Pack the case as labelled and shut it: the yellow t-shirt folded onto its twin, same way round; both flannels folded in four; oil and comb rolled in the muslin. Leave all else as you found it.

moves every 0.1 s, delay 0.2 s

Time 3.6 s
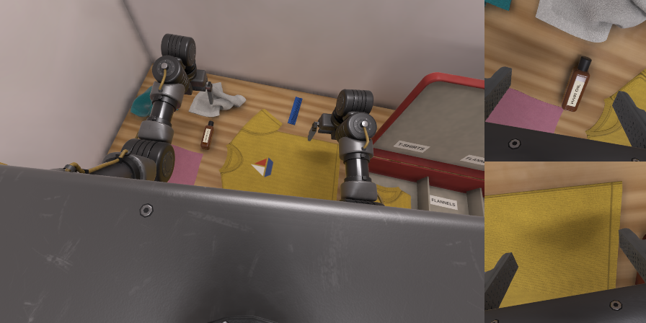C568 R576684343500600500599500488110e568635266 L459670376500600500599500488110e446625300 E506568

hold
E491498
E468494
E436488
E402482
E377477
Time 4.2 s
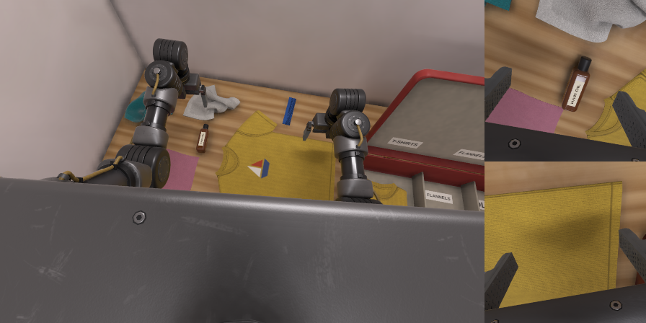C567 R564684350500600500600500499110e565635273 L444670370500600500600500499110e439625294 E500567

E364475
E365475
E380478
E409483
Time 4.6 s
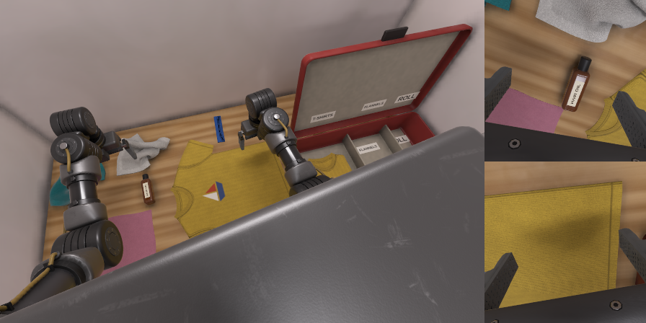C562 R495686365500600500586500551110e536637299 L382672320500600500586500551110e418627251 E469561

E444490
hold
hold
hold
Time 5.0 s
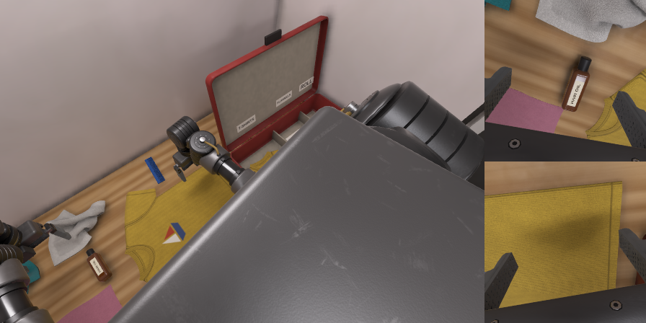C558 R455687356500600500566500575110e514638306 L362673278500600500566500575110e417628224 E451558

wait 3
E502499
E517496
E546490
E581484
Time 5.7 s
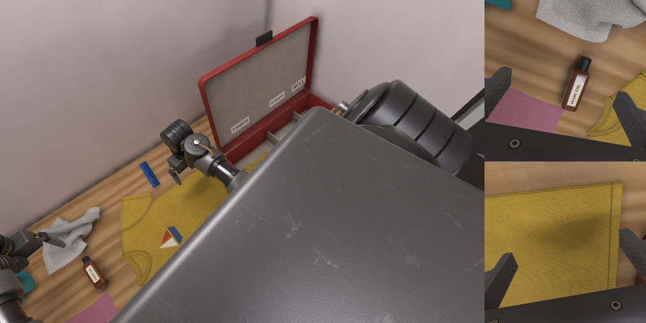C558 R454687356500600500565500576110e514638306 L361673277500600500565500576110e417628224 E450558

E611478
E628475
E630474
E616477
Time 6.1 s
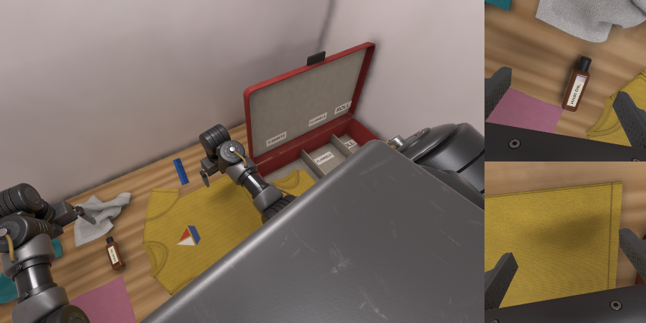C554 R498688363500600500587500549110e538639296 L384674320500600500587500549110e418629251 E470554

E587482
hold
hold
hold
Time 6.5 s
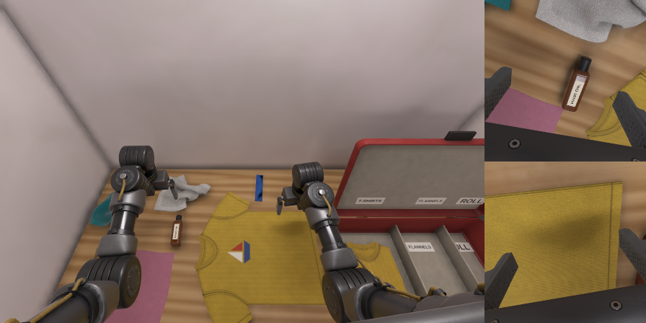C549 R558690348500600500600500504110e563641270 L438676362500600500600500504110e436631285 E497549

hold
hold
hold
hold
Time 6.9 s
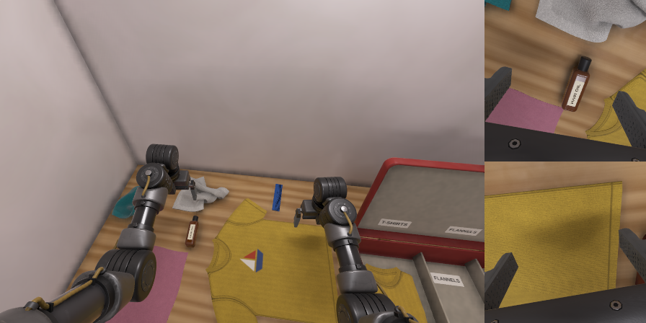C548 R564690345500600500600500499110e565641267 L444676365500600500600500499110e439631288 E500548

E498502
E487507
E476512
E474513
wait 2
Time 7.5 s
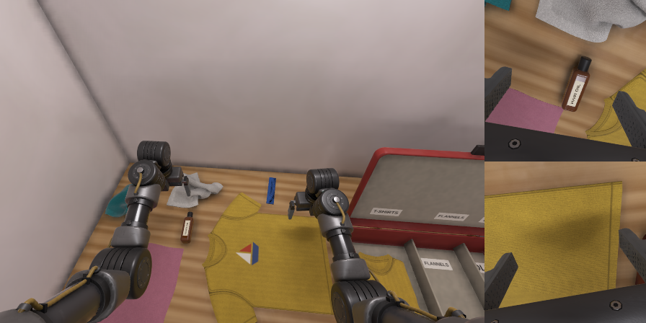C550 R555689350500600500600500507110e562640272 L434675361500600500600500507110e435630284 E496550

hold
hold
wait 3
B496500500
B486500500
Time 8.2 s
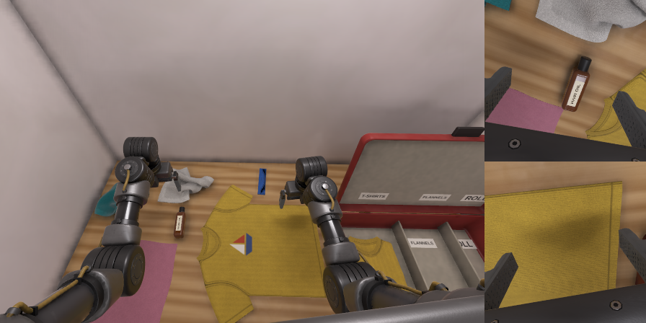C551 R552689352500600500600500510110e560640274 L430675359500600500600500510110e433630282 E494551

B471500500
B457500500
B448500500
B442500500
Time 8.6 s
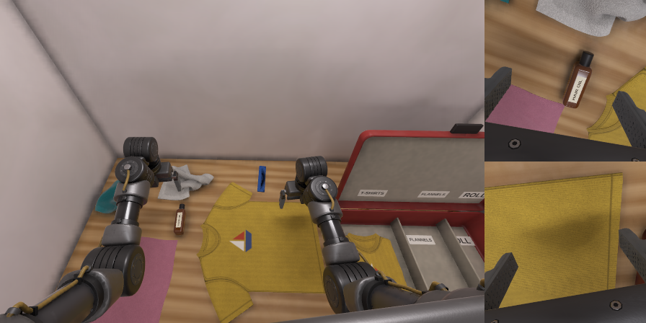C551 R552690350500600499600500510110e561640269 L430676358500600499600500510110e434630277 E494551

B441500500
B445500500
B454500500
B465500500
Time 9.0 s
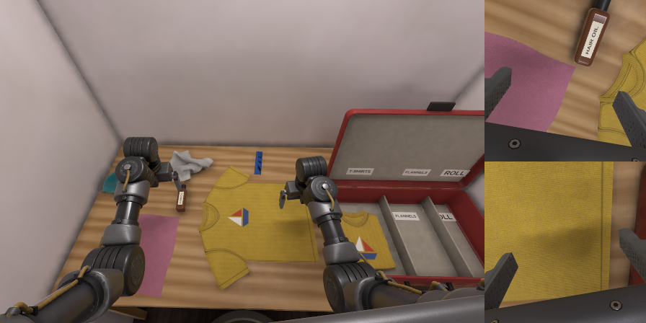C551 R552689352500600500600500510110e561640273 L430675360500600500600500510110e433630280 E494551

B480500500
hold
hold
hold
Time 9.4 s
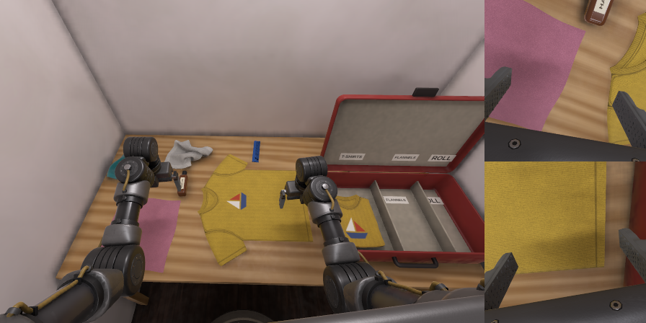C551 R552688352500600501600500510110e560640276 L430674360500600501600500510110e433630284 E494551

hold
hold
hold
hold
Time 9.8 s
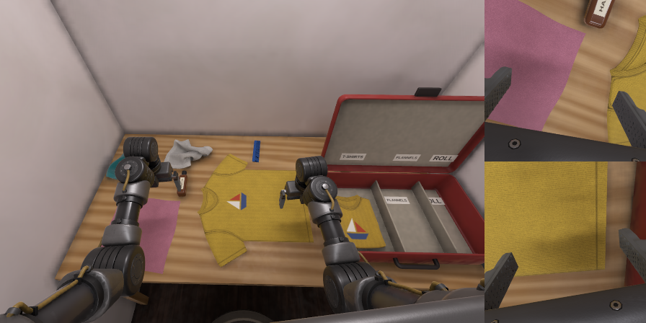C551 R552689351500600500600500510110e561640274 L430675359500600500600500510110e433630282 E494551

hold
hold
hold
hold
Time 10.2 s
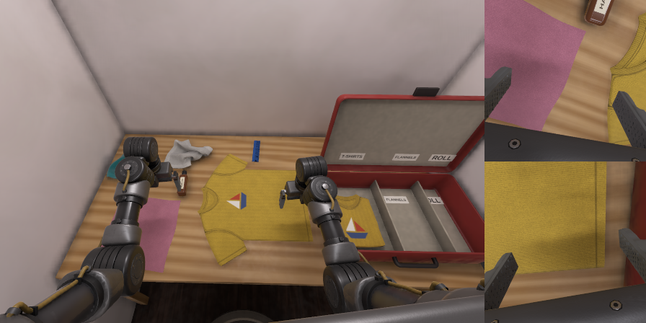C551 R552689351500600500600500510110e560640274 L430675359500600500600500510110e433630282 E494551

L500499498
R499500498 L499500497 B502500499
R499500498 L499501497 B503500497
R499500498 L499501498 B503500497
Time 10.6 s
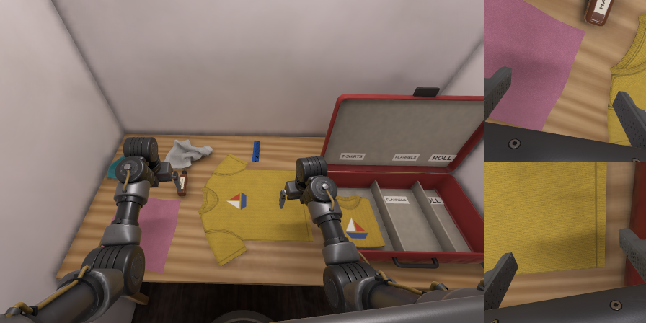C551 R552689352500600500600500510110e560640275 L430675359500600500600500510110e433630282 E494551

L500500499
hold
R499500499 L499499498
hold
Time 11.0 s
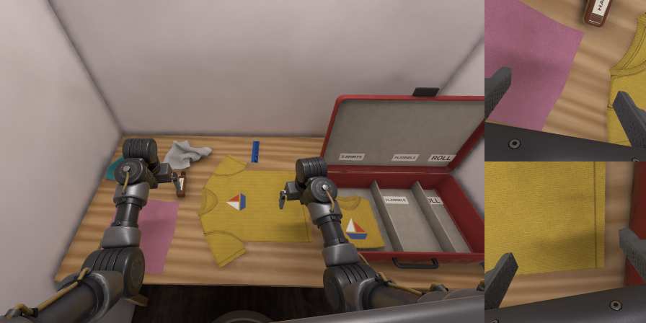C551 R552689351500600500600500510110e560640273 L430675358500600500600500510110e433631281 E494551

hold
hold
hold
hold
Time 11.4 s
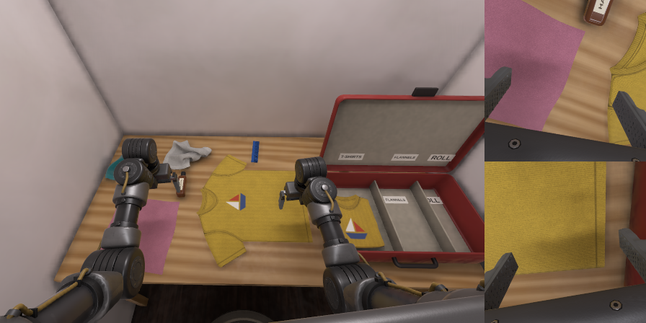C551 R551689351500600500600500510110e560640274 L430675358500600500600500510110e433631281 E494551

hold
hold
hold
hold
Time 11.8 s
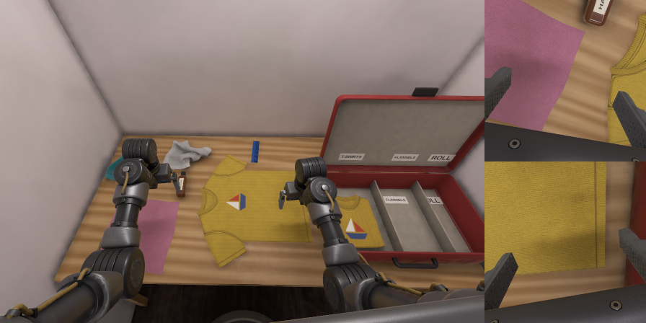C551 R551689351500600500600500510110e560640274 L430675358500600500600500510110e433631281 E494551

R500500499500503500500 L504501498500503500500
R500500499500506500500 L508501496500506500500
R500500499500506500500 L508501496500506500500
Le506500500
R501500499500501500493 L501501499500501500493
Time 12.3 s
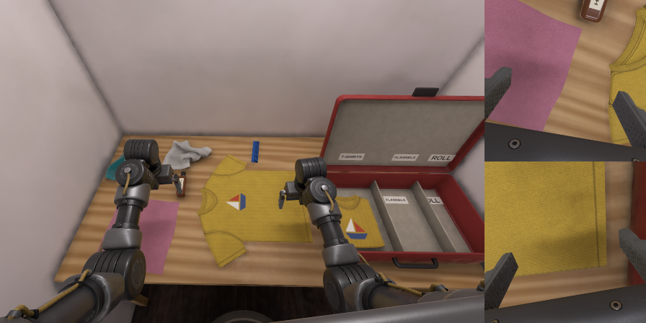C551 R551689351500600500600500504110e561640274 L432675357500600500600500504110e434631280 E494551

R501500499500505500500 L506502497500505500500
R501500498500512500500 L514503493500512500500
R501500498500511500500 L515503493500512500500e510502497
R501500498500506500500 Le508499501
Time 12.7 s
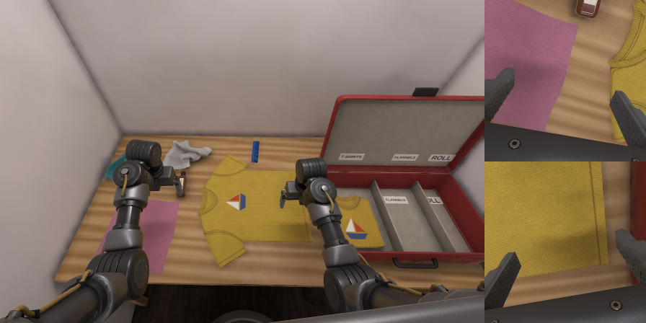C551 R552689350500600500600500496103e561641273 L435676355500600500600500496103e437632279 E494551

R500500500500502500495 L502500499500501500495
R499500500500505500500 L505502498500504500500
R500500499500511500500 L512504494500511500500
R501500498500511500500 L514504493500512500500e509500498
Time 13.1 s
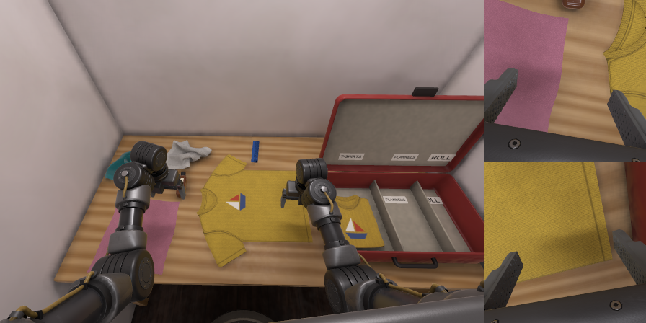C551 R552689350500600500599500489098e561641273 L437677354500600500599500489098e439632279 E494551

Le507498502
R501500499500502500500
R501501500500504500495 L503502499499503499495
R501500499500510500500 L510504496500510499500e507499501
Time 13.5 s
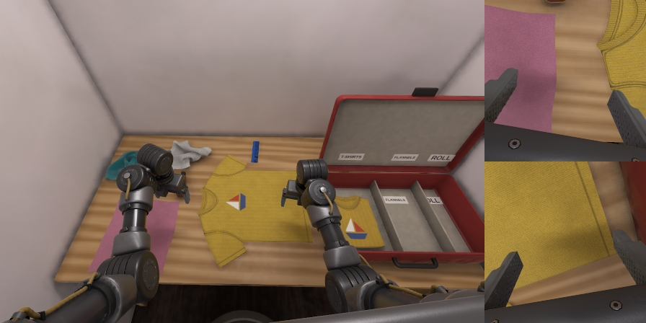C551 R552689349500600500598500479098e561641273 L440678353499600500598501479098e441632279 E494551

R501500498500512500500 L513505494500512500500e508499501
R501500498500508500500 L509503495500508500500e506498502
Le503497504
R501500500500503500495 L503501499500503500495
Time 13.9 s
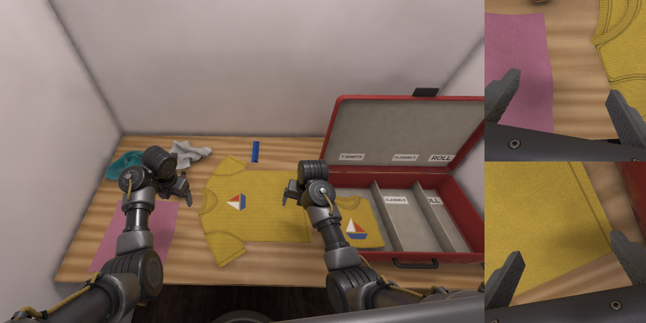C551 R552689349500600500594500467093e562641272 L444679351500600500594500467093e443632279 E494551

R501501499500509500500 L509504497500509500500
R502502498500515500495 L515507494500515500495
R503502496500517500500 L518508492500518500500
R504502496500518500495 L517508492500518500495
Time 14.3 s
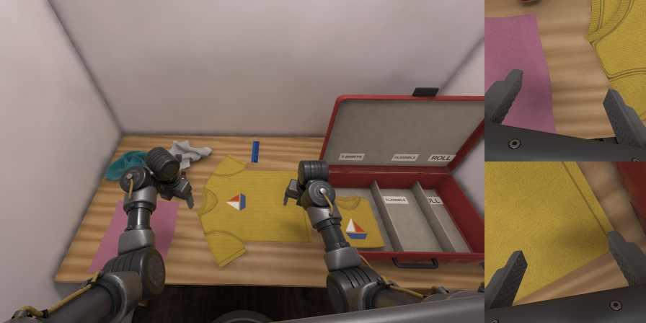C551 R553690348500600500590500456083e563641272 L448681350500600500590500457083e445631279 E494551

R504502497500518500500 L516509493500518500500
R503503497500518500495 L515510494500518500495
R503503497500518500500 L514510495500518500500
R503503497500518500495 L513510496500518500495
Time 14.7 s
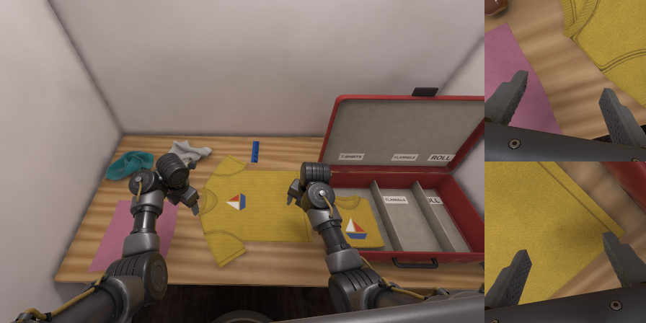C551 R554691347500600500577500436073e563641271 L454684347500600500577500436073e445632278 E494551

R504503497500518500500 L513510497500518500500e495497507
R504503497500518500495 L513510498500518499495e493496508
R504503497500518499500 L512510499500518499500
R504503497500518499495 L511511499500518500495
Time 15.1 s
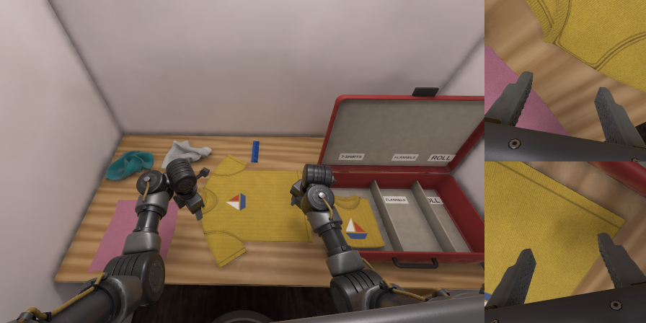C551 R556692346500600500558500419063e564642270 L459688346500600500559500419063e444631280 E494551

R504504496500518500500 L510511500500518500500
R505505497500519500496 L510512500500519500496
R505507497500518500500 L509512501500519500500
R505510497500518500496 L509513501500518500496
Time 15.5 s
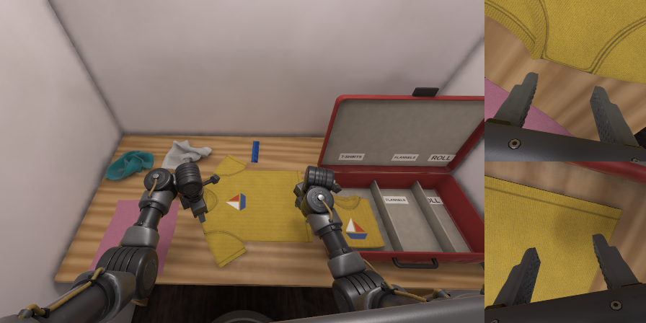C551 R557694345500600500536500407054e565642269 L463693345500600500536500407054e439630283 E494551

R505512497500518500500 L507514501500518499500
R506514497500518500500 L506514501500517499500
R506513497500516500500 L505513500500516500500
R504511497500513500496 L505511500500513500496
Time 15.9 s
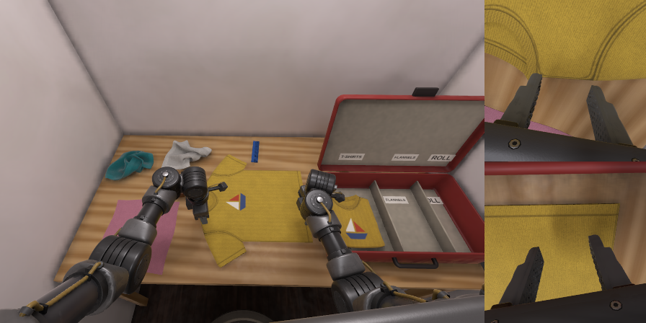C551 R560698344500600500512500401050e564642269 L466698346500600500512500401050e435627286 E494551

R503508498500510500500 L504508500500510500500
R502506499500507500500 L502506500500507500500
hold
hold
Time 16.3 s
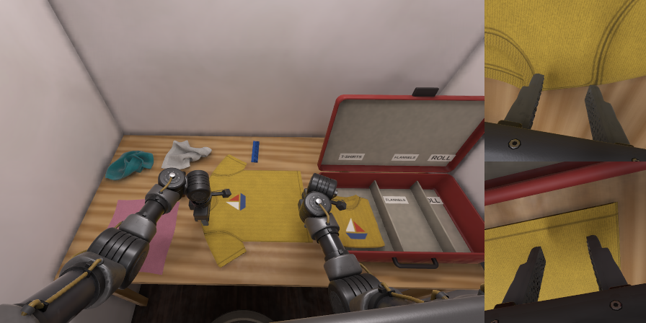C551 R561702343500600500497500400046e562642268 L468702346500600500497500400046e435626288 E494551

hold
R500500499
R500500498 L500500498 B502500499
R500500496 L499500495 B504500497
R499500495 L498500493 B506500495
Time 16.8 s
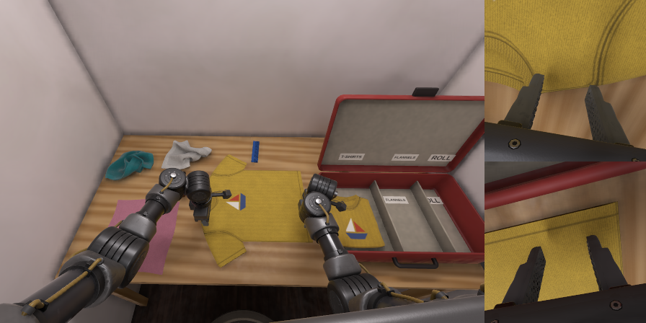C551 R561702343500600500497500400046e562642268 L468702346500600500497500400046e434626288 E494551

R498500493500499500500 L498500491500499500500 B508500493
R497500491 L498500488 B510500492
R497500490500499500500 L497500486500499500500 B512500491
R495500489500499500500 L495500484499498500500 B513500490
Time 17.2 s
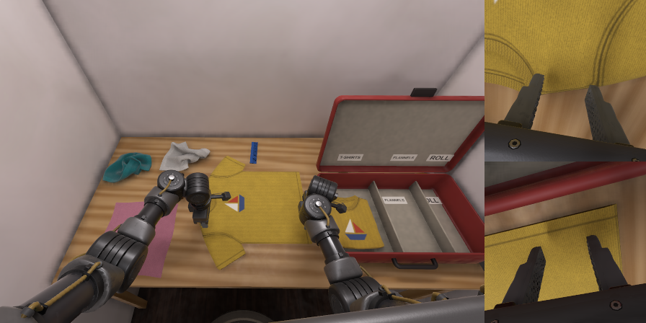C551 R560702340500600500497500400046e563643266 L467702343500600500497500400046e434628286 E494551

R494500488500498500500 L494500483 B514500489
R493500488500498500500 L494501481500498500500 B515500488
R493500487500498500500 L493500480500498500500 B516500488
R492500488500497500500 L492500480500498500500 B516500488
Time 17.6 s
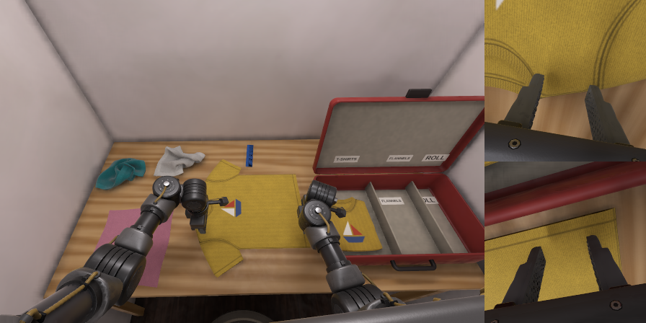C551 R558702336500600500499500400046e564644262 L465702336500600500499500400046e433633280 E494551

R491500487500497500500 L492500480500498500500 B516500488
R492500487500498500500 L492501480500497500500e509512476 B515500488
R492500488500498500500 L493500480e515512472 B514500488
R492500489500497500500 L493500480500497500500e517511471 B514500489
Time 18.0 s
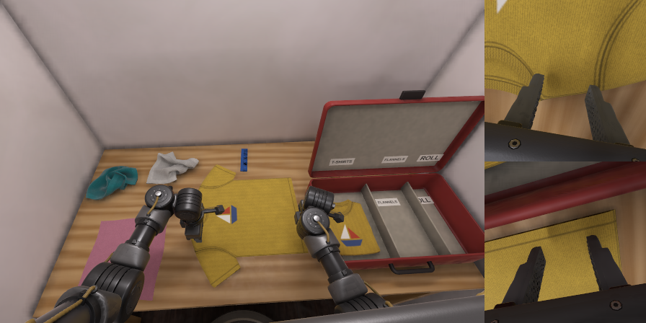C551 R555702331500600500503500400046e565645257 L462702329500600500502500400046e434637271 E494551

R492500490 L493500482e515509475 B513500491
R493500492500498500500 L492501485500498500500e513507478 B511500492
R493500494500498500500 L493500487499498500500e511505483 B509500493
R494500495500498500500 L494499489500498501500e508503487 B507500494
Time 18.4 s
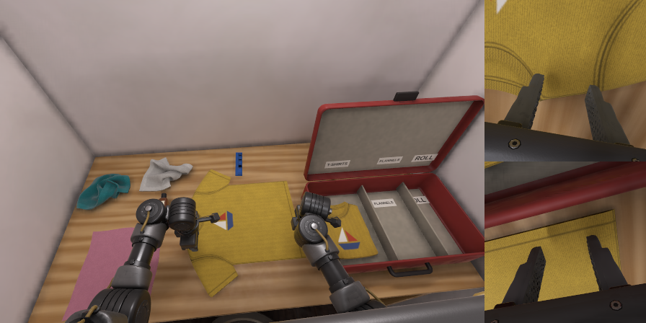C551 R552702327500600500506500400046e566645254 L459702321500600500506500400046e440641260 E494551

R494500496 L496499491500498501500e505502490 B505500496
R496500498500499500500 L496500494e503502493
R496499501500499500500 L497500497500499500500e502501496
L497500499e501501499
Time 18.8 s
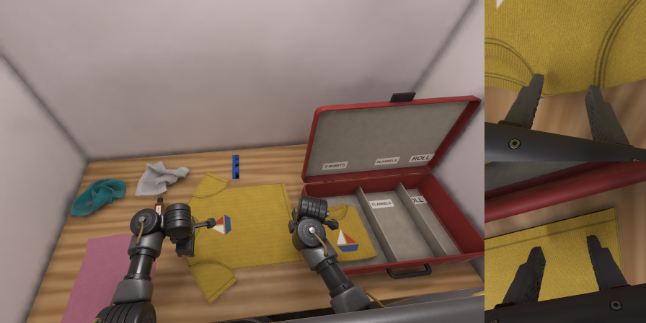C551 R550702325500600500508500400046e566645253 L457702317500600500508500400046e442642255 E494551

R497500501500499500500 L497500499500499500500
R499500500
L500500500
hold
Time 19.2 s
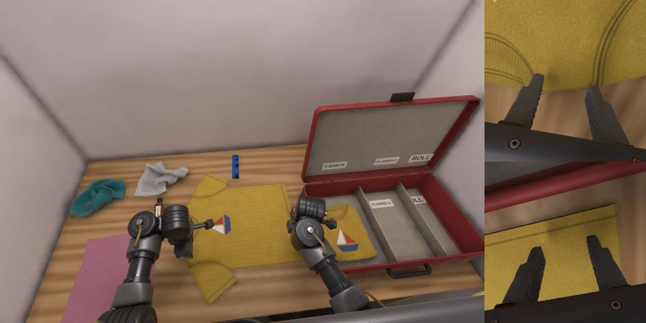C551 R549702326500600500509500400046e566645253 L456702317500600500509500400046e443642255 E494551

hold
R500500500
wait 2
R500503500 L500503500
R499508501 L499507500
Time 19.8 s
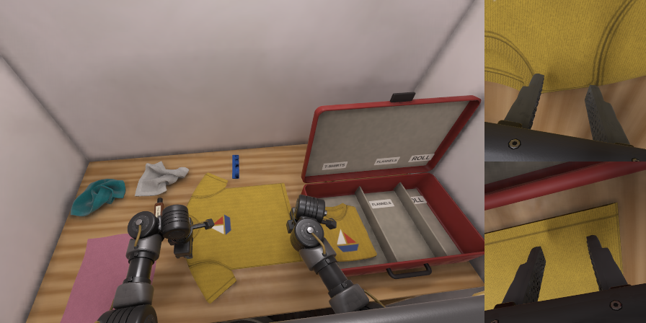C551 R549702326500600500510500400046e566645253 L456702317500600500510500400046e443642255 E494551

R498513501 L498513500e473501499
R498516502 L497517501e470501498
R498516502 L498517500e473500498
R499515503 L498515500e479499500
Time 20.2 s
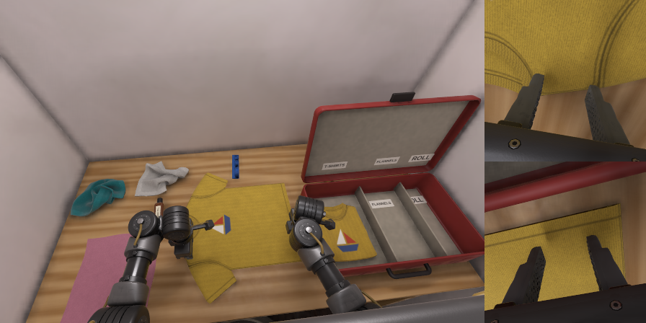C551 R548705326500600500509500400046e562645253 L455705317500600500510500400046e434643255 E494551

R499511502 L499511500
R500508501 L499508500
L499504500
hold
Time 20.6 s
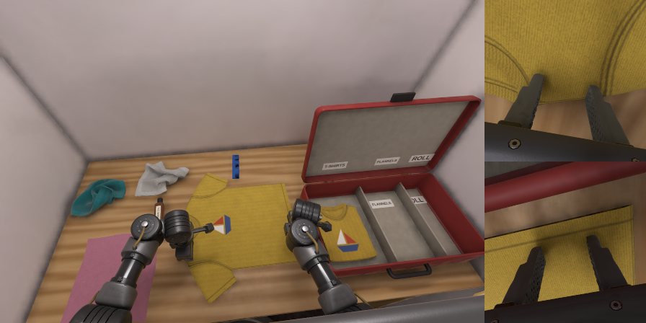C551 R548711327500600500509500400046e558645254 L455711317500600500510500400046e428642255 E494551

R500500500
hold
hold
R500501500
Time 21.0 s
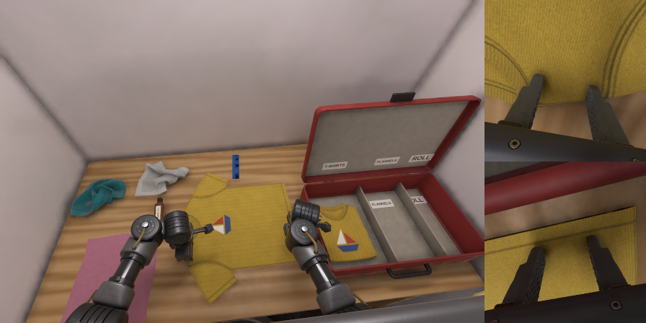C551 R548711327500600500509500400046e558645254 L454712317500600500510500400046e427642255 E494551

L500502500
R500502500 L500503500
R500503500 L500503500
R500503500 L501502500
R500503500 L500502500
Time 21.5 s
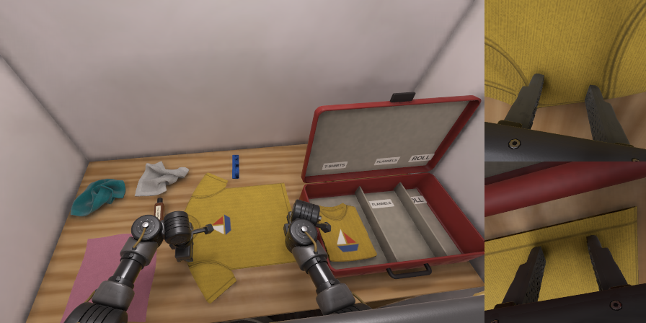C551 R548712327500600500510500400046e557645254 L454712317500600500510500400046e426642256 E494551

R500503500 L500503500
hold
hold
hold
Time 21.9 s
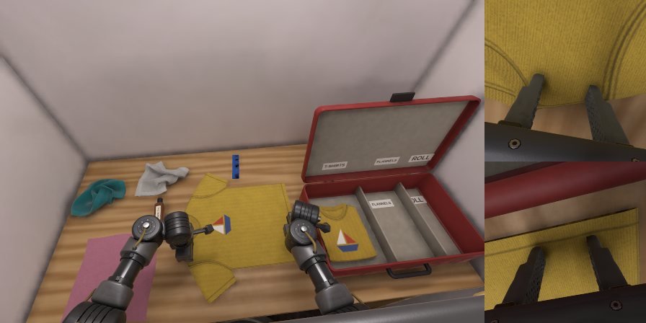C551 R548713327500600500510500400046e557645254 L454713318500600500510500400046e425642256 E494551

R500502500500500500493 L500502500500500500493
hold
R500503500
hold
R500502500
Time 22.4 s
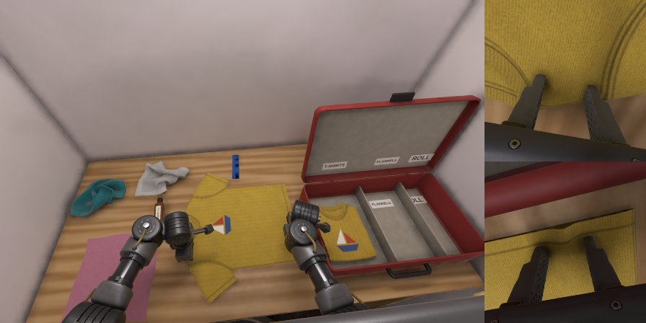C551 R548713327500600500510500400039e557645254 L454713318500600501510501400039e425642256 E494551

L500503500
R500502500500500500496 L500503500499500500496
L500502500
R500503500
L500502499
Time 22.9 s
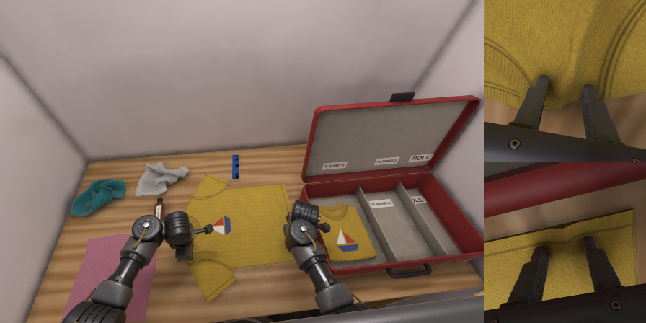C551 R548713327500600500510500400035e557645254 L454713318500600500510500400035e426642256 E494551

R500502500500500500495 L500502499500500500495
hold
L500503500
hold
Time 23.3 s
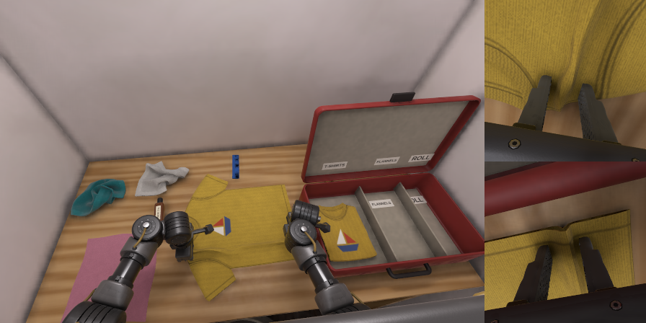C551 R548713327500600500510500400031e557645254 L454713318500600500510500400031e426642256 E494551

R500503500500500500495 L500502499500500500495
hold
hold
R500502500 L500503500
R500502500499500500495 L500503500499500500496
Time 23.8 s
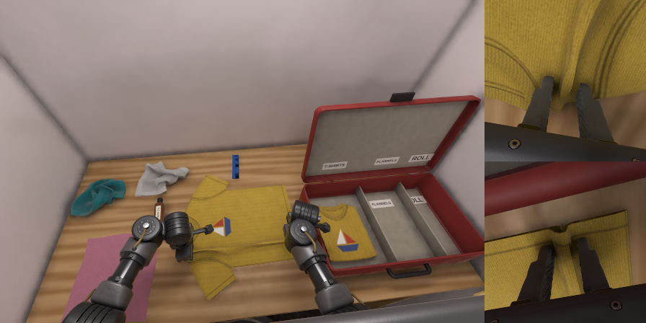C551 R548713327500600500510500400026e557645254 L455713318500600501510501400026e425642256 E494551

hold
hold
R501503500 L500502499
R501503500500501500496 L500502499500500500494
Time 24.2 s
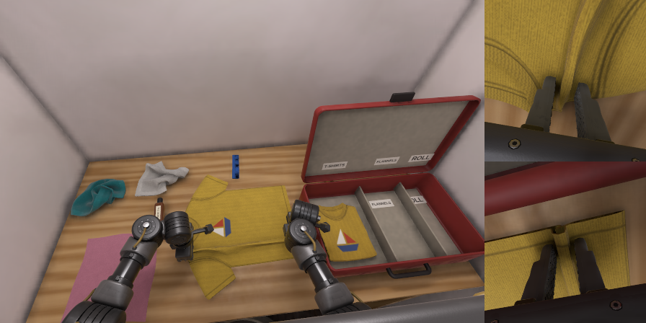C551 R548713327500600500510500400021e557645254 L454713318500600500510500400022e426642256 E494551

hold
R500502500500500500500
L500503500
R500503500500500500494 L500503500499500500496
hold
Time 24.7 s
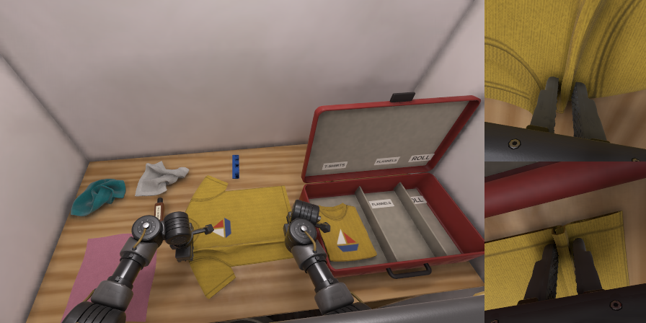C551 R548713327500600500510500400017e557645254 L455713318500600501510501400016e425642256 E494551

L500502499
hold
R500502500500500500497 L500503499500500500496
R500502499500500500497
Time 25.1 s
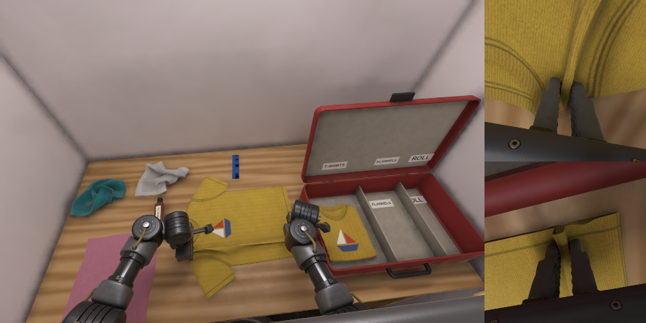C551 R548713327500600500509500400012e557645254 L455713318500600500510500400013e426642256 E494551

hold
hold
R501503500500500500497 L500502499499501500497
hold
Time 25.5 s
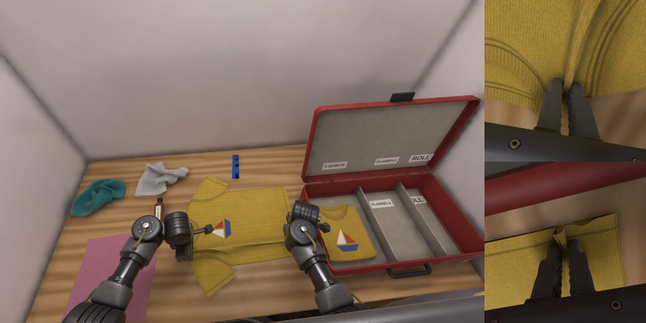C551 R548713327500600500510500400009e557645254 L455713318500600501510501400008e425642256 E494551

R500503500500500500503 L500502500499500500503
L500503500
R501502500499500500495 L500503500500500501495
hold
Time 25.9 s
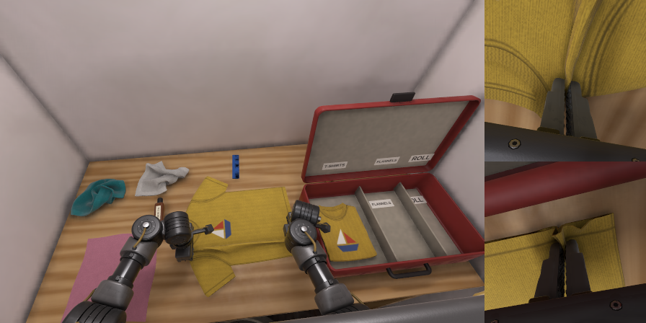C551 R548713327500600501510501400005e557645254 L455713318501600500509500400005e426642256 E494551

R500503500 L500502500500500500500
hold
hold
hold
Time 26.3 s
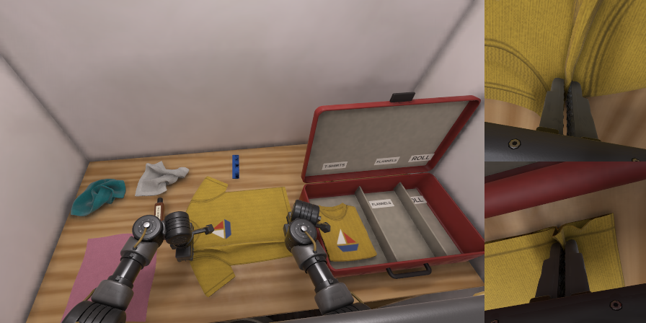C551 R548713327500600500510500400003e557645254 L455713318500600500509500400006e426642256 E494551

L500503500
R500502500
hold
hold
R500503500 L500502499
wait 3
L500502500e503501497
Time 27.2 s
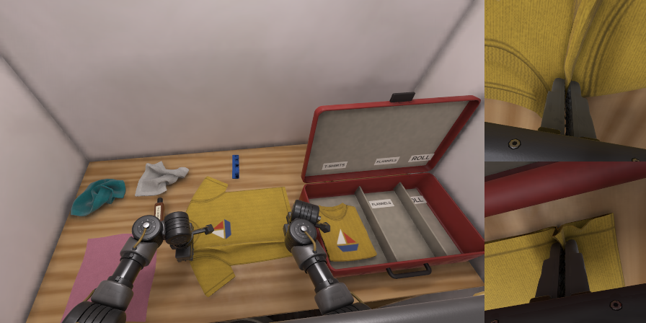C551 R548713327500600500510500400003e557645254 L455713318500600501509501400004e425642256 E494551

Le509503490
Le513505484
Le512505482
Le511504484
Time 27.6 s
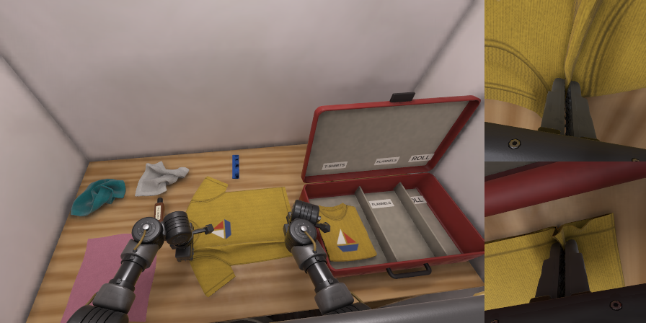C551 R548713327500600500510500400003e557645254 L455713318500600500509500400004e429643253 E494551

Le509503485
Le509503486
Le508503488
Le507502490
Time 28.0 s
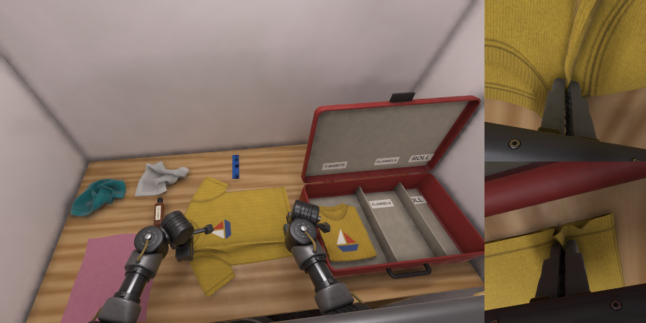C551 R548713327500600500510500400003e557645254 L455713318501600500509500400004e433644247 E494551

Le506501492
R500499502 L499499501
R500493505 L499493504
R500485509 L498484508
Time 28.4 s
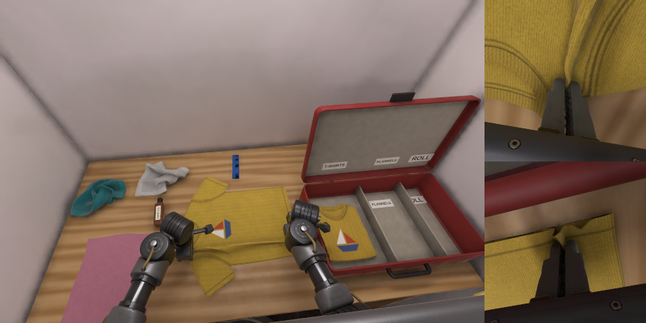C551 R548713327500600500510500400003e557645254 L455713318500600500509500400004e436645244 E494551

R500477513501501500500 L498476513
R499473516 L498473516
R498472519502500501500 L497472519501500501500
R498473521503500501500 L498473521502500501500
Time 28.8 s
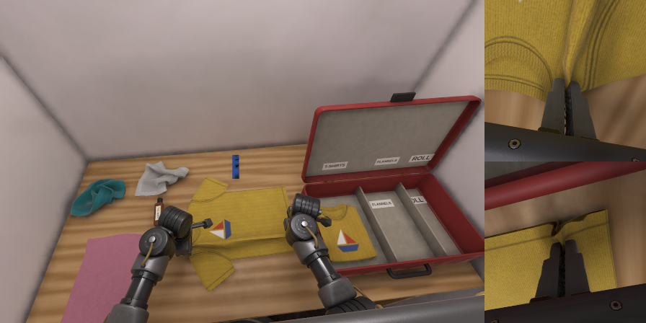C551 R548705332500600501509501400003e561644258 L454705322500600500509500400004e438644246 E494551

R498474522503500500500 L497474522503499501500
R498474523503500500500 L497475522503499500500
R497475523503500500500 L497475523503500500500
R498475523503500501500 L498475523503500500500
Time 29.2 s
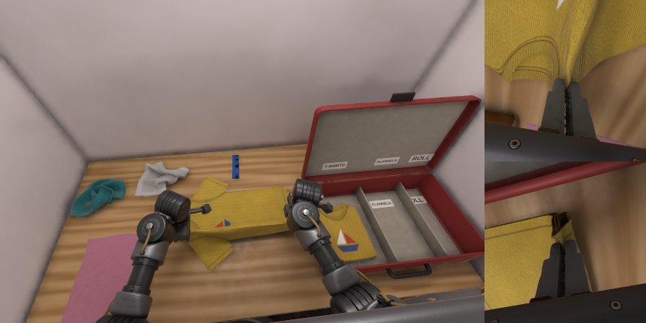C551 R547694340500600505509505401003e564643265 L453694330499600504510504401004e440643252 E494551

R498475524503500501500 L498475523503500501500
R497475524504500501500 L498475524504500501500
R497475523504500500500 L497475524504500501500
R497475523504500500500 L497475524504500500500
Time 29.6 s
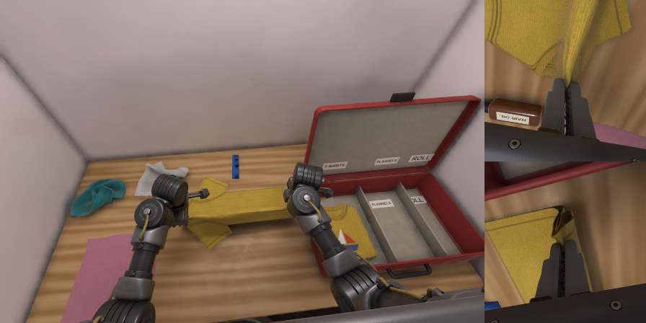C551 R546685349499600509509509401003e565641273 L452684339499600508510508401004e441641260 E494551

R498475524504500500500 L497475524504500500500
R498477523504500500500 L498477523504500501500
R498480521504500500500 L498480520504500501500
R498484517 L498484516
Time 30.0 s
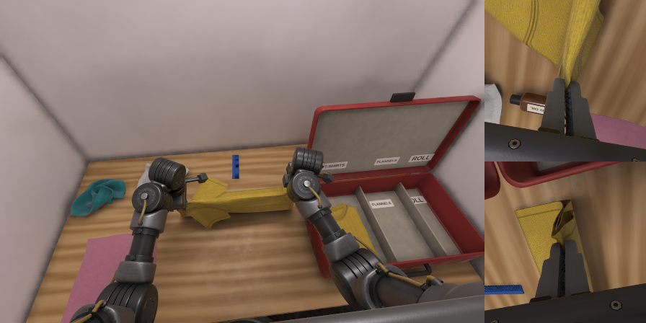C551 R545675359499599514509514401003e566638281 L451675349499599513510513401004e441638267 E494551

R499488512502500501500 L498488512502500500500
R499492507 L499492508502500500500
hold
hold
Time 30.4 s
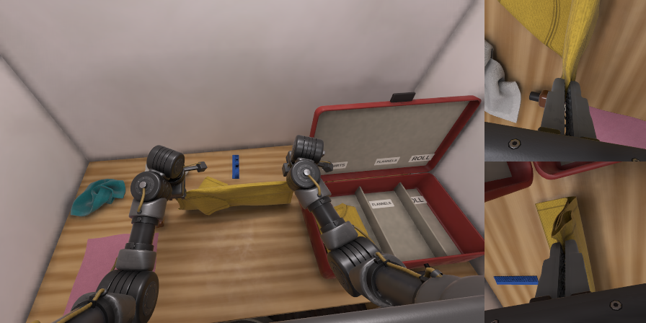C551 R544670364498599517509517402003e565636285 L451670354498599516510516402004e441636271 E494551

hold
hold
hold
hold
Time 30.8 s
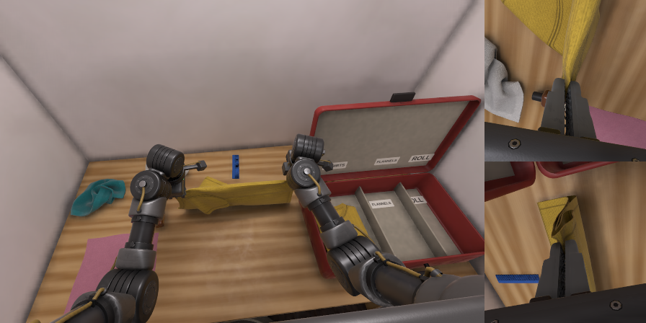C551 R544670364498599517509517402003e565635285 L451669354498599517510517402004e441636272 E494551

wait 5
R501501496501499500500 L501501495
R501503491502499500500 L501503490501500500500
R502505484503500500500 L502506483503500500500
R502507479504500500500 L502508479504500500500e492511474
R502509477504500500500 L502509477504500501500
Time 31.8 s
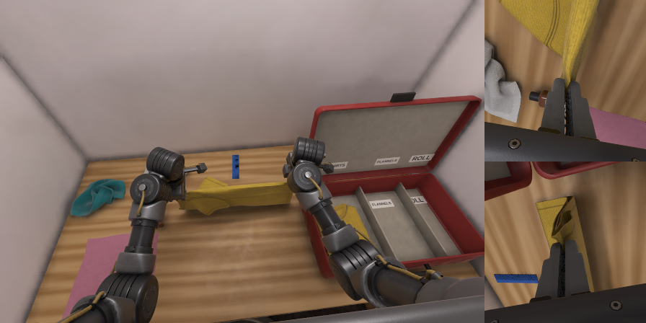C551 R545671361498598519509519402003e566637282 L451671351498598518509518402004e441638267 E494551

R502510478504500500500 L501510478504501501500
R502512480503500500500 L501512480504500500500
R502513481503500500500 L502514481503500500500
R502514482503500500500 L502514482503500500500
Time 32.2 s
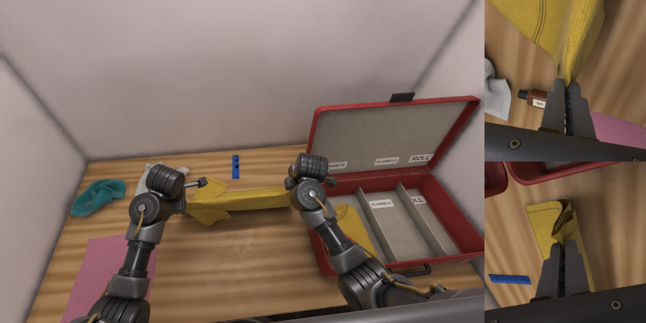C551 R545675353498597524509524403003e570641272 L452675342498597524509524403004e437642257 E494551

R502515482503500500500 L502516482
R502517482502500500500 L501517482503500500500
R501518483503500500500 L502518483
R501519484503500500500 L501519484503500500500
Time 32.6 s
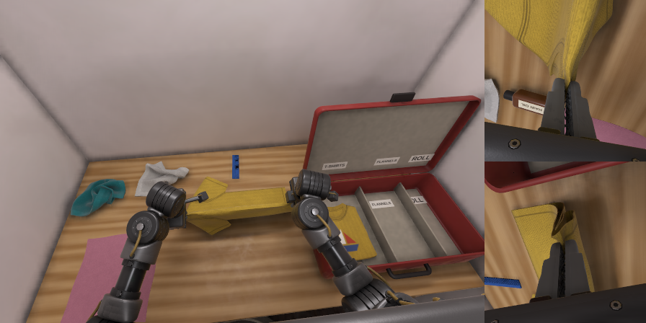C551 R546681346497596527509527404003e570644262 L452681335497596527509527404004e432644248 E494551

R501520484503500500500 L501519485503500500500
R502520484503500500500 L501519484503500500500
R502520484503500500500 L502519484503500500500
R502519484503500500500 L502519484
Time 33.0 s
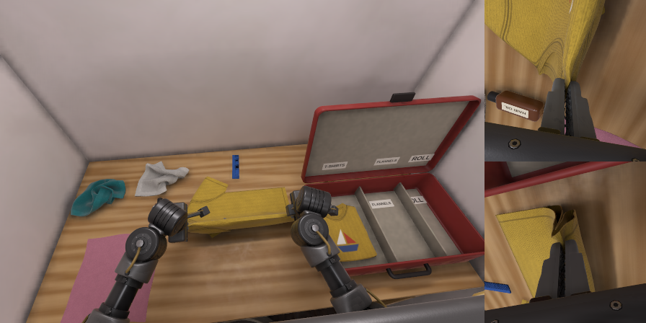C551 R546688339497595531509531405003e564645250 L453688329497595531509531405004e424644242 E494551

R502519484503500500500 L502519485503500500500
R502518484503500500500 L502519484503500500500
R502518483503500500500 L501518483503500501500
R502517483503500500500 L502517483503500500500
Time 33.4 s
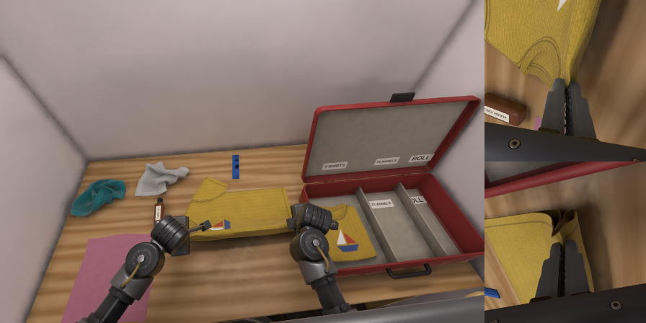C551 R547696333497594534510534407003e555645239 L454696323497594534509534406004e414643239 E494551

R502518482504500500500e488496473 L502517483503500500500
R502517483504500500500e498497474 L502517483504500500500
R502517483504500500500e506498475 L502517483504500501500
R502516483504500501500e510497477 L502516482504500501500
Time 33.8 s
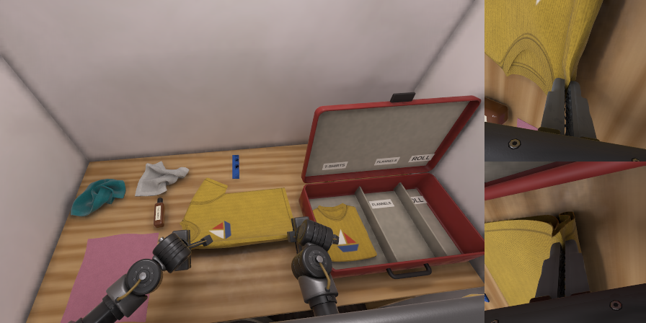C551 R548703326497592538510539408003e550644229 L454703316496592538509538408004e404640239 E494551

R502515481504500501500e507496477 L502515482503500500500
R502513481 L501513482
R502510483 L501510483
R501507487 L501507486
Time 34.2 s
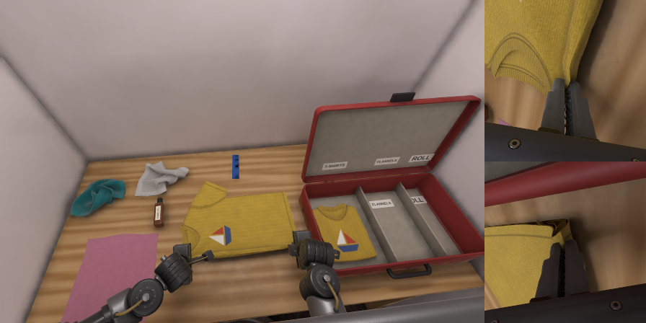C551 R548709319496590543509543410003e552642220 L455709309496591542509542410004e398638241 E494551

R501505491 L501505490
R501503495
R501501498
L500500500
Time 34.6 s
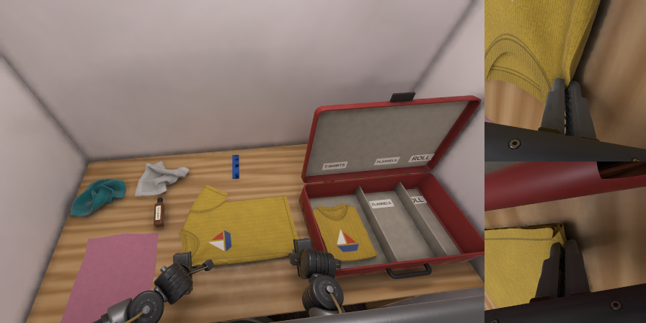C551 R549711315496590543509543410003e552641217 L455711305496591542509542410004e398638240 E494551

hold
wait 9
R500500500500500500511 L500500500500500500510
L500499500
R500499500
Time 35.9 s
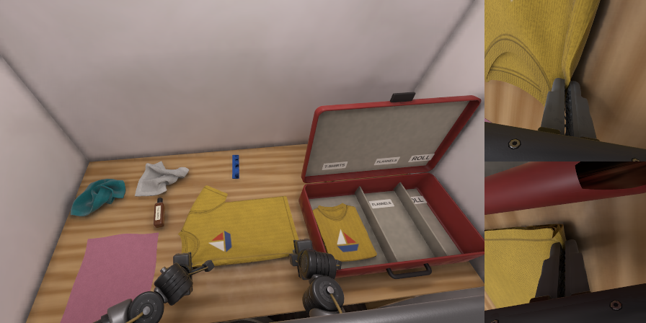C551 R549711315496590543509543410003e552641217 L455711305496591542509542410004e398638240 E494551

hold
hold
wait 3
R500495495499500500510 L501495496500500500511
R499488491498501500525 L501488492500500500525
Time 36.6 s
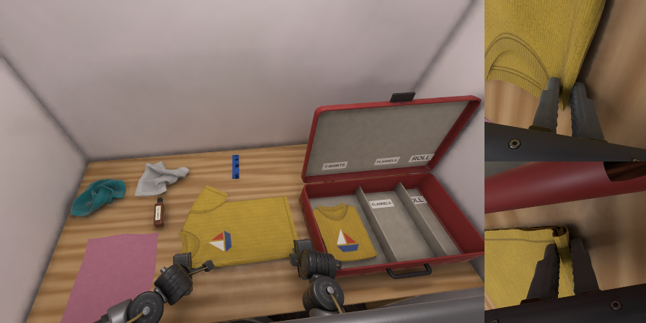C551 R549711315496590543509543410014e552641217 L455711305496591542509542410014e397638240 E494551

R499478493496501500500 L501477493497501500500
R499471498493500500529 L501471497493501500517
R499472505490500499500 L501471505490500499500
R499477511488500499500 L500477511489500499500
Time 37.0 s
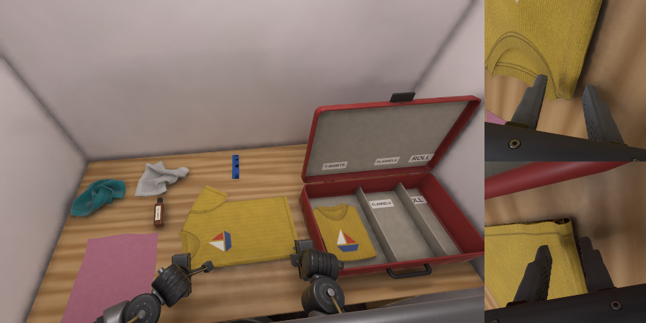C551 R549703313497592538509538408045e553641216 L456703303497592538508539408046e396637238 E494551

R499485518488500499500 L497485518489500500500
R500490525489500499500 L496490525490499500500
R498494532490500499500 L495494532490499500500
R496495536490500499500 L494495537490499499500
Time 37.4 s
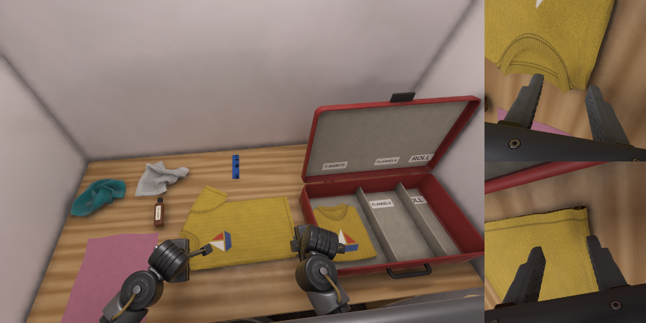C551 R547696319498597524509524403046e568645235 L455696309498597524508524403046e418644228 E494551

R495496537490500499500 L494497538491500499500
R496498536491500499500 L496498536492500499500
R497501534493500499500 L497500534493500500500
R497503532495500499500 L497502533495500500500
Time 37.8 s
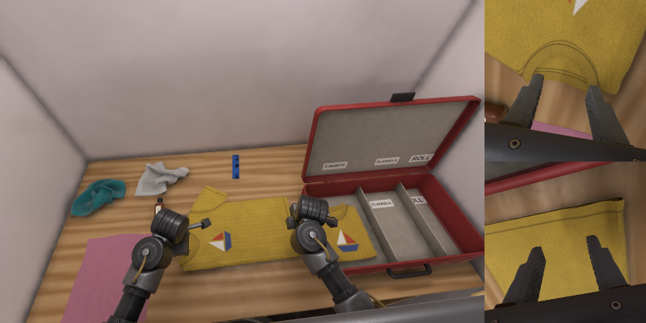C551 R547695333499599511509511401046e567645255 L454695323499599512509512401046e435645241 E494551

R496506532495500500500 L496506532496500500500
R496509531496500500500 L496510531496499499500
R496511529496500500500 L497511529496500499500
R498511525497500499500 L497511525496500500500
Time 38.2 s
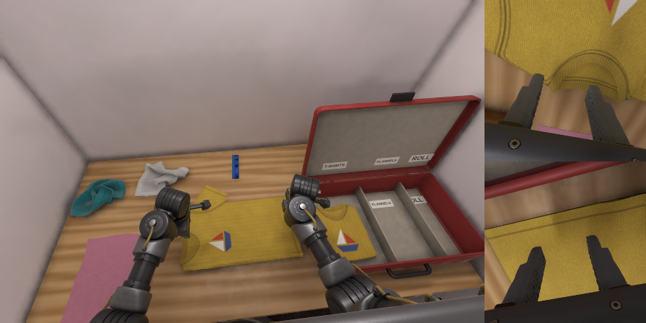C551 R545697346499600504509504400046e559641270 L452697336500600505509505401046e438642257 E494551

R499509518498500499500 L498508518
R499506512499500500500 L499506512499500500500
R499503506 L499503506
R499501502500500500500
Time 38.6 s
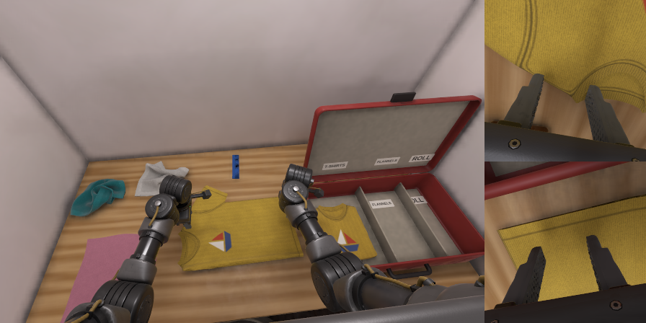C551 R545701353500600500509500400046e553638279 L452701343500600500509500400046e439638267 E494551

L500500500
hold
hold
R500503500 L500504500
R500508501 L499508501
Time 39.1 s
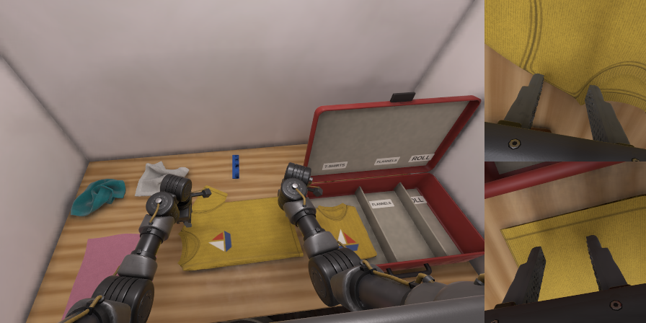C551 R544701354500600500509500400046e553637280 L452701344500600501509501400046e439638268 E494551

R499513502 L499514502499499500500
R499516503 L499517504
R500517503 L499517504
R500515503 L499515503
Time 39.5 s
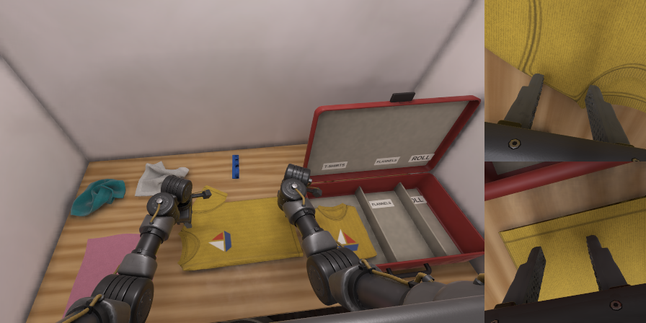C551 R544705355500600500509500400046e551636282 L451705345500600500509500400046e439637270 E494551

R500511502 L500511502
R499507501 L500507501
R500504500 L500504501
L500502500
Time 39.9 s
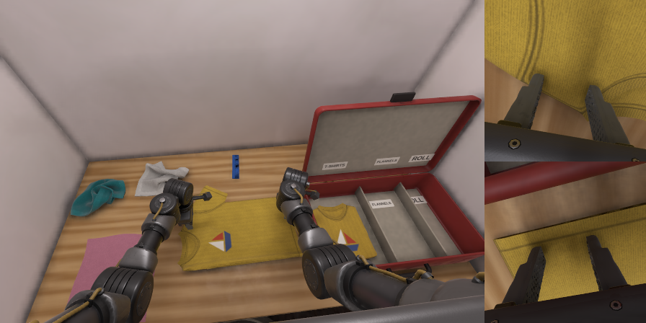C551 R544710356500600500509500400046e549635283 L451711346500600499510500400046e438636272 E494551

hold
hold
R500501499
R500502499 L500502500
R500503499 L500503500
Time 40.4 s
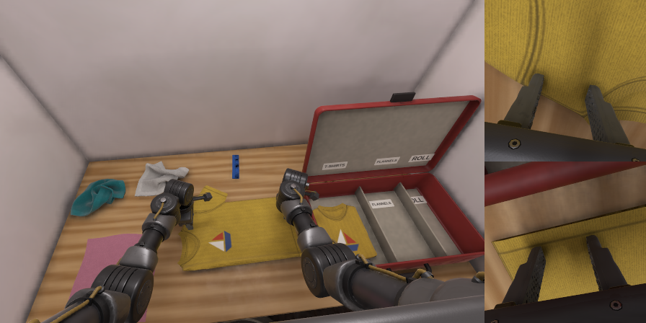C551 R544711356500600500509500400046e549635283 L451711346500600500510500400046e438636273 E494551

R500503500 L500503500
R500503500 L500503500
R500503500 L500503500
R500503500 L500503500
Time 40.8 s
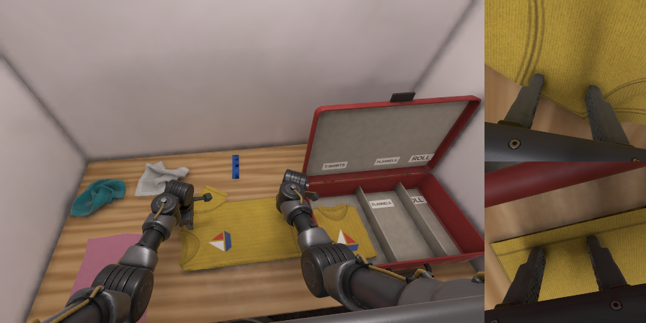C551 R544712355500600500509500400046e548635283 L451712346500600500510500400046e438635273 E494551

R500503500 L500503500
hold
L500503500
hold
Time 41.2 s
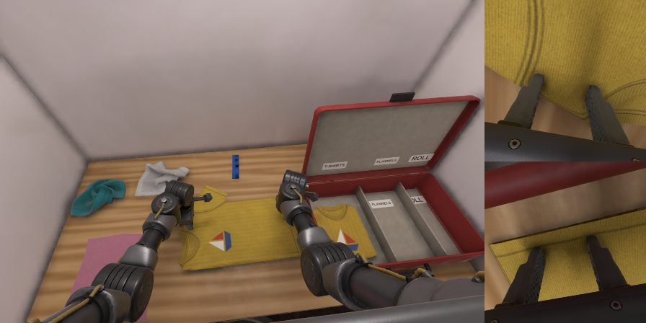C551 R544713356500600500509500400046e548635284 L451713347500600500510500400046e438635274 E494551

R500503500
hold
R500503500500500500493 L500503500500500500492
R500503499 L500503499
R500503498500500500490 L500503498500500500490
R500503497500500500497 L500503497
R500503497500500500497 L500503496499500500493
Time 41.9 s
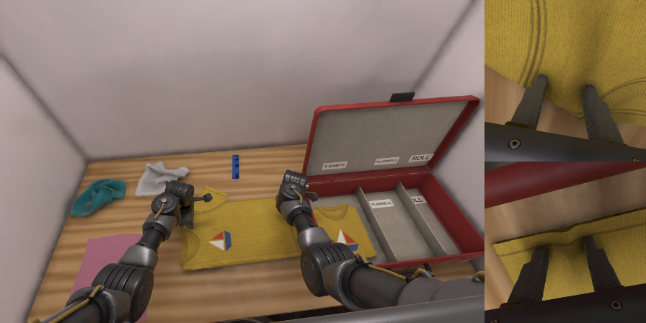C551 R544713356500600500509500400034e548635284 L451713346500600500509500400036e438635274 E494551

R500503496 L500503496
R500503496499500500490 L500503496500500500497
R501503496499500500490 L500503496
R501503497500500500495 L500504496500500500494
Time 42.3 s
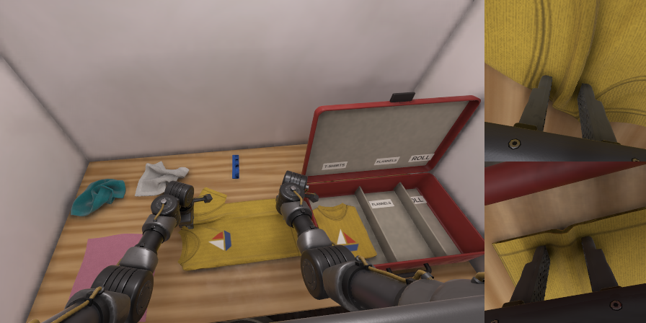C551 R544713355500600500509500400026e548636282 L451713345500600500510500400027e438636272 E494551

R501503497 L500503497
R501503496500500500490 L500503497499500500496
R501503496 L500503496
R501503497499500500497 L500503496500500500495
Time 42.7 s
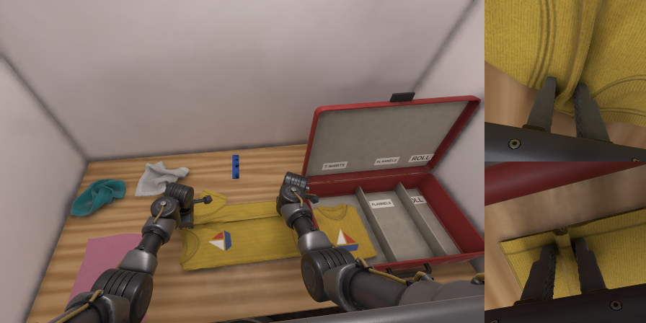C551 R544713354500600501509501400016e549636281 L451713344500600500509500400017e438637271 E494551

R500503496 L500504496
R500503496499500500495 L500503496500500500496
R501503496 L500503496
R501504496500500500497 L500504496499500500497
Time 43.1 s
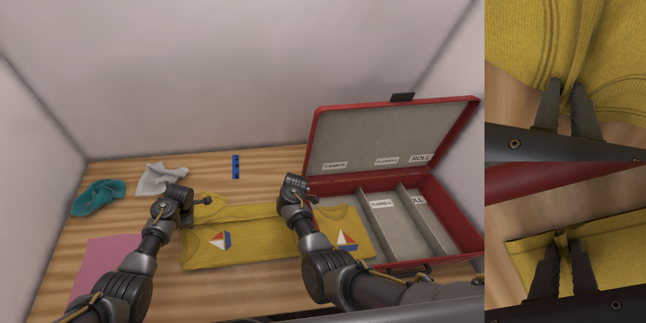C551 R544713353500600500509500400008e549637280 L451713344500600501509501400008e438637270 E494551

R501503496 L500504496
R500503496 L500503496
R501503496 L500503495
R501503496
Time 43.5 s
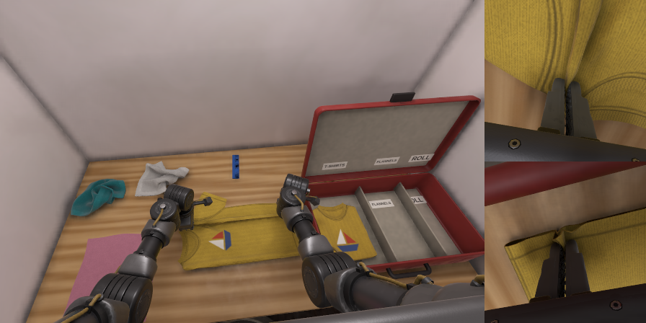C551 R545713352500600501509501400003e549637279 L452713343500600500510500400004e438638269 E494551

L499504497
L499503497
R500504498
hold
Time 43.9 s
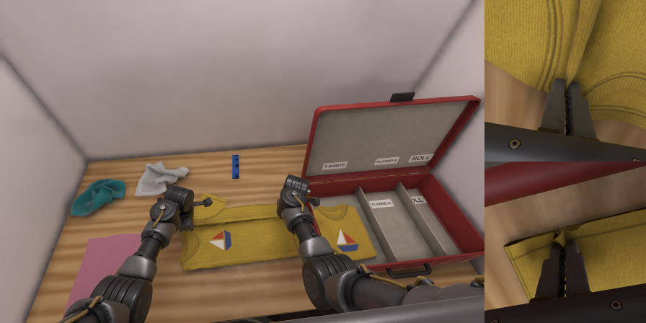C551 R545713351500600501509501400003e549637278 L452713342500600500509500400004e438638268 E494551

hold
R500498496 L499498496
R501491493 L499491494
R502482489499499500500 L500482490
R502474487 L501474487
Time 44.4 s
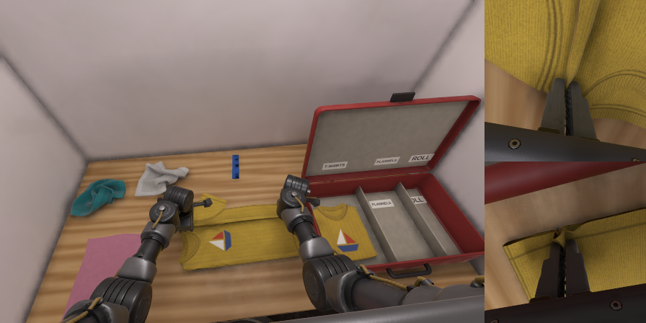C551 R545711350500600500509500400003e550638276 L452711340500600500509500400004e438639266 E494551

R502471484500500500500 L502472484501500501500
R502472484502500500500 L502472484502500501500
R502473483503500500500 L501473483503500501500
R501473483504500500500 L501474483504500500500
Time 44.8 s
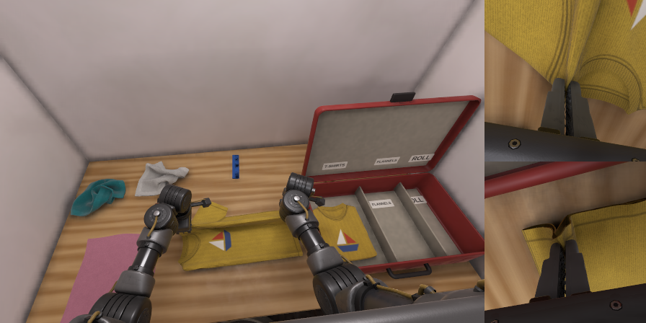C551 R545701344500600501510501400003e557641271 L452701335499600501510501400004e438641258 E494551

R502474481504500500500 L502474482504500500500
R502475480504500501500 L502475480504500501500
R503476479504500501500 L502476479504500501500
R502478479504500501500 L502478478504500501500
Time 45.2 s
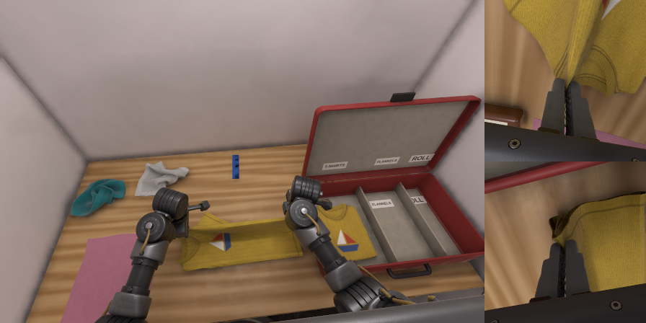C551 R546690337500600507510507401003e569643264 L453690328499600507510507401004e439644248 E494551

R502480477505500500500 L502479478505500500500
R502480476505500501500 L503481476505500500500
R503482474505500501500 L503482474505500500500
R503483473505500501500 L503483473505500501500
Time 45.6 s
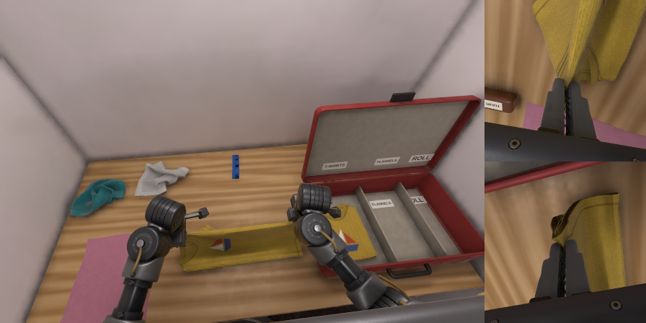C551 R547682328499599514510514401003e582643258 L453682319499599514510514401004e437645238 E494551

R503486472505500500500 L503485472506500501500
R503487473506500501500 L502488473506500501500
R502490474505500501500 L503490474505500500500
R502492476504500501500 L503492477504500500500
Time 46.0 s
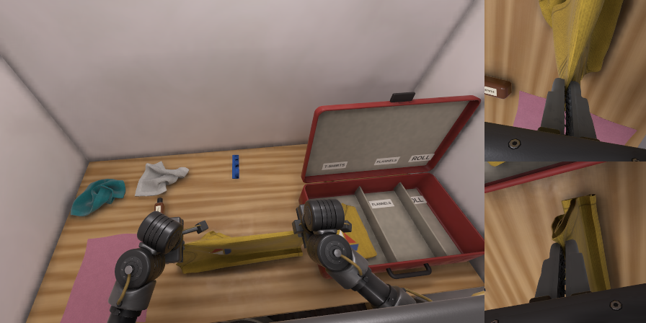C551 R548676318498598521510521403003e595640252 L454676308497598522509522403004e431646227 E494551

R502494482503500500500 L502495481503500500500
R501497487503500500500 L501497487502500500500
R500499493 L501499493501500500500e490498495
hold
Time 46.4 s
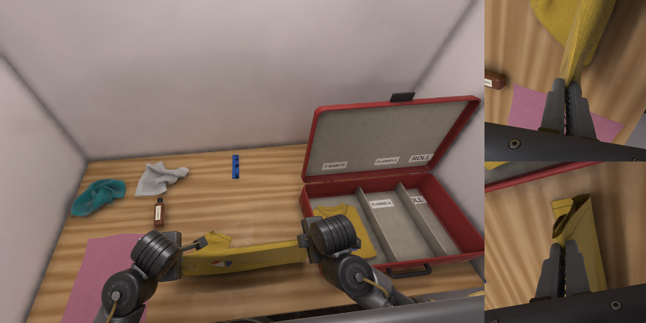C551 R548673310498597526509526404003e604637249 L455673301497596526510526404004e425645220 E494551

R500499500
hold
hold
hold
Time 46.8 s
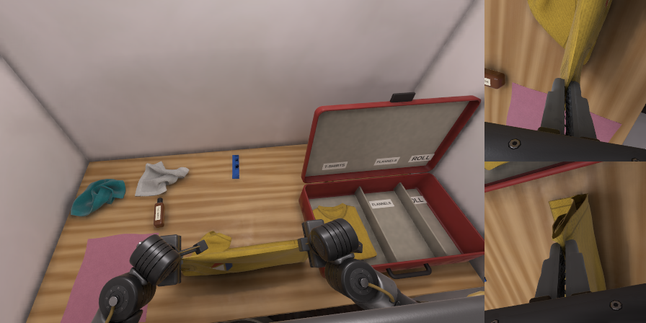C551 R548673309498596527509527404003e606636248 L455673300497596527509527404004e423645220 E494551

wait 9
R500500501 L500500501
R500502504499500500500 L499501504499500500500
R500503509497500500500 L499503508497500500500
R499506514495500500500 L499505513495500499500
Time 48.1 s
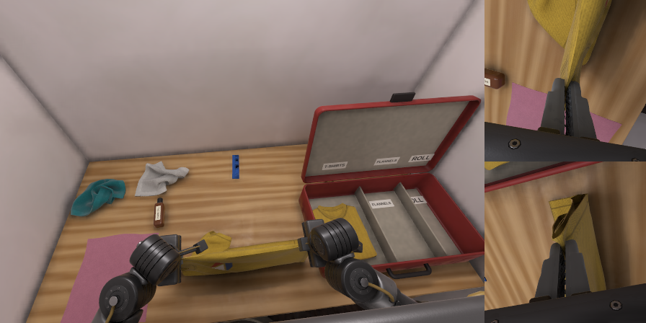C551 R548674309498596526509527404003e605637248 L455674300497596526509527404004e424645221 E494551

R498508517493500499500 L498508517493500499500
R498510518492500499500 L498509518492500499500
R498510517492500499500 L499510517493500499500
R498511516493500500500 L499511516493500499500
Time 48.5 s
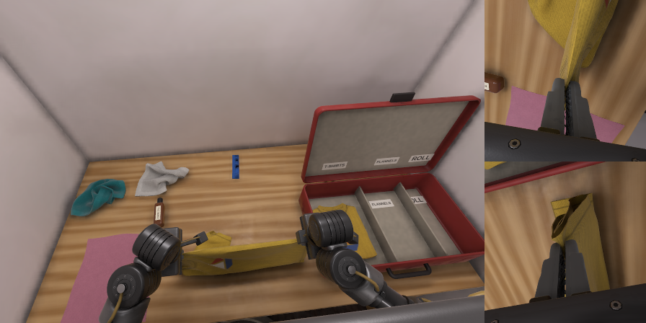C551 R548676315498598519510519402003e595640251 L455676306498598519510519402004e433646226 E494551

R499512515493500500500 L498513515493500500500
R499514515493500499500 L498514514493500500500
R499516514493500499500 L498515514493500500500
R498516514494500499500 L498516514494500499500
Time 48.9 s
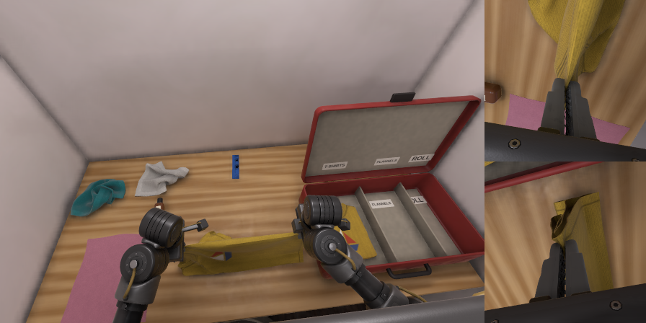C551 R547681321498600509510509401003e584643256 L454681312499600509510509401004e438646235 E494551

R498517514494500499500 L498517514494500499500
R499516514494500499500 L499516514494500499500
R499516514493500499500 L499515514493500499500
R499515514493500499500 L499515514493500499500
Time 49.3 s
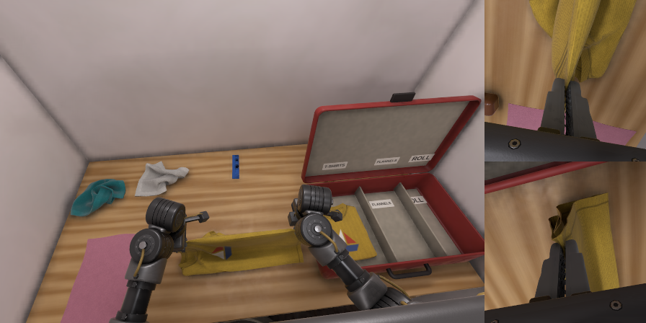C551 R547687327499600500510500400003e576643261 L454687317500600500510500400004e441645243 E494551

R498515514493500499500 L498515514493500500500
R499515515493500499500 L498515514493500500500
R498514515493500499500 L498514514493500499500
R498514514493500499500 L498514515493500499500
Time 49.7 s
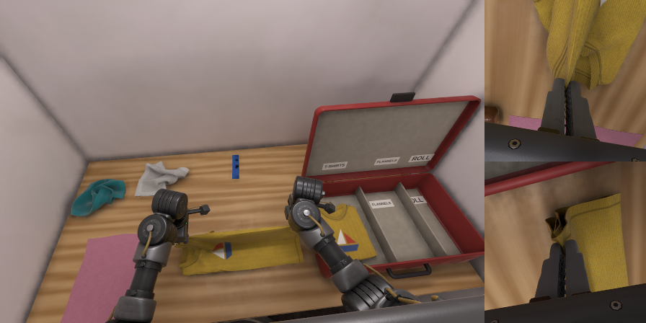C551 R546694332500599490510490401003e567642269 L453693323501600490510490401004e442643253 E494551

R499514514493500499500 L499514515493500499500
R499515514493500499500 L499515514493500500500
R499515515493500499500 L498515514493500499500
R498515515493500499500 L498515515493500499500
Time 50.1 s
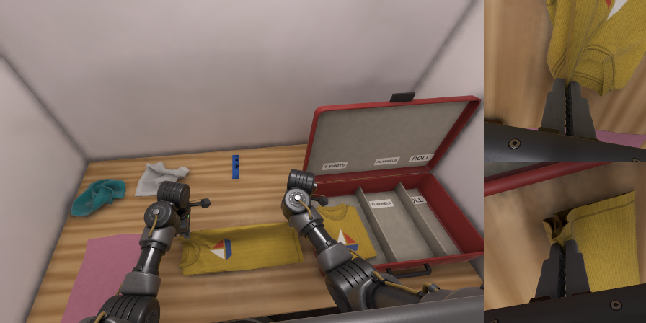C551 R546699338502598480509480403003e560639278 L453699329502598480510480402004e443639264 E494551

R498514515493500499500 L498514515493500499500
R499514515494500499500 L499514515493500500500
R499513515494500499500 L499513515494500500500
R498512514495500500500 L499512514495500499500
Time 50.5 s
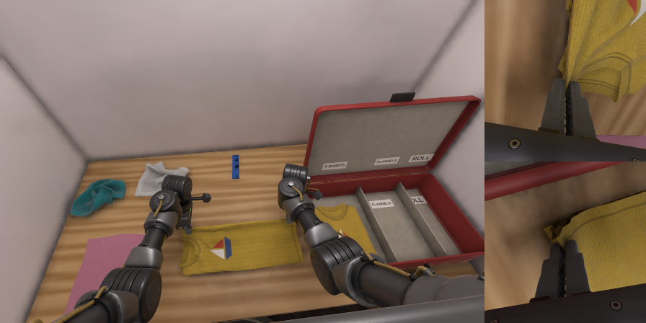C551 R545705344503595470509470405003e552632290 L452705334503596471509470405004e443633278 E494551

R498510513496500500500 L498510513496500499500
R499507510497500500500 L499508510
R499504507 L499505507498500500500
R500502503
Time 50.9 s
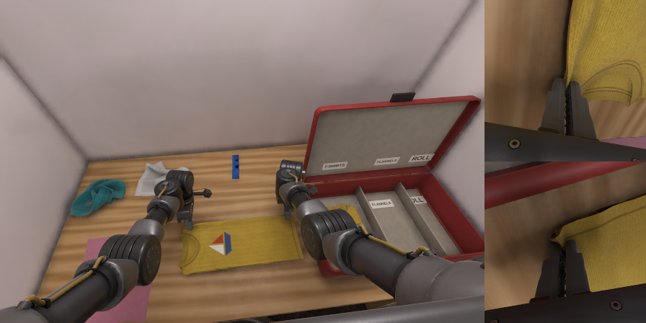C551 R545710349503593464509464407003e549621304 L452710340504593464509464407004e442622292 E494551

hold
hold
hold
hold
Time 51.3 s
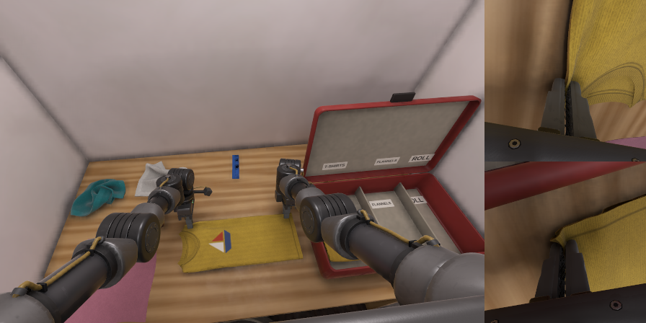C551 R545711350503593463509463408003e548619306 L451711341504593463509463408004e442619296 E494551

R500500500500500500510 L500500500500500500510
L500499500
L500499500
R500499500
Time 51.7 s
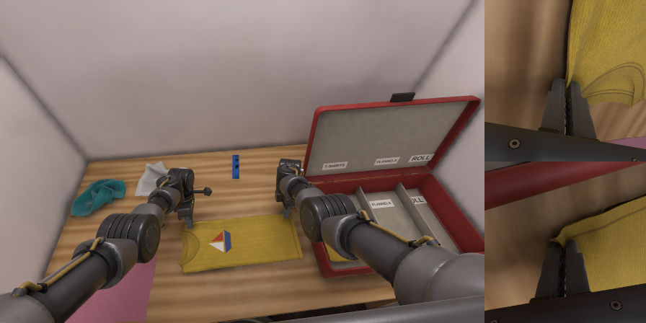C551 R545711350503593463509463408003e548619306 L452711341504593463509463408012e442619296 E494551

hold
hold
hold
hold
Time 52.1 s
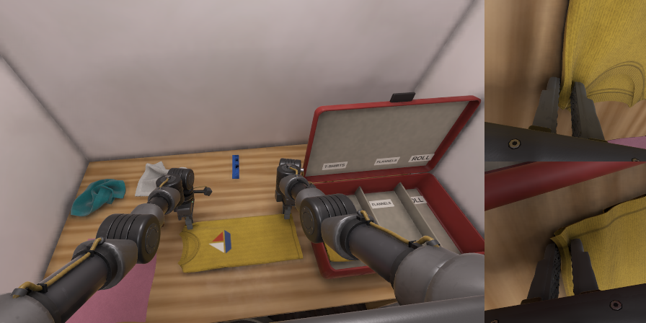C551 R545711350503593463509463408013e548619306 L451711341504593463509463408014e442619296 E494551

hold
R499492503500500499513 L500492503500500500512
R499484507500499499520 L500484507500500500520
R498479506501494501500 L500479507502498501500
R498478502502487504522 L501480503503496502521
R495479498504483506500 L502481499504495502500
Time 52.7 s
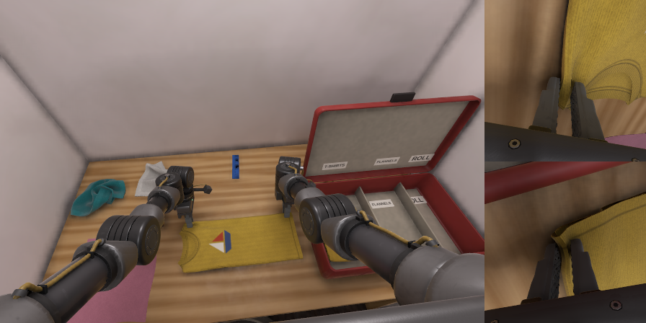C551 R544707352504593463510463408023e548620305 L451707343504593463509463408024e442621293 E494551

R493479496504481507504 L502482498505494502505
R492483494504481507500 L502485497505493503500
R491486495504480507504 L502488497505493503504
R490490496504480507500 L502491497505494503500
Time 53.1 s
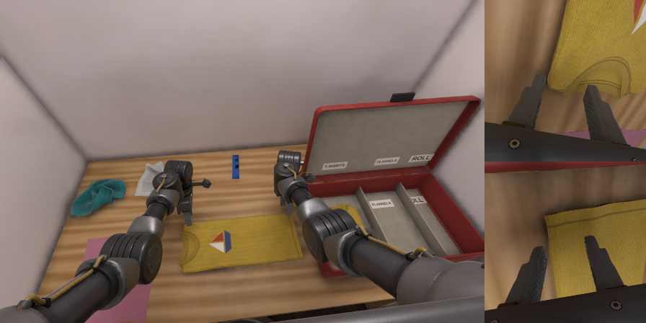C551 R542698352504595469533469411042e551628296 L452699343503595469517469406042e443628284 E494551

R491493497504480506500 L503493496505494502500
R493496497503480505500 L503495496504493502500
R494498497501480504500 L504497496502493501500
R495498498500480504500 L504498495502493501500
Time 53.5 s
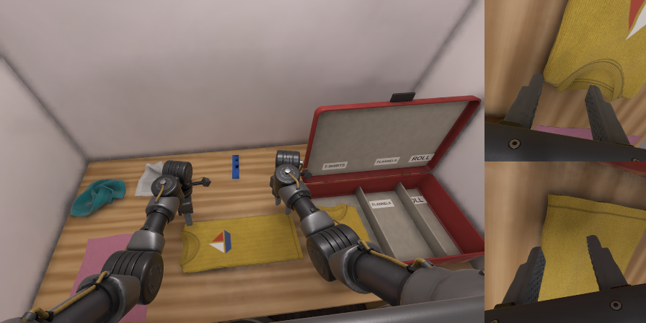C551 R539695350504597476558478422046e553632290 L453696342503597476526476406046e444633278 E494551

R494499498500479504500 L504498495502493501500
R494499498501479504500 L504498494502493501500
R494498498501480503500 L504498495502493501500
R495498498500480503500 L505498494502493501500
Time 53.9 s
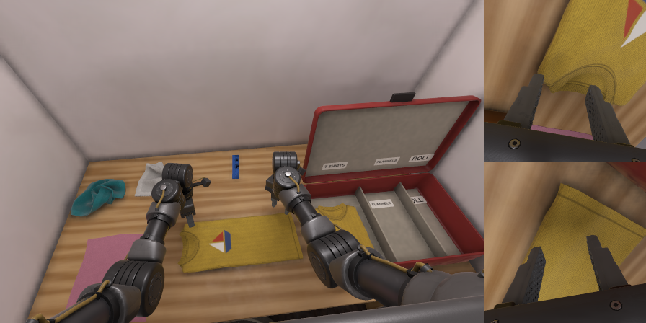C551 R536694349505597478579482441046e553634287 L455695340503598479536480409046e444635273 E494551

R496498498500480503500 L505498494502493501500
R496499498500479504500 L505498493502493501500
R495499498501479504500 L505498493502493501500
R495499498501479504500 L506498492502493501500
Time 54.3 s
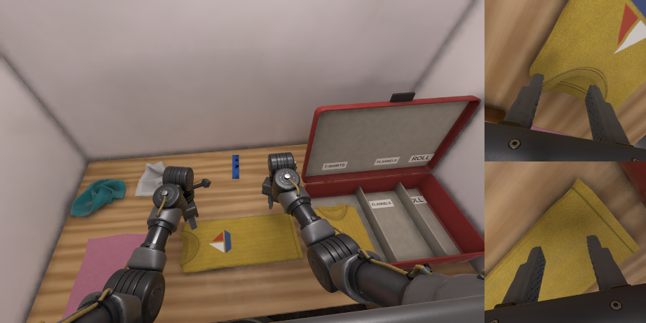C551 R535693349507598480593486465046e553634286 L456694338504598483545483412046e445637270 E494551

R495498498501480503500 L506498492502492501500
R495499498500480503500 L506499492501492501500
R495499499500480503500 L506499493502493501500
R495500499500480503500 L506499492502493501500
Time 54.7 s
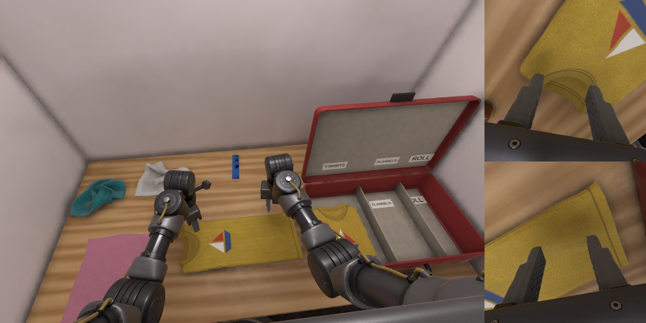C551 R533693348507598483599491493046e553635284 L459693335504599486554486417046e445638265 E494551

R495499499501481503500 L505499492502493501500
R497499498500487502500 L504499495
R499499499500494501500
hold
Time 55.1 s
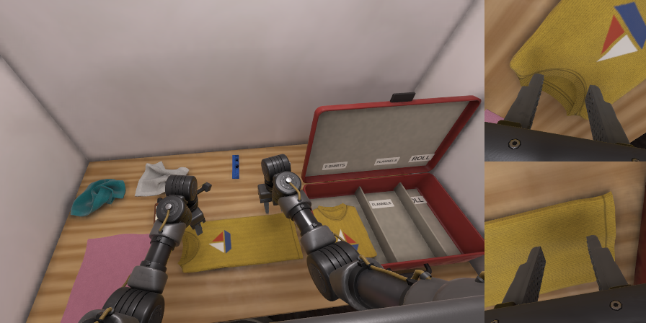C551 R531693348508599485598495519046e552636282 L461693332504599488562489422046e445640261 E494551

R500500501500500500503e496500500 L500500501500500500503
R499500500500496501500e495500500 L501500498500498500500
R497500499501488503500 L504499495501496501500
R496499498501482503500 L506499492502494501500
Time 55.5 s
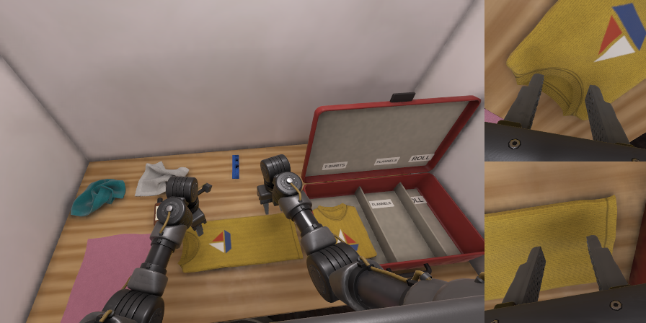C551 R531692348508599485597496522046e551636282 L461693331504599489562489423046e445640261 E494551

R495499498500479503500 L507499492502493501500
R496499499500484503500e495498502 L505499493502494501500
R498500500500492502500e495497504
hold
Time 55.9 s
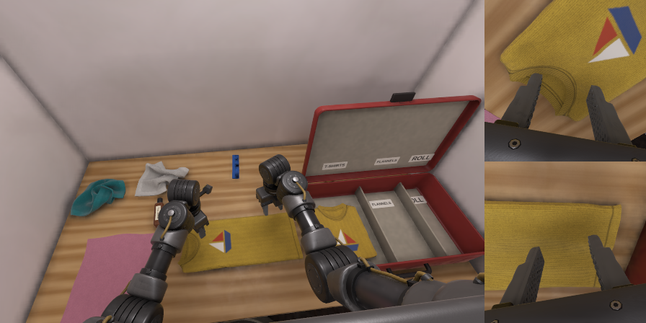C551 R529692347507599488590499544049e550636282 L463692329503600491568491428049e444641258 E494551

Re497497505
R499500500500497500500 L501500499500499500500
R497499499500490501500 L504500496501496500500
R495499498500483503500 L506500493501494501500
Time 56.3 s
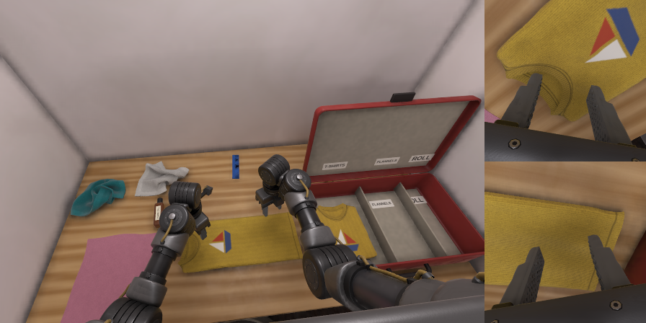C551 R529692347506599488588500548049e549635284 L464692328503600492570492429049e444641257 E494551

R495499498501480504500e496498503 L507499492502493501500
R494500498501480503500e496496506 L506499493502493501500
R494500499500479503500e496495508 L507499493502493501500
R494500499500479503500e496496508 L507500493502493501500
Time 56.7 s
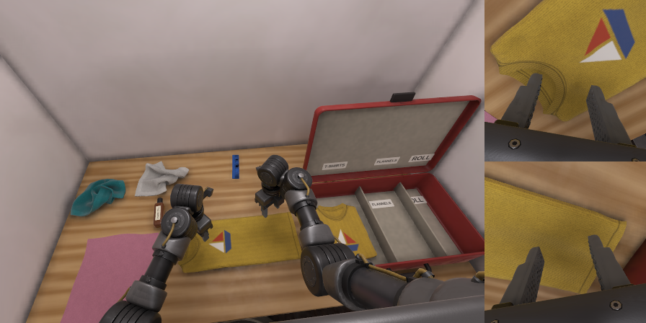C551 R527692347505599491575502566049e548634285 L466692326503600494575494434049e443642254 E494551

R494500499500480504500e497496506 L507500493502493501500
R494500498500480504500e497497504 L507500493502493501500
R493499499500479503500 L507499494502493501500
R493499499501479503500 L507500494502493501500
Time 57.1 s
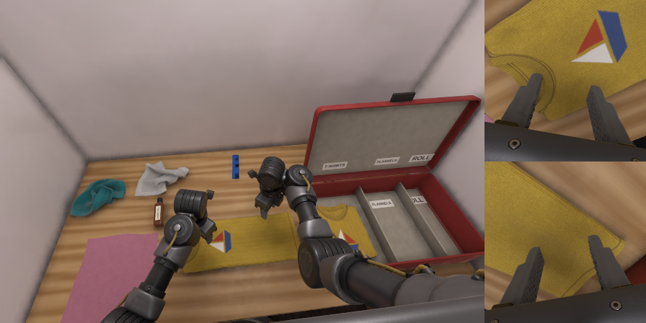C551 R525692346503600492553505584049e546633287 L468692323501600497581497442049e442643251 E494551

R493500499501480503500 L507500495502493501500
R493500498500480503500 L507500495501493501500
R493500498499479502500 L507500496501493500500
R492500498499479502500 L508500496501493500500
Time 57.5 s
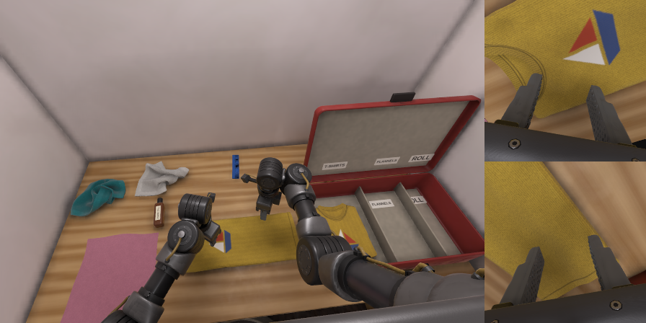C551 R522692346501600494527506596049e546632288 L471692321500600500587500450049e440643250 E494551

R492501498500480502500e499500500 L508501495501493500500
R492501498500480502500e499502496 L509501495501494500500
R492502498499479502500e499502495 L509502495501494499500
R492502498499479502500e499501498 L509502496501493499500
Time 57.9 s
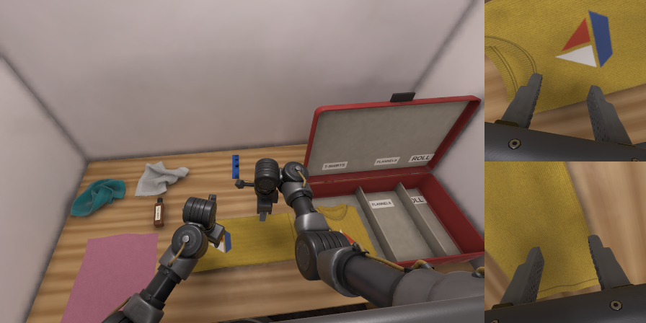C551 R519692345500600493499507600049e545631289 L474692319500600501591501459049e440644250 E494551

R492503498500479502500e499501498 L509503496501493500500
R492503498500479502500e500500502 L510502497501494500500
R491503499500479502500e500499503 L510503497501494500500
R491503499500479502500e500498504 L511503497502493499500
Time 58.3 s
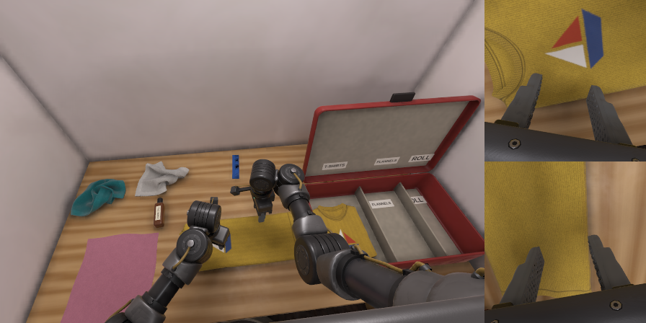C551 R516693345500600492470507595049e545632288 L478693318500600503594501467049e440644249 E494551

R491503499500479502500e501497505 L511503496502493500500
R491503498499479502500 L511503496501493500500
R491503498499480502500 L511504497501494500500
R491504499500480502500 L511504498501493499500
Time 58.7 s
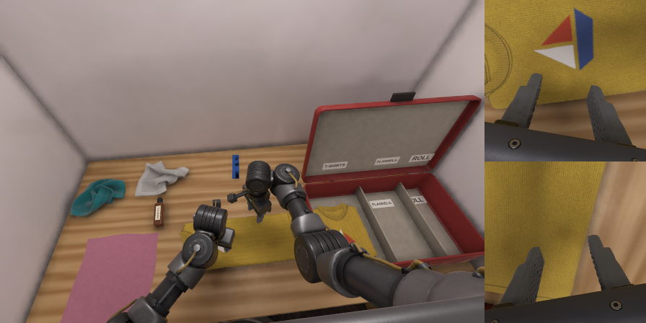C551 R512694344500600492444506583049e545630291 L482694316500600505597501476049e441644249 E494551

R491504499500479502500 L511504498501494499500
R490505498500479502500 L512504498501493500500
R490505498499479502500 L512505497501493500500
R491504499499482501500 L510504498501494500500
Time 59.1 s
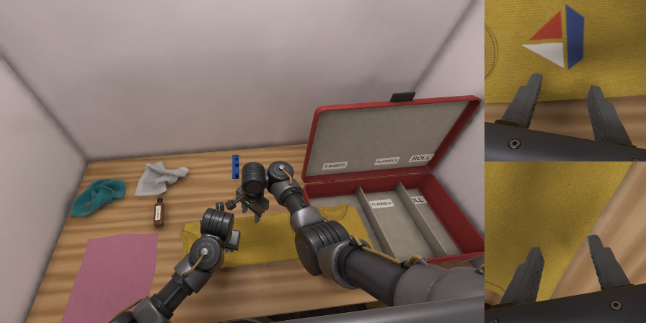C551 R508696343500600491423505564049e546628295 L486696315500600506599501484049e443643250 E494551

R495502500500490501500 L505502499
L502500500
hold
R501500499500500500500
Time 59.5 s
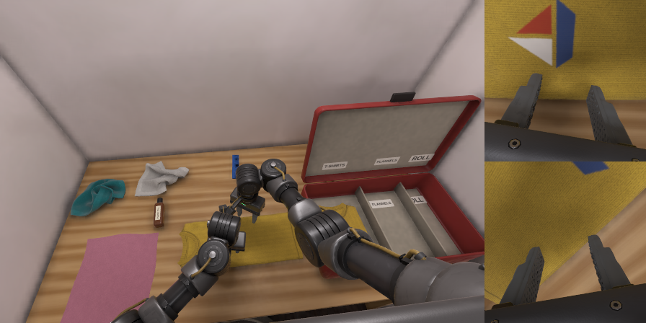C551 R506697343500600491412504547049e546626297 L490697315500600507600501491049e444643250 E494551

R500500500
R497502500500494500500 L504502499501498500500
R493503499499486501500 L509504499501495500500
R490505498499480502500 L512505498501494500500
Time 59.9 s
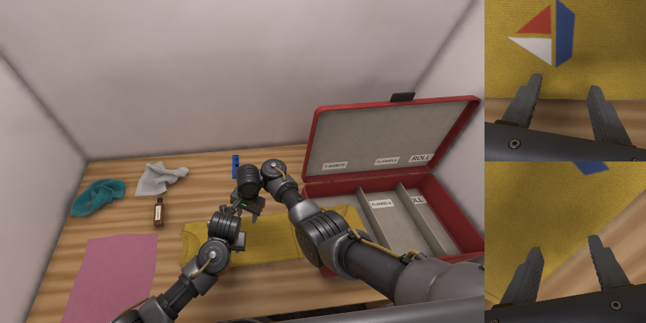C551 R506697343500600491412504547049e546626298 L490697315500600507600501491049e444643250 E494551

R489505499500479502500 L513505498501493499500
R490506499500479502500 L513505498501493499500
R490505499499479502500 L513506498501493500500
R490504499499481502500 L511505499501494500500
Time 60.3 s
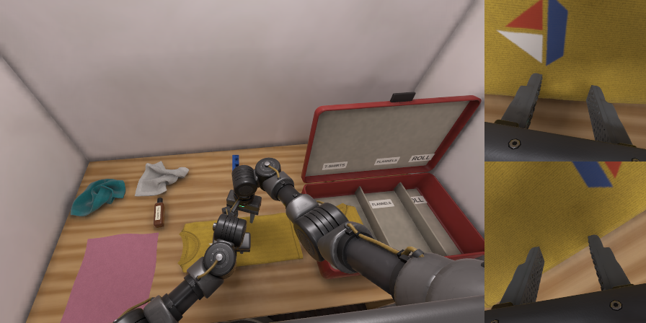C551 R502700343500600490403503523049e545623301 L494699314500600509600500499049e447643250 E494551

R490504499500483502500 L510505499501495500500
R493504499500487501500 L508504499501496500500
R495503499500490501500 L506503499501497500500
L504501500
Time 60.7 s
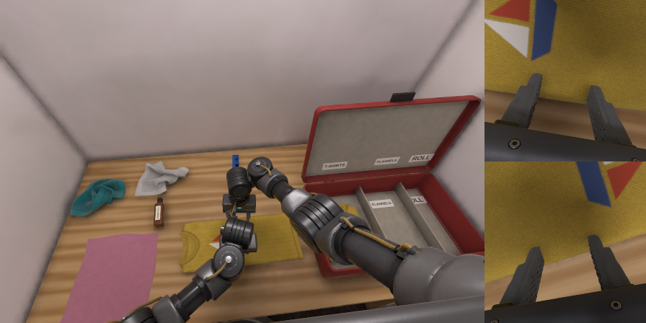C551 R498701342501599489400500497049e543620304 L499701313499600510600501507049e450642251 E494551

hold
hold
hold
hold
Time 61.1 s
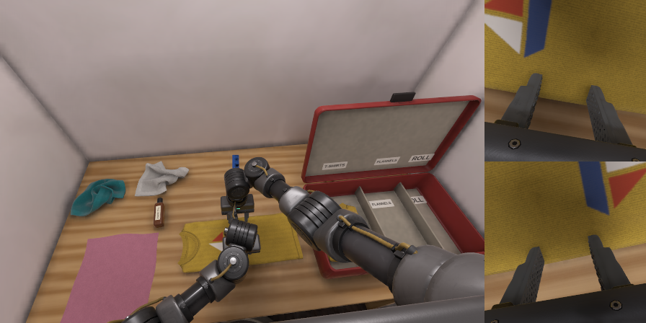C551 R497702342501599489400500491049e542619305 L500702313499599511600500509049e451642251 E494551

hold
Le495501499
hold
R499500500500499500500 Le493501499
R499503499 L500503500
R500506499 L499507499
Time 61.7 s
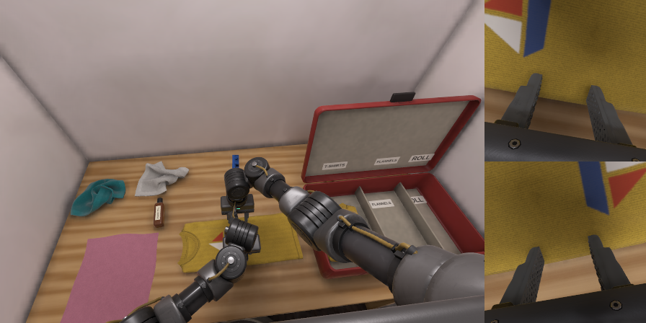C551 R497702342501599489400500491049e542619305 L500702313499599511600500509049e449642251 E494551

R500511498 L500511498
R500513499 L500513498499500499500
R500513498 L501513499e501501497
R500512499 L500512499e500500498
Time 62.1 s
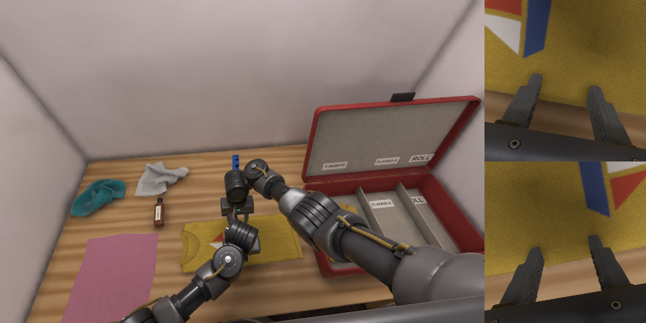C551 R497705342501599489400500490049e542619304 L500705313499599510600500509049e450642250 E494551

R500510499 L500509499
R500506500 L500506499
R500503500 L500504500
hold
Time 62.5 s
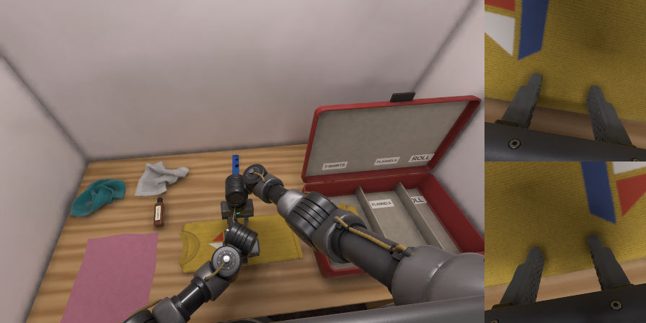C551 R497710341501599489400500490049e541619304 L500709312499600510600500509049e450642250 E494551

hold
hold
R500501499
R500502499 L500501499
R501503499 L500503500
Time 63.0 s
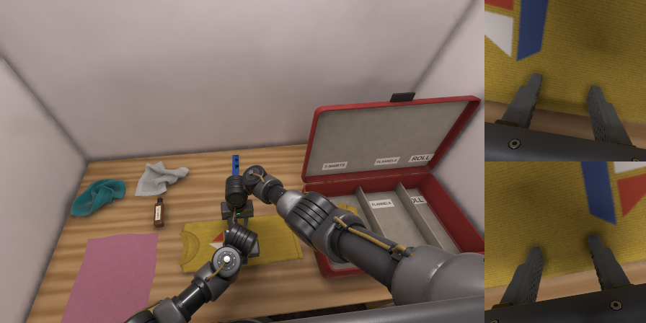C551 R497710341501599489400500490049e541619304 L500710313499600510600500509049e450642250 E494551

R500504500 L500504500
R500504500 L500504501
R500503500 L500503500
R500503499 L500503500
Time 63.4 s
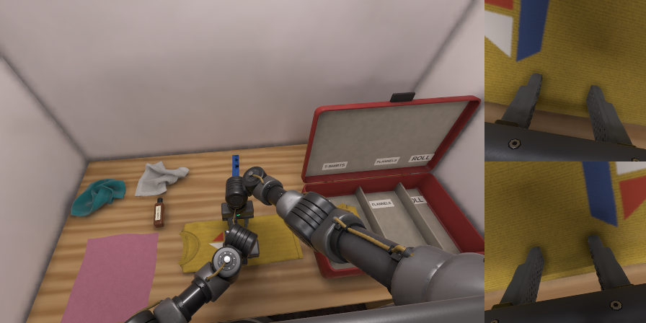C551 R497712341501599489400500490049e540619304 L500712313499600510600500509049e451642250 E494551

R500504499 L500504500
R500504499 L500504501
hold
hold
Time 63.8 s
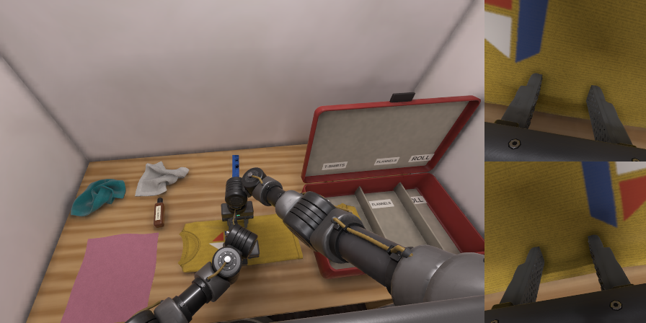C551 R497712342501599490400500490049e539619305 L500712313499600510600500509049e451642250 E494551

hold
hold
R500503499500500500494 L500503500500500500493
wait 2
R501503500499500500500
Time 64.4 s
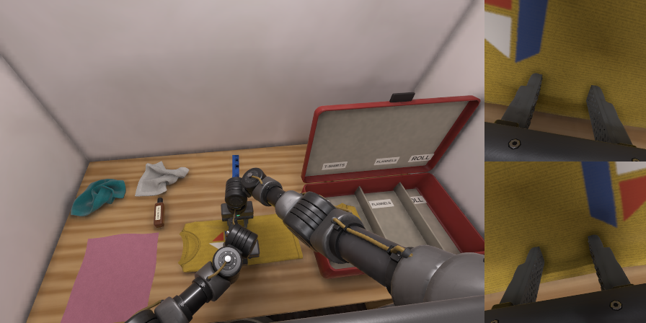C551 R497712342501600490400500490044e540619304 L500712313499600510600500509043e451642251 E494551

hold
hold
R501503500500500500495 L499503500500500500496
hold
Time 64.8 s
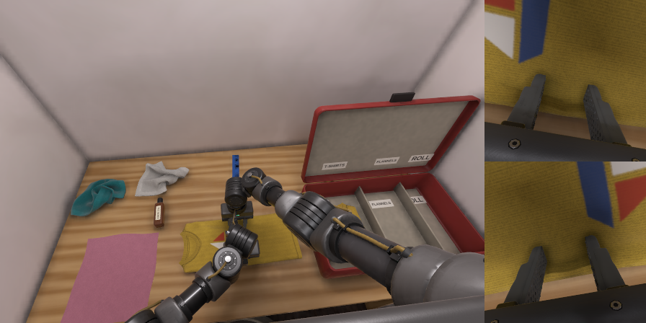C551 R497712342501599490400500490043e539619305 L500712313499599510600500509043e451642251 E494551

L499504500
hold
R501503499499500500494 L499503500500500500494
hold
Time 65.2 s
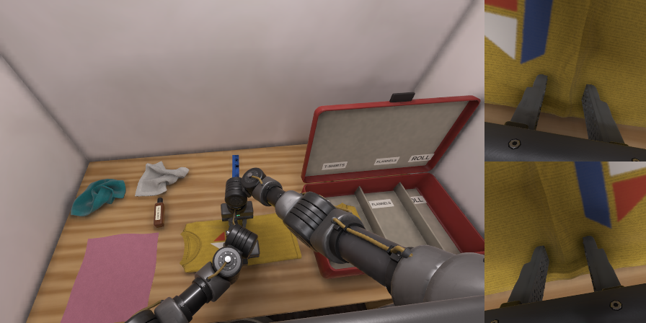C551 R497712342501600490400500490039e540619305 L500712313499599510600500509039e451642251 E494551

hold
L499504500
R501503499500500500495 L499504500500499500495
hold
L500503500
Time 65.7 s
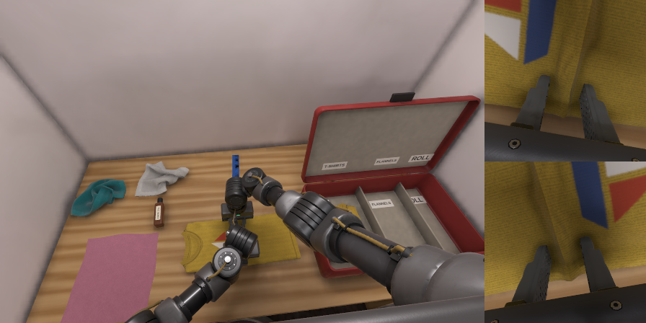C551 R497712342501599490400500490028e540619305 L500712313499599510600500509029e451642250 E494551

hold
R501503499499500499495 L499504500500500500494
hold
L499503500
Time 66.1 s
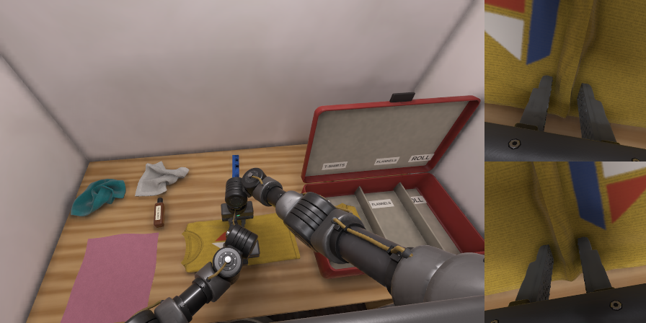C551 R497712342501600490400500490024e540619304 L500712313499599510599500510024e451642250 E494551

hold
R501503500500500500494 L499504500499500500495
hold
hold
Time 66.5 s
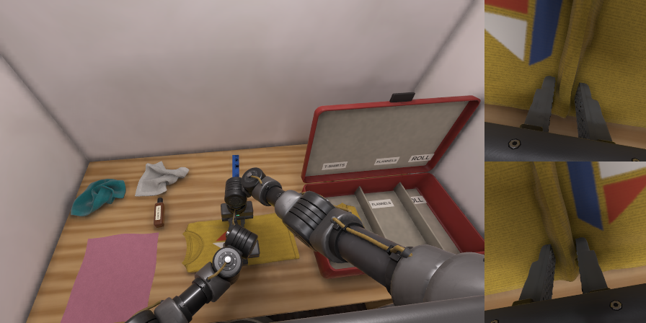C551 R497712342501599490400500490019e539618305 L500712313500599511600499510019e451642250 E494551

R501503499499500500500
R501503499499500500494 L499503500500500500494
hold
L499504500
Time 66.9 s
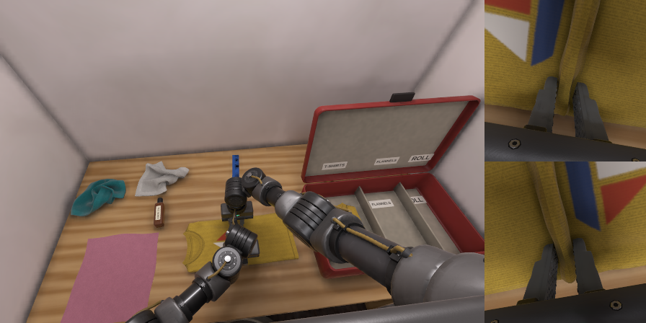C551 R497712342501599490400500490013e539618305 L500712313500599510600499510014e451642250 E494551

hold
R501503500500500500496 L499504500500500501495
hold
hold
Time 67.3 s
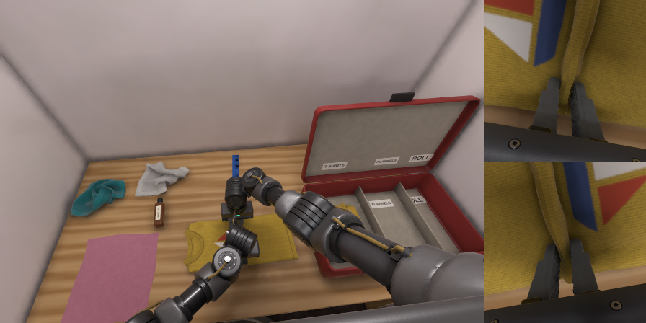C551 R497712342501599490400500490010e539619305 L500712313500599510600499510010e451642250 E494551

R501504499 L499503500
R501503499499500500496 L499503500499500500497
L499504500499500500497
hold
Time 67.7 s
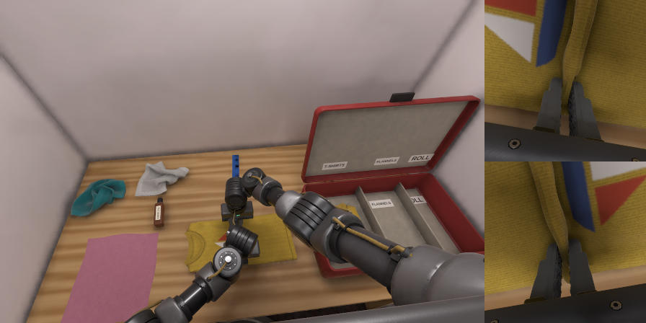C551 R497712342501599490400500490007e540619305 L500712313499599510600500510008e451642251 E494551

L499504499500500500500
hold
hold
hold
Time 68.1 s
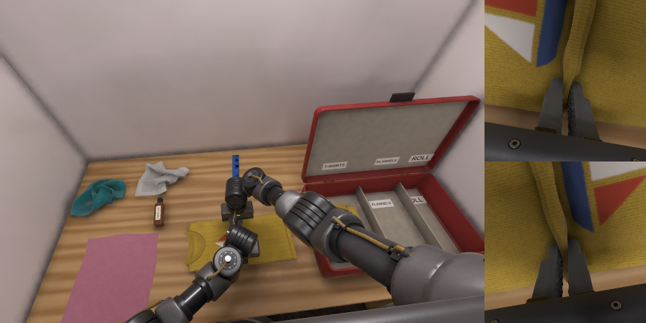C551 R497712342501599490400500490007e539618305 L500712313500599510600499510008e451642250 E494551

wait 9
R501504500
hold
R501503499
hold
hold
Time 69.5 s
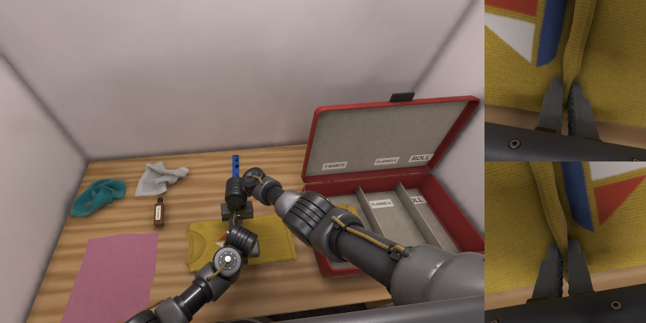C551 R497712342501599490400500490007e539618305 L500712313500599510600499510008e451642250 E494551

hold
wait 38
Re498498502
R500503500e495492507
Re491487510
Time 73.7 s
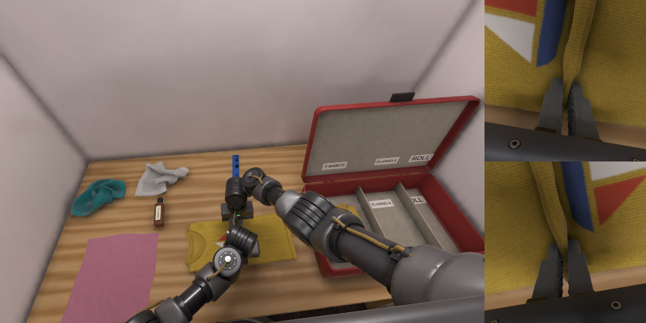C551 R497712342501599490400500490007e539618305 L500712313500599510600499510008e451642250 E494551

R500503499500500500500e488484511
Re486484509
Re484485507
R501503499e483486505
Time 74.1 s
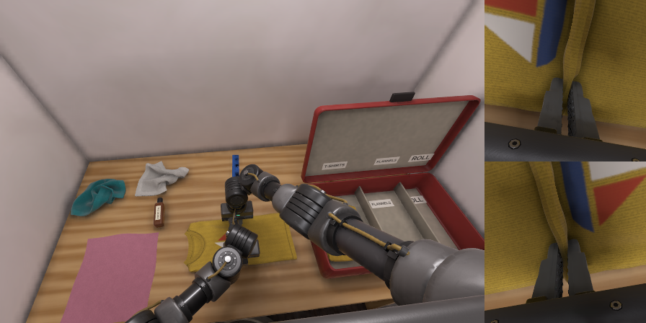C551 R497712342501600490400500490007e536613309 L500712313500599510600499510008e451642250 E494551

Re481487502 L499503500
R501498501500501500500 L498499500500500501500
R501492501501501501500 L498493500501501502500
R501483501502502502500 L498484501503502502500
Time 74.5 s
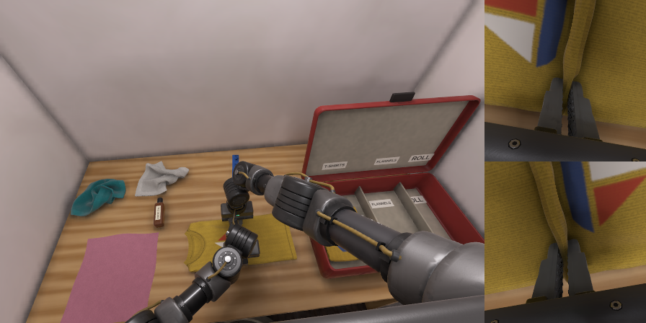C551 R497712342501600490400500490007e531608311 L500712313500599510600499510008e451642250 E494551

R502474501504503503500e545506512 L499473502505503503500
R502468501505504503500 L498468501505503504500
R502466501505504503500 L497467500505504504500
R501465503505504504500 L496467501505504504500
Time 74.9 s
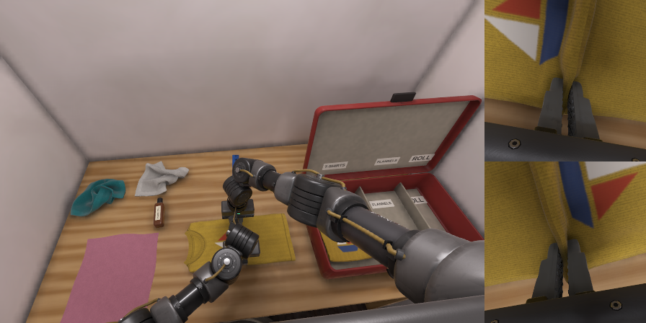C551 R497705342498600494400498493007e546610314 L499704313497599515600502507008e444642253 E494551

R501466504505504504500 L495467502505503504500
R501466504505505504500e522491510 L496467503505504504500
R502466504504507504500e521484514 L497466503506507504500
R503465505504508504500e521479517 L496465504505509505500
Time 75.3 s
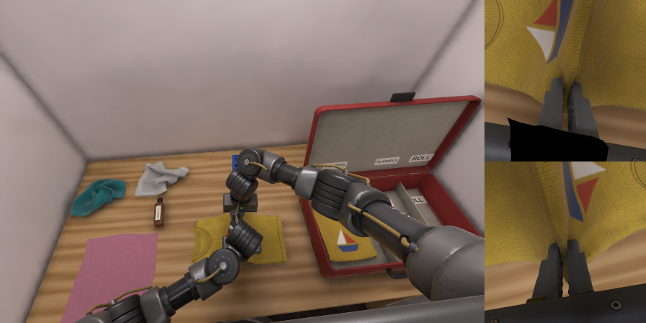C551 R498691343493600502400493499007e558609317 L498691314492597522600507502008e437641261 E494551

R503464505504509505500e521477517 L495464505505509505500
R503465505505509505500e520474517 L494465506505509505500
R503465506505509505500e518471516 L494465506505509505500
R503466506505509505500e515471515 L494466507505509505500
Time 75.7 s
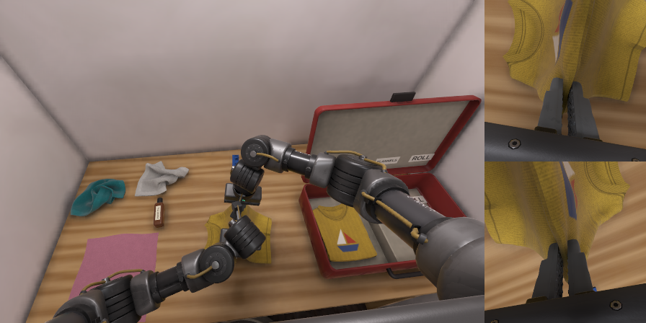C551 R499677345488599509401487509007e566600323 L496677316490595531599514491008e431637270 E494551

R502467506504509505500e513472514 L493468507505509505500
R500471505504510505500e511475512 L491471507505510505500
R498473506504510506500e510476510 L490473508505510505500
R496475505504510507500e509478508 L488474509506510506500
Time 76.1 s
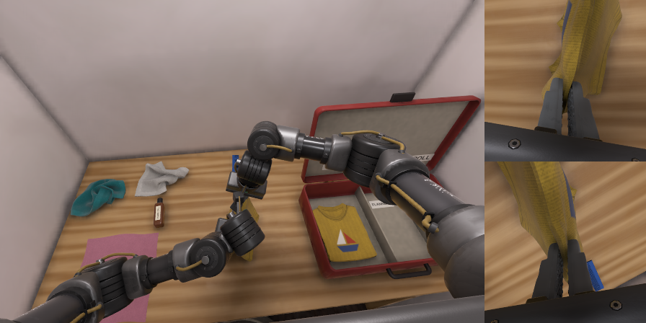C551 R500664347483597518404480520007e572590329 L494664318488591539596521480007e427633278 E494551

R494475505503509508500e508478507 L487475509507511507500
R492476505503510508500e506479507 L484476508507511507500
R490476505503510508500e503478507 L482477509506511507500
R488478505503510508500e500482506 L479478510506511507500
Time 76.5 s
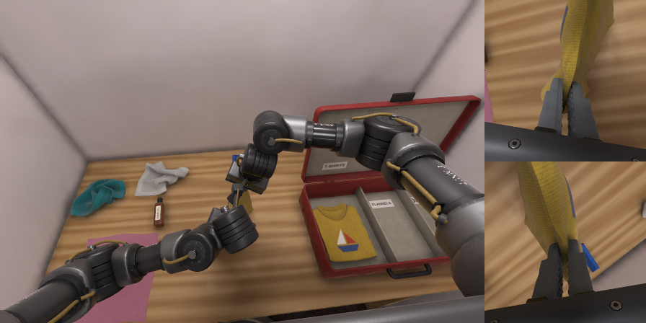C551 R499654349477594525410470531007e575581332 L489654322487587549590531469007e422628284 E494551

R486478506503509508500 L477478510506511507500
R484480506503509508500 L475480509506511506500
R483480505504510508500 L474480510506511506500
R481481505504510509500 L472482511507511507500
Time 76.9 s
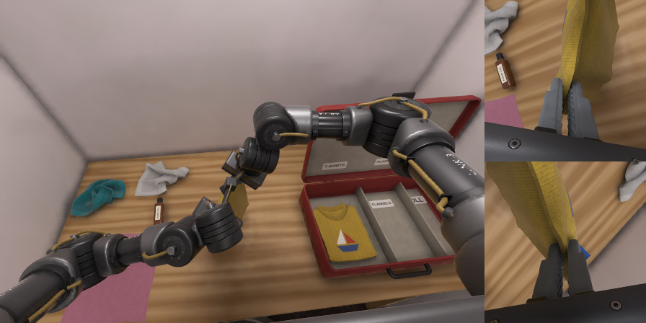C551 R494645351471590533419459541007e574575334 L481645325488581557581541459007e413624286 E494551

R480482505504510509500 L470482511507511507500
R480485505503509508500 L471485510506511507500
R481487505503508507500 L472487509505510506500
R484490505502507505500 L477491507505508504500
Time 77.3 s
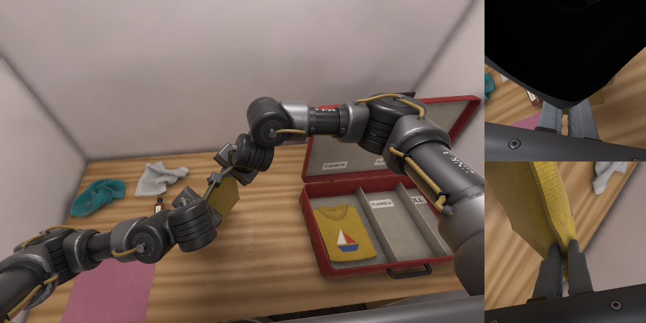C551 R486638353466584541430448549007e570575334 L470638330490574566570552452007e399619286 E494551

R488493503502505504500 L483493506504506503500
R493496502501503503500 L490496503
hold
L500499500500500501500
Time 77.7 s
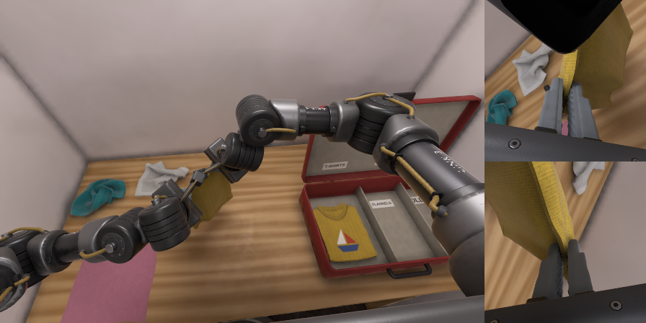C551 R481634355464581547438442553007e566575334 L462635333493570571562559448007e391615283 E494551

hold
hold
hold
hold
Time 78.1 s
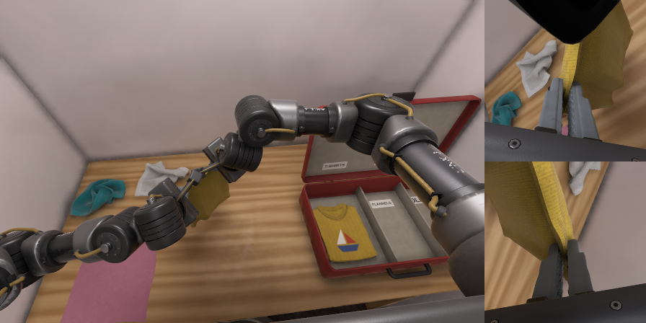C551 R480634355463581547439441553007e566575334 L461634333493570571561559448007e390615283 E494551

hold
hold
hold
hold
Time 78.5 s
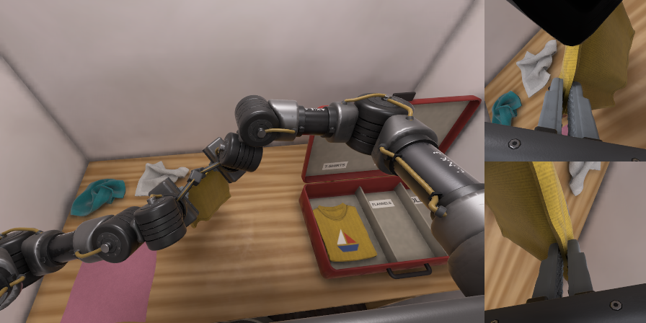C551 R480634355463581547439442553007e566575334 L461634333493570571562559448007e390615283 E494551

hold
hold
hold
hold
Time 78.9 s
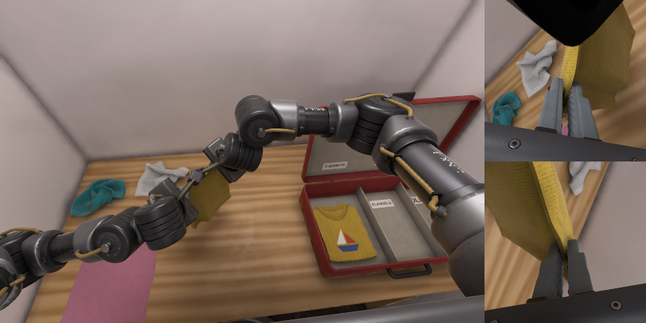C551 R480634355463581547438442553007e566575334 L461634333493570571562559448007e390615283 E494551

hold
hold
hold
hold
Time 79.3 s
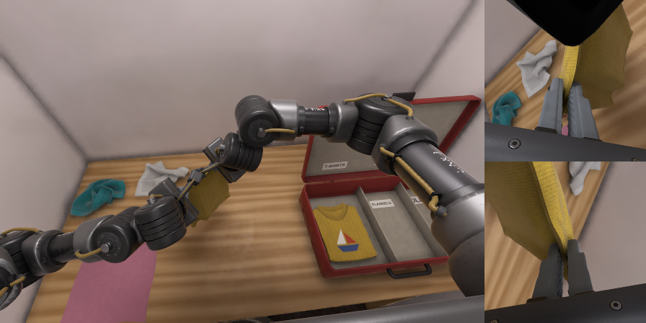C551 R480634355463581547439442553007e566575334 L461634333493570571562559448007e390615283 E494551

hold
hold
hold
B500500495
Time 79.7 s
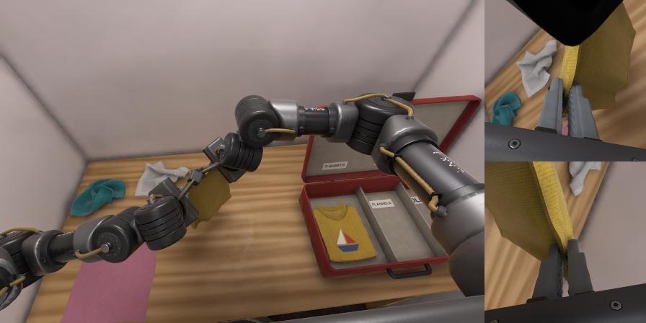C551 R480634355463581547438442553007e566575334 L461634333493570571562559448007e390615283 E494551

L500500500 B500500485
B500500472
R502500500500501500500 L502500500 B500500460
R503500500 L503500500500501500500 B500500449
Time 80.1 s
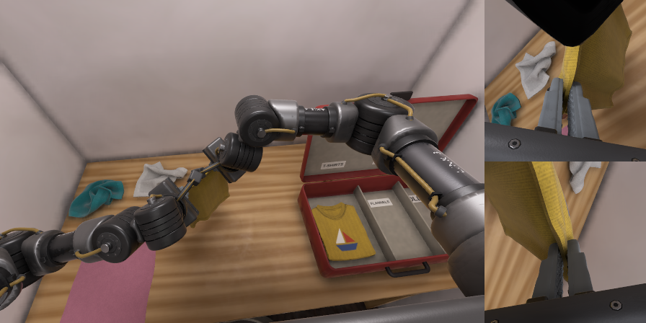C551 R480634355464581547438442553007e568575333 L461634333493570571562559448007e392615285 E494551

B500500441
R502500500 B500500433
B500500428
L501499500 B500500424
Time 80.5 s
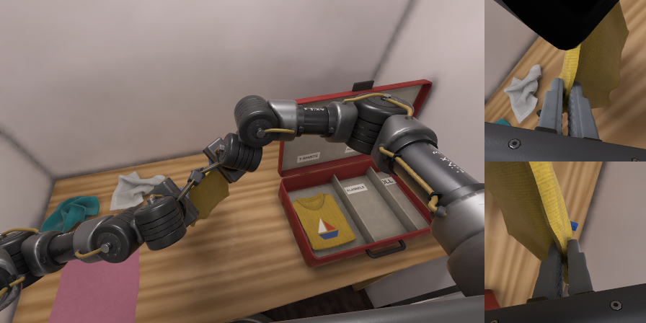C551 R481634355464581547439442553007e569575332 L461635333494570571561559447007e392615286 E494551

B500500422
B500500423
B500500423
B500500428
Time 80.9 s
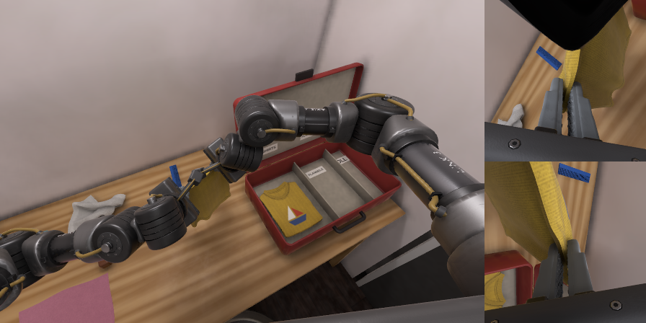C551 R481634355464581547439442553007e570575332 L461634333494570571561559447007e392615286 E494551

B500500433
B500500441
L499500499 B500500450
R499499500 B500500460
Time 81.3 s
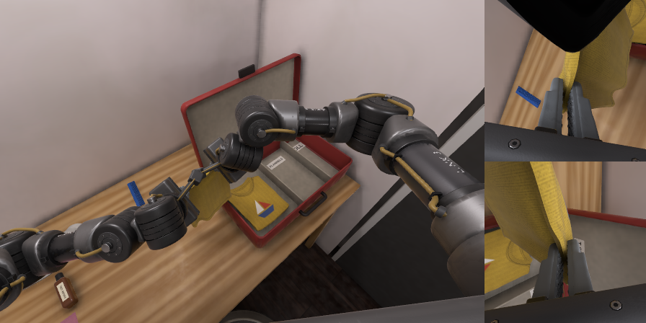C551 R481634355464581547439442553007e569575333 L461634333494570571561559447007e392616286 E494551

B500500471
R498499500 B500500483
R497500499 L498500499 B502500494
B511500499
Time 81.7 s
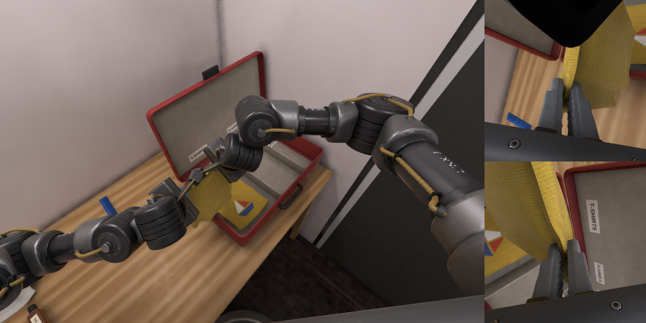C551 R480634355464581547439442553007e566575334 L461634333494570571561559447007e390615284 E494551

L498500500 B526500501
R500502504500500500500 L499501503 B541500500
B551500500
B556500500
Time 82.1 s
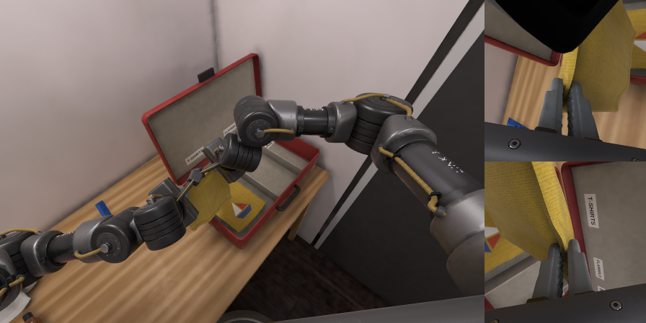C551 R480633356464580548439441553007e565575340 L461634334494569572561559448007e390616289 E494551

B554500500
B546500499
B533500499
B517500500
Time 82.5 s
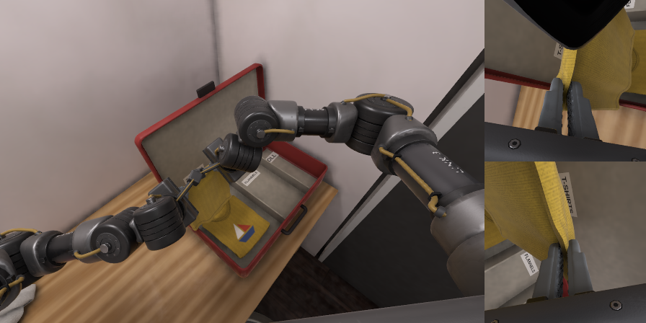C551 R480635354464581547439442553007e566575334 L461635332494570571561559447007e390615283 E494551

hold
hold
hold
hold
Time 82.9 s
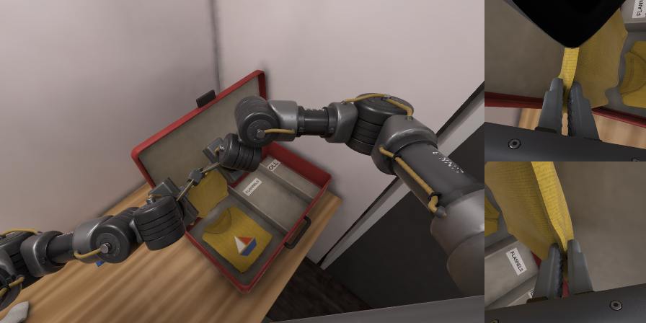C551 R480635355464581547439442553007e566575333 L461635333494570571561559447007e390615282 E494551

hold
hold
hold
hold
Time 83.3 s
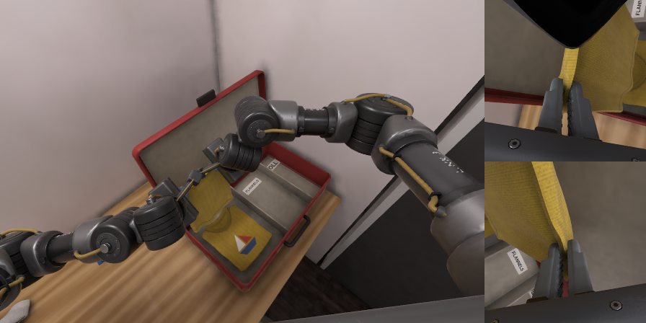C551 R480634355464581547439442553007e566575334 L461635333494570571561559447007e390615283 E494551

hold
hold
hold
hold
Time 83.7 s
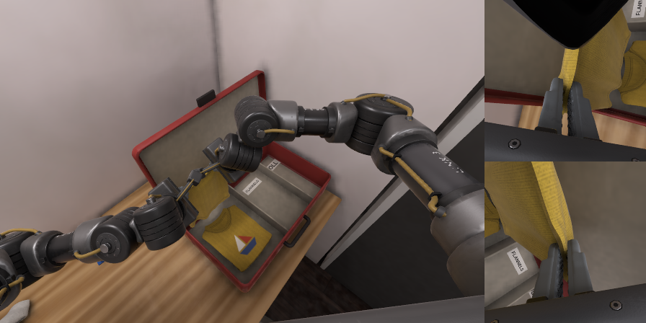C551 R480634355464580547439441553007e566575335 L461634333494570571561559448007e390615283 E494551

hold
hold
hold
hold
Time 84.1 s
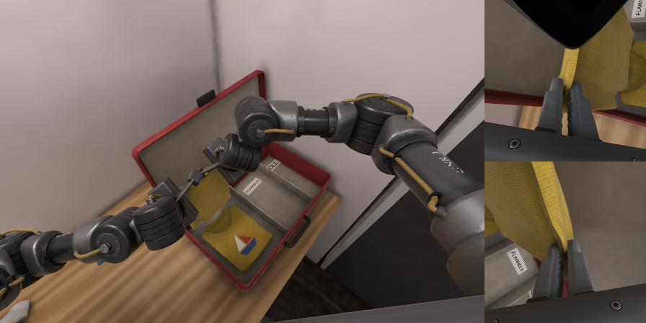C551 R480634355464580547439441553007e566575334 L461634333494570571561559447007e390615283 E494551

hold
hold
hold
hold
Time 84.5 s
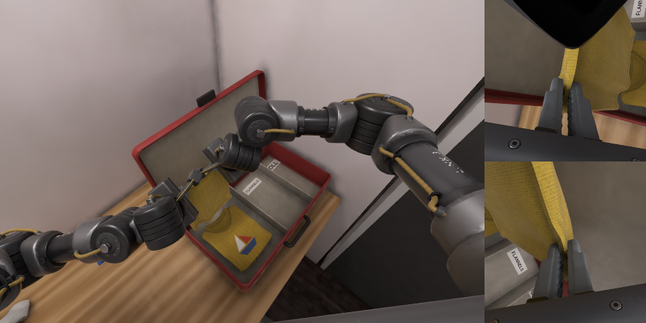C551 R480634355464580547439441553007e566575334 L461634333494570571561559447007e390615283 E494551

hold
hold
hold
hold
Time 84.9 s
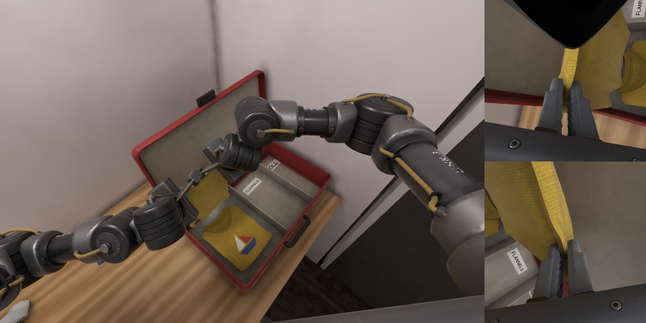C551 R480634355464580547439441553007e566575334 L461634333494570571561559447007e390615283 E494551

hold
hold
hold
hold
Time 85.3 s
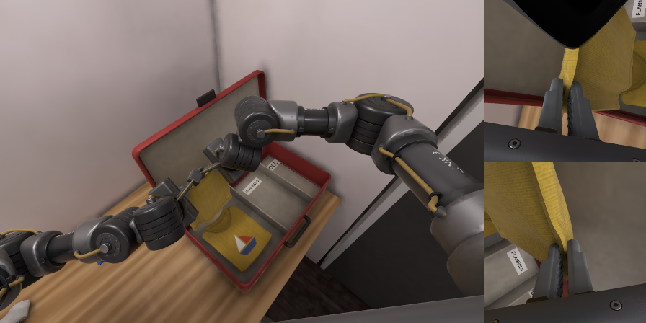C551 R480634355464580547439441553007e566575334 L461634333494570571561559447007e390615283 E494551

hold
hold
hold
hold
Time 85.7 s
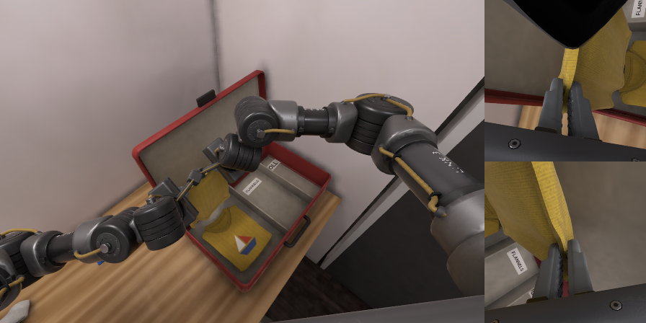C551 R480634355464580547439441553007e566575334 L461634333494570571561559447007e390615283 E494551

hold
hold
hold
hold
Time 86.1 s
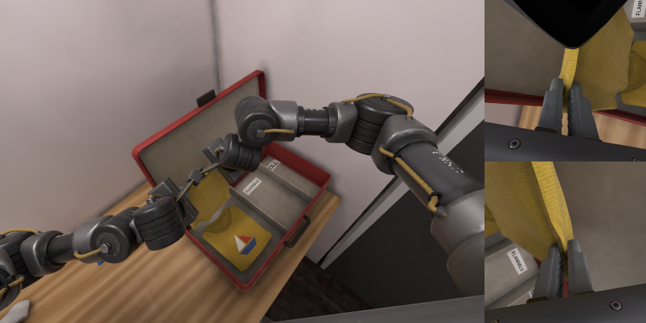C551 R480634355464580547439441553007e566575334 L461634333494570571561559447007e390615283 E494551

hold
hold
hold
hold
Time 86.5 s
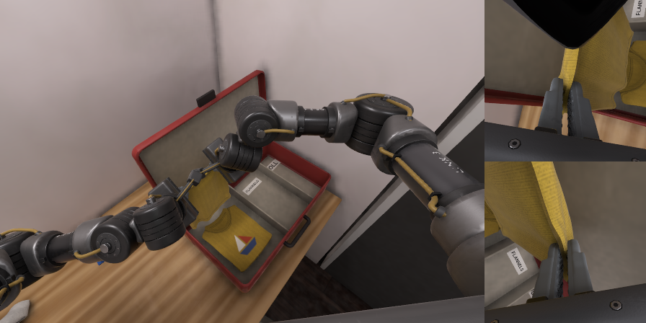C551 R480634355464580547439441553007e566575334 L461634333494570571561559447007e390615283 E494551

hold
hold
hold
hold
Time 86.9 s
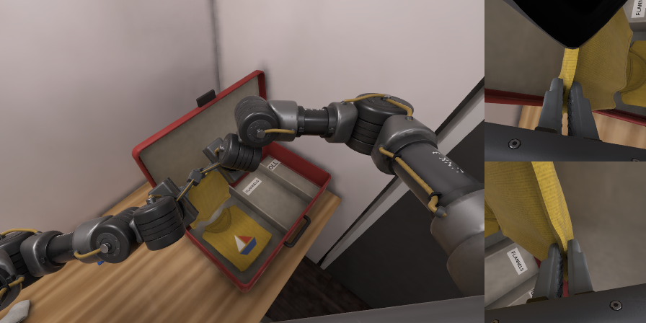C551 R480634355464580547439441553007e566575334 L461634333494570571561559447007e390615283 E494551

hold
hold
hold
R502502502500500501500 L502502503500500501500
R505504506500500502500 L505504506499499502500
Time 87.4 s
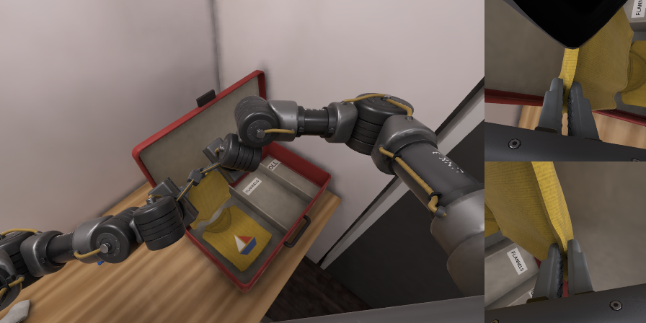C551 R480634355464580547439441553007e566575334 L461634333494570571561559447007e390615283 E494551

R508507509500500503500 L507507510499499504500
R509510511499499504500 L508509511498499504500
R507513509497499502500 L507512510496498503500
R505515506496499500500 L505514507494498501500
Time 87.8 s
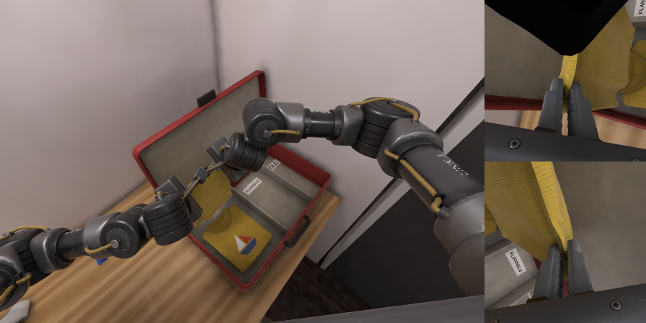C551 R482637358461579546440440553007e572578333 L463637336490571570559561447007e394616285 E494551

R502516503495499498500 L502516504493497499500
R501517503494499497500 L500518503493497498500
R499518503494499496500 L499519503492497497500
R499519503494499496500 L499519503492498497500
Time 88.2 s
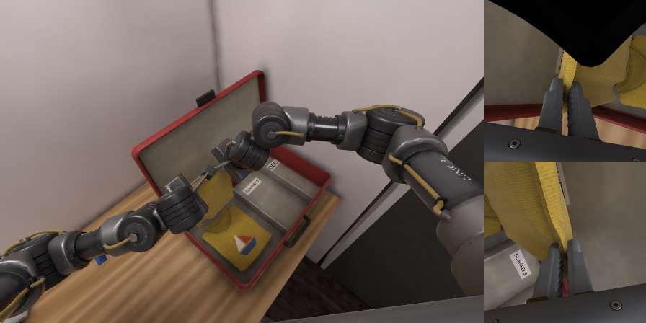C551 R484643360461583540438444556007e573581332 L464643339488577563562556444007e400622282 E494551

R499519503494498497500 L499519502493498498500
R499517502494499497500 L499517501494498498500
R498514501496499497500 L498513501496498499500
R498509500497500498500 L498509501497499499500
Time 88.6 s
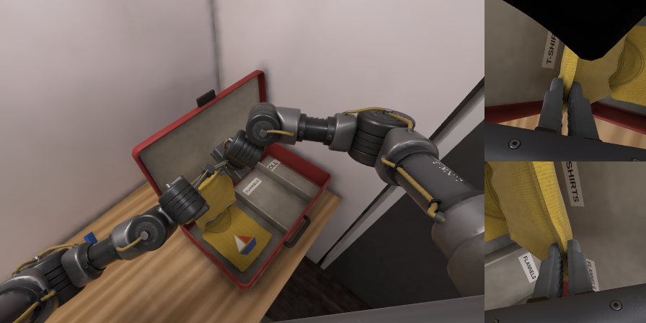C551 R483651361465588533435452559007e569582332 L464651340489583554565548441007e405629276 E494551

R499505500 L498505500
hold
R500500500
hold
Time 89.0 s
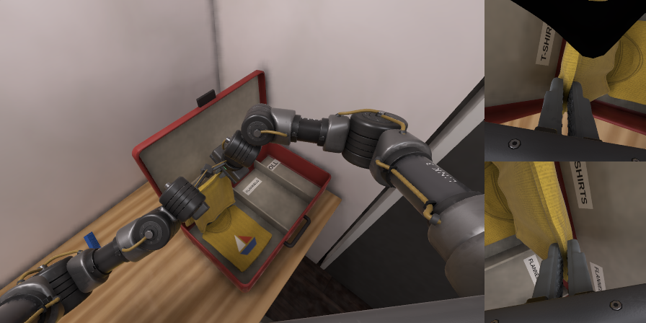C551 R483653361466589530434455560007e567583332 L463653340489585552566545440007e407630273 E494551

hold
hold
hold
hold
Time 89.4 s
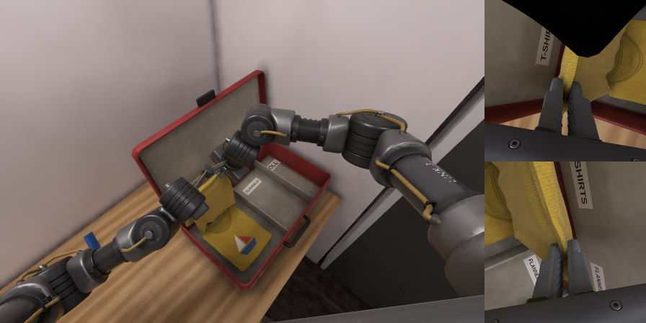C551 R483653361466589530434455560007e567583332 L463653340489585552566546440007e406630274 E494551

hold
hold
R503502498 L503503498499500500500
R506506497499499499500 L506506497
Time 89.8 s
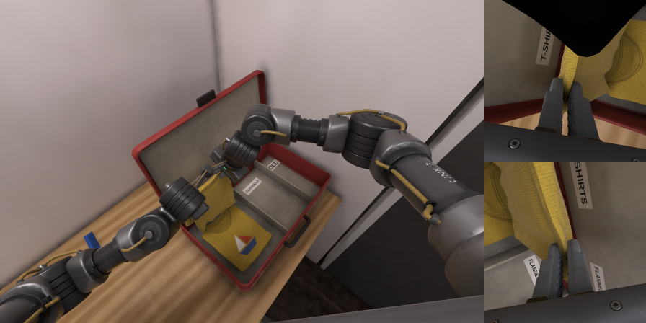C551 R483653361466589530434455560007e567583332 L463653340489585552566546440007e406630274 E494551

R510511494 L510510494499500499500
R512513493499500498500 L512512492499500498500
R513515491 L514514491
R513515491499500498500 L514515491498500498500
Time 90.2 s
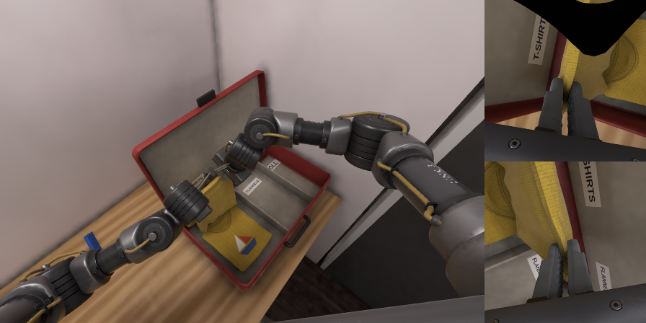C551 R486657360467590529433456560007e569585331 L466657338489585551567544440007e408631273 E494551

R513515490497500498500 L513515491497500498500
R512515491496499498500 L513516490496499498500
R512516490496499497500 L512516490495499498500
R512517490496500497500 L512517490494499498500
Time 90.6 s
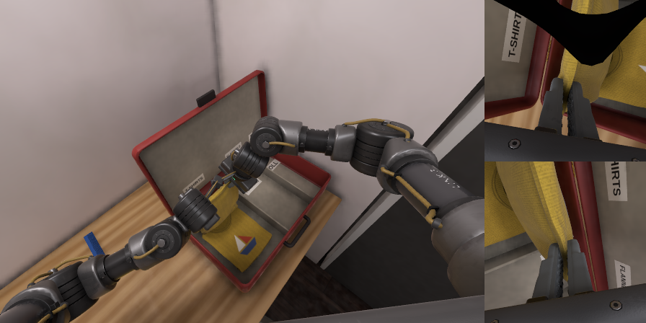C551 R491663356469592526432460561007e572588330 L472663334491587548568540439007e411633271 E494551

R512516490496500497500 L512516490494499498500
R512516490495500497500 L512516489495499499500
R512516489495499497500 L511516489495499499500
R512517490495500497500 L511516489494499498500
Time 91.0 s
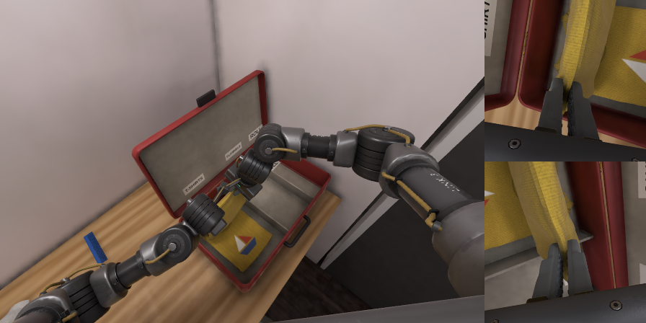C551 R496669352473594521430466563007e574590328 L476669331493591541570534437007e417636267 E494551

R511516490496500497500 L511516490494499498500
R511516489496500497500 L511516489495499498500
R511516489495499497500 L511516489495499498500
R511517489495499497500e501504498 L511516489495499498500
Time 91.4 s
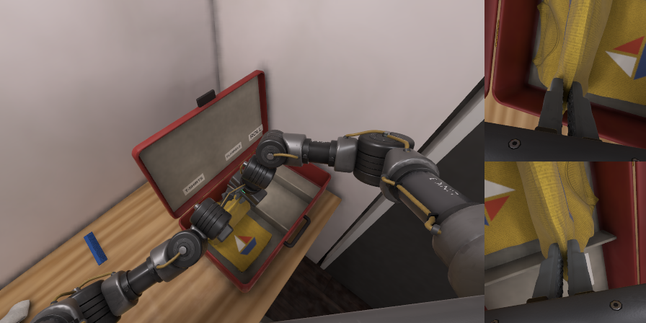C551 R500676348477596515428472564007e575593327 L481676326494594534571528436007e423639263 E494551

R511516490496499497500e501503498 L512516490494500498500
R511516490496500497500 L511516490495500498500
R512516490496500497500 L512517489495500498500
R512516489496500497500 L511516489495499498500
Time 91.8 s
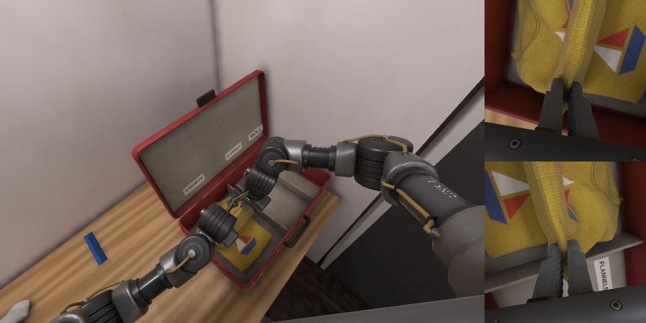C551 R504682344480598509427479565007e575595326 L485682322496596527572521434007e429641258 E494551

R511516489496500497500 L512516489495499497500
R511516489496500497500 L512516490495500497500
R511516489496500497500 L512516489496500498500
R512516489496500497500 L511516490496500498500
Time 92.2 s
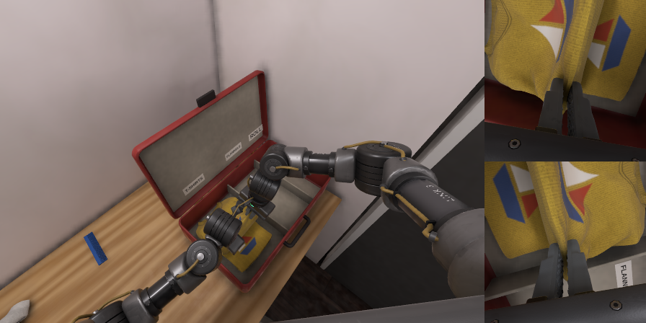C551 R509689340484599504426485566007e576598324 L490689318499598520573514434007e436643253 E494551

R512516489496500497500 L511516489495500498500
R512516490496500497500 L511515489495500497500
R512515489496500497500 L512514489496500497500
R512515488496500497500 L512514488496500498500
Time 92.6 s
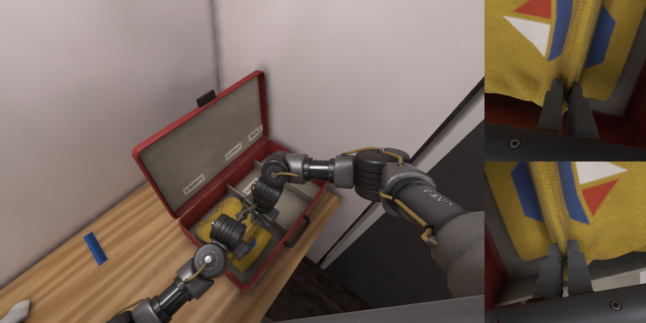C551 R513695336488599498426492566007e576601322 L494695314502599514574508433007e442644249 E494551

R512514488497500497500 L513514488496500498500
R512513489497500497500 L512514489497499498500
R512512489 L512512489498499498500
R511510490498500498500 L510510490499500498500
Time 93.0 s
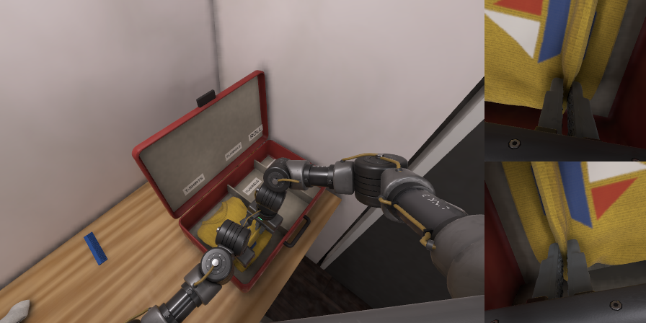C551 R518701331491599494425498567007e576604320 L499701309505599509574502433007e447644245 E494551

R508508492 L508507492
R506506495 L505506494499500499500
R505505496 L503505496
hold
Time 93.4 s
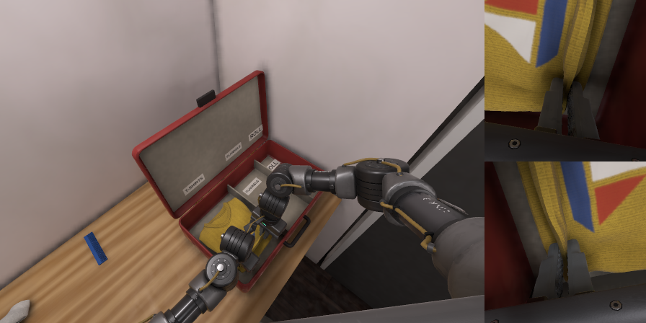C551 R521703328492599493426499567007e578605319 L502704307507599508574501433008e449644243 E494551

hold
hold
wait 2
R502501499499499499511 L500500499499500500510
R502499499 L500498499
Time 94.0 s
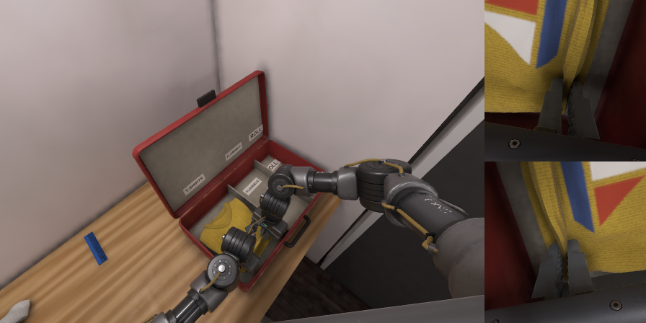C551 R521704328492599493426499567007e579605319 L503704307507599508575500433008e449644243 E494551

R501499499
hold
hold
hold
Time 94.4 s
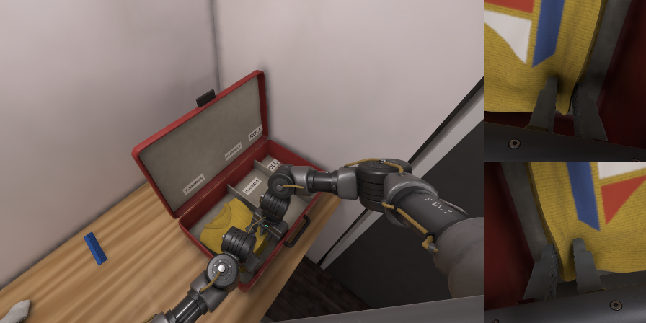C551 R522703327493599492425500566018e578605319 L502703306507600507575500433018e449644243 E494551

hold
hold
hold
hold
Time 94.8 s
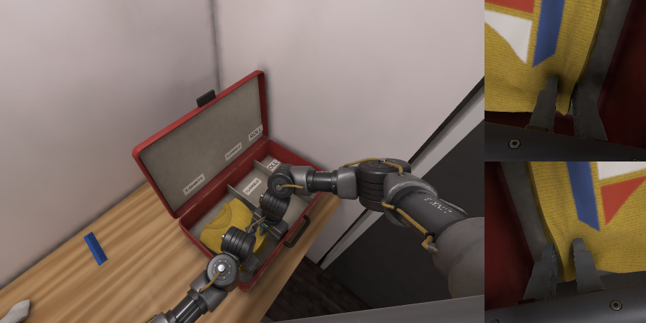C551 R522703327493599492425500566018e578605319 L502703306507599507575500433018e449644243 E494551

hold
R502494498500501500506 L502494498500500500506
R505487496500502500508 L505487495501501499509
R507478495 L507478493504501497500
R507471495500500500505 L507471493506500495513
R502465499 L502465496506500495500
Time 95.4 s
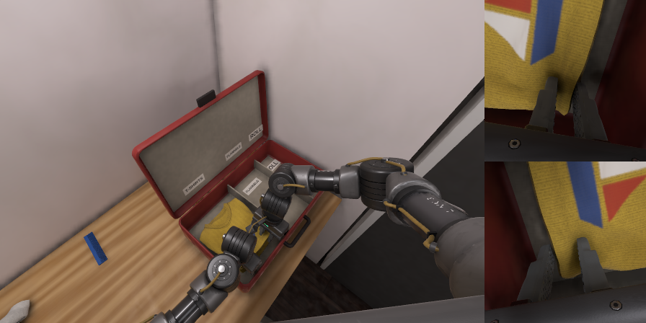C551 R523700326493599492426500567026e582603319 L503700305508599508574500433024e447644242 E494551

R498463503500500500504e504478513 L497463500505500495505
R495464508e498471517 L492465503505500495500
R496469509500501500500e497470517 L490469504505500496500
R499476508501505499500e499474513 L487477503506504499500
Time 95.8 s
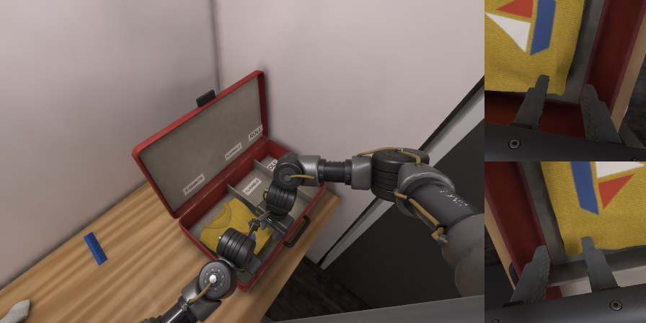C551 R523686327493599493426499567035e584595324 L504686304515598516574500433036e441645241 E494551

R502483506502509499504e502480509 L485484501506509502503
R506487506504513499500e506486504 L481489499506512505500e475498507
R508489506504515499500e509492501 L478490497505513507500
R510490506504515500500e511495499 L474491496506514507500
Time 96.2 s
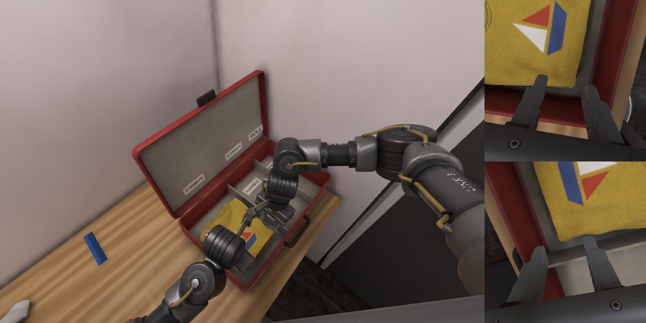C551 R523677330493600495432499573039e585586328 L499677305517596523569505428039e433645242 E494551

R511491506504515500503e511491501 L471493493506514507504
R514491505505515499500e511490501 L467493491506514507500
R516492505505515499500 L464494489505514507500
R518494504504515499500 L461495488505513507500
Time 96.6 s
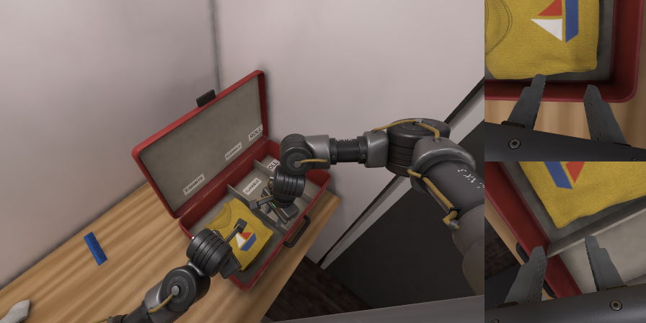C551 R527673332493600503448494585042e589583328 L488674303512595528553517417043e420644243 E494551

R521496504504515499503e515492498 L460496487506513507503
R521497503504514499500e515492498 L461497487506512506500
R519497503504512499500e514493498 L465498488504511505500
R516499501503509500500 L472500490503508504500
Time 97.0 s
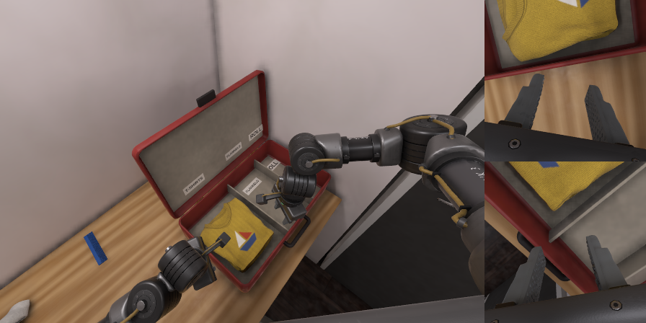C551 R535671334496599510467489594045e595581327 L473672298509594533535528411046e403640238 E494551

R512499501502506500500 L480500493502506503500
R508500500 L488500496502503502500
hold
hold
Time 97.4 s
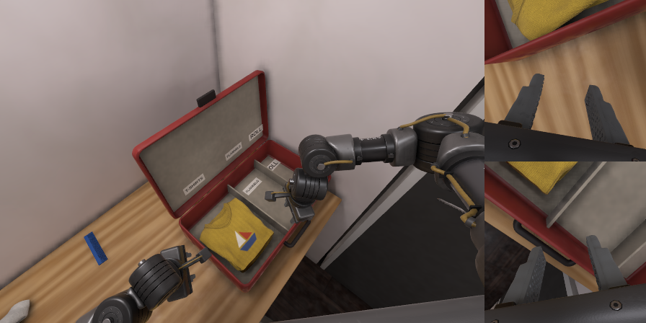C551 R541671334498599514478486596045e599580326 L463672295508593536524533409046e395637232 E494551

hold
hold
R500500500 B496500502
B485500507
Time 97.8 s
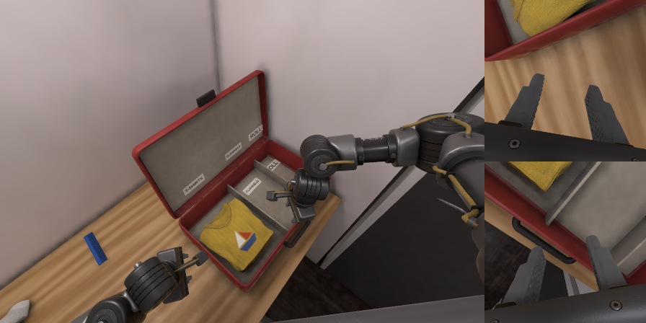C551 R541671334498599514478486596045e599580326 L462672294508593537524534409046e394636233 E494551

B470500515
B457499522
B447499527
B442498528
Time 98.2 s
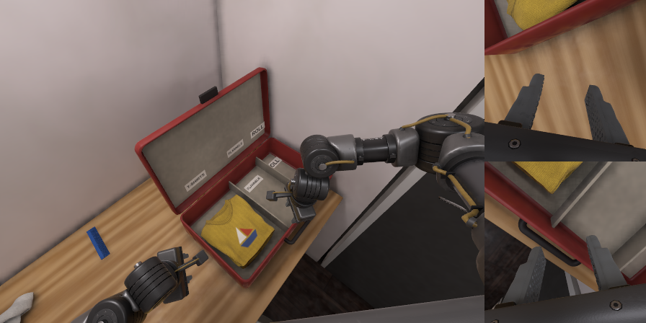C551 R541671333498599513478487597045e598580322 L462672293508593536524534409046e394636226 E494551

R500499499 B444499527
B451499523
B461499518
R501502503 B474499513
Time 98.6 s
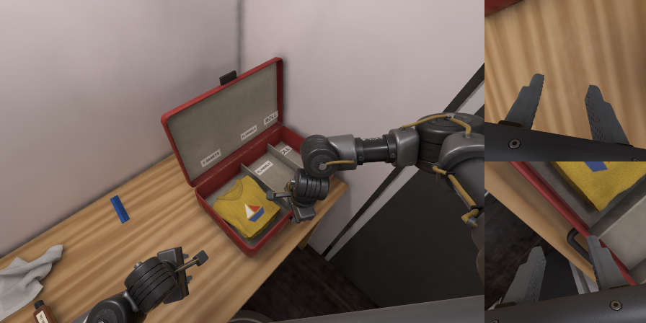C551 R541670335498599514478485596045e599580326 L462672295508592537524535409046e394636231 E494551

B490500506
B499500508
B501500521
R499502503 B500500537
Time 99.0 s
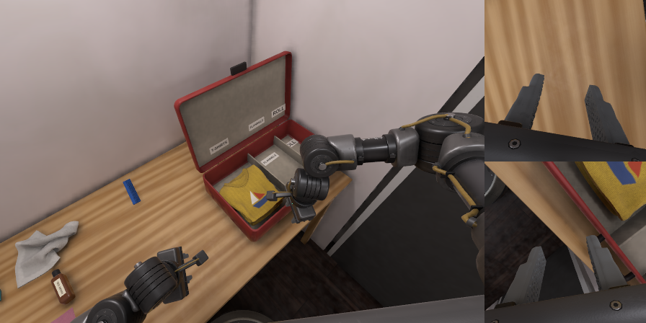C551 R541670335498599515478485596045e599580328 L462672295508592538524535409046e394636234 E494551

R498499499 B500500550
L498499496500500500500 B500500560
B500500569
R499500501 B500500573
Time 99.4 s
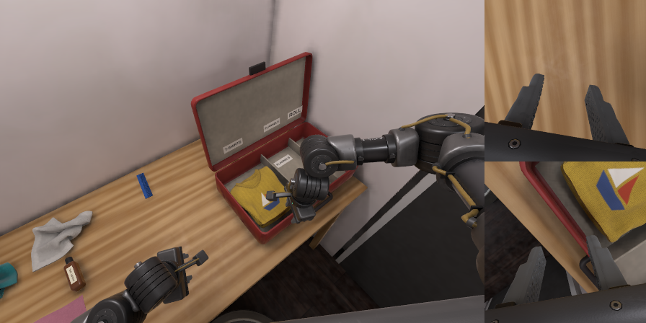C551 R541671334498599514478486596045e596580328 L462672294508593537524534409046e393636230 E494551

B500500573
B500500571
B500500567
B500500558
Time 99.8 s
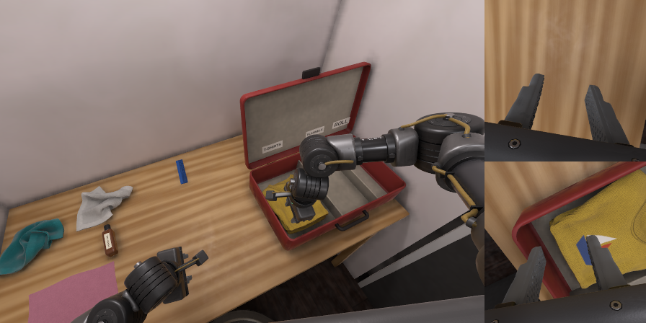C551 R541671334498599514478486596045e596580328 L462672294508593537524534409046e393636229 E494551

B500500548
B500500535
R502501500 B500500520
B503500510
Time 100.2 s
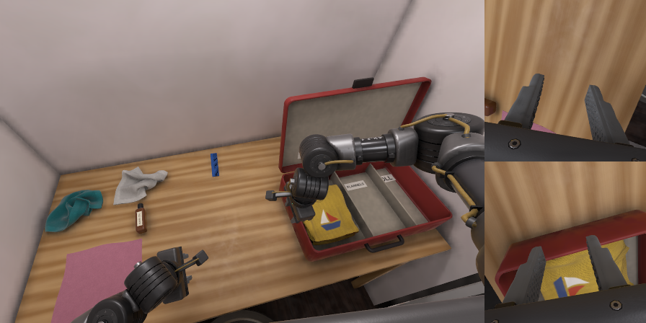C551 R541670335498599514478486596045e598580327 L462672294508593537524534409046e394636232 E494551

R502500499 L501500500 B513500515
B528500532
B540501550
R496503507 B546502558
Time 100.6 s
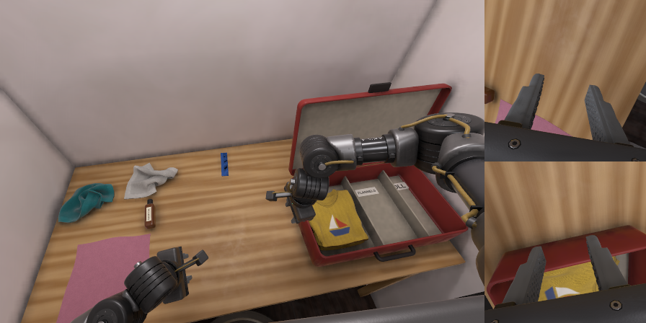C551 R541670335498599515478485596045e596580332 L461671295508592537524535409046e393637235 E494551

L497502504 B544502554
B535501541
B518500522
R503496492 L503497493
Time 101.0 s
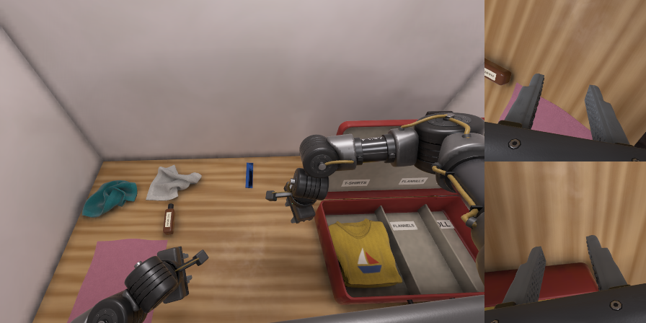C551 R541671333498599513478487597045e598580326 L462672293508593536524533409046e394636230 E494551

R505497492
hold
hold
hold
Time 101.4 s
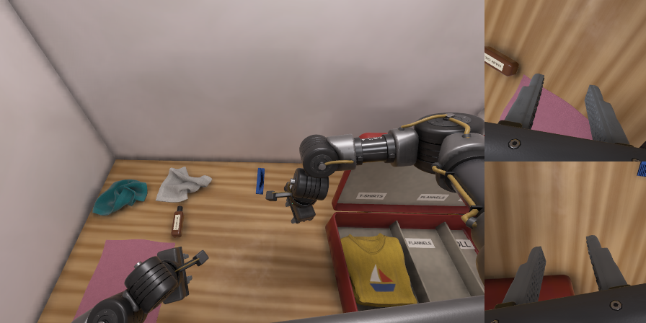C551 R541670335498599514478486596045e599580327 L462672295508593537524534409046e394637234 E494551

hold
hold
hold
hold
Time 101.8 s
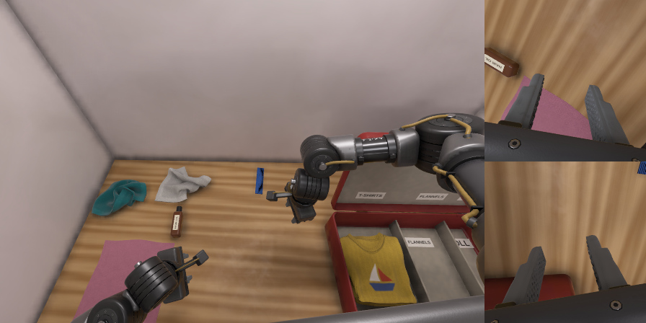C551 R541671334498599514478486597045e600580325 L462672294508593536524534409046e394636232 E494551

hold
hold
R500503501 L500503501
R500508499e500509500 L500509499e500509500
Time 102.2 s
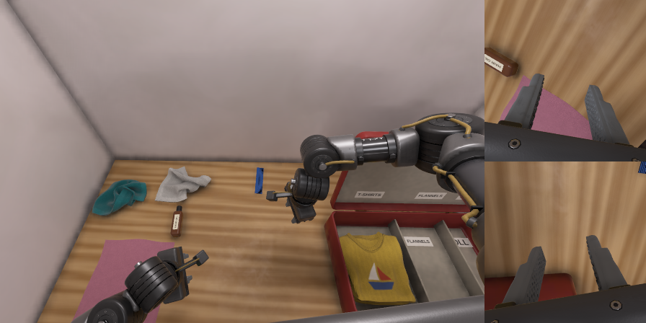C551 R541671334498599514478486596045e599580326 L462672294508593537524534409046e394636233 E494551

R500517499e500518500 L501517498e500518500
R500525499e500525500 L500525499e500524499
R500529501e500527499 L500529501e500524499
R500528501e500526499 L499528501e500523499
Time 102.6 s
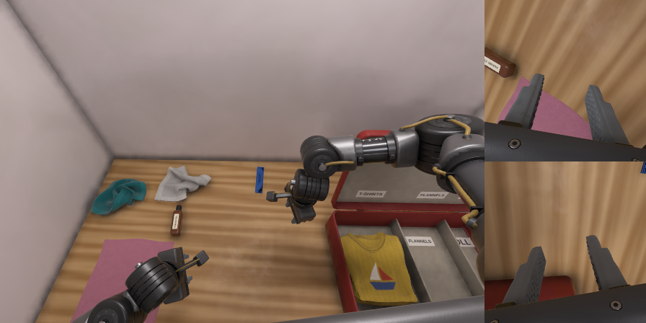C551 R541671335498599514478486596045e599582326 L462672294508593537524534409046e394638233 E494551

R500524500e500524500 L500524500e500523500
R500522499e500523500 L500522499e500523500
R500520499e500521501 L500520499e500523501
R500514500e500517502 L500514500e501521502
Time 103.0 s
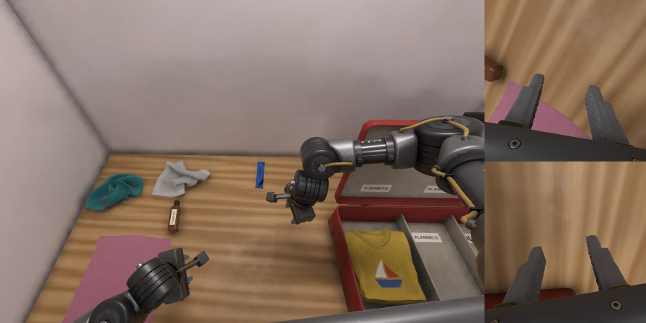C551 R541672334498599514478486596045e599582325 L462674294508593537524534409046e394638232 E494551

hold
hold
hold
hold
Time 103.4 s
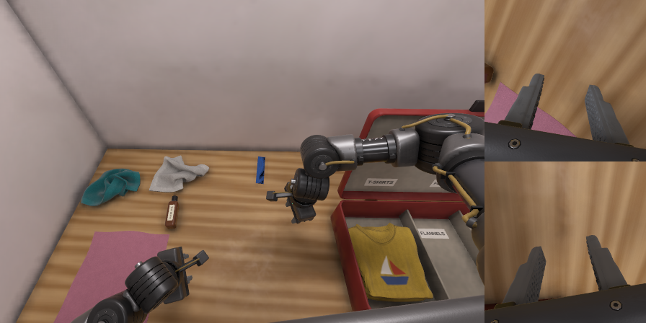C551 R541670334498599514478486596045e599580325 L462672294508593537524534409046e394636233 E494551

hold
L494500509499503501500
L488499519498506503497
L481498529497509505500
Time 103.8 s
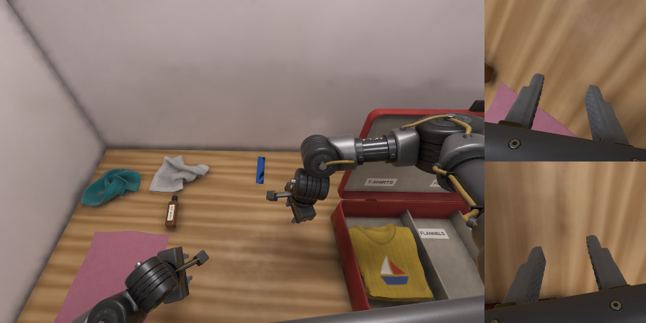C551 R541671334498599514478486596045e599580326 L462672295508593537523534409046e395637232 E494551

L474498538497512507500
L471499543497514507500
L470499544496514507497
L471499545496514508500
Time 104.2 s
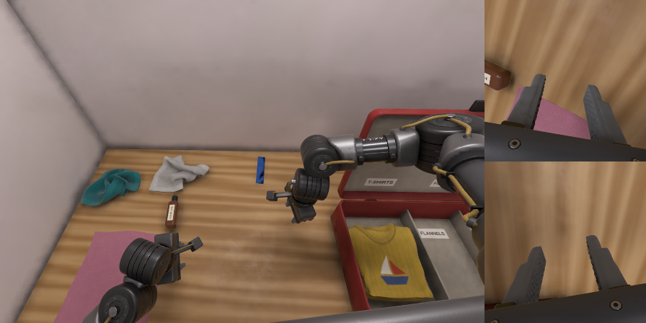C551 R541671334498599514478486596045e599580326 L454671307507595532508531405043e412643230 E494551

L471499545497514508500
L472500544497514508500
L473500543496514507496
L474499544496514507500
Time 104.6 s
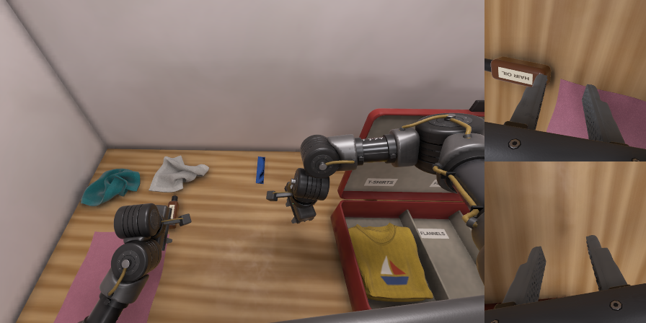C551 R541671334498599514478486596045e599580326 L443671324503597526487526404040e422644243 E494551

L474500544496514507500
L475502544495514505500
L476504543494515503500
L477507542494515501500
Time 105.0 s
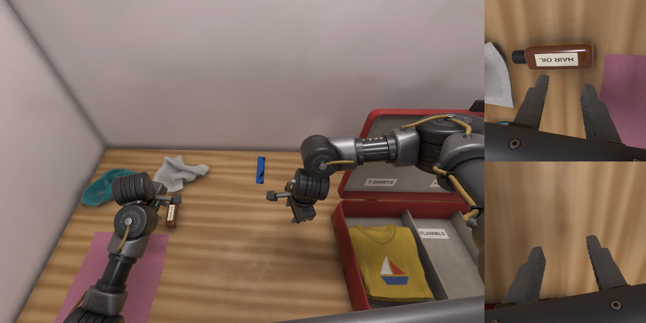C551 R541671334498599514478486596045e599580326 L433671341499598520467518407036e426640260 E494551

L477510543493515501500
L477513544493515501500
L478515543493515501500
L481516539494514501500
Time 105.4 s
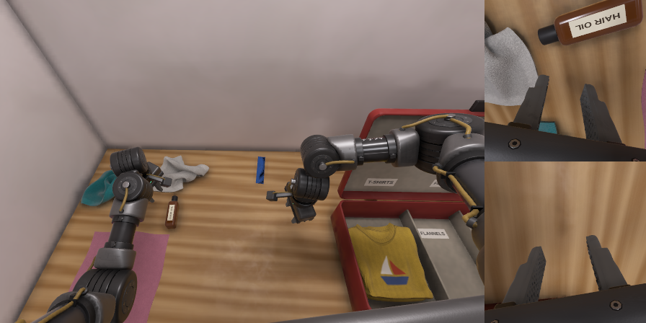C551 R541671334498599514478486596045e599580326 L424674358500599510448509415036e430632280 E494551

L483515534495512501500
L487511526497510501500
L491508518498507501500
L495504509
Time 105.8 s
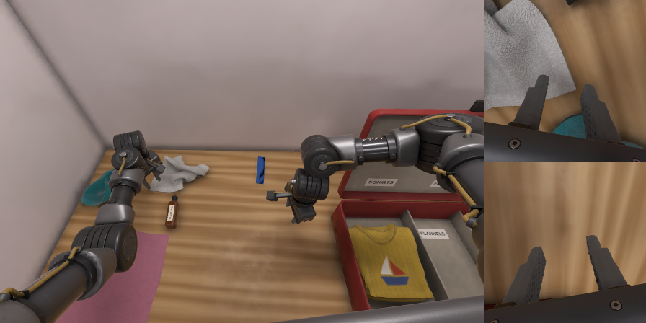C551 R541671334498599514478486596045e599580326 L417681373500600501433501426036e428618297 E494551

hold
hold
L499500500
hold
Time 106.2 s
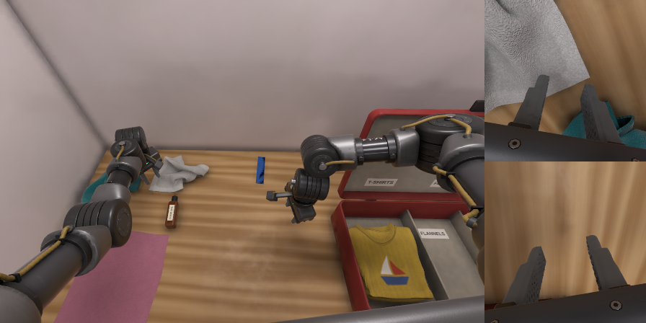C551 R541671334498599514478486596045e599580326 L416682376500600500430500429036e427614301 E494551

hold
L501503500
L501507499
L502512499
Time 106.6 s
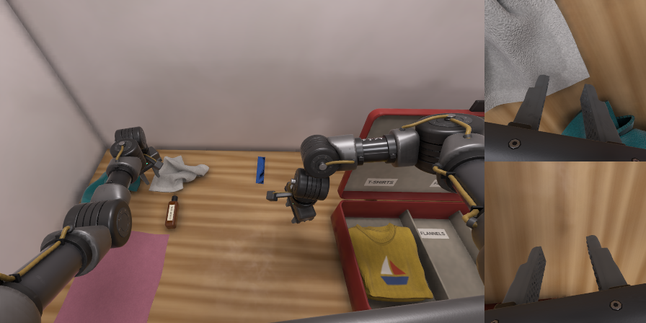C551 R541671334498599514478486596045e599580326 L415682376500600500430500429036e427614301 E494551

L502515499
L503515499
L503513499
L502510500500500499500
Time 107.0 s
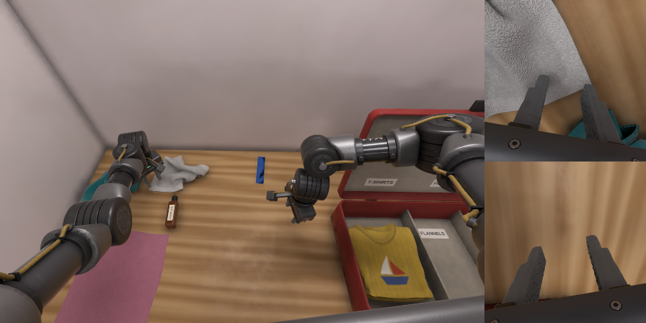C551 R541671334498599514478486596045e599580326 L416688376500600500430500429036e427613302 E494551

L501507500
L500504500
hold
hold
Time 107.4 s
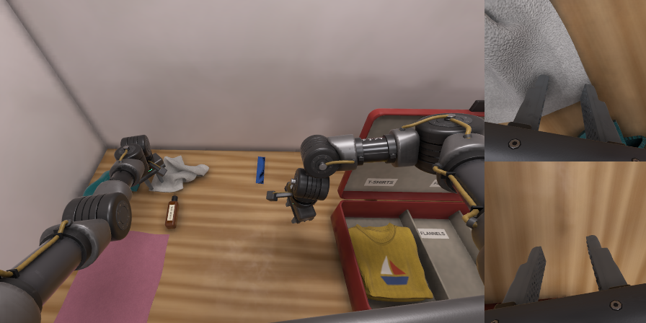C551 R541671334498599514478486596045e599580326 L417691376501600500430500429036e427611303 E494551

hold
L500500499
L500502499
L500503500
L500504500
L500503500
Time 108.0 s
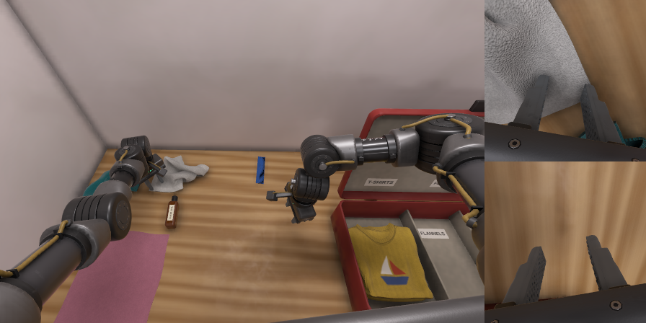C551 R541671334498599514478486596045e599580326 L417692376501600500430500429036e427610303 E494551

L500504500
hold
hold
hold
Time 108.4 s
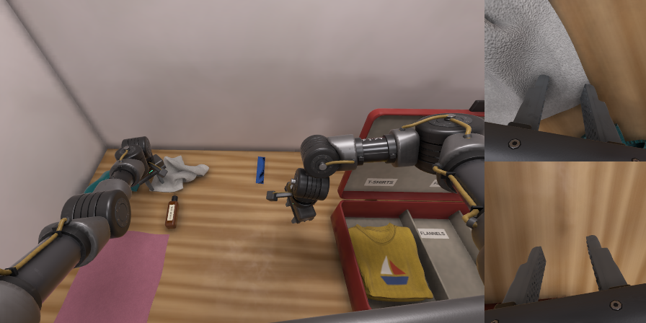C551 R541671334498599514478486596045e599580326 L417692376501600500430500429036e426609305 E494551

hold
L500503499500500500493
hold
L500504499
hold
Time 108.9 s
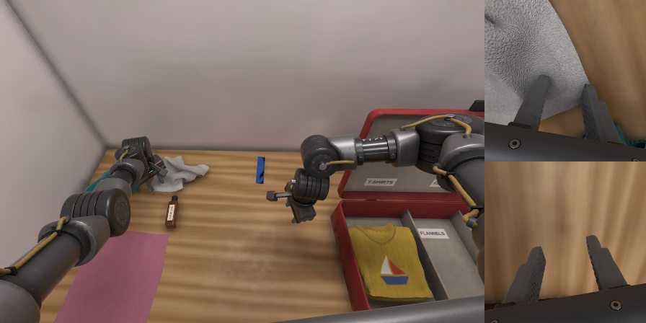C551 R541671334498599514478486596045e599580326 L417692376501600500430501429029e426609305 E494551

L500503499499500500497
hold
hold
L500504499
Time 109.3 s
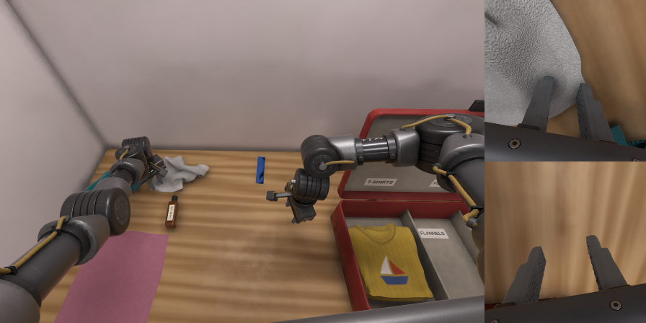C551 R541671334498599514478486596045e599580326 L417692377501600500430500429026e426608305 E494551

L500504499500500500495
hold
L500503498
hold
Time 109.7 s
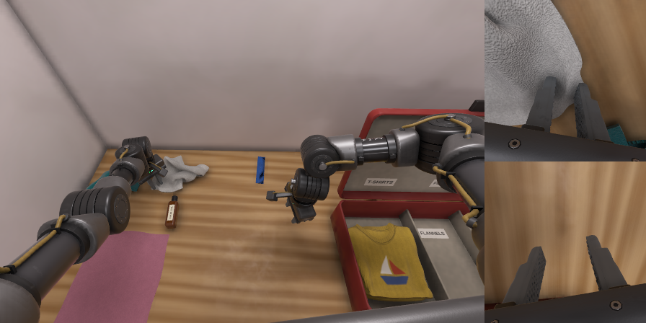C551 R541671334498599514478486596045e599580326 L417692377501600500430500429021e426608305 E494551

L499503498500500500495
L500504498
hold
hold
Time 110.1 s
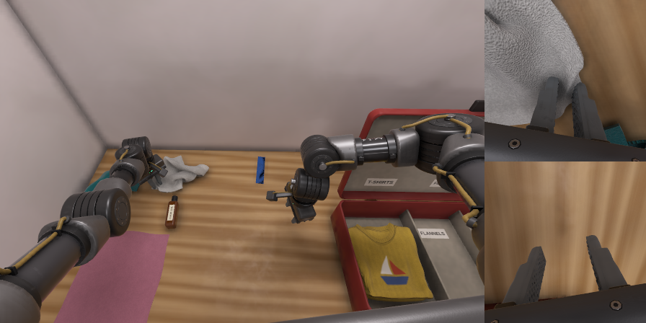C551 R541671334498599514478486596045e599580326 L417692377501600501430501429017e426609304 E494551

L500503498499500500495
hold
L500504498
hold
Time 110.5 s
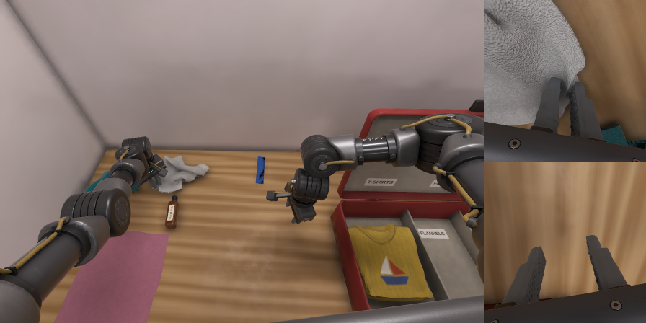C551 R541671334498599514478486596045e599580326 L417692377500600500430501429012e426609305 E494551

L500504498500500500497
L499504498499500500497
hold
hold
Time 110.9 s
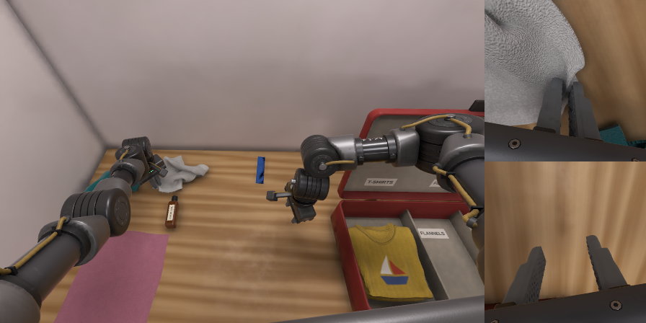C551 R541671334498599514478486596045e599580326 L417692377500600500430501429009e426609305 E494551

L500503498500500500497
hold
L500504498
hold
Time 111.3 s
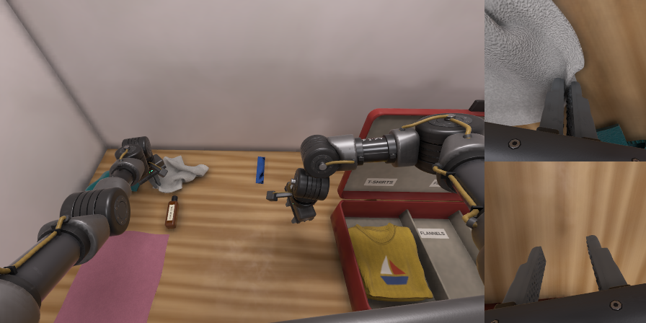C551 R541671334498599514478486596045e599580326 L417692376500600500430501429005e426609304 E494551

hold
L500504498499500500490
hold
hold
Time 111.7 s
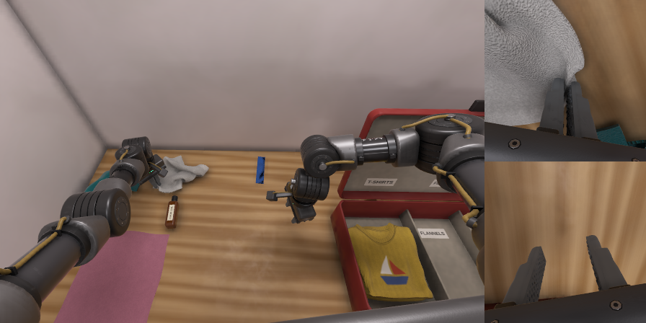C551 R541671334498599514478486596045e599580326 L417692377500600500430501429004e426609305 E494551

L499503498
hold
L500504498
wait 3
L500500500
Le494499500
hold
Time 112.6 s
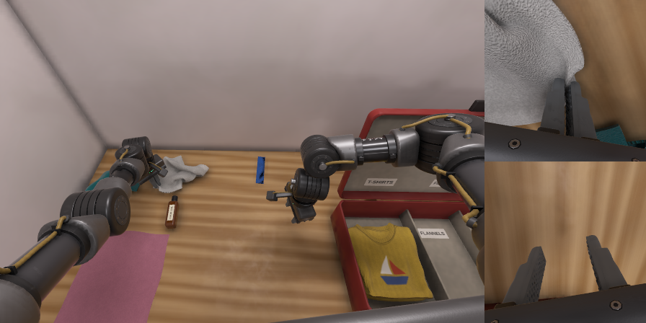C551 R541671334498599514478486596045e599580326 L417692377500600500430500428004e426609305 E494551

Le488496501
L499501500e488492504
Le489487507
Le491484509
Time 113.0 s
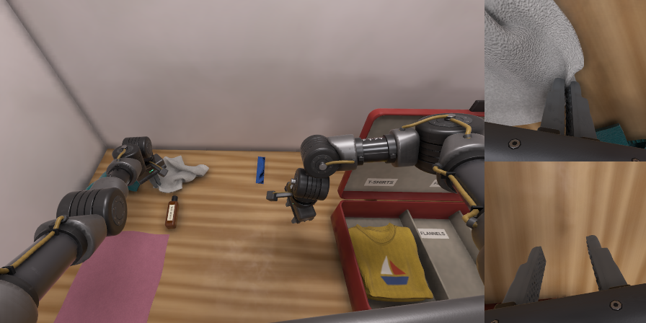C551 R541671334498599514478486596045e599580326 L417692377500600500430500429004e423607306 E494551

Le493481511
L500500500501500500500e494479512
L500494501503500500500e490487506
L502486502505500499500e483502494
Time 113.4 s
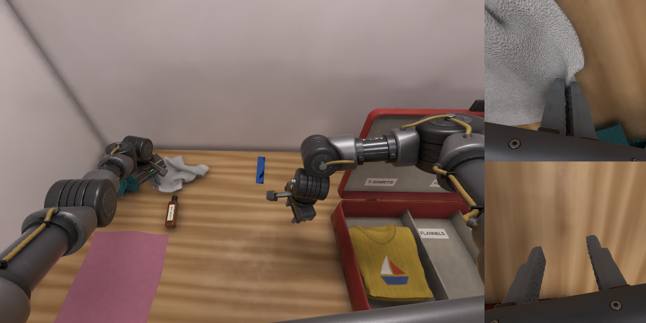C551 R541671334498599514478486596045e599580326 L417692377500600500430500428004e420600310 E494551

L505474503509500497500e475519482
L506463504512501496500e475526475
L507457504513501496500
L508455506514500496500
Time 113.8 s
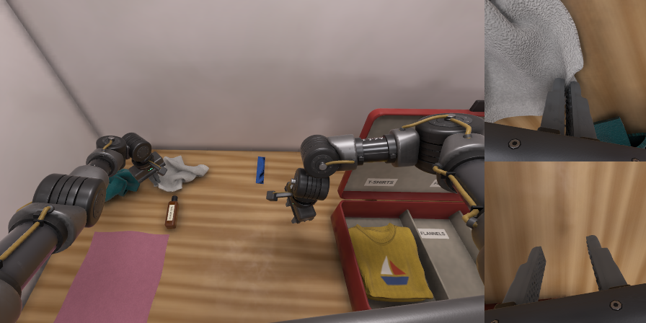C551 R541671334498599514478486596045e599580325 L418685378502600509430508429004e412605304 E494551

L509455506514500496500
L510456506514500497500
L511456506514500497500
L512456505514500496500
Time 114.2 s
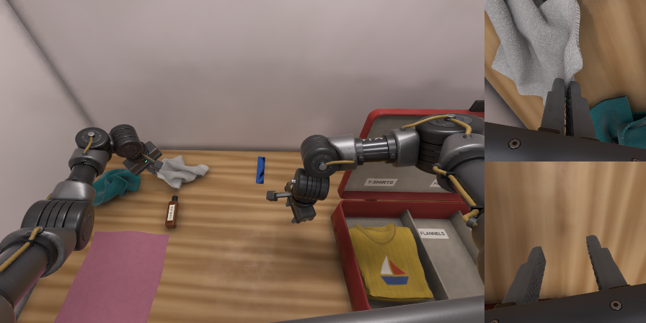C551 R541671334498599514478486596045e599580326 L421668380507596527431524432004e409612297 E494551

L513455505514500496500
L514455506514500496500e495502496
L515456506514500497500e485497497
L516457505514500497500e480495497
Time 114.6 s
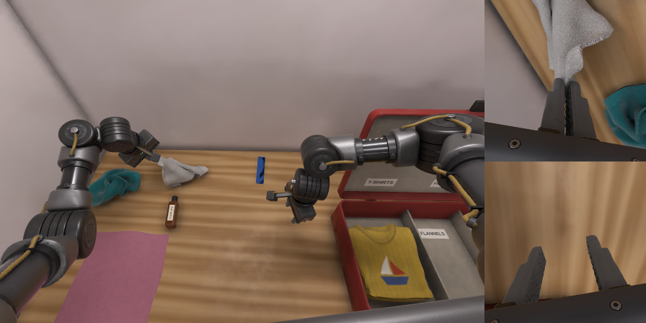C551 R541671334498599514478486596045e599580326 L426651382511589544432539438004e409615295 E494551

L518459504513501496500e482494498
L520460503512501496500e483490501
L523459502510501497500e483483506
L525458499508500498500e481474512
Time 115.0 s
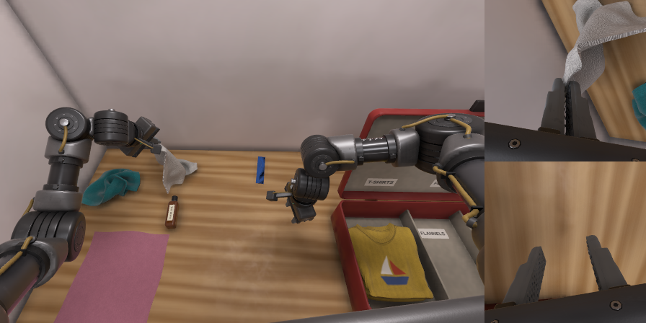C551 R541671334498599514478486596045e599580326 L433635383514579560434553446004e402612295 E494551

L528458496507500498500e478466516
L529460493506501498500e479461518
L531465491506501498500e486464517
L531471490506500498500e492468515
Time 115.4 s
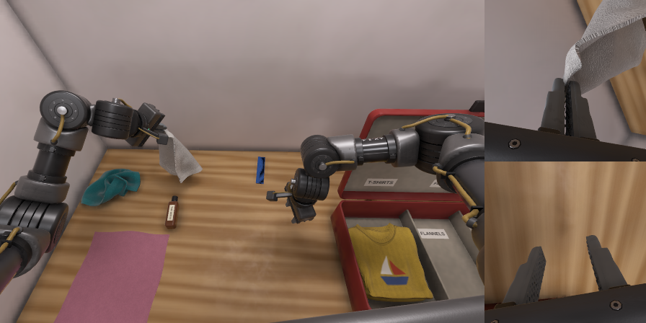C551 R541671334498599514478486596045e599580326 L443619383516571568436560452004e395600300 E494551

L532481488505500498500e498475513
L532488487504500498500e502478513
L534493485e505474516
L534496484e507463520
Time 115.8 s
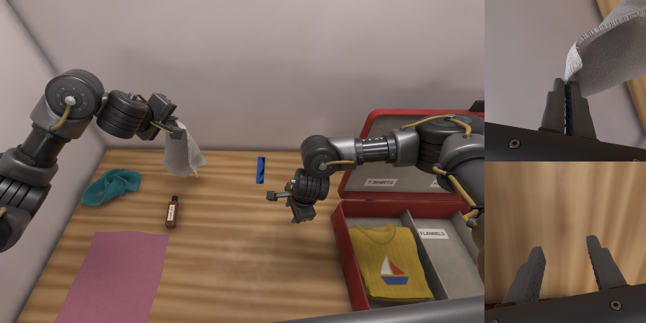C551 R541671334498599514478486596045e599580326 L455609378518566573437565457004e394589306 E494551

R500500500 L535497480500501500500e510454522
L536498477e518449523
L537498475e525443524
L536499473e534439523
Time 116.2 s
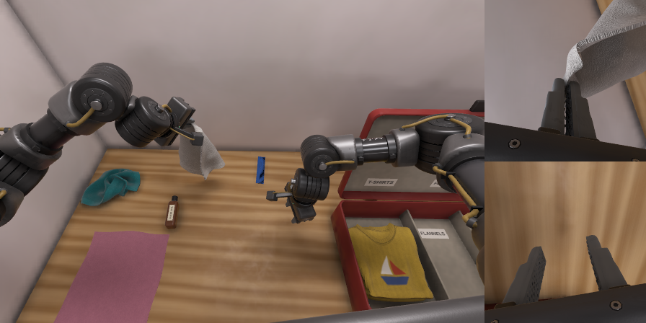C551 R541671334498599514478486596045e599580326 L469607371519564574438566458004e398573315 E494551

L534499474e540442520
L530500476e544447516
L523500481e539459510
L516500486e529472505
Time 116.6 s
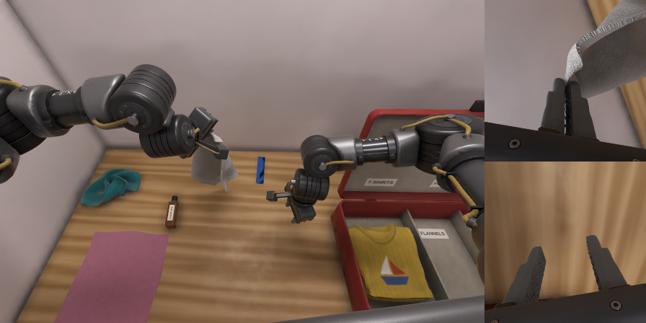C551 R541671334498599514478486596045e599580326 L482607361519564574437566459004e413551322 E494551

L508500492e516484502
Le507493501
hold
L500499500
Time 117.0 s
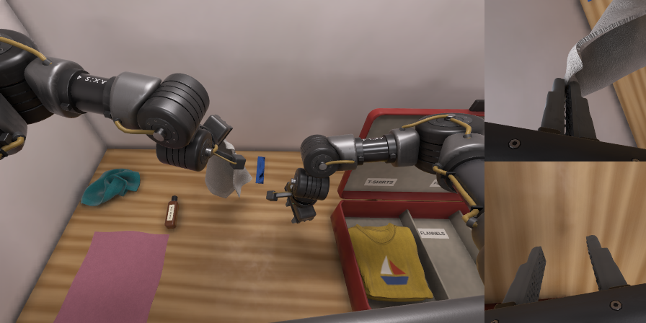C551 R541671334498599514478486596045e599580326 L487607356519565574437566458004e420542324 E494551

hold
hold
hold
hold
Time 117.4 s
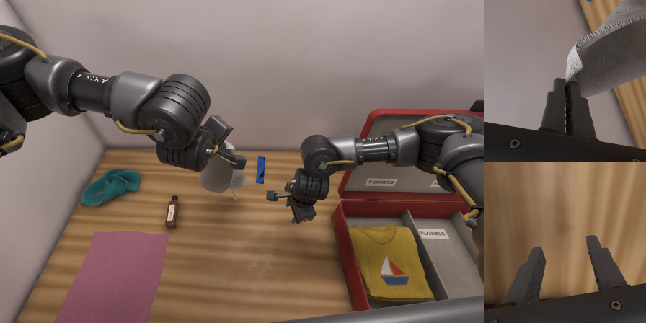C551 R541671334498599514478486596045e599580326 L488607356519565574437566458004e421542323 E494551

hold
hold
hold
hold
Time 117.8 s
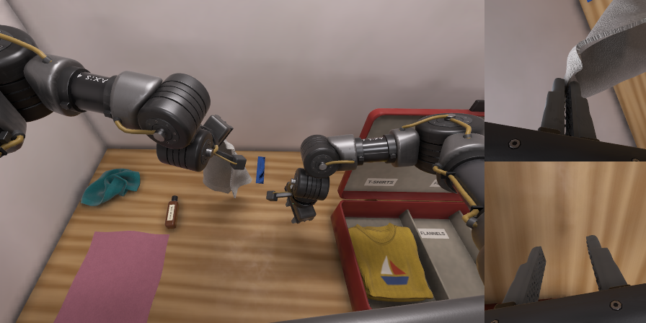C551 R541671334498599514478486596045e599580326 L488607356519565574437566458004e421542323 E494551

hold
hold
hold
hold
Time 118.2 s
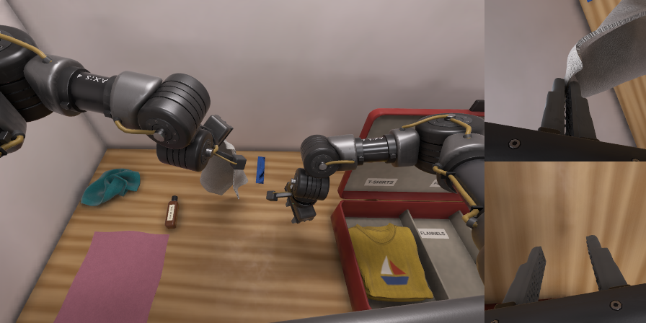C551 R541671334498599514478486596045e599580326 L488607356519565574437566458004e421542323 E494551

hold
hold
hold
hold
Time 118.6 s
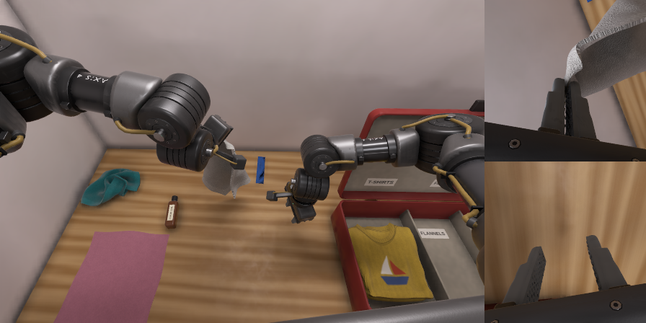C551 R541671334498599514478486596045e599580326 L488607356519565574437566458004e421542323 E494551

hold
hold
hold
hold
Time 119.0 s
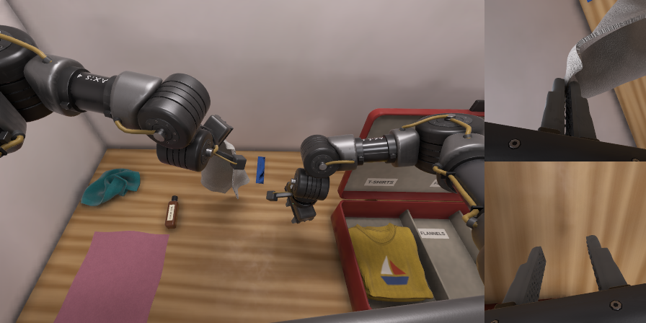C551 R541671334498599514478486596045e599580326 L488607356519565574437566458004e421542323 E494551

hold
hold
hold
hold
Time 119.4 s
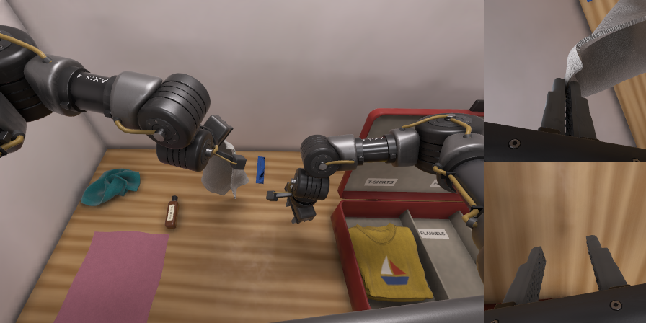C551 R541671334498599514478486596045e599580326 L488607356519565574437566458004e421542323 E494551

hold
hold
hold
hold
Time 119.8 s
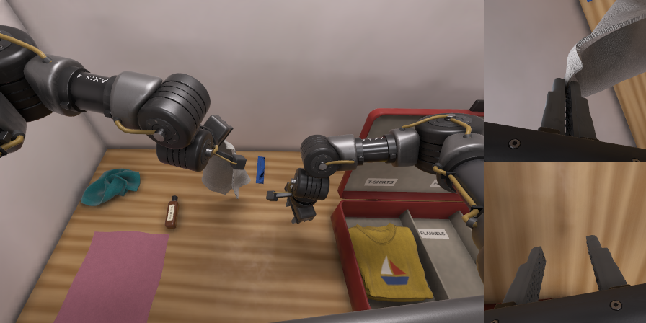C551 R541671334498599514478486596045e599580326 L488607356519565574437566458004e421542323 E494551

hold
hold
hold
hold
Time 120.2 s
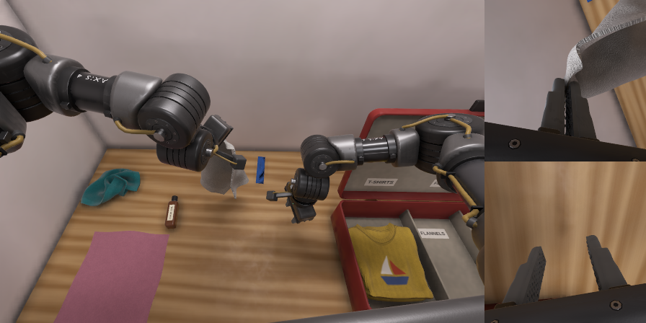C551 R541671334498599514478486596045e599580326 L488607356519565574437566458004e421542323 E494551

hold
hold
hold
hold
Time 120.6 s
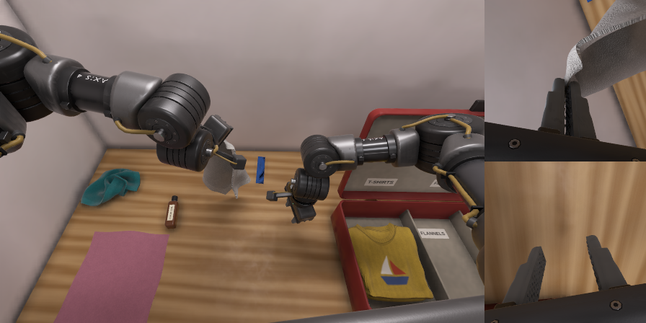C551 R541671334498599514478486596045e599580326 L488607356519565574437566458004e421542323 E494551

hold
hold
hold
hold
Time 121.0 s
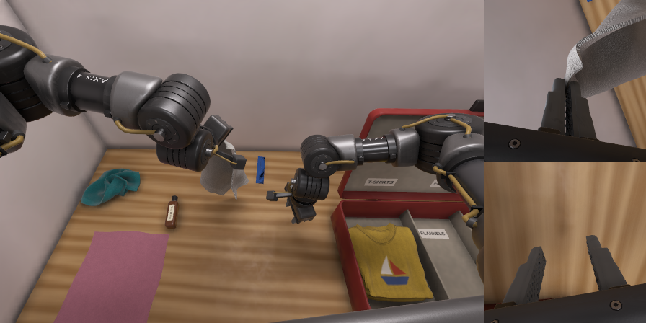C551 R541671334498599514478486596045e599580326 L488607356519565574437566458004e421542323 E494551

hold
hold
hold
hold
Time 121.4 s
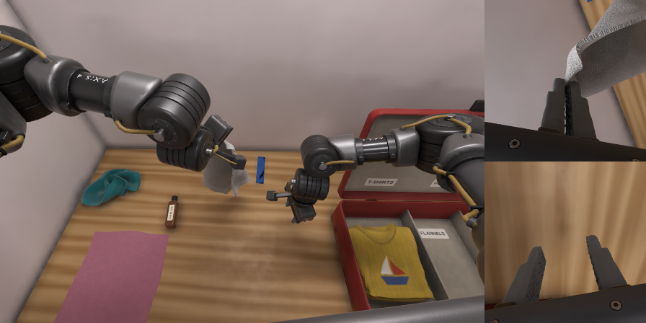C551 R541671334498599514478486596045e599580326 L488607356519565574437566458004e421542323 E494551

hold
hold
hold
hold
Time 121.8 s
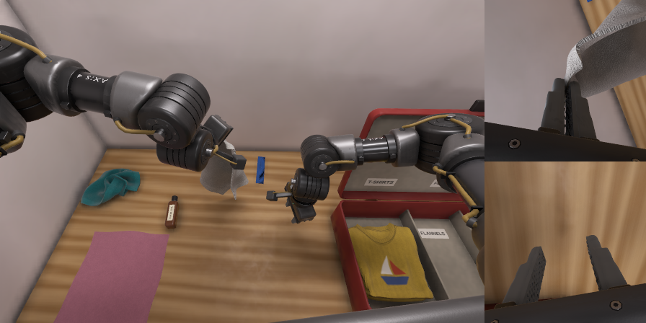C551 R541671334498599514478486596045e599580326 L488607356519565574437566458004e421542323 E494551

hold
hold
hold
hold
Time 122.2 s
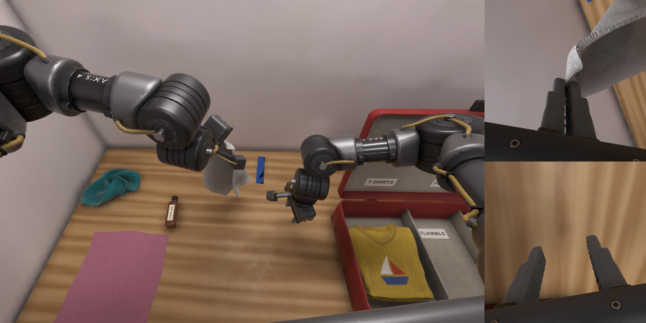C551 R541671334498599514478486596045e599580326 L488607356519565574437566458004e421542323 E494551

hold
hold
hold
hold
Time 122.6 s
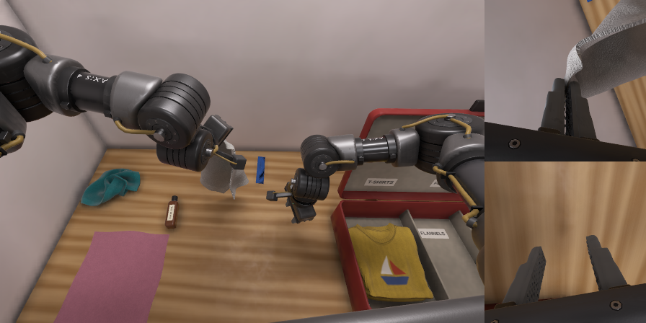C551 R541671334498599514478486596045e599580326 L488607356519565574437566458004e421542323 E494551

hold
hold
hold
hold
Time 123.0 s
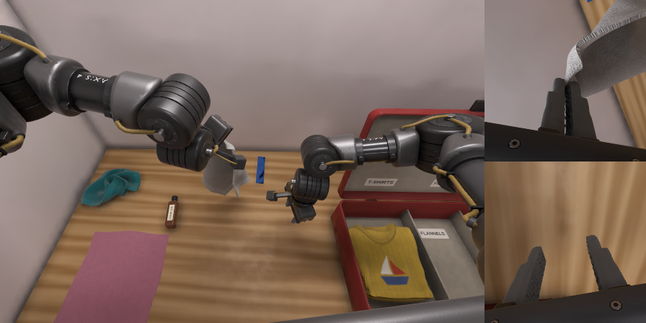C551 R541671334498599514478486596045e599580326 L488607356519565574437566458004e421542323 E494551

hold
hold
hold
hold
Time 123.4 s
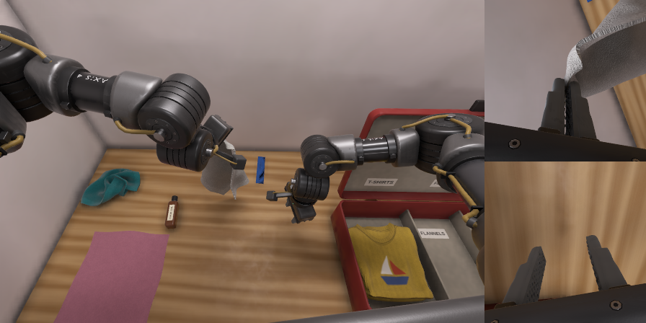C551 R541671334498599514478486596045e599580326 L488607356519565574437566458004e421542323 E494551

hold
hold
hold
hold
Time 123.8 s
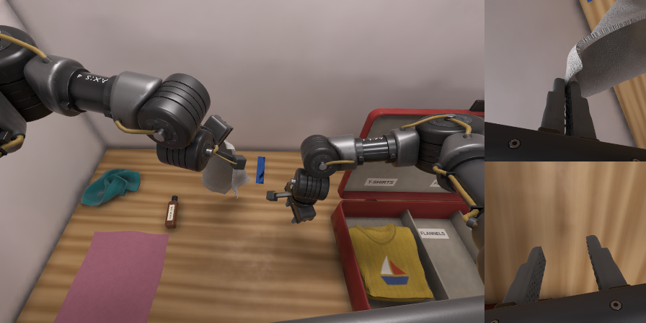C551 R541671334498599514478486596045e599580326 L488607356519565574437566458004e421542323 E494551

hold
hold
hold
hold
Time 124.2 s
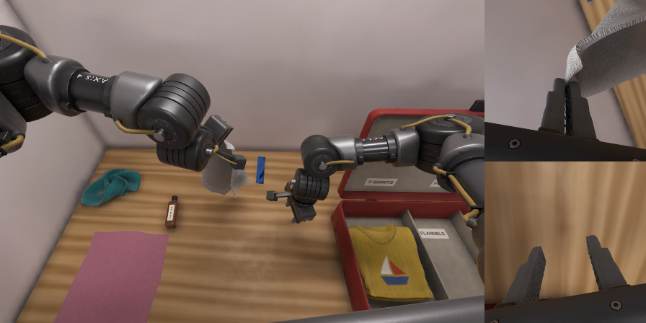C551 R541671334498599514478486596045e599580326 L488607356519565574437566458004e421542323 E494551

hold
hold
hold
hold
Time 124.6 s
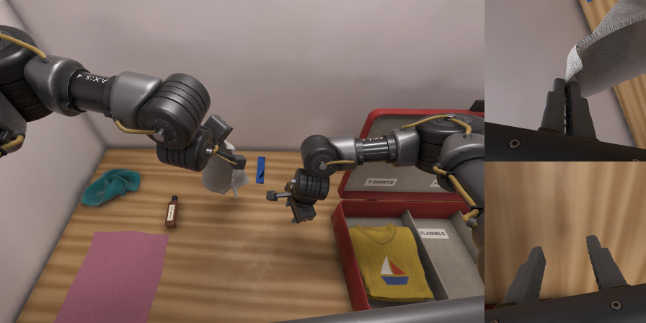C551 R541671334498599514478486596045e599580326 L488607356519565574437566458004e421542323 E494551

hold
hold
hold
hold
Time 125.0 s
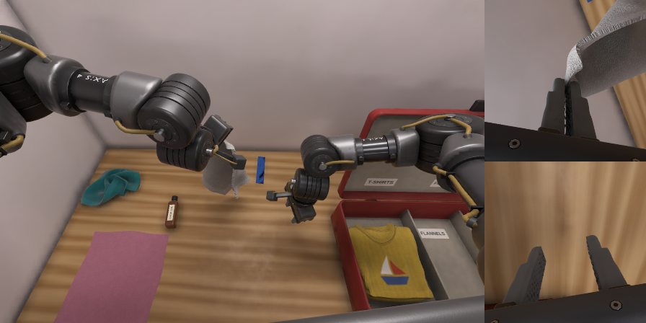C551 R541671334498599514478486596045e599580326 L488607356519565574437566458004e421542323 E494551

hold
hold
hold
hold
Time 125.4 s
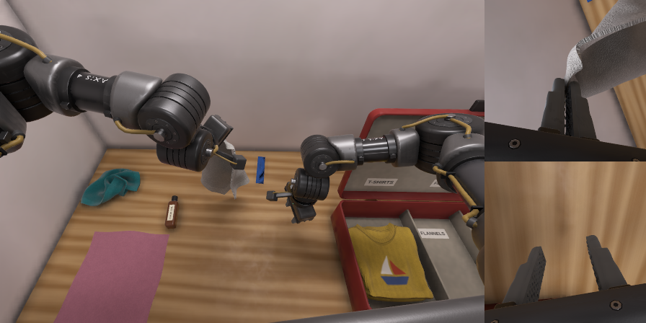C551 R541671334498599514478486596045e599580326 L488607356519565574437566458004e421542323 E494551

hold
hold
hold
hold
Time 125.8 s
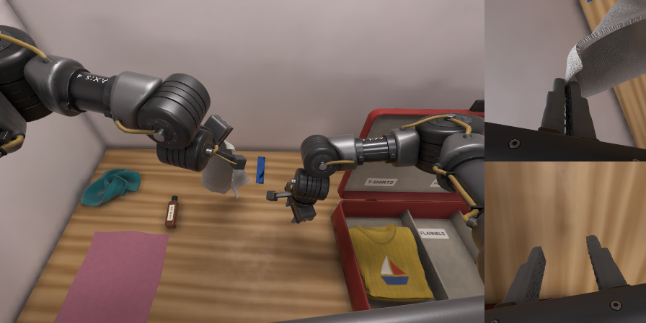C551 R541671334498599514478486596045e599580326 L488607356519565574437566458004e421542323 E494551

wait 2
R499499499500501502500 L499501499500499499500
R498498498500502505500 L498501498499499497500e496496499
R497497497500502508500 L497502496497498495500e489493497
R496496496500503511503 L496501495495498493500e486493497
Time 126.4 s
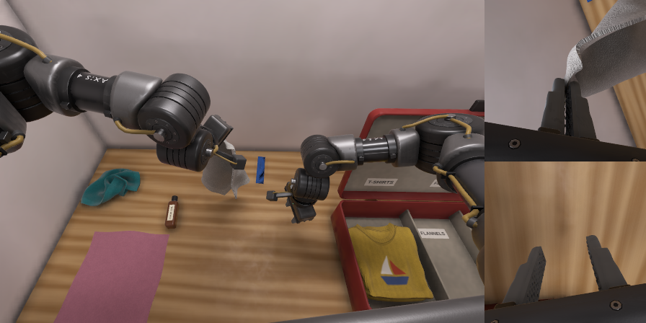C551 R541670334497599514479486597045e601580325 L488607356519565574438566457004e420542323 E494551

R496495495500504512500 L495502494495498493500e483495496
R496495495500504512500 L495502494495498493500e484496496
R496495496500504512500 L495503495495497493500e485497496
R496495496500503512500 L495502495494497492500e484498496
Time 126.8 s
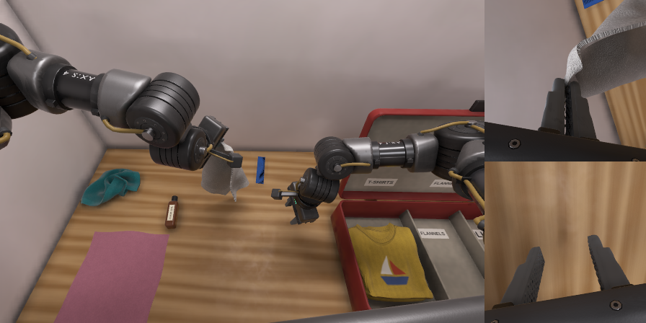C551 R540669333483598515485483597048e610582320 L486608354522568570445568452004e414540322 E494551

R496495496500503512500 L495502495494497492500
R496495495499504512500 L495502494495497493500
R495495495499504513500 L495503494495497493500
R495495496500504513500 L495503495495497493500
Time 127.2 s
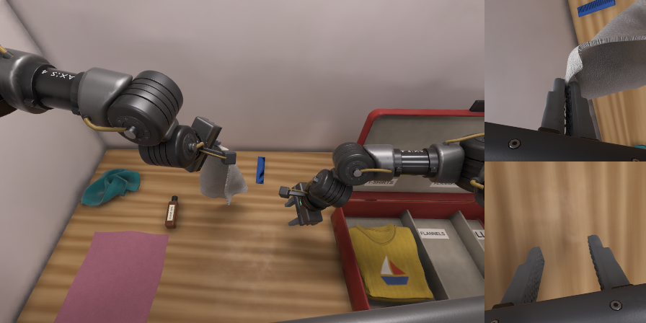C551 R538667331469594516493481598048e620583312 L484609353527570566454569445004e408540320 E494551

R496495496500504512500 L495502495495497492500
R496494496500504512503 L495502495495497493500
R497494496500503512500 L495502494495498493500
R497494496500503512500 L495502495495498493500
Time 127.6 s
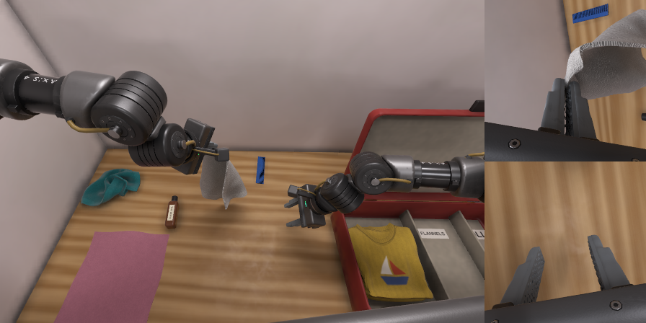C551 R536665330455587517502481598048e627585305 L482610351531572562463569438004e401543318 E494551

R497494496500504512500 L495502495495497492500
R496494496500504512500 L495502495494497492500
R496494496500504513500 L495502495494497492500
R496493496500504513500 L495502495495497493500
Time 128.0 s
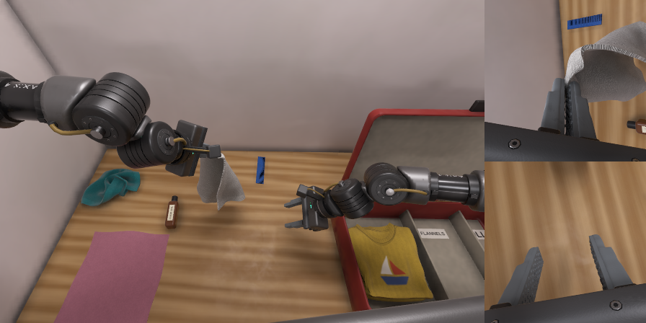C551 R535663328442579520509482598051e633587297 L480611349536573558472568432004e394547316 E494551

R497494496500504512500 L495502494495497493500
R497494496500504512500 L495502494495497493500
R497494496500503512500 L496502495495497493500
R497493496500503512503 L495502496495497493500
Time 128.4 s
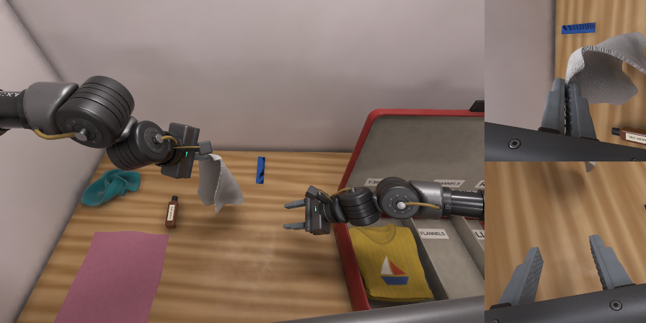C551 R534661327431569523517484597051e637589290 L478612346540574554481565426004e388550313 E494551

R497493496500504512500 L495502495495498492500
R497494496500504512500 L495502495494498492500
R497494496500504512500 L495502495495497493500
R497493496500504512500 L495502495495497493500
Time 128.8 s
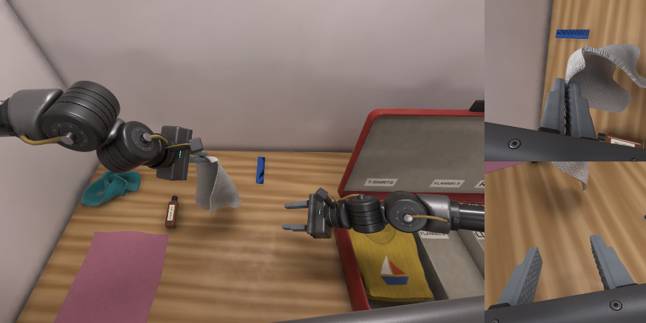C551 R532658325422557527524488596054e639591284 L476612345546573551489561422004e382554308 E494551

R498493497500504512500 L495502495495497493500
R498494496500504512500e501506492 L496501495494497492500
R497494496500504512500 L496502495494497493500
R497493496500504512500 L495501495495497493500
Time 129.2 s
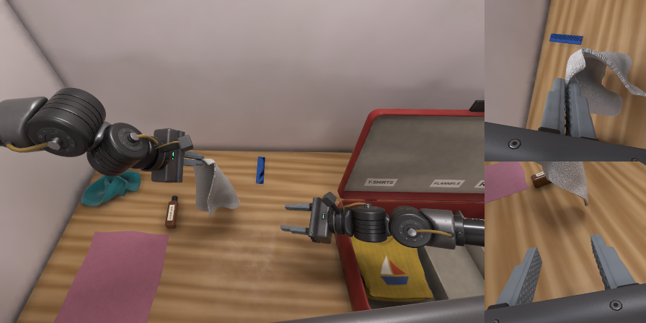C551 R531655324416543531531492595054e640593280 L474613343551572547498556417004e376557305 E494551

R498494497499503511500 L495502495495497493500
R499495497500503510500 L496501495496498494500
R499496498500502508500 L497501496497499495500
R499497498500502505500 L498501498498499497500
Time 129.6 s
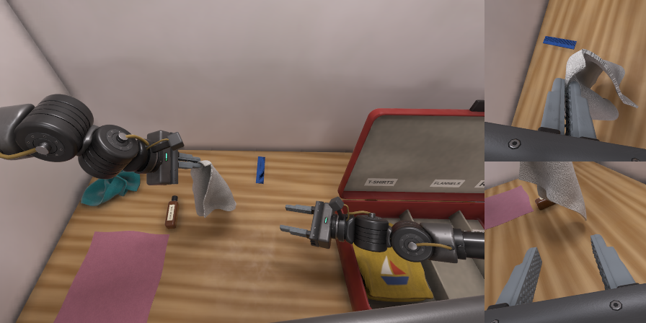C551 R531653322411530535536498593054e640596277 L473614341555570544506550413004e372560300 E494551

R499498500500501503500 L499501499498499498500
hold
hold
hold
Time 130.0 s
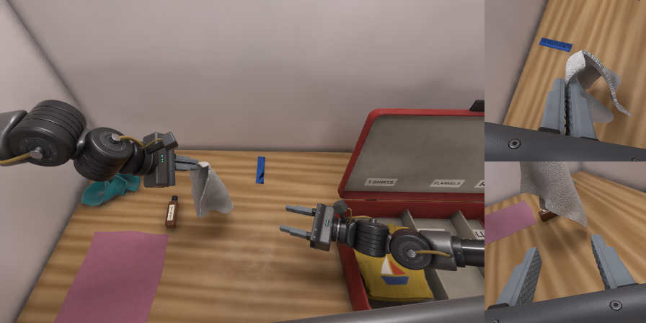C551 R530652322410524537538500592054e640598276 L472614340558570543509547412004e370561299 E494551

hold
hold
hold
hold
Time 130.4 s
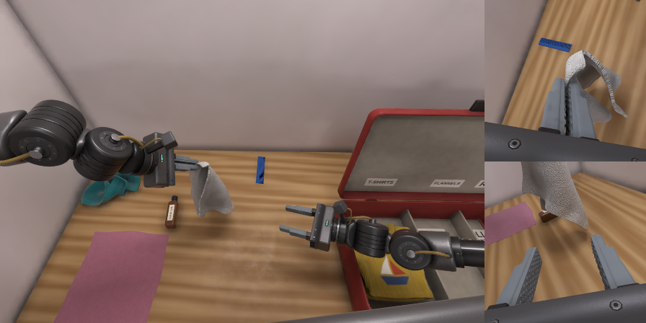C551 R530652322410524537538500592054e640598276 L472614340558570543509547412004e370561299 E494551

hold
hold
hold
hold
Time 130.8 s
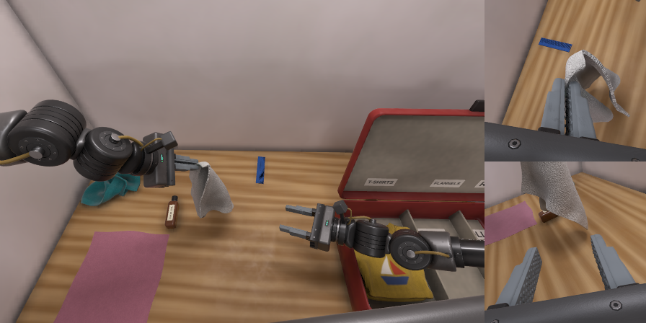C551 R530652322410524537538500592054e640598276 L472614340558570543509547412004e370561299 E494551

hold
hold
hold
hold
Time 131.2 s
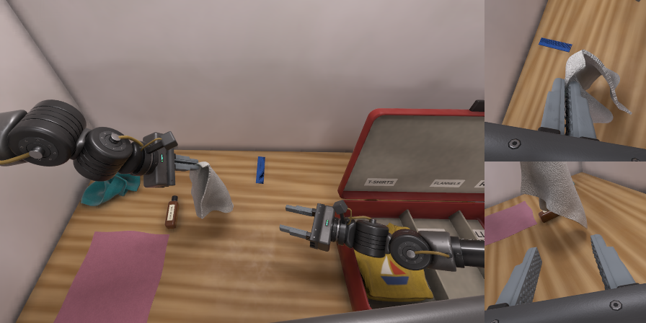C551 R530652322410524537538500592054e640598276 L472614340558570543509547412004e370561299 E494551

hold
hold
hold
hold
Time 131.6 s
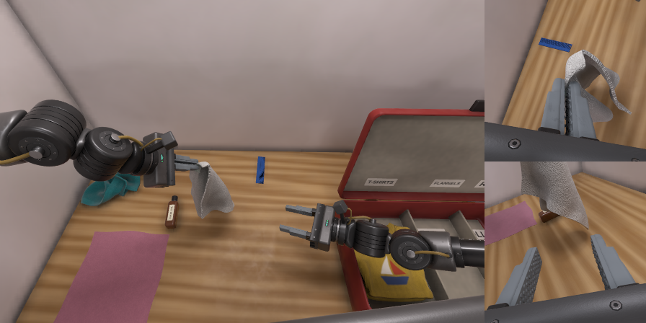C551 R530652322410524537538500592054e640598276 L472614340558570543509547412004e370561299 E494551

hold
hold
hold
hold
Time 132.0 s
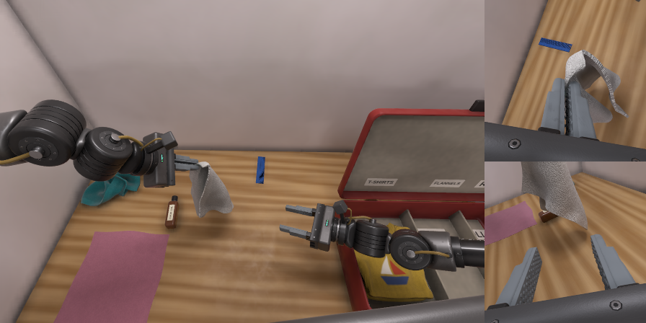C551 R530652322410524537538500592054e640598276 L472614340558570543509547412004e370561299 E494551

R496499501500501500500 L499500502500497500500
R491499503500503500500 L497500503500495500500
R485498505500505500500 L496500505500492500500e503495503
R481498506500506500500 L494500507500489500500e504494505
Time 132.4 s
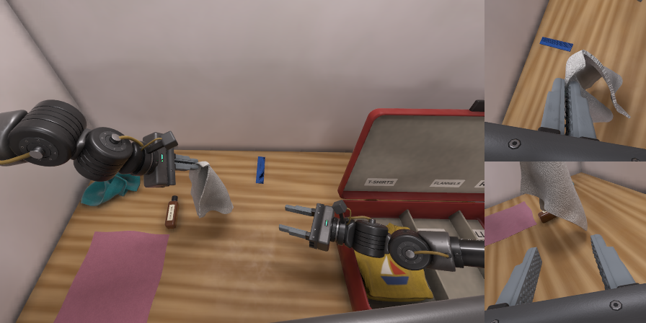C551 R529652322411524538540500592054e639599276 L471614341556570545512547412004e371561299 E494551

R479497507500506500500 L493500509500487500500e505494507
R478498508500507500500 L493501509500487500500
R479497508501507500500 L493500509500488500500
R479498507501507501500 L493500508500488500500
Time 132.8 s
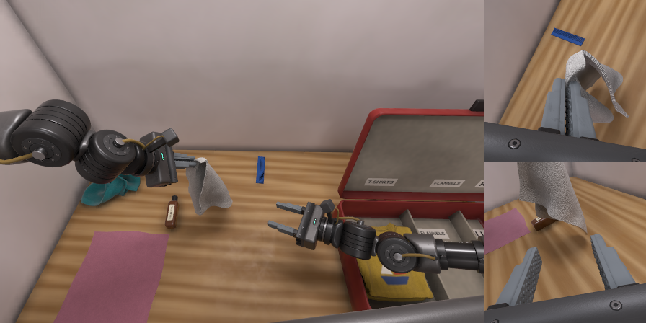C551 R521651325414524546547500588054e634605278 L469614344549569553525547415004e373559301 E494551

R479498507500507501500 L493500508500487500500
R479498508500507500500 L493500508500487500500
R479497507500507500500 L492500508500487500500
R479498507500507500500 L492501508500487500500
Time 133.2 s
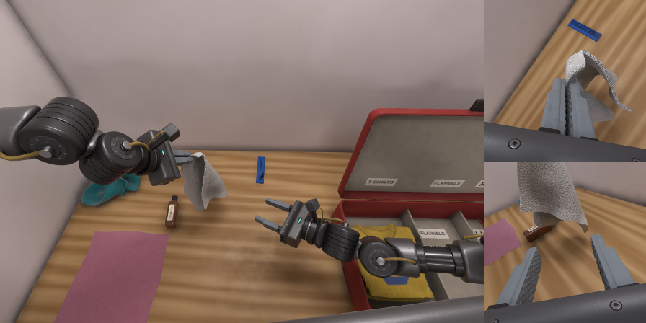C551 R513650329419523554555500583054e627613279 L466614347539570560538547421004e376556305 E494551

R479498508501507500500 L492501508500488500500
R479498508501507500500e475517503 L493500508500488500500
R479497507500507500500 L492500508500488500500
R479497507500506500500 L492500508500487500500
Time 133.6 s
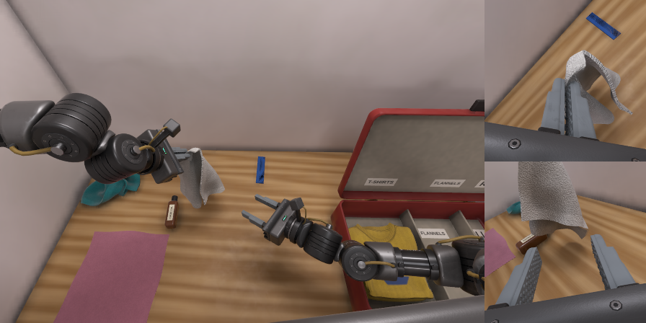C551 R504649332424523561563500578054e618620279 L463615350529570566551547428004e382553309 E494551

R479498508500507501500 L493501508500487500500e523484514
R479498507500507501500 L493500507500487500500e526477515
R480498507500507500500 L493500507500488501500e527474513
R480497507501507500500 L492500507500487501500e530470512
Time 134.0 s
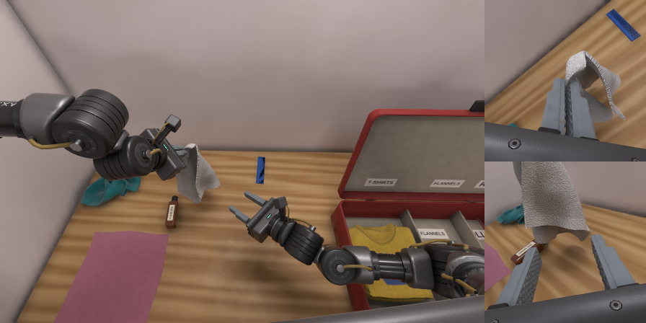C551 R496649335430522568570500572054e607627279 L461615353518570570563547437004e390547313 E494551

R479498507501507500500 L492501507500487500500e531471511
R479498507500507500500 L492501507500487500500e531471509
R479497508500507500500 L492500507500487500500e530472507
R479497507500507501500 L492500507500487500500e531474506
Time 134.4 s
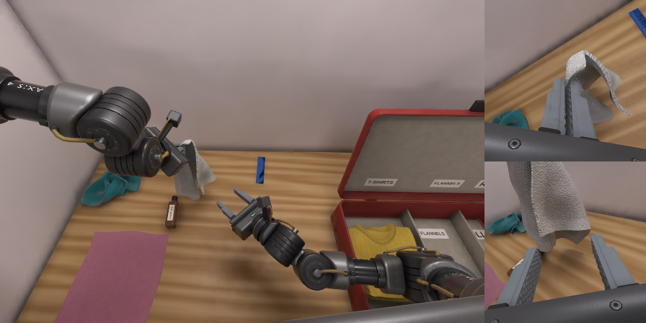C551 R488648338437522574576500565054e595633278 L458615356506570572572547449004e401536317 E494551

R479498507500507500500 L492500507500487500500e532478505
R480498506500506500500 L493500507500488500500e527484504
R482498506501506500500 L493500505500489500500e524488503
R484498506501505500500 L494500505500490500500e521492503
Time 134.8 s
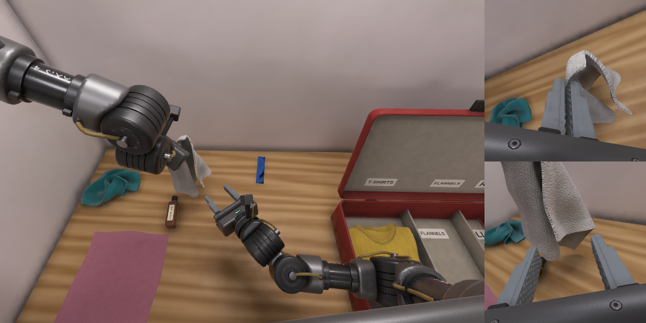C551 R480647341443521580582500558054e581638277 L455615359494570571580547461004e413528319 E494551

R487498504500504500500 L495500504500492500500e518493502
R491499503500503500500 L497500503500494500500e514494501
hold
hold
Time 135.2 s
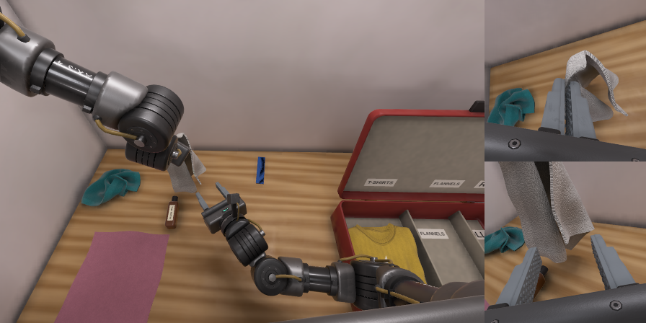C551 R474647343448521583585500553054e572640275 L453616361486570570583547470004e419525320 E494551

R500499500
hold
hold
hold
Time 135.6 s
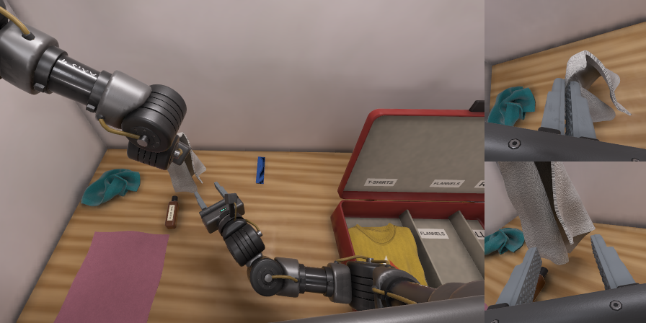C551 R474646343449521583585499553054e571640275 L453616361485570570583547471004e420525320 E494551

hold
hold
hold
hold
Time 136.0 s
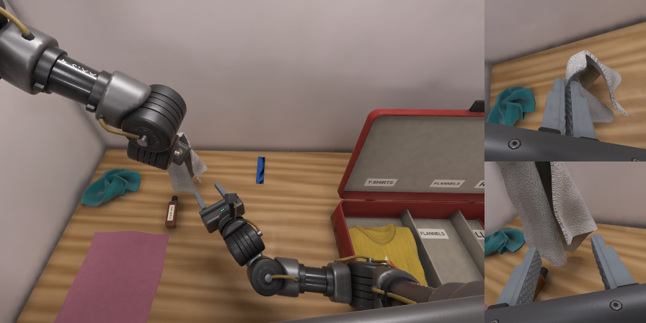C551 R474646343449521583585500553054e571640275 L453616361485570570583547471004e420525320 E494551

hold
hold
hold
hold
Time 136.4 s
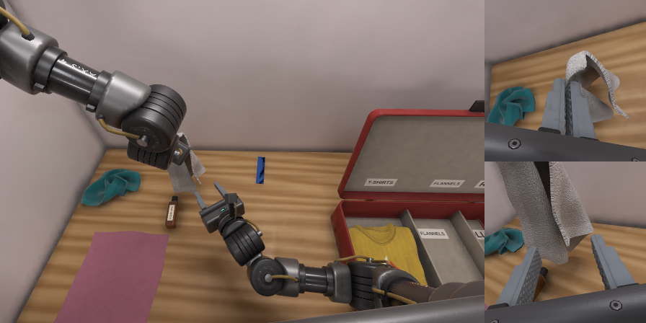C551 R474646343449521583585500553054e571640275 L453616361485570570583547471004e420525320 E494551

hold
hold
hold
hold
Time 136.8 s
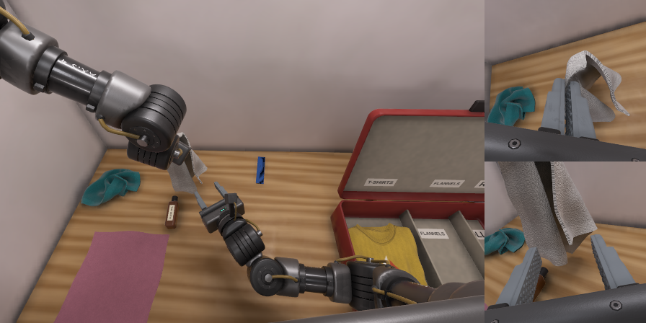C551 R474646343449521583585500553054e571640275 L453616361485570570583547471004e420525320 E494551

hold
hold
hold
hold
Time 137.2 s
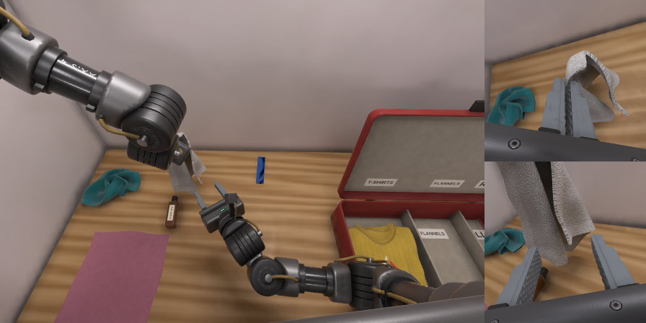C551 R474646343449521583585500553054e571640275 L453616361485570570583547471004e420525320 E494551

hold
hold
hold
hold
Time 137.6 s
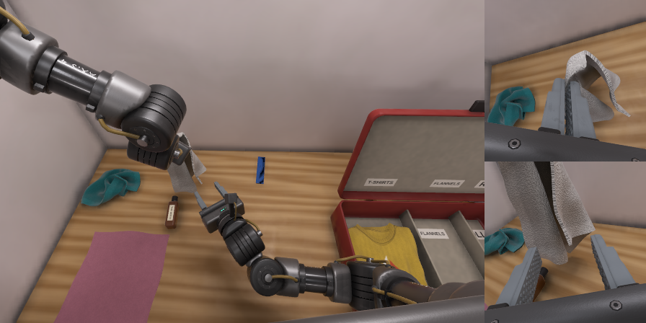C551 R474646343449521583585500553054e571640275 L453616361485570570583547471004e420525320 E494551

hold
hold
hold
R497501503
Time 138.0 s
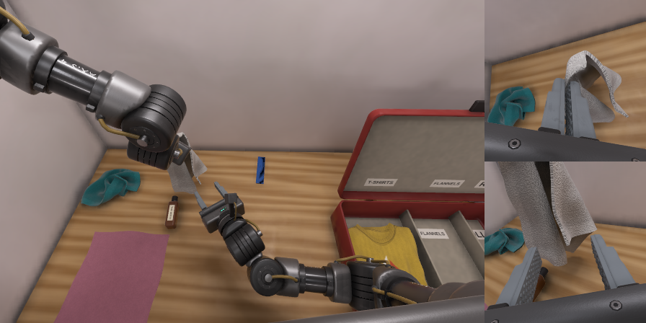C551 R474646343449521583585500553054e571640275 L453616361485570570583547471004e420525320 E494551

R494502508500500501497
R490503514
R489504518501500501500
R487505520
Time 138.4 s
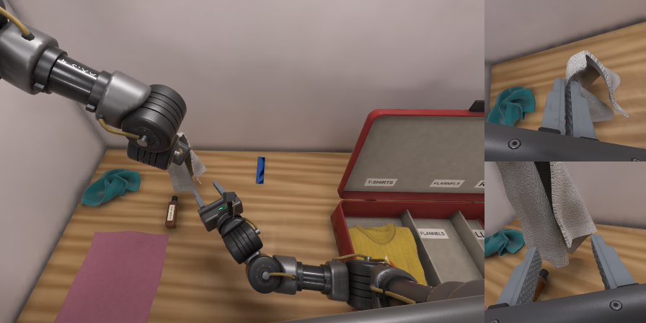C551 R472647346449520583585500552051e569639277 L453616361485570570583547471004e420525320 E494551

R487505520501500501495
R487505519
R487505519
R488504518501500500500
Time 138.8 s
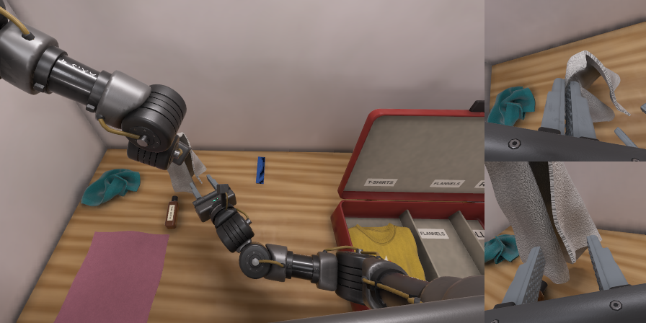C551 R467649354448518584585500552046e564638281 L453616361485570570583547471004e420525320 E494551

R489504516
R492503511
R495502508500500501497
R497500504
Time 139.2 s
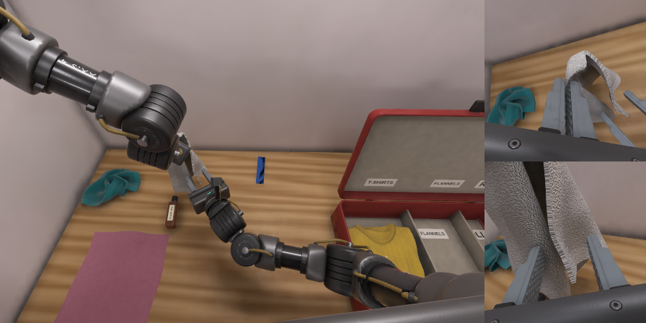C551 R463651360448518584585500552046e559636284 L453616361485570570583547471004e420525320 E494551

R499500501
R500500500
R501501500500500499479e500499503
Re500499503
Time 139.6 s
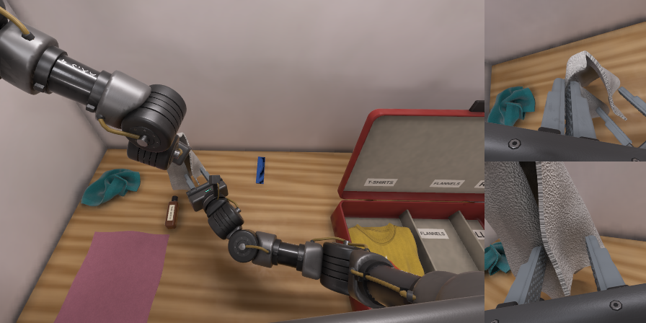C551 R462651361448517584585501552043e558636284 L453616361485570570583547471004e420525320 E494551

hold
hold
R500499500500500500478
hold
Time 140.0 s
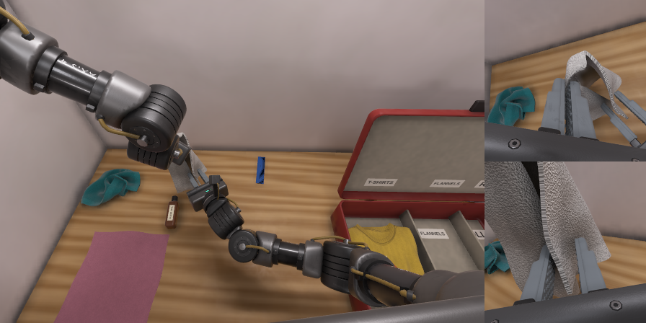C551 R462651361448517584585500552022e558636285 L453616361485570570583547471004e420525320 E494551

hold
hold
hold
R500500499
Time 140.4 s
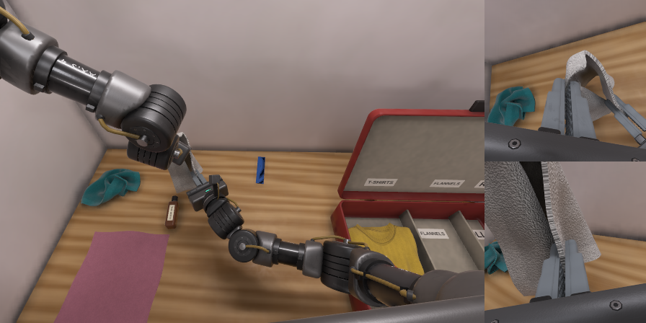C551 R462651361448517584585500552003e558636285 L453616361485570570583547471004e420525320 E494551

hold
hold
hold
hold
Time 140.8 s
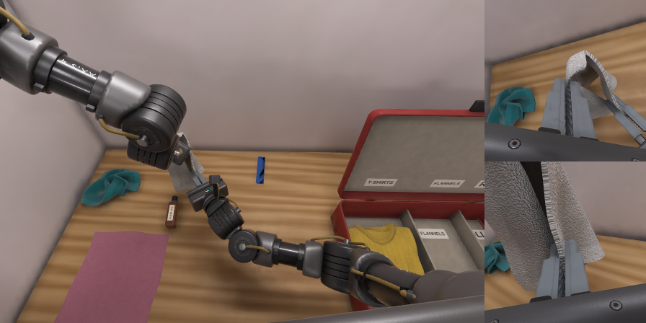C551 R462651361448517584585500552003e558636285 L453616361485570570583547471004e420525320 E494551

hold
hold
hold
hold
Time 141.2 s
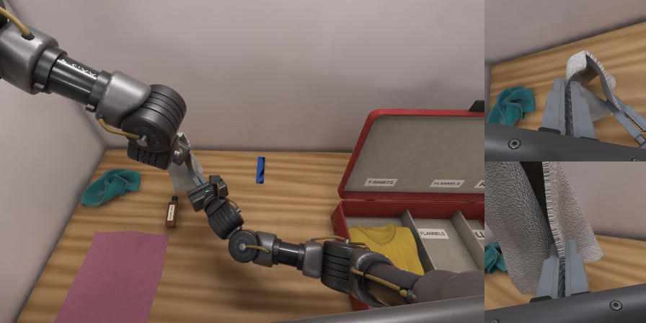C551 R462651361448517584585500552003e558636285 L453616361485570570583547471004e420525320 E494551

hold
hold
hold
hold
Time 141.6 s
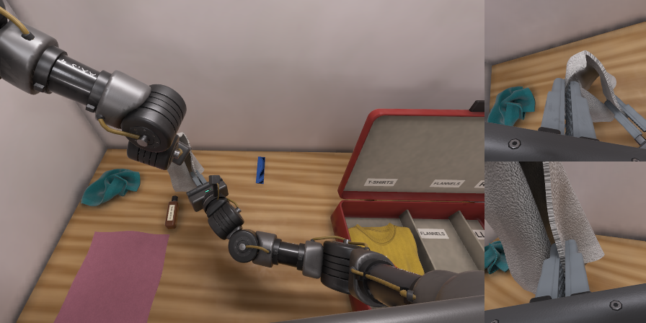C551 R462651361448517584585500552003e558636285 L453616361485570570583547471004e420525320 E494551

hold
hold
hold
hold
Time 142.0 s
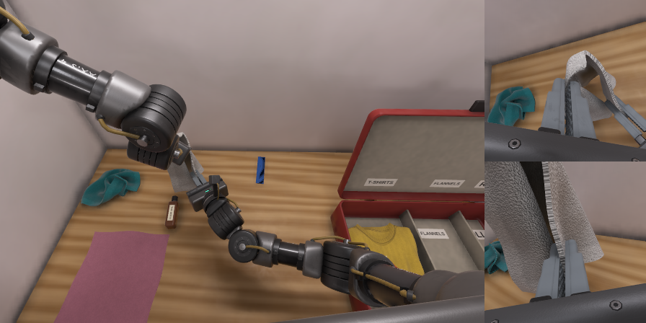C551 R462651361448517584585500552003e558636285 L453616361485570570583547471004e420525320 E494551

hold
hold
hold
hold
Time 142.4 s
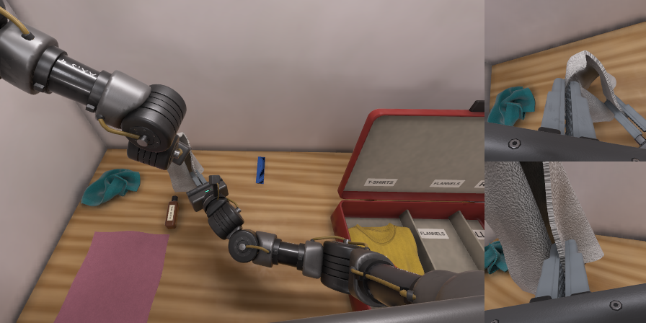C551 R462651361448517584585500552003e558636285 L453616361485570570583547471004e420525320 E494551

hold
hold
hold
hold
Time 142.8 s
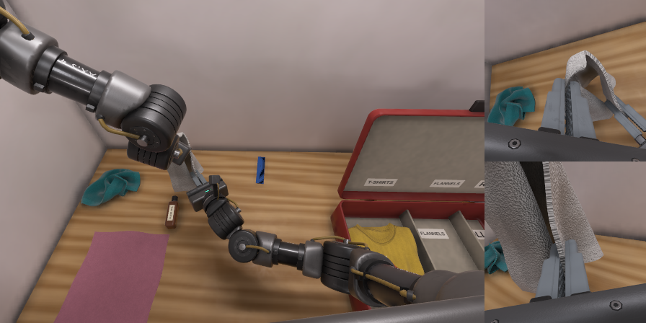C551 R462651361448517584585500552003e558636285 L453616361485570570583547471004e420525320 E494551

hold
hold
hold
hold
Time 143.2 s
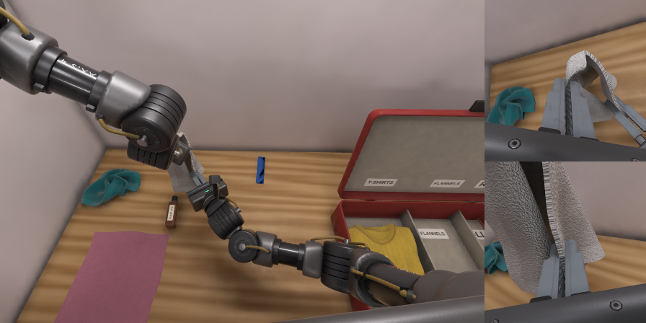C551 R462651361448517584585500552003e558636285 L453616361485570570583547471004e420525320 E494551

hold
hold
hold
hold
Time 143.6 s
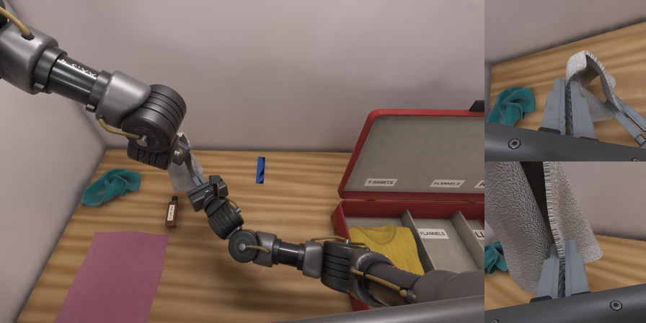C551 R462651361448517584585500552003e558636285 L453616361485570570583547471004e420525320 E494551

hold
hold
hold
hold
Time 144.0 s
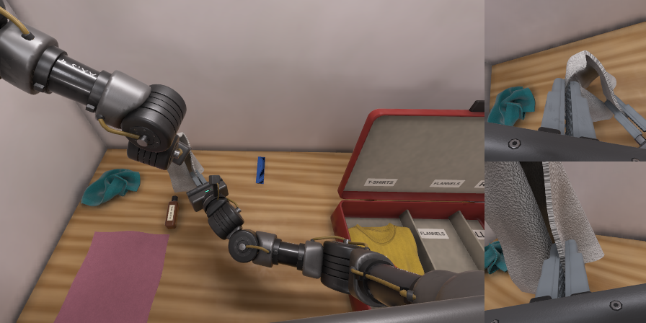C551 R462651361448517584585500552003e558636285 L453616361485570570583547471004e420525320 E494551

hold
hold
hold
hold
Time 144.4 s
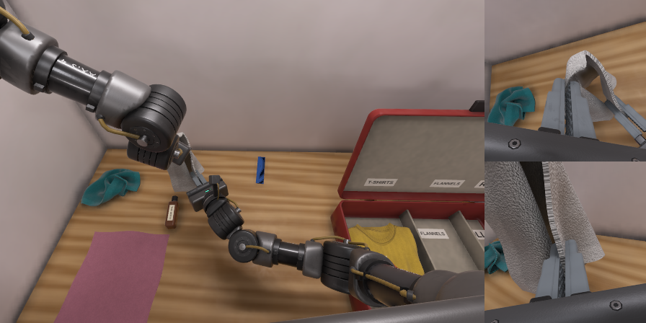C551 R462651361448517584585500552003e558636285 L453616361485570570583547471004e420525320 E494551

hold
hold
hold
hold
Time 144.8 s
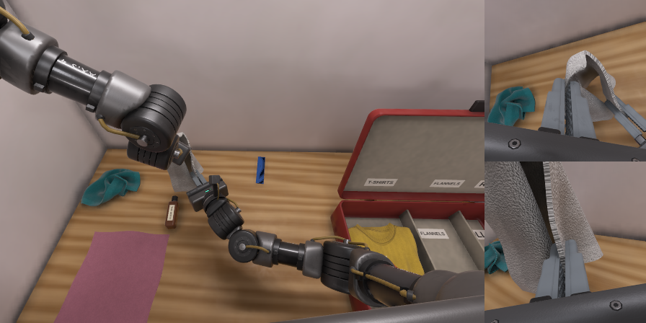C551 R462651361448517584585500552003e558636285 L453616361485570570583547471004e420525320 E494551

hold
R504497497500499498500 L501500497500502500500
R508493494500497495500 L503500493500505500500
R513489490500495492500 L505500488500508499500
R517486487500493490500 L507500485500511499500
R519485485500492489500 L508501484499512499500
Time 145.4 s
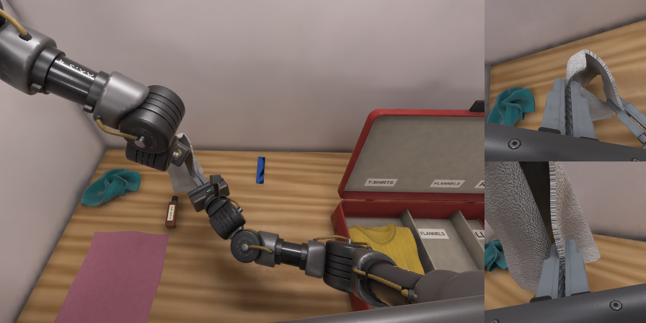C551 R464649359447520583584497554003e563635286 L453616359488570571582547467004e418525320 E494551

R520485485500491488500 L509501483499512498500
R520487485500491488500e534488515 L509501483499512498500e479502495
R519488485500492488500 L508502483499513498500e477504494
R519488486500492488500 L508502484499513499500e475507494
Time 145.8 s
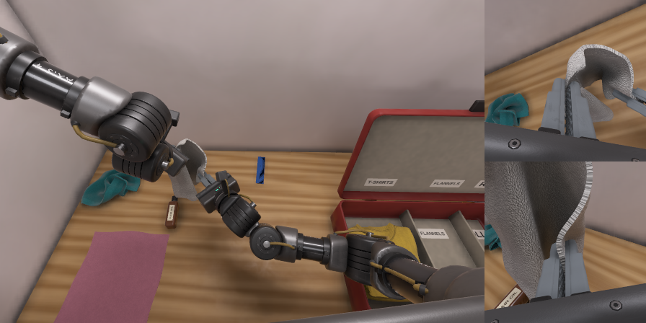C551 R472644354442529577576485563003e577632290 L456616353501571571577545454004e411526318 E494551

R519488485499491488500 L508502483499513499500
R519489485499491487500 L508502483499513499500
R519490485499491488500 L509502483499513498500
R519491485500492488500 L509503483498513498500
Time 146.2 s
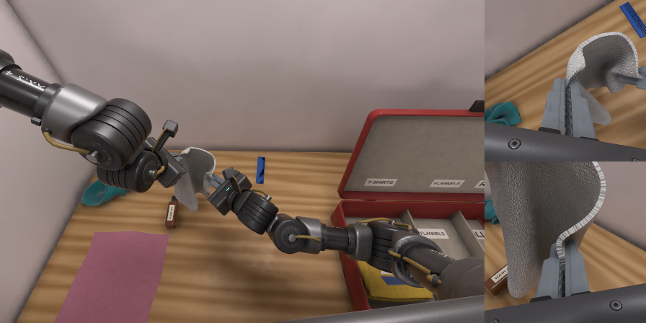C551 R479639348440539570565474571003e588626295 L459617347514571569568543441004e401529316 E494551

R519492485500492488500 L508503483498513499500
R518493485500491488500 L508503483499512499500
R519493485499491488500 L509502483499512498500
R519495485499491488500 L509503484499513498500
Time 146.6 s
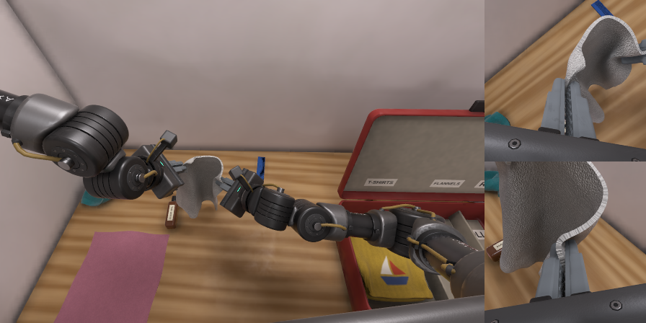C551 R487635342440549563552464577003e598618301 L463618340526572564558541430004e390537312 E494551

R519496484499492487500 L508504483499513499500
R519498484499492487500 L508506483499513499500
R520497485499492487500 L508507483499513498500
R520498486499491487500 L508508483499513498500
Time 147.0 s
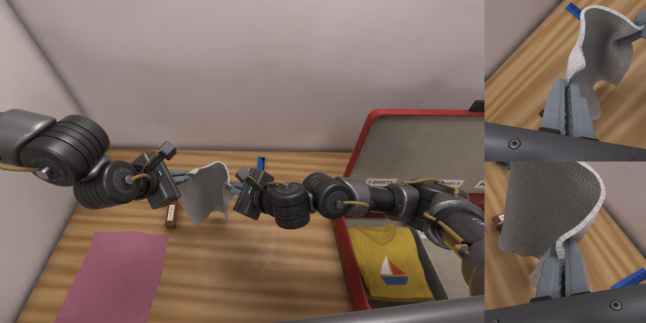C551 R494633335441558556537457583003e601603313 L466619333538573558546539420004e380545307 E494551

R520498486499492487500 L508509483499513498500
R520499486498492487500 L509511483499513499500
R520499486498492487500 L509511483499513499500
R520499486499492487500e478447523 L509512483499513499500
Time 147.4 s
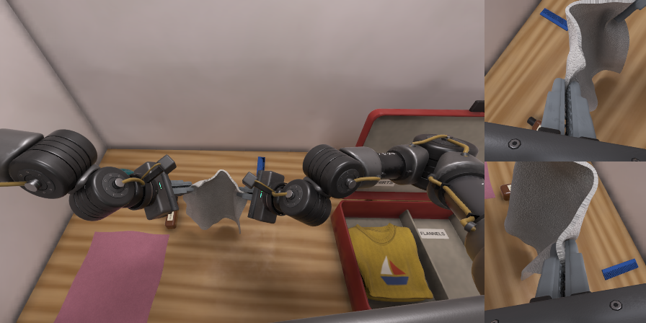C551 R502631329446568550520453586003e597583326 L469623327548572549533537413003e373556302 E494551

R520499485499492487500e476445520 L508512483499512498500
R518499486499493488500e476447517 L507512485499511498500
R514500487499493489500e475447513 L506511487499510499500
R509501488499494492500e472439509 L505508490500508499500
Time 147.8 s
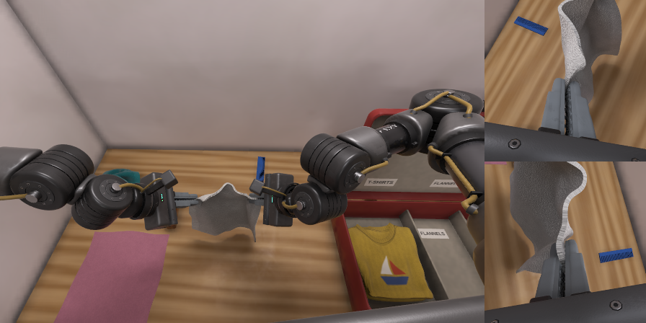C551 R509631324452576544503452587003e589563333 L472627320557572540519535408003e369564298 E494551

R509501493499496494500e473434505 L504506492500506500500
R507500498499498496500e483453501 L502503495500504500500
L501501498
hold
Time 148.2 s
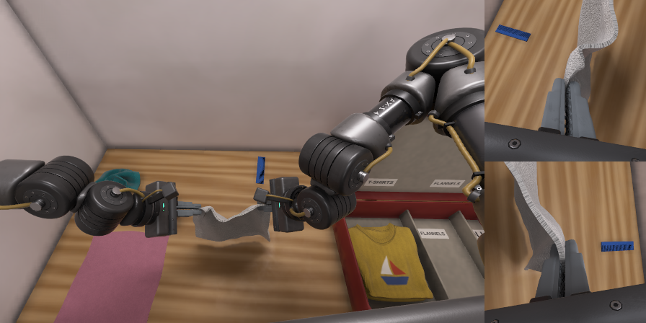C551 R514631320458581541493452588003e579541336 L474630317561572533510535407003e369566296 E494551

hold
hold
hold
hold
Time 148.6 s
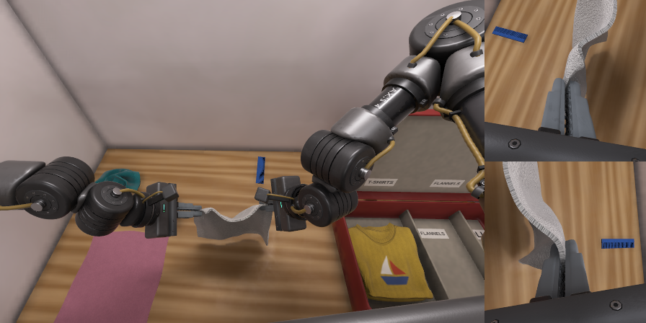C551 R514631320458582540492453588003e579540336 L474631317562572533509535407003e369567296 E494551

hold
hold
hold
hold
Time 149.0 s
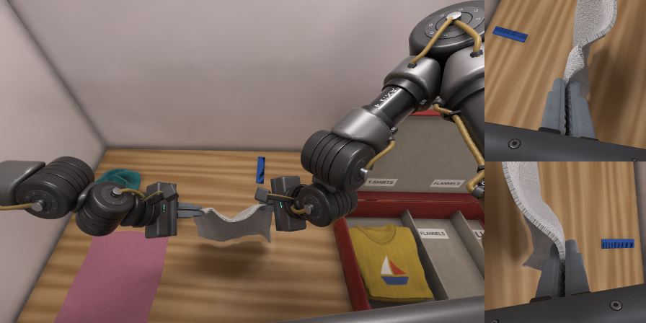C551 R514631321458582540492453588003e580541336 L474631317562572533509535407003e369567296 E494551

hold
hold
hold
hold
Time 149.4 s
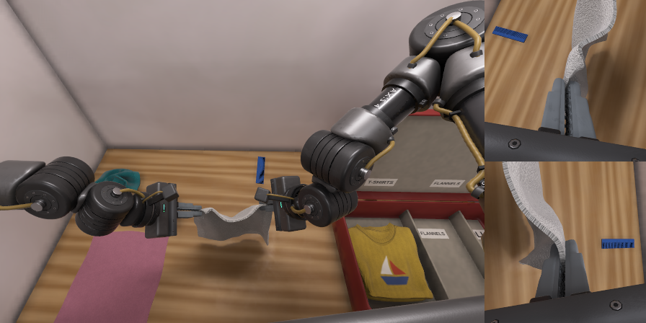C551 R514631320458582540492453588003e579541336 L474631317562572533509535407003e369567296 E494551

hold
hold
hold
hold
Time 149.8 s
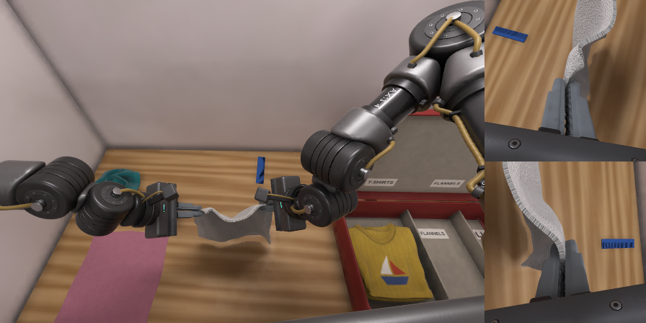C551 R514631320458582540492453588003e579541336 L474631317562572533509535407003e369567296 E494551

hold
hold
hold
hold
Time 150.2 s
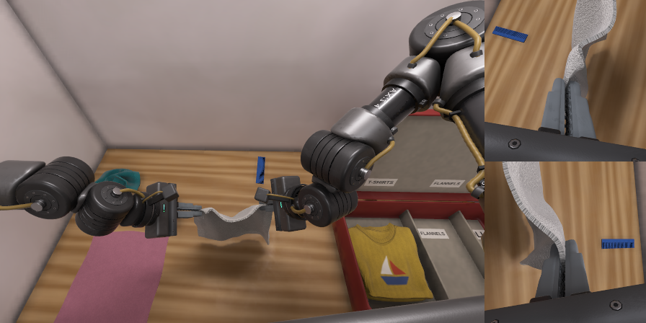C551 R514631320458582540492453588003e579541336 L474631317562572533509535407003e369567296 E494551

hold
hold
hold
hold
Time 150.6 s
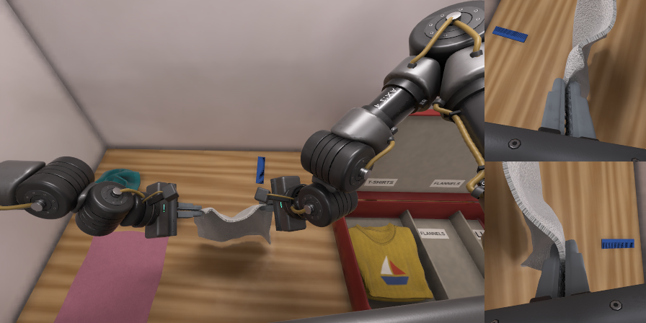C551 R514631320458582540492453588003e579541336 L474631317562572533509535407003e369567296 E494551

hold
hold
hold
hold
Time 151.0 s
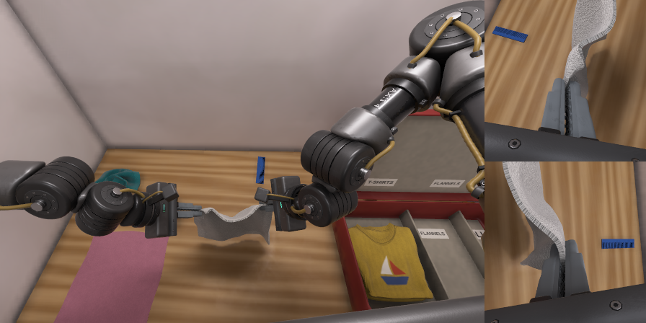C551 R514631320458582540492453588003e579541336 L474631317562572533509535407003e369567296 E494551

hold
hold
hold
hold
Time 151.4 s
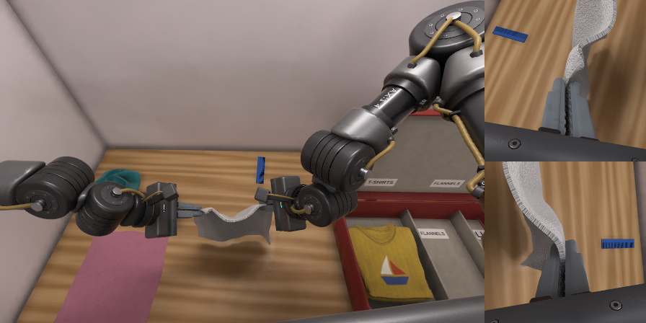C551 R514631320458582540492453588003e579541336 L474631317562572533509535407003e369567296 E494551

hold
hold
hold
hold
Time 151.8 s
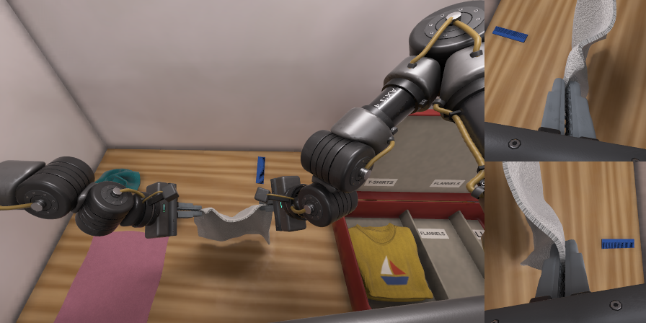C551 R514631320458582540492453588003e579541336 L474631317562572533509535407003e369567296 E494551

hold
hold
hold
hold
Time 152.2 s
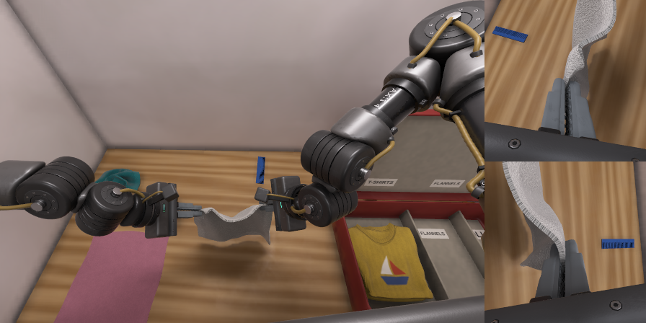C551 R514631320458582540492453588003e579541336 L474631317562572533509535407003e369567296 E494551

R502505500 L498505500
R504510500499500500500 L495510500499500500500
R506516502497500499500 L494517501e496509493
R507519504497499499500 L494519502499500501500e495511493
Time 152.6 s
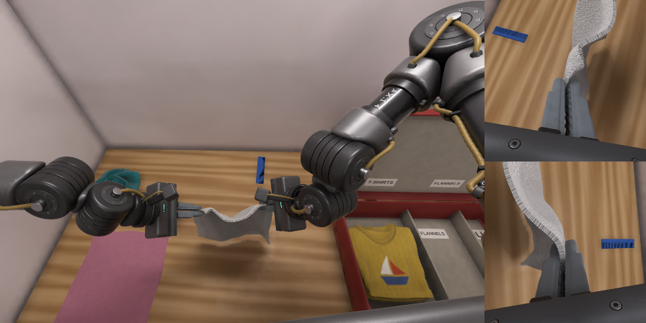C551 R514632320458582540492453588003e582544335 L474632317562572533509535407003e368568295 E494551

R505520508496499500500 L495520506498500500500e499508496
R503519511495499500500 L496518511496500500500e501506499
R500517516495500500500 L497517516495500500500
R498516519495500500500 L497517519494500500500
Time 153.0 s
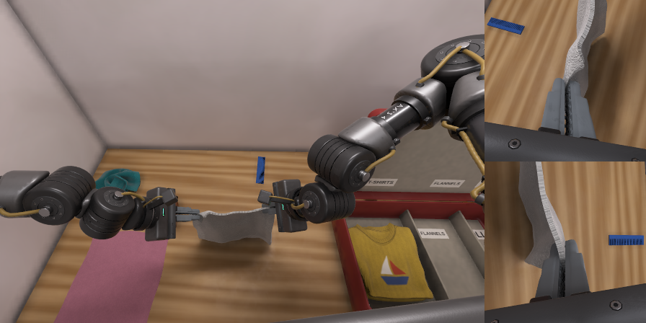C551 R516639323459584536491457590003e594554332 L472639318561572531510533406003e367571293 E494551

R498516520495500499500 L497516520495500499500
R498515518495500499500 L497516519495501499500
R498515518495500500500 L498515518495500500500
R498515518495500500500 L498515518495500500500
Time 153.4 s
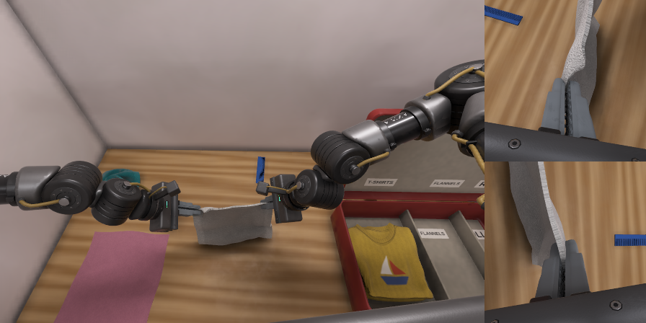C551 R516646330460586530491464593003e599559330 L471646326562574526510526404003e369573295 E494551

R499516518495500500500 L498515518496500500500
R498515518496500499500 L498516518496500499500
R498515518496500499500 L498516518495500499500
R498515518496500499500 L498515518495500499500
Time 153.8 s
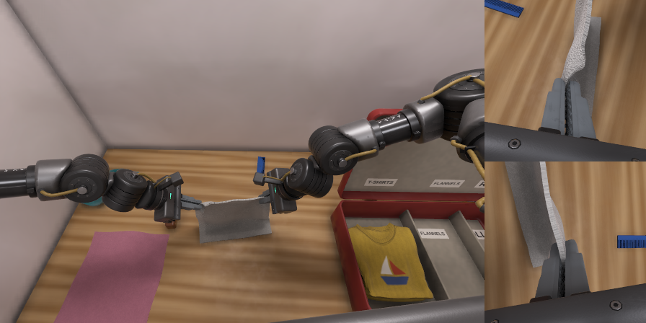C551 R515652337460588524491470595003e599563330 L470652333562575521509520402003e373575298 E494551

R498516518495500500500e493504502 L498515518496500500500e512502510
R498516517495500500500 L498516517496500500500
R499516517495500500500 L498516518497500500500
R499516517496500499500 L498516518497500500500
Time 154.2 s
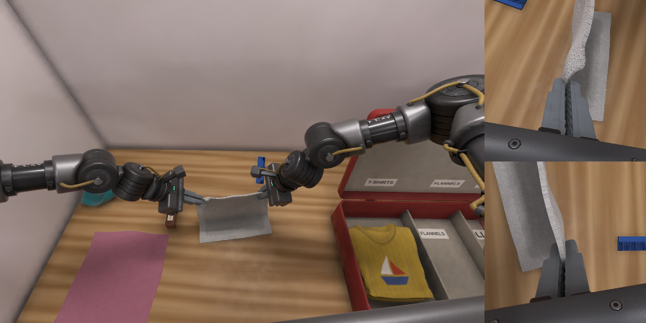C551 R515658344460590519490476597003e596565331 L469658340563576517509514401003e378577301 E494551

R498516517496500499500 L498517517497499500500
R498516517496500499500 L498517517497499500500
R498515516496500500500 L498515516498500500500
R498513513497500500500 L499512514498500500500
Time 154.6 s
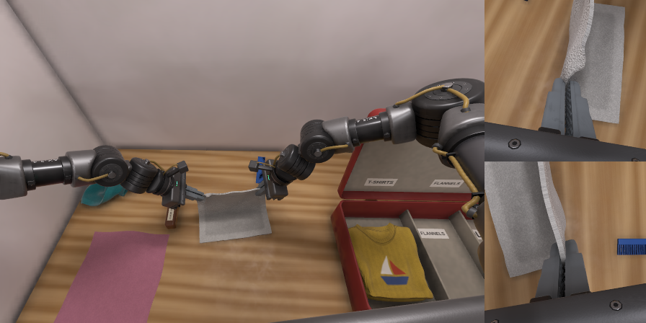C551 R514665351461591513490481598003e592568332 L469665347563576514510509401003e383580304 E494551

R499510510498500500500 L499510510498500500500
R500507507498500500500 L499507506
L499504503499500500500
R500501501
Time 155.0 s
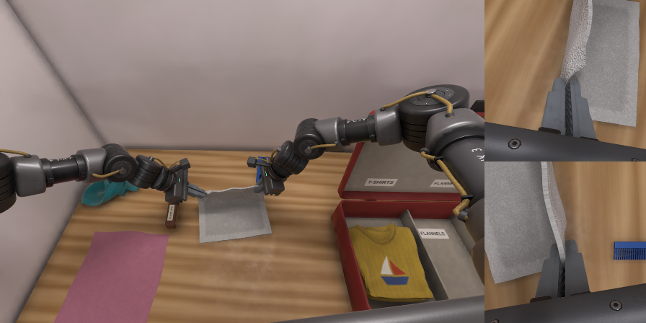C551 R513670356461592510490485598003e589571332 L468669352563577512510507401003e387582306 E494551

hold
hold
hold
hold
R501500497501500499500 L500500497502501501500
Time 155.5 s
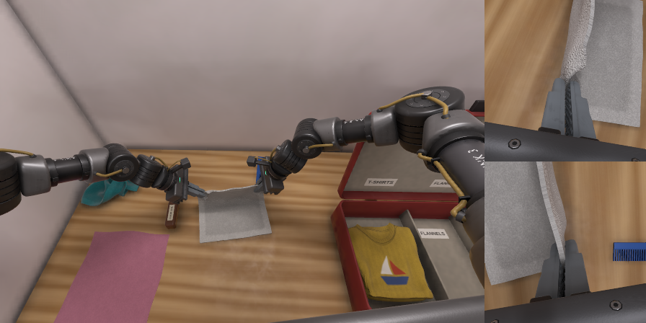C551 R513670357461592509490486598003e589571332 L468670352563577511510506401003e387582306 E494551

R502500495503501499500 L501500494504502502500
R503501491505501498500 L502501491507504503500
R503502488507501498500 L502502489509505503500
R503503487508501498500 L503503487510505504500
R503504488508501498500 L503504487510505504500
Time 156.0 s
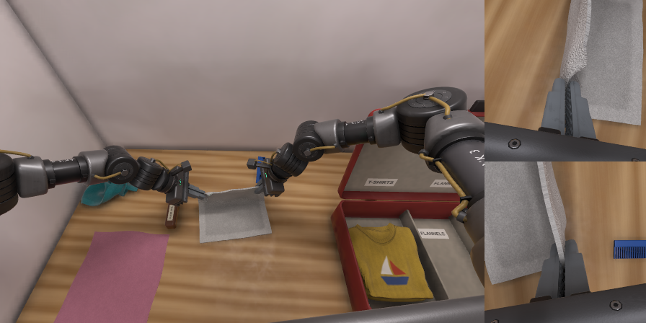C551 R514671354463592514491481598003e590572331 L468670350561578514506513401003e386582305 E494551

R503504489508501498500e501503499 L503504488511505504500e496500497
R503504489508501498500 L502505488511506505500e496500497
R503505489508501498500 L502505488510506506500
R503505489508501498500 L503505488509506506500
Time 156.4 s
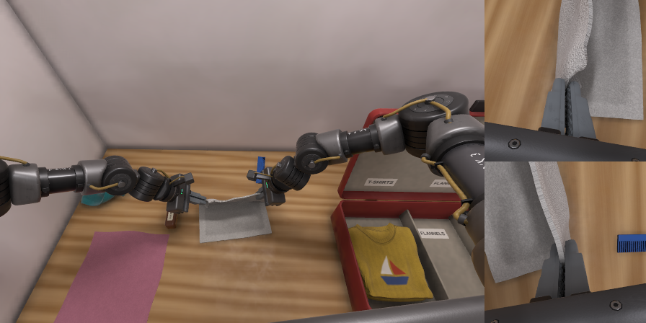C551 R515672350466591525491471595003e591573331 L469672345559578521498527404003e384583303 E494551

R503506489509501498500 L503506489509506507500
R503507490509500498500 L503507489509506507500
R503508490509500498500 L503508489509506507500
R502508491509501498500 L502509489509505507500
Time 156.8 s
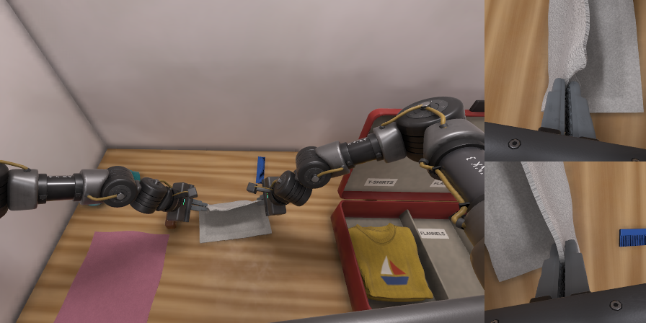C551 R516674346469588535492461592003e592577329 L470674341554580527488539409003e384584303 E494551

R502509490509501499500 L502509490509505508500
R502510490509501499500 L502509490509506508500
R503510491509501498500e502521491 L503509490508506508500
R502510491509501498500e503524489 L503510490508506508500
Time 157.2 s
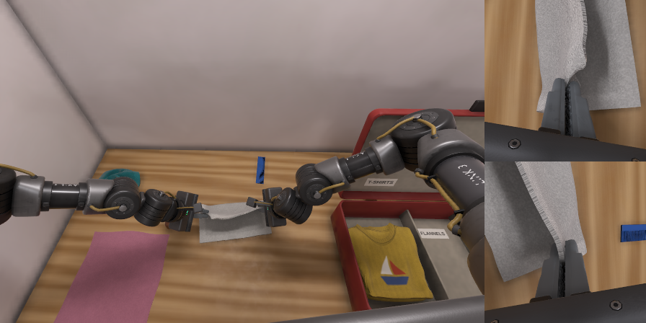C551 R517678342471584545491451587003e592584327 L471678337548582533477548415003e386587303 E494551

R502511490509501498500e504526487 L502511490507506508500
R502512490509502499500e501525487 L502512490506507509500
R502512490509502499500e494522490 L502512490506507509500
R502513491509502499500e485517495 L502513491506507509500
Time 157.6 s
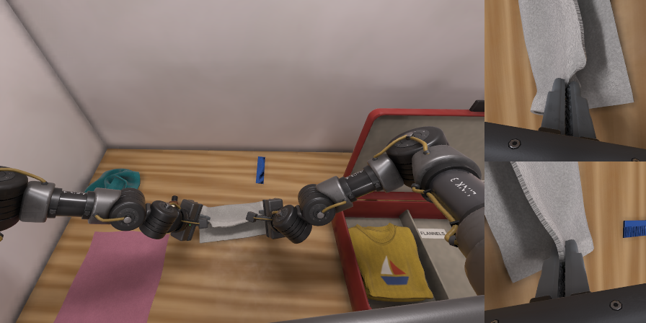C551 R518682338474579555491441580003e593593323 L472682333542583538465553423003e389590303 E494551

R501513492509502499500e477514499 L501513491505506508500
R501510494508502499500e473511501 L501511493504506507500
R500508495506502499500e477508501 L501509495504504506500
R500506497504501500500e482506500 L501506497503503504500
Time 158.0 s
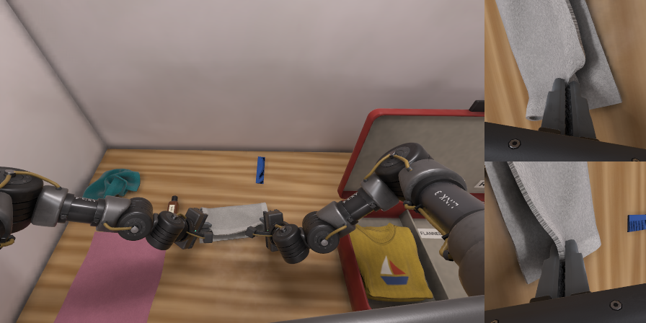C551 R519687335477573564492433574003e585599321 L473687329536584540452553430003e392593304 E494551

L501504498
L500501499500501501500
R500499500501500500500
hold
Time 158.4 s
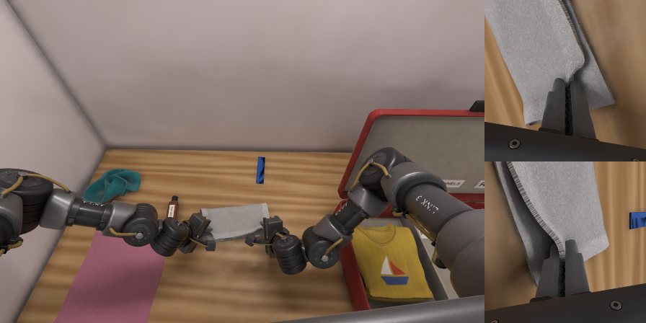C551 R519689333478570568492430571003e581601321 L473689328533585542448553434003e394594304 E494551

hold
hold
L500500500498501502500
Re506505496 L500501500495501504500
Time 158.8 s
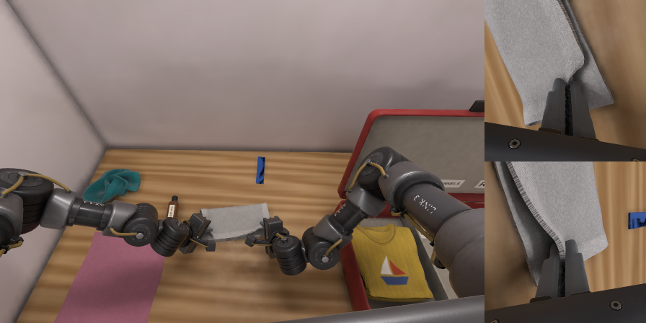C551 R519689333478570568492429570003e581601321 L473689328533585541447553433003e394594304 E494551

L501501501492500507500
R500499500 L501501500489500509500
Re505503497 L500500500488500510500e528486519
Re507505495 L499501499487500510500
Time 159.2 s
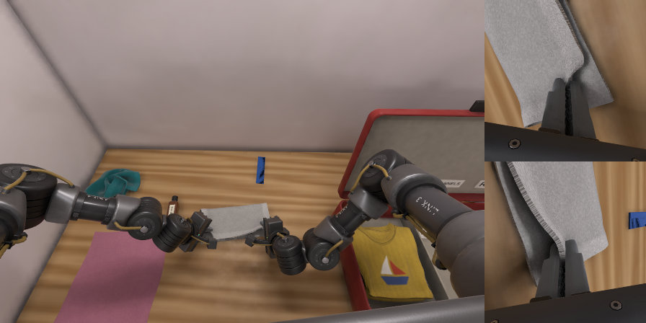C551 R519689333478570568492429570003e582602320 L473689328528589535444545430003e400591308 E494551

R500499500e509506494 L499501499487500510500
Re508506494 L500500500488500510500
L500500499489500510500
R500499500e504504496 L500500500490500509500
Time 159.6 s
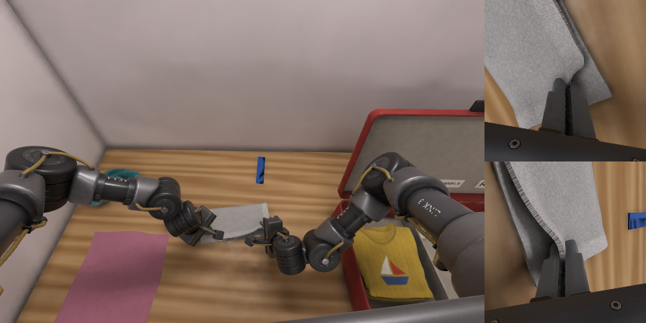C551 R519689333478570568492430571003e585604318 L473690328516597520440525424003e411587314 E494551

Re505504496 L500500500492500506500
R500499500500500500511 L499499500494500504510
L498500498497500502509
L499500498499500501519
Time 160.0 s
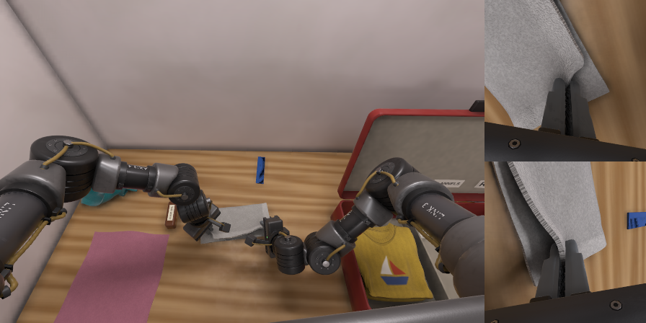C551 R519688333478570568492429570003e586606317 L473690328506600508438510422003e418585317 E494551

L498501497
L498500497500500500518
L498500497
L498500497
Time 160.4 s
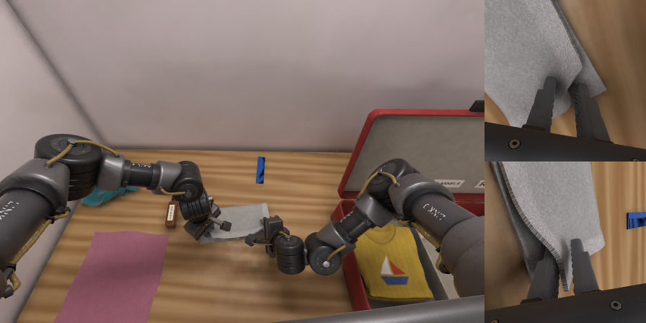C551 R519688333478570568492429570014e586606317 L472690327505600506438507422029e419585317 E494551

hold
hold
hold
R502496496500500500503e502503497 L499498500499500501503
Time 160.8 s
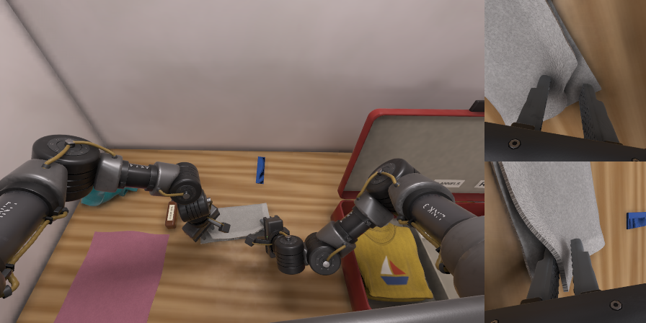C551 R519688333478570568492429570014e586606317 L472690326505600506438508422032e418585317 E494551

R503492490500500500506e500504497 L499495499498500502507
R505487484e493504499 L499492498497500502500
R505484482500501500505e485505501 L498490496496500503503
R505484485497503500500e492503500 L497489497
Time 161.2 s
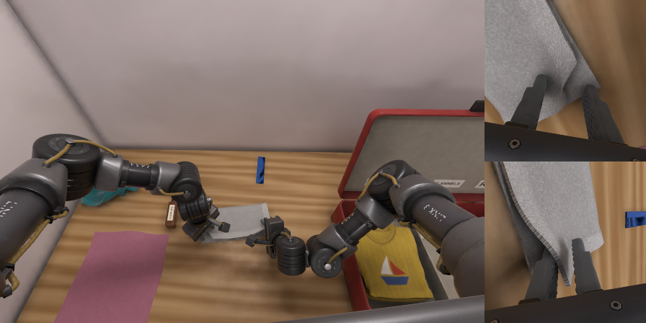C551 R520686331478570568492429570020e586607316 L471689326503600504438505422039e419584317 E494551

R503486489494505501505e506502496 L497489497498500501500
R501489493491508502500 L497489497500500500500
R499490494489509503505 L498489497501500499500
R499490496490509504500 L499489498502500499500
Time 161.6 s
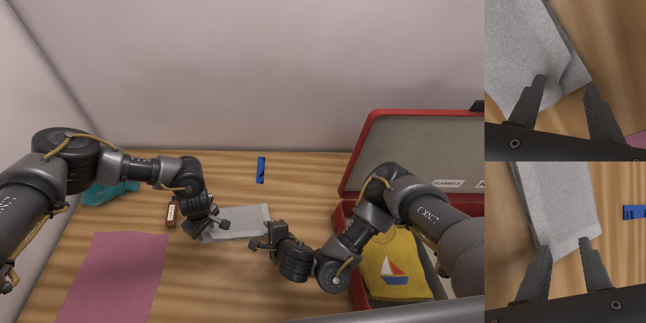C551 R522680325481574565496433574030e589608314 L470685325501600501438501422042e419581318 E494551

R500491497491508504500 L499491497
R500492498492507503505 L498492498501500499500
R501493499492508502500 L497492498501500498500
R500493500491508502500 L498490498502500498500
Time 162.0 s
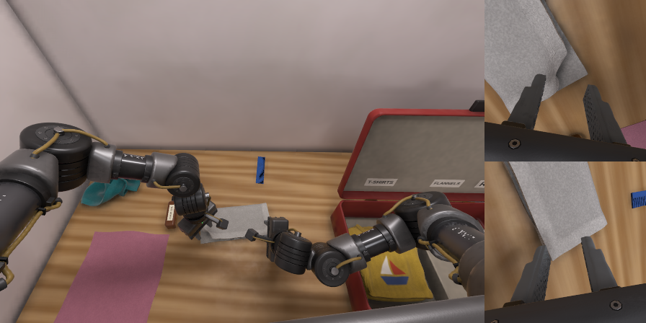C551 R520677323484581556508445583040e604622292 L469681324502600503438503422042e415579319 E494551

R499494500491509503504 L498490497
R500496499491509503500 L498490497502500499500
R498495500492508503500 L498491497
R498497500493507502500 L498494499501500499500
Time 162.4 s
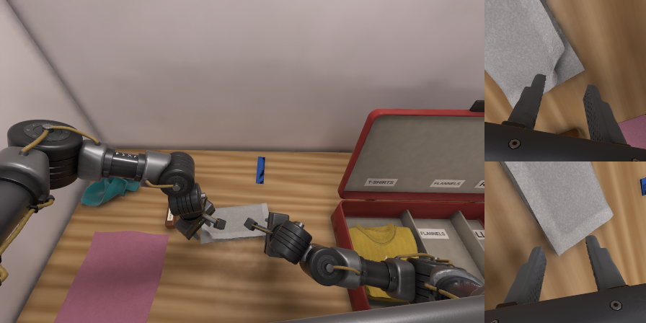C551 R521674323488587547519456588044e597636268 L469677323504600505438506422042e413577319 E494551

R498498500496505501500 L499496499
hold
R500500500500501500503
R501500500
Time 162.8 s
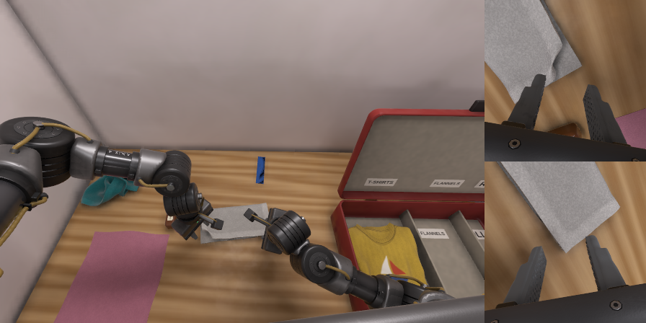C551 R520673322489591540527464589044e591640263 L468675322505600506438508422042e411576318 E494551

hold
hold
hold
R498500502498503501500 L491498504501497500500
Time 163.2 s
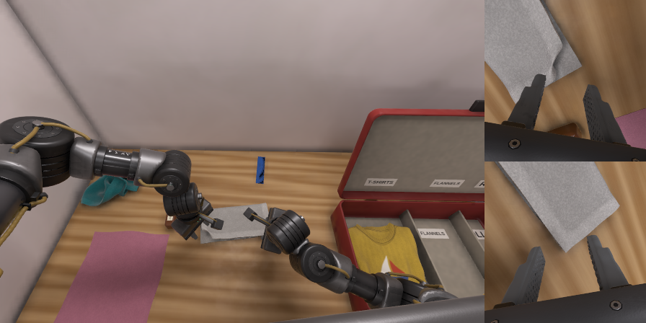C551 R520673322489591541528464589047e591639264 L468674322505600506438508422042e411576318 E494551

R495501504497506502500 L481495509501494500497
R491502507495511503500 L468493515501490500500
R489502509494515503500 L460492519501487500500e469487492
R488502510493517504500 L456491521502485500500e467486490
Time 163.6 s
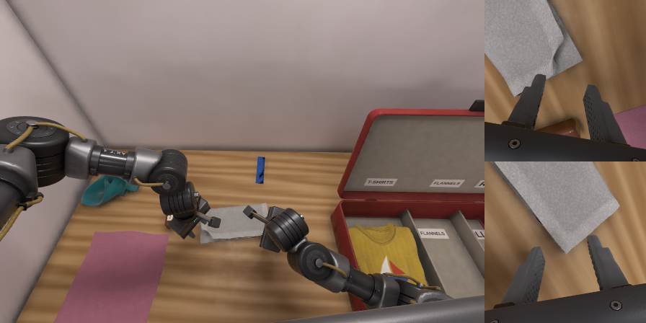C551 R519674323489592539533467588047e586641264 L463673325505600507442509419039e405574317 E494551

R488503510493517504500 L457492522502485500500e469488489
R488504509493517504500 L459493521502485501500
R488504508494516504503 L461494521502485501497
R487504508494517504500 L462495521502485501500
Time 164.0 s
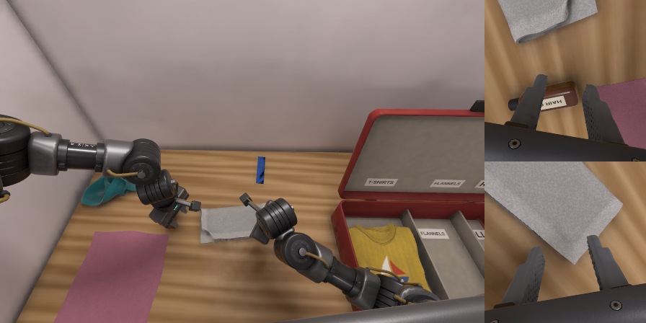C551 R515675327492594532554477581047e577642267 L447670333503599510459511409039e393569313 E494551

R487504508494516504500 L463496521502485500500
R486505507494517504500 L465498520502485500500
R486505507494517503500 L466499520502486500500
R486505507495518503500 L469500520502486499500
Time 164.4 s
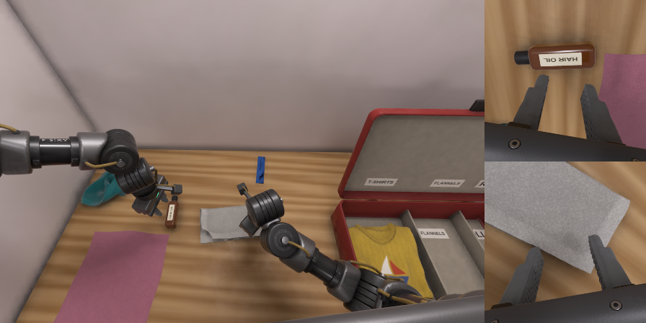C551 R509676330493596526572487568050e568642270 L432668341500599513478513403036e385567309 E494551

R486506507496519502500 L469500520502486498500
R485507506496519502500 L471501520501486498500e491497494
R485507506497518502500 L471502519501487498500
R485508505497518502500 L473502520502487498500
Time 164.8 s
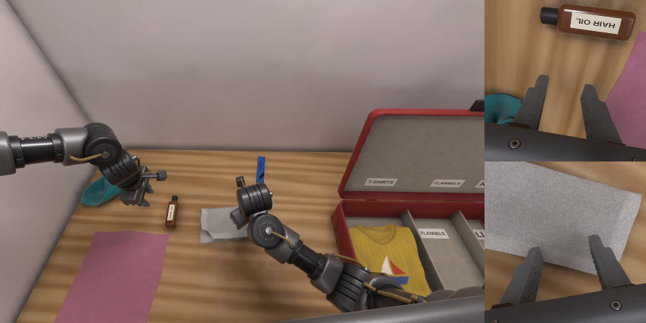C551 R504679333496598520587493549050e559640274 L420668349499599515497515401036e380567306 E494551

R485509505497518502500 L475503518502486498500
R486508504496517502500 L478503517502487499500
R487507503497515501500 L481504514501489499500
R490506502498511501500 L487503511501492499500
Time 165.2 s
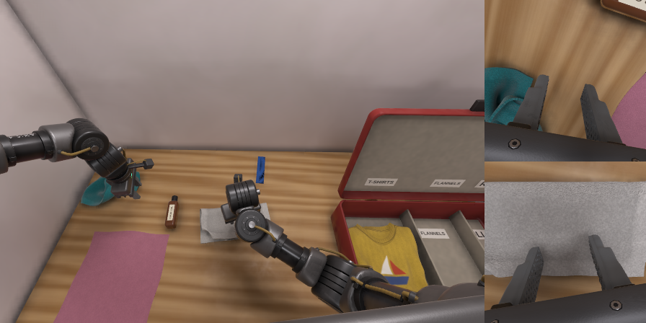C551 R498682335498599517596498526050e551639276 L410669357499599517516517403036e378568304 E494551

R493504502499508501500 L491502508501494499500
R497502501 L496501504
L498500501500499500500
R500500500500500500500
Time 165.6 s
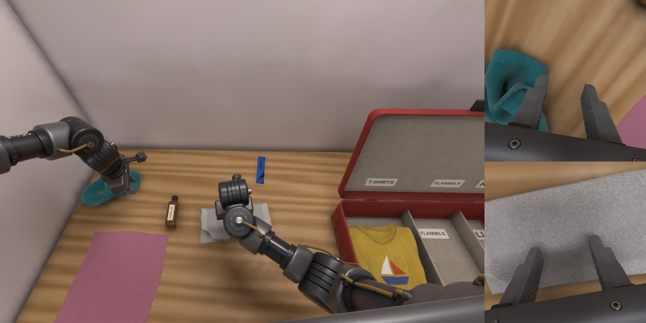C551 R494684336499599514599500512050e546637277 L405670361499598518527517405036e379569304 E494551

hold
hold
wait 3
R501503500e501501494
R501506500499500500500e500502492
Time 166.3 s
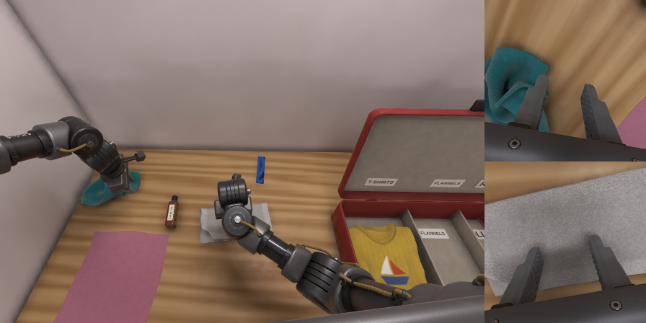C551 R494684336499599514599500512050e546637277 L404670361498598518527517405036e379569304 E494551

R501508499e498502493 L501500500
R501509499499501500500
R502509500499501500500
R502508500
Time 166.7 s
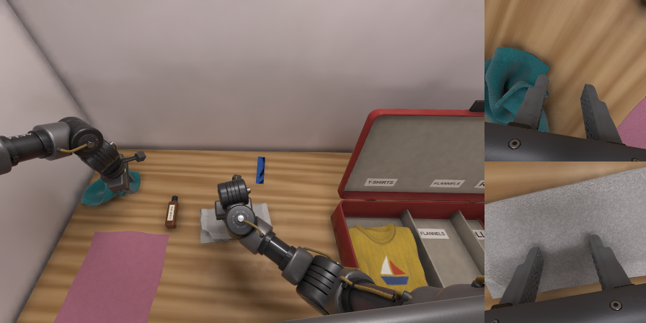C551 R494687336499599513599500512050e545638274 L404671361498598518527517405036e379570304 E494551

hold
hold
R500500500
hold
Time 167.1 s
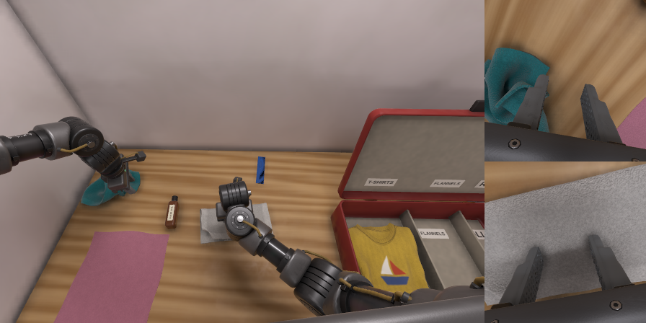C551 R495689336499599512599500511050e544638273 L405671361498598518527517405036e379570304 E494551

hold
R500501500
R500502500
R500503500
R500503500e501501497
R500503500
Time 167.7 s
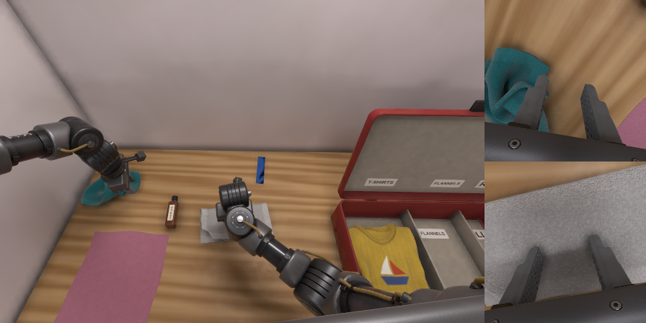C551 R495690336499599512599500511050e544638273 L405671361498598518527517405036e379570304 E494551

R500504500
R500504500
R500504501
hold
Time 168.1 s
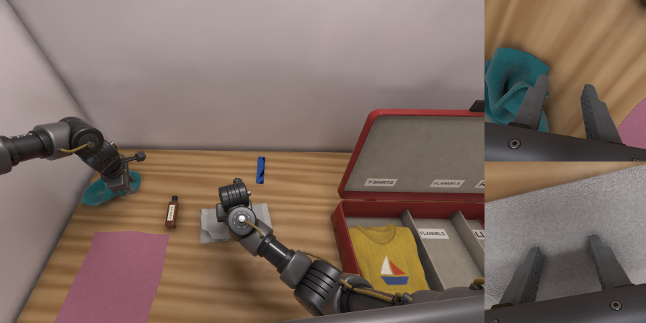C551 R495691336499599512599500511050e544639272 L404671361498598518527517405036e379570304 E494551

hold
hold
R500503500
hold
hold
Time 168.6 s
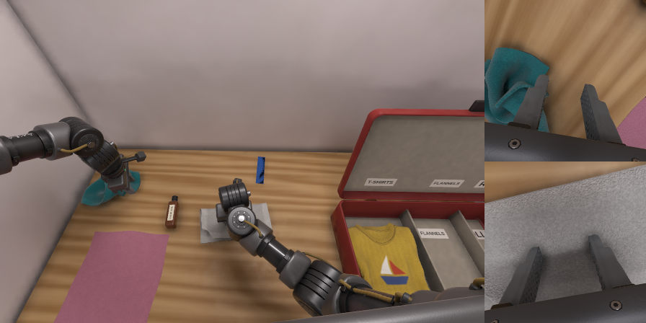C551 R494692337499599512599500511050e544639273 L404671361498598518527517405036e379570305 E494551

R501503500500500500492
hold
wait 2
R500503500499500500497
R500503500499500500497
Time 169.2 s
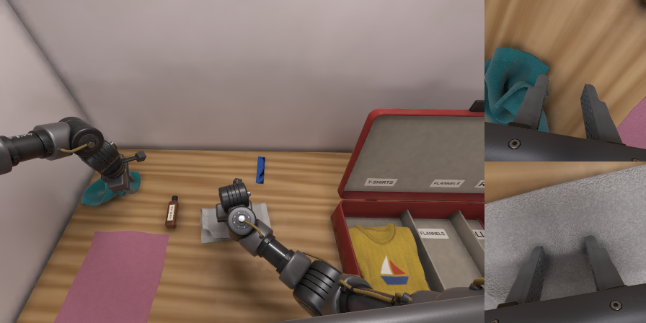C551 R495692337499599512599500511042e544639273 L405671361498598518527517405036e379570305 E494551

hold
R501503500
R501504500500500500493
hold
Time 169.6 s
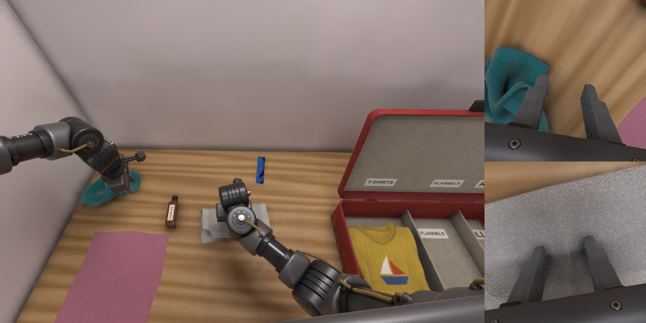C551 R494692337499599511599500511040e543638273 L405671361498598518527517405036e379570305 E494551

R501503500
hold
R501503500500500500495
hold
R501504499
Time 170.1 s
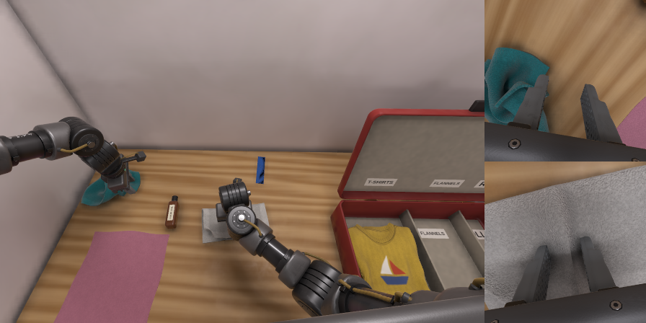C551 R494692337498599512599500511029e543638273 L405671361498598518527517405036e379570305 E494551

hold
R501503499500500499495
hold
R501504500
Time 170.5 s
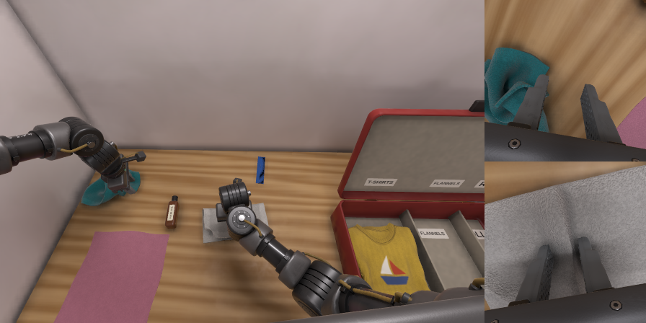C551 R494692337498599512599500511024e543639273 L405671361498598518527517405036e379570305 E494551

hold
R501503500500500500494
hold
hold
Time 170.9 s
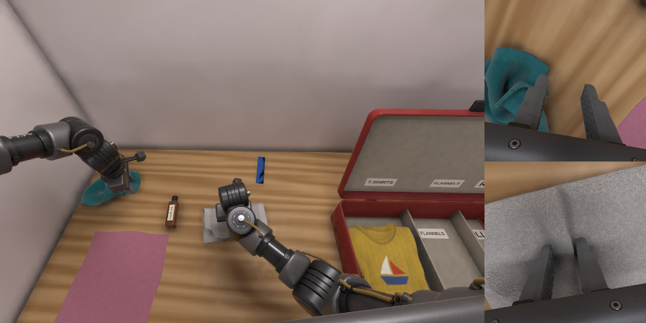C551 R494692337499599512599500511019e543638273 L405671361498598518527517405036e379570305 E494551

R502504500
R502504499500500500494
hold
R501504499499500500492
R501504499499500500492
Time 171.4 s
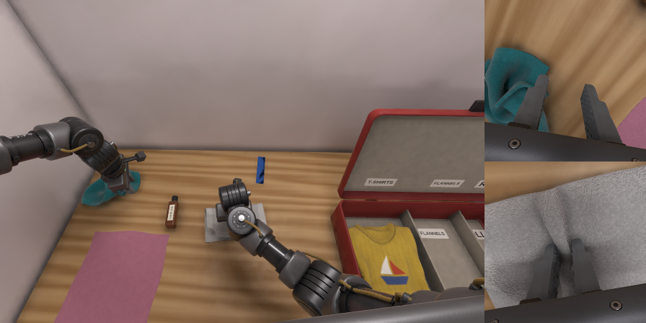C551 R494692337498599512599500511015e544639272 L405671361498598518527517405036e379570305 E494551

hold
R501503499
hold
R501504500
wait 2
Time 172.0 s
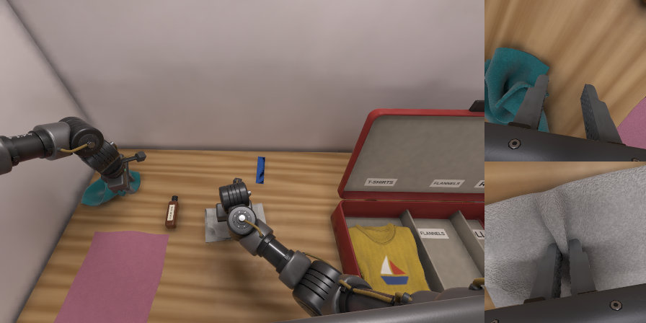C551 R494692337498599512599501512010e543639272 L405671361498598518527517405036e379570305 E494551

R501503499
hold
hold
R501504499500500499490
hold
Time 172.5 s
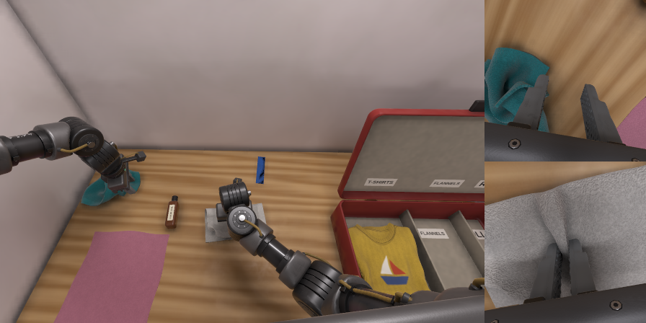C551 R494691337498599512599501512010e544639272 L405671361498598518527517405036e379570304 E494551

hold
hold
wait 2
R500502499 L500498500
R500496499e502493497 L500492501e500491500
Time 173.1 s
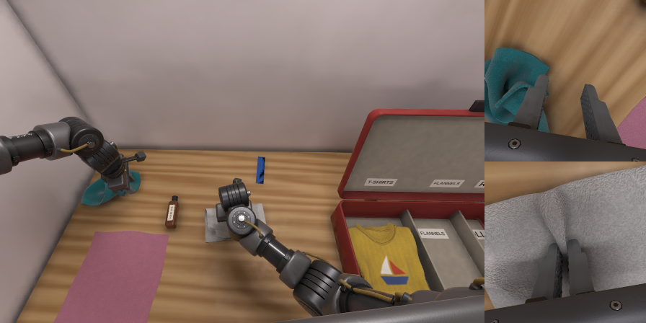C551 R495692337499599512599500512008e544639273 L404671361498598518527517405036e379570305 E494551

R501487500e501484497 L500483501e500482500
R501477500e501477498 L500475500e500475500
R500471499e501476500 L500471499e499473500
R500470499e502476501 L500471499e499473500
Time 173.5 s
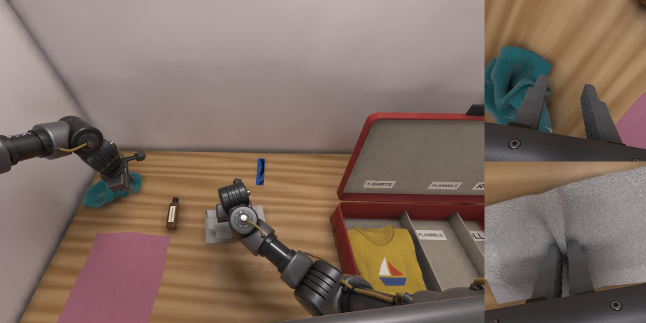C551 R495692337499599512599500512008e544639272 L405670361498598518527517405036e379569304 E494551

R500473500e500476501 L500474500e500475500
R500477500e499477500 L500478500e500477500
R500480500e498477499 L500480500e501479500
R500486500e497479497 L500486499e502483500
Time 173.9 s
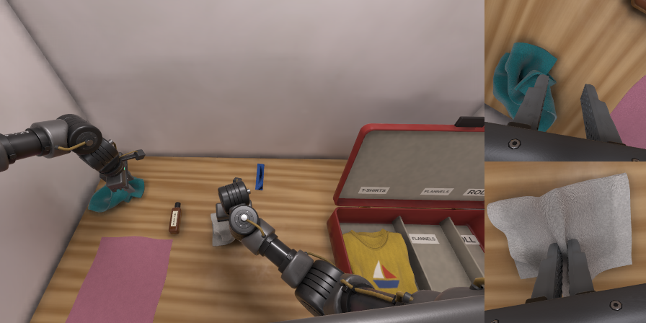C551 R495691337499599512599500512008e545639273 L404669361498598518527517405036e379568304 E494551

Re498488497
hold
hold
hold
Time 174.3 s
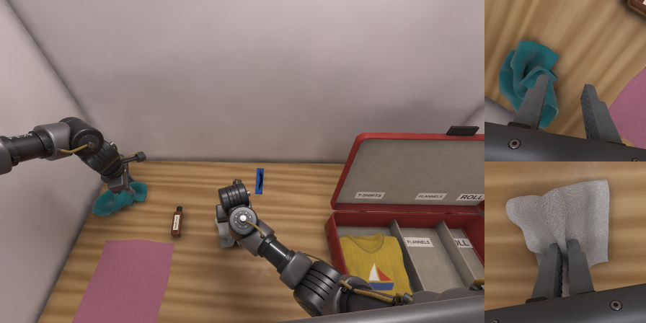C551 R495693337499599512599500512008e544639272 L404671361498598518527517405036e379570305 E494551

L500499501
hold
hold
R500494500502501501500
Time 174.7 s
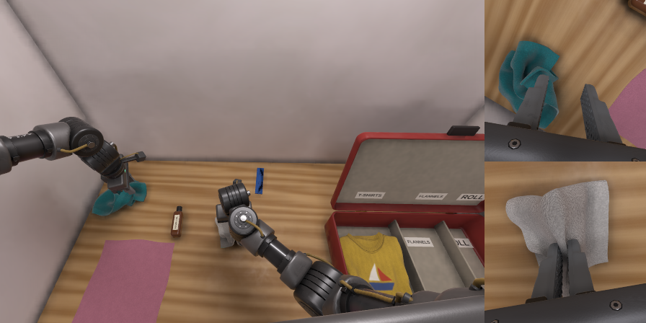C551 R495693337499599512599500512008e544639272 L404671361498598518527517405036e379569304 E494551

R501486501504501501500
R503476502507501501500
R505470503510502502500
R507468502509502503500
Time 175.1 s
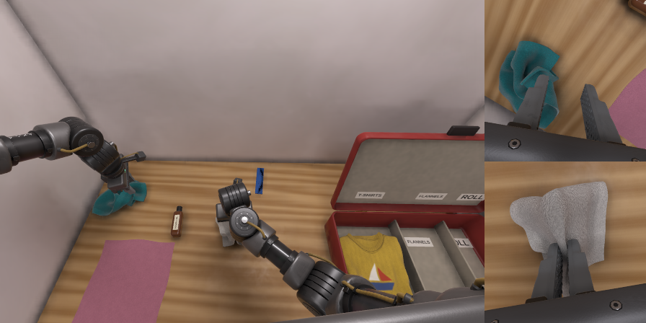C551 R495688337498599517599500511008e548639273 L404671361498598518527517405036e379569304 E494551

R510470502507501503500
R514472503505501502500
R517473503504501502500
R522474504504502503500
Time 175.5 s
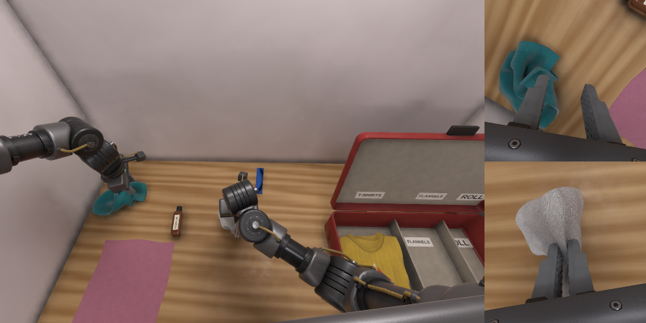C551 R499676338495596528600502509008e559639277 L404671361498598518527517405036e379569305 E494551

R526476504505502503500
R532478505505502503500
R534480505504501503500
R535483505504501503500
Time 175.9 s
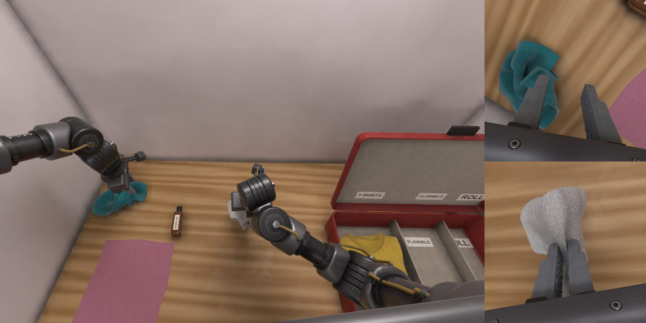C551 R509666339493594534600505507008e569639278 L404671361498598518527517405036e379569304 E494551

R533486504504501502500
R527490504503501501500
R521493503502501501500
R512496502
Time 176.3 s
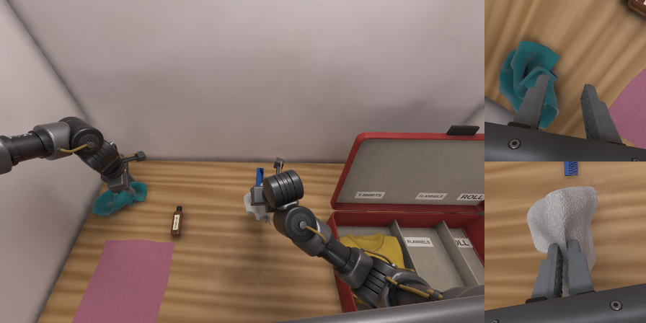C551 R521660341490592538599508506008e578639274 L404671361498598518527517405036e379569305 E494551

hold
R501500500
hold
hold
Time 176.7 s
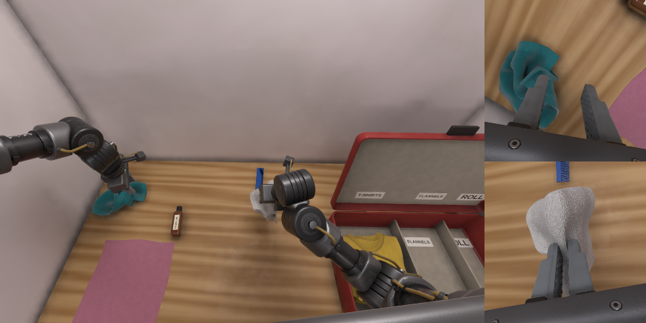C551 R524659342490591539599509506008e579640272 L404671361498598518527517405036e379569304 E494551

hold
hold
hold
hold
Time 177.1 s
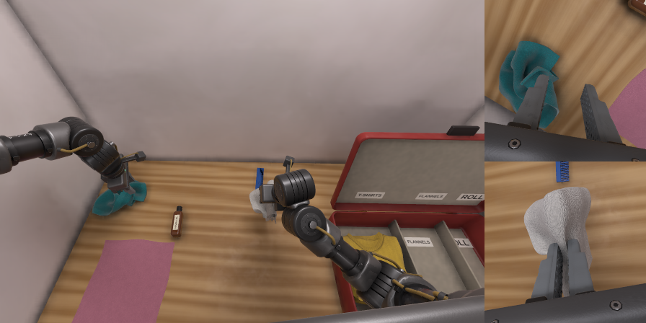C551 R524659342490591539599509506008e579640272 L404671361498598518527517405036e379569304 E494551

hold
hold
hold
hold
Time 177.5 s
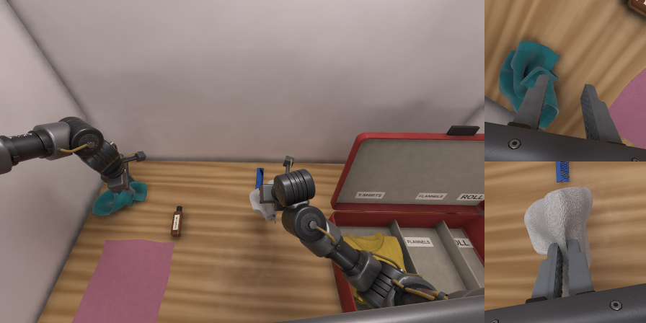C551 R524659342490591539599509506008e579640272 L404671361498598518527517405036e379569304 E494551

hold
hold
hold
hold
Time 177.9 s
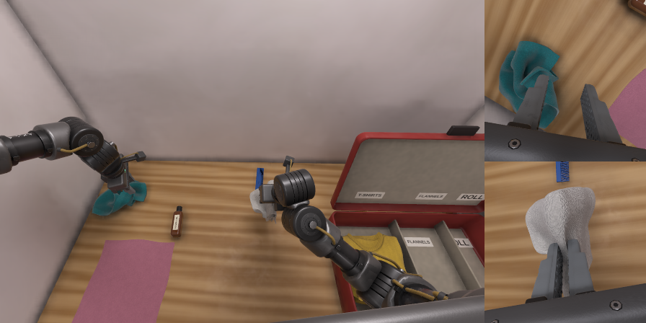C551 R524659342490591539599509506008e579640272 L404671361498598518527517405036e379569304 E494551

hold
hold
hold
Re493505490
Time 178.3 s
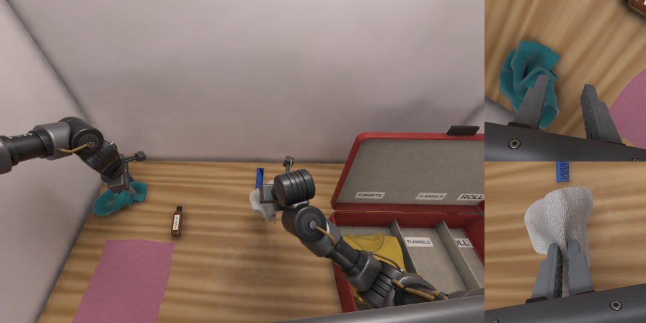C551 R524659342490591539599509506008e579640272 L404671361498598518527517405036e379569304 E494551

Re486508482
Re482509478
Re481507480
Re479507481
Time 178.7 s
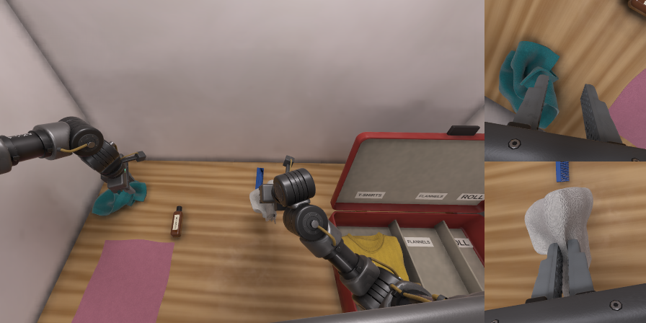C551 R524659342490591539599509506008e575642267 L404671361498598518527517405036e379569304 E494551

Re478505483
Re477504484
Re477503486
R501500499e478502488
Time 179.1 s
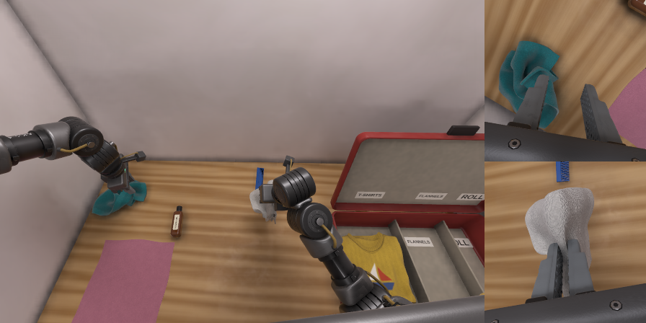C551 R524659342490591539599509506008e566644261 L404671361498598518527517405036e379569304 E494551

R507499495500502501500e488502487
R515499489501505501500e502503484
R525499482501508502500e513504478
R534499477501511502500e518503472
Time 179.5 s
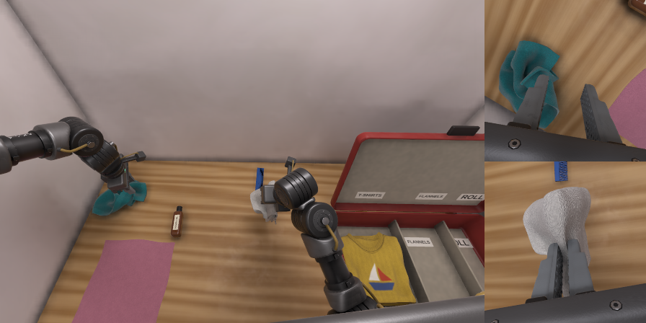C551 R527659340490591540600509503008e562645255 L404671361498598518527517405036e379569304 E494551

R538498475500512502500e518502469
R539498476500512502500
R538499477500512502500
R539499479501512502500
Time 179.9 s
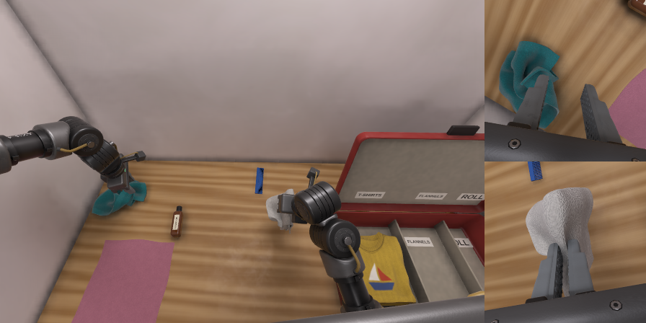C551 R541658331494591542599512489008e567646244 L404671361498598518527517405036e379569305 E494551

R539499481501512502500
R540499482500512502500
R540499483500513501500
R540499485500513501500
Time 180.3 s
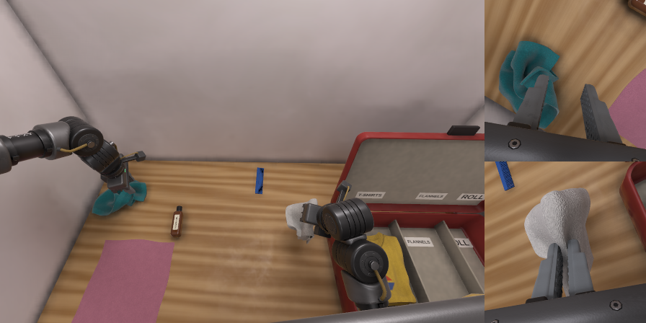C551 R556658322497590543595516473008e570645231 L404671361498598518527517405036e379569304 E494551

R541499488501513501500
R540500491501512502500
R540500494501513502500
R541500495500514502500
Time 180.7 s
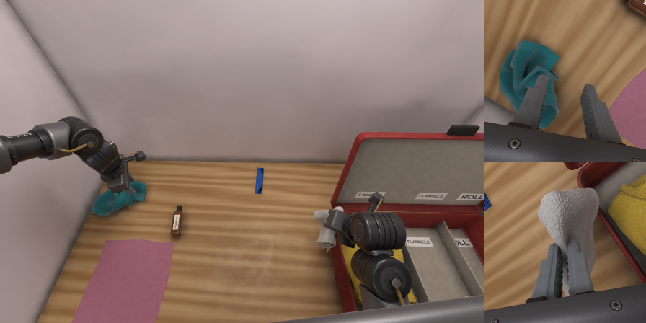C551 R571658317503590544589518458008e571644224 L404671361498598518527517405036e379569305 E494551

R542500497500515503500
R543500499500515503500
R543500499500515503500
R545500499499516503500e499503518
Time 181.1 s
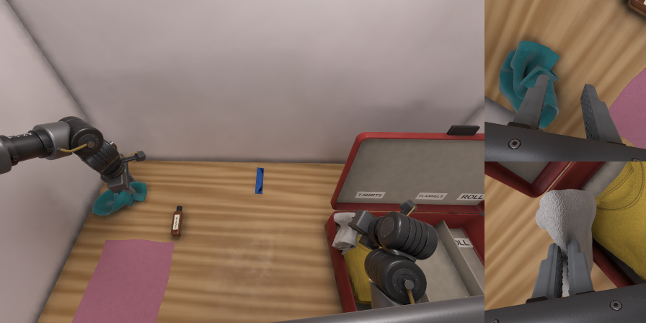C551 R587658316507590543579522442008e569644226 L404671361498598518527517405036e379569305 E494551

R544501499499516504500
R545501500500516504500
R545501501500516503500
R545501501499516503500
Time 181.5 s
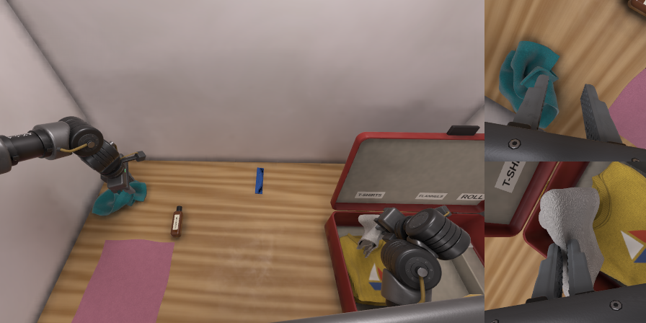C551 R605658315511590541564525427008e569645233 L404671361498598518527517405036e379569304 E494551

R545500500499516503500
R544500501500515503500
R544501501500515503500
R544501502500516504500
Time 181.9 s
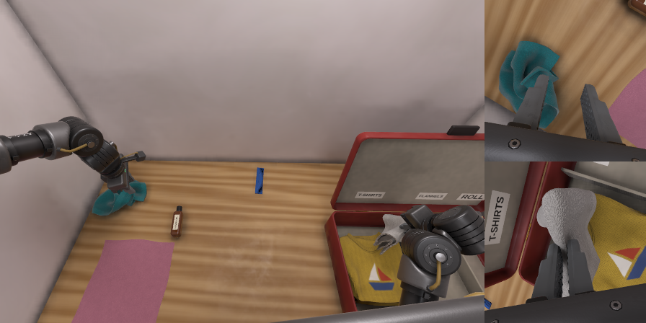C551 R622658315516591538546527416008e576645242 L404671361498598518527517405036e379569304 E494551

R542501502500516504500
R541500502500515503500
R540501502499514504500
R540503504499514505500
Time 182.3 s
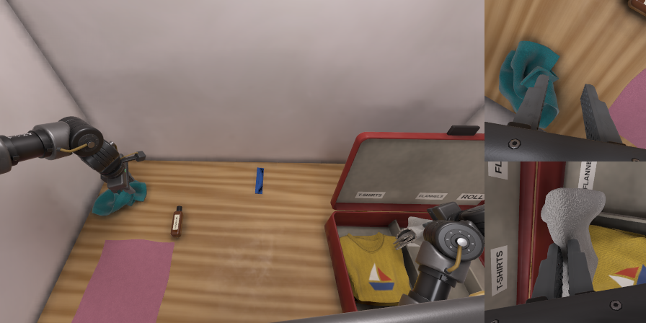C551 R639659316518592534527529408008e584644250 L404671361498598518527517405036e379569304 E494551

R541508507498512507500
R541514510497509509500
R538520513496508510500
R532524515496508510500
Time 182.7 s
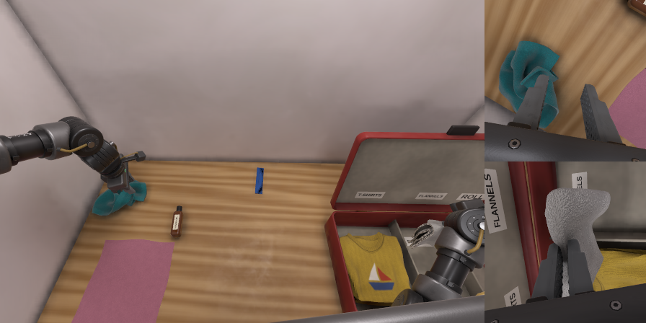C551 R655662318514595529509528404008e593639262 L404671361498598518527517405036e379569305 E494551

R521527513496507508500
R512529510496505507500
R504531508496502505500
R501530507496501503500
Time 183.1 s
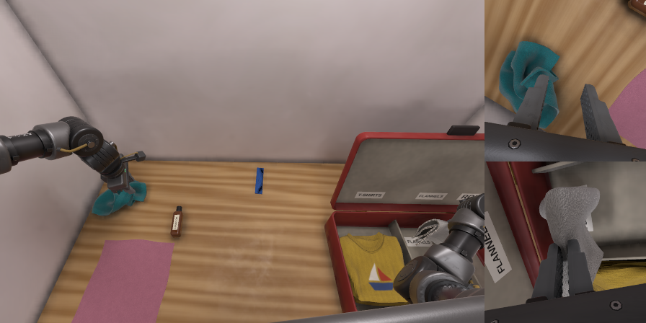C551 R665672323505597523497523403008e598633275 L404671361498598518527517405036e379569304 E494551

R499526505496500502500
R499520503
R499511501498500501500
R499504500
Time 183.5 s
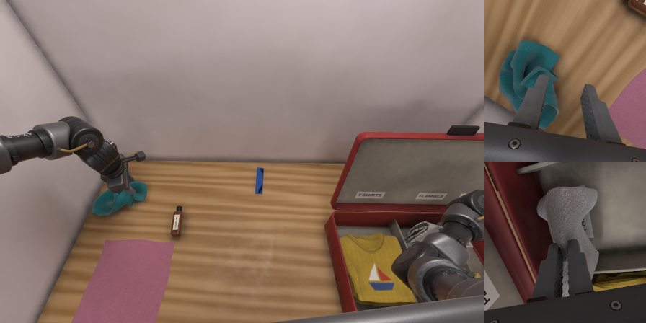C551 R665683325501598518496518402007e599631280 L404671361498598518527517405036e379569304 E494551

R500499500500500500500
R500499500
hold
hold
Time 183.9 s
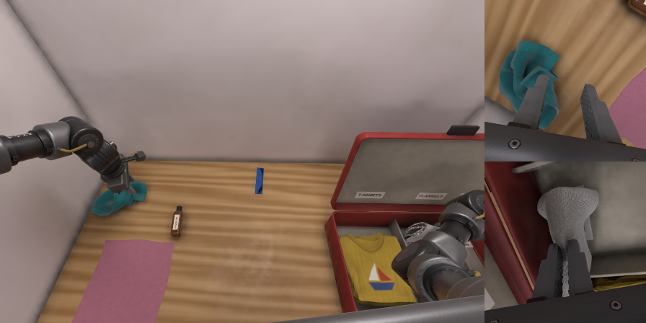C551 R665684326501598518496518402007e599631281 L404671361498598518527517405036e379569305 E494551

hold
hold
hold
hold
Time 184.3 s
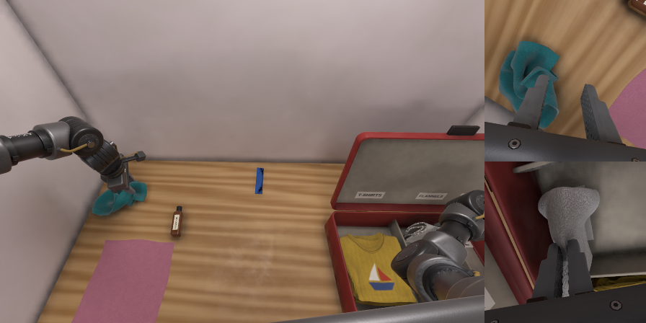C551 R665684325501598518496518402007e599631281 L404671361498598518527517405036e379569304 E494551

hold
R500502497
R500505494
R500509489501500500500
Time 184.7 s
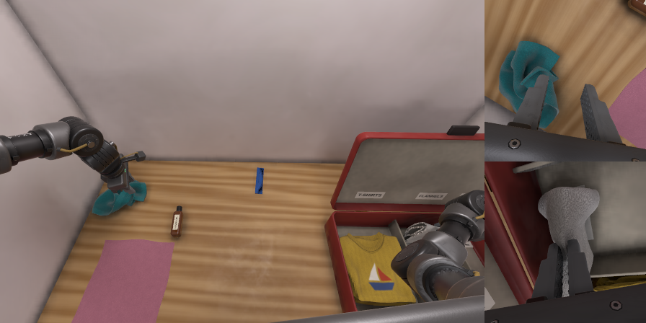C551 R665684325501598518496518402007e599631281 L404671361498598518527517405036e379569304 E494551

R500511487502500500500
R499512485
R499511485502500500500
R499511484502500500500
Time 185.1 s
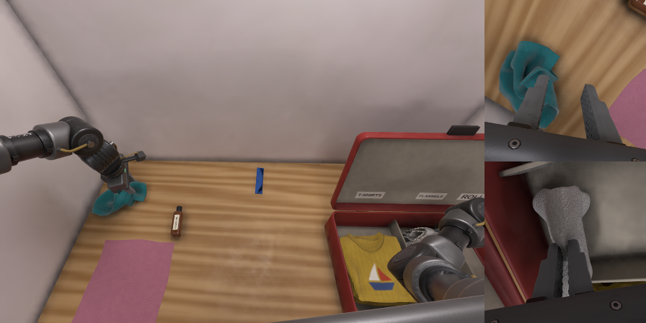C551 R665688321501598520496520402007e596632279 L404671361498598518527517405036e379569305 E494551

R500511484502501500500
R500511485502501500500
R499511485503500500500
R499511484503500500500
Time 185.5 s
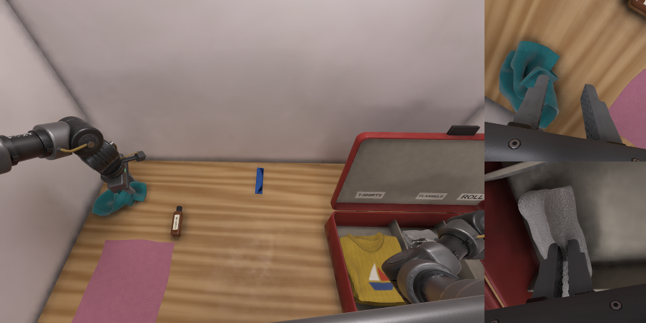C551 R665692315501597523496523403008e593634278 L404671361498598518527517405036e379569304 E494551

R499511484502500499500
R500510484502500499500
R500510484503500500500
R500510484
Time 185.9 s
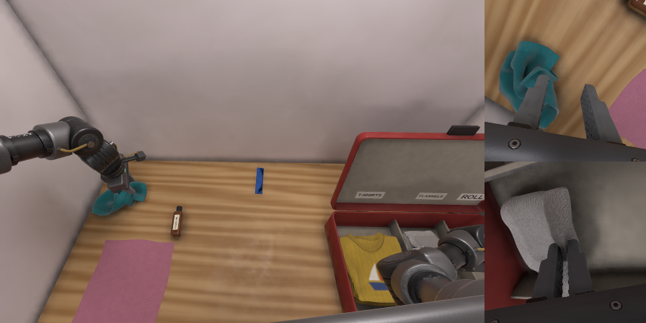C551 R664697308501597526497526404008e590635277 L404671361498598518527517405036e379569304 E494551

R499510484503501500500
R499510484
R499509484503500500500
R499509484503500500500
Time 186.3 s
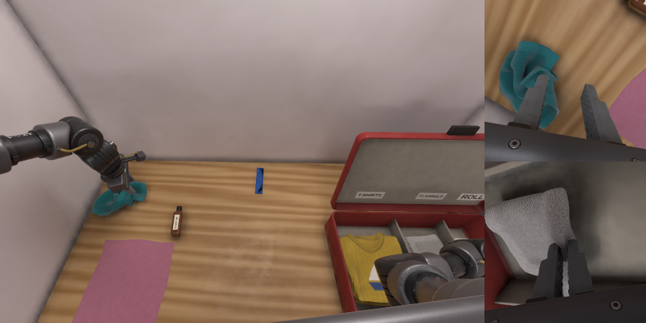C551 R664701302502595530496530405008e588636277 L404671361498598518527517405036e379569304 E494551

R500509484503500500500
R500509484503500500500
R500509484503500500500
R500508485503500500500
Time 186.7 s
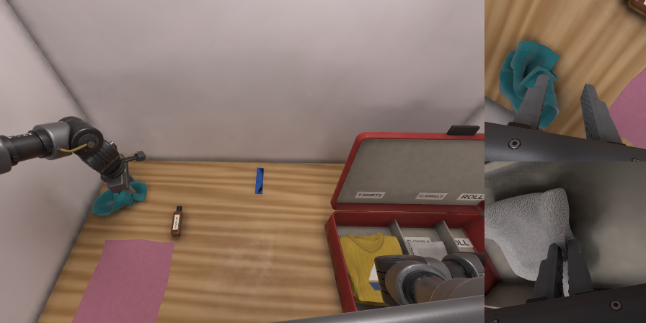C551 R664704296501594533496533406007e588636277 L404671361498598518527517405036e379569304 E494551

R500508487
R500506490502500500500
R499505493
R499503496
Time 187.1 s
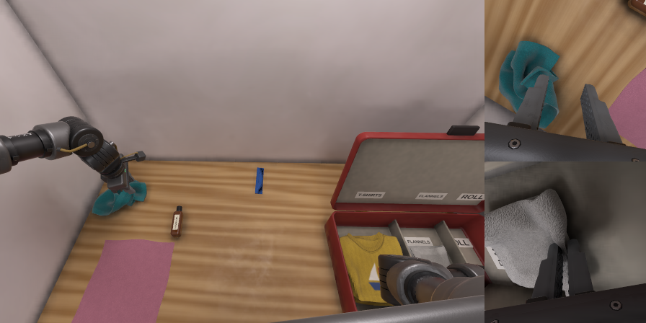C551 R664707291501593536497536407008e589636277 L404671361498598518527517405036e379569304 E494551

hold
hold
R500500499500500500514
R500499499
R500499500
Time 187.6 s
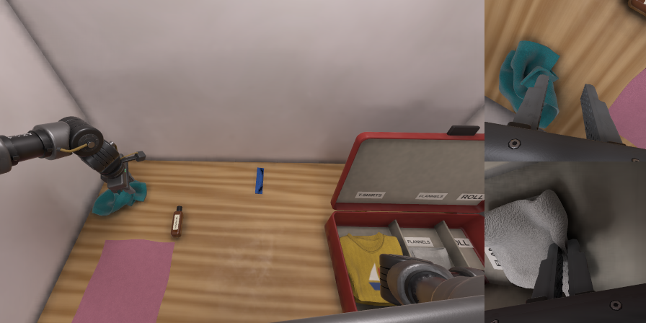C551 R664708290502593537497537407008e589636277 L404671361498598518527517405036e379569304 E494551

hold
L500500500
hold
hold
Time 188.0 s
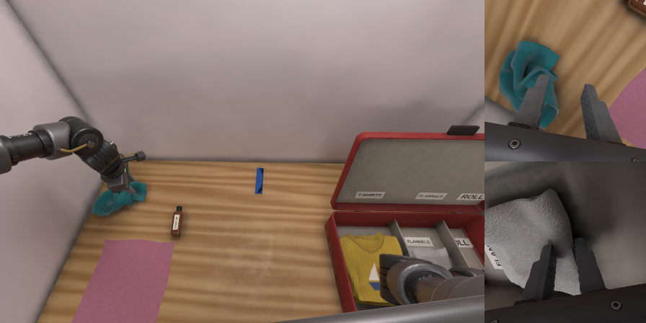C551 R664707290502593537497537407022e589636277 L404671361498598518527517405036e379569304 E494551

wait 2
R499494493500500500506
R499486487499500500512
R500477489495501497500
R501471498490502494505
R501469511486502491500
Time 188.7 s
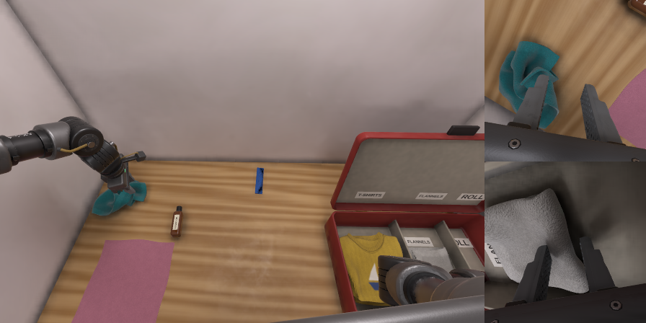C551 R663704286502593536497536407034e587637275 L404671361498598518527517405036e379569304 E494551

R500469520486501490504
R497472529490498492500
R494474534495495495500
R492476541499492497500
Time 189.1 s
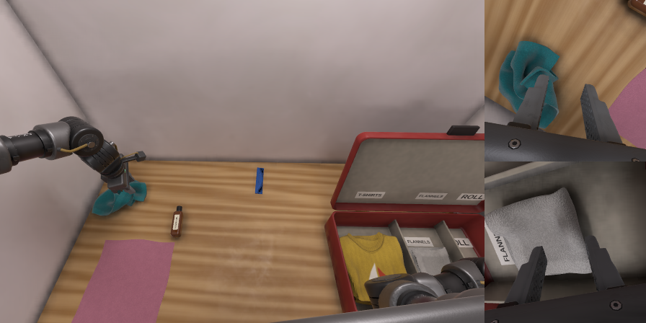C551 R664692291514597519498520402043e583642263 L404671361498598518527517405036e379569304 E494551

R489477545501491497505
R486479547501490498500
R484481544501490498500
R484485535501490498500
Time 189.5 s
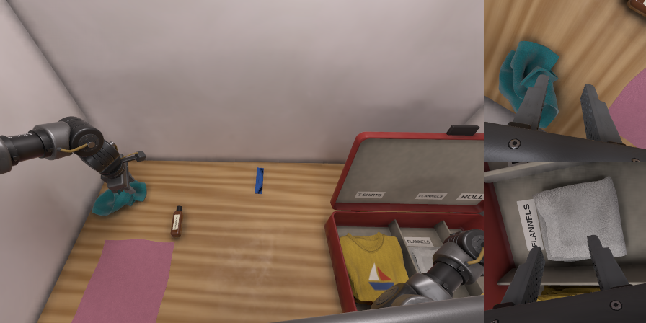C551 R660682307517597518509517402048e586641262 L404671361498598518527517405036e379569305 E494551

R483489525502490498503
R481492515502488497500
R477495508501487495500
R471496503501486494500
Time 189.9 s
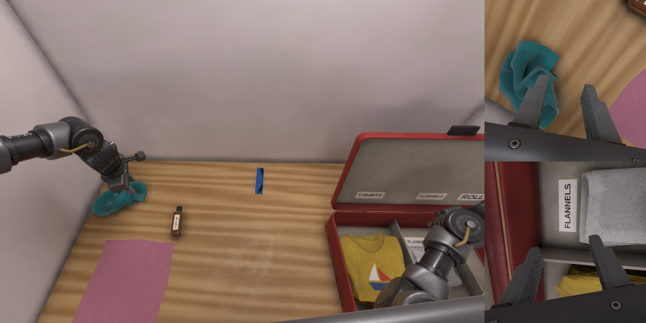C551 R654677320517596522523518404051e585641264 L404671361498598518527517405036e379569304 E494551

R467496501501486494500
R461497500501486495500
R457497500501486495503
R454498499501486495500
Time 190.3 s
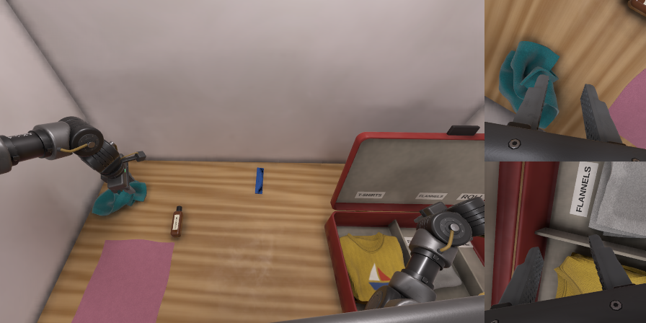C551 R642675322520594526542516411051e577644256 L404671361498598518527517405036e379569304 E494551

R451498499501485495500
R448498498501486495500
R446497498501486495500
R447497498501486494500e517496456
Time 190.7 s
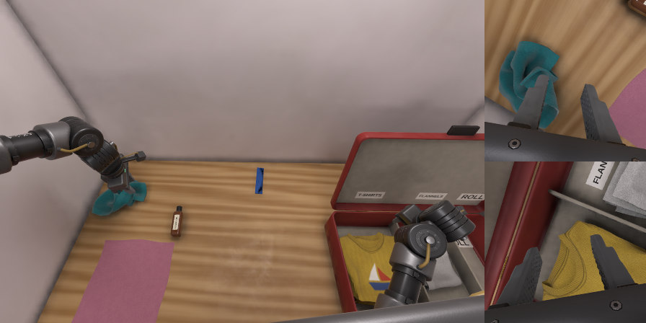C551 R624674322521593531559513421054e570646243 L404671361498598518527517405036e379569304 E494551

R448498498502485495500e534492460
R448499499502485495500e554487469
R449498500501486495503e572480486
R450498501501486495500e584473507
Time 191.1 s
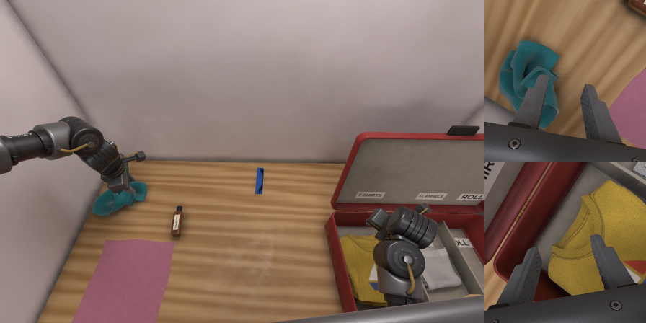C551 R603673321522590537574509434054e584643227 L404671361498598518527517405036e379569305 E494551

R453499501501485496500e577469529
R456500502502484497500e556473536
R458499504504482498500e539477538
R457499505505481499500e531479542
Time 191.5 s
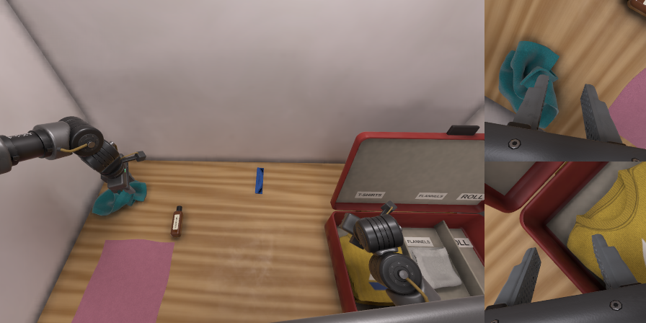C551 R584673321520588542586504450057e616630235 L404671361498598518527517405036e379569305 E494551

R459498506506481500500e530473554
R469499505505485500500e523472554
R478500504503489501500e517475549
R483501503502492501500e511475547
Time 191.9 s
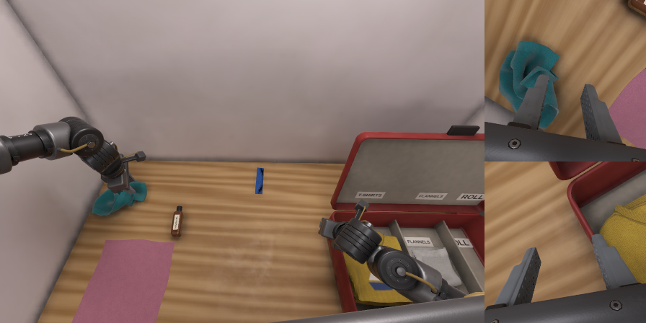C551 R569673323511585552596505472057e629619256 L404671361498598518527517405036e379569305 E494551

R483501502502492501500e507470553
R485501502502492500500e502466560
R485501503502492500500e495464563
R486501504502492500500e487466559
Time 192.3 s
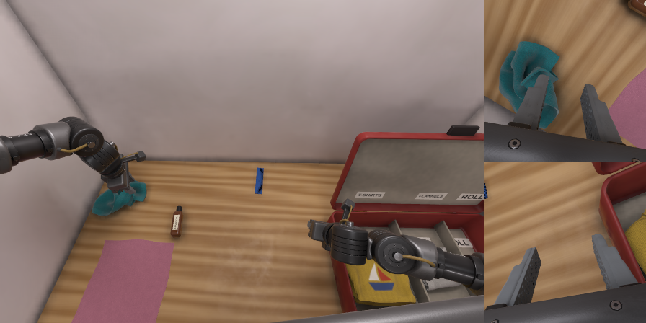C551 R561672324504583555599506484057e632608277 L404671361498598518527517405036e379569305 E494551

R486501504502492500500e481472553
R487501502503492499500e477480545
R482500504504489499500e472489538
R474499506505485499500e474499526
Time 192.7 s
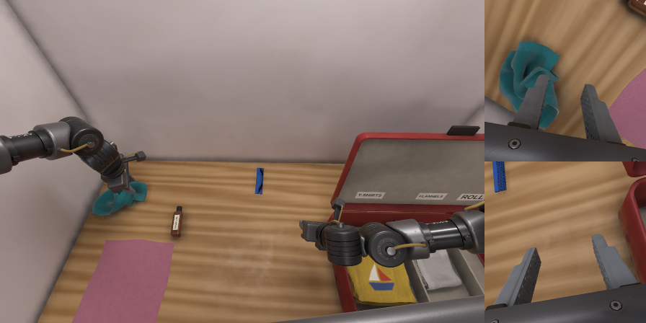C551 R555673326497581558600506495057e625597299 L404671361498598518527517405036e379569304 E494551

R467498509505483499500e480507512
R464499510506482499500e489513500
R464499511506481500500e494513495
R466499510506481500500e494507499
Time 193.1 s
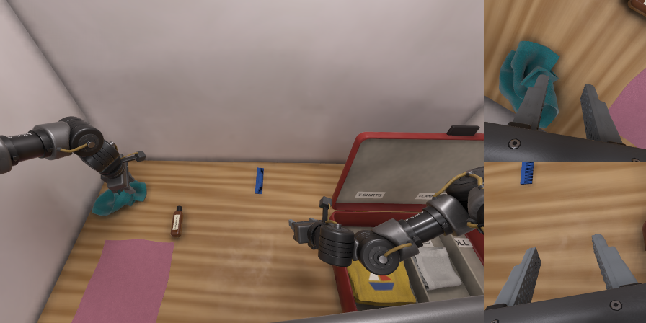C551 R544672329487578561599504516057e618598305 L404671361498598518527517405036e379569304 E494551

R469499510505482500500
R472499509505484500500
R477499508504487500500
R483499506503490500500
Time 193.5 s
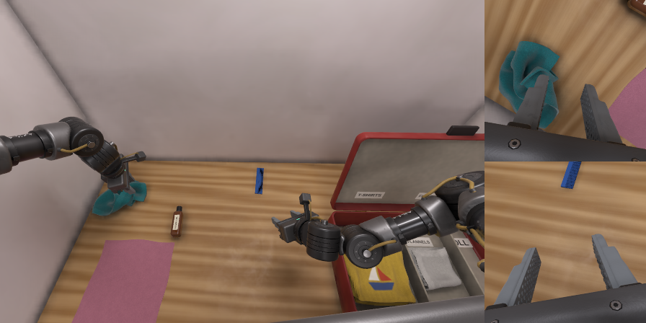C551 R531672333472573562592502540057e614600307 L404671361498598518527517405036e379569305 E494551

R490499504502494500500
hold
hold
hold
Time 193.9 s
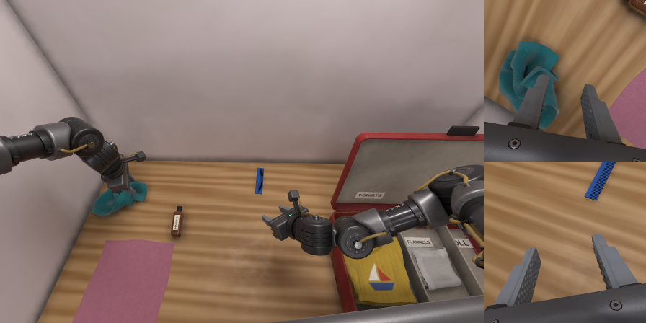C551 R525672335464571561586500551057e613599308 L404671361498598518527517405036e379569304 E494551

R500502499e500500502 L500502500e500503500
R500508499e500506502 L500508500e500509500
R500516500e500515501 L500517500e500516500
R500524500e500523500 L500524500e501523500
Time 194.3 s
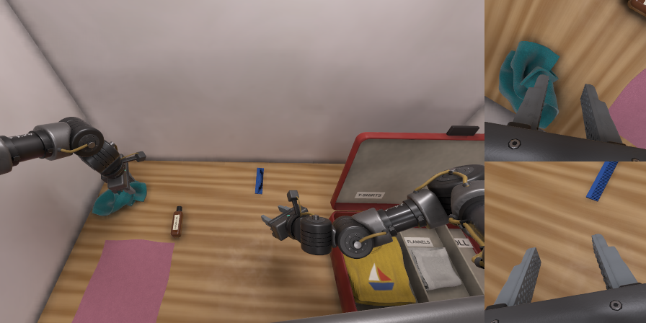C551 R525672335464571561586500551057e612599309 L404671361498598518527517405036e379570305 E494551

R500529500e499526499 L500528500e501527500
R500526500e500524499 L500526500e501525500
R501523500e501522499 L500523500e500522500
R501521500e501522500 L500522499e500522500
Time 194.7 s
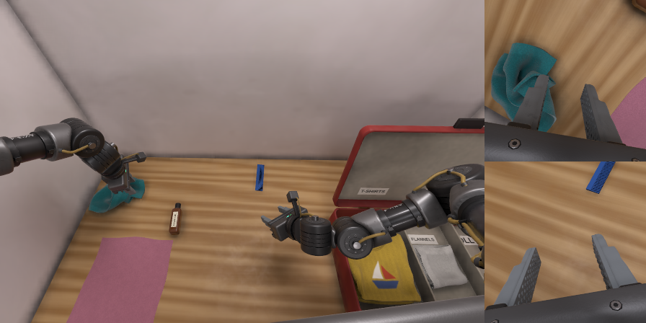C551 R525674335464571561586500551057e612601308 L404672361498598518527517405036e380572304 E494551

R500522500e501522500 L500522499e499522500
R500522500e500522500 L500522500e500523500
R500521500e500521500 L500520500e500521500
R500518500e501519501 L500518500e499519500
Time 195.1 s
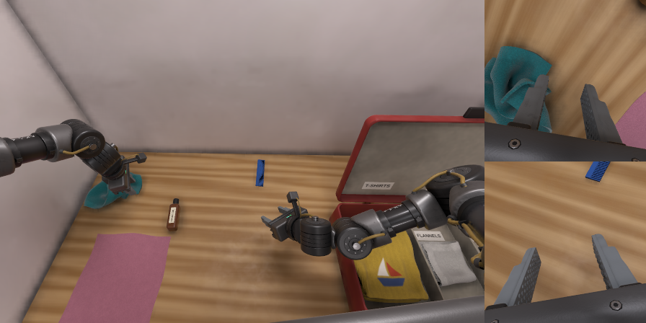C551 R525674335464571561586500551057e612601308 L404673361498598518527517405036e380572305 E494551

R500512500e502514502 L500511499e498514500
Re502507502
hold
R500499499
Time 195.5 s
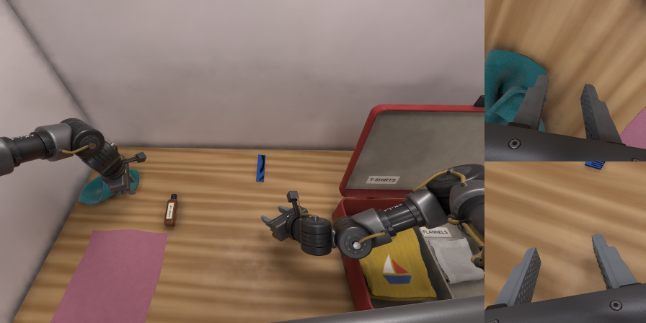C551 R525672335464571561586500551057e613599309 L404671361498598517527517405036e379570304 E494551

hold
hold
L498502504499497500500
L495502507498494499500
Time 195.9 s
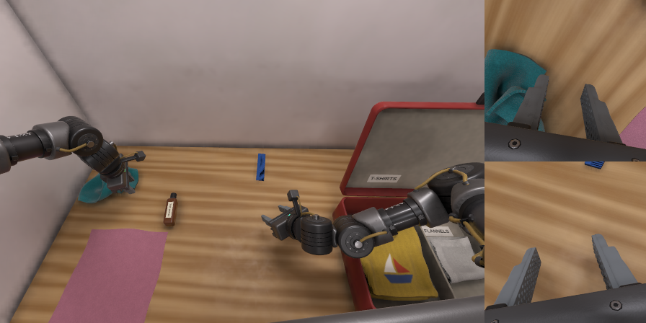C551 R525672335464571561586500551057e613599309 L404670361498598518527517405036e379569304 E494551

L492503512496491499500
L489504515495488498500
L488505517495487498500
L487505516495486498500
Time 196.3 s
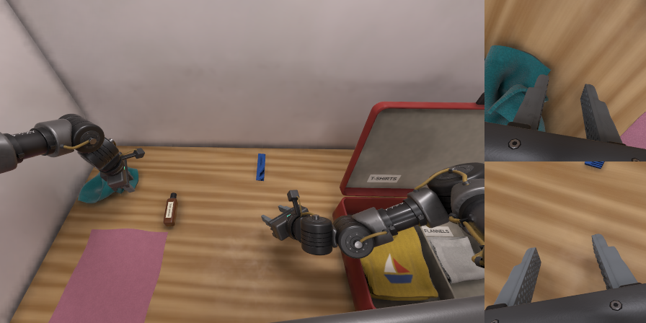C551 R525672335464571561586500551057e613599309 L402671365498599514535513407036e384571308 E494551

L488505516494486499500
L488505516494486499500
L490504514496488499500
L491505510497490499500e551519512
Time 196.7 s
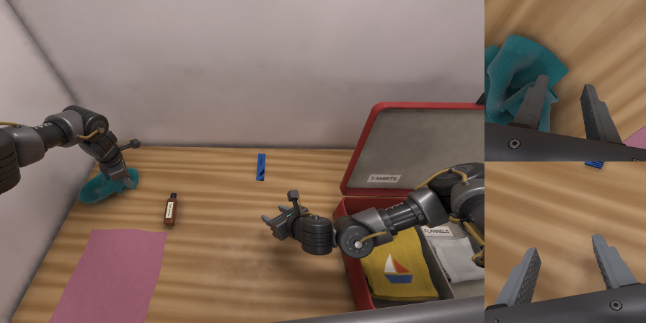C551 R525672335464571561586500551057e613599309 L397673371499600506552505415036e399575314 E494551

R500500500 L492502511498492500500e544520507
L494498511499494500500
L496498507499496500500
hold
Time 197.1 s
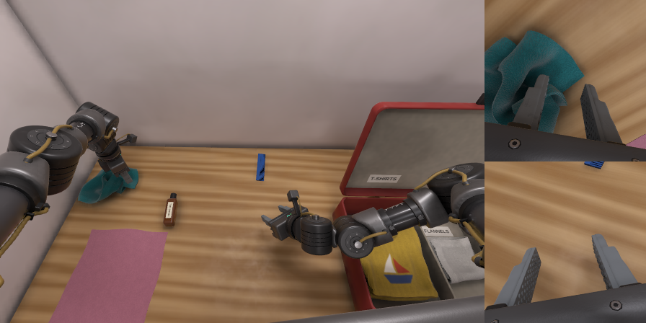C551 R525672335464571561586500551057e612599309 L394675376500600501563501422036e415582317 E494551

L498501500499499500500
hold
hold
hold
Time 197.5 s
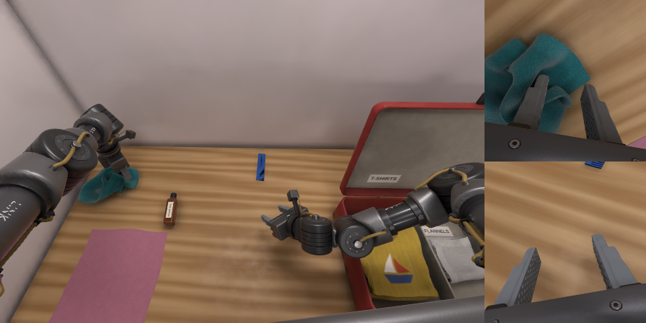C551 R525672335464571561586500551057e613599309 L393674377500600500565500424036e415583317 E494551

L500494501501502500500
L499487501502505501503
L498480501503508501500
L497479499503510501500
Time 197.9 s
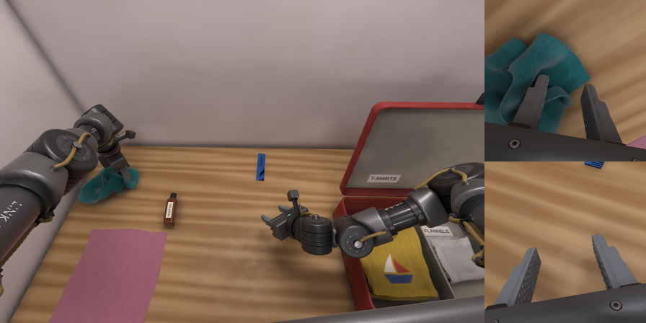C551 R525672335464571561586500551057e613599309 L393673377500600501564501423036e415581318 E494551

L494483499503513501500
L491489498502515502500
L486495496502517502500
L483498494501517501500
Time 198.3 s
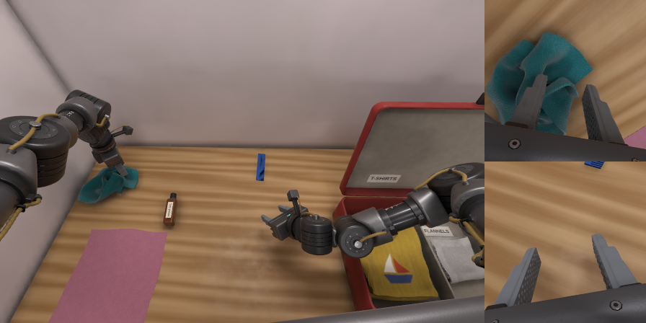C551 R525672335464571561586500551057e612599309 L391666377499600505552505415039e404573317 E494551

L481498493501517501500
L484499494502516501500
L488503496502512501500
L493508498501508501500
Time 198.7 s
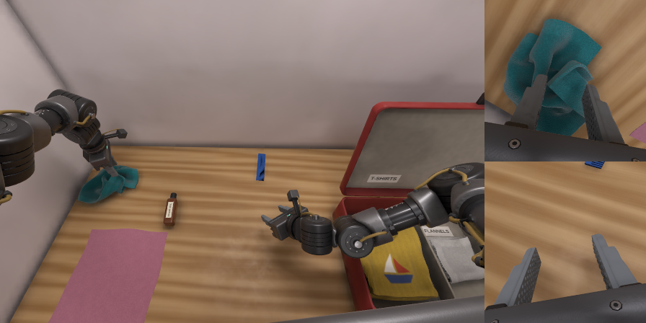C551 R525672335464571561586500551057e613599309 L385665375498600507531508405039e394570313 E494551

L497515501
L500520502
L500520502
L500515501
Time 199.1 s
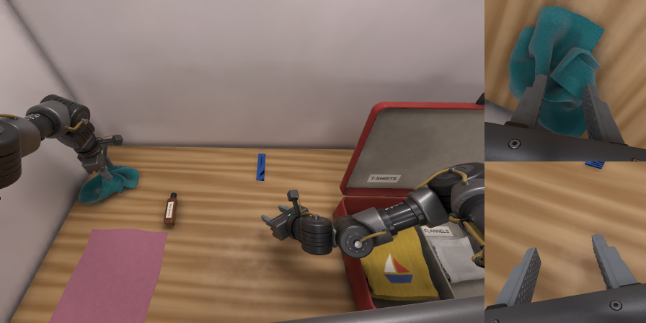C551 R525672335464571561586500551057e613599309 L382669375498600509521509403039e396574314 E494551

L499508501
hold
hold
hold
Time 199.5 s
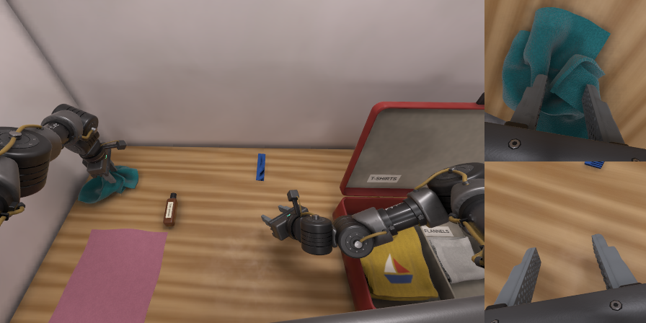C551 R525672335464571561586500551057e613599309 L382674375498600509521509403039e401578314 E494551

L499504501
L498507502
L499509502
L499508502
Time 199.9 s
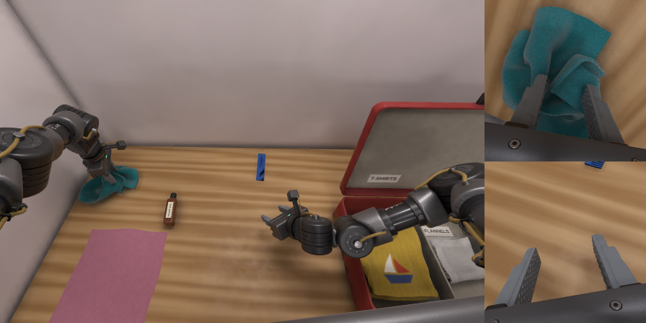C551 R525672335464571561586500551057e613599309 L382675375498600509521509403039e404581315 E494551

L499505502
hold
hold
L500500500500499500490
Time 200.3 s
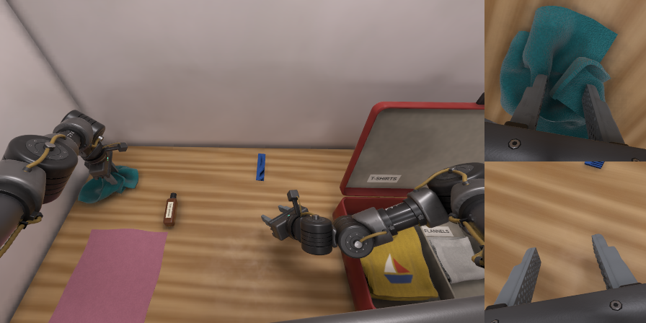C551 R525672335464571561586500551057e612599309 L382678376498600509521509403039e407584314 E494551

L500500500500500500490
L500500500500500500490
L500500499500500500492
hold
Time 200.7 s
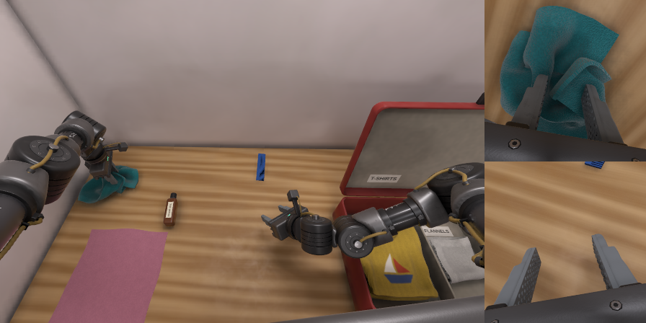C551 R525672335464571561586500551057e613599309 L382678376498600509522509403029e408584314 E494551

L500499500500500500503
hold
hold
hold
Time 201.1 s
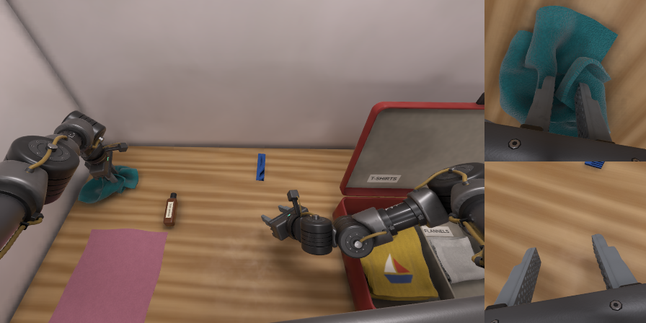C551 R525672335464571561586500551057e613599309 L382678376498600509522509403026e408584315 E494551

L500500500500500500490
L500500500500500500490
L500500499500500500490
L500500499500500500490
L500500500500500500496
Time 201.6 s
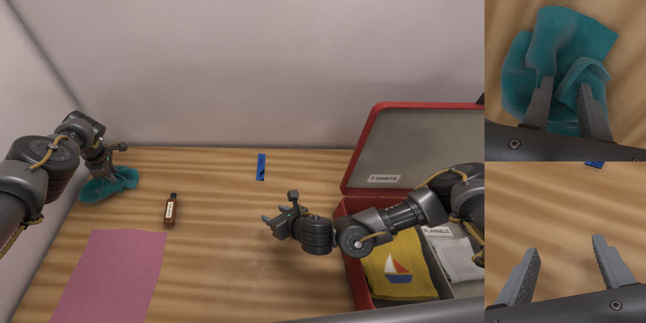C551 R525672335464571561586500551057e613599309 L382678376498600509522509403017e408584315 E494551

hold
L500500500
hold
L500500499500500500494
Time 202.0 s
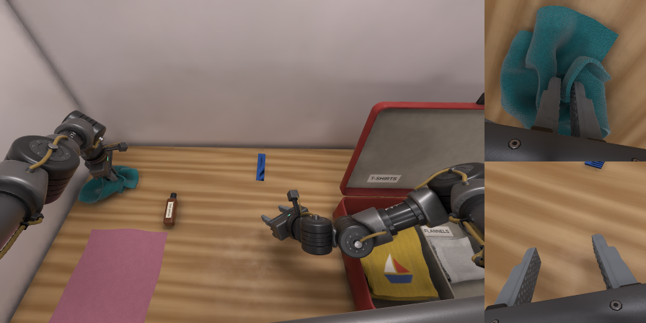C551 R525672335464571561586500551057e613599309 L382678376498600509522509403012e408584315 E494551

L500500500500500500494
hold
hold
hold
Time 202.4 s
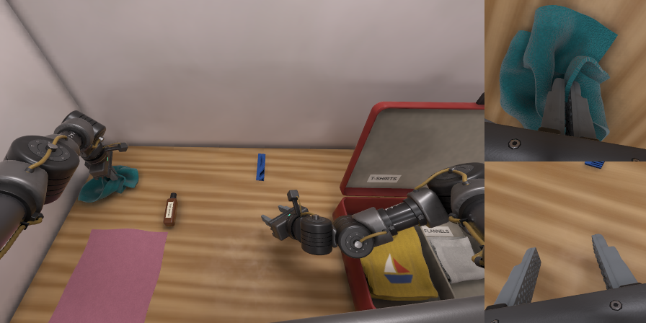C551 R525672335464571561586500551057e613599309 L382678376498600509522509403004e408584315 E494551

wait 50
R500498500 L500498499
R500492500e500492500 L500492499e502494500
R500484500e500483500 L500484500e503486500
R500476500e501476500 L500476500e502478500
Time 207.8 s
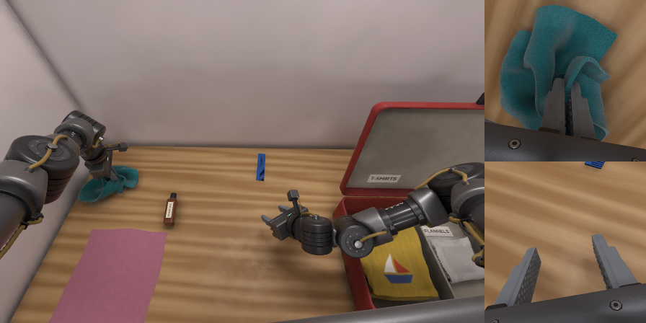C551 R525671335464571561586500551057e613598309 L382677376498600509522509403004e408584314 E494551

R500472499e502474500 L501471499e498472501
R500472499e502474500 L501471500e498472501
R500474500e501475500 L500474500e499474501
R500477500e500476500 L500478499e500477500
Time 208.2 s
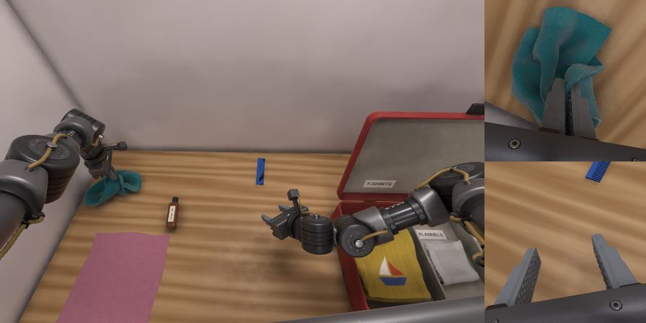C551 R525670335464571561586500551057e613598309 L382676376498600509522509403004e408583315 E494551

R500477500e500477500 L500477499e500477500
R500478500e500477500 L500478499e500478500
R500479500e500478500 L499478500e501478500
R500483500e498480499 L500483500e502483499
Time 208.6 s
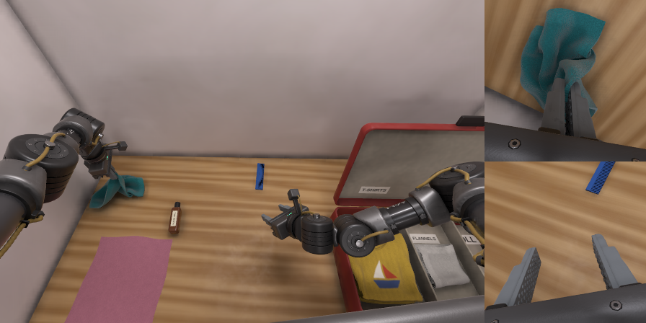C551 R525670335464571561586500551057e613598309 L382676376498600509522509403004e408583315 E494551

Re498488499 L500491500e502490499
hold
R500500500
L500499501
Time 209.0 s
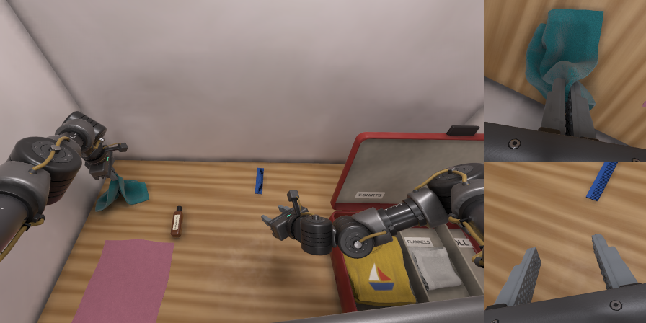C551 R525672335464571561586500551057e612599309 L382678376498600509522509403004e408585315 E494551

hold
hold
hold
hold
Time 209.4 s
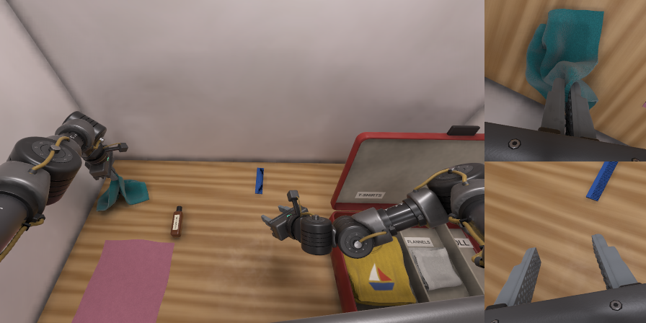C551 R525672335464571561586500551057e613599309 L382678376498600509522509403004e408585314 E494551

hold
L499495499502499501500e483487499
L500489499504500501500e462476495
L500478500506500502500e443468486
L500470501509501503500
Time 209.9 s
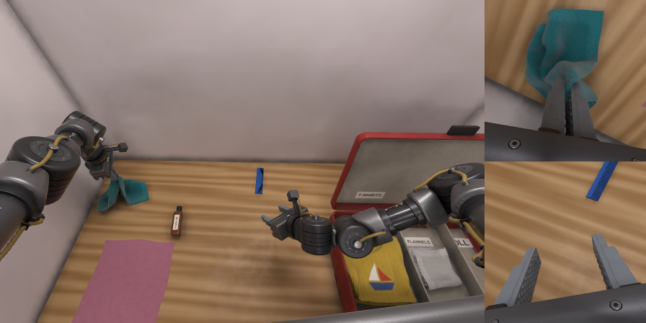C551 R525672335464571561586500551057e612599309 L381677376497599510523511403004e401581313 E494551

L500462502512500504500
L503460502514500504500
L505459501514500503500
L506460501514501503500
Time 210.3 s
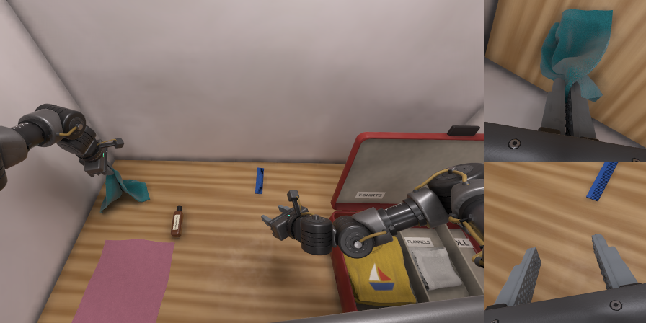C551 R525672335464571561586500551057e613599309 L382665376492597523521524405004e379569304 E494551

L505460501513501503500
L507460500512500503500
L509458499510500503500
L512455500510500503500e489480490
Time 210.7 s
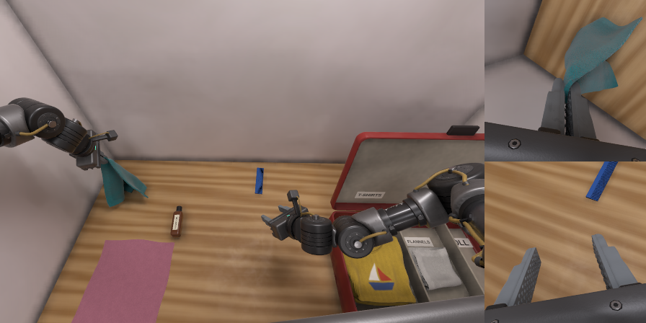C551 R525672335464571561586500551057e613599309 L383649377488590541519543412004e367562296 E494551

L516455501509500503500e491479494
L519457501509500502500e496481496
L520461501509500502500
L521467501509500503500
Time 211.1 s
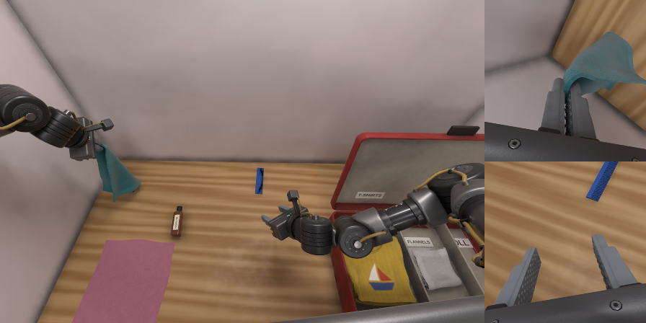C551 R525672335464571561586500551057e613599309 L388632377485584553518555418004e364555293 E494551

L523476500508500503500
L525485500507500502500
L527492499
L530497498502499500500
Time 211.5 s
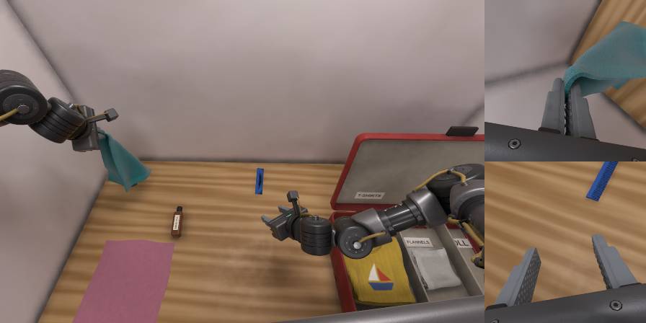C551 R525673335464571561586500551057e612599309 L397621377482576562516565425004e365552294 E494551

L534498498e522493521
L538498498500499499500e526491524
L541498498e530490525
L542498497500499499500e532492526
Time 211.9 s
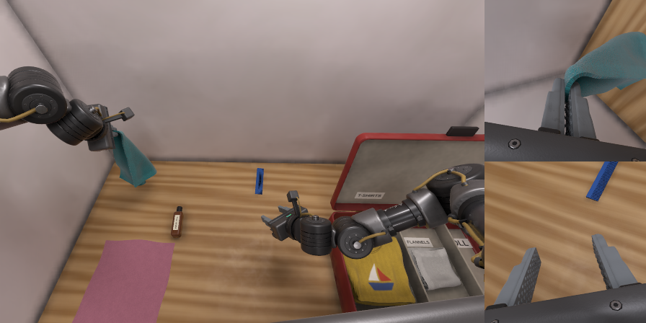C551 R525672335464571561586500551057e613599309 L409619376482574564516567427004e373549301 E494551

L543499496e537487527
L544499496501499499500e541481526
L544499495e546475525
L543499495500499499500e549472522
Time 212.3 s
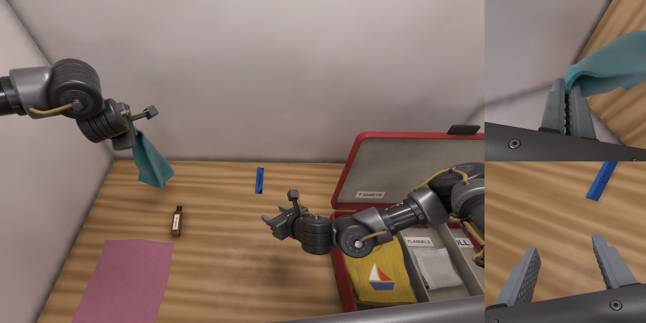C551 R525672335464571561586500551057e613598309 L425618375482575564518567428004e386544311 E494551

L541499494e551473519
L539500493e551474515
L537502491e548480512
L535506488500499499500e543492510
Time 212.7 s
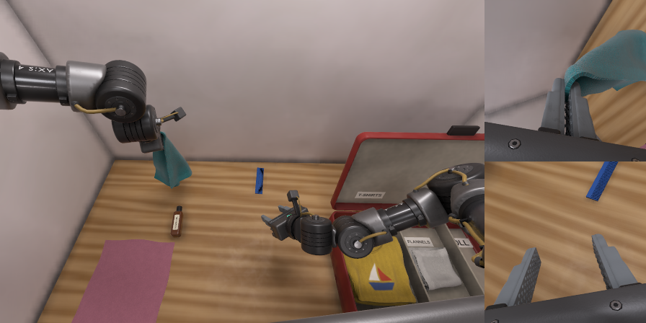C551 R525672335464571561586500551057e612599309 L442618373482574564519567428004e406534319 E494551

L532511487e539501509
L529514486500500500500e538501507
L524513488e535499505
L518510490e526501503
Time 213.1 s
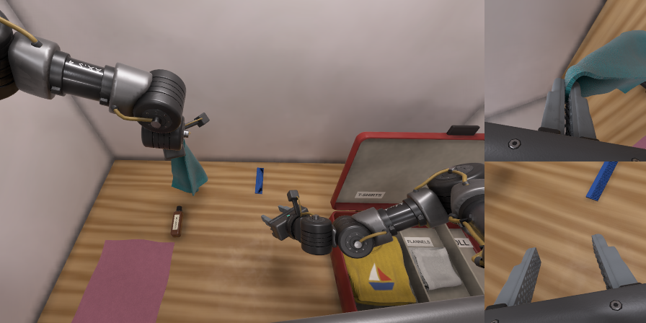C551 R525672335464571561586500551057e613599309 L455621368482574564520567428004e422532322 E494551

L511507493e516503502
L505504496
hold
hold
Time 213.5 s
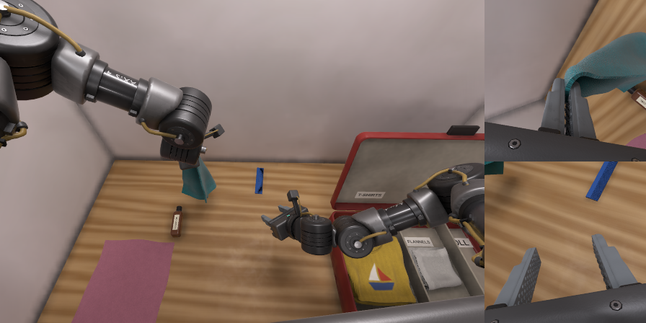C551 R525672335464571561586500551057e612599309 L462625364482574564520567428004e430533323 E494551

hold
hold
hold
hold
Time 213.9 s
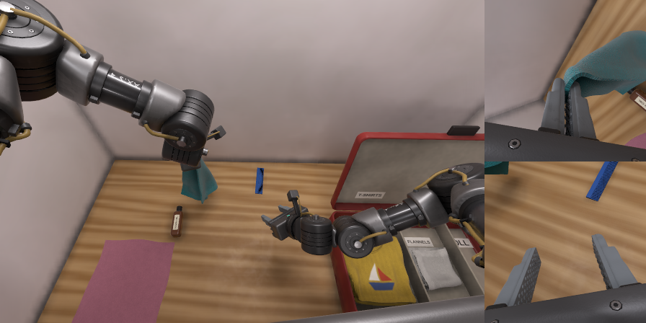C551 R525672335464571561586500551057e613599309 L462625364482574564520567428004e430533323 E494551

hold
hold
hold
hold
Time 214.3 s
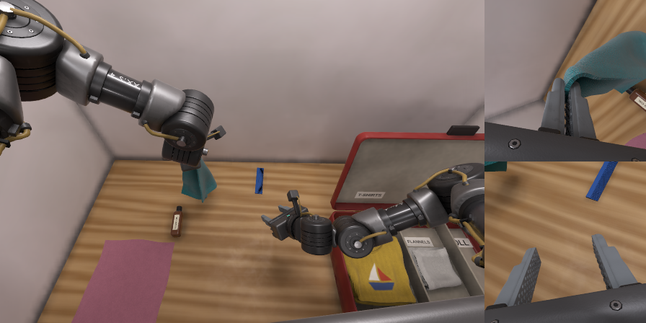C551 R525672335464571561586500551057e613599309 L462625364482574564520567428004e430533323 E494551

hold
hold
hold
hold
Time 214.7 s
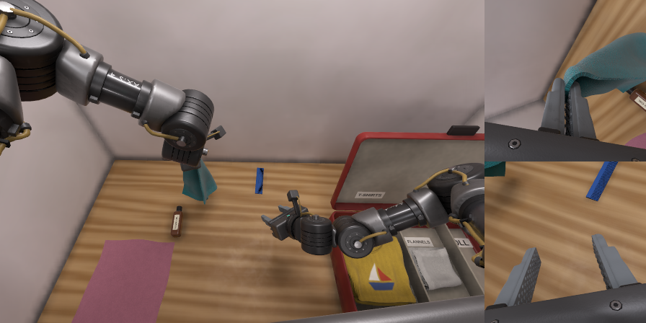C551 R525672335464571561586500551057e612599309 L462625364482574564520567428004e430533323 E494551

hold
hold
hold
hold
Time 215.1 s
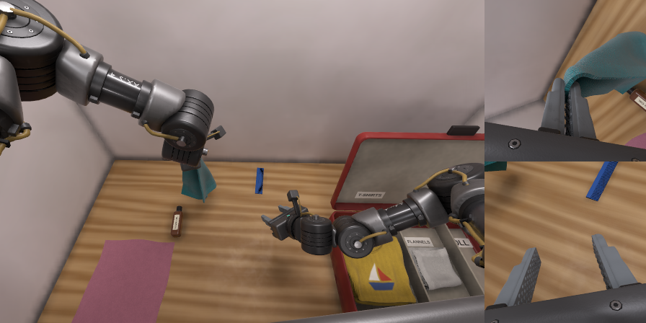C551 R525672335464571561586500551057e613599309 L462625364482574564520567428004e430533323 E494551

hold
hold
hold
hold
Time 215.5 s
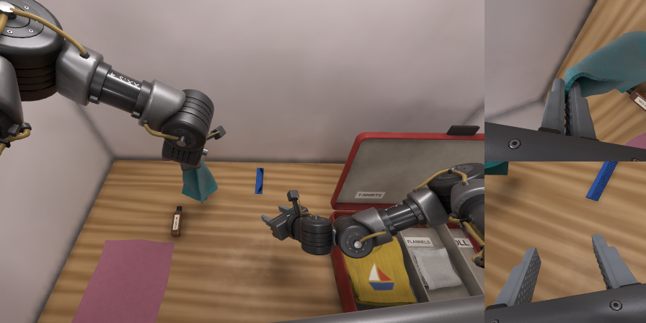C551 R525672335464571561586500551057e613599309 L462625364482574564520567428004e430533323 E494551

hold
hold
hold
hold
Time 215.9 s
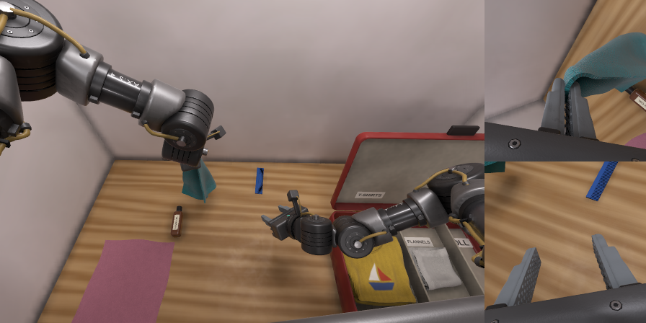C551 R525672335464571561586500551057e613599309 L462625364482574564520567428004e430533323 E494551

hold
hold
hold
hold
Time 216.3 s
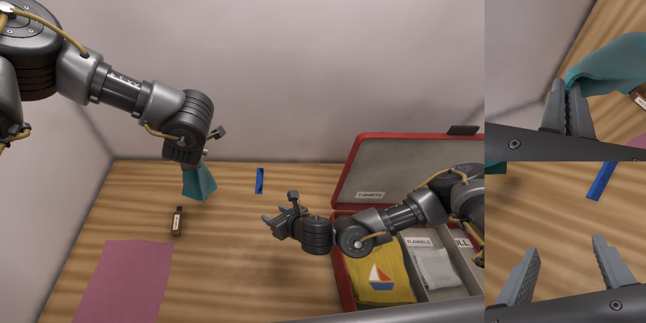C551 R525672335464571561586500551057e613599309 L462625364482574564520567428004e430533323 E494551

hold
hold
hold
hold
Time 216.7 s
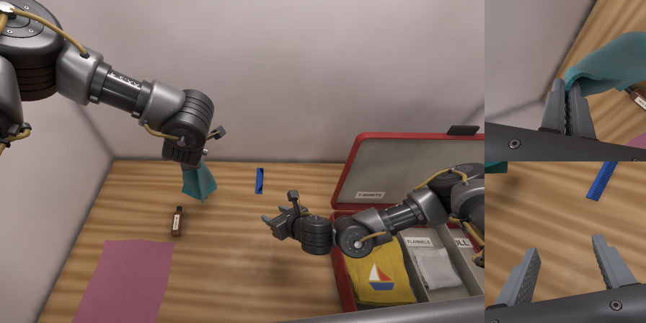C551 R525672335464571561586500551057e613599309 L462625364482574564520567428004e430533323 E494551

hold
hold
hold
hold
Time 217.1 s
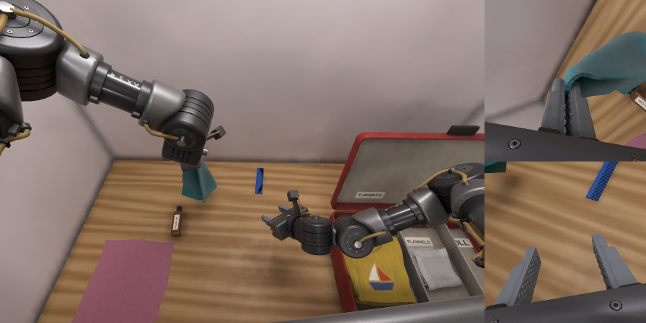C551 R525672335464571561586500551057e613599309 L462625364482574564520567428004e430533323 E494551

hold
hold
hold
hold
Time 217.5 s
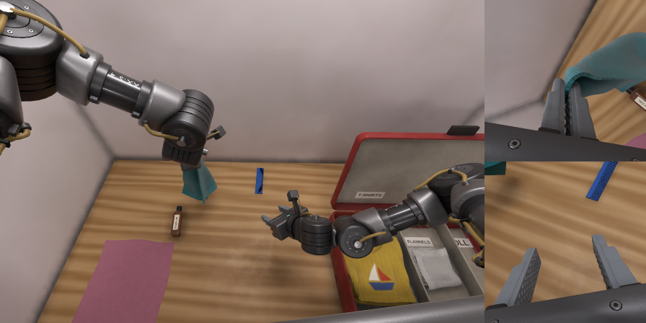C551 R525672335464571561586500551057e613599309 L462625364482574564520567428004e430533323 E494551

hold
hold
hold
hold
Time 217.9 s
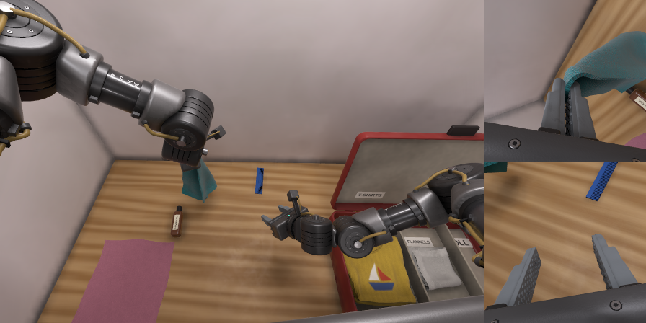C551 R525672335464571561586500551057e613599309 L462625364482574564520567428004e430533323 E494551

hold
hold
hold
hold
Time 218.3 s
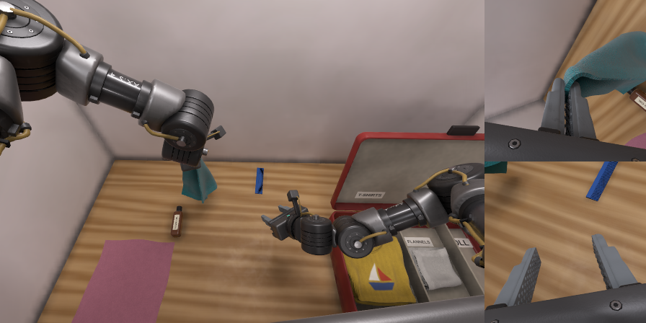C551 R525672335464571561586500551057e613599309 L462625364482574564520567428004e430533323 E494551

hold
hold
hold
hold
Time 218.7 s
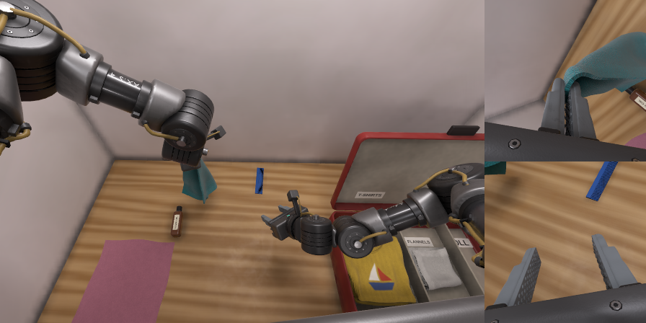C551 R525672335464571561586500551057e613599309 L462625364482574564520567428004e430533323 E494551

hold
hold
hold
hold
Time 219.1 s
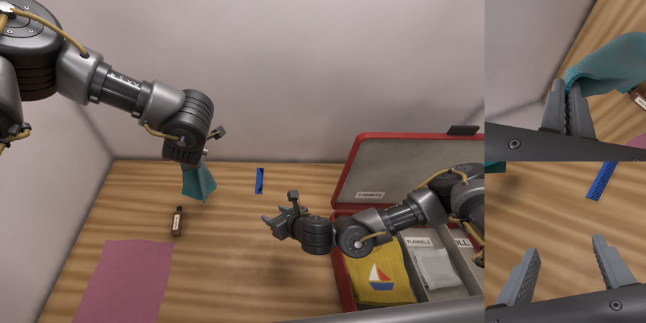C551 R525672335464571561586500551057e613599309 L462625364482574564520567428004e430533323 E494551

hold
hold
hold
hold
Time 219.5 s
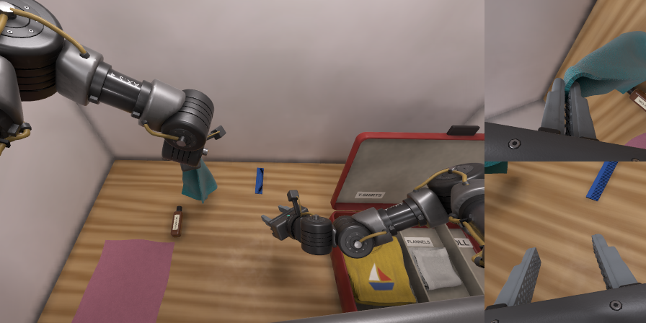C551 R525672335464571561586500551057e613599309 L462625364482574564520567428004e430533323 E494551

hold
hold
hold
hold
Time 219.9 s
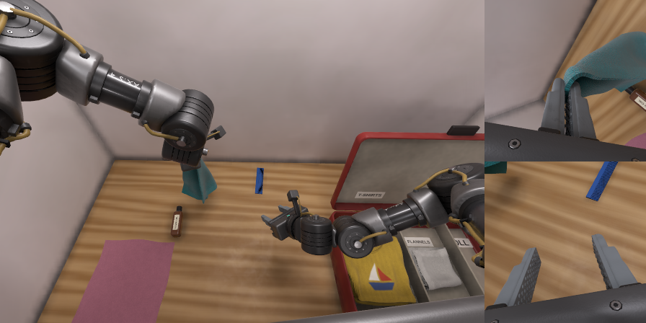C551 R525672335464571561586500551057e613599309 L462625364482574564520567428004e430533323 E494551

hold
hold
hold
hold
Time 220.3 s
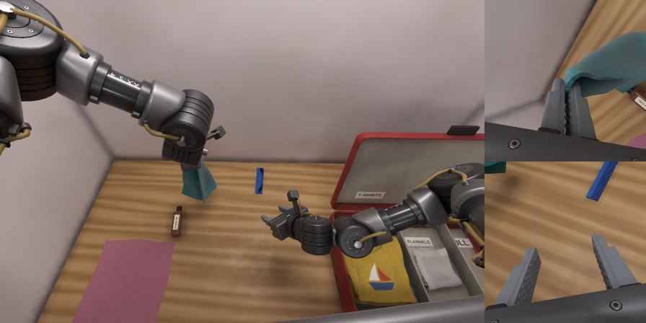C551 R525672335464571561586500551057e613599309 L462625364482574564520567428004e430533323 E494551

hold
R493500500501501501500
R486499501504502502500
R475499501507503503500
R469499502508503503500
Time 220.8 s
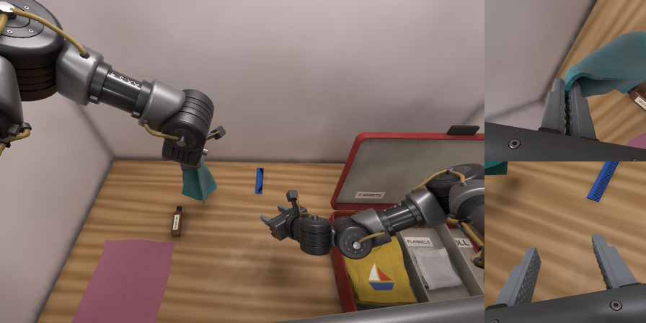C551 R523672336464569563587500550057e610601309 L462625364482574564520567428004e430533323 E494551

R466499502509504504500e456533495
R465498502510504504500e453534492
R465498501510505504500e456538482
R465498502510505505500e461540472
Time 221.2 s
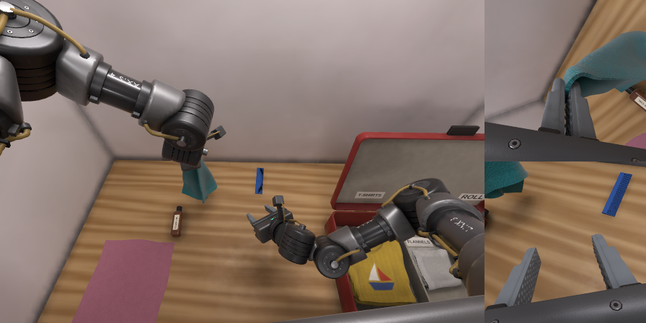C551 R510671336464560572589499546057e595614307 L462625364482574564520567428004e430533323 E494551

R466498502510505505500e464539466
R467498502511504504500e465535464
R466498502510504504500e465532463
R465498501510504505500e463528462
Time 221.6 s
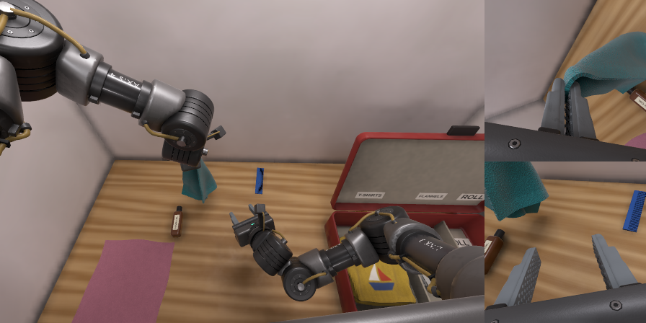C551 R497671338465547581592499540057e580628295 L462625364482574564520567428004e430533323 E494551

R465498501510505505500e462524462
R466497501510504504500e461519463
R469497501509504504500e464514467
R473498501508503504500e467510472
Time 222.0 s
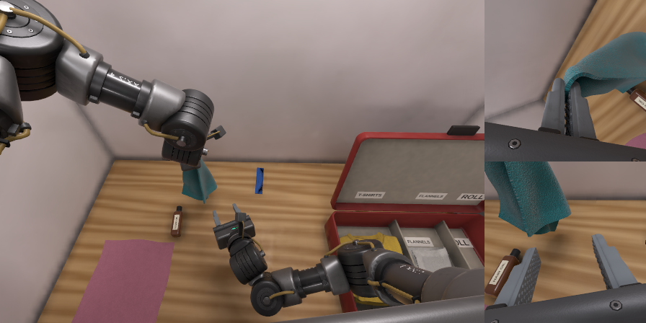C551 R483670338468534588594499534057e566638281 L462625364482574564520567428004e430533323 E494551

R479499500506503503500e473506479
R486500500504502502500e481504485
R492500500
hold
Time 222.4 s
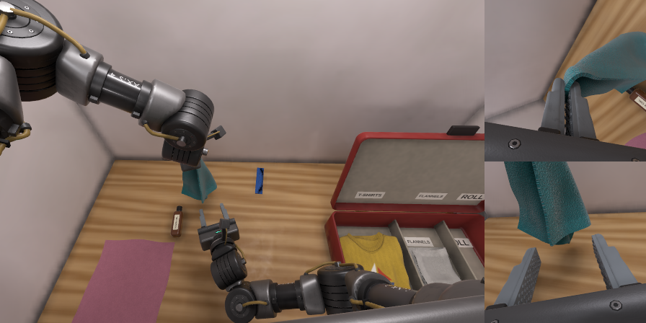C551 R475669339471525592595500530057e555640272 L462625364482574564520567428004e430533323 E494551

hold
hold
hold
hold
R498501502501500500493
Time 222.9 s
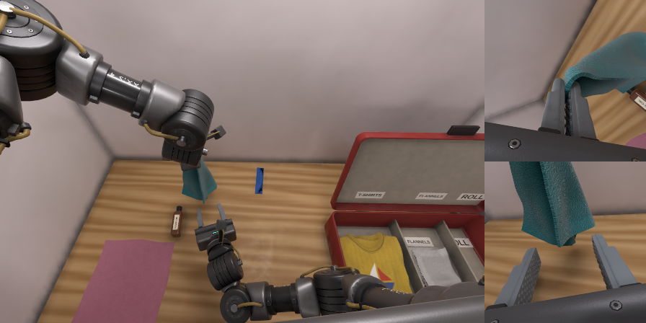C551 R474669339471525592595500530057e554641272 L462625364482574564520567428004e430533323 E494551

R496502505502501500481
R493503510
R492503513502502501491
R492503515502502501500
R492504515502502501500
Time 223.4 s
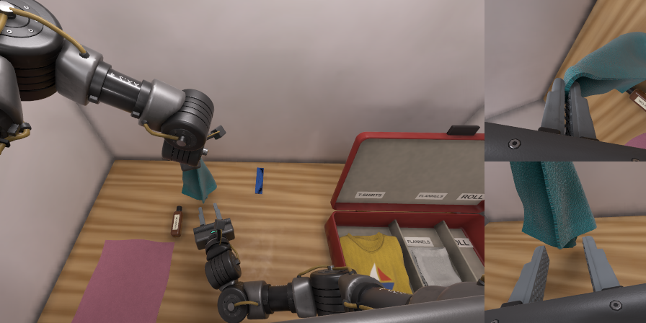C551 R472670341472523593596500529031e550640272 L462625364482574564520567428004e430533323 E494551

R493504516501501500500
R494504516
R496503515e493494510
R497503513e495494511
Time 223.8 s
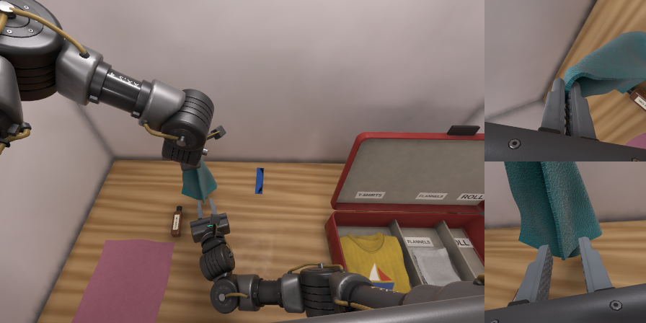C551 R469672348474520594596500527029e544638273 L462625364482574564520567428004e430533323 E494551

R498502511e497495509
R499502507
R499500504
hold
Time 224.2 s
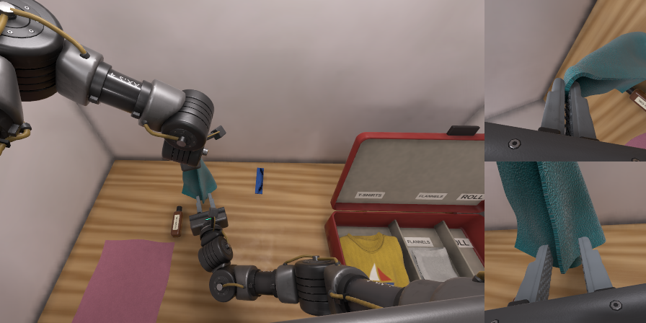C551 R468673353474521594596500527029e542637276 L462625364482574564520567428004e430533323 E494551

hold
R500500500500500500470
hold
hold
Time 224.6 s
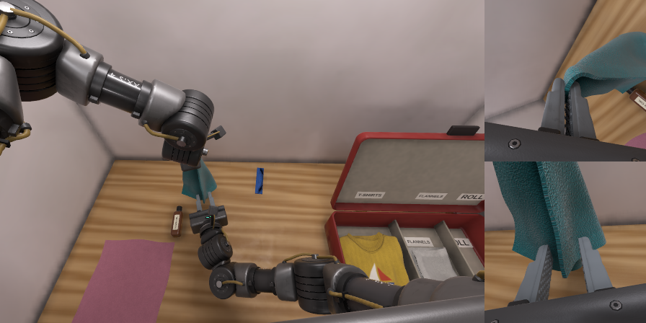C551 R468673353474521594596500527029e542636277 L462625364482574564520567428004e430533323 E494551

hold
hold
hold
hold
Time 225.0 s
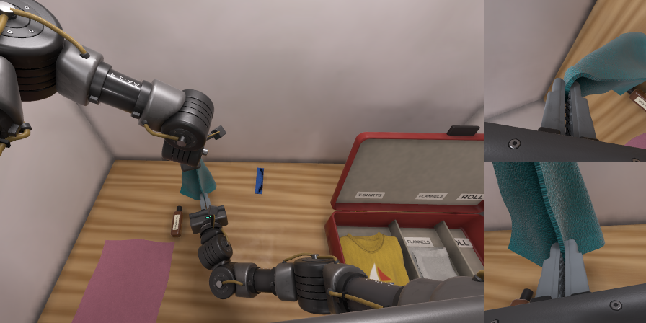C551 R468673353474521594596500527003e542636277 L462625364482574564520567428004e430533323 E494551

hold
hold
hold
hold
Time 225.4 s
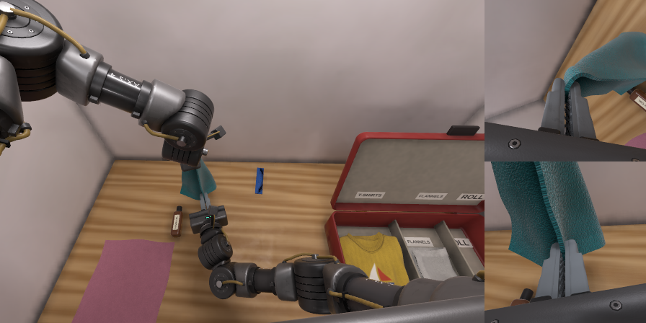C551 R468673353473521594596500527003e542636277 L462625364482574564520567428004e430533323 E494551

hold
hold
hold
hold
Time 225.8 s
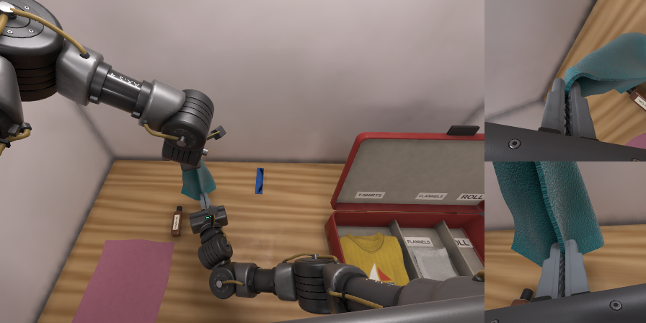C551 R468673353473521594596500527003e542636277 L462625364482574564520567428004e430533323 E494551

hold
hold
hold
hold
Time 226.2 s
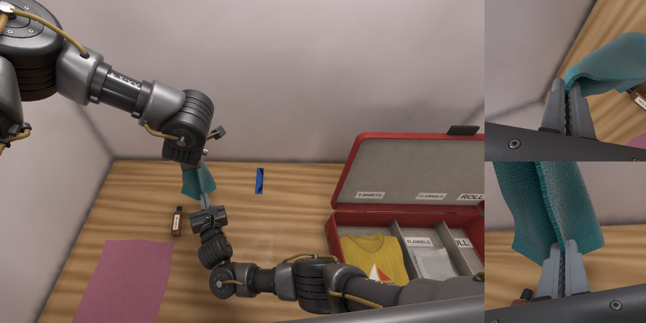C551 R468673353473521594596500527003e542636277 L462625364482574564520567428004e430533323 E494551

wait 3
R504496498500498498500 L501500497500501499500
R508492495499496496500 L501500493499502497500
R513488493499493493500 L502501488498503495500
R516485490499491490500 L503502485498505494500
R518483489499490489500 L503503484498505493500
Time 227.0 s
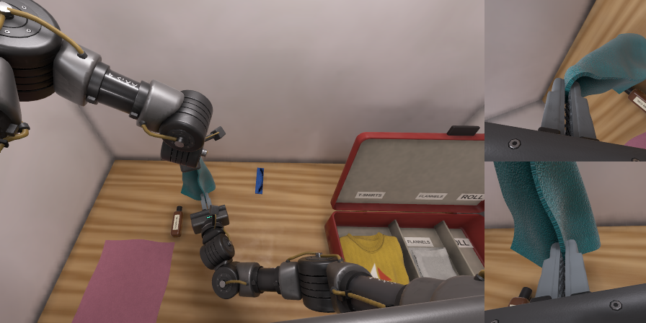C551 R470671352471522593595497530003e550637279 L462625363485575564520566427004e427532323 E494551

R518483489499490489500 L502504483498505493500
R517484489498489489500 L502504483497505493500
R518485489498489489500e537490519 L502505483497506493500
R518485489499489489500e535488518 L503505483498506493500
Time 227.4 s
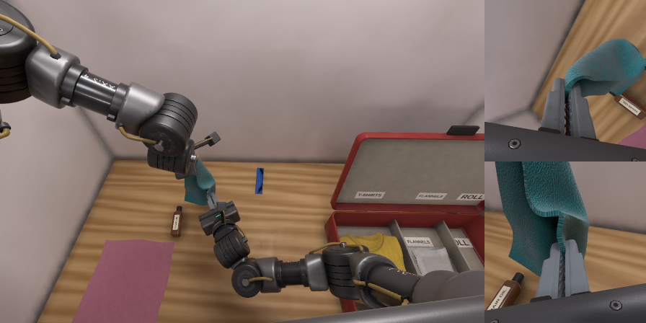C551 R477665348463529588589484543003e566636285 L463626356496578562521562424004e418534322 E494551

R518486489499490489500e532488516 L503506483498505493500
R517487489498490489500 L503505483497505493500
R517487489498490489500 L503505483497506493500
R518488489499490489500 L503506483498506493500
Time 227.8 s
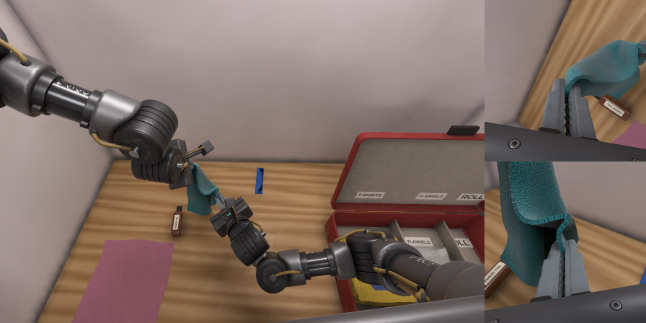C551 R484659343456537581579473555003e579631291 L464628350507580560521557421004e409537320 E494551

R517489489499490489500 L502506483498505493500
R517491489498489489500 L502506483497505494500e475513491
R517491489498489489500 L503506483497505494500e474513490
R518492489498489489500 L504507483497506493500e472517488
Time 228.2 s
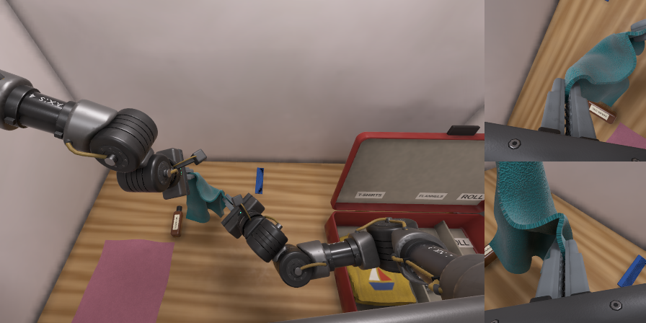C551 R490654339451546574566463566003e590625296 L465631343519581556520553417004e398542317 E494551

R517493488498490489500 L503507483498506493500e471519487
R517494488498490489500 L502507483498505493500
R517493488498489489500 L502506483498505493500
R518494488498489489500e524461524 L503508483497505493500
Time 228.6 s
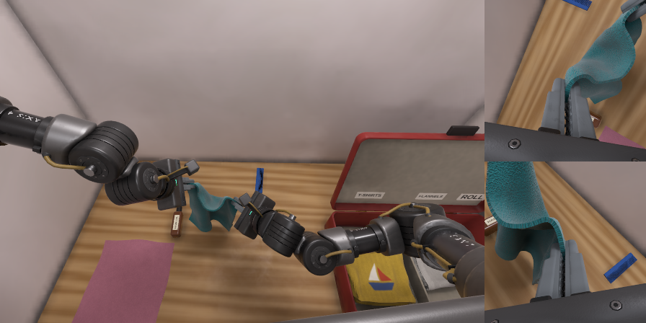C551 R497651334449556566550456575003e600616301 L466634336530581551517548414004e388549312 E494551

R518494488498489489500 L503509483497506493500
R517495488498490489500 L503510484497506493500
R518496488498490489500 L502510483498506493500
R518497488497490489500 L502510483498505493500
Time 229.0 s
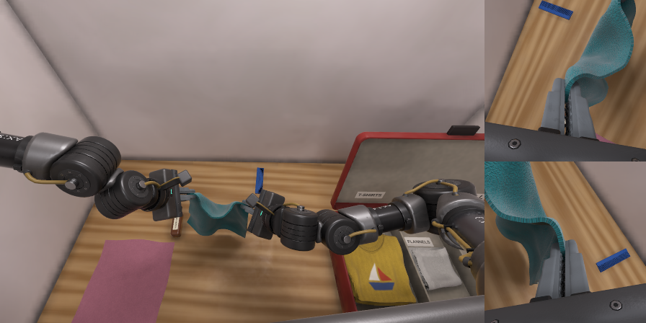C551 R504648330449564558532452582003e608600310 L467637330541579545515543411004e378558306 E494551

R519498488497489488500 L502511482498505493500
R519498488497489488500 L503511483498505493500
R519499489498490488500 L503511483497505493500
R517500490498491489500 L503510485497505493500
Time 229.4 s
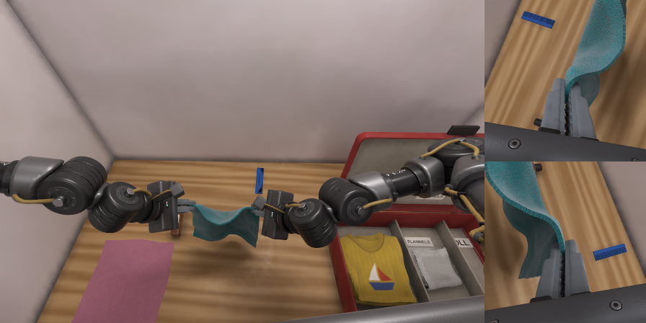C551 R511646325452573549513451586003e607581322 L468641323551576540513539409004e371567298 E494551

R515500492498492490500 L502510487498505494500
R511500494498494492500 L502508490499504496500
R508500495498496494500 L501505493499502497500
R505501497499497497500 L501502496
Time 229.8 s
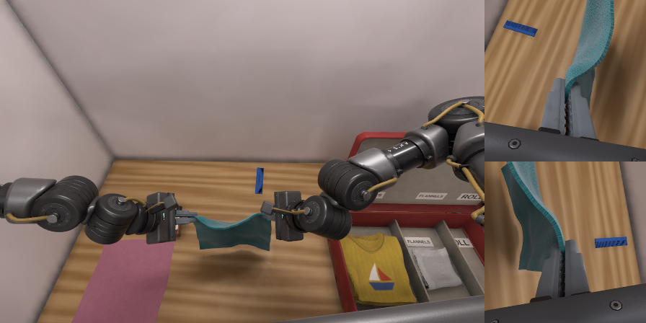C551 R517646322457580542496452588003e601569328 L469645318559573534510535407004e366574292 E494551

hold
hold
hold
hold
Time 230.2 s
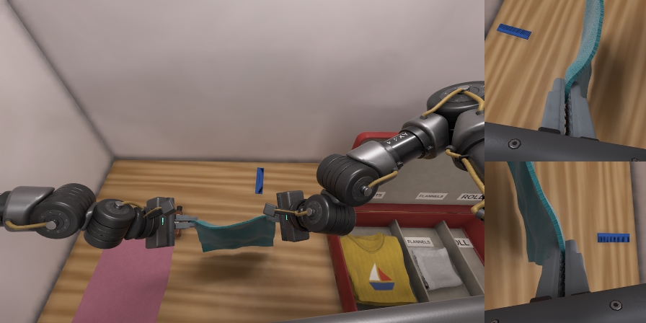C551 R519646321458582540491453588003e600567329 L470646316561572533510534407004e366575291 E494551

hold
R499499500
R498499499
hold
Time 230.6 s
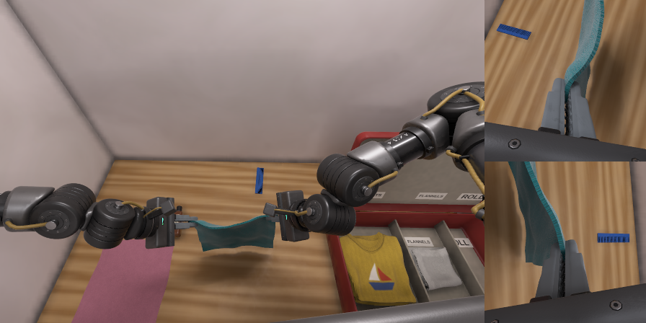C551 R519646321458582540491453588003e600567329 L470646316561572533510534407004e366575291 E494551

hold
R500500500
hold
hold
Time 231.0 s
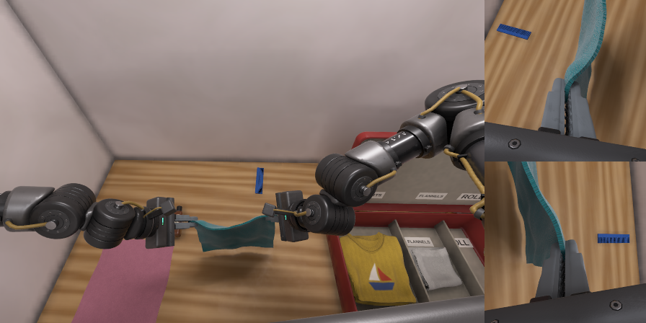C551 R519646321458582540491453588003e599566329 L470646316561572533510534407004e366575291 E494551

hold
hold
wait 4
R501505500499500500500 L499505499
R502511501 L498511500500501500500
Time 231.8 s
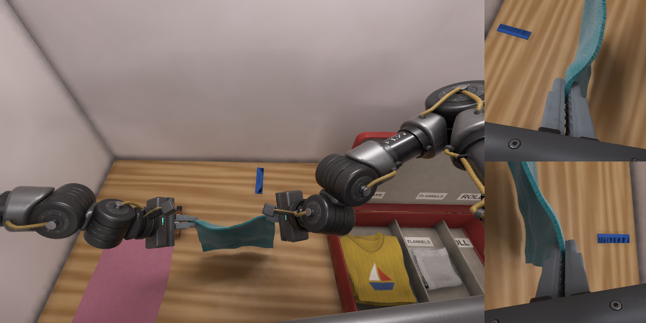C551 R519646321458582540491453588003e599567329 L470646316561572533510534407004e366575291 E494551

R503517503497500500500 L497517501e501508497
R503519505497500499500 L497520503499501500500
R502520510496500499500 L497520507497500500500
R500519513495499500500 L497519512496500499500
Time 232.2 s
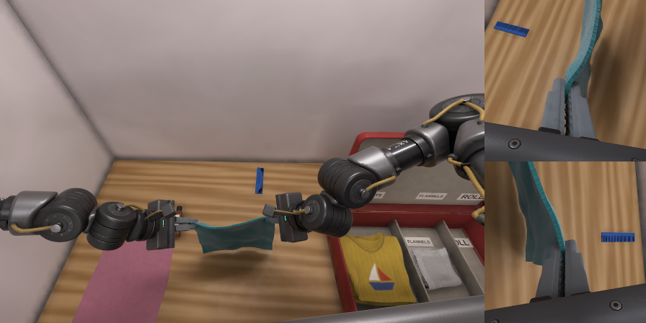C551 R519652322459583537492456589003e604573326 L469652317562572532509534406004e366578290 E494551

R499518517495499500500 L497518518495500499500
R499516518495500500500e500500500 L498517519495500499500
R499516519495500499500e495500502 L498516519495500500500
R498516518495500499500e495502502 L498516518496500500500
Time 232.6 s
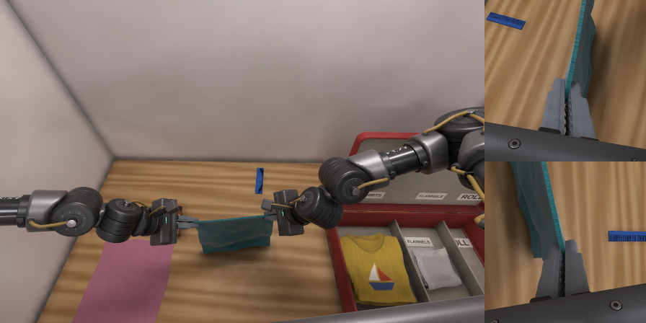C551 R519659328459586532491462592003e606576324 L468659323562573527509528404004e369579292 E494551

R498516518495500499500e494503502 L498516518496500500500
R498516518495500500500e494502502 L498517518496500500500
R498516518495500500500 L498516518495500500500
R498516518496500499500 L497516518495500500500
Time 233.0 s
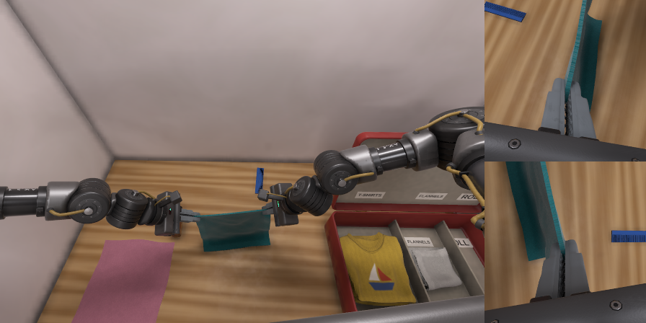C551 R519665335460588526491468594003e604576325 L467665330563575523509522403004e373581295 E494551

R498516517496500499500 L498516518495500499500
R499516517496500499500 L498516518496499499500
R498516517495500500500 L498516517496499500500
R498516518495500500500 L498516517497500500500
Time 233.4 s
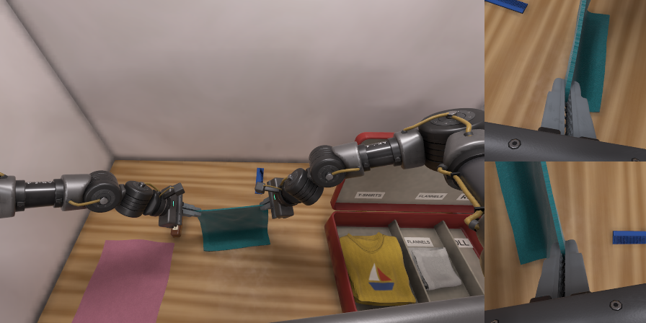C551 R518672342461590521490473596003e601579326 L466672337563575518509516402004e378583298 E494551

R499516517496500500500 L498516517497500500500
R499517517496500499500 L498517517497500500500
R498517517496500499500 L498517517497500500500
R498516517496500499500 L498517517498500500500
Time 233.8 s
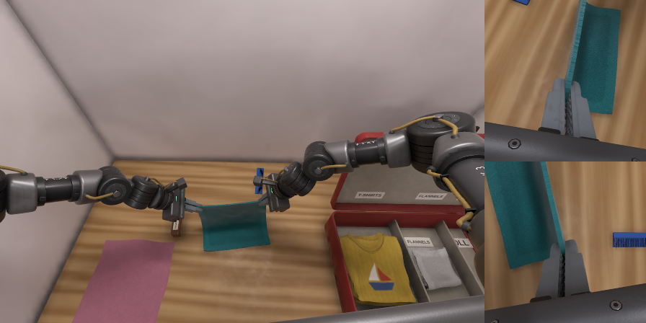C551 R517679349461591515490479597003e596581327 L465679344563576515509511401004e384587301 E494551

R498515515496500500500 L498516516498500500500
R499513513497500500500 L498513513498500500500
R500510510498500500500 L499510510
R500507507498500500500 L499507507499499500500
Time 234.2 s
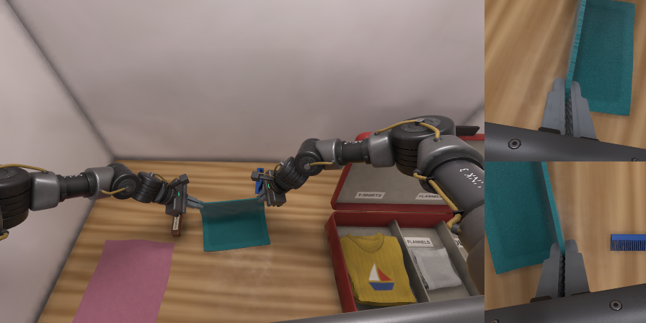C551 R517685355461592511490484598003e590584327 L465685350564576512509508401004e390590304 E494551

L500504503
R500501501
hold
hold
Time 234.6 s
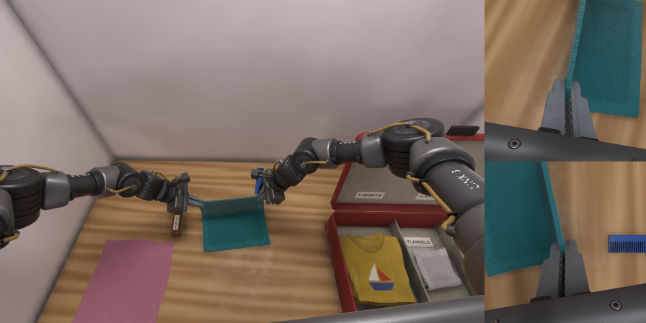C551 R517687357461592509490486599003e588586328 L465687352564576512510507401004e393592304 E494551

hold
hold
R501500500
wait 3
R501500497501501499500e501497501 L500500497501501501500
R501501494503501499500 L501501494504503502500e497496501
R501501490505501498500 L501502490507504503500
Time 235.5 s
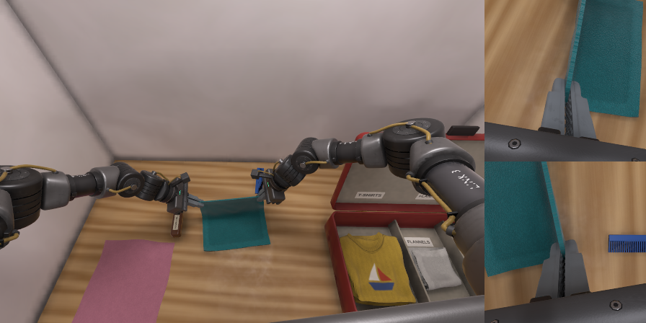C551 R517687357461592509490486598003e588585328 L465687352563576512510507401004e392591304 E494551

R502502487507501498500 L501502488509505504500
R502503485507501498500 L502503486509505504500
R502504485508500498500 L502504486510505504500
R502504486508500498500 L502504486510505504500
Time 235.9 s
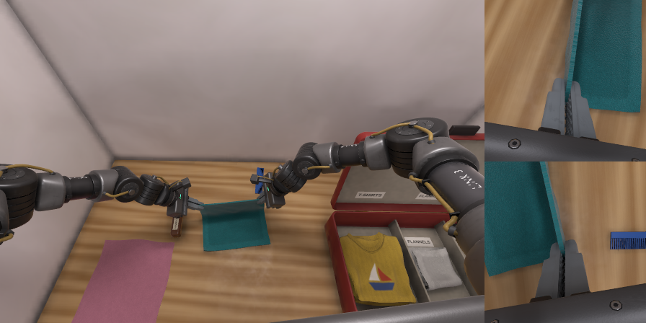C551 R517687353464592517491479597003e591586326 L465687348561578516503517402004e390590304 E494551

R502505487508501498500 L502504487510505505500
R502505487508501498500 L503505487510505505500
R502506487508501498500 L502506487509506506500
R503507487509501498500 L502506487509506507500
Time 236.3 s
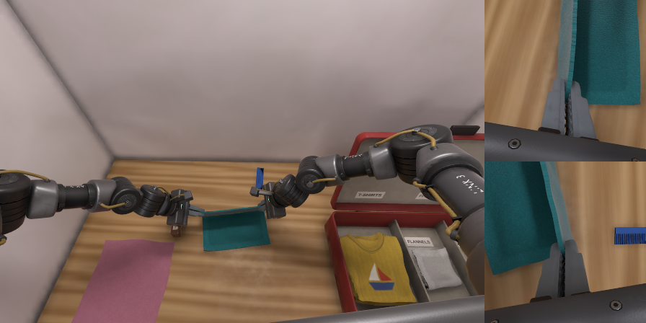C551 R518689348467590527491469595003e593589324 L466689343557579522495530405004e387591301 E494551

R502507488509501499500e501510494 L502507487508505507500
R502508488509501499500 L503509486508505507500
R502508489509501498500 L503509487508505507500
R502510488508501498500 L503510487508506507500
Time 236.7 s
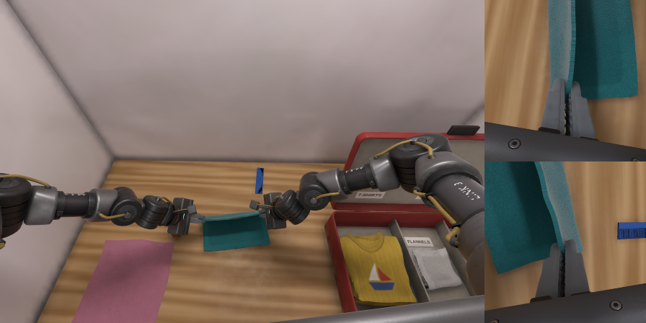C551 R519692343469588537491459591003e594593322 L467692338552581528486540410004e388593301 E494551

R502510488509501498500 L502510488508506507500
R501510489509501499500e500519489 L502510488508505507500
R502511489509501498500e501522486 L502510488508505507500
R502511489508501499500e499521486 L502511488507505507500e503514493
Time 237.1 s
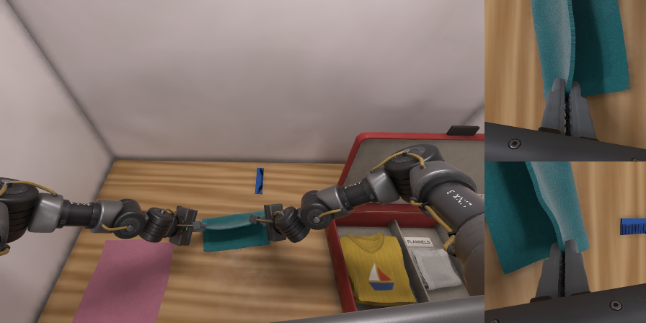C551 R520696338472584547491449585003e593600319 L468696333547582533474548416004e389596300 E494551

R502511489507501499500e496520487 L502511489506505507500e504513493
R501512489507501499500e495521486 L501512488505505507500e506511495
R501513489508502499500e493523484 L502512489505506507500e508509498
R502514489508502499500e491524482 L502514489504506508500e507513494
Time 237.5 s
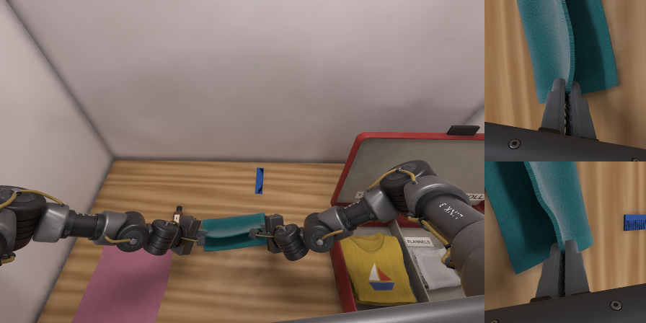C551 R520700334474579556491441580003e592608313 L468700328541583537464553423004e391601298 E494551

R502514490507502499500e490523482 L502514490504505508500e506516491
R501513491507501499500e489521484 L501513490504505507500e505514492
R500512492506501499500e488518486 L500512492504504506500
R500509494505501499500e491515487 L500510494503503504500
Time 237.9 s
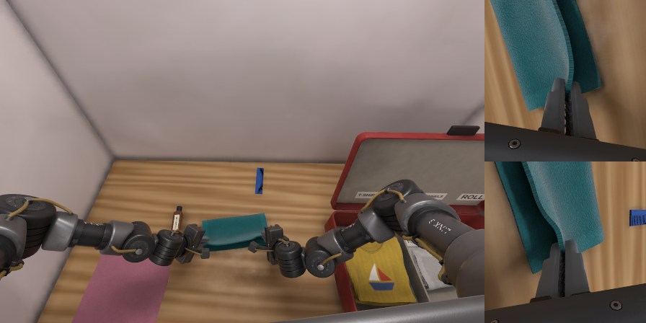C551 R521706330477574563492434575003e589617306 L469706324535585539453553429004e393606295 E494551

R500506496504501500500e494511489 L501507496502502503500
R501503498
hold
R500500500
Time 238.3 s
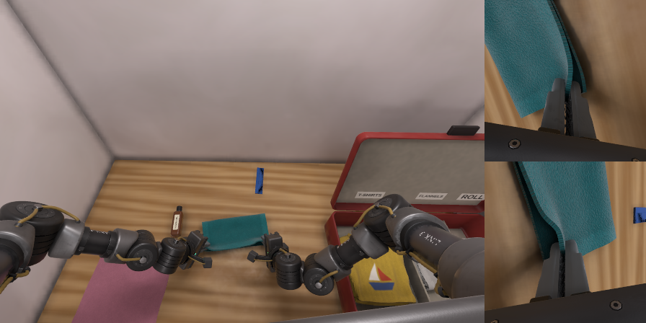C551 R521709328478570568492430571003e586621302 L469709322533585541447553433004e396608294 E494551

hold
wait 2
R500499500 L500499499
R500497500500500500511e504502497 L500498499500501500510
L500498500
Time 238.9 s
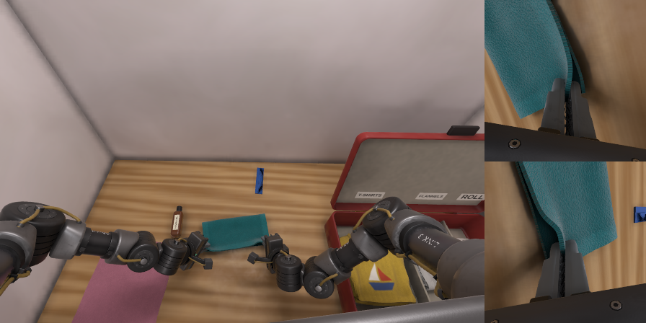C551 R521709327478570568492429570003e586621302 L469709322532585541447553433004e395608294 E494551

hold
hold
hold
hold
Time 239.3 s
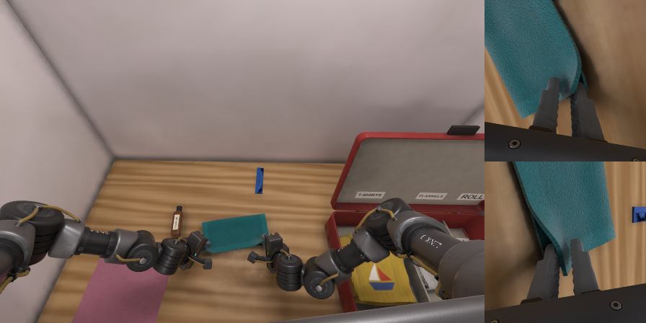C551 R521708327478570568492429570014e587622301 L469708322533585541447553434014e395608295 E494551

R502495494500500500503e505502495 L498493496500499500503
R504490487500500500509e509504491 L495486493500499500509
R506485482e512505489 L491480489500499500500
R505482483499501501505e512504489 L489478487499499500506
R504483488494505502500e516502489 L486480487497496501500
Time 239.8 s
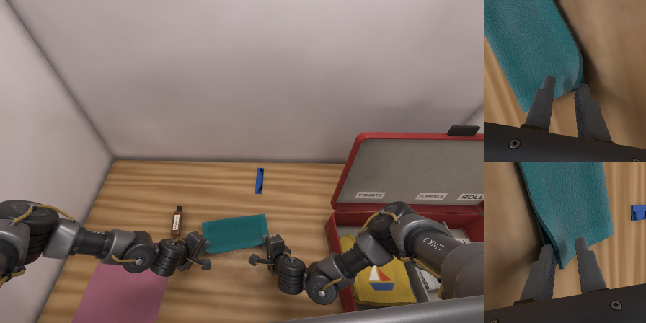C551 R522705323478570568492429570023e590623299 L467704319532585541447553433023e391606294 E494551

R501485494489510503506e520500489 L485484490494494501507
R499487498487512503500e521499490 L485488492492493501500
R497487498486512504505 L484489493492493501507
R496488497486512504500 L484491492492493501500
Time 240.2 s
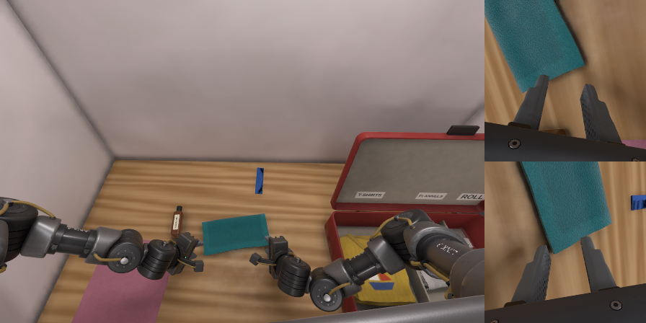C551 R523699320483577561503438579034e597623295 L462697315529588538452547426036e385600294 E494551

R496490497486512504506 L483492493492493501506
R495492497487511504500e506522455 L484494492492493501500
R495495498487511504500e494527450 L484495493492493502508
R495497500489513503500 L485496493493493502500
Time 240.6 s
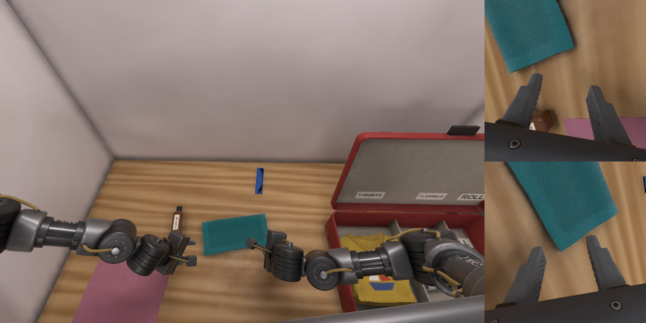C551 R521695319487587548519455587045e603628282 L455694312524592531459538417049e381596294 E494551

R495500502490515503500 L484497492494492502508
R492501505491516504500 L483498491494492503500
R490502507492516504503 L483498491494492503508
R487502510493517503500 L483498491494493503500
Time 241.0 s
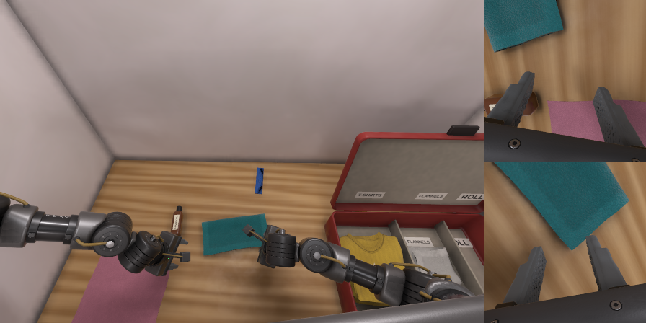C551 R519695319491593537538469587045e592639264 L449693309518595525467530411065e379594294 E494551

R486503513493517503504 L483499491495493504507
R485503515493517503500 L484499491495493504500
R485503514493517503505 L485500491495492503508e500494504
R484503513493517504500 L486499490494492503500e500494504
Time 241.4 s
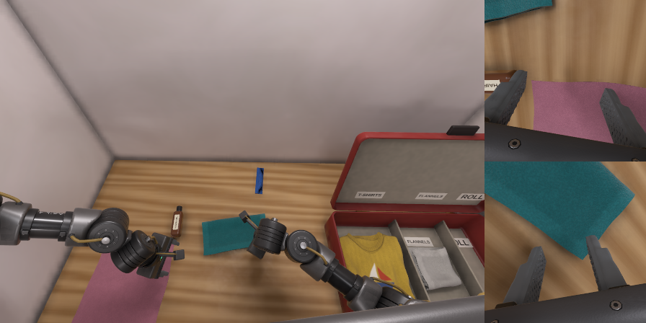C551 R514696323494596529558480579045e577644259 L442692306512597519475522406080e378592294 E494551

R484503512493516504500 L487499490495493503504e501496503
R485504510493517503500 L489500490495494503500
R486504509494518502500 L489501490496495502500
R486505508495518501500 L491501490497496501500
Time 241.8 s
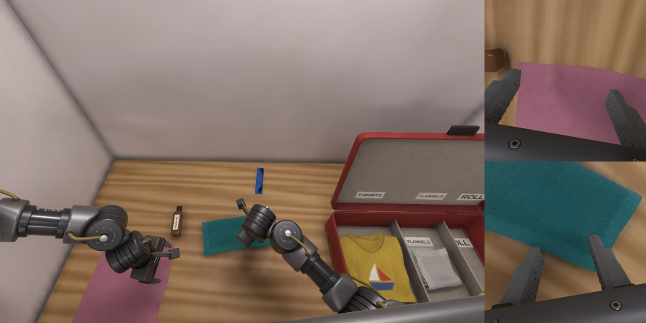C551 R507698328495598520576491565050e563644261 L437692302507599514484514402092e378590295 E494551

R487505509496518501500 L491502490498496501504
R487505508496518501500 L492503489498496501500
R487506507496518501500 L493504489498496501500
R487507507496518501500 L493504489498497501500
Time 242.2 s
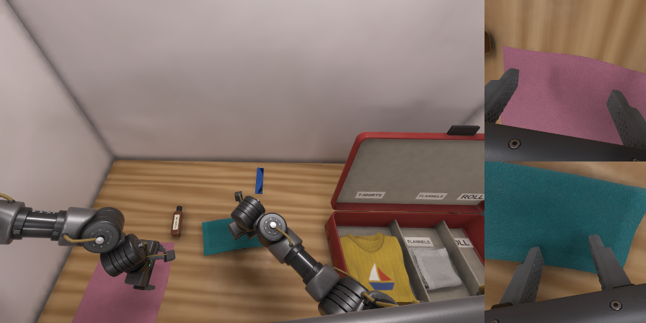C551 R502700332497599515589496545050e555642266 L433692298504599510489511401096e376590293 E494551

R487508507496518501500 L494505489498497500504
R488507506496516501500 L495505490498497500500
R490506504497514501500 L496505491498497500500
R493503503498509501500 L498503494
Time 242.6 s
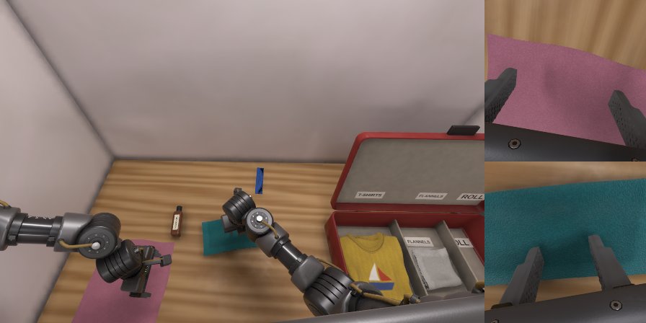C551 R497703334499600509598499522050e548640270 L431694294504600508493508401100e374591291 E494551

Re499497505
R500500501500501500500
R500501501500502500500 L500500499500499501500
R497502501499504500500 L500501498
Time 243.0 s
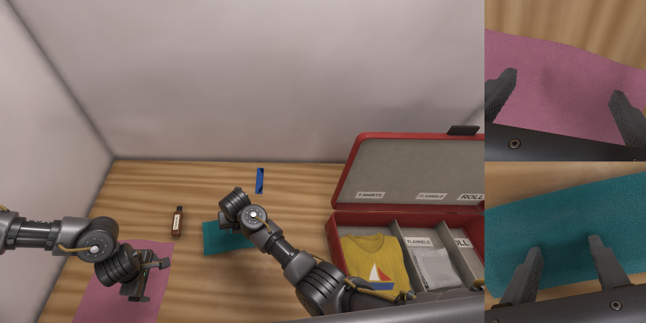C551 R495704335499600508599500514050e546639272 L430695292503600507495507400100e374592290 E494551

R497502501499504500500 L499501498499499500500
L499501498
hold
hold
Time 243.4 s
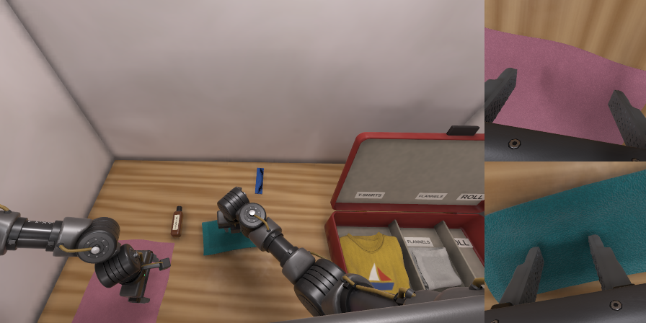C551 R495705336500600507600500509050e545638273 L430696291503600506496506400100e374592290 E494551

hold
R500503499500499500500
R500506498500498500500
R500508497
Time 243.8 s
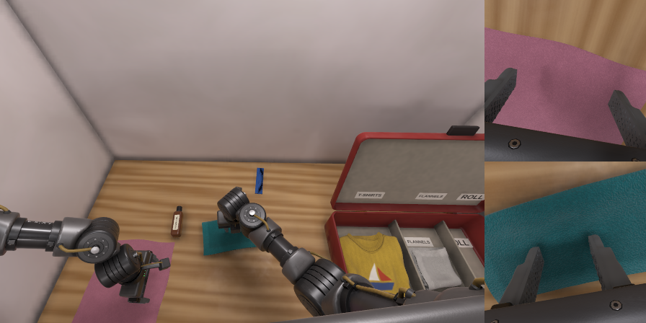C551 R494705336500600507600500510050e545638273 L430696291503600506496506400100e374592290 E494551

R500508497500498501500
R500508498
R500508498500498500500
R500505499
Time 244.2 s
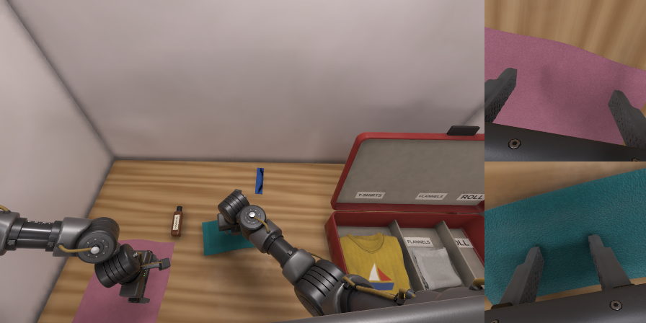C551 R495708334499600507599500512050e545639273 L430696291503600506496506400100e374592290 E494551

hold
hold
hold
R500501499
R500503500
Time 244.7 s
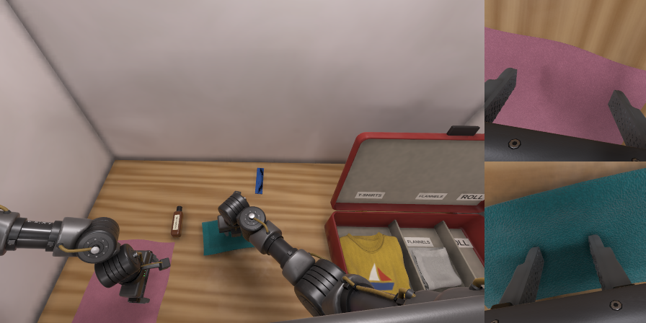C551 R495710334499600507599500514050e545639273 L430696291503600506496506400100e374592290 E494551

R500504500
R500504501
R500503500
R500503500
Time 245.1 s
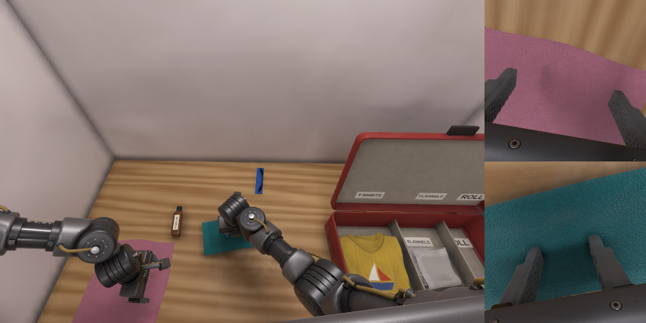C551 R495711334499600507599500513050e545638273 L430696291503600506496506400100e374592290 E494551

R500504500
R500504500
hold
hold
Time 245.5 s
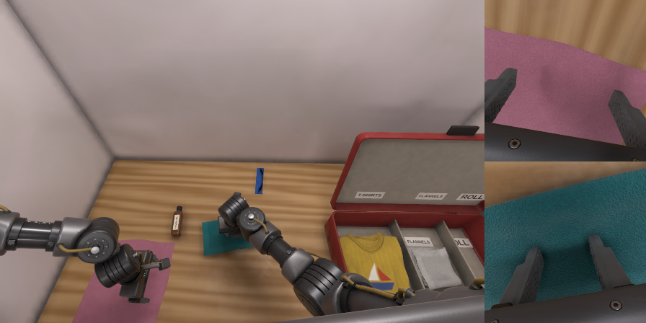C551 R494712335499600507599500513050e544638274 L430696292503600506496506400100e374592290 E494551

hold
R500503500500500500492
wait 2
R501503500500500500503
R501503500500500500497
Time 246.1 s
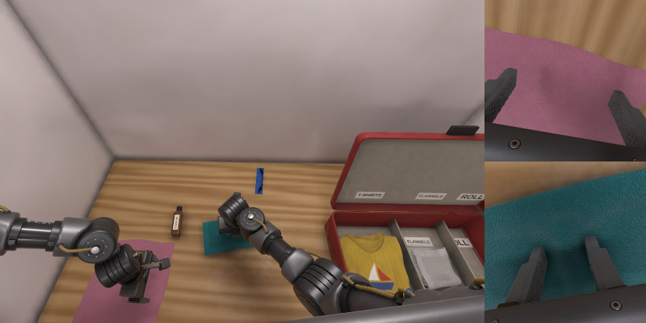C551 R494712335499600507599500514042e544638274 L430696291503600506496506400100e374592290 E494551

hold
hold
hold
hold
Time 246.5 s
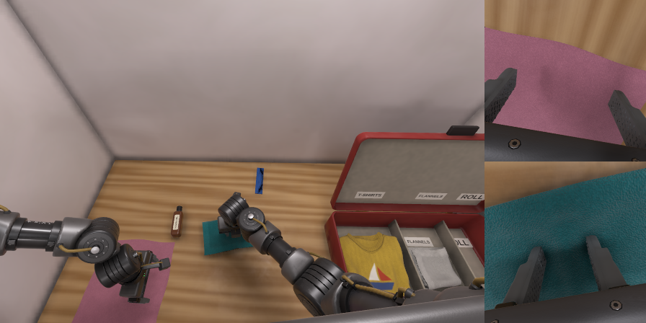C551 R494712335499600507599500514040e544638274 L430696291503600506496506400100e374592290 E494551

hold
R501504500499500500493
hold
R501503499
hold
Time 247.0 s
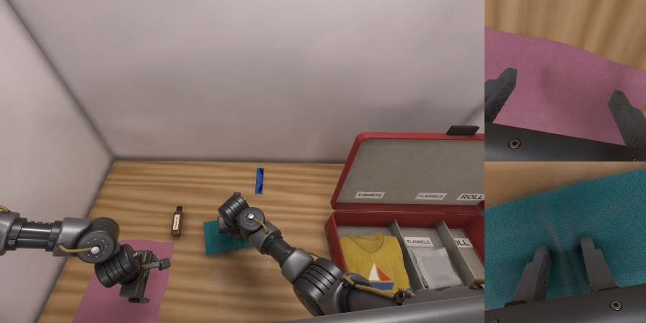C551 R494712335499600507599500514033e544638274 L430696292503600506496506400100e374592290 E494551

R501503500500500500495
hold
R502504499
hold
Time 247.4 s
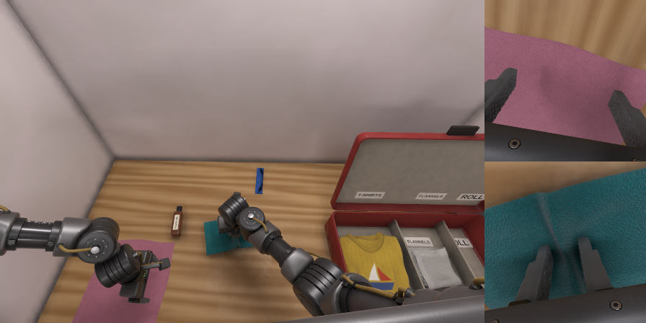C551 R494712335498600507599501514028e544638274 L430696291503600506496506400100e374592290 E494551

R502503500500500499494
hold
R501504500
hold
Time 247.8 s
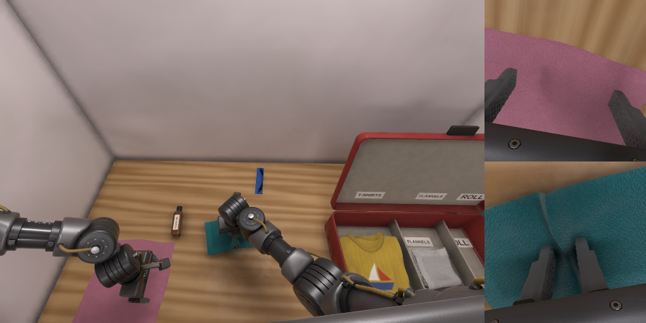C551 R494712335499600507599500514023e544638274 L430696291503600506496506400100e374592290 E494551

R501503499500500500495
hold
hold
hold
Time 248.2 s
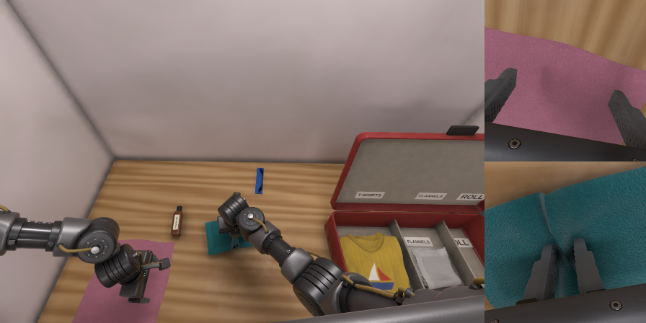C551 R494712335499600507599500514019e544638274 L430696291503600506496506400100e374592290 E494551

R502504499499500500493
hold
hold
R501503500
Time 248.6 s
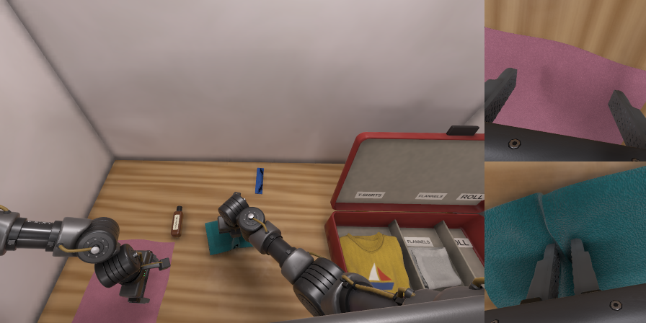C551 R494712335499600507599500514014e544638274 L430696292503600506496506400100e374592290 E494551

R501503499500500500495
R501504499
hold
hold
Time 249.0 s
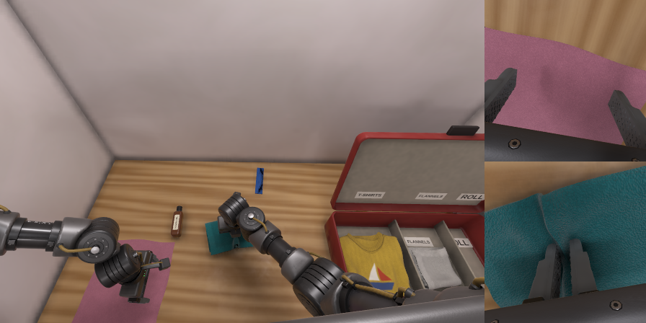C551 R494712335498600507599501514012e544638274 L430696291503600506496506400100e374592290 E494551

R501503499499500499494
R501503499499500499494
R501504499
R501504499500500500500
R501503499500500500495
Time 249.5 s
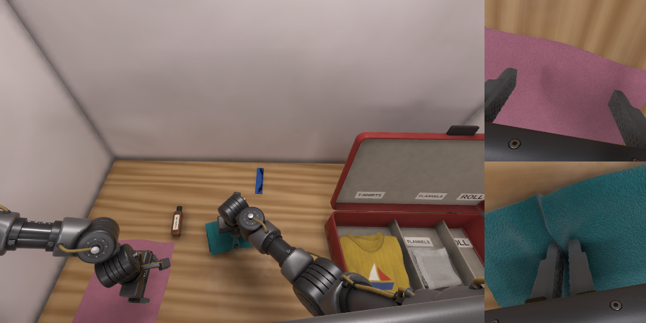C551 R494712335499600507599500514009e544638274 L430696291503600506496506400100e374592290 E494551

hold
hold
R501504499
hold
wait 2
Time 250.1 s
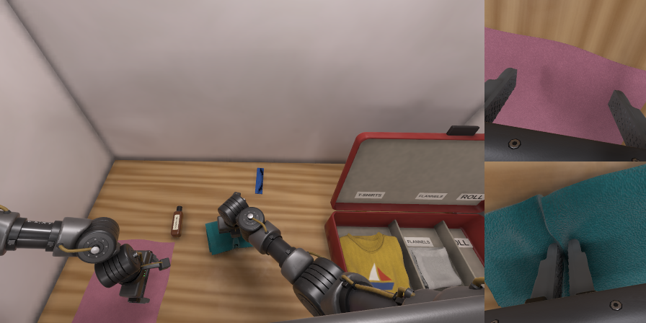C551 R494712335499600507599500513008e544638274 L430696292503600506496506400100e374592290 E494551

hold
R500500500
Re503499504
Re506498508
hold
R501499500500500501500e506498507
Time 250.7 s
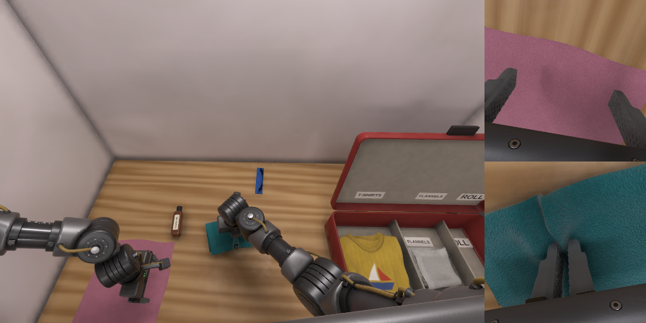C551 R494711335500600507599500513008e545638275 L430696291503600506496506400100e374592290 E494551

R501493500501500501500e508501502
R502483500503500501500
R501471500504501501500
R501461500506501501500
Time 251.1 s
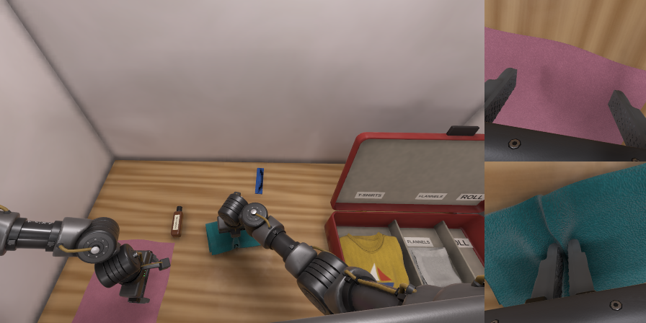C551 R494710335499600508599500513008e548638276 L430696291503600506496506400100e374592290 E494551

R502458501507502501500
R503460500506502500500
R502463502506501501500
R503465502506501501500
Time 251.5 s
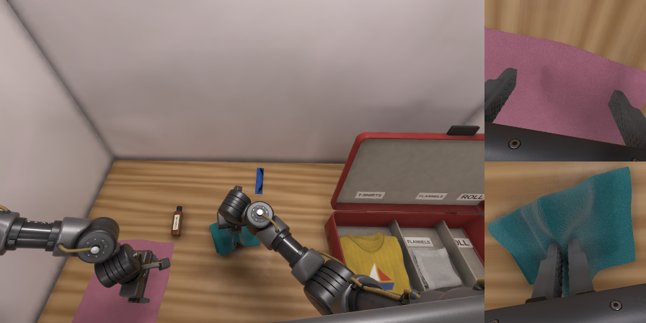C551 R495695335498599516599500511008e552640272 L430696291503600506496506400100e374592290 E494551

R505467502506501501500
R509468502506501502500
R516469503505501503500
R523469504505502503500
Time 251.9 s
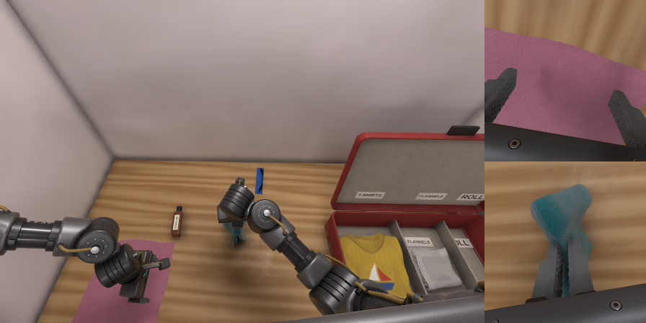C551 R497681335497597524600501510008e554641270 L430696291503600506496506400100e374592290 E494551

R530470505505502503500
R534472505505502503500
R538476505505501503500
R539479505505501503500
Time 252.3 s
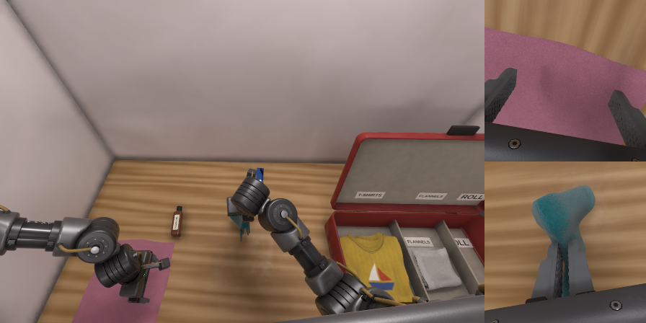C551 R506669337493595531600504508008e557643264 L430696291503600506496506400100e374592290 E494551

R538484506505502503500e500503480
R537489505505503502500e500503481
R535494502503506502500e504502484
R535496498502509502500e508502485
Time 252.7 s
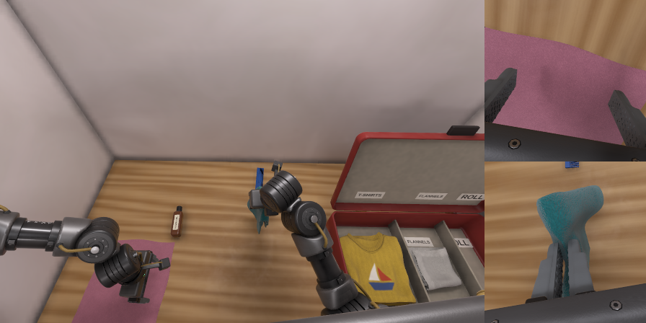C551 R521661339490592537599508507008e557645256 L430696291503600506496506400100e374592290 E494551

R535497494501511502500
R535498489501512502500
R536499484500512502500
R536499481500512502500
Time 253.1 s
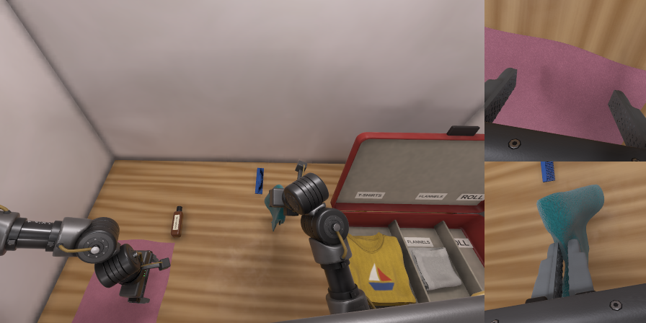C551 R535660337492591541599511495008e560645249 L430696291503600506496506400100e374592290 E494551

R537499479500512502500
R537498478501512502500
R539499477501512501500
R539499477500512501500
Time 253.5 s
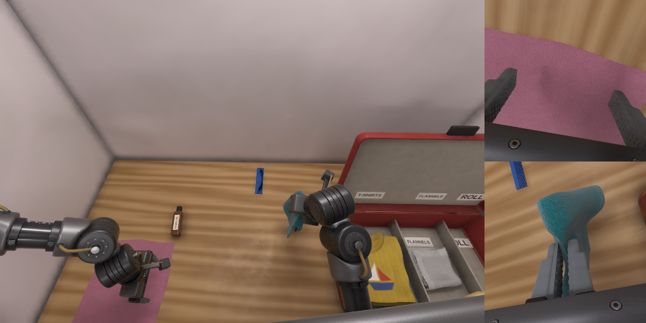C551 R549659330496591542597514480008e562646238 L430696291503600506496506400100e374592290 E494551

R539499478500512502500
R538499480500512502500
R538500484501512501500
R539500488501512501500
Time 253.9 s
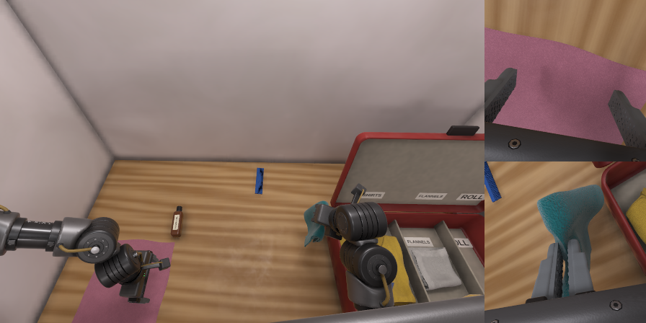C551 R564659321500590543592517465008e561644227 L430696291503600506496506400100e374592290 E494551

R540500491500512502500
R539500495500513503500
R539500498500514503500
R540501499500515503500
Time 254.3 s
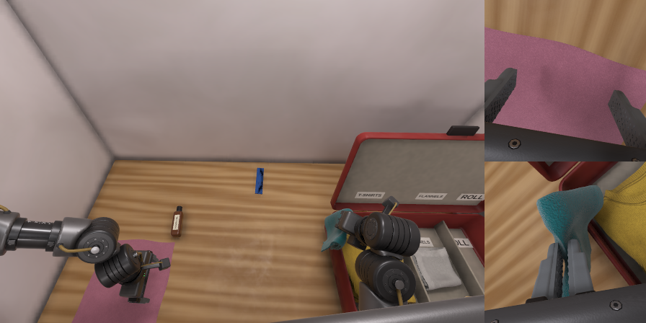C551 R579659316504590544586519452008e559644226 L430696291503600506496506400100e374592290 E494551

R540501499499515503500
R541500499499515503500
R541500499500515503500
R542500499500515503500e507502521
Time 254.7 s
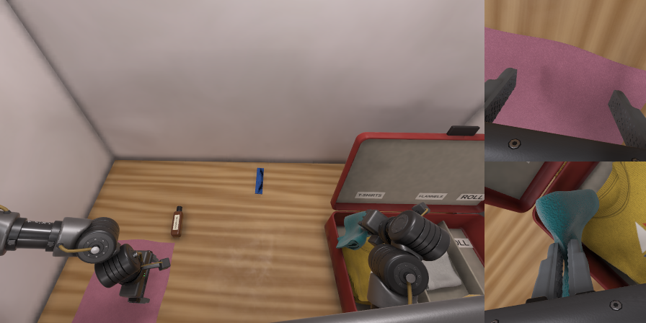C551 R594659315509590542574522436008e561645232 L430696291503600506496506400100e374592290 E494551

R542501500500515503500e506502524
R542500500500515503500
R541501500499514503500
R542501500499515503500
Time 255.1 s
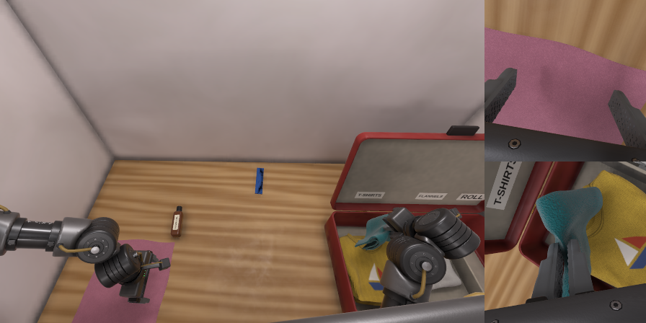C551 R611659315513591540559526423008e564646241 L430696291503600506496506400100e374592290 E494551

R542501501500515503500
R541500501500515503500
R540500501500514503500
R539500502500514503500
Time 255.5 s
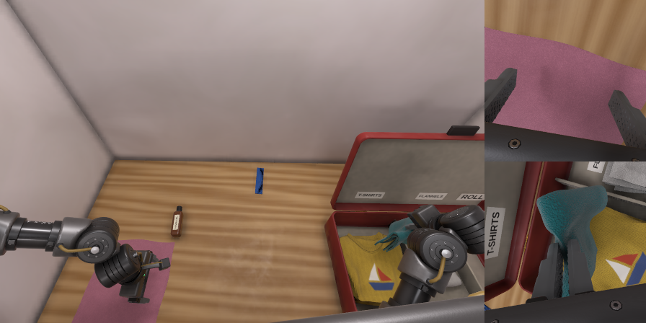C551 R627659315516592537542528413008e572645249 L430696291503600506496506400100e374592290 E494551

R539501502500515503500
R539502503499514504500
R539504503498513506500
R539507504498510508500
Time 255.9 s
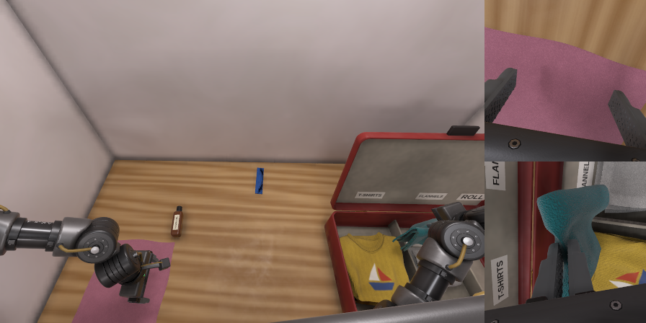C551 R642660316519592533523529407008e582643256 L430696291503600506496506400100e374592290 E494551

R540512505497509509500
R538516506496509510500
R530520506496508510500
R520523504496507509500
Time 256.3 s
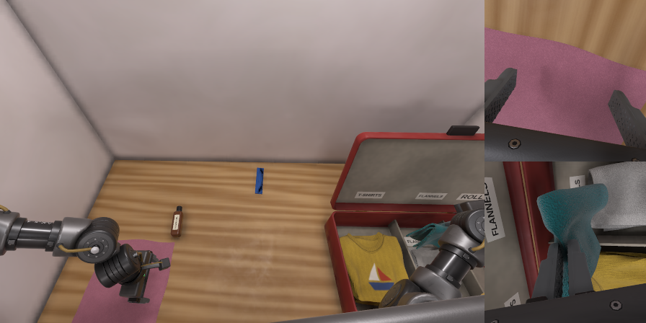C551 R658663318512595528507527404008e593638267 L430696291503600506496506400100e374592290 E494551

R509526503495504507500
R502525501495502505500
R499522501496500503500
R500516501497500502500
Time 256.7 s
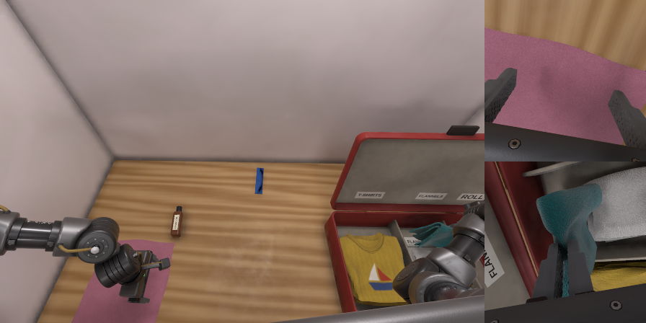C551 R665673319502598521497521402007e598634273 L430696291503600506496506400100e374592290 E494551

R500509501
hold
hold
hold
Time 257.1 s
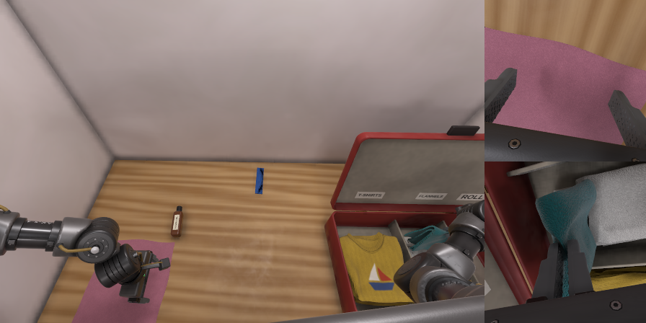C551 R665678320500598518497518402007e599633275 L430696291503600506496506400100e374592290 E494551

hold
R499500499499501500500
hold
hold
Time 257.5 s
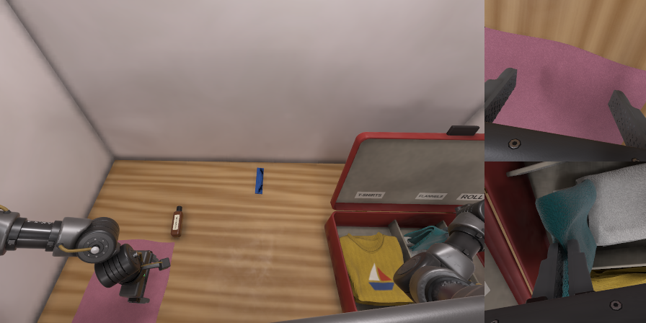C551 R665678320500598518497518402007e599633274 L430696291503600506496506400100e374592290 E494551

R501499500
hold
hold
hold
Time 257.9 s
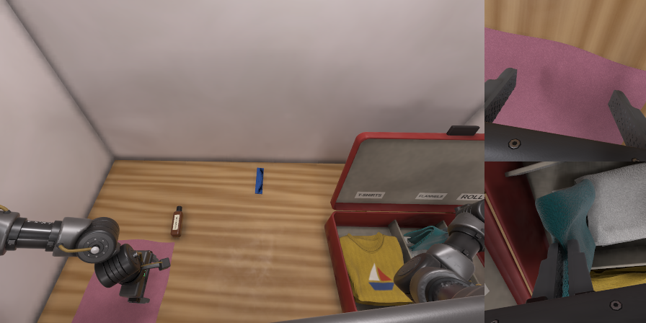C551 R665678319500598518496518402007e599633274 L430696291503600506496506400100e374592290 E494551

hold
hold
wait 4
R500504501
R500508501
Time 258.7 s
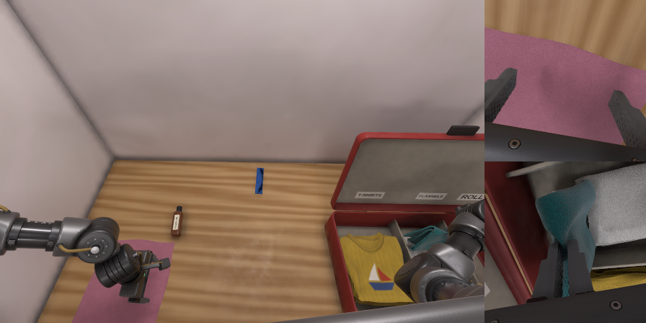C551 R665678319500598518496518402007e599633274 L430696291503600506496506400100e374592290 E494551

R499511500
R500511496500501499500
R500510490501501499500
R501508484502501500500
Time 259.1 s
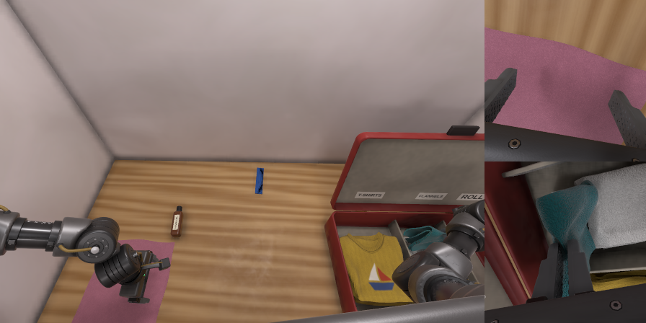C551 R665682319500598518496518402007e598634275 L430696291503600506496506400100e374592290 E494551

R500507482502500500500
R500508482502500500500
R500509484502500500500
R500510485502501500500
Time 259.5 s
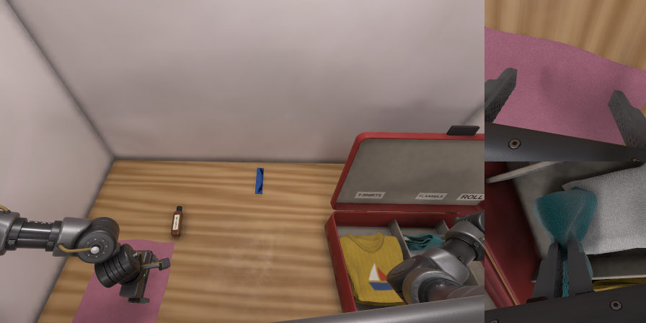C551 R665685313501598521496521402007e594635273 L430696291503600506496506400100e374592290 E494551

R500510486502501500500
R499511486502500500500
R499511486503500500500
R499511486
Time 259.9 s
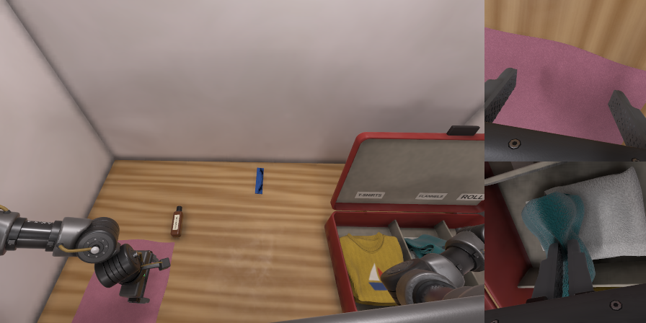C551 R665689307501597524496524403007e591637273 L430696291503600506496506400100e374592290 E494551

R500510486503501500500
R499511486503500500500
R499511486503500500500
R499511486503500500500
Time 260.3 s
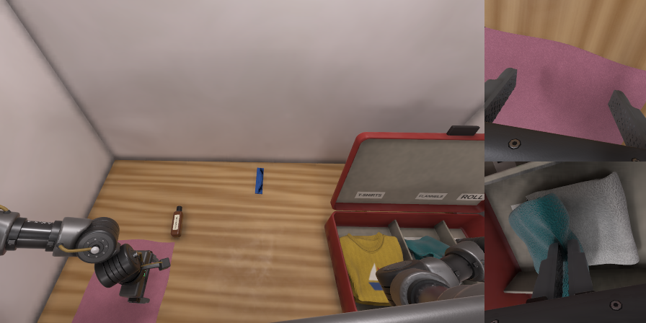C551 R665694302501596528496528404007e589637274 L430696291503600506496506400100e374592290 E494551

R500510485503501500500
R500510485503500500500
R500510486503500499500
R500510487503500500500
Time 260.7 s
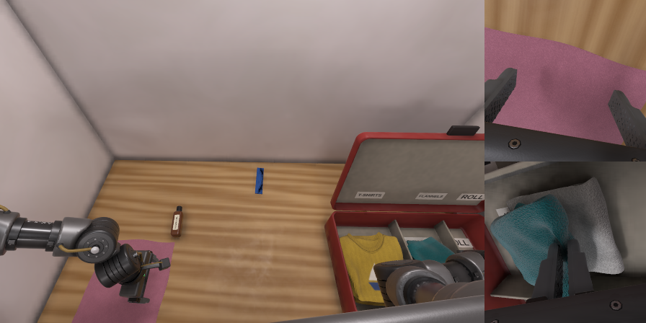C551 R664698296501595531496531405007e588637275 L430696291503600506496506400100e374592290 E494551

R499509487503500500500
R500507488503500500500
R500506491
R500504494502500500500
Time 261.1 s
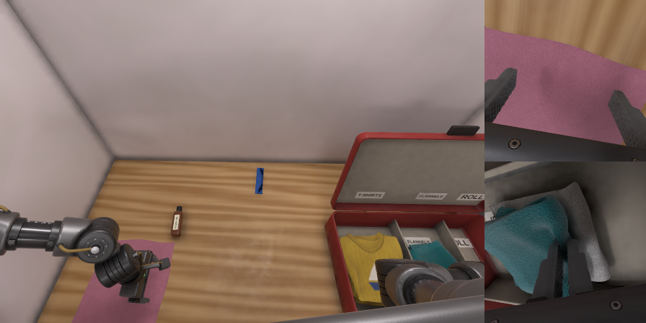C551 R664702291501594535496535407007e588637276 L430696291503600506496506400100e374592290 E494551

hold
hold
hold
R500500500500502500500
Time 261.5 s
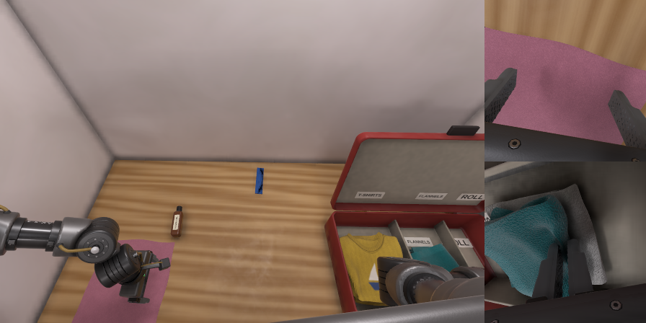C551 R664703289501593537496537407007e588636276 L430696291503600506496506400100e374592290 E494551

R500500500501504500500
R499501500501506500500
R499501500501507500500
R499501500501508500500
R499500500501509500500
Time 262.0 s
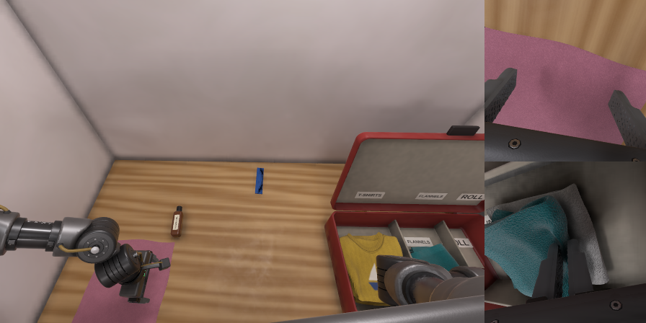C551 R664703290504593538491538408007e587636278 L430696291503600506496506400100e374592290 E494551

R499500500501509500500
R499500500501509500500
R500501500501508500500
R500501500501507500500
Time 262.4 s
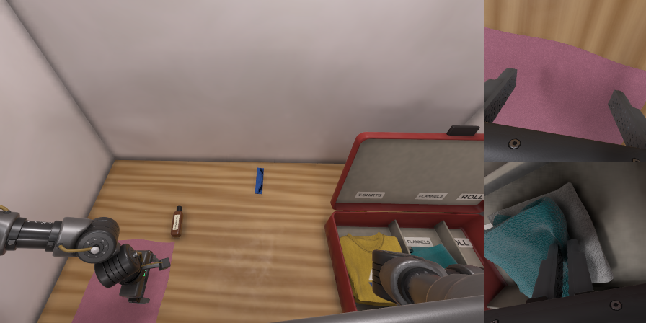C551 R664703290508592538481539410007e585635280 L430696291503600506496506400100e374592290 E494551

R500500500501505500500
R500500499500504500500
hold
R500500500500501500500
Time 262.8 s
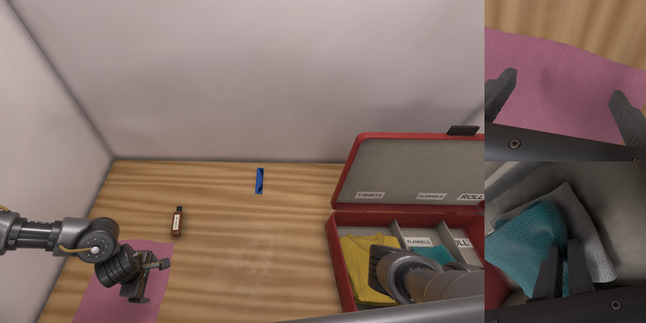C551 R664703290511591539474541412007e584635282 L430696291503600506496506400100e374592290 E494551

hold
hold
R500500500500497501500
R500500499499493501500
R500500498499490501500
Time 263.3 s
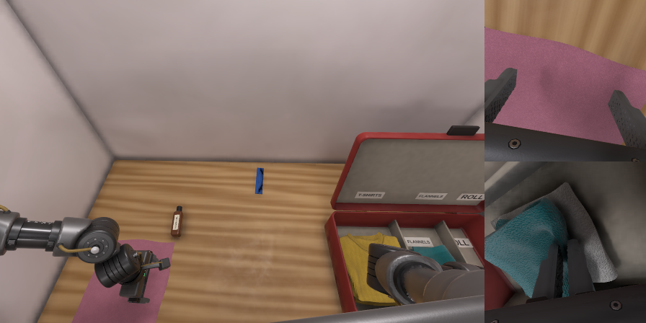C551 R664703290511591539474541412007e584635282 L430696291503600506496506400100e374592290 E494551

R500500499499490501517
R500499499
R500498500500497501522
hold
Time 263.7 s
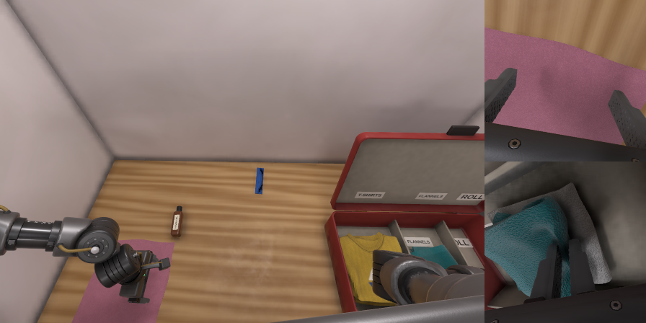C551 R663703289506592539484539409024e586636279 L430696291503600506496506400100e374592290 E494551

hold
hold
hold
R500492494499499501500
R500484490498497501504
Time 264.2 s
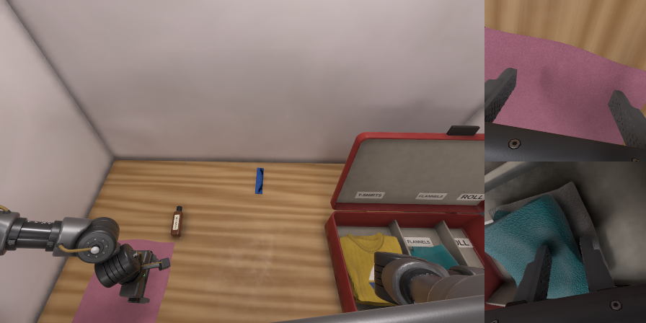C551 R664702289505592539485539409032e586636279 L430696291503600506496506400100e374592290 E494551

R500477491493496498500
R500474499489496493507
R500474509486496490500
R500475517486495489503
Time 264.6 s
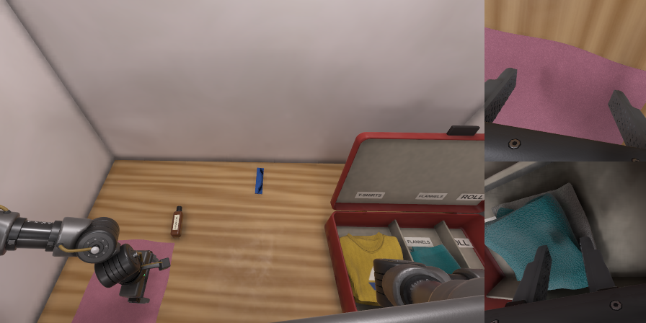C551 R664696286505594533489533406039e584639272 L430696291503600506496506400100e374592290 E494551

R497477524490494491500
R494478530495493493504
R490478538499492494500
R487478544501491495503
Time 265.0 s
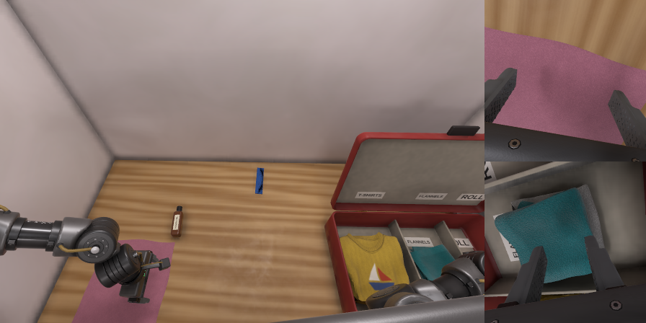C551 R663686294516597518499518402046e583642259 L430696291503600506496506400100e374592290 E494551

R482480545502490496500
R480483541502490496500
R479489530502489496500
R478493519502488496500
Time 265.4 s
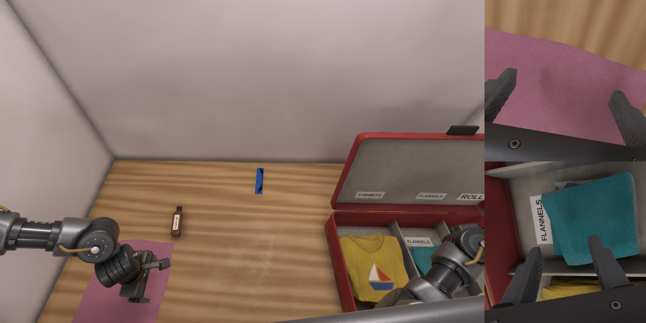C551 R658678310520596520512518402049e584642259 L430696291503600506496506400100e374592290 E494551

R474496511501486495500
R469497508501485495503
R464498505500485495500
R459498504500485495500
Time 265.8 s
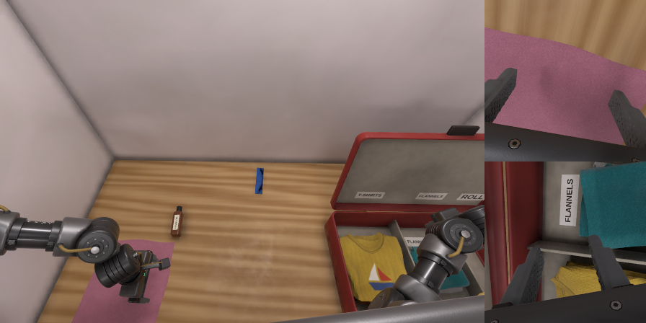C551 R648675318522594525530518406049e577644257 L430696291503600506496506400100e374592290 E494551

R455498502500485495500
R452498500501484495500
R449498499501485495500
R447498500501485495500
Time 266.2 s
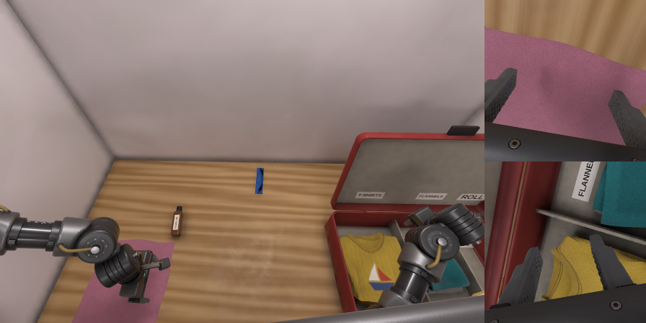C551 R632674319523593530550515415052e569646246 L430696291503600506496506400100e374592290 E494551

R447498500500485495503
R447498501501485495500
R448499501501484495500
R448499502501484495500
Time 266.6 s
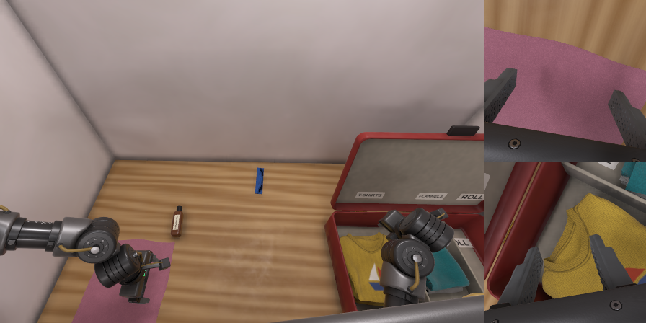C551 R611673319523591535567511427055e574644229 L430696291503600506496506400100e374592290 E494551

R449499504500484496500
R450500504500485496500
R453500506500486497500
R458500507500487497500
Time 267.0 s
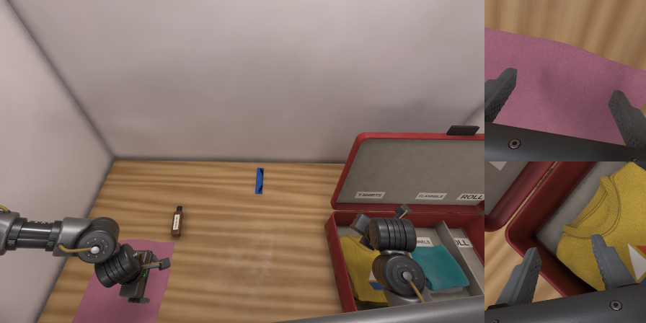C551 R591673320522589540582506442055e605635227 L430696292503600506496506400100e374592290 E494551

R458501510499488499500
R459501513499489500500
R459502517499490501500
R462502520499490501497
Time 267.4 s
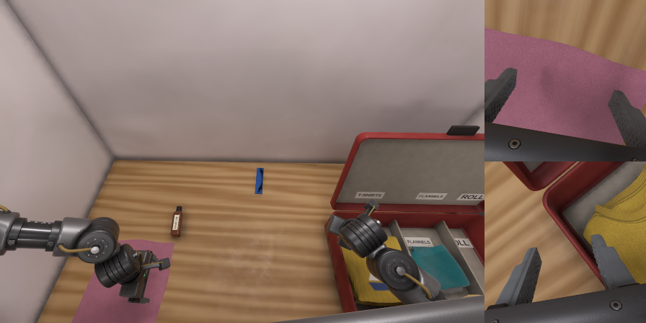C551 R574674323518588543590503457055e614632241 L430696291503600506496506400100e374592290 E494551

R462503524499490501497
R463504526499490501500
R462505528499490501500
R462505529499490500500
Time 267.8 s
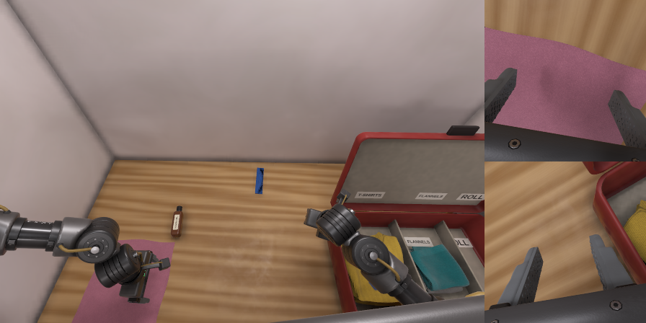C551 R559675331511589544595503470052e601638250 L430696291503600506496506400100e374592290 E494551

R463505532500490500500
R465506534500489500500
R466507535499490501500
R466506535499490501500
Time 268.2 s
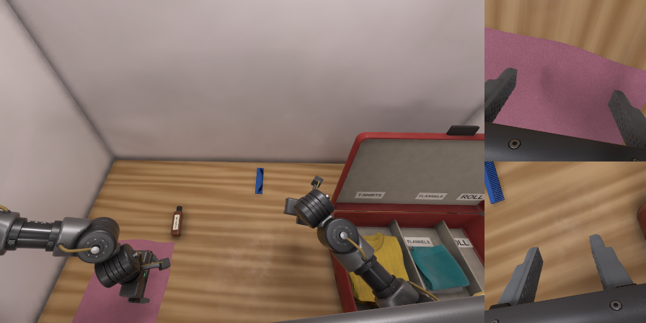C551 R545677344505590544599503483052e587642260 L430696291503600506496506400100e374592290 E494551

R469506534499491501500
R474505530499492500500
R481504523500494500500
R486503516500496500500
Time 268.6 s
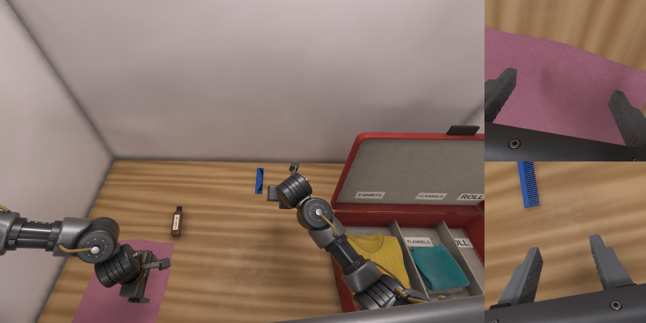C551 R532680357498590543600504496052e572642269 L430696291503600506496506400100e374592290 E494551

R493502508
R497500503500499501500
hold
hold
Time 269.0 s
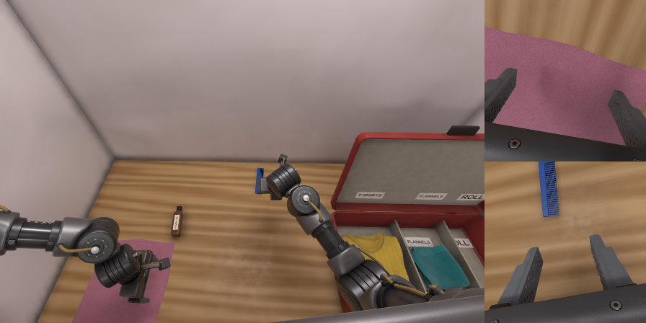C551 R527681363496591542600504501052e568640273 L430696291503600506496506400100e374592290 E494551

hold
L500504500
L500509501499500501500
L501516500
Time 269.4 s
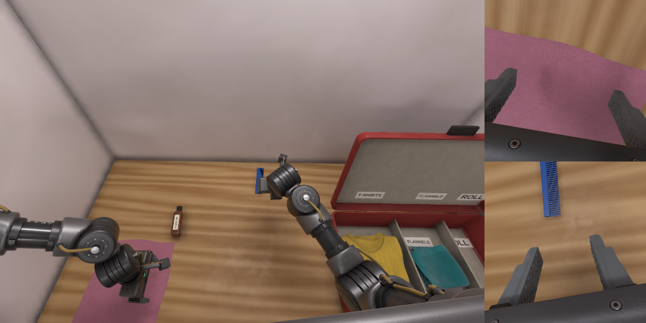C551 R527681363496591542600504502052e568641273 L430696291503600506496506400100e374593290 E494551

L501519500498501501500
L501522500498501501500
L501522501498500501500
L500520500498500501500
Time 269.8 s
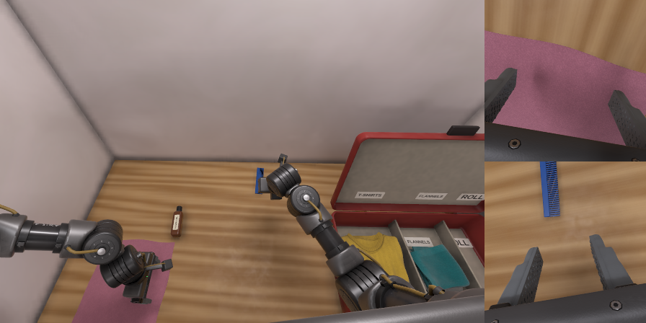C551 R527681363496591542600504501052e568641273 L430702292501600504496504400100e377597290 E494551

L500517500498500501500
L501513500498500501500
L500509500
L500505500
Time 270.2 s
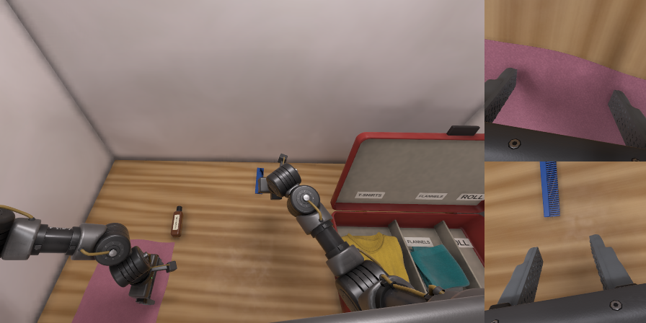C551 R527681363496591542600504501052e568641273 L430710292500600501495501400100e381601290 E494551

hold
hold
hold
hold
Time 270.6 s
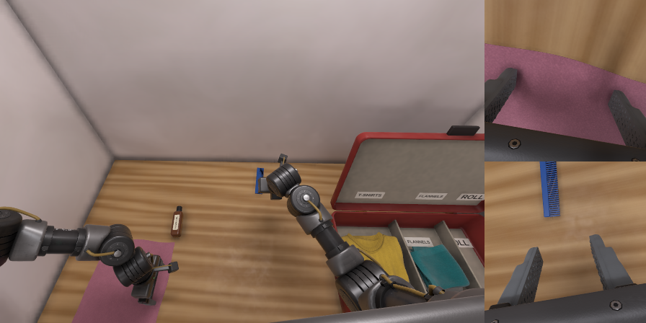C551 R527681363496591542600504501052e568641273 L430712292500600500496500400100e381602290 E494551

L500501500
hold
L500501500
L500501500
L500502500
hold
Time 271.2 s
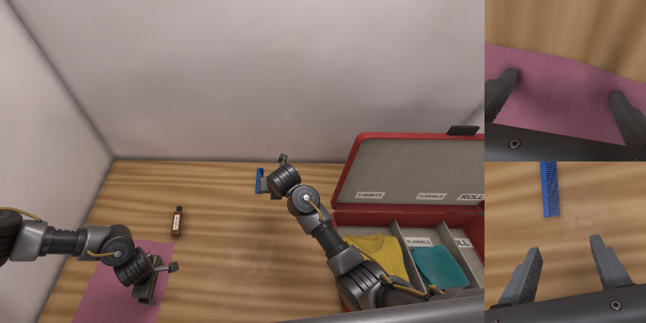C551 R527681363496591542600504501052e568641273 L430712292500600500496500400100e382602290 E494551

L500501500
L500501500
hold
hold
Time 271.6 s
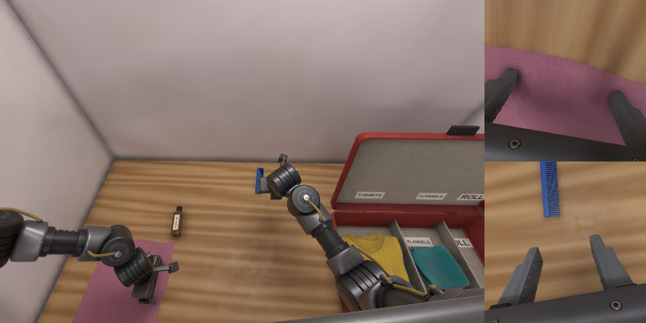C551 R527681363496591542600504501052e568641273 L430713292500600500496500400100e382602289 E494551

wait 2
L500501500
L500502500
L501502500
L505502500
L511502500
L518502500
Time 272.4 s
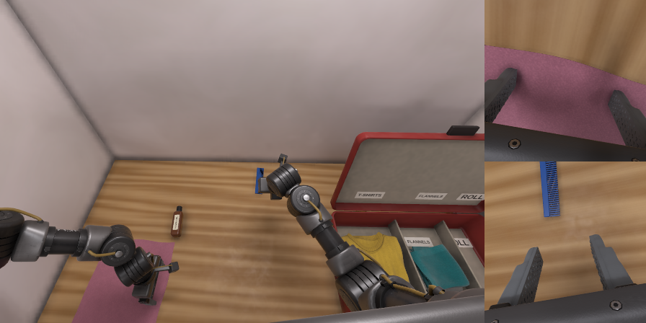C551 R527681363496591542600504501052e568641273 L430713292500600500495500400100e382603290 E494551

L523502501500499500500
L526502501500498500500
L527502501
L526502500
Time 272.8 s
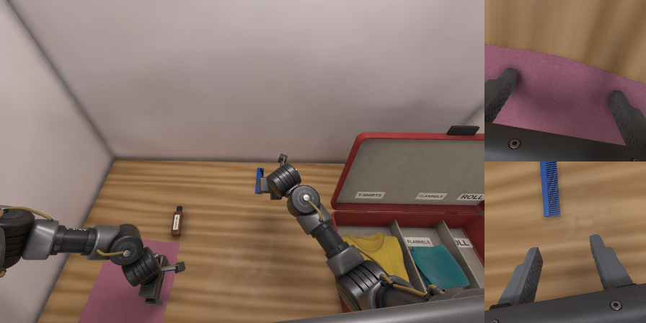C551 R527681363496591542600504501052e568641273 L437713292500600500496500400100e388605292 E494551

L527502501500499500500
L526502501500498500500
L526502501
L527502501500498499500
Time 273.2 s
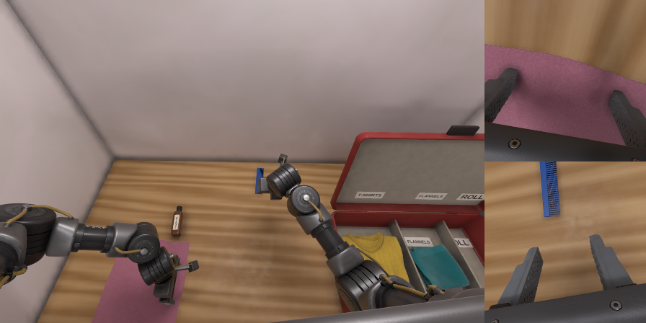C551 R527681363496591542600504501052e568641273 L447713292499600500498500400100e396609295 E494551

L527502501
L526502501
L526502500500499500500
L527502501500498500500
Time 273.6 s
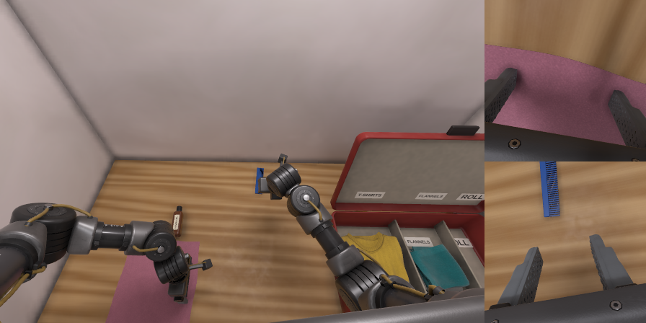C551 R527681363496591542600504501052e568641273 L457713293500600500500500400100e404612296 E494551

L527502501
L526502502500499500500
L526502502500499500500
L526502502500498500500
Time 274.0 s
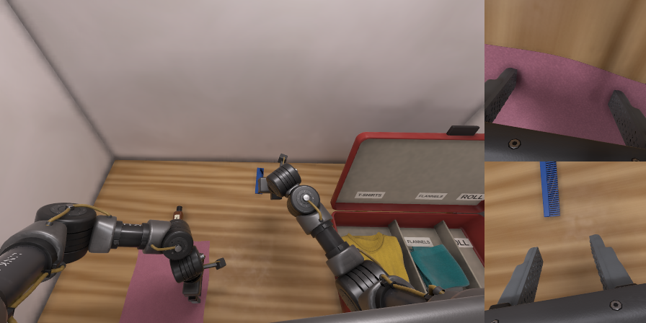C551 R527681363496591542600504501052e568641273 L467713293500600500501500400100e413614298 E494551

L527502501
L526502501
L526502502500499500500
L526502502500498500500
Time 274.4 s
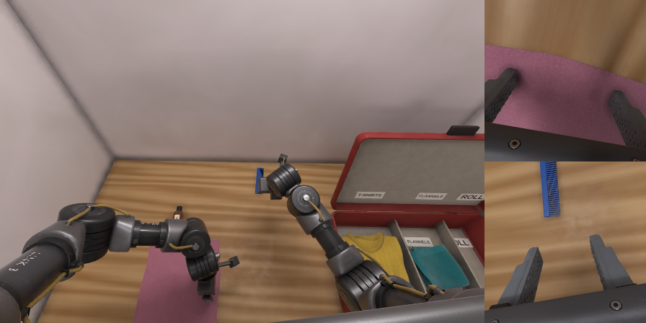C551 R527681363496591542600504501052e568641273 L477713294500600500503500400100e422616298 E494551

L527502502
L526502501
L526502502500499500500
L526502502500498500500
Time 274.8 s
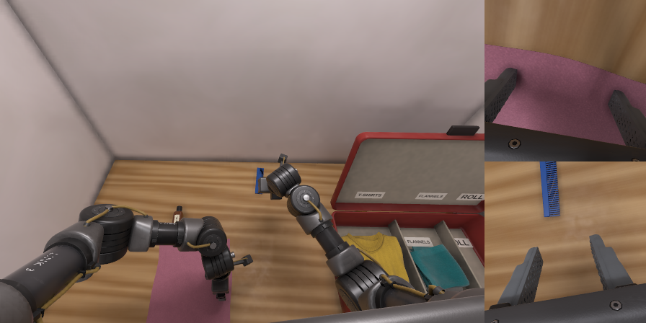C551 R527681363496591542600504501052e568641273 L487713295500600500505500400100e432617298 E494551

L527502502
L526502502500499499500
L526502502500499499500
L526502502500498500500
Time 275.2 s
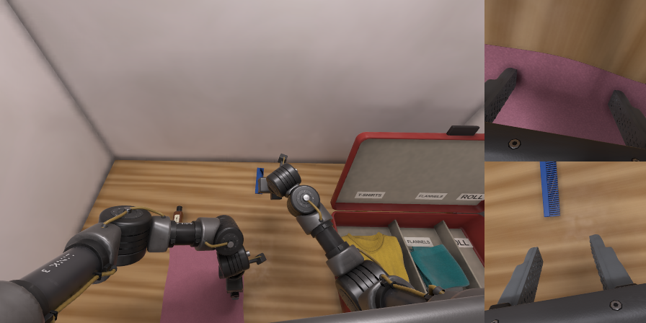C551 R527681363496591542600504501052e568641273 L497713295500600500506500400100e442618297 E494551

L526502502
L524502502500499500500
L521502501
L516502501500499500500
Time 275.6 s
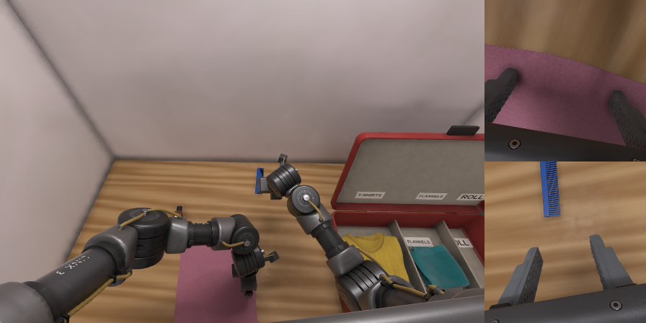C551 R527681363496591542600504501052e568641273 L507713296500600500508500400100e452618296 E494551

L511502501
L506502501
L503502500
hold
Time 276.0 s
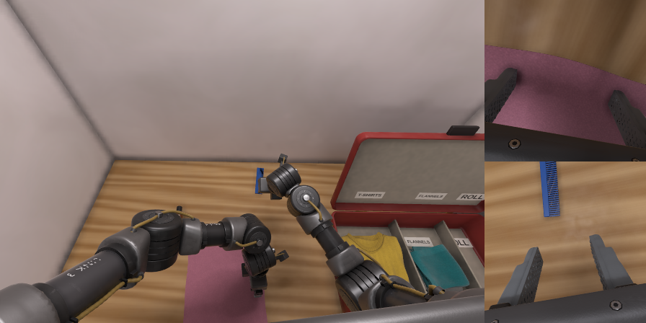C551 R527681363496591542600504501052e568641273 L512713297500600500509500400100e457617295 E494551

hold
hold
R499497505499500499500 L498493500500500499497
R498493509498501499500 L496483501500501499490
R496489514496501500500 L492471504501504500494
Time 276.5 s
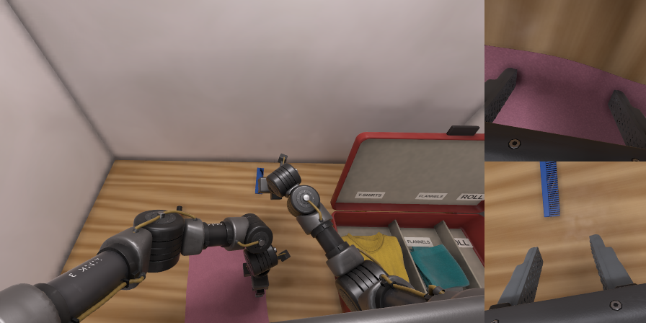C551 R527681363496591542600504501052e568640274 L513713296500600500509500400100e456617295 E494551

R494488515495501500500 L488465505501506500496
R494489515494501500500 L484464508502511501500e484480521
R495490514495501499500 L479466511502515501495e484471527
R497492513495502500500 L475469515503517501500e483462531
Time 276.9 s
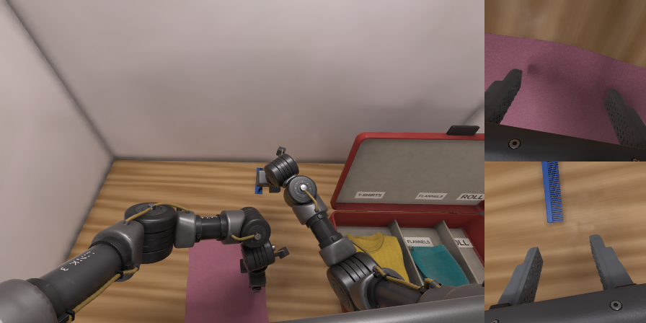C551 R526677368496593537600504500052e561638280 L509702298501600501503501400094e450612301 E494551

R498493512495502500500 L470471518503518502496e481456532
R497493510495501500500 L467473520503518502500e480453531
R497494509495501499500 L464474522502518502496e474458525
R498494509495501499500 L462475523502518501500e467465518
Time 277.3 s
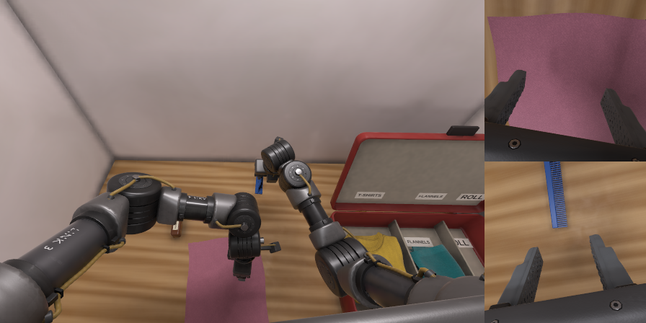C551 R524674373497595530600504498052e555634287 L499690304500600506480506402082e443597313 E494551

R497494509495501500500 L462476524503517501496
R497495508495501500500 L462478524503517501500
R498495508495501500500 L464480524503517501496
R498494509495501500500 L465482523503518501500
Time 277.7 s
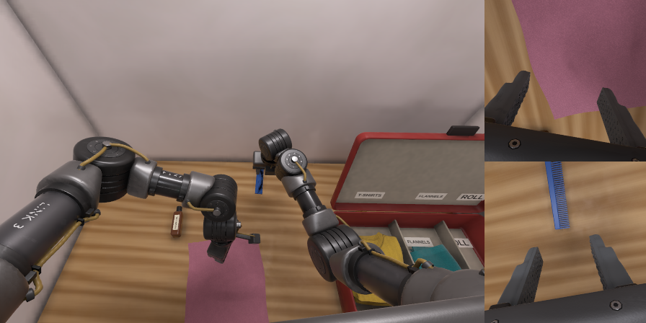C551 R524672377498597524600503496052e552630293 L485680313500600510457509410074e429584319 E494551

R498495509495501500500 L467483522502518501500
R497495509496501499500 L469484520501519502500
R497495509496501499500 L471485519499519502500
R498495508496501500500 L472487517497520502500
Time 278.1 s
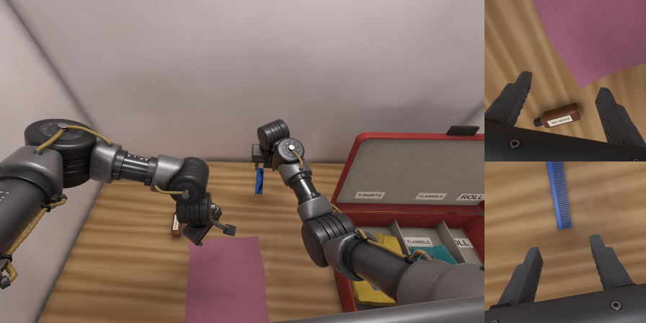C551 R523670380498599517600503495052e549625299 L471673322501599513437511424070e415575320 E494551

R498495508496501500500 L472487516497520501496
R498495509496501500500 L472487516497520501500e477477497
R497495509496501499500 L472487517497520502495e480478497
R498495508496501499500 L473489517497520502500e484480497
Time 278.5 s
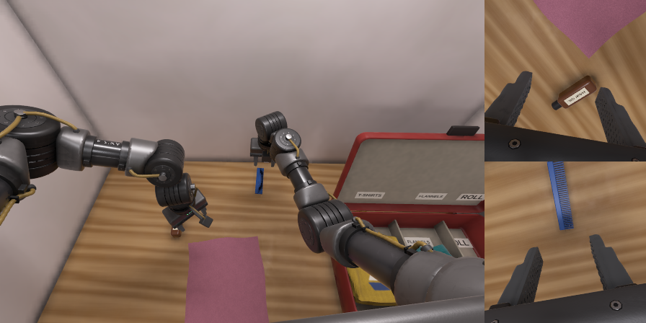C551 R522668384499599512600502493052e547620305 L460667329502600509418507443068e404567318 E494551

R498496508496501500500 L474490516497520502500e485485496
R498496508496501500500 L474491516497519502500e486484496
R498496508496501500500 L474492514497519502500
R498496507497501499500 L476493514497518501500
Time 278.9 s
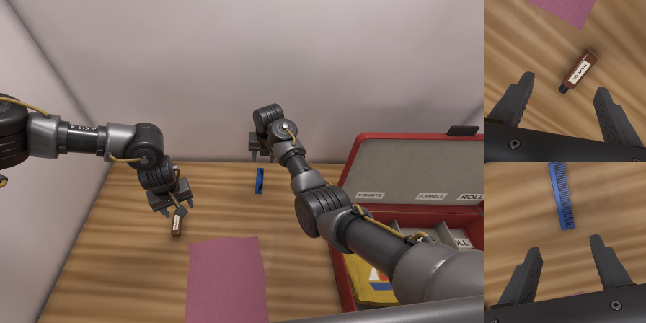C551 R521666387500600506600501492052e545614311 L450663336502600505406503467065e399560317 E494551

R498497506497500500500 L480495512497516501497
R498497504498500500500 L484496509498512501500
R499498503498500500500 L489498506499509501500
L495499503
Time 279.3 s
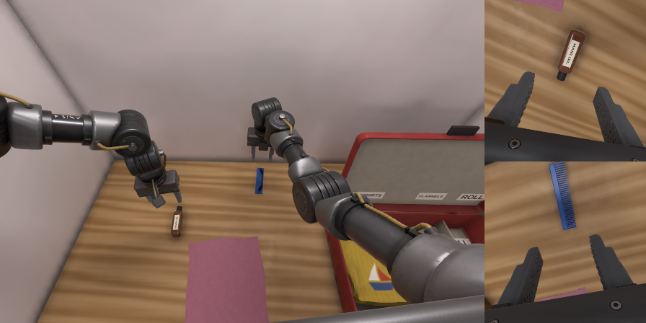C551 R520665390500600501600500491052e544608316 L441660341501600500401501490062e396556316 E494551

hold
hold
L500500500
hold
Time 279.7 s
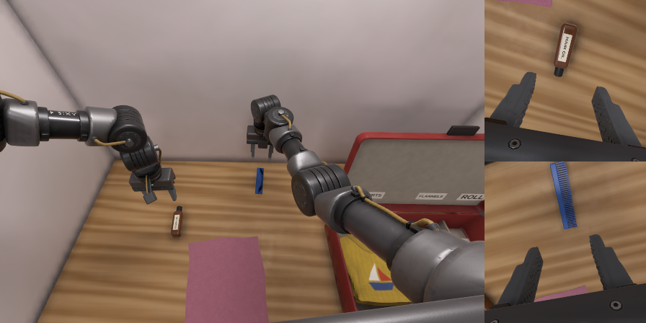C551 R520665390500600500600500491052e543606317 L439660342500600500400500495062e396556316 E494551

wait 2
R500501500 L500501500
R500505500e500506500 L500506500e501505500
R500512500e500513500 L500513500e501512500
R500520500e500520500 L500520500e500520500
R500526501e500522500 L500525500e500525500
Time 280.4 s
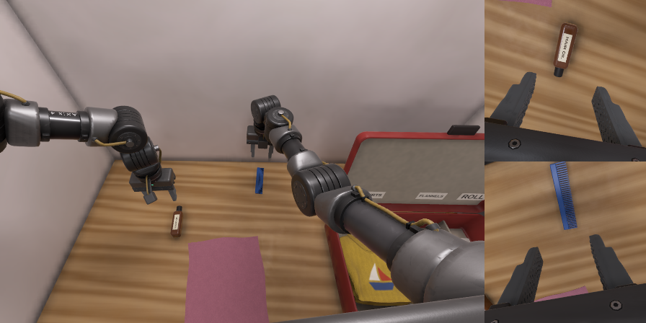C551 R520665391500600500600500491052e543606317 L439660343500600500400500495062e396556317 E494551

R500529500e500523501 L500529500e501528500
R500526500e500522500 L500526500e501526500
R500523500e500522500 L500523500e500523500
R500522500e500523500 L500522499e500522500
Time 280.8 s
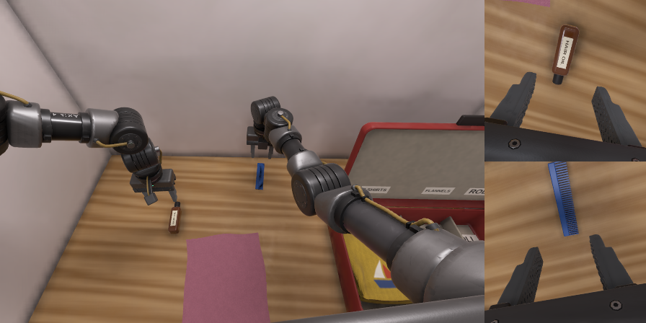C551 R520667390501600500600499491052e543606317 L439662342500600500400500495062e396557316 E494551

R500522500e500524500 L500522499e500523500
R500522500e500524500 L500522500e500523500
R500524500e500524500 L500524500e500524500
R500523500e500524500 L500523500e500523500
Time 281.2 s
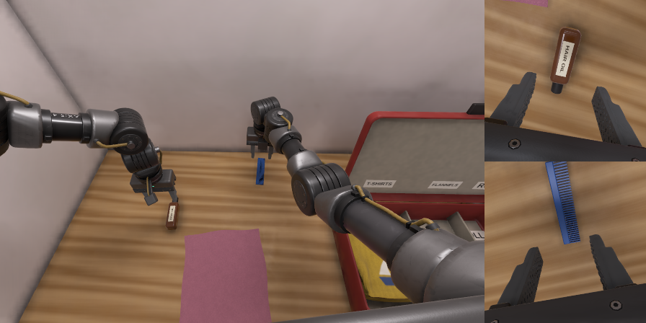C551 R520666391500600500600500491052e543606317 L439662342500600500400500495062e396557316 E494551

R501523500e500524500 L500523500e500524500
R501522500e500524500 L500522500e500523500
R500523499e500524500 L500523500e500524500
R500521500e500523500 L500521500e500521500
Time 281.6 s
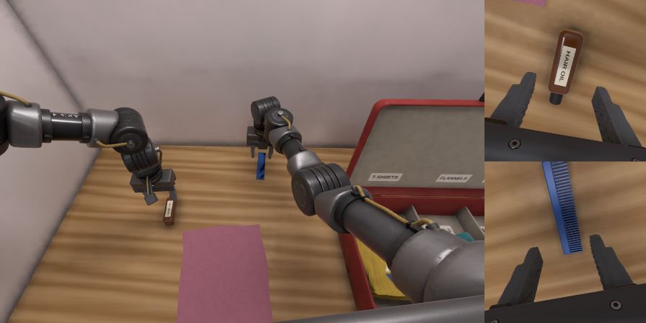C551 R520666391500600500600500491052e543606317 L439662342500600500400500495062e396557316 E494551

R500515500e500522500 L500515500e499517500
R500507500 L500507500
hold
hold
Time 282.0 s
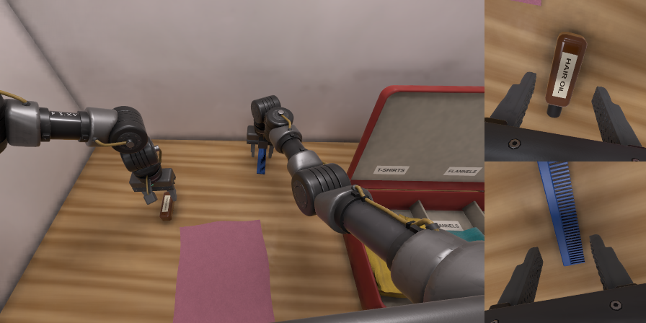C551 R520664390501600500600499491052e543606316 L439660342500600500400500495062e396555316 E494551

hold
hold
L500501500
R500502500 L500502500
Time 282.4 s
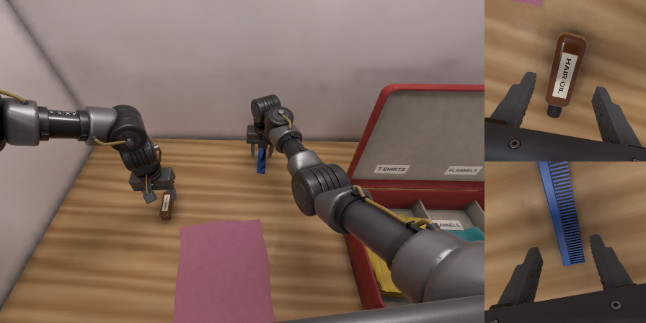C551 R520664391500600500600500491052e543606317 L439660343500600500400500495062e396555316 E494551

R501504500 L500505500
R501507500 L501509500
R501511500500501500500 L501514500
R501513500500501500497 L500518501500499500497
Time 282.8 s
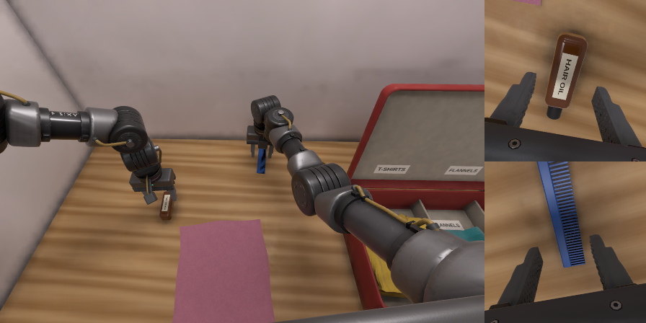C551 R520666391500600500600500491052e543606317 L439662343500600500400500495062e396557317 E494551

R501514500500501500500 L500520501
R501514500 L500518501
R501513499 L501517500500499500500
R501510500500501500500 L501514501
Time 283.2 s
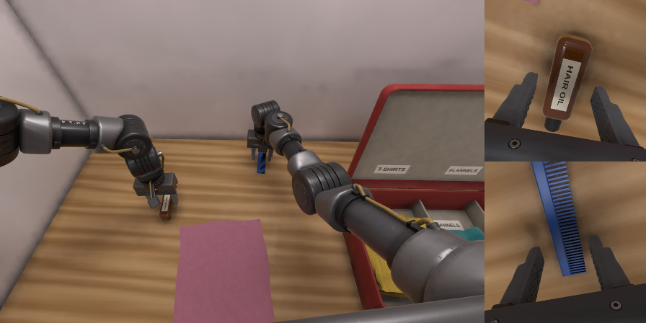C551 R520671391500600500599500490049e543605317 L439669343500600499400500494059e398562317 E494551

R500507500 L501511500
R500505500 L500506501
L500503500
hold
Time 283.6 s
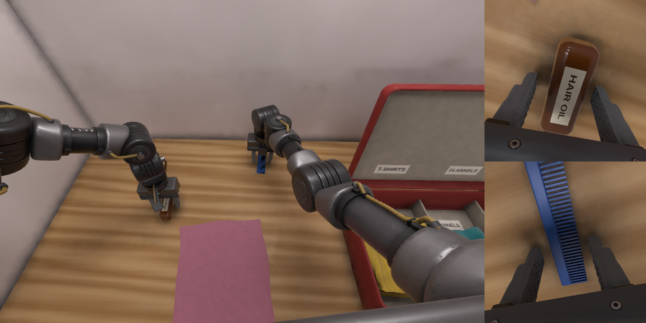C551 R521675391500600500599500489049e543604318 L439673343500600499400500493059e399566317 E494551

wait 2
R500501500
hold
R500501500
R500502500
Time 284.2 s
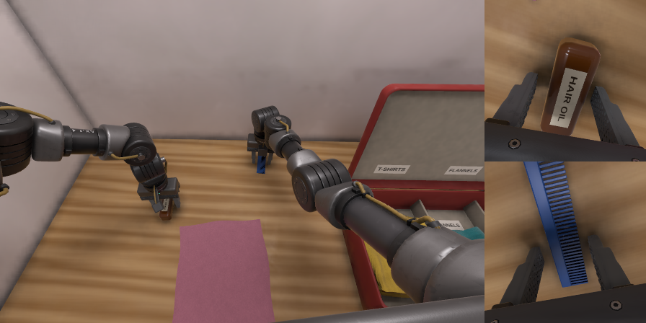C551 R521675391500600500599499489049e543604318 L439674343500600499400500493059e399566317 E494551

hold
R500502500
hold
R500501500
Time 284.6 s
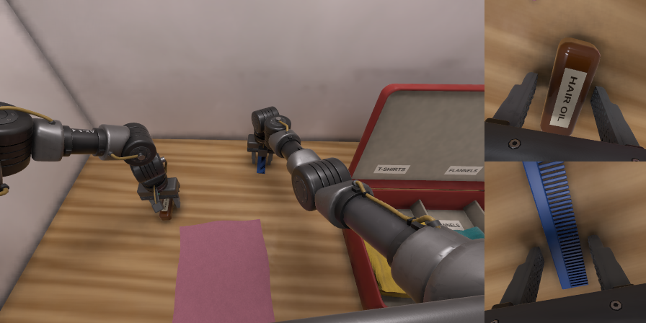C551 R521676391501600500599499489049e543603319 L439674343500600499400500493059e399566317 E494551

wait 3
R500500500500500500496 L500500500500500500496
hold
hold
R500500500500500500496
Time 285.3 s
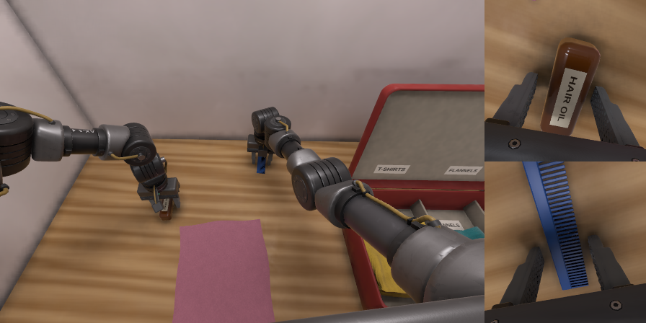C551 R521676391500600500599500489045e543603319 L439674343500600499400500493059e399566317 E494551

hold
R500500500500500500496
hold
R501500499500500500496 L500500500500500500496
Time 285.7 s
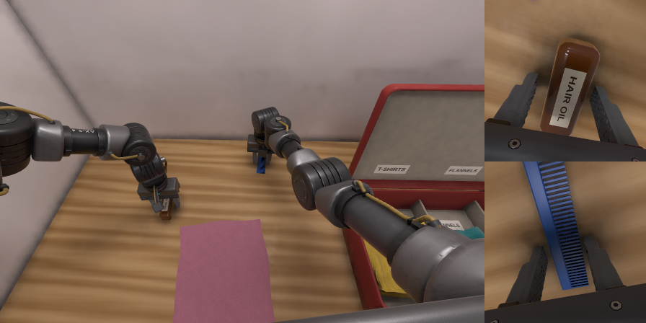C551 R520676391500600500599500489037e543603319 L439674343500600500400500493055e399566317 E494551

hold
R500500500500500500496 L500500500500500500496
hold
R500500500500500500496 L500500500500500500496
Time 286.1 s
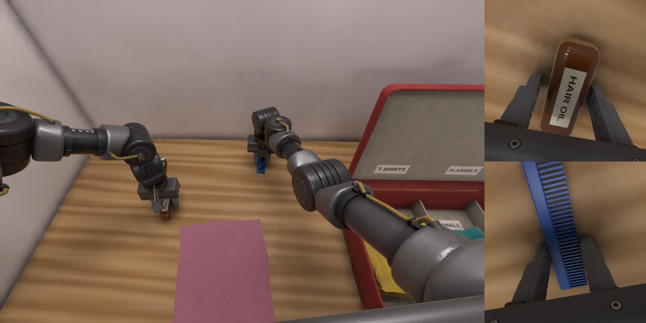C551 R521676391500600500599500489031e543604318 L439674343500600499400500493047e399566317 E494551

hold
L500500500500500500496
hold
L500500499500500500496
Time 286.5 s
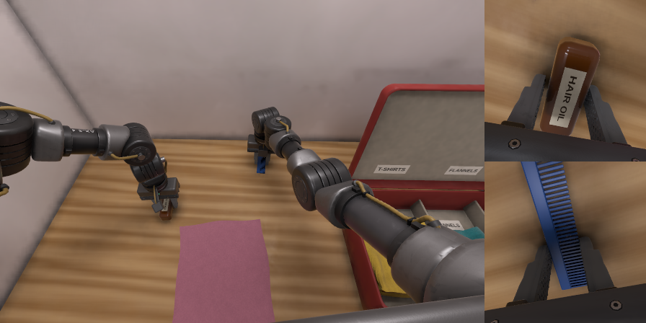C551 R521676391500600500599500489031e543604318 L439674343500600499400500493039e399566317 E494551

hold
L500500500500500500496
L500500500
hold
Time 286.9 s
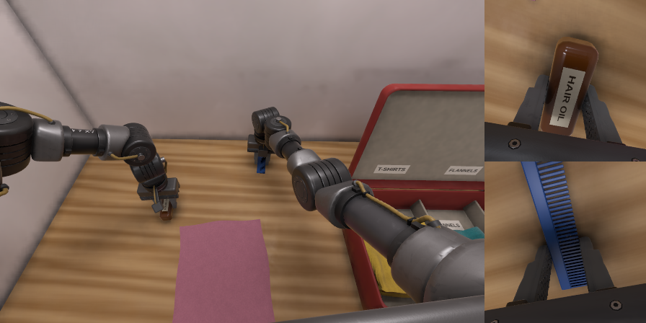C551 R521676391500600500599500489031e543604318 L439674343500600499400500493036e399566317 E494551

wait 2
R500498500 L500498500
R500494500e500495500 L500494500e501493501
R500487500e500487500 L500487500e501486501
R500480499e500481500 L501479500e501479500
R500474499e500480498 L501473499e499475500
R500472499e500480498 L500470499e499473500
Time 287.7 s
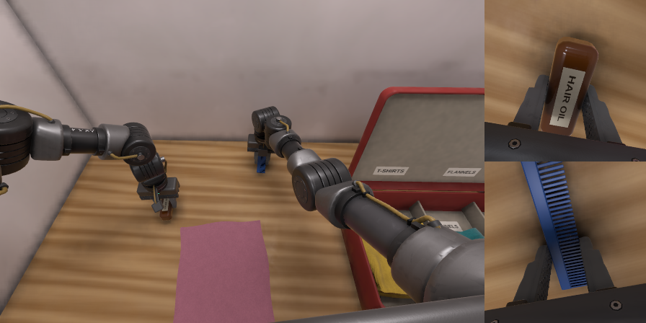C551 R521675391500600500599500489031e543604318 L439673343500600499400500493036e399565317 E494551

R500474499e500479499 L500473500e499475500
R500477499e500478500 L500477500e500477500
R500477500e500477500 L500478500e500478500
R500477500e500477500 L500477500e500477500
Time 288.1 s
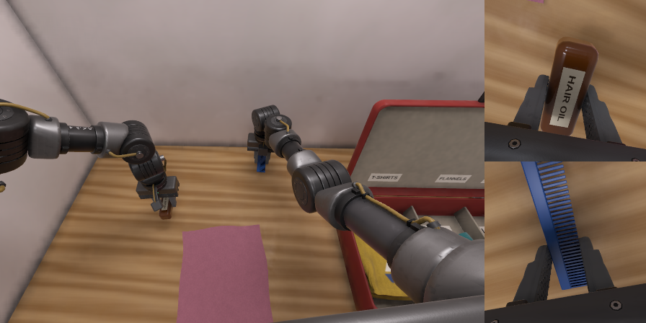C551 R521674391500600500599500489031e543605318 L439672343500600499400500493036e399564317 E494551

R500477500e500477500 L500476500e500477500
R500477500e500477500 L500477500e500477500
R500478500e500477500 L500477500e500478500
R500478500e500478500 L500477500e500478500
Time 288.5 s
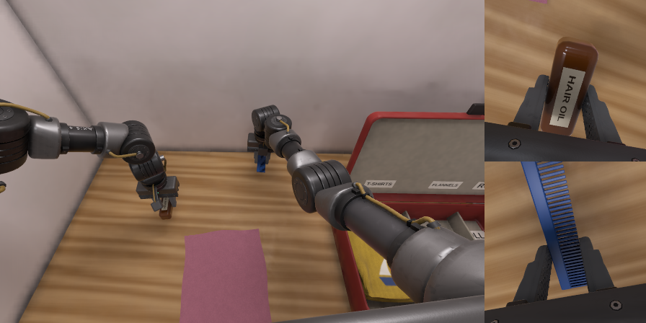C551 R521674391500600500599500489031e543605318 L439672343500600500400500493036e399564317 E494551

R500479500e500478500 L500479500e500479500
R500479499e500479500 L500479499e501479500
R500479499e500478500 L501479499e501479500
R501482499e500476501 L501481500e501480500
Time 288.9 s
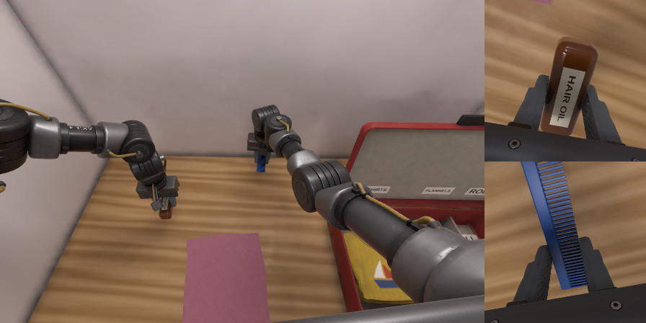C551 R520674391500600500599500489031e543604318 L439672343500600499400500493036e399564317 E494551

R501488500e500478502 L500487500e502485500
R500494500e500487502
L500498499
hold
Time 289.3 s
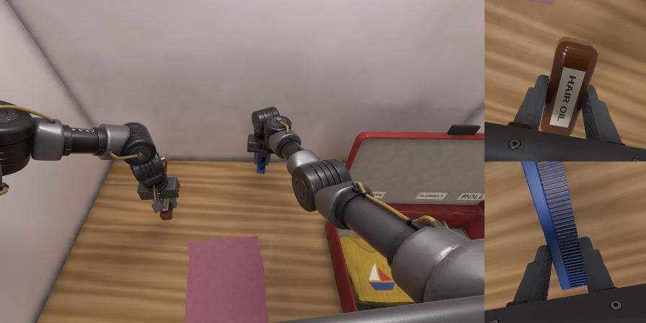C551 R521676391500600500599500489031e543604319 L439674343500600500400500494036e399565317 E494551

hold
hold
hold
B495500500
B482500500
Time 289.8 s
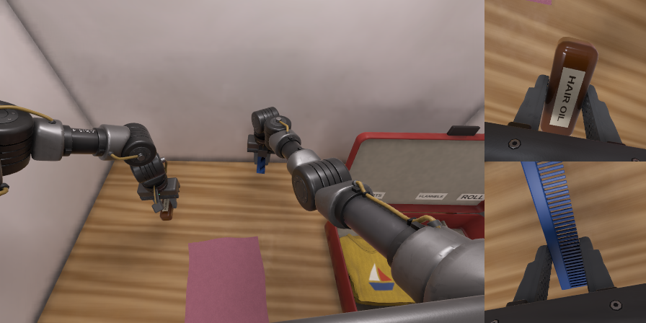C551 R520676391500600500599500489031e543604318 L439674343500600499400500493036e400565317 E494551

B466500498
B455500495
R502494491 B451501494
L502495491502500501500 B454501494
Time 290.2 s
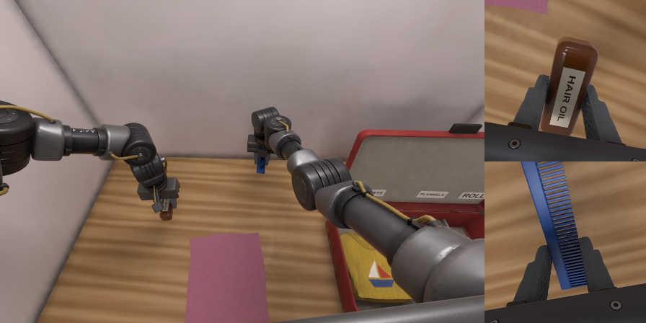C552 R521677388500600499599499489031e544605310 L439675341500600498400500493036e400565309 E494551

B464501495
B479501497
hold
hold
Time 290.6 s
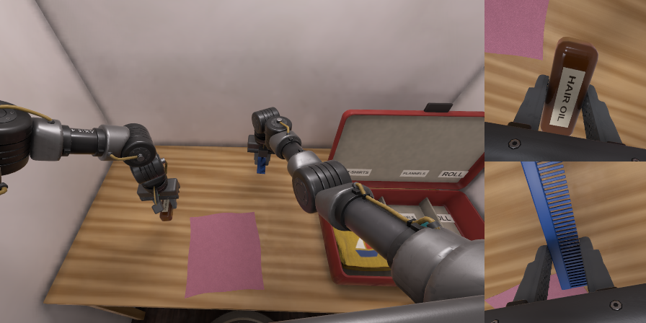C550 R520674393500600501599500489031e543604323 L439672345499600502400499493036e399566322 E494551

hold
hold
hold
hold
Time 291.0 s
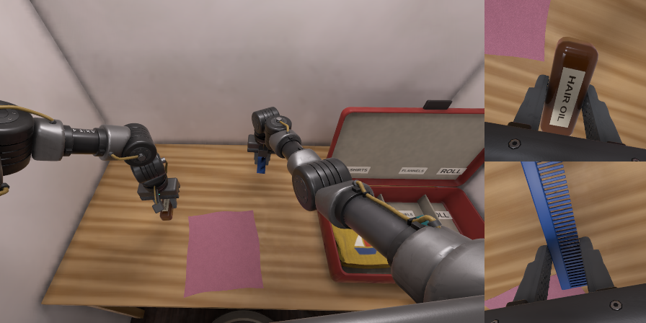C552 R521677389500600499599500489031e544604315 L439675342500600499400500493036e400565313 E494551

hold
hold
hold
hold
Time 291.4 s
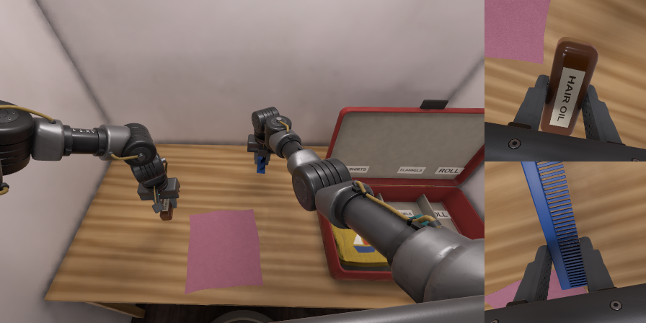C551 R521675391500600500599500489031e543604320 L439673344500600501400500493036e399565318 E494551

B500500500
hold
hold
Re504497503
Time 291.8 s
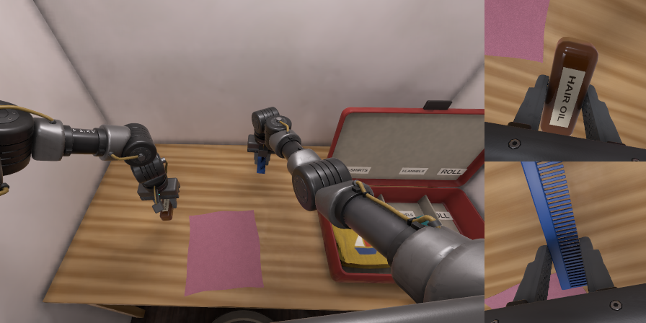C551 R521676391500600500599500489031e543604318 L439674343500600500400500493036e400565317 E494551

R499503498500498500500
R498503492500495500500 L500500501500499500500
R495505483500490500500 L500499499500498500500
R493507476501486500500 L499499498500497500500
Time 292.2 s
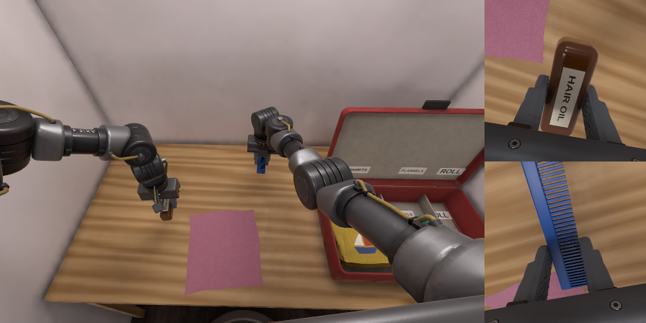C551 R520676390500600500600500491031e545605317 L439674343500600500400500493036e400565316 E494551

R491510472501484500500 L499499498500496500500
R490511471501482500500 L498500499500496500500
R490511473501482500500 L499500500500496500500
R490511472501482499500 L499501500500496500500
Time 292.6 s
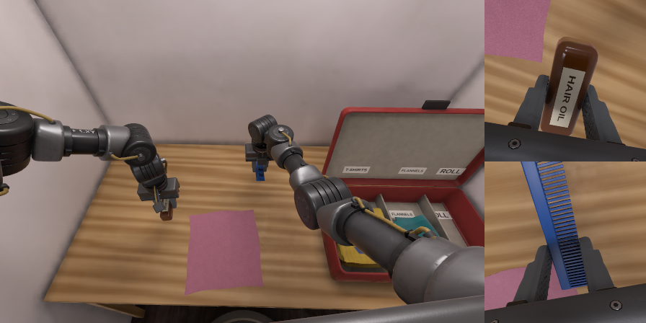C551 R517680381500600501600499509031e545617308 L439674343500600500401500489036e399566317 E494551

R490511472501482499500 L499500499500496500500
R490511472501482500500 L498500498500497500500
R490511473501482500500 L498500498501497500500
R489511473501482500500 L499501499500496500500
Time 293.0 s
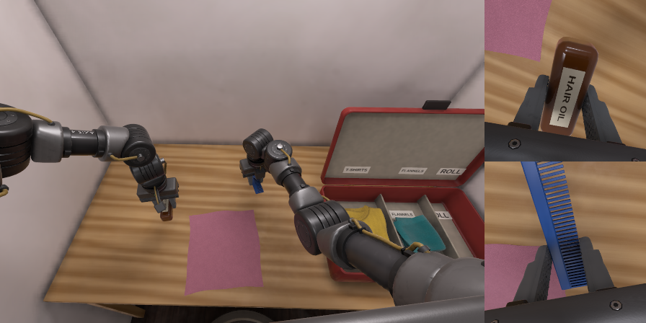C551 R513684370501600503594498534031e546625299 L438674343500600500401500484036e398566316 E494551

R489510474501482500500 L499501499500496500500
R489510474501482500500 L499501499500496500500
R490510474501482500500 L499500498500497500500
R489511474501482499500 L499500498500497500500
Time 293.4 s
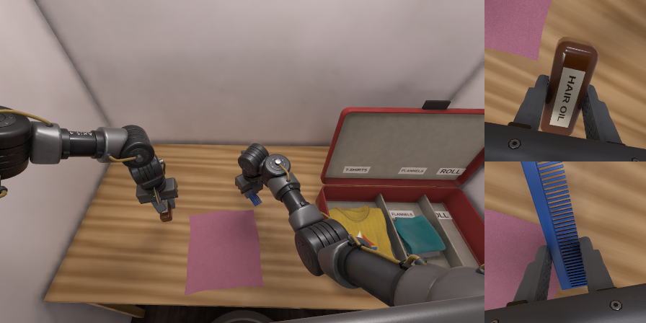C551 R509688360500600505583497556031e546631291 L437675342500600500402500479036e398567316 E494551

R489511474501482499500 L498501498500496500500
R489511475500483500500 L498502498500494500500
R488510474500483500500 L497502498500492500500
R487510472499482500500 L497502497500490500500
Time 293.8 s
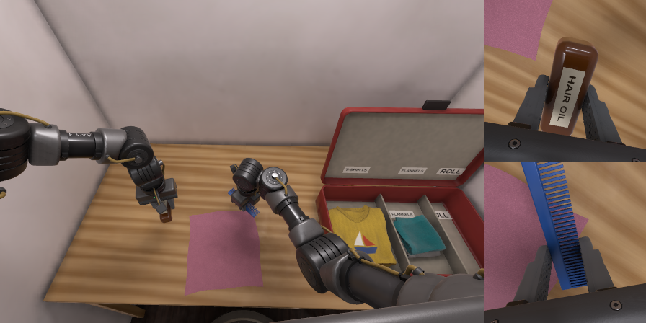C551 R505692350500600507567495574031e547634284 L437675342500600500404500474036e397568315 E494551

R486509470499482499500 L497502497500489500500
R485509470498482499500 L497502496500488500500
R484509469498482499500 L497502496500488500500
R484510470498482500500 L497503495500488500500
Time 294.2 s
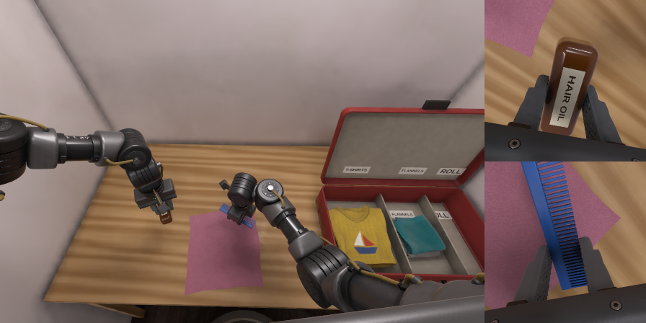C551 R499696339499600505547496588031e546637279 L436676341500600500408500461036e395570314 E494551

R485510471499482500500 L497504495500488500500
R487510473498482499500 L497504495500488500500
R488510476498482499500 L497504495500488500500
R489510480498483499500 L497504495500489500500
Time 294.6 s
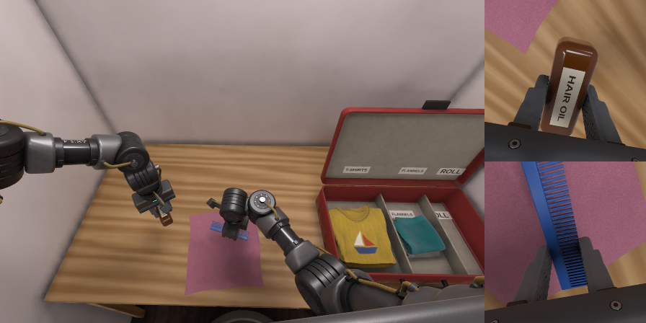C551 R493700327499600503524497597031e545638275 L434678339500600500416500446036e393572313 E494551

R492511484499483500500 L498504495500488500500
R495511489499483500500 L499504495501488500500
R497512493499486500500 L500504495500487500500
R498513497499492500500 L501504494500485500500
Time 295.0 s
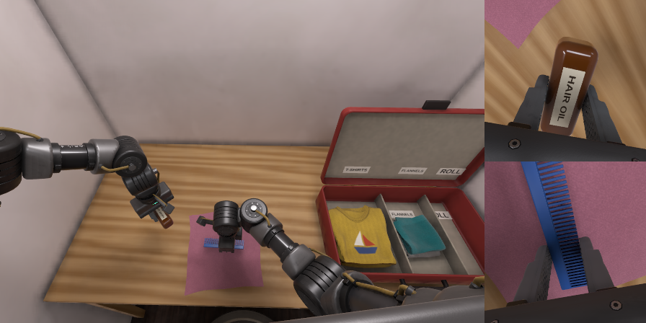C551 R489704320499600501500499600031e545638275 L433680337500600500426500433036e392574311 E494551

R500513499 L501505494500484500500
R501512500 L501505495500485500500e499504498
R501511500 L501504496500487500500
R500509500 L501502497500491500500
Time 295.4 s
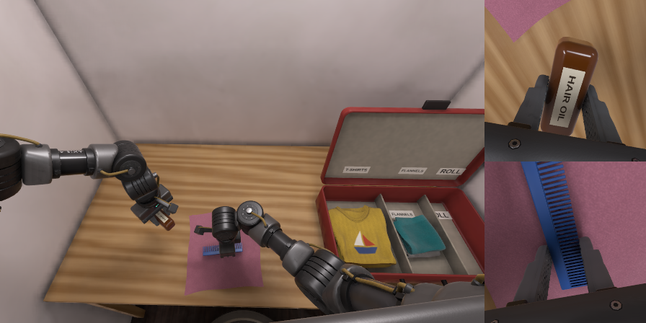C551 R488709319500600500490500600031e546637279 L433682335500600500441500419036e391577310 E494551

R500505500 L500501497500494500500
hold
R500500500500500500513 L500500499
hold
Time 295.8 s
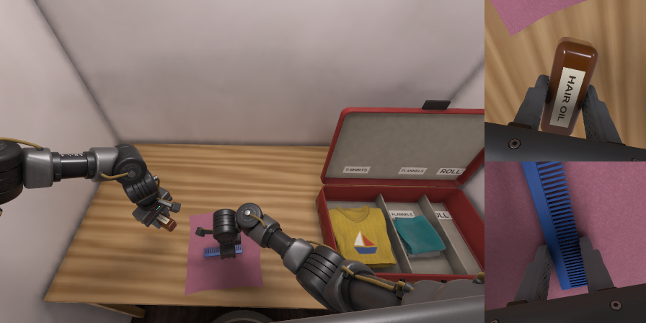C551 R488713319500600500490500600031e546636280 L433683334500600500451500413036e390578309 E494551

hold
hold
hold
hold
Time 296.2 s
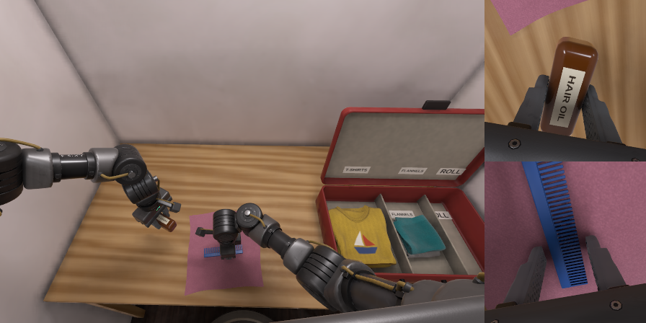C551 R489713319500600500490500600044e546636280 L434683334500600500451500413036e390578309 E494551

R500493500 L502500499500498500500
R500485501 L504501497500496500500
R501479501 L507503495500493500500
R502479501 L509504494500492500500
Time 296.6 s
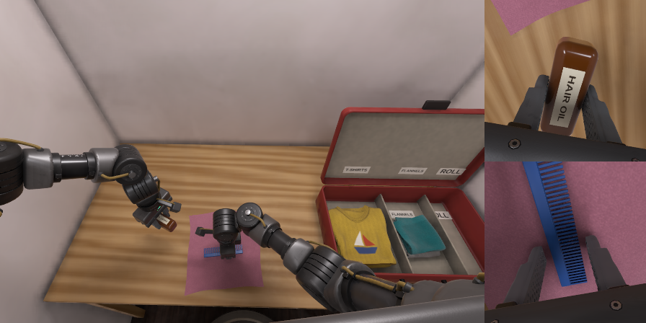C551 R488710319499600500490500600044e546637279 L434683333500600500453500412036e391578309 E494551

R502486500e496500499 L507503495
R501493500e498497507 L504501498
R502498500500500500497e501497509 L502501499500499500500
R506495500500500501500e502502497 L507503497500496500500
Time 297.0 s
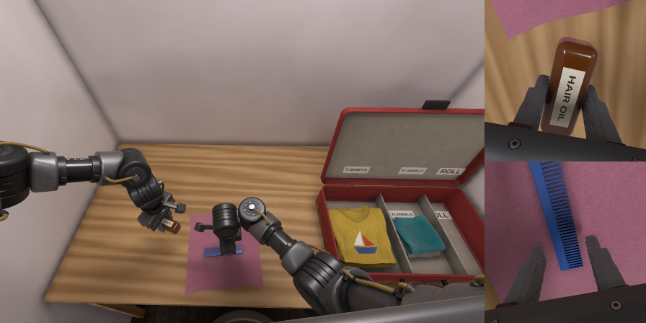C551 R489704319499600500490500600044e544637278 L437685332500600500459500409036e392580309 E494551

R510492499500500502500e502505490 L511505495500494500500
R509493499e502501499 L509503495
R504496500500500501500e503495514 L504501498500498500500
Re505491524
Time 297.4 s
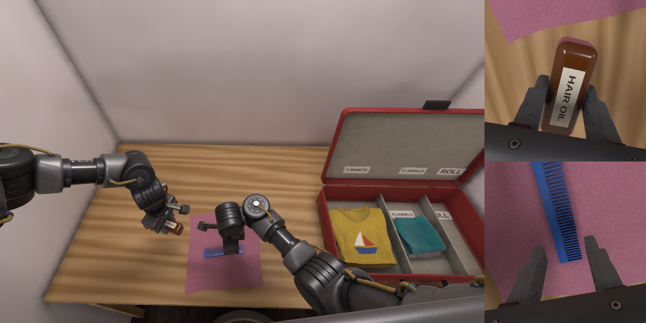C551 R492702319497600500490500600041e545637277 L440686330500600500465500406036e394582310 E494551

Re507489527
Re508487528
Re508486528
Re508486528
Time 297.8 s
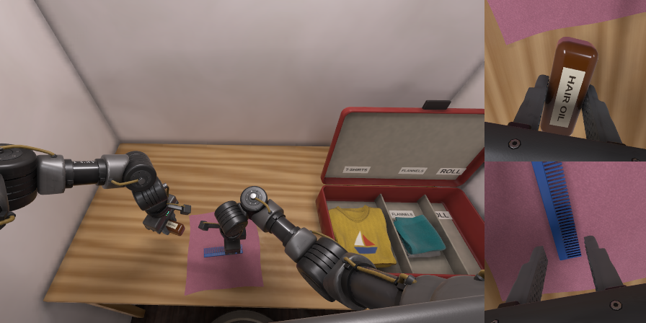C551 R492702319497600500490499600041e548633286 L440687330500600500465500406036e394582309 E494551

Re508485528 L501499499
Re507483527
R500500500e506481526
Re505480526
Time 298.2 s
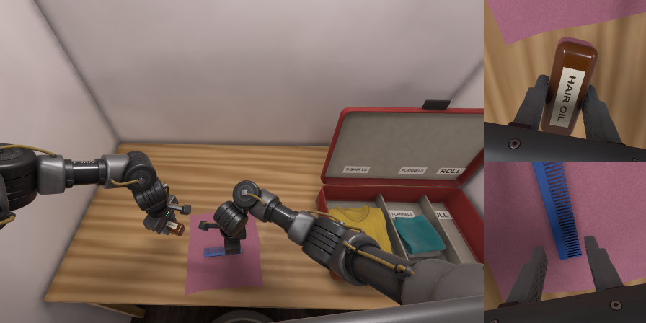C551 R492701319497600500490499600041e551627297 L440686330500600500465500406036e394582310 E494551

Re503480525
Re501478525
Re499477524
Re497476523
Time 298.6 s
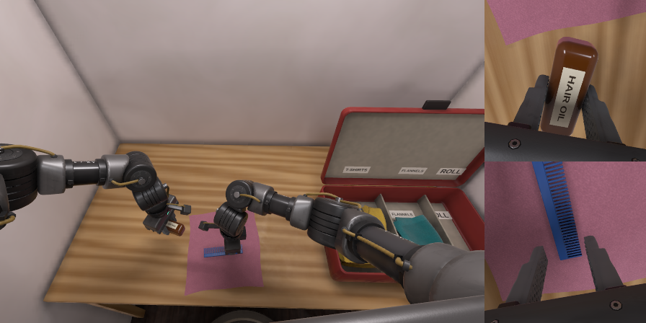C551 R492702319497600500490499600041e552620307 L440686330500600500465500406036e394582310 E494551

Re495475522
Re493474521
R509496499500500501500e504477519 L505502497500498500500
R520492498499500502500e522484515 L513505494500494500500
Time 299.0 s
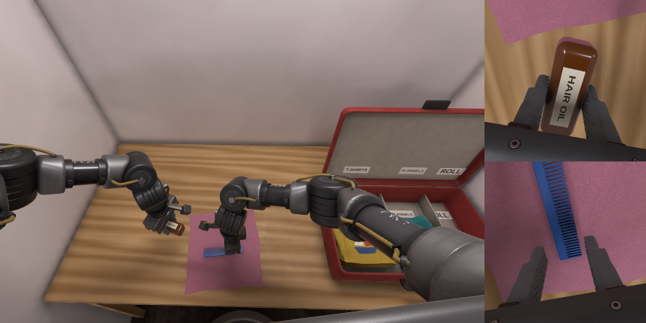C551 R492702319497600500490500600041e551610315 L440686330500600500465500406036e394582309 E494551

R531491497499500503500e539492510 L520508492500492500500
R536491497499500504497e546497506 L523509492500491500500
R538492497500500504500e548497503 L524509492500492500500
R537493496500500504496 L524510492500491500500
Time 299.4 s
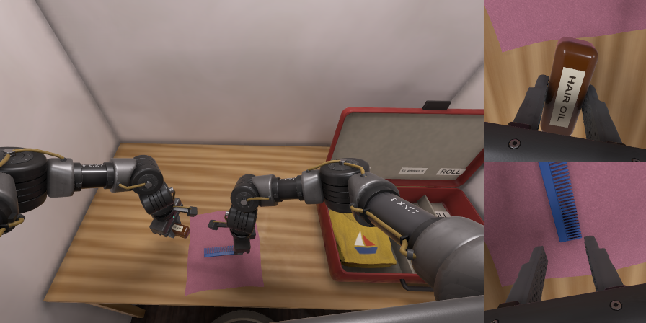C551 R502699318494600500491500600041e563606320 L446689328500600500474500403036e398586310 E494551

R535494495499500503500 L524510492500491500500
R534496495499500503500 L524510492500491500500
R530497495499500503500 L525509493501492500500
R526499494500500503500 L526509493501492500500
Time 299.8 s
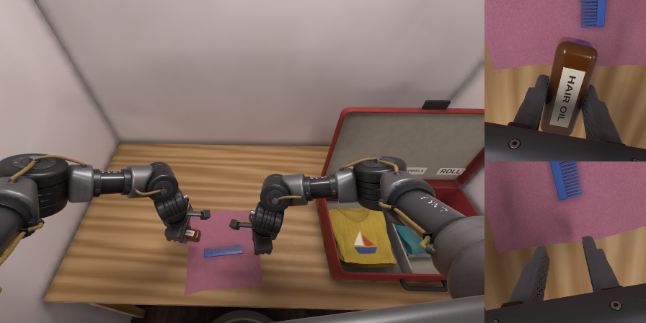C551 R516696316489599499491500600037e581604319 L455694325500600500486500401036e406592310 E494551

R521499494500500502500 L526509494500493500500
R519500494 L526509494500494500500
R516500494 L527508495500494500500
R515500493 L528508495500494500500e527509501
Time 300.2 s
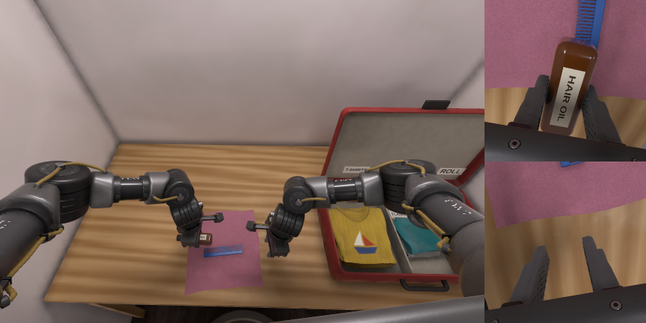C551 R525696314486599499491500600037e592604316 L465697322500600500496500400036e414597310 E494551

R514500493 L529508495500494500500e528508501
R514500492 L530507496500495500500
R512500493 L529506496500495500500
R509500493 L526506497500495500500
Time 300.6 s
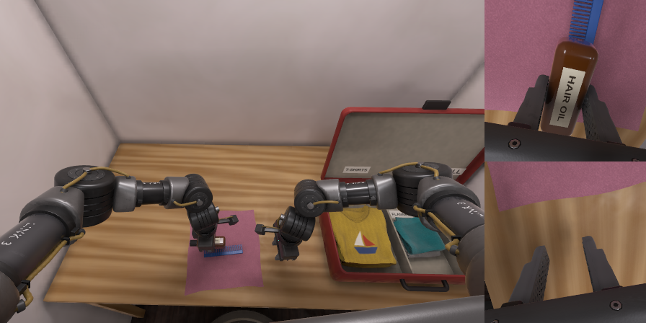C551 R531696311486599499491500600037e598603314 L477701320500600500504500400036e425600310 E494551

R506500494 L520505497500496500500
R503500495 L515503498
R502500498 L509502499501499499500
R501500499
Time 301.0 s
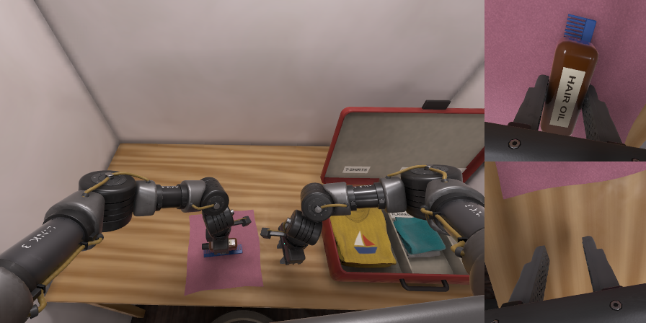C551 R533696309486599499491500600037e601603313 L485703319500600500509500400036e433603309 E494551

L501500500500499500500
L500499500
hold
hold
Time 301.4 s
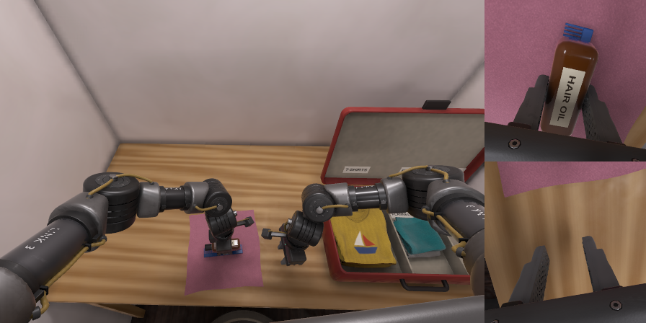C551 R534696309486599499491500600037e601603312 L486703319500600500510500401036e434604309 E494551

L500501500
L500504499
L500507499
L500509499
L500508499
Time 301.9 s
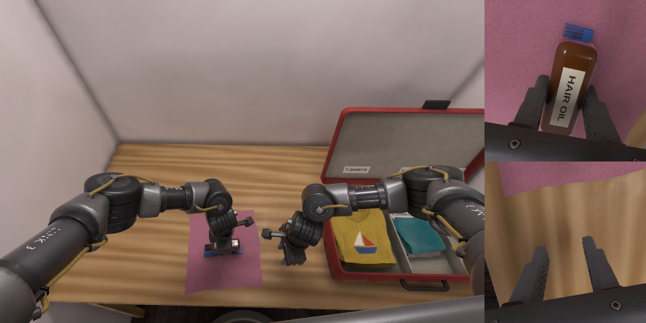C551 R534696309486599499491500600037e601603312 L486704319500600500510500400036e435604308 E494551

L500507499500501500500
L500505499
L500504499
hold
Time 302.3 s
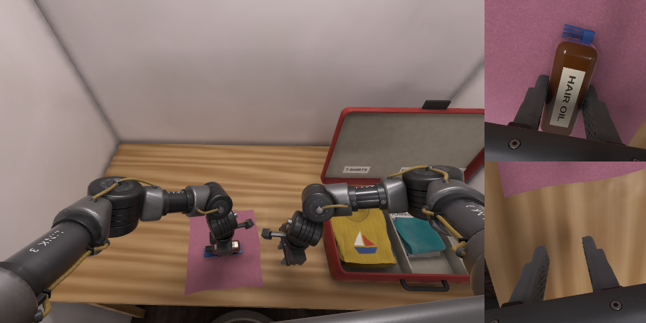C551 R534696309486599499491500600037e601603313 L486708319500600500509500400036e436606307 E494551

hold
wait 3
L500501500
hold
L500502500
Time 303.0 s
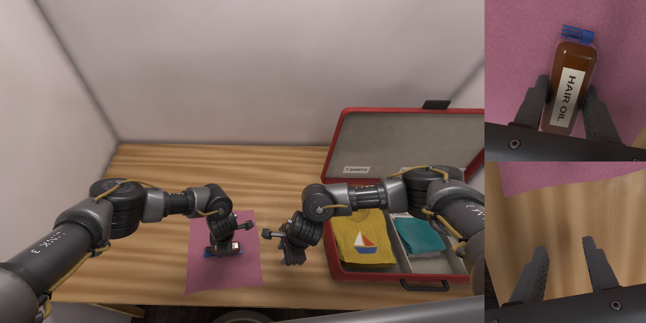C551 R534696309486599499491500600037e601603312 L486708319500600500509500400036e436606307 E494551

L500501500
L500501499
L500501500
L500501500
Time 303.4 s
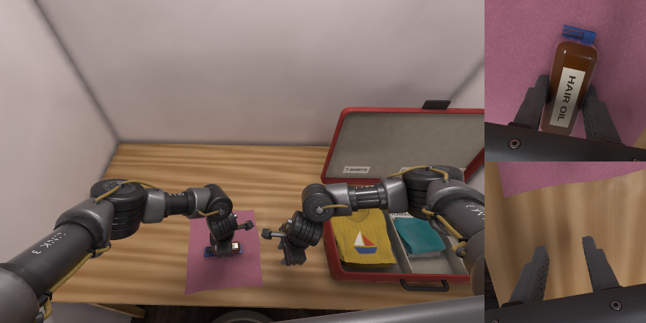C551 R534696309486599499491500600037e601603312 L486709319500600500509500400036e436607307 E494551

L500501500
L500500500
hold
hold
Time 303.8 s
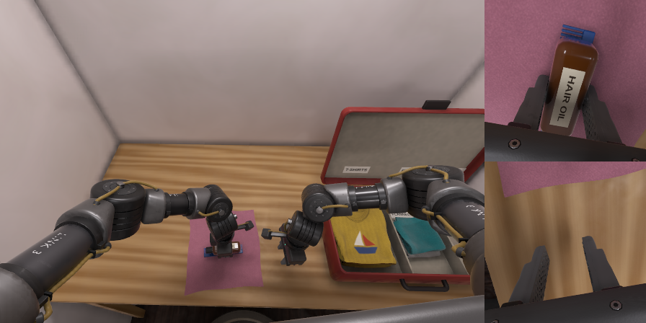C551 R534696309486599499491500600037e601603313 L486710319500600500509500400036e436607307 E494551

hold
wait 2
L499500500500500500516
hold
hold
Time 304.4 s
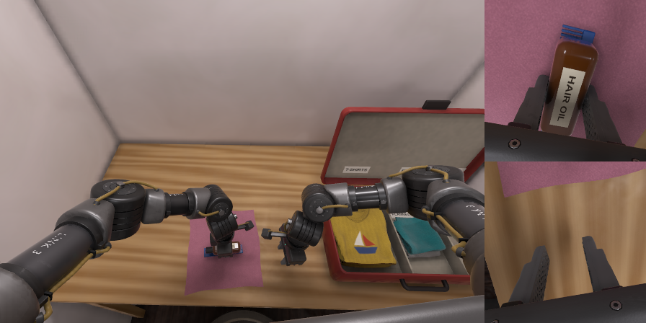C551 R534696309486599499491500600037e601603313 L487710319500600500509500400036e436607307 E494551

hold
hold
hold
R499500499500500500497 L500491499
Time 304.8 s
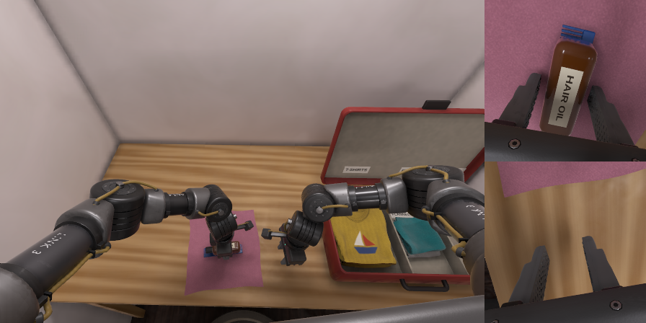C551 R534696309486599499491500600037e601603313 L486710319500600500509500400052e436607307 E494551

R498500498 L500482499
R496501496 L500473500
R494501494 L499472499500499500496
R491502492 L496478497
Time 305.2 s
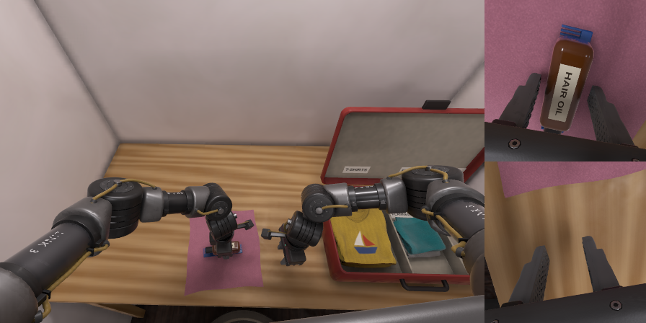C551 R533696308486599499491500600034e600604313 L486705319500600500509500400052e434604308 E494551

R488502491500499499496 L491489493500499500491
R484504489 L485497486500500499500
R481505488500500498500 L478499480500500498495
R478506487 L473500474500500498500
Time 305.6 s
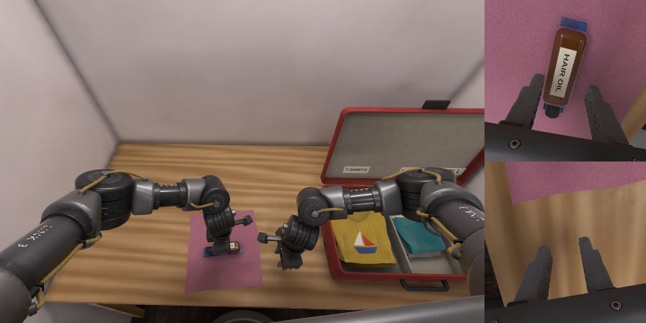C551 R529697305487599499490500600030e595606313 L484698317500600500510500401043e428602309 E494551

R476506487500500498497 L472500471500500498495
R477507488501500498500 L477501471500500498500e470503491
R477508489501500498500 L482503474500500498496
R478509490500500498500 L485508475
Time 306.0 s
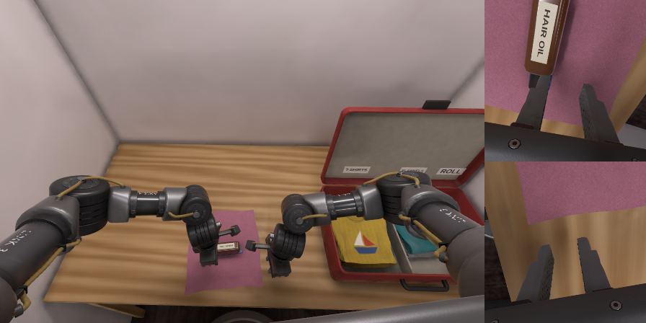C551 R521699301489599499490500600027e585611313 L474698307503600501510500401033e414604306 E494551

R478510491500500498497 L487512474500500499497
R479510491 L489514475500500498500
R481509492500500499500 L491514478
R485507494500500499500 L494512483
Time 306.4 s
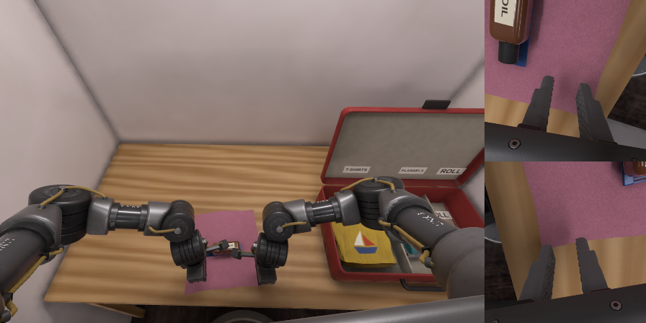C551 R512703297492600499490500600024e574615312 L468701297505600501510500401026e407608301 E494551

R490506496 L497509488
R495503498 L499505494
L499502498500500500497
L500500500500500499497
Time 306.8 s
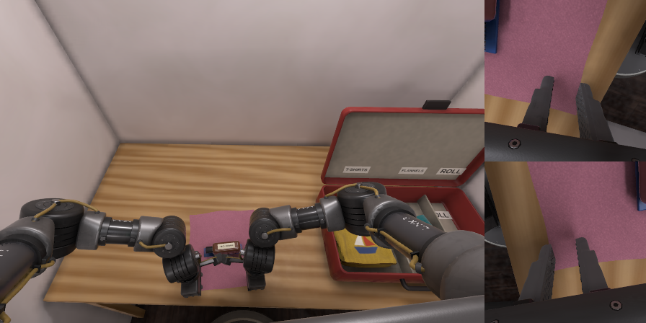C551 R507706295493600499490500600024e569617311 L466705291506600501510500401026e405611297 E494551

hold
hold
hold
hold
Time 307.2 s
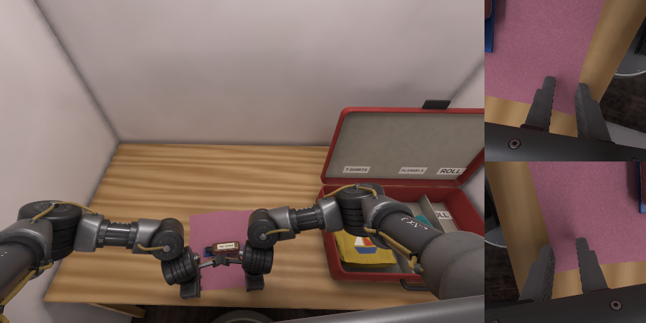C551 R507706295493600499490500600024e569617310 L466705291507600501510500401023e404610297 E494551

R500506500500500499500e495500500 L500506500500501502500
R500512500501500498504e492502498 L499512501500501503503
R500515499501500497500 L500516501499501503500
R501515498 L500515501499500502500
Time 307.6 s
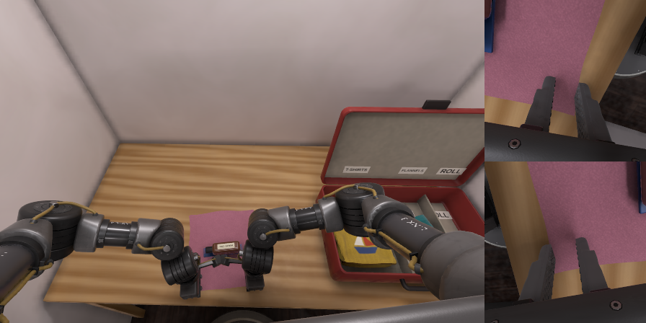C551 R506707295494600499490500600024e567617310 L466707291506600501510500400023e405611297 E494551

R500509499500500498500 L500509501
R501504499500500499500
L500500500
hold
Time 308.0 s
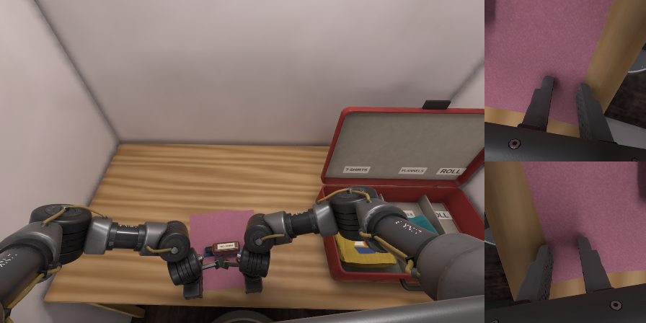C551 R507712294497600500490500600028e565619309 L466712291503600500509500400026e407613296 E494551

hold
R500500500
hold
hold
hold
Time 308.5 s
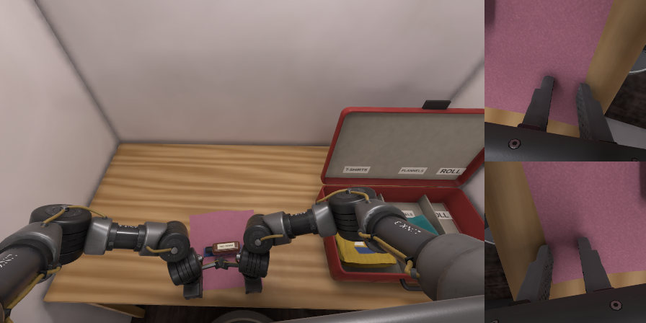C551 R507712294497600500490500600028e565619309 L466712291503600500509500400026e407613296 E494551

L500501500
R500501500
R500502500 L500502500
R500503500 L500503500
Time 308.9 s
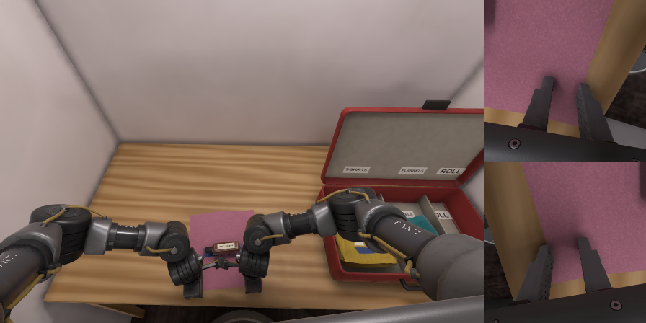C551 R507712294497600500490500600028e565619309 L466712291503600500509500400026e408613296 E494551

R500503500 L500503500
R500503500 L500502500
R500503500 L500502500
L500503500
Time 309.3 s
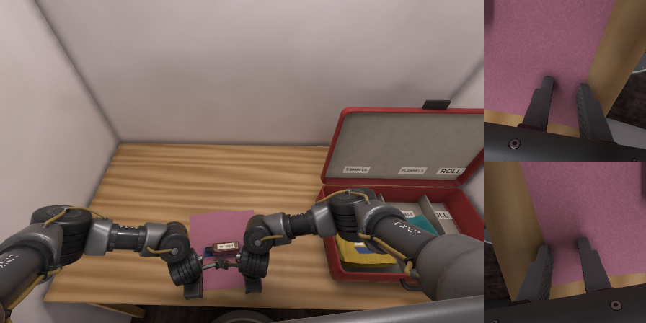C551 R507713294497600500490500600028e565619308 L466713291503600500509500400026e408614296 E494551

hold
hold
R500503500500500500494 L500503500500500500495
L500502500
R500502501500500500490 L500502501500500500490
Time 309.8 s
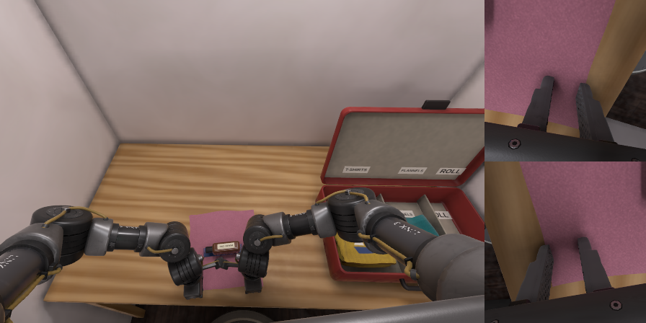C551 R507713295497600500490500600028e565619309 L466713292503600500509500400026e408614296 E494551

R500502503 L500502502500500500490
R500502504500500500496 L500502503500500500497
L500502503500500500492
R500502503500500500496 L500502503500500500497
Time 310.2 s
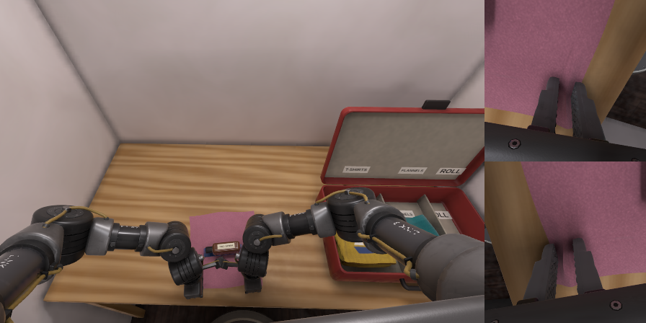C551 R506713295497600500490500600015e564619309 L466713292503600500509500400013e408614296 E494551

R500502503 L499502503
R500502503500500500497 L499502503500500500504
R500502503 L499502503
R500502503500501501497 L499502503501500500495
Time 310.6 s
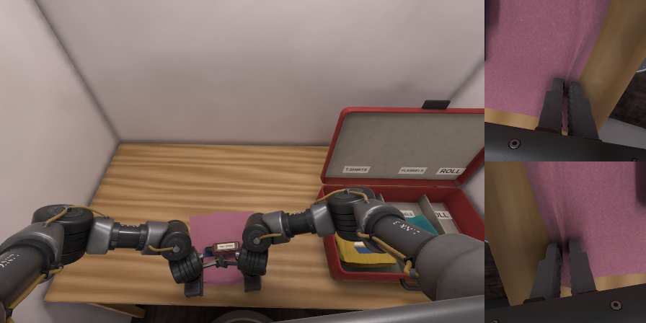C551 R506713296497600499490500599006e564619309 L466713293503600500510499400010e408613297 E494551

R500502503
R501502503501500500500 L499502503
R501502503 L499502503
R501503503 L499502504
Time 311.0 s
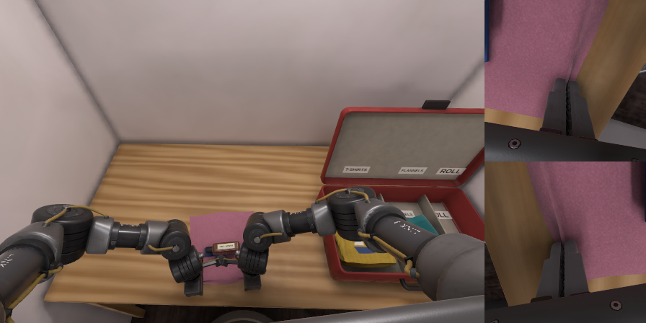C551 R506713297496600500491500600002e565619309 L466713293503600500509500400002e408613297 E494551

R501502503
L500503502
hold
hold
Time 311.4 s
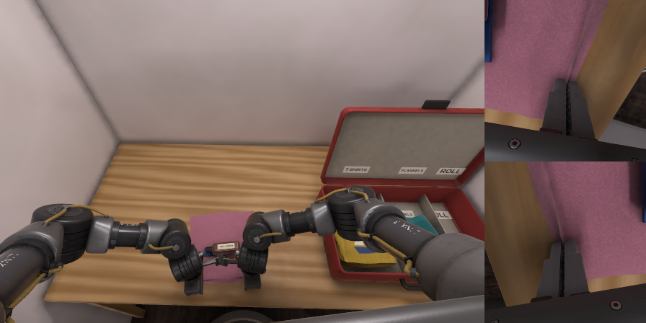C551 R506713297497600500490500600002e565619309 L466713294503600500509500400002e408613297 E494551

R501503501 L500502501
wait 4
R501499502499500501500 L499499502499500499500
R501495503498500502500 L499495502498500498500
R501490504496501503500 L499489503497500496500
R500486504495501503500 L499485503497500495500
R500484505495500504500 L499484503496500495500
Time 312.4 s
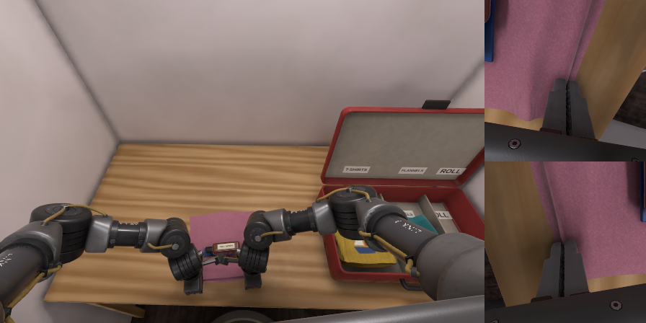C551 R506712297495600498490501600002e567617310 L466712294505600498510498400002e406612297 E494551

R500485505495500504500 L499485504496500495500
R500487507494500503500 L500487505495500495500
R500488508494500502500 L500488507495500496500
R499487510493500502500 L499488509494500497500
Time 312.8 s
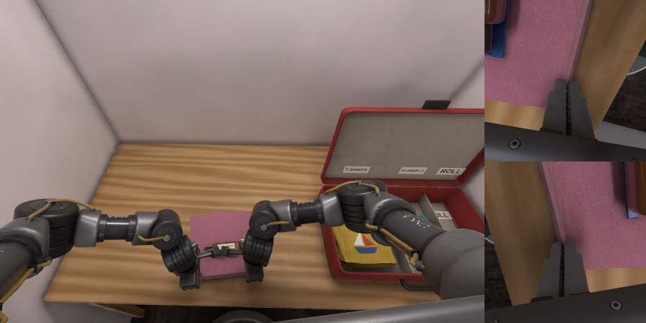C551 R506706299490599492491507599002e571614313 L465706296512599493509492401002e401608298 E494551

R499488510492500501500 L498488510493500498500
R499489512492501500500 L498489512492499498500
R499490513492501500500 L499490513492499498500
R499492513492500500500 L498492513492500498500
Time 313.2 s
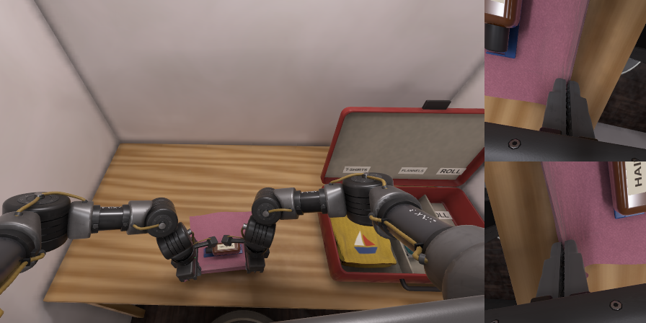C551 R506701303488598482490517598002e571611316 L465701299516598485509484402002e400604300 E494551

R498494514492500500500 L498494514493500498500
R499496514492500501500 L498496514492500498500
R499498513492501502500 L499498514492499497500
R499500514491501502500 L499500514492499496500
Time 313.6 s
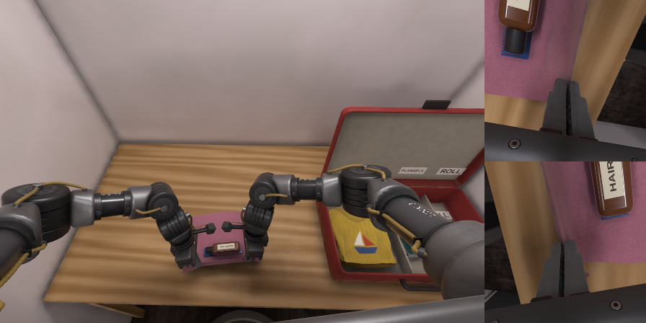C551 R505698308487595471491528596002e568608318 L464698304519595475509473404002e402602303 E494551

R499501514491501502500 L498501514492499496500
R499502515491501502500 L497502514491499496500
R499503514491502502500 L498503514491499496500
R499504514491501502500 L498504514491498497500
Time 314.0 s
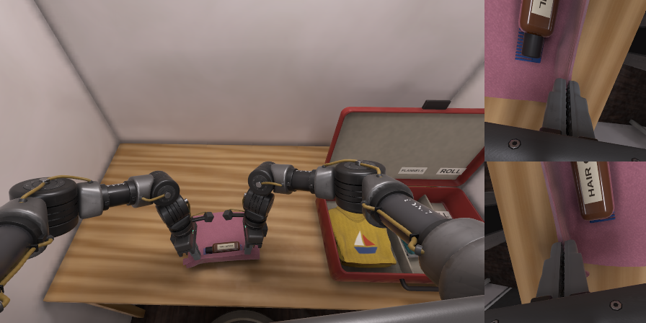C551 R505698314484590461491539592002e563606320 L464698310524590465508462408002e407601306 E494551

R499504513491501501500 L499504514492499497500
R499506511491501500500e450492497 L498505512492499498500
R500509509492501499500e436495488 L498507511492500499500
R501511510494502499500e440501480 L497509506492500500500e553504504
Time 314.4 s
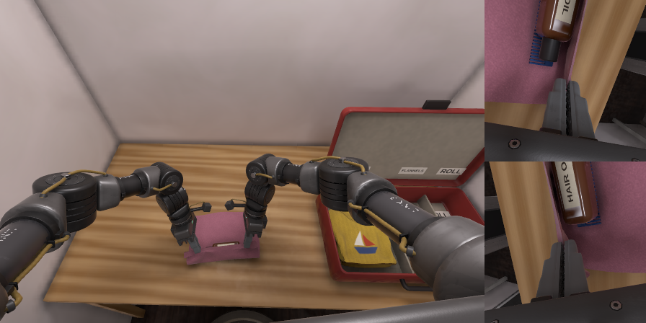C551 R504700319481584449492550586002e549604319 L463699315529584454508450414002e419601309 E494551

R500507512496501499500e453508476 L498508507495500500500e554506499
R499502511497499499500e474507483 L499505509497500500500e544507495
R499500508497498499500 L500503509e532507494
R501502503 L500502506499500500500e517506495
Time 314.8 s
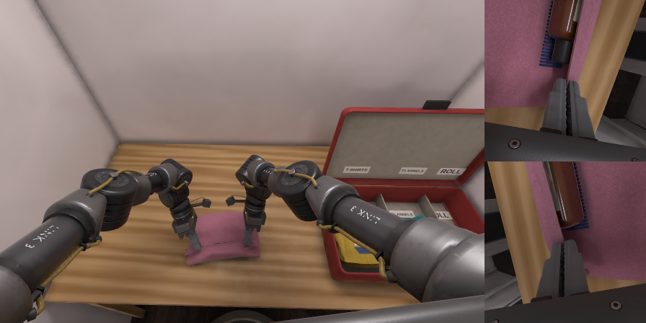C551 R504703323481580443493557582002e531605312 L463703319530579447507442419002e439604309 E494551

L500501502499500500500
hold
hold
hold
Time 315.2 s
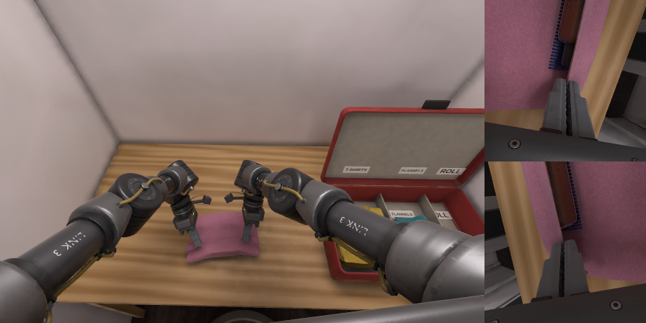C551 R504703324482579441492559580002e530606312 L463703321530578445507441419002e443605308 E494551

R500501502500501501500 L500502502500499500500
R500503505500502502500e507501503 L500503504500499499500
R500504506500502502500e514496510 L499504505500498498500
R500503505500502502514e519490515 L499504505500498498514
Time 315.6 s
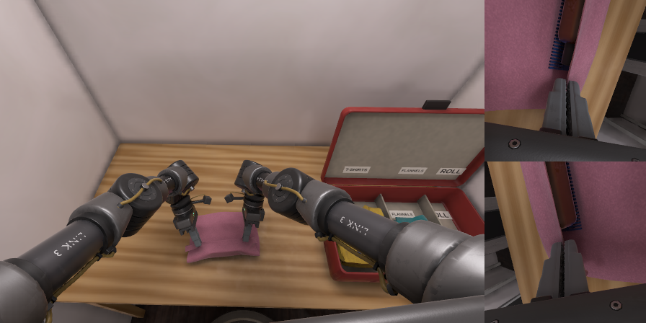C551 R504703325481578441492559581002e531606312 L463703321530578446508441420002e443605307 E494551

R499501503500501502500e514491512
R500500501e507496506
Re502499502
hold
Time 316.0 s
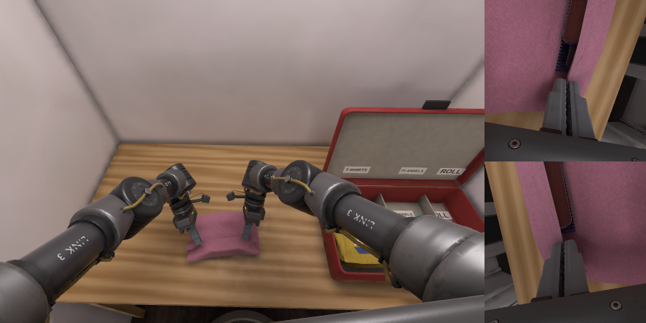C551 R503704326478578441492559581013e536603316 L463705322533577446508441420010e443607306 E494551

hold
hold
hold
hold
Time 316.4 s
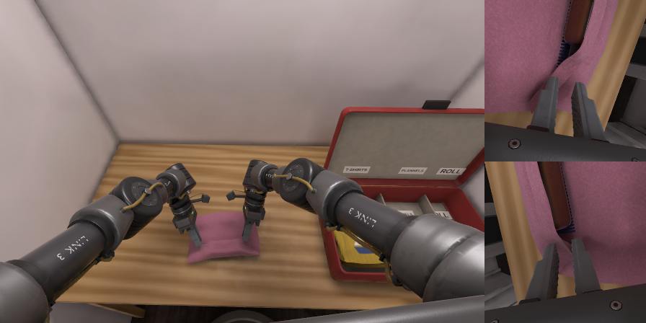C551 R503704327477578441492559581016e537603317 L463705323533578446508441420016e443606307 E494551

hold
R500498504 L500497504501500500500
R500495508502500500503 L500494508503500500500e494491507
R499491513505499499500 L499489513506500501500
R499487516507499499505 L498487515507501502505
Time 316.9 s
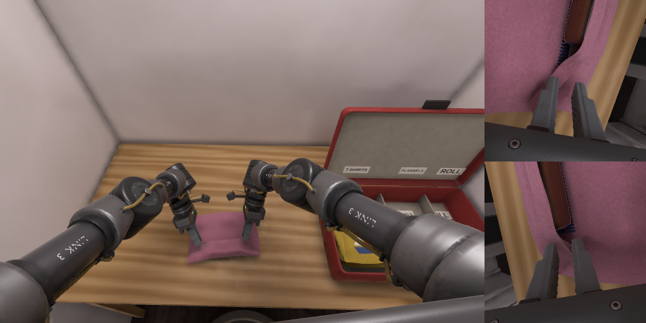C551 R504704327477578441492559581016e536603317 L463704324533578447508442419016e442605308 E494551

R498485517509499499500 L498485516509502503500e476481513
R498485517511499499507 L498485516510502504500e462479512
R498490518513498498500e512482513 L498488519513502505500e461483509
R497496519514498497500e506490507 L498496520513502506503e473489504
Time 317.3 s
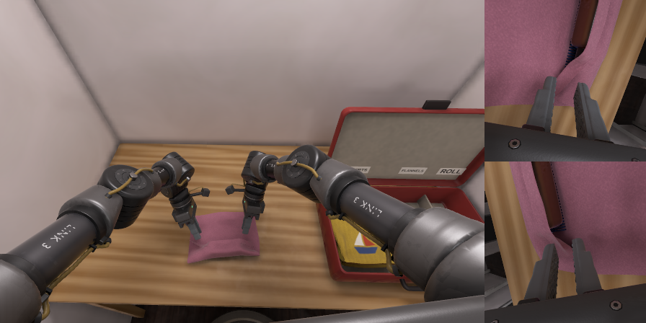C551 R503699333479584450492550586023e541594324 L462699329530584455509451413021e433598312 E494551

R498501519515498496500e502494503 L498501520514502507500e482494503
R498503520515498495500 L498504520514502507500
R498504521516498495500 L498504521514501508500
R497505520516498495503e498500500 L499505521514501508500
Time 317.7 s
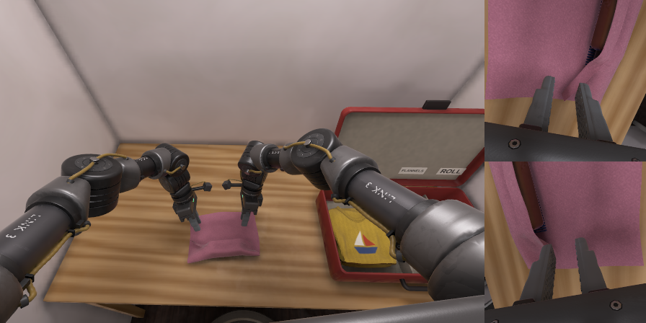C551 R503698341484593466492533594023e543591326 L462698337522593470509468406024e425594314 E494551

R498507520515498496500 L498507520514501507500
R499509519513499496500 L498509519513501507500
R498511517511500497500 L498511517511501506500
R498512514510500497500 L499512515509501505500
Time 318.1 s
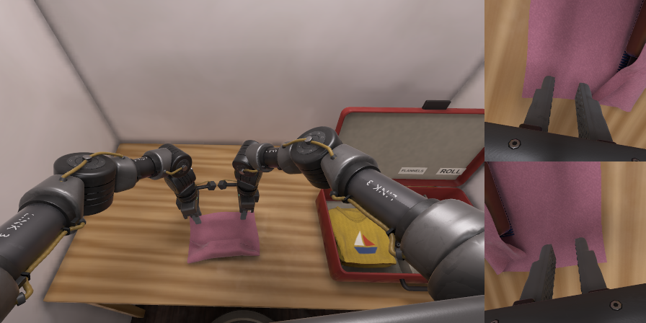C551 R502700349491599485491514599026e541591325 L461700345512599488510487401024e424594314 E494551

R499512511508500498500 L498512511507501503500
R499509508506499499500 L499509507505500502500
L499505504
R500502501
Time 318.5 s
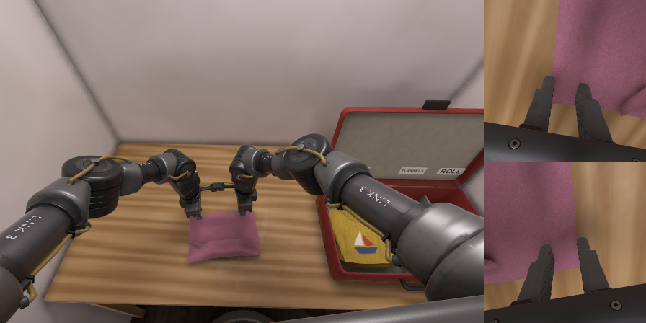C551 R501705354495600497491502600026e537594322 L460704350506600499509499400024e427597313 E494551

hold
hold
hold
R500506497500501499500 L500506498500500501500
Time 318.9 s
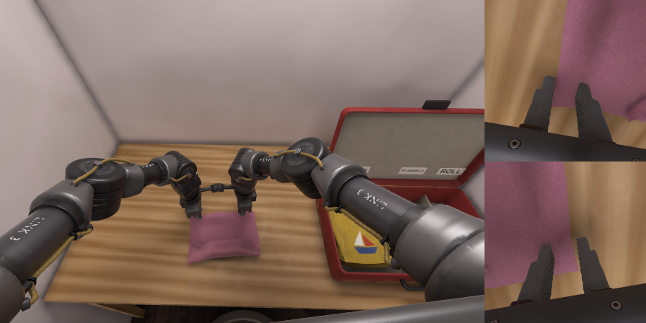C551 R501705355495600499490500600026e537595322 L460705351505600501510500400024e427597313 E494551

R500512495 L500512496
R500516492501500499500e492518488 L501517494500500501500
R500514493501500499500 L501515495500500501500
R500510495 L501510497
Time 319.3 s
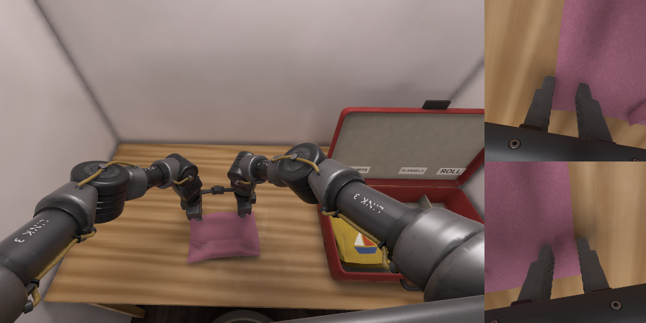C551 R501709353496600499491500600026e535598319 L460709350504600501510500400024e430600311 E494551

hold
R500500500
hold
hold
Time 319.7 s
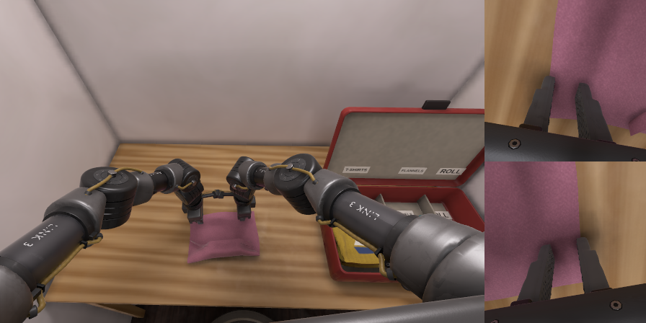C551 R501712352497600500491500600026e533601317 L460712349503600501510500400024e432601310 E494551

hold
L500500499
R500502500 L500502499
R500503500 L500503500
R500503499 L500503500
R500502500 L500503500
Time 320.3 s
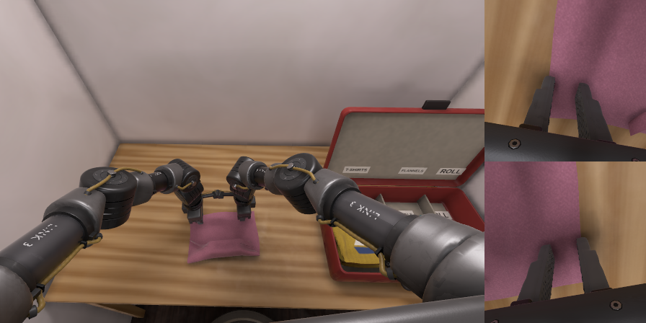C551 R501712352497600500491500600026e533602316 L460712349503600501510500400024e433602310 E494551

R500503500 L500503500
R500503500 L501503500
R500503500
hold
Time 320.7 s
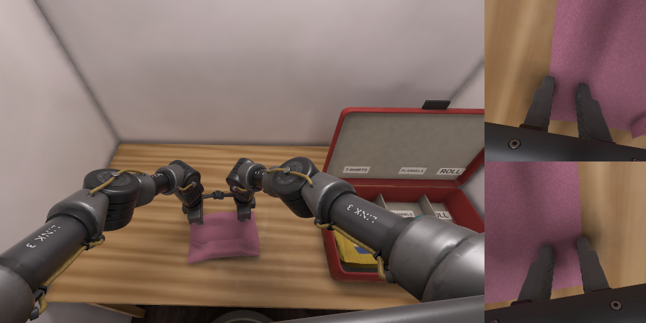C551 R501713352497600500491500600026e531602315 L460713349503600501510500400024e434603310 E494551

R500504500
hold
hold
hold
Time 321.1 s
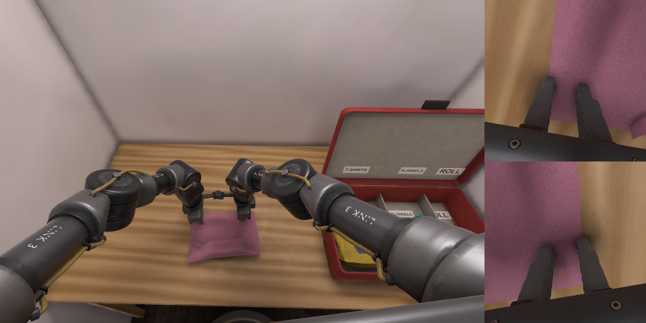C551 R501713353497600500491500600026e531603315 L460713350503600501510500400024e434603310 E494551

R500503499500500500493 L501503500500500500496
L501503499
R500503498500500500490 L501503498500500500495
R501502498500500500497
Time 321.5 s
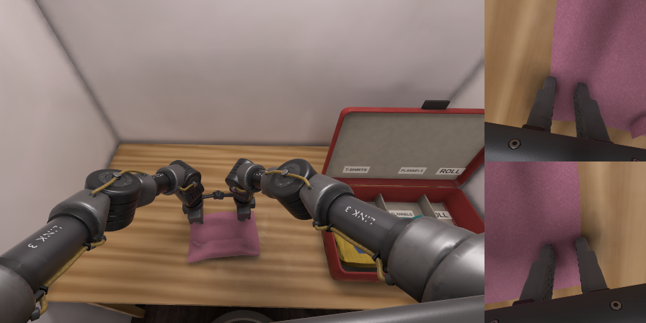C551 R501713352497600500491500600019e531603315 L460713350503600501510501400020e434603310 E494551

R501502497499500500497 L500503497500500499495
R501503497
R501503497500500500492 L500503497499500500497
R501502496500500500497 L500503496
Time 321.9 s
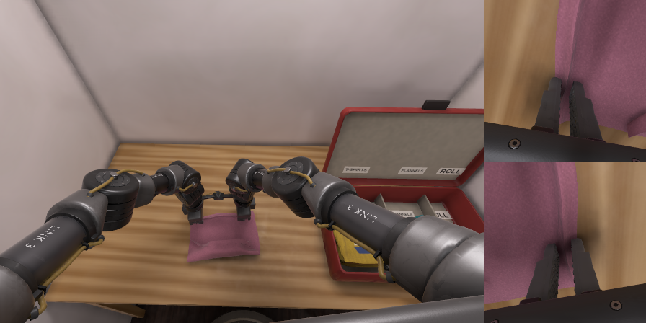C551 R501713352497600500491500600011e532602316 L460713349503600501510501400011e432602310 E494551

R501502497500500501497 L500503497500500500497
R501503497 L500503496
R501503497
R501503497 L500503496
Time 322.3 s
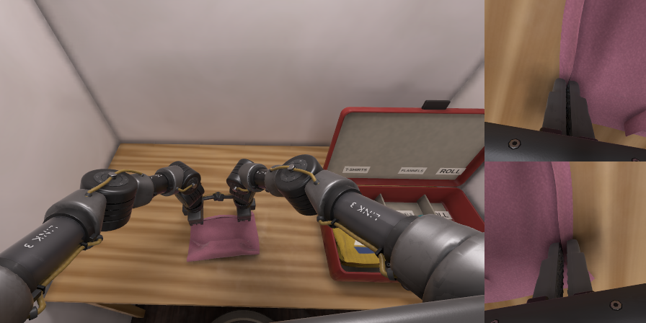C551 R501713351497600500491499600002e535602317 L460713348503600501510501400002e431602310 E494551

R501503497
hold
hold
R500503498
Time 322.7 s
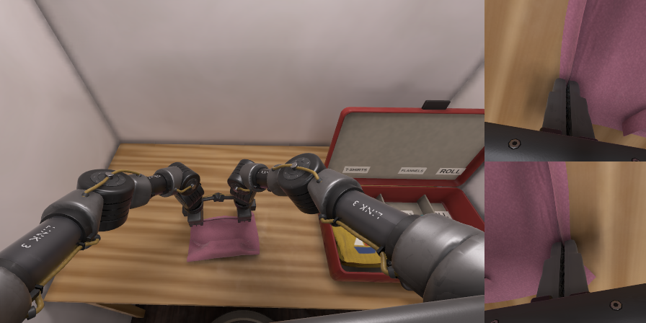C551 R501713350497600501491499600002e536601318 L460713347503600501510501400002e431602310 E494551

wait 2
R500499498 L500499498
R500496497500500501500 L500496497501500499500
R501490498502500502500 L501490497502500498500
R501485497503500502500 L500485495503500498500
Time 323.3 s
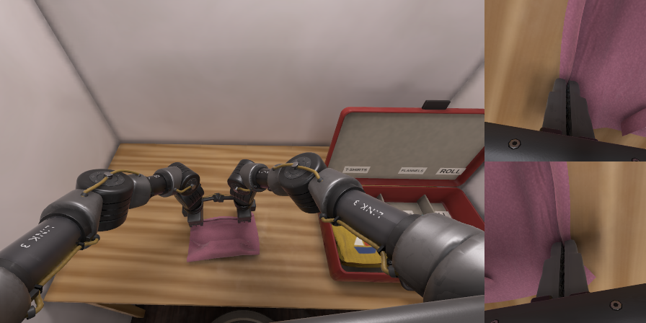C551 R501712349496600500491499600002e537601319 L461712346503600501510501400002e429602310 E494551

R501482496503500502500 L501483494503501498500
R501484494502500503500 L501484493503501498500
R501485494502500503500 L501485493504500498500
R501487494503500503500 L500486492504500498500
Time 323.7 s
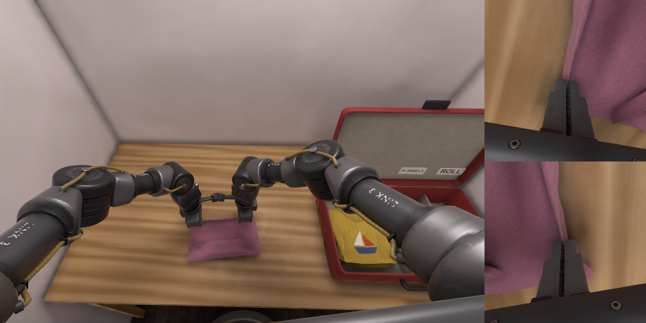C551 R501706348493600504491495599002e547596324 L461707344506600506509505401002e419599311 E494551

R501487493504499503500 L500487491504500498500
R501488491505499503500 L501487491505501498500
R501487490506499503500 L501488490506501497500
R501487489506500504500 L501488489506501497500
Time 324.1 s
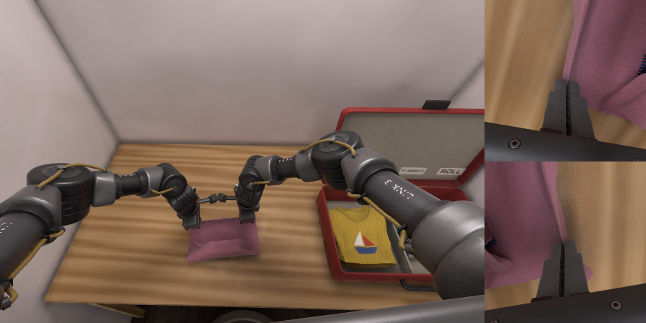C551 R502701345489599509490489599002e556593327 L461701341509599512509511401002e410597309 E494551

R501488488505500504500 L501489488506500497500
R502490487505500504500 L501489487507500498500
R502491487506499504500 L501490486507500498500
R502492486506499504500e513497502 L501492486506501498500
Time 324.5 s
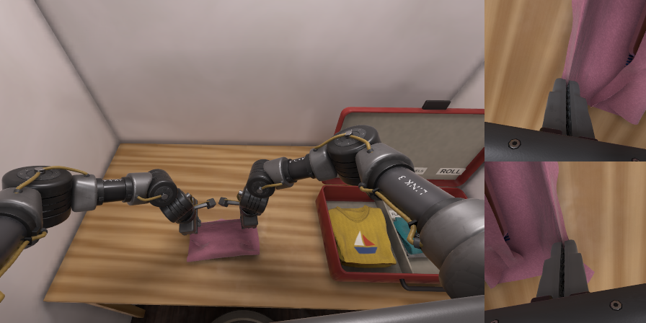C551 R502696340484597517491481598002e563591328 L461696336513597520509519402002e402596307 E494551

R502493485506499503500e510498501 L501494486506501498500e486500493
R502494486506499503500 L501495486507501498500e488501493
R502495486506500502500 L501495486507501499500
R502496485506500502500 L501496485507500499500
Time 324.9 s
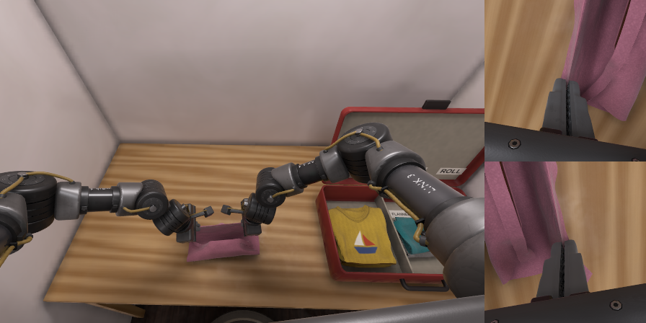C551 R503693335479595525491473596002e568591329 L462693331516594529509528404002e396596304 E494551

R502496485507499502500 L501496485507500499500
R502497484507499502500 L501497484507501499500
R502497484507499502500 L501497484507501499500
R502498484507500502500 L502498484507501499500
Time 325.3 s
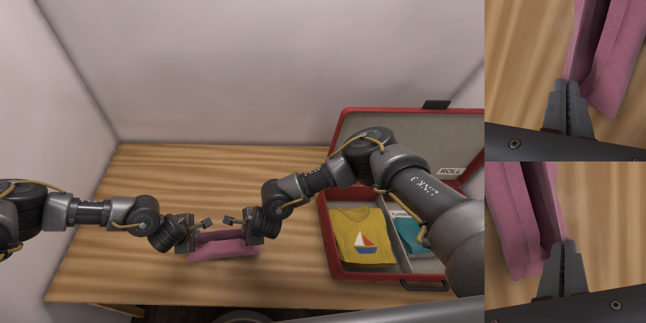C551 R503692329476591533491464593002e571593327 L462692325517591537508536407002e391598300 E494551

R502498485507500502500 L502498485507501500500
R502499486507500502500e506511493 L502499486507500500500
R502501486507499502500e507514491 L502501486507500500500
R502504486507500501500e502513492 L502504486508500500500
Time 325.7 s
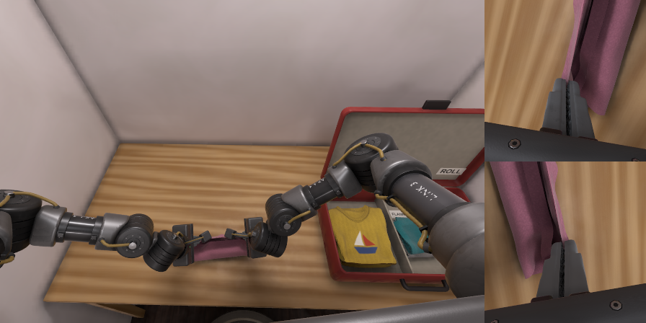C551 R504691323474587541492455589002e573596325 L463691319518587545508545411002e389601296 E494551

R501507486508500501500e496512493 L502507486508500501500e506512495
R501509487508500501500e489510495 L501509487508500501500e509517493
R501511487508500501500e480507498 L500511488508500501500e512521491
R501511489508500501500e471503500 L500512489508500501500e515523490
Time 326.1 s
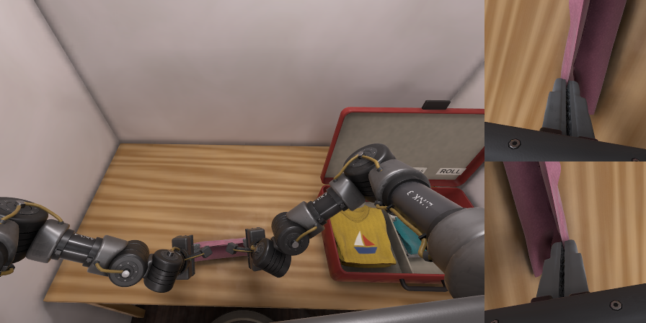C551 R504694318473582550492447584002e572601322 L464693314518582554507554416002e390605294 E494551

R501511491507500501500e476507496 L501511491508500501500e516522489
R500510492506500501500e495520485 L501510493507500500500e515521488
R500511493506500501500e513537472 L501510494507500500500e513522485
R502512493507500501500e516547462 L502512494508500501500e513525480
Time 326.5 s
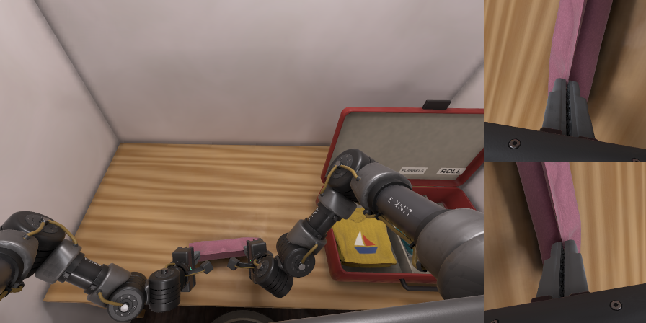C551 R505698314472577557492439579002e565605320 L464698310517577561507561421002e396614289 E494551

R503513495508500501500e506541463 L502513495508499501500e512526475
R502514498508500501500e497529470 L500514497507499501500e508523474
R499514501506500501500e496520478 L499514500505500500500e504517477
R498514503e502514484 L498514503503500500500e501511483
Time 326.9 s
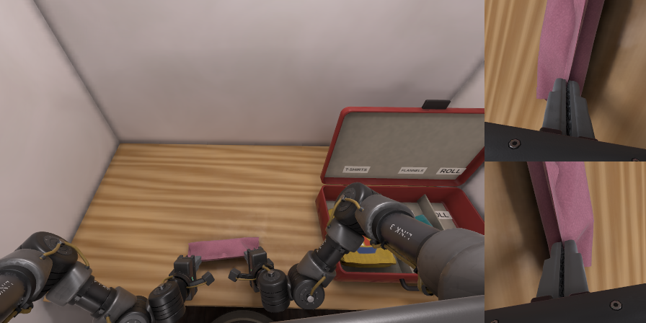C551 R505703312471572564493432573002e568620307 L464703308516571568506569427002e399623281 E494551

R499511504e507510488 L499511504e499507489
R501509505e509508490 L500508504e498504492
R501506503500500500500e507506493 L500505503e497503494
hold
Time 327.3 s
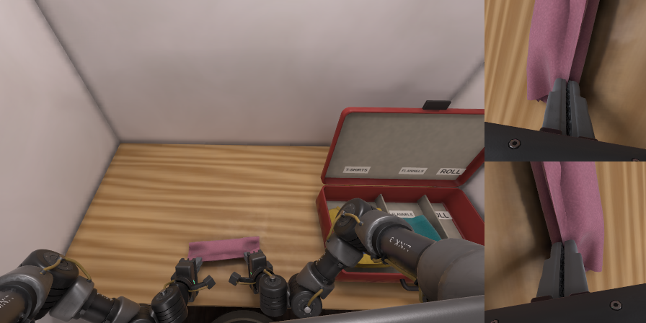C551 R505707313471570566493430571002e571625302 L464707309516569570506570429002e400626275 E494551

hold
R500500500
hold
hold
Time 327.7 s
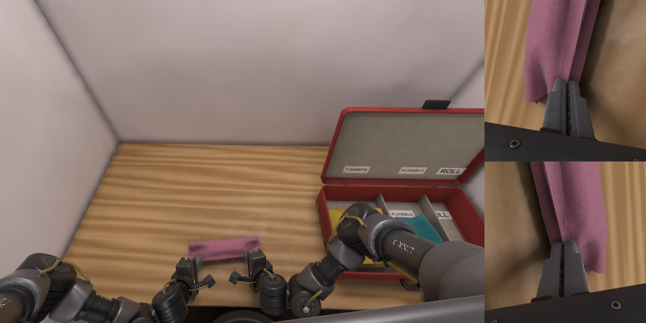C551 R505708313471570566493430571002e572625301 L464708309516569570506570429002e399627274 E494551

L500500500
hold
hold
hold
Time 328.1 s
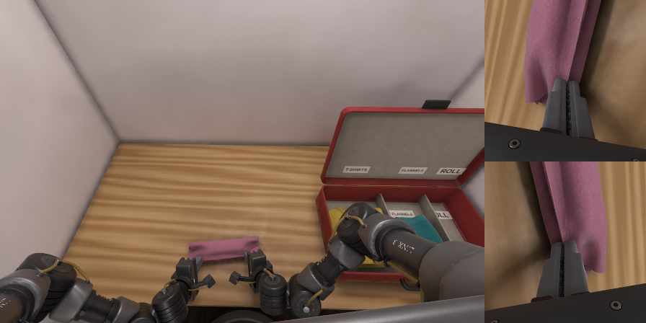C551 R505708313471570566493430571002e572625301 L464708310516569570506570429002e399627274 E494551

hold
hold
hold
hold
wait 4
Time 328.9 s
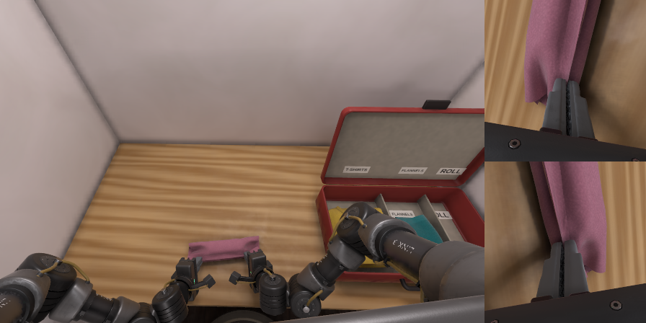C551 R505708313471570566493430571002e572625301 L464708309516569570506570429002e399627274 E494551

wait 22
R501500498 L500500498
R501500496501500500500e501505493 L500501496e500504491
R501501494e502507490 L501501494e500506487
R502502495e502507489 L500502494501499500500e500507486
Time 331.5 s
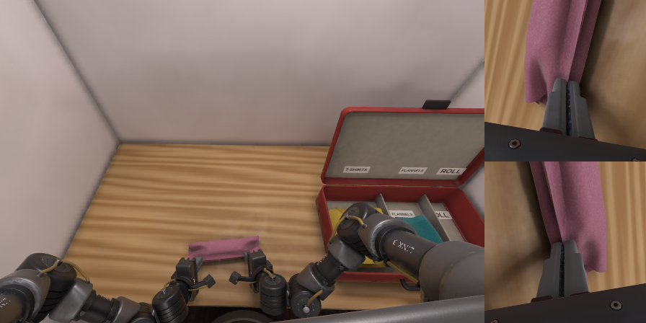C551 R505708313471570566493430571002e572626300 L464708309516569570506570429002e399627273 E494551

R501502496e502506491 L500502495e501506488
R501503496e502507491 L500504496e500506489
R501504497e503507490 L500504497e499505490
R501505497e503507490 L500505496e500505490
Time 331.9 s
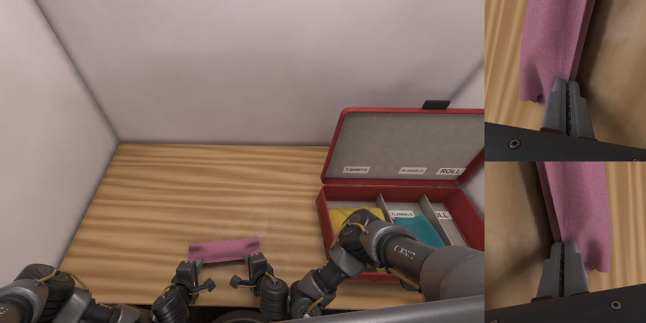C551 R505709311471569566493429570002e573628297 L464709307516569571507571430002e399630269 E494551

Le500503493
hold
R501500500
hold
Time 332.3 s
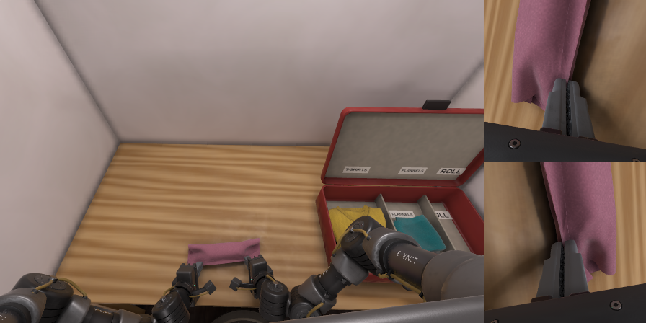C551 R505710310471569566493429570002e574630294 L464710306516569571507571430002e399631266 E494551

hold
hold
hold
hold
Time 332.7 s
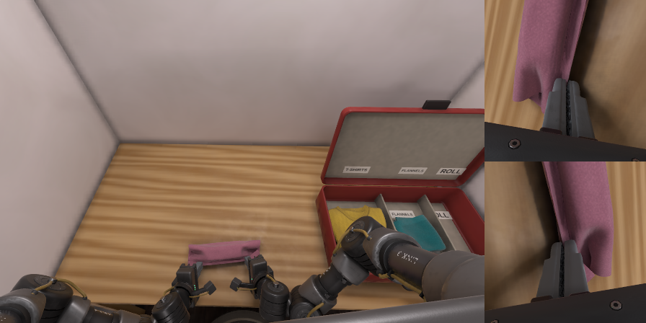C551 R505710310471569566493430571002e574630294 L464710306516569571507571430002e399631266 E494551

hold
hold
hold
L500500500
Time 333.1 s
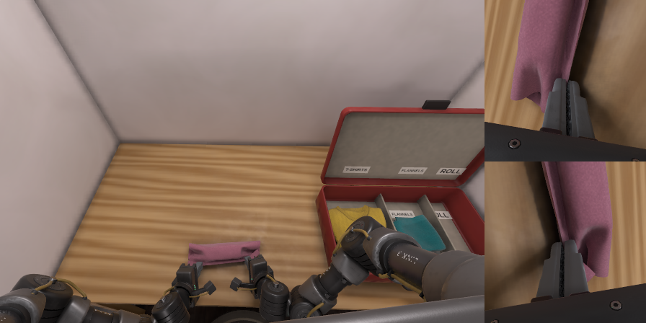C551 R505710310471569566493430571002e574630294 L464710306516569571507571430002e399631266 E494551

hold
hold
hold
hold
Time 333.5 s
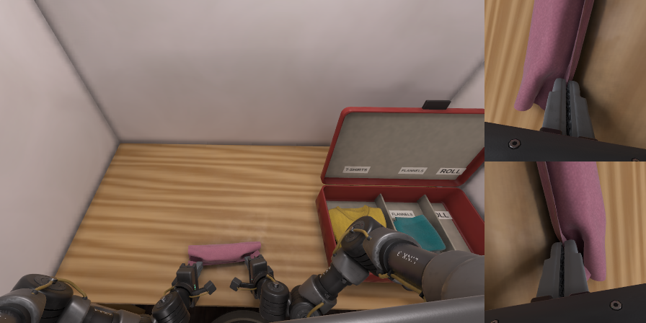C551 R505710310471569566493429571002e574630294 L464710306516569571507571430002e399631266 E494551

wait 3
R500499499501500500510 L499498499500500500509
R500497497501501500516e501504494 L500497497500500500516
R501496490e504507487 L500495491
R502494483500500500507e505510483 L502495482499500500506e499504488
R503493479498500499500e507509483 L503492479497500501500e497504487
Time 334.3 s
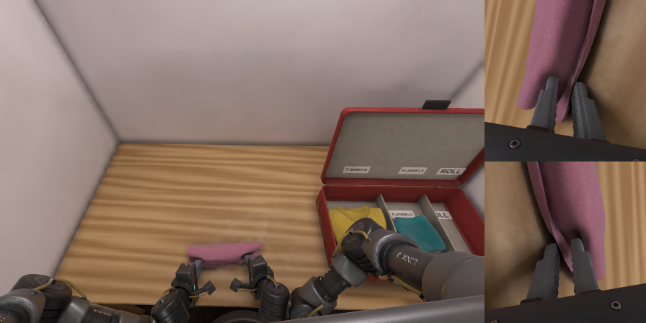C551 R505709308472569567493429570018e574631292 L464709305516569571507571430018e398631265 E494551

R502490479495501498504e509507486 L502491479494499501503e497502491
R502488481493502498500e509506487 L502487482493498501500
R502485483493502498503e508505488 L502485483492498501503e496501492
R502484486494502498500e506505488 L502484485493499501500e495503487
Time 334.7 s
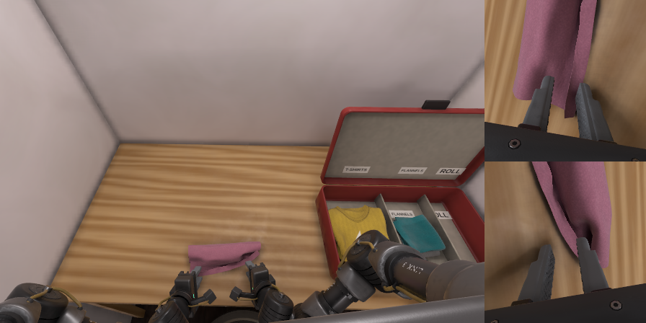C551 R506706301473573563493433574025e578634287 L465706297514573566507566425025e397632262 E494551

R500483488495501498500e503505487 L502484487494499501500e496503483
R500486491496501498500e501505489 L501486491496499501500e498504485
R500489494497501498500e500504491 L501489494497499500500e499503489
L500494498e500502494
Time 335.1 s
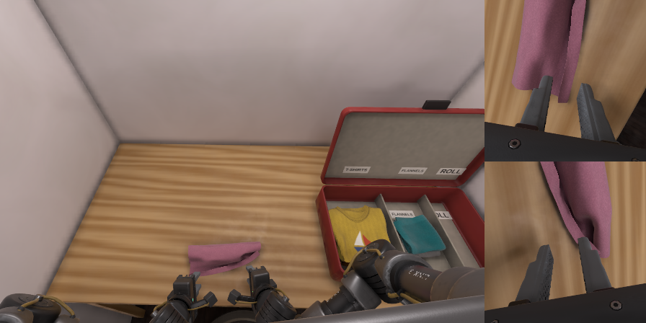C551 R507699296476578557492440579028e579636282 L466700292512579560507560420028e395633257 E494551

R500498500
hold
hold
hold
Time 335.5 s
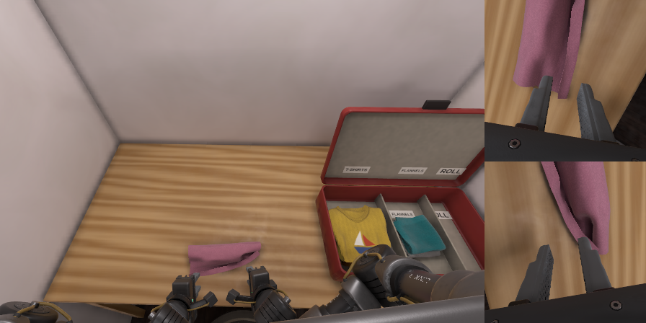C551 R507698295478579556492441580028e579637280 L466698291512580559508558419028e395633255 E494551

R498496502497500502504 L493493500499500501500e494499493
R496492506494500504510 L485486500499499501500e487497485
R494488510491499505500 L476481500498498501500e480495478
R491487510490499505500 L473478500498498501500e478494474
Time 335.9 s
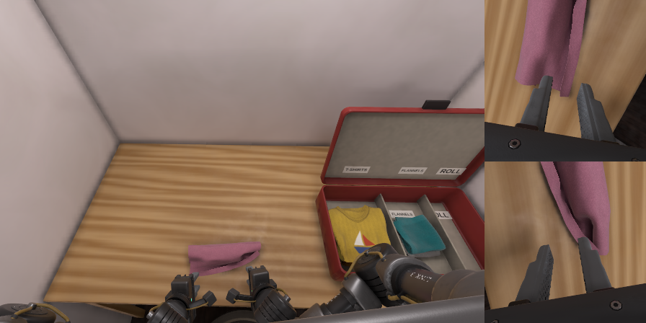C551 R506697296476581554494444582038e581635282 L463695291511580558508558419028e393633253 E494551

R490487509490499506506 L471477500498498501500e478493473
R490488509490499506500e532506465 L473479500499498501500e480492475
R491490510490499506500e521512451 L474480501499498501500e482491478
R492493511490499506505e504517447 L474481501498498502500e483490480
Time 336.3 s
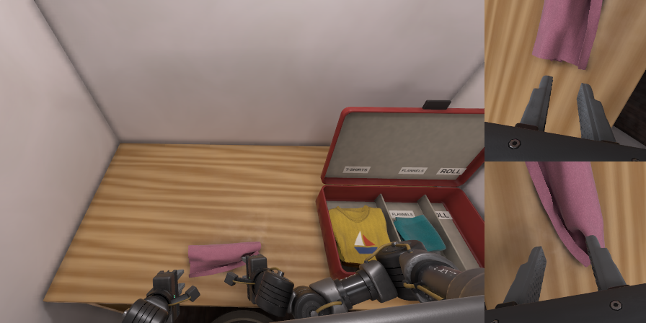C551 R502692300469585543497454589044e594634279 L452687291508582556509555417028e384630242 E494551

R491495511490499506500e486519449 L473481501e482489481
R490497511489499505505 L472481501498498501500e481487486
R489500513488499503500 L469480502498498501500
R487502515486500499505 L467479503498499501500
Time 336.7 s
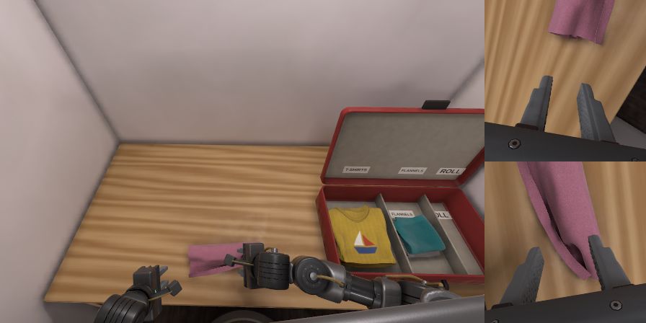C551 R498690304462588530499467594054e590641260 L442679292506584554510554416028e376625236 E494551

R485507515486500494500 L466479505498499501500
R482510516486499491503 L466479505498500500500
R481512515487499489500 L469482503498500500500
R481513513488499490500 L471485501
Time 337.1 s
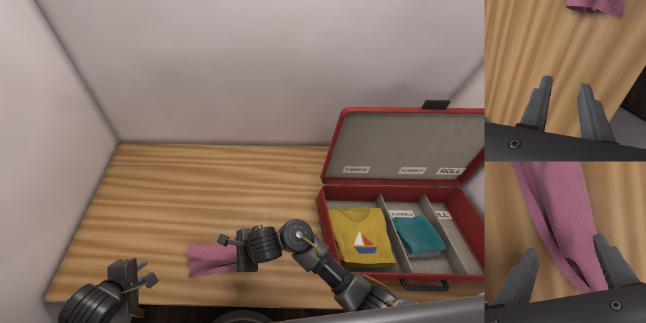C551 R493692310467593514498485599062e567643263 L429671294504585552510552415028e360608243 E494551

R485512509491499491500 L479490499498500500500
R490510506494499494500 L485492498498500500500
R494505504497499496500 L492495498
R498502502
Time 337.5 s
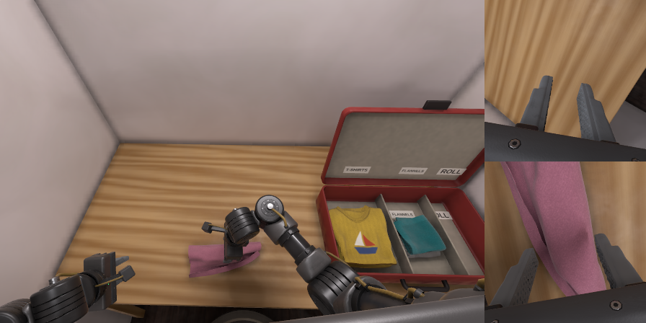C551 R487697314477597500496499600062e551639274 L420666294503586551510550414028e350587250 E494551

R501499499501500501500 L499500501500500500500
hold
R502499499
hold
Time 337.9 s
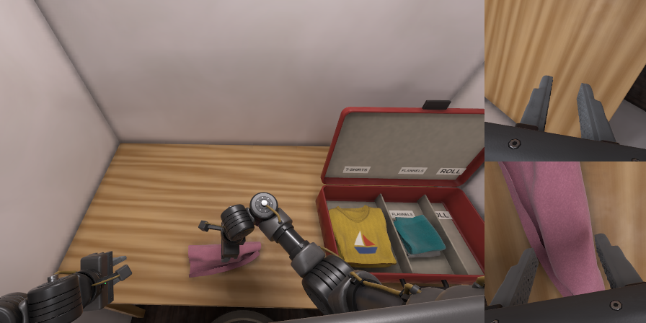C551 R486697314478597500496499600062e550639274 L420666294503586551510550414028e349587251 E494551

hold
hold
Le500505489
L501500500e499508480
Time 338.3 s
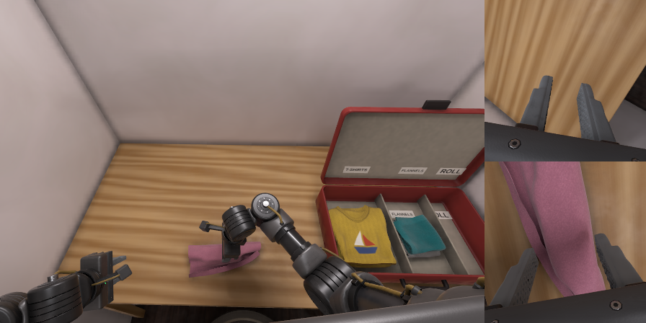C551 R486697314478597500496499600062e550639275 L420666294503586551510550414028e350587251 E494551

Le500509478
Le501509481
hold
hold
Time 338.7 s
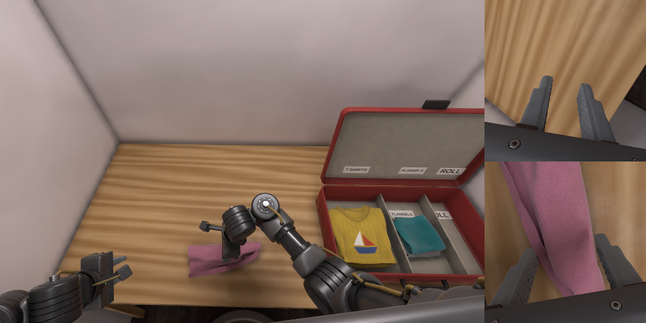C551 R486697314477597500496499600062e550639275 L420666295503586551510550414028e349589246 E494551

hold
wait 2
L502503506
L504506513
L506510522
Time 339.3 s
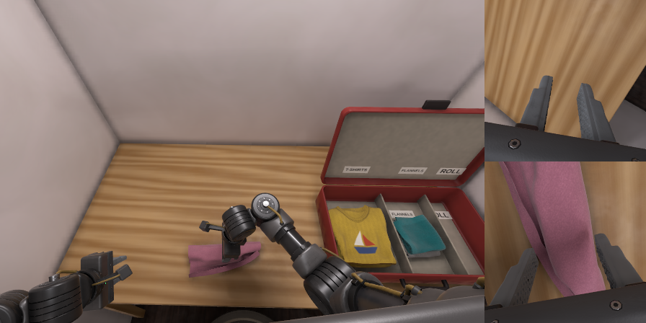C551 R486697314477597500496499600062e550639275 L420666295503586551510550414028e349589247 E494551

L508512528
L509513531
L509513531
L509514531
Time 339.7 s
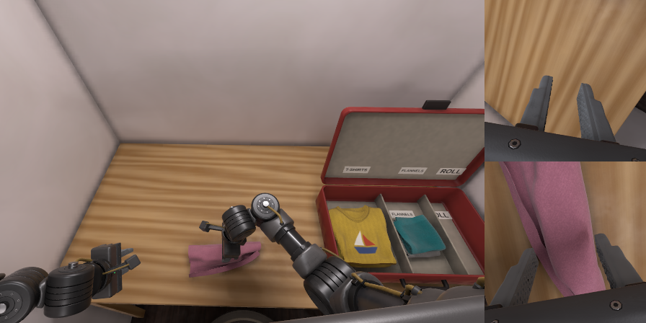C551 R486697314478597500496499600062e550639275 L423670304503586551510551414028e354589260 E494551

L509514530
L508512527
L507510524
L506508519
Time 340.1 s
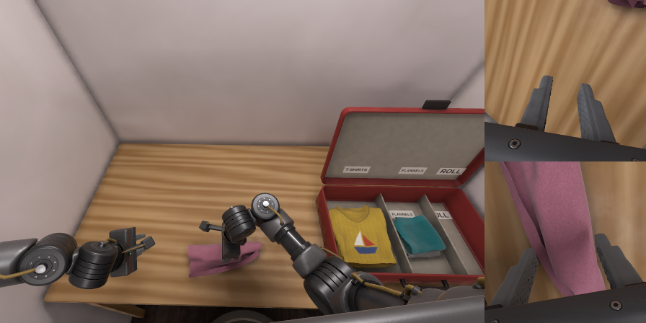C551 R486697314478597500496499600062e550639275 L426675316503586551510550414028e360592271 E494551

L505506514
L502503507
hold
hold
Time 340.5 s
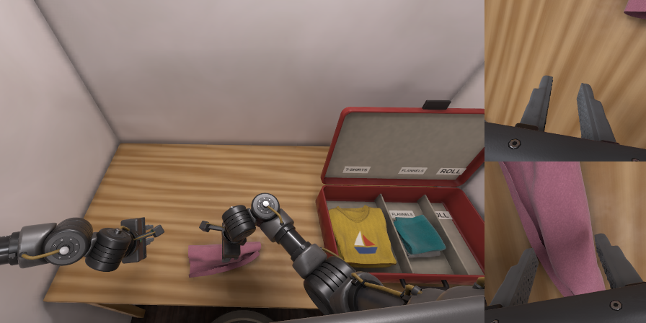C551 R486697314478597500496499600062e550639274 L428678323503586551510550414028e363593275 E494551

R499503500500499500505
R499507500499499499510
R499511500499499499500
R498513500499499499500
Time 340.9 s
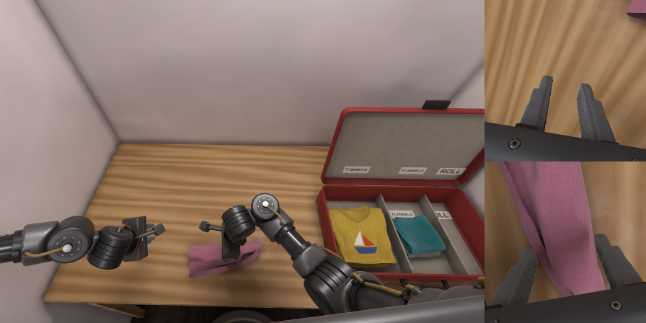C551 R486698314478598500495499600072e551639275 L428678323503586551510550414028e363593275 E494551

R498515500
R498516500
R500515499
R500513499
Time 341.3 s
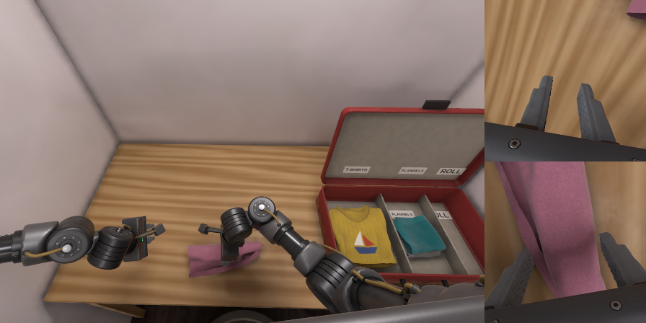C551 R485704314479598498494500600072e553638277 L428678323503586551510550414028e363593275 E494551

R500509500
R500507500
hold
hold
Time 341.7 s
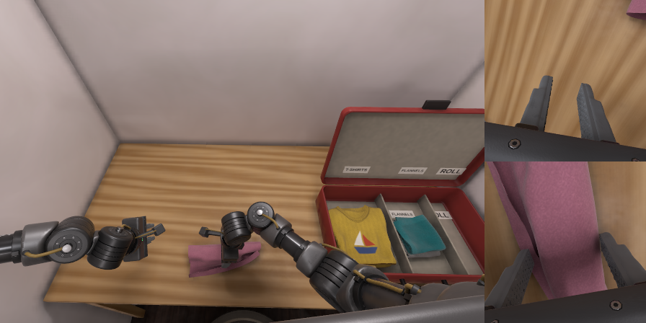C551 R485708314479598498494500600072e554638278 L428678323503586551510550414028e363593275 E494551

hold
R500500500500500500496
hold
hold
R500500500500500500496
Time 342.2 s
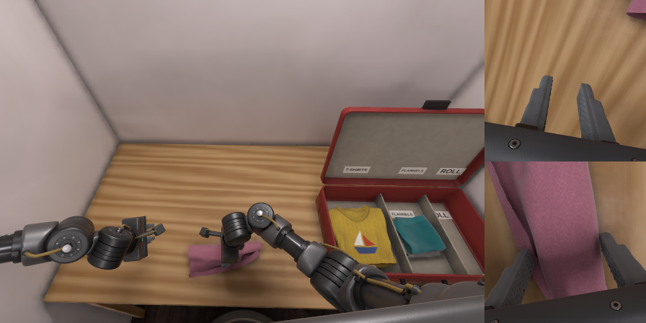C551 R485709314479598499494500600068e554638278 L428678323503586551510550414028e363593275 E494551

hold
R500500500500500500496
hold
R500499500500500500496
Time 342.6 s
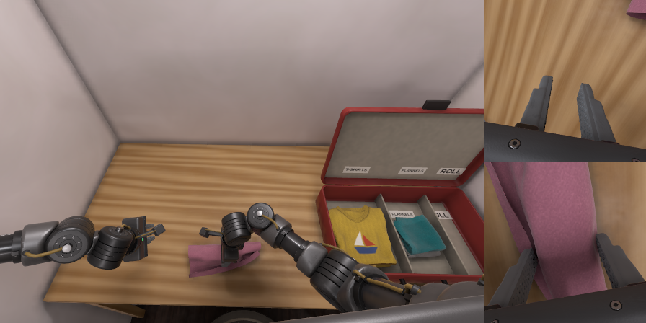C551 R485709314479598499494500600060e554638278 L428678323503586551510550414028e363593275 E494551

hold
R500500500500500500496
hold
R500500500500500500496
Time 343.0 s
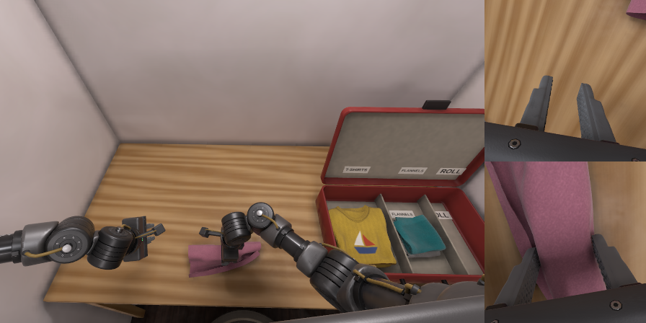C551 R485708314479598499494500600052e554638278 L428678323503586551510550414028e363593275 E494551

hold
R500500500500500500496
hold
R501500500500500500496
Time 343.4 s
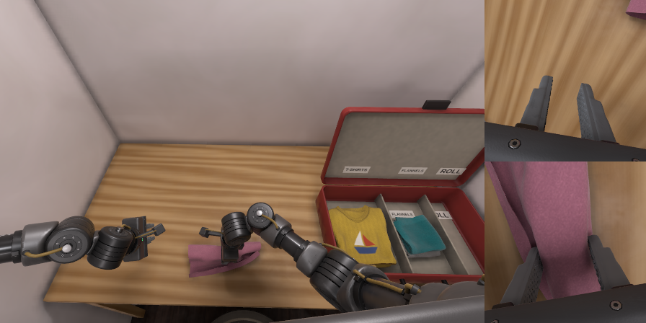C551 R485708314479598498494500600045e554638278 L428678323503586551510550414028e363593275 E494551

hold
R500500500500500500496
hold
R500500496
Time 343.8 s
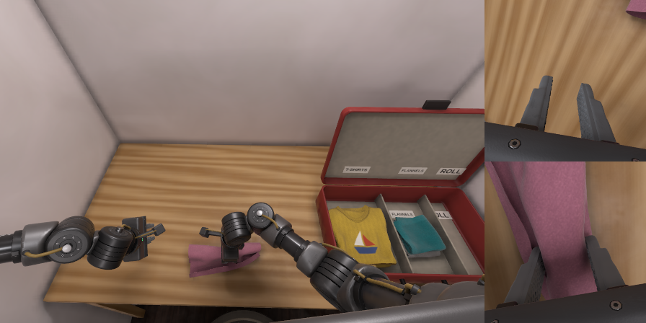C551 R485708315479598499495500600043e555638278 L428678323503586551510550414028e363593275 E494551

hold
hold
hold
hold
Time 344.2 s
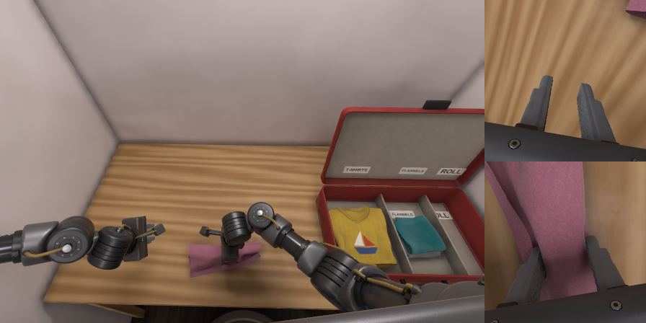C551 R485708315479598500495499600043e555638278 L428678323503586551510550414028e363593275 E494551

hold
hold
hold
hold
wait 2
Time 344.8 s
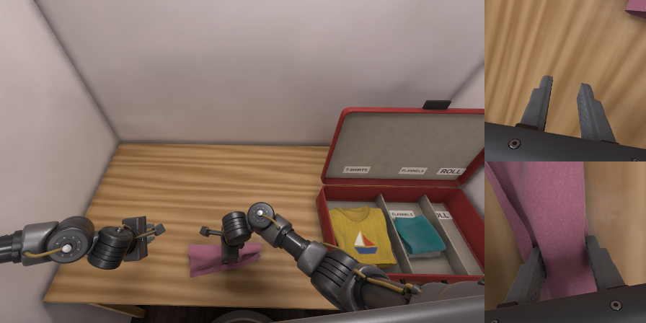C551 R485708315479598500495499600043e555638278 L428679323503586551510550414028e363593274 E494551

hold
hold
hold
hold
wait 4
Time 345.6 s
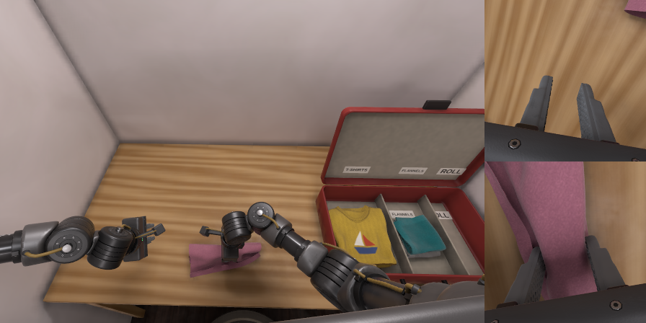C551 R485708315479598500495499600043e555638278 L428679323503586551510550414028e363593274 E494551

hold
hold
hold
hold
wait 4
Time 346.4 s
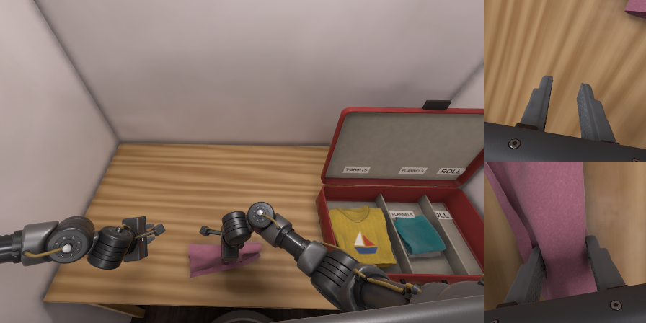C551 R485708315479598500495499600043e555638278 L428679323503586551510550414028e363593274 E494551

hold
hold
hold
hold
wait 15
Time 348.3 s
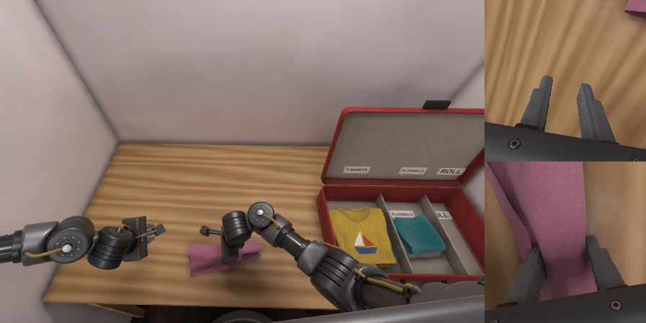C551 R485708315479598500495499600043e555638278 L428679323503586551510550414028e363593274 E494551

hold
hold
hold
hold
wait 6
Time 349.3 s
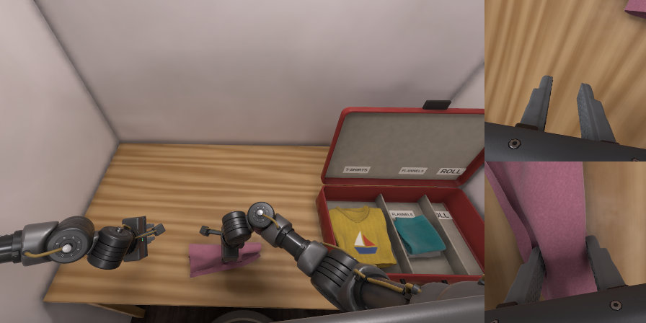C551 R485708315479598500495499600043e555638278 L428679323503586551510550414028e363593274 E494551

Re502496510
R499501494e506491521
Re507488528
Re507487528
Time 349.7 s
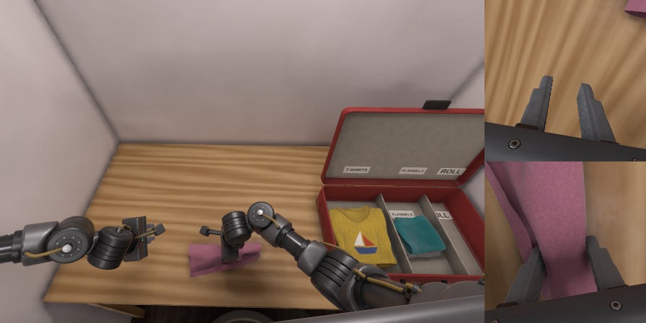C551 R485708315479598500495499600043e556637282 L428678323503586551510550414028e363593275 E494551

Re506485528
Re505483528
Re503482527
Re501482526
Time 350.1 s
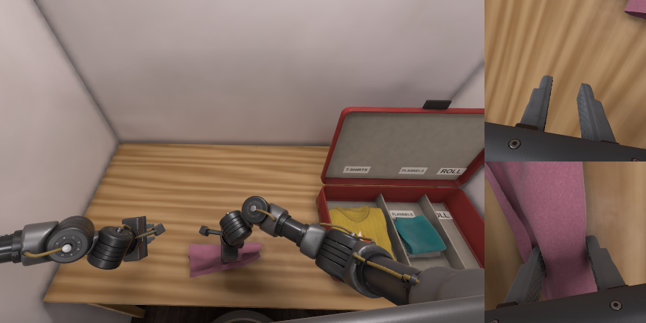C551 R485708315479598500495499600044e559631293 L428678323503586551510550414028e363593274 E494551

Re499481526
Re498480525
Re496479525
Re494478524
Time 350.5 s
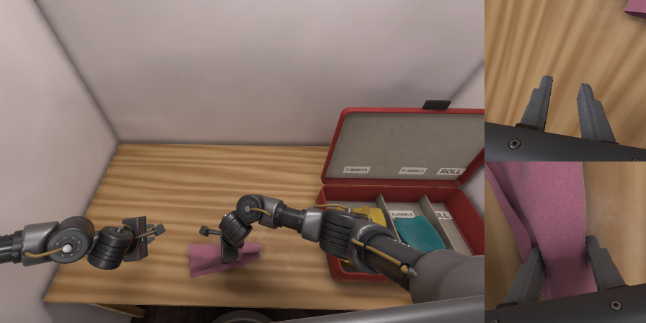C551 R485708315479598500495499600044e559623303 L428679323503586551510550414028e363593274 E494551

R500499493e494483517
R500496493e497490509
R499490493498498500500
R499484493
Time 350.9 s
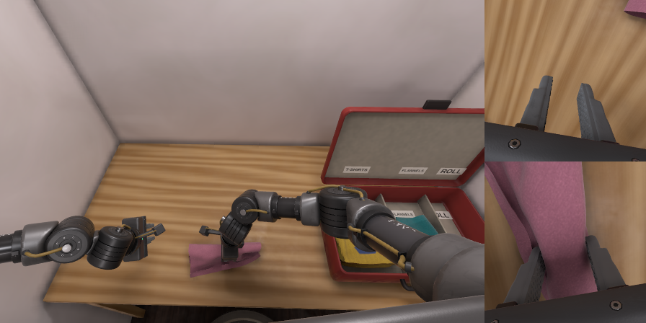C551 R485708315479598500495499600044e558616310 L428678323503586551510550414028e363593274 E494551

R499481492
R499481492499498501500
R499481492499499502500
R500481492
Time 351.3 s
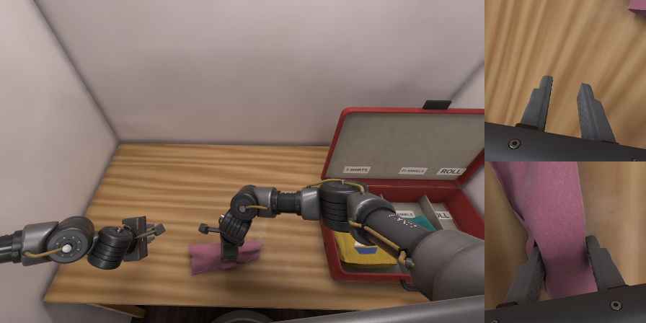C551 R485702315479598499494500600044e559614312 L428679323503586551510550414028e363593274 E494551

R500481492
R500480493499499501500
R501482492499499502500e506493506
R501483493e506491508
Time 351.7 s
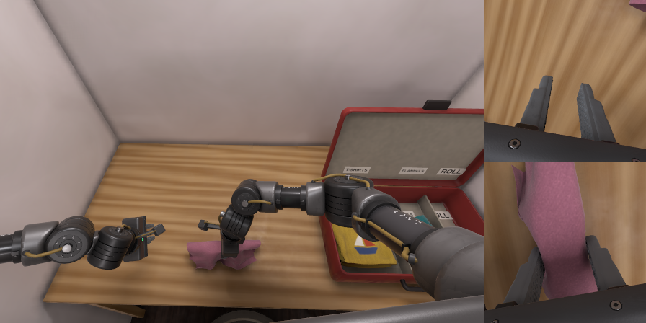C551 R485695315478598499494499600044e561612314 L428679323503586551510550414028e363593274 E494551

R501487493e504492507
R501490493498500501500
R500493493
hold
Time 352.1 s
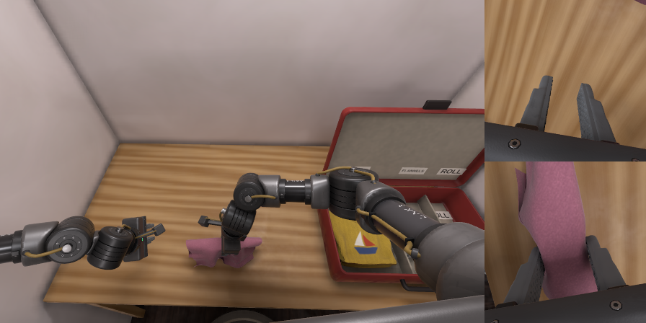C551 R486689315477597500495499600044e563609317 L428679323503586551510550414028e363593274 E494551

R499499492499498500500
hold
R499499491
hold
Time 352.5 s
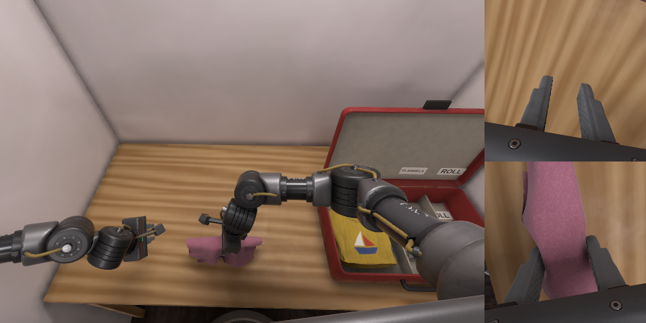C551 R486688315476597500496499600044e563609317 L428678323503586551510550414028e363593274 E494551

R499499491
hold
hold
hold
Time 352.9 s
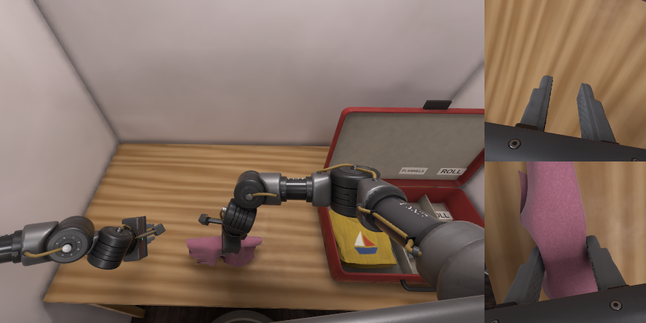C551 R486688315476597500496499600044e563609317 L428679323503586551510550414028e363593274 E494551

hold
hold
hold
R500500501500500500496
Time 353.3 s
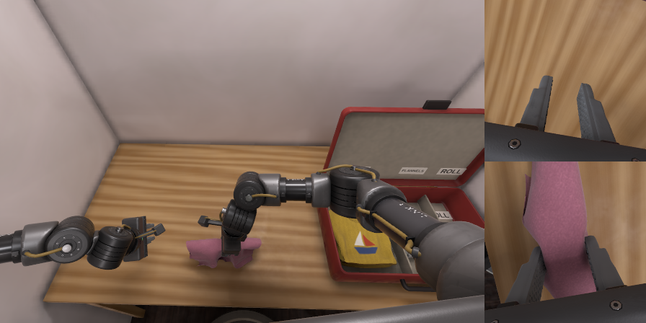C551 R486688314476597498494500600042e563609318 L428678323503586551510550414028e363593275 E494551

hold
hold
hold
hold
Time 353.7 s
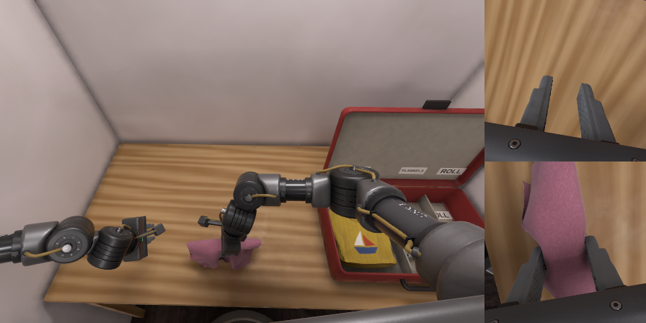C551 R486689314476597498494500600042e563609317 L428678323503586551510550414028e363593274 E494551

hold
R501499500
hold
hold
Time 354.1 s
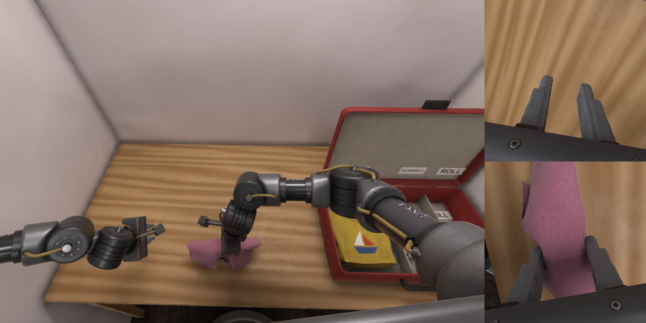C551 R486688314476597498494500600042e563609317 L428678323503586551510550414028e363593275 E494551

hold
hold
R501493499500502501500
R503485498500504501500
R506476498500506501500
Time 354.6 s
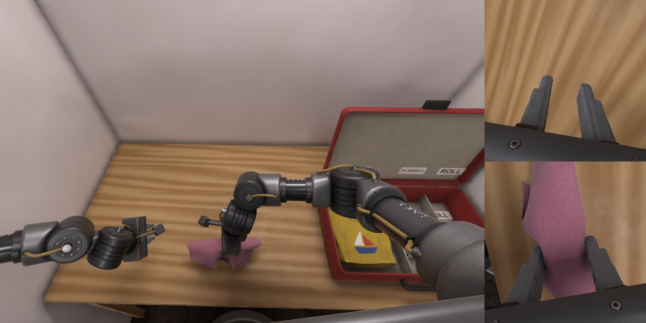C551 R486688314476597498494500600042e563609317 L428678323503586551510550414028e363593275 E494551

R508470497500507501500e509484511
R511467496500509502500e511474517
R513468496500510502500e511469520
R515469496500512502500e512471518
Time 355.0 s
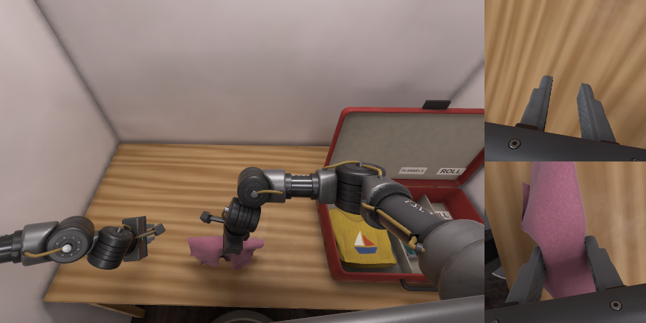C551 R489679313474597501503500600042e567604321 L428679323503586551510550414028e363593275 E494551

R516471497500513503500e513470516
R516473497501513503500e513474513
R516477497500511502500e511477510
R513483497500509502500e507480508
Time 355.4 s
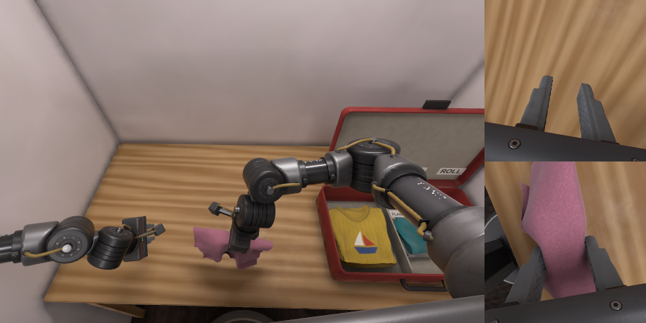C551 R495667311471596506519500598042e572592327 L428678323503586551510550414028e363593275 E494551

R509488498500506501500e505483507
R505494499e502491504
R502497500500501500500e501497501
Re501500500
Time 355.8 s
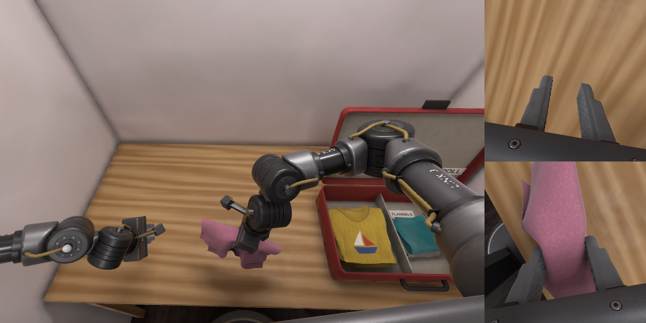C551 R499661310470595510530500595042e574586330 L428678323503586551510550414028e363593275 E494551

hold
hold
hold
hold
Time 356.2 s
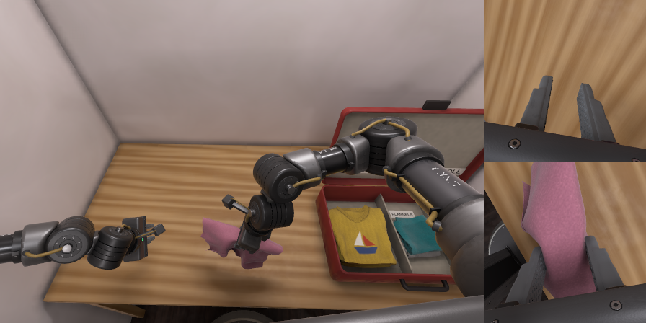C551 R499661310470595510531500595042e574586330 L428679323503586551510550414028e363593275 E494551

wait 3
B501500498
B502500495
B504500491
B505500489
B505500488
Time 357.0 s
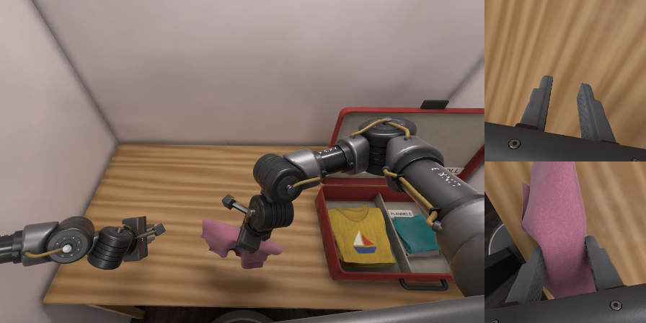C551 R499661311470595510530500595042e575586330 L428679323503586551510550414028e363593275 E494551

B506500486
B507500484
B507500484
B507500484
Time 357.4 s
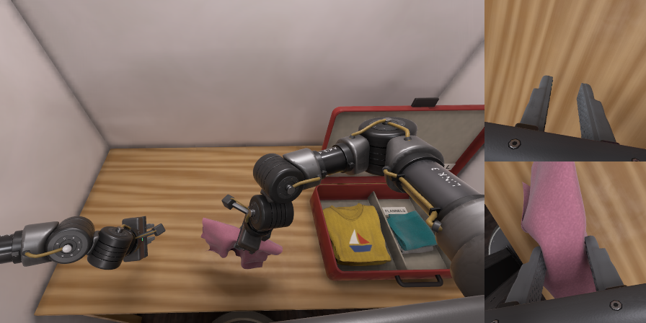C551 R499661310470595510530500595042e574586330 L428679323503586551510550414028e363593275 E494551

B507500483
B507500483
B507500484
B507500485
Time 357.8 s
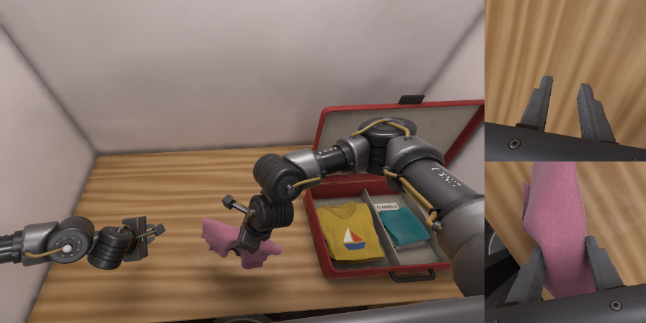C551 R499661310470595510530500595042e574586330 L428679323503586551510550414028e363593275 E494551

B506500487
B505500489
B504500491
B503500493
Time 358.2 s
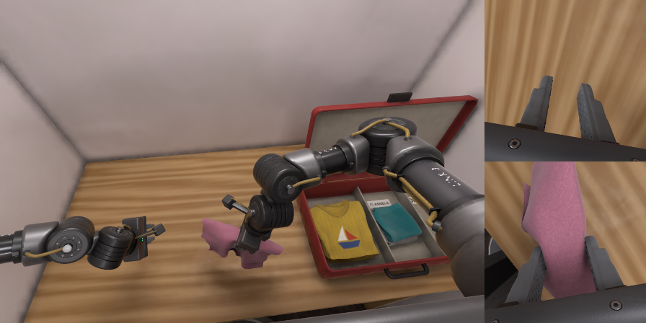C551 R499661310470595510530500595042e574586330 L428679323503586551510550414028e363593275 E494551

B502500496
hold
B501500498
B502500496
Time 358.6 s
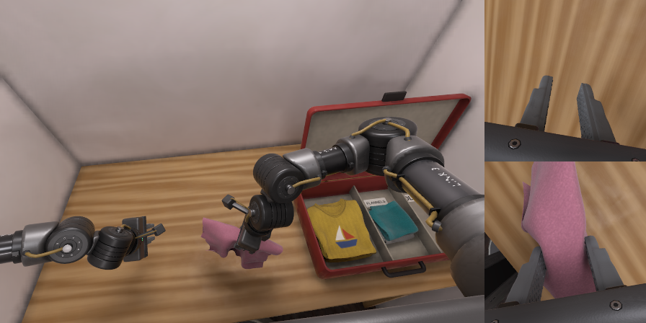C551 R499661310470595510530500595042e574586330 L428679323503586551510550414028e363593275 E494551

B503500493
B504500491
B505500488
B506500486
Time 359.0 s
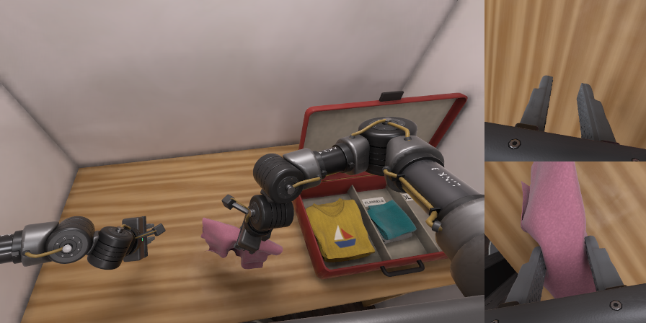C551 R499661310470595510530500595042e574586330 L428679323503586551510550414028e363593275 E494551

B506500485
B507500484
B507500483
B508500483
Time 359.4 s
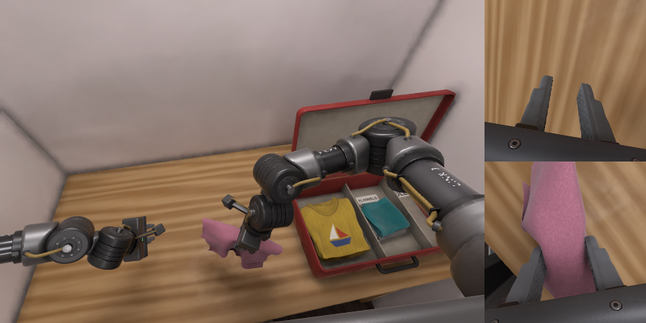C551 R499661310470595510530500595042e574586330 L428679323503586551510550414028e363593275 E494551

B507500483
B507500484
B506500485
B506500487
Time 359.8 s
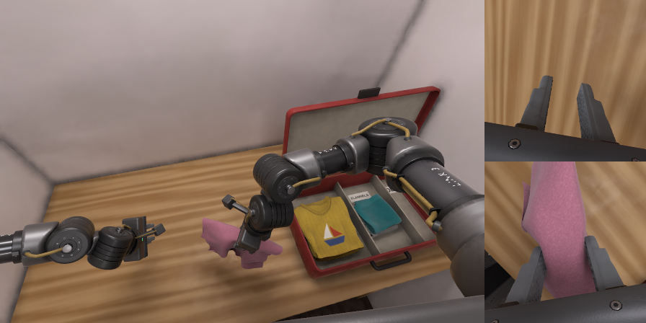C551 R499661310470595510530500595042e574586330 L428679323503586551510550414028e363593275 E494551

B505500490
B504500492
B503500494
B501500496
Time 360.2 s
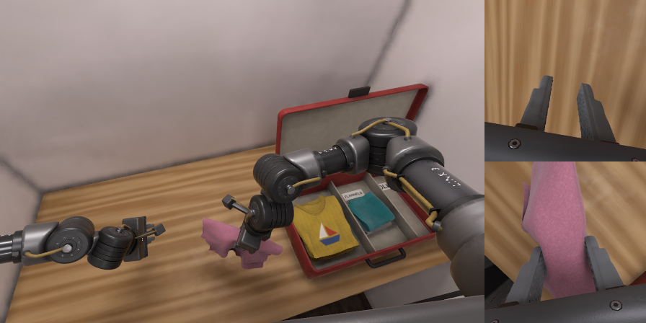C551 R499661310470595510530500595042e574586330 L428679323503586551510550414028e363593275 E494551

hold
B501500498
B503500496
B504500493
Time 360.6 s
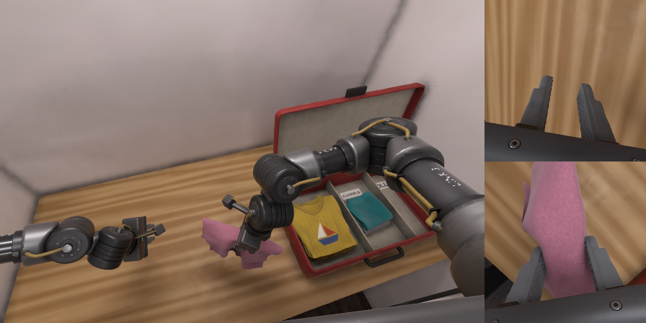C551 R499661310470595510530500595042e574586330 L428679323503586551510550414028e363593275 E494551

B504500490
B505500487
B506500485
B507500485
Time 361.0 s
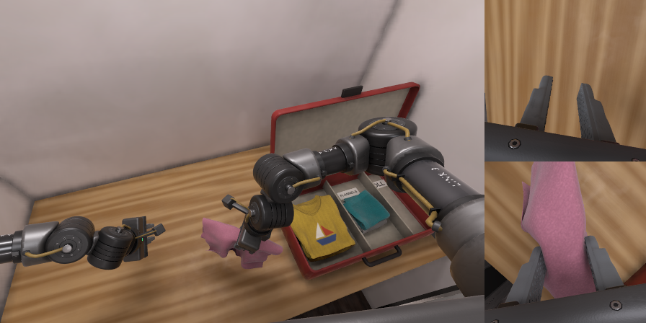C551 R499661310470595510530500595042e575586330 L428679323503586551510550414028e363593275 E494551

B507500484
B507500483
B507500483
B507500484
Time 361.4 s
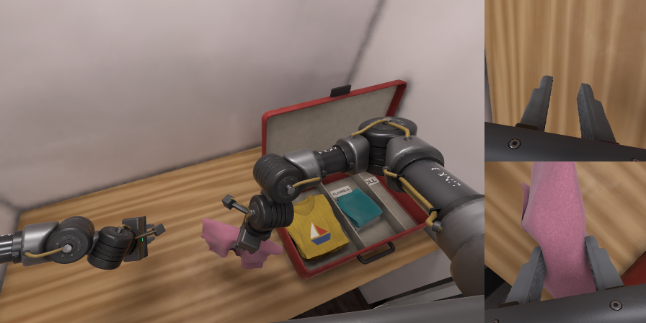C551 R499661310470595510530500595042e575586330 L428679323503586551510550414028e363593275 E494551

B507500484
B507500486
B506500487
B505500489
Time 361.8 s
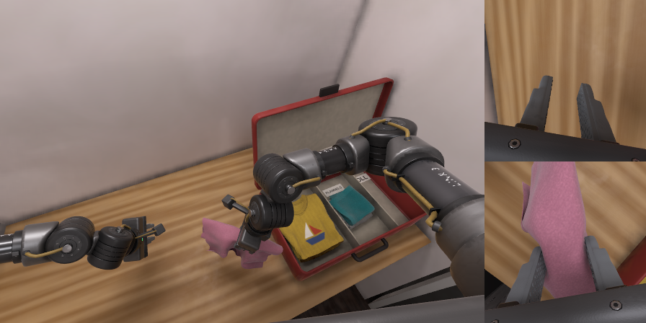C551 R499661310470595510530500595042e574586330 L428679323503586551510550414028e363593275 E494551

B504500491
B502500494
hold
B501500499
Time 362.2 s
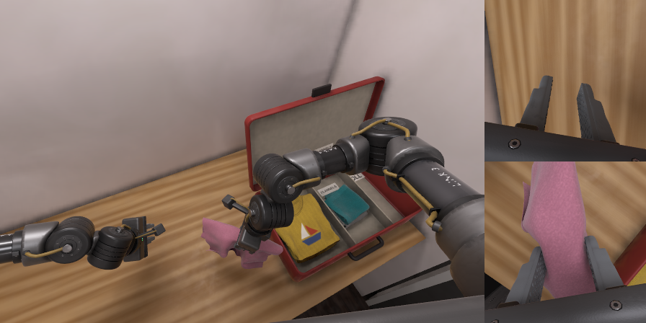C551 R499661310470595510530500595042e574586330 L428679323503586551510550414028e363593274 E494551

B502500498
B503500495
B504500491
B505500488
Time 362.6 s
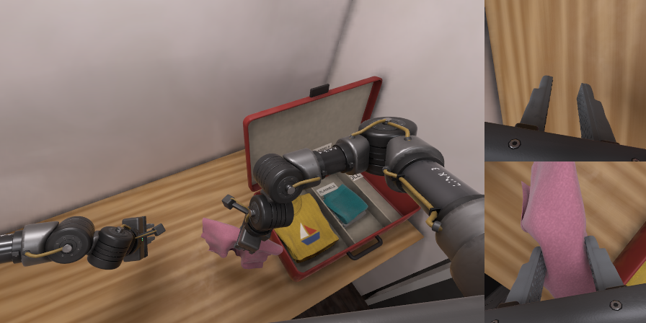C551 R499661310470595510530500595042e575586330 L428679323503586551510550414028e363593275 E494551

B506500486
B507500484
B507500483
B507500483
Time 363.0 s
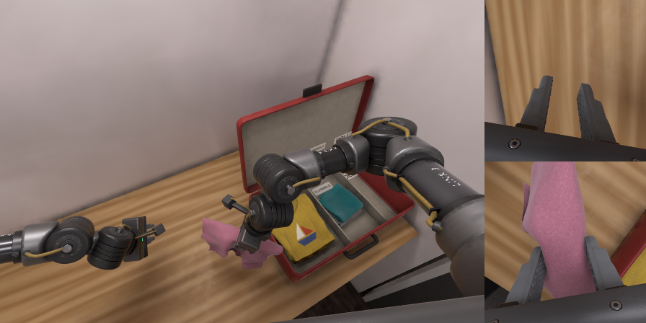C551 R499661310470595510530500595042e574586330 L428679323503586551510550414028e363593275 E494551

B507500484
B507500485
B506500487
B505500489
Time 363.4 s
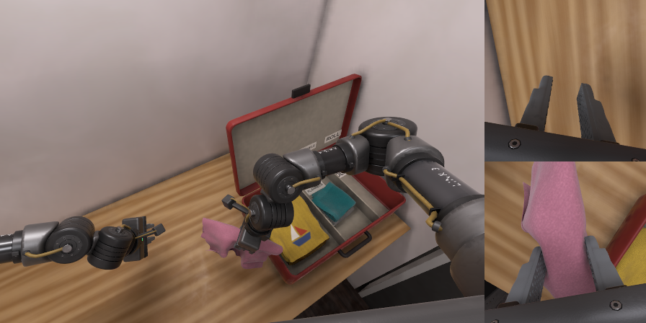C551 R499661310470595510530500595042e574586330 L428679323503586551510550414028e363593275 E494551

B504500491
B502500494
hold
hold
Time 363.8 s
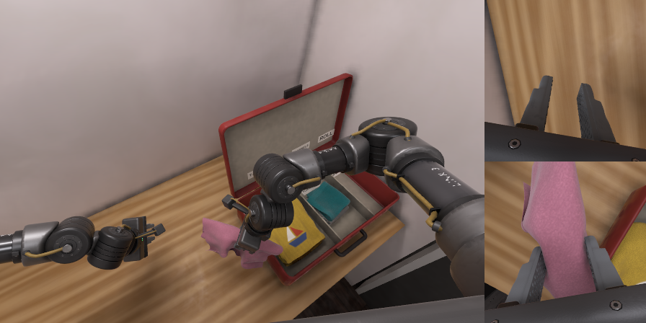C551 R499661310470595510530500595042e574586330 L428679323503586551510550414028e363593275 E494551

hold
hold
hold
R508499505500503499500
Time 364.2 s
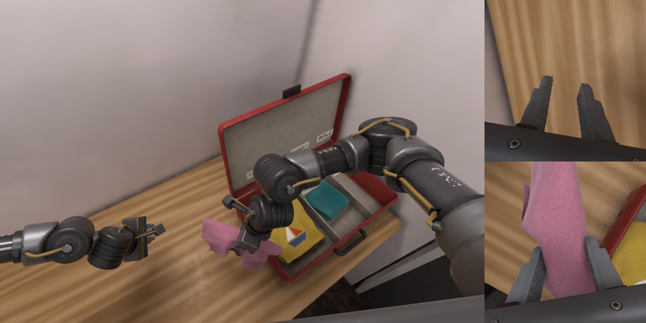C551 R499661310470595510530500595042e574586330 L428679323503586551510550414028e363593275 E494551

R518499511501506498500
R530500519502509497500e521486502
R538500524502512496500e525478504
R542500527502513496500e529478502
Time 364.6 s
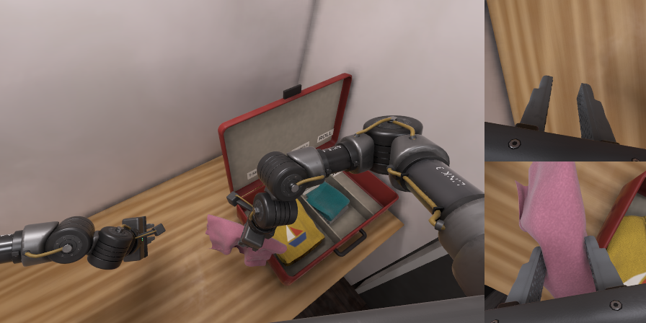C551 R506661314473596513537498593042e579584330 L428679323503586551510550414028e363593275 E494551

R543500527502514495500
R543500527502514495500
R542500527502514495500
R543501527502514495500
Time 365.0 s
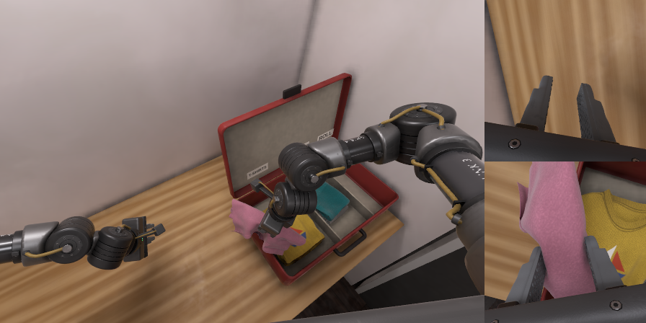C551 R522661325482597519553493584042e590577330 L428679323503586551510550414028e363593275 E494551

R544500527502513495500
R544500527503511495500
R543500527504508495500
R542501527505506495500
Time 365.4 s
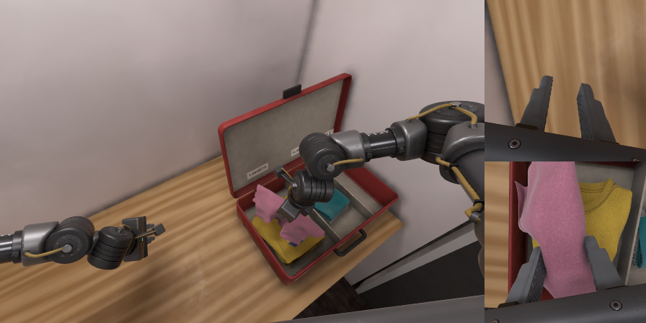C551 R539661335492597524566487574042e601574327 L428679323503586551510550414028e363593275 E494551

R542501527505506495500e525491490
R543502526504506495500
R543502526504506495500
R542502526504506495500
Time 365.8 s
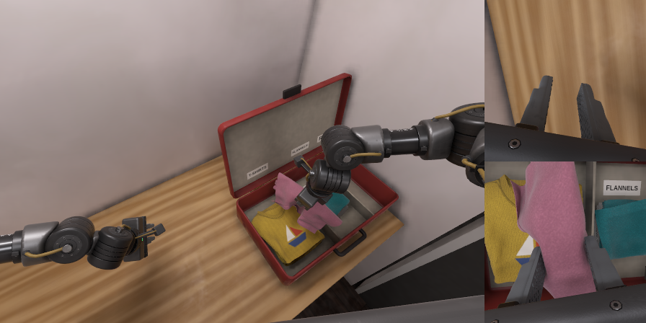C551 R556662346501595530571478567042e611571322 L428679323503586551510550414028e363593275 E494551

R543502527504507495500
R543503526504507495500
R542503525504506495500
R542503525505505494500
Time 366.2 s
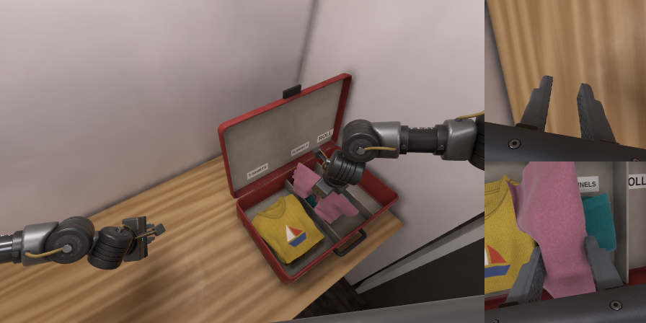C551 R573664356510594534575471559042e619571318 L428679323503586551510550414028e363593275 E494551

R543503526505505494500
R543505527505504493500
R544505528505503493500
R543507527506503492500
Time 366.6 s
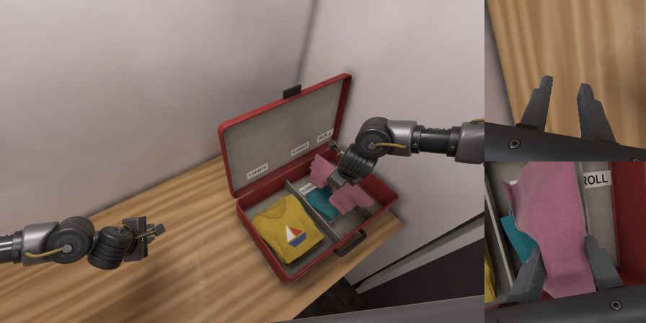C551 R590665366520590538576461552042e623571314 L428679323503586551510550414028e363593275 E494551

R542509526506502492500
R540511525506502492500e499506499
R538513523506502493500e496507501
R531517520505502493500
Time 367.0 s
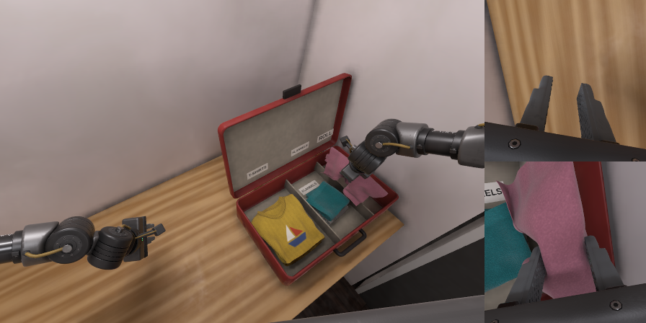C551 R607669376530585543573450547042e624573312 L428679323503586551510550414028e363593275 E494551

R524520515505501493500
R516519511504500494500
R511515507503499495500
R504509503
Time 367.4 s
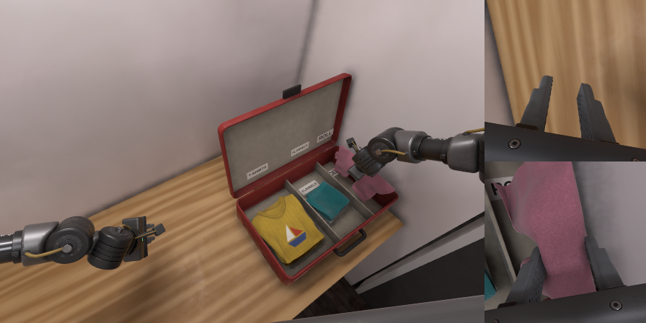C551 R618676383539579548569441542042e621578313 L428679323503586551510550414028e363593275 E494551

R501503500501500499500
hold
hold
R500499500
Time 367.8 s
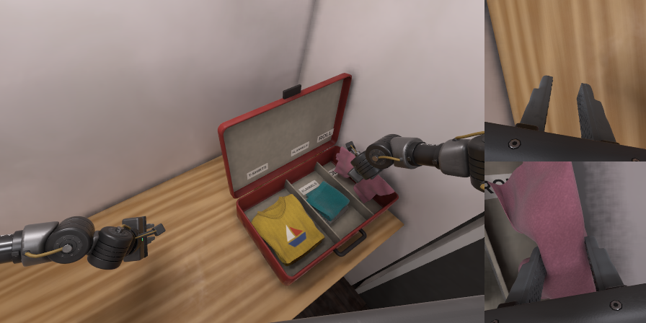C551 R619679384540577549567439542042e620580313 L428679323503586551510550414028e363593275 E494551

hold
hold
hold
hold
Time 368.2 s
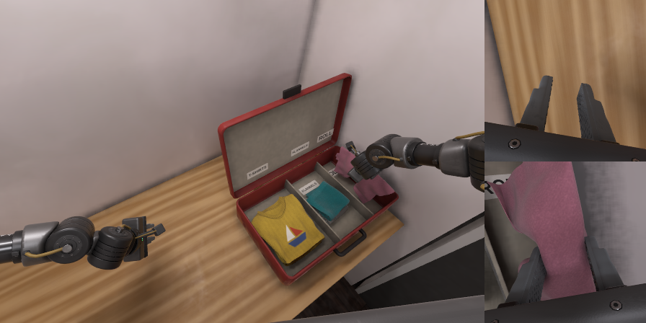C551 R619679384540577549567439542042e620580313 L428679323503586551510550414028e363593275 E494551

hold
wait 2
R501504500501500499500
R502508501501500498500
R503515502502500497500
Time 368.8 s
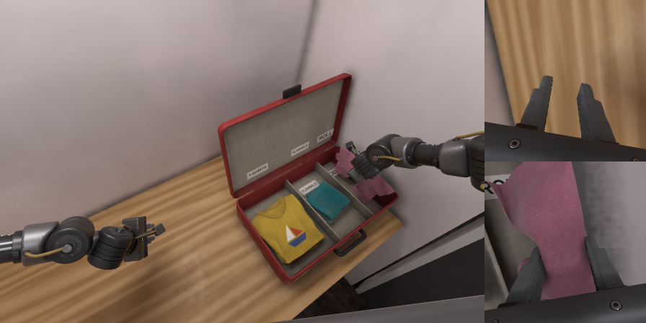C551 R619679384540577549567439541042e620580313 L428679323503586551510550414028e363593275 E494551

R503518503502500497500
R503522501
R501521501
R501520500501500500500
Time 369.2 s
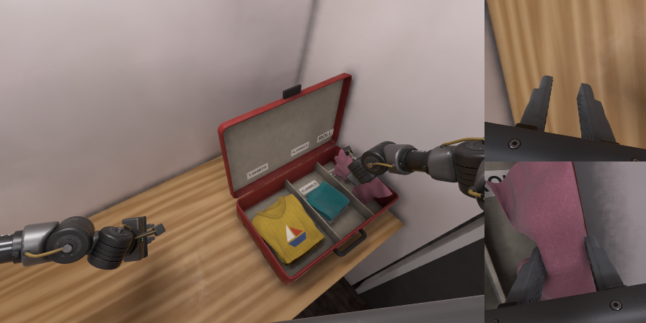C551 R620686385543575550565436540042e616586314 L428679323503586551510550414028e363593275 E494551

R500517500e488512502
R500513499
R499508500
R500504499
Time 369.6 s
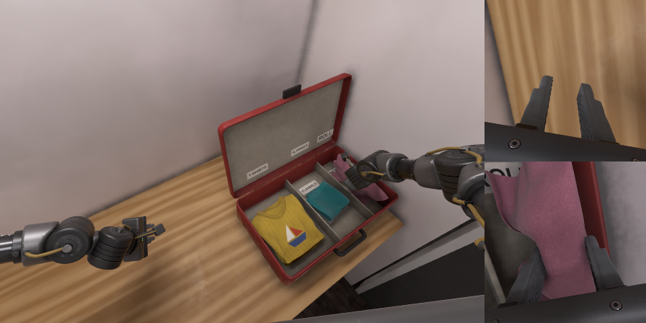C551 R620694385543575551565435540042e611591314 L428679323503586551510550414028e363593275 E494551

hold
hold
hold
hold
hold
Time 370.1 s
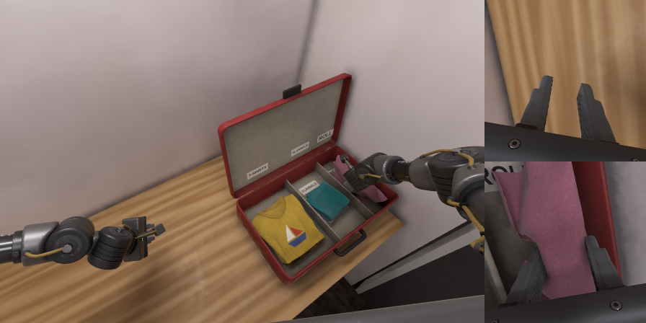C551 R620695385543575551565435540042e611592314 L428679323503586551510550414028e363593275 E494551

R498500499499500502500
R497501498497500505500
R495503496494500508500
R494504496493500511500
R493505495492500512500
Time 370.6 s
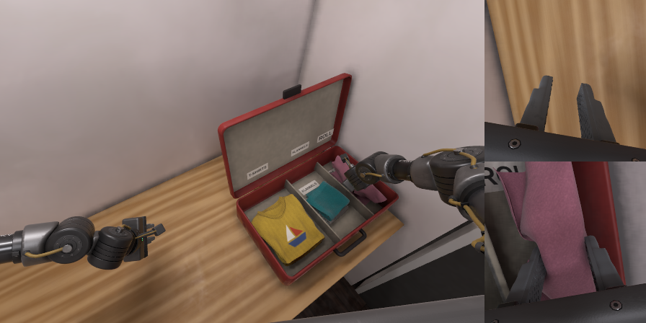C551 R619696384538579548569441542042e611591314 L428679323503586551510550414028e363593275 E494551

R493506495492500512500
R493506496492500512500
R494506496492500512500
R495506497493500512500
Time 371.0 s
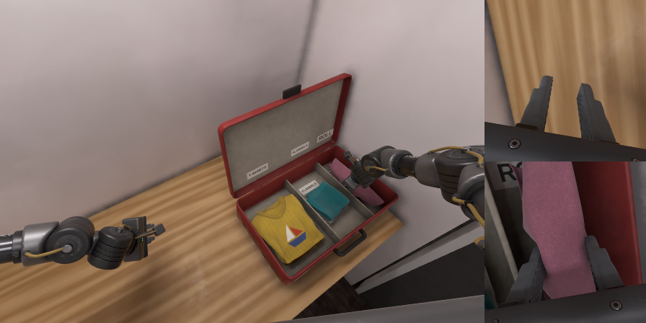C551 R617698383524589539577458548042e612591314 L428679323503586551510550414028e363593275 E494551

R495507497493500512500
R497509498494501510500
R499510499495500508500
R501511500496500506500
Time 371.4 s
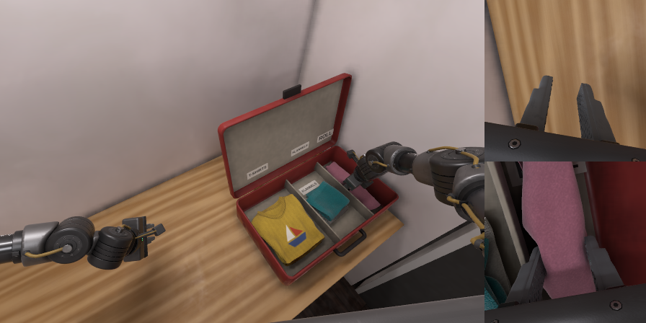C551 R615701382510595530583476551042e609593315 L428679323503586551510550414028e363593275 E494551

R502511501497500505500
R503512501498501503500e465522503
R504512502499500501500e465523500
hold
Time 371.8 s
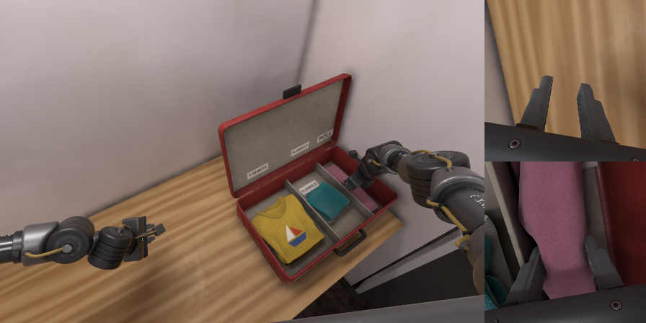C551 R616704382501597524585486552042e599599318 L428679323503586551510550414028e363594276 E494551

R504510503
R504510503502500498500
hold
hold
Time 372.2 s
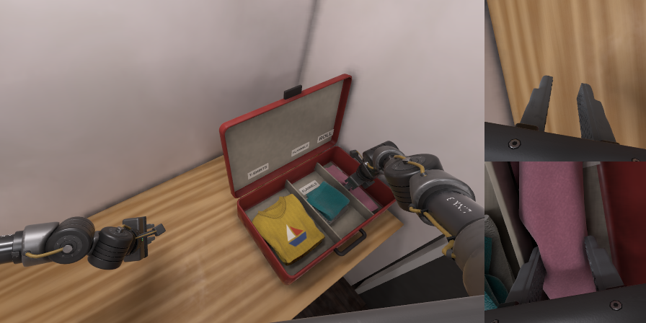C551 R616704383499597523585488552042e595601319 L429679324504586551510551414028e364594276 E494551

R504507501501501498490
R502503501502500498510
R502502501
hold
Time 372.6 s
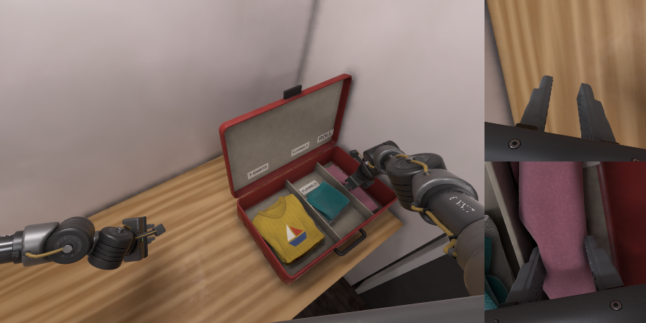C551 R616704382500597524585488552041e598599318 L429679323504586551510550414028e364594275 E494551

R500502500
hold
hold
R499503499500500499500
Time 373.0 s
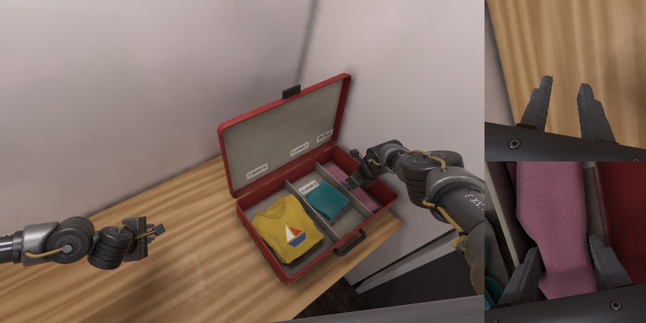C551 R615704382500597525585487552051e600598317 L428679323503586551510550414028e363593275 E494551

hold
hold
hold
R500499499
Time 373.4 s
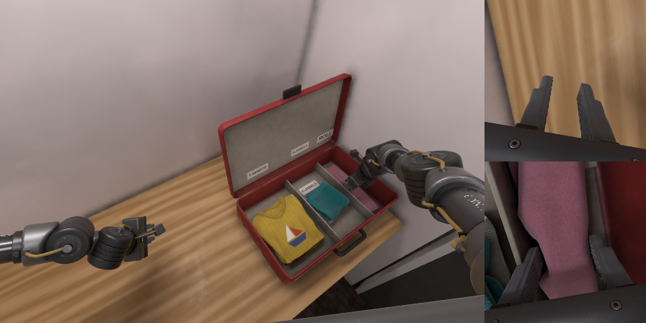C551 R615704382500597524584487552051e600598317 L428679323503586551510550414028e363593275 E494551

R500495499
R501488499501500498500
R500482499502500498500
R500480498503500498500
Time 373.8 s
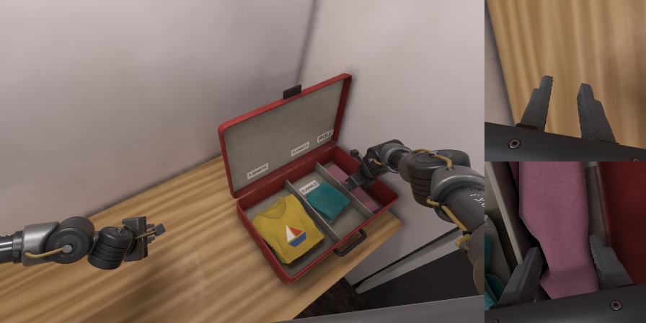C551 R615702382502597525584486552052e605595316 L428679323503586551510550414028e363593275 E494551

R499480497503500498500
R498480497504499497500
R497480497505499497500
R497480497505499497500
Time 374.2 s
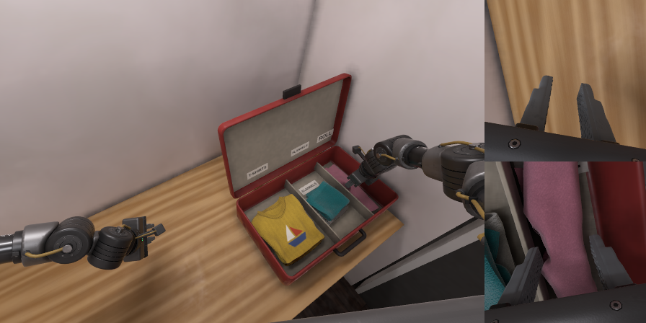C551 R615694381505596529584480551052e616587314 L428679323503586551510550414028e363593275 E494551

R497481497505500497500
R497483497504500497500
R496485497504499498500
R497489497503499498500
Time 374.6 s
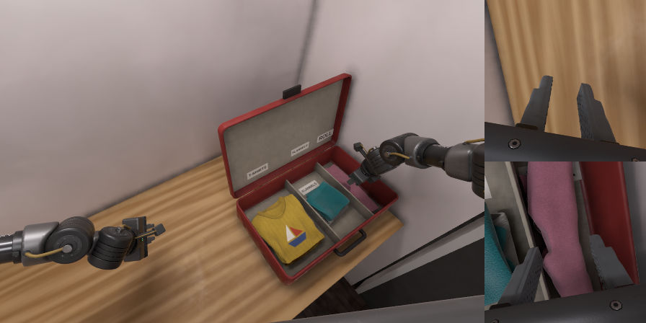C551 R614687380509593535582473550052e623582310 L428679323503586551510550414028e363593275 E494551

R498492498
hold
R500498500501500500500
hold
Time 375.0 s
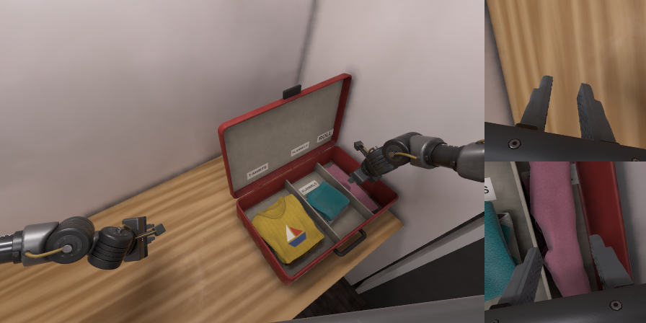C551 R613683379510592538581470550052e626580308 L428679323503586551510550414028e363593275 E494551

hold
R495491498500500502503
R491481497501499503508
R485467497502499505500
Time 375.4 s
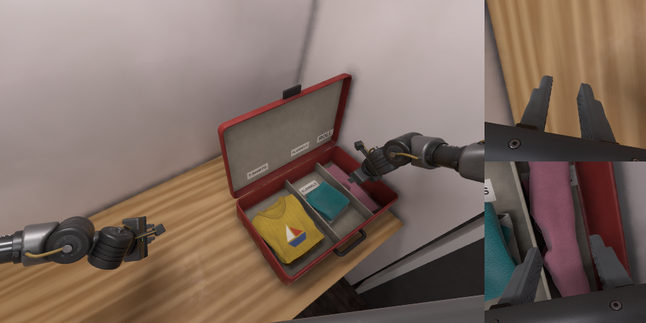C551 R612682379510592539582471550052e627579308 L428679323503586551510550414028e363593275 E494551

R480459495503499506505
R476453496504498507500
R475453497504498508505
R475454500503498508500e512478493
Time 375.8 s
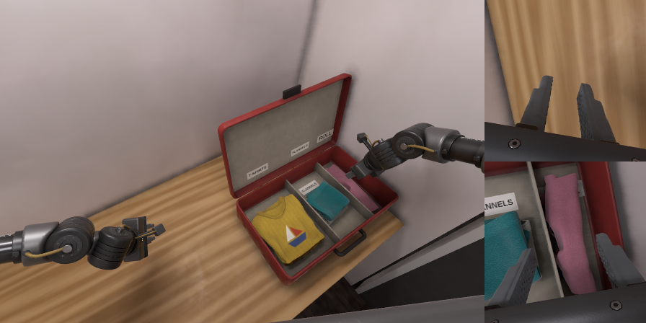C551 R605667377502591542583475550065e634572304 L428679323503586551510550414028e363593275 E494551

R475456501503498508506
R474457502503498507500
R474457503503499507504
R474458504503499507500
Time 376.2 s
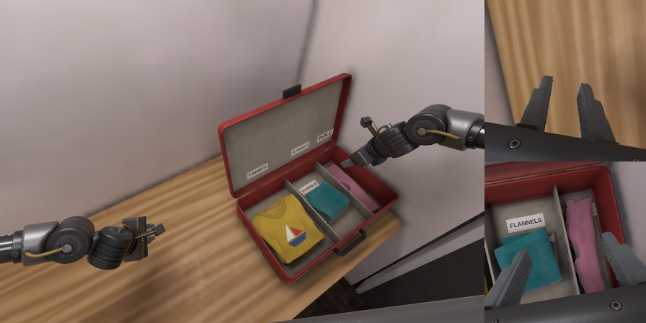C551 R595649377492588547584481551076e638564301 L428678323503586551510550414028e363593275 E494551

R474460505502499507503
R473460507502499506500
R472461508501499505503e494483510
R471461510501499505500
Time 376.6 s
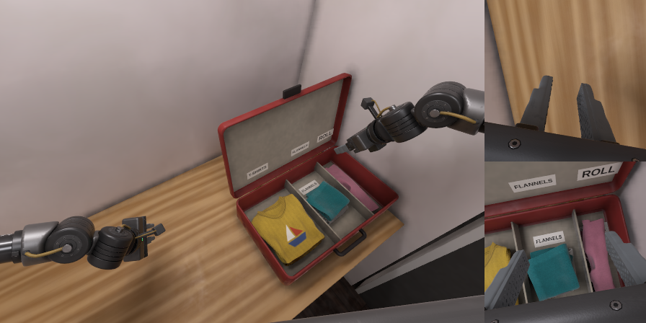C551 R585633380484585550585486551083e638559302 L428678323503586551510550414028e363593275 E494551

R470461512501500505503
R469462514500500504500
R468462515500500504503
R467463518501499504500
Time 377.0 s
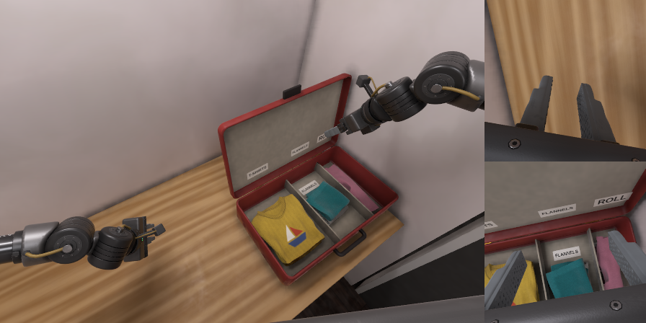C551 R574618384478583551585491552089e634553307 L428679323503586551510550414028e363594275 E494551

R467465519501500505503
R466466520501500505500
R466467521501500505500e475482519
R468470520501499504500
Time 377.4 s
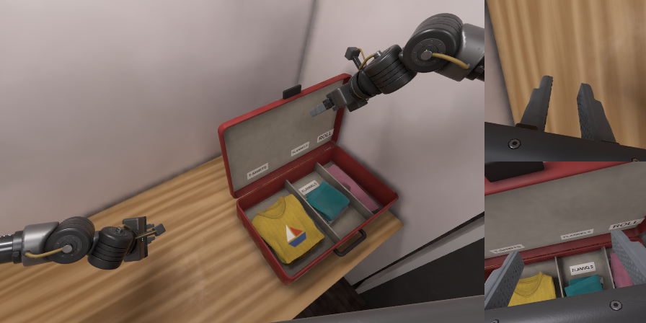C551 R561604391473581551585496552095e625548315 L428679323503586551510550414028e363594275 E494551

R472473519501499503503
R478479515500500503500
R484486511
R492493506
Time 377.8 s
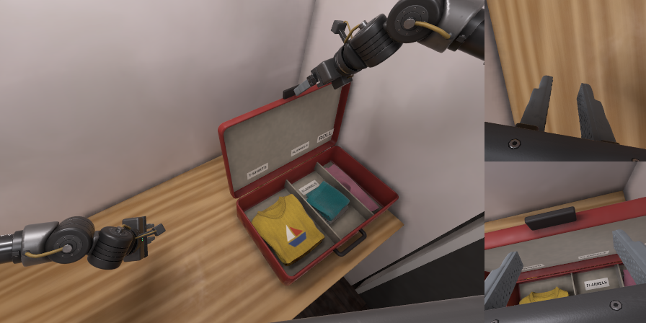C551 R550593399468580552585500553098e616542322 L428679323503586551510550414028e363593275 E494551

hold
hold
R500500499
hold
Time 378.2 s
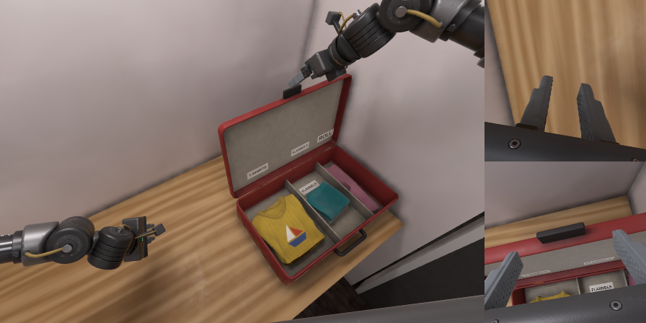C551 R547592401468579552585500552098e614541323 L428679323503586551510550414028e363593275 E494551

R499501500
R497504502499500499500
R494509503498500499497
R491513505497500498500
R490516506496500497497
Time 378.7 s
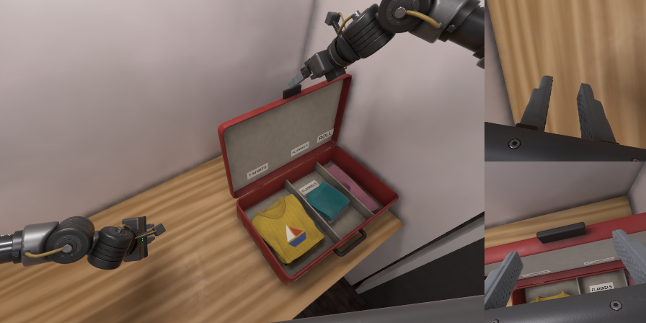C551 R546593401468580551585500552098e612541324 L428679323503586551510550414028e363593275 E494551

R491516507496500497500
R492516507496500497497
R494517507
R494516507
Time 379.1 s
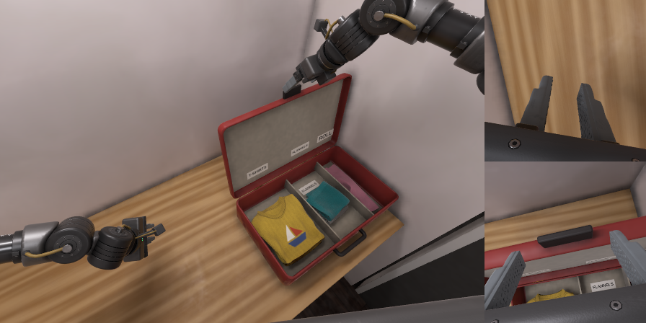C551 R543599403471584547585500552089e605542328 L428679323503586551510550414028e363593275 E494551

R496515507
R496511507500500500497
R498509505
R498505503
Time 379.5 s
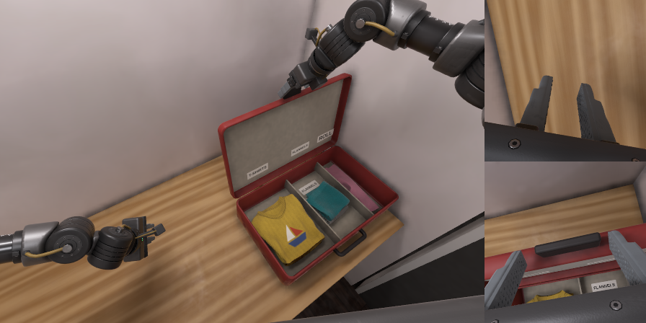C551 R541605406472585545585500552086e601545330 L428679323503586551510550414028e363593275 E494551

R499502501
hold
hold
hold
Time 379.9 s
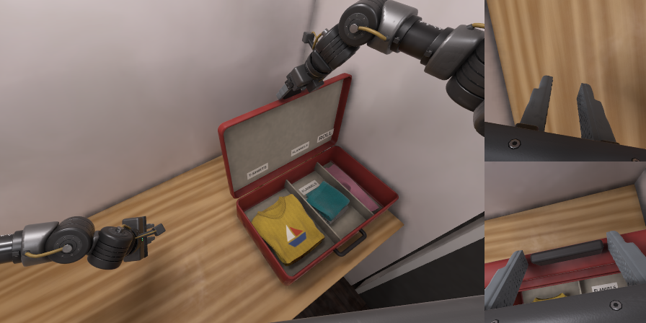C551 R540607407472585545585500552086e600546330 L428679323503586551510550414028e363593275 E494551

R500500501500500500493
R499501503
hold
R499500501500500500493
hold
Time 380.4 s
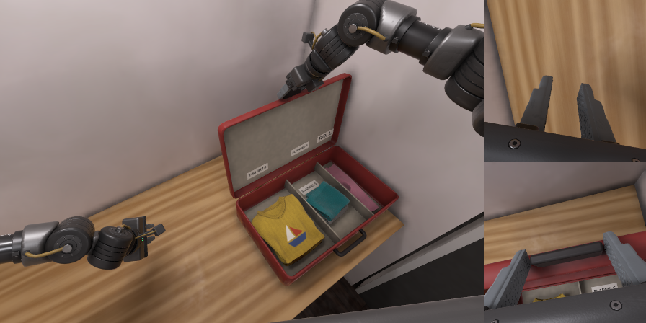C551 R540607408472585545585500552079e599546331 L428679323503586551510550414028e363593275 E494551

R500500500500500500493
hold
R499500499500500500493
hold
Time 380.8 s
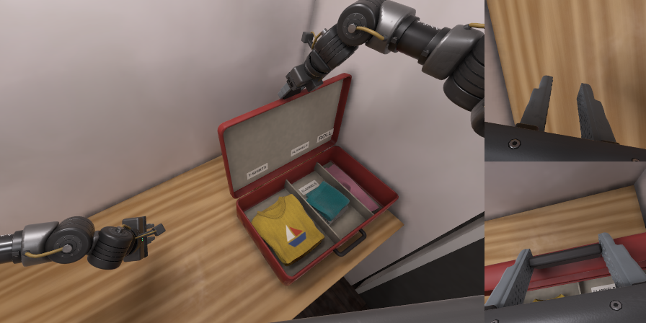C551 R540607408472585545585500552070e599546331 L428679323503586551510550414028e363593275 E494551

hold
hold
R499499499500500500510
R499499499500500500508
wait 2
R500501501
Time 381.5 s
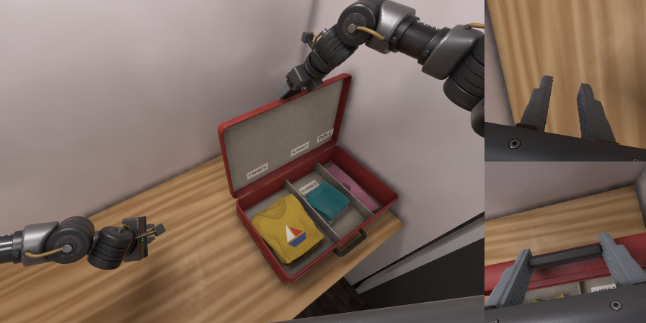C551 R540607408472585545585500552078e599546331 L428679323503586551510550414028e363593275 E494551

R500502504
R499503505
R498503504
R498502503
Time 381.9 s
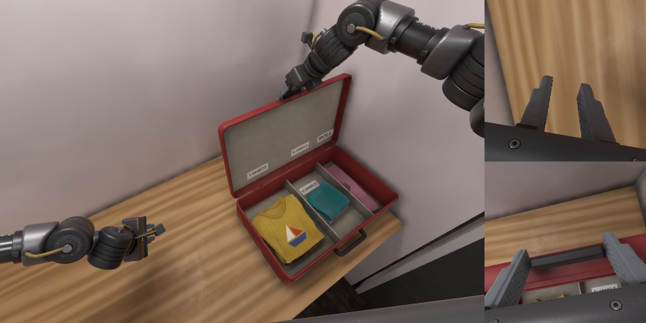C551 R540607409472585545585500552078e598547331 L428679323503586551510550414028e363593275 E494551

R499501501
hold
hold
R500500500500500500493
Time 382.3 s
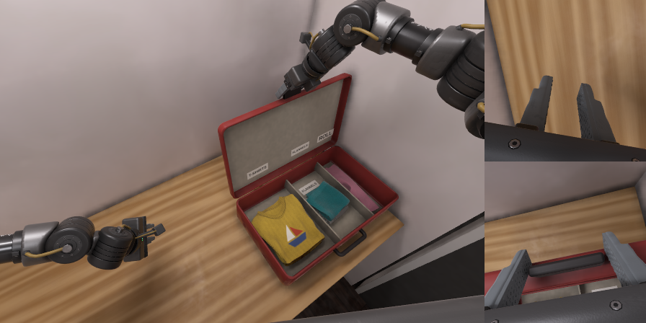C551 R539608410472585545585500552078e597547331 L428679323503586551510550414028e363593275 E494551

R500500500
hold
R500500499500500500493
hold
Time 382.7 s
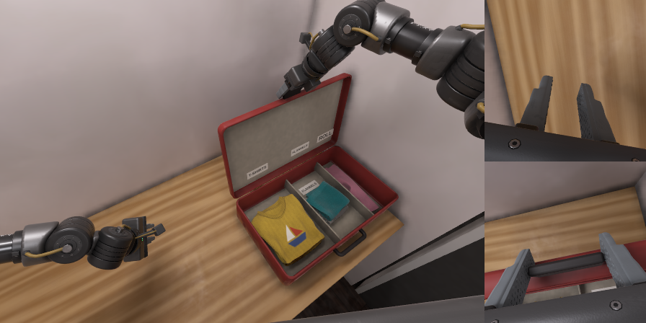C551 R539608410472585545585500552071e597547331 L428679323503586551510550414028e363593275 E494551

hold
hold
R500499500501500500493
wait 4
R501499500
R501499500500500500500
hold
hold
R503498496
R506496492501500501500
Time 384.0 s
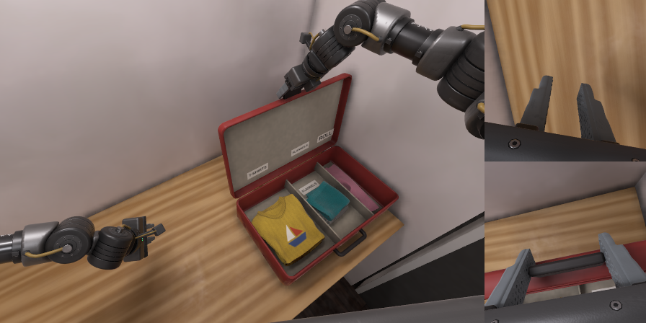C551 R539608410472585545585500552070e597547331 L428679323503586551510550414028e363593275 E494551

R509495486
R512494482e522496490
R515494477501500500500e526497488
R516494474501500501500e530497485
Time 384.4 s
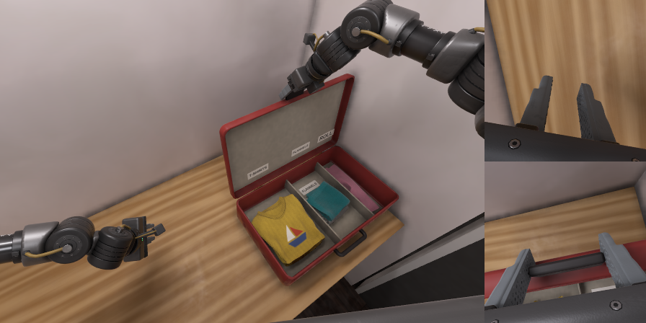C551 R542607406471584547585500553070e604547328 L428679323503586551510550414028e363593274 E494551

R518495472501500501500
R519496471
R519497470500500500500
R519498470501500500500
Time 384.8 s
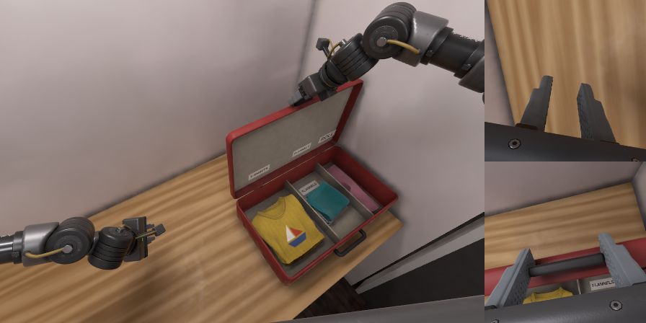C551 R548606396470582549585500553070e616548322 L428679323503586551510550414028e363594274 E494551

R519500470501500501500
R519501469
R519502469500500500500
R519503469500501500500
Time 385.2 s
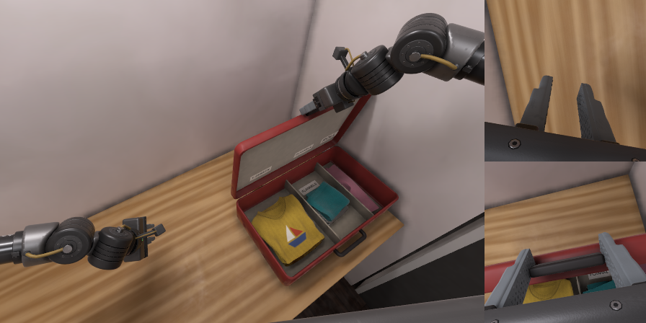C551 R555606384468580551585500553070e627550313 L428679323503586551510550414028e363594274 E494551

R519505470501501501500
R518504470501500501500
R518506470501500501500
R518506471501500501500
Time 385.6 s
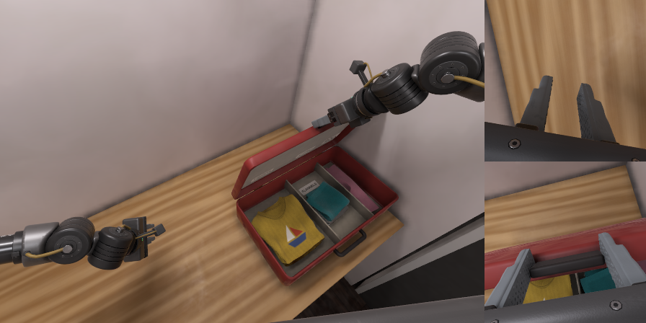C551 R562609373467579552585500553070e637552304 L428679323503586551510550414028e363594274 E494551

R515506475
R512504479500501500500
R509502484500501500500
R508501487
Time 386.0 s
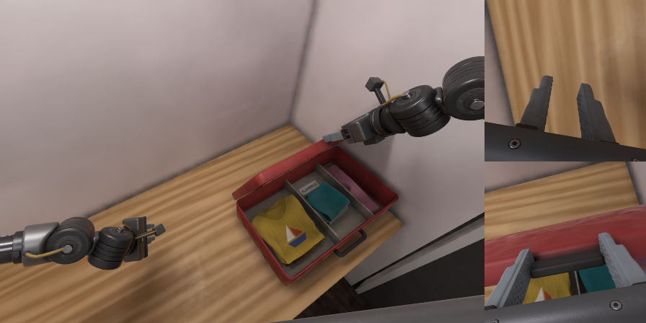C551 R567613364467577554585500553070e643554294 L428679323503586551510550414028e363594274 E494551

R505499491500501500500
hold
hold
L501499499
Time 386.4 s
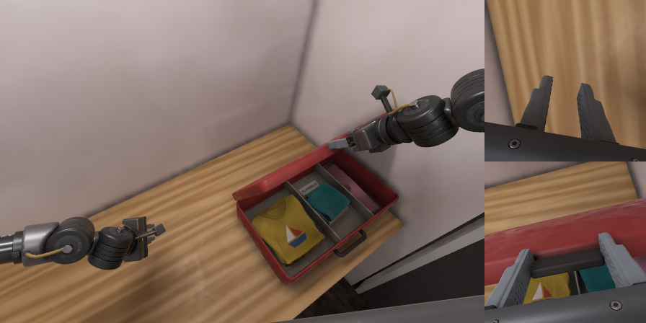C551 R569614361466577554585500553070e645555291 L428679323503586551510550414028e363594274 E494551

hold
L500499498
R502497496 L499499498
R504500494500500500500
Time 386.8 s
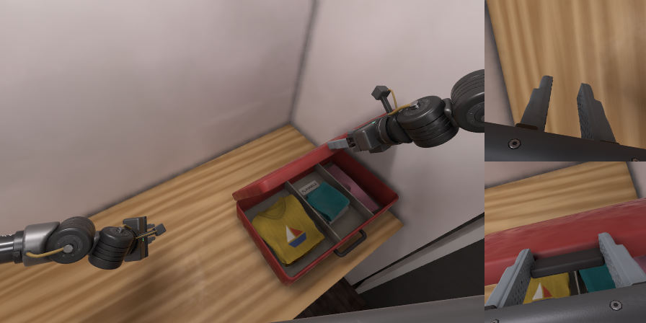C551 R569614361466577554585500553070e645555291 L428679323503586551510550414028e363594274 E494551

R507504490
R509507485501500500500
R512511481
R514513479501501501500
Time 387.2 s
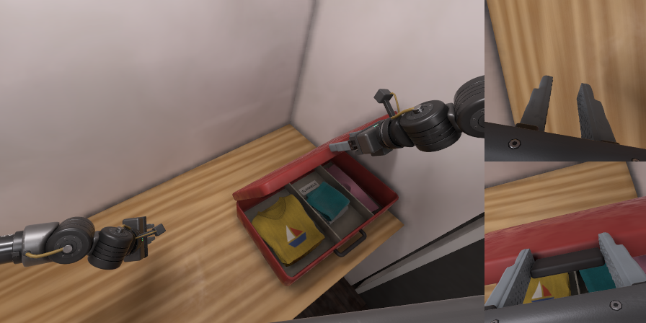C551 R571616359466576555585500553070e648556288 L428679323503586551510550414028e363594274 E494551

R515516477
R515518476501501501500
R516520475501501501500
R515522476502501502500
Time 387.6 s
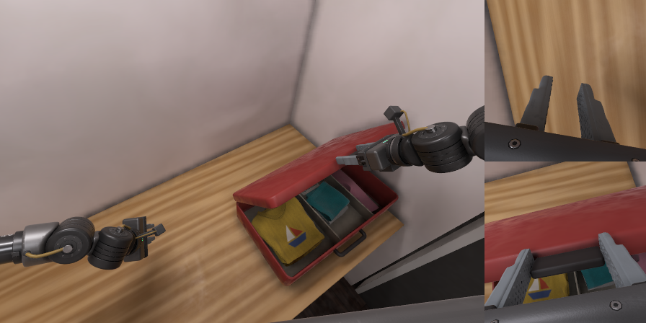C551 R576622351465574557585500553070e652558277 L428679323503586551510550414028e363594274 E494551

R514523476504500502500
R514524477505500503500
R513525478505500503500
R512526479505501503500
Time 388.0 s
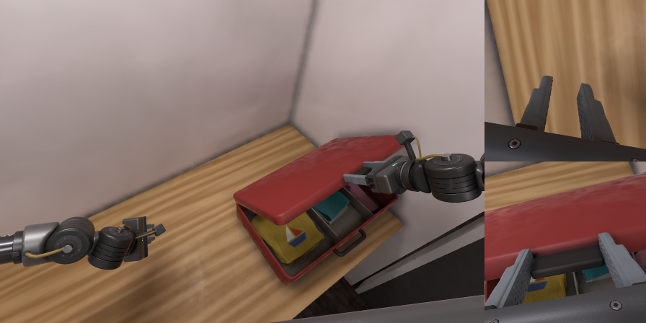C551 R581630342462569561585500553070e656558266 L428679323503586551510550414028e363594275 E494551

R512526480505501503500
R511528481505501503500
R511528482505501503500
R511530482505501503500
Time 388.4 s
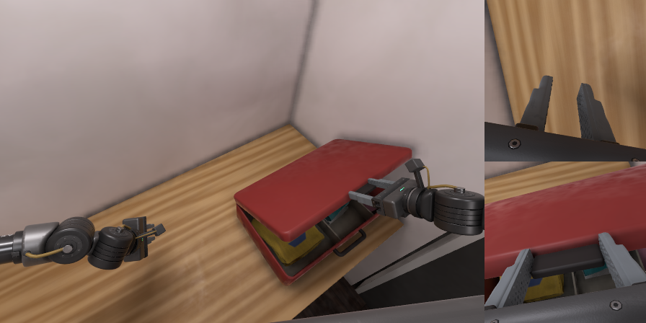C551 R585640335459562567585500553070e657560260 L428679323503586551510550414028e363594275 E494551

R510531483505501503500
R509531484505501503500
R508531485505501503500e493524512
R508532486505500503500e492526513
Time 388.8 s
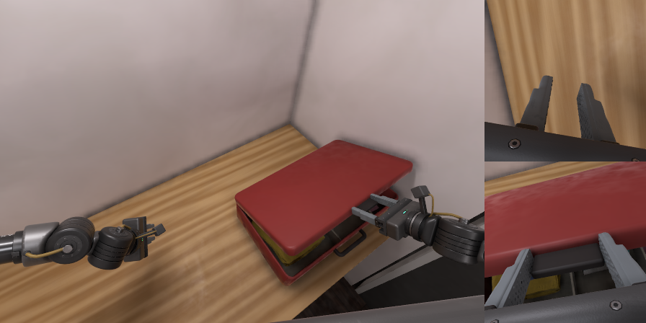C551 R589651329456554571585500553070e656566261 L428679323503586551510550414028e363594275 E494551

R507531487505501503500e490530512 L500500500
R506530489505501503500e490531507
R505525491504501502500
R504521493502501501500
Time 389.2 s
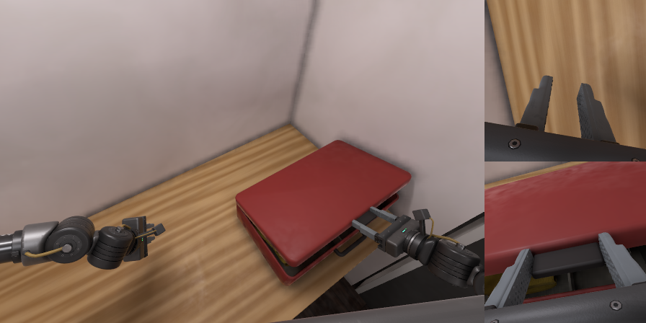C551 R592662325453546576585500553070e653576265 L428679323503586551510550414028e363593275 E494551

R503515494500501500500
hold
hold
hold
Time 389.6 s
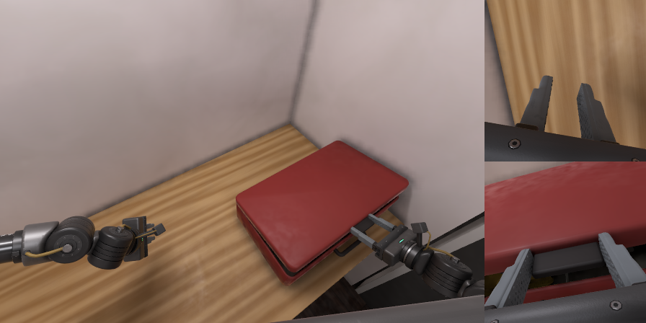C551 R593668324452542577585500553070e651583266 L428679323503586551510550414028e363593275 E494551

R500502498499501499500
R501504497
R501506497500501500500
R501507497
R501507497
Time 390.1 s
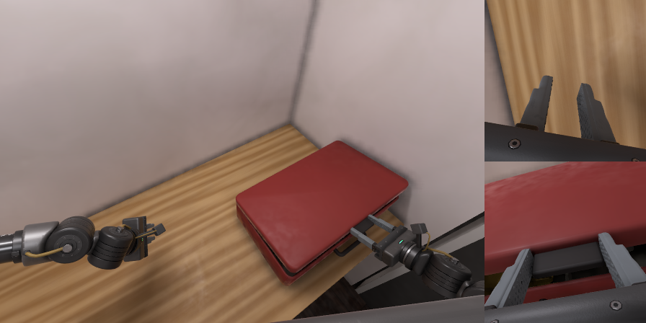C551 R593669324452541577585500553070e650584266 L428679323503586551510550414028e363593275 E494551

R501507497500501499500
R501508497
R501508497500500499500
R500508497
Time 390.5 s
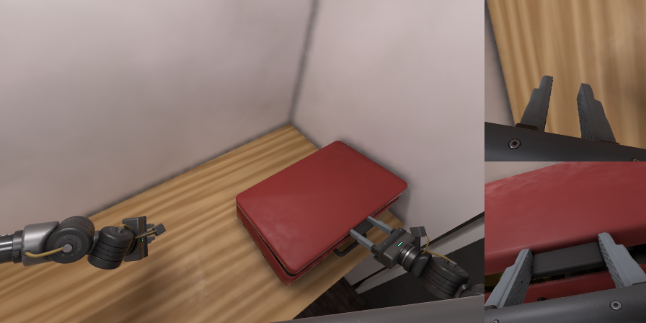C551 R593671323451539578585500553070e649587266 L428679323503586551510550414028e363593275 E494551

R500508497499500499500
R500508497499500499500
R500508497500501499500
R500507498
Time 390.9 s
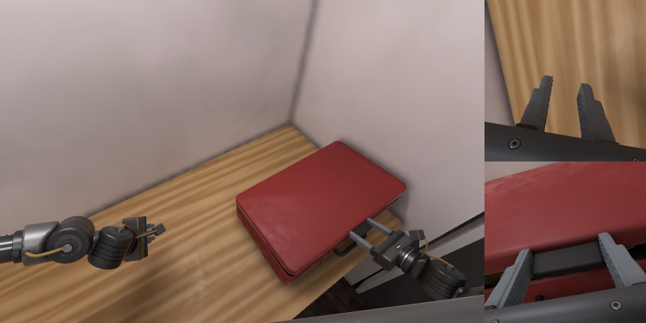C551 R593673323451538579585500553070e648589266 L428679323503586551510550414028e363593275 E494551

R500507498500501500500
R500507498
R500508498
R500508498499501499500
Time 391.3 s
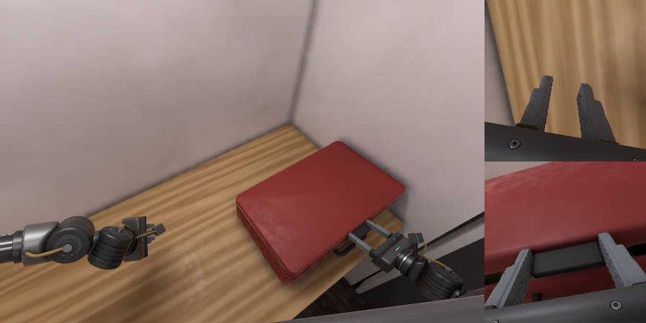C551 R593676323451536579585500553070e646593266 L428679323503586551510550414028e363593275 E494551

R500508498500501499500
R500507498500501500500
R500507498
R500507498500501500500
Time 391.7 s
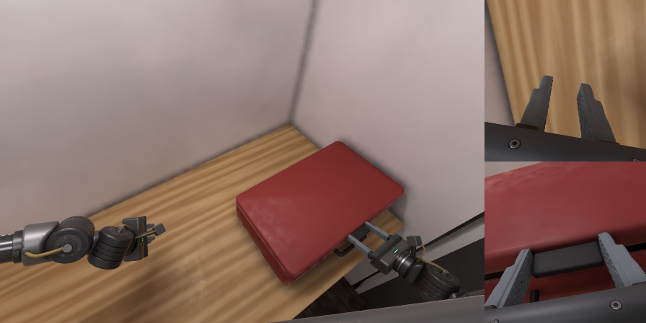C551 R594678322450535580585500553070e645596266 L428679323503586551510550414028e363593275 E494551

R500508498
R500499500500500500500
R500498499499500499500
R500498499
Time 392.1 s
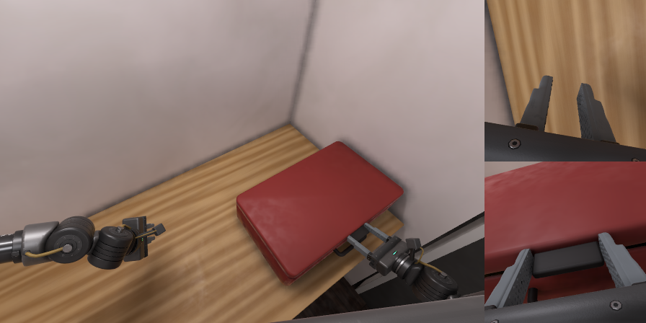C551 R594680322450533580585500553070e644597266 L428679323503586551510550414028e363593275 E494551

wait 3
R500500499499500500490
R500501498499501499500
R500503498
R500504498
R500505498
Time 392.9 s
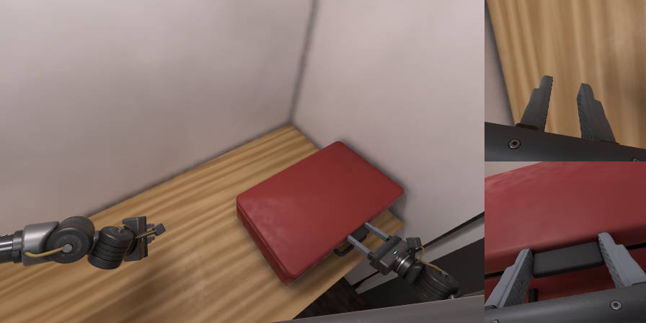C551 R594679322450534580585500553070e644597266 L428679323503586551510550414028e363593275 E494551

R500506498
R500507498
R500507498
R500507498
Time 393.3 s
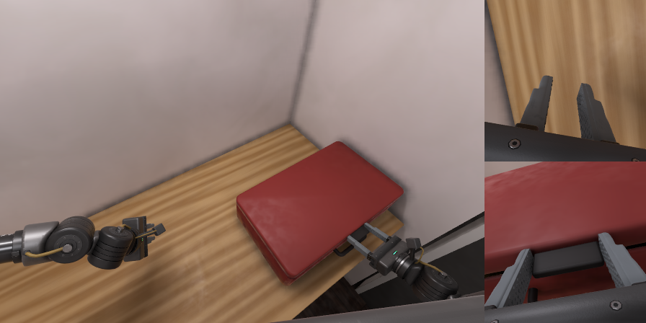C551 R594680322450533580585500553070e644598266 L428679323503586551510550414028e363593275 E494551

R500507498
R500507498
R500507498
hold
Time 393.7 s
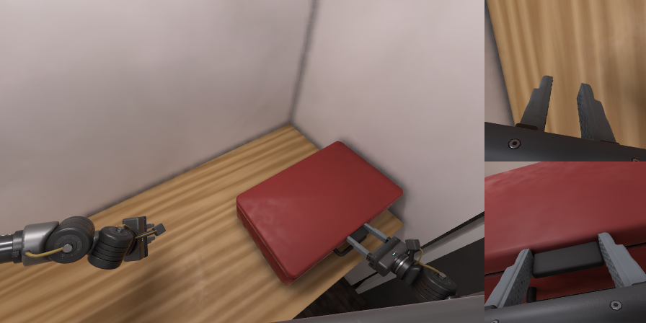C551 R594681322450532580585500553070e643599265 L428679323503586551510550414028e363593275 E494551

R500506498
R500505498
hold
hold
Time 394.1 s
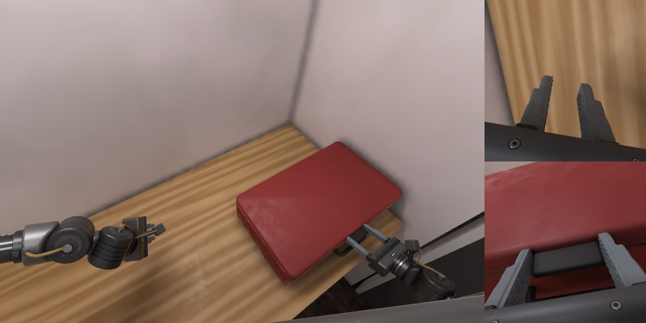C551 R594682322450532580585500553070e642600265 L428679323503586551510550414028e363593275 E494551

R500503498497501498510
R500502498497501498520
R501502497
R502501495498501498522
R503501494
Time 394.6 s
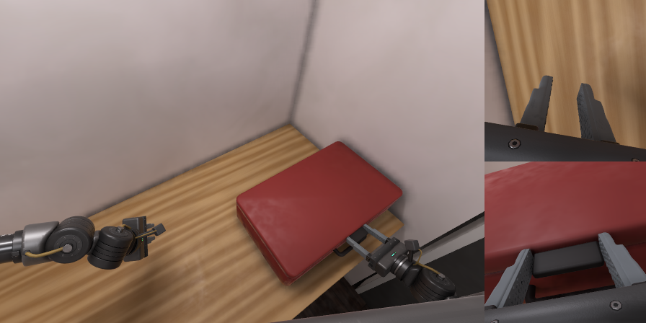C551 R594682322450533580585500553070e642600265 L428679323503586551510550414028e363593275 E494551

R504500492
R505498492
R506497492
R506497492499500500500
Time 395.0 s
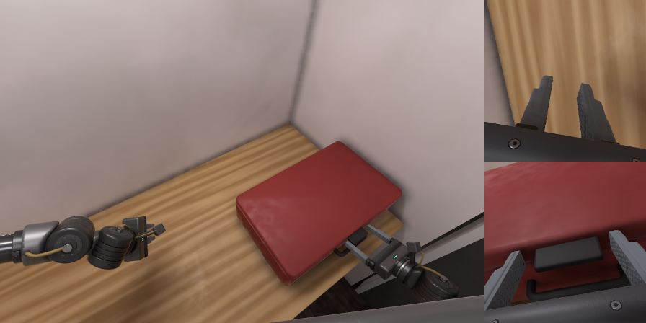C551 R595682320451534580585500552092e644599264 L428678323503586551510550414028e363593275 E494551

R506495491
R506493490
R507492488
R507491487499500499500
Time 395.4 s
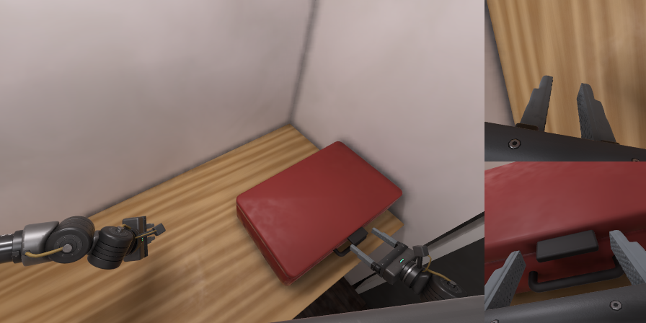C551 R598680316451535580585500552092e645596262 L428679323503586551510550414028e363593275 E494551

R508489486497500498500
R508483485494500496500
R507477484493500496500
R506474485494500496500
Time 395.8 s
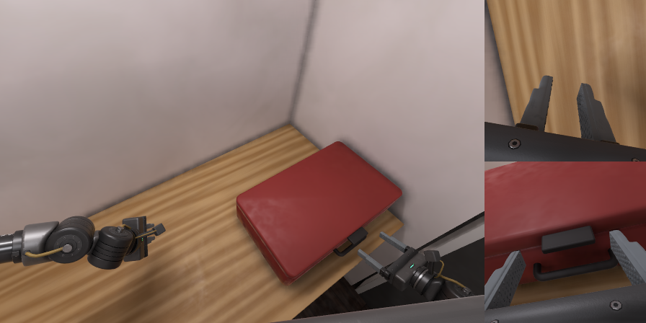C551 R600675311452540578585500552092e649589260 L428679323503586551510550414028e363593275 E494551

R505475485494500496500
R504480488496500497500
R504484492497500498500
R502492496
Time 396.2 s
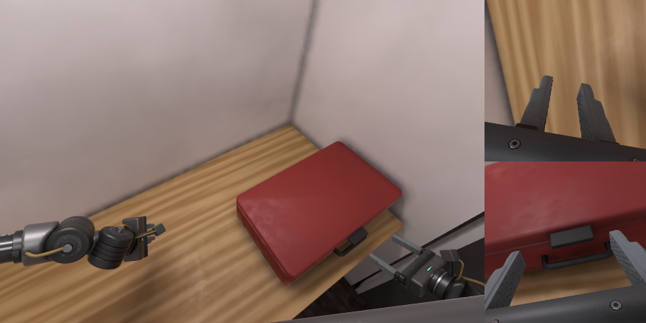C551 R603666305455548575586499552092e655575257 L428679323503586551510550414028e363593275 E494551

hold
hold
R500500500
hold
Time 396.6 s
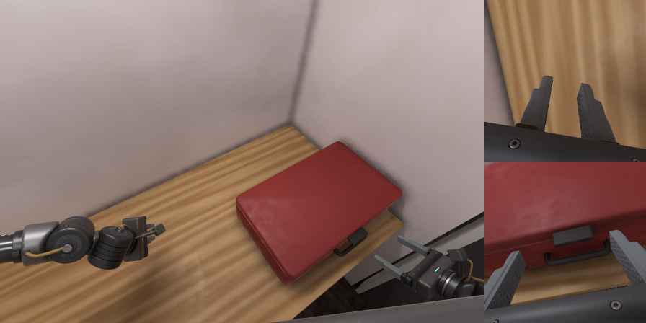C551 R603664304455550574586500552092e656572256 L428679323503586551510550414028e363593275 E494551

hold
hold
R499500500
hold
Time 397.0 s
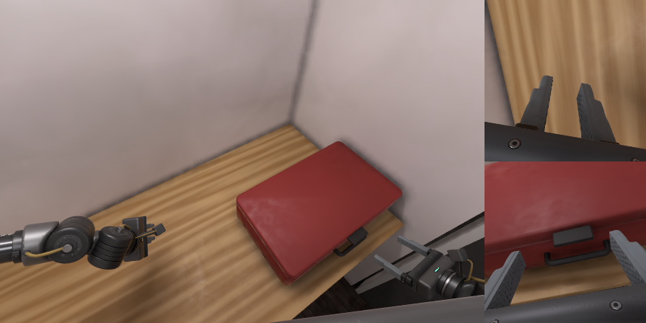C551 R603664304455550574586500552092e656572256 L428679323503586551510550414028e363593275 E494551

hold
hold
hold
hold
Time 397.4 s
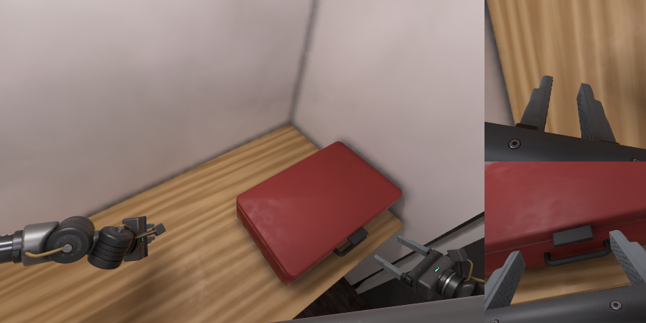C551 R603664304455550574586500552092e656572256 L428679323503586551510550414028e363593275 E494551

done
